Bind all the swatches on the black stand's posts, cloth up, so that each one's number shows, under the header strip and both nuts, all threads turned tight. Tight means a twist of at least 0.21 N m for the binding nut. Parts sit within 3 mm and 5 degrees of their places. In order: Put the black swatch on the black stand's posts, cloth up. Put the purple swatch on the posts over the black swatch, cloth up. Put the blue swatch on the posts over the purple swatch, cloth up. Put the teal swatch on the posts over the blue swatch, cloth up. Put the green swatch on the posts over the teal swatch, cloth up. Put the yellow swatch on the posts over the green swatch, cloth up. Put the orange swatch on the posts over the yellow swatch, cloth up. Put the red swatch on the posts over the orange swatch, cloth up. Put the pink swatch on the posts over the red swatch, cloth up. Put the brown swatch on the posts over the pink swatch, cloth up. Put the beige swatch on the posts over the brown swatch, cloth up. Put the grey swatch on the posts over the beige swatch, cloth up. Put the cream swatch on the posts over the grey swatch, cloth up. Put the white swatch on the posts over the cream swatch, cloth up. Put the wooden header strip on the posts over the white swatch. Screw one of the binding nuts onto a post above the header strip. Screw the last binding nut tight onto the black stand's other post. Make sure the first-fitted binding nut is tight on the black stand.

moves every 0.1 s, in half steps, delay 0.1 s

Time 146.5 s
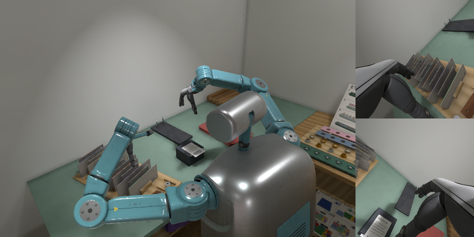C529 R506642534500600500442500582096t515488623i521606624m504606625e587621530 L438657460500600500558500418096t515512623i521394624m504394625e429644380

hold
R501494499e496504502 L500494500
R501480499e490506502 L501480499e500496508
R503464497501500501500e486498497 L503464497e502488513
R501452496e483490495 L503454497501500501500e503480514
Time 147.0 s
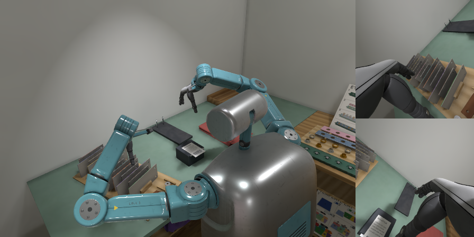C529 R506639534500600500442500582096t515488623i521606624m504606625e586621530 L438654459500600500558500418096t515512623i521394624m504394625e429644381

R500448497e481484491 L501448499e505474515
R499452501e486478489 L500452500e507470513
R499456501e488476489 L499456501e506468508
R500462500e490478490 L499462501e506470506
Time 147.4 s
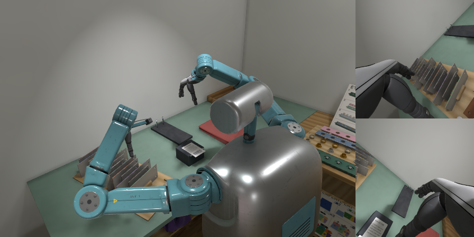C529 R506627534499600501442499582096t515488623i521606624m504606625e582616528 L438642459499600501558501418096t515512623i521394624m504394625e430636384

R500464500e490480490 L500464500e506472508
R499468501e491480492 L500468500e506476506
R499468501e490484490 L499468501e506476508
R499472501e487490490 L499470501499500499500e506478508
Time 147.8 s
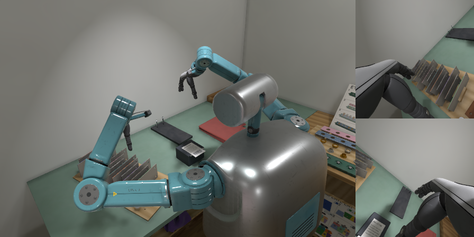C529 R506620534499600500442499582096t515488623i521606624m504606625e581613526 L438635459499600501558501418096t515512623i521394624m504394625e431632385

R497486503499500499500e487500493 L497484503e506488506
Re490508496 Le503500503
hold
R500502500
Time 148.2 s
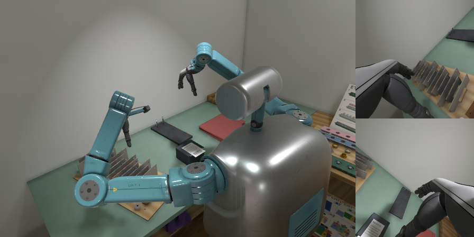C529 R506618534500600500442500582096t515488623i521606624m504606625e578613525 L438633460500600500558500418096t515512623i521394624m504394625e432630387

hold
hold
B504501502
B514503506
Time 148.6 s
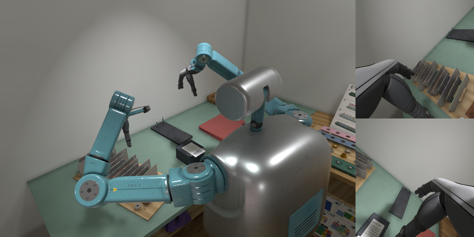C529 R506618534500600500442500582096t515488623i521606624m504606625e578613525 L438632460500600500558500418096t515512623i521394624m504394625e432630387

B528506511
B541510517
B550512521
B555513523
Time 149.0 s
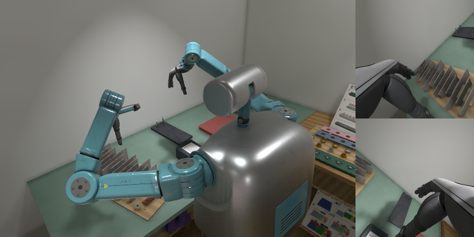C529 R490618541500600500439500579096t515488623i521606624m504606625e565613533 L425632464500600500561500421096t515512623i521394624m504394625e424630390

L500500500 B556514523
B554513522
B549512520
B540510517
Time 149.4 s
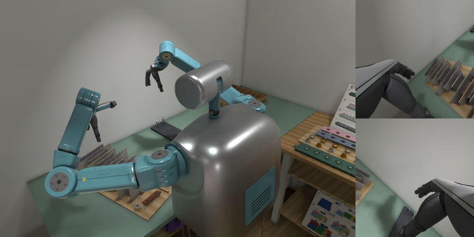C529 R461618552500600500433500575096t515488623i521606624m504606625e537613549 L402633470500600500567500425096t515512623i521394624m504394625e406630396

B528507512
B514503507
hold
hold
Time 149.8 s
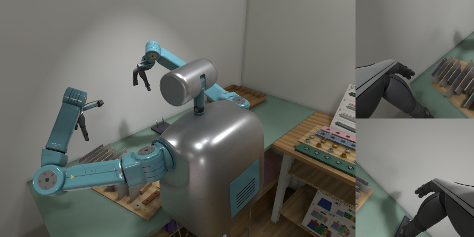C529 R448618556500600500431500572096t515488623i521606624m504606625e521613557 L392633472500600500569500428096t515512623i521394624m504394625e397630399

hold
hold
hold
hold
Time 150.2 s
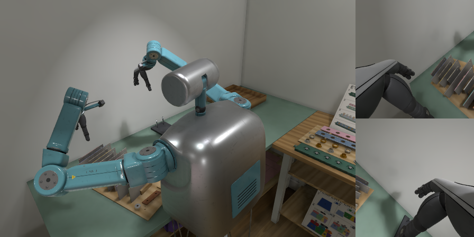C529 R449618556500600500431500572096t515488623i521606624m504606625e521613557 L392633472500600500569500428096t515512623i521394624m504394625e397630399

hold
R493510519502502507500t500505501i500495501m500494500e516504510 L499508504503500500500t500495501i500505501m500506500
R485524541505506515500t500511501i500489501m500489500e530512518 L496518510506498497500t500489501i500511501m500511500e503500486
R482538565508510524500i500488501m500488500e537532525 L495526514508496494500i500512501m500512500e504500476
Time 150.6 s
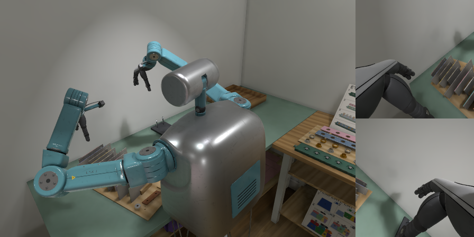C529 R448619558497600501432497573096t515490624i521603625m504603625e522613557 L392634473500600501569501428096t515510624i521397625m504397625e397630399

R478546581511512529500t500512500i500488500m500488500e542550526 L493530516511496494500t500488500i500512500m500512500
R479552588513512532500t500512500i500489500m500488500e539562523 L493536516513496495500t500488500i500511500m500512500
R483550587518510534500t500513500i500489500m500488500e540570519 L493536516513496495500t500487500i500511500m500512500
R492548584522508532500t500514500i500489500m500488500 L493536516514494494500t500487500i500511500m500512500
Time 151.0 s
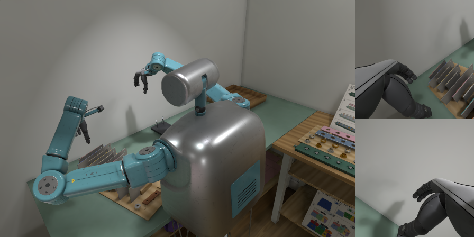C529 R442630578473596512443474578063t515507624i521585626m504586625e533627564 L391642477505599510572504430063t515493624i521415626m504414625e398633393

R499544576525506529500t500512500i500488500m500488500 L493534516514494494500t500488500i500512500m500512500
R504540565528502529500t500510500i500488500m500488500 L493534513513494495500t500490500i500512500m500512500e507524484
R508536555529498528500t500509500i500495500m500495500 L493534510513494495500t500491500i500512500m500512500
R511534541530494523500t500502500i500495500m500495500 L493532510513494495500t500491500i500513500m500512500
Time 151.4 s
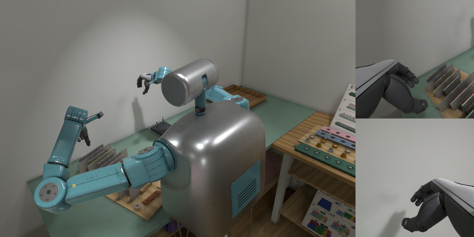C529 R442638594454583531452448571037t515520624i521572626m504573625e544639566 L389649480508598520575508434036t515480624i521429626m504428625e400638389

R512530528532490519500t500502500i500497500m500497500 L495532509513494495500t500491500i500506500m500511500
R513528512530486518500m500499500 L494532506513492495500t500490500i500506500m500505500
R513528498530482515500t501509498i500493498m500497499 L494532506513492495500t500499499i500504499
R511526486529478514500t500501500i500499500m500499500 L494530506513494495500t501489497i500512497m500504498
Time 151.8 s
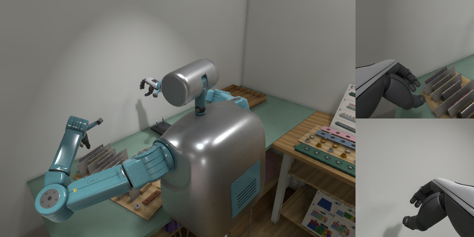C529 R444643598442570542455430555033t515522624i521570626m504571625e552646565 L388655482510595528578510439018t515471624i521437626m504438625e401640386

R509526476529476511500t500506499i500496499m500497499 L493530504511494497500t500497500i500502500m500502500
R509528462526474508500t499498501i500503501m500500501e544526489 L492530503511492497500t500493499i500503499m500503499
R509530453524472507500 L493528502513492495500t501487496i499507497m500505498
R509530447523470505500 L494526500514494497500t499503500i500498500m500499500
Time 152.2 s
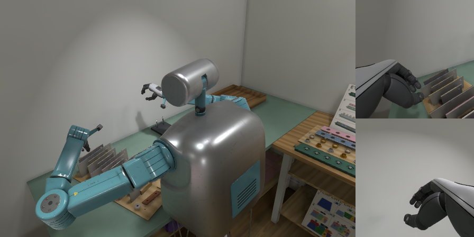C529 R445649591430557543452418530027t515526624i521567625m504569625e562654563 L387661483510592537582513444009t516465623i521442624m504440625e403641381

R509530442521468501500t500499500 L496526499513494498500t499504502i500495502m500498501
R510532435518466498500 L496526499513492498500t499508503
R511534430517464500500m500500499 L496526499513492498500
R514538428514464497500 L496526496513494498500
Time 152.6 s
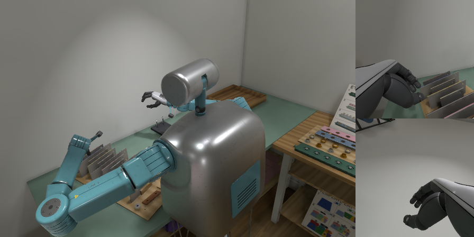C529 R447655577420550533448414505030t515524624i521569626m504570626e570659560 L386667483510588547585517449012t515467624i521439626m504439625e405642377

R515540426513464495500 L498524496514494497500
R517540425511464494500 L498522496514494497500
R520540425511464491500 L497520494513494498500
R524540423510464490500 L497520494514496500500
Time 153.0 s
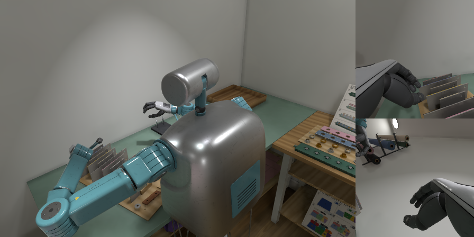C529 R451665558415552513447418480030t515524624i521569626m504569625e576663557 L385672483509582557587521456013t515467624i521439626m504439625e408642371

R527542423510464490500 L500520494514496500500
R530544426508464489500 L501518493514496497500
R531542427507464487500 L503516494514498497500
R534542430505464486500e507492501 L504516493516498498500
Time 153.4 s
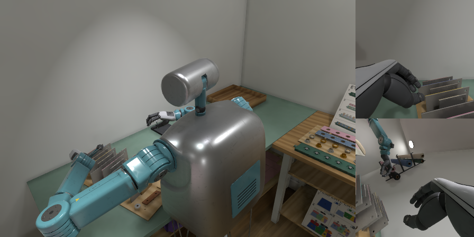C529 R457673543418557497448423463030t515524624i521569626m504570625e579661557 L385675482509576564588524460013t515467624i521439626m504439625e410641369

R535542431504464484500 L504514493516498498500
R538542434504464484500 L506512494514500497500
R541540437505466483500 L506512494514502497500
R543538441505466480500 L508512494514502497500
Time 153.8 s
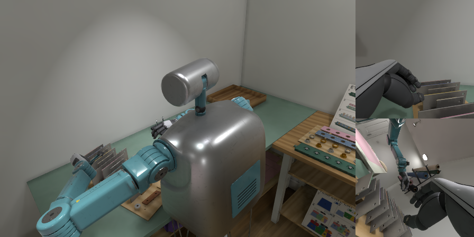C529 R465683528428566479452430447030t515524624i521569626m504570625e580659557 L386678481510568572589527463013t515467624i521439626m504439625e411641366

R543536444505466480500 L510510493513502495500
R544534448505466480500 L510508496513504495500
R544532451504468479500 L510508496513506495500
R544530457505470477500 L510508496513506493500
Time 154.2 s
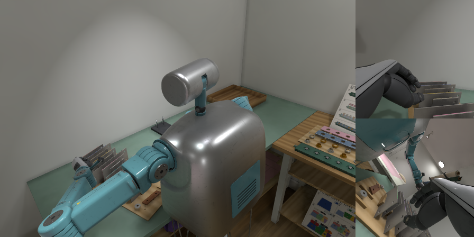C529 R475691516445576466457440433030t515524624i521569626m504570625e579656559 L389680480514561578589528463013t515467624i521439626m504439625e413642364

R542528462507470476500 L510508496511506491500e510512493
R539522468508470474500 L510508498510506493500e510516493
R536518471509470476500 L508508497510506493500e514522491
R532514475511472474500 L507508496510506493500e515524493
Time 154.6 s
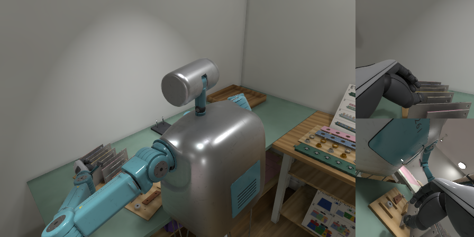C529 R485697507468586461464451421030t515524624i521569626m504570625e575653562 L391681479521553582588526461013t515467624i521439626m504439625e416645362

R528508480512474473500 L506506497508508491500
R521500487514474474500 L504506498510508490500
R514494491516476474500 L503508497508508489500
R504484493519478474500 L501508499507508490500
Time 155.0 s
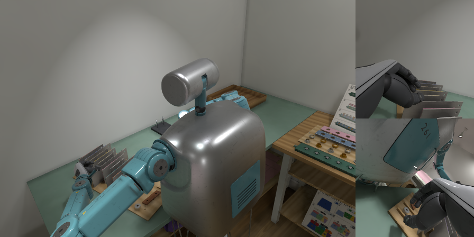C529 R492698504492594466472465411030t515524624i521569626m504570625e566649564 L393682479529546584588522458013t515467624i521439626m504439625e419650361

R496476496522478477500 L497506497505506489500
R486464497524480478500 L494506497505506489500
R479450496528484480500 L493506499504506487500
R473438494531484482500 L487506499501506487500
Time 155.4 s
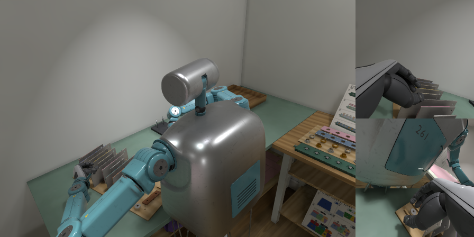C529 R491692504513598482482485403030t515524624i521569626m504570625e552643566 L392683478537540584587517454013t515467624i521439626m504439625e420653361

R467430491532486487500 L482504499501506487500
R466422484534488491500 L475502501501504487500
R467416479535488492500e413404467 L469500501500502486500
R471414472537490494500 L463498501500500486500e476478516
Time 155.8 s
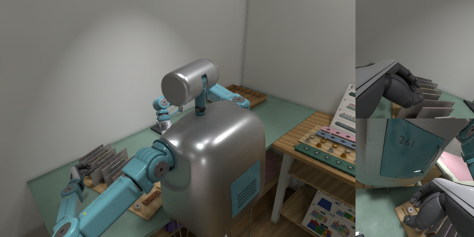C529 R484676502522597509492511401030t515524624i521569626m504570625e533628563 L388684478543535583587509451013t515467624i521439626m504439625e418653363

R477416469537492496500 L462496499498498487500
R484432471530494498500 L466494498497498492500
R491452478520496500500 L476496499497498494500
R495476487510498501500 L487498502500498497500
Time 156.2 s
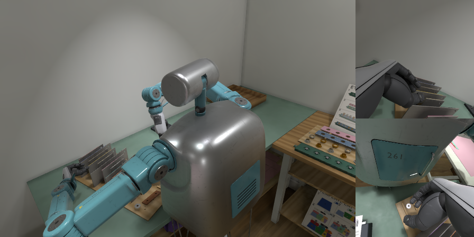C529 R480659496524591535498536407030t515524624i521569626m504570625e517606552 L380683478546532583588500452013t515467624i521439626m504439625e413648367

hold
R500500500500500500500
hold
R500500500
hold
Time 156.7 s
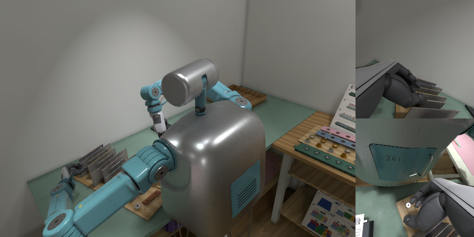C529 R480658496523590536498537407030t515524624i521569626m504570625e516605551 L380683478545531583588500452013t515467624i521439626m504439625e413648367

Le496492502
hold
Le492480503
hold
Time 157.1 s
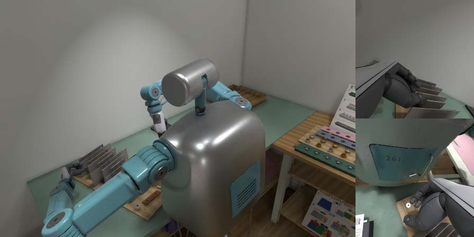C529 R480658496523590536498537407030t515524624i521569626m504570625e516605551 L380683478545531583588500452013t515467624i521439626m504439625e413647367

Le490478504
hold
Le490482507
hold
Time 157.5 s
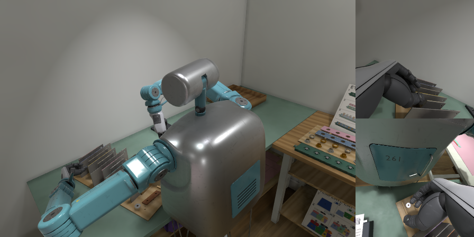C529 R480658496523590536498537407030t515524624i521569626m504570625e516605551 L380683478545531583588500452013t515467624i521439626m504439625e411643368

Le492480506
hold
Le493480504
hold
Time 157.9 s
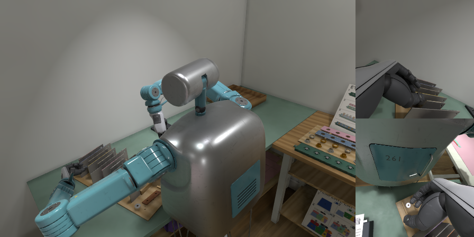C529 R480658496523590536498537407030t515524624i521569626m504570625e516605551 L380683478545531583588500452013t515467624i521439626m504439625e409640369

Le492484509
hold
Le493484507
hold
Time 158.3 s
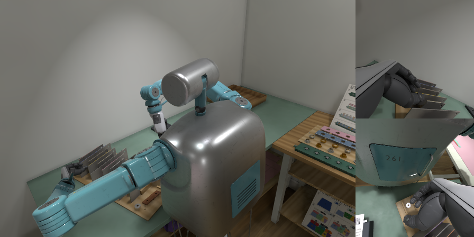C529 R480658496523590536498537407030t515524624i521569626m504570625e516605551 L380683478545531583588500452013t515467624i521439626m504439625e407636371

Le493484507
hold
hold
hold
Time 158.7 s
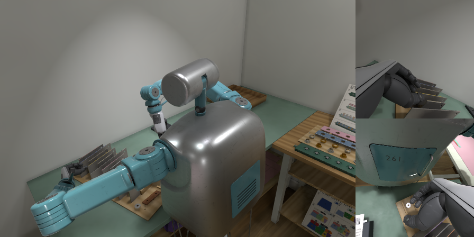C529 R480658496523590536498537407030t515524624i521569626m504570625e516605551 L380683478545531584588500452013t515467624i521439626m504439625e407634372

hold
R496512502 L496514502
R490530502 L492534503
R483550503 L490558504
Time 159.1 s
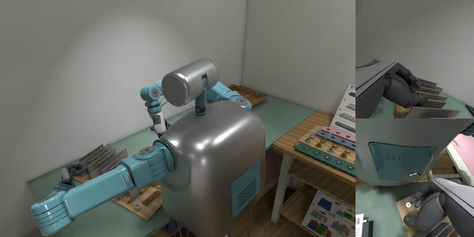C529 R479661496523590536498537407030t515524624i521569626m504570625e515607551 L379686479545531583588500452013t515467624i521439626m504439625e406635373

R480564503 L490576507
R482556502 L497582509
R487538502 L504578510
R494518500 L506560508
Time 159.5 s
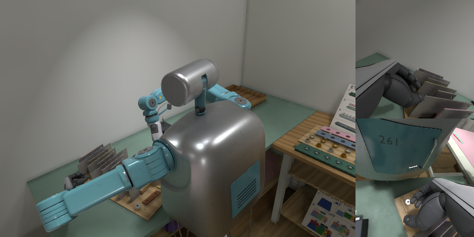C529 R475671497524590536498537407030t515524624i521569626m504570625e513612551 L378701480546531583588500452013t515467624i521439626m504439625e404641380

L504538507497500500500
L502518504
R500500500
L499500499500500500500
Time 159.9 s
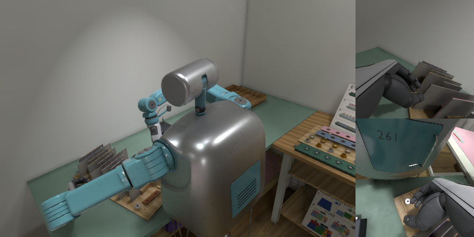C529 R475673497523590536498537407030t515524624i521569626m504570625e512613551 L379708481546532583588500452013t515467624i521439626m504439625e403646385

hold
hold
L503502503501500501500
L506502508
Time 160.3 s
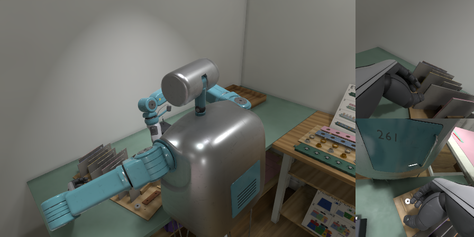C529 R475673497523590536498537407030t515524624i521569626m504570625e512613551 L379708481546532583588500452013t515467624i521439626m504439625e403646385

L509502514
L512502517
L515502519
L515498519
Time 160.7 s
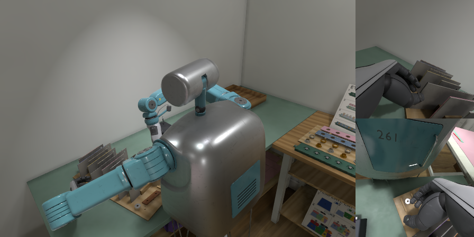C529 R475673497523590536498537407030t515524624i521569626m504570625e512613551 L381708485546532583588500452013t515467624i521439626m504439625e403648386

L513498518
L510500513
L506500508
hold
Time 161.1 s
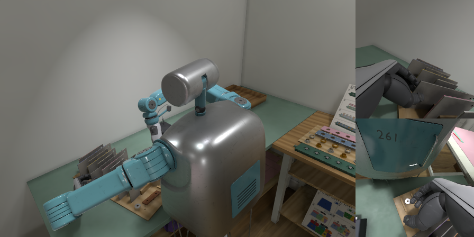C529 R475673497523590536498537407030t515524624i521569626m504570625e512613551 L383708488546531583588500452013t515467624i521439626m504439625e403649387

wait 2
Lt500495500i500506500m500505500
hold
Lt500495500i500507500m500505500
Lt500495500i500507499m500505500
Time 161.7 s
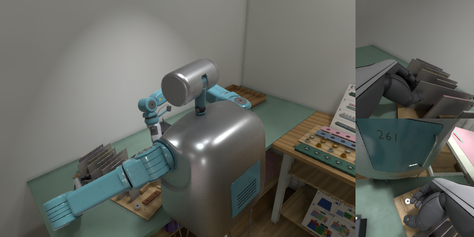C529 R475673497523590536498537407030t515524624i521569626m504570625e512613551 L384708488546531583588500452006t515464624i521443626m504442625e403649387

Lt500495500m500505500
Lt500499500i500503500m500503500
Lt501488495i499509496m500502498
Lt503476489i498516492m500506496
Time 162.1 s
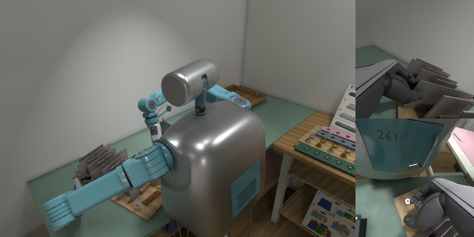C529 R475673497523590536498537407030t515524624i521569626m504570625e512613551 L384708488546531583588500452000t515462625i521447626m504447626e403649387

Lt504467483i498522488m501509494
Li500521489
L499496499i502522489m501509495
L499484499
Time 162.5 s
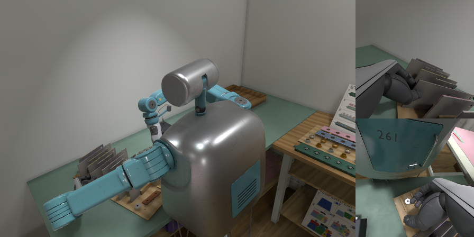C529 R475673497523590536498537407030t515524624i521569626m504570625e512613551 L384708488546532583588500452000t515460624i520448625m505447624e403649387

L499464501
L499442501503500500500
L500422500506500497500
L499408499508500494500e502458472
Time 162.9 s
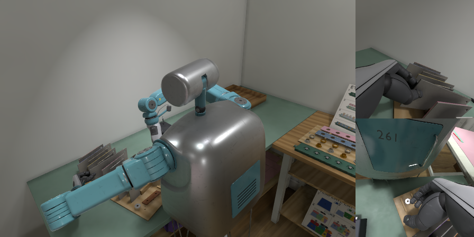C529 R475673497523590536498537407030t515524624i521569626m504570625e512613551 L384701488546531583588501452000t516460624i521448625m505448624e403645384

L507412501511504497500
L518428504514508503500
L533450506514514508500
L544472509515520517500
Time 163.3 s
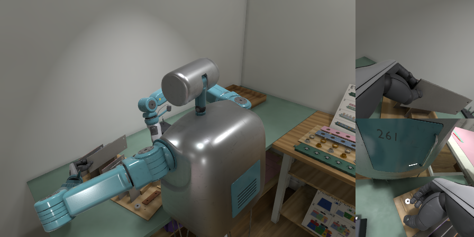C529 R475673497523590536498537407030t515524624i521569626m504570625e512613550 L385683488548524584586503450000t515460624i521449625m505447624e404638378

L553488512515524522500
L557492513515524525500
L557492513515524525500
L557492513516526524500
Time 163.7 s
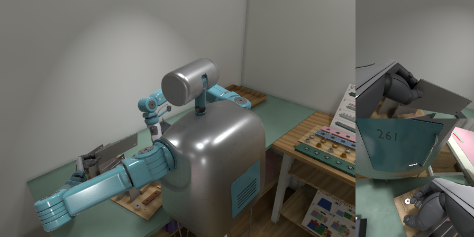C529 R475673497523590536498537407030t515524624i521569626m504570625e512613550 L398678491558525577574524437000t515460624i521449625m505447624e403639380

L557492513515526522500
L557492513513526524500
L557492513515524525500
L557492513515524525500
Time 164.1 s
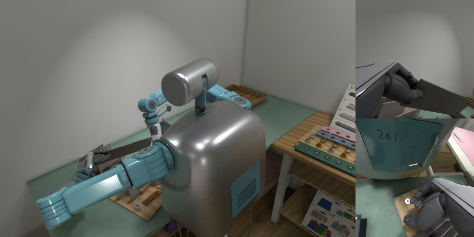C529 R475673497523590536498537407030t515524624i521569626m504570625e512613550 L409677493567528569557541429000t515460624i521449625m505447624e402640383

L557492513513524524500e489500529
L557490513513526524500
L557490513515526525500
L557490513516524524500
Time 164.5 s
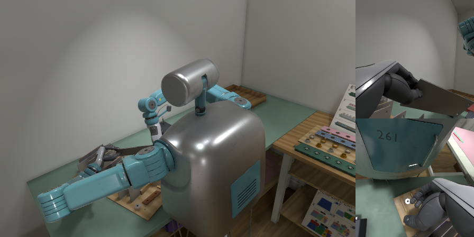C529 R475673497523590536498537407030t515524624i521569626m504570625e512613551 L422676495572534560534557426000t515460624i521449625m505447624e400641388

L555490512515524522500
L554492513512524522500
L545494510512520520500
L533494506509514514500
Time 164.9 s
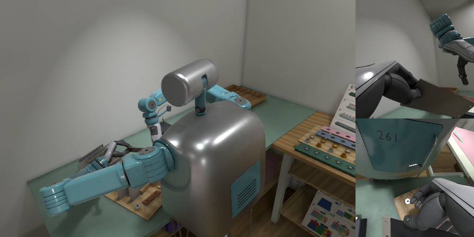C529 R475673497523590536498537407030t515524624i521569626m504570625e512613551 L434674498576542550510569428000t515460624i521449625m505447624e399641395

L518496504504508507500
L507498501
hold
L500500500
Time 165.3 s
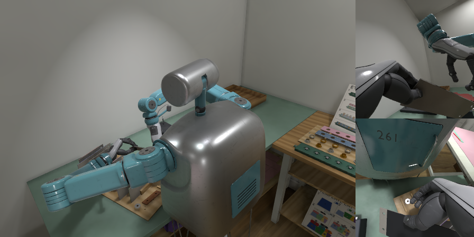C529 R475673497523590536498537407030t515524624i521569626m504570625e512613551 L439673499576545547500572431000t515460624i521449625m505447625e398641397

hold
R502506504499500501500
R503518508497500506500
R505528513497500511500
R506536514497502514500
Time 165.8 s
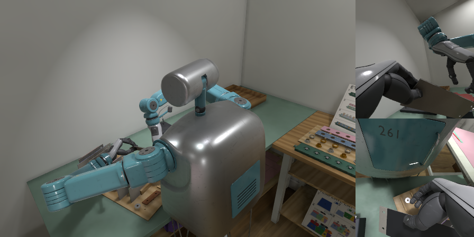C529 R475675498521591535497536407030t515524624i521569626m504570625e513614552 L439673499576545547500572431000t515460624i521449625m505447625e398641397

R506536517496502513500
R506530520
R503524520
R503522520
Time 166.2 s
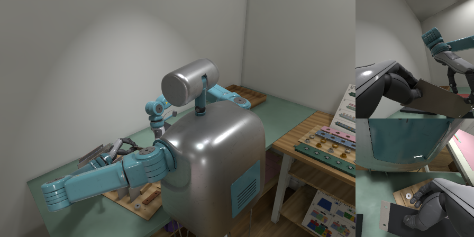C529 R476683502515593533494534406030t515524624i521569626m504570625e519619557 L439673499576545547500572431000t515460624i521449625m505447625e398641397

R505520518
R505516515
R502512510
hold
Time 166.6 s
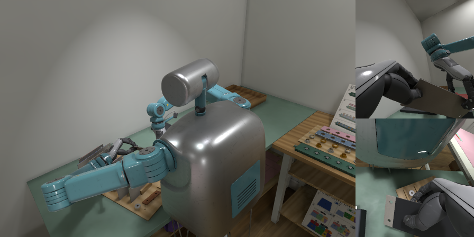C529 R477686505515593533494534406030t515524624i521569626m504570625e521621558 L439673499576545547500572431000t515460624i521449625m505447625e398641397

hold
hold
Rt500513500i501492500m500491500
Rt502523495i501491500
Rt502523495i500491500
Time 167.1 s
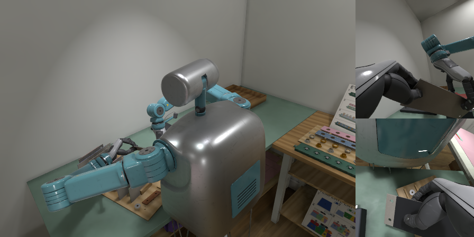C529 R477687505515593533494534406021t515529624i522566626m504566625e521621558 L439673499576545547500572431000t515460624i521449625m505447625e398641397

Rt504524492i499489498
Ri499488497 Lt505470485
Rt504520491i499487496
Rt504522489
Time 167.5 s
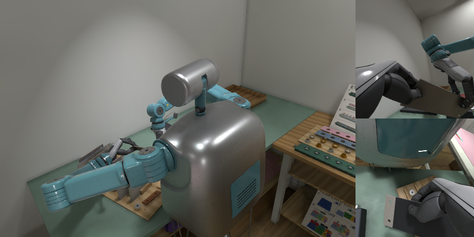C529 R477687505515593533494534406000t517548620i522561626m504561625e521621558 L439673499576545547500572431000t516460624i521449625m505447624e398641397

Rt504524486
Rt504525483m500499500
Rt503523484i499484495
Rt503521485i499482494m500496499
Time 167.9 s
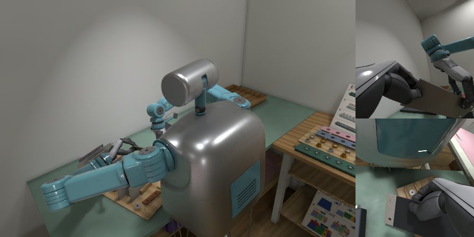C529 R477687505515593533494534406000t519554618i522564627m504563626e521621558 L439673499576545547500572431000t516460624i521449625m505447625e398641397

hold
Lt503477490i498517492m500507497
Lt501492497i499506498m500502499
Lt500501500i500499500m500499500
Lt500501500i501499500
Lt500501500i500498500m500498500
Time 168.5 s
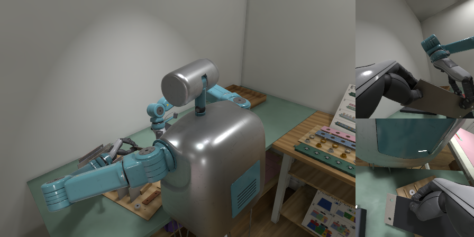C529 R477687505515593533494534406000t519555618i523565627m504563626e521621558 L439673499576545547500572431000t516462624i521447626m505446625e398641397

Lt500501500i500498500m500498500
Lt500505500i500492500m500494500
Lt500506500i500493500
Lt500506500m499496500
hold
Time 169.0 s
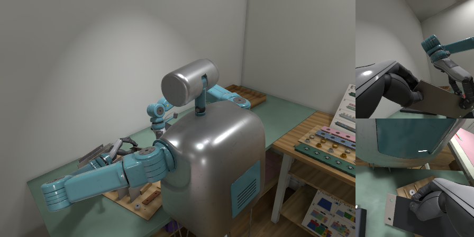C529 R477687505515593533494534406000t519555618i523565627m504563626e521621558 L439673499576545547500572431012t515467624i521440626m505440625e398641397

hold
hold
L497500500
L489496497t500499500
R500500503500500503500 L476490493
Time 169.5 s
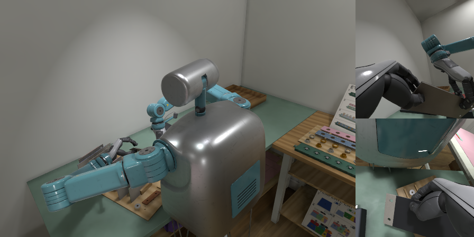C529 R477687505515593533494534406000t519555618i523565627m504563626e521621558 L438673499576545547500572431016t515470624i521439626m504439625e398641397

R502500510503496503500 L460488490500496500500t500498500
R503500520504488504500 L453488485496492499500
R504502537507480507500 L466500481491484495500
R505502552512472511500 L484510479490476493500t500499500
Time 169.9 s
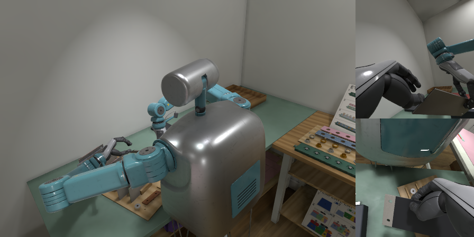C529 R477687508511593535497535407000t519555618i523564627m504564627e522621559 L431671496575545549503571430014t515469624i521439626m504439625e398639394

R508502561513468512500m500492496 L497518477489472492500t500499500
R508502563514468511500 L502520477487470490500
R507504565514466511500 L502522477486468489500
R507504565513466512500 L501524476487468488500
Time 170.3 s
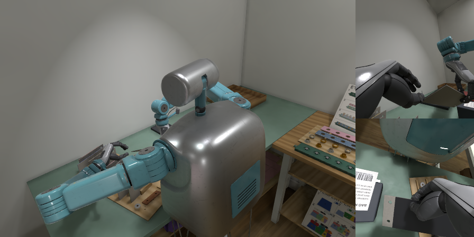C529 R478687521495590544514544411000t519555618i523564627m504564626e529620562 L429674492567545559521564426013t515468624i521439626m504439625e402639384

R507502565513468512500 L499524472488470486500
R507502565516468512500 L498524468488470483500
R507504565516466512500 L495524465488470483500
R507504565513466512500e548492510 L492524465490470482500
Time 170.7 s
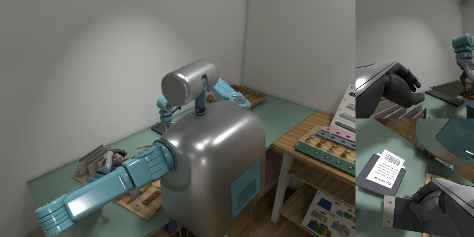C529 R478688535475584549530555422000t519555618i523564627m504564626e538620565 L428679487557545569545554428013t515467624i521439626m504439625e406640374

R507504565513466512500e550494509 L489526462491472480500
R509504566513468512500 L486526459491474478500
R509504566513468512500 L483524454490476476500
R507504568514466514500 L479524450491476475500
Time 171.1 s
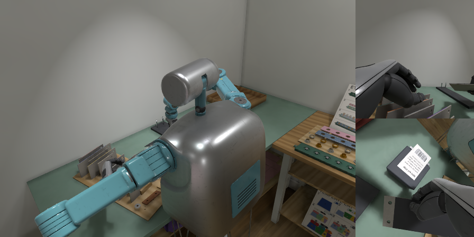C529 R479689551453574547543566439000t519555618i523564627m504564626e553620568 L425685477547542577568538438013t515467624i521439626m504439625e411637365

R507504568516466512500 L476524447492480473500
R506504566514468511500 L473524444492482470500
R506504566513468512500 L468522441492486468500
R507504568513466512500 L468524441494490469500
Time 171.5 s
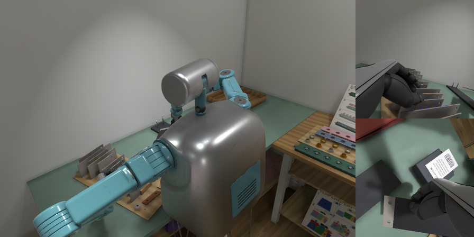C529 R480689564438566542549575456000t519555618i523564627m504564626e561621568 L420689467544538582582521446013t515467624i521439626m504439625e414633361

R509504569514466514500 L475532454495492473500
R506504569514466514500 L482544469495494479500
R506504569516468512500 L493558487497496489500
R506504569514468511500 L501566501498498496500
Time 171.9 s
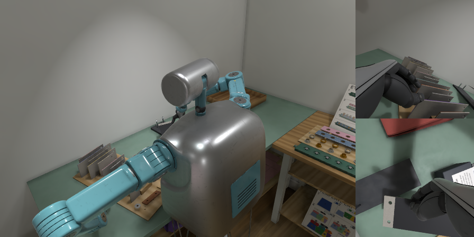C529 R481690578422555530550583477000t519555618i523564627m504564626e572624567 L415696457546532583587502451013t515467624i521439626m504439625e415630359

R506504569513466512500 L504554507
R506504569514466514500 L504536507
R506504569514466514500 L503518503
R504502571513466512500
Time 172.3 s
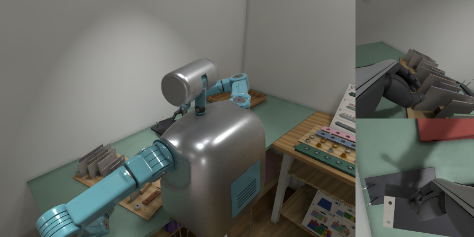C529 R481690592412545515546589497000t519555618i523564627m504564626e577627566 L415707458546532583588500452013t515467624i521439626m504439625e413639364

R501506568514468511500
R501512562514472511500 L500500500
R498528548509478508500e477518503
R495538534506486506500
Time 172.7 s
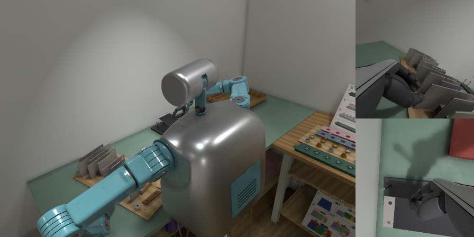C529 R482692608407536496535592517000t519555618i523564627m504564626e575632566 L416708458546532583588500452013t515467624i521439626m504439625e413639364

R493538519
R495530509
R497516503
hold
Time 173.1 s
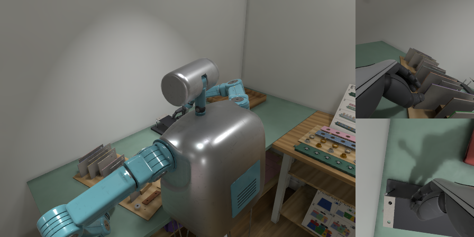C529 R481699611407535493533592520000t519555618i523564627m504564626e571635567 L416708458546532583588500452013t515467624i521439626m504439625e413639364

hold
R500498500
hold
hold
R496500504496500496500 L504500504
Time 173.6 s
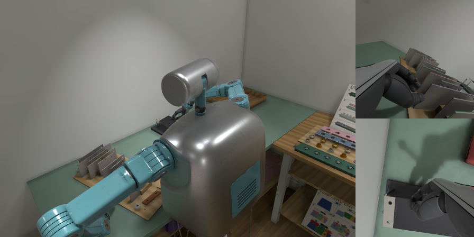C529 R481699611407535493533592520000t519555618i523564627m504564626e571635567 L416708458546532583588500452013t515467624i521439626m504439625e413639364

R492498509489502492500 L506500508
R489498512486504489500 L510500513501500499500
R488498513486504489500 L512500517
R485500516487502490500 L515500519
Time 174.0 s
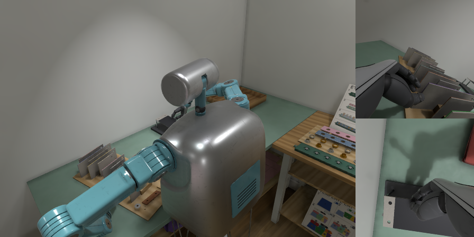C529 R479699613409540491540591511000t519555618i523564627m504564626e564635568 L418708460546531583588500452013t515467624i521439626m504439625e412641365

R482502519490502493500 L515500519
R481504520 L512500517
R483504517 L510500515e492506514
R490506510 L507500510e493502510
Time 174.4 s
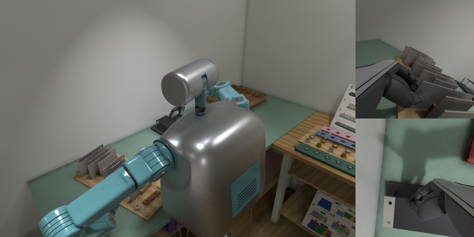C529 R475700617410543490542590506000t519555618i523564627m504564626e556636567 L420708464546531583588500452013t515467624i521439626m504439625e412642366

R497506503
R500508500
R500514500
R500528500503500497500
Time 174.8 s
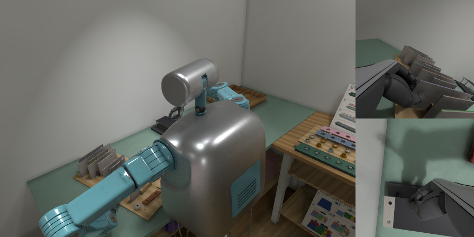C529 R474702618410543490542590507000t519555618i523564627m504564626e553638567 L421708465546531583588500452013t515467624i521439626m504439625e411643367

R500538500504500496500
R499542499506500494500
R499542499504500493500
R500526500
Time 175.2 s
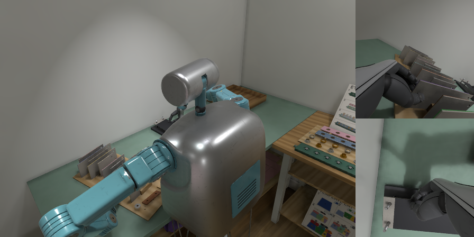C529 R474710618412546491545589509000t518555617i523564627m503565626e550641566 L421708465546531583588500452013t515467624i521439626m504439625e411643367

R500510500501500499500
Rt504519487
hold
Rt503515491i498486496m500494498 Lt500498500i500504500m500502500
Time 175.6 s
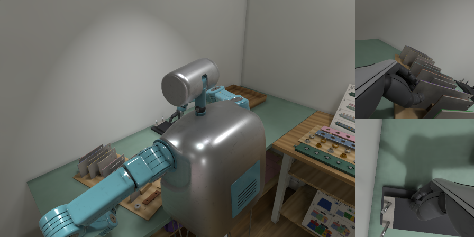C529 R474712618412547492546588510000t519555617i523564627m503564626e549642566 L421708465546531583588500452013t515467624i521439626m504439625e411643367

R500500500t501505497i499495499m500498499 Lt500495500i500506500m500504500
Rt499500500i500501500m500501500 Li500506500m500504500
Rt500499500i500501500m500502500 Lt500495500i500507499m500505500
R503500500t500499500i500502500m500503500 Lt500496500i500506499m500505500
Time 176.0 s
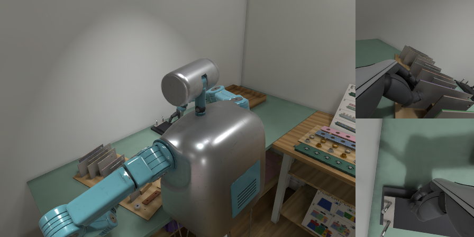C529 R474712618412547492546588510000t518553618i523566627m503565626e549642566 L421708465546531583588500452003t516463624i521445626m504443625e411643367

R508500500t500498500i500502500m500503500 Lt499496500
R516502498t499491501i500503499m500506499 L500498500t499500500i499500500m500505500
R527502498t498482504i499500499 L500488500t501488495i499507497m500503498
R538504498t497477505i499498499m501506499 L499476501t503475489i498515493m500506496
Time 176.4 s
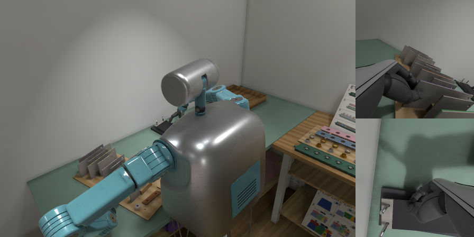C529 R476712617412547492546588510004t518548619i523568627m504566625e551642566 L421708465546531583588500452001t515463625i521447626m504447626e411643367

R549504498t498485504i499497499 L500454503t505466483i498521489m500508494
R555500497m501506501 L501434501504500498500t504469484
R555486497t500499501m500507502 L500416500507500496500i499522489m501509495
R545464496t500500501i499499500m500502501 L501406501510502496500
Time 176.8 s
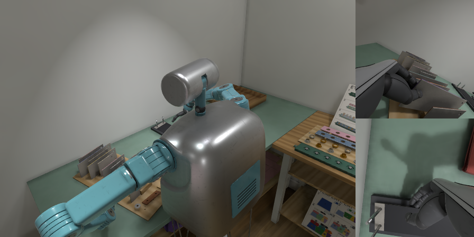C529 R487712617412548492547588510023t515530624i522565625m505571625e561640567 L420697465546529584588500452000t515459624i521448625m503447624e413637363

R531442491500502500500m500497500 L504418507511506500500
R515430481499506499500m500494500 L507438515513510507500
R501440462497516494500m500493500 L510462527514516514500
R494458442497524492500e534458496 L513482532515522519500
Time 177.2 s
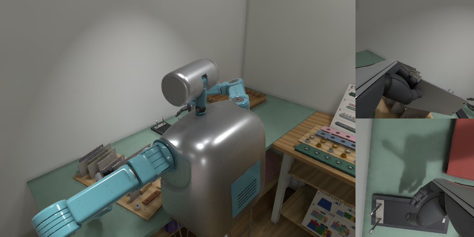C529 R492699614412548495548588508021t515530624i521564626m505568625e572634567 L422680467550524583585506448000t515459624i522448625m505447624e416629359

R489474428496528490500 L516490535515524522500
R486482420494532489500 L518492536516526524500
R485484417494534489500t500499500 L518492539516526524500
R485484417494534489500 L516492538515524525500
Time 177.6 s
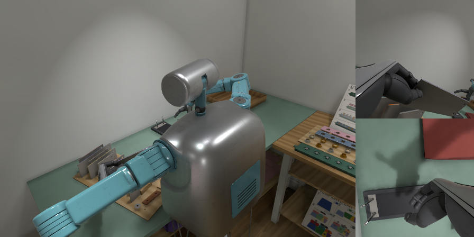C529 R490694599417555513555584494019t515530624i521564626m505564625e578626566 L426678475560525576571526435000t515459624i522448625m505447624e412634363

R484484418493536490500 L516492538515524525500
R484484418493536490500 L518492536515524525500
R484484418491534489500 L518492536513524524500
R484484418491534489500e452476507 L518492536513524524500
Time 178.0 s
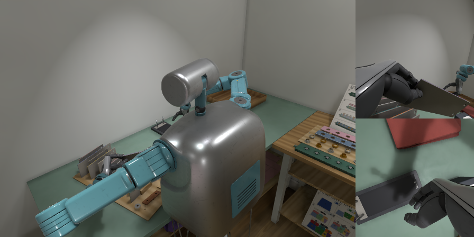C529 R487690582428562531557579476020t515529624i521564626m505564625e575623566 L430677482568529567552546427000t515459624i522448625m505447624e408640371

R484484418491536489500 L516492538515524525500
R484484418491536489500 L518492536516524524500
R483484420491536489500 L519492538515524522500
R483484420491534489500 L519490538513522524500
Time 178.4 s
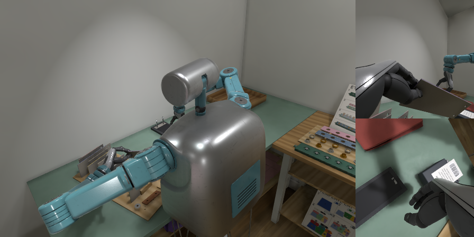C529 R484687563445570546554572455020t515529624i521564626m505564625e560617568 L435675491575536556525562426000t515459624i522448625m505447624e403645384

R483482420491534489500 L518490536513522524500e480496556
R483482420490534487500e426480490 L515492534512522522500e483494553
R483482423490534487500e428478486 L512492525509516517500e490496540
R483482423490536490500 L509494517506510511500
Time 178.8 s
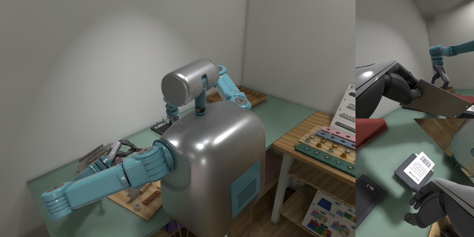C529 R481683548461576552547565440020t515529624i521564626m505564625e548615567 L438674497576543548505570429000t515459624i522448625m505447624e400644392

R483482423490536490500 L504498507503506506500
R483482423488534489500 L500500503501502501500
R481484424488532489500
R481484424488534489500 Lt505470485i497522488
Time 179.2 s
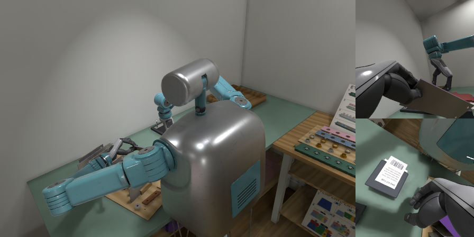C529 R479680531482582553534556425020t515529624i521564626m505564625e533612562 L439674499576545547500572431000t515459624i522448625m505446624e399644396

R483482425488534489500
R483482425488532486500
R483482425487532488500
R481482427487532488500
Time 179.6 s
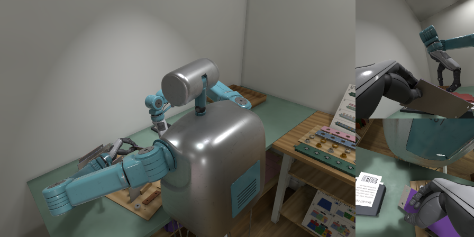C529 R475676514503587549519547414020t515529624i521564626m505564625e521611556 L439673499576545547500572431000t515459624i522448625m505447624e399644396

R483484431487532488500
R484486435488530489500
R489488451491522492500
R492492468494514494500
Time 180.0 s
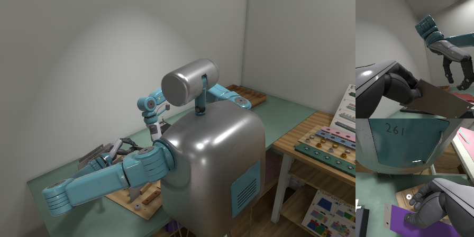C529 R473673499520590538502539408020t515529624i521564626m505564625e512611550 L439674499576545547500572431000t515459624i522448625m505447624e399644396

R498496484497508497500
hold
R500500500
hold
R499502501t500498500i500503500m500503500
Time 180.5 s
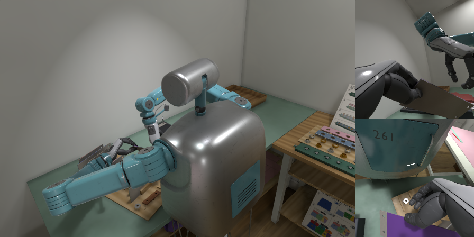C529 R472672496524590536498537407020t515529624i521564626m505564625e510611548 L439673499576545547500572431000t515459624i522448625m505447624e399644396

R500512508499498507500t500495500i500505500m500505500
R502524516497498511500
R503534520496498516500
R503538520498500517500
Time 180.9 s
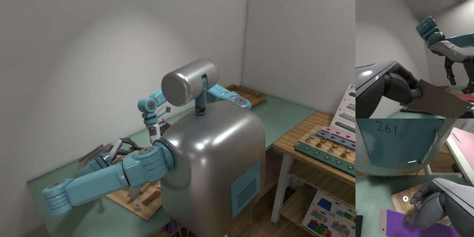C529 R472676498518592535497536407029t515525624i521569626m505569625e512612550 L439673499576545547500572431000t515459624i522448625m505447624e399644396

R503536520497500514500
R503530523
R502526521500498503500
R502522521e511504508
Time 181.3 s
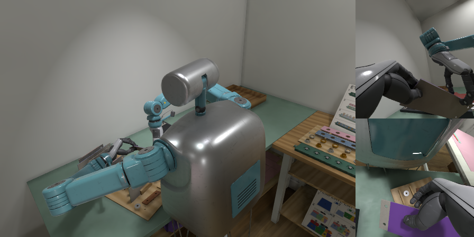C529 R473683503511594533495534406030t515524624i521569626m505569625e518616555 L439673499576545547500572431000t515459624i522448625m505447624e399644396

R503520517
R503516514
hold
R500502503
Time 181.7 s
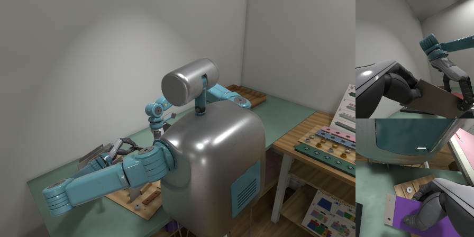C529 R473687506510594534495534406030t515524624i521569626m505569625e520618557 L439674499576545547500572431000t515459624i522448625m505447624e399644396

R500500500
Lt506470485m500509496
Rt500509500i500493500m500493500
Rt501520497i501491500m500492500
Rt502524495i501491500
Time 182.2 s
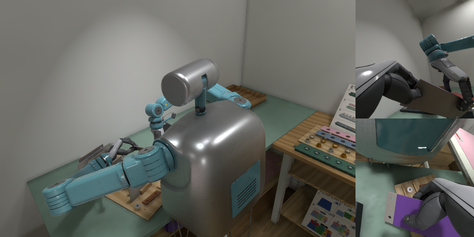C529 R473687506510594534495534406024t515528625i521566626m505566625e520618557 L439674499576545547500572431000t516459624i522448625m504446625e399644396

Rt503524493i500489498
Rt503518494i499488497
Rt504519492i499487496
Rt505523487
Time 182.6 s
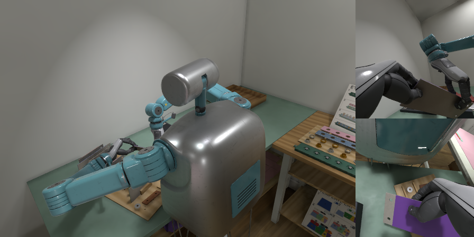C529 R473687506510594534495534406000t517548621i522561626m505561625e520618557 L439674499576545547500572431000t516459624i522448625m504447625e399644396

Rt505526483
Rt505527481
Rt503524483i498484495m499498500
Ri498482494m499496499
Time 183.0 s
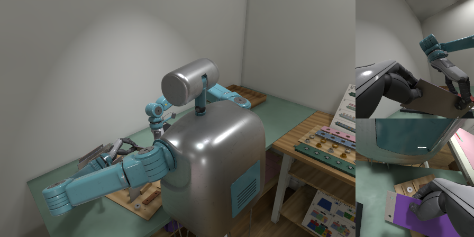C529 R473687506510594534495534406000t520554618i523564627m504563626e520618557 L439674499576545547500572431000t516459624i522448625m504447625e399644396

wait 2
Lt503484494i498512495m500505498
Lt500499500i500501500m500501500
Lt500501500i500499500m500499500
Lt500501500i501499500m500498500
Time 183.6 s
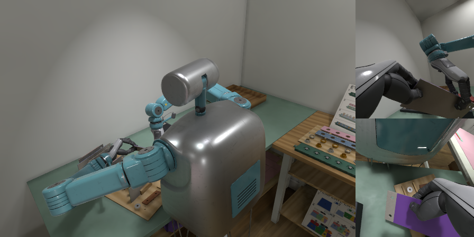C529 R473687506510594534495534406000t519555617i522565627m503563626e520618557 L439673499576545547500572431000t515461624i521447626m504446625e399644396

Lt500501499i500498499m500497499
Lt500502499i500497499
Lt500505500i500492500m500495500
Lt500506500i500494500
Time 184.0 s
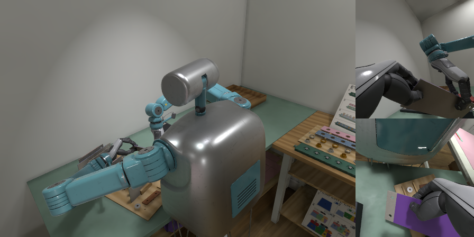C529 R473687506510594534495534406000t519555617i522565627m503563626e520618557 L439673499576545547500572431003t515463624i522445625m504444625e399644396

hold
Lt500502500
hold
hold
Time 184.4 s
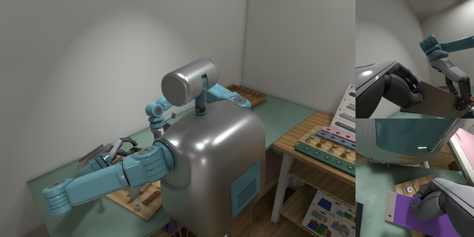C529 R473687506510594534495534406000t519555617i522565627m503564627e520618557 L439673499576545547500572431014t515469624i522439625m504440625e399644396

L494498497t500499500
L482492496
R500500506501498501500 L462488494500498500500
R502500516502494504500 L440488490497496497500
R503500528504486507500 L428496489494490492500
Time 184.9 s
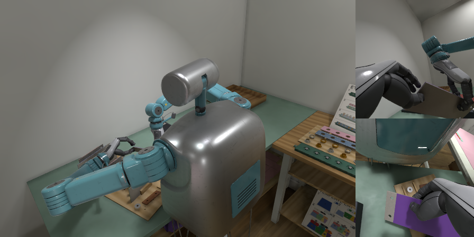C529 R473687507510593534496535406000t519555617i522565627m503564627e520618557 L434672498576545547500572431013t515468624i522439625m504440625e399643395

R507502545509476508500t504520485m502494497 L423508493490484485500
R510502556510472510500m502493496 L422518497487478479500
R508502561512468511500 L424524502485476478500
R508502563513468512500 L425526500484474479500
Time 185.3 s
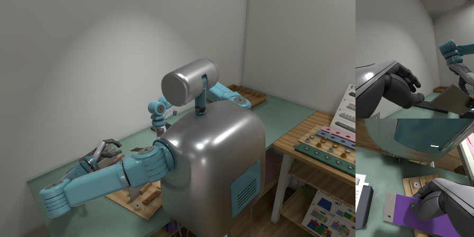C529 R474687516499592539507539408000t519555617i522565627m505565626e525617560 L418673496575541552515566427013t515468624i522439625m504440625e400642393

R510502565513468512500t503520486 L425526500484474479500
R510502565513468512500t502520486 L424526499485474478500
R510504565513468512500 L425526500485474478500
R510504565513468512500 L425526500483474478500
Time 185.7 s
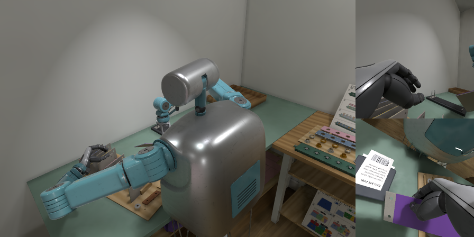C529 R475688532477586546527550418000t519555617i522564627m505564626e537617564 L399679497570534563542551425013t515468624i522439625m504440625e400644393

R509502566513468512500 L425526500483474478500
R509502566513468512500 L425526500485474478500
R510504565513468512500 L425526500485472478500
R510504565513468512500 L426526502484474479500
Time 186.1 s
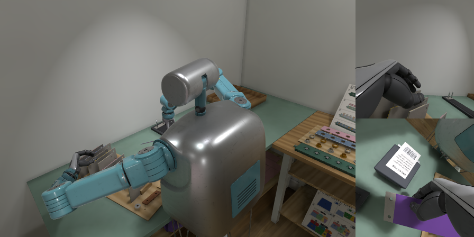C529 R476688545461580546538559429000t519555617i522564627m505565626e545618566 L385684497563531571561536429013t515468624i522439625m504440625e400645394

R509504566512468514500e552504506 L425524503483474478500
R510504568512468514500e554502504 L424524502483474478500e495494523
R510504568513468512500 L425524500484474479500e495494526
R509502566513468512500 L435530501485476481500e496500530
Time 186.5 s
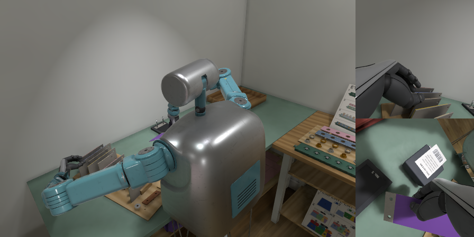C529 R478689559443571541547569445000t519555617i522564627m505565626e556619568 L368689498555530578578515439013t515468624i522439625m504440625e399645398

R509504566513468512500 L449542504488480483500
R509504569513468512500 L468552508491486489500
R509504569513468512500 L487566510496492496500
R509502569513466512500 L500564511
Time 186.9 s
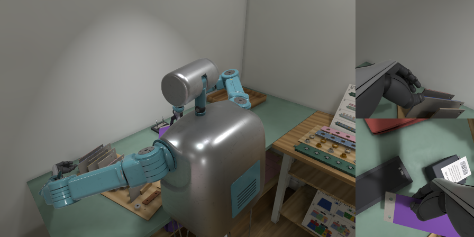C529 R479689575426561530552579467000t519555617i522564627m505565626e569622567 L356699499547531583587500451013t515468624i522439625m504440625e400650408

R509502569513466512500 L503548508
R509504569513468512500 L504526504
R507504568512468514500 L501510501
R507502568512468514500 L500502500
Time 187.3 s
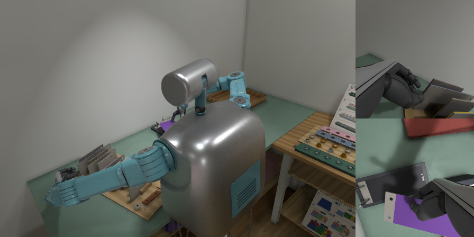C529 R480690589416551515550586487000t519555617i522564627m505565626e574625567 L357708500546531583588500452013t515468624i522439625m504440625e402655412

R507502571513468512500
R504506568513468512500
R503510564513470512500
R501520554510476510500
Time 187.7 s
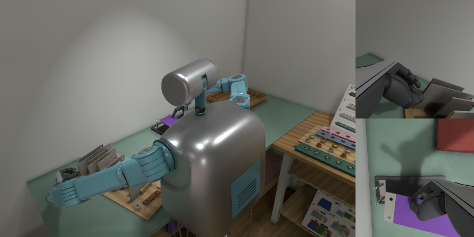C529 R481690602410543501543590503000t519555617i522564627m505565626e575628567 L357708500546531583588500452013t515468624i522439625m504440625e402655412

R498534540507484507500
R493538524
R493534513503498500500
R496520504
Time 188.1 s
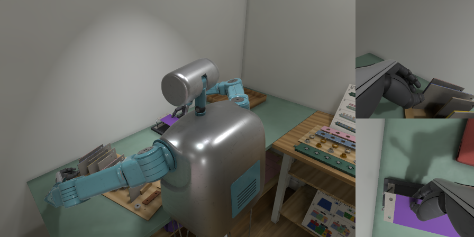C529 R481697611408539491537592513000t519555617i522564627m505565626e569635567 L357708500546531583588500452013t515468624i522439625m504440625e402655412

R499508501500500500500
R500502500
hold
hold
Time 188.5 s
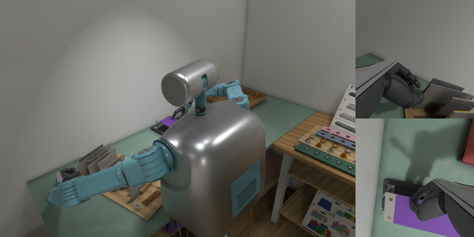C529 R480699611408539491537592514000t519555617i522564627m505565626e568635567 L357708500546531583588500452013t515468624i522439625m504440625e402655412

R493502507496498502500 L506500506
R485502513490496504500 L510500513500498500500
R478504517490496504500 L512502520
R475506520493498504500 L513502521
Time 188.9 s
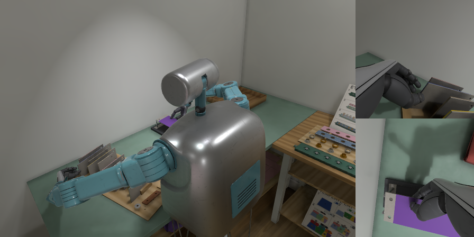C529 R478699613408536487535593510000t519555617i522564627m505565626e565637567 L358708502545531584588500452013t515468624i522439625m504440625e402655412

R478504520 L516500521
R483504517 L515500519
R490504510 L509500511
R497508503
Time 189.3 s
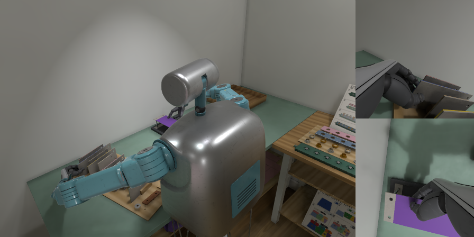C529 R474700616407535486534594508000t519555617i522564627m505565626e556640567 L361708506545531584588500452013t515468624i522439625m504440625e402655412

R500510500 L500498500
R500514500
R499524499503500497500
R499532499504500496500
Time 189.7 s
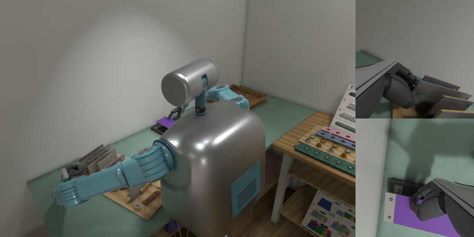C529 R474703617407535486534594509000t519555617i522564627m505565626e555641567 L361708507545531584588500453013t515468624i522439625m504440625e402655413

R500536500506500494500
R500536500506500494500
R499524499
hold
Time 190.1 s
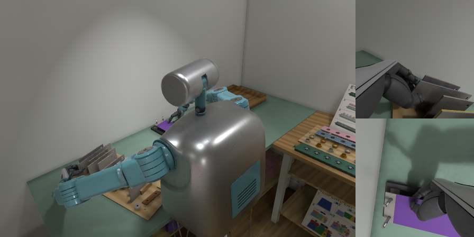C529 R474710616409539487537592512000t519555617i522564627m505564626e552644566 L361708507545531584588500453013t515468624i522439625m504440625e402655413

Rt503520486
hold
Rt502515490i499486496m500495498 Lt500498500i500501500m500502500
R500502500t501505497i500495499m500498499 Lt500496500i500503500m500505500
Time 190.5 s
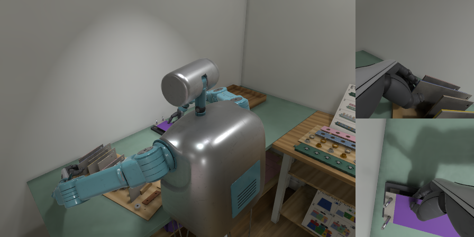C529 R474711616409539488538592512000t519555617i522564627m505564626e552644566 L361708506545531584588500453013t515468624i522439625m504440625e402655413

R500500500t500499500i500501500m500501500
Rt500499500m500502500 Lt500496500i500504500m500505500
R503500500t500499500i500502500m500502500 Lt500496500i500504500m500505500
R508502500t500498500i500502500m500503500 Li500504500m500505500
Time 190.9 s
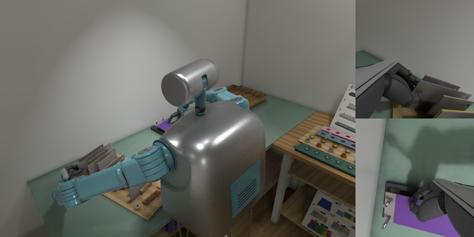C529 R473710616409539487538592512000t519553618i523566627m505565626e552644566 L361708506545531584588500452004t515464624i522443625m504445625e402655413

R514504500t499492502i499504499m500505499 Lt500496500i500504500
R527506498t497483505i499500499 L500490500t500501500i500504500m501500499
R538508498t496478506i499498499m499506499 L500476500t500495498i499502499m501503498
R549508498t497484504i499496499e544490503 L500452500501500499500t502482493i499509495m501507496
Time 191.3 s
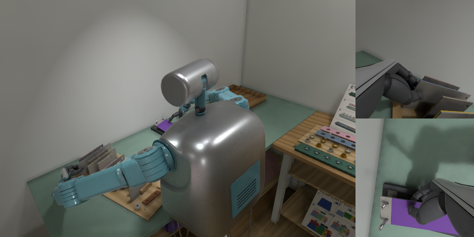C529 R477710616409539488538592512010t517542621i522568626m505565624e555644566 L361707506545531584588500452001t515463625i522447625m504447626e401655412

R554506496m499508501 L500432500t503470486i498515492m501511495
R554490496t500498501m499508502 L500416500506500497500t504468484i498518491m501512494
R551474496t500499501 L503408500510502496500t504470485
R535444492499502499500m500500501 L517418500511506500500i500519491
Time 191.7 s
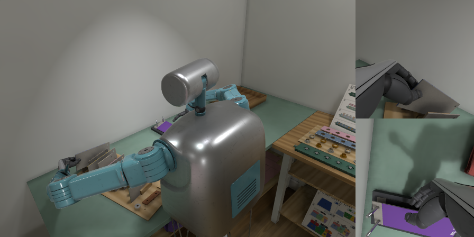C529 R488710616409539488538592512024t515530624i521565625m504572625e565641566 L361692507545528585588500453000t515459623i521448624m506448625e399647405

R519428483497506497500m500495500 L534438496511512505500i498518491m498513493
R503436465497514494500m500493500 L554462493514518514500t504471485
R493456444493522490500m500493500 L569480491515522519500
R487470430491528489500 L579490493515524522500
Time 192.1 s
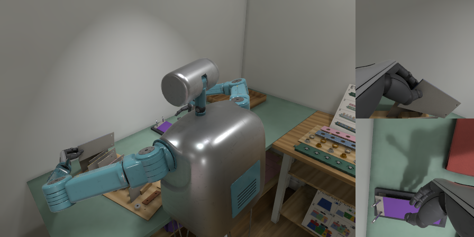C529 R491697610409542494542591508022t515529625i521565625m504568626e576633566 L370680506552524582583511445000t515460623i520448624m506448625e398642399

R486478423491532486500 L580492494516526524500
R484482418490534485500 L579492493516526524500e503502491
R483482417488536486500 L579492493516526524500
R483482417488536486500 L580492494515526525500
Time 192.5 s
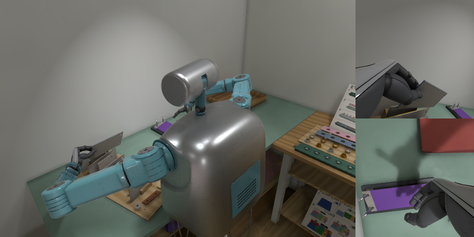C529 R488692594415551512550586491020t515529625i521565625m504564626e580627565 L388678504561526575568531433000t515460624i520448624m505449625e400644394

R483482420488534486500 L580494494513526524500
R483482420490534485500e462476508 L579492493515526522500
R483482420490536485500e452476510 L579490493516526524500
R483482420490536485500e445476508 L580490494515526525500
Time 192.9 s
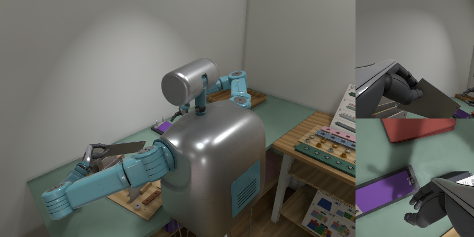C529 R485688575428562531554578469020t515529625i521565625m504564626e572621567 L408676502570531564544552427000t515460623i520448625m505449625e400645393

R481484421490534485500 L580492494513526524500
R481480421488534486500 L580488494515526525500
R483484420488536486500 L580492491513524524500
R481482421490534485500 L578490494515524522500
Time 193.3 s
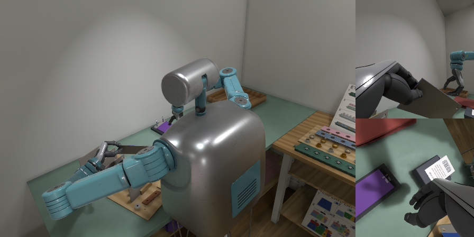C529 R482685561443571541552570452020t515529625i521565625m504564626e562618568 L424675500574538555522564426000t515460623i520448625m505449625e400645393

R481482421490534485500 L572492494513524521500
R480482423491534486500e422478486 L555494495510518515500
R480482423491534486500e423478482 L537496496506512511500
R480482423490536485500e430480480 L517498500503506506500
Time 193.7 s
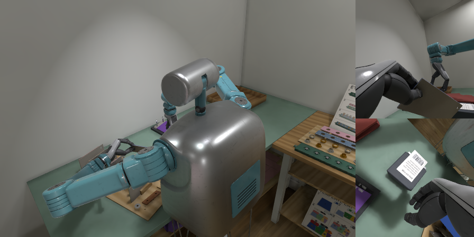C529 R478681542465580549543560433020t515529625i521565625m504564626e542613565 L438673499576545547501572430000t515460623i520448625m505449625e400645396

R483484423488536486500 L506498500
R481484424488534486500
R481484424490534485500
R481484424491534486500
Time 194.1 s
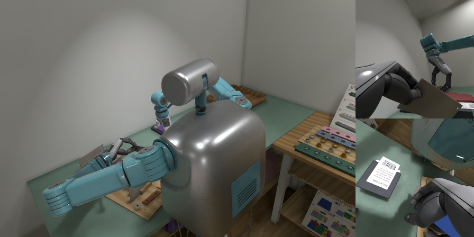C529 R475677525488586549530551419020t515529625i521565625m504564626e527611559 L439673499576545547500572431000t515460623i520448625m505449625e400644396

R480482423491534486500
R481482424490534487500
R481484427490534487500
R481486427490532487500
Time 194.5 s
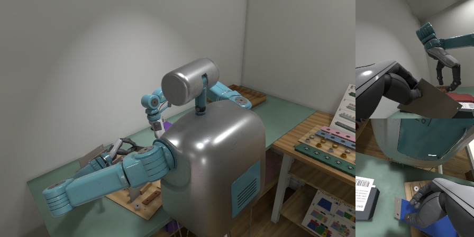C529 R472674510506589545515544411020t515529625i521565625m504564626e518610554 L439673499576545547500572431000t515460623i520448625m505449625e400644396

R483486431490530487500
R488488449493524490500
R492492468496516493500
R495498485497508497500 L500500500
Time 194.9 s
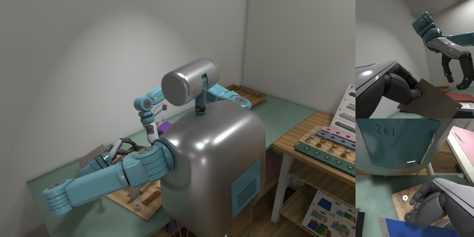C529 R470671497523590537499538407020t515529625i521565625m504564626e509609547 L439673499576545547500572431000t515460623i520448625m505449625e400644396

hold
R500500500
hold
R500502503t500497500i500502500m500503500
R502510513494492506500t500495500i500505500m500505500
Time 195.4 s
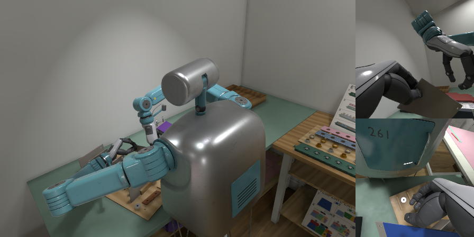C529 R469671496523590536498537407020t515529625i521565625m504564626e509610547 L439673499576545547500572431000t515460623i520448625m505449625e400644396

R502522524492486511500
R501530534488480516500i500503500
R501534540486478517500
R501532537488482516500
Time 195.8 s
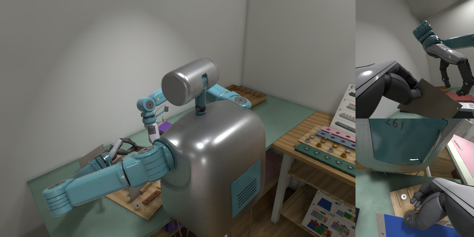C529 R469677501511594531506530405030t515525625i521569625m504569626e513614551 L439673499576545547500572431000t515460623i520448625m505449625e400644396

R501532534492486511500
R499530527496492507500
R499528521499496501500
R499524518
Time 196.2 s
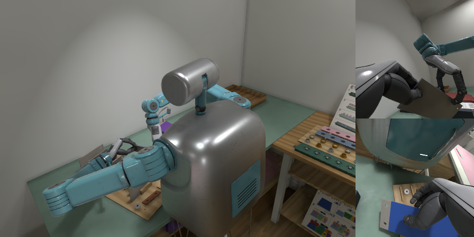C529 R469683508502597526512526404030t515525625i521569625m504569626e519620557 L439673499576545547500572431000t515460623i520448625m505449625e400644396

R499520516500500500500
R499512510
hold
R500500500 Li500519490
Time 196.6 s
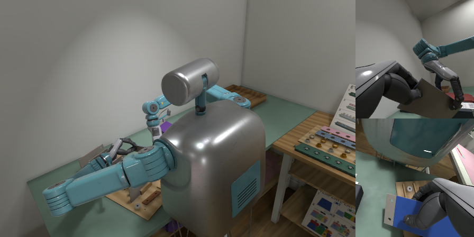C529 R469687511502597526513525404030t515525625i521569625m504569626e520623557 L439673499576545547500572431000t515460623i520448625m505449625e400644396

hold
Rt500508500i500493500m500493500
Rt501521497i501492501m500492500
Rt502524495i501491500
Rt503524492i500489498
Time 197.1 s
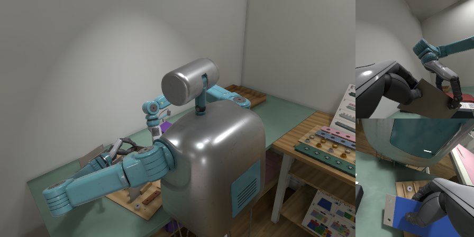C529 R469687511502597526513526404007t516540623i522563626m504562626e520623557 L439673499576545547500572431000t515460623i520448625m505449625e400644396

Rt503518493i499487496
Rt504518492i499487496
Rt504522489i499486496
Rt504524486
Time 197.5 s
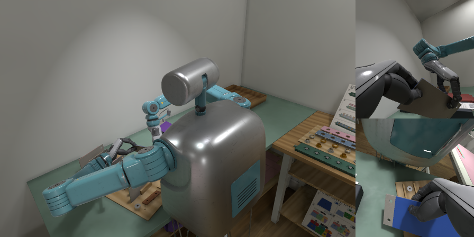C529 R469687511502597526513526404000t518549620i522562626m504561626e520623557 L439673499576545547500572431000t516460623i520447625m505449625e400644396

Rt504526482m500499499
Rt504524483m501497498
Rt503522485i498482494m501495498
hold
hold
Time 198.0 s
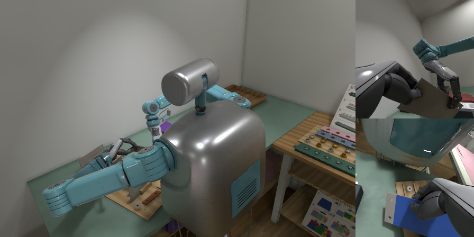C529 R469687511502597526512526404000t519555618i522565627m505563626e520623557 L439673499576545547500572431000t516460623i520447625m505449625e400644396

Lt502485494i500510496m500506497
Lt501500500i500501500m500501500
Lt500501500i500499500m500499500
Lt500501500i500498500m500498500
Lt500501499i500498499m500498499
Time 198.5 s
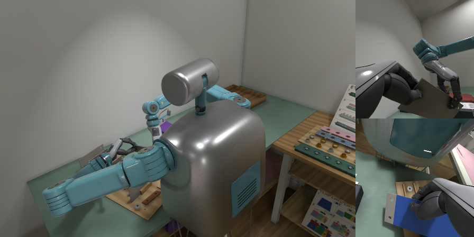C529 R469687511502597526513526404000t519555618i522565627m505563626e520623557 L439673499576545547500572431000t516462624i520446625m506448626e400644396

Lt500502500i500497500m500497500
Lt500508500i500492500m500491500
Lt499509501m499491501
Lt499506500i501495500m499493500
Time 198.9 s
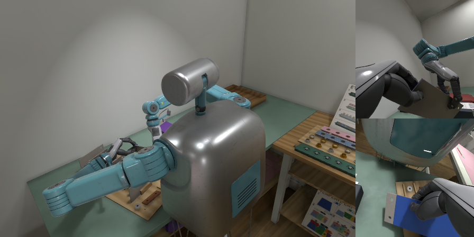C529 R469687511502597526513526404000t519555618i522565627m505563626e520623557 L439673499576545547500572431006t516465624i520442625m506444625e400644396

Rm499497499 Lt500502500
Rm499494498 Lt500499500i501499501
Rm499492496
Rm500489495 L493498499
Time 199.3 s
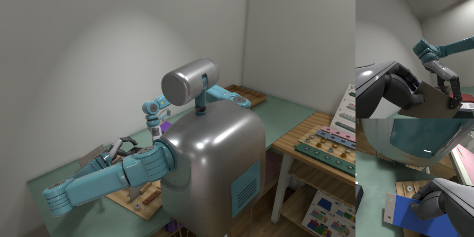C529 R469687511502597526513526404000t519555618i522565627m504564626e520623557 L439673499576545547500572431018t515471624i521437625m505437625e400644396

Rm501487494 L482494496
R502500504501498501500m502486493 L462488491500498500500
R503500514503494503500 L445486486497496497500
R506500531506486508500 L442492480494492492500
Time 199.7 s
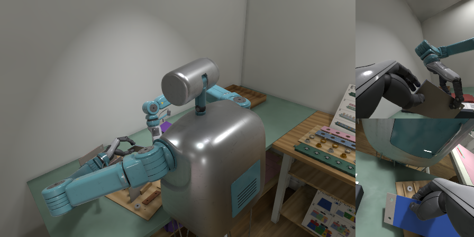C529 R469687511501596526513526404000t519554618i522564627m504562626e520622557 L434672498576545547500572431018t515470624i521437626m505437625e399643395

R510502548509478511500 L450506474491484486500
R511502558512474514500 L460516473487478482500
R511502563513472515500 L467524471485476478500
R513502568512470517500 L470526471485474478500
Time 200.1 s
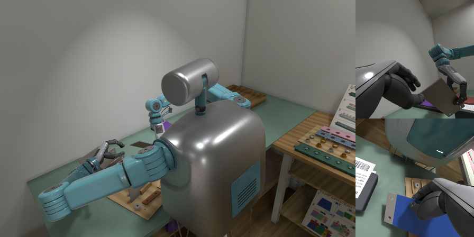C529 R470687520490594532524533409000t520554618i522565627m505561625e526622560 L423672493575541552515567427018t515470624i521437626m505437625e401641388

R514504566512470517500 L470528471484474479500
R514504566515470517500 L470526471484474479500
R513502568515470517500 L471526472484474476500
R513502568513470515500 L470526471484474476500
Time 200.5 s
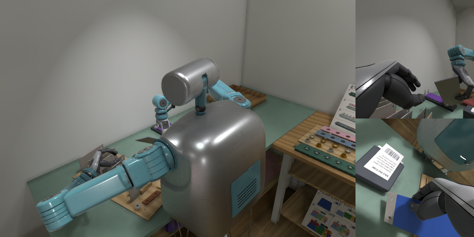C529 R472688537468588536540547421000t520554618i522565627m505561625e539621565 L416679486569535563542552425018t515470624i521437626m505437625e405641378

R513504568513470515500 L471526470485474478500
R513504568513470515500 L471526470485474478500
R513504568515470517500e555498509 L471526472484476476500
R513504568515470517500 L471526472483476478500
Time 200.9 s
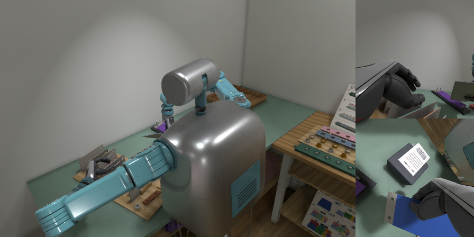C529 R474688550452581535549557435000t520554618i522565627m505561625e548622567 L410683481563531571561536430018t515470624i521437626m505437625e407640373

R513502568512470517500 L471526472484474479500
R511502569512470517500 L472526471485474478500
R511504569515470517500 L472526471484474476500
R511504569515470517500 L474532475484476479500
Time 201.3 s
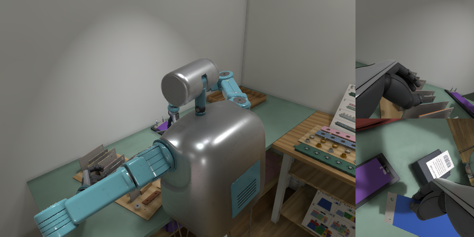C529 R476688564436571529554569453000t520554618i522565627m505561625e559623568 L403689475554530579578517440018t515470624i521437626m505437625e409638368

R511504569513470515500 L481540482488482483500
R513506570512470517500 L490552493493488490500
R511504572513470518500 L499566504496492496500
R511504569515470517500 L504564507e488532530
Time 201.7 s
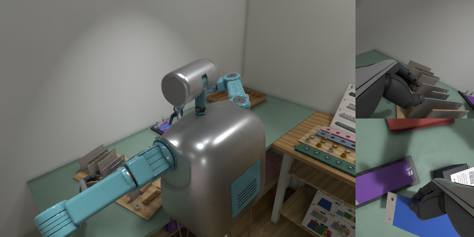C529 R478689579422559519554580472000t520554618i522565627m505561625e569626567 L399698471547531583587501451018t515470624i521437626m505437625e410639367

R511504569515470517500 L504548507499500499500
R510504571513470515500 L503526506
R511504572513470515500
R509506569515470517500
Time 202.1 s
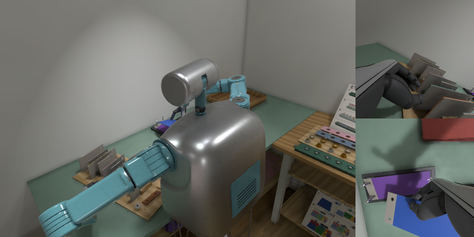C529 R480690594413548506548588492000t520554618i522565627m505561625e574629567 L400708473546531583588500452018t515470624i521437626m505437625e408644373

R507510565512472517500
R503520555510478513500
R499534541507486507500
R496540524504492504500
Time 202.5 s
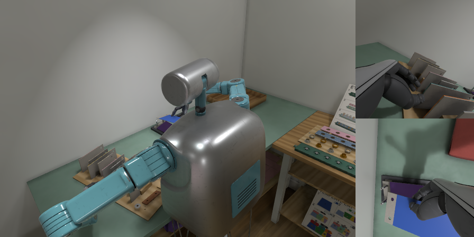C529 R481693608408538491537592509000t520554618i522565627m505561625e571635567 L400708473546532583588500452018t515470624i521437626m505437625e408644373

R495534511
R494520506
hold
hold
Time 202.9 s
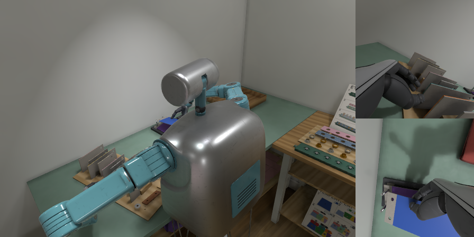C529 R480699611408537489535593511000t520554618i522565627m505561625e569638567 L400708473546532583588500452018t515470624i521437626m505437625e408644373

hold
hold
R497502503507500501500 L503500506501498501500t500498500i500503500m499502500
R496504504514500503500 L507500513502498504500t500496499i500504499m500501500
R494506506518500504500 L515500519t500499500i500502499m500502500
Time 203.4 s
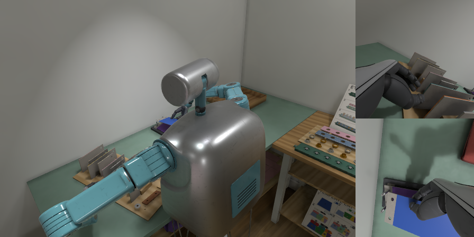C529 R480699611407537490535593513000t520554618i522565627m505561625e569638567 L400708473545531583588500452017t515469624i521437626m504437625e408645373

R492504509520500505500e506494500 L516500524t500496499i500504499
R488506513517500505500 L516500524t501492498i500506498m500503499
R485504516511500503500 L515500519t500501500i500499500m500501500
R483504520506500500500 L509500511t500497499i500501499m500502499
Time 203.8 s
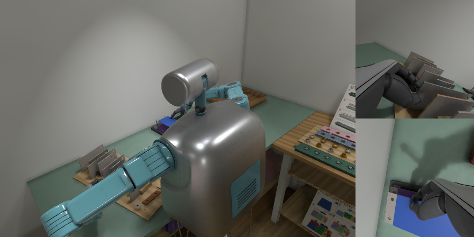C529 R478700613406534495532591526000t520554618i522565627m505561625e568638567 L403708478545532584588502453006t516463623i521443624m504440625e408647375

R482504519 Lt499505502i500496502m500499501
R489506512 Lt500503501
R497506503 L500500500
R501510499 Li500499500
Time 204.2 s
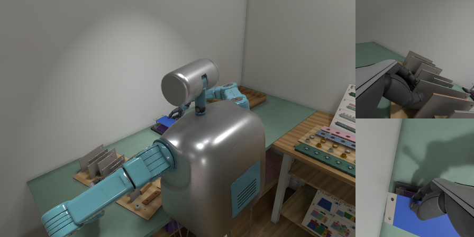C529 R475701617406535495532591528000t520554618i522565627m505561625e565639567 L404708479545532584588502453012t515467624i521440626m504440626e408648375

R501514499
R500522500501500499500
R499530501504500496500
R499536499506500494500m499500501
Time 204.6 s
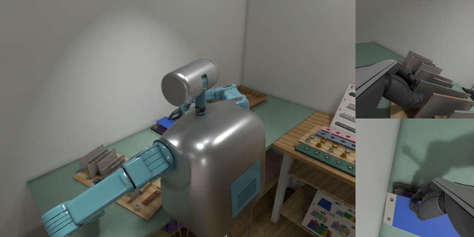C529 R475704616406535495532590528000t520554618i522565627m505561625e564641567 L404708479545532584588502453013t515467624i521439625m504439626e408648375

R499534499506500494500m498499501
R500520500t501521486
Rm499495499
R501506499m500494497
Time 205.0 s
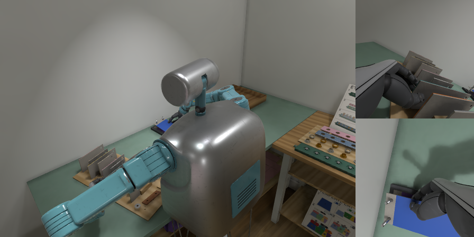C529 R474710617408538497535588531000t519555618i522565627m503563627e562643566 L404708479545532584588502453013t515467624i521439625m504439626e408648375

Rm501493496
hold
Rt502516490i499486496m501499499 Lt500498500i500503500m500503500
R501504499t501506497i500495499m500499500 Lt500496500i500505500m500506500
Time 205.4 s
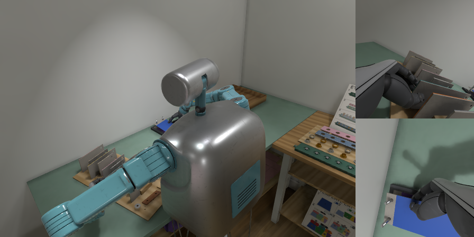C529 R475710616408538497535588531000t519555618i522564627m503562626e561643566 L404708479545532584588502453013t515467624i521439625m504439626e408648375

R501502499500500500500t500499500i500501500m499500500 Li500505500
Rt500499500i500501500m499501500 Lt500496501i500506500m500506500
R503504500t500498500i500502500m499502500 Lt500496501i500506500m500506500
R508504497t500498500i500502500m500503500 Lt500496500i500505500
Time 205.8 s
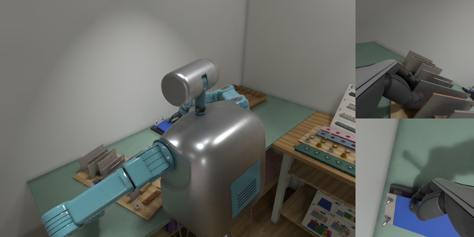C529 R474710616408538497536588532000t519552619i522566627m503563627e562642566 L404708479545532584588502453004t515464624i521444626m504445626e408648375

R517504497t499491501i500504499m500507499 L500498500t500498499i500502499m500502499
R530504498t497482504i499501499m501507499 L501490501t501486495i499508496m500505497
R538506498t496479505i499498499m501507499 L501476501t503474488i498515492m500508494
R549510498t497485504i499496499m501507500 L499454501t504466482i498520489m501511493
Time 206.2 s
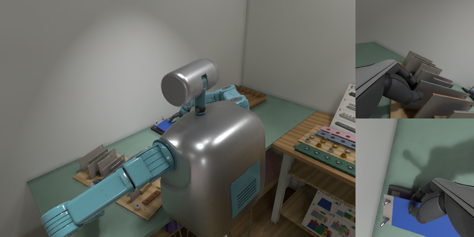C529 R477710616408538497535588532007t518544620i522569627m504563625e565642566 L404707479545532584588502453000t515463625i521448625m504448626e408647375

R554508496t499493502i500496499 L499432501504500498500t504468484i499520490
R552490495 L500414500507500496500
R547468495m500500501 L503408500510502496500
R532442492499502499500m500495501 L507418504510506501500m498511494
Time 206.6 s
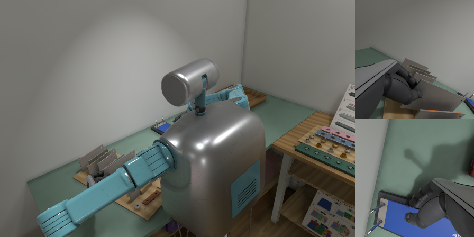C529 R488710615408538497536588531023t515530624i521565626m505570625e574641565 L404694479545529584588502453000t515460624i520448625m507448625e409641370

R515430487497506497500t500499500 L514438508511510505500
R501438470493514496500 L523462516513516512500
R493458452490522493500 L530482521515522519500
R487472438487528490500 L534490522516526524500
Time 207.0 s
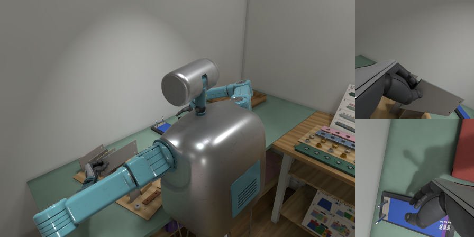C529 R492696611409541503540588525021t515529624i521565625m505565626e583633564 L408679482551525582583512445000t515460624i520448625m502449625e409637368

R483480431486530489500 L534492522516526524500
R481482430486532489500e486480506 L534492522513524524500
R481482430486532489500 L534494522513524524500
R483484431486532489500 L534492522516526524500
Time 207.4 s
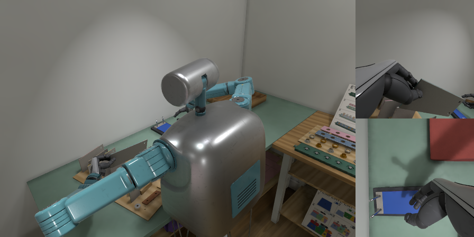C529 R489693598414548517550586509021t515529624i521565625m505565626e583630564 L415678485560526576570530434000t515460624i520448625m502449625e407640372

R481486430486534489500 L534492522516526524500
R481484430486534489500 L534492522513524524500e484504534
R480482428486532489500 L536492523513524524500
R480482428486532489500 L536492523513524524500
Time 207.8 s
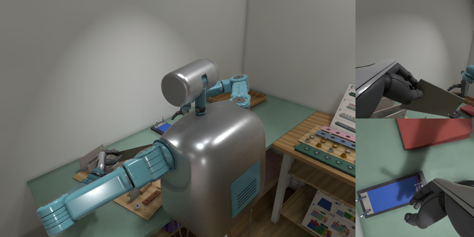C529 R486689584424557532556582488021t515529624i521565625m505565626e576627566 L423677490568530566549548427000t515460624i520448625m502449625e404643379

R481484427487534488500 L537492522513526524500
R481484427487534488500 L534492522513526524500
R480484428487532488500e431482503 L534490522513524524500
R480484428486532486500 L534492522515524522500
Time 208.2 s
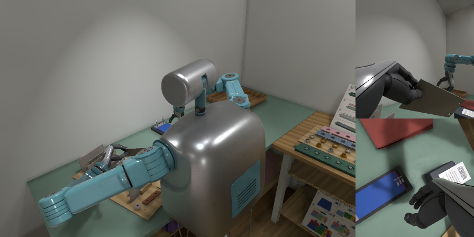C529 R483686569439566543557575466021t515529624i521565625m505565626e563625568 L431675494574537556525562426000t515460624i520448625m502449625e401644387

R480482428487532488500 L532492519513522521500
R480484428487534488500 L524494515509516517500
R481484427488534489500 L516494510506510511500
R480482425488534489500 L507498504503506506500
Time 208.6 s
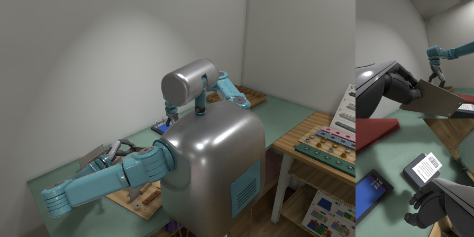C529 R479682551459577550552564443021t515529624i521565625m505565626e544622567 L438674498576544548502572430000t515460624i520448625m502449625e399643396

R480482425490532487500 L501500501501502501500
R480484425490532487500 L500500500
R480484425488534489500 Lt503469484i499521489
R479482427488534489500e441488474
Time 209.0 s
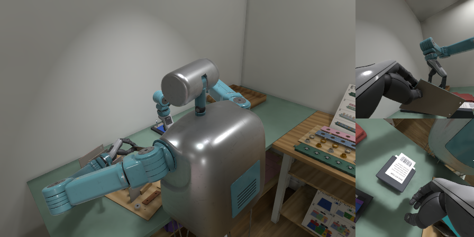C529 R476679537476582551543556429021t515529624i521565625m505565626e533621564 L438674499576545547500572431000t515460624i520448625m502449625e399643396

R479484427490534487500
R480484425490534487500
R480484423490532490500
R480484423490534490500
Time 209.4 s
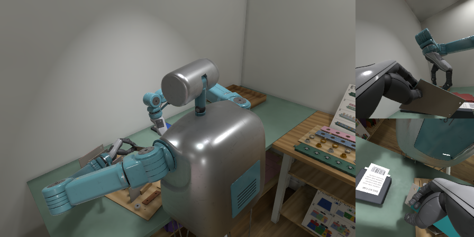C529 R472676521497587548527547416021t515529624i521565625m505565626e521619557 L438673499576545547500572431000t515460624i520448625m502449625e399643396

R481484424491534489500
R481486427493532490500
R482486433491530492500
R486488448493524493500
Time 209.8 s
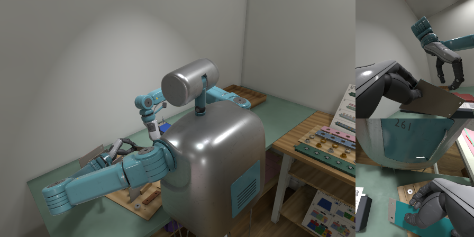C529 R469672504515590542509541409021t515529624i521565625m505565626e511618550 L438673499576545547500572431000t515460624i520448625m502449625e399643396

R491494466496516496500
R495498485
Lt502470484i499521489
hold
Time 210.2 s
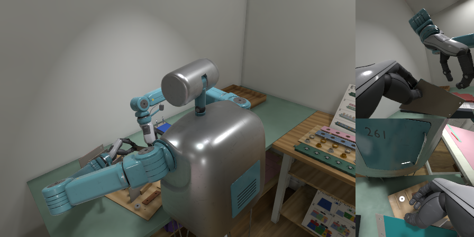C529 R467671496524590536499537407021t515529624i521565625m505565626e507618547 L438673499576545547500572431000t515460624i520448625m502449625e399643396

hold
R502508510496496504500t500495500i500505500m500504499
R505518521492492506500
R505526530489488509500i500504500
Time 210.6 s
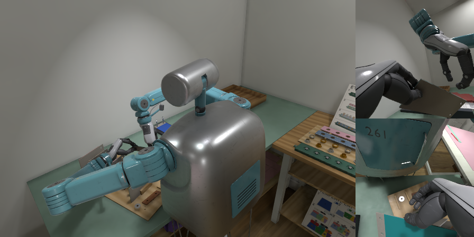C529 R467671496522591535499536407022t515528624i521565625m505565626e507618547 L438673499576545547500572431000t515460624i521448625m502449625e399643396

R505528532489486512500
R503526528492490509500
R502524524496494504500
R502524521
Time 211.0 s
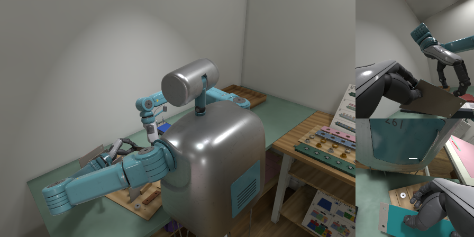C529 R467677502513595530505529404030t515524624i521569625m505569625e513624553 L439673499576545547500572431000t515460624i521448625m502449625e399643396

R503522520
R503520517
R502516513
R500510508
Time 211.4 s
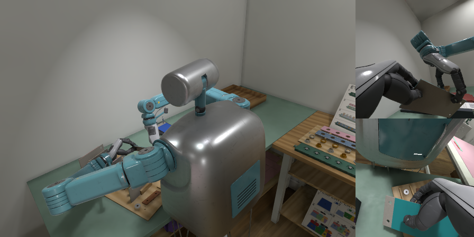C529 R468682507512595529506529404030t515524624i521569625m505569625e516627555 L438673499576545547500572431000t515460624i521448625m502449625e399643396

hold
hold
hold
Rt499512501i500492501m500492501
Rt502522496i501492500
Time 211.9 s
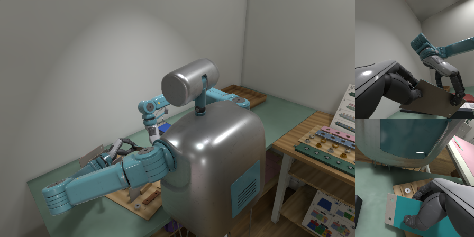C529 R468683508512595529506529404030t515524624i521569625m505569625e516627555 L438673499576545547500572431000t515460624i521448625m502449625e399643396

Rt502523495i500490499
Rt504525491i500487497
Rt503516494i499488497
Rt504519492i499488497 Lt502470485m503512494
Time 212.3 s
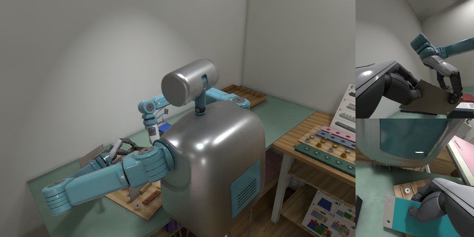C529 R468683508512595529506529404000t517548620i522561626m505561626e516627555 L438673499576545547500572431000t515460624i521448625m502449625e399643396

Rt504521490i499487496
Rt504523487
Rt503525484m499499499 Lt501470485i498521489m500510495
Ri498484495m499498498
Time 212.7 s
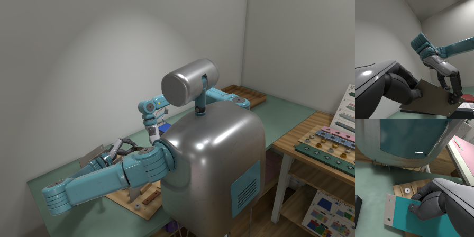C529 R468683508512595529506529404000t519552620i523563627m505562626e516627555 L439674499576545547500572431000t515460624i521448625m506449625e399644396

Rt502522486m499496497
hold
Lt500477490i499516492m501508496
Lt500492498i499506498m500503499
Lt500501500i501500500m500499500
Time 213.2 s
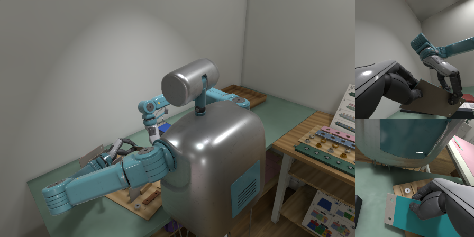C529 R468683508512595529506529404000t519554619i522565627m503563625e516627555 L439673499576545547500572431000t515460624i520448625m504449625e399643396

Lt501501500i503499500
Lt501501500i501498500m500498500
Lt500501500i501498500m500497500
Lt500505500i500493500m500493500
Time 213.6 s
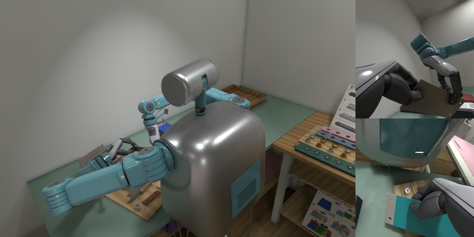C529 R468683508512595529506529404000t519554618i522565627m503563625e516627555 L438673499576545547500572431001t515463624i521446625m504447625e399643396

Lt500506500m500493500
Lt500506500i500495500
Rt503520487m502495500 Lt500502500
Rm503493499
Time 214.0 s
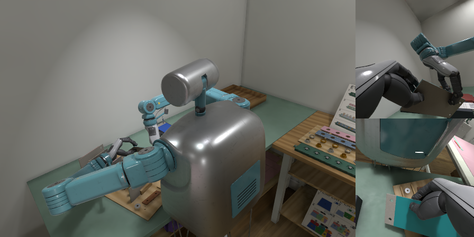C529 R468683508512595529506529404000t518554618i522565627m503564626e516627555 L438673499576545547500572431014t515469624i521440625m504440625e399643396

Rm503490499
Rm501488496 L497500500
Rm500487494 L486496497
Rm498488494 L473490494t500499500
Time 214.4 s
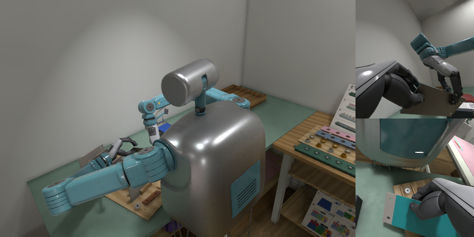C529 R468683508512595529506529404000t519554619i523565627m506562627e516627555 L438673499576545547500572431014t515469624i521440625m504439626e399643396

R503500508501496501500 L460488487500496497500t500498500
R503502520503490506500 L456490480497492494500
R506502537507482510500 L470502474494484489500
R510504551510474513500 L488514469491476483500
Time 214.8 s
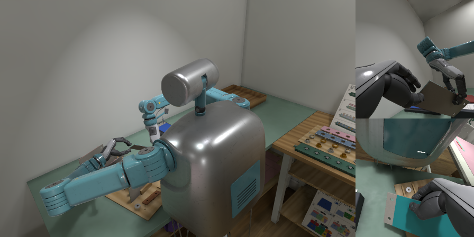C529 R468683510510595531509530405000t519554619i522565627m504561626e517627556 L431671496575544549504572430013t515468624i521440625m504439626e399641393

R513504559513470512500 L502522466491472480500
R514504561513470512500 L509526464491470480500
R514504563512470514500 L508526463491470478500
R514506563513468515500 L508526460490472476500
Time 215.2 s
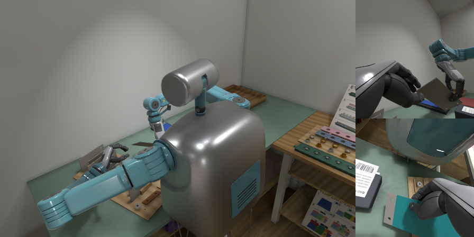C529 R470684522493592539525539411000t519554619i522565627m504561626e524626560 L430675489570537561527565429012t515467624i521440625m504439626e403643382

R514506563514468514500 L506526459488472478500
R511504563514468514500 L505526457488474478500
R513504565512470514500 L505526455487474476500
R514506563512470514500 L503526453488476475500
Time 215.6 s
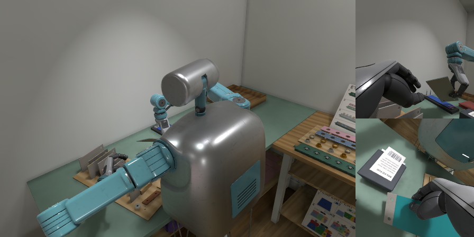C529 R472685536474586544539551424000t519554619i522565627m504561626e534625564 L431680481562532572552552432012t515467624i521440625m504439626e408642371

R514506563514468514500 L502524449488476475500
R513506565514468514500 L500524448485478475500
R513506565513470515500 L499524443482480475500
R513506565513470515500 L497524442482480475500
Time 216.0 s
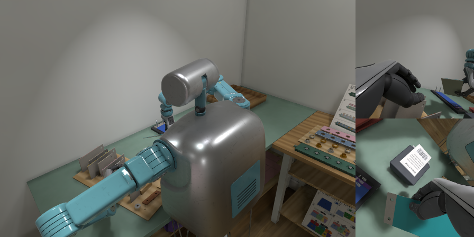C529 R474686552452577543551564442000t519554619i522565627m504561626e549626568 L431686469553528580574531440012t515467624i521440625m504439626e413636363

R513506565512468514500e557500504 L494524439482480475500
R511506566512468514500e557500502 L493526438481482474500
R513506568514470514500 L496534446483486478500
R514506566514470514500 L499544460487490482500
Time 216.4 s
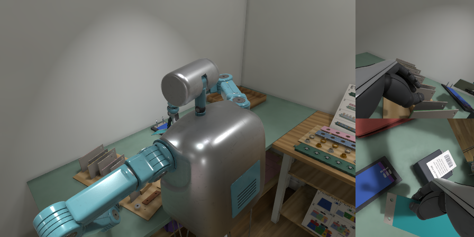C529 R476687564437569537554572458000t519554619i522565627m504561626e558627568 L429691457547530583585511448012t515467624i521440625m504439626e416630358

R511506566513468515500 L502558483491494489500
R510506568513468515500 L506568500
R513506568513470515500 L506558506
R513506568513470515500 L504538504
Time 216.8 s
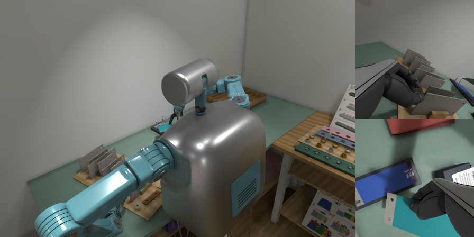C529 R478688578423558527554582478000t519554619i522565627m504561626e570629567 L430703453546531583588500452012t515467624i521440625m504439626e415635360

R511506566513468515500 L503518503
R510506568514468514500
R511506569514468514500
R511506569513470515500
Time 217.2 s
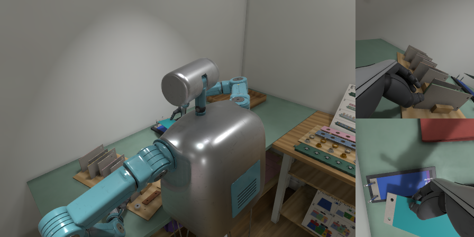C529 R480689594412546510546589501000t519554619i522565627m504561626e577632566 L430708453546531583588500452012t515467624i521440625m504439626e414639362

R510510565512472514500
R506516558512474511500
R500528544509480508500
R495540531506488506500
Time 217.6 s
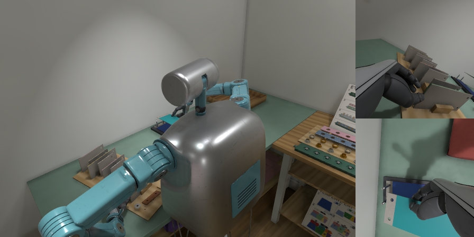C529 R482691606407538497537592515000t519554619i522565627m504561626e577634566 L430708453546531583588500452012t515467624i521440625m504439626e414639362

R493538519
R497528509
R499514501
hold
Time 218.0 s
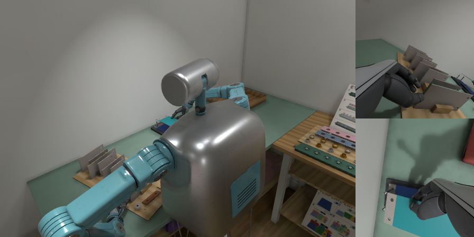C529 R481699610407535492533592519000t519554619i522565627m504561626e573639566 L430708453546531583588500452012t515467624i521440625m504439626e414639362

hold
hold
R493502510506498500500 L503500506500498500500
R485504519508498500500 L507502510
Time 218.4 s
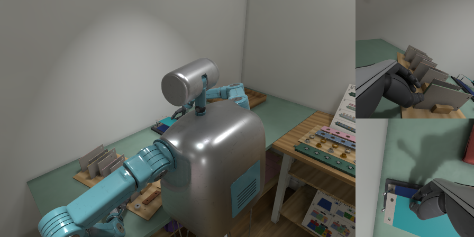C529 R480699611407536493533592521000t519554619i522565627m504561626e572639566 L430708454545531583588500452012t515467624i521440625m504439626e414640362

R479506522508498500500 L509502514
R478506523 L510500515
R479504522503500500500 L513500518
R485504516 L515500519
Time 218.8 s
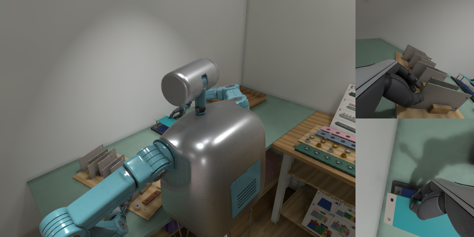C529 R476700615407536493533591525000t519554619i522565627m504561626e567641566 L432708456545531584588500453012t515467624i521440625m504439626e414641363

R492506509 L513500518
R497508503 L512500517
R501510501
R500514500
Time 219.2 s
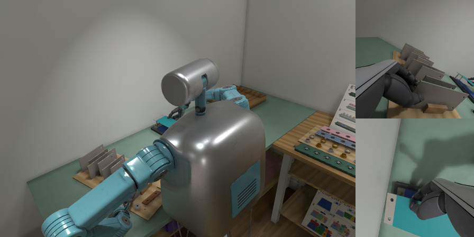C529 R475702617407536493533591525000t519554619i522565627m504561626e563642566 L435708460545531584588500452012t515467624i521440625m504439626e413644365

R499520499501500499500e493500502
R499526499504500496500
R500530500506500494500
R500530500506500494500
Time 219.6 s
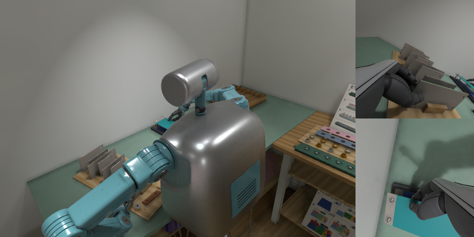C529 R475706617408538494535590527000t519554619i522565627m504561626e562642566 L435708460545531584588500452012t515467624i521440625m504439626e413645365

R500518500
R500506500
Rm501500499
Rm501500498
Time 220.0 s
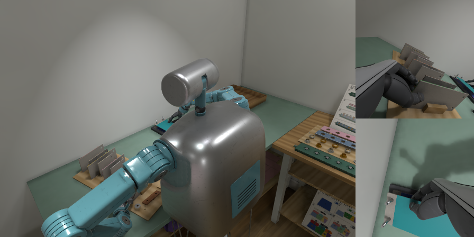C529 R475710617408540495537588529000t519554619i522565627m504561626e561644566 L435708460545531584588500452012t515467624i521440625m504439626e413645365

Rt501516490i499487496m501500498 Lt500497500i500503500m500503500
R500502500t501505497i500495499m500498499 Lt500495500i500505500m500506500
Rt500499500i500501500m499498500 L501500501t500495500
R500502500500500500500t500498500i500501500m499499500 Lt500495500i500505500m500506500
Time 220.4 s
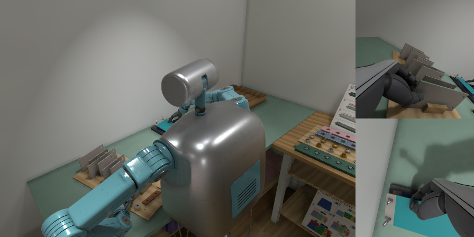C529 R474709617408540495537588529000t519554619i523565627m504563626e560644566 L435708460545531584588500452006t515464625i521443625m504443626e413645365

R501502499t500498500i500502500m499501500 Lt500495500i500505500m500506500
R507502498t500498500i500502500m500502500 Lt500497500i500505500
R516502498t500491501i499504499m500505499 L500498500t501488495i499507497m500504497
R527504498t498482504i499501499m500506499 L500490500t503476489i499513493m501507495
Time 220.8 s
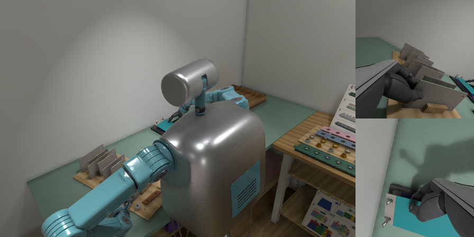C529 R475709617408540495537588529000t519550619i523568627m504563626e561643566 L435708460545531584588500453000t515462625i521447626m504447627e413645365

R538506498t497479504i499498498m500507499 L500476500t505467482i498519489m501510493
R548510496t497486504i499496499 L500452500t504469484
R552508497m500507501 L499432501503500500500i498520490m501512494
R549488498i500498500m500501501 L499416501506500497500
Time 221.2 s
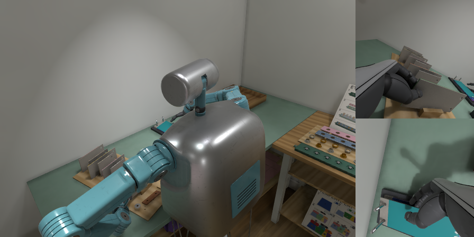C529 R484711616409540495537588529022t516530624i521566626m504569625e568643566 L435701460545532584588500453000t515459624i522447625m504447625e414641363

R545468496m500498501 L500408503510502496500
R532444492499502499500i500499500m500495500 L500418508511506500500
R518430487497506497500t499500500m500495500 L500438517513510507500
R502438472494512494500 L501462528514518514500
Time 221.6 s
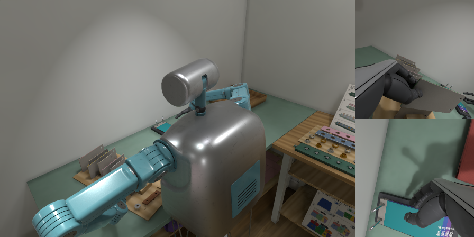C529 R492700614409541497539588527021t516530624i521565626m504566625e580637565 L435682462548526584586505449000t515459624i521447625m507447625e416628358

R492456453490520493500 L501480537515522519500
R485470438487526490500 L501490542516524524500
R482478433484530488500 L501492542516524524500
R481480430484532488500 L501492542515524525500
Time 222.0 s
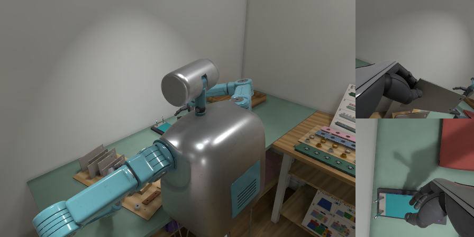C529 R490693605412546508547587514020t515530624i521564626m504565626e583633564 L436679469557525578575522438000t515459624i521447625m507447625e414632360

R481482430484532488500 L501492542513524524500
R481482430484530488500 L502494541513524524500e478524534
R479482430486530486500 L502492541515524525500
R479482427486532486500e456482511 L501490542515524525500
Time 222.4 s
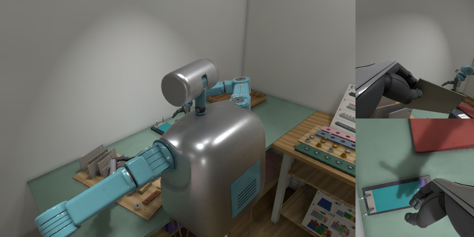C529 R487689590420556522556583493020t515530624i521564626m504565626e580630565 L437677478566529570557541429000t515459624i521447625m507447625e410639367

R479482427487534488500 L502492541515524522500
R480482428487532488500 L504492542515524522500t505470485m498513493
R479482427486532486500 L504492542515524525500
R479482427487532485500 L502492544515524525500
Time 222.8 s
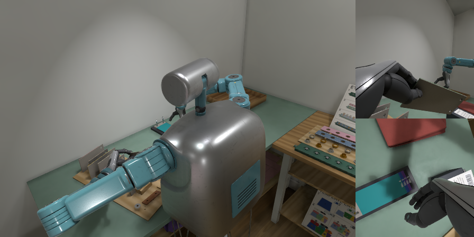C529 R483686575433566534559576471020t515530624i521564626m504565626e570627567 L438676487572534560535557426000t515459624i520447625m504447625e406643377

R479482427488534486500 L502492541513524524500m503510495
R480482425488534486500 L504492540513524524500
R479482424488532486500e429482496 L502490538512522522500
R477484426488532486500 L502492530509516517500
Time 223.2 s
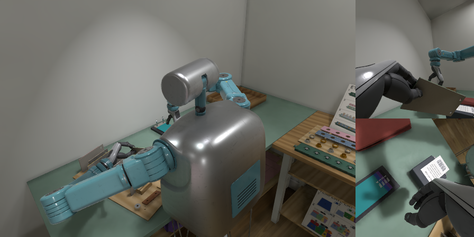C529 R479682559450575543557566451020t515530624i521564626m504565626e555625568 L438674495575542551510569428000t516459624i520447625m504448625e401644389

R477484426490534487500 L502496518507510510500m500511494
R479482424490534487500 L500498508504506504500
R480484425490532487500
R479484427490532487500
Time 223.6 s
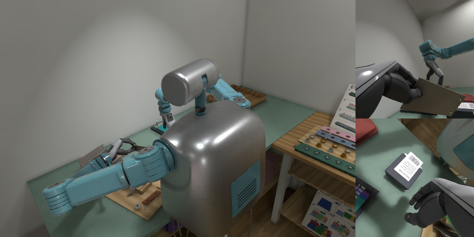C529 R475679543469582547548557433020t515530624i521564626m504565626e540622566 L438673499576545547500572431000t516459624i520447625m503448625e399644396

R477484426491534486500
R479484424491534486500
R479484424491534489500 Lt503471485
R479486424491534489500
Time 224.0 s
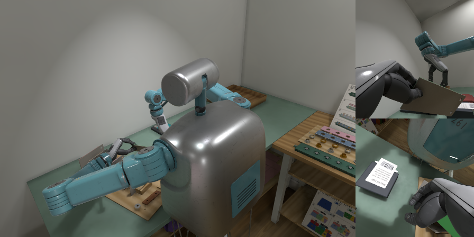C529 R471675526489588547535548419020t515530624i521564626m504565626e526621560 L438673499576545547500572431000t516459624i520447625m503448625e399644396

R479486424493534490500
R479486424494534489500
R479486424494534489500
R480486425493534490500
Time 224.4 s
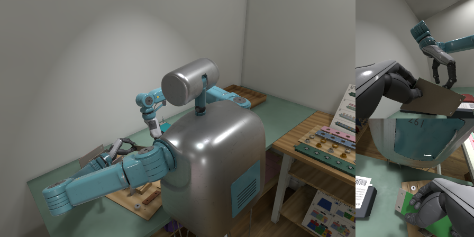C529 R467672508511590542514541410020t515530624i521564626m504565626e511619551 L438673499576545547500572431000t515459624i520447625m503448625e399644396

R480488431494532492500
R486490448496524493500
R491494466496514496500
R495498485499506499500
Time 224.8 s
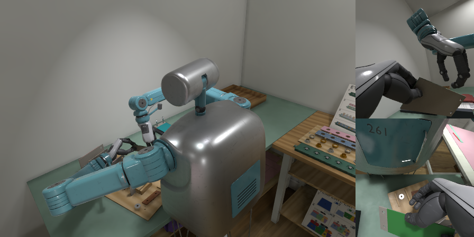C529 R465670496522590537500538407020t515530624i521564626m504565626e506619546 L438673499576545547500572431000t515459624i520447625m503448625e399644396

R498500496500502500500
hold
hold
R503510514490496502500t500494500i500505500m500505500
R503518528482492505500
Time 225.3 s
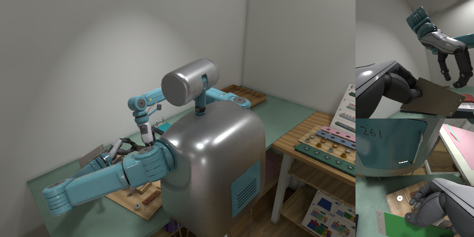C529 R464670495523590536499537407020t515530624i521564626m504565626e505619545 L438673499576545547500572431000t515459624i520447625m503448625e399644396

R505524535479490505500 Lt502471485i499521489m502511493
R506528534482490505500
R505528527489494503500
R503528523
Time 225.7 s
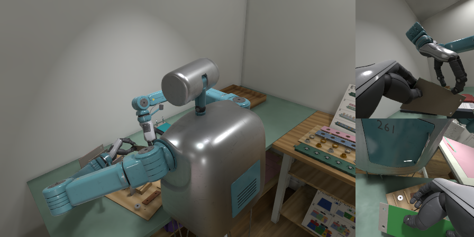C529 R465675501518595524504524403030t515524624i521569626m504569626e511626551 L438673499576545547500572431000t515459624i520447625m505448625e399644396

R503524520
R505520515
R503512508
hold
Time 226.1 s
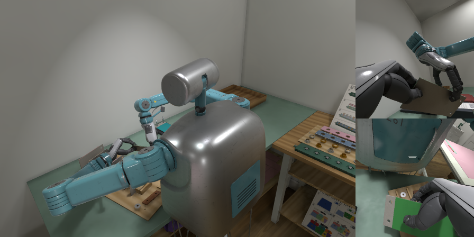C529 R466680506518596523504522403030t515524624i521569626m504569626e514629553 L438673499576545547500572431000t515459624i521447625m505447625e399644396

hold
hold
Rt500513501i501492501m500491500
Rt502523496i501491500
Rt503524494i500490499
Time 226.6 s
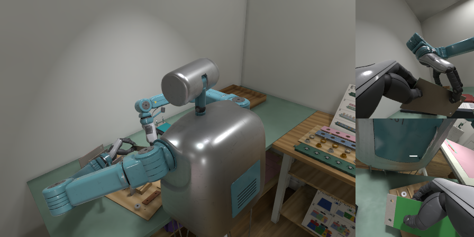C529 R466681506518596523504523403022t515529625i522566626m504566626e514629553 L438673499576545547500572431000t515459624i521447625m505447625e399644396

Rt504525491i499487497
Ri499487497
Rt504521490i499487496
Rt504523488
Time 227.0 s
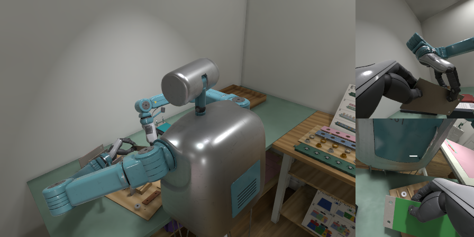C529 R466681506518596523504523403000t517548620i522561626m504561626e514629553 L438673499576545547500572431000t515459624i521447625m505448625e399644396

Rt504525485
Rt504526482i498485495
Rt503523483m501498498
Rt502521485i499482494m501497497
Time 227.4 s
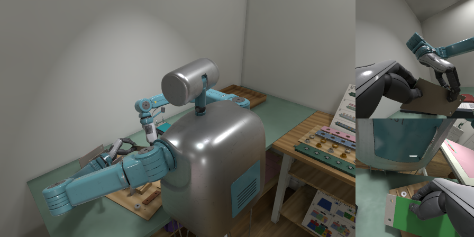C529 R466680506518596523504523403000t519554619i522564627m504563626e514629553 L439673499576545547500572431000t515459624i520447625m505448625e399644396

hold
Lt501478490i499516493m499509495
Lt500492497i500506498m500503498
L500500500t500501500i500499500m500499500
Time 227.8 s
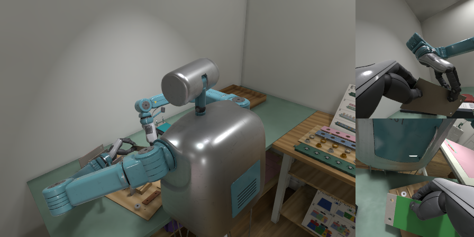C529 R466680506518596523504523403000t520556617i523565627m505564625e514629553 L439673499576545547500572431000t515459624i519447625m504447625e399644396

Li501499500m501499500
Lt500501500i500498500m501498500
Lt500502500i500498500m501498500
Lt500505500i500495500m500494500
Lt500506500
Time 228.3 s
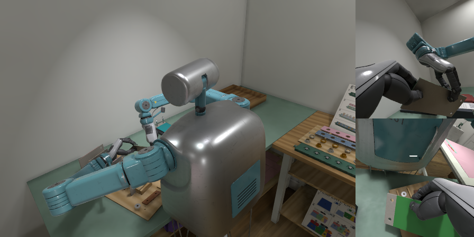C529 R466681506518596523504523403000t520556617i523565627m505564625e514629553 L438673499576545547500572431005t515463624i520443625m506444625e399644396

Lt500506500i501496500m499496500
Lt500505500m499498500
Lt500502500
Rt502519487m499494500 Lt500499500
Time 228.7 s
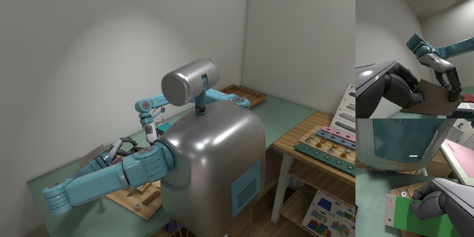C529 R466681506518596523504523403000t520556617i523565627m505564625e514629553 L438673499576545547500572431015t515469624i521439625m505440625e399644396

Rm499491500 L497500500
Rm499490500 L489496497
R500500503t501519486m500488497 L474490495
R502500510503496503500m501487494 L452488490499496499500
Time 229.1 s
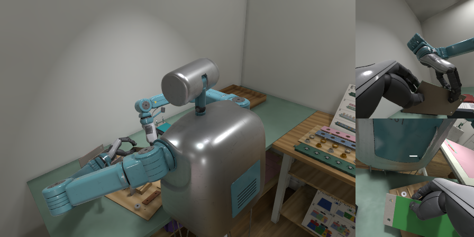C529 R466681506518596523504523403000t520555617i523565627m503562628e514629553 L437673498576545547500572431014t515468624i521439625m505439625e399644396

R505502521506490506500m502490495 L436490489496492496500
R509504537507480510500 L432500490491488489500t500499500
R511506552510474513500 L435514493487482482500
R513506559512470514500 L438524493485476478500
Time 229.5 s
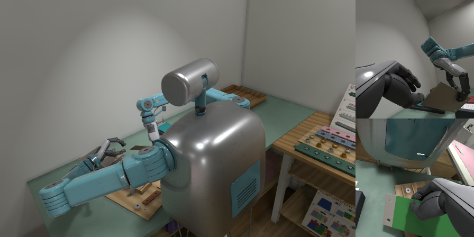C529 R467681514508595530515529405000t520555617i523565627m504562627e518628556 L422672496575542551512568427013t515467624i521439625m505439625e400642393

R515506562513468515500 L439526494485474478500
R514506563514468514500 L439526494485474478500
R516506565514468514500 L439526494485474478500
R514506563513468515500 L440526496484474479500
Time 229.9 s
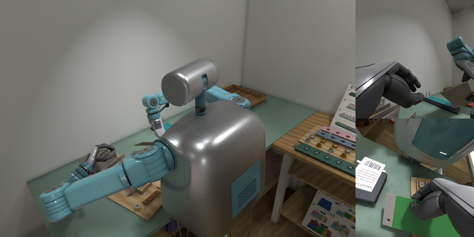C529 R470683528489592539533540415000t520555617i523565627m504562627e525627560 L408678495571535561537555425013t515467624i521439625m505439625e401643389

R514506563515468517500 L440524496483474478500
R514506566515468517500 L440524496484474476500
R514508566513468515500e551492519 L439526494485474478500
R516508565514468514500 L440526496484474479500
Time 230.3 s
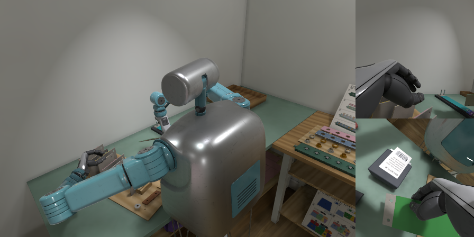C529 R471684540471586542545551427000t520555617i523565627m504562627e534627564 L397682495565532569557540428013t515467624i521439625m505439625e401644388

R514508563514468514500 L440524496484474479500
R514506566513468515500 L440524496484474479500
R514508566513468515500 L440526496483474478500
R514508566513468515500 L440526496484474476500
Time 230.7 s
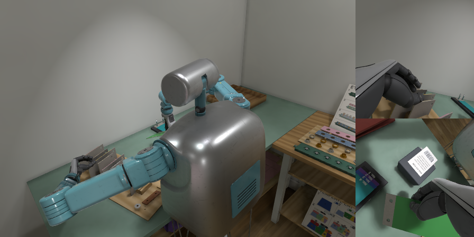C529 R474685556449576541555565448000t520555617i523565627m504562627e549627568 L382688494555531577576518438013t515467624i521439625m505439625e401644388

R514508566513468515500 L443526496485474478500
R514508566513470515500 L455534498487478482500
R516508568513470515500 L468546502490484487500
R514508569513468515500 L483560506493490493500
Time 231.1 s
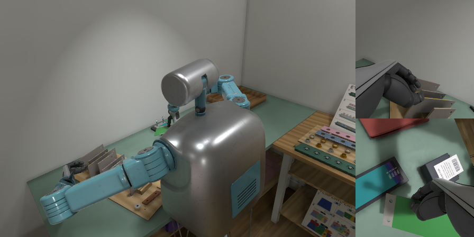C529 R476686568434567535557574465000t520555617i523565627m504562627e559628568 L372694493547531582586503449013t515467624i521439625m505439625e401645389

R513508568515468517500 L497566511e502532532
R513508568515468517500 L504554510500498500500e502528530
R514508569513468515500 L504538507
R513506568513468515500 L503518503
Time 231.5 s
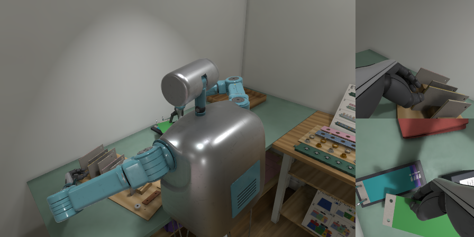C529 R479688585419554521553584489000t520555617i523565627m504562627e573631567 L371707496546531583588500452013t515467624i521439625m505439625e401652396

R513508568515468517500 L500506500
R513508568515468517500
R513508568513468515500
R510510568514470514500
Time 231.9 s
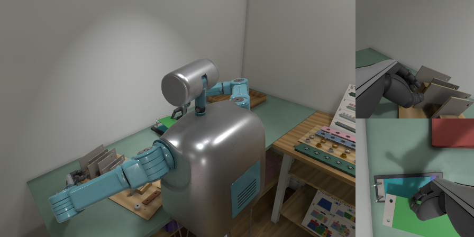C529 R481689597410544508544589507000t520555617i523565627m504562627e577633566 L371708495545532583588500452013t515467624i521439625m505439625e402652396

R507516562513472512500
R502530547510480510500
R498540534506488506500e479518502 L500500500
R495538520503494503500e479514502
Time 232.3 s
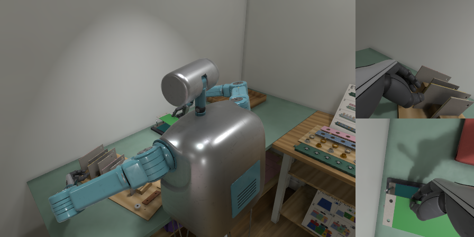C529 R482694608407536494535592520000t520555617i523565627m504562627e576636566 L371708496545532583588500452013t515467624i521439625m505439625e402652396

R495528509
R499516501
R500506500
hold
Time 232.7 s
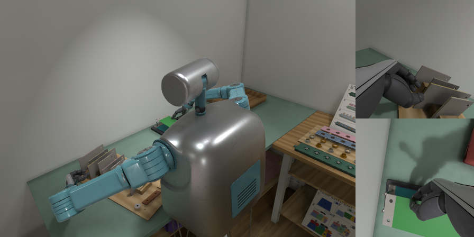C529 R481699610407536493533592522000t520555617i523565627m504562627e573639566 L371708496545532583588500452013t515467624i521439625m505439625e402652397

hold
R492500509498500496500 L506498506
R483502517496500490500 L510498513500498503500
R478502523496500490500 L513500518
R476504525496500493500 L516500521
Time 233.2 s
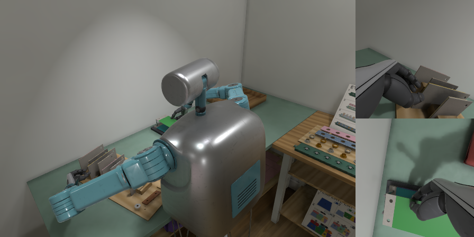C529 R479699612408539493537591521000t520555617i523565627m504562627e569639566 L372708497545532584588501453013t515467624i521439625m505439625e402653396

R479504522 L515500522
R483504517 L512500520
R490504510 L509500511
R497506503
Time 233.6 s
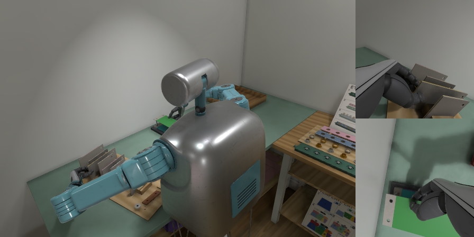C529 R475700617409541491539590519000t520555617i523565627m504562627e560640567 L375708501544532584588501453013t515467624i521439625m505439625e402654398

R500510500
R500514500501500499500
R500520500503500497500
R500528500504500496500
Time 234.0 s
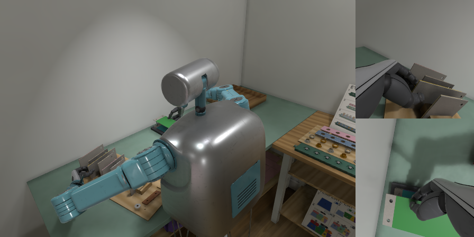C529 R474702617409542492540590519000t520555617i523565627m504562627e559641567 L376708502544532584588501453013t515467624i521439625m505439625e402654398

R499530499506502494500
R499528499506502494500
R499518499
R500506500501500499500
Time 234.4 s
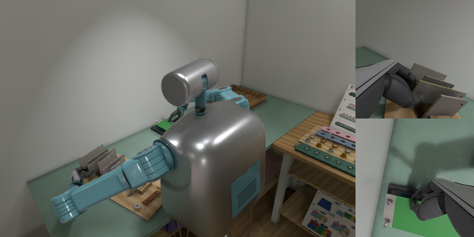C529 R474709617411545494543588522000t520555617i523565627m504562627e557643566 L376708502544532584588501453013t515467624i521439625m505439625e402654398

Rt502519486m500499497
Rm499501497
Rt501515490i498486496m499501498 Lt500498500i500503500m500502500
Rt500505498i499495499m500499501 Lt500496500i500505500m500505500
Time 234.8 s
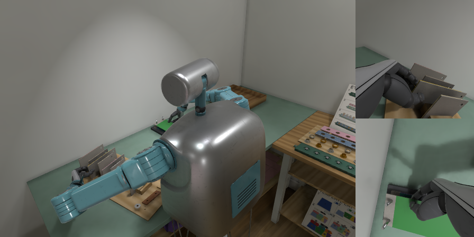C529 R474709617411546494543587523000t520556617i523565627m504563626e557643566 L376708502544532584588501453013t515467624i521439625m505439625e402654398

R503502500t500499501i501500500 Lt500496500i500505500
Rt500498500i500501500m501500501 Lt500496500i500505500m500505500
Rt500498500i500501500m501501500 Lt500496500i500505500m500505500
R507500498t500498500i500502500m500502500 Lt500496500i500505500m500505500
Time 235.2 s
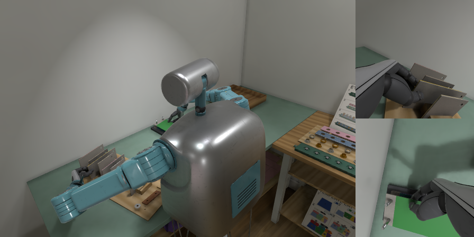C529 R474709617411546494544587523000t520553618i523567627m504563628e557643566 L376708502544532584588501453004t515463624i521444626m505444625e402654398

R516502498t499491502i500504499m500505499 L500498500t500498500i500504500
R528504499t497482505i499501499m500504498 L500490500t501489496i499508497m500503498
R538506498t495477506i498497499m500504498 L500476500t502476489i498515492m500506495
R548508496t496485504i498496499 L500454500501500499500t504467483i498520489m500509494
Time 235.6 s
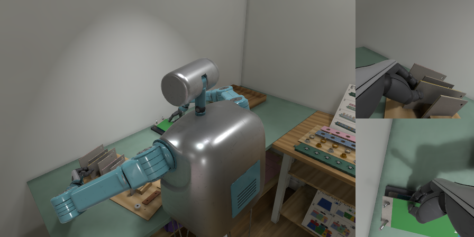C529 R477709617411546494544587523006t519545620i523569627m504563626e560643566 L376707502544532584588501453000t515462625i521448626m504447626e402654397

R551502496i499496499m499501499 L500432500504500498500t504469484
R549482498m500499500 L500414500506500497500i500522489m501511495
R545462496m500497500 L503408500507502496500
R531440491499502499500t500499501 L514418500510506501500
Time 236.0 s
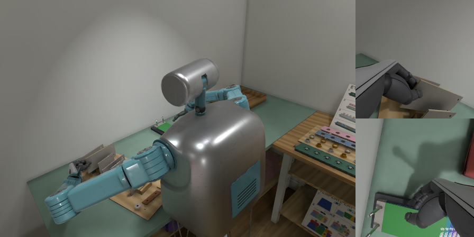C529 R488709616411546494544587523021t515530624i521565625m504567625e570642566 L376694502544530585588501453000t515459623i520448625m504447625e401648392

R512428481497506497500 L528438499511512508500
R496436460493516493500 L544462498513518515500
R487454441490524490500 L555482497515522519500
R480468428488528489500e508472500 L564492497515524522500
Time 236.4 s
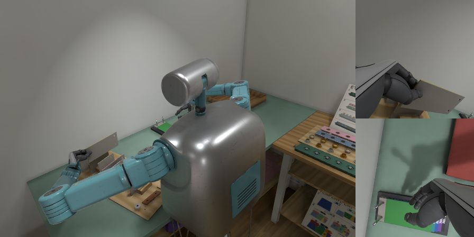C529 R492695612412548499547586518020t515529625i521565625m504565625e579635565 L382680502550526583584510447000t515459624i521448625m505447625e401643388

R479474424487532488500 L565492499515526522500
R477476420486532486500 L565494499515526522500
R477476420486532486500 L565494499516526524500
R477476420487534488500 L565492499516526524500
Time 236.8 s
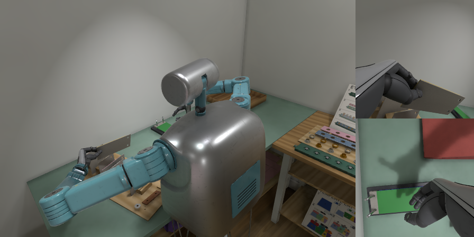C529 R488689596418556514557582498020t515529625i521565625m504565625e578630566 L396678501560527576570529435000t515459624i521448625m505447625e401644387

R477478420487534488500 L565492499513526524500
R478478421488534486500 L564492497513526524500
R477478420488534486500 L565492499515526522500
R474480420488534486500e438480507 L565492499515526522500
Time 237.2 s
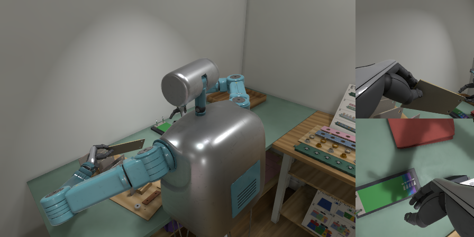C529 R483684577431567529561575474020t515529625i521565625m504565625e567627568 L412676500569531565547550427000t515459624i521448625m505447625e401645389

R476480421488534486500 L565492499515526525500
R476480421488534486500 L565490499515524525500e495494517
R477480420488534486500 L565490499515524522500
R477482420490534485500 L562492499513524521500
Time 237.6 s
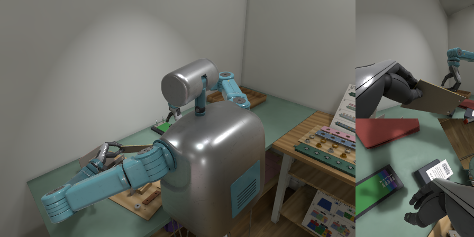C529 R479680563445574538560567455020t515529625i521565625m504565625e556623568 L425675499573537557525563426000t515459624i521448625m505447625e401645391

R476484421491534486500 L557494499513524521500
R476484421491536486500 L545494499509518517500
R476484421491536486500 L531496499506512511500
R474482420490536487500
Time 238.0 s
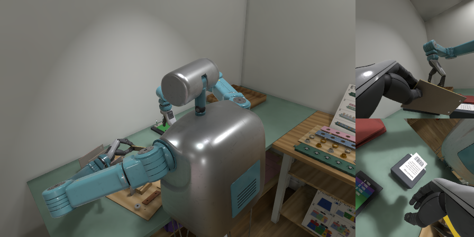C529 R475677546464582545552557437020t515529625i521565625m504565625e540621566 L437674499576544549504571430000t515459624i521448625m505447625e400645395

R474484420490536487500 L503498500
R476486421493534487500
R477486423493534487500
R476488424493536487500
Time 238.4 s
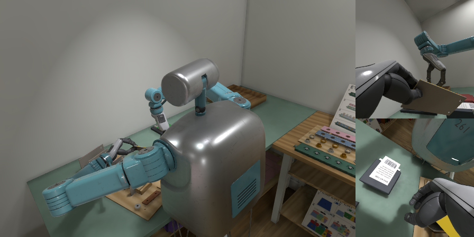C529 R470673526487588547536548420020t515529625i521565625m504565625e521619558 L439673499576545547500572431000t515459624i521448625m505447625e399644396

R476488424494536489500
R476490424494536489500
R476490424493536490500
R477490426493534490500
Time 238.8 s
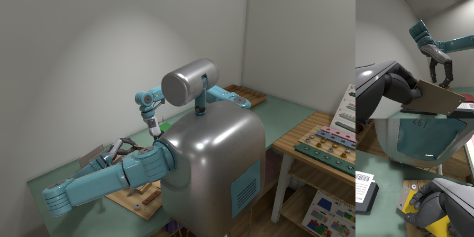C529 R466671512506590544520542411020t515529625i521565625m504565625e513618552 L439673499576545547500572431000t515459624i521448625m505447625e399644396

R479490430496532490500
R485494447496524493500
R489496465496516496500
R495498485497508497500
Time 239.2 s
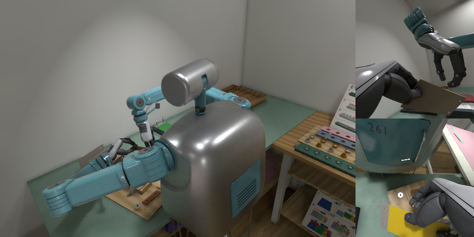C529 R462669497521590537502538408020t515529625i521565625m504565625e504617544 L439673499576545547500572431000t515459624i521448625m505447625e399644396

hold
hold
R503512511497500506500t500497500i500502500m500502500
R505524521496498510500t500495500i500505500m500505500
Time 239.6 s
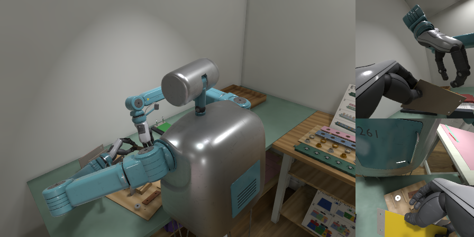C529 R462669495524590536499537407020t515529625i521565625m504565625e503617543 L439673499576545547500572431000t515459624i521448625m505447625e399644396

R508530527495498511500
R508530527495498509500
R508528527
R506526522499500501500
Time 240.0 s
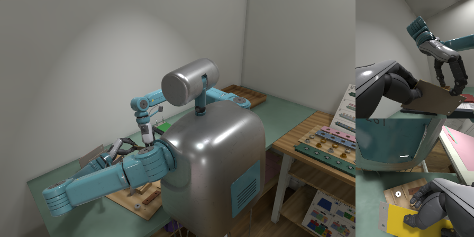C529 R463676500517593532497533406030t515525625i521569625m504569625e510622550 L439673499576545547500572431000t515459624i521448625m505447625e399644396

R503522520
R503518517
R502512510
hold
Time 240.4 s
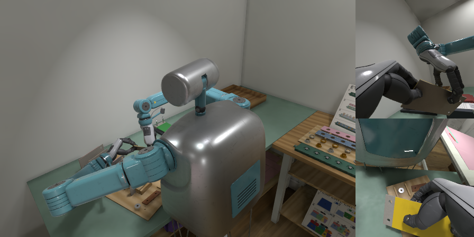C529 R464680504516593532497533406030t515525625i521570625m504569625e512624552 L439673499576545547500572431000t515459624i521448625m505447625e399644396

hold
hold
Lt505471485i498521489m499512493
Rt500509500i500493500m500493500
Rt502522496i501492500m500491500 Lm500511494
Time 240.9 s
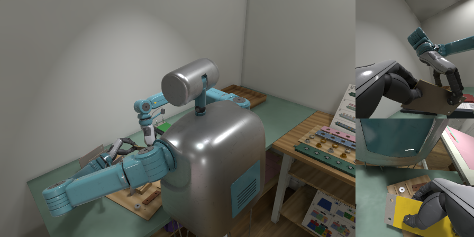C529 R464680504516593532497533406030t515525625i521570625m504569625e512624552 L439673499576545547500572431000t515459624i521448625m504447625e399644396

Rt502524494i501491500 Lm503508496
Rt504525492i500490499
Rt503517494i499489498m500499500
Rt503517493i498488497 Lt503471485m502509495
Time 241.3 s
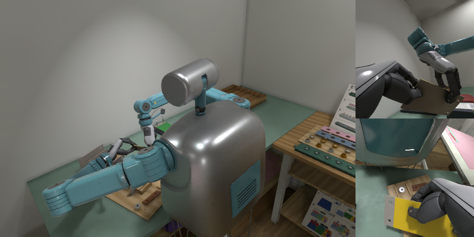C529 R464680504516593532497533406000t517547620i522561626m504561625e512624552 L439673499576545547500572431000t516459624i522448625m502448625e399644396

Rt504522489i498486496
Rt504524486
Rt505526482m500498499
Rt504524483m499496499
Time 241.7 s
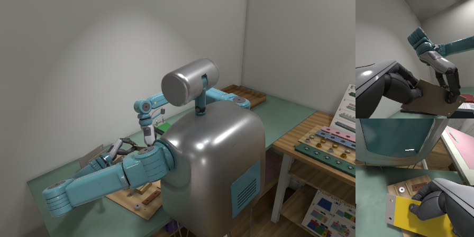C529 R464680504516593532497533406000t518553620i521564627m504563626e512624552 L439673499576545547500572431000t516459624i522448625m503447625e399644396

Rt504522484i499483494m499494498
hold
Lm502510494
Lt502478490i497516492m502508496
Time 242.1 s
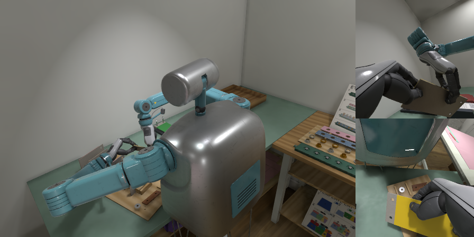C529 R464680504516593532497533406000t519555618i521565627m503563626e512624552 L439673499576545547500572431000t516459624i522448625m503447625e399644396

Lt500492498i499506498m500503499
Lt500501500i499499500m499500500
Lt499501500i497498500m499499500
Lt500501499i499498499m500498499
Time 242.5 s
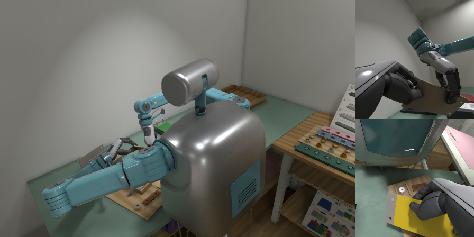C529 R464680504516593532497533406000t519556617i521565627m503563626e512624552 L439673499576545547500572431000t516461624i523447626m503446626e399644396

Lt500501499i499498499m500498499
Lt500505500i499493500m500494500
Lt500506500i499493500
Lt499504501m501496501
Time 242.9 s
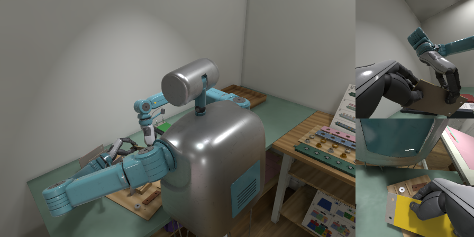C529 R464680504516593532497533406000t519556617i521565627m503563626e512624552 L439673499576545547500572431004t516463624i522444625m503443625e399644396

Li499498500
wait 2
L497500500
L487496496
R501500501 L473490494
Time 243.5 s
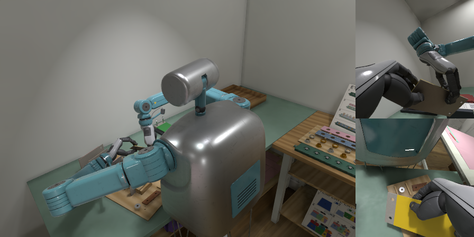C529 R464680504516593532497533406000t519556617i521565627m503563626e512624552 L438673499576545547500572431013t515467625i521439625m504439626e399644396

R504500510503494503500 L459488488499496499500
R505502521504488504500 L449490484496492496500
R508504538507480507500 L456500480493484490500
R512506553510474510500 L467514479490476485500
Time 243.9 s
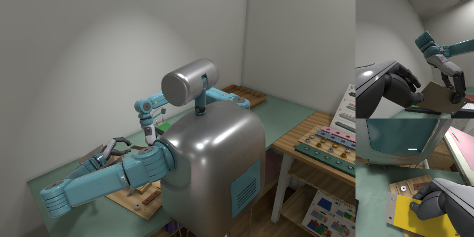C529 R464681508512593535502535406000t519556617i521565627m503563626e514624553 L429671496575544550505571430013t515467625i521439625m504439626e400642391

R515506562513470512500 L478522479487472482500
R517506563513468512500 L484526479487472482500
R517506563513466512500 L484526476487472479500
R516506565513466512500e540492522 L482526475487470479500
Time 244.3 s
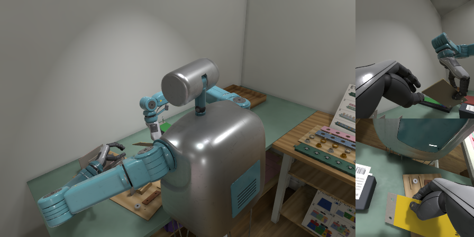C529 R467682520497590543517543411000t519556617i521565627m503563626e520623557 L424675492570540559526563427013t515467625i521439625m504439626e402643384

R516506565512466511500e547488523 L481526474487472479500
R516506565512466511500e550494523 L481526474487472479500
R514508566513468512500 L480526472487472476500
R516508568513468512500 L478526471487474476500
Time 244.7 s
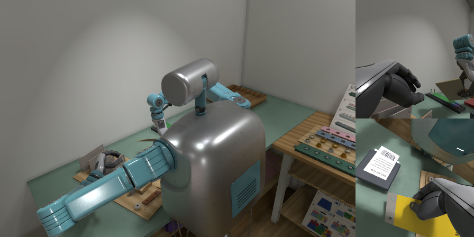C529 R469683534477585547534553422000t519556617i521565627m503563626e529622562 L420680487562536570550550429013t515467625i521439625m504439626e406643376

R517506566513466512500 L478524468487476476500
R517508566513466512500 L477526467485476475500
R516508565513468512500 L475526465485476475500
R516508568513468512500 L475524465485478475500
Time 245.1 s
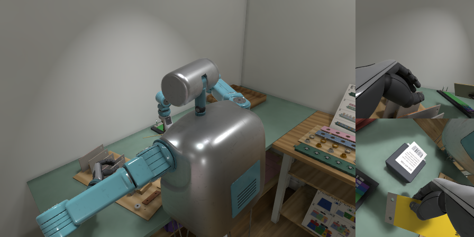C529 R472684548457577547546563438000t519556617i521565627m503563626e542623566 L415686481555533577571532437013t515467625i521439625m504439626e409641370

R516508568513466512500 L475522462485480475500
R516508568513466512500 L474524464485480475500
R516506568512468514500 L480534472487484476500
R514508569512468514500 L485546481490488482500
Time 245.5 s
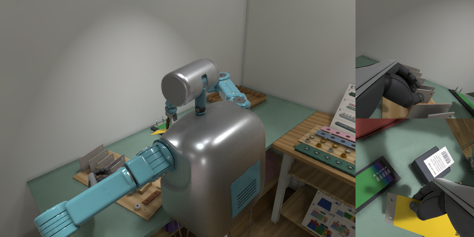C529 R474686563440568541553573457000t519556617i521565627m503563626e555625568 L409691473548532582584510447013t515467625i521439625m504439626e411637365

R514508569513466512500 L496560493493492490500
R514508569513466512500 L503566506
R514508569513466512500e547502495 L504556507
R514508569513466512500 L503538506
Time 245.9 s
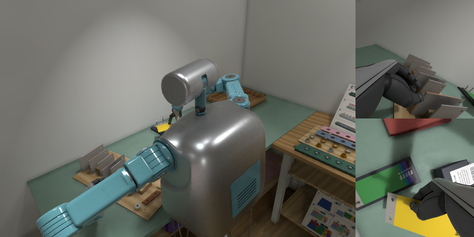C529 R477687579423557528554582479000t519556617i521565627m503563626e570627567 L408704471546532583588500452013t515467625i521439625m504439626e410644369

R516506570513468512500 L503520503
R516508570513468512500
R513508570513466512500
R511508569513466512500
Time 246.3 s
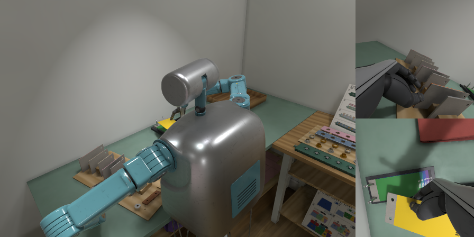C529 R480689592414549514549587498000t519556617i521565627m503563626e575629566 L408708472546532583588500452013t515467625i521439625m504439626e410646370

R511510566513468512500
R510516562512472511500
R505530549509480508500
R498540534506486506500
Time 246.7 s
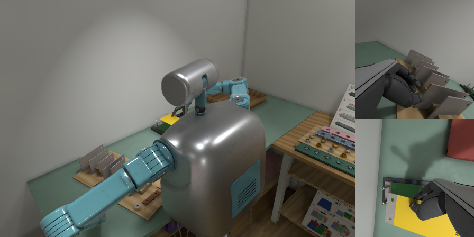C529 R482691607408540496539591517000t519556617i521565627m503563626e575634566 L408708472546532583588500452013t515467625i521439625m504439626e410645370

R493538519 L500500500501500499500
R495528509
R497514503
L500500500
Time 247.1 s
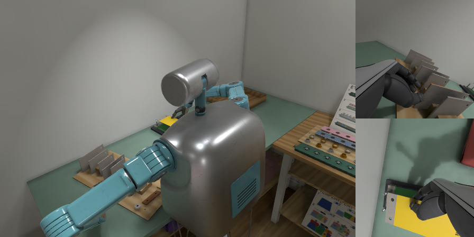C529 R481699610408539492537591520000t519556617i521565627m503563626e571637566 L408708472546531583588500452013t515467625i521439625m504439626e410646370

hold
hold
R492502509502500504500 L506498506500498503500e496498507
R483506515504502507500 L510498513500496506500
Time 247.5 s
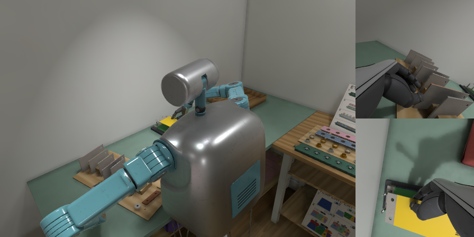C529 R481699611408538493536591520000t519556617i521565627m503563626e571637566 L408708472545531583588500452013t515467625i521439625m504439626e410646370

R478508520503502506500 L513500518
R478506523502500504500 L515500522
R479504519 L516500524
R485504516 L515500519
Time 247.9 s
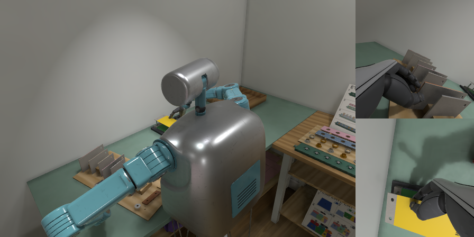C529 R476700615406535494533592522000t519556617i521565627m503563626e566639567 L411708476543532584588502453013t515467625i521439625m504439626e409647372

R493504510 L509500511
R497506503
R500510500
R500514500
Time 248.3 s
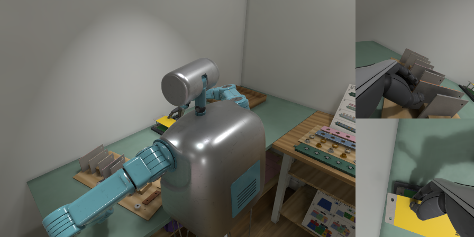C529 R474702617406535494533592522000t519556617i521565627m503563626e563641567 L413708478544532584588502453013t515467625i521439625m504439626e409649373

R499518501503502497500
R497522500504500496500
R499524499506500494500
R501522499506500494500
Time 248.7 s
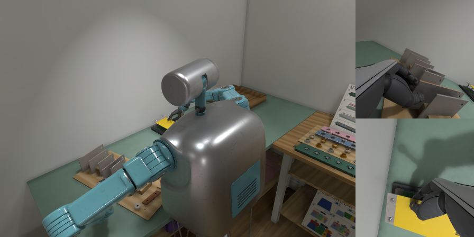C529 R474706617407537495535591524000t519556617i521565627m503563626e561642566 L413708478544532584588502453013t515467625i521439625m504439626e409649373

R501514499
R499506499501500499500
Rm502497499
Rm503496498
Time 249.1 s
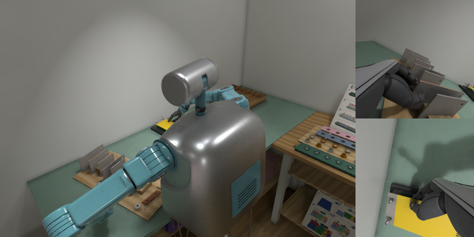C529 R474708617408539496537589526000t519556617i520565627m503562626e561643566 L413708478544532584588502453013t515467625i521439625m504439626e409649373

R500502500t502515490i500486496m501496498 Lt500496500i500501501m500504500
Rt500505497i500495499m500499499 Lt500494500i500504501m500506500
R501500501t500499500i500501500m499500500 Li500504500
Rt500499500m499501500 Lt500495500i500507500m500506500
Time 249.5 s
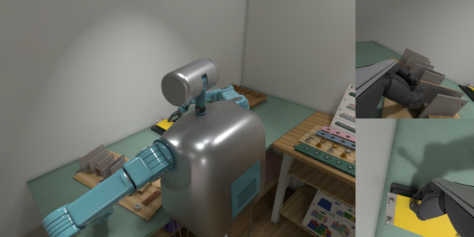C529 R474708617408539496537589526000t520555618i521566627m504563626e560643566 L413708478544532584588502453006t515463625i521441626m504443626e409649373

Rt500499500i500502500m499502500 Lt500495500i500507500m500505500
R507502498t500498500i500502500m499503500 Lt500497500i500506500m500501500
R516502498t499491502i499504499m499506500 L500498500t501493498i500505498m500503498
R527504498t497482505i500501499 L500490500t502480492i499511494m501507496
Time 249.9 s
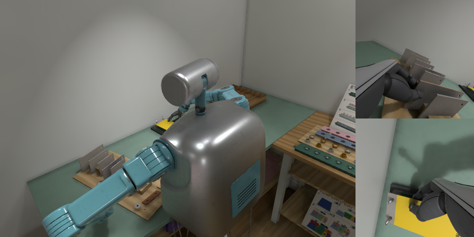C529 R475707617408539496537589526000t520552618i521568627m503564626e561643566 L413708478544532584588502453000t515461625i521446626m504446626e409649373

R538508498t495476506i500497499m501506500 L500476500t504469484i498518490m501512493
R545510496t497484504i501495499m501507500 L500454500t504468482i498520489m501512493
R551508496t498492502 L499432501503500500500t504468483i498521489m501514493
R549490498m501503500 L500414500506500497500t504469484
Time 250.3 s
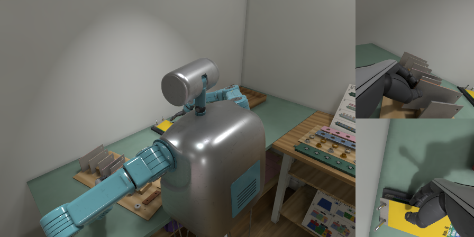C529 R483709616408539496537589526022t516530624i521566626m504569625e568642566 L413700478543532584588502453000t515458624i521447625m504447625e409645371

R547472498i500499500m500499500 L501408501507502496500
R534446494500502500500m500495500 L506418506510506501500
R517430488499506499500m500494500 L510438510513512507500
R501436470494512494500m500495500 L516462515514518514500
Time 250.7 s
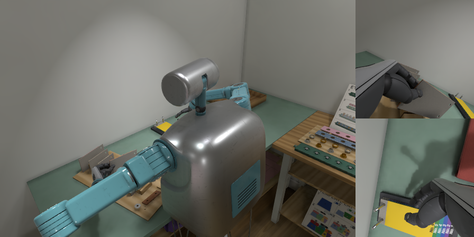C529 R492701615408539497537589525022t515530624i521565626m504568625e578638565 L414682479546527584587505451000t516459624i520447625m506447626e411637366

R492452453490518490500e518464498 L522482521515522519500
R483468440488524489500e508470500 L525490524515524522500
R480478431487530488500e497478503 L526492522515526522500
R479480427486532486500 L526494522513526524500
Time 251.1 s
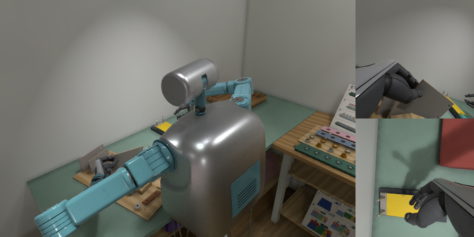C529 R490691605411546508546588513020t515530624i521565626m504565625e582631564 L418678483556526579576523439000t516459624i520447625m506447626e410638368

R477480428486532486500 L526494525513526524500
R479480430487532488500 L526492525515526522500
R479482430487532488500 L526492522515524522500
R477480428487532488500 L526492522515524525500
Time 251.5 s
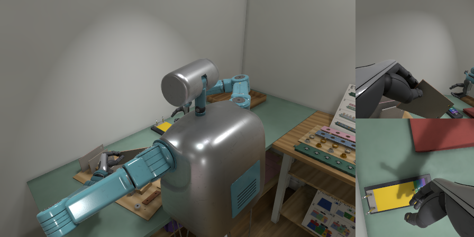C529 R486688590420555524555583493020t515530624i521565626m504564625e578628566 L425677488565529570557541429000t516459624i520447625m506447626e407643374

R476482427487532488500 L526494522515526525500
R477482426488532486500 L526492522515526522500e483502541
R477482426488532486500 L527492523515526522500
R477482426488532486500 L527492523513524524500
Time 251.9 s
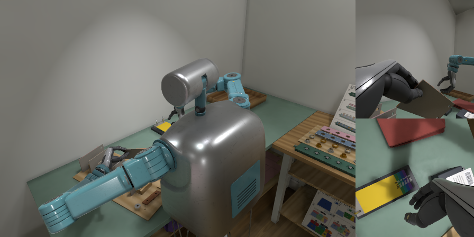C529 R481684574433565537559576472020t515530624i521565626m504564625e568625568 L430675492572534561535558426000t516459624i520447625m506448626e404645381

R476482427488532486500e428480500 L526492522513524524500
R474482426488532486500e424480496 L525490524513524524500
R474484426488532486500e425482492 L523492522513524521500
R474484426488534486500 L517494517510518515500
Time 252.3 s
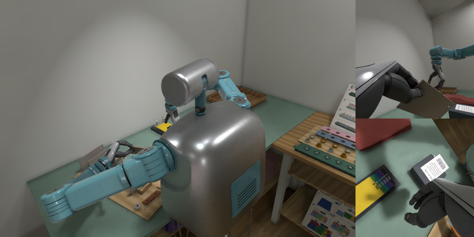C529 R477680559450574545557567452020t515530624i521565626m504564625e552621568 L436674497575542551510569428000t516459624i520447625m506448626e401645391

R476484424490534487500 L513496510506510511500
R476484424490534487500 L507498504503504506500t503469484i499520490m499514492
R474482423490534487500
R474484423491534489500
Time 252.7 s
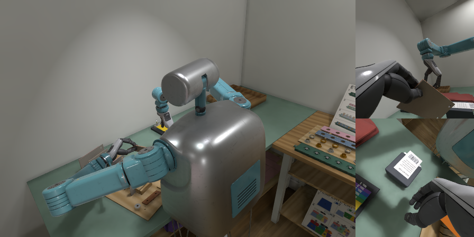C529 R472677542470582549548558434020t515530624i521565626m504564625e536619564 L439673499576545547500572431000t516459624i521447625m503448625e399644396

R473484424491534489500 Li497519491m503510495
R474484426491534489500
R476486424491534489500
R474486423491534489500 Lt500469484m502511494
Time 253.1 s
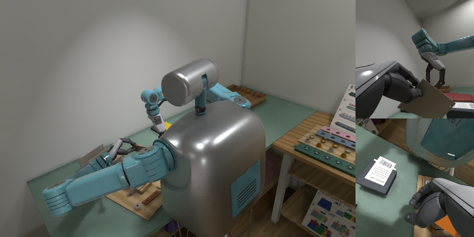C529 R467673524493587549532548419020t515530624i521565626m504564625e519617556 L439673499576545547500572431000t518458624i522446626m503448626e399644396

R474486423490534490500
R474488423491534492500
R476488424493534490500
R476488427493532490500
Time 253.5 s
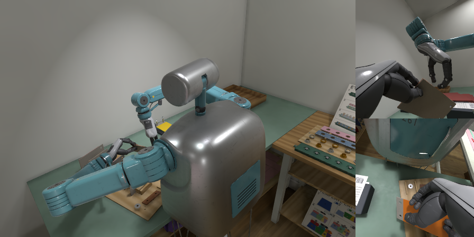C529 R463671509509589544516542411020t515530624i521565626m504564625e510617550 L439673499576545547500572431000t517458624i522446626m503448626e399644396

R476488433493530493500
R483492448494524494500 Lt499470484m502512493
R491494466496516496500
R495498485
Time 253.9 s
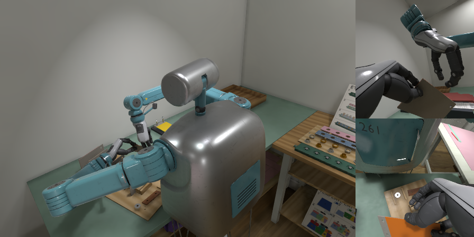C529 R459669496523590537500538407020t515530624i521565626m504564625e503616542 L439673499576545547500572431000t517458624i522446626m502448626e399644396

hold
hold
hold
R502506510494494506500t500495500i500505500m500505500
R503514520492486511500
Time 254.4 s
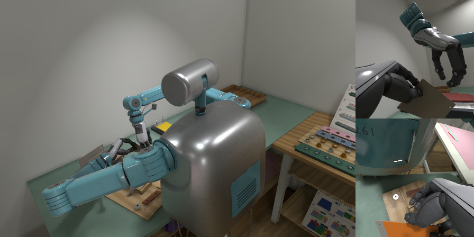C529 R459668494523590536499537407020t515530624i521565626m504564625e502616541 L439673499576545547500572431000t517458624i522446626m502448625e399644396

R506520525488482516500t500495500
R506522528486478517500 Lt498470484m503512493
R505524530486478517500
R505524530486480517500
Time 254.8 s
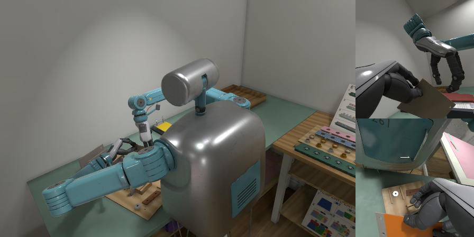C529 R459672499509595530507530405030t515525624i521569626m504569625e507621548 L439673499576545547500572431000t517458624i522446626m502448625e399644396

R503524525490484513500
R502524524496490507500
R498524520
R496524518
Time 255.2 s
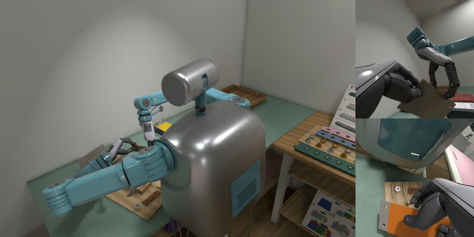C529 R459678505497597524516524404030t515524624i521569626m504569625e513626553 L439673499576545547500572431000t517458624i522446626m503448625e399644396

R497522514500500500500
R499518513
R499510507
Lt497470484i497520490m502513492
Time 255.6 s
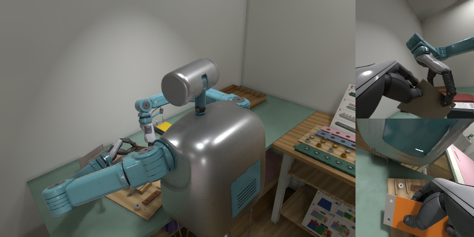C529 R459682508497597523516524404030t515524624i521569626m504569625e514629554 L439673499576545547500572431000t517458624i522446626m503448625e399644396

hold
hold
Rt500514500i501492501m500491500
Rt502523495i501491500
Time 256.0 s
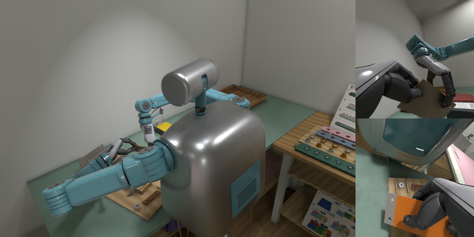C529 R459683508497597524516524404030t515524624i521569626m504569625e514629554 L439673499576545547500572431000t517458624i522446625m505448625e399644396

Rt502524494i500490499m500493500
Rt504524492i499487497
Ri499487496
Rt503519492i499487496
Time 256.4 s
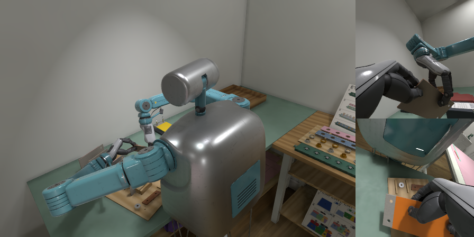C529 R459683508497597524516524404000t517548620i522561626m504561625e514629554 L439673499576545547500572431000t517458624i522446625m505448625e399644396

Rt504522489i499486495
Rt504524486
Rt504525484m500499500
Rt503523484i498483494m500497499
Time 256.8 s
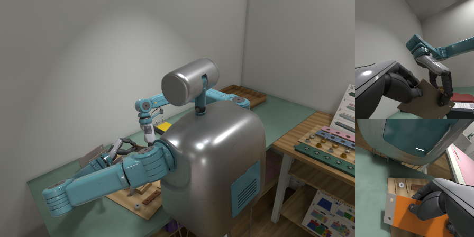C529 R459683508497597524516524404000t518552620i522563627m504562626e514629554 L439673499576545547500572431000t517458624i522446625m505448625e399644396

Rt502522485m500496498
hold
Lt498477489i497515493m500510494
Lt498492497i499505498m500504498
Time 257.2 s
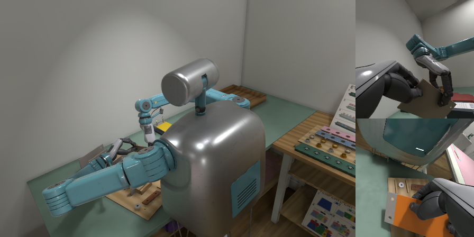C529 R459683508497597524516524404000t519554618i522565627m504563626e514629554 L439673499576545547500572431000t517458624i522446625m505448625e399644396

Lt500501500i501500500m500499500
Rt503520486m500496499 Lt500501500i502499500
Rm500494498 Lt500501500i501498500m501498500
Rm501493498 Lt500501500i500498500m500497500
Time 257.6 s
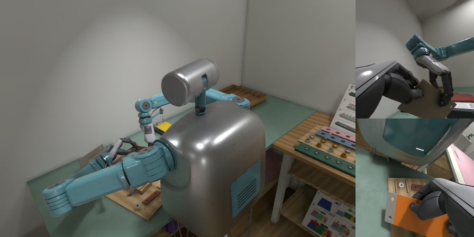C529 R459683508497597523516524404000t519554618i522565627m504563626e514629554 L439673499576545547500572431000t517461624i522444626m504447626e399644396

Rm501491497 Lt499505500i500494500m500493500
Rm501489496 Lt499510500i500493500m500491500
Rm500488495 Lt498510500i499494500
Lt499505500m500496500
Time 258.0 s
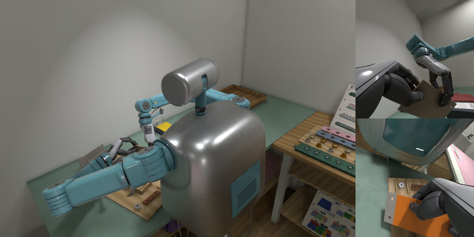C529 R459683508497597523516524404000t519554618i522564627m504562626e514629554 L439673499576545547500572431016t516469624i522438626m505438625e399644396

Lt499501500
hold
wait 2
L497500500
L487496496
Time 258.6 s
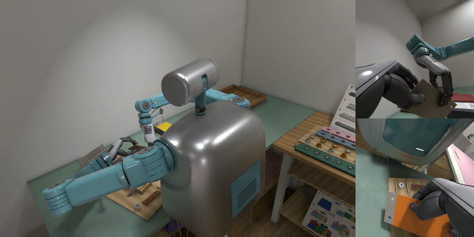C529 R459683508497597524516524404000t519554618i522564627m504561626e514629554 L439673499576545547500572431018t515470624i521436626m504437625e399644396

R501500501 L473490494
R503500508503496503500 L452488493497498497500
R506502522504490504500 L433490494494494494500
R511504541509482508500 L424500499493488487500
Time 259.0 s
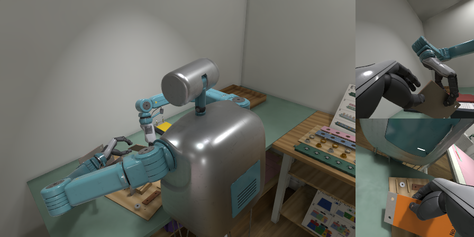C529 R459683510495597525518525405000t519554618i522564627m504561626e515629554 L431671498576545548502571430018t515470624i521436626m504437625e399643395

R517504555513476512500 L421512505488480483500
R518504562514472514500 L421522507485476481500
R520506566514470514500 L422524509485474478500
R520506569516470515500 L422526509485474478500
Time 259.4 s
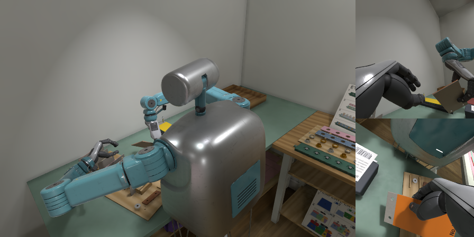C529 R462684522481593531532536412000t519554618i522564627m504561626e521628558 L414674499574539555521563426018t515470624i521436626m504437625e399642394

R520506569516470515500 L424526510485474478500
R520506569514470514500 L424526510485474478500
R520506569514470514500 L422526512483474478500
R520506569516470515500 L421526510483474478500
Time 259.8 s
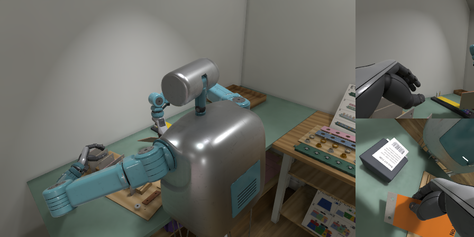C529 R466685537464586535546549426000t519554618i522564627m504561626e532627563 L397679501569534564545549426018t515470624i521436626m504437625e400645396

R520506569516472515500e558494517 L424524510484474479500
R520506569516472515500 L424526510484474479500
R518506567516470515500 L424524510485472478500
R520508569516470515500 L424524510485472478500
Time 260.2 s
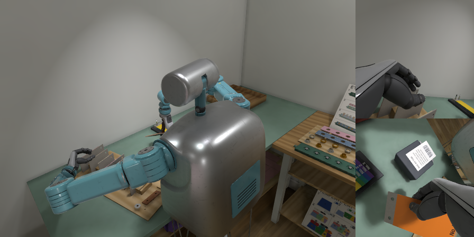C529 R469686552446577534554563443000t519554618i522564627m504561626e544627567 L379685504561531573566531431018t515470624i521436626m504437625e399646399

R519508570516470515500 L424524510483474478500
R519506570514470514500 L422524512483474478500
R520506572514470514500 L425528512484474479500
R520506572516472515500 L439536511487478482500
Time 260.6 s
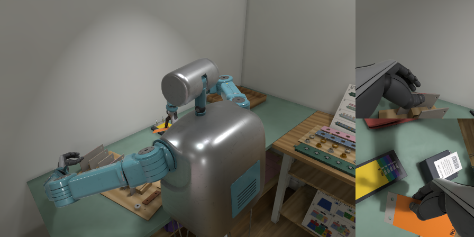C529 R473687569430566527557575466000t519554618i522564627m504561626e560629568 L361691506550531581583508445018t515470624i521436626m504437625e399647408

R519506570516472515500 L456546511490482487500
R519508570516470515500 L478560512493490493500
R517508572516470515500 L495568511497496497500
R519506573516470515500 L504556510
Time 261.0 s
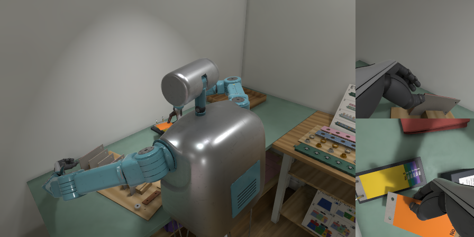C529 R476688582419556519554583485000t519554618i522564627m504561626e569630567 L354701508546532583587500451018t515470624i521436626m504437625e400651416

R520506572516470515500e534502494 L504536507500498500500
R520506572516470515500 L502518504
R517506572516470515500
R514510569516472515500
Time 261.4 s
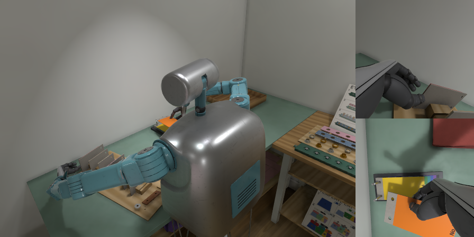C529 R480689597411545505545589506000t519554618i522564627m504561626e576632566 L355708510546532583588500452018t515470624i521436626m504437625e404658423

R511516563514476514500
R507530548510482510500
R499540533506488506500
R495538520
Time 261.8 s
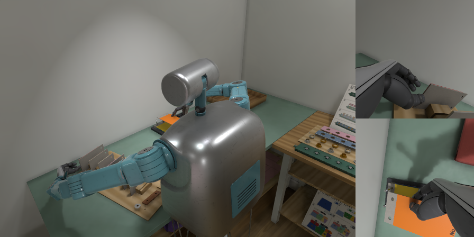C529 R482694609407537494535591520000t519554618i522564627m504561626e576636566 L355708510545532583588500452018t515470624i521436626m504437625e404658423

R495528509
R496514502
hold
hold
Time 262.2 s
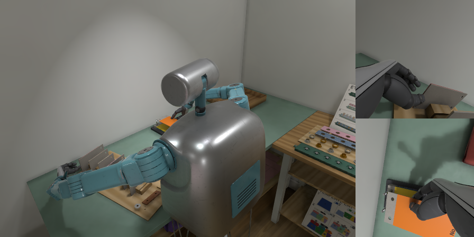C529 R480699610407536493534592521000t519554618i522564627m504561626e572639566 L355708510545532583588500452018t515470624i521436626m504437625e404658423

hold
R493502507504500501500 L506500506t500497499i500503499m500501499
R485506516507498501500 L510502513501500501500t501493498i500506498m500503499
R478508520 L512502520t500498500i500502500m500501500
R475506523503500500500 L516500524t500494499i499504499m500502500
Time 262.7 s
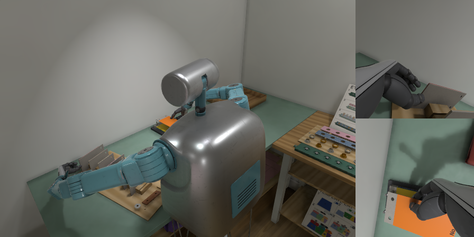C529 R479699612407536493534591524000t519554618i522564627m504561626e571640566 L356708511545532583588501452014t515468624i521439625m504438625e404658423

R479504522 L516498524t501489497i499506498m500503499
R485504516501500501500 L513500518t500501500i500499500m500501500
R492506509 L509500511t499505501
R497506503500500500500 L503500506t499508502i501495502
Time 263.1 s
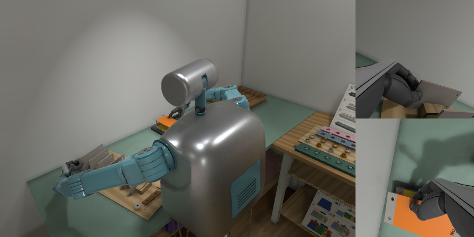C529 R475701616407536493533591525000t519554618i522564627m504561626e564642567 L359708516545531583588501452003t516460622i521444623m504441624e404658424

R500508500 Li500498501
R500514500501500499500 Lt500501501
R500526500504500496500
R499534499508500491500
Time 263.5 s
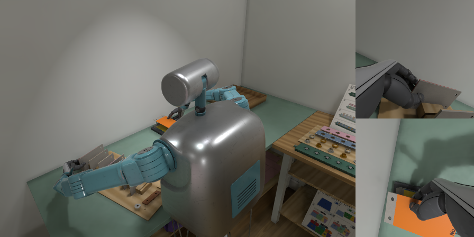C529 R474703617407537494534591526000t519554618i522564627m504561626e562643566 L359708516545531583588501452013t515468624i521439625m504440625e404658424

R499524499
hold
Rt503520486m500500499
hold
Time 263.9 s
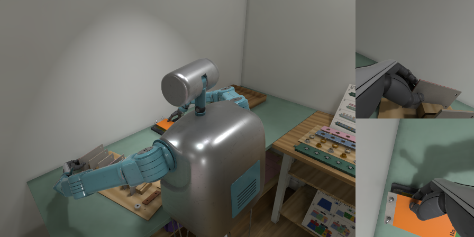C529 R474707617408540495537588529000t519554618i522564627m504561626e561644566 L359708516545531583588501452013t515467625i521439625m504440625e404658424

Rt502516490i499486496 Lt500496500i500503500m500502500
Rt500505497i500495499m500499499 Lt500494500i500505500m500504500
R501502501t500499500i500501500m500499500 Li500505500
Rt500498500i500501500 Lt500494500i500506500m500504500
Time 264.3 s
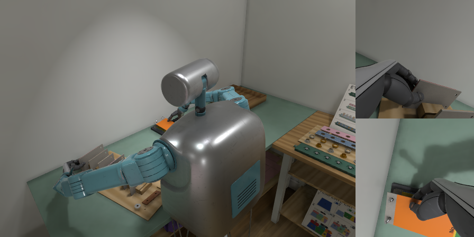C529 R474707617408540495537588529000t519554618i522565627m504563626e561644566 L359708516545531583588501452008t515465625i521441626m504441625e404658424

R503502500t500498500i500502500m500501500 Lt500495500i500506500m500504500
R507502498t500498500i500502500m500502500 Lt500495500i500506500m500504501
R516500498t499491502i500504499m500506500 L500498500t500499499i500501499m500505500
R527502498t498483504i499501499m500507499 L500490500t501491497i500506498m500502499e494486494
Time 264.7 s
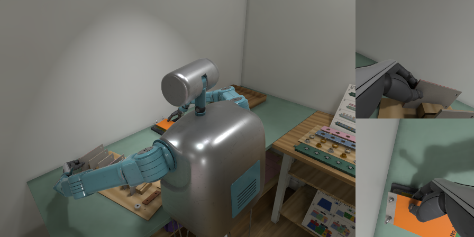C529 R475707616408540495537588529000t519550619i522568627m504562626e563644566 L359708516545531583588501452000t515461626i521446627m504446626e404658424

R537504496500500500500t497480505i499498499 L500476500t502478491i499514493m500505496e487476485
R547508498t497486504i499496500m500506500 L500452500t504465483i498519490m500507494e480464469
R551506496i500496500m500505501 L500432500503500500500t505463481i498520489m500508495e478456459
R549486498m500499501 L500414500506500497500t505465482i497522489m501510495e479448458
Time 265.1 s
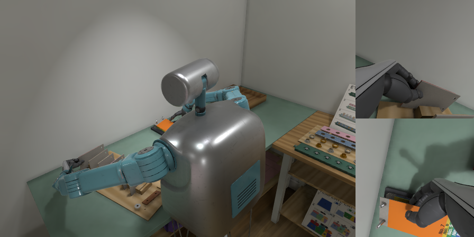C529 R482708616409540495538588529021t516532624i521567626m504568625e569643566 L360703516545531583588501452000t515460625i522448626m504447625e402653421

R545468496i500499499m500497500 L504408498507502496500
R531444494499502499500m500495500 L518418495510506501500i498523488m501511495
R515430487497506497500 L535438492511510508500t505467483
R499436469493512493500 L555462486512518514500
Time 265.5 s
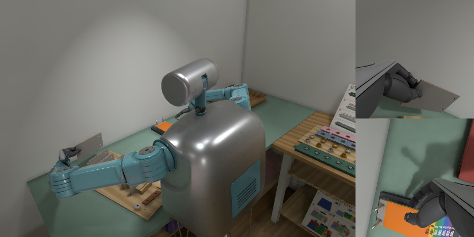C529 R492700615409541496538588528020t515530624i521564625m504566625e580637564 L362683516547527584587504450000t514458624i521447626m505446625e398643409

R489454454490518490500 L570480484515524519500
R482468441487524488500 L580492483515526522500
R477476434483528486500e489476506 L582494481516526524500
R477480431483530486500 L580492483516526524500
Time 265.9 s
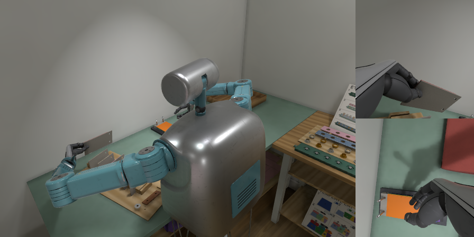C529 R490691606412547505547587517020t515530624i521565625m504564625e582633564 L376679513555526579577519439000t514458624i522448626m505446625e398644403

R479480433484530485500 L580494483515526522500
R479480433484530485500 L580492483515526522500
R476480430484530485500 L583492483516526524500
R474480428484532485500 L583492483516526524500
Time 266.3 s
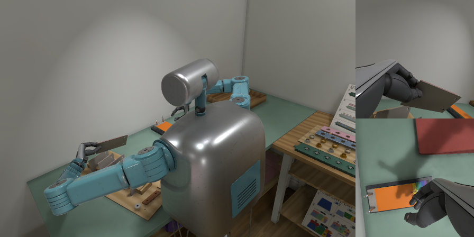C529 R486687592420557518557582495020t515530624i521565625m504564625e577629566 L394677509565529571560539430000t514458624i522448626m505446625e399646398

R474480428486532486500 L582492484513526524500
R474482428487532485500 L582494484513526524500
R474482426488532483500 L583494483515526522500t506467483m500512494e500494497
R474482426488532483500 L582492481515524522500
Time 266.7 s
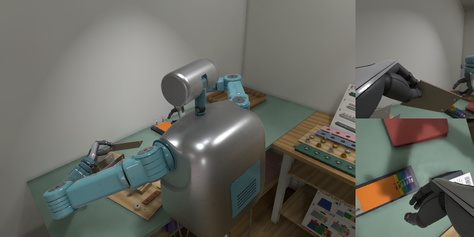C529 R481683577432567529562574473020t515530624i521565625m504564625e566627568 L412676505571534561537555426000t514458624i522448626m505446625e400646395

R474482426487532485500 L580490483516524524500
R474482426487532485500e425482495 L579492484513526524500
R473482427488532483500 L575492486512524522500
R474484426490534485500 L556494487510518515500
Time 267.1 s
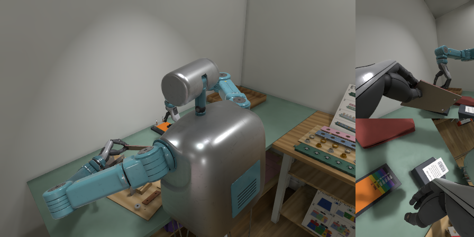C529 R476679559451579538560562450020t515530624i521565625m504564625e547622567 L432674500575542551510569428000t514459624i522448626m504446625e400645395

R473484424491534486500 L535496492507512510500
R473484424494534486500 L517498497
R473484424494534486500 L506498500
R474484423493534487500
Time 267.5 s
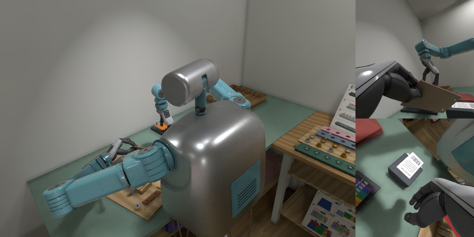C529 R471676545468585543553553434020t515530624i521565625m504564625e535621564 L439673499576545547500572431000t514459624i522448626m504446625e400645396

R474486423493534487500
R473486424493534487500
R471486423493534487500
R473486421494534489500
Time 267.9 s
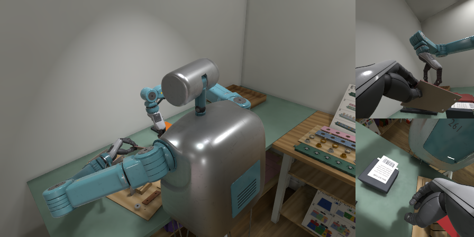C529 R466672526491589544537544418020t515530624i521565625m504564625e518619556 L439673499576545547500572431000t514459624i522448626m504446625e400645396

R473488421496534490500
R473488421497536492500
R473490421497536492500
R474490423497534492500
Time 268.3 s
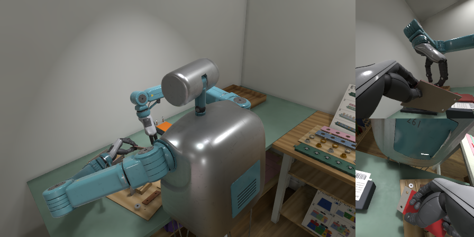C529 R460670509509590542517540410020t515530624i521565625m504564625e507618547 L439673499576545547500572431000t514459624i522448626m504446625e400645396

R476490430497532492500
R482492447497524494500 Lt507467483
R489494465497516497500
R494496483499508499500
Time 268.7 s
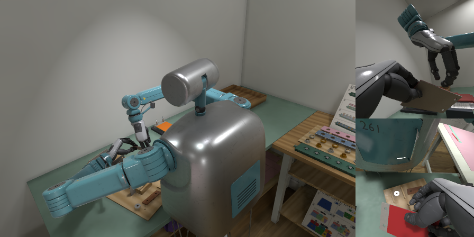C529 R457668496522590537501538407020t515530624i521565625m504564625e501617540 L438673499576545547500572431000t514459624i522448626m504446625e400645396

hold
hold
hold
R504512510500498506500t500495500i500505500m500505500
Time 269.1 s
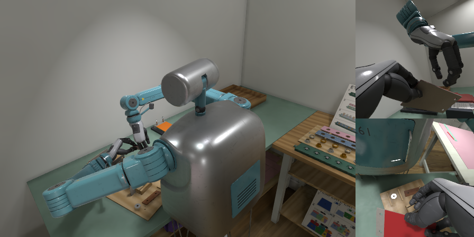C529 R456668494524590536498537407020t515530624i521565625m504564625e500617539 L439673499576545547500572431000t515459624i522448626m504446625e400645396

R509524520500498511500
R509528525500498511500t500495500
R508528527500498508500
R508528524
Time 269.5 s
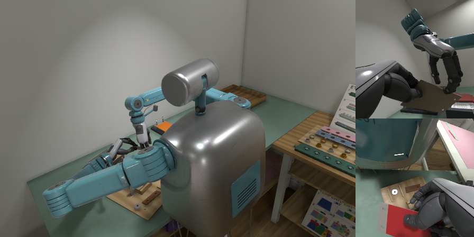C529 R457673499516592536497537407030t515525624i521569625m504569625e505619545 L439673499576545547500572431000t515459624i522448626m504446625e400645396

R506524522
R505520521
R503518517501500501500
R502510510
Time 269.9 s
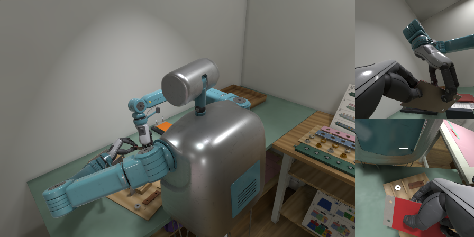C529 R458678503516592537497538407030t515524624i521569625m504569625e507622547 L439673499576545547500572431000t515459624i522448626m504446625e400645396

hold
hold
Rt500508500i500493500m500493500
Rt501521497i501492501m500492500
Rt502524495i501492501
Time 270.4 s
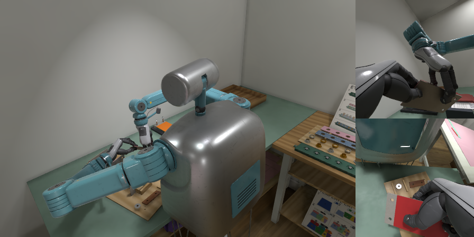C529 R458678504515592537497538407024t515527625i521567625m504566625e507622548 L439673499576545547500572431000t515459624i522448626m504446625e400645396

Rt503524493i500490499m500496500
Rt503518493i499488497
Rt503516493i499486496
Rt504522488i498485495
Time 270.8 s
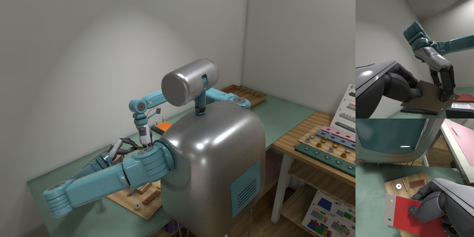C529 R458678504515592537497538408000t517548620i522561626m504561626e507622548 L439673499576545547500572431000t515459624i522448626m504446625e400645396

Rt504524486
Rt504526483
Rm500499499
Rt504522484m501497498
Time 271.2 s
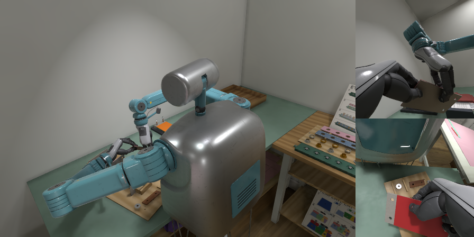C529 R458678504515592537497538408000t518553619i521564627m504563626e507622548 L439673499576545547500572431000t515459624i522448626m504446625e400645396

hold
Lt505474488i498518491m501509495
Lt502491497i499506497m500503498
Lt500501500i500499500m500499500
Lt500501500i501499500m500499500
Lt500502500i501499500m500498500
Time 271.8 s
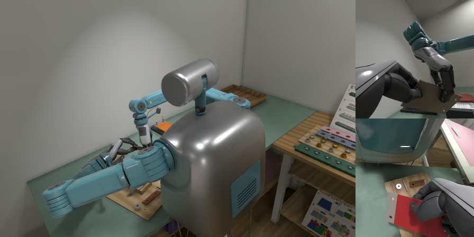C529 R458678504515592537497538407000t519555617i521565627m505563626e507622548 L439673499576545547500572431000t515460625i521446626m504445625e400645396

Lt500502500i500498500m500498500
Lt501505500i500494500m500495500
Lt501507499i500493500m500495500
Lt501505499m500497500
Lt500502500i500498500
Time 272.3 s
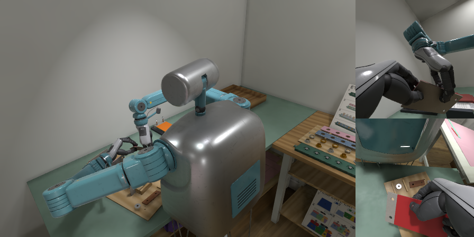C529 R458678504516592537497538407000t519555617i521565627m505564626e507622548 L439673499576545547500572431009t515465625i522441626m504440625e400645396

hold
hold
L499500499
L487496496
R501500501 L473490494
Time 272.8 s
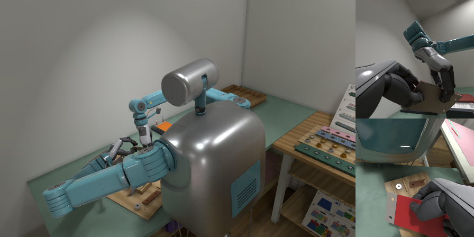C529 R458678504516592537497538407000t519555617i521565627m505564626e507622548 L438673499576545547500572431013t515467625i522439626m504439625e400645395

R503502508501496501500 L454488487499498499500
R505502521504488504500 L440488481496494496500
R511504538507480507500 L443496476493486487500
R515506553510472510500 L451508473488480480500
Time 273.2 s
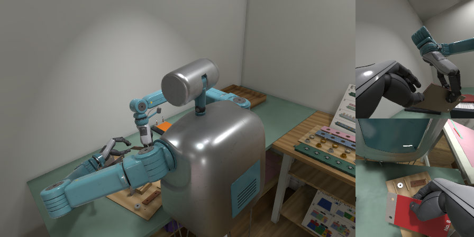C529 R459678507511591540501540408000t519555617i521565627m505564626e509621550 L428671495575544549505571429013t515467625i522439626m504439625e400642391

R520508560512468511500 L457516470485476478500
R520508563513468510500 L460518470484474479500
R520508566513468510500 L461520474484474479500
R520508566513466512500e542492526 L461522477485474478500
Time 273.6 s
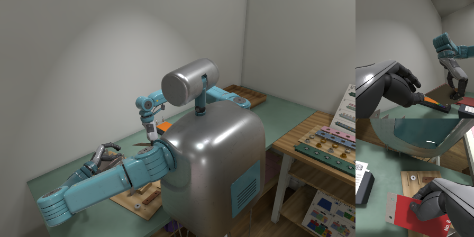C529 R462680519496588547517547413000t519555617i521565627m505564626e515621554 L419673490573538557525562426013t515467625i522439626m504439625e402641384

R520508566513466512500e549488527 L463522481485474478500
R520508566514466511500e550494526 L463522481485474478500
R518510565513466510500 L463524484485476478500
R517510566512466511500 L463526487485476478500
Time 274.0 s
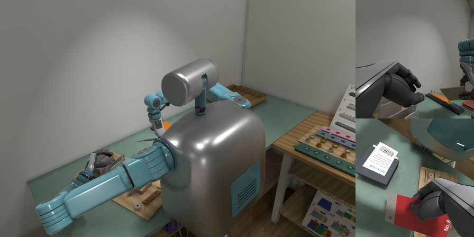C529 R465681533476582552533557425000t519555617i521565627m505564626e526619560 L411678486567534566549547427013t515467625i522439626m504439625e405641378

R518510567513468512500 L460528490484474479500
R518508567513468512500 L462526491484474479500
R520508566513466510500 L463526495484474476500
R520510566513466510500 L463530498484474476500
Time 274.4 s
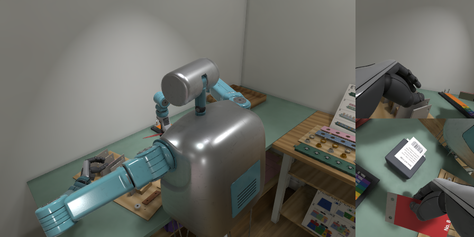C529 R468683548456574551544567440000t519555617i521565627m505564626e539621565 L402683484559531574568530433013t515467625i522439626m504439625e406640374

R520510569513468512500 L462530499484476479500
R519508570513466512500 L463534501484476479500
R519508570513466512500 L472540503487478482500
R518510567513466512500 L480550506490484485500
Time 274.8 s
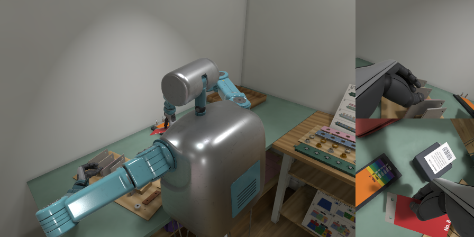C529 R472685562438565544551576459000t519555617i521565627m505564626e553623568 L394690484550531581583509445013t515467625i522439626m504439625e407641374

R518510567513466512500 L489562509494490492500e494526527
R519508570514468511500 L499568510497496497500
R517508572514468511500 L504556510
R517510569512466511500 L504540507
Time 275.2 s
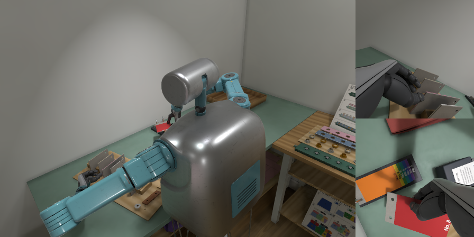C529 R475686577423555532552583480000t519555617i521565627m505564626e566626568 L391703486546531583587500452013t515467625i522439626m504439625e406647379

R517508569512466511500e539504493 L503520503
R517508569513466512500
R516508570513466512500
R517510572513466512500
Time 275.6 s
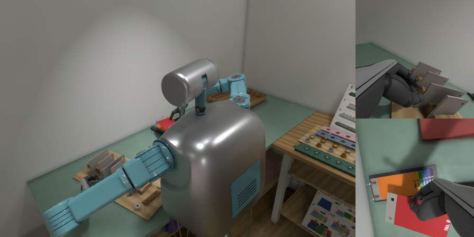C529 R479688593412545514546589503000t519555617i521565627m505564626e576628566 L392708486546531583587500452013t515467625i522439626m504439625e406650382

R514512569514468511500
R513518562513472510500
R505530549509478508500
R499540535506486506500m499496499
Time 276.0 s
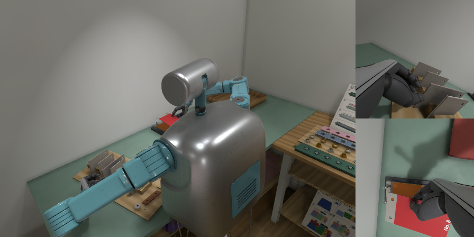C529 R481691605408538499537591518000t520556616i521565627m505564626e577631566 L392708486546531583588500452013t515467625i522439626m504439625e406650381

R495540520m499492498
R495530509t501517488m499489497
Rt500517488m500487496
R500504500m500486495
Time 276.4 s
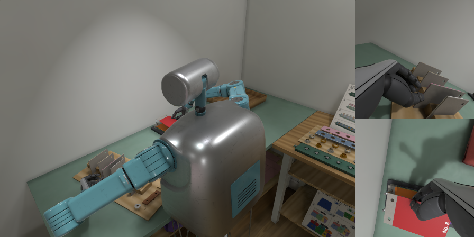C529 R480699610407536494534591523000t520557616i520565627m503563627e572636566 L392708486546532583588500452013t515467625i522439626m504439625e406650381

Rt499517488m501485493
hold
R499500501501498499500
R493502510503496500500 L504498507499498501500
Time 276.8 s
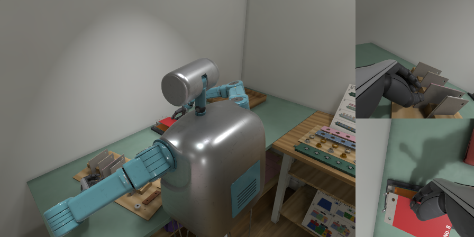C529 R481699610407536494534591523000t520556616i520566627m502561626e572636566 L392708486546531583588500452013t515467625i522439626m504439625e406650381

R486504520506494500500 L509498514500496503500
R482506524504494498500 L515500519
R479504524503496500500 L515500522
R479504522 L515500522
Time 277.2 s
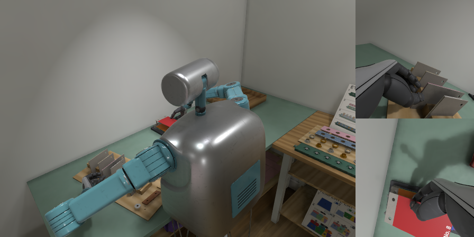C529 R478700614407537491533590527000t520556616i520566627m502561626e568638567 L394708489544532584588501453013t515467625i522439626m504439625e406652382

R483504517 L515500519
R492504509 L510500513
R497506503
R500510500
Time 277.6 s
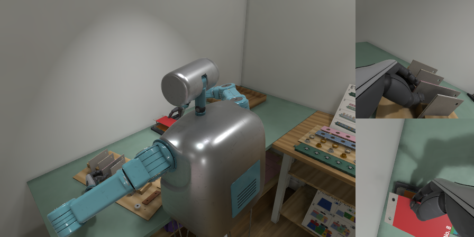C529 R475701617407537491533590527000t520556616i520566627m502561626e562640567 L396708493544532584588501453013t515467625i522439626m504439625e406654384

R500514500501500499500
R499522499506500494500
R499528499508500491500
R499520499506500494500
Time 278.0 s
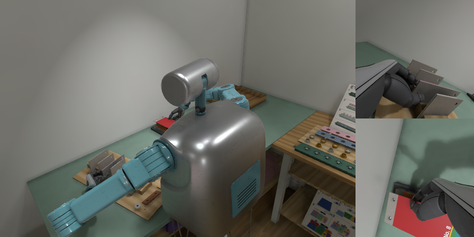C529 R475704617408538491535589529000t520556616i520566627m502561626e561641567 L396708493544532584588501453013t515467625i522439626m504439625e406654384

R500508500
hold
Rt501517488m503500499
Rt500517488m503500498
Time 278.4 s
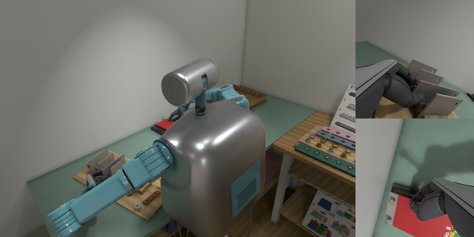C529 R475707617409541492537588531000t520556616i520566627m503561626e560641567 L396708493544532584588501453013t515467625i522439626m504439625e406654384

Rm503500497
Rt499509495i500490498m500498499 Lt500494500i500506500m500505500
R501502501t500499500i499500500m498498500
R501500501i500501500m498499501 Lt500494500i500507500m500505500
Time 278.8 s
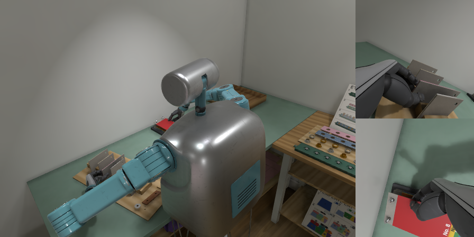C529 R474706617409541492537588531000t521557616i520566627m505564625e560641567 L396708493544532584588501453011t515466625i522440626m504440625e406654384

R500500500t500498500i500501499m498500500 Lt500494500i500507500m500505500
R503500500t500498500i500501499m499502500 Lt500495499m500505500
R508502500t500497501i500502500m500503500 Lt500493498i499505498m500502499
R518504498t497486505i500502500m500505500 L500494500t502481492i498512494m501505497
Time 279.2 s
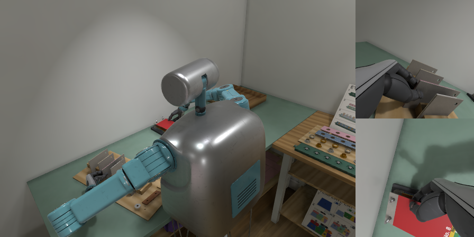C529 R475706617409541492537588531000t521554616i520568627m503563626e560641567 L396708493544532584588501453000t515461625i522446627m504446626e406654384

R530506498t495478507i501498499m501506499 L500484500t504469485i498519490m501508495
R541510498t495479507i501496499 L499464501t505467482i498522488m501510494
R548510496t497487504i501496499 L499442501t505468483
R551498496m501500500 L500422500504500498500i499523489
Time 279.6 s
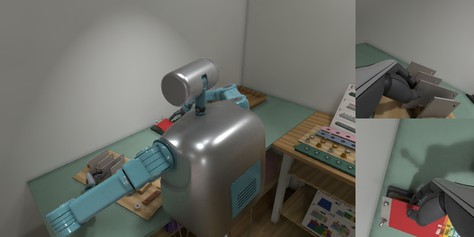C529 R482708617409541492537588531019t516533623i521567626m504568625e568641566 L396702493544532584588501453000t515458624i520447625m504446625e406651381

R551484496m500498500e548480496 L500408500506500497500m501510495
R541462495m500496500 L506412500508504500500
R527436492499502499500t500499500i500499499 L514428503510508504500
R509430479497508497500 L523448505512514511500
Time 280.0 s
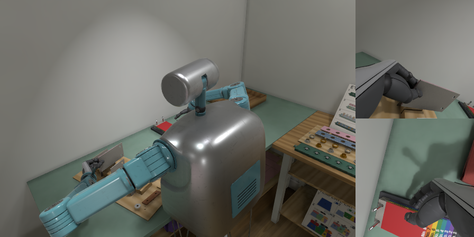C529 R491704616409541493537588531021t516530624i521565626m504567625e576637566 L397686493545529585588502452000t515458624i522448626m505446625e406645377

R495444459494516494500i500499500 L534472505515520517500
R483462442491524492500 L541488506516524521500
R476474430488530489500 L544492509515526522500
R474482423488534489500 L544494509513526524500
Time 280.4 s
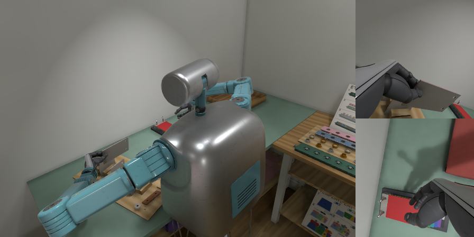C529 R490691607411545503545587521020t516530624i521564626m504565625e582629565 L405678494554527580578520441000t515458624i522448626m505446625e406644377

R474484420488536489500 L544494506515526525500
R474482420487536490500 L544494506516526524500
R474482423487534490500e463482509 L543492508515526522500
R473484424488534489500e451480511 L543492508513526524500
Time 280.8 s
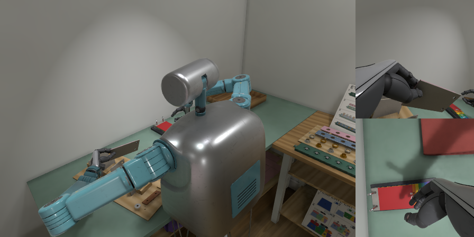C529 R486688592417552520554584504020t516530624i521564626m504565625e579627566 L413677495563529573563537431000t515458624i522448626m505446625e404645380

R473484424488534489500e442482511 L543492508513526524500
R473484421488534489500 L543494508515526522500t505469484m499512494
R473482421488536489500 L544492509515526522500
R471480423488536489500 L544492509515526525500e489494531
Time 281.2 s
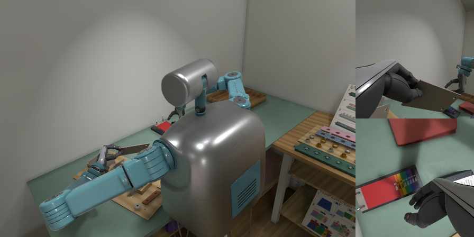C529 R480685576428561535559579483020t516529624i521564626m504565625e567624568 L423676497570533563541554426000t515458624i522448626m505446625e402645385

R473482424488534489500 L543492508515526525500
R473484424488534489500 L543492508515524522500m502510495
R473484424488534489500 L541492506513524521500
R470482424488534489500 L536492506512520520500
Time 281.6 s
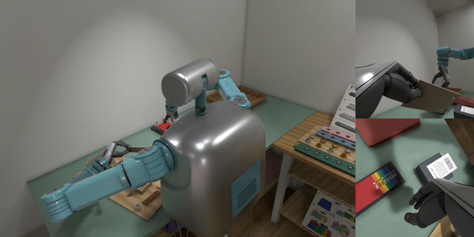C529 R475681560445569546557572461020t516529624i521564626m504565625e550620567 L433674498575540553516567427000t515459624i522448626m503446625e401645392

R472482426488534489500 L524494504507514513500
R472484426490536490500 L514498503504508507500
R472484426490536490500e427486472 Lm501511494
R472482426488534489500e429486468
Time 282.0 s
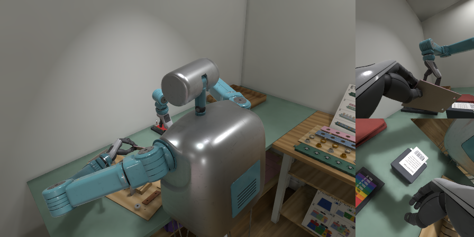C529 R470678544463577553550564442020t516529624i521564626m504565625e533618563 L438674499576545547501572431000t515459624i522448626m504446625e399644396

R472482426488534489500e437490467 L500498500
R472484426487534490500
R472484426490534490500
R473484427490534490500
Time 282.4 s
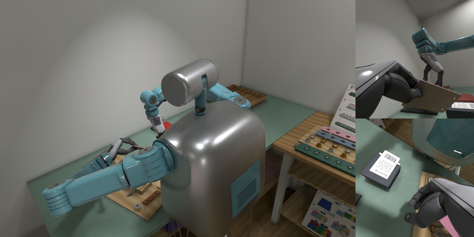C529 R464674528484583553537555425020t516529624i521564626m504565625e519616556 L438673499576545547500572431000t516459624i522448626m506446625e399644396

R473484427490534490500
R472484428487534490500
R472484428487534490500
R472484428490534490500
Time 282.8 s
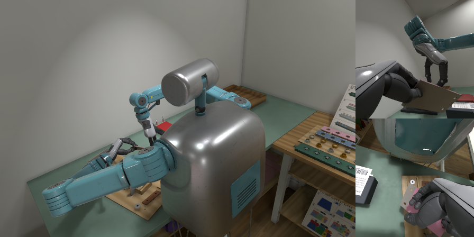C529 R459671511504588548521546414020t516529624i521564626m504565625e508616547 L438673499576545547500572431000t516459624i522448626m506446625e399644396

R474484431490532490500
R478486442491526492500
R485492461494518494500m500500501 Lt505469484m499512493
R491496478496512499500
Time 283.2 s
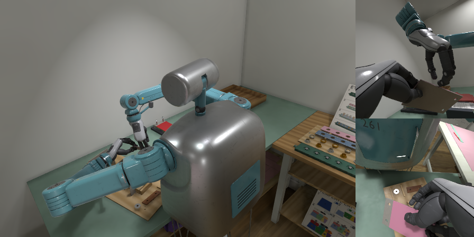C529 R454667497521590539503539408020t516529624i521564626m504564625e500616539 L438673499576545547500572431000t515459624i522448626m506446625e399644396

hold
hold
hold
hold
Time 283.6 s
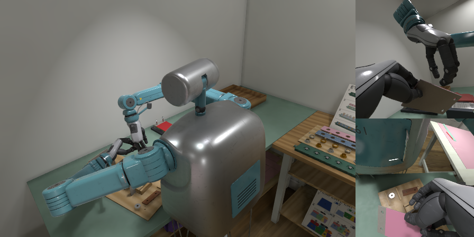C529 R453667494523590536498537407020t516530624i521564626m504564626e499616537 L438673499576545547500572431000t515459624i522448626m504446625e399644396

R504510507497500506500t500497500i500503500m500503500
R507522518495502511500t500495500i500505500m500505500
R509526525496502510500i500505500
R508526524497502509500
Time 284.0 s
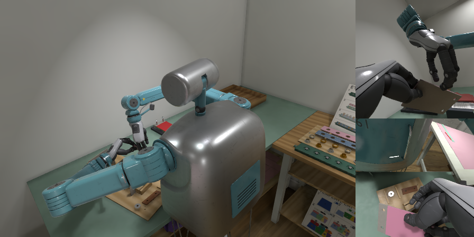C529 R454670496519592533496535406026t515526624i521567626m504568626e501617541 L438673499576545547500572431000t515459624i522448626m504446625e399644396

R506524520 L499500499500502500500
R506524520t500499500
R505520518
R503516517
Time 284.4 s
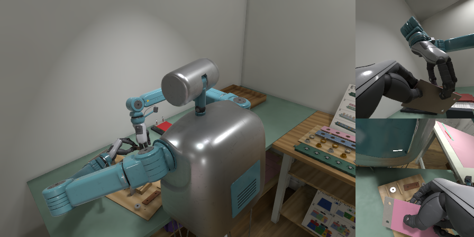C529 R455675501517593532494534406030t515525624i521569626m504569626e505620545 L438673499576545547500572431000t515459624i522448626m504446625e399644396

R502510510
hold
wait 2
Rt499513501i500492501m500492500
Rt502523496i500491500
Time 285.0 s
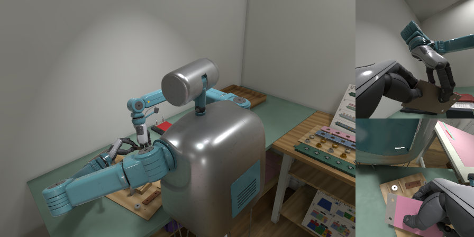C529 R456677502517593533494534406030t515524624i521569626m504569626e506621547 L438673499576545547500572431000t515459624i522448626m504446625e399644396

Rt502524494i500490499
Rt504524491i500486496
Ri500486496
Rt504520492i499486496
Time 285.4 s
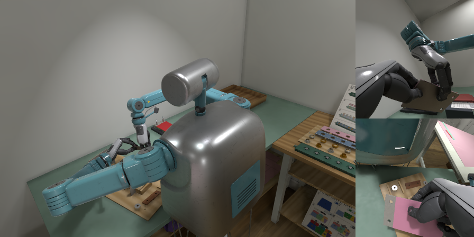C529 R456677502517593533494534406000t517547620i522561626m504561626e506621546 L438673499576545547500572431000t515459624i522448626m504446625e399644396

Rt504522489i498485495
Rt503524487 L500500500m501510495
Rt503526482m500499499
Rt503525483m500498499
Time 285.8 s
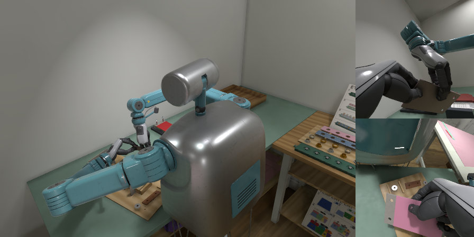C529 R456677502517593533494534406000t518551620i522562627m504562626e506621547 L438674499576545547500572431000t516459624i522448626m504446625e399644396

Rm500497498
hold
Lt504476489i497517492m501508496
Lt501492497i499506498m500503499
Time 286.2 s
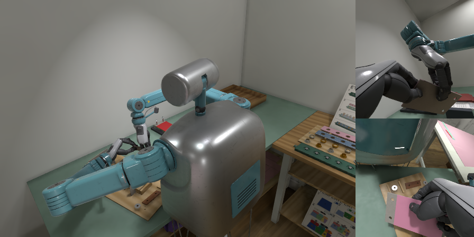C529 R456677502517593533494534406000t519554618i521564627m504563626e506621547 L438673499576545547500572431000t516459624i522448626m504446625e399644396

Lt500501500i499499500m500499500
Lt499501500i497498500
Lt499501500i499498500m500498500
Lt500501500i499498500m500497500
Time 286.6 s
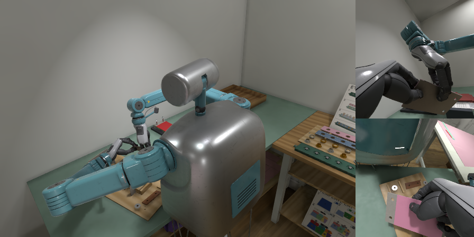C529 R456677502517593533494534406000t519554618i522564627m504563626e506621547 L438673499576545547500572431001t516462625i523446626m504445625e399644396

Lt500505500i500492500m500494500
Lt500506499i499494499m500495500
Lt499506499m500497500
hold
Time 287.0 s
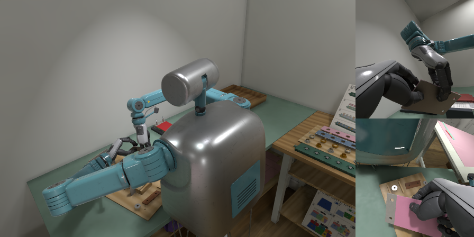C529 R456677502517593533494534406000t518554618i522564627m504564626e506621547 L438673499576545547500572431011t516466624i522440625m504439625e399644396

Rt504521485m500496499 Lt500501500
Rm501493499
Rm501491498 L499498499
Rm501488497 L487494496t500499500
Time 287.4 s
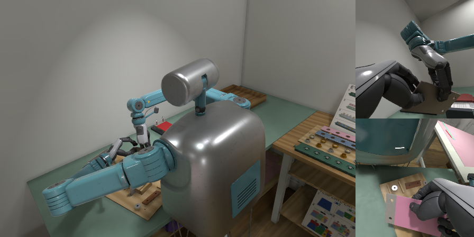C529 R456677502517593533494534406000t519554618i522564627m504564626e506621546 L438673499576545547500572431014t515468624i522439625m504439625e399644396

R501500501m500486495 L473490494500498500500
R503500508501494501500m500486494 L459490488499496499500
R508502521504488504500 L453490483496492496500
R512504539507480507500 L467500479491484489500
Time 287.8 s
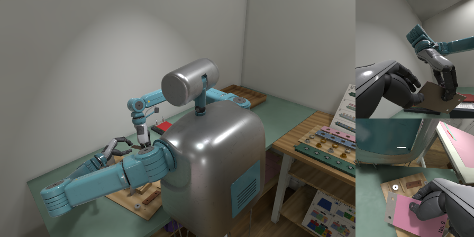C529 R456677504515593534497535406000t520554618i521564627m504560626e506621547 L432672497575545548502572430013t515468624i522439625m504439625e399643394

R517508555511472508500 L484512476487476485500
R520508563514468511500 L497520475487474482500
R521508565513466512500 L501522473487472482500
R521508565513466512500 L502524472485470481500
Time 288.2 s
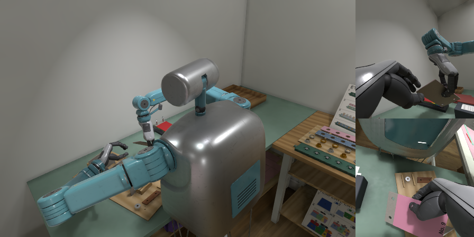C529 R459678516500590543513543411000t520554618i521564627m504560626e512620552 L428674492571541557522564426013t515468624i522439625m504439625e402642385

R520510566514466511500 L504524470485472481500
R520510566514466511500 L504524467485472481500
R520508566514466511500 L502524466487472479500
R521508567513466512500 L501524465487474479500
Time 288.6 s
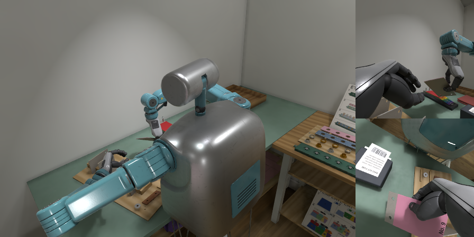C529 R463680530480585549530553421000t520554618i521564627m504560626e521620558 L429679486564538567547551427013t515468624i522439625m504439625e406642375

R521510567513466512500 L499524463488474478500
R521510567514466511500 L499526460487474476500
R521510567514466511500 L499526458487474476500
R521510567514466511500 L499526455487476476500
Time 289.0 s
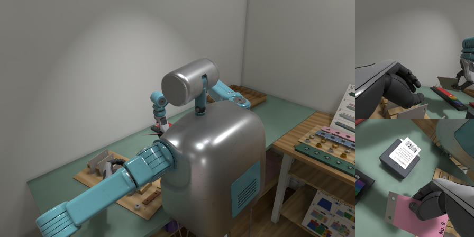C529 R467682547457576549545565439000t520554618i521564627m504560626e537621565 L428685476555534576570532436013t515468624i522439625m504439625e411639366

R521510567513466512500 L498526453485478475500
R520510569513466512500 L496526449487478473500
R521510570514466511500e568504510 L497526448487480473500
R521510570514466511500e564504506 L498536456487482476500
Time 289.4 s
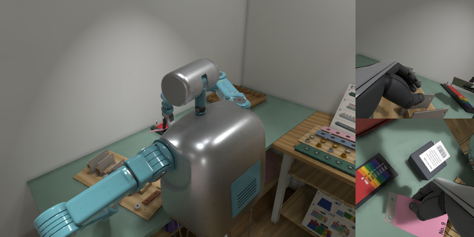C529 R470684560441568544551574456000t520554618i521564627m504560626e548623567 L427690467549532581583513445013t515468624i522439625m504439625e413635362

R520510569513466512500e564508503 L499546469491486480500
R520512569513466512500 L504562487495492487500
R519510570513466512500 L507568501
R520508572514466511500 L507558507
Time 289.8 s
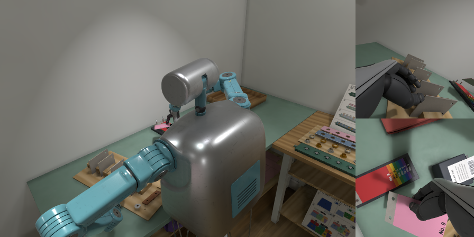C529 R474686576424557531553582479000t520554618i521564627m504560626e565625568 L428703462546531583588500452013t515468624i522439625m504439625e413640363

R520508572516466512500 L504538507
R520510572514466514500 L503518503
R519510570513466512500
R519510570513466512500
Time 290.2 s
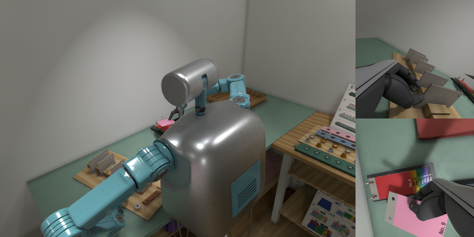C529 R478688589414548518548588498000t520554618i521564627m504560626e573627567 L429708463546531583588500452013t515468624i522439625m504439625e413644365

R517510572514466511500 L499500501
R517512569514468511500
R514516566513470512500
R508530552510478510500
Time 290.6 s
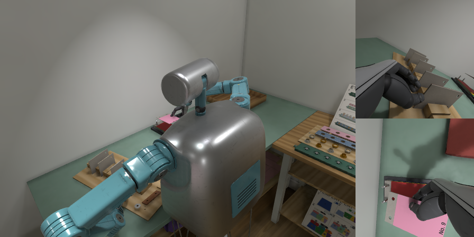C529 R481690604408539500539591518000t520554618i521564627m504560626e577631566 L428708463546531583588500452013t515468624i522439625m504439625e413644365

R499542535507486504500
R495540520
R495528509501498501500
R497514503
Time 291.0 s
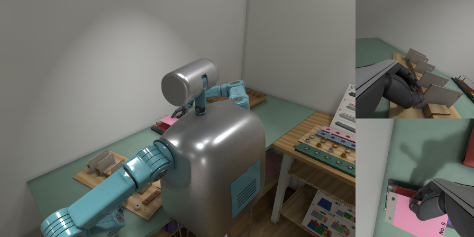C529 R481698611407537493534591524000t520554618i521564627m504560626e574636566 L428708463546531583588500452013t515468624i522439625m504439625e413644365

hold
hold
hold
R492506506504500501500 L503502503
R483510512510500504500 L506502508
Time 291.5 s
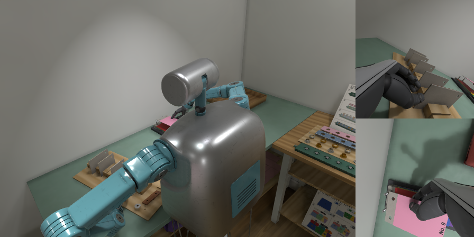C529 R481699611407536493533591525000t520554618i521564627m504560626e573637566 L428708463546531583588500452013t515468624i522439625m504439625e413644365

R478510517510500504500 L509502514
R478508520506500503500e472504503 L513500518
R481506520 L515500519e493512516
R483504517501500501500 L515500519
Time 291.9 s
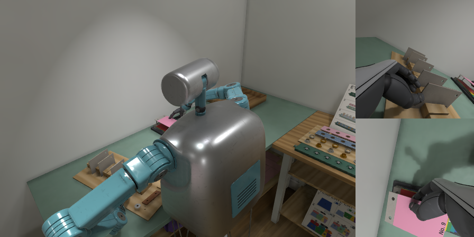C529 R477701614406534495531590530000t520554618i521564627m504560626e568638567 L430708466546531583588500452013t515468624i522439625m504439625e413646366

R490506510 L512500520
R496508504 L510500515
R500508500 L506500508
R500512500
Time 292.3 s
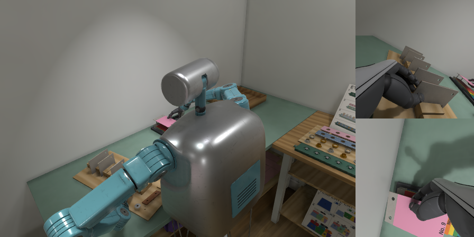C529 R474702617406534495531590531000t520554618i521564627m504560626e564640567 L433708470546531583588500452013t515468624i522439625m504439625e412649369

R500518500504500496500
R499522499508500491500
R499514499507500493500
R500506500
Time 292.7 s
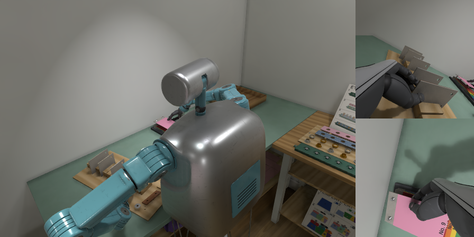C529 R474706616407537496533588533000t520554618i521564627m504560626e563641567 L433708470546531583588500452013t515468624i522439625m504439625e412649369

Rm500503499
Rt501522485m500505499
Rt501517489i499486496 Lt500498500i500502500m500503500
Rt500505497i500495499m500499500 Lt500496500i500504500m500505500
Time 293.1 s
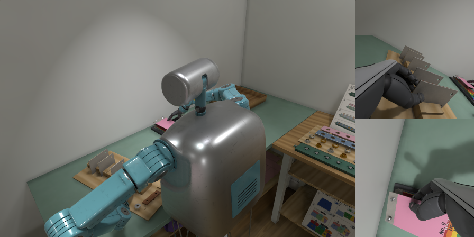C529 R474706617407538497534587534000t520554618i521564627m504562625e563640567 L433708470546531583588500452013t515468624i522439625m504439625e412649369

R503506500t501499501i500500499m500497501
Rt501498501i500501500m500498501 Lt500497500i500504500m500505500
Rt500498500i500501500m500501500 Lt500497500i500504500m500505500
R507502498t500498499i500502500m500502499 Lt500497500i500504500m500505500
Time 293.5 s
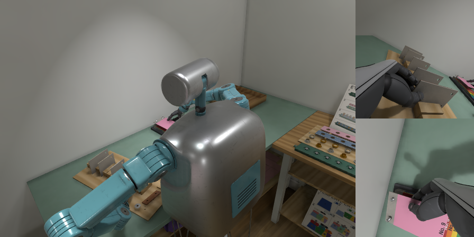C529 R474706617408538497535587534000t520551619i521566627m504560626e563640567 L433708470546531583588500452004t515464624i522443625m504445625e412649369

R516502498t499491501i500504499m500506499 L500498500t500497500i500505500
R527504498t497483504i500502499m500507500 L500488500t499500500i499502500m500501499
R537504496t496482505i500499499m500508500 L501476501t501488496i499506497m501505497
R548506496i500496499m499508501 L501454501t503476490i498513493m501508495
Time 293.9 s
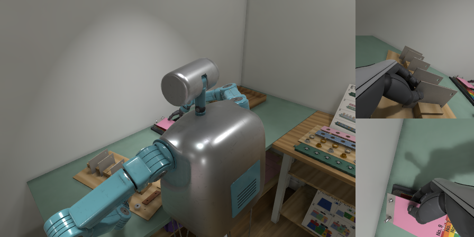C529 R477706616407538497534587534007t519544620i521569626m504561624e566640567 L433707470546531583588500452001t515463625i522447626m504447626e412648369

R551504496 L500434500501500499500t504468484i498518490m501511494
R549486498t499497501m500499501 L500414500504500498500t504470485i499518491
R545468496i500499500m500497500 L500406500507500498500m501511494
R531444491499502499500m500495500 L500418506509506503500
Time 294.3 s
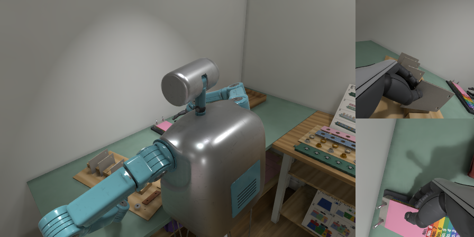C529 R487706616408538497535587534021t516531624i521565625m504569625e575638565 L433694470546530584588500452000t515460623i522448624m504448625e412640365

R515430484497506497500i500499500 L500438514510512507500
R496438466493514496500m500498500 L500462523514518514500i499519490
R483456448490522493500 L503482528515522519500
R477472434487526490500 L504492531515524522500
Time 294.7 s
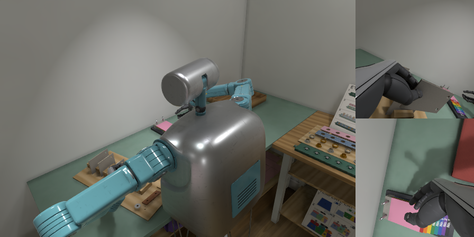C529 R491693612408539501538588530020t516530624i521564625m504564625e583632564 L434680473551527582583509445000t515460623i520448624m506448625e413634362

R474480428486530489500 L504492531516524524500
R472482426486534489500e475482509 L504492531516524524500
R470480424486534489500e468480511 L504492531515524522500
R471482423486534489500 L504494531515524522500
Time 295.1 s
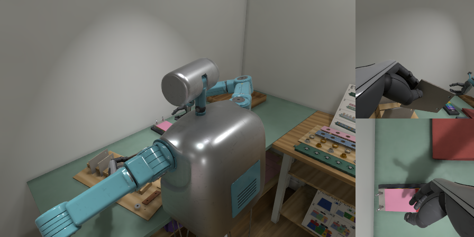C529 R486688597413547517549586512020t516530624i521564625m504564625e581628565 L435678479560528575569529434000t516460623i522448624m506448625e411639367

R473482424486534489500 L505492532515524525500i497518491m499512494
R472482426486534489500 L505492532515526525500
R470482424486532489500 L504492531516526524500
R471484423487532488500 L504492531515524522500
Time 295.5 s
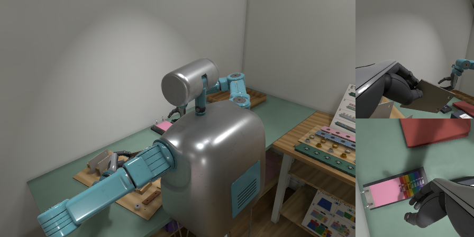C529 R481684582424556532556582490020t516530624i521564625m504564625e571625567 L436676486568531566549547427000t516460623i522448624m504448625e407644374

R470484424487534488500e422478503 L505492532513524524500
R472484426487534488500 L505492532515524525500
R472482426487534488500 L504492531515526525500
R470482424486534489500 L505492530513524524500
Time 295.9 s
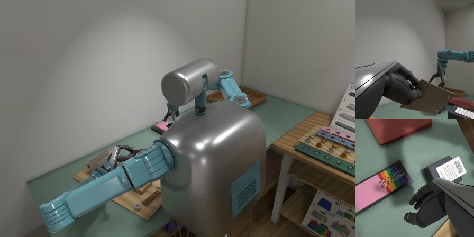C529 R475681566439566544558575469020t516530624i521564625m504564625e555621568 L437675492574537557525562426000t516460623i523448625m503448625e403645384

R470484424487534490500 L506492528513522521500
R472484426488534489500 L505494521510518515500
R472484426488534489500 L503496514506512511500e491490530
R470482424488534489500
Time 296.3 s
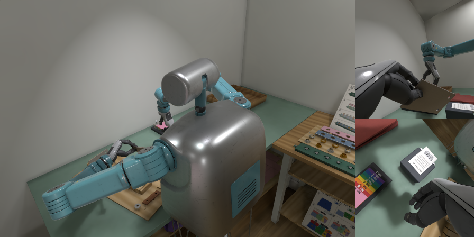C529 R469677548459576551552565445020t516530624i521564625m504564625e533619563 L439674498576544547502571430000t516460623i523448625m503448625e400644396

R472484426488532489500
R472484426488532489500
R470484427488534489500 L500500500
R470484427490534490500e441486460
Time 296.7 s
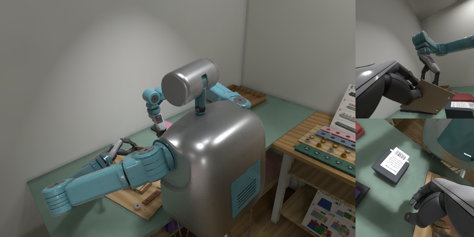C529 R464674533477582553544557430020t516530624i521564625m504564625e522618558 L439674499576545547500572430000t516460623i523448625m503448625e399644396

R470484427490534490500e441490457
R472484426490534490500
R472486426490534490500
R470486427490534490500
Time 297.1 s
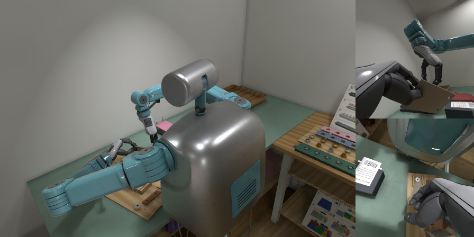C529 R459671517497587550528549417020t516530624i521564625m504564625e510616549 L439674499576545547500572430000t516460623i523448625m503448625e399644396

R472486428490534490500
R473486430490532490500
R475488434491530492500
R482492449493524493500
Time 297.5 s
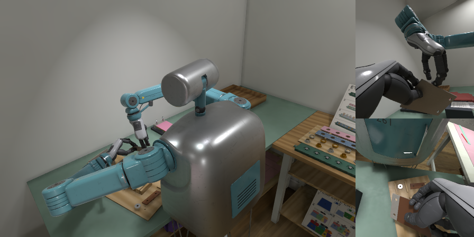C529 R453667500518590541507540409019t516530624i521564625m504563625e499616537 L439674499576545547500572430000t516460623i523449624m503448625e399644396

R488494466494516497500
R494496486
R498498496500502500500
R500500500
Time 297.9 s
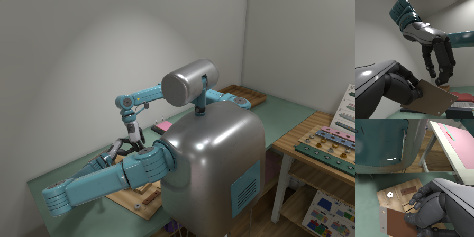C529 R451666493524590536499537407019t516530624i521564625m504564625e497616535 L439674499576545547500572430000t516460623i523449625m503448625e399644396

hold
R500502503499500501500t499497500i500503500m500503500
R506510508495498509500t499494500i500505500m500505500
R509518517490496516500m500505500
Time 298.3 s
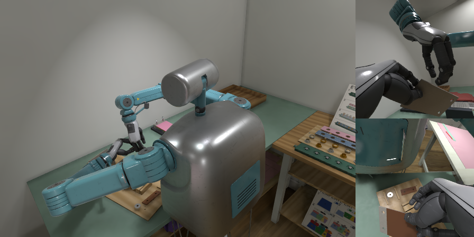C529 R451666493524590536498537407020t516529624i521565625m504565625e497616535 L439674499576545547500572430000t516460623i523449625m503448625e399644396

R512524522489496517500t500497500
R510526524492498514500
R506528522495498509500
R505526521
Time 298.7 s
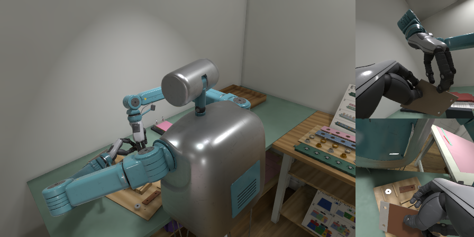C529 R452671497512595530497531405030t515524624i521569625m504569625e503620544 L439674499576545547500572430000t516460623i523449625m503448625e399644396

R503522520500500500500
R502518516
R500510508
R500504503 Lm502513492
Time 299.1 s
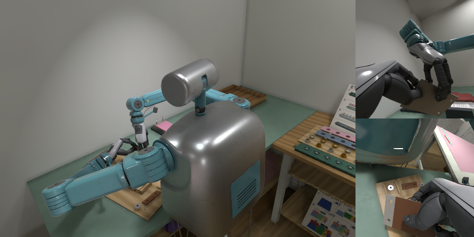C529 R453676501511595529497530405030t515524624i521569625m504569625e506623547 L439674499576545547500572430000t516460623i523449625m503448625e399644396

hold
hold
Rt500508500i500493500m500493500
Rt501520497i500492500m500491500 Lm499512493
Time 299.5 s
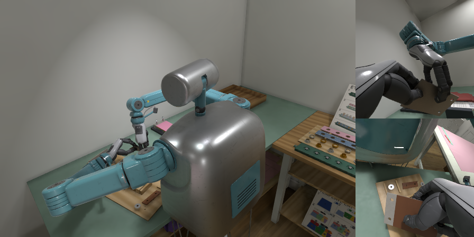C529 R453677502511595529497530405030t515524624i521569625m504569625e506623547 L439674499576545547500572430000t516460623i523449625m507448625e399644396

Rt502523495i500491500
Rt503524493i500490499
Rt503518494i500489498m500499500
Rt503517493i500488497
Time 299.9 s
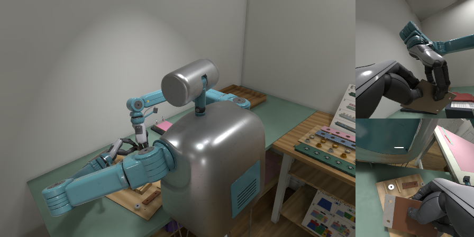C529 R453677502511595529497530405000t517546621i522561626m504561625e506623547 L439674499576545547500572430000t516460624i523449625m509448625e399644396

Rt504522489i499487496
Rt504524486
Rt504526483
Rm501499499 Lt504471485m496512493
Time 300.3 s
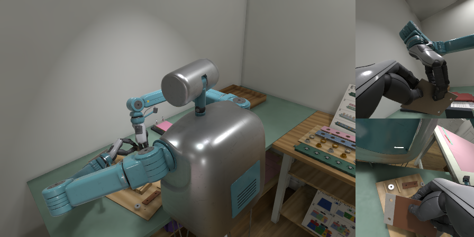C529 R453677502511595529497530405000t518551620i523562627m504562626e506623547 L439674499576545547500572430000t517460624i523449625m509448625e399644396

Rt503523484i498484495m501498498
hold
Lt503477490i497513494m501509495
Lt501492497i499505498m502504498
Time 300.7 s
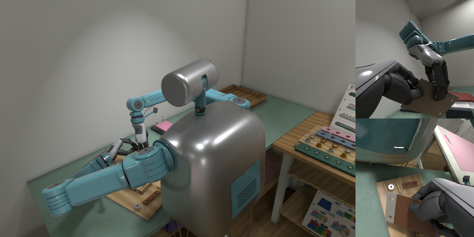C529 R453677502511595529496530405000t519554618i522564627m505563626e506623547 L439674499576545547500572430000t517460623i523448625m503448625e399644396

Lt500501500i500499500m502499500
Lt500501500i501499500m501499500
Lt500501500i500498500m501498500
Lt500501500i500498500m500497500
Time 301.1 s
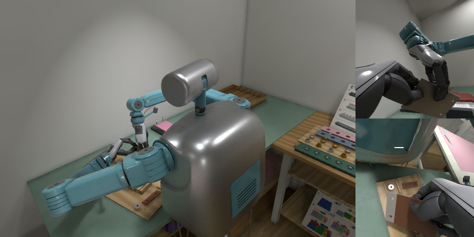C529 R453677502511595529497530405000t519554618i522565627m505563625e506623547 L439674499576545547500572430001t517463624i523446625m506447625e399644396

Lt499504500i500495500m500493500
Lt498505500i499494500m499494500
Lt498505500m499495500
L500500500t498504500
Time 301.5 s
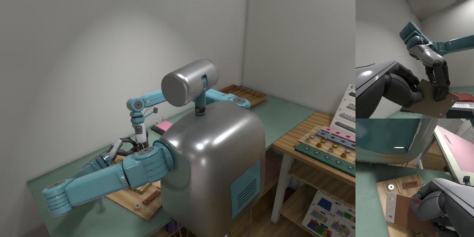C529 R453677502511595529497530405000t519554618i522565627m505564626e506623547 L439674499576545547500572430011t516467624i523442625m505441625e399644396

Rt503520486m499494500 Lt499501500i499499500
Rm499491499
Rm499489498 L497500500t500499500
Rm500487496 L487496499t500499500
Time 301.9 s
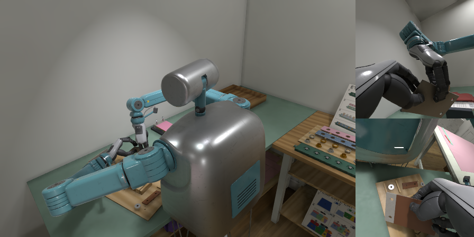C529 R453677502511595529497530405000t519554618i522564627m503563627e506623547 L439674499576545547500572430014t515469624i521440625m505439625e399644396

R501500501m501486494 L473490494t500498500
R504500510503496503500 L453488491500498497500
R508502521504490504500 L436490491497494494500
R512506539510480507500 L432500496493486487500
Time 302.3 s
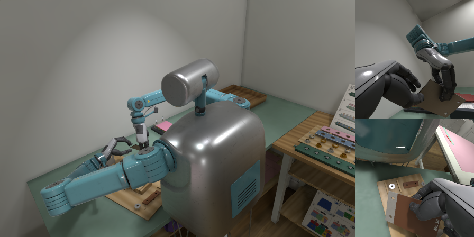C529 R454677503509595531498531405000t520554618i522565627m503560626e507623547 L431672497576544548502572430013t515467624i521440625m505439625e399642395

R517508555513472510500 L434512500488480483500
R521508562514468511500 L436522503485476481500
R523508566514468511500 L436526506485476478500
R521510567516468512500 L438526507484474476500
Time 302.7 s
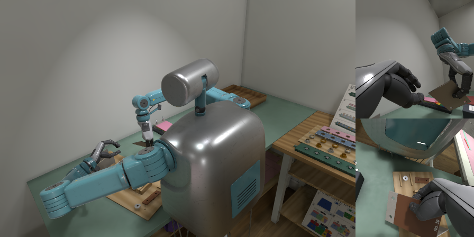C529 R457678515495592540515540410000t520554618i522565627m503560626e512622552 L416674498574539555521564426012t515467624i521440625m505439625e400643393

R521510567516466512500 L439526506484474476500
R523510566514466511500 L438524504484474479500
R523510566514468511500 L436524506484474479500
R523510566516468512500 L438526507484474479500
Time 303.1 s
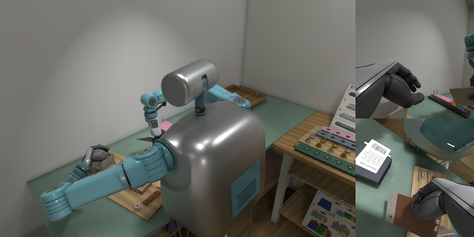C529 R461680530476586546532552421000t520554618i522565627m503560626e521622558 L403679499569534564545549425012t515467624i521440625m505439625e400644392

R523510569517468511500 L439526506485474478500
R523510569517468511500 L439524506485474478500
R521510567514466511500 L438524507484474476500
R523510566514466511500 L438526507483474478500e497496511
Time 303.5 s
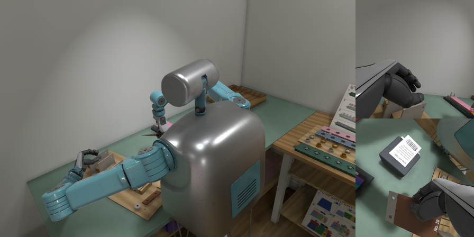C529 R465682547455576547546565439000t520554618i522565627m503560626e537623565 L387685501560530574568528433012t515467624i521440625m505439625e400646393

R523510569516468512500 L439524506484472479500e497494511
R523510569516468512500 L439524506484472479500e497498511
R523512569514468511500 L442528506484474479500
R521512570514468511500 L451536508487480482500
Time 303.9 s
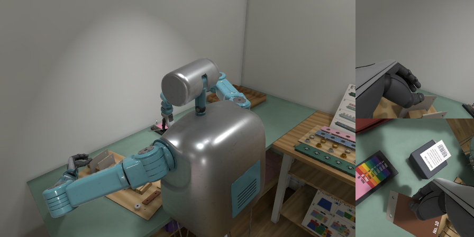C529 R469684559439567542552574457000t521555617i521565627m503559626e547624567 L375690502551531580582511444012t515467624i521440625m505439625e400645396

R521510570516466512500 L465544511491484486500
R521510570516466512500 L483558512494490492500
R521510570516468512500 L497566511497494497500
R521510570516468512500e558504494 L503556508
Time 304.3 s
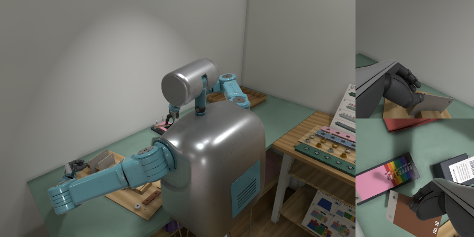C529 R473686574424557532553582479000t521555617i521565627m503559626e562626568 L369701505546531583587500451012t515467624i521440625m505439625e400649401

R523510572516466512500 L504538507
R521510573516466512500 L503518503
R521512570516468512500
R519510570516468512500
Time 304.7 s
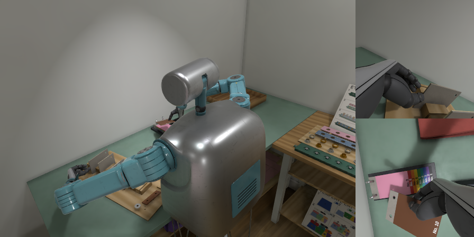C529 R477688589413547518548588501000t521555617i521565627m503559626e573628567 L370708506545531583588500452012t515467624i521440625m505439625e402654406

R520510572514466511500
R519512570514468511500
R516516565514472511500
R508530549511478508500
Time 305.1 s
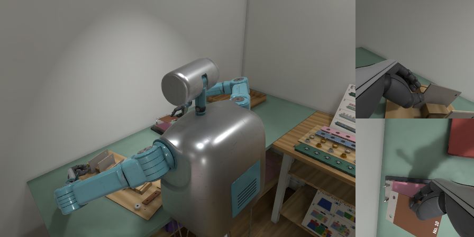C529 R481691605407537499536591522000t521555617i521565627m503559626e578632566 L370708506545531583588500452012t515467624i521440625m505439625e402654406

R499542535509486505500
R496540521
R496530510
R497516503500500500500
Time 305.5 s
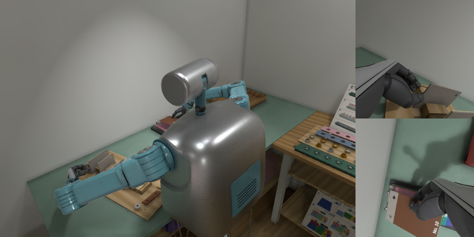C529 R481698610406535494532591527000t521555617i521565627m503559626e575636566 L370708506545531583588500452012t515467624i521440625m505439625e402654406

hold
hold
hold
R493502504506498503500 L504500507
R486502509509498505500 L509498514
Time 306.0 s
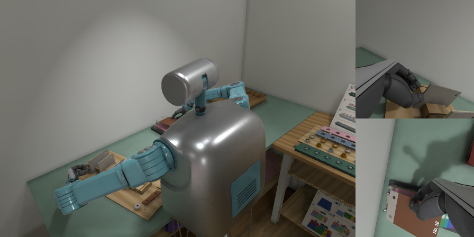C529 R480699611406535494532591527000t521555617i521565627m503559626e574637566 L370708506545531583588500452012t515467624i521440625m505439625e402654406

R481504515509498505500 L513498521499500501500
R479504522507498504500 L515500522
R479504522 L515500522
R483504517501500501500 L515502519
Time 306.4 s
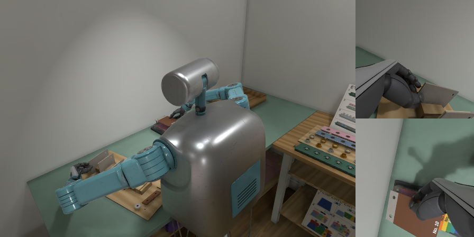C529 R477700614405532495528590533000t521555617i521565627m503559626e570639566 L372708510545532583588501452012t515467624i521440625m505439625e402655407

R489506509 L509500511
R497506503
R500508500 L500500500
R500514500
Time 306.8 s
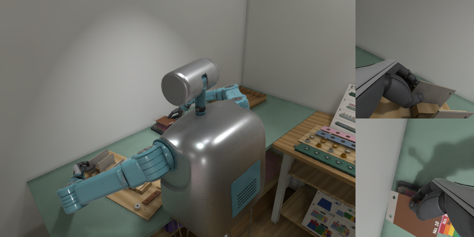C529 R474701616405531495528590534000t521555617i521565627m503559626e567641566 L374708512545532583588501452012t515467624i521440625m505439625e402656408

R499518499504500496500
R500520500508500491500
hold
R500506500503500497500e494492503
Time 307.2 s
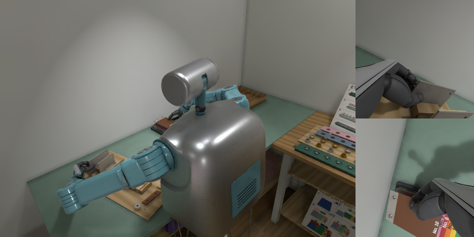C529 R474705616406535496531588537000t522555617i521565627m503559626e565642566 L374708512545532583588501452012t515467624i521440625m505439625e402656408

hold
Rm501504499
Rt499520486m502507499
Rt498520486m503508499
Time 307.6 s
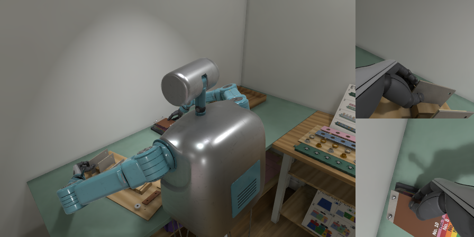C529 R474705616407535496531587538000t522555617i521565627m503558626e565640567 L374708512545532583588501452012t515467624i521440625m505439625e402656408

R500504500t499516490i499485496m502506499 Lt500499500i500501500m500502500
R500504500t500506497i500494499m499500500 Lt500496500i500503500m500505500
Rt501499500i499500500m498497501
Rt501498500i500501500m498497501 Lt500496500i500504500m500505500
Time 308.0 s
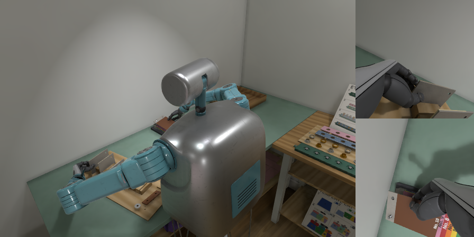C529 R474704616407536496532587538000t520555617i521566628m506564625e565640567 L374708512545532583588501452010t515466624i521441625m505441625e402656408

R501504499t501498500i500501500m499499500 Lt500496500i500504500m500505500
R506502497t500498500i500502500m500502500 Lt500496500i500504500m499505500
R514502497t499493501i500504499m500506500 L500498500t500496500i500504500m499504500
R527502498t496483504i500501498m500508500 L500490500t500501500i500504500m500500499
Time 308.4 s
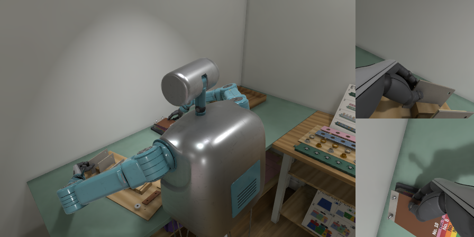C529 R475705616407536496531587538000t522551618i521568628m504561625e566640567 L374708512545532583588501452001t515462625i521446625m504446626e402656408

R538504498t495482505i500498498m500508500 L500478500t501494498i500502499m501503498
R545508496t495485505i500496499m500508501 L500456500501500499500t502481492i499509495m501507496
R552508497i500496499m500507501 L499434501t504470486i498516492m501511495
R552486497t498495502m500499501 L500414500503500497500t504468483i498519490m500512494
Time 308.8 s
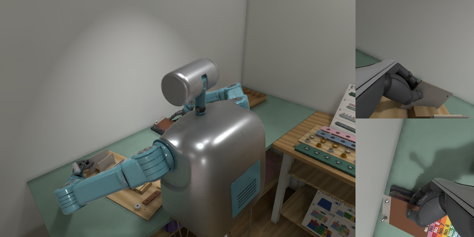C529 R482706615407536496532587538018t517535623i521568626m504568625e572640566 L374703512545532583588501452000t515461624i521447625m504447625e401654406

R548466496m500495500 L504406498506502497500t504469484
R531444491499502499500m500494500 L514418497507506501500t504470485
R512430484496506499500 L527436495510512507500
R495438468493514496500 L542460491512518514500m503510495
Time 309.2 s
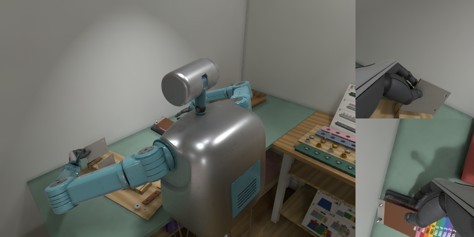C529 R491699614407536497532587537021t515530625i521565625m504566625e582636564 L375684512547529584587502451000t515459624i521447625m502449625e399645399

R483458451489522492500 L556480487515522519500
R475472437486526489500 L565492487515524522500
R469478431484530490500 L565494487516526524500
R469482429484532490500 L566494486516526524500
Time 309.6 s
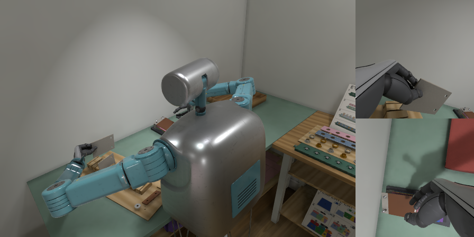C529 R488688603410542509543587523020t515529625i521565625m504565625e583630564 L389678509556528578576520438000t516459624i521447625m503448625e400645394

R469484429483534489500 L568492487516526524500
R469482429483534489500e454482514 L568492487515526522500
R469482429483532489500 L566492489515526522500
R470482427484532488500 L565494487515526522500t502471485i498520490m502511494
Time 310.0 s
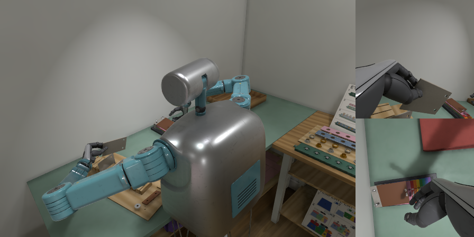C529 R482685588418550526552585501020t515529625i521565625m504565625e575627567 L403677506565531570558540429000t516459624i521447625m503448625e400646393

R470482427484534488500 L566494486516526524500e499496504
R469482426487534488500 L568492487516526524500
R469484426487534488500 L566490489515526522500
R469484426484534488500 L568492487515526522500
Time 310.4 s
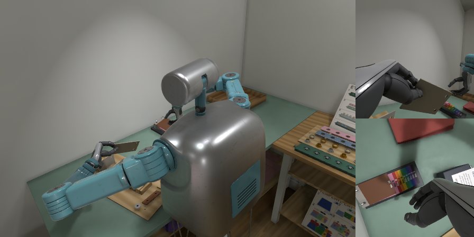C529 R476681573431561539557579479020t515529625i521565625m504565625e559624568 L418675503571535561535557426000t516459624i522447625m503448625e400645393

R469482426484534488500 L568492487515526522500
R469482426487534488500 L566492489515526522500
R469484426487532488500e416480483 L561492489513524521500
R469484426487532488500 L548494490512518517500
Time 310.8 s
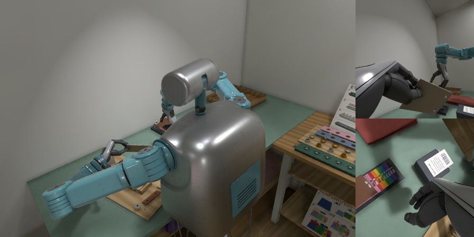C529 R470678559445570547556572459020t515529625i521565625m504565625e546622567 L431674500575541552513568427000t516459624i522447625m503448625e400645395

R469482426487534488500 L531496494507512510500
R467484424487534488500 L514498497503506506500
R469484426488534489500
R470484424488534489500 L500500500
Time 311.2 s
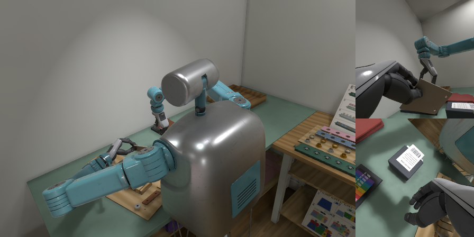C529 R464675543465578551550562439020t515529625i521565625m504565625e529619562 L438673499576545547500572431000t516459624i522447625m503448625e399645396

R470484424488534489500
R470484424490534487500
R469484426490534487500
R472484426488534489500
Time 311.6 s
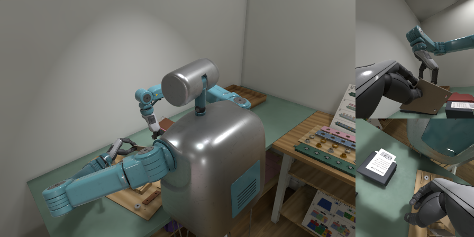C529 R459672527486585551537552423020t515529625i521565625m504565625e514618553 L439673499576545547500572431000t516459624i522447625m503448625e399645396

R473486424490534490500
R473486424491534492500
R470486424491534492500
R472486426490534490500
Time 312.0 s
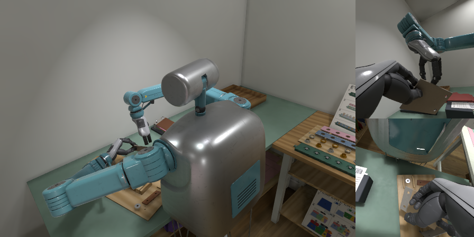C529 R453669510505589546520544412020t515529625i521565625m504565625e503617543 L438673499576545547500572431000t516459624i522447625m503448625e399645396

R474486431491532489500
R482490447494526492500 Lt502471485m502513492
R488494463496516496500
R494498483497508500500
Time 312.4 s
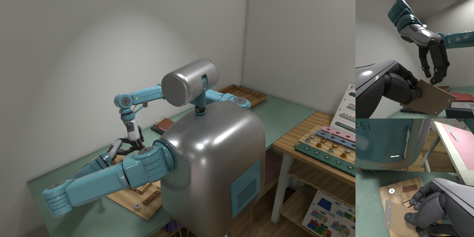C529 R449666495522590537502538408020t515529625i521565625m504564625e496617534 L438673499576545547500572431000t514459623i522448625m503447626e399645396

R497500494
R500500500500500500500
R500500500
hold
R501502501t500498500i500502500m500502500
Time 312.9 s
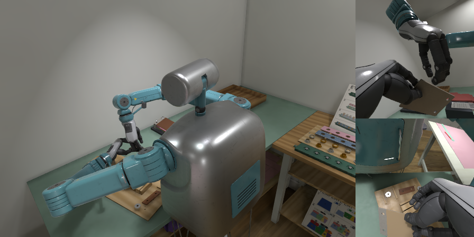C529 R448665493524590536499537407020t515529625i521565625m504564625e495617532 L438673499576545547500572431000t514459624i522448625m502447625e399645396

R503508508496498510500t500495500i500505500m500505500
R509514517492494517500
R510520524491494519500
R509524525493494516500
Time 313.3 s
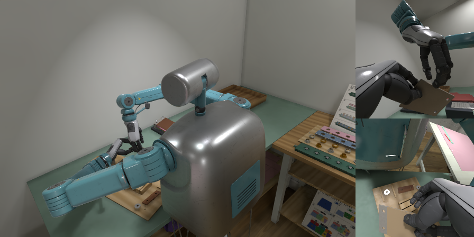C529 R449668495515593533498534406029t515525625i521569625m504569625e498618537 L438673499576545547500572431000t514459624i522448625m502447625e399645396

R506524522495496509500 Lm503514492
R502524521
R502522518500500500500
R503518517 Lm499512494
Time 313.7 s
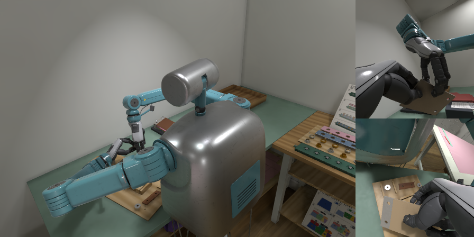C529 R450673500509595530498530405030t515525625i521570625m504569625e503622543 L438673499576545547500572431000t515459624i522448625m506447625e399645396

R502512510
hold
Lm502514492
hold
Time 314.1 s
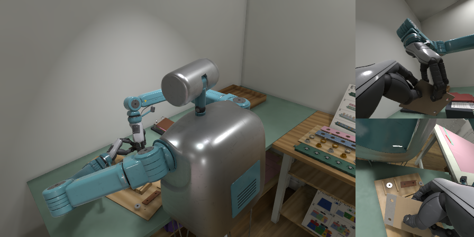C529 R450675502509595531498531405030t515525625i521570625m504569625e504623544 L438673499576545547500572431000t514459623i522448625m503447626e399645396

Rt500506500i500494500m500494500
Rt501519498i501492501m500492500 Li498519490m497510495
Rt502524495
Rt503525493i501492500
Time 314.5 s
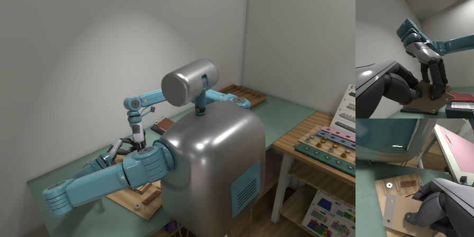C529 R450675501509595531498531405015t516534624i522565626m504563626e504623544 L438673499576545547500572431000t514459623i521448624m508447626e399645396

Rt503519493i500491499 Lt505471486m498512494
Rt503514494i499490498
Rt504519490
Rt504525485m500499500 Lm500513493
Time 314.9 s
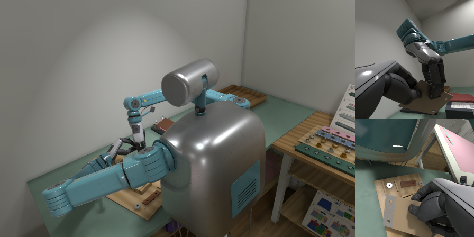C529 R450675502509595531498531405000t518550620i523562627m504562626e504623544 L438673499576545547500572431000t513459624i519448624m505447626e399645396

Rt504526481
Rt504526480m499497498
Rt503525480m499494497
Rt501522484m500491496
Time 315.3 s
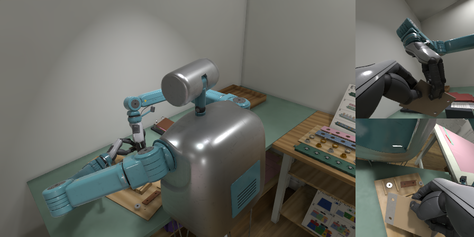C529 R450675502509595531498531405000t520557616i522568628m504564626e504623544 L438673499576545547500572431000t514460624i519448624m507447626e399645396

hold
Lt504476489i500515493m498510495
Rt499500500m501496499 Lt502490497i500506498m499504498
Rt498497502m502494498 Lt500501500i500499500m501500500
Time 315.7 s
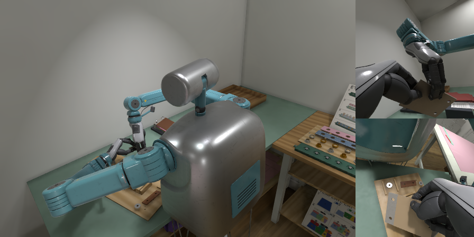C529 R450675502509595531498531405000t520557616i522568628m503564626e504623544 L438673499576545547500572431000t513460624i518448625m505447626e399645396

Rt497498502m502492497 Lm501499500
Rt497503500m502490497 Lt500502500i500498500m501498500
Rt496508498m500491496 Lt500502500i500498500m501498500
Rt498514494 Lt501504500i500495500m501494500
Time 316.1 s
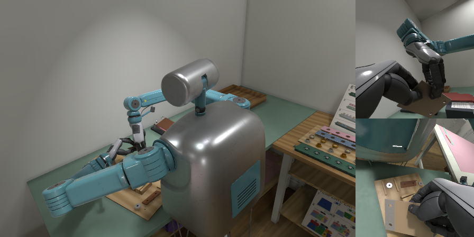C529 R450675501509595531498531405000t517549621i522561627m506560625e504623544 L438673499576545547500572431003t513463624i519446625m507444626e399645396

Lt501505500i501495500m500495499
Lt502503500i501495500m498496499
Lt501502500i501497501
Li501498501
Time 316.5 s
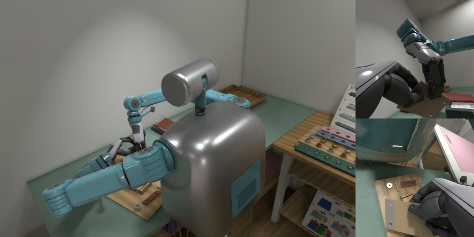C529 R450675501509595531498531405000t517550621i522562627m505560625e504623544 L438673499576545547500572431012t515467624i520441625m506439625e399645396

Lm498500500
hold
L489496497
R501500501 L474490495
R504502510501496501500 L460488490499498499500
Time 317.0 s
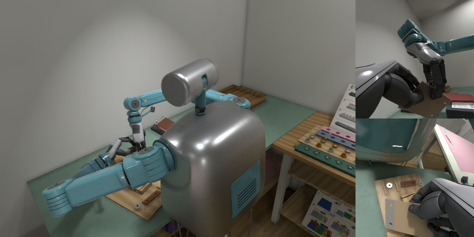C529 R450675502509595531498531405000t517550621i522562627m505560625e504623544 L437673498576545547500572431012t515467624i521440626m504439625e399644396

R506502520504490504500 L452490484497492494500
R512506537510482507500 L461500482493486490500
R520508552513474510500 L476514482488478486500
R524508562514470511500 L487522482487474482500
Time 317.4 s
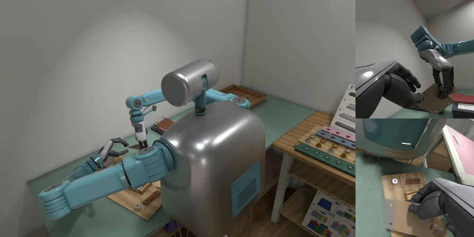C529 R452676508502593536507536407000t517550621i522562627m505560625e506623546 L428672495574543551509569428012t515467624i521440626m504439625e400642391

R525508566514468511500 L493524482487472482500
R524510567514466511500 L494526480485472481500
R523510566514466511500 L492528479487472479500
R524510565517468511500 L491526478487472479500
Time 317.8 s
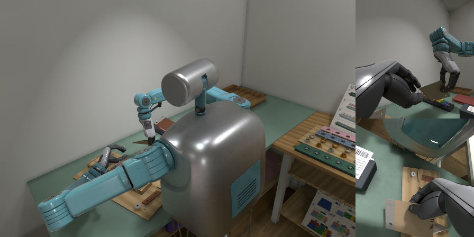C529 R456678522485589544525546415000t517550621i522562627m505560625e514622554 L426677492569539562534558426012t515467624i521440626m504439625e403643383

R525510566517468511500 L491526475487474479500
R524512567516468512500 L492526473485474478500
R524512567514468511500 L490526473485474478500
R524512567516468510500 L488526472487474476500
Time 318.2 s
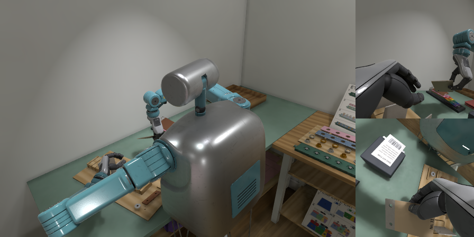C529 R461680539463580548541560431000t517550621i522562627m505560625e528622562 L423683486560535572559541431012t515467624i521440626m504439625e408644373

R524510567517468511500 L488524469485474475500
R524510567516466512500 L487524468485476475500
R526510569514466511500 L485524466485476475500
R524512570514468511500e568502515 L484524465485476475500
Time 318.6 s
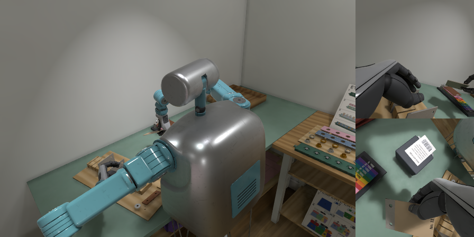C529 R465682551447571546549570448000t517550621i522562627m505560625e538623565 L421688480554532578575524439012t515467624i521440626m504439625e410642369

R524512570516468512500 L484524465485478475500
R523510569516468512500 L487532471488482478500
R524512570514468511500 L492542479490486482500
R524512570516468512500 L498556493494492489500
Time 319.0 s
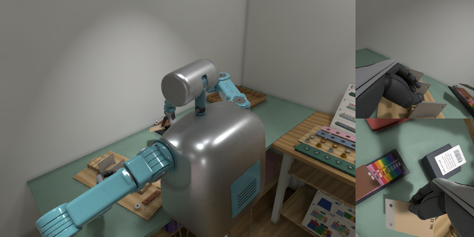C529 R469684566431561539553579469000t517550621i522562627m505560625e553625568 L417694473547531583586504449012t515467624i521440626m504439625e412639365

R524512570516466512500 L504566504497496494500e491538527
R524510570517466511500 L506558508
R523510572517468511500 L504540507
R521512570516468512500 L503522503
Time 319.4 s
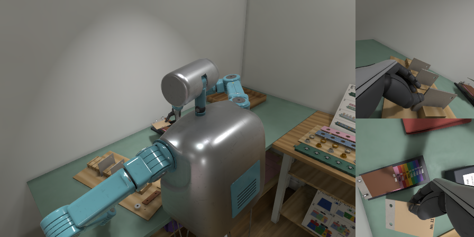C529 R474686581418551526551586492000t517550621i522562627m505560625e567627568 L418706474546531583588500452012t515467624i521440626m504439625e410646369

R523510572516468512500
R523512572514466511500
R521512570514466511500
R520514569516468512500
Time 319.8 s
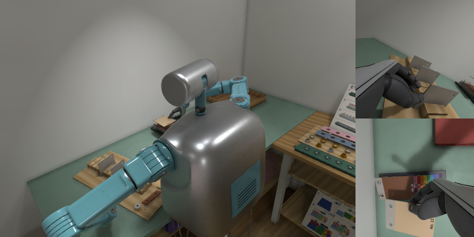C529 R478688596410542510542590512000t517550621i522562627m505560625e576630566 L418708474546531583588500452012t515467624i521440626m504439625e410648370

R517516566516472512500e506510497
R510528554511480508500
R504540537507486504500
R496540521
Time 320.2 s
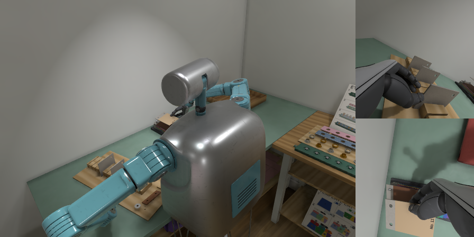C529 R481693608406534496532591527000t517550621i522562627m505561625e577633566 L418708474546531583588500452012t515467624i521440626m504439625e410647370

R496530510
R496516502
hold
hold
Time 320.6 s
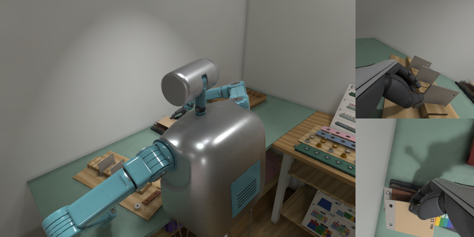C529 R480699610406534495531591529000t517550621i522562627m505561625e574637566 L418708474546531583588500452012t515467624i521440626m504439625e410647371

hold
R499502507497504500500 L503502503
R497504511492508500500 L506502508500500503500
R496506516487512499500 L509500514
R495506520484514499500 L512500517
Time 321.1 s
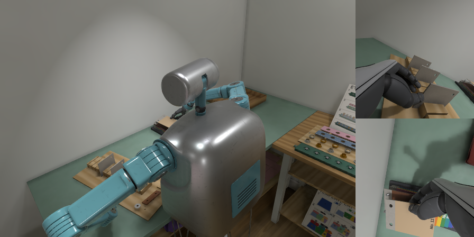C529 R480699612406534497532592524000t517550621i522562627m505561625e572637566 L419708475545532583588501452012t515467624i521440626m504439625e410649371

R492506523487510499500 L513500518
R486506523493506499500 L515500519
R483506520496504499500 L513500518
R483504517 L510500515
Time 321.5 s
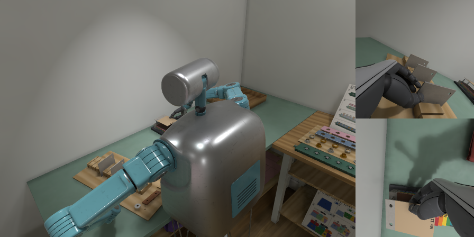C529 R478700617406535501534593514000t517550621i522562627m505561625e566639567 L422708479545532583588501452012t515467624i521440626m504439625e410651374

R490504510 L506500508
R496506504
R501510501
R500512500501500499500
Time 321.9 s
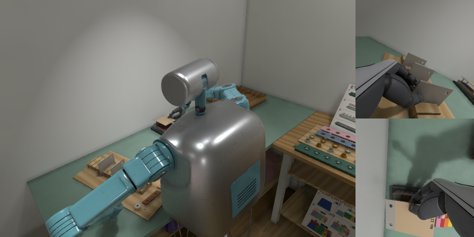C529 R476702618406535501535593513000t517550621i522562627m505561625e563640567 L423708481545532583588501452012t515467624i521440626m504439625e410652374

R499516499506500494500
R499518499508500491500
R499512499506500494500
Rt502513494m499501500
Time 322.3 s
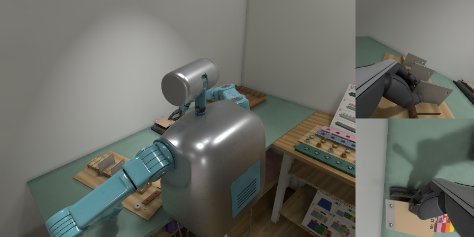C529 R476705618408538502538591517000t517550621i522562627m505560625e562640567 L423708481545532583588501452012t515467624i521440626m504439625e410652374

Rt503513494m499502500
Rm498503500
hold
R500506500500500500500t502509496i499492498 Lt500498500i500503500m500503500
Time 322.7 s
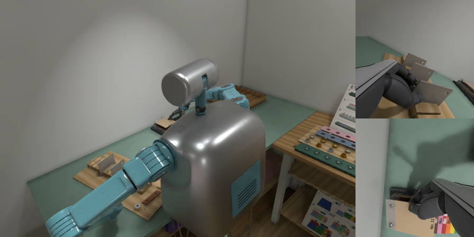C529 R476705618408539503539591518000t517551621i522563627m504561625e562640567 L423708481545532583588501452012t515467624i521440626m504439625e410652374

Rt501503499i500497499m500501500 Lt500496500i500505500m500505500
Rt500499500i500501500m501500500 Li500506500m500505500
Rt500498500m501501500 Lt500496501i500506500m500505500
Rt500498500i500502500m501503500 Lt500496501i500506500m500505500
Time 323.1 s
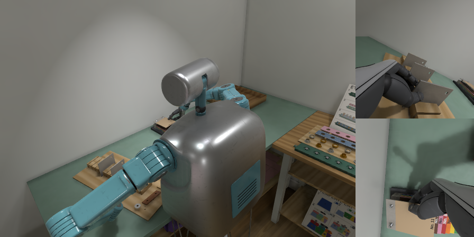C529 R476705618408539503539590518000t517550622i522564627m503561625e562640567 L423708481545532583588501452005t515464624i521444626m504443625e410652374

Rt500498500i500502500m500504501 Lt500496500m500505500
Rt499492500i500504499m500509500 Lt500498499i500503499m500501499
Rt498484502i499502499m500512501 Lt501486495i499509496m501504498
Rt498480502i499500499m500513501 Lt503474488i498516492m501507495
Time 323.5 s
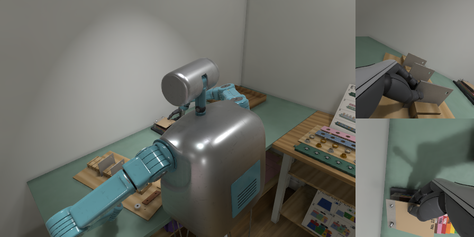C529 R476705618408539503539590518003t517546622i522566627m504561625e562640567 L423708481545532583588501452000t515463625i521448626m504447626e410652374

Rt499488502i499498499m500514502 Lt505466483i498521489m501511494
Rm500514502
Ri500498499m500515502 Li499522489
R506512500m500515503
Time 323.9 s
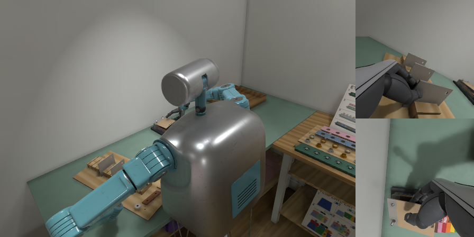C529 R475704618408539503539591518021t515529624i521565626m504564623e562640567 L423708481545532583588501452000t515460624i521449625m505448625e410652374

R511514500i500499500m499515503
R518516498m499516503 L500498503
R530518498m499516503 L500490503
R542522496m499517503 L501476501
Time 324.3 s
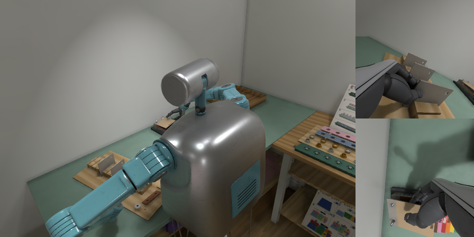C529 R476704618408538503538591518021t515529624i521565626m504566624e563640567 L423708481545532583588501452000t515460624i521449625m505448625e410652374

R551524496m499517504 L500454500503500500500
R554516496m499511503 L499432501
R554500496m500495500 L499414501504500498500
R554484496m501487498 L501406501504502498500
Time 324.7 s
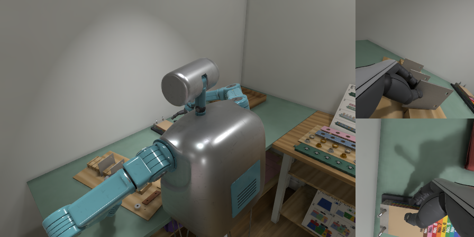C529 R486707618408539503539590517029t515529624i521564626m504582627e571640566 L423699481545531584588501452000t515460624i521449625m505448625e410647371

R541456495m501486498 L504418504507506501500
R525434491499502499500m500489499 L506438508510512507500
R507434476496510496500 L509462514513518515500
R491444455493516493500m500497500 L513480518516522521500
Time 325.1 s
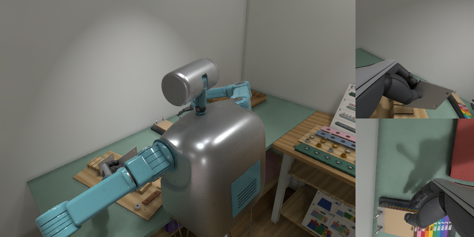C529 R495699617408539503539590517022t515529624i521564626m504567625e581635564 L424682482548528583586505448000t515460624i521449625m505448625e410639367

R477460434490524490500e508468500 L515492519515524522500
R470472421487530488500 L515494519515524522500
R466478417487532488500 L515494519515526522500
R464482416487534488500 L516492521516526524500
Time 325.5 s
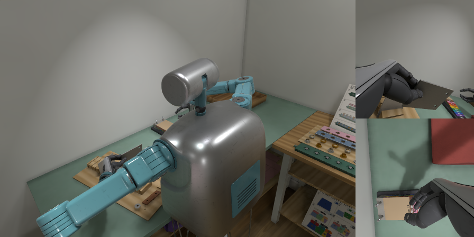C529 R491690604413546516547588504020t515529624i521564626m504564625e583629564 L427678485558528577573524436000t515460624i521449625m505448625e409642370

R466482414486534486500 L516492521516526524500
R466480414484534488500 L516492521515524522500
R464480416487534488500 L515494519513524524500
R463480417487534488500e428480511 L515492519515526525500
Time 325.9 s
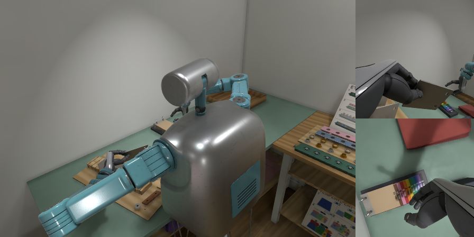C529 R484686586424556532553583483020t515529624i521564626m504564625e575626566 L431677490566530568554543428000t515460624i521449625m505447625e406645376

R463482417486532486500e418476507 L516492521516526524500
R464482416486532486500 L516492521515526522500
R464480416487534488500 L516492521513524524500
R464480416488534486500 L516492521513524524500
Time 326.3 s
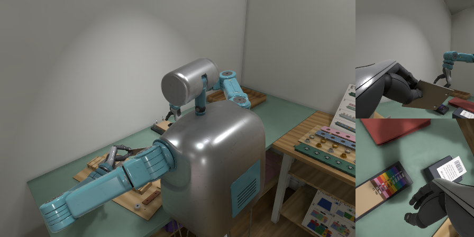C529 R477682569439566543554575462020t515529624i521564626m504564625e559622568 L434675494573536559531559426000t515460624i521449625m505447625e403645384

R463482417488534486500 L515492519515524522500
R463482417487534488500 L513492518513522521500
R463480417487534488500 L512494514510518515500
R463480417488534486500e416480469 L509494508506512511500
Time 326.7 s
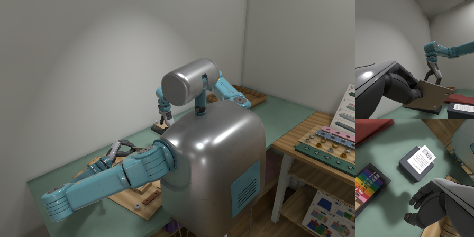C529 R470678551458575550549566443020t515529624i521564626m504564625e540619565 L438674498576543550507570429000t515460624i521449625m505447625e400645393

R463482417490534487500 L504496504503506506500e495492511
R463480417490534487500
R463480417490534487500
R463480417488534489500
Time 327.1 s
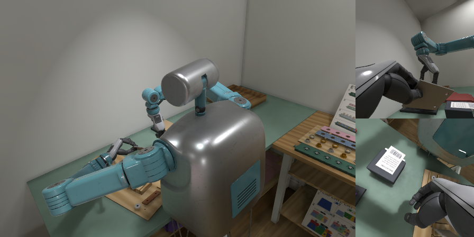C529 R462673531482583552537555425020t515529624i521564626m504564625e518616555 L439673499576545547500572431000t515460624i521449625m505447625e399644396

R463482417488534489500
R461482419490534487500
R461482419490534487500
R463482420488532489500
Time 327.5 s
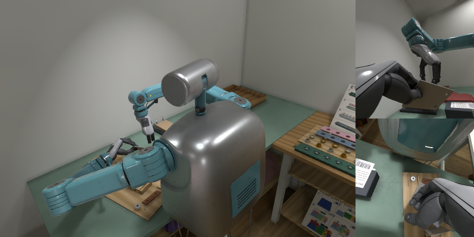C529 R456670515500588548522547415020t515529624i521564626m504564625e507615547 L439673499576545547500572431000t515460624i521449625m505447625e399644396

R466482423490532490500
R467484427491530489500
R473488444493524493500
R482494464496516496500 Lt507469484i497520489m500513493
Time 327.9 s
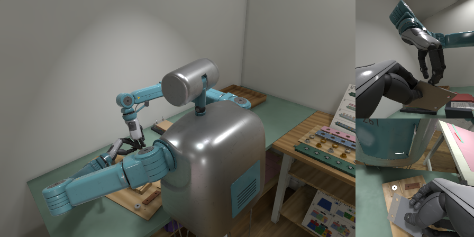C529 R449666498519590539505539408020t515529624i521564626m504563625e497615535 L439673499576545547500572431000t514460624i521450625m505446626e399644396

R493498485
L500500500
R500500500
hold
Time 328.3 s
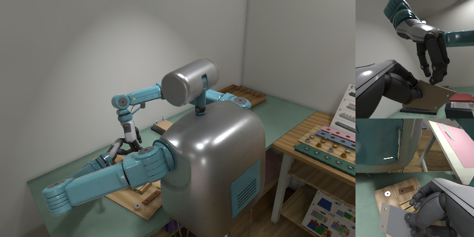C529 R447665493524590536499537407020t515529624i521564626m504564625e495615531 L439673499576545547500572431000t515460624i522449625m503447625e399644396

R500502503499502501500t500497500i500503500m500503500
R503508508499508504500t500495500i500505500m500505500
R506514514497512509500
R506520517497510506500
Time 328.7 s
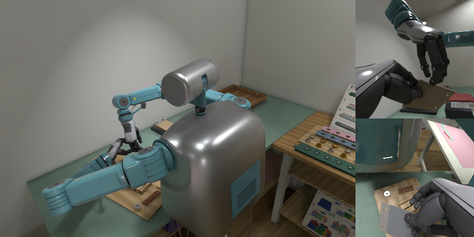C529 R447666493523591535496537407024t515527624i521567626m504566625e496615533 L439673498576545547500572431000t515460624i522449625m503447625e399644396

R507522518497506503500
R506520517
R506518517
R506518517
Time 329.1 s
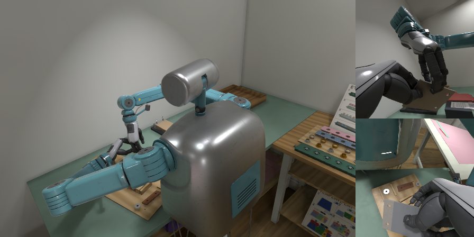C529 R448670497522592532490535407030t515525624i521569626m504569625e499618538 L439673499576545547500572431000t515460624i522449625m503447625e399644396

R506516514
R503508508
hold
hold
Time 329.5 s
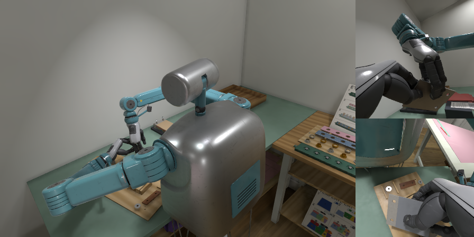C529 R449673500522592532490535407030t515525624i521569626m504569625e500619540 L439673499576545547500572431000t515460624i522449625m503447625e399644396

Rt500507500i500493500m500493500
Rt501519498i501491500m500492500
Rt502523495i501491500
Rt503523494i500489499
Rt503519493i499489498
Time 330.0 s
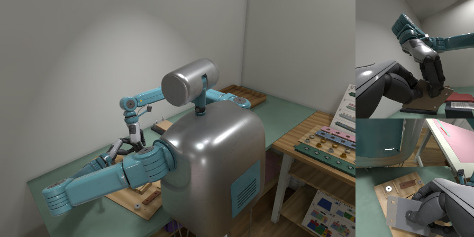C529 R449673500522592532490535407008t516539623i522562626m504562625e500619540 L439673499576545547500572431000t516460624i522449625m503448625e399644396

Rt503516494i499488497
Rt504522489
Rt504524487
Rt504526483m500499500
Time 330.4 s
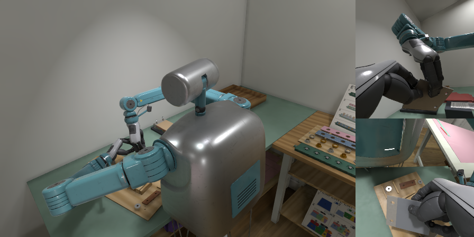C529 R449673500522592532490535407000t518550620i522561627m504562626e500619540 L439673499576545547500572431000t516460624i522449625m503448625e399644396

Ri498486495m500497499
Rt503523484m499495498
Rt502521486i498483495m499493497
Lt503476489i497517492m501508495
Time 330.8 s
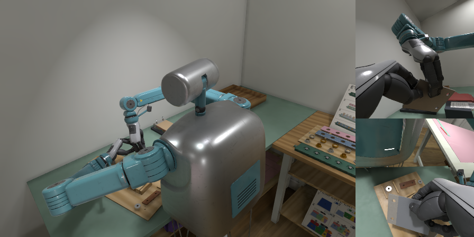C529 R449673500522592532490535407000t519554618i522564627m504563626e500619540 L439674498576545546500572431000t516460624i522449625m503448625e399644396

Lt501491498i499506498m501503499
Lt500501500i500499500m500499500
Lt500501500i500499500m500499500
Lt500501499i500498499m500498499
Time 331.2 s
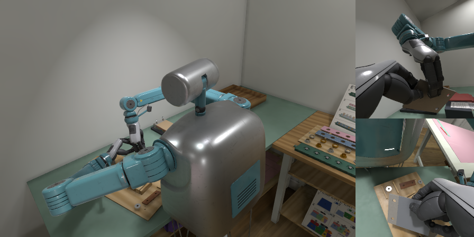C529 R449673500522592532490535407000t518554619i522564627m503563626e500619540 L439673499576545547500572431000t516462625i522448626m503447625e399644396

Lt500501499i500498499m500498499
Lt500505500i500492500m500493500
Lt500506500
Li499494500
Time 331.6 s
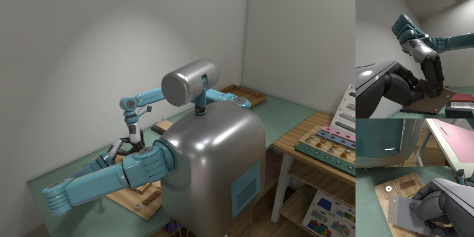C529 R449673500522592532490535407000t518554619i522564628m503563626e500619540 L439673499576545547500572431005t516464624i522445625m503444625e399644396

Rt504520487m503497499 Lt500501500i499498500m501498500
Rm503495498
Rm503493498
Rt503520487m502491496 L497500500
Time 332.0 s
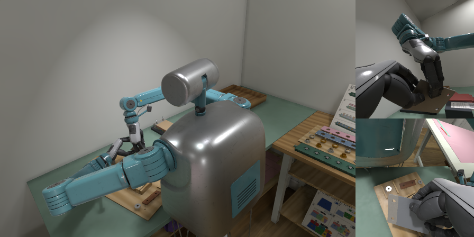C529 R449673500522592532490535407000t519554619i522564628m505563626e500619540 L439673499576545547500572431014t516468624i521439625m504439625e399644396

Rm500489495 L486496497
Rt501520487m499488494 L473490494
R503502511503494503500 L456486491497496500500
R508504524504488504500 L442486491491492497500
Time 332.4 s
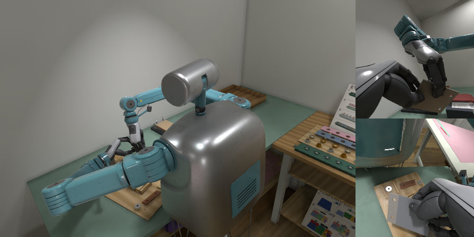C529 R449673500522592532490535407000t520554619i522564628m506562626e500619540 L436672498576545547500572431013t516468624i521439625m504439625e399643395

R514506541507480507500 L448492497484488493500
R520508555510472510500 L458500501477482492500
R524510565512466511500 L466506504473480491500
R527510567513466512500 L469510504471478489500
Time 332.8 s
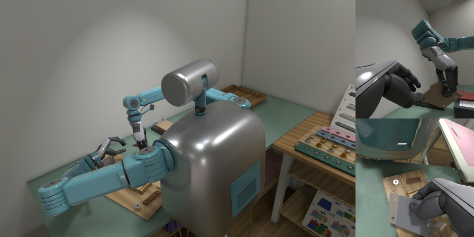C529 R452675508512591540502540408000t519553619i522564628m505562625e504619544 L425671497574547548509564424013t516468624i521439625m504439625e399639392

R526510569513466512500 L468510505471478489500
R524510567513466512500 L468512505471476489500
R524512567512466511500 L465514505474474489500
R524512570512466511500 L460516504477474489500
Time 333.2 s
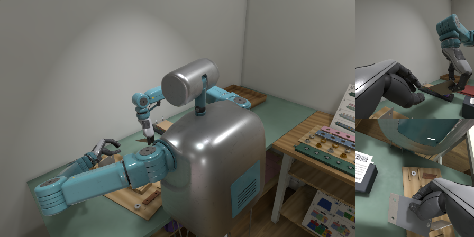C529 R456677523492587549520549415000t519553619i522564628m505562625e514618553 L418673498570552550527545415013t516468624i521439625m504439625e399635389

R524512570513466512500 L459516502477472489500
R526510569514466511500 L459518502479470488500
R526510569514466511500 L458520501481470488500
R524512570513466512500 L453524500486470486500
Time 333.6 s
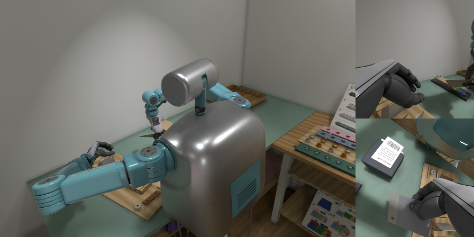C529 R461679539471581552536559428000t519553619i522564628m505561625e525619560 L409677499564555555548527417013t516468624i521439625m504439625e399632388

R524512570512466511500 L450528500490468485500
R524512570512466511500 L449530498494468483500
R524512570513466512500 L449532495498470482500
R524512570513466512500 L448534494502470480500
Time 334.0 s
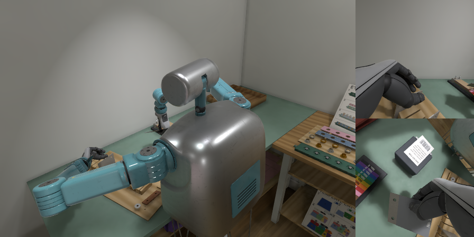C529 R465681554451572549547569444000t519553619i522564628m505561625e540620565 L398683499556552564569514428013t516468624i521439625m504439625e400634386

R524512573513466512500 L449536493509472479500
R524512573513464512500e571506507 L452538493514474477500
R524512573513464512500 L457544495514478480500
R523510572513466512500 L467552499510482484500
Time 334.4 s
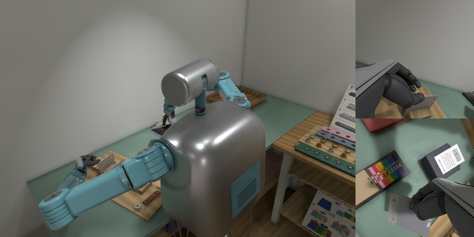C529 R470684569433563540552578464000t519554619i522564628m505561625e555623568 L387690498550540577583504444013t516468624i521439625m504439625e403646385

R524512573513466512500 L485564505507490490500
R523512574513466512500 L497572509
R523512574513466512500 L504560510501498499500
R521512573513466512500 L504538507
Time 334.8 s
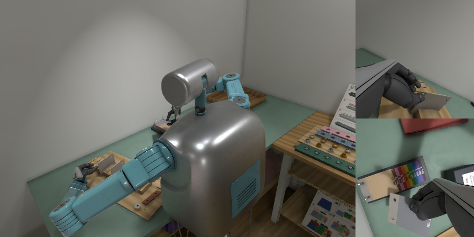C529 R474686584419553526551585485000t519554619i522564628m505561625e568626568 L383703499546532583587500451013t516468624i521439625m504439625e406658388

R523510572513466512500 L503518503
R523512574513466512500
R521514573513466512500
R517520566512468511500
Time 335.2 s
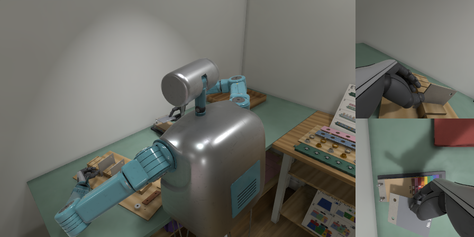C529 R478688600410543509544590505000t519553619i522564628m505561625e575630566 L383708500546531583588500452013t516468624i521439625m504439625e407661390

R508530552510476507500
R501542537507486504500
R496540521503494503500
R495530509
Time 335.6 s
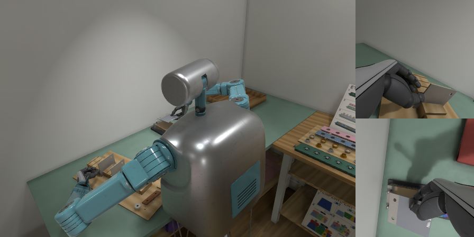C529 R481694611408538495537591518000t519554619i522564628m505561625e572635567 L383708500546531583588500452013t516468624i521439625m504439625e407661390

R497516503
hold
hold
hold
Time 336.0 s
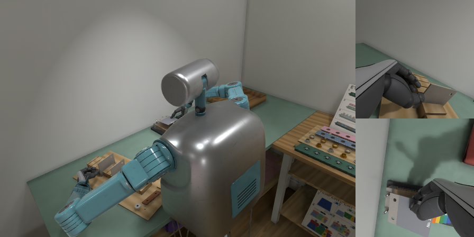C529 R480698612407537494536591519000t519554619i522564628m505561625e570637567 L383708500546531583588500452013t516468624i521439625m504439625e407661390

R490500507500500503500 L503500506
R481502515499500504500 L504502510
R475506520 L509502514501498501500
R475504523499500501500 L510500515
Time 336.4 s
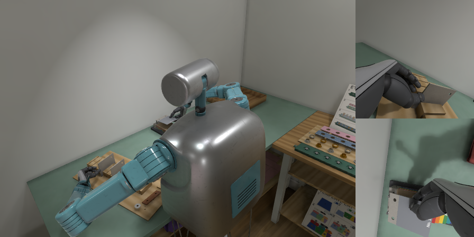C529 R477699615407536494534592518000t519554619i522564628m505561625e566639567 L384708502545531584588501452013t516468624i521439625m504439625e408663391

R481504520 L513500518500500500500
R485504516 L513500521
R490504510 L513500518
R497506503 L509500514
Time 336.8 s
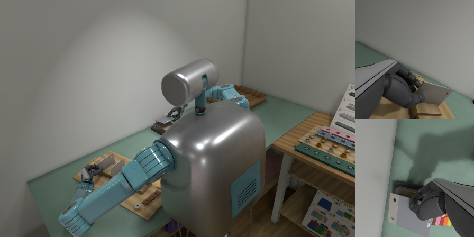C529 R473700618407535493534592518000t519554619i522564628m505561625e560640567 L387708505545531584588501452013t516468624i521439625m504439625e409665393

R500510500 L506500508
R500514500
R499518499504500496500
R499518499508498491500
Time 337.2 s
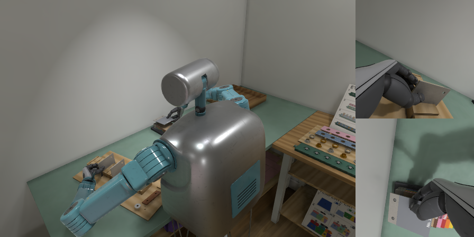C529 R473703618407537494535592519000t519554619i522564628m505561625e559642567 L388708507545531584588501452013t516468624i521439625m504439625e409666394

R499510499
Rt502520487m498500500
Rm497500500
Rt501520487m497500500
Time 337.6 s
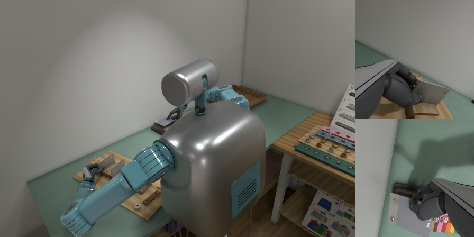C529 R473704618408539494537590522000t519554619i522564628m505562625e558641567 L388708507545531584588501452013t516468624i521439625m504439625e409666394

Rt501515491i499486496m499499500 Lt500497500i500502500m500502500
Rt500505497i500495499m501499500 Lt500495500i500504500m500504500
R501506499500500500500t500499500i500501500m501500500 Li500505500
Rt500499500i500501500m501501499 Lt499495500i500505500m500504500
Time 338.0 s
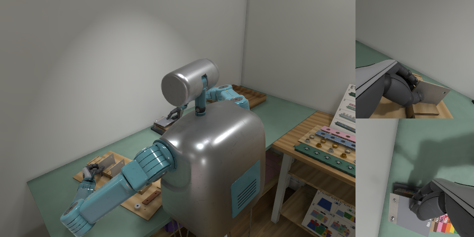C529 R473704618408539494537590522000t519553619i522565628m503562626e558641567 L388708507545531584588501452008t516465624i521442625m504442625e409666394

Rt500499500i500502500m501503500 Lt499496500i500505500m500504500
Rt500498500i500502500m501504500 Lt500496500i500505500m500504500
Rt499491501i500505499m501509500 Lt500501500i500504500m500505500
Rt497482504i500501498m500510500 Lt501494498i499504498m500501499
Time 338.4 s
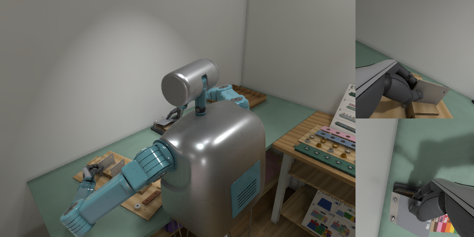C529 R473704618408539494537590522000t519550619i522568628m504561625e558641567 L388708507545531584588501452001t515462625i522446626m504446625e409666394

Rt496480504i500498498m500511500 Lt502481493i499511495m500504498
Rt497486504i500496499m500512501 Lt504469485i498517491m501507495
Rm499512502 Lt504467483i498520490m501509495
Ri500498500m499512502 Lm501510495
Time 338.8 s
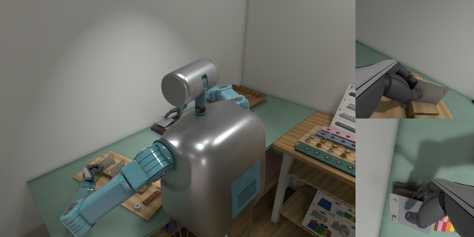C529 R473703618408539495537590522020t516531624i522567626m505565623e558641567 L388708507545531584588501452000t516460624i522448625m504447624e409666394

Ri499498499m499512502 Lt503469484i497521489
R511510500m499513502e507496501
R520512500m499513503 L499498501
R531514499m499513503 L499488501
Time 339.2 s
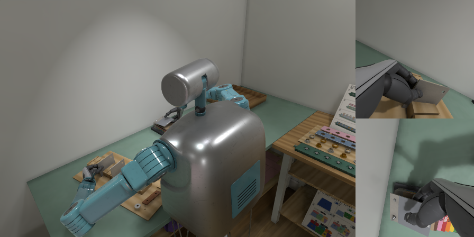C529 R473703618408539494537590522021t515530624i521565625m504567624e558640567 L388708507545531584588501452000t516459624i522448625m505447625e409666393

R541516498 L500476503
R549520495m499513503 L500454503
R556520493 L501432501
R558506494m499508502 L500414500504500498500
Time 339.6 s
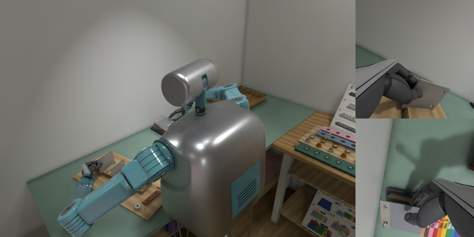C529 R484705617408540494538590522026t515530624i521564625m504576627e568640566 L388699507545531584588501453000t515459624i522448625m505447625e408662390

R556490496m500498500 L503408500506502497500
R548466496m501490498 L511418497507506501500
R534442494500502500500m501488498 L523436497509512508500
R515432481497506497500m500490499 L535462495513518515500
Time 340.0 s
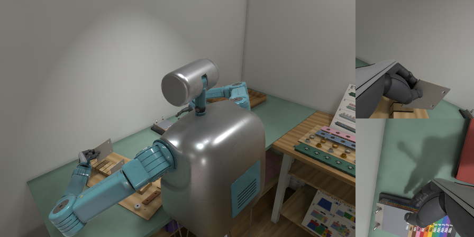C529 R493698616408539495537590522023t515530624i521564625m504571626e579636565 L390681506548528583586505449000t515459624i522448625m505447625e405654386

R498438465494512494500 L545482493515522519500
R482454444491522492500m500497500 L552492492515526522500
R472470426490528487500 L552494492516526524500
R468478417488532486500 L552494492516526524500
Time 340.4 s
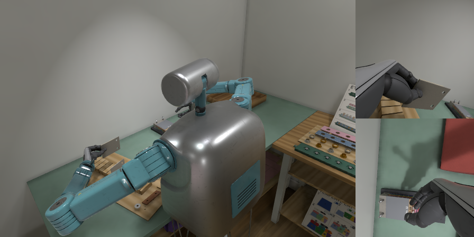C529 R491688605411545506545588511020t515530624i521564625m504565625e583630564 L401678505557528577573524437000t515459624i522448625m505447625e405652386

R467480416487534488500 L554494493515526522500
R468482417487534488500e472478509 L552492495513526524500
R467482416487532488500 L552492495515526525500
R467482416487532488500 L551492493515526522500
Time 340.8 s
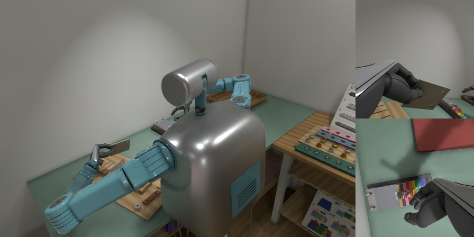C529 R485685590418553522553585494020t515530624i521564625m504565625e580627565 L411677503565531569557541429000t515459624i522448625m505447625e404652386

R467482419487534488500 L551492493515526522500
R467482421488534486500 L552492492515526522500
R466482420488534486500 L554492493515526522500
R467482419488532486500 L554492493516526524500
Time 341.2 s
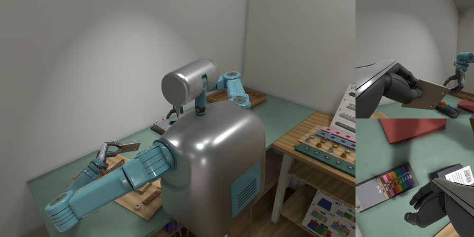C529 R478681571433564537557577470020t515530624i521564625m504565625e563623568 L424675501572536559531559425000t515459624i522448625m505447625e403651389

R466482420488532486500e416476498 L554492493516524524500
R467482421488534486500 L551492493515524522500
R467484421490534487500 L545492493513524521500
R466484423490534487500 L535494495510518515500
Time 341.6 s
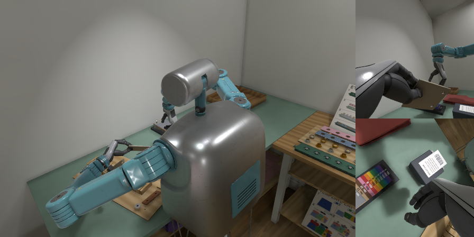C529 R472677556448572545555569453020t515530624i521564625m504565625e549619567 L434674499575542551510569429000t515459624i522448625m505447625e403651391

R466484423490534487500 L524496498506512511500
R466484423490534487500 L511498500
R466484423490534487500 L503498500t504470484m500510494
R466484423490534487500
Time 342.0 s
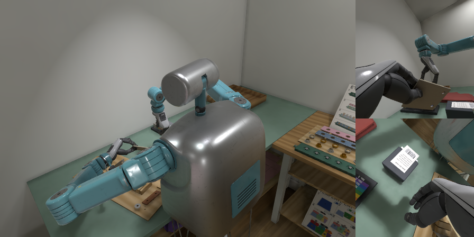C529 R466674540467580551547560435020t515530624i521564625m504565625e531617562 L439674499576545547500572431000t515459624i522448625m505447625e402651394

R464484424488532489500
R466484426488532489500
R466484426491534489500
R466484426491534489500
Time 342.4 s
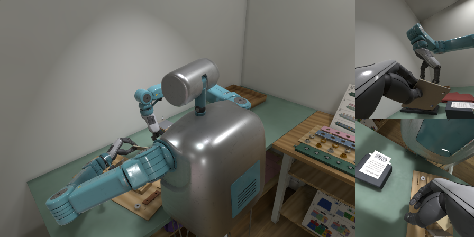C529 R459671523488586550534551421020t515530624i521564625m504565625e515616554 L439673499576545547500572431000t516459624i522448625m505447624e402651394

R466486426491534489500
R466488429491534489500
R466486429490534490500
R467486430490534490500
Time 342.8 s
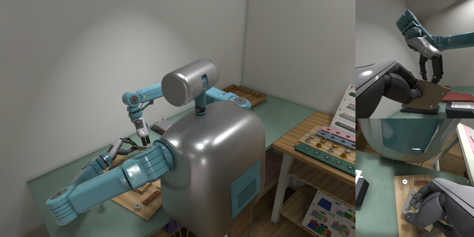C529 R452668507508589545516544411020t515530624i521564625m504565625e503615543 L438673499576545547500572431000t516459624i522448625m505447624e402651394

R469488434490532490500
R476492450493524493500
R484496468496514496500 Lt506470485i497519490m500513493
R494498486499506499500
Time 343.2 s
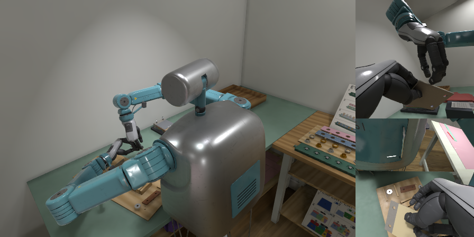C529 R447666494523590537500538407019t515530624i521564625m504564625e496616533 L438674499576545547500572431000t514459624i522449625m505445625e402651394

R498500496500502500500
hold
hold
R502506504503506506500t500496500i500503500m500503500
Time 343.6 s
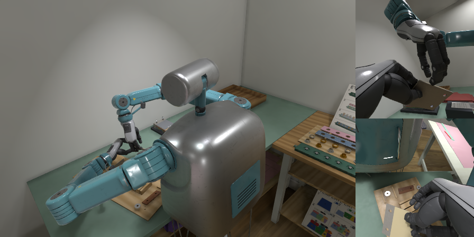C529 R447666493524590536498537407020t515530624i521564625m504564625e495616531 L438673499576545547500572431000t515459624i522449625m504446625e402651394

R503512506506514511500t500494500i500505500m500505500
R503516511506514514500
R505520515504510510500
R506522520503506506500
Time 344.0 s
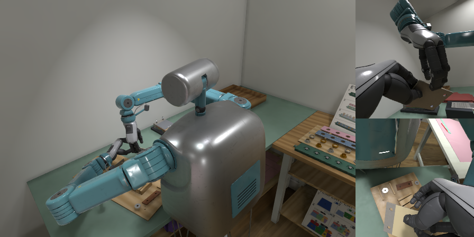C529 R447668495520591538488540409029t515525624i521569625m504569625e497615535 L439673499576545547500572431000t515459624i522449625m504446625e402651394

R508522521
R506518520
R505516515
R503510508
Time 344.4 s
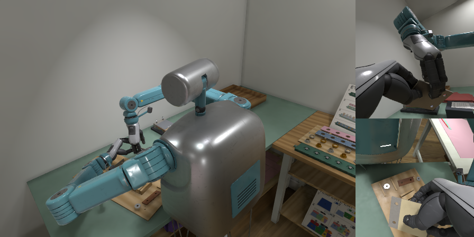C529 R448673499519590538486541410030t515524624i521569625m504569625e500617539 L438673499576545547500572431000t515459624i522449625m504446625e402651394

hold
hold
Rt500507500i500493500m500493500
Rt501519498i501492501m500492500
Rt502523495i501492501
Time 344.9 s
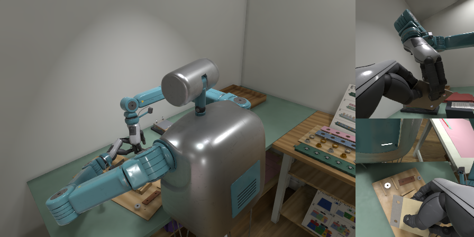C529 R449674500519591538486541410025t515527624i521567625m504566625e500617540 L438673499576545547500572431000t515459624i522449625m504446625e402651394

Rt503524493i500490499
Rt503519493i500488497
Rt502514495i499487496
Rt503520491i499485495
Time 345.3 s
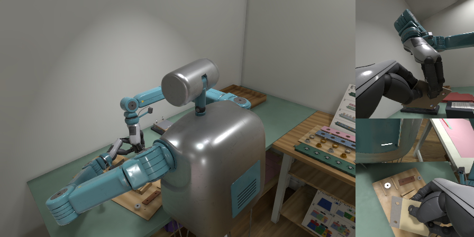C529 R449673500519590538486541410000t518548620i522560626m504561625e500617540 L438673499576545547500572431000t515459624i522449625m504446624e402651394

Rt503522488i499484494
Rt503524485m500499500 Lt507470485
R500500500t503524484
Rm500497499
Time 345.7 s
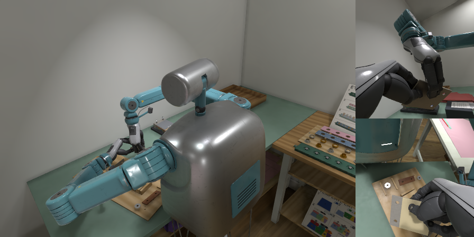C529 R449673500519590538486541410000t519551620i523562626m504562626e501617540 L439674499576545547500572431000t515460624i522449625m504446624e402651393

Rt502522485i497482493m500496498
Lt505476490i498515493m500509496
Lt501492497i499505498m500503498
Rt503521486m500498500 Lt500501500i500499500m500499500
Rm500497499 Li501499500
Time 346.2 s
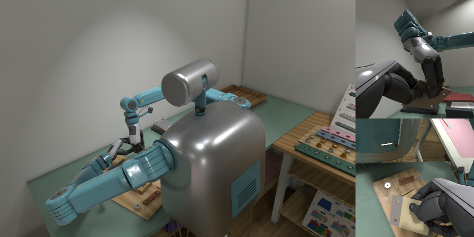C529 R449673500519591538486541410000t518552619i522563626m504562626e501617540 L438674499576545547500572431000t515461624i521448625m504446625e402651393

Rm501496499 Lt501501500i501498500m500498500
Rm501494498 Lt501501500i501497500m500497500
Rm501493497 Lt501504500i500493500m500495500
Rm500492496 Lt500505499
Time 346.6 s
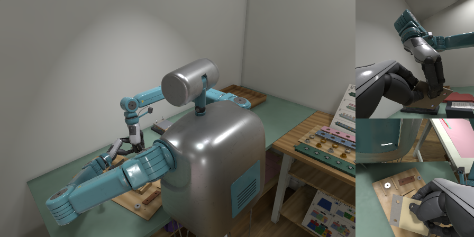C529 R449673500519591538486541410000t519553619i522563626m505562626e501617540 L438673499576545547500572431005t515464624i522445625m504443625e402651394

hold
Lt500502500i499497501
Lm500499500
hold
L499500499
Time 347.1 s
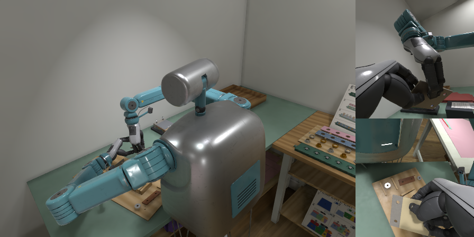C529 R449673500519591538486541410000t519553619i522563626m504562625e500617540 L438673499576545547500572431013t515468624i521439626m504440625e402651394

L489496497t500499500
R501500501 L474492495
R504502510501496501500 L459488491499498499500
R508502524504488504500 L449488490496494496500
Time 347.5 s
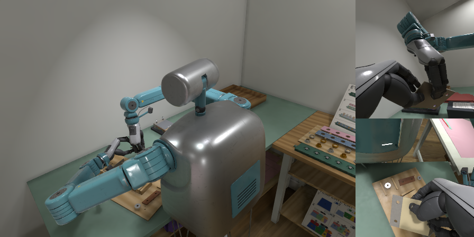C529 R449673500519590538486541410000t519553619i522563626m504562625e501617540 L435672498576545547500572431013t516467624i521439626m504439625e402650393

R512506542507478507500 L453496494489490492500
R520508558509472508500 L462508497483484489500
R523510566510468510500 L470516499479480488500
R523510569512466511500e540490536 L476520502477480486500
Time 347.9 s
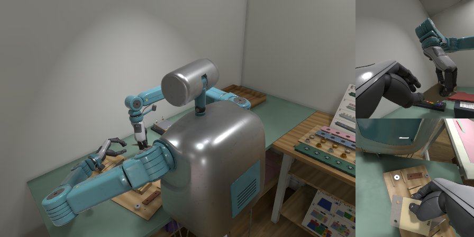C529 R452675510507589545499545411000t519553619i522563626m504562625e505617545 L425672497574545550511565425013t516467624i521439626m504439625e401647390

R523510569512466511500 L477522500477478484500
R524510570512466511500 L476522499478476485500
R524512570513464510500 L476524496478476485500
R524510570513464510500 L474524495481476485500
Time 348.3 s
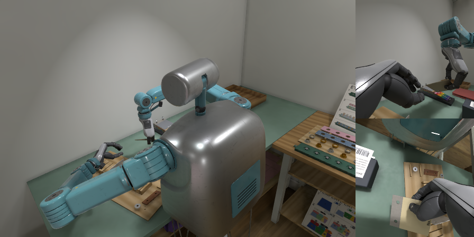C529 R456677526486584552517554417000t519553619i522563626m504562625e515616553 L420677497571545554531549419013t516467624i521439626m504439625e402645386

R523510572512466511500 L476524493483474483500
R523512572512466511500 L474522492483474483500
R524512570512466511500 L474522489485472483500
R524510570512466511500 L473522488488472483500
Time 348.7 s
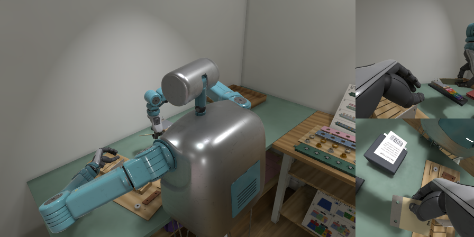C529 R460679541466578553533563429000t519553619i522563626m504562625e526617560 L414682496565544561552533421013t516467624i521439626m504439625e404645382

R524510573513466510500 L474524486490472482500
R524512573513466510500 L473522485491472480500
R523512572512466511500 L473524479492472479500
R523512572512464511500 L474524478494474478500
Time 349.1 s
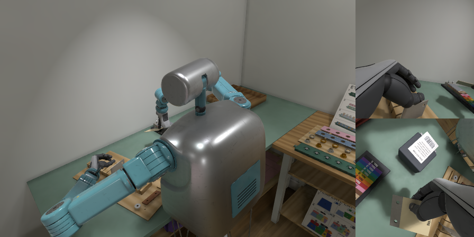C529 R465682559444569547545572447000t519553619i522563626m504562625e544620566 L407687492556540572573517434013t516467624i521439626m504439625e408649375

R523512574512464511500 L474526478497474477500
R523512574512466511500 L474528478498474479500
R523510574513466512500e558508503 L478538482498478482500
R521510573513464512500 L486548489500482486500
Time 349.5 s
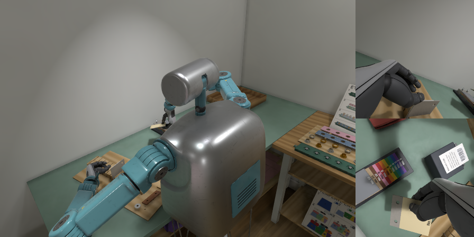C529 R469684572430561537549579464000t519553619i522563626m504562625e555623568 L402692488549534580584504446013t516467624i521439626m504439625e413655371

R520510575512464511500 L496560499
R521512576513466510500 L504566507500496497500
R521512576514466511500 L506552508
R520510575513466512500 L504536507
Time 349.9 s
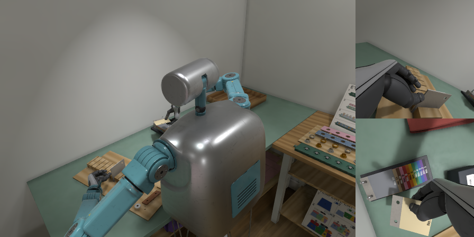C529 R473686588417552522549585484000t519553619i522563626m504562625e566625568 L402705488546531583588500452013t516467624i521439626m504439625e419665372

R521510576512464511500
R521512576512464511500 L501506501
R519514573512466511500
R516518568512470511500
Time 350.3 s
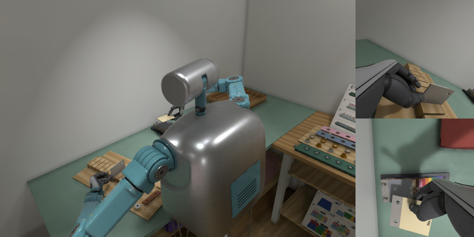C529 R477688604410543503544590504000t519553619i522563626m504562625e571629567 L402708489546531583588500452013t516467624i521439626m504439625e419667374

R508532552510478507500
R499542535507486504500
R495538520
R496530510
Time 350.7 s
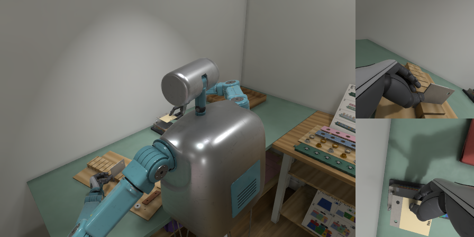C529 R478695613408539492538591515000t519553619i522563626m504562625e567635567 L402708489546531583588500452013t516467624i521439626m504439625e419667374

R497516503
R499506501500500500500
R500500500
hold
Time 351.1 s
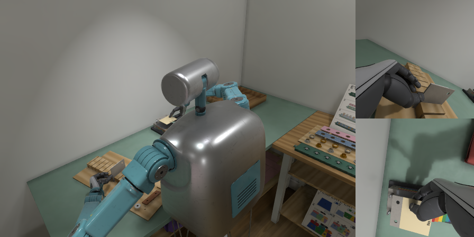C529 R477698614408539492538591515000t519553619i522563626m504562625e565638567 L402708489546531583588500452013t516467624i521439626m504439625e419667374

R499500501
R492502509496500496500 L503500506
R483504515490500493500 L507500513501498501500
R478506520491500495500 L512500520
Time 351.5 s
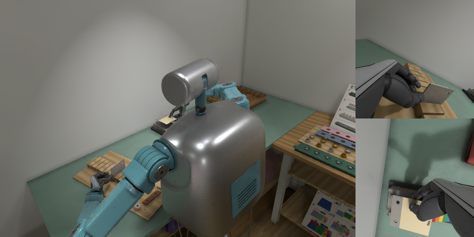C529 R476698615409540491539591513000t519553619i522563626m504562625e563638567 L403708490545531583588500452013t516467624i521439626m504439625e419668374

R476508522494498494500 L515500522
R478506523 L516498524
R482504519499500499500 L513500521
R490506510 L509500511
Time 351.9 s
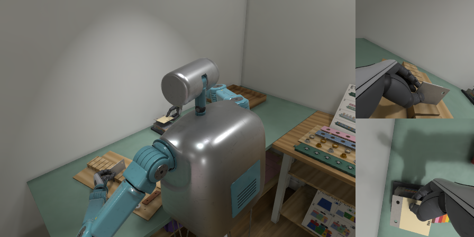C529 R471700620410543489542590509000t519553619i522563626m504562625e547640566 L406708495545531584588501453013t516467624i521439626m504439625e423674377

R497506503
R500508500
R500512500
R497516500504500496500
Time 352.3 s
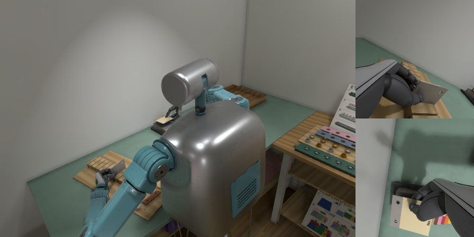C529 R471701620410543489542590509000t519553619i522563626m504562625e546641566 L406708496545531584588501453013t516467624i521439626m504439625e424675377

R497516500508500491500
R499510499
R501504499503500497500
Rm500499500
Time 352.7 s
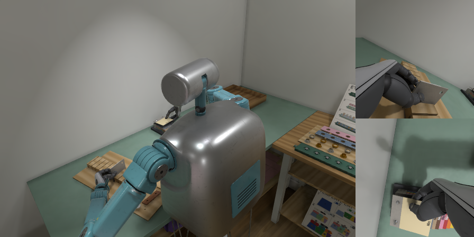C529 R471704620412547490545588513000t519552619i522563626m504561625e545641565 L406708495545531584588501453013t516467624i521439626m504439625e424675377

hold
Rt502516490i499486495 Lt500498500i500504499m500502500
Rt501506497i500495499m500499499 Lt500496500i500507499m500504500
Rt500499500i500501500m500500499
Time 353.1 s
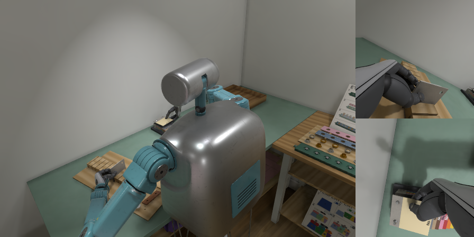C529 R471704620412547490546588513000t519552619i522563626m504562626e545641565 L406708495545531584588501453009t516466624i521442625m504441625e424675377

Rt500499500i500501500m500501499 Lt499496500i500505500m500504500
Rt500499500i500501500m500502500 Lt499496500i500504500m500504500
Rt500498499i500502499m500504500 Lt500496500i500504500m500504500
Rt499492501i500504499m500507500 Lt500501500i500501500m500504500
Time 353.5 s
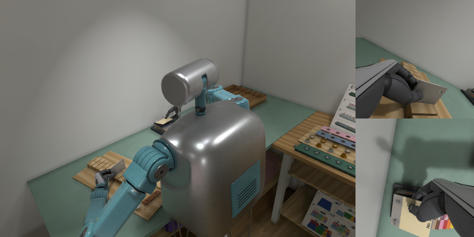C529 R471704620412547491546588513000t519550619i522565627m504561625e545641565 L406708495545531584588501453001t515462625i521446626m504445625e424675377

Rt497484504i499502499m500508501 Lt500498499i500501499m500499500
Rt497482505i499500500m500509501 Lt501486495i499508496m500502498
Ri499497500m500510502 Lt503473489i499516493m500506497
Rm500510502 Lt504467484i498521490m501510495
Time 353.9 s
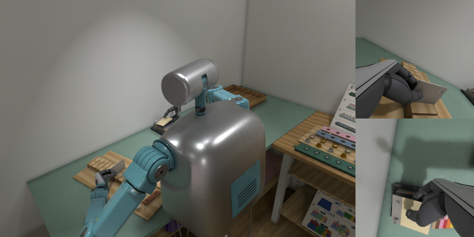C529 R470703620412547491546588513016t516534623i521567626m504563624e545641565 L406708495545531584588501453000t515461624i521448625m504446624e424675377

Rt499497501m500511502 Lt504469484
Ri500499500
R510508501m499511502 Li496521489
R517508500m499511502 L499498501
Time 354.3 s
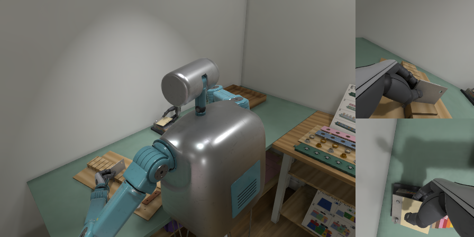C529 R470703620412547491546588513021t515529624i521565626m504565624e545641565 L406708495545531584588501453000t515459624i522448625m505447624e424675377

R528510499m499512503 L499490501
R540512499 L499476501
R549514498 L500454500
R556516496m500513503 L501432501
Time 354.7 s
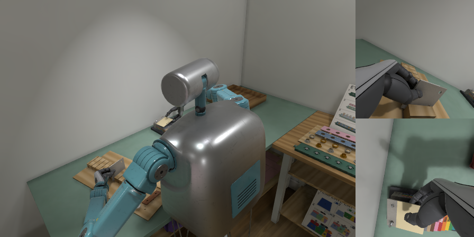C529 R477704620412547491546588513022t515529625i521565626m504569625e551640566 L406704495545531584588501453000t515459624i521448625m505447624e424675376

R558506494m500507502 L501416501503502500500
R562498496m500501500 L501408501504502498500
R555476497m500491499e558476500 L507418501507506501500
R542456496m500488498 L516436501510512507500
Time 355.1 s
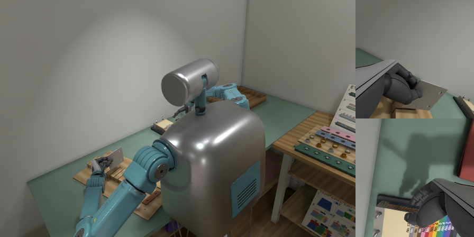C529 R489704619412547491546588513026t515529625i521565626m504576627e564640567 L407686496546529584588501452000t515459624i521448625m505447624e423671374

R522438488499502499500 L523460505513518515500
R507432476497508497500 L528482505516522521500
R491444455496518493500 L530492504515524522500
R479464435493526490500 L528494502515524522500
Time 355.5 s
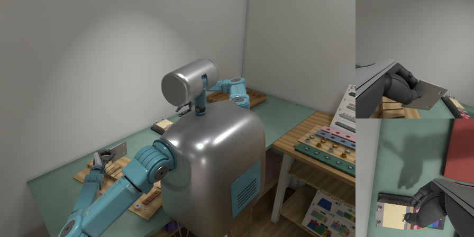C529 R493691616413548494548587510021t515529625i521565626m504565625e574632566 L412679496554528580579517441000t515459624i521448625m505447624e416663373

R471476423491530489500 L530492504516526524500
R468482417493532487500 L533494504515526522500t506470485m499510495
R467482416491534486500 L534494502513526524500
R467482416490534487500 L533494504513526524500
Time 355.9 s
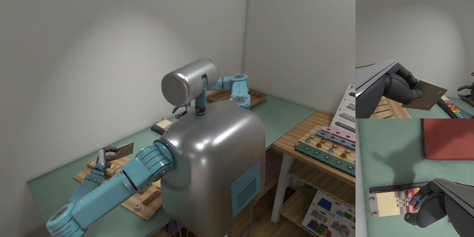C529 R487686599418556511556583494020t515529625i521565626m504565625e577627566 L419677497563529572562536431000t515459624i521448625m504447624e409654377

R467482416490534487500e466478506 L533492506515526522500
R467484416490534487500e455476507 L533492506515526522500
R466484417491534486500 L534492505516526524500
R466484417491534486500 L534492505516526524500
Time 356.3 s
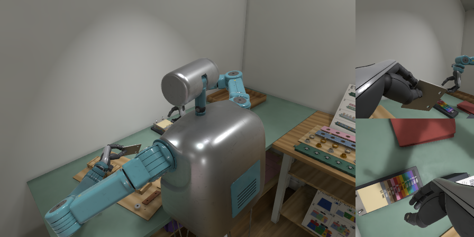C529 R481683582428564527559576474020t515529625i521565626m504565625e570623567 L427676498570534563540554426000t515459624i521448625m503447624e406652383

R466484417490534487500 L531492505513524524500
R466484417491534489500 L531490505513524524500
R467484419493534487500 L531492505515524522500
R467484419491534486500e418478488 L531494505513524521500
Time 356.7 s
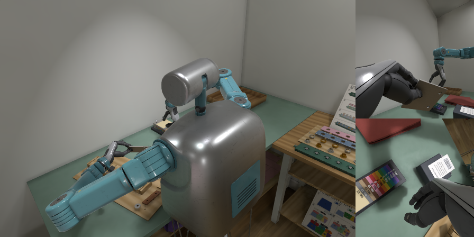C529 R474679565443572539557569455020t515529625i521565626m504565625e555619568 L434674498574540553516567427000t515459624i521448625m503447624e404652388

R466482417490534487500e418476482 L523494502510518515500
R464482419490534487500 L514496503506512511500
R466482420493534487500 L507496501
R466484420493534487500
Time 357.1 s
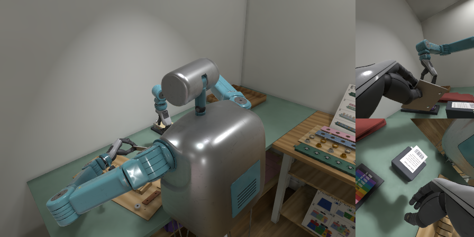C529 R467675545464580548548559435020t515529625i521565626m504565625e533614563 L438673499576545547500572431000t515459624i521448625m503447624e402651393

R466484420491534489500
R466484420490534487500
R466484420490534487500
R466484420493534487500
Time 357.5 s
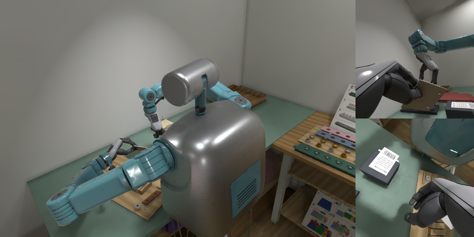C529 R460672528485586549534551421020t515529625i521565626m504565625e517613554 L438673499576545547500572431000t515459624i521448625m503447624e402651393

R466484420493534487500
R466484420491534489500
R464486422491534489500
R466486423491532489500
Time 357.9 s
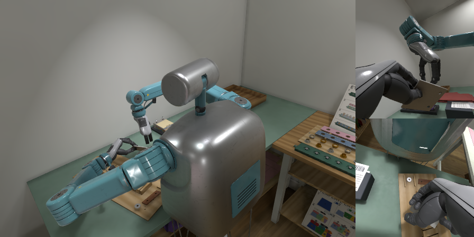C529 R454669512503589546519544412020t515529625i521565626m504565625e507612546 L438673499576545547500572431000t515459624i521448625m503447624e402651393

R467486424491532489500e452516449 Li498522488
R470486430493530490500e459520453
R476490447494522492500e469510460 Li498521489m502512493
R485494466497514494500
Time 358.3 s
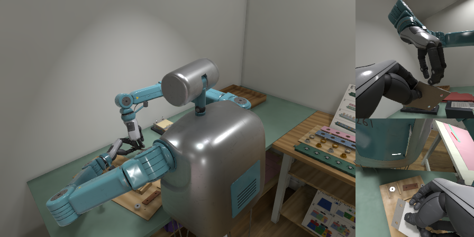C529 R448666496520590538502538408019t515529625i521565626m504562625e497614535 L438673499576545547500572431000t513460624i520449625m503446625e402651393

R493498485499508499500
hold
hold
hold
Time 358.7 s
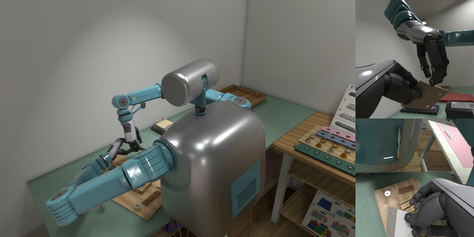C529 R447666493524590536498537407020t515529625i521565626m504564625e495614531 L439673499576545547500572431000t514460624i521449625m503447624e402651393

R502508507502502507500t500498500i500502500m500502500
R506516514503504511500t500495500i500505500m500505500
R509520520502502510500
R507520518
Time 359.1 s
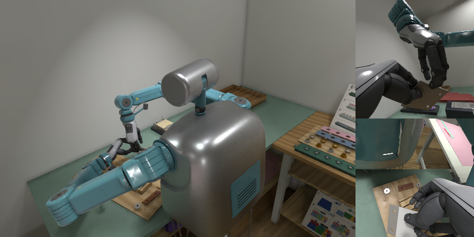C529 R447668495520591537495538408026t515527625i521568626m504567625e497614534 L438673499576545547500572431000t514460624i521449625m503447624e402651393

R505520518
R505520518
R505518518
R505514515
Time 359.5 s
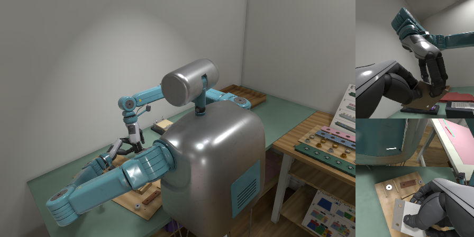C529 R449672499518591537494538408030t515525625i521570626m504569625e499616538 L438673499576545547500572431000t514460624i521449625m503447624e402651393

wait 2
R500500500
hold
Rt500508500i500494500m500493500
Rt501521497i501491500m500492500
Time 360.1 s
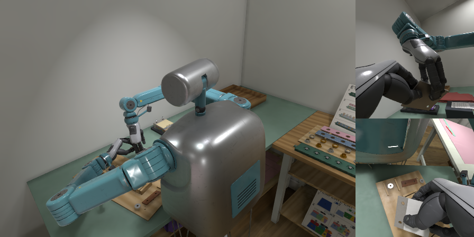C529 R449674501518591536494538408030t515525625i521570626m504569625e500617539 L438673499576545547500572431000t514460624i521449625m503447624e402651393

Rt502524495i500490500
Rt503524493i500489499
Rt503517493i499488497
Rt503516493i499486495
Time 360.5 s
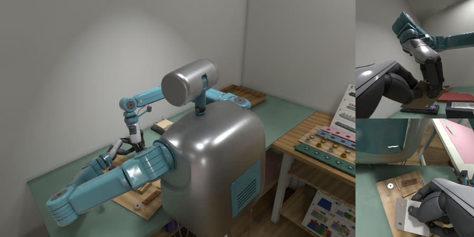C529 R449674501518591536494538408000t517548621i522561627m504562625e500617539 L438673499576545547500572431000t514460624i521449625m503447624e402651393

Rt505523488
Rt505525485
Rt505527482m500499500
Ri499484495m500497499
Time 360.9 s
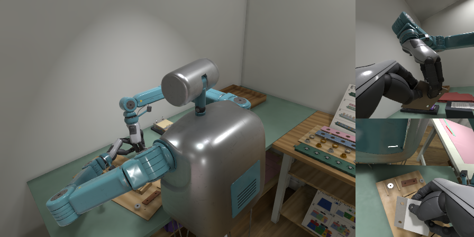C529 R449673501518591537494538408000t518552620i522563627m504563626e500617539 L439673499576545547500572431000t514460624i521449625m503447624e402651393

Rt503523484m501495499
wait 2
R501502499500500500500 Lt503484494i499511495m501505497
Lt500501500i500501500m500501500
Li500499500m500499500
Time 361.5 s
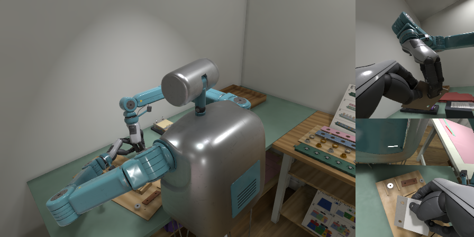C529 R449674501518591536494538408000t519554618i523564627m505563627e500617540 L439673499576545547500572431000t514461624i521449625m503447624e402651393

R501500499500500500500 Lt500501500i500498500m500498500
Lt500500499i500497500m500497500
Lt500501499i500497500m500497500
Lt500504499i500493500m500495500
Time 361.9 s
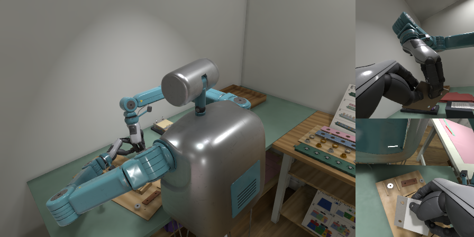C529 R449674501518591536494538408000t519554618i523564627m505563627e500617540 L438673499576545547500572431004t514464624i521446625m503444624e402651393

Rt503521485m499497498 Lt501504500m501495501
Rm499495496 Lt501504500i500495500
Rm499493495 Lt501502501
Rt502521486m499490495 Lt500500501
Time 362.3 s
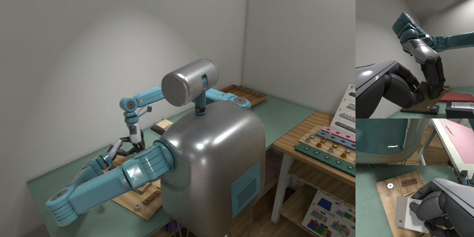C529 R449674501518591536494538408000t519555618i523564627m504564625e500617540 L438673499576545547500572431014t515469624i521440625m504440625e402651393

Rm500488495 Lt500499500
Rm501486495 L496500499t500498500
L486496497
R500500506501498501500 L469488492
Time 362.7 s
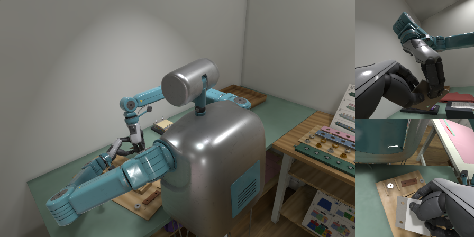C529 R449674501518591536494538408000t519554618i523564627m503562625e500617540 L438673499576545547500572431013t515468624i521440625m504440625e402651393

R505502515503492503500 L452482484
R509504531503484506500 L439480474
R515508551506476508500 L434478465
R520510563509472511500 L433476458
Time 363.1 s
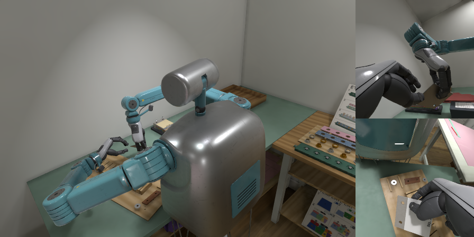C529 R450674506512591540501540408000t520554618i523564627m503561625e502617542 L427669494576545547500572431012t515467625i521440625m504440625e402648391

R521510570510468513500 L435478452
R521510570510466513500 L448484459
R521510570510466513500 L464490471
R521510573510466513500 L480494483
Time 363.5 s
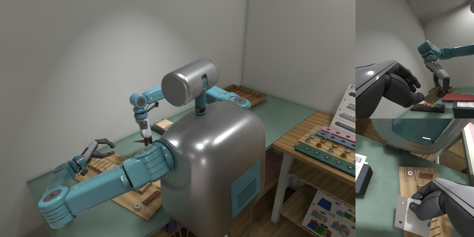C529 R454676521493588547518547414000t520554618i523564627m503561625e510617550 L414665485576545547500572431012t515467625i521440625m504440625e402643386

R521510573510468513500
R523512572510468513500
R523512572510466513500
R521512573510466513500
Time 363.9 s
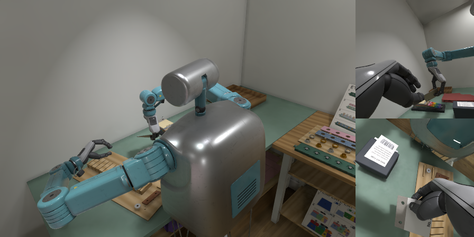C529 R458679537473583549533556424000t520554618i523564627m503561625e522618558 L413665484576545547500572431012t515467625i521440625m504440625e402643385

R521510573510468513500 L500500500
R521510573512468511500
R521512573512466511500
R523512574510466513500
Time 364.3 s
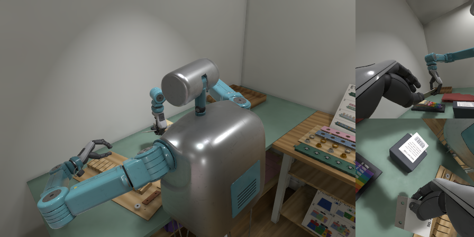C529 R462681555451575545546566441000t520554618i523564627m503561625e538620565 L413665484576545547500572431012t515467625i521440625m504440625e402643385

R523512574510466513500
R523510574510466513500
R520510575510468513500
R520512575510468513500
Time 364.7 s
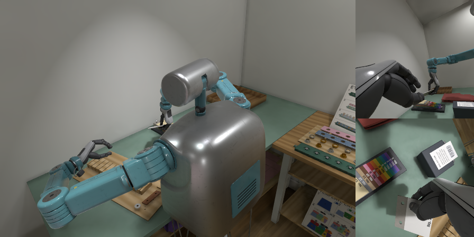C529 R466683568436567537552573456000t520554618i523564627m503561625e549623567 L413665484576545547500572431012t515467625i521440625m504440625e402643385

R519512576510466513500e552508503
R519510576510466513500
R521510576510466513500
R521512576510466513500
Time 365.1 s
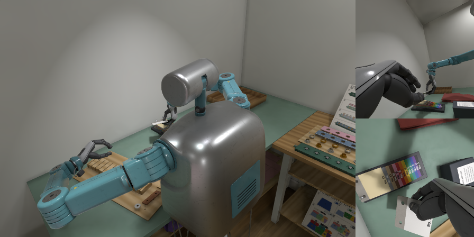C529 R469685584423559524554581475000t520554618i523564627m503561625e560625568 L413665484576545547500572431012t515467625i521440625m504440625e402643385

R520512577512466514500
R519512576512466514500
R519512576510466513500
R517512575510468513500
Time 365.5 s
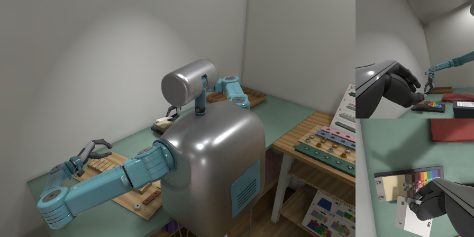C529 R474688602413549504548587496000t520554618i523564627m503561625e566631568 L413665484576545547500572431012t515467625i521440625m504440625e402643385

R516516570510470513500
R510526559510476510500
R502538544506484506500
R496542527503490503500
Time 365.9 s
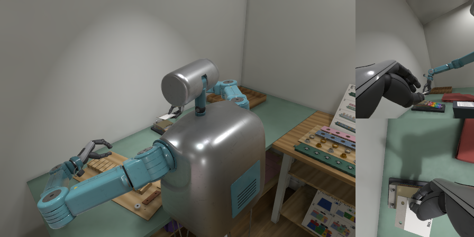C529 R476692614410543492542590509000t520554618i523564627m503561625e563635568 L413665484576545547500572431012t515467625i521440625m504440625e402643385

R495534514
R496520507
R499510501
hold
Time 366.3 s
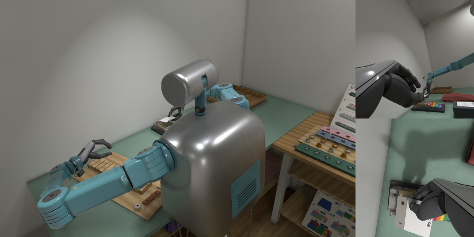C529 R475698616410542489541591511000t520554618i523564627m503561625e558639567 L413665484576545547500572431012t515467625i521440625m504440625e402643385

hold
hold
R493502507506502500500
R483504515508504500500
R478504520506504500500
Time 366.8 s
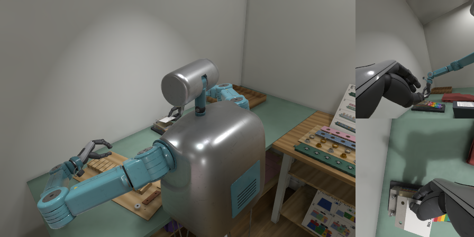C529 R475698617410542491541590512000t520554618i523564627m503561625e557639567 L413665484576545547500572431012t515467625i521440625m504440625e402643385

R476504522503504500500
R481506520503502500500
R485506516
R492506509
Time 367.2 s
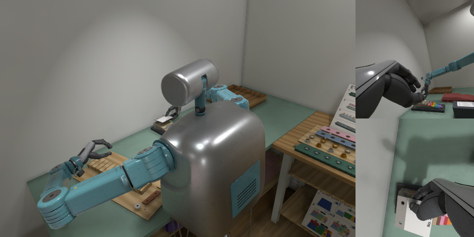C529 R470700622410543494541590514000t520554618i523564627m503561625e548641566 L413665484576545547500572431012t515467625i521440625m504440625e402643385

R497506503
R500510500
R500512500
R499512501501500493500
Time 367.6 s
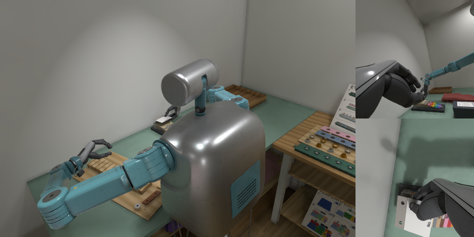C529 R469701623410543494541590514000t520554618i523564627m503561625e546642566 L413665484576545547500572431012t515467625i521440625m504440625e402643385

R496510502503498486500
R497506500503498489500
R500504500m502500500
Rm503501500
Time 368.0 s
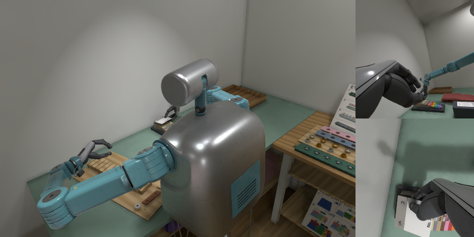C529 R469703623413548494547587516000t520554618i523564627m503560625e542642565 L413665484576545547500572431012t515467625i521440625m504440625e402643385

Rm503502500
Rt500517490i498486496m501500500 L500504503t500503500i500497500m500497500
Rt500506497i499495499m499499500 L507518513501492499500t500508500i500491500m500491500
Rt500499500i500501500m499499500 L516536524504482498500t500514500i500486500m500486500
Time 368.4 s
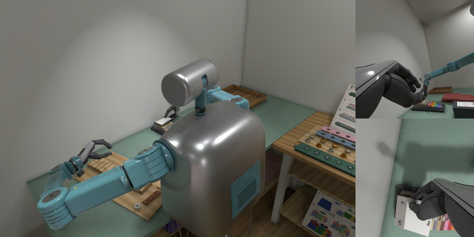C529 R469703622413549494547587516000t520554618i523565627m505562626e542642565 L413665484575545548501572431015t515468625i521438625m504438625e402644385

Rt500499500i500501500m499501500 L518550531504472501500t500513500i500487500m500487500
Rt500499500i500502500m499502500 L512556534503466503500e510522493
R506504500t500498500i500502500m499504500 L502556530502462504500
R516504498t499491501i500504499m499508500 L492550523499462507500
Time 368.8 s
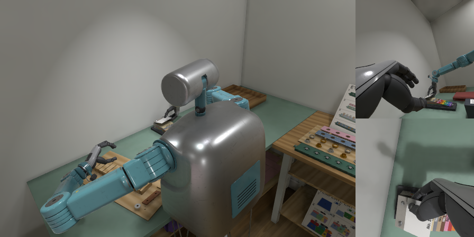C529 R469703623413549494547587516000t520551619i523567628m504561625e542641565 L415676491563544564514574434042t515481625i521424625m504424625e404649383

R527506498t497482504i499500498m500509500 L481544515495462509500
R538508498t496480504i499498498m500511500 L470538508493462510500
R547510498t497486504i499496499m500511501 L462536502492462511500
R554510496t498493502i499497500m500512502 L456534497489464512500
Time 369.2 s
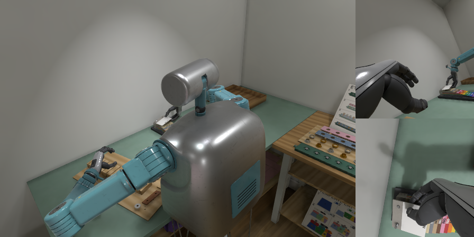C529 R473703622413549494547587516013t518537622i522568626m504562623e548641566 L411684494543549576526573437043t515482625i521424625m504424625e407652380

R558504494m500505502 L450532488488464513500
R562498496m500498501 L446530481485466513500
R559486496t499499500m500494500 L442530477483466515500
R551468496i500499500m500492500 L439528472482468513500
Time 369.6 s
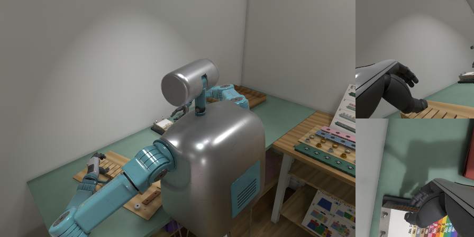C529 R486704622413549494547587516024t516530624i521565626m504572626e562640567 L399692492518559579536570439043t515482625i521424625m504424625e412657375

R535440498499498499500 L436528463480468512500
R520416500500498494500e523454502 L434524456479468513500
R510406498503498489500 L431524448476470513500
R506410500502496483500 L429524441475470512500
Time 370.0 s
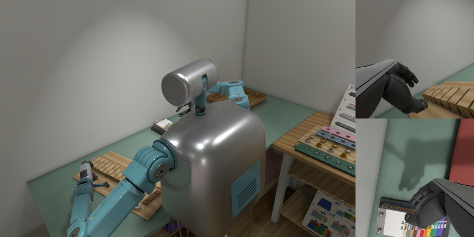C529 R494690621414551494550585516020t515529624i521564626m504565626e572631567 L383699483492572569545564438043t515482625i521424625m504424625e426670369

R504430501502496483500 L431522436475470509500
R500454500501496487500 L431518431473470508500
R500478500501498493500 L435514424473470508500
L437512418472472506500
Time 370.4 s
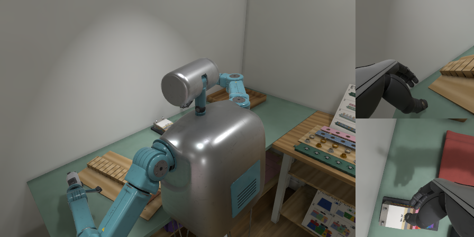C529 R495677621420560493558580519020t515529624i521564626m504565626e570626567 L369703470477581553553556437043t515482625i521424625m504424625e432675368

L440508412472474503500
L443504409472476503500
R499500499 L450502405472476501500
L455500402473478499500
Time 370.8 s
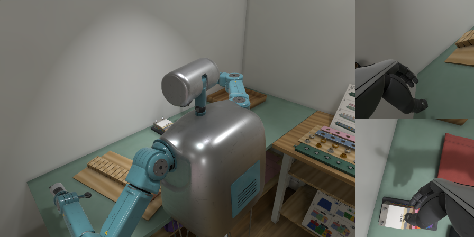C529 R495677621421560493558579519020t515529624i521564626m504565626e570626567 L355705447465590527565544438043t515482625i521424625m504424625e434673363

L462498400474480495500
L467496399476480493500
L472492396477480492500
L479490394477482489500
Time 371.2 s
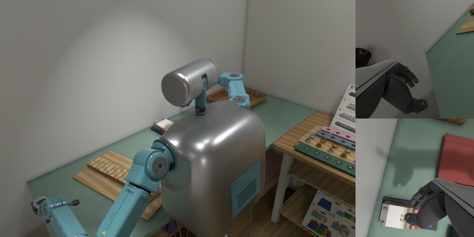C529 R495677621421560493558579519020t515529624i521564626m504565626e570626567 L348705427466594507574532441043t515482625i521424625m504424625e433667359

L486486393479484488500
L495484393481486488500
L503484392484488485500
L510482391487490482500
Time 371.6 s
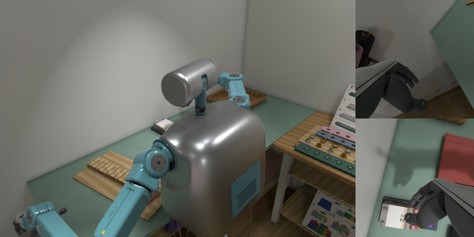C529 R495677621421560493558579519020t515529624i521564626m504565626e570626567 L345702404474596489583517447043t515482625i521424625m504424625e435659352

L517480392491492480500
L526478395497494480500
L536476399500496480500
L546476400505500480500
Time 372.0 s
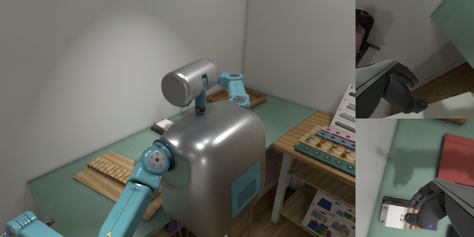C529 R495677621421560493558579519020t515529624i521564626m504565626e570626567 L350697377490598483588500452043t515482625i521424625m504424625e443655346

L556476407512506481500
L563476414518508484500
L558480434518510490500
L544486457515510495500
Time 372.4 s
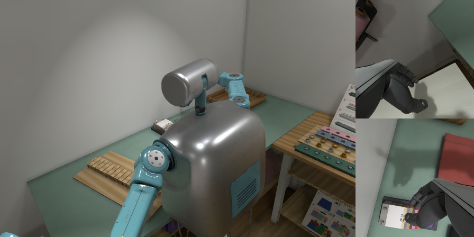C529 R495677621421560493558579519020t515529624i521564626m504565626e570626567 L362693360501600491586495449043t515482625i521424625m504424625e450655343

L524492478508506497500
hold
hold
hold
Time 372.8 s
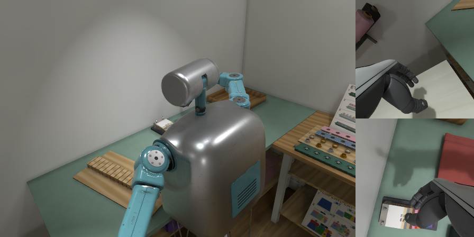C529 R495677621421560493558579519020t515529624i521564626m504565626e570626567 L368691355503600498583497444043t515482625i521424625m504424625e454656342

hold
B499496499
B499488498
B500480497
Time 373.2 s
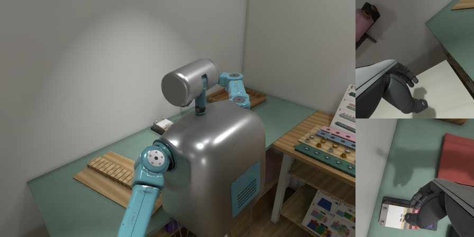C529 R495677621421560493558579519020t515529624i521564626m504565626e570626568 L368691355503600498583496444043t515482625i521424625m504424625e454656343

B500472496
B500464495
B500457494
B500451493
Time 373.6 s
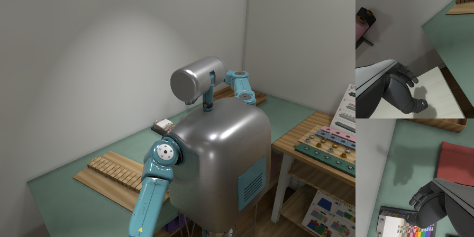C529 R509676631421561494559579519020t515529624i521564626m504565626e585626579 L377691367503600498582496443043t515482625i521424625m504424625e465656356

B499446492
B499442491
B499438490
B500435490
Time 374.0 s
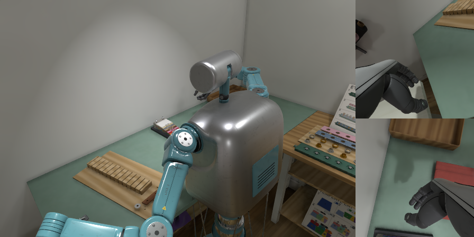C529 R532677649420560496559579517020t515529624i521564626m504565626e608626594 L394691388503600498580496441043t515482625i521424625m504424625e482656375

B500433490
B499432490
L501500499 B499432490
B499433490
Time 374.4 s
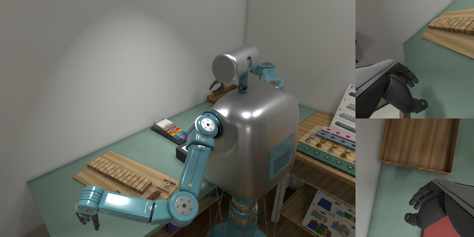C529 R561677669420560499560579515020t515529624i521564626m504565626e635626612 L415691413503600498579496438043t515482625i521424625m504424625e503656397

B499435490
B499438490
B499442491
B500447492
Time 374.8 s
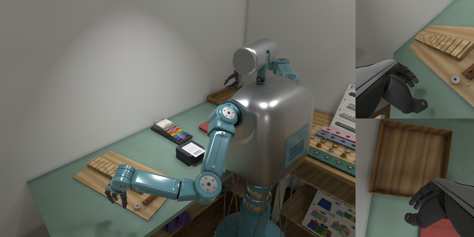C529 R590677687420560501560579513020t515529624i521564626m504565626e661626628 L435691436503600498577496436043t515482625i521424625m504424625e522656417

B500453493
B500459494
B500465495
B500473496
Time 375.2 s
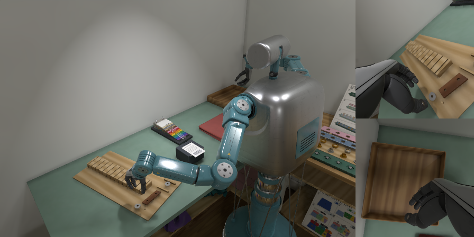C529 R610677700420560503560579512020t515529624i521564626m504565626e679626638 L450691452503600497575496434043t515482625i521424625m504424625e536656430

B500481497
B500489498
hold
hold
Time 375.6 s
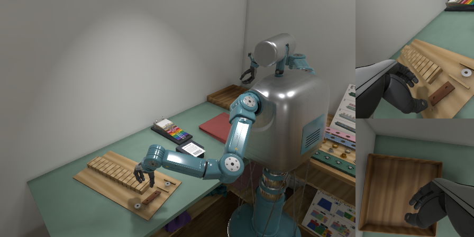C529 R617677704420560504560579511020t515529624i521564626m504565626e684626641 L456690457503600497575496434043t515482625i521424625m504424625e540656434

L500516503
L502530510
L505554515
L503574520
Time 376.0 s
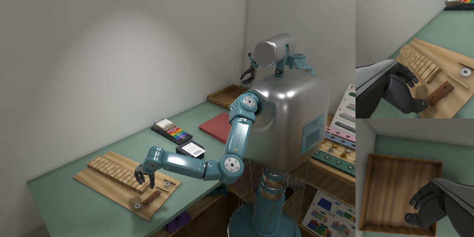C529 R617677704420560504560579512020t515529624i521564626m504565626e684626641 L456695459503600498575496434043t515482625i521424625m504424625e540659434

L503580520
L503572517
L503558511
L502544504
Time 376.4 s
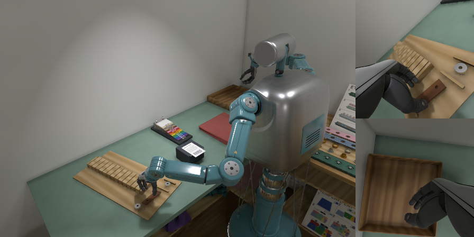C529 R617677704420560504560579511020t515529624i521564626m504565626e684626641 L457711462503600497575496434043t515482625i521424625m504424625e542664437

L501536501
L501530501
L500520500
L500514500
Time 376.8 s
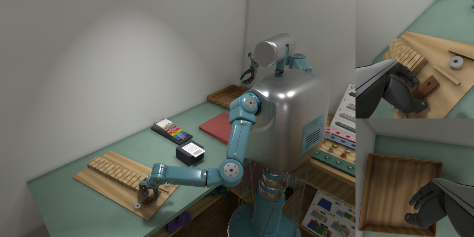C529 R617677704420560504560579512020t515529624i521564626m504565626e684626641 L457718463503600498575496434042t515482625i521424625m504425625e542666438

L497510500m500497501
hold
Lm500495501
hold
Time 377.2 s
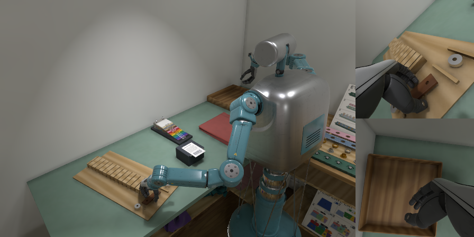C529 R617677704420560504560579512020t515529624i521564626m504565626e684626641 L457719463502600498575497434042t515482625i521424625m504426625e543667439

Lt500496500i500502501m500501501
Lt500494500i500504501m500504501
Li500504500m500505500
Lt500495500i500506500m500506500
Lt500495500i500506500m500506500
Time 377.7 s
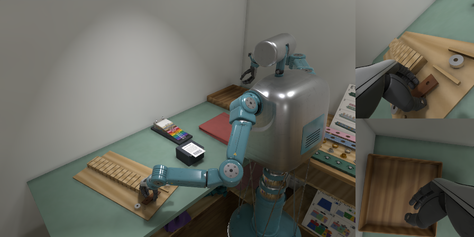C529 R617677704420560504560579511020t515529624i521564626m504565626e684626641 L456719463502600498575498434034t515478625i521427626m504430626e542667439

Lt500500499m500501500
Li500507499m500500499
Lt500496499i500502499m500502499
Lt500491499i500505499m500504499
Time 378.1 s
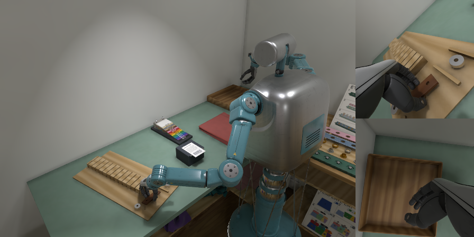C529 R617677704420560504560579511020t515529624i521564626m504565626e684626641 L456719463502600498575497434032t515478624i521431626m504431625e542667439

Lt501490499
L503504497i500505499
L503500497m500504499
L503494497
L503486494499498499500t500493499
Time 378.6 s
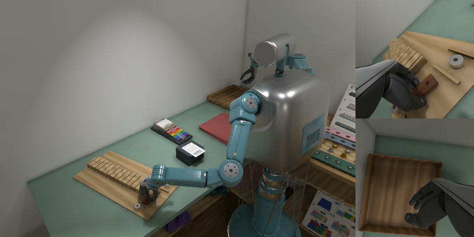C529 R617677704420560504560579511020t515529624i521564626m504565626e684626641 L457719463502600498575497434029t515476624i521431625m504432626e542667439

L504484487499496499500
L506488470500490500500t500494499i500503500
L509496456500484500500m500504499
L509504456500484500500
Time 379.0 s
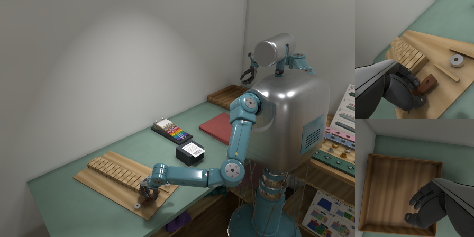C529 R617677704420560504560579512020t515529624i521564626m504565626e684626641 L458716460503600498577496437025t516474624i521434625m504433626e544666437

L508508463500488500500i500503499
L505516480500492500500
L504524490
L504524493
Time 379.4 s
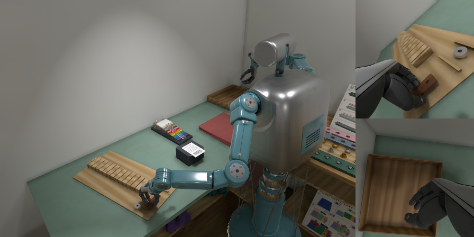C529 R617677704420560504560579511020t515529624i521564626m504565626e684626641 L459717453502600499583498444025t516474624i521435625m504433625e547666437

hold
hold
L504512493t500496499i500501500m500501500
L504502493t500499500i500500501m500500501
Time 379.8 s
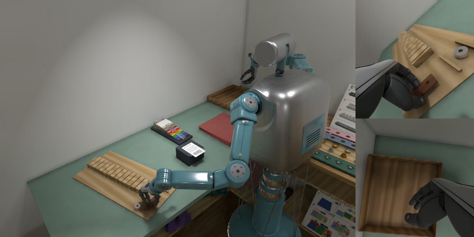C529 R618677705420560504560579511020t515529624i521564626m504565626e684626641 L458717453501600499583499444025t516475624i521435625m504433624e547667437

L504498493t500501500i500499500m500499500
L503498497t500503500i500499500m500499500
Lt500503500i500498499m500498499
Lt500505500i500495500m500496500
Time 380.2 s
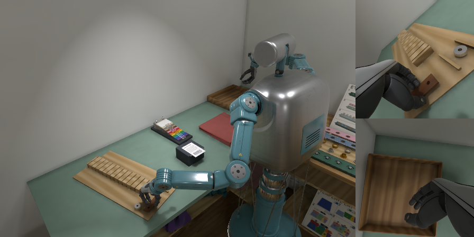C529 R617677704420560504560579512020t515529624i521564626m504565626e684626641 L459716452503600498583497444027t516475624i521434625m504432625e548666436

Lt500509500i500489500m500490500
Lm500492501
Lt500505500
Li500497500m500498500
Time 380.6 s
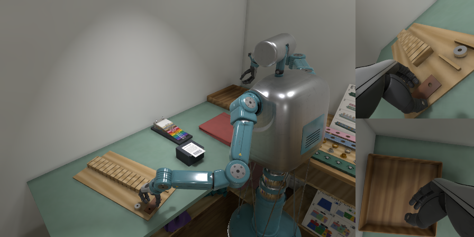C529 R617677704420560504560579512020t515529624i521564626m504565626e684626641 L459716452503600498583496444045t516484624i521424625m504423625e547666436

Lm500499500
hold
L500502500
L500510500
L501514499
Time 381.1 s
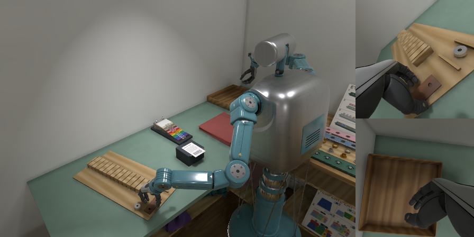C529 R617677704420560504560579512020t515529624i521564626m504565626e684626641 L459717452503600498583496444048t515485624i521422625m504422625e547666436

L504512498
L506506497
L507502496
L507494496
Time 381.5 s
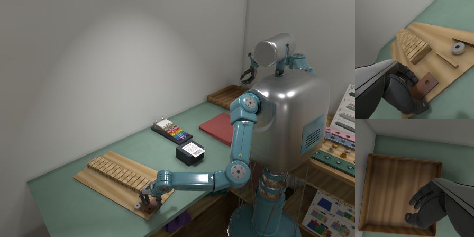C529 R617677704420560504560579512020t515529624i521564626m504565626e684626641 L460719451503600498583496444048t515485624i521422625m504422625e548667437

L501484499
L500474497
L500468492501498501500
L500466486503496503500
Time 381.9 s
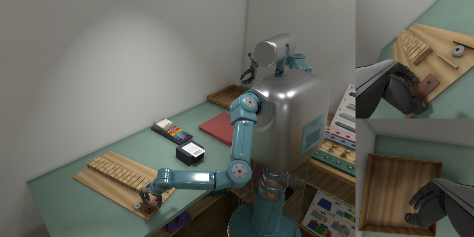C529 R617677704420560504560579512020t515529624i521564626m504565626e684626641 L461715451503600498583497444048t516485624i521422625m504422625e549666436

L501470484503494506500e513488490
L504480487
L503492494501498501500
hold
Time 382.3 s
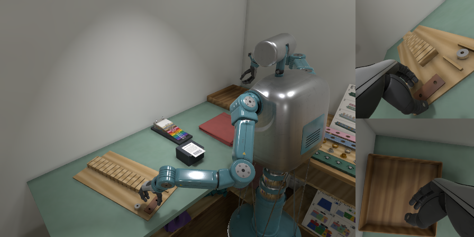C529 R617677704420560504560579512020t515529624i521564626m504565626e684625641 L461709448500600500585500447048t516485624i521422625m504422625e551664434

hold
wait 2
Lt499503500i499495501m500504498
Lt499511501i497486502m500520488
Lt500521500i496480500m501529472
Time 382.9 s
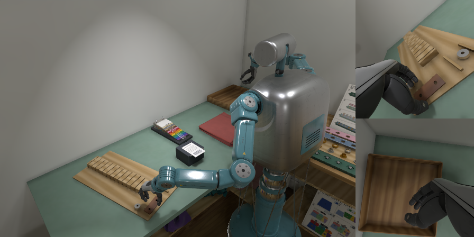C529 R617677704420560504560579512020t515529624i521564626m504565626e684625641 L461709448500600500585500447050t515488625i520417626m504428622e551664434

Lt500522499i495481498m502528458
Lt500518498i496485497m502517465
Li498491498
Lm500502493
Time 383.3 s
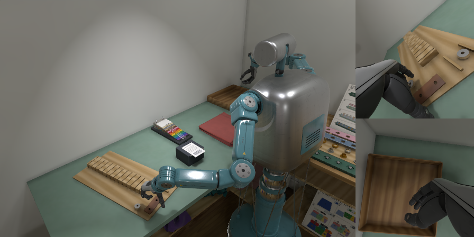C529 R617677704420560504560579512020t515529624i521564626m504565626e684625641 L461709448500600500585500447070t515511623i515395624m506457580e551664434

Lm500500495
Lt500495501i500503501m500499496
Lt501490502i500508502
L500502500t501485501i500511502
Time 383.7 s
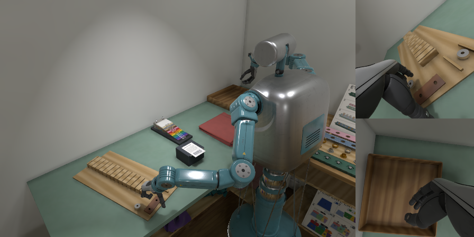C529 R617677704420560504560579512020t515529624i521564626m504565626e684625641 L461709448500600500585500447068t515510624i515396624m506456575e551664434

L500502500501500501500t501487497i500512500
L500504500t500490494i500511495
L500504500500500503500t500490487i500510490
L500504500502500504500t500490485i500512483
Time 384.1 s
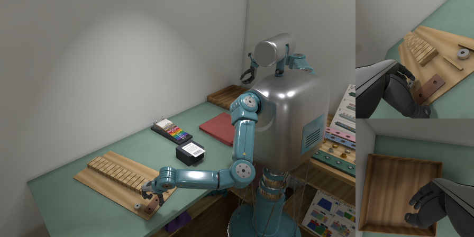C529 R617677704420560504560579512020t515529624i521564626m504565626e684625641 L461710448499600501585501447042t516492619i516414621m506456575e552664434

L500504500t500492495i500504498m500500499
L499504499503500503500t500490498i501511495m500500497
L499506501t500499496i501502495m500501500
L500506500503500503500t500497498i501505497m500500499
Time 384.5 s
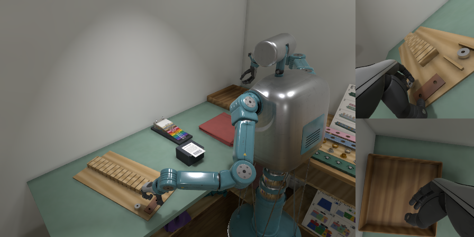C529 R617677704420560504560579512020t515529624i521564626m504565626e684625641 L461711448497600502585504447027t516482612i516423614m506456573e552665435

L500506500502500504500t500492497i501507498m500500498
L500506500502500504500t500503499i500498498m500500501
L499506501502500504500t500500498i499499498m500500501
L500508500503500503500t500505498i499495497m500500502
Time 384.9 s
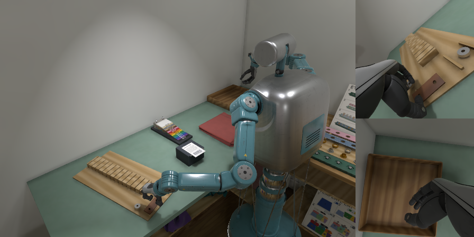C529 R617677704420560504560579512020t515529624i521564626m504565626e684625641 L460712448494600504585507447023t516479608i517427609m506457573e553667435

L500508500504500504500t500503499i499497499
L499508499503500506500
hold
hold
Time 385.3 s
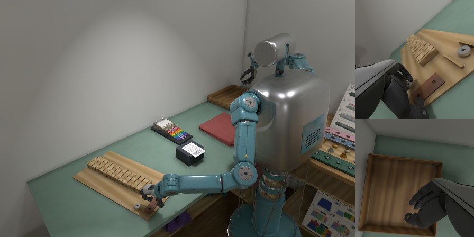C529 R617677704420560504560579512020t515529624i521564626m504565626e684625641 L460714448491599506584511447029t516483607i516423608m506456574e554669437

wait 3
L501500501
hold
hold
L500500500
hold
L499500501
L497506509
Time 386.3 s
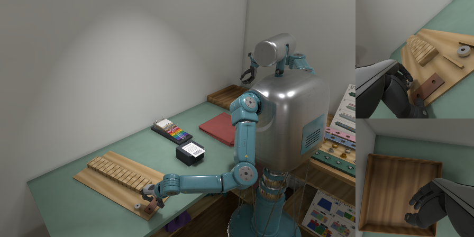C529 R617677704420560504560579512020t515529624i521564626m504565626e684625641 L460714448491599506584511447029t516484607i516422608m506456574e554669437

L496516516499498499500
L496526518
L496532518500498497500
L497532511
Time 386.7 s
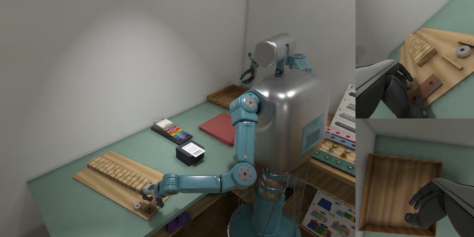C529 R617677704420560504560579511020t515529624i521564626m504565626e684625641 L459717451491599505585510448029t516484607i516422608m506456574e554670438

L499528504
L500522500
L500514500
hold
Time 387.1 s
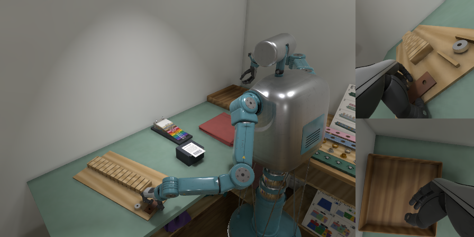C529 R617677704420560504560579512020t515529624i521564626m504565626e684625641 L459723452493600505585509449029t516484607i516422608m506456574e553672439

hold
hold
Lt501495500i501505500
hold
L500502500i501505500
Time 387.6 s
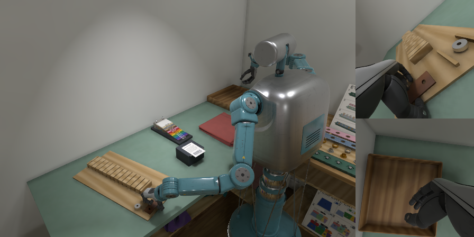C529 R617677704420560504560579511020t515529624i521564626m504565626e684625641 L459723453493600505585509449027t516483607i516424608m506456574e553672440

Lt501496500i501505500
Li500505500
Li500505500
Lt500498500i500505500
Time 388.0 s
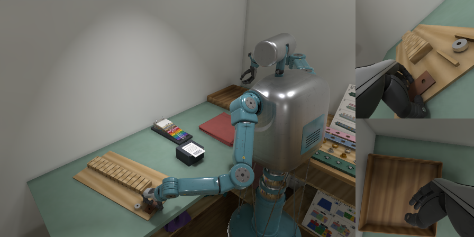C529 R617677704420560504560579511020t515529624i521564626m504565626e684625641 L459723453493600505585509449019t517478607i517431608m506456574e553673440

Lt499502500i500501500
Lt500500499i501502498m500500498
Lt500499499i500503498m500500497
Lt501496499i501504499
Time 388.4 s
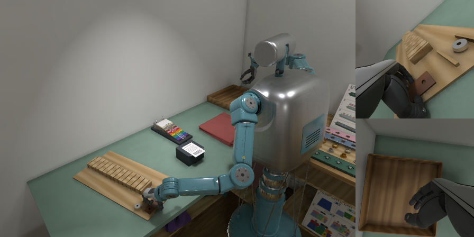C529 R617677704420560504560579511020t515529624i521564626m504565626e684625641 L459723453493600505585509449019t516479606i517432607m506456573e553673440

Lm500500497
L500494500m500500497
L500486500i500504499m500500497
L500480500m500500497
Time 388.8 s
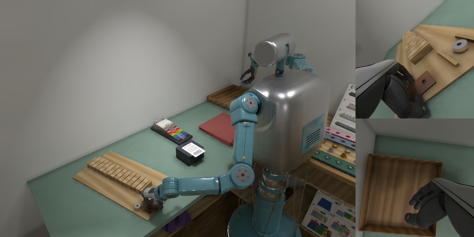C529 R617677704420560504560579512020t515529624i521564626m504565626e684625641 L459723453493600505585509449017t517477607i518432608m506456569e553672439

L500478500m500500497
L500474500
L500472500t499498499m500500497
L500480500
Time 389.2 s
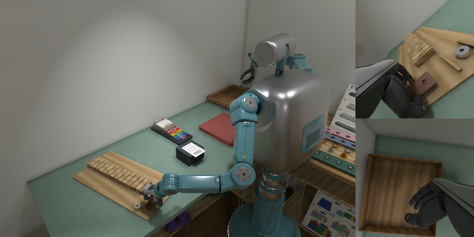C529 R617677704420560504560579512020t515529624i521564626m504565626e684625641 L459717453492600505585509449017t517477607i517433608m506456566e553671438

hold
hold
hold
L500514497494506492500
L500526497490512485500
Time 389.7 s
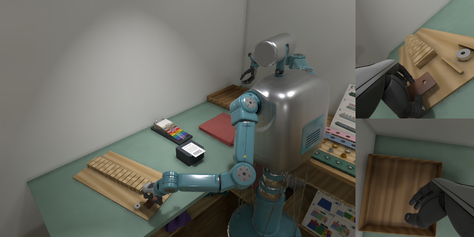C529 R617677704420560504560579512020t515529624i521564626m504565626e684625641 L459716453492600505585509449017t517477607i517433608m506456564e553670437

L501528499493510487500
L501524501
L500518500
L500516500
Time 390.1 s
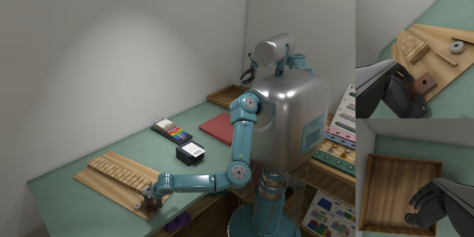C529 R617677704420560504560579512020t515529624i521564626m504565626e684625641 L460721452500600500582500443017t517477607i517433608m506456564e549668438

L500510500
hold
hold
Lt500499499i500502499
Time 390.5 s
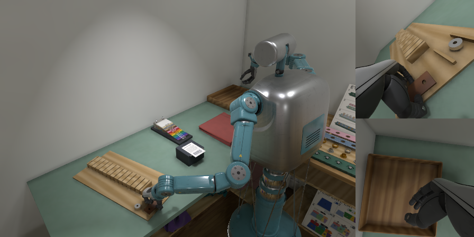C529 R617677704420560504560579511020t515529624i521564626m504565626e684625641 L460723452500600500582500443017t517476607i517433608m506456564e549669438

Lt500501500i500501500
Li500499500
Lt500502500i500498500
Lt500503500i500497500
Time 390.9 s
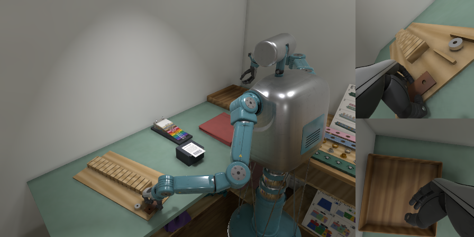C529 R617677704420560504560579511020t515529624i521564626m504565626e684625641 L460723452500600500582500443018t517477607i517432608m506456564e549669438

Lt500504500i500497500
Lt499505500i499494500m500500504
Lt499502500m500500506
Lm500500506
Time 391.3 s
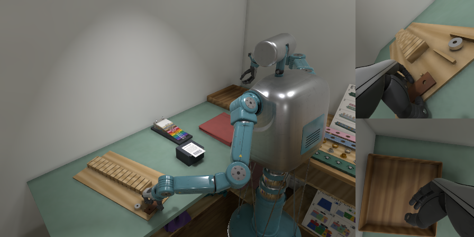C529 R617677704420560504560579512020t515529624i521564626m504565626e684625641 L460723452500600500582500443026t516482607i516426608m506456567e549669438

Lm500500506
hold
Lm500500503
hold
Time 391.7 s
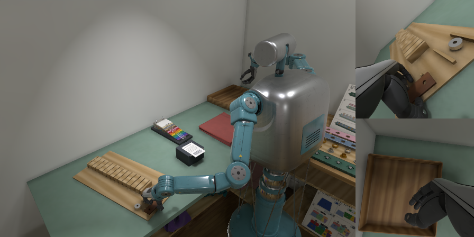C529 R617677704420560504560579512020t515529624i521564626m504565626e684625641 L460723452500600500582500443026t516482607i516424608m506456573e549669438

L500502500m500500501
L499502501
L499504501
L499504501
hold
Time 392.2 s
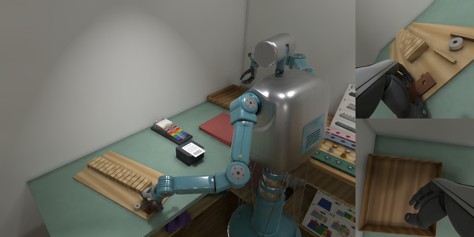C529 R617677704420560504560579512020t515529624i521564626m504565626e684625641 L460724452500600501582500443026t516482607i516425608m506456574e549670438

hold
L500504500500500503500t501495500i501505500
L500504500502500504500
hold
Li501505500
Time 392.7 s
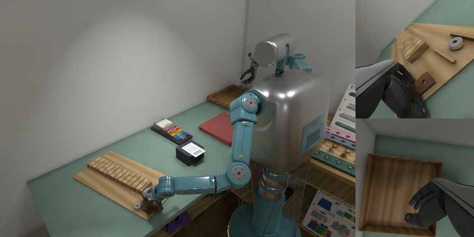C529 R617677704420560504560579512020t515529624i521564626m504565626e684625641 L460724452498600501582502443021t516479606i517429608m506456574e549670439

Li500505500
Lt501500500i500505500
Lt500501500i500501500
Lt500498499i500502499m500500497
hold
Lt500496499i500504499m500500497
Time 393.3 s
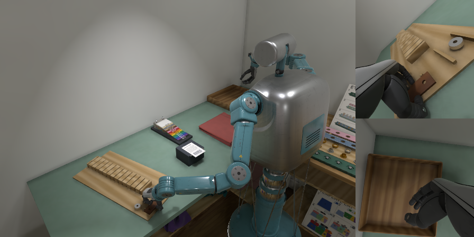C529 R617677704420560504560579511020t515529624i521564626m504565626e684625641 L459724452498600501582502443018t517478606i517433608m506456573e549670439

Li501504499m500500497
L500502500m500500497
L500496500m500500497
L500488500
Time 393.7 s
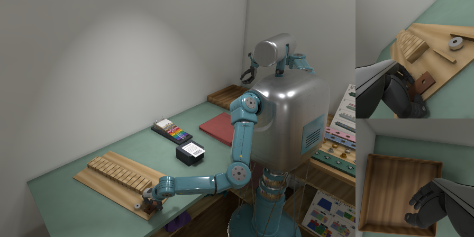C529 R617677704420560504560579512020t515529624i521564626m504565626e684625641 L460724452498600501582502443017t517477606i517432608m506456569e549670439

L499480499m500500497
L500474500
L500472500
L500472500m500499498
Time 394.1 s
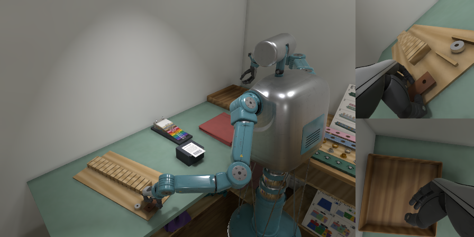C529 R617677704420560504560579512020t515529624i521564626m504565626e684625641 L460720452498600501582502443017t517477607i518432608m506456566e550669438

L499480501
hold
hold
hold
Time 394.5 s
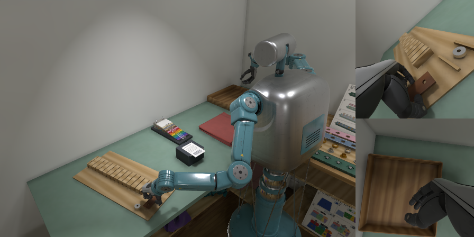C529 R617677704420560504560579512020t515529624i521564626m504565626e684625641 L459716452498600501582502443018t517477607i518432608m506455564e550667437

L500476500
L500450500
L501430499
L501424499
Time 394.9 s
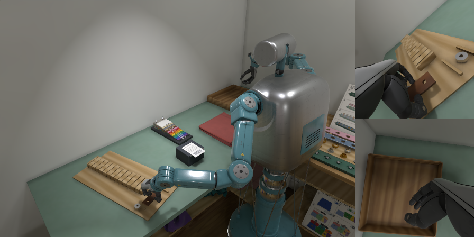C529 R617677704420560504560579512020t515529624i521564626m504565626e684625641 L459709452498600501582502443018t517477607i518432608m506455564e550666435

L500428500
L499442501
L500468500
L499490499
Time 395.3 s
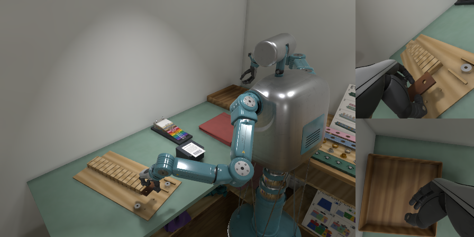C529 R617677704420560504560579512020t515529624i521564626m504565626e684625641 L459695452498600501582502443018t517477607i518432608m506455564e549660433

L499498499
L500500500
B500499499
B500499489
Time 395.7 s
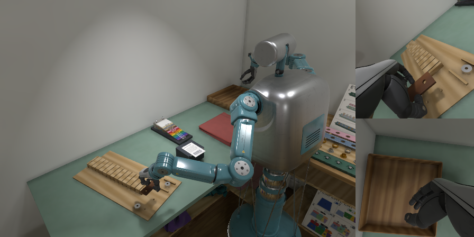C529 R617677704420560504560579511020t515529624i521564626m504565626e684625641 L459695452498600501582502443018t517477607i518432608m506455564e548660432

B500500473
B500500461
B500500461
B500500473
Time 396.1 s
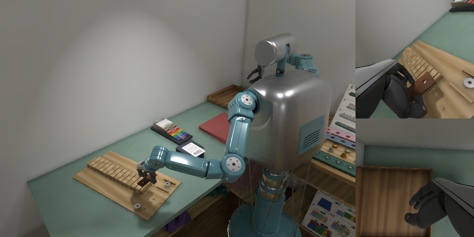C529 R634677704421560511561579506020t515529624i521564626m504565626e693625637 L454695467498600501577502436018t517477607i518432608m506455564e542660438

hold
B500500499
B500500500
B500500497
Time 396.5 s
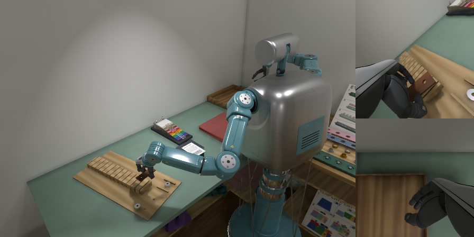C529 R640677704421560513561579504020t515529624i521564626m504565626e699625633 L452695473499600501575502434018t517477607i518432608m506455564e538660442

B500500495
B499500493
B499500492
B500500491
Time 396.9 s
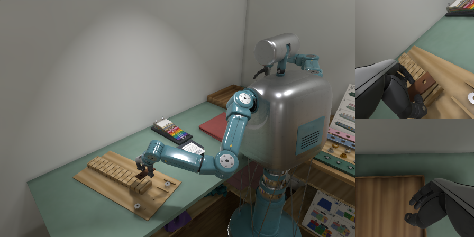C529 R644677703422560515561579503020t515529624i521564626m504565626e701625631 L452695476498600502573502432018t517477607i518432608m506455564e537660444

B500500490
B500500488
B500500487
B500500487
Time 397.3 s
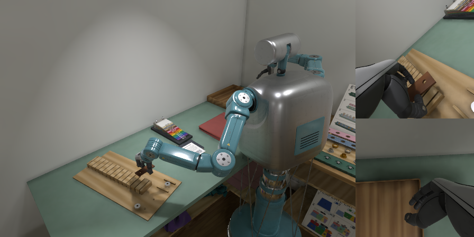C529 R650677702422560518561579501020t515529624i521564626m504565626e705625628 L450695482499600502571502430018t517477607i518432608m506455564e534660447

B500500486
B500500485
B500500484
B500499484
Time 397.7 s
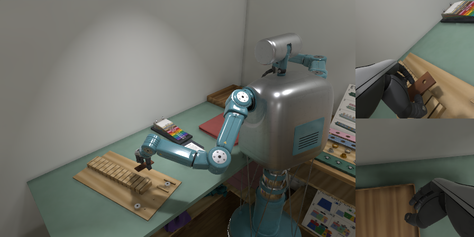C529 R657677701423560521561579498020t515529624i521564626m504565626e709625626 L449695489499600502568502427018t517477607i518432608m506455564e532660450

B500499484
B500500483
B500500483
B500500483
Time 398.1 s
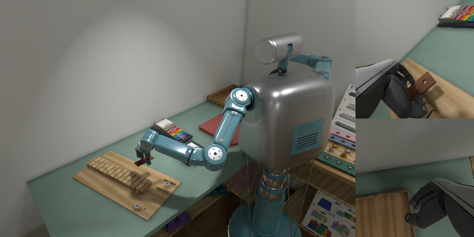C529 R667677699424560525561579495020t515529624i521564626m504565626e714625621 L448695499499600502564502423018t517477607i518432608m506455564e529660455

B500500483
B500500483
B500500483
B500500483
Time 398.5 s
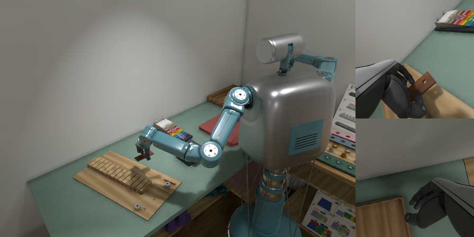C529 R677677697426560529561579492020t515529624i521564626m504565626e719625616 L447695508499600502560502420018t517477607i518432608m506455564e525660460

B500500484
B500500485
B500500486
B499500486
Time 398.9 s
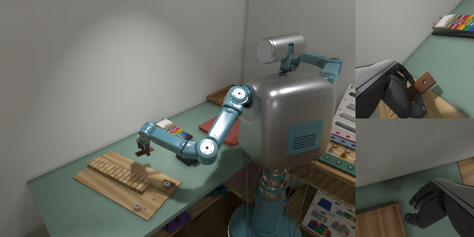C529 R685677694427560532560579489020t515529624i521564626m504565626e724625611 L446695517499600502556502417018t517477607i518432608m506455564e522660465

B499500487
B500500488
B500500489
B500500490
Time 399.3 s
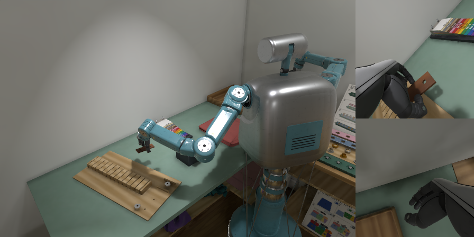C529 R692677691429560535560579486020t515529624i521564626m504565626e728625607 L446695524499600502553502415018t517477607i518432608m506455564e520660469

B500500491
B500500493
B500500494
B500500495
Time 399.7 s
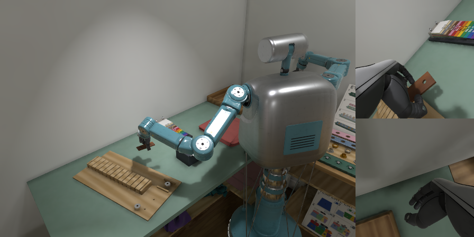C529 R696677689429560537559579485020t515529624i521564626m504565626e730625604 L447695528499600502550502414018t517477607i518432608m506455564e519660472

B500500497
B500500498
hold
hold
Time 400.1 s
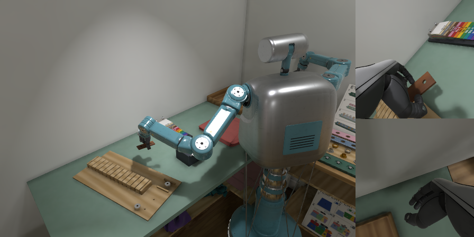C529 R698677689430561538560579484020t515529624i521564626m504565626e731625603 L447695530499600502550502413018t517477607i518432608m506455564e518660474

hold
R500500500500500500500
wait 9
Lt499498499i501506498
hold
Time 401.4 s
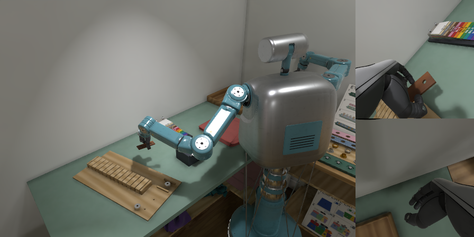C529 R698677689430561538560578484020t515529624i521564626m504565626e731625603 L447695530499600502550502413018t517477607i518432608m506455564e518660474

hold
hold
hold
R490498490500502497500
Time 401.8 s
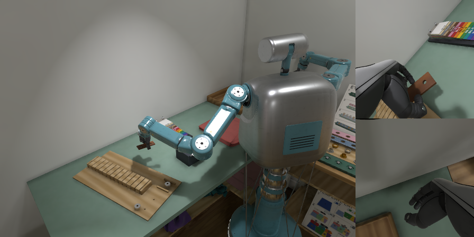C529 R698677689430561538560578484020t515529624i521564626m504565626e731625603 L447695530499600502550502413018t516477607i518432608m506455564e518660474

R480496478500506492500
R462492461501510484500
R448490447501512479500
R436488436501516476500
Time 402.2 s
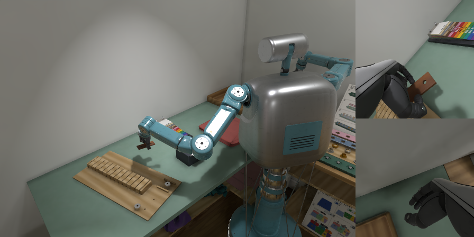C529 R692676683438566542565573481020t515529624i521564626m504565626e734623600 L447695530499600502550502413018t516477607i518432608m506455564e518660474

R432490432502518474500
R429488432501518473500
R429488432499516475500
R432490435499516475500
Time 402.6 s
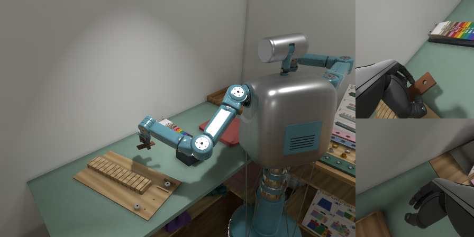C529 R679673669457576550576560474020t515529624i521564626m504565626e730620604 L447695530499600502550502413018t516477607i518432608m506455564e518660474

R439492442500514477500e448476536
R454494456500512483500
R471496472500508489500
R487500488
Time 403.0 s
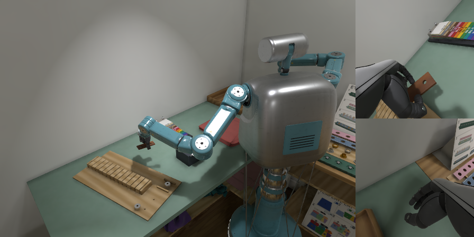C529 R668672658473580554580550467020t515529624i521564626m504565626e722616609 L447695530499600502550502413018t516477607i518432608m506455564e518660474

R496500496
hold
R500500500
B500500499
B500500491
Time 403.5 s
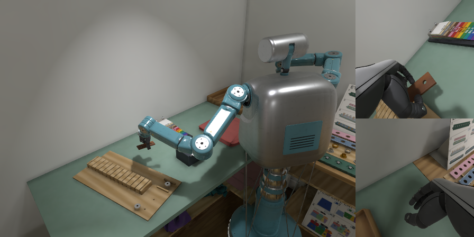C529 R667672657475580554581548466020t515529624i521564626m504565626e720616610 L447695530499600502550502413018t516477607i518432608m506455564e518660474

B500500476
B500500459
B499501447
B499501439
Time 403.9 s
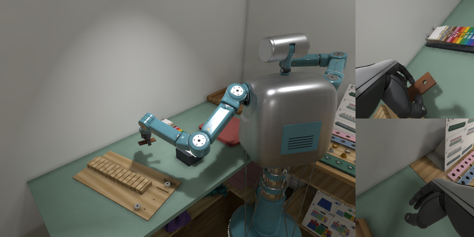C529 R676672653479581555578548460020t515529624i521564626m504565626e726616603 L448695543499600502543502410018t516477607i518432608m506455564e515660481

B499500436
B500500438
B500500446
R499500501499500499500 B499501458
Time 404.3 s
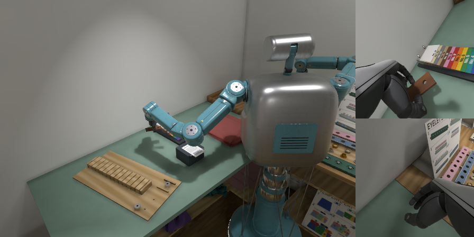C529 R704672639491580559568548444020t515529624i521564626m504565626e743616577 L457695580499600502523502403018t516477607i518432608m506455564e509660507

B499501473
B500500489
R500500500
hold
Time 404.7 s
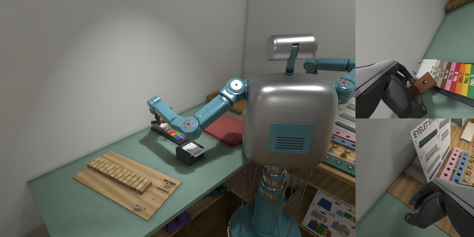C529 R711672633496581559564547440020t515529624i521564626m504565626e745616571 L461695591500600502516502401018t516477607i518432608m506455564e508660513

hold
hold
hold
hold
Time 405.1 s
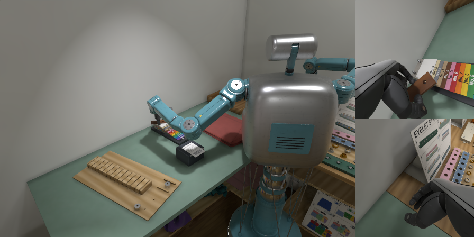C529 R711672633496581559564547440020t515529624i521564626m504565626e745616571 L461695591500600502516502401018t516477607i518432608m506455564e508660513

L497502509500494500500
L492506520500488500500
L484510537500480500500
L478512549501472499500
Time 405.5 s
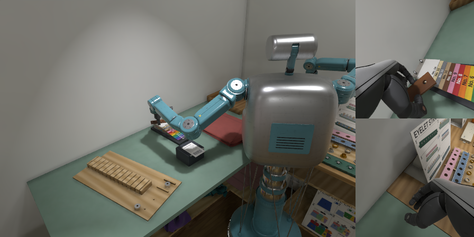C529 R711672633496581559564547440020t515529624i521564626m504565626e745616571 L459696595500600502525502403018t516477607i518432608m506455564e507660515

L477512556501466499500
L476514560500464500500
L474514561500464500500
L476514560501464499500
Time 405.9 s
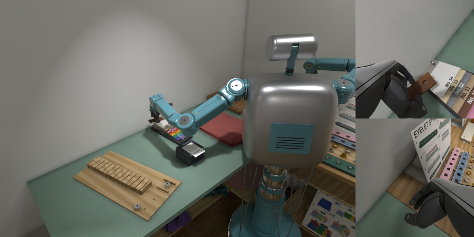C529 R711672633496581559564547440020t515529624i521564626m504565626e745616571 L454699606500600502546502411018t516477607i518432608m506455564e504660522

L477516556500466500500
L478518551500470500500
L484516540501476501500
L489512526501484501500
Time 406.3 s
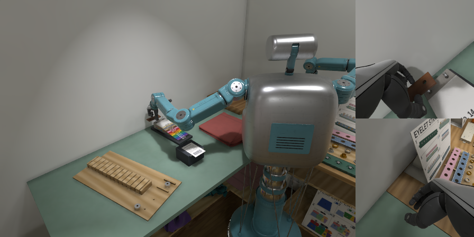C529 R711672633496581559564547440020t515529624i521564626m504565626e745616571 L450702617501600502566501425018t516477607i518432608m506455564e501659534

L495506511
L500502503500498500500
L500500500
hold
L501500501
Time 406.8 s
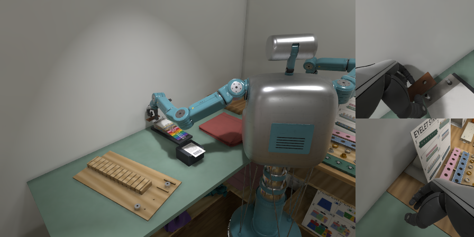C529 R711672633496581559564547440020t515529624i521564626m504565626e745616571 L449704620500600503570502428018t516477607i518432608m506455564e500659537

L513502504
L524502507501500499500
L531504511503500497500
L536504512503500497500
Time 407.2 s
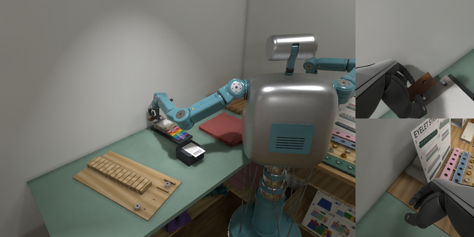C529 R711672633496581559564547440020t515529624i521564626m504565626e745616571 L452704621501600504570502428018t516477607i518432608m506455564e501660537

L534504511
L530504509501500499500
L517506505
L506508503501500499500
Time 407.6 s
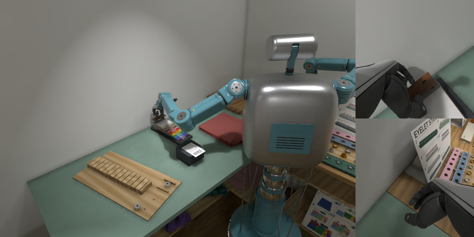C529 R711672633496581559564547440020t515529624i521564626m504565626e745616571 L459705623502600505570502428018t516477607i518432608m506455564e502662536

L500510500
L500512500
L500514500e499498499
L500516500
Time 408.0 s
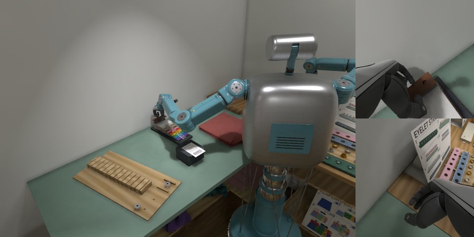C529 R711672633496581559564547440020t515529624i521564626m504565626e745616571 L459707623502600505570502428018t516477607i518432608m506455564e502663536

L500518500
L500518500
hold
L500504500
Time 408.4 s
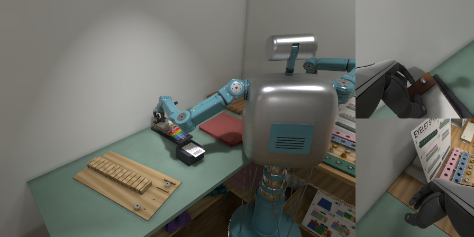C529 R711672633496581559564547440020t515529624i521564626m504565626e745616571 L459711623503600505570502428018t516477607i518432608m506455564e503663536

hold
hold
hold
hold
hold
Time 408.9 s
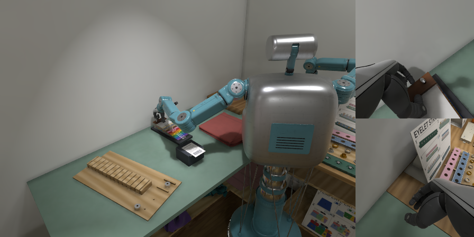C529 R711672633496581559564547440020t515529624i521564626m504565626e745616571 L459711623502600505570502428018t516477607i518432608m506455564e503663536

L497500500
hold
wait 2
Lt500499499i500503499
Lt500500499i500501500
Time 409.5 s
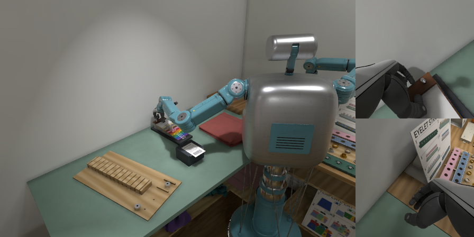C529 R711672633496581559564547440020t515529624i521564626m504565626e745616571 L459711623502600505570502428018t516477607i518432608m506455564e502663536

Lt500501500i500499500
Lt500502500i500498500
Lt500503500i500497500
Lt500504500i500497500
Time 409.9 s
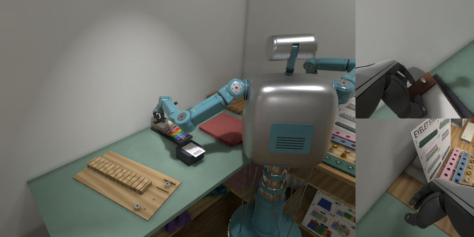C529 R711672633496581559564547440020t515529624i521564626m504565626e745616571 L459711623502600505570502428020t517478607i518431608m506455564e502663536

Lt499505500i499494500m500501504
Lt500502500i499495499m500500506
Lm500500506
Lm500500506
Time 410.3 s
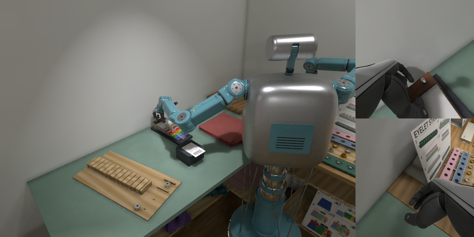C529 R711672633496581559564547440020t515529624i521564626m504565626e745616571 L459711623502600505570502428027t516482607i517425608m506456569e502663536

L500494500
L500484500m500501503
L503470497
L507458493m500500501
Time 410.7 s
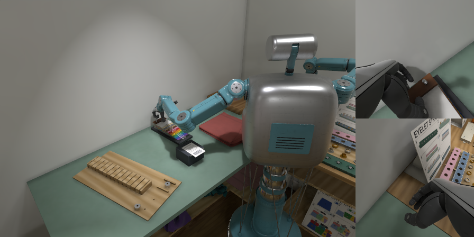C529 R711672633496581559564547440020t515529624i521564626m504565626e745616571 L459709623502600505570502428026t517482607i517424607m506456574e502663536

L517454483
L530458465
L536466460
L532474464
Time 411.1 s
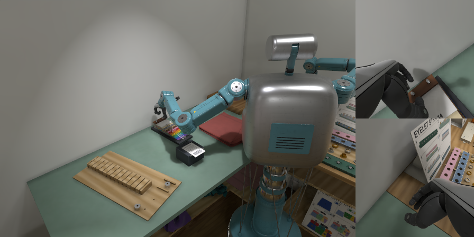C529 R711672633496581559564547440020t515529624i521564626m504565626e745616571 L463699618502600506570503428026t517482607i517424607m506456574e503662531

L521484478
L508494491
hold
hold
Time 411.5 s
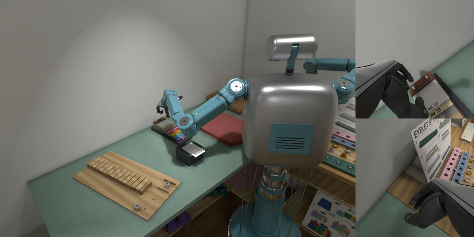C529 R711672633496581559564547440020t515529624i521564626m504565626e745616571 L467696614502600505570502428026t517482607i517424607m506456574e505663526

L500500500
Lt500501504i499497506m500500504
Lt502509513i501487515m499498521
Lt502519516i502477516m499477542
Lt497525512i507476510m500445545
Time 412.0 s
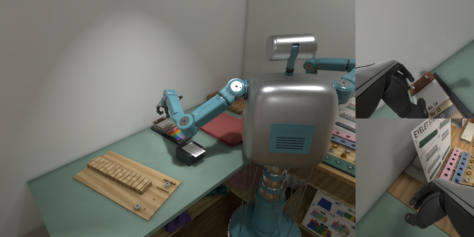C529 R711672633496581559564547440020t515529624i521564626m504565626e745616571 L467696614502600505570502428042t518490618i517411622m505454595e505663526

Lt498521505i506484503m501446530
Lt499512501i505493501m501463512
Lt500505500i502498500m501480501
Lt499502499
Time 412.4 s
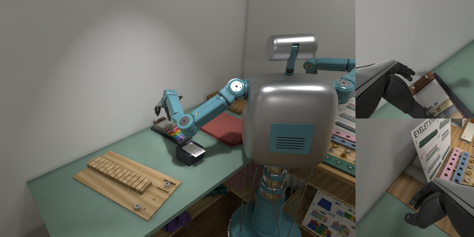C529 R711672633496581559564547440020t515529624i521564626m504565626e745616571 L467696614502600505570502428096t516511624i523394624m506402626e505663526

hold
L499500499t499496501i500503501m500501499
L493500493500496500500t500490502i500509501m500509500
L484500482499490501500t500485502i500512501m500511500
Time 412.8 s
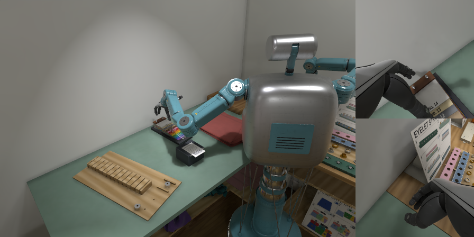C529 R711672633496581559564547440020t515529624i521564626m504565626e745616571 L466696614502600505570502429096t515509624i523398626m506397625e505663525

L467498465497482500500i501511500m500512500
L449498449497474500500i501510500m500511500
L438498438497468500500i500511500m500511500e504494482
L433496434497466500500t500499498i500511500m500512500
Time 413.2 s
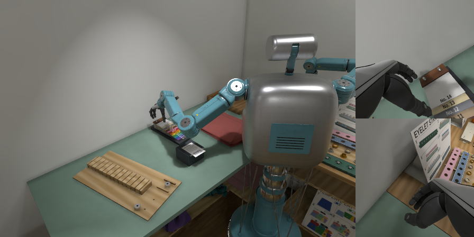C529 R711672633496581559564547440020t515529624i521564626m504565626e745616571 L458696605502600504580501440070t515495626i524411626m506410626e506664524

L432496432496466502500t500495499i500510500m500512500
L433498434496466502500t500492500i500511500m500512500
L438496438496468502500t500491500i500505500m500505500
L446496446496472502500t500490500i500506500m500505500
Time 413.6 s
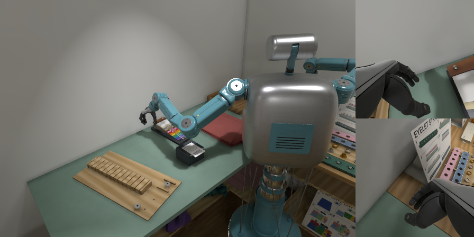C529 R711672633496581559564547440020t515529624i521564626m504565626e745616571 L444695591501600502592500462051t515490625i524424626m506424626e506662521

L461496463497480500500t500491500
L477498478499488501500t500500499i500504499m500503499
L488500489499494501500t500496499i500504499m500504499
Lt500497500i500499500m500501500
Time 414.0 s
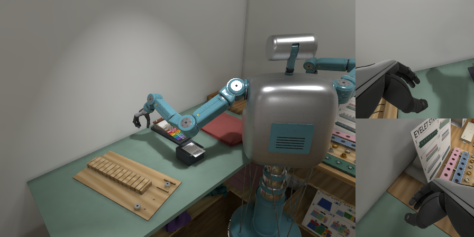C529 R711672633496581559564547440020t515529624i521564626m504565626e745616571 L436695583500600501597500475039t515483624i524429625m506428625e505661521

Lt500495500i499500500m500501500
Lt500499500i500498500m500499500
Lt500499500i500499500m500499500 B500500501
B500500507
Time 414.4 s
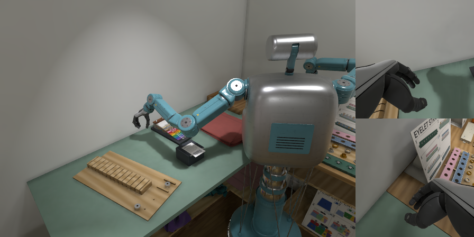C529 R711672633496581559564547440020t515529624i521564626m504565626e745616571 L436695583500600500597500475036t515479624i523429625m506429625e505661521

B500499517
L500500500 B501498529
B501497540
B501497550
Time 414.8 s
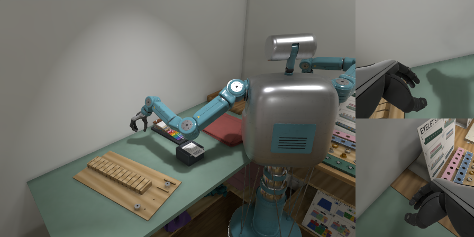C529 R704672639492581558568547444020t515529624i521564626m504565626e743616577 L433695571500600500598500481036t515479624i524428625m506428625e506661515

B502497559
B502496566
B502496570
B502496573
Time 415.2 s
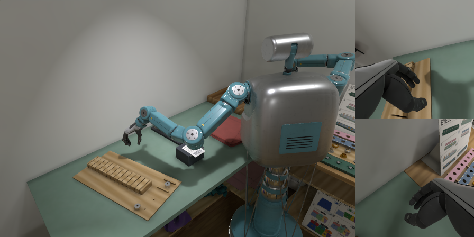C529 R682672652481581555578547458020t515529624i521564626m504565626e732616598 L429695534500600500600500500036t515479624i524428625m506428625e510661495

B502496574
B502496573
B502496571
B502496566
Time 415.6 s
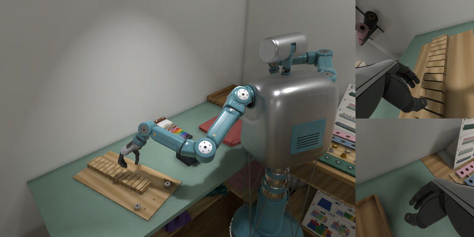C529 R652672663469581550585547477020t515529624i521564626m504565626e713616621 L433695490500600501597500523036t515479624i524428625m506428625e521661470

B502497558
B501497550
B501498541
B501498530
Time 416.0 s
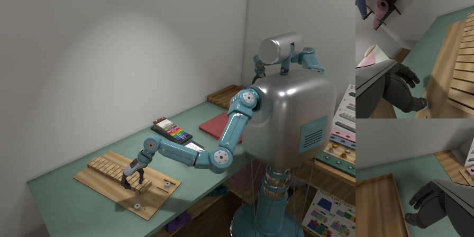C529 R626672666460581543588547493020t515529624i521564626m504565626e691616639 L443695455500600501591500541036t515479624i524428625m506428625e536661450

B500499517
B501500507
B500500492
B500501481
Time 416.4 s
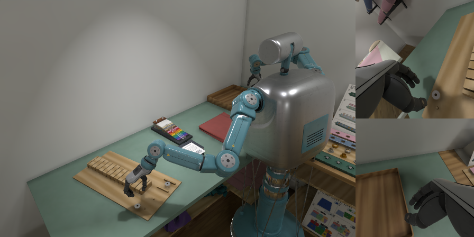C529 R622672666459581542588547496020t515529624i521564626m504565626e688616641 L446695449500600501590500544036t515479624i524428625m506428625e539661447

B500501482
hold
hold
hold
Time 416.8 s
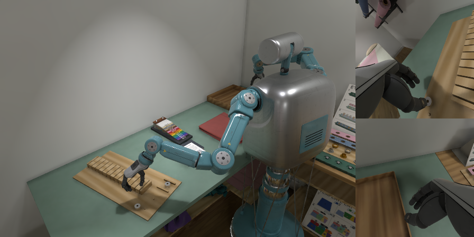C529 R627672666460581543588547492020t515529624i521564626m504565626e693616638 L443695457500600500592500540036t515479624i524428625m506428625e535661451

hold
hold
hold
hold
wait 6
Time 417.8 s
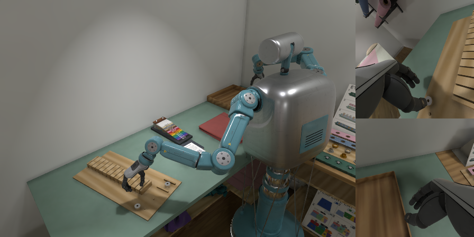C529 R627672666460581543588547493020t515529624i521564626m504565626e692616638 L443695456500600500592500540036t515479624i524428625m506428625e535661450

hold
L498514496
L498530490500498500500
L497554480500496500500
L497572475500494500500
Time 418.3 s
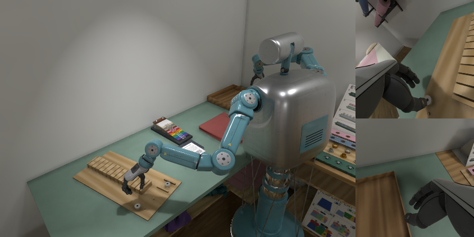C529 R627672666460581543588547493020t515529624i521564626m504565626e692616638 L442699455500600501591500541036t515479624i524428625m506428625e536662451

L495576476
L497568480499496501500
L500552489
L500538497
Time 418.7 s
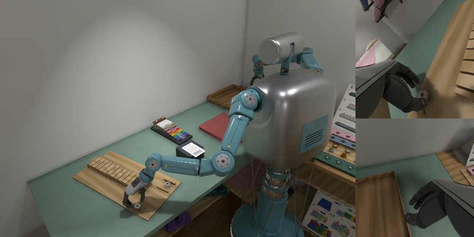C529 R627672666460581543588547493020t515529624i521564626m504565626e692616638 L442714450500600500590500544036t515479624i524428625m506428625e537667453

L500524500
L499514499
hold
hold
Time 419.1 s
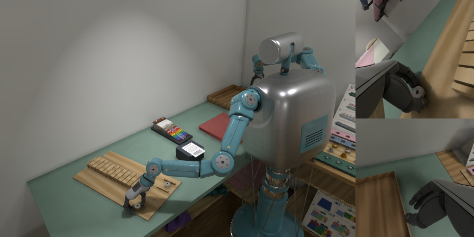C529 R627672666460581543588547492020t515529624i521564626m504565626e692616638 L442719450500600500590500544036t515479624i524428625m506428625e537669455

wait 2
Lt500497500i500502500m500502500
Lt500495500i500505500m500505500
hold
Lt500495500i500505500m500505500
Lt500496500i500505500m500505500
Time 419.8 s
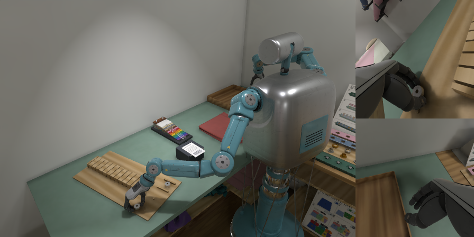C529 R627672666460581543588547493020t515529624i521564626m504565626e692616638 L442719450500600500590500544027t516475624i524432625m506432625e537669455

Lt499496500i500505500m500505500
Lt499500500i500505500m501500500
Lt500496499i500501499m500501499
Lt501490497i499503499m500504498
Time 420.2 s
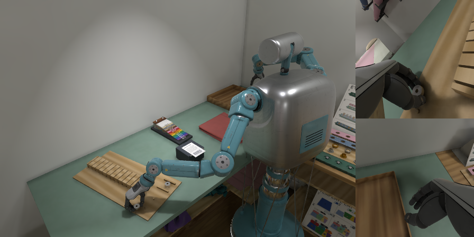C529 R627672666460581543588547493020t515529624i521564626m504565626e692616638 L442719450500600500590500544023t515473625i524436626m506435626e537669455

Lt502485496i499504499m499506498
Lt501489497i499504499
L500496500i499506498
L500492500t500490498m500506498
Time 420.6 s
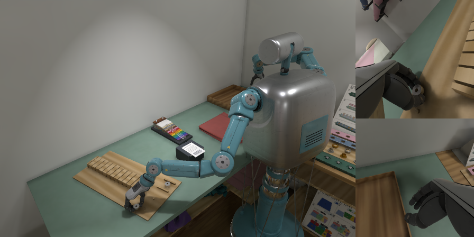C529 R627672666460581543588547493020t515529624i521564626m504565626e692616638 L442719450500600500590500544021t516471624i524435626m506435625e537669455

L500484500
L500478500t501489497
L500476500t501488497
L500478500
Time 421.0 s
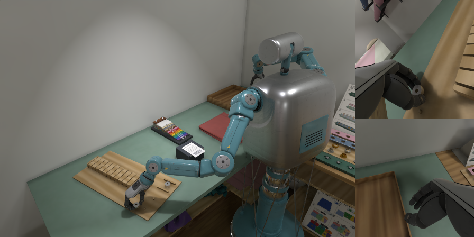C529 R627672666460581543588547493020t515529624i521564626m504565626e692616638 L442715450500600500590500544020t516471624i524436625m506436625e537668454

L500486500t500487497m500506498
L500494500
Li499506499
Lt500487496
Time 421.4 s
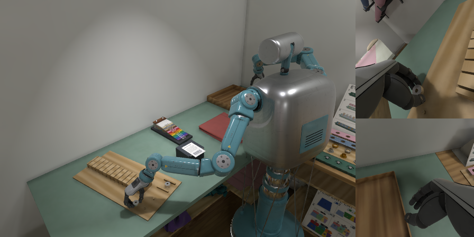C529 R627672666460581543588547493020t515529624i521564626m504565626e692616638 L442713450500600500590500544020t516471624i524436625m506435625e537667453

L500498500t501486496i499507498m500507497
L500484500
L500468500e497482489
L500452500
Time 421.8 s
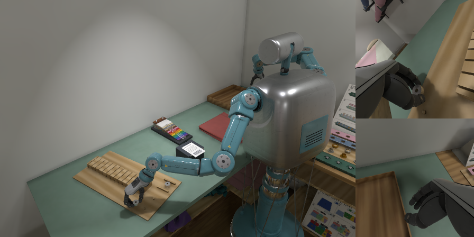C529 R627672666460581543588547493020t515529624i521564626m504565626e692616638 L442711450500600500590500544020t516471624i524436625m506435625e537665452

L500442500
L500446500
L499458501
L499478501
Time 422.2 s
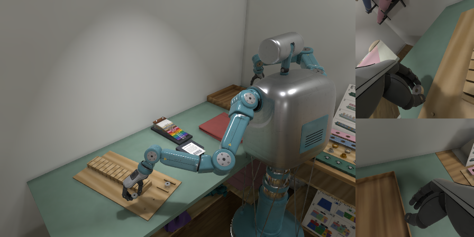C529 R627672666460581543588547492020t515529624i521564626m504565626e692616638 L442701450499600500590500544020t516471624i524436625m506436625e536662451

L500494500
hold
hold
B500500497
B500501489
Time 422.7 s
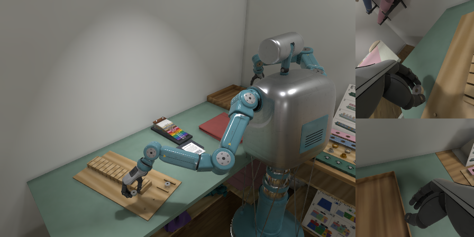C529 R627672666460581543588547492020t515529624i521564626m504565626e692616638 L442698450500600500590500544020t516471624i524436625m506436625e535661450

B500501476
B499502464
B499503453
B499503444
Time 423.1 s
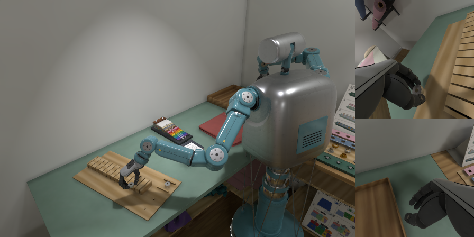C529 R642672665465581547587547483020t515529624i521564626m504565626e704616630 L434698470500600500594500534020t516471624i524436625m506436625e527661460

B499504437
B499504431
B499504428
Lt500486496 B499504427
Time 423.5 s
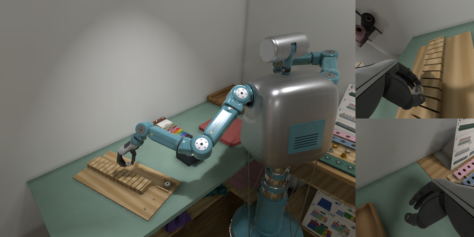C529 R670672657476581554581547465020t515529624i521564626m504565626e723616611 L426698511500600500599500514020t516471624i524436625m506436625e515661482

B499504427
B499504430
B499504436
B499504443
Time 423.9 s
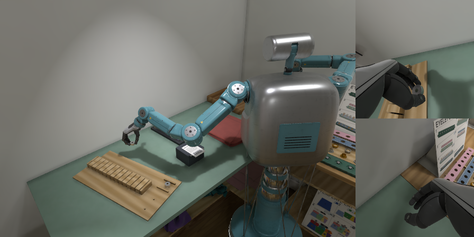C529 R694672646487581557573547450020t515529624i521564626m504565626e736616592 L426698550500600500600500494020t516471624i524436625m506435625e509661501

B499503451
B500502461
B500501473
B500501486
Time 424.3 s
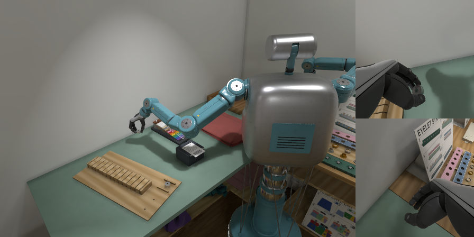C529 R710672635495581559565547441020t515529624i521564626m504565626e744616574 L431698577500600500598500480020t516471624i524436625m506435625e506661519

hold
hold
hold
hold
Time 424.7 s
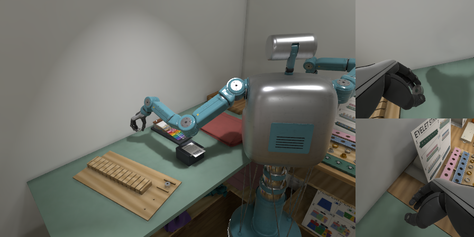C529 R711672634496581559564547440020t515529624i521564626m504565626e745616571 L432698580500600500598500479020t516471624i524436625m506435625e506661522

hold
hold
L507494510500496500500
L519488524500492500500
L534486546500484500500
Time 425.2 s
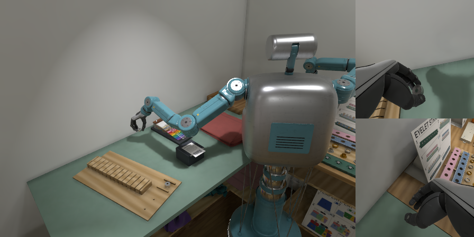C529 R711672634496581559564547440020t515529624i521564626m504565626e745616571 L432697580500600500598500480020t516471624i524436625m506435625e505662522

L547486564500476500500
L555490575500472500500
L558498578500470500500
L560502579499470499500e482488563
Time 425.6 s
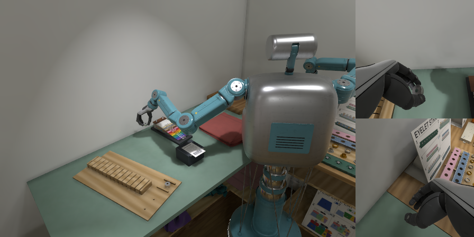C529 R711672634496581559564547440020t515529624i521564626m504565626e745616571 L442695593499600500600501496020t516471624i524436625m506435625e504662530

L558502575500472497500
L551506565501476499500
L542510557500480500500
L531508540500486500500
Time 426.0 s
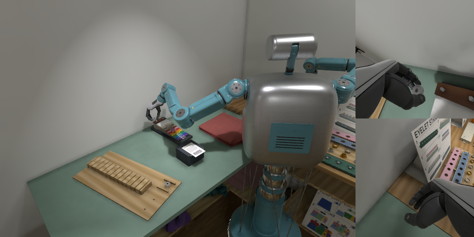C529 R711672634496581559564547439020t515529624i521564626m504565626e745616571 L454696609500600500599500517020t516471624i524436625m506435625e500660543

L519506524501490499500
L509504511
hold
hold
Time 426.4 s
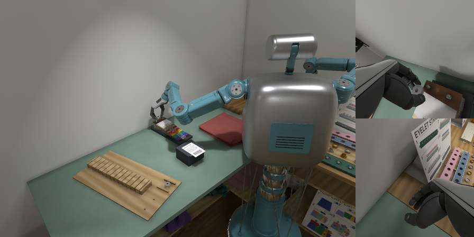C529 R711672634496581559564547440020t515529624i521564626m504565626e745616571 L458697615500600501597500525020t516471624i524436625m506435625e500659550

hold
L492506506
L483512512
L481516517
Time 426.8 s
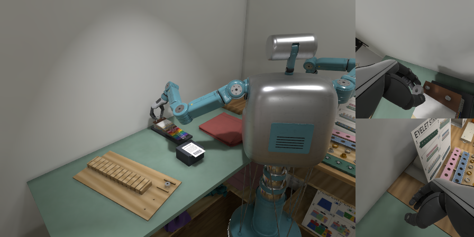C529 R712672634496581559564547440020t515529624i521564626m504565626e745616571 L457698616500600501597500524020t516471624i524436625m506435625e500659550

L482516516
L489512509
L497510503
L500510500
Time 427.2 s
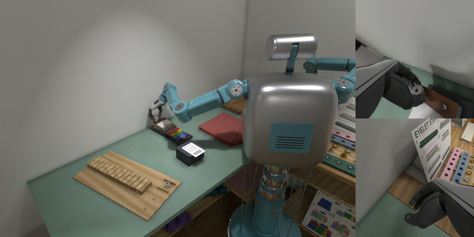C529 R711672634496581559564547440020t515529624i521564626m504565626e745616571 L454701618500600500597500524020t516471624i524436625m506435625e500658554

L500510500
L500510500
L500512500
hold
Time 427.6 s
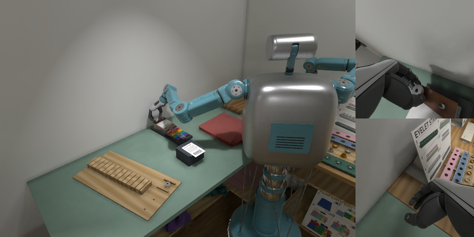C529 R711672634496581559564547440020t515529624i521564626m504565626e745616571 L454703618500600501597500524020t516471624i524436625m506436625e500659554

hold
L499502499499522501500e495496479
L499502499499546501500
L499502499500574500500t499487496m500506499
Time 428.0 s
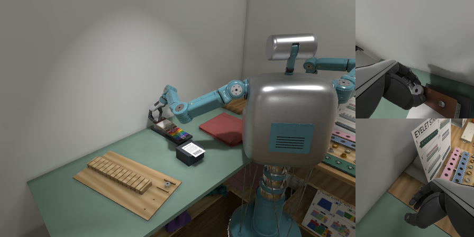C529 R712672634496581559564547440020t515529624i521564626m504565626e745616571 L454704618499600500600501508020t516471624i524436625m506436625e500659549

L499502499500594497500
L497502497500604500500
L497502497500604500500e502488443
L497500497500600500500i500505499m500505498
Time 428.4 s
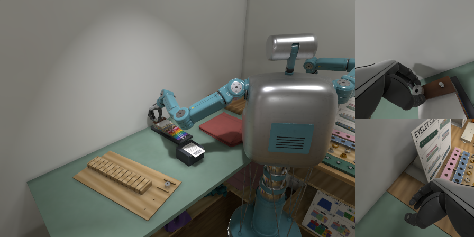C529 R712672634496581559564547440020t515529624i521564626m504565626e745616571 L454704618500600500585500448020t516471624i524436625m506436625e501660538

L496500499501596501500e488468480
L497500500503592500500
L497500500501588499500
L497500500500590500500t499488497
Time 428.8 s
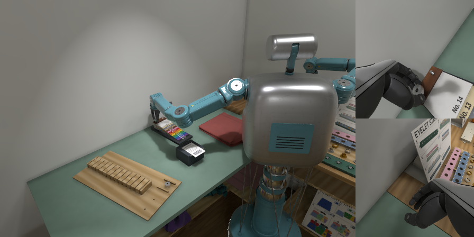C529 R712672634496581559564547440020t515529624i521564626m504565626e745616571 L454704618500600500532500405020t516471624i525436625m507436625e499654534

L499502501500596500500
L500500503500588500500
L499498501503552500500
L499498501
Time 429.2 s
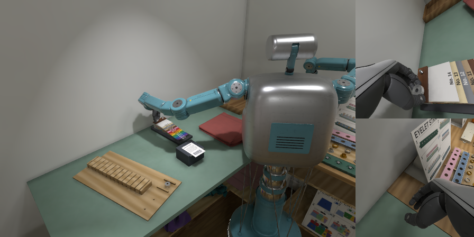C529 R711672634496581559564547440020t515529624i521564626m504565626e745616571 L454704618500600500469500405020t516471624i525436625m507436625e496650550

hold
hold
Lt499492498i499504499m500503499
L499498501499492501500t500498500i500501500m500501500
L499500501499472501500t500501500i500499500m500499500
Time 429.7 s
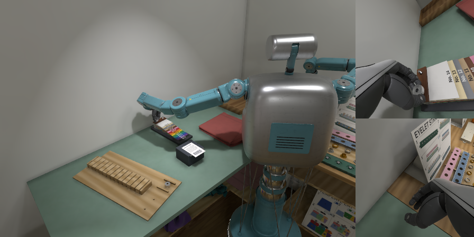C529 R712672634496581559564547440020t515529624i521564626m504565626e745616571 L454704618500600500468500405020t516471624i525436625m507436625e496650550

L499500501500450500500t500501500i500498500m500498500
L499500501501428499500t500501500i500498500m500498500
L500500500500416500500t500502500i500498500m500497500
L500500500500410500500i500498500e520534456
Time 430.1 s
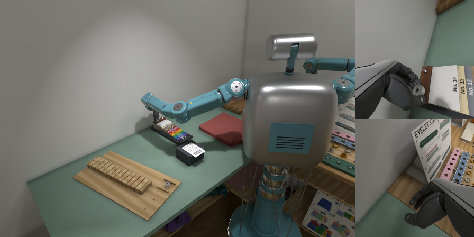C529 R711672634496581559564547440020t515529624i521564626m504565626e745616571 L454704618500600499502499400025t515474625i525434626m507434625e497653541

L501500501501406499500e525548480
L499500501503402500500
L497500500500400500500t500499500
L497500500500398500500i499499500
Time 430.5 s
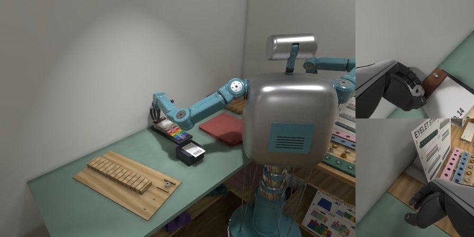C529 R711672634496581559564547440020t515529624i521564626m504565626e745616571 L454704619500600500565500424028t515475625i525432626m507432625e501660535

L499500501499398501500t500499500
L497500500499398501500
L499500499499400501500t500499499e492484578
L499498499499428501500
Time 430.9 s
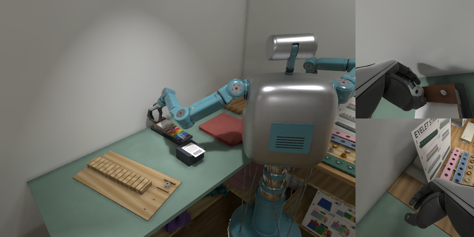C529 R712672634496581559564547439020t515529624i521564626m504565626e745616571 L454704619500600501599500488029t515476625i524431626m507432625e501662546

L497498497499468501500
Lt500499500
hold
Lt499500500i500502500m500501500
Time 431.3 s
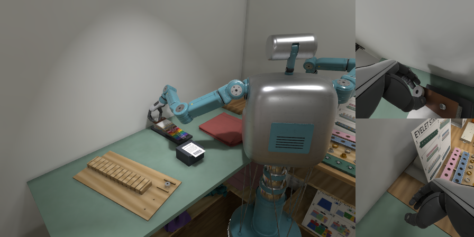C529 R711672634496581559564547440020t515529624i521564626m504565626e745616571 L453703618499600500598501521029t515476624i524431626m507432625e501660553

Li500506500m500505500
hold
L500500500500502500500i500506500m500505500
L500500500500504500500i500506500m500505500
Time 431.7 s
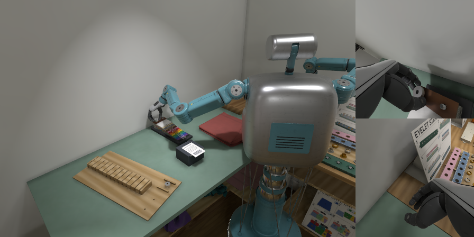C529 R711672634496581559564547440020t515529624i521564626m504565626e745616571 L453703618499600500598501520025t515477624i524437626m507437625e501660553

L500500500500506500500i500506500m500505500
L500500500499510499500i500506500m500501500
L501502501499530499500t501494499i499502499m500502499
L503502500501556499500t501489498i499504498m499503498e499502449
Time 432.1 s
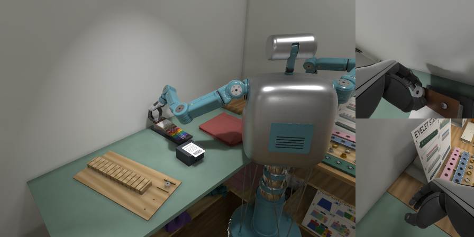C529 R711672634496581559564547440020t515529624i521564626m504565626e745616571 L453704619500600499600500509022t515477624i524441626m507439626e500660551

L503502500501580499500t501485497i498506497m499506497
L501500499500598500500
L501500499500604500500i499509497m500507497
L501500499501602499500i499509497
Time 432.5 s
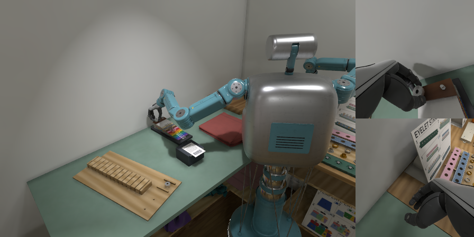C529 R711672634496581559564547440020t515529624i521564626m504565626e745616571 L454704619500600499583500444020t516474624i524439626m506439625e501660537

L500500497501598499500e490468473
L500500497501594501500
L500500497500590500500
L500500497499590499500
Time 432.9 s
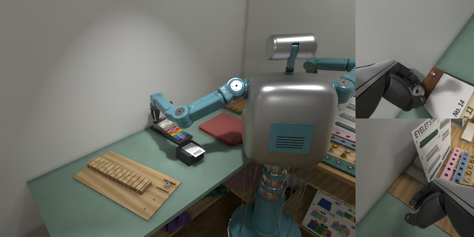C529 R712672634496581559564547440020t515529624i521564626m504565626e745616571 L454704619500600499528500404020t516474624i525439626m506439625e499655536

L500500497501590499500
L500500497501574499500
L500500497500554500500
L499500499500544500500
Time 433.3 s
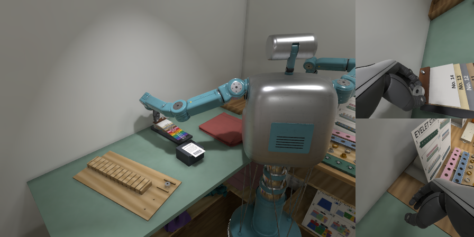C529 R712672634496581559564547439020t515529624i521564626m504565626e745616571 L454704619500600500478500402020t516474624i525439626m506439625e497652545

L499500499499540499500
L499500499499540499500t498488497
L497498497499530501500
L497498497499514501500
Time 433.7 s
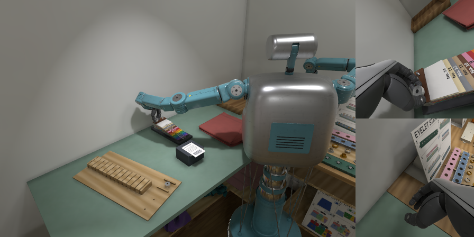C529 R712672634496581559564547440020t515529624i521564626m504565626e745616571 L454704619501600500451501413019t516474624i525439626m506439625e496647559

L497498497
hold
hold
L497498497500498500500t499494499i499505499m500504499
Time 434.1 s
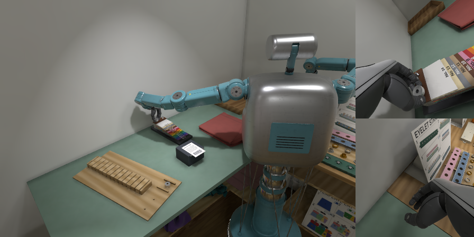C529 R712672634496581559564547440020t515529624i521564626m504565626e745616571 L454704619500600500448500415019t516474624i525439626m506439625e496646562

L499498499500492500500t500499500i500501500m500501500
L499500499499476499500t500501500i500499500m500499500
L499502499497460500500t500502500i500498500m500498500
L497500497499444501500t500502500i500498500e505538422
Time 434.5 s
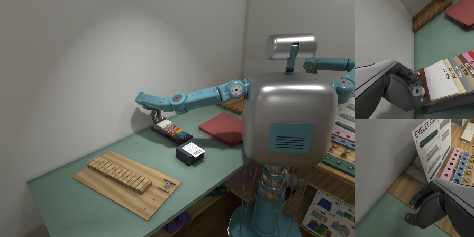C529 R711672634496581559564547440020t515529624i521564626m504565626e745616571 L454704619500600500458500409022t515475624i525438626m506437626e496647557

L497500497500426500500t500503500i500497500m500498500
L499500499500410500500t500502500i499498499m500498499
L500498500501406501500t500500499i499498499m500498499e515526432
L500498500503408500500t500498500
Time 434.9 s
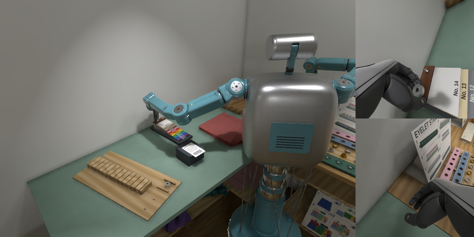C529 R711672634496581559564547440020t515529624i521564626m504565626e745616571 L454704618500600498514498401028t515477624i525434626m506434625e498654540

L499500501501406499500
L499500501500404500500i500497500m500498500
L500500503500402500500
L500502500500396500500i500498500
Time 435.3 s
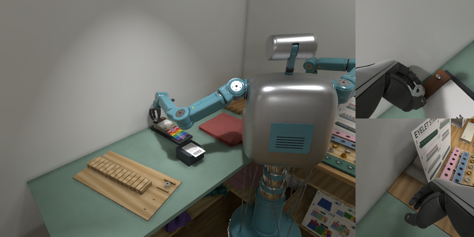C529 R711672634496581559564547440020t515529624i521564626m504565626e745616571 L454704618500600499574499433028t515476624i525432625m506433625e500657535

L499500501500390500500
L499500501499388501500
L499500499499406501500
L497498497499448501500t500499500
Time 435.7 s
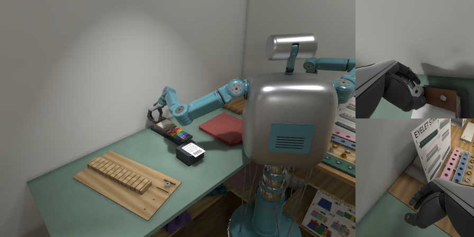C529 R712672634496581559564547439020t515529624i521564626m504565626e745616571 L454704619500600501599500513029t515476624i525431625m506432625e500659551

hold
hold
hold
L500500500i499505500m500504500
Lt500499500i499506500
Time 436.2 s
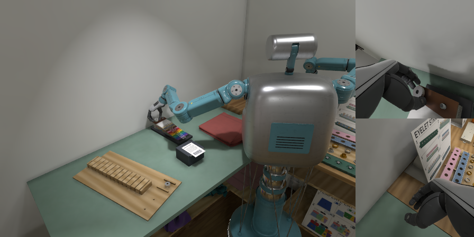C529 R711672634496581559564547440020t515529624i521564626m504565626e745616571 L453704618500600500598500520030t515476625i525431625m506432625e500658553

L500500500500502500500m500505500
L500500500500504500500i500506500m500505500
L500500500500508500500i500506500m500505500
L500500500500516500500i500506500m500505500
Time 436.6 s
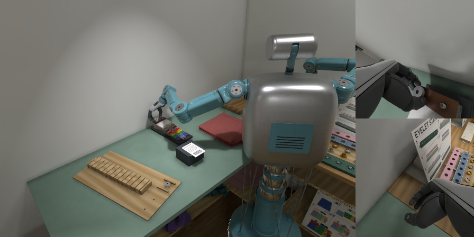C529 R711672634496581559564547440020t515529624i521564626m504565626e745616571 L453704618500600500598500518024t515477625i524437626m506437625e500658552

L500502500500538500500t500495499i500502499m500501499
L503502500500564500500t501490498i499503498m500502498e499502446
L503500500500586500500t501485497i499505498m500504498
L500500500501600499500t501486497i499507498m500505498
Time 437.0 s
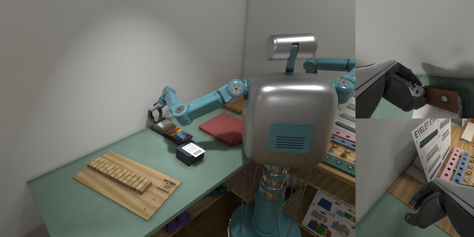C529 R711672634496581559564547440020t515529624i521564626m504565626e745616571 L454704618500600500598500482021t516474624i524439626m506438625e500659542

L500500500501604499500t500487497m500506498
L500500500500602500500t500488497e495476465
L501500499500596500500i498508497
L501498499501592499500
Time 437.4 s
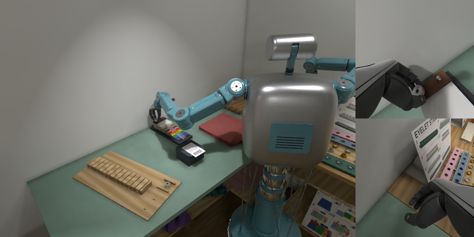C529 R711672634496581559564547440020t515529624i521564626m504565626e745616571 L454704619500600499566499425020t516473624i525439626m507438625e500657534

L501500499501590499500
L501500499501592499500
L501500499500586500500
L501498499500564500500
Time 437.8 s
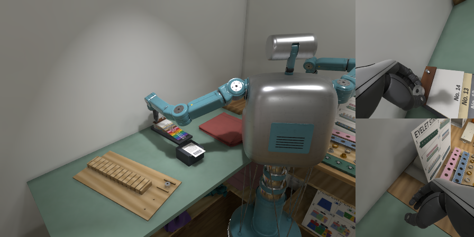C529 R712672634496581559564547440020t515529624i521564626m504565626e745616571 L454704619500600500505500400020t516473624i524438626m507438625e498654540

L500498497499544499500
L500500497499536499500
L501500499499534499500
L501500499499534499500
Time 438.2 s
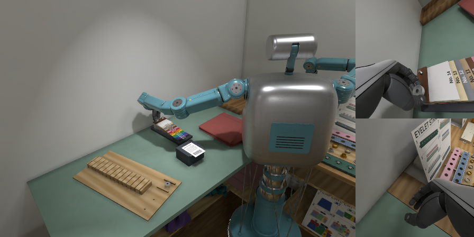C529 R712672634496581559564547440020t515529624i521564626m504565626e745616571 L454704619500600500464500407020t516473624i524438626m507438625e496649554

L499498499499532499500
L499496499500522500500
hold
hold
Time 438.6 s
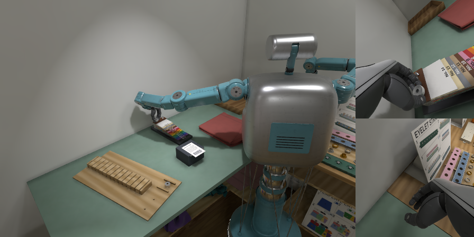C529 R712672634496581559564547439020t515529624i521564626m504565626e745616571 L454704619500600500446500416020t516473624i524438625m507438625e496645563

L499498499499498501500t499491498i499507498
L499498499499494501500t499496499i499503499m500502499
L501500499499480499500t500501500i500499500m500499500
L499500499499466499500t500501500m500499500
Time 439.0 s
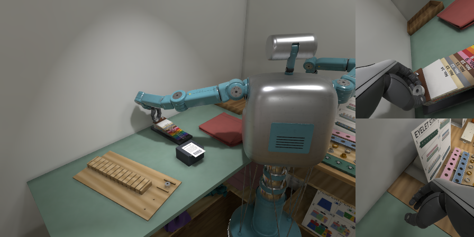C529 R712672634496581559564547440020t515529624i521564626m504565626e745616571 L454704619500600500448500415020t516473624i525438626m507438625e496646562

L497498497500460500500t501502500i500498500m500498500
L499500499500442500500t501502500i500498500m500498500
L499502499500420500500t500503500i500498500m500498500
L499500499501408501500t500502500i500498500e515530418
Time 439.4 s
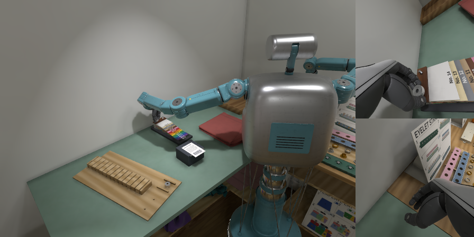C529 R712672634496581559564547440020t515529624i521564626m504565626e745616571 L454704619500600499477499403025t516475624i525435626m507435626e496650548

L500498500501408501500t500499500e521538443
L499498501501406501500t500499500e522540468
L499500501501404501500
L500500500500404500500t500499500i499498500m500498500
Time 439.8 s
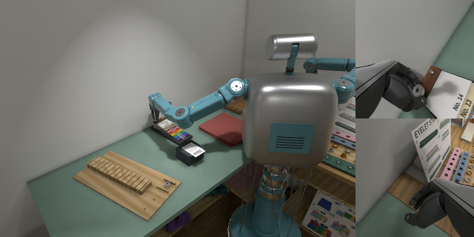C529 R712672634496581559564547440020t515529624i521564626m504565626e745616571 L454704618500600499543499410028t516476624i525433626m507433626e500658535

L499500501500400500500t499499500
L499500501500394500500
L497500500501390501500
L499500499499390501500
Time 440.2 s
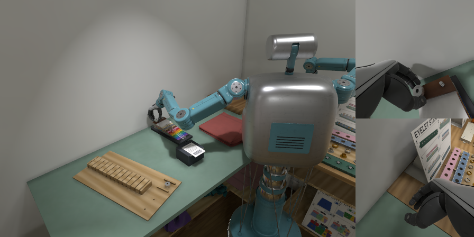C529 R711672634496581559564547440020t515529624i521564626m504565626e745616571 L454704618501600500593499463028t516475624i524431626m507432626e501661540

L499498499499420501500e494486567
L497496497499464501500
hold
L499500499
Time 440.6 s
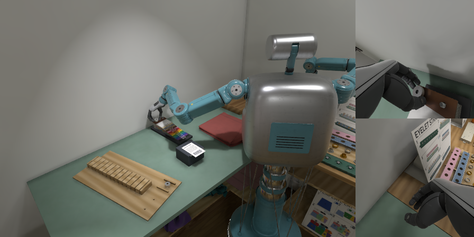C529 R712672634496581559564547439020t515529624i521564626m504565626e745616571 L453704618500600501598500518029t515476624i524431626m507432626e501660552

Li500503500m500502500
Li500506500m500506500
L500502500i500506500
L500502500500502500500i500507500m500506500
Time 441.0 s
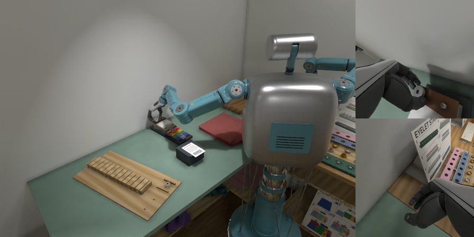C529 R712672634496581559564547440020t515529624i521564626m504565626e745616571 L453704618500600500598500518028t515476625i524434626m507433626e500660552

L500502500500504500500i500507500m500506500
L500500500500506500500i500502500m500506500
L500500500499510499500t500495499i500503499m499502499
L501502501499532499500t501489498i499505498m499503497
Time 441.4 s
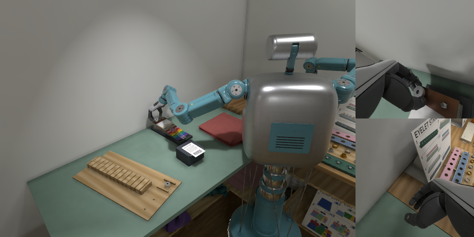C529 R711672634496581559564547440020t515529624i521564626m504565626e745616571 L453704618500600500599500515023t515477625i524439626m507439627e500660551

L501502501500556500500t501484496i499507497m499505496
L500500500501580499500m500506497
L500500500501596499500t500487497
L500500500500602500500i498507498
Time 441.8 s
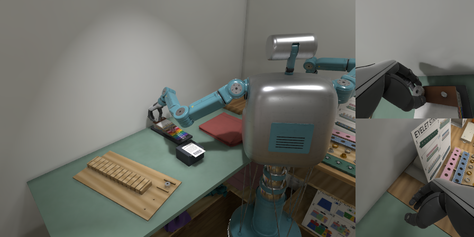C529 R712672634496581559564547440020t515529624i521564626m504565626e745616571 L454704618501600499597499477020t516474624i524439626m506439625e501661543

L500500500500602500500
L501500499501600499500e487466476
L501500499501596499500
L500500500501594499500
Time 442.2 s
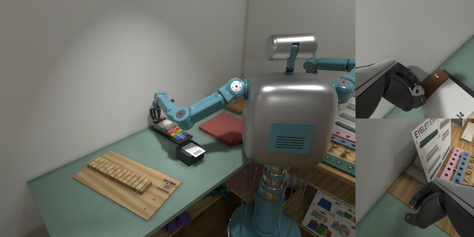C529 R712672634496581559564547440020t515529624i521564626m504565626e745616571 L454704619500600499555499417020t516474624i524438626m506439625e500657535

L500500500501592499500
L501500499501588499500
L501500499500568500500
L499500499500546500500
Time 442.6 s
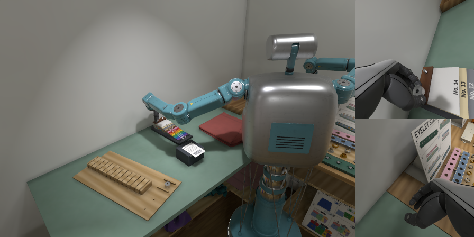C529 R712672634496581559564547440020t515529624i521564626m504565626e745616571 L454704619500600500491500400020t516473624i524438626m506439625e497653543

L499500499499534499500
L500500500499532499500t498489497i499509497
L500500500499532499500
L500500500499532499500
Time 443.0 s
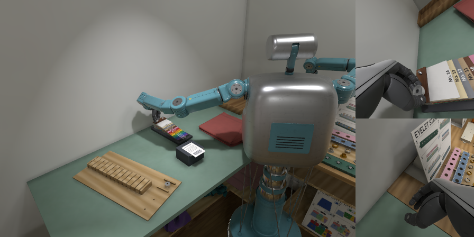C529 R712672634496581559564547440020t515529624i521564626m504565626e745616571 L454704619500600500462500407020t516473624i524438626m506439625e496649554

L499498499500528500500
hold
L499498499499504501500
hold
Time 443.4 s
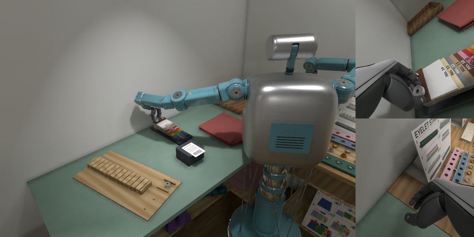C529 R712672634496581559564547439020t515529624i521564626m504565626e745616571 L454704619500600501446501416020t516474624i525439626m506439625e497645564

hold
L499498499499498499500t499492498i499505498m500504498
L499498499499494499500t500498500i500501500m500501500
L499500499499480499500t500501500i500499500m500499500
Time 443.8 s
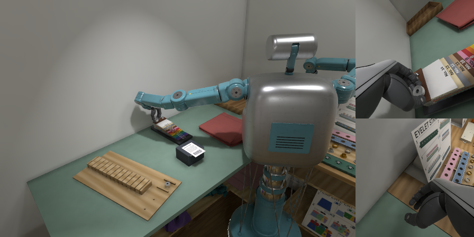C529 R712672634496581559564547440020t515529624i521564626m504565626e745616571 L454704619500600500446500416020t516474624i525439626m506439625e497645564

L499500499499468499500t500502500i500499500m500499500
L500500497500462500500t500502500i500498500m500498500
L499500499499448501500t500502500i500498500m500498500
L499500499499426501500t500502500i500497500m500498500e511536416
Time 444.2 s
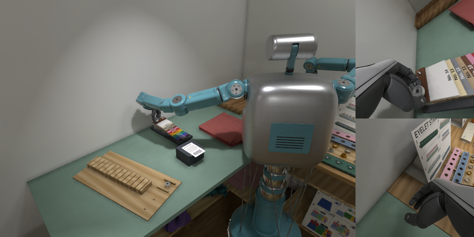C529 R712672634496581559564547440020t515529624i521564626m504565626e745616571 L454704619500600500464500407024t516476624i525437626m507436626e496649553

L499500499500410500500t500501500e518540420
L500498500503404500500t500499500i500499500e526548441
L501498501503404500500t500498500
L500500503500404500500
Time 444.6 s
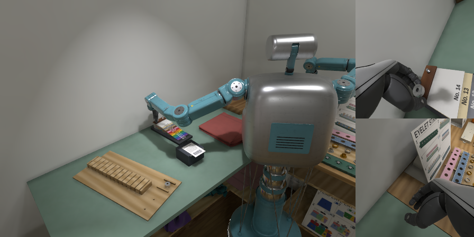C529 R711672634496581559564547440020t515529624i521564626m504565626e745616571 L454704618500600499524499403028t516477624i525434626m507434626e499657537

L499502501500404500500i499497500m500497500e510522504
L499500501500400500500
L500500500500394500500
L497500500499390501500i500500499
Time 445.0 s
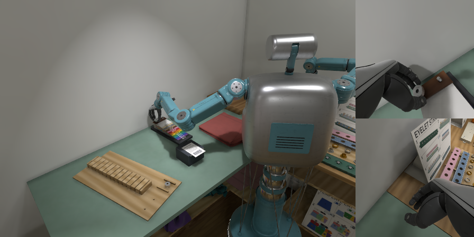C529 R711672634496581559564547439020t515529624i521564626m504565626e745616571 L454704618501600499582499443028t516476624i524432626m507432626e502662538

L497500500499388501500
L499498499499416501500
L499498499499460501500t499499500
hold
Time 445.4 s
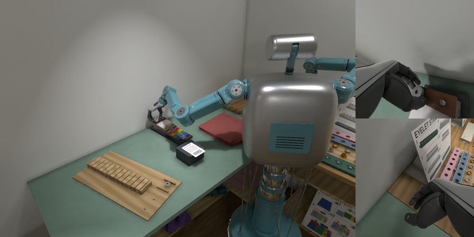C529 R712672634496581559564547439020t515529624i521564626m504565626e745616571 L454704619500600501599500514029t516476624i524432625m507432626e502663552

L500500497
Li499499501m500502500
Lt500499500i499504501m500506500
L500502500499502499500
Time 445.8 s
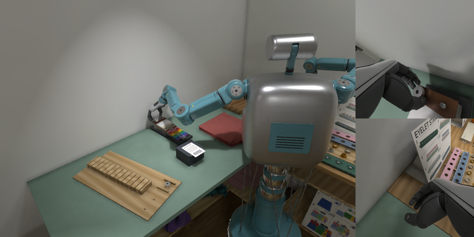C529 R711672634496581559564547440020t515529624i521564626m504565626e745616571 L453704618500600500598500518029t515476624i524431625m507432626e502663553

L500502500500504500500i500506500m500506500
L500500500500504500500i500507500m500506500
L500500500500506500500i500507500m500501500
L500500500500510500500t500498500i500503500m500503499
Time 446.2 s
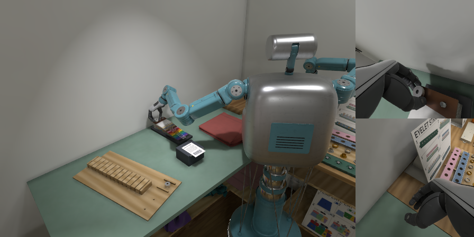C529 R711672634496581559564547440020t515529624i521564626m504565626e745616571 L453704618500600500599500516023t515476625i524438626m507438627e502663553

L501500501500528500500t500493499i500503499m499504498
L501500501500552500500t500488497i499504497m499507497e498498453
L501500501500576500500
L501500499501594499500i499505498
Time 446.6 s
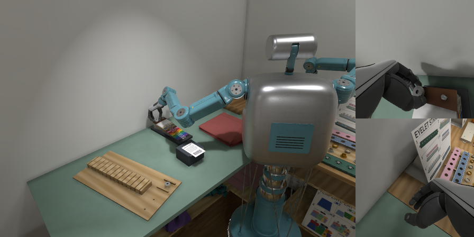C529 R711672634496581559564547440020t515529624i521564626m504565626e745616571 L454704619500600499599500487020t516474624i524439626m506439626e502663548

L501500499501602499500
L501500499500604500500t499489497i499506498m500507497
L501498499500600500500t499488497i499508498m500508497
L501498499501596499500e483466498
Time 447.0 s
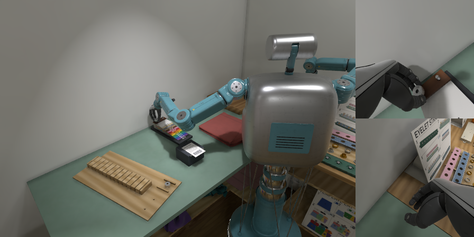C529 R711672634496581559564547440020t515529624i521564626m504565626e745616571 L454704619500600499564499423020t517473624i524438625m506439626e502661536

L501500499501594499500
L500500497501594499500
L501500499500592497500
L501498499499570499500
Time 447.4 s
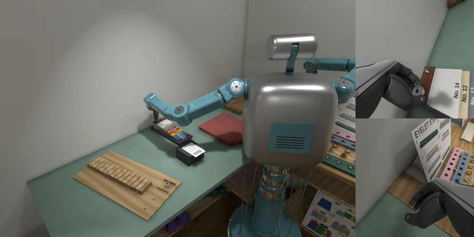C529 R712672634496581559564547440020t515529624i521564626m504565626e745616571 L454704619500600500491500400019t517473624i525439626m506439626e498654544

L500498497500548500500
L500498497499536499500
L500500497499532499500
L501500499499532499500
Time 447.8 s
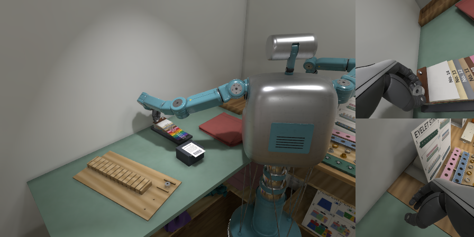C529 R712672634496581559564547440020t515529624i521564626m504565626e745616571 L454704619500600500464500407019t517473624i525439626m506439626e496651551

L501500499499534499500
L499498499497526500500
L497498497499512501500
Lt498488497
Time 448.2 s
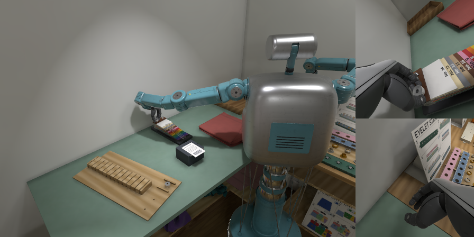C529 R712672634496581559564547439020t515529624i521564626m504565626e745616571 L454704619500600500446500416019t517474624i525439626m506439626e497646563

hold
L499498499
Lt499494499i499504499m500504499
L499498499500496500500t501500500i500500501m500501500
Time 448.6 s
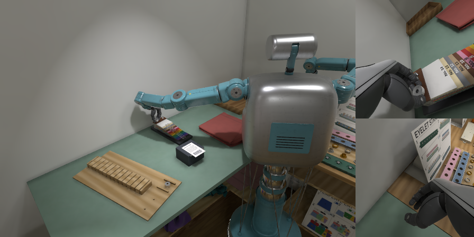C529 R712672634496581559564547440020t515529624i521564626m504565626e745616571 L454704619500600500446500416019t516473624i525439626m506439626e497646564

L499500499499488499500t500501500i500499500m500499500
L501502499499474499500t500502500i500499500m500498500
L499500499500464500500t500502500i500498499m500498499e500532434
L497500497499448501500t500502500i500497500m500497500
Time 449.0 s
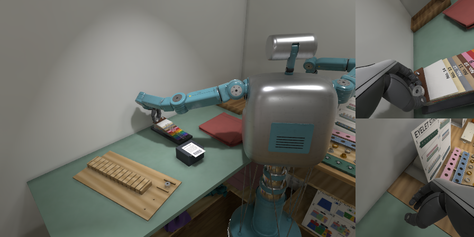C529 R711672634496581559564547440020t515529624i521564626m504565626e745616571 L454704619500600499457499410024t516476624i525437626m506436627e496647559

L497500500499424501500t500502500i500497499m500498499
L499498499500410500500t500501500
L499496499503406500500t500498500i499497500m500497500
L500498500501408501500i499497500m500497500
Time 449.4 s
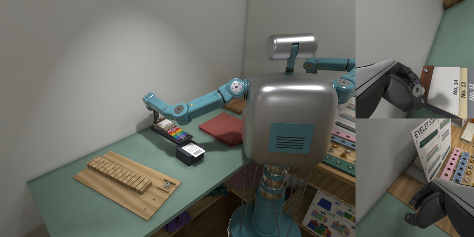C529 R711672634496581559564547440020t515529624i521564626m504565626e745616571 L454704618500600498512498401028t516477624i525433625m506434626e498655541

L501500501501408501500
L501502501500408500500t499499500
L500502503500406500500
L499500501501402501500i500501500
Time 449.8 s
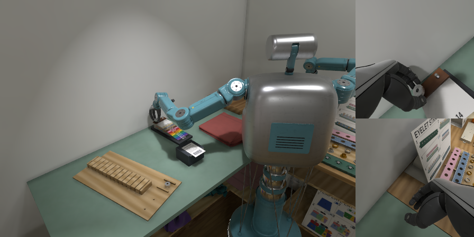C529 R711672634496581559564547440020t515529624i521564626m504565626e745616571 L454704618501600499578499437029t516475624i524431626m506431626e500658536

L497500500501402501500
L499500499500402500500
L500500500497402500500e490482577
L499498499499418501500
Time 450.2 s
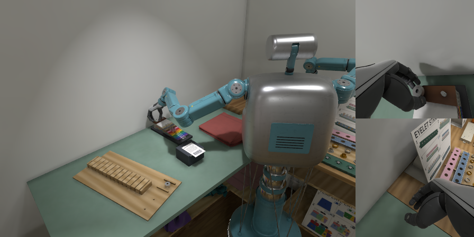C529 R712672634496581559564547440020t515529624i521564626m504565626e745616571 L454704618501600500600499495029t515475624i524432626m506431626e500660544

L497496497499454501500
L499498499
hold
hold
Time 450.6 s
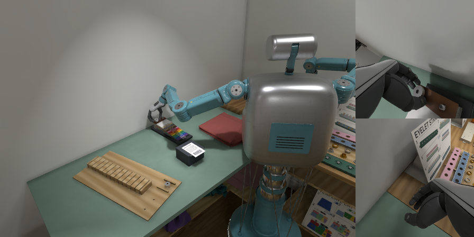C529 R711672634496581559564547440020t515529624i521564626m504565626e745616571 L454704618500600500597500524029t515476624i524432626m506431626e499657554

Lt500499500i500505500m500506500
L500500500500502500500t500499500i500506500
Lt500499500i500506500m500506500
L500502500500504500500t500499500i500506500m500506499e497494494
L500502500500508500500i500506500m500506500
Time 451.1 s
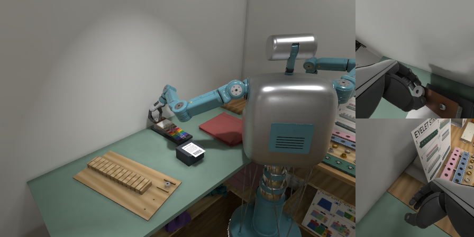C529 R711672634496581559564547440020t515529624i521564626m504565626e745616571 L454704618500600500597500523024t515476624i524437626m506436626e499657554

L500500500500516500500t500496499i499502499m500502499
L501502501500538497500t501490498i499503498m500503498
L501502501500562497500t501485497i498505498m500505497
L500500500500586500500i499506498m500506497
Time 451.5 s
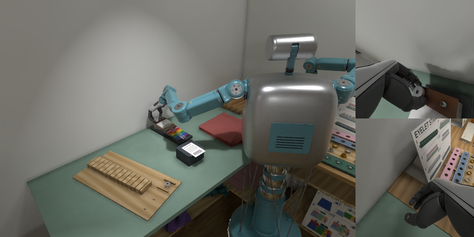C529 R711672634496581559564547440020t515529624i521564626m504565626e745616571 L453704618501600499600499508022t516475624i524438626m506438626e499657550

L500500500501600501500t500487497i499507498m500507497e506502428
L500500500503604500500t499487497i499508498
L500500500501602499500
L500500500500596500500e491472480
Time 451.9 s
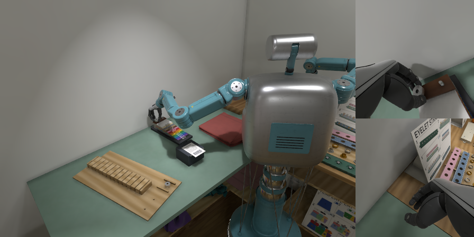C529 R711672634496581559564547440020t515529624i521564626m504565626e745616571 L454704619501600499576499435020t517474624i524438626m506439625e500657535

L500500500500592500500
L499500499501588499500
L499500499501588499500
L501500499501586499500
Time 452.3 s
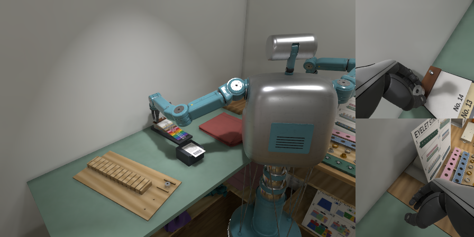C529 R712672634496581559564547440020t515529624i521564626m504565626e745616571 L454704619500600499527499404020t517473624i524438626m506439625e498653536

L501500499500572500500
L501500499499556499500
L501500499499550499500
L500502500499548499500
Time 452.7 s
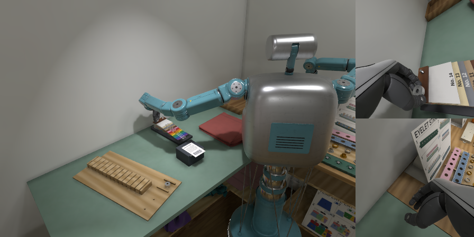C529 R712672634496581559564547440020t515529624i521564626m504565626e745616571 L454704619500600500470500405020t516473624i524438626m506439625e496649552

L499498499499534499500
L499498499500516500500
Lt498488497i498508497m500506498
hold
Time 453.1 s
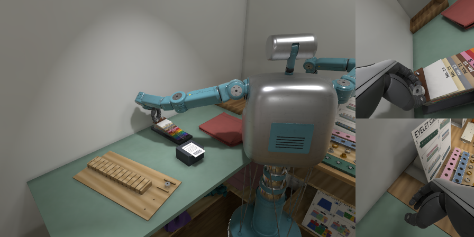C529 R712672634496581559564547440020t515529624i521564626m504565626e745616571 L454704619500600500451500413020t516473624i524438626m506439625e496646560

hold
L499498499497498500500t499495499i500504499m500503499
L499498499499496501500t501500500i501500500m500500499
L500500500500482500500t500501500i500499500m500499500
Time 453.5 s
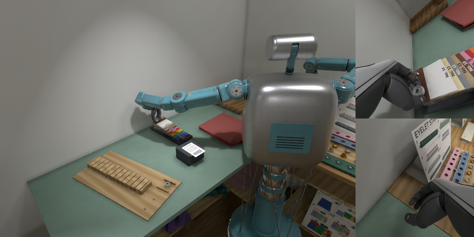C529 R712672634496581559564547440020t515529624i521564626m504565626e745616571 L454704619500600500451500413020t516473624i524438626m507438626e496646560

L500502500499462499500t500502500i499499500m500499500
L499500499499446499500t500502500i499498500m500498500e506532428
L499500499499426501500t500503500i500497500m500497500
L499500499500410503500i500497500m500497499
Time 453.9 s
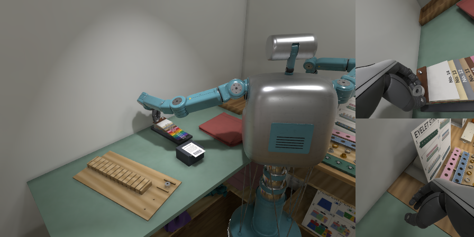C529 R711672634496581559564547440020t515529624i521564626m504565626e745616571 L454704619501600499474499403025t516476624i524436626m507436626e496650549

L500498500501406501500t500501500e518532435
L501498501503408500500t500499500e529556467
L500500503503406500500i500499500m500499500e530558492
L499500501500400500500t500498500i500498500m500498501
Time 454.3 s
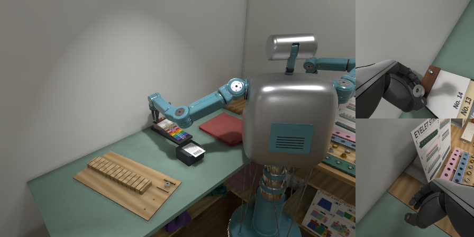C529 R712672634496581559564547440020t515529624i521564626m504565626e745616571 L454704618500600499539499408029t516477624i524433626m507433625e500658536

L497500500500398500500i500498499m500499500
L499502499499396501500i500499499
L500500500499394501500
L499500501499392501500
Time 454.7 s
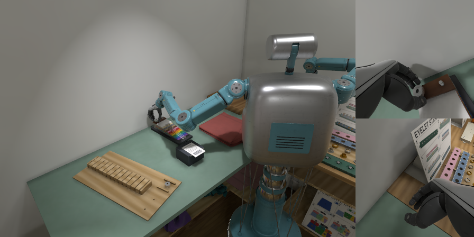C529 R711672634496581559564547440020t515529624i521564626m504565626e745616571 L454704618501600500591499459029t516476624i524431625m507432625e503665541

L499500499499420501500
L497498497497462500500
L498500496497490500500t499499500
L499500499
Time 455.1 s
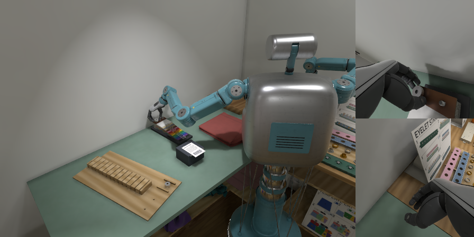C529 R711672634496581559564547440020t515529624i521564626m504565626e745616571 L453704618500600500599500515029t516476625i524431625m507432625e503665553

hold
Li500504500m500504500
L500500500500502500500
L500500500500504500500i500504500m500504500
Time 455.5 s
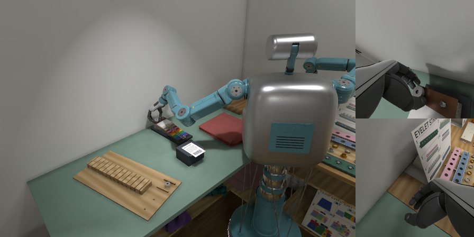C529 R712672634496581559564547440020t515529624i521564626m504565626e745616571 L453704618500600500599500515028t515476625i524433625m507434625e503665553

Li500504500m500504500
L500502500500506500500i500504500m500504500
L500500500500510500500i500504500m500505500
L500500500500528500500i500505500m500499500
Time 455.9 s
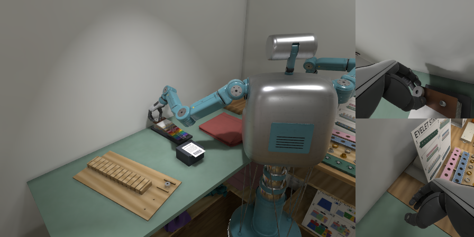C529 R711672634496581559564547440020t515529624i521564626m504565626e745616571 L453704619500600500599500511024t515476625i524437625m507437625e503665553

L500500500501554499500i500505500
L501500499500578497500t500497500i499500500m500501500
L501500499499596499500t500492499i499502499m500506499e496490435
L503502500500604500500t501487497i498505498m499507498
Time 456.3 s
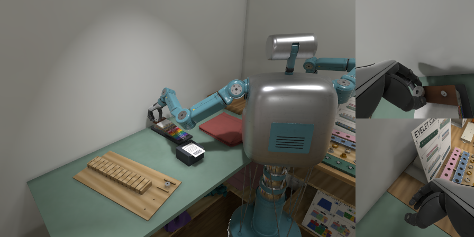C529 R711672634496581559564547440020t515529624i521564626m504565626e745616571 L453704618500600499597499475023t515476625i525439626m507437625e503666544

L503500500501604499500t501485496i498508497m499508497
L501500499501602499500
L500500500501598499500t500487497i499509497e483468503
L500500500501596499500
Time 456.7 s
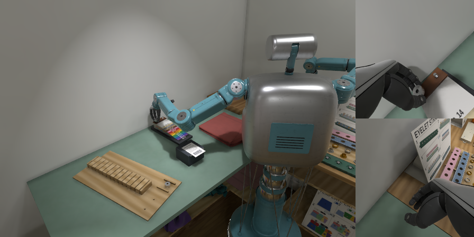C529 R711672634496581559564547440020t515529624i521564626m504565626e745616571 L454704619500600499544499410020t516473624i524438626m506438626e500659537

L501500499501596499500
L501500499501592499500
L500500500501564499500
L499498499500532500500
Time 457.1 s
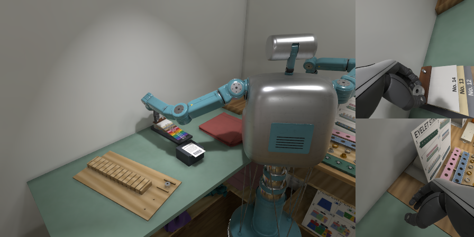C529 R711672634496581559564547440020t515529624i521564626m504565626e745616571 L454704619500600500485500401020t516473624i525438626m506438626e498655546

L499498499500514500500t499489497i498508497m500506497
L499500499500510500500t499488497m500507497
L500500500500512500500i498509497
L500498500497512500500
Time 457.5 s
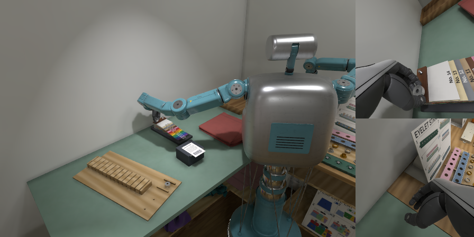C529 R712672634496581559564547440020t515529624i521564626m504565626e745616571 L454704619500600500469500405020t516473624i524438625m506438625e497652551

L499498499497512500500
L499500499500512500500
L499498499500512500500
L500498500500512500500
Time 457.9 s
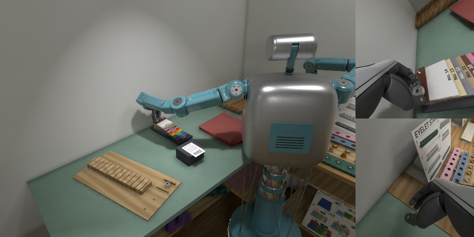C529 R712672634496581559564547440020t515529624i521564626m504565626e745616571 L454704619500600500459500409020t515473624i524438625m506438625e496650556

L500500500500512500500
L499498499500512500500
L500500500500512500500
L500500500500512500500
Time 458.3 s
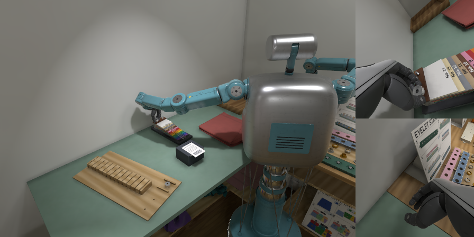C529 R711672634496581559564547440020t515529624i521564626m504565626e745616571 L454704619500600500452500412020t515473624i524438625m506438626e497648560

L499500499499512501500t499489498i498507498m500506498
L497502500499512501500t499492498i499506498
L499502501500512500500t499490498i499507498e511474558
L500498500500510500500t499489497i499508497m500507497e513470556
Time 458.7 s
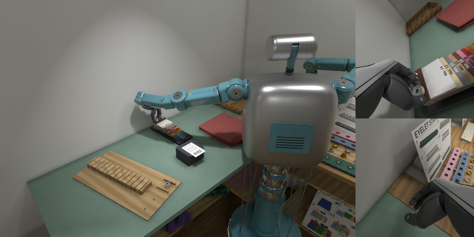C529 R712672634496581559564547440020t515529624i521564626m504565626e745616571 L454704619500600500444500417020t515474625i524438626m506438626e497645567

Lt499487496i498508497e508480532
L500498497
Lt499487497
hold
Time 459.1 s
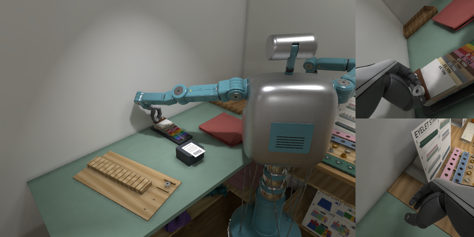C529 R711672634496581559564547440020t515529624i521564626m504565626e745616571 L454704619500600500440500420020t515473624i524438625m506438626e499641574

Lt500492498i499506498m500506498
L497498500500498500500t500497499i500502499m500502499e497508486
L497500500500494500500t500501500i500499500m500499500e492516470
L497500500499490501500t500501500i500499500e488520452
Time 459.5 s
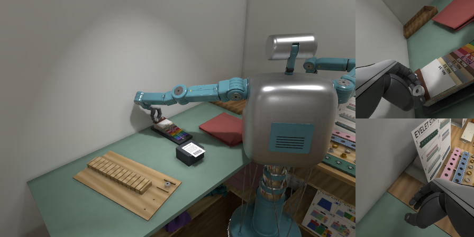C529 R712672634496581559564547440020t515529624i521564626m504565626e745616571 L454704619500600500441500419021t514474624i524438625m506438626e499642573

L499500499500488500500t500502500i500498500m500498500
L503500500500486500500t500503500i500498500m500498500
L503500500500484500500t500502500m500498500
L501500499500486500500t500499500i499498500m500498500
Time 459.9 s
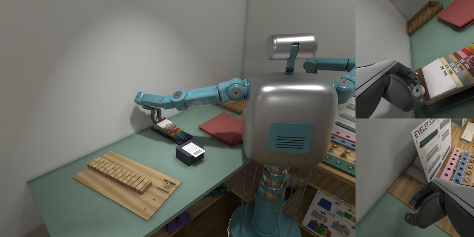C529 R711672634496581559564547440020t515529624i521564626m504565626e745616571 L454704619500600499448499415025t514476624i525435625m506435626e497646563

L500500500501486499500i499498500m500497500
L499500501501486499500t501499500m500497499
L500502500500486500500
L500500500500484500500i500499500
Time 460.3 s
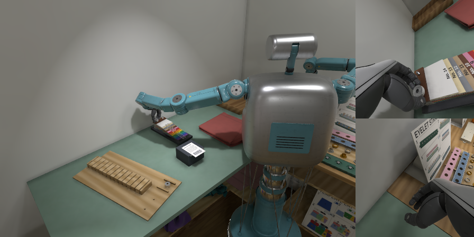C529 R711672634496581559564547440020t515529624i521564626m504565626e745616571 L454704619500600500457500410028t515475624i524432625m506432626e496648557

L500502500500462500500e506530450
L499502499499432501500
L497500497499412501500t500499500
L500498500500404500500e527550437
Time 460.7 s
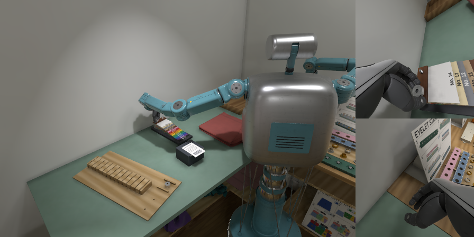C529 R711672634496581559564547440020t515529624i521564626m504565626e745616571 L454705619500600499485499401029t515476624i524432625m506431625e497653546

L501498501503400500500e540576472
L500498503501396501500e541572498
L499500501501394501500
L499502501500390500500
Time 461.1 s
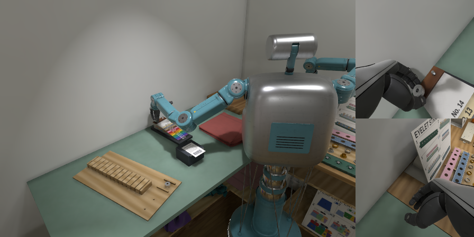C529 R711672634496581559564547440020t515529624i521564626m504565626e745616571 L454704618500600499555499417028t515475624i524432625m506431625e504666538

L499502501499388501500
L500500503499388501500
L499498501499396501500e496492576
L499498499497434500500
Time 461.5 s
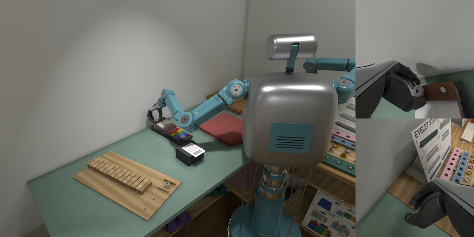C529 R711672634496581559564547440020t515529624i521564626m504565626e745616571 L454704618500600501599500483029t515476624i524432625m506431625e507671548

L499498499497476500500
hold
hold
Li500503500m500502500
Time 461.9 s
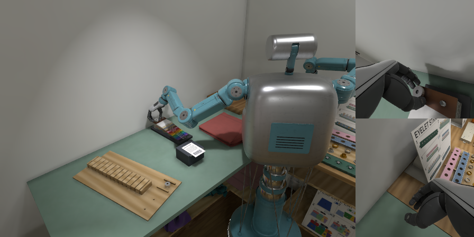C529 R711672634496581559564547440020t515529624i521564626m504565626e745616571 L453704618500600500599500513029t515476624i524432625m506431625e506669555

Lt500499500i500505500m500504500
L500500500500502500500i500505500m500504500
L500500500500504500500i500505500m500504500
L500502500500508500500i500505500m500504500
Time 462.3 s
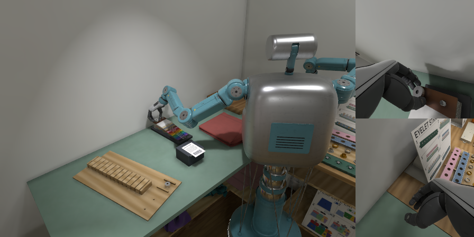C529 R711672634496581559564547440020t515529624i521564626m504565626e745616571 L453704618500600500599500512025t515476625i524436625m506435625e506669555

L500502500500516500500i500505500m500504500
L500500500500540500500m500505500
L500500500500566500500t501496499i500502499m500501500
L501502499501588499500t501491498i499504498m500502499
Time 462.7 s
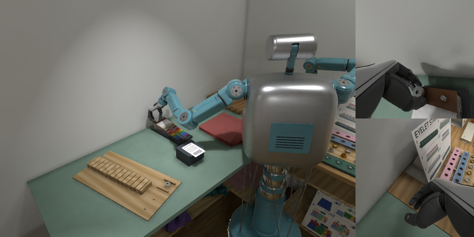C529 R711672634496581559564547440020t515529624i521564626m504565626e745616571 L453704619500600499598500482022t515476625i524439626m506438626e506670548

L503502500500602497500t501486497i499506498m500503498e492484437
L501500499500606500500t500486497i499508498m500505498
L501500499501604499500m500505498
L501500499501602499500
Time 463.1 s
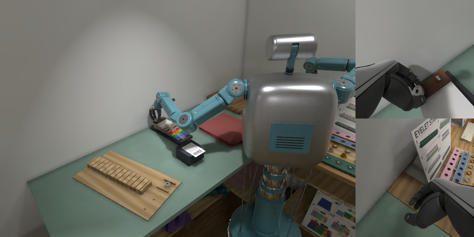C529 R711672634496581559564547440020t515529624i521564626m504565626e745616571 L454704619500600499566499425020t516473624i525438626m506438625e504667539

L499500499501600499500
L499500499501602499500i498508497m499506497
L501502499500604500500
L500500500500578500500
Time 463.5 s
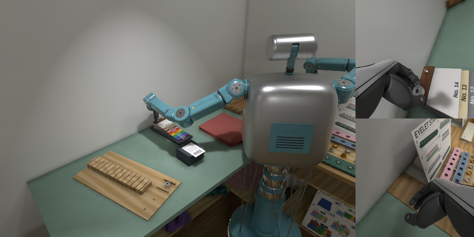C529 R712672634496581559564547440020t515529624i521564626m504565626e745616571 L454704619500600499497499400020t516473624i525439626m506438625e500660542

L499498499501536499500
hold
hold
Lt498489497m500504498
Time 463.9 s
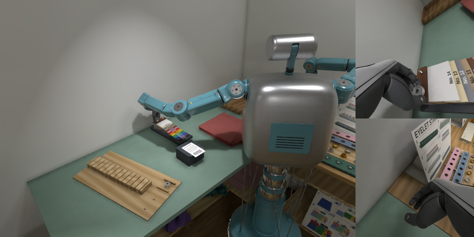C529 R712672634496581559564547440020t515529624i521564626m504565626e745616571 L454704619500600500472501404020t516473624i525438626m506438624e498655551

L499498499497498500500t499495499i499504499m500502499
L499498499497492500500t500501500i500499500m500499500
L499500499500474500500e502508469
L499500499500452500500t500502500i500499500m500499500
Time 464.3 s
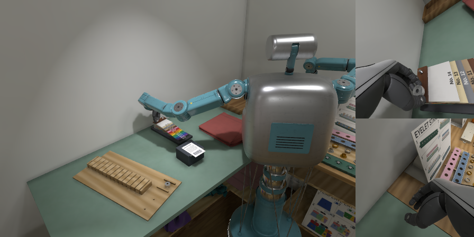C529 R712672634496581559564547440020t515529624i521564626m504565626e745616571 L454704619500600500476500403022t516474624i525437626m506437625e498655550

L499500499499428499500t500502500i500498500m500498500
L500500500500412500500t500503500i500498500m500497500
L500500500500406500500
L500500500500404500500t500501500e515524478
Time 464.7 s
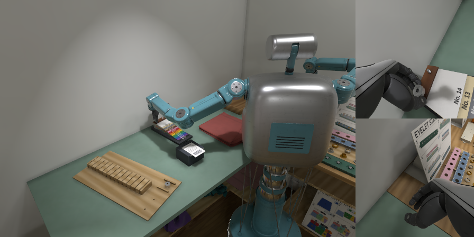C529 R711672634496581559564547440020t515529624i521564626m504565626e745616571 L454704618500600499539499408027t516477624i525434626m506434625e501660536

L499502501500404500500t500499500i499498500m500499500
L499500501501404501500t500498500i499497499m500499500
L499500501501404501500
L499500499500404500500t499499500m501499500
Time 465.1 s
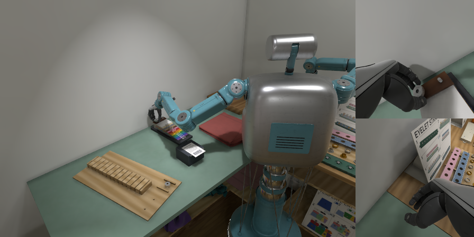C529 R711672634496581559564547440020t515529624i521564626m504565626e745616571 L454704618500600500585500448028t516476624i524432626m506433625e503664538

L499500499499404501500
L499500499499410501500
L497498500499442501500t500499500
hold
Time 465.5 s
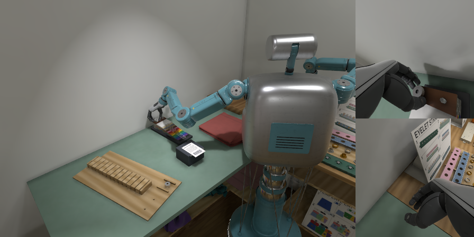C529 R712672634496581559564547439020t515529624i521564626m504565626e745616571 L453704618500600500599500511029t515476624i524431625m507432625e503666551

hold
L501500499499500499500
Lt500497499
hold
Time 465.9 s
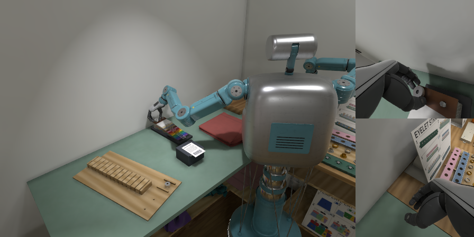C529 R711672634496581559564547440020t515529624i521564626m504565626e745616571 L454704618500600500599500515029t515476625i524431625m507432625e503665553

Lt500499500i500502501m500502501
Li500504500m500504500
L500502500500502500500t500501500i500505500m500505500
Li500506500m500505500
L500500500500504500500i500505500m500505500
L500500500500506500500i500505500m499500500
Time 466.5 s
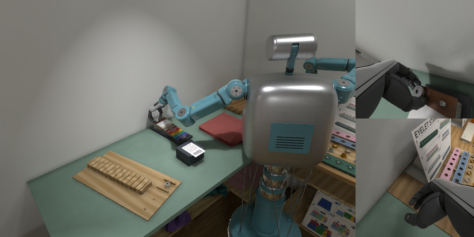C529 R711672634496581559564547440020t515529624i521564626m504565626e745616571 L453704618500600500599500514024t515476624i524437626m507437626e503665553

L500500500500514500500i500506500m500499500
L500500500500534500500t500496500i499502499m500502499
L501500501501556499500t500491498i499504498m500505498e496496452
L500500500501574499500t500489498i498504498m500507498
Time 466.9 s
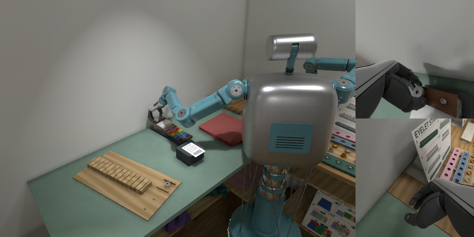C529 R711672634496581559564547440020t515529624i521564626m504565626e745616571 L453704619500600499600500501023t516477624i525439626m506437626e503665550

L500500500500586500500t500489497i499506498
L500500500500592500500t500489497
L501500499501594499500t500488497i499507498m499506498
L501500499501592499500
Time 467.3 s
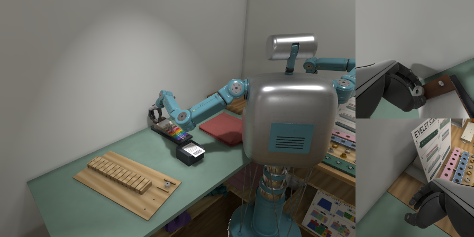C529 R712672634496581559564547440020t515529624i521564626m504565626e745616571 L454704619500600499582499443020t516474624i524439625m507439625e503664539

L501500499501592499500t499489498
L501500499501594499500
L500500497500594500500
L499502499500594500500
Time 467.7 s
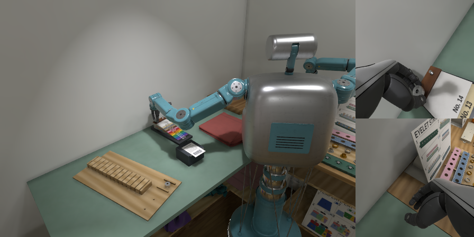C529 R712672634496581559564547440020t515529624i521564626m504565626e745616571 L454704619500600499519499402020t516474624i524439626m506439625e499658540

L500502500501588499500
L499498499501554499500
L499498499500520500500
hold
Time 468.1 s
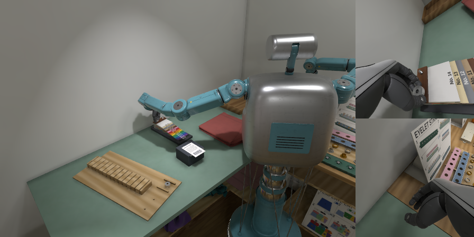C529 R712672634496581559564547440020t515529624i521564626m504565626e745616571 L454704619500600500471500404020t517474624i524439626m506439625e497653551

Lt497489497
Lt498492498i499506498m500505498
L499500499499498499500t499497499i500502499m500502499
L499500499499492499500t500501500i500499500m500499500
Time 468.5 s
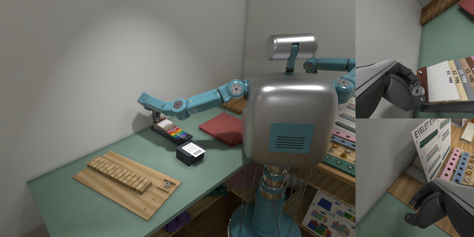C529 R712672634496581559564547440020t515529624i521564626m504565626e745616571 L454704619500600500469500405020t516474624i524439626m506439625e497653551

L499500499497472500500t500501500i500499500m500499500
L499500499499450501500t500502500i500498500m500498500
L499500499500428500500t500502500i500498500m500498500
L499500499500412500500t501503500i499497500m500497500
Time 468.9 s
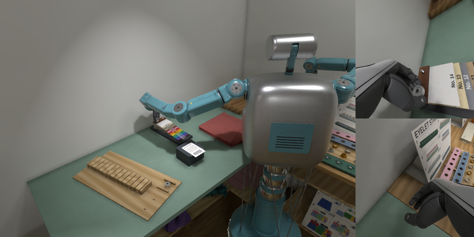C529 R711672634496581559564547440020t515529624i521564626m504565626e745616571 L454704619500600499489499401024t516475624i525436626m506437626e498655545

L500500500500406500500t501501500
L500500500500408500500t500499500
L500500500501406501500t500498500m500499500
L499500501501404501500t499498500i500498499m500498499
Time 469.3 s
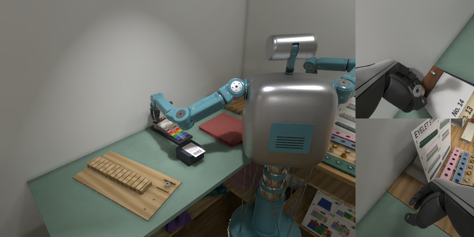C529 R712672634496581559564547440020t515529624i521564626m504565626e745616571 L454704618500600498552499415028t517477624i524433626m506434626e501659535

L499500501501402501500
L499500501500402500500t499499500i500498500
L497500500500402500500t499499500
L499500499500406500500m501499500e494490572
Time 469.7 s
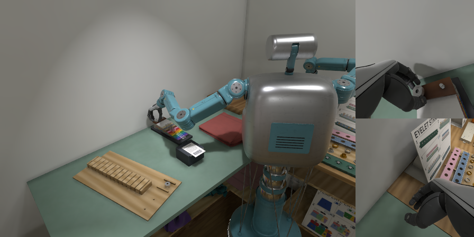C529 R711672634496581559564547440020t515529624i521564626m504565626e745616571 L454704619500600500595500470028t516476624i524432625m506432625e502662542

L499498499499438501500
hold
hold
hold
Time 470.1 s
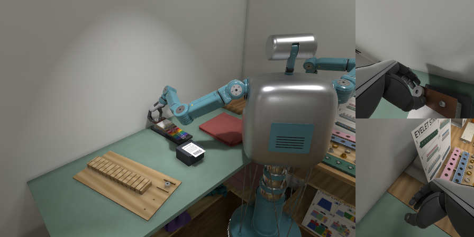C529 R711672634496581559564547440020t515529624i521564626m504565626e745616571 L453704618500600500599500515029t515476624i524431626m507431625e501661552

Li500503500m500502500
Lt499500500i500506500m500504500
L500500500500502500500i500506500m500504500
L500500500500504500500i500506500m500504500
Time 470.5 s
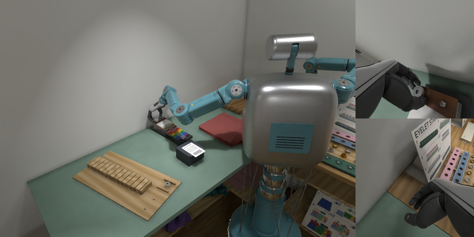C529 R711672634496581559564547440020t515529624i521564626m504565626e745616571 L453704618500600500599500514027t515476624i524435626m507434625e501661552

L500502500500506500500t500499500i500506500m500504500
L500502500500514500500i500506500m500504500
L500500500500534500500i500501499m500505500
L500500500500556497500t500494499i499503499m500501500
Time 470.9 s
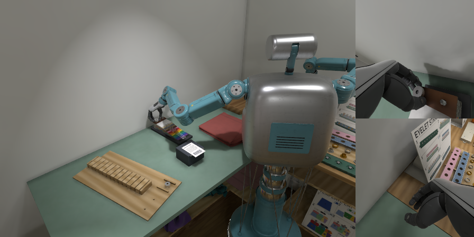C529 R711672634496581559564547440020t515529624i521564626m504565626e745616571 L453704619500600500600500505023t515476625i524440626m507438625e501661551

L503502500500576497500t500489498i499505498m500502499
L503500500500590500500t500484496i498508497m499504497
L501500499501594501500
L500500500501594499500i498510497m499507497
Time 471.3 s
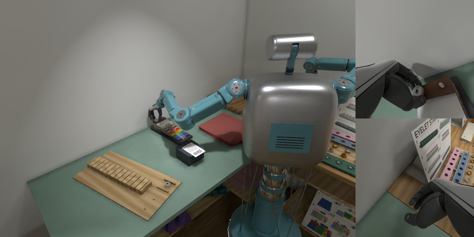C529 R712672634496581559564547440020t515529624i521564626m504565626e745616571 L454705619500600499586499449020t516474624i524439626m506438625e501662540

L499498499501594499500m500506498
L499498499501592499500
L499500499501590499500
L499500499501590499500
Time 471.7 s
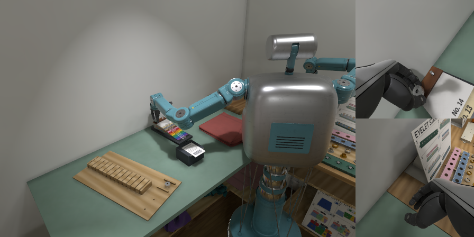C529 R712672634496581559564547440020t515529624i521564626m504565626e745616571 L454705619500600499534499406020t516473624i524439626m506438625e500658536

L500500500500592500500
L500500500500592500500
L499498499501564499500
L499498499500528500500t498487497
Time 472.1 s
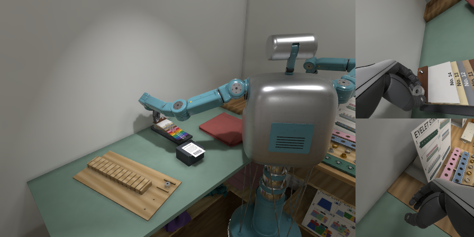C529 R712672634496581559564547440020t515529624i521564626m504565626e745616571 L454705619500600500471500404020t516473624i524439626m506438625e497653549

L499498499
hold
Lt498489497i499509497m500505498
L499498499500498500500t499496499i499504499m500502499
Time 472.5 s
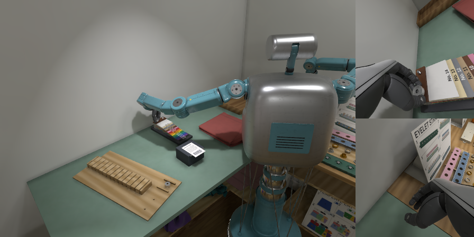C529 R712672634496581559564547440020t515529624i521564626m504565626e745616571 L454705619500600500464500407020t516473624i524439626m506438625e497651553

L499498499500494500500t500501500i500499500m500499500
L497500500499476499500t500501500m500499500
L497500500499454499500t500502500i500498500m500498500
L499500499499430499500t500502500i499498500m500498500
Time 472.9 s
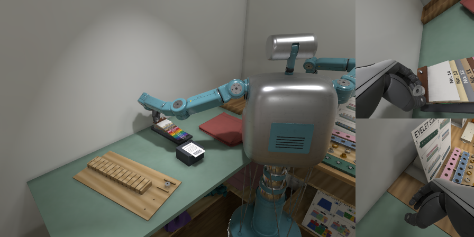C529 R711672634496581559564547440020t515529624i521564626m504565626e745616571 L454705619500600500476500403023t516475624i525436626m506436625e497652550

L500500497500414500500t500503500i499497500m500497500
L500500500500408500500
L500500500500408500500t501500500i500498499e512516464
L501502501500406500500t500498500m500498500
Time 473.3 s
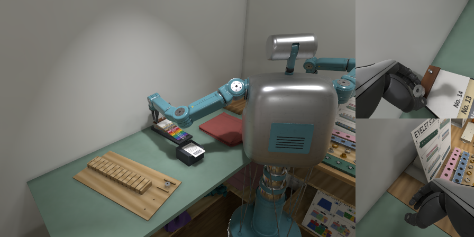C529 R712672634496581559564547440020t515529624i521564626m504565626e745616571 L454704618500600499537499407029t516478624i524433626m506434625e499656536

L499500501500402500500i500497499
L499500501501400501500i500498500
L499500501500398503500
L497500500499398501500
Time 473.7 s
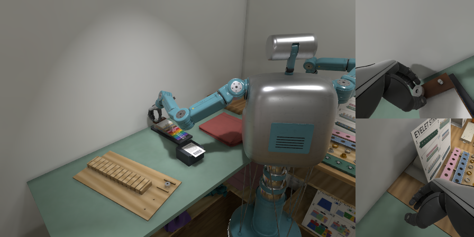C529 R711672634496581559564547440020t515529624i521564626m504565626e745616571 L454705619500600500593500464029t516476624i524431626m506432625e501661540

L497500500500398500500
L499498499499422501500e496488565
L499498499497462500500
hold
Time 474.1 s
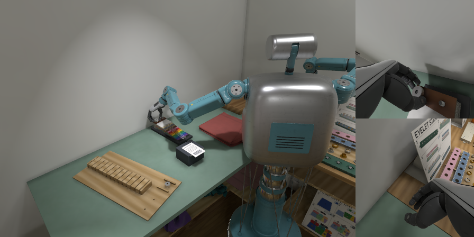C529 R712672634496581559564547440020t515529624i521564626m504565626e745616571 L453704619500600500599500517029t516476624i524431626m506432625e500660552

L500500497500498500500t499499500
Lt499498500
L500500500
Lt500499500i500506500m500505500
L500500500500502500500
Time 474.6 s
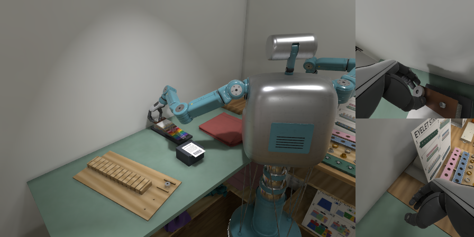C529 R711672634496581559564547440020t515529624i521564626m504565626e745616571 L454704618500600500598500518029t515476625i524431626m506432625e500660552

Li500506500m500505500
L500502500500504500500i500507500m500505500
L500502500499506499500i500506500m500505500
L500500500499508499500m500501500
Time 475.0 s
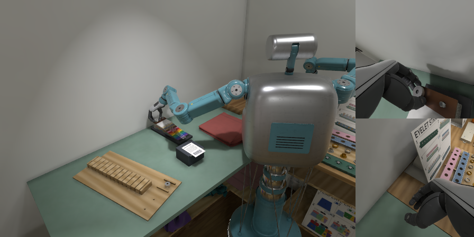C529 R711672634496581559564547440020t515529624i521564626m504565626e745616571 L453704618500600500599500516023t515476625i524438626m506437626e500660552

L500500500500524500500t500493499i499503499m500502499
L501502501501548499500t501488498i499504498m500504498
L503502500501570499500t501484496i498506497m500506497
L500500500501588499500
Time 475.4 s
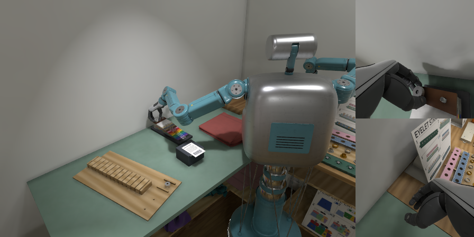C529 R712672634496581559564547440020t515529624i521564626m504565626e745616571 L454705619501600500599499490020t516474625i524439626m506438626e501661544

L500500500500596500500t500487496i498508497e500490439
L500500500501600501500
L500500500501598499500
L501498499501594499500
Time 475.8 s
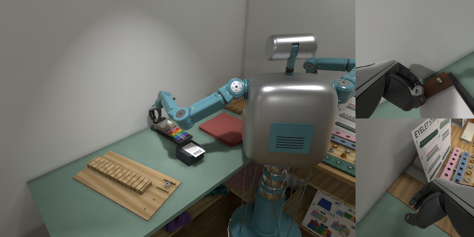C529 R712672634496581559564547440020t515529624i521564626m504565626e745616571 L454705619500600499575499434020t516474624i524439626m506438625e500659536

L499498499501592499500e488474513
L499498499501590499500
L499500499500588500500
L500500500500584500500
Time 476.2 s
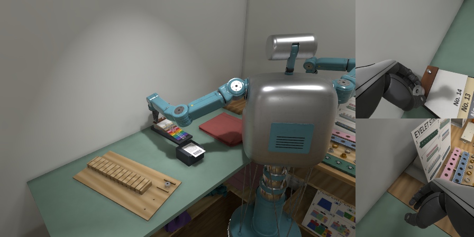C529 R712672634496581559564547440020t515529624i521564626m504565626e745616571 L454705619500600499516499401020t517473624i524438626m507438625e498654538

L500500500501580499500t498488497
L499498499501562499500
L499498499500530500500
hold
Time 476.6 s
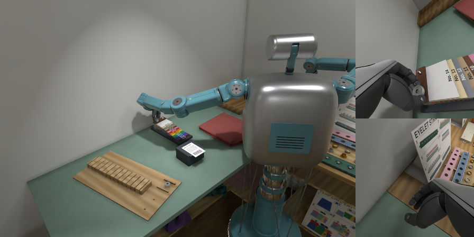C529 R712672634496581559564547439020t515529624i521564626m504565626e745616571 L454705619500600501459501409020t517473624i524438626m507438625e496649555

L499498499497502500500
hold
hold
hold
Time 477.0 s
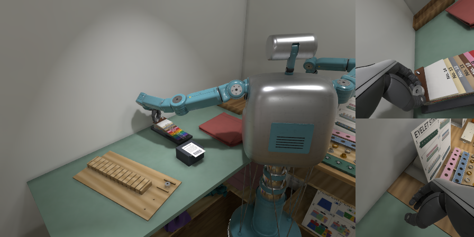C529 R712672634496581559564547440020t515529624i521564626m504565626e745616571 L454705619500600500457500410020t516473624i524438626m507438625e496648556

L499498499500496500500t499493499i499504499m500504499
L499498499500490500500t500499500i500501500m500501500
L499500499499470499500t500501500i500499500m500499500
L497500500499446499500t500502500i500499500m500499500
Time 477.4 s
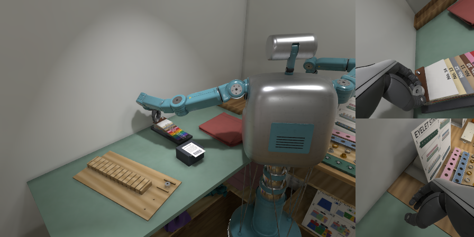C529 R712672634496581559564547440020t515529624i521564626m504565626e745616571 L454705619500600500460500408021t516474624i524438626m507438626e496649554

L497500497497426500500t500502500i500498500m500498500
L499500499499414501500t500502500i500498500m500497500
L500500500500408500500i499498499m500498499e514520439
L500500500501408499500t500500499e519532463
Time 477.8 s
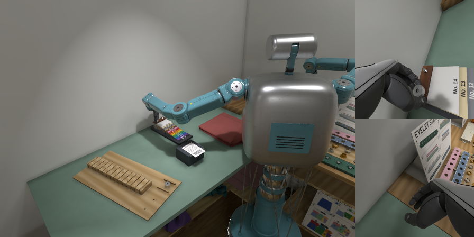C529 R711672634496581559564547440020t515529624i521564626m504565626e745616571 L454705619500600499509499400026t516476624i524435626m507435626e498653539

L499500501501406499500t500498500
L499502501500402500500i500499500m500499500
L500500500499398501500i500497500m500498500
L500500500500394503500
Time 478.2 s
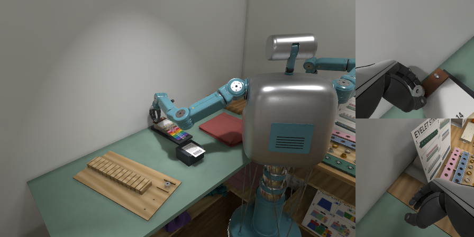C529 R711672634496581559564547440020t515529624i521564626m504565626e745616571 L454705619501600499571499430027t516476624i523434625m507434625e500659535

L497500500499392501500m500498500
L497500500499392501500
L499498499499410501500
L499498499499450501500
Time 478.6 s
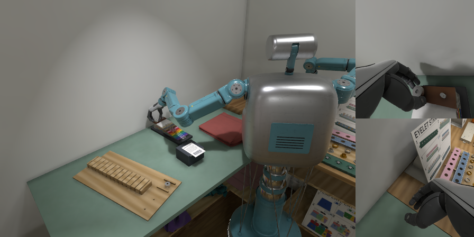C529 R711672634496581559564547440020t515529624i521564626m504565626e745616571 L454705619501600500600499501029t516475624i523431625m507432625e500660548

hold
hold
hold
Lt499499500i500504500m500504500
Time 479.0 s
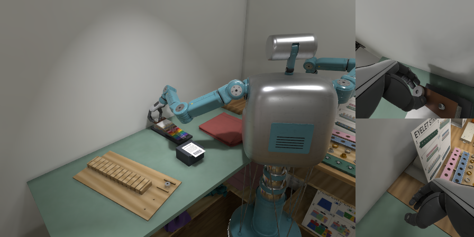C529 R711672634496581559564547440020t515529624i521564626m504565626e745616571 L453704618500600500597500522029t516476624i523431625m507431625e500660554

hold
L500500500500502500500i500504500m500504500
L500500500500504500500i500504500m500505500
L500500500500508500500t500499500i500504500
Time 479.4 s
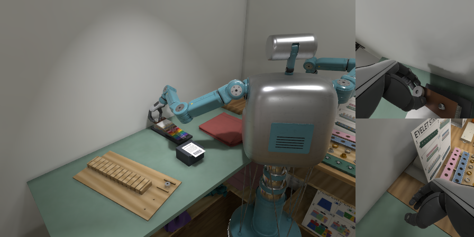C529 R711672634496581559564547440020t515529624i521564626m504565626e745616571 L453704619500600500598500521025t515476625i523435625m507435625e500660554

L499500499500514500500i500504500m500505500
L500502500499534499500i500504500m500499500
L501502501501558499500i500505500e499500449
L501502501501578499500t500496499i500501499m500502499
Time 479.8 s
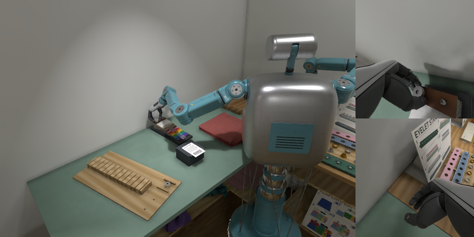C529 R711672634496581559564547440020t515529624i521564626m504565626e745616571 L453705619500600499600500502023t515476625i524439626m507437626e500660550

L501500499500592500500t500491498i500503498m499506498
L500500497500598500500t500486497i499505498m499508498
L501498499501598499500t500485497i499507498
L501498499501596499500
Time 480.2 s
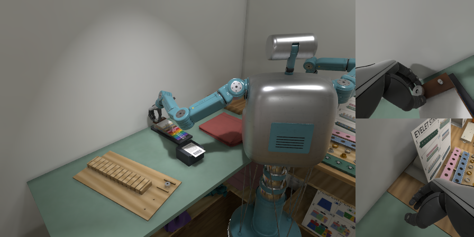C529 R711672634496581559564547440020t515529624i521564626m504565626e745616571 L454705619500600499579499439020t516474624i524438625m506438625e501660538

L500500500503594500500t500488497i498508497m500507497
L500500500503592500500e486476514
L499498499501590499500
L499500499499592499500
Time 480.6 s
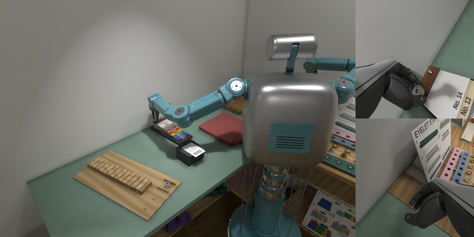C529 R712672634496581559564547440020t515529624i521564626m504565626e745616571 L454705619500600500522500402020t517473624i524438625m506438625e499656536

L500500500500594497500
L500498500501570499500t497488497
hold
hold
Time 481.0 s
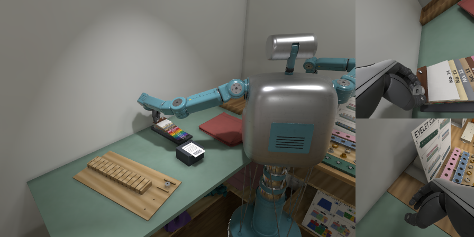C529 R712672634496581559564547440020t515529624i521564626m504565626e745616571 L454705619500600500467500406020t517473624i523438625m506439625e496650552

L499498499500502500500
L499498499
hold
Lt497489497i499508498m500506498
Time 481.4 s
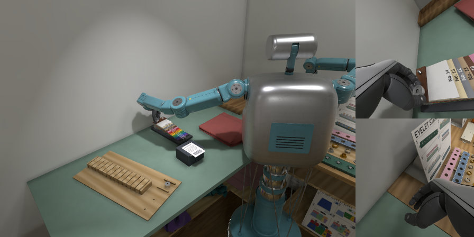C529 R712672634496581559564547440020t515529624i521564626m504565626e745616571 L454705619500600500466500406020t517473624i523438625m506439625e496650552

L499498499500498500500t499495499i500503499m500503499
L499498499500494500500t500501500i500499500m500500499
L499498499499478499500m500499500
L499500499499456499500t500502500i499499500m500499500
L499500499497434500500t500502500i499498500m500498500
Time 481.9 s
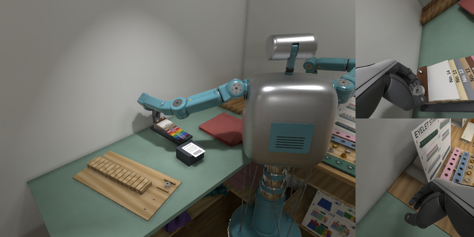C529 R711672634496581559564547440020t515529624i521564626m504565626e745616571 L454705619500600500473500404023t517474625i524436625m506437625e496651549

L499500499499418501500t500503500i500498500m500497500
L500500500500410500500i500498499m500498499e517526444
L501500501501406499500t500501500e523544470
L500500503500402500500t500499500
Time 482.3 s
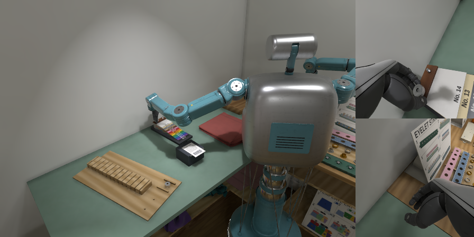C529 R711672634496581559564547440020t515529624i521564626m504565626e745616571 L454705618500600499528499404028t517477625i524433625m506434625e499655536

L499500501500400500500i500499500m500497500
L497500500501400501500t499498500
L499500499499398501500
L500500500499398501500
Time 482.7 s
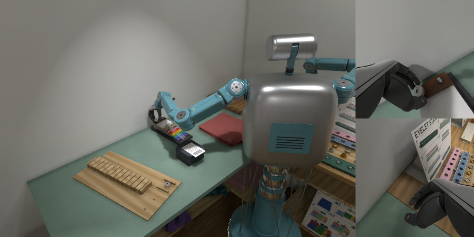C529 R712672634496581559564547440020t515529624i521564626m504565626e745616571 L454705618501600500585499447029t517476625i523432625m506432625e501662538

L499500501499398501500
L499500499499418501500e494484569
L497498497497456500500
hold
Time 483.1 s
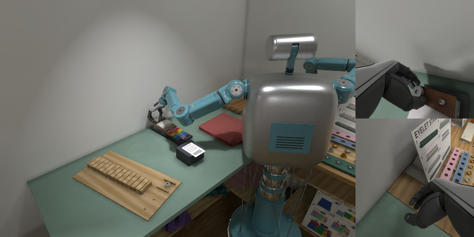C529 R712672634496581559564547439020t515529624i521564626m504565626e745616571 L454705619500600501599500515028t516475625i523432625m506431625e501661552

hold
hold
Lt499499500i500503501m500504501
L500500500500502500500
Li500504500m500505500
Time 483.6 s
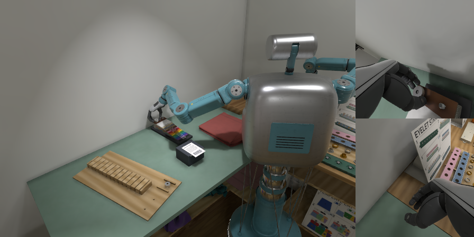C529 R711672634496581559564547440020t515529624i521564626m504565626e745616571 L453704618500600500598500520029t516476625i523432625m506432625e501660554

L500502500500504500500i500506500m500506500
L500502500500506500500i500506500m500506500
L500500500500514500500i500505500m500506500
L500500500500536500500t500497499i500501499m500502499
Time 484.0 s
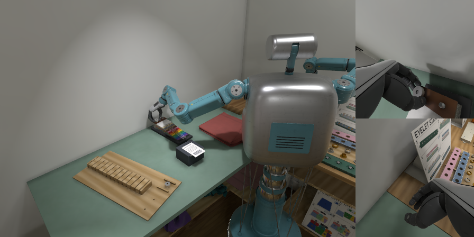C529 R711672634496581559564547440020t515529624i521564626m504565626e745616571 L453705618500600500598500517023t515476625i524438626m506438626e501660553

L503502500501558499500t500491498i500503499m500503498
L503500500501578499500t500486497i499505498m500505497
L501500501500590500500t500484497i499508498m500507497
L500500500500596500500t500486497
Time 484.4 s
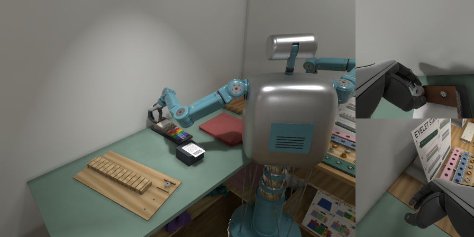C529 R711672634496581559564547440020t515529624i521564626m504565626e745616571 L454705618501600500598499478021t516475624i524438626m506438626e501662543

L501500499501598499500e496482458
L501500499501596499500
L500500500503588500500i498508497
L500498500503558500500
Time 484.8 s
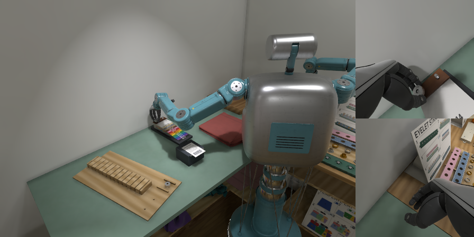C529 R711672634496581559564547440020t515529624i521564626m504565626e745616571 L454705619500600499552499415020t517474625i524438626m506438626e500658535

hold
L500500500500504500500t497487496
hold
Lt497489497i499507498m500506498
Lt499496499i500503499m500502499
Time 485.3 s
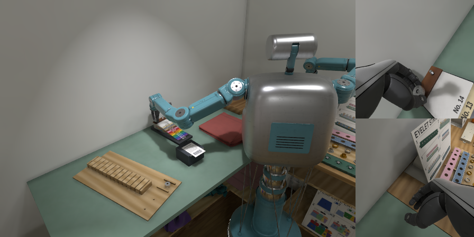C529 R712672634496581559564547440020t515529624i521564626m504565626e745616571 L454705619500600500537500407021t517474624i524438626m506439626e500657535

L500500497499494499500t501500500i500499500m500499500
L500500497499474499500t500501500i500498500m500498500
L500500500499450501500t500502500m500498500
L500500500499426501500t500503500i500498500m500498500
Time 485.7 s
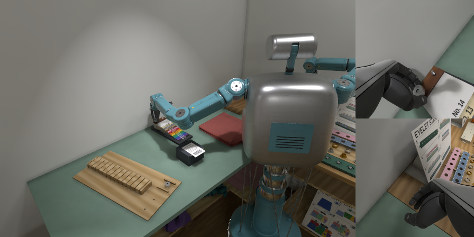C529 R711672634496581559564547440020t515529624i521564626m504565626e745616571 L454705618501600500549499413024t518475625i524436626m506436626e500657535

L500500500500410500500t500504500i500497500m500497500
L500500500500400500500t500502500
L499500501500398500500t500499500
L497500500501430501500i500499500m500498500
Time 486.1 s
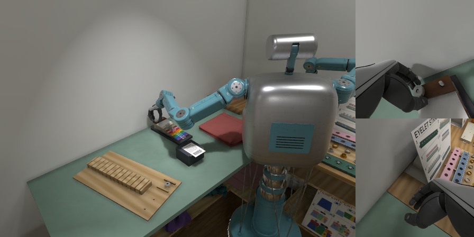C529 R711672634496581559564547440020t515529624i521564626m504565626e745616571 L454705618501600500593499462030t518478624i524433626m506434626e501660538

L499500499499470501500i500498500m500498500
Lt499499500m500498500
hold
hold
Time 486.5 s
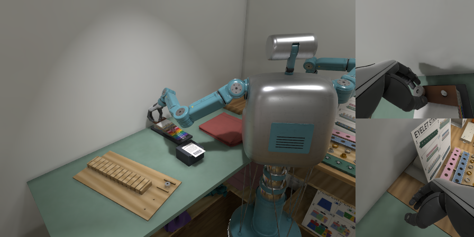C529 R711672634496581559564547440020t515529624i521564626m504565626e745616571 L453705618500600500599500484030t517477625i524431626m506432626e501661544

Lt499499500
Lt498495500i500506500m500506500
Lt498494500i500507500
L500500500500502500500t499499500m500507500
Li500507499m500507499e497494494
L500500500500504500500t500495499i499503499m500503499
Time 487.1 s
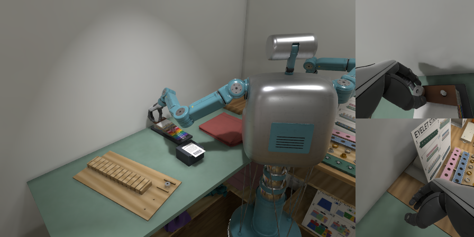C529 R712672634496581559564547440020t515529624i521564626m504565626e745616571 L454705618500600499599500483023t516475625i524437626m506437626e501661544

L500500500500506500500t501481495i498508497m499507496
L500500500500512500500t502469489i497513495m499512494
L500500500500522500500t503464485i497517493m499515492
L499498501501536499500t504465486
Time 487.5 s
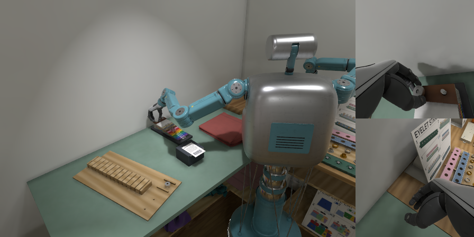C529 R712672634496581559564547440020t515529624i521564626m504565626e745616571 L454705618500600499598500478020t515474624i524438625m506439625e500660543

L499498501501556499500
L499498501501572501500t502467487
L500498503501576501500
L500498503501576499500
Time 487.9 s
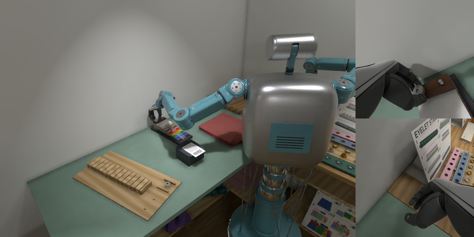C529 R711672634496581559564547440020t515529624i521564626m504565626e745616571 L454705618500600499582499443018t518473624i524439625m506440624e501660537

L500498503501578499500
L501498501501578501500t498467486m500513494
L501498501501578501500
L501498501500578500500
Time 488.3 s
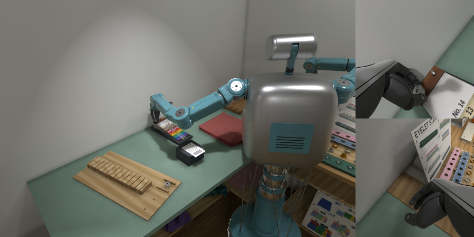C529 R711672634496581559564547440020t515529624i521564626m504565626e745616571 L454705619500600500539500408018t519472624i524438625m506441624e499657535

L501498501500578500500
L503498503500568500500
L503498500501538501500t496467487
hold
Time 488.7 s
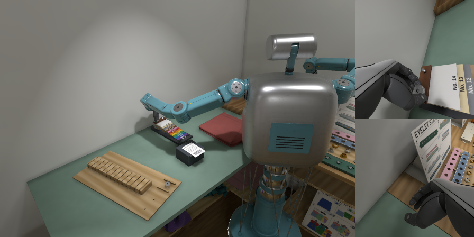C529 R711672634496581559564547440020t515529624i521564626m504565626e745616571 L454705619500600500483500402018t520472624i524438625m507440625e497653547

hold
L501498501
Lt495467487
Lt496479494i499511497m499508497
Lt499496499i500502499m500501499
L500498500500500500500t500501500i500499500m500499500
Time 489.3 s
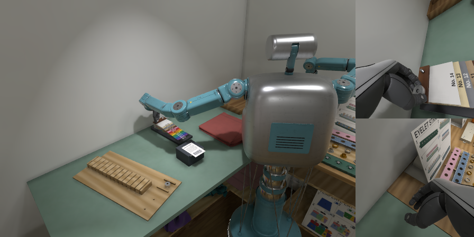C529 R711672634496581559564547440020t515529624i521564626m504565626e745616571 L454705619500600500481500402018t519473625i524438625m506440625e497653547

L501498499500498500500i499498500m501498500
L501500499500488500500t500501500i499498500m500498500
L501502499499468499500t500501500i500497500m500498500
L500500500499446499500t499505499i500494500m500492500
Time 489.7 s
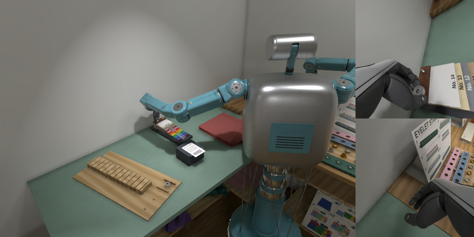C529 R711672634496581559564547440020t515529624i521564626m504565626e745616571 L454705619500600500492500400024t519476625i524435625m506437625e498654544

L500500500500426500500t497504499m500491500
L500500500500414500500t496502500m500493500e513518454
L500500500500410500500t497499500m500498500
L501500501501408501500e511524494
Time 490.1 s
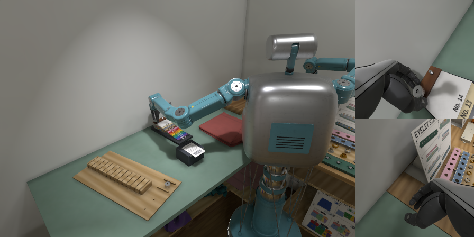C529 R712672634496581559564547440020t515529624i521564626m504565626e745616571 L454705619501600499542499409034t516479624i524430626m506429625e499656536

L499500501501406501500t499498500
L499500501500406500500
L499500501500406500500
L497500500499420501500
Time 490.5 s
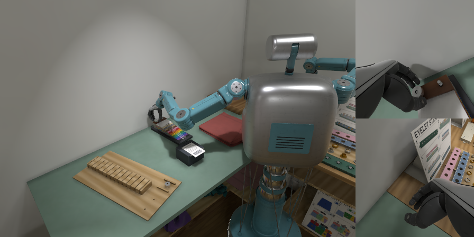C529 R711672634496581559564547440020t515529624i521564626m504565626e745616571 L454705619501600500590499457032t515477624i524430626m507430625e501661538

L497500500499456501500
hold
hold
hold
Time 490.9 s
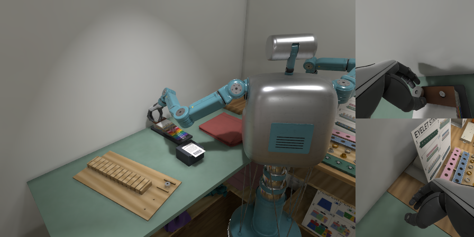C529 R711672634496581559564547440020t515529624i521564626m504565626e745616571 L454705619500600500599500484032t515477624i524430626m507430625e501661545

L500500500t500496500i500505500m500504500
Lt500495500m500505500
L500500500500502500500i500506500
L500500500500504500500t500501500i500506500m500505500
L500500500500506500500i500506500m500505500
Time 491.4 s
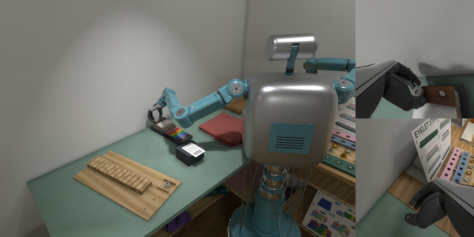C529 R712672634496581559564547440020t515529624i521564626m504565626e745616571 L454705619500600500598500483024t515474625i524435626m506434625e501661544

L500500500500510500500i500506500m500505500
L501500499500520500500m500499500
L501500499501532499500t501486497i499506498m500505498
L501502499501552499500t502474492i498512495m499511495e501494465
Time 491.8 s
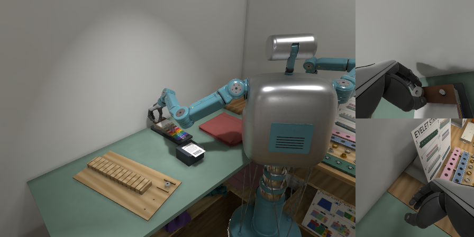C529 R711672634496581559564547440020t515529624i521564626m504565626e745616571 L454704619500600500597500474023t515476625i524440626m507437626e501661543

L501502499500572500500t503466487i497516493m499516493
L500500497500580500500i497516493m499515493
L500500497500582500500t498469488i496517493m500516493
L499500499500584500500
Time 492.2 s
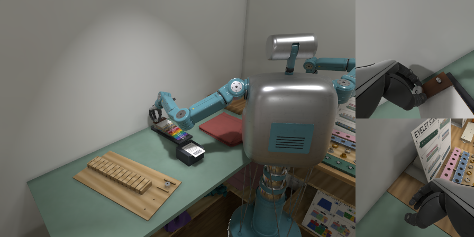C529 R711672634496581559564547440020t515529624i521564626m504565626e745616571 L454705619500600500574499433017t521471624i525440625m506438625e501660536

L499498499501584499500t494470488
L499498499501584499500
L499498499501578501500
L494498497501550501500t491471488i498513495
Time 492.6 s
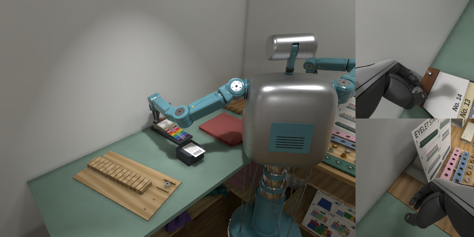C529 R712672634496581559564547439020t515529624i521564626m504565626e745616571 L455705619501600500522499403013t523469624i523443625m507439625e499656537

L491498497t496475489i499509496m498515493
Lt497484493i499510496
Lt497484493i498513495m498511495
Lm498512495
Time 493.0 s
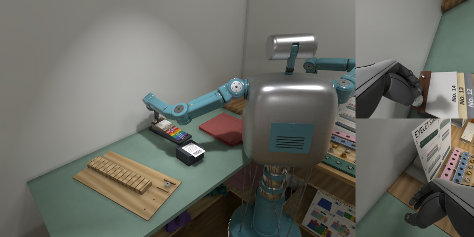C529 R712672634496581559564547439020t515529624i521564626m504565626e745616571 L454704619501600500500500400000t522453619i524447624m507446623e498655541

Lt498484492i495516494m499512495
Li495517493
L500500494t498490495i497513495m500507496
L503498494t497507502i501499499m500494500
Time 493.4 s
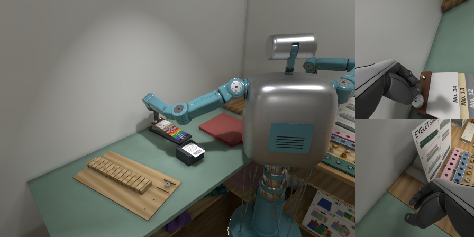C529 R711672634496581559564547439020t515529624i521564626m504565626e745616571 L454704620500600501500501400000t519451619i525446625m507448623e498655542

L507490493t496524505i498485500m500484502
L510480493t497528506i499481501
L512476484500496500500t497527505i500486500m501483502
L515476470500492500500t497519502i500493500m500491501
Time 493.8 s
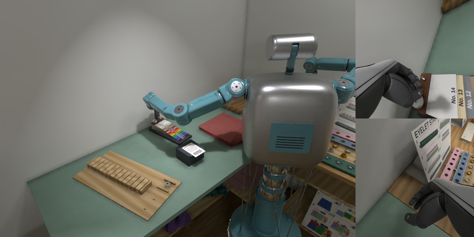C529 R712672634496581559564547440020t515529624i521564626m504565626e745616571 L456701618500600500501500400022t516471623i524432626m506434625e498655538

L526478447500484500500t499506500m500495500
L534484424499478499500t501500500
L539490410499476499500t501497500
L542494407500474500500
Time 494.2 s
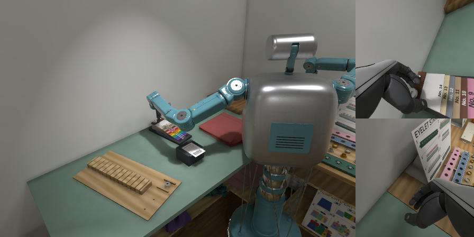C529 R711672634496581559564547440020t515529624i521564626m504565626e745616571 L461697608500600500511500401038t515481624i524428625m507427625e502658526

L543494406500474500500t500499500
L543494406500474497500
L540494409500476497500e572528433
L538496414499476499500e574528443
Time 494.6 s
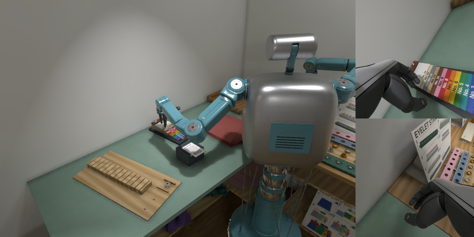C529 R712672634496581559564547440020t515529624i521564626m504565626e745616571 L470696587500600501531501405036t515479624i524428625m507427625e515662506

L537496424499478499500
L533496434499482499500
L523496450500488500500
L515498467500492500500
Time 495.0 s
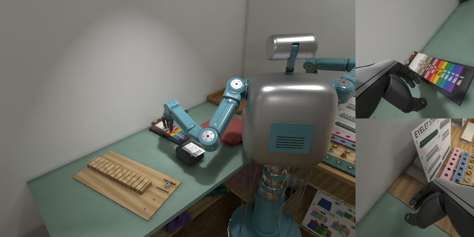C529 R712672634496581559564547440020t515529624i521564626m504565626e745616571 L478695571500600500546500411036t515479624i524428625m507427625e530666494

L507498484
L503500494499498499500
hold
hold
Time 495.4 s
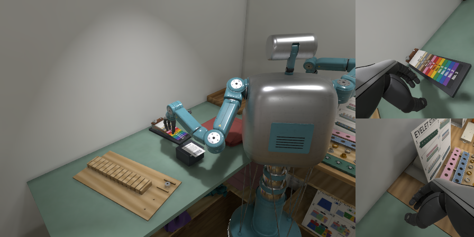C529 R711672634496581559564547440020t515529624i521564626m504565626e745616571 L480694566500600500550500413036t515479624i524428625m507427625e534666491

hold
B500500505
B500500516
B499501529
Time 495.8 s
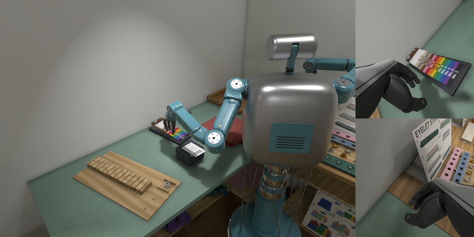C529 R709672635495581559565547441020t515529624i521564626m504565626e744616574 L479694563500600500551500414036t515479624i524428625m507427625e535666489

B498501542
B498501554
L500500500 B498501562
B498501568
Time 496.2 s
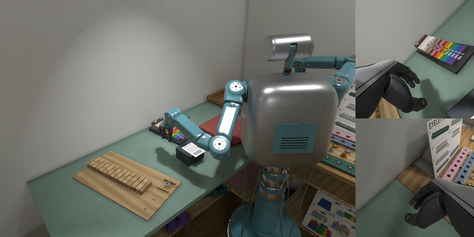C529 R692672645487581557573547450020t515529624i521564626m504565626e737616586 L474694542500600500562500422036t515479624i524428625m507427625e538666479

B498501571
B498501571
B498501569
B498501564
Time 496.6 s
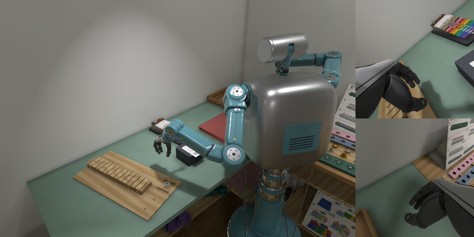C529 R659672657473581552583547469020t515529624i521564626m504565626e714616613 L472694504500600500580500439036t515479624i524428625m507427625e552666457

B498501556
B499501546
B499500534
L500500500500500500500 B499500521
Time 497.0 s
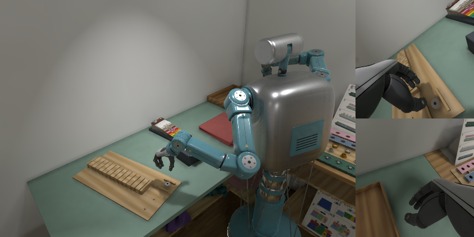C529 R640672660466581548586547481020t515529624i521564626m504565626e702616623 L476694483500600500587500451036t515479624i524428625m507427625e560666448

hold
L500500500
hold
hold
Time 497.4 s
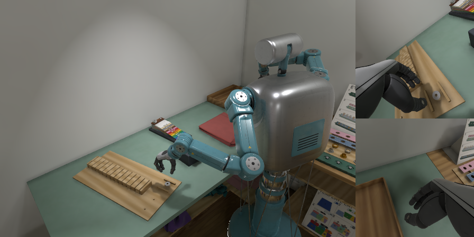C529 R636672660465581547587547483020t515529624i521564626m504565626e698616626 L477694479500600500588500453036t515479624i524428625m507427625e563666445

hold
L500502500
L499514501
L497530506
L496554510
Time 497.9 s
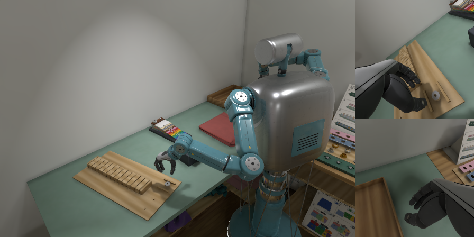C529 R636672660465581547587547483020t515529624i521564626m504565626e698616626 L476696480500600500588500453036t515479624i524428625m507427625e563666446

L495574514
L495578514
L496570510499498501500
L497552506
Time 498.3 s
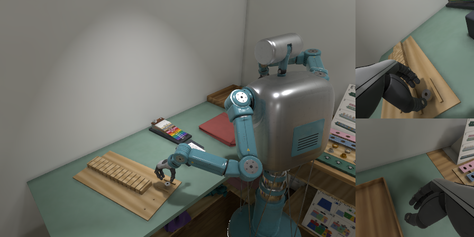C529 R636672660465581547587547483020t515529624i521564626m504565626e698616626 L475711482500600500588500453036t515479624i524428625m507427625e564672450

L499536501
L499524501
L500514500
L500506500
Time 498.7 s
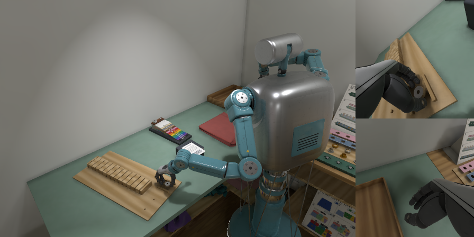C529 R636672660465581547587547483020t515529624i521564626m504565626e698616626 L475719483500600500589500454036t515479624i524428625m507427625e565675453

hold
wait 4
L501498501
hold
L500500500
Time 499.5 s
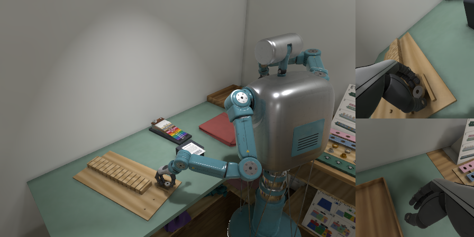C529 R636672660465581547587547483020t515529624i521564626m504565626e698616626 L475719483500600500589500454036t515479624i524428625m507427625e565676453

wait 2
Lt500497500i500503500m500502500
Lt500495500i500505500m500505500
hold
Lt500496500i500505500m500505500
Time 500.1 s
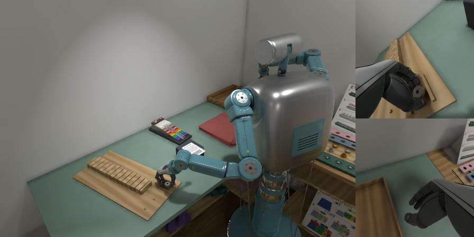C529 R636672660465581547587547483020t515529624i521564626m504565626e698616626 L475719483500600500589500454028t516475624i524432625m507431625e565676453

Lt500496500i500505500m500505500
Lt500496500i500505500
Lt500496500i500505500m500505500
Lt500498499i499502499m500501499
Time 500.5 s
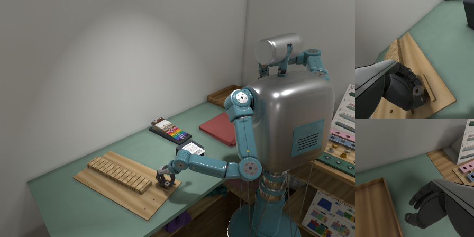C529 R636672660465581547587547483020t515529624i521564626m504565626e698616626 L475719483500600500589500454022t515473625i524436626m507435625e565676453

Lt500491498i499504499m500503499
Lt501485496i498506498m500505498
Lt501484496i499507498m499506498
L500496500t502484495i499509497m499508497
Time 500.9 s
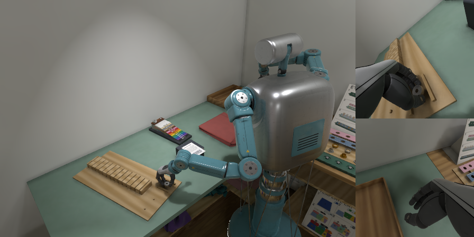C529 R636672660465581547587547483020t515529624i521564626m504565626e698616626 L475719483500600500589500454020t515471624i524437626m507435625e565676453

L500492500
L500484500
L500478500t501485496
L500476500
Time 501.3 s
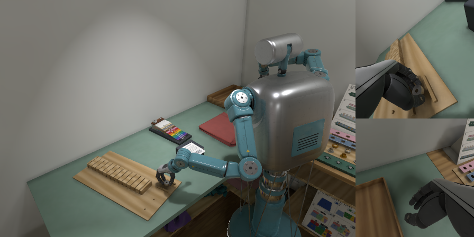C529 R636672660465581547587547483020t515529624i521564626m504565626e698616626 L475717483499600500589500454019t515471624i525437625m506436625e565675452

L500478500
L500486500
hold
hold
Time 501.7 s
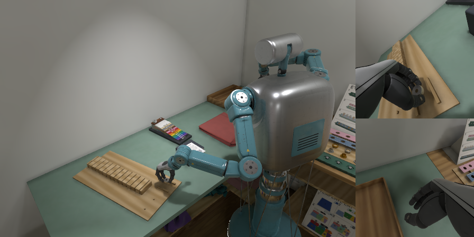C529 R636672660465581547587547483020t515529624i521564626m504565626e698616626 L475713483500600500589500454019t515471624i525437625m506436625e564674451

hold
L500484500
L500464500
L500448500
L500442500
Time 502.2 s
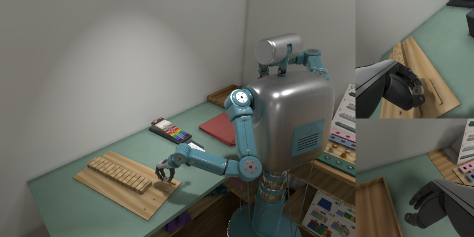C529 R636672660465581547587547483020t515529624i521564626m504565626e698616626 L475709483499600500589500454019t515471624i525437625m506436625e563672450

L500448500
L500458500
L500476500
hold
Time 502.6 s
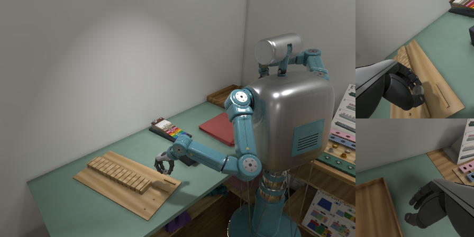C529 R636672660465581547587547483020t515529624i521564626m504565626e698616626 L475697483499600500589500454019t515471624i525437625m506436625e561667446

hold
hold
B500500496
B500500487
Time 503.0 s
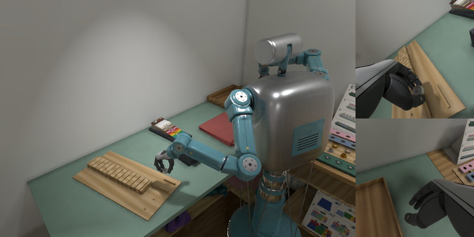C529 R637672660465581547587547483020t515529624i521564626m504565626e698616626 L475697483500600500589500454019t515471624i525437625m506436625e561667446

B500499473
B501499460
B501499449
B501499440
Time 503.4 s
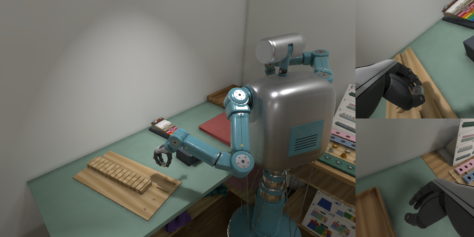C529 R654672658471581551584547473020t515529624i521564626m504565626e711616616 L472697501500600500582500443019t515471624i525437625m506436625e553667455

B501499433
B501499429
Lt503484496i498508498 B500499428
B500498431
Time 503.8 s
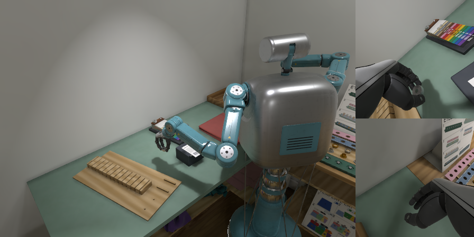C529 R684672649483581556576547455020t515529624i521564626m504565626e730616595 L472697535500600500568500427019t515471624i524437625m506436625e541667472

B501498436
B501499444
B501500454
B500500466
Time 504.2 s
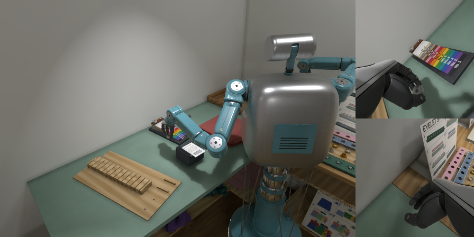C529 R704672638492581558568547444020t515529624i521564626m504565626e741616579 L478697560499600500556500417019t516471624i524437626m506436625e536667485

B500499479
Lt500485495i498510497
hold
hold
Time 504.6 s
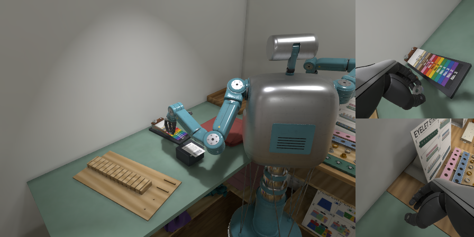C529 R711672633495581559565547440020t515529624i521564626m504565626e745616571 L480697567499600500551500414019t516471624i524437626m506436625e534667491

hold
hold
L500498503
L496496510500494500500
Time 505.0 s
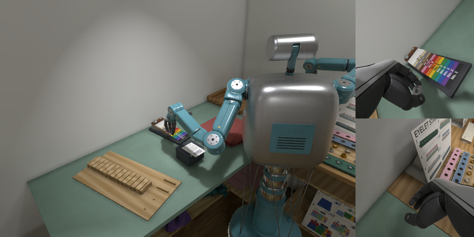C529 R711672633495581559565547440020t515529624i521564626m504565626e745616571 L480697567499600500551500414019t515471624i524437626m506436625e534667491

L493492521500488500500
L490486540500478500500
L486484555500470500500
L483490564500464500500
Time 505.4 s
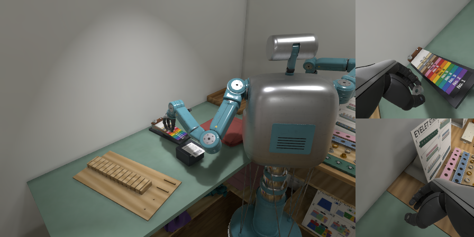C529 R711672633495581559565547440020t515529624i521564626m504565626e745616571 L478695573500600500561500421019t515471624i524437626m506436625e530668494

L482496565500462500500
L480498567500462500500
L482500568500464500500
L482500568501464501500
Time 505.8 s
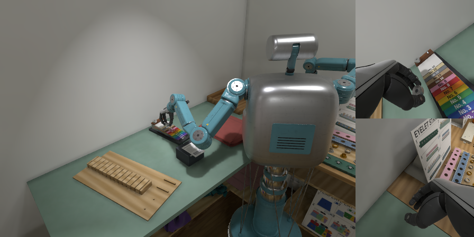C529 R711672633495581559565547440020t515529624i521564626m504565626e745616571 L474694588500600500581500441019t515471624i524437626m506436625e520671507

L482500568500462503500
L482498568499462501500
L482498568500462500500
L482502568501462501500
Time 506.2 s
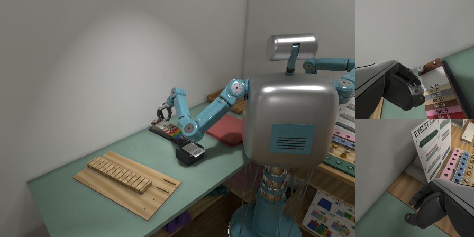C529 R711672633495581559565547440020t515529624i521564626m504565626e745616571 L470694602500600500594500465019t515471624i524437626m506436625e511672525

L483504567501464501500
L483506564500464500500
L483508558500466500500
L487508546501476501500e488478555
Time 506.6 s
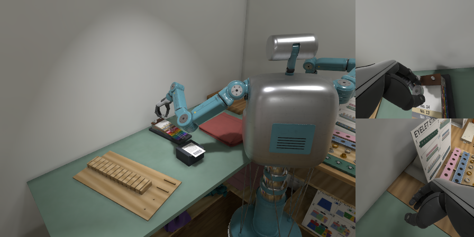C529 R711672633495581559565547440020t515529624i521564626m504565626e745616571 L466695617500600500600500493019t515471624i524437626m506436625e505669543

L491506530501484501500
L496502513
hold
L501500501
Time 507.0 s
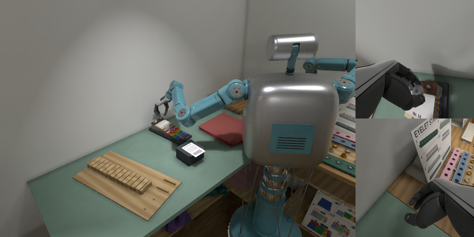C529 R711672633495581559565547440020t515529624i521564626m504565626e745616571 L465696622499600500600501503019t515471624i524437626m506436625e504665552

hold
L499502501
L493508507
L488514516
L483516520501500501500
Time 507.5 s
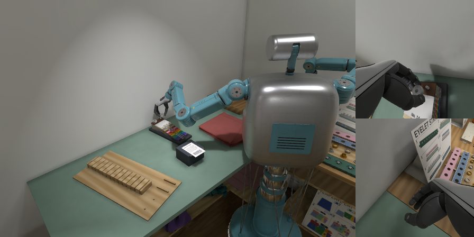C529 R711672633495581559565547440020t515529624i521564626m504565626e745616571 L463698624499600500600501503019t515471624i524437626m506436625e504665554

L483518520
L489514512
L496510504
L500510500
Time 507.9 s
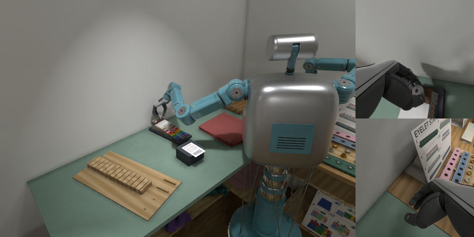C529 R711672633495581559565547440020t515529624i521564626m504565626e745616571 L461701626499600500600501503019t515471624i524437626m506436625e504665556

L500510500
L500512500
L500512500
L500508500
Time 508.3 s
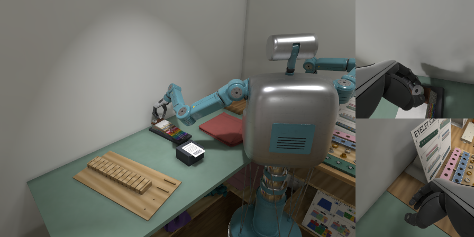C529 R711672633495581559565547440020t515529624i521564626m504565626e745616571 L461703626499600501600501503019t515471624i524437626m506436625e505666556

hold
hold
hold
L500500500500522500500
L500502500500546500500t501486496i499508497
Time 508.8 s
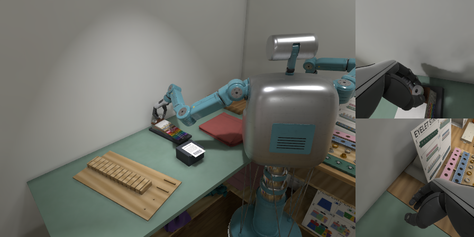C529 R711672633495581559565547440020t515529624i521564626m504565626e745616571 L461703626499600501600501497019t515471624i523437626m506436625e504666554

L500502500499572499500
L499500499499594499500m501506498
L499500499500604500500t501487497i499508498
L499500499500604500500
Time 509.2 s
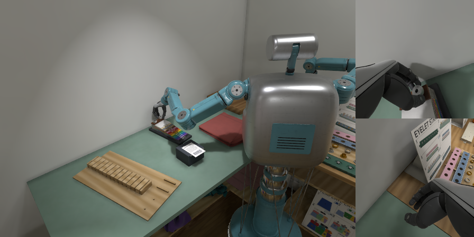C529 R711672633495581559565547440020t515529624i521564626m504565626e745616571 L461704626500600500584500446020t515472624i524437625m506436625e503665545

L499500499500600500500t500487497
L499500501500598500500
L499500501500596500500
L499500501500594500500
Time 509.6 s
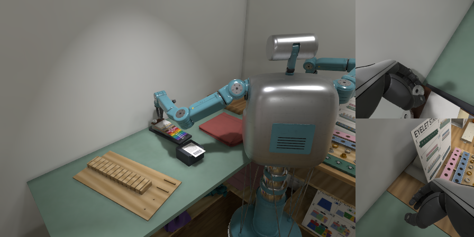C529 R711672633495581559565547440020t515529624i521564626m504565626e745616571 L461704626499600500525500403020t515472624i524438625m507437625e501660540

L499500501500586500500
L499498501500570500500
L500500503499560499500
L500500503499554499500
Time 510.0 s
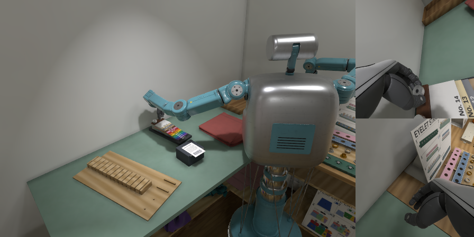C529 R711672633495581559565547440020t515529624i521564626m504565626e745616571 L461704626499600500468500405020t515472625i524438625m507437625e498654551

L499496501500536500500t500486496i498506498m499504499
L499496501500516500500
hold
L499498501
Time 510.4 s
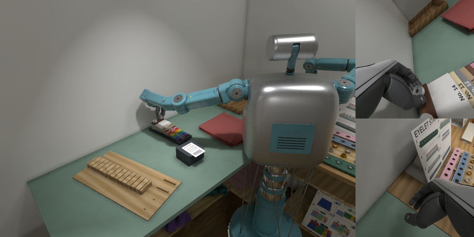C529 R711672633495581559565547440020t515529624i521564626m504565626e745616571 L461703626500600501448500415020t516472624i523437625m506437625e498649561

Lt499488497i499506498
L499498501500498500500t500495499i500503499m500502499
L499498501500494500500t500501500i500499500m500499500
L500500503499474499500
L500500503497450500500t500502500i500498500m500498500e500532439
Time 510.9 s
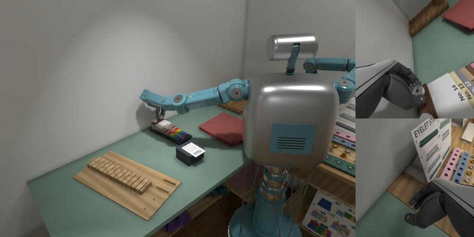C529 R711672633495581559565547440020t515529624i521564626m504565626e745616571 L461703626499600501449500414021t517473625i524437625m506437625e498649560

L500500500499428501500t500501500i500498500m500497500
L499498499500412500500t500502500i500497500m500496500
L499498499503406500500
L500500500503406500500t500500499i500497500
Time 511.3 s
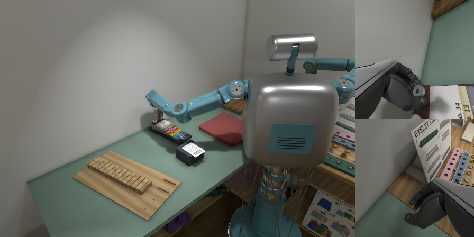C529 R711672633495581559565547440020t515529624i521564626m504565626e745616571 L460703627499600499496499400027t516476625i524434626m506434625e498656545

L501500501501406499500m500499500
L501500501501402499500t499498500i500499500
L499500501500398500500
L497502500500396500500
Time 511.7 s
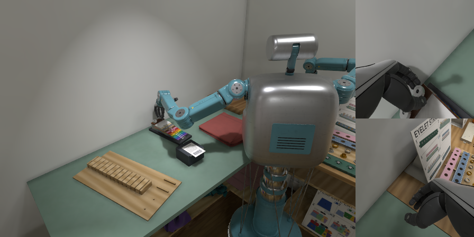C529 R711672633495581559565547440020t515529624i521564626m504565626e745616571 L461703627500600500562500421029t516476624i524432626m506432625e500660539

L499500501501394501500
L499500501500392500500
L499498499499404501500
L499498499499444501500
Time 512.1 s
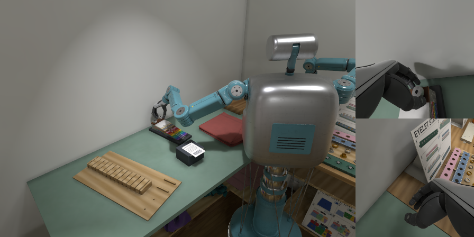C529 R711672633495581559565547440020t515529624i521564626m504565626e745616571 L460704627500600501599500487029t515475625i524432626m506432625e502662552

L499498499
hold
hold
hold
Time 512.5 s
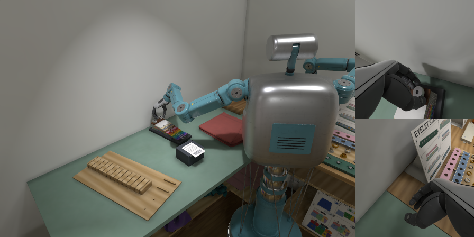C529 R711672633495581559565547440020t515529624i521564626m504565626e745616571 L460703627499600500599501512029t515476625i524432626m506432625e503662558

Lt500499499
L499502499
hold
L499502499t500498500
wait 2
Lt500499500i500502500m500501500
L500500500500502500500i500506500m500505500
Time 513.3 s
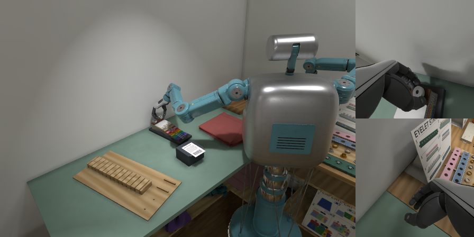C529 R711672633495581559565547440020t515529624i521564626m504565626e745616571 L460703626500600500599500512029t515476625i524432626m506432625e503662558

hold
L500502500500504500500i500506500m500505500
L500502500500508500500i500506500m500505500
L500500500500516500500i500506500m500505500
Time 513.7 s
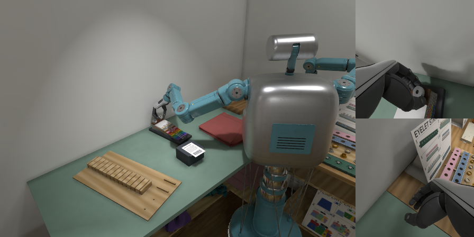C529 R711672633495581559565547440020t515529624i521564626m504565626e745616571 L460704626500600500600500509024t515476625i524438626m506437625e502662557

L500500500500538500500i500502500m501500500
L500502500500562500500t500493499i499503499m500501499
L503500500500586500500t501487497i499504498m500503498
L503500500500600500500t501484496i499507497m500506497
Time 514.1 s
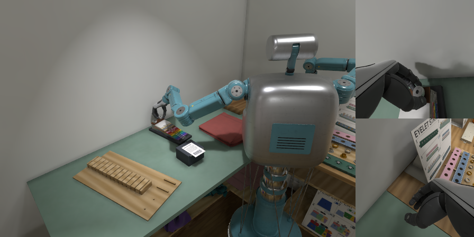C529 R711672633495581559565547440020t515529624i521564626m504565626e745616571 L460704626500600500597500475022t515476625i524439626m506438625e502662550

L501500499500604500500t501486497i499508497
L500498500500602500500t500487497i498510497m500507497
L500498500500598500500i498510497
L501498499501594499500e484466502
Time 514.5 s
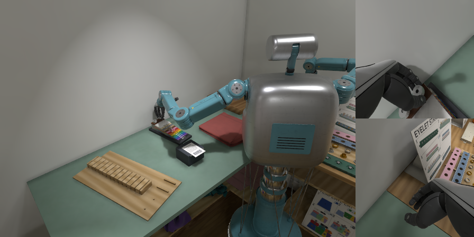C529 R711672633495581559565547440020t515529624i521564626m504565626e745616571 L461704627499600499553500415020t516474624i524439626m507438625e500660539

L500500497501592499500
L500500497499592499500
L500500500499584499500
L499498499500562500500
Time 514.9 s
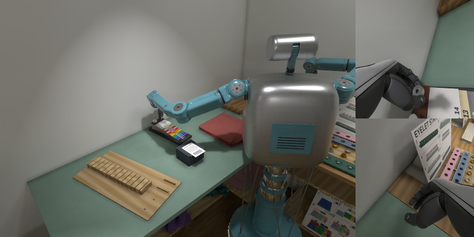C529 R711672633495581559565547440020t515529624i521564626m504565626e745616571 L461704627500600500481500402020t516473624i524439626m507438625e497653548

L499498499500542500500
L500498497500532500500
L499498499500530500500
L499500499499532499500
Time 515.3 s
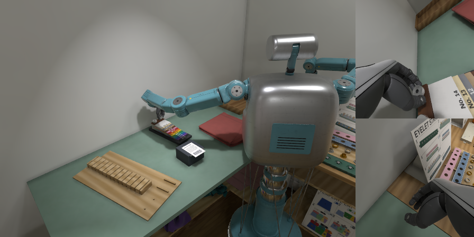C529 R711672633495581559565547440020t515529624i521564626m504565626e745616571 L461704627500600501455500411020t516474624i524439626m507438625e497649557

L499498499497532500500
L499498499499524501500
L497496497500512500500
hold
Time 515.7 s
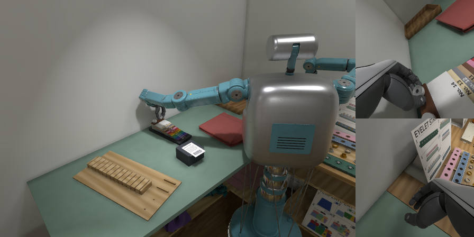C529 R711672633495581559565547440020t515529624i521564626m504565626e745616571 L461704627499600501441500419020t516474624i524439626m507438625e498647565

L499498499
hold
hold
L499498499497498500500t500494499i499505499m500504499
L499498499497492500500t500501500i500501500m500501500
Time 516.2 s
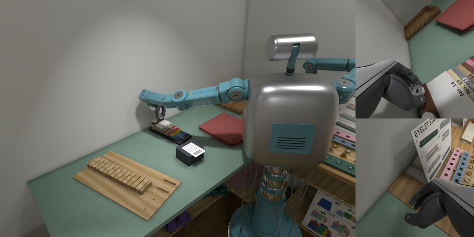C529 R711672633495581559565547440020t515529624i521564626m504565626e745616571 L461704627500600501440500420020t516474624i524439626m507438625e498647566

L499498499500480500500i500499500m500499500
L499500499500470500500t500501500i500498500m500498500e492518445
L499500499500466500500t500502500i500498500m500498500
L499500499500454500500t500503500i500497500m500497500e502534441
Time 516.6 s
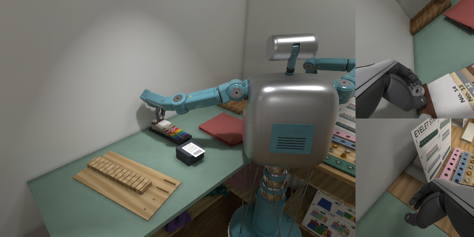C529 R711672633495581559565547440020t515529624i521564626m504565626e745616571 L461704627499600500454500411024t516475624i525436626m507436626e497648559

L499500499499430499500i499497499
L499500499500408500500t500501500e514546422
L499498499501402501500t500498500i500498500m500498500
L500498500503402500500t500498500i500498500e516530457
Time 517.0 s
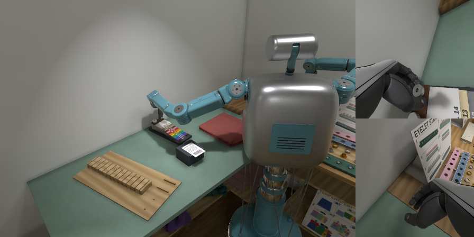C529 R711672633495581559565547440020t515529624i521564626m504565626e745616571 L460704626499600499516499401029t516477624i524433626m507433626e499658542

L500500503501402499500
L500500503500400500500i500498500
L499500501501398501500i500499500
L499500501501394501500t499499500
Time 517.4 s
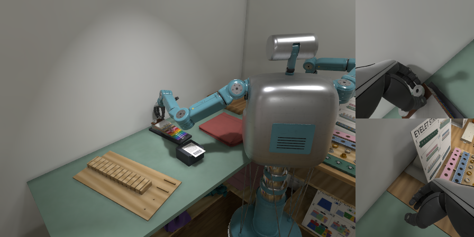C529 R711672633495581559565547440020t515529624i521564626m504565626e745616571 L460704626500600499572499430029t516476624i524431626m507432626e501661540

L499500499500390500500
L499500499500388500500
L499500499499416501500
L499498499499460501500
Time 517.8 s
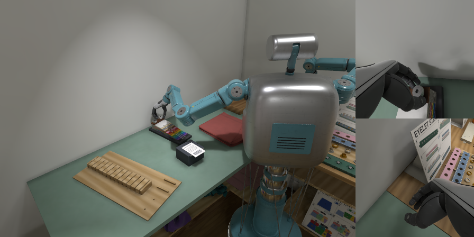C529 R711672633495581559565547440020t515529624i521564626m504565626e745616571 L460704626500600501600500502029t515475625i524431626m507432626e503664553

hold
L499500499
Li500502500m500501500
Li500507500m500506500
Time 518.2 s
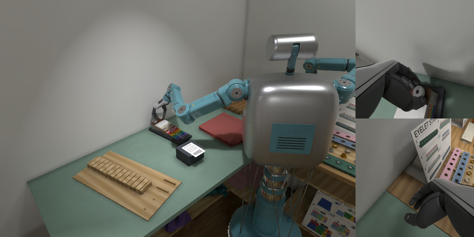C529 R711672633495581559565547440020t515529624i521564626m504565626e745616571 L460704626499600501599501511029t515476625i524431626m507432626e504664558

L500500500499502499500
Li500507500m500506500
L500500500500504500500i500507500m500506500
L500500500500506500500i500507500m499501500
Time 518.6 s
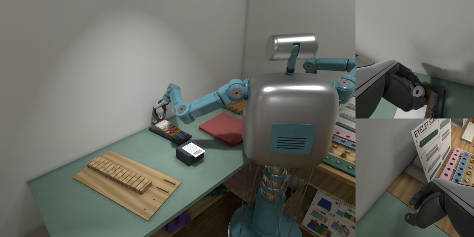C529 R711672633495581559565547440020t515529624i521564626m504565626e745616571 L460703626500600500600500510023t515476625i524439626m507438626e504663558

L500502500500510500500t501494499i499503499m499503499
L501502501500528500500t501488497i498504497m499504497
L503502500500554500500t501486497i498504497m500506497
L501500499500578500500t500489498m500504498
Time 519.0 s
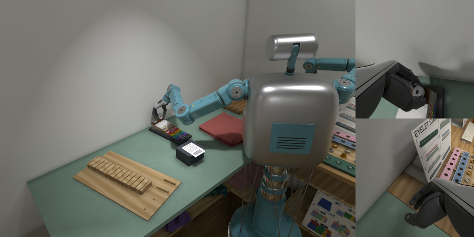C529 R711672633495581559565547440020t515529624i521564626m504565626e745616571 L460704626500600500600500494020t516475624i524439626m506439626e503663555

L500500500500596500500t500491498
L500500500500604500500t499490498i499507498m500505498
L500500500501604499500t499489497m500506498
L499500499501600499500t499487497i499508498m500507497
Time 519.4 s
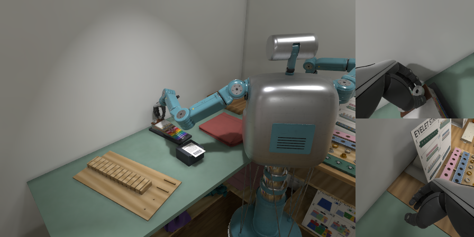C529 R711672633495581559565547440020t515529624i521564626m504565626e745616571 L460704627500600499572500431020t516474624i524439626m506439625e502663542

L500500497500596500500
L500500497500594500500e482466519
L499500499499596499500t498488497
L500500500500592497500
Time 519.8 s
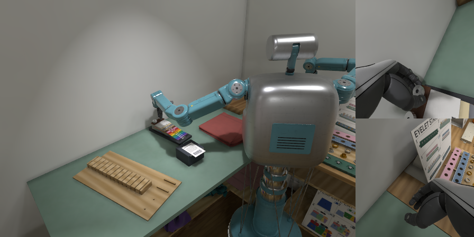C529 R711672633495581559565547440020t515529624i521564626m504565626e745616571 L461704627500600499500499400019t516473624i525438626m506438625e498655544

L499500499501570499500
L499500499500544500500
L499500499500532500500
L499500499500528500500
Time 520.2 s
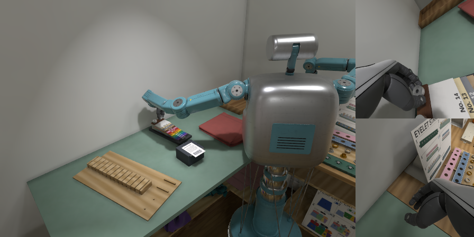C529 R711672633495581559565547440020t515529624i521564626m504565626e745616571 L461704627500600500464500407019t516473624i525439626m506438625e497651553

L499500499500528500500
L499500499497528500500
L499500499497528500500
L499498499500522500500
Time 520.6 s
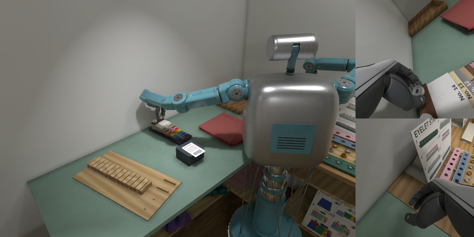C529 R711672633495581559565547440020t515529624i521564626m504565626e745616571 L461704627500600500445500416019t516473624i525439626m506438625e498648562

L499498499500512500500
hold
hold
hold
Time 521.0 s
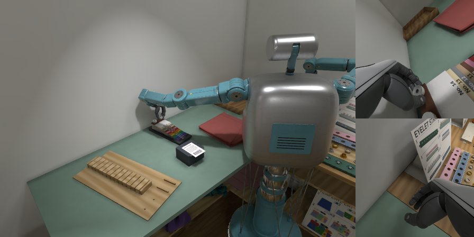C529 R711672633495581559565547440020t515529624i521564626m504565626e745616571 L461704626500600500439500421019t516473624i525439626m506438625e499646569

L499498499500496500500t499494499i499504499m500503499
L499498499500492500500t500499500i500500501m500501500
L499500499497484500500t500501500i500499500m500499500
L499500499497474500500t500502500i500498500m500499500
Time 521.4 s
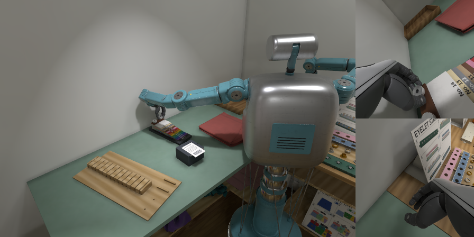C529 R711672633495581559565547440020t515529624i521564626m504565626e745616571 L461704626500600500442500419021t515474625i525438627m507437626e498647566

L499500499500470500500t500502500i500498499m500498499e495522448
L499500499501466499500t500503500i500497500m500497500
L499502501500444500500i500497499m500497499e506540436
L497502500499418501500t500501500
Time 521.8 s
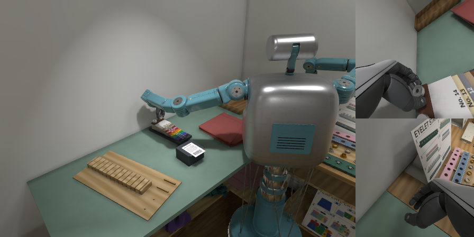C529 R711672633495581559565547440020t515529624i521564626m504565626e745616571 L461704626500600499464499407027t515477625i525435626m507434626e497651556

L497498497501406501500t500498500i499496500m500497500e517548425
L500498500503404500500i499497500m500498500
L501500501501402499500
L501500501500400500500
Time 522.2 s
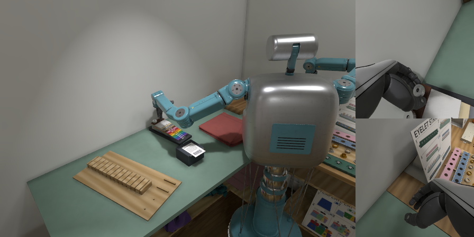C529 R711672633495581559565547440020t515529624i521564626m504565626e745616571 L460704626500600499540499408029t515475625i524431626m507431625e501661540

L500500500500398500500
L499500501501396501500i500501500
L499502501500392500500
L499500501500388500500
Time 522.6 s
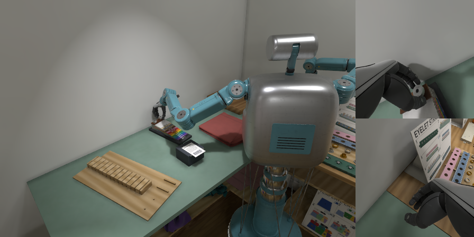C529 R711672633495581559565547440020t515529624i521564626m504565626e745616571 L460704626500600500588500453029t515475625i524431626m507431625e502664543

L497498500499398501500
L499498499499438501500
L499498499499478501500t500499500
hold
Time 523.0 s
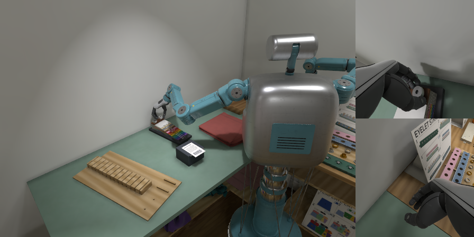C529 R711672633495581559565547440020t515529624i521564626m504565626e745616571 L460704626500600501600500509029t515476625i524432626m507431625e504664557

hold
Li500504500m500503500
L500502500499502499500i500506500m500505500
L500502500499504499500
L500500500500504500500i500506500m500505500
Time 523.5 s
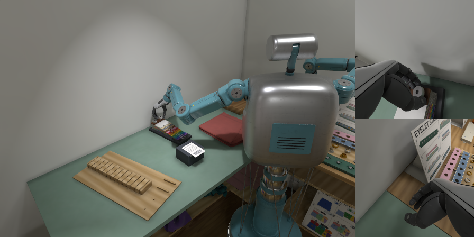C529 R711672633495581559565547440020t515529624i521564626m504565626e745616571 L460704626500600500600500509027t515476625i524435626m507434625e504664558

L499500499500508500500i500506500m500505500
L500500500500516500500i500504500m500505500
L500500500500538500500t500497499m500501500
L500502500501562499500t500491498i499504498m500502498
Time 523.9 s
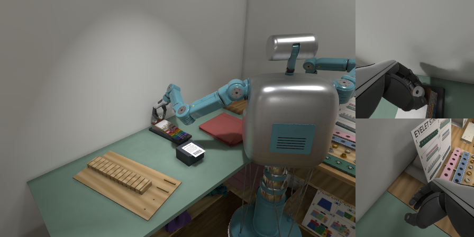C529 R711672633495581559565547440020t515529624i521564626m504565626e745616571 L460704626500600500600500502023t515477625i525439626m507438626e504664556

L503502500501586499500t500487497i498506498m500503498
L503500500500600500500
L501498499500604500500t500488497i498507497m499505498
L500500500501606499500t500488497i499509497m499506498
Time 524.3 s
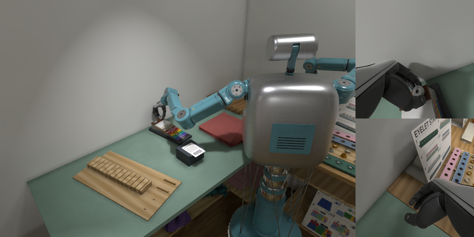C529 R711672633495581559565547440020t515529624i521564626m504565626e745616571 L460704626500600499578500438020t516474624i524439626m507438625e502663541

L500500500501602499500t500487497
L500498497501598499500e482464510
L500500497500598500500i498509497
L500500500500598500500t500488497
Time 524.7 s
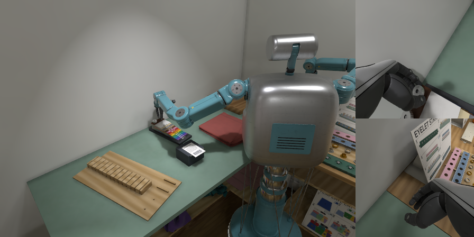C529 R711672633495581559565547440020t515529624i521564626m504565626e745616571 L461704627500600499524499403019t516473624i525439626m506438625e499658541

L500498500501580499500
L499498499501552499500
L499498499499534499500
L499498499497528500500
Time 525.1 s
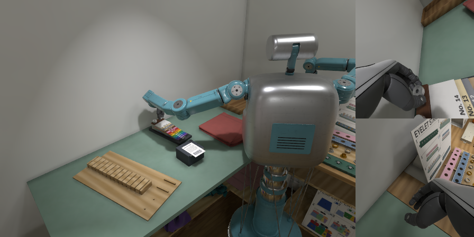C529 R711672633495581559565547440020t515529624i521564626m504565626e745616571 L461704627500600500468500405019t516473624i525439626m506438625e497652552

L499498499500526500500
L499498499500526500500
L499498499499528499500
L499498499497526500500
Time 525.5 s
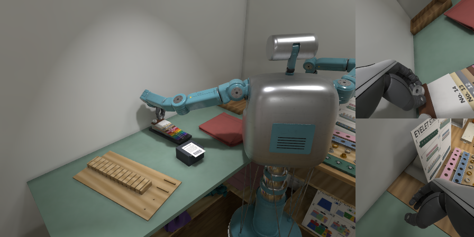C529 R711672633495581559565547440020t515529624i521564626m504565626e745616571 L461704627500600501449501414019t516473624i525439626m506438625e498649561

L499498499499518501500t498488497i498510497
hold
hold
hold
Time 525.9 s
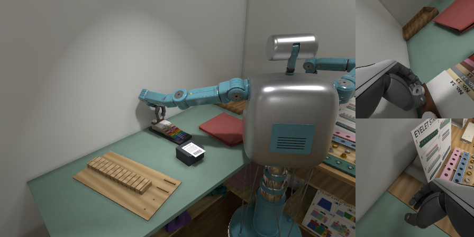C529 R711672633495581559565547440020t515529624i521564626m504565626e745616571 L461704626500600500438500421019t516473624i525438626m506438625e499646569

L499498499499498499500t499493498i499506498m500504498
L499498499499494499500t500499500i500501500m500501500
L499498499499484499500t500501500i500499500m500499500
L499498499499474501500t500501500i500498500m500498500
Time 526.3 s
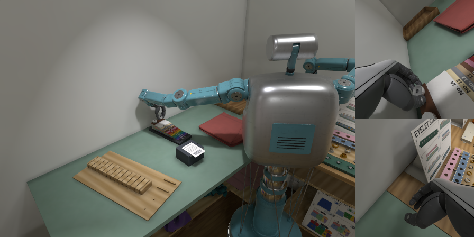C529 R711672633495581559565547440020t515529624i521564626m504565626e745616571 L461704627500600500440500420020t516474624i525438626m506438625e499646568

L499498499499468501500t500502500i500498500m500498500e492524442
L499500499499466499500t500503500i499498500m500498500
L500502500499448499500t500503500i499497500m500497500e506540439
L500502500500422500500t500501500
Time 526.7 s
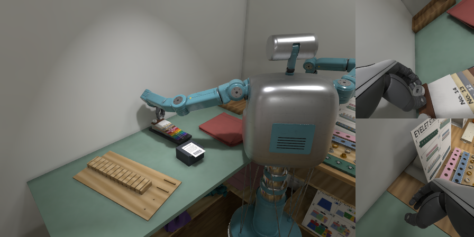C529 R711672633495581559565547440020t515529624i521564626m504565626e745616571 L461704626500600499458499409025t516476624i525435626m506435626e497651557

L499500499501404501500t500498500i500496499m500497500e520556422
L499498499501398501500e534568453
L499498501503394500500
L500498503500394500500t499499500i499500500e527542498
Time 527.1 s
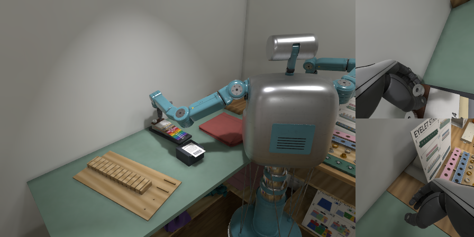C529 R711672633495581559565547440020t515529624i521564626m504565626e745616571 L460704626500600499531499405029t516475624i524431625m506432626e503665542

L501500501500394500500
L500500503500390500500
L500502503500390500500
L501502501499390501500e509500578
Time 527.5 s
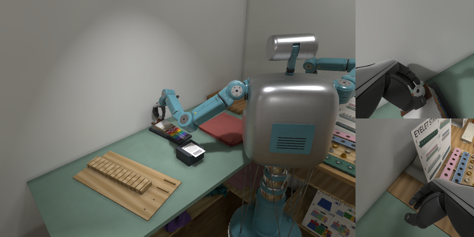C529 R711672633495581559565547440020t515529624i521564626m504565626e745616571 L460704626501600500585500447029t515475624i523431625m506432626e507670546

L500500500499406501500
L499498499497446500500
hold
Lt501498500
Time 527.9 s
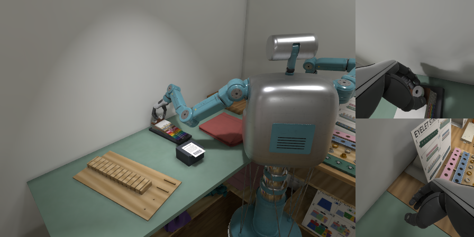C529 R711672633495581559565547440020t515529624i521564626m504565626e745616571 L460704626500600500600500509029t515476625i523432625m506432626e509670560

hold
Lt500499500i500505500m500505500
hold
L500500500500502500500i500505500m500506500
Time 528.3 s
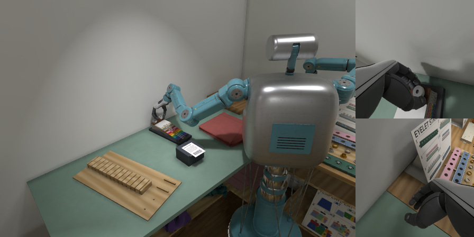C529 R711672633495581559565547440020t515529624i521564626m504565626e745616571 L460704626500600500600500509027t515476625i523434626m506434626e509670560

L500500500500504500500i500505500m500506500
L500500500500506500500i500505500m501506500
L500500500500508500500t500497499i500501499m500501499
L500500500500520500500t501491498i500502499m500502498e491496478
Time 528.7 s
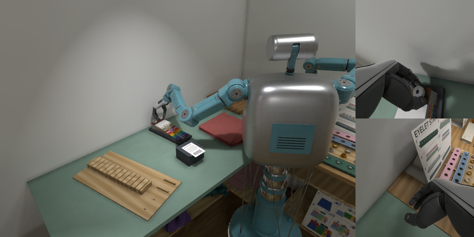C529 R711672633495581559565547440020t515529624i521564626m504565626e745616571 L460704626500600500600500505023t515476625i524438626m506439626e508670559

L501500501500546500500t501486497i499504498m500504497
L500500500500572500500t501485496i499506498m500506497
L500500500501592499500t500486497
L500500500501602499500i499506498m500507497
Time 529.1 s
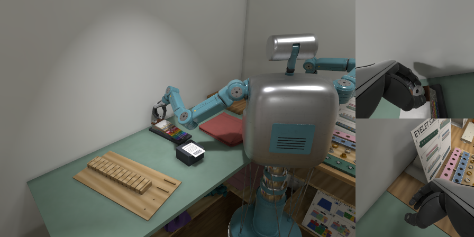C529 R711672633495581559565547440020t515529624i521564626m504565626e745616571 L460704626500600499594500466020t516473624i524438625m506439625e506670551

L500500500500606500500
L500500500500606500500
L500500500501604499500
L500500500501604499500
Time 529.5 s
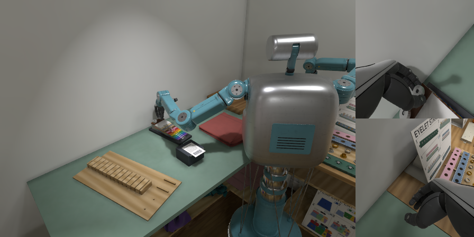C529 R711672633495581559565547440020t515529624i521564626m504565626e745616571 L460704626500600499543499409020t516473624i524438625m507438625e503665542

L500500500501604499500
L501500499501596499500
L499498499501568499500
L499498499500540500500
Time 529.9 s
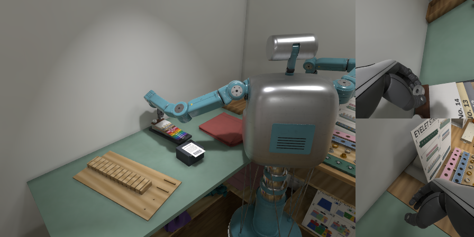C529 R711672633495581559565547440020t515529624i521564626m504565626e745616571 L461704627500600500469500405020t517473624i524437625m507438625e499655553

L499498499500526500500
L499498499499524499500
L500500500499524499500t498488497i499507498
L500500500499524501500
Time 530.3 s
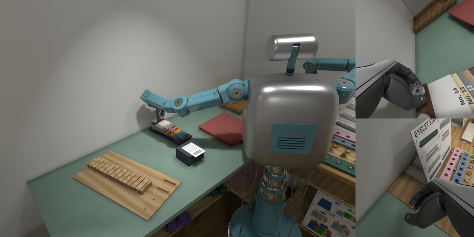C529 R711672633495581559565547440020t515529624i521564626m504565626e745616571 L461704627500600500453500412020t517473624i524437625m507438625e498652559

L500498500499524501500
L499500499500524500500
L499498499500520500500
hold
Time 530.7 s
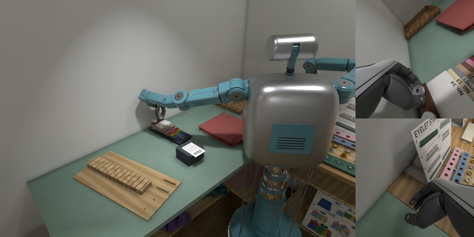C529 R711672633495581559565547440020t515529624i521564626m504565626e745616571 L461704627500600500438500422020t517473624i524437625m507438625e500646571

hold
hold
Lt498493499i499504499m500504499
L499498499499494499500t500499500i500501500m500501500
L499500499499484499500t500501500i500499500m500499500
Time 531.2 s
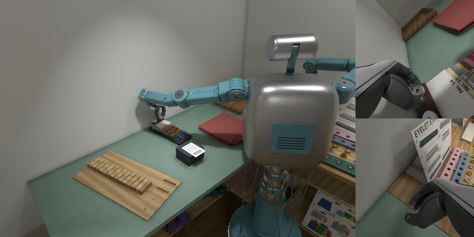C529 R711672633495581559565547440020t515529624i521564626m504565626e745616571 L461704626500600500437500423020t517473624i524437625m507438625e500646572

L500500500500476500500t500502500i500498500m500499500
L501500499500472500500m500498499
L500500497500470500500t500503500i500498500m500498500
L500502500500460500500m500498499e505538449
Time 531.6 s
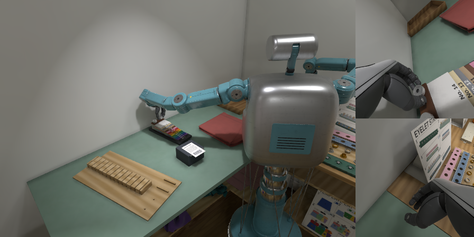C529 R711672633495581559565547440020t515529624i521564626m504565626e745616571 L461704626500600500451500413025t517475625i524434626m507435626e498651559

L500502500500436500500t500501500i500498500
L499500499500412500500t500499500m500497500e517556422
L499498499500400500500t499498500e527562437
L499498501501396501500
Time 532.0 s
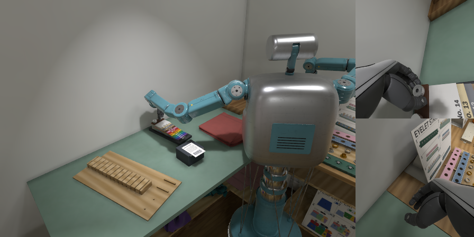C529 R711672633495581559565547440020t515529624i521564626m504565626e745616571 L460704626500600499492499400028t517477625i524433626m507434625e500659548

L499500501501392501500i500499500e528544482
L499500501500390500500
L500500503500388500500
L500502503501388501500
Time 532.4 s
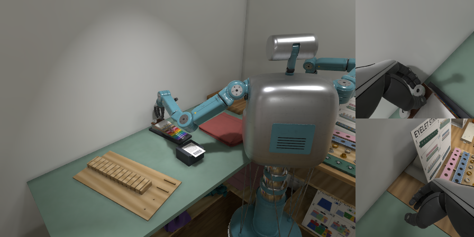C529 R711672633495581559565547440020t515529624i521564626m504565626e745616571 L460704626500600499565499424028t516475625i524432626m507432625e506669544

L500500500500388500500
L500500500499394501500e507494582
L500498500499430501500t500498499
L499498499499472501500
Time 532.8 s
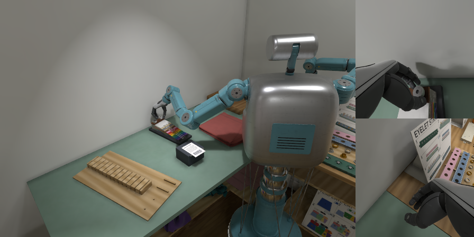C529 R711672633495581559565547440020t515529624i521564626m504565626e745616571 L460704626500600501600500495029t515476625i524432626m507432625e509672557

L499500499497494500500
hold
Lt500497500
Lt500499500i500503500m499503500
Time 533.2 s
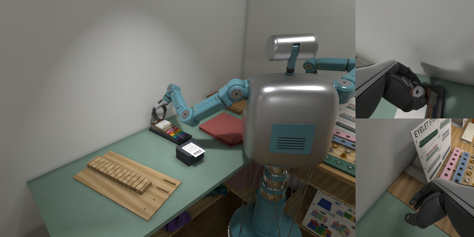C529 R711672633495581559565547440020t515529624i521564626m504565626e745616571 L460704626499600499600501508030t515476624i524432626m507432625e509671560

Li500506500m499505500
L500500500501502499500t499500500m500505500
Lt500499500i500506500m500505500
L500502500500504500500i500506500m500505500
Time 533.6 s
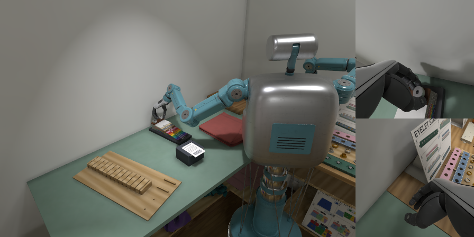C529 R711672633495581559565547440020t515529624i521564626m504565626e745616571 L460704626500600500600500507025t515477625i524437626m506436625e509671560

L500502500500508500500t500499500i500506500m500506500
L500500500500514500500t500497499i499502499m500501499
L501502499500536500500t500491498i499503498m500502498
L503502500500562500500t501486497i498505498m500504497
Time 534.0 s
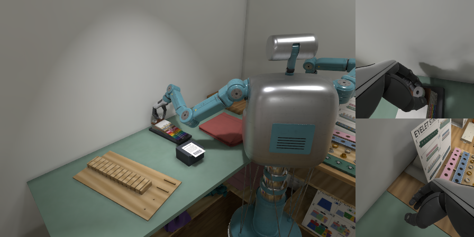C529 R711672633495581559565547440020t515529624i521564626m504565626e745616571 L460704626500600500600500498022t515477625i524440626m506439626e509671559

L501500501499584499500t500485497i499506498m500506498
L500500500499598499500t500487497i499507498
L500500500501606499500i499508497
L501500499501608499500m499506497
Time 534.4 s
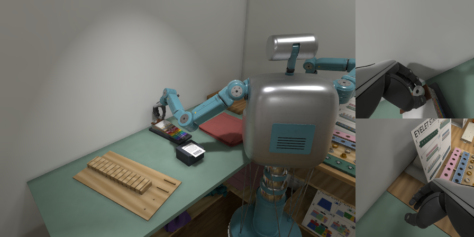C529 R711672633495581559565547440020t515529624i521564626m504565626e745616571 L460704627500600499572499431020t516474624i525439626m507439625e506669544

L501500499501606499500
L501500499501604499500
L500500497501604499500
L500500500500604500500
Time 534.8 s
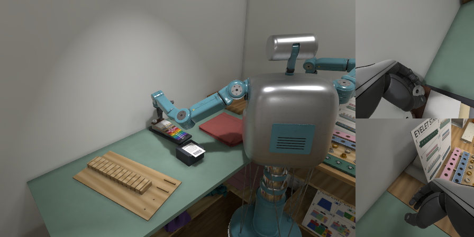C529 R711672633495581559565547440020t515529624i521564626m504565626e745616571 L461704627500600499512499401019t516474624i525439625m506439625e502664543

L499500499500580500500
L499498499501546499500
L499498499500528500500
L499498499500524500500
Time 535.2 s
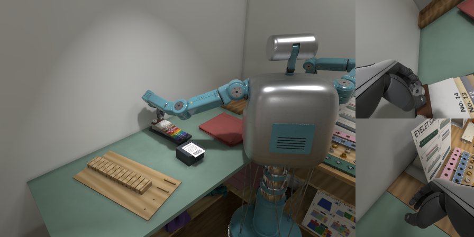C529 R711672633495581559565547440020t515529624i521564626m504565626e745616571 L461704627500600500461500408019t516474624i525439625m506439625e499655556

L499500499499524499500
L499498499499524499500t498488497m500506498
L499498499499524501500
L499500499499524501500
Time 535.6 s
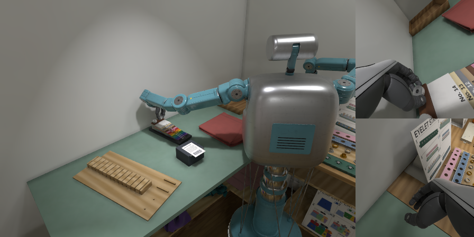C529 R711672633495581559565547440020t515529624i521564626m504565626e745616571 L461704627500600500447500415020t516474624i525439625m506439625e499651562

L499498499500524500500
L499498499499516499500
hold
hold
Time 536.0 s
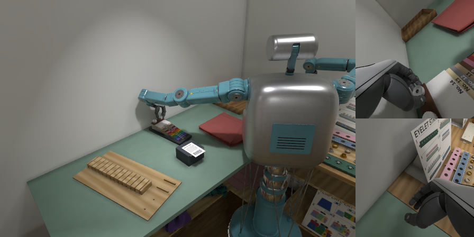C529 R711672633495581559565547440020t515529624i521564626m504565626e745616571 L461704627501600500436501423020t516474624i525439625m506439625e500646573

hold
L499498499499498501500t499493499i499505499m500504499
L499498499499494501500t500499500i500501500m500501500
L499500499500484500500t500501500i500499500m500499500
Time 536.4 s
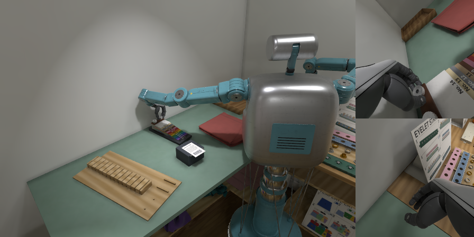C529 R711672633495581559565547440020t515529624i521564626m504565626e745616571 L461704627500600500437500422021t516474624i525439626m506438626e500647571

L499500499500476500500t500501500i500499500m500499500
L499500499499474499500t500502500i500498500m500498500
L499500499499472499500t500502500i500498500m500498500e499526460
L500500500500464500500i500498499m500498499
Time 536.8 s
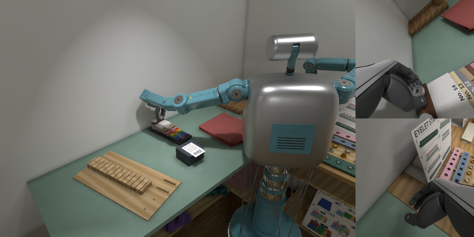C529 R711672633495581559565547440020t515529624i521564626m504565626e745616571 L461704627500600499450500413025t516476624i525436626m506436626e499650563

L497502500500438500500e511550430
L497500500500414500500t500499500i499497500m500497500
L499498499501402501500t500498500i499496500m500497500e525558430
L500498500501398501500e533560457
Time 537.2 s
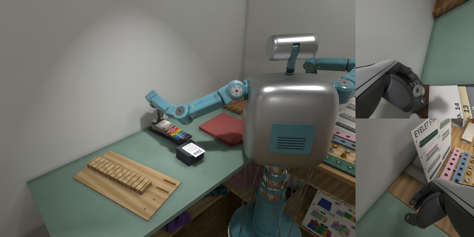C529 R711672633495581559565547440020t515529624i521564626m504565626e745616571 L460704626500600499499499400028t516477624i525434625m506434625e500660549

L501500501500394500500
L500500503500390500500t499499500
L499500501500388500500
L499500501501388501500
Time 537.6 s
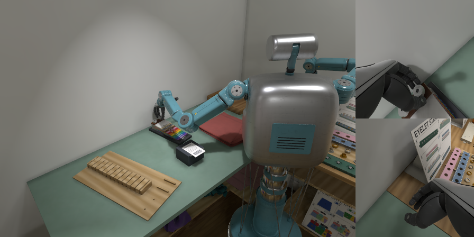C529 R711672633495581559565547440020t515529624i521564626m504565626e745616571 L460704626500600499570499429029t515475624i524431625m506432625e506670544

L500500503499390501500
L499500501499392501500
L500498500499426501500
L500498500499468501500t501498500
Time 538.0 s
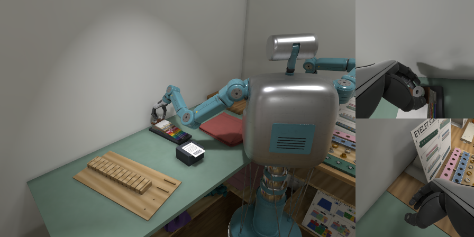C529 R711672633495581559565547440020t515529624i521564626m504565626e745616571 L460704626500600501600500499029t514476625i524431625m506432625e510673557

hold
hold
L500502500499502499500i500501500m500501500
Li500504500m500504500
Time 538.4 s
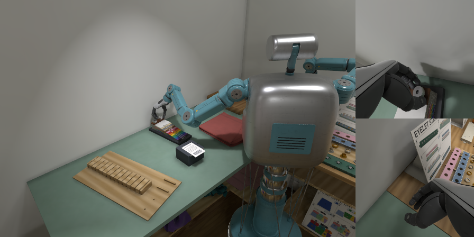C529 R711672633495581559565547440020t515529624i521564626m504565626e745616571 L460704626500600500600500506029t515476625i524431625m506432625e511673561

L500500500500504500500
L500500500500504500500t500499499i500504500m500504500
L500500500500508500500i500504500m500504500
L500500500500516500500i500504500m500504500
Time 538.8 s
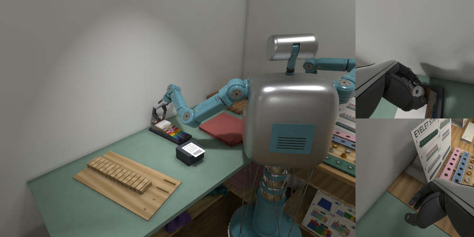C529 R711672633495581559565547440020t515529624i521564626m504565626e745616571 L460704626500600500600500503025t515476624i524436625m506436625e511673561

L500500500500538500500i500504500m500502500
L500502500500564500500t500500501i499504500m500499500
L500502500500588497500t500499500i499500500m500501500
L501500499500602497500t500494499i499502499m500503499
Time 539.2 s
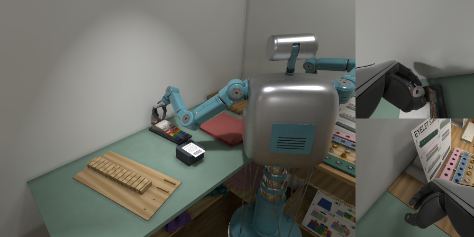C529 R711672633495581559565547440020t515529624i521564626m504565626e745616571 L460704626500600499591499459024t515477625i524438626m506437625e509673550

L501500499501606499500t501488497i499505498m500506498
L501500499503608500500t501487497i499508497m500507497
L503500500501608499500
L501498499501608499500i499509498
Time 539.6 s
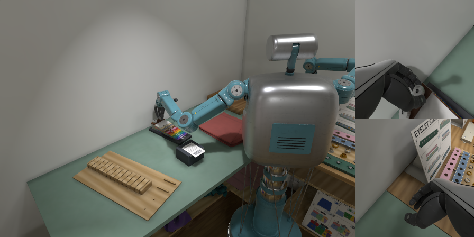C529 R711672633495581559565547440020t515529624i521564626m504565626e745616571 L460704626500600499544499410020t516473624i524437625m506439625e506669543

L501500499501610499500t500489498m500507498
L503500500501604499500
L501498499501576499500
L500498497500546500500
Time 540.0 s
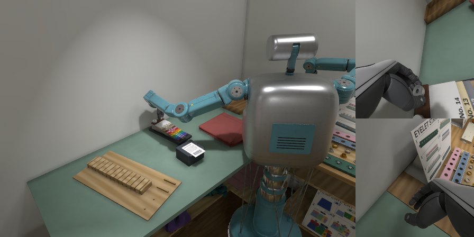C529 R711672633495581559565547440020t515529624i521564626m504565626e745616571 L461704627500600500470500405020t515474624i525438626m507439625e500658553

L500498497500532500500
L501500499499530499500
L501500499497528500500
L499500499499528501500
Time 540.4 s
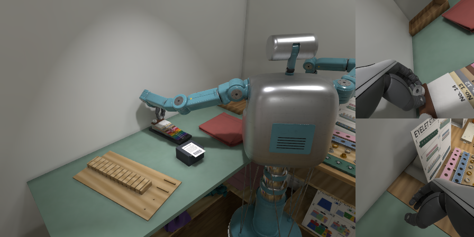C529 R711672633495581559565547440020t515529624i521564626m504565626e745616571 L461704627500600500445500417020t515474624i525438626m507439626e499650566

L499500499500524500500
L500498497500516500500
hold
hold
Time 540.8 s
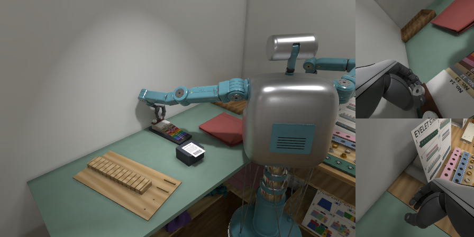C529 R711672633495581559565547440020t515529624i521564626m504565626e745616571 L461704627500600500435500424020t515473624i525438626m507439626e501644575

hold
L499498499499498501500t501491498i498506498m499505498
L499500499499494501500t500497499i499502499m500502499
L499500499500488500500t500501500i500499500m500499500
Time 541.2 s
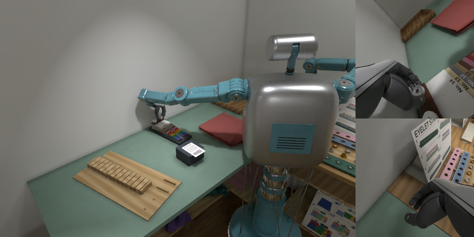C529 R711672633495581559565547440020t515529624i521564626m504565626e745616571 L461704626500600500436500423020t515473624i524438626m506438626e501646573

L499500499500480500500
L500500500500476500500t501502500i500499500m500499500
L500500500500476500500t501503500i500498500m500498500e498532456
L500500500501470499500t500504500i500496499m500497499
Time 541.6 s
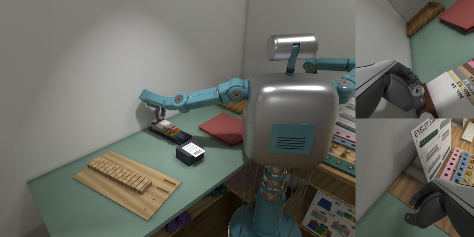C529 R711672633495581559565547440020t515529624i521564626m504565626e745616571 L461704626500600499446499416024t515475624i525436626m507436626e499650565

L500500500500448500500t500503500m500497499e506550439
L499500499500428500500t499500500i500495499m500496499
L497498497500414500500t500498500i499498500
L499498499500408500500t500497500
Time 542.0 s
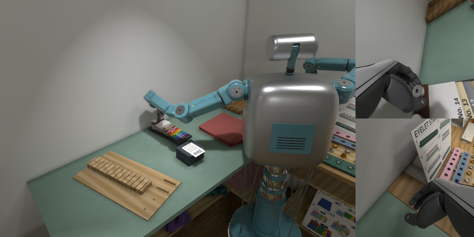C529 R711672633495581559565547440020t515529624i521564626m504565626e745616571 L461704626500600499486499401031t515478624i525431625m507432625e501660553

L499500501501406501500e525544460
L500500503501404501500
L501500501500404500500m500501500
L500500500500404500500
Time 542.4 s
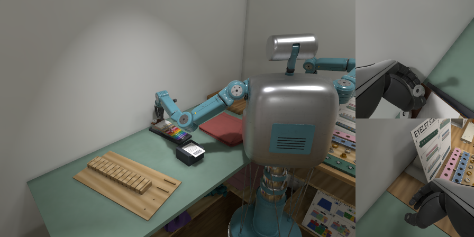C529 R711672633495581559565547440020t515529624i521564626m504565626e745616571 L460704626500600499553499415029t515475624i524431625m507431625e505669544

L497500500501404501500
L499502501500404500500
L500502500500404500500
L499500499499406501500
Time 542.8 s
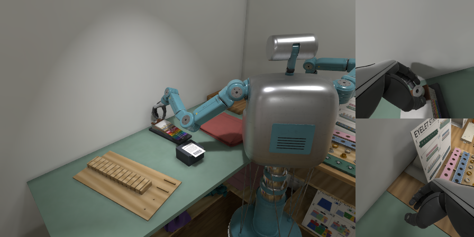C529 R711672633495581559565547440020t515529624i521564626m504565626e745616571 L460704626501600500598500479029t515475624i524431625m507432625e510674554

L499498499499436501500
L499498501497474500500
Lt501498500
hold
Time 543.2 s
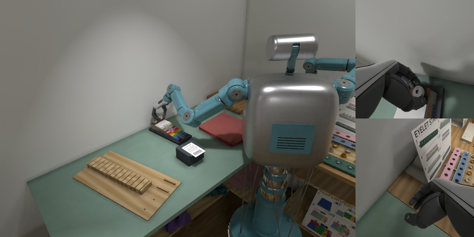C529 R711672633495581559565547440020t515529624i521564626m504565626e745616571 L460704626500600500600500508029t515476624i524431625m507432625e511673562

Lt501499500i500501500m500501500
Li500505500m500505500
L499500499500502500500
Li500505500m500505500
L500502500500502500500i500505500m500505500
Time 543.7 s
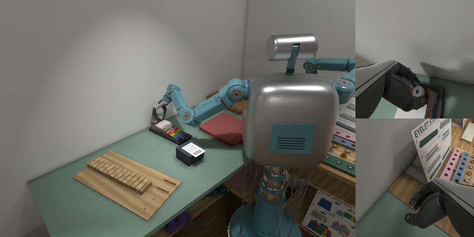C529 R711672633495581559565547440020t515529624i521564626m504565626e745616571 L460704626500600499600500507025t516476625i524435625m507436625e511673562

L500502500500506500500t499499500i500505500m500505500
L500500500500512500500i500505500m499500500
L500502500500530500500t500495499i500501499m500501499
L501502501500552500500t500489498i499503499m500503498
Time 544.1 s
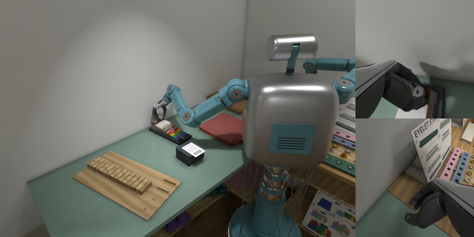C529 R711672633495581559565547440020t515529624i521564626m504565626e745616571 L460704626500600499600500495023t515477625i524439626m506438625e511674559

L501500499501574499500t501484497i499505498m500506498
L501500499501588499500t501486497m500506498
L500500500500594500500t500486497i499508498m500508498
L500500500500594500500m500508497
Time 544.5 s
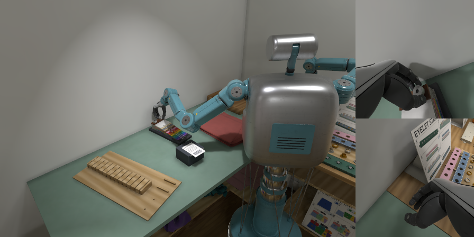C529 R711672633495581559565547440020t515529624i521564626m504565626e745616571 L460704626500600499584500446020t517473625i524438626m506438625e509673549

L500500500501594499500
L500500500501596499500
L500500497501596499500
L500500497501596499500
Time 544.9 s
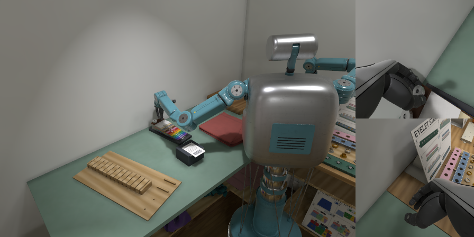C529 R711672633495581559565547440020t515529624i521564626m504565626e745616571 L460704627500600499529500404020t517473625i525438626m507439625e505667543

L501500499499596499500
L501500499499594499500
L500498497501564499500
L497498497501526499500
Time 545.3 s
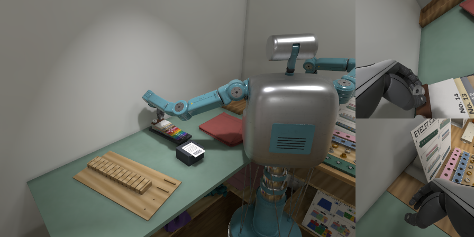C529 R711672633495581559565547440020t515529624i521564626m504565626e745616571 L461704627500600500462500407020t517473625i525438626m507439625e499657555

hold
hold
L499498499499498501500t498489497i498507497m499506497
L500498497499492501500t499496499i499503499m500503499
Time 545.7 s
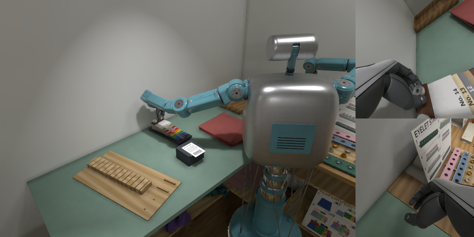C529 R711672633495581559565547440020t515529624i521564626m504565626e745616571 L461704627501600500457501410020t517473625i525438626m507438626e499654559

L499500499499470501500t500501500i500499500m500499500
L499500499500448500500
L499500499500424500500t501502500i500498500m500499500
L499500499499406499500t501502500i500498500m500498500
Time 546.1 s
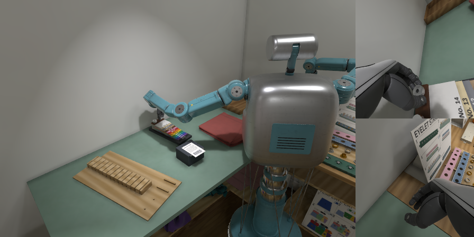C529 R711672633495581559565547440020t515529624i521564626m504565626e745616571 L461704626500600499492499400024t516475625i525436626m507436626e501661548

L499500499500400500500t500504500i500496500m500496500e522540454
L499500499500400500500t499502500i499494499m500495499
L499500501500398500500t499499500i499496499m500496499
L499500501501398501500t499498500i499499500m500499500
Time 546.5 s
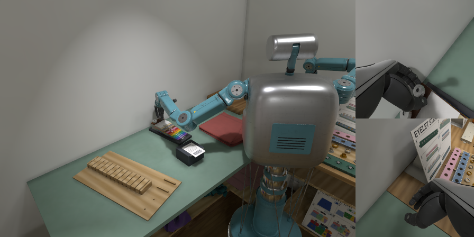C529 R711672633495581559565547440020t515529624i521564626m504565626e745616571 L460704626501600499561499421031t516477625i524431625m507431625e505668543

L499500501501398501500i500501500
L500500500500398500500t499499500
L500500500499398501500
L499500499499406501500
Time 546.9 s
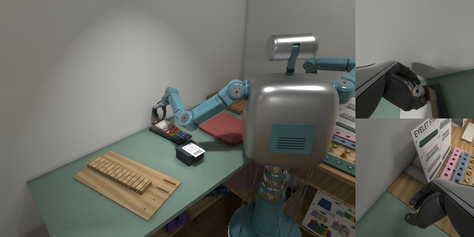C529 R711672633495581559565547440020t515529624i521564626m504565626e745616571 L460704626501600500597500475029t516476625i524432625m507432626e507671550

L499498499499440501500
Lt500498499
hold
L500500500499500499500
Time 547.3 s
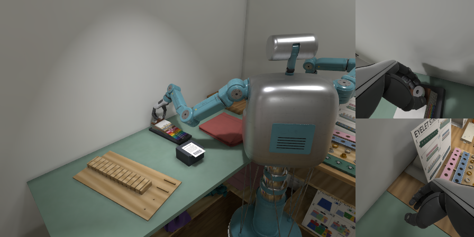C529 R711672633495581559565547440020t515529624i521564626m504565626e745616571 L460704626499600500599501511029t515476624i524432625m507432626e509671561

hold
Lt500497500
Lt500499500i500503500m500504499
Lt500501500i500505500m500506499
L500502500500502500500i500505500
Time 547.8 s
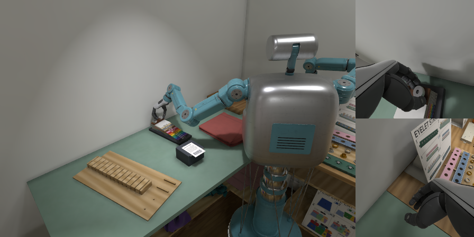C529 R711672633495581559565547440020t515529624i521564626m504565626e745616571 L460704626500600500599500511028t515476624i524432625m507432626e509671561

Li500505500m500505500
L500502500500504500500i500505500m500504500
L500500500500508500500i500505500m500499500
L500500500500514500500i500506500
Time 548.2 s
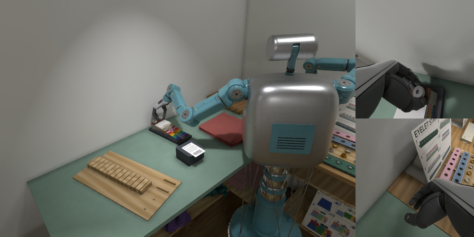C529 R711672633495581559565547440020t515529624i521564626m504565626e745616571 L460704626500600500600500509024t515477624i524438626m507438625e509671561

L501500501500534500500t500495499i499502499m499503499
L501502501501558499500t501490498i499503498m499506498
L501502499501580499500
L501500499500594500500i499505499m500504499
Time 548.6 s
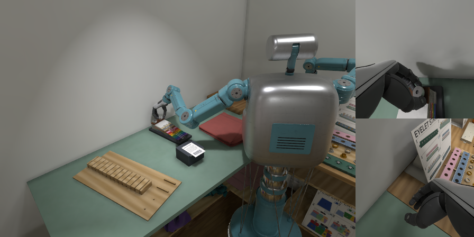C529 R711672633495581559565547440020t515529624i521564626m504565626e745616571 L460704626500600500599500484022t516476624i524439626m506439625e508671554

L500500500500600500500t499491498i499506498m500504499
L500500500501600499500t498490498i498508498m500505499
L500500500501600499500t498489498m500506498
L501500499500600500500
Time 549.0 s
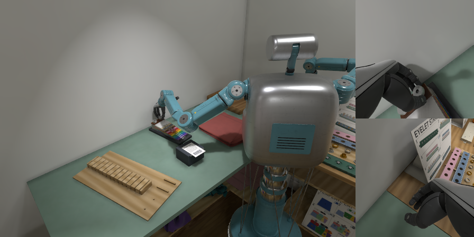C529 R711672633495581559565547440020t515529624i521564626m504565626e745616571 L460704627500600499564499423020t516474624i524439626m506439625e505668543

L501500499500600500500
L500500497501598499500i499508497
L500500497501588499500
L501502499500580500500
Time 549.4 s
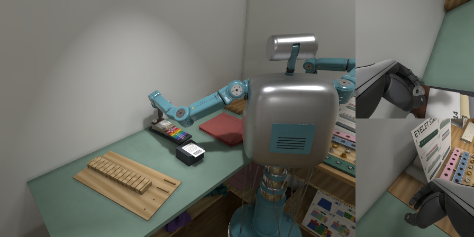C529 R711672633495581559565547440020t515529624i521564626m504565626e745616571 L461704627500600499496499400020t516474624i524439626m506439625e500660547

L499500499500564500500
L497498497500534500500
hold
L499498499499502499500
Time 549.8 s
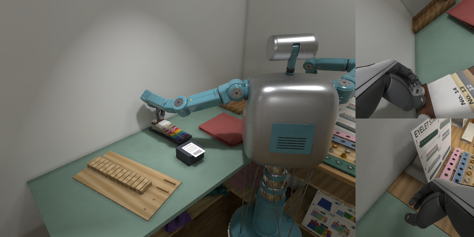C529 R711672633495581559565547440020t515529624i521564626m504565626e745616571 L461704627500600500453500411020t516474624i524439625m506439625e499653560

hold
hold
hold
L499500499500496500500t499494499i499505499m500504499
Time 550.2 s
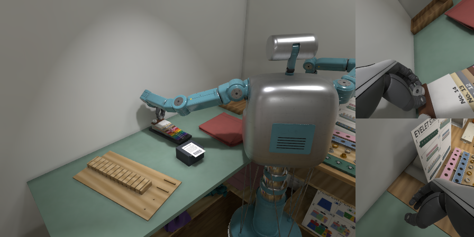C529 R711672633495581559565547440020t515529624i521564626m504565626e745616571 L461704627500600500452500412020t516474624i524439625m506439625e499652561

L499500499500490500500t500499500i500501500m500501500
L499500499499470501500t500501500i500499500m500499500
L499502499497448500500t500501500i500499500m500499500
L497500497500424500500t500502500i500498500m500498500
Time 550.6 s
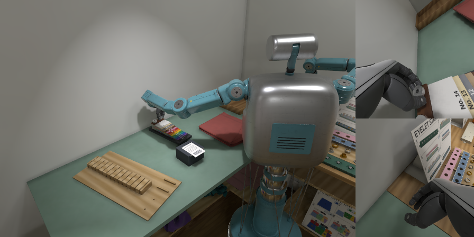C529 R711672633495581559565547440020t515529624i521564626m504565626e745616571 L461704627500600499472499404023t516475624i525437626m506437626e499656553

L499500499500408500500t500503500i500498500m500498500
L499500499500400500500i500498499m500498499e519536443
L500500500501400501500t500501500i499498499
L499500501501398501500t500498499
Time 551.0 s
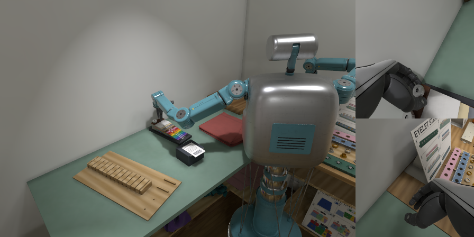C529 R711672633495581559565547440020t515529624i521564626m504565626e745616571 L460705626500600499533499406028t515478624i525434625m506435626e501662542

L499500501500396500500t500498500m500499500
L499498501500394500500t500498500i500498500m500497500
L499500501500394500500
L499500501499394501500t500499500
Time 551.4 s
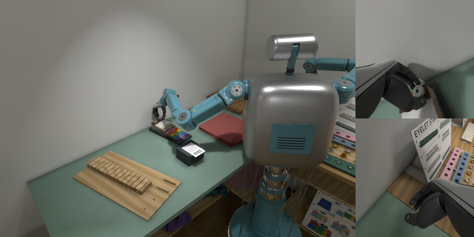C529 R711672633495581559565547440020t515529624i521564626m504565626e745616571 L460704626501600500589499455028t516476624i524433625m506433625e504667545

L499500499499398501500
L499498499499430501500
L499498499499470501500
hold
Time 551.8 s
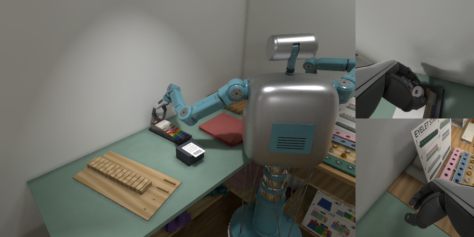C529 R711672633495581559565547440020t515529624i521564626m504565626e745616571 L460704626500600500599500514029t516476624i524432625m506432625e507668560

hold
Lt499499500i500501500m500501500
L500502500499502499500i500504500m500505500
hold
L500500500500504500500t500499500i500504500m500505500
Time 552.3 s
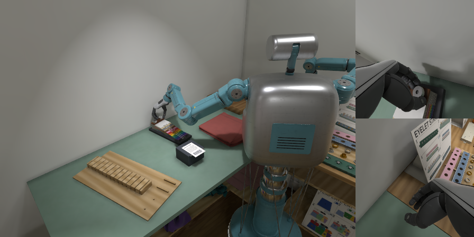C529 R711672633495581559565547440020t515529624i521564626m504565626e745616571 L460704626500600500599500513028t515476624i524433625m506433625e507668560

L500500500500508500500i500504500m500505500
L500500500500514500500i500504500m500505500
L500500500501536499500i500504500m501500500
L501502499501560499500i500504500m500499500
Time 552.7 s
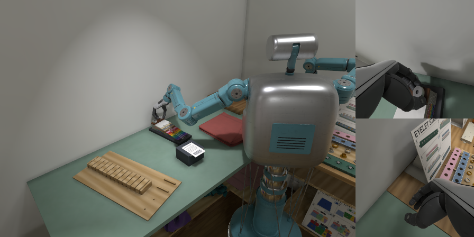C529 R711672633495581559565547440020t515529624i521564626m504565626e745616571 L460704626500600499600500507023t515476625i524438625m506438626e507668559

L503502500501582499500t500496499i499500500m500502499
L501500501500596500500t500491498i499503499m499506498
L501500499500600500500t501487497i499506498m499508497
L501500499501602499500t501486497i499508497m500508497
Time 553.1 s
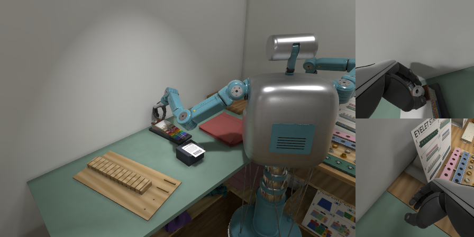C529 R711672633495581559565547440020t515529624i521564626m504565626e745616571 L460705626500600499588499453022t516475624i524438626m506438625e505667546

L501500499501602499500t500488497
L501498499501602499500
L501498499501602499500
L501498499501598499500
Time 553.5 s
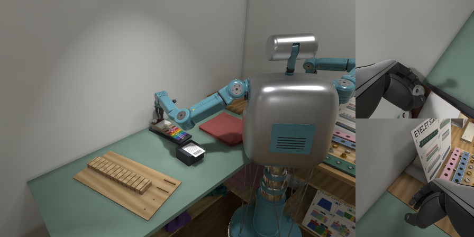C529 R711672633495581559565547440020t515529624i521564626m504565626e745616571 L460705626500600499531499405020t516473624i524438625m507439625e501662541

L501498499501586499500
L501500499500572500500
L501498499499564499500
L500498497499542499500
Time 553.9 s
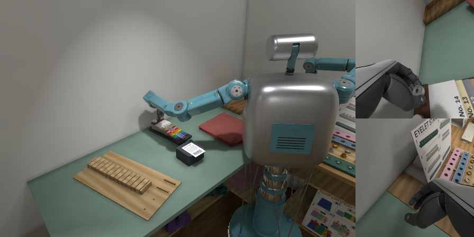C529 R711672633495581559565547440020t515529624i521564626m504565626e745616571 L461705627500600500463500407020t516473624i524438625m507439625e498652558

L500496497500518500500
L500496497
hold
Lt499490498i499506498m499507497
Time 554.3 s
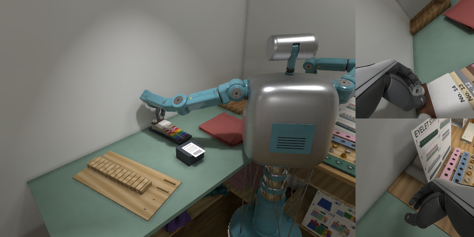C529 R711672633495581559565547440020t515529624i521564626m504565626e745616571 L461705627500600500451500413020t516473624i524438625m507439626e498651561

L499498499500498500500t500496499i499503499m500503499
L499498499500494500500t500501500i500499500m500499500
L499500499499474499500i500499500
L499500499497450500500t500502500i500499500m500498500
L499500499499426501500t500502500i500498500m500498500
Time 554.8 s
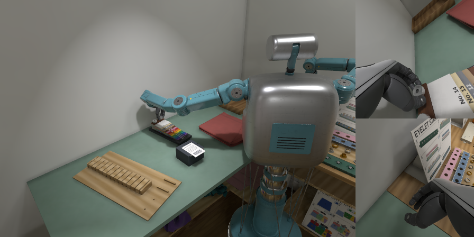C529 R711672633495581559565547440020t515529624i521564626m504565626e745616571 L461705627501600499463500407023t516475624i525436625m507437626e498654554

L499500499500410500500t500503500
L499498499501404501500t500502500e517540436
L500498500501402501500t500499500
L500500500500400500500t500497500
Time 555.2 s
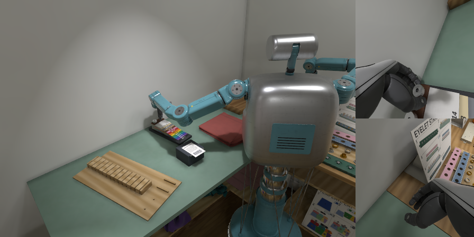C529 R711672633495581559565547440020t515529624i521564626m504565626e745616571 L460705626500600499518499402027t516477624i525434626m507435626e500659542

L499502501500398500500
L499500501501396501500i500498500m500498500
L499500501501394501500
L497500500500392500500
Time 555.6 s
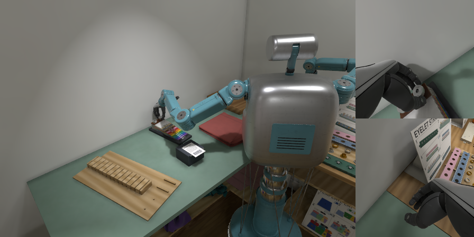C529 R711672633495581559565547440020t515529624i521564626m504565626e745616571 L460705626500600499580499440026t516475624i524434625m507435626e503664543

L497500500499392501500
L499498499499418501500
L499498499499460501500
L499500499499488499500
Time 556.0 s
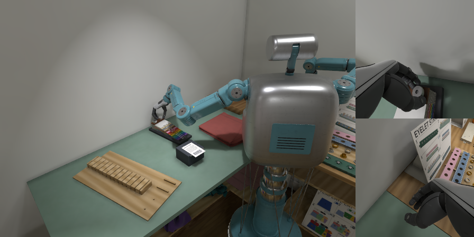C529 R711672633495581559565547440020t515529624i521564626m504565626e745616571 L460704626500600501600500508028t515475624i525432626m507433626e505666558

L499500499499498499500
hold
Lt500499500i499506500m500507499
L500500500500502500500
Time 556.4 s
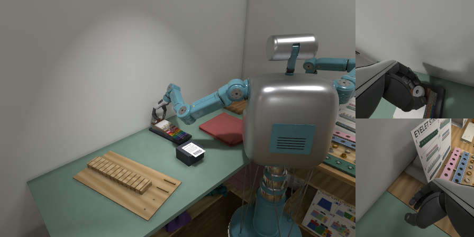C529 R711672633495581559565547440020t515529624i521564626m504565626e745616571 L460704626500600500599500514028t515476624i525432626m507433626e505665559

Li499506500
L500502500500504500500t500499500i500506500m500501500
L500502500500506500500i500506500
L500500500500510500500t500494499i500502499m500503499
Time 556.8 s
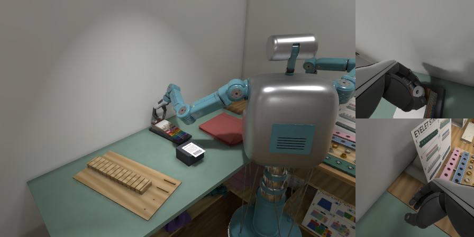C529 R711672633495581559565547440020t515529624i521564626m504565626e745616571 L460704626500600500599500512023t515476625i524438626m507438626e505666559

L500502500500526500500t501489498i499503498m499505498
L501502501500552500500
L501500499500578500500t500489498i499505499m500506498
L500500500500596497500i499505499
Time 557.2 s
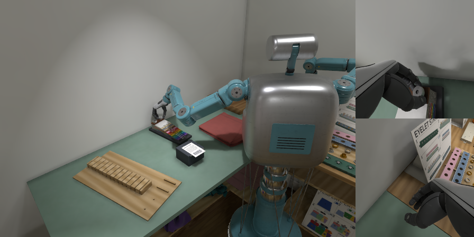C529 R711672633495581559565547440020t515529624i521564626m504565626e745616571 L460704626500600500600500491021t516475624i524439625m506439625e504666553

L500500500500604497500i499506498m500506498
L501500499501606499500t499488497
L501500499503604500500t499486496i499507497m499508497
L501500499503600500500i499508498
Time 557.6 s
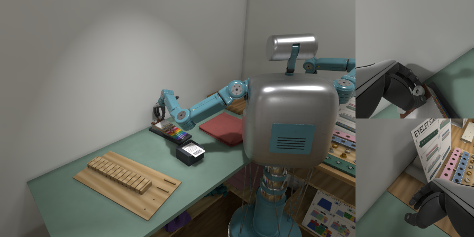C529 R711672633495581559565547440020t515529624i521564626m504565626e745616571 L460704627501600499559499419020t517474624i524438626m506439626e501662540

L500500497501596499500e481462517
L499502499499596499500t498488497
L500502500500594500500
L500500497501572499500
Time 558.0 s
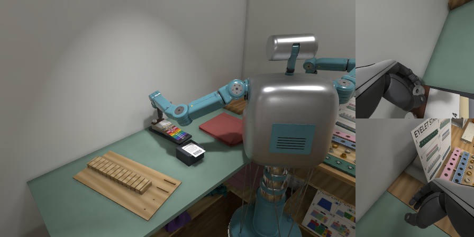C529 R711672633495581559565547440020t515529624i521564626m504565626e745616571 L461705627500600499500499400019t517473624i525438626m506439626e498656545

L499500499501542499500
L499500499500526500500
L499500499497522500500
L499500499497522500500
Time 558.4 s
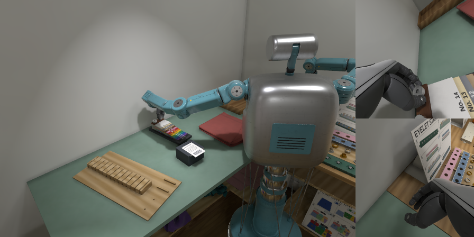C529 R711672633495581559565547440020t515529624i521564626m504565626e745616571 L461704627500600501463501407019t517473624i525439626m506439626e498652555

L499500499499522499500
L499500499500522500500
L499500499499522501500
L497500497499522501500
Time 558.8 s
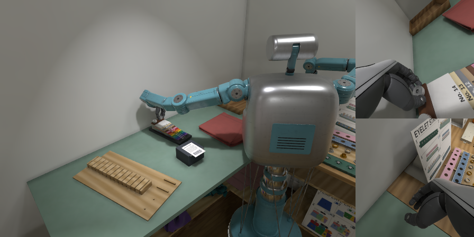C529 R711672633495581559565547440020t515529624i521564626m504565626e745616571 L461705627500600500448501415019t517473624i525439626m506439626e498649562

L497500497499520499500
L499498499499514499500
Lt497488497i498509497
hold
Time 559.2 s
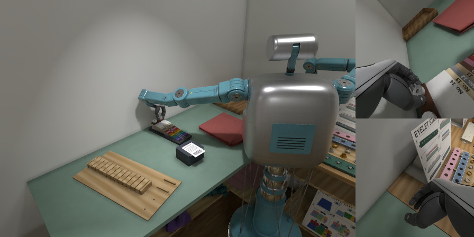C529 R711672633495581559565547440020t515529624i521564626m504565626e745616571 L461705627501600500437501423019t517473624i525439626m506439626e500645573

hold
L499498499499498501500t497489497i498507497m500506497
L499500499499494501500t499496499i499503499m500503499
L497500497499486499500t501500500i500499500m500499500
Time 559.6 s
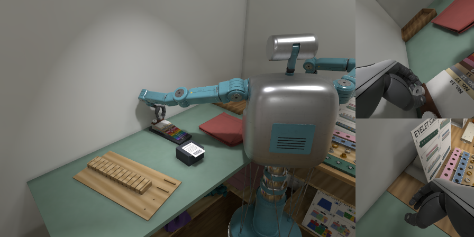C529 R711672633495581559565547440020t515529624i521564626m504565626e745616571 L461705627500600500437500423019t516474624i524439626m506439626e500645572

L496500499499480499500t501501500i500499500m500499500
L499500499500476500500t500502500i500498500m500499500
L499500499500476500500t500503500i500498500m500498500e496524452
L499500499499472499500t500504500i500497500m500496500
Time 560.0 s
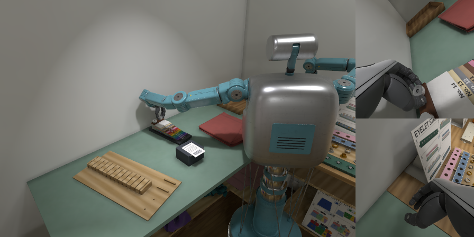C529 R711672633495581559565547440020t515529624i521564626m504565626e745616571 L461705626500600500449500414024t516475624i525436626m506437626e498650561

L501502501499452499500t500502500i500497500e509548447
L500502500499430501500t500499500
L496498496500414503500i500497500m500496500
L499500499500406500500e518540435
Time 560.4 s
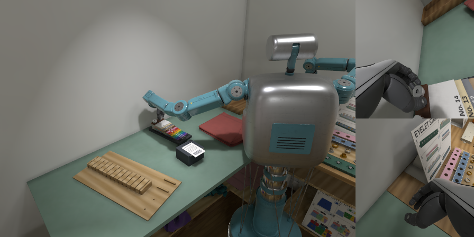C529 R711672633495581559565547440020t515529624i521564626m504565626e745616571 L461705627500600499479499402029t516478624i525433626m506434626e499657551

L500500500501400499500m500498500
L500500503500398500500t499499500i499500500
L500500503500398500500m500501500e518530504
L499500501501398501500t499499500
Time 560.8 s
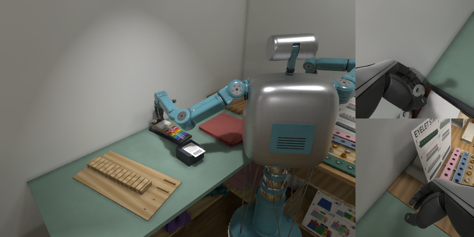C529 R711672633495581559565547440020t515529624i521564626m504565626e745616571 L460705626501600499549499413030t516476624i525431626m506431626e503664541

L500500500501396501500
L500500500499398501500
L499500501499420501500
L497498500499460501500t500499500
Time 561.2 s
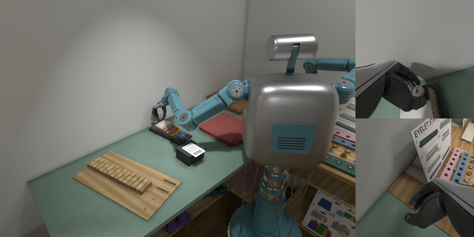C529 R711672633495581559565547440020t515529624i521564626m504565626e745616571 L460705626500600500595500470029t515476624i524431626m506432626e506669550

L499500499
hold
Lt500498500
Lt500499500i500507500m500506500
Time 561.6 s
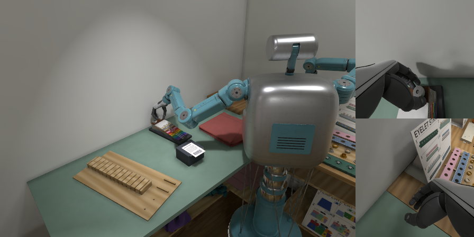C529 R711672633495581559565547440020t515529624i521564626m504565626e745616571 L460704626500600500599500488029t515476625i524431626m506432626e507670554

hold
L500500500500502500500i500507500m500506500
Li500507500m500506500
L500500500500506500500i500507500m500506500
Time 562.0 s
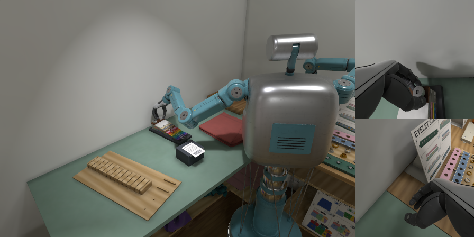C529 R711672633495581559565547440020t515529624i521564626m504565626e745616571 L460704626500600500599500487023t515476625i524438626m506437626e507669554

L500500500499510499500t500496499i500503499m500502499
L501502499499526499500t500490498i499504498m500502498
L503502500501552499500t501485497i498506497m500504497
L501500499501578499500t501484496i498507497m500506497
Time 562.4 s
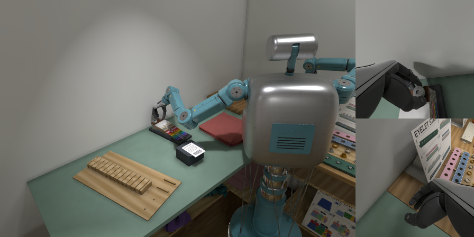C529 R711672633495581559565547440020t515529624i521564626m504565626e745616571 L460705626500600499596500472021t516475624i524439626m506439626e506669552

L500500500501596499500t501486497i498508497
L500500500500602500500t500487497
L500500500500602500500
L501500499501600499500i499509497
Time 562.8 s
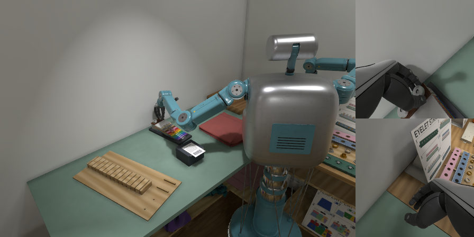C529 R711672633495581559565547440020t515529624i521564626m504565626e745616571 L460705627500600499555499417020t516474624i524439626m506439625e504666542

L501500499501600499500e476456522
L500500497501596499500
L499500499501580499500
L500500500501564499500
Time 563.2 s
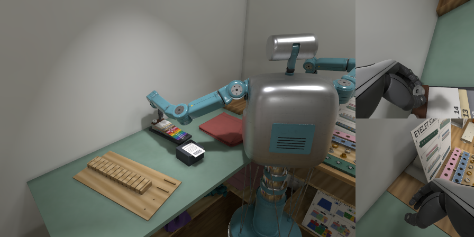C529 R711672633495581559565547440020t515529624i521564626m504565626e745616571 L461705627500600500481500402020t516474624i525439626m506439625e499656550

L500500500500558500500
L499500499500550500500
L499498499500528500500
hold
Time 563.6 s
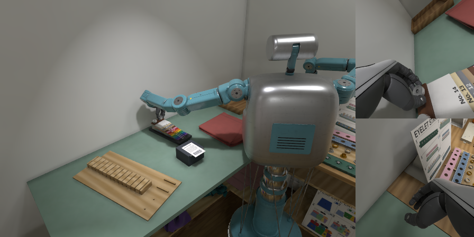C529 R711672633495581559565547440020t515529624i521564626m504565626e745616571 L461705627501600500451501413020t516474624i525439626m506439625e498651560

hold
hold
L499498499497496500500t499492498i499505498m500504498
L499500499497490500500t500499500i500501500m500501500
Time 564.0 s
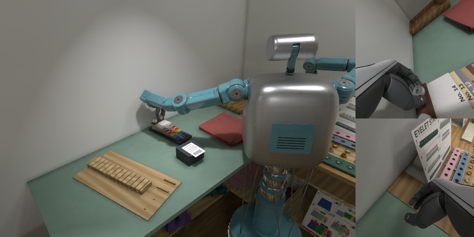C529 R711672633495581559565547440020t515529624i521564626m504565626e745616571 L461705627500600500450500413020t516474624i525439626m506439625e498650562

L500500500499470499500t500501500i500499500m500499500e505528460
L499500499500446500500t500502500i500499500m500499500
L497502497499420501500t500502500i500498500m500498500
L499500499499404501500t501502500i500497500m500498500e520552425
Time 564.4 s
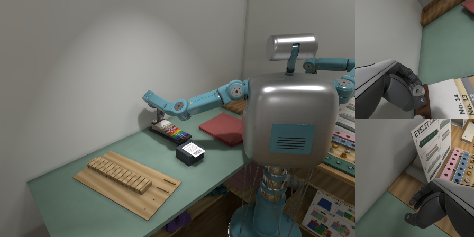C529 R711672633495581559565547440020t515529624i521564626m504565626e745616571 L461705627500600499477499403024t516476625i525437626m507437626e499655554

L499500499500398500500t501503500i499497500m500496500e529556450
L497500500501396501500t500501500i499498499m500497499
L497500500501394501500t500499500
L500502500500392500500i499498499m500498500
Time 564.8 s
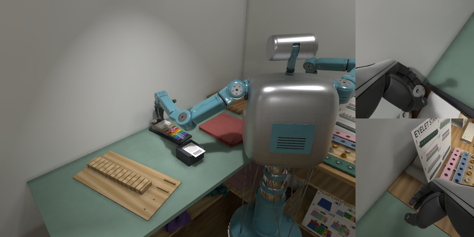C529 R711672633495581559565547440020t515529624i521564626m504565626e745616571 L460705626500600499550499413030t517478625i525433626m507433625e503666542

L499500501500390500500t499498500
L499500501499394501500t499498500
L500500500499428501500
L500500500499470501500
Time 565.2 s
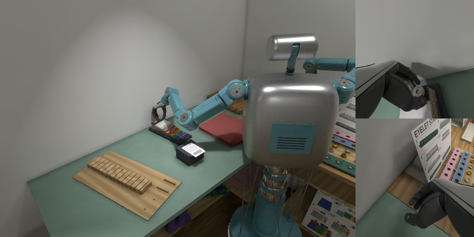C529 R711672633495581559565547440020t515529624i521564626m504565626e745616571 L460704626500600500597500476030t515476625i524431625m507432625e507670552

Li500501500
hold
Lt500498499m500502500
Li500504500m500505500
Lt500498500m500505500
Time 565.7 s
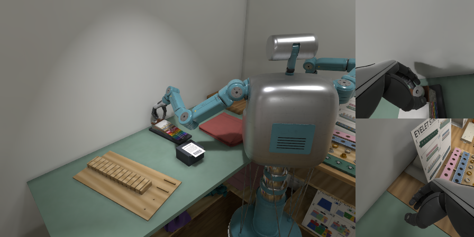C529 R711672633495581559565547440020t515529624i521564626m504565626e745616571 L460705626500600500598500478029t515476625i524432625m507432625e507670552

L500500500500502500500t499500500i500504500m500505500
Li500504500m500505500
L500500500500506500500i500504500m500506500
L500500500500512500500i500504500m500500499
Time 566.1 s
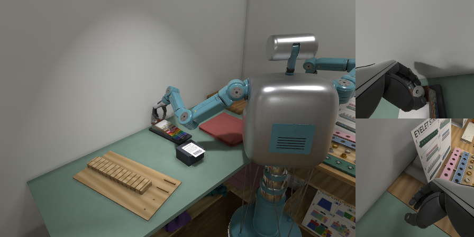C529 R711672633495581559565547440020t515529624i521564626m504565626e745616571 L460704626500600500597500477024t515477625i524437625m507438626e507670552

L500502500501530499500t500499500i500505500
L500502500501554499500t501494499i500501499m500504498
L501500499500574500500t501489498i499502499m499507498
L503500500500588500500t501485497i499505498m499509498
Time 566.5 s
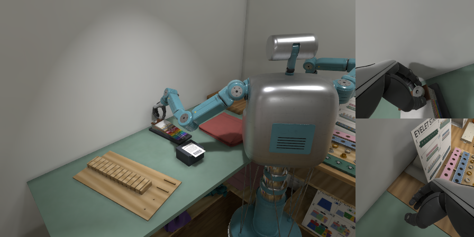C529 R711672633495581559565547440020t515529624i521564626m504565626e745616571 L460705627500600500586499449022t515476624i524439625m507439625e507670548

L501500501501596499500t500487497i499507498
L500500500501598499500m500508497
L501500499501598499500t499488497
L501498499500594500500
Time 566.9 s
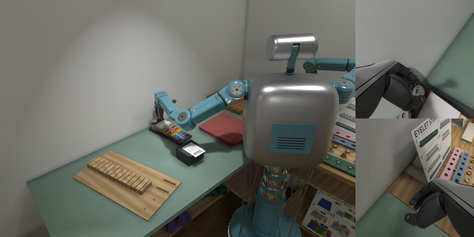C529 R711672633495581559565547440020t515529624i521564626m504565626e745616571 L460705627500600499533499406020t516474624i524439625m506439625e503665542

L500498500500564500500
L500498500501528499500
hold
Lt498489497i498506498
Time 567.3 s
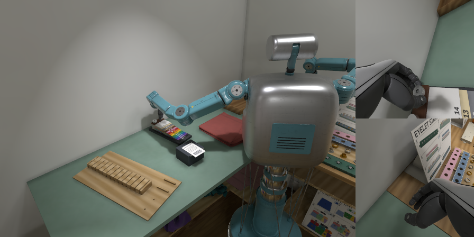C529 R711672633495581559565547440020t515529624i521564626m504565626e745616571 L461705627501600500495500400020t516474624i524439625m506439625e500660547

Lt498493498i499504499m500505498
L500498497499498501500t499497499i500502499m500502499
L500498497499494501500t501500500i501500500m500499500
L499500499500476500500t500501500i500499500m500499500
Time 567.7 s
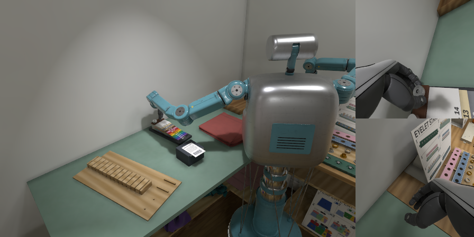C529 R711672633495581559565547440020t515529624i521564626m504565626e745616571 L461705627500600500497500400022t516475624i525438625m506438626e500660547

L500500500500454500500t500502500i500498500m500499500
L500500500500430500500t500502500i500498500m500498500
L499500499500412500500t500503500i500497500m500497500e517528480
L500502500500402500500
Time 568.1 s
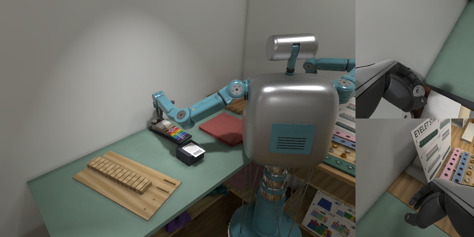C529 R711672633495581559565547440020t515529624i521564626m504565626e745616571 L460705626500600499544499410026t516477624i525435625m506436626e503664541

L500500500500398500500t500501500i500498500m500498500
L500500500500398500500t499498500i499498500m500496500
L499500501499402501500t499497500
L499500501499432501500m500498499
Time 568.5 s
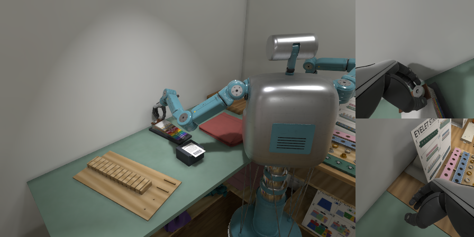C529 R711672633495581559565547440020t515529624i521564626m504565626e745616571 L460705626501600500589499455030t516477624i524433625m507432626e505668545

Li500499500
L500500497500494500500t500498500
hold
L500500500t500497500
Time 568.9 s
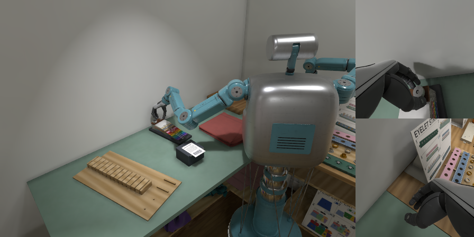C529 R711672633495581559565547440020t515529624i521564626m504565626e745616571 L460705626500600500597500475030t515476625i524432626m507431625e506669551

Lt500498500i500502500m500501500
Lt500499500i500505500m500504500
Li500505500m500504500
L499500501500502500500i500506500m500504500
L500500500500504500500i500506500m500505500
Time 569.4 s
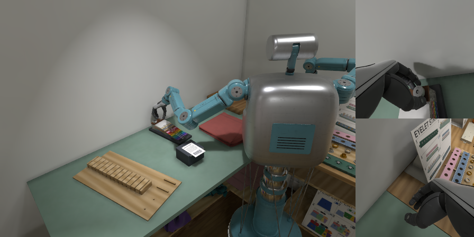C529 R711672633495581559565547440020t515529624i521564626m504565626e745616571 L460705626500600500597500475025t515476625i524437626m507435625e506669551

L500500500500506500500i500506500
L500502500500508500500i500501499m500505500
L500502500500516500500t500494499i499504499m500501500
L500500500500528500500t501481495i498509497m499506497
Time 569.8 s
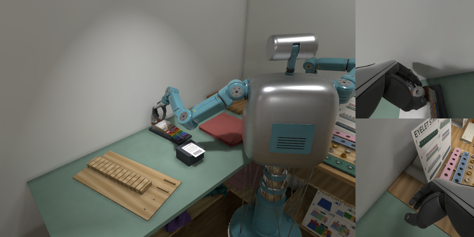C529 R711672633495581559565547440020t515529624i521564626m504565626e745616571 L460705627500600500595500470023t515477625i524439626m507439625e506669550

L501500501499548499500t502473491i497514495m499510495
L501500501500566500500t502474492
L500500500501576499500
L500500500501578499500t502473491i498515495m500511495
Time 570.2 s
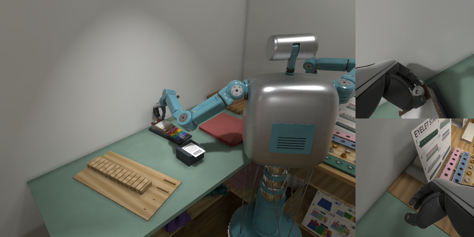C529 R711672633495581559565547440020t515529624i521564626m504565626e745616571 L460705627500600499576499435019t516474624i524440626m506440625e505668545

L500500500500578500500t501470489i497517494m500512494
L500500500500578500500
L500500500501580499500t498477492i497514495m500508496
L500500500501580499500t498475491m500509496
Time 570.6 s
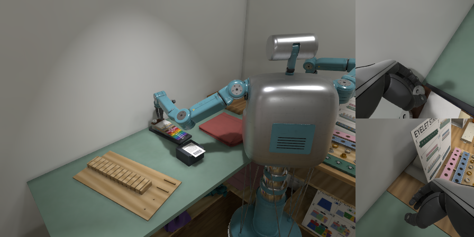C529 R711672633495581559565547440020t515529624i521564626m504565626e745616571 L460705627500600499529499404018t518473624i524439626m506440624e502663542

L503500500500580500500t497472490i497517493m500510495
L503500500500578500500t497469488i497518492m499512494
L501500499500554500500t497468487i497519492
L501498499501524501500
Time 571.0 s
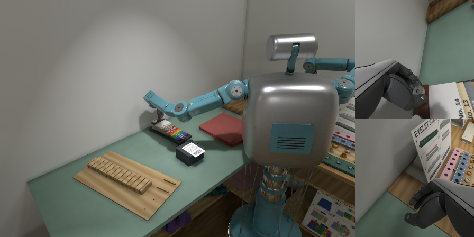C529 R711672633495581559565547440020t515529624i521564626m504565626e745616571 L461705627501600500474500403018t519473624i524439626m506441624e499657552

Lt496468487
hold
L499498501
Lt495470488i494517493m501513494
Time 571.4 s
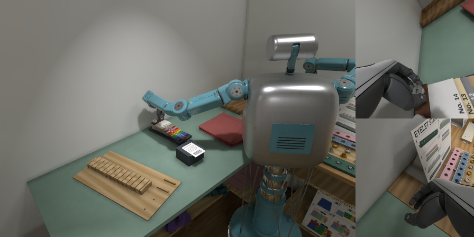C529 R711672633495581559565547440020t515529624i521564626m504565626e745616571 L461705626501600500469500405016t519472624i527440625m505440624e499655554

Lt497481494i496510496m501508496
L499498501499498501500t500497499i500502499m500502499
Lt501501500i501500500m499500500
L499498501500498500500t501501500i501499500m499499500
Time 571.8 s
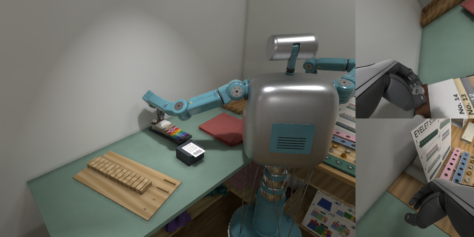C529 R711672633495581559565547440020t515529624i521564626m504565626e745616571 L461705627500600500469500405019t519473624i526439626m505439625e499655554

L499500501500488500500t500501500i500498500m500498500
L500500500500468500500t500501500i500498500m500497500
L501502499500446500500t498505499i499491499m501493500
L500500500500426500500t497505500i498492500
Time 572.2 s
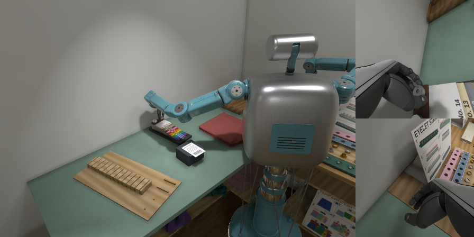C529 R711672633495581559565547440020t515529624i521564626m504565626e745616571 L461705627500600499485500401024t519476624i527437626m504437625e499657551

L500500500500414500500t496503500m501495501
L500500500500410500500t497499500i498498500
L501500501500410500500t499497500m501498500
L500500503500408500500m501499500
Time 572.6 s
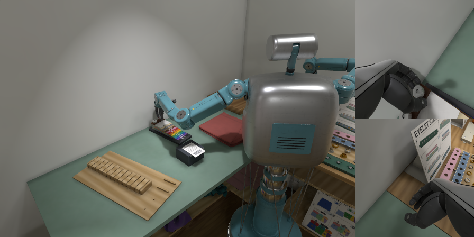C529 R711672633495581559565547440020t515529624i521564626m504565626e745616571 L461705627501600499553499415033t515478624i524430625m505431625e502663541

L499500501500408500500
L499500501500408500500t500499500
L499500501500422503500
L497498500500456503500
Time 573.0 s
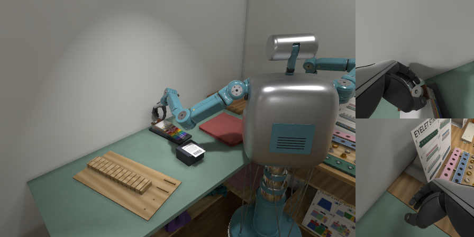C529 R711672633495581559565547440020t515529624i521564626m504565626e745616571 L461705627501600500591499459032t516477624i524430625m506430625e504666546

L499500499
hold
hold
Lt499497500i500504500m500505500
Lt499496500i500505500
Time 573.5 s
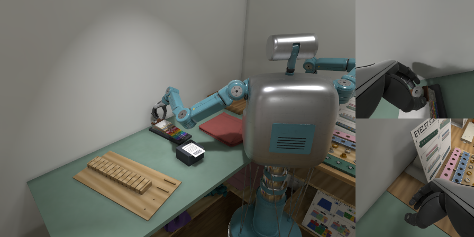C529 R711672633495581559565547440020t515529624i521564626m504565626e745616571 L460705627500600500595500470032t516476624i524430625m506430625e504666549

L500500500500502500500m500505500
L500500500500504500500t500501500i500505500m500505500
L500500500500506500500i500505500m500505500
L500500500500508500500i500505500m500505500
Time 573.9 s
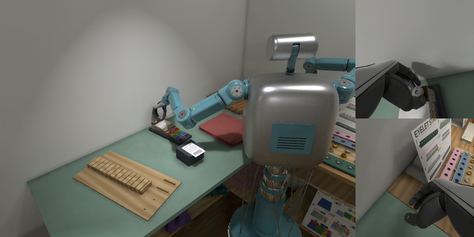C529 R711672633495581559565547440020t515529624i521564626m504565626e745616571 L460705627500600500595500468024t515475624i524436625m506436626e504666549

L501502499499518499500i500505500m500500499
L501502499499530499500i500505500m500499499
L501500499501548499500t500494499i499503499m500505498
L501500499501564499500t501481495i498508496m500511496
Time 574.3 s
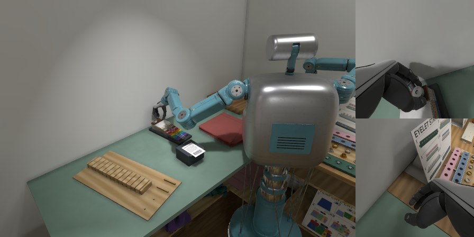C529 R711672633495581559565547440020t515529624i521564626m504565626e745616571 L460705627500600499590499456023t515476624i525439626m506436625e504666546

L501500499500572500500t503470490i497514494m499516494
L501498499500574500500t503468488i497517493m499517492
L501498499501574499500t500470489m499516493
L501498501501574499500t497471489
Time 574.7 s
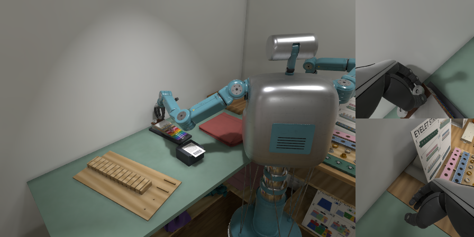C529 R710672633495581559565547440020t515529624i521564626m504565626e745616571 L460705627500600499558499418018t520472624i525439625m506440625e502663541

L499498499500574500500t495471489i496515494
L499498499503570500500
L499498499503544500500
L496498499500518500500t493471488
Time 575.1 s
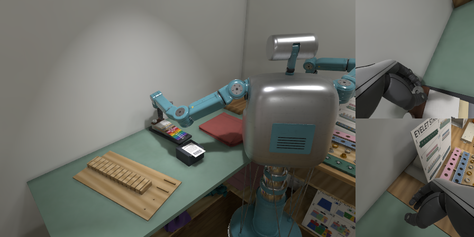C529 R711672633495581559565547440020t515529624i521564626m504565626e745616571 L461705627500600500508500400016t522471624i524441625m505440625e500659544

L496498499
Lt491472488
Lt494479493i499511496m500512495
Lt497493498i500504499m500504498
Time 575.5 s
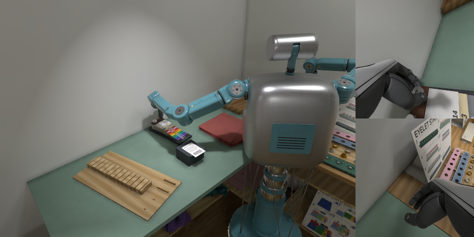C529 R711672633495581559565547440020t515529624i521564626m504565626e745616571 L461705627501600500501500400016t522471624i523440625m505439625e500658545

L496498499499498501500t500501500i500499500m500499500
Lt500501500i499499500m500499500
L499500499500494500500t499502500i499499500m500498500
L499500499500476500500t499502500i499499500m500498500
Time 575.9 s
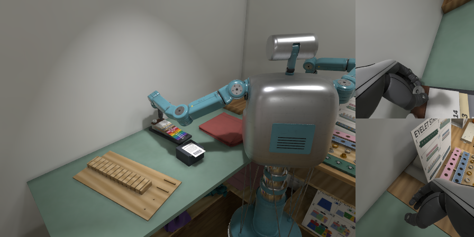C529 R711672633495581559565547440020t515529624i521564626m504565626e745616571 L461705627500600500502500400020t523473624i524438626m505438625e500658545

L499500499500456500500t498505500i499493500m500493500
L500500500499434499500t494506500i500492499m500492499
L500500500500420500500t494503500i500492499m501494500
L501500501499416501500t495500500i501497500
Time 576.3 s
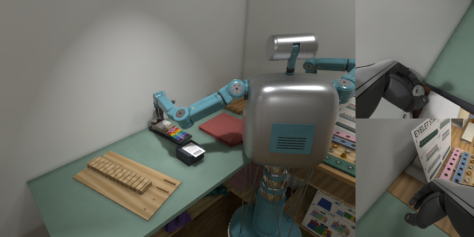C529 R711672633495581559565547440020t515529624i521564626m504565626e745616571 L461705627501600499539499408032t520478624i523431625m505431625e501660541

L500500503500414500500t497498500
L497500503500412500500
L499500501500418500500i500501500
L499498501500448503500
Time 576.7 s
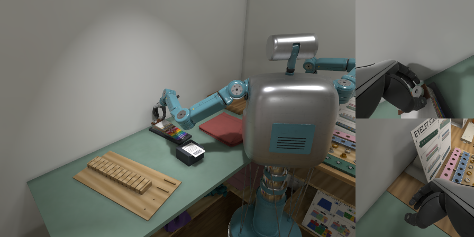C529 R711672633495581559565547440020t515529624i521564626m504565626e745616571 L461705627501600499586499449032t516477624i524429625m506429625e502664543

hold
hold
hold
Lt499499500i500503500m500503500
Lt499496500i500505500m500505500
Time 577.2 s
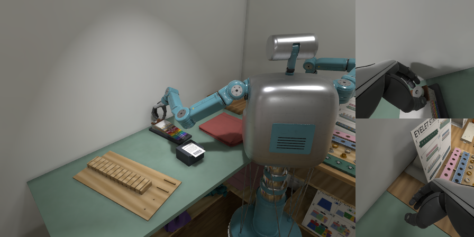C529 R711672633495581559565547440020t515529624i521564626m504565626e745616571 L460705627500600500593500463032t516477624i524430625m506429625e503664547

L500500500500502500500i500505500m500505500
Lt500501500i500505500m500505500
L500500500501506499500t500502500i500505500m500505500
L500500500501510499500i500505500m500505500
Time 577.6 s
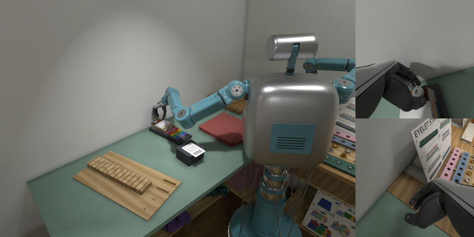C529 R711672633495581559565547440020t515529624i521564626m504565626e745616571 L461705627500600500593500462025t515475624i524435625m506435625e503664547

L501500499500516500500i500505500m500505500
L501500499500528500500i500505500m500500499
L501502499500546500500t501494499i499503499m500504498
L501502499500562500500t502481496i498509497m499509496
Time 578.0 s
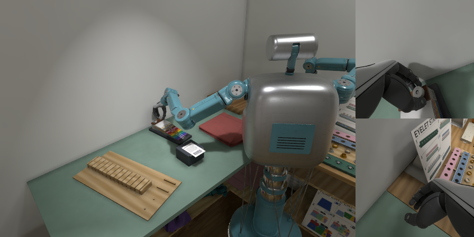C529 R711672633495581559565547440020t515529624i521564626m504565626e745616571 L460705627500600500587500450024t515477624i524439626m506438626e503664544

L501500499500568500500t503470490i497514494m499515494
L501500499501570499500t502468489i497517493m499516493
L500500500501572499500t500469488i497518492m500517492
L500500500500572500500t497470488i497518493
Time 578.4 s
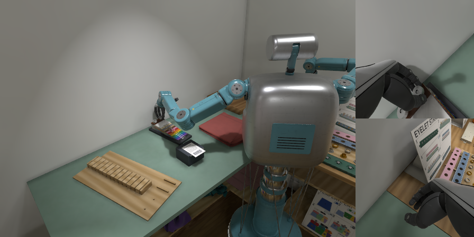C529 R711672633495581559565547440020t515529624i521564626m504565626e745616571 L461705627500600500554500416018t520472624i524440625m505439625e501662540

L501500499500572500500t495470488
L501498499501566499500
L499498499501542499500
Lt493469488i496516494
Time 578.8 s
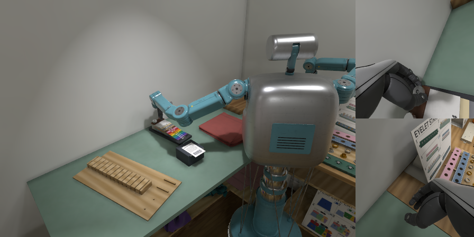C529 R711672633495581559565547440020t515529624i521564626m504565626e745616571 L461705627500600500506500400017t522473624i525441625m507440625e499658544

hold
hold
Lt496484495i499509497m499508497
Lt503500500i501501500m500501500
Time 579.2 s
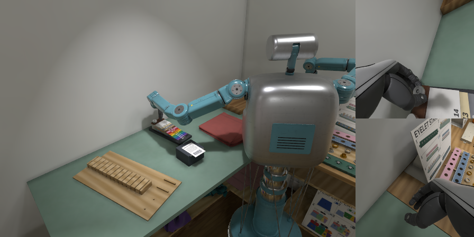C529 R711672633495581559565547440020t515529624i521564626m504565626e745616571 L461705627501600500500500400018t518473624i524439626m507440625e499657545

Lt503501500i501500500m500499500
L501500499t503501500i500499500m500498500
Lt501501499i499499499m500498499
Lt501502499i499498499m500498499
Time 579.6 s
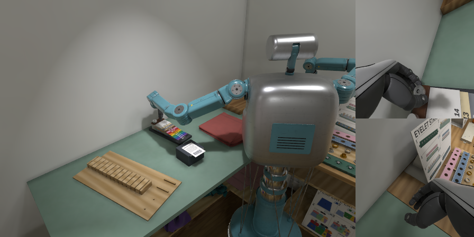C529 R711672633495581559565547440020t515529624i521564626m504565626e745616571 L460705627501600500500500400022t521475624i525438626m507438626e499657545

Lt498506500i500490499m500491499
Lt496504500i500489499m500490500
Lt495501501i499493500m499493501
Lt496498500i499499500m499498500
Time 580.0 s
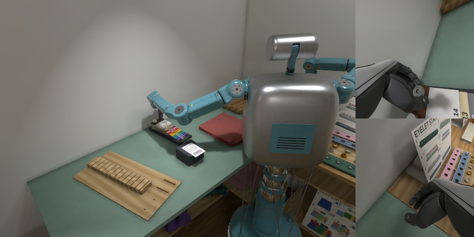C529 R711672633495581559565547440020t515529624i521564626m504565626e745616571 L461705627501600500500500400034t520479624i525430625m507430625e499657545

Lt497498500m500501500
L500498500
L500494500m500501500
L500488500
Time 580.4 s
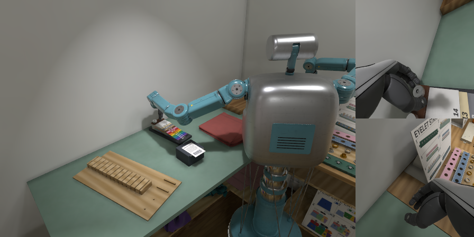C529 R711672633495581559565547440020t515529624i521564626m504565626e745616571 L461705627501600500500500400034t516478624i524429625m507429625e499657545

L499480499499498501500
L497474497499492501500
L496476496500484500500
L491486492500472500500
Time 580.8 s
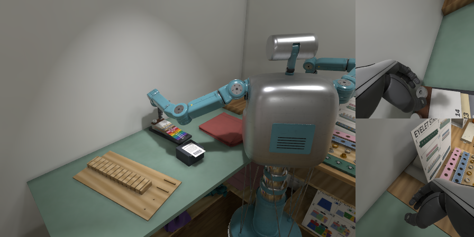C529 R711672633495581559565547440020t515529624i521564626m504565626e745616571 L460701626500600500502500400033t515478624i524429625m506429625e498656544

L488494489500466500500
L488500489500462500500
L488500489500462500500
L487500488500462500500e501502482
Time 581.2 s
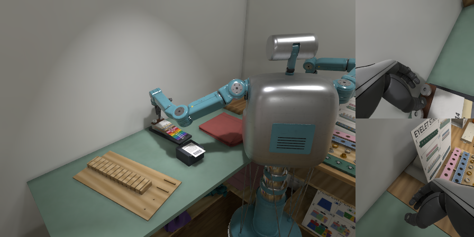C529 R711672633495581559565547440020t515529624i521564626m504565626e745616571 L458699624500600500526500403033t515478624i524429625m506429625e499657540

L487500488500462500500
L490500487500462500500
L490500487500460500500
L487502488500460500500
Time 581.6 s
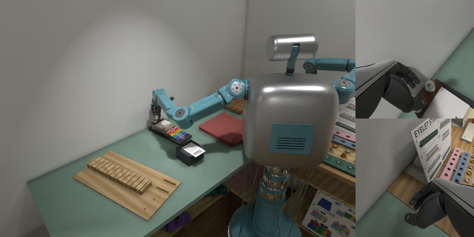C529 R711672633495581559565547440020t515529624i521564626m504565626e745616571 L456699622501600500552500414033t515478624i524429625m506429625e500658537

L488502489500462500500
L488500489499462501500
L488500489499462501500
L488500489500462500500
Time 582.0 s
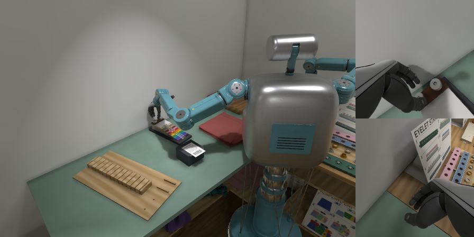C529 R711672633495581559565547440020t515529624i521564626m504565626e745616571 L453699619500600500577500436033t515478624i524429625m506429625e501660537

L491504489499468499500
L494510492499474499500
L496516496500484500500
L497524497
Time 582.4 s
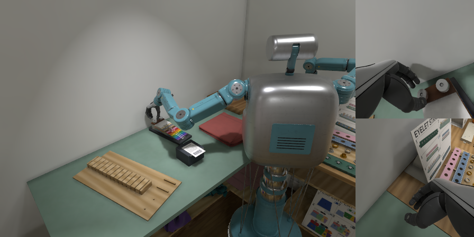C529 R711672633495581559565547440020t515529624i521564626m504565626e745616571 L451700617501600500588499453033t515478624i524429625m506429625e501661538

L499524499499498501500
L500518500
L500510500
hold
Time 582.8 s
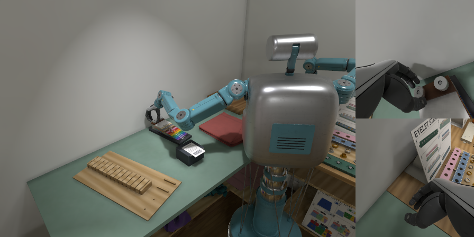C529 R711672633495581559565547440020t515529624i521564626m504565626e745616571 L451704616500600499590499456033t515478624i524429625m506429625e501662539

hold
hold
Lt500496500i500504500m500504500
hold
L500500500501502499500i500504500m500504500
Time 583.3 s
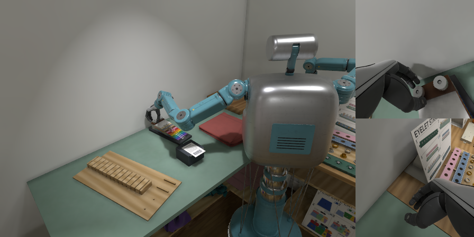C529 R711672633495581559565547440020t515529624i521564626m504565626e745616571 L451705616500600499590500456030t515476624i524430625m506431625e502662538

L500500500501504499500t500502500i500504500m500504500
L500500500500506500500i500504500m500504500e497492494
L500500500500508500500i500504500m500504500
L500500500500516500500i500505500m500504500
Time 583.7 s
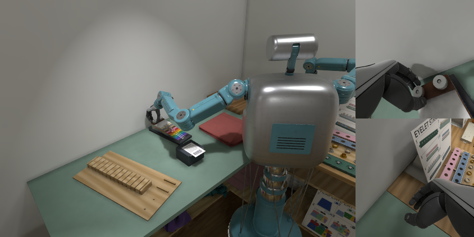C529 R711672633495581559565547440020t515529624i521564626m504565626e745616571 L451705616501600500588499453026t515477624i524435625m506436625e501662538

L500500500500528500500i500505500m500505500
L501500501500546500500i500505500m500499500
L501502499500560500500t500496499i500501499m500501499
L501500499501568501500t501484497i499506498m500506497
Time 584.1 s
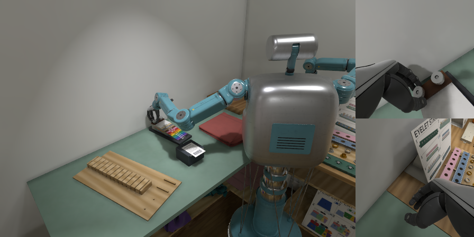C529 R711672633495581559565547440020t515529624i521564626m504565626e745616571 L451705617500600499573499431024t515478624i524439626m506438625e501660536

L501500499501570499500t502473492i498511495m499512495
L500500500501570499500t503469489i497516494m499515493
L501498501500572500500t500475492i497514495m499512495
L501500501500572500500t499474491i497516494m500512495
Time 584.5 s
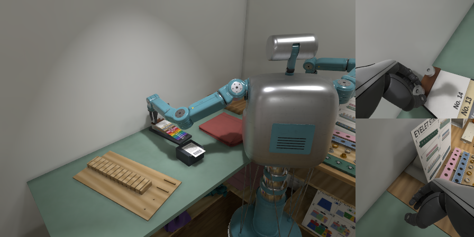C529 R711672633495581559565547440020t515529624i521564626m504565626e745616571 L451705616501600500530499405018t519473624i524438625m505440624e500658536

L501500501500566500500t497473490i497517494m500512495
L503498500501542501500t497469488i498518493m500513494
Lt496470488
L501498499500504500500
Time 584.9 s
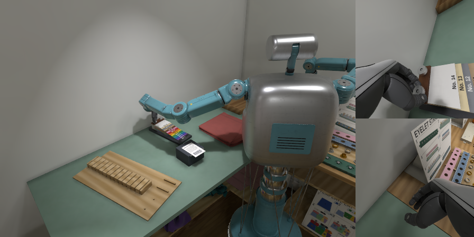C529 R710672633495581559565547440020t515529624i521564626m504565626e745616571 L451705616500600500492500400017t520473624i524439625m505441624e498654544

Lt495470488
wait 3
Lt494470488
L500496500
hold
hold
Lt497478493i496512496m501511495
Lt498492498i499504499m501504499
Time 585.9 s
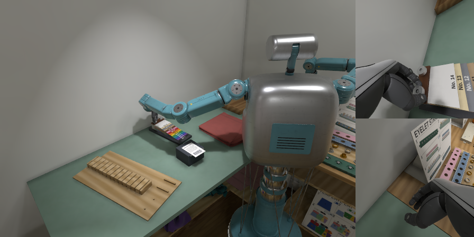C529 R711672633495581559565547440020t515529624i521564626m504565626e745616571 L451705616500600500492500400017t519472624i525439625m504440625e498654544

Lt500501500i500499500m500499500
L500498500t500501500
Lt499501500i500499500m499498500
Lt499501500i500498500m500498500
Lt498505500i500493500m500493500
Lt497506500i499491500m501491500
Lt496504500i499494500m502493500
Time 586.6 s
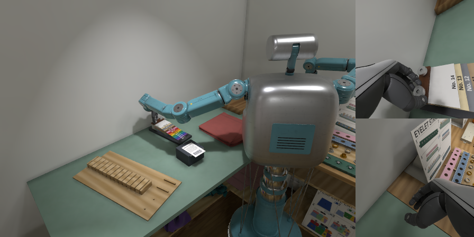C529 R711672633495581559565547440020t515529624i521564626m504565626e745616571 L451704616500600500492500400028t519477624i526434626m504435625e497654544

Lt497500500i499497500
Lt498498500i499500500
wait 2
Lt500499500
hold
L500502500
hold
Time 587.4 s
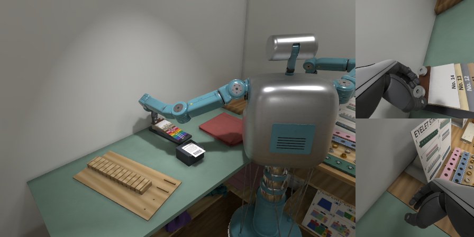C529 R711672633495581559565547440020t515529624i521564626m504565626e745616571 L451704616500600500492500400033t515478624i524429626m506429625e497654544

hold
hold
L500500500500466500500t500499500
L500500500500430500500
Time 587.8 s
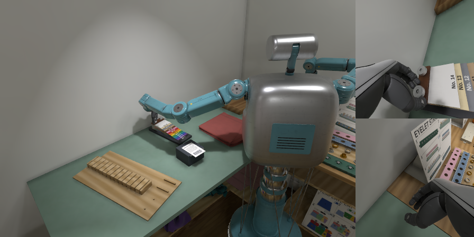C529 R711672633495581559565547440020t515529624i521564626m504565626e745616571 L451705617500600500501500400033t515477624i524429626m506429625e498655542

L500500497500416500500
L500498500500416500500
L500500503500416500500
L499502501500416500500
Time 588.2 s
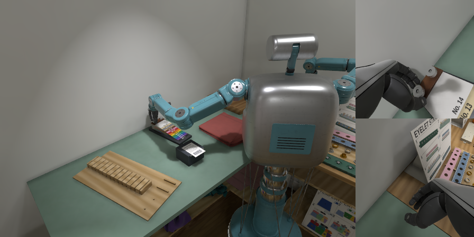C529 R711672633495581559565547440020t515529624i521564626m504565626e745616571 L451705616500600499553499415032t516477624i524429626m506429625e500657534

L499500501500416500500
L499498501501422501500
L499498501501450501500
hold
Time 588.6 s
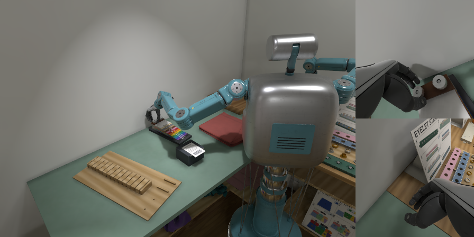C529 R711672633495581559565547440020t515529624i521564626m504565626e745616571 L451705617500600500590500457032t516477624i524429626m506429625e500659537

L500500497500496500500
L499500499
hold
Lt500498500i500504500m500503500
Lt500496500i500506500m500505500
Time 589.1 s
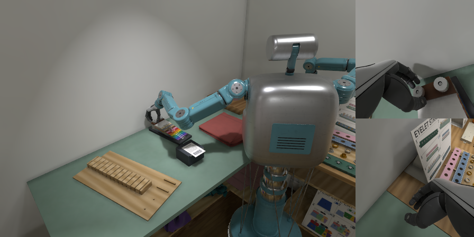C529 R711672633495581559565547440020t515529624i521564626m504565626e745616571 L451705616500600500592500461032t516477624i524429626m506429625e500660538

L500500500499502499500i500506500
Lt499501500i500506500m500505500
L500500500500502500500i500506500m500505500
L500500500500506500500i500506500m500505500
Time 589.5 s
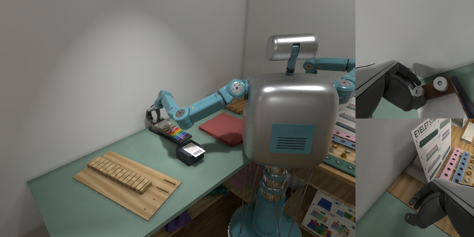C529 R711672633495581559565547440020t515529624i521564626m504565626e745616571 L451705616501600500592499460025t516475624i524436626m506434625e500659538

L500500500500510500500i500506500m500505500
L501502499500518500500t500493499i499504499m500503499
L501502499500528500500t502480495i498509496m500508496
L503502500500548500500t503469489i497515493m499513493
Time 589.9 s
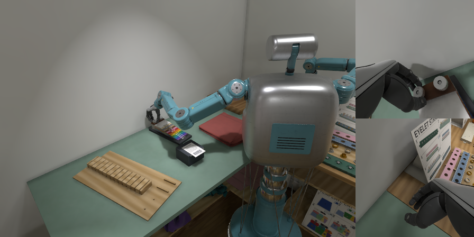C529 R711672633495581559565547440020t515529624i521564626m504565626e745616571 L451705617500600500587500451022t515476624i524439626m506438626e500659536

L503500500500564500500t503467488i497517493m499514493
L501500499501572499500t501468488i497517493m499515492
L500500500501574499500t498470488
L500500500500574500500t496470488i496518493
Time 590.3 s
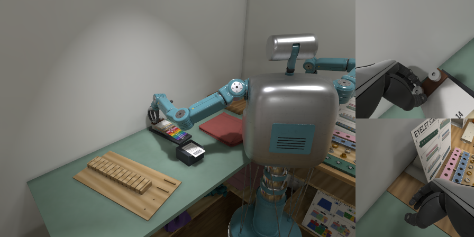C529 R711672633495581559565547440020t515529624i521564626m504565626e745616571 L451705617501600500561499421017t521472624i525440625m505440624e500658534

L500500500501574501500t495471489m501514494
L500500500500574500500
L499500499500570500500t492472489
L496498499500544500500
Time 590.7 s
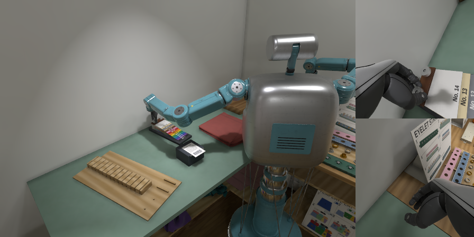C529 R711672633495581559565547440020t515529624i521564626m504565626e745616571 L452705617501600500511500401014t523470623i524442625m504440624e498655539

Lt488473489m501515493
Li498513494
hold
Lt489474488i498508496m501516491
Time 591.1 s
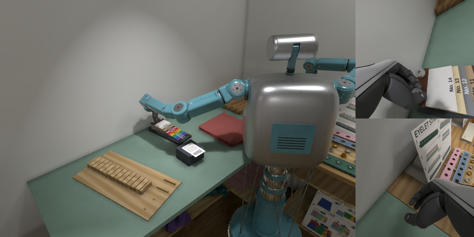C529 R711672633495581559565547440020t515529624i521564626m504565626e745616571 L452705617501600500492500400010t522469623i523447624m504440625e497654544

Li498506497m501517491
Lt489474489i499504499
hold
L492498503501500501500t492477490i500499501
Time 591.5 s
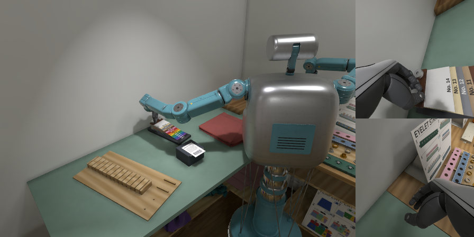C529 R711672633495581559565547440020t515529624i521564626m504565626e745616571 L452705616501600500492500400006t517466622i522452621m507439625e497654543

Lt494478491i499503498m498516492
hold
Lt496484494m498513494
L492498503t498493498i500500501m499505498
Lt500501500i501498502m499500500
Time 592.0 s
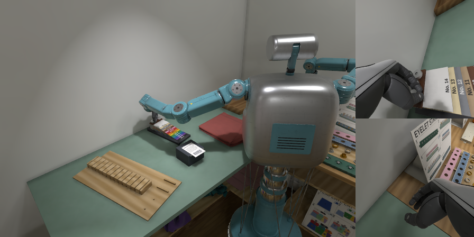C529 R711672633495581559565547440020t515529624i521564626m504565626e745616571 L452705616501600500491501400004t516466623i521454620m508439625e497654543

L487498502i501497502m500499500
L484500502499500501500t499501500i501496501m500498500
L484500502t497501499i500496500m500498499
L482500502499498501500t496504499i500492500m500496499
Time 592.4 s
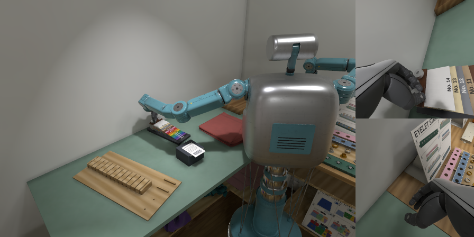C529 R711672633495581559565547440020t515529624i521564626m504565626e745616571 L451705616501600500491500400011t519469623i523450622m508435626e497653545

L482500502499482501500t495508500i501484501m499493499
L487500502499462501500t495509501i501480502m499493500
L494502500499440501500t496507501i500482501m499497500e505508449
L500500500500422500500t499503501i500491501
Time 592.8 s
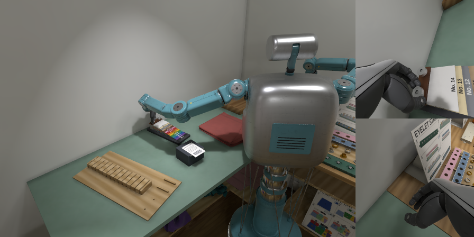C529 R710672633495581559565547440020t515529624i521564626m504565626e745616571 L448705616501600499504499400029t515477623i524435624m507429625e497653543

L501498499500416500500t501498501i500500501
L500500500501416501500i500504501
L499500501501414501500i500504501
L500500500500414500500
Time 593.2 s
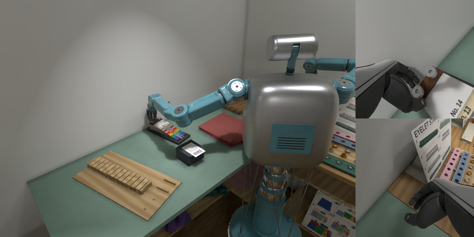C529 R711672633495581559565547440020t515529624i521564626m504565626e745616571 L448705616500600499559499419035t514478625i524428625m507429625e498654534

L499498501500440500500i500501500
L499498501501474501500
hold
hold
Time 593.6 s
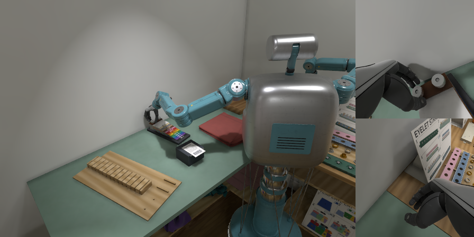C529 R711672633495581559565547440020t515529624i521564626m504565626e745616571 L448704616500600500588500452032t515477625i524430626m507429625e498655537

L499502499t500497500i500502500
L497502500t500494500i500505500m500504501
L497502500t500494500i500505500
Lt500497500i500506500m500504501
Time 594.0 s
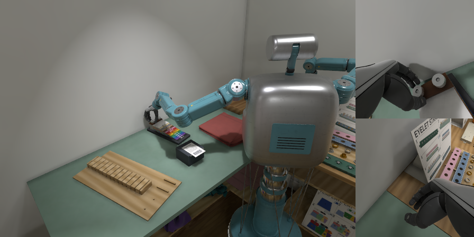C529 R711672633495581559565547440020t515529624i521564626m504565626e745616571 L448705616500600500588500452029t515475625i524431626m507430625e498655537

Lt500499499i500506500m500506500
Li500506500m500506500
Li500501499m500506499
Lt501492499i499503499m499503499
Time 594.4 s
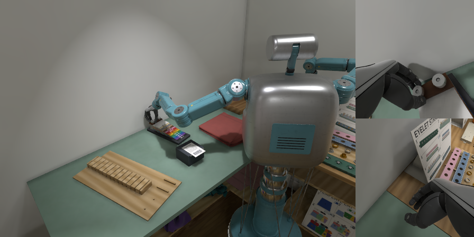C529 R711672633495581559565547440020t515529624i521564626m504565626e745616571 L448705616500600500588500452023t515475625i524438626m507436626e498655537

Lt502479494i498509497m499508496
Lt503468489i498515495m499513494
Lt502474492i498512496m500511495
Li498512496
L497500500499502499500t503471489i497515495m499513494
L497500500499512499500t503467487i497516494m499515493
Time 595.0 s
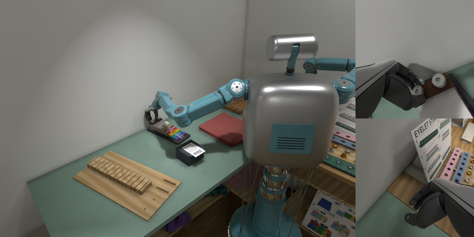C529 R711672633495581559565547440020t515529624i521564626m504565626e745616571 L448705616500600500588500452019t515473625i524439625m507437625e498655537

L500500500500522500500t503466486i497517494
L500500500501526501500
L499500499500526500500
L499500499500516500500
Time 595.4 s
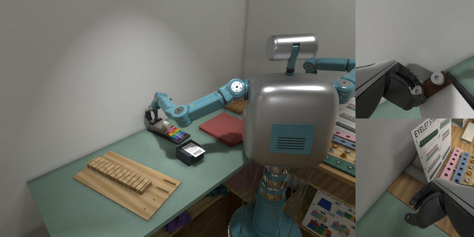C529 R711672633495581559565547440020t515529624i521564626m504565626e745616571 L448705616500600500581500441019t517472624i524439626m507438625e498655536

L497500500500506500500
Lt499467486
hold
L499500499500502500500
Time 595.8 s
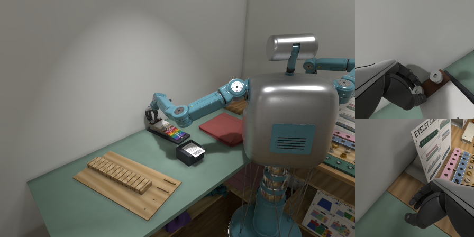C529 R711672633495581559565547440020t515529624i521564626m504565626e745616571 L448705616500600500576500435018t518472624i524440626m507438625e498655535

L499500499500512500500
L499500499500522500500t497467486
L497500500500526500500
L497500500500524500500
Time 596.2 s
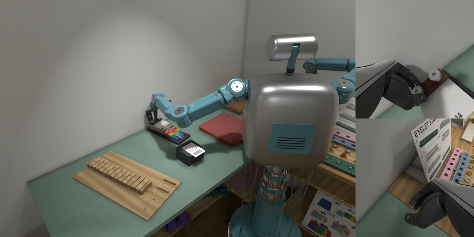C529 R711672633495581559565547440020t515529624i521564626m504565626e745616571 L448705616500600500567500426018t519472624i524440626m507438625e498654534

L497500500500516500500
hold
Lt494467486i498515494
hold
Lt495475491i498512496m499510496
Lt498491498i499504499m500504499
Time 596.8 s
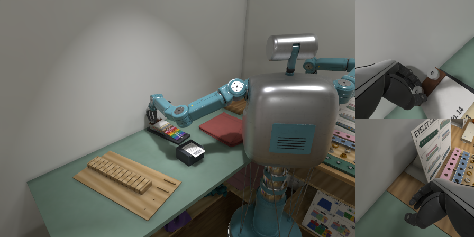C529 R711672633495581559565547440020t515529624i521564626m504565626e745616571 L448705617501600500562500422017t520472624i524440625m506438625e498654535

L499500499500500500500t500501500i499499500m500499500
L497500497500498500500t500501500i499498500
L499500499500494500500t499501500i499498500m500498500
L499500499500478500500t499501500i499498500m500497500e497494500
L499500499500460500500t498504500i500493500m500494500
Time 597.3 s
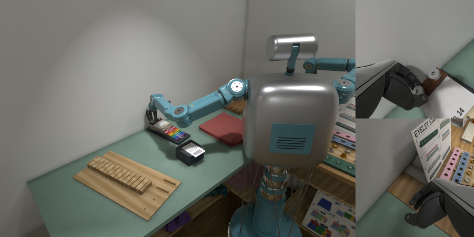C529 R711672633495581559565547440020t515529624i521564626m504565626e745616571 L448705616500600500568500427023t521475625i523437626m506436625e498654534

L500502500497442500500t496504499i500492499
L500500500500432500500t495503499
L499498501501454501500t496499500i500498500
L500498500500482500500
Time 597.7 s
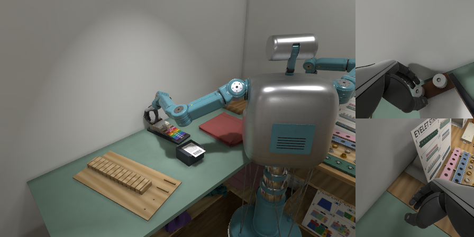C529 R711672633495581559565547440020t515529624i521564626m504565626e745616571 L447705616500600500590500457033t517478624i523430625m506431625e498654537

L500500500
hold
Lt499497500i500503500m500503500
Lt500494500i500506500m500505500
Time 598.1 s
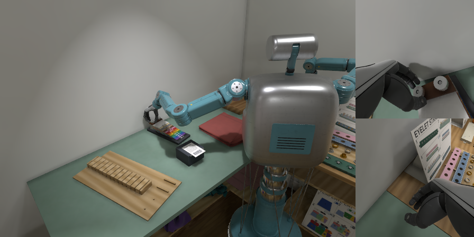C529 R711672633495581559565547440020t515529624i521564626m504565626e745616571 L447705616501600500592500461031t516477625i523430626m506431625e498654538

Lt500494500
Lt500499500i500506500m500505500
Lt500500499i500506500m500505500
Li500506500m500505500
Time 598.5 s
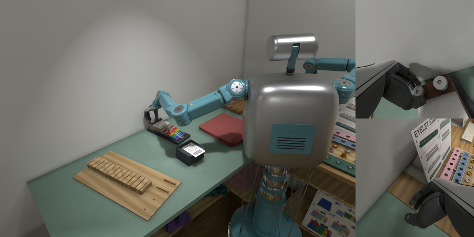C529 R711672633495581559565547440020t515529624i521564626m504565626e745616571 L448705616501600500592499460023t515475625i523437626m506436625e498654538

Lt500496499i500501499m500500499
Lt501483497i499505498m500504498
Lt503471491i498511495m499510495
Lt504464486i497516494m499515493
hold
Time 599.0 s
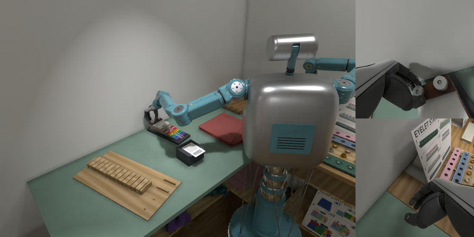C529 R711672633495581559565547440020t515529624i521564626m504565626e745616571 L448705616501600500592499460020t515473625i524439625m506438625e498654538

L499500499500502500500i498517493m500515493
hold
L497500500500504500500m499515493
L499500501500506500500
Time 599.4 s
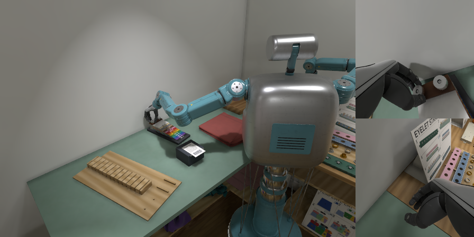C529 R711672633495581559565547440020t515529624i521564626m504565626e745616571 L448705616501600500592499460018t516472624i525439625m507439625e498655538

L499500501500514500500
L499500501501524501500
L499500499501532501500
L499500499500536500500
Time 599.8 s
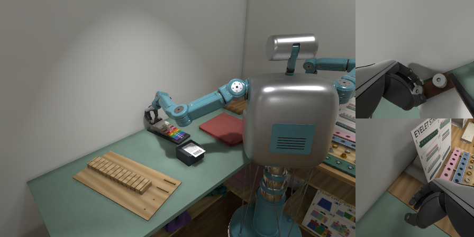C529 R711672633495581559565547440020t515529624i521564626m504565626e745616571 L448705616501600500587500451018t518472624i526440625m505440624e498655537

L497500500500538500500t499467486m500513494
L497500500500536500500
L497500500500522500500
Lt495467487
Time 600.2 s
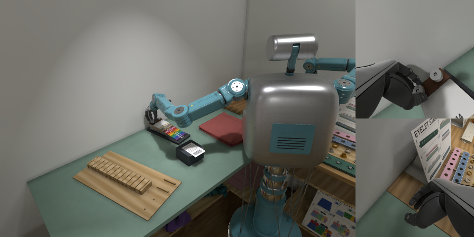C529 R711672633495581559565547440020t515529624i521564626m504565626e745616571 L448705616501600500571499430016t522471624i526439625m505440624e498654534

hold
L497500500500502500500t493467487
hold
Lt492467486
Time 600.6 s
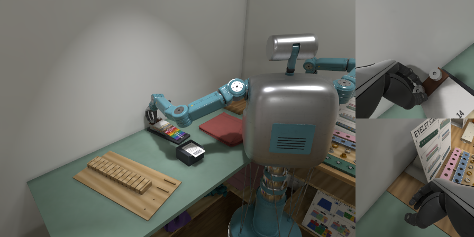C529 R711672633495581559565547440020t515529624i521564626m504565626e745616571 L448705616501600500569499427016t522471624i526440625m505440624e498654534

L497500500500504500500
L497500500501516501500
L496500499501528501500t491467486e496490499
L494500497499534501500
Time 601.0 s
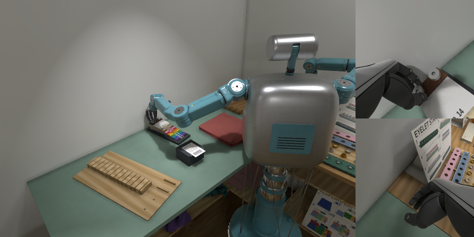C529 R711672633495581559565547440020t515529624i521564626m504565626e745616571 L448705616501600500561500421016t522471624i526440625m505440624e498653534

L493500499499534501500
L493500499501522501500t490467486
hold
Lt488467486
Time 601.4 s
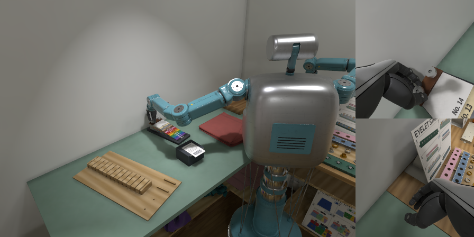C529 R711672633495581559565547440020t515529624i521564626m504565626e745616571 L448705616501600501548500412016t522471624i525440625m505440624e498653535

hold
Lt495475491i497511496m501510495
Lt496491498i499504499m501504499
Lt500501500i500499500m500499500
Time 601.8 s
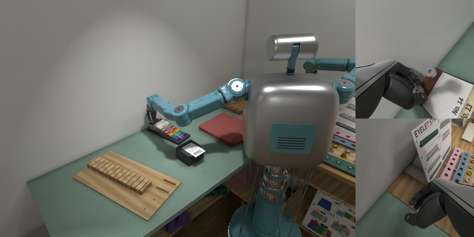C529 R711672633495581559565547440020t515529624i521564626m504565626e745616571 L448705616500600501548500412016t522472624i525440625m505440624e498653535

Lt499501500i500499500
Lt498501500i500498500m499498500
Lt498501500i500498500m499497500
Lt497503499i500494499m500494500
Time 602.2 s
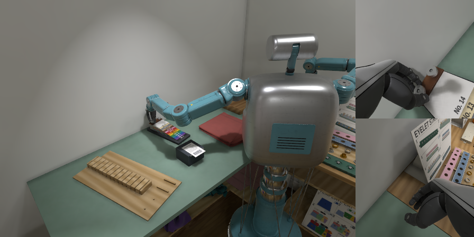C529 R711672633495581559565547440020t515529624i521564626m504565626e745616571 L447705616500600501548500412022t523475625i526437625m505439625e498653535

Lt494505499i500491499m501492500
Lt492504499i498492500m501493500
Lt495501500i498496501m501495501
hold
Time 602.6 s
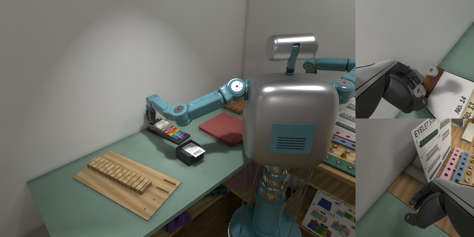C529 R711672633495581559565547440020t515529624i521564626m504565626e745616571 L447705616500600501547501412035t517479624i525429625m505430625e498653535

hold
L500492500499500499500t500504500i500495500m501494500
L501482499
L507466496
L515454490
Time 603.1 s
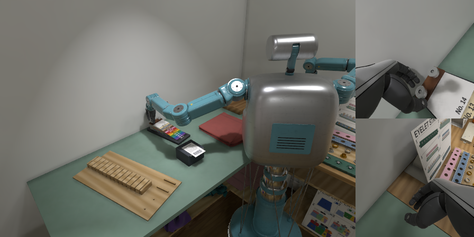C529 R711672633495581559565547440020t515529624i521564626m504565626e745616571 L447703616501600500547500412041t516481624i524425625m506425625e497652535

L531444480
L546438472
L559436465
L564438462
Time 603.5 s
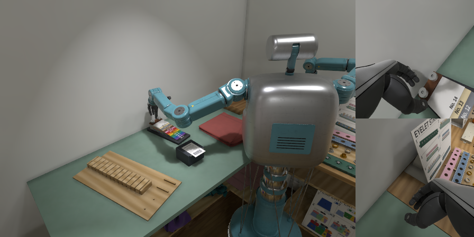C529 R711672633495581559565547440020t515529624i521564626m504565626e745616571 L453691612500600500548500412044t516483624i524424625m507423625e498652528

L564440462e519520466
L559444465
L545458474
L529474484
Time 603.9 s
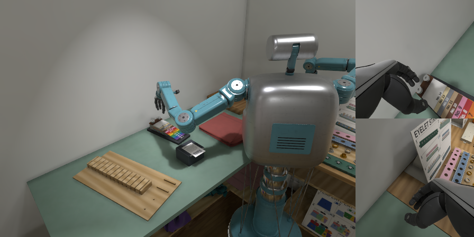C529 R711672633495581559565547440020t515529624i521564626m504565626e745616571 L466678604500600500548500412044t516483624i524424625m507423625e502655520

L514488491
hold
hold
hold
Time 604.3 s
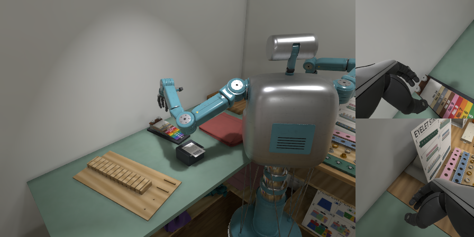C529 R711672633495581559565547440020t515529624i521564626m504565626e745616571 L470675602500600500548500412044t516483624i524424625m507423625e503655518

hold
hold
hold
hold
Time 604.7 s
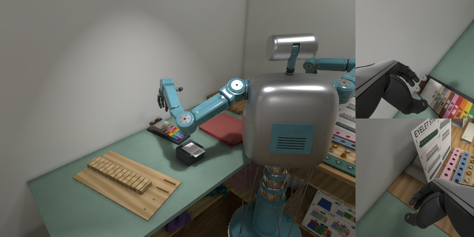C529 R711672633495581559565547440020t515529624i521564626m504565626e745616571 L470675602501600500547500412044t516483624i524424625m507423625e503655518

hold
hold
hold
hold
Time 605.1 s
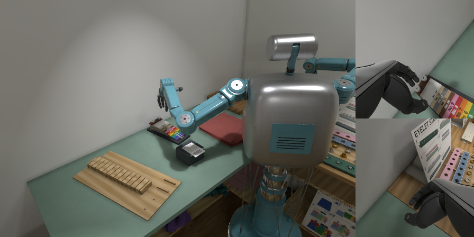C529 R711672633495581559565547440020t515529624i521564626m504565626e745616571 L470675602501600500547500412044t516483624i524424625m507423625e503655518

done
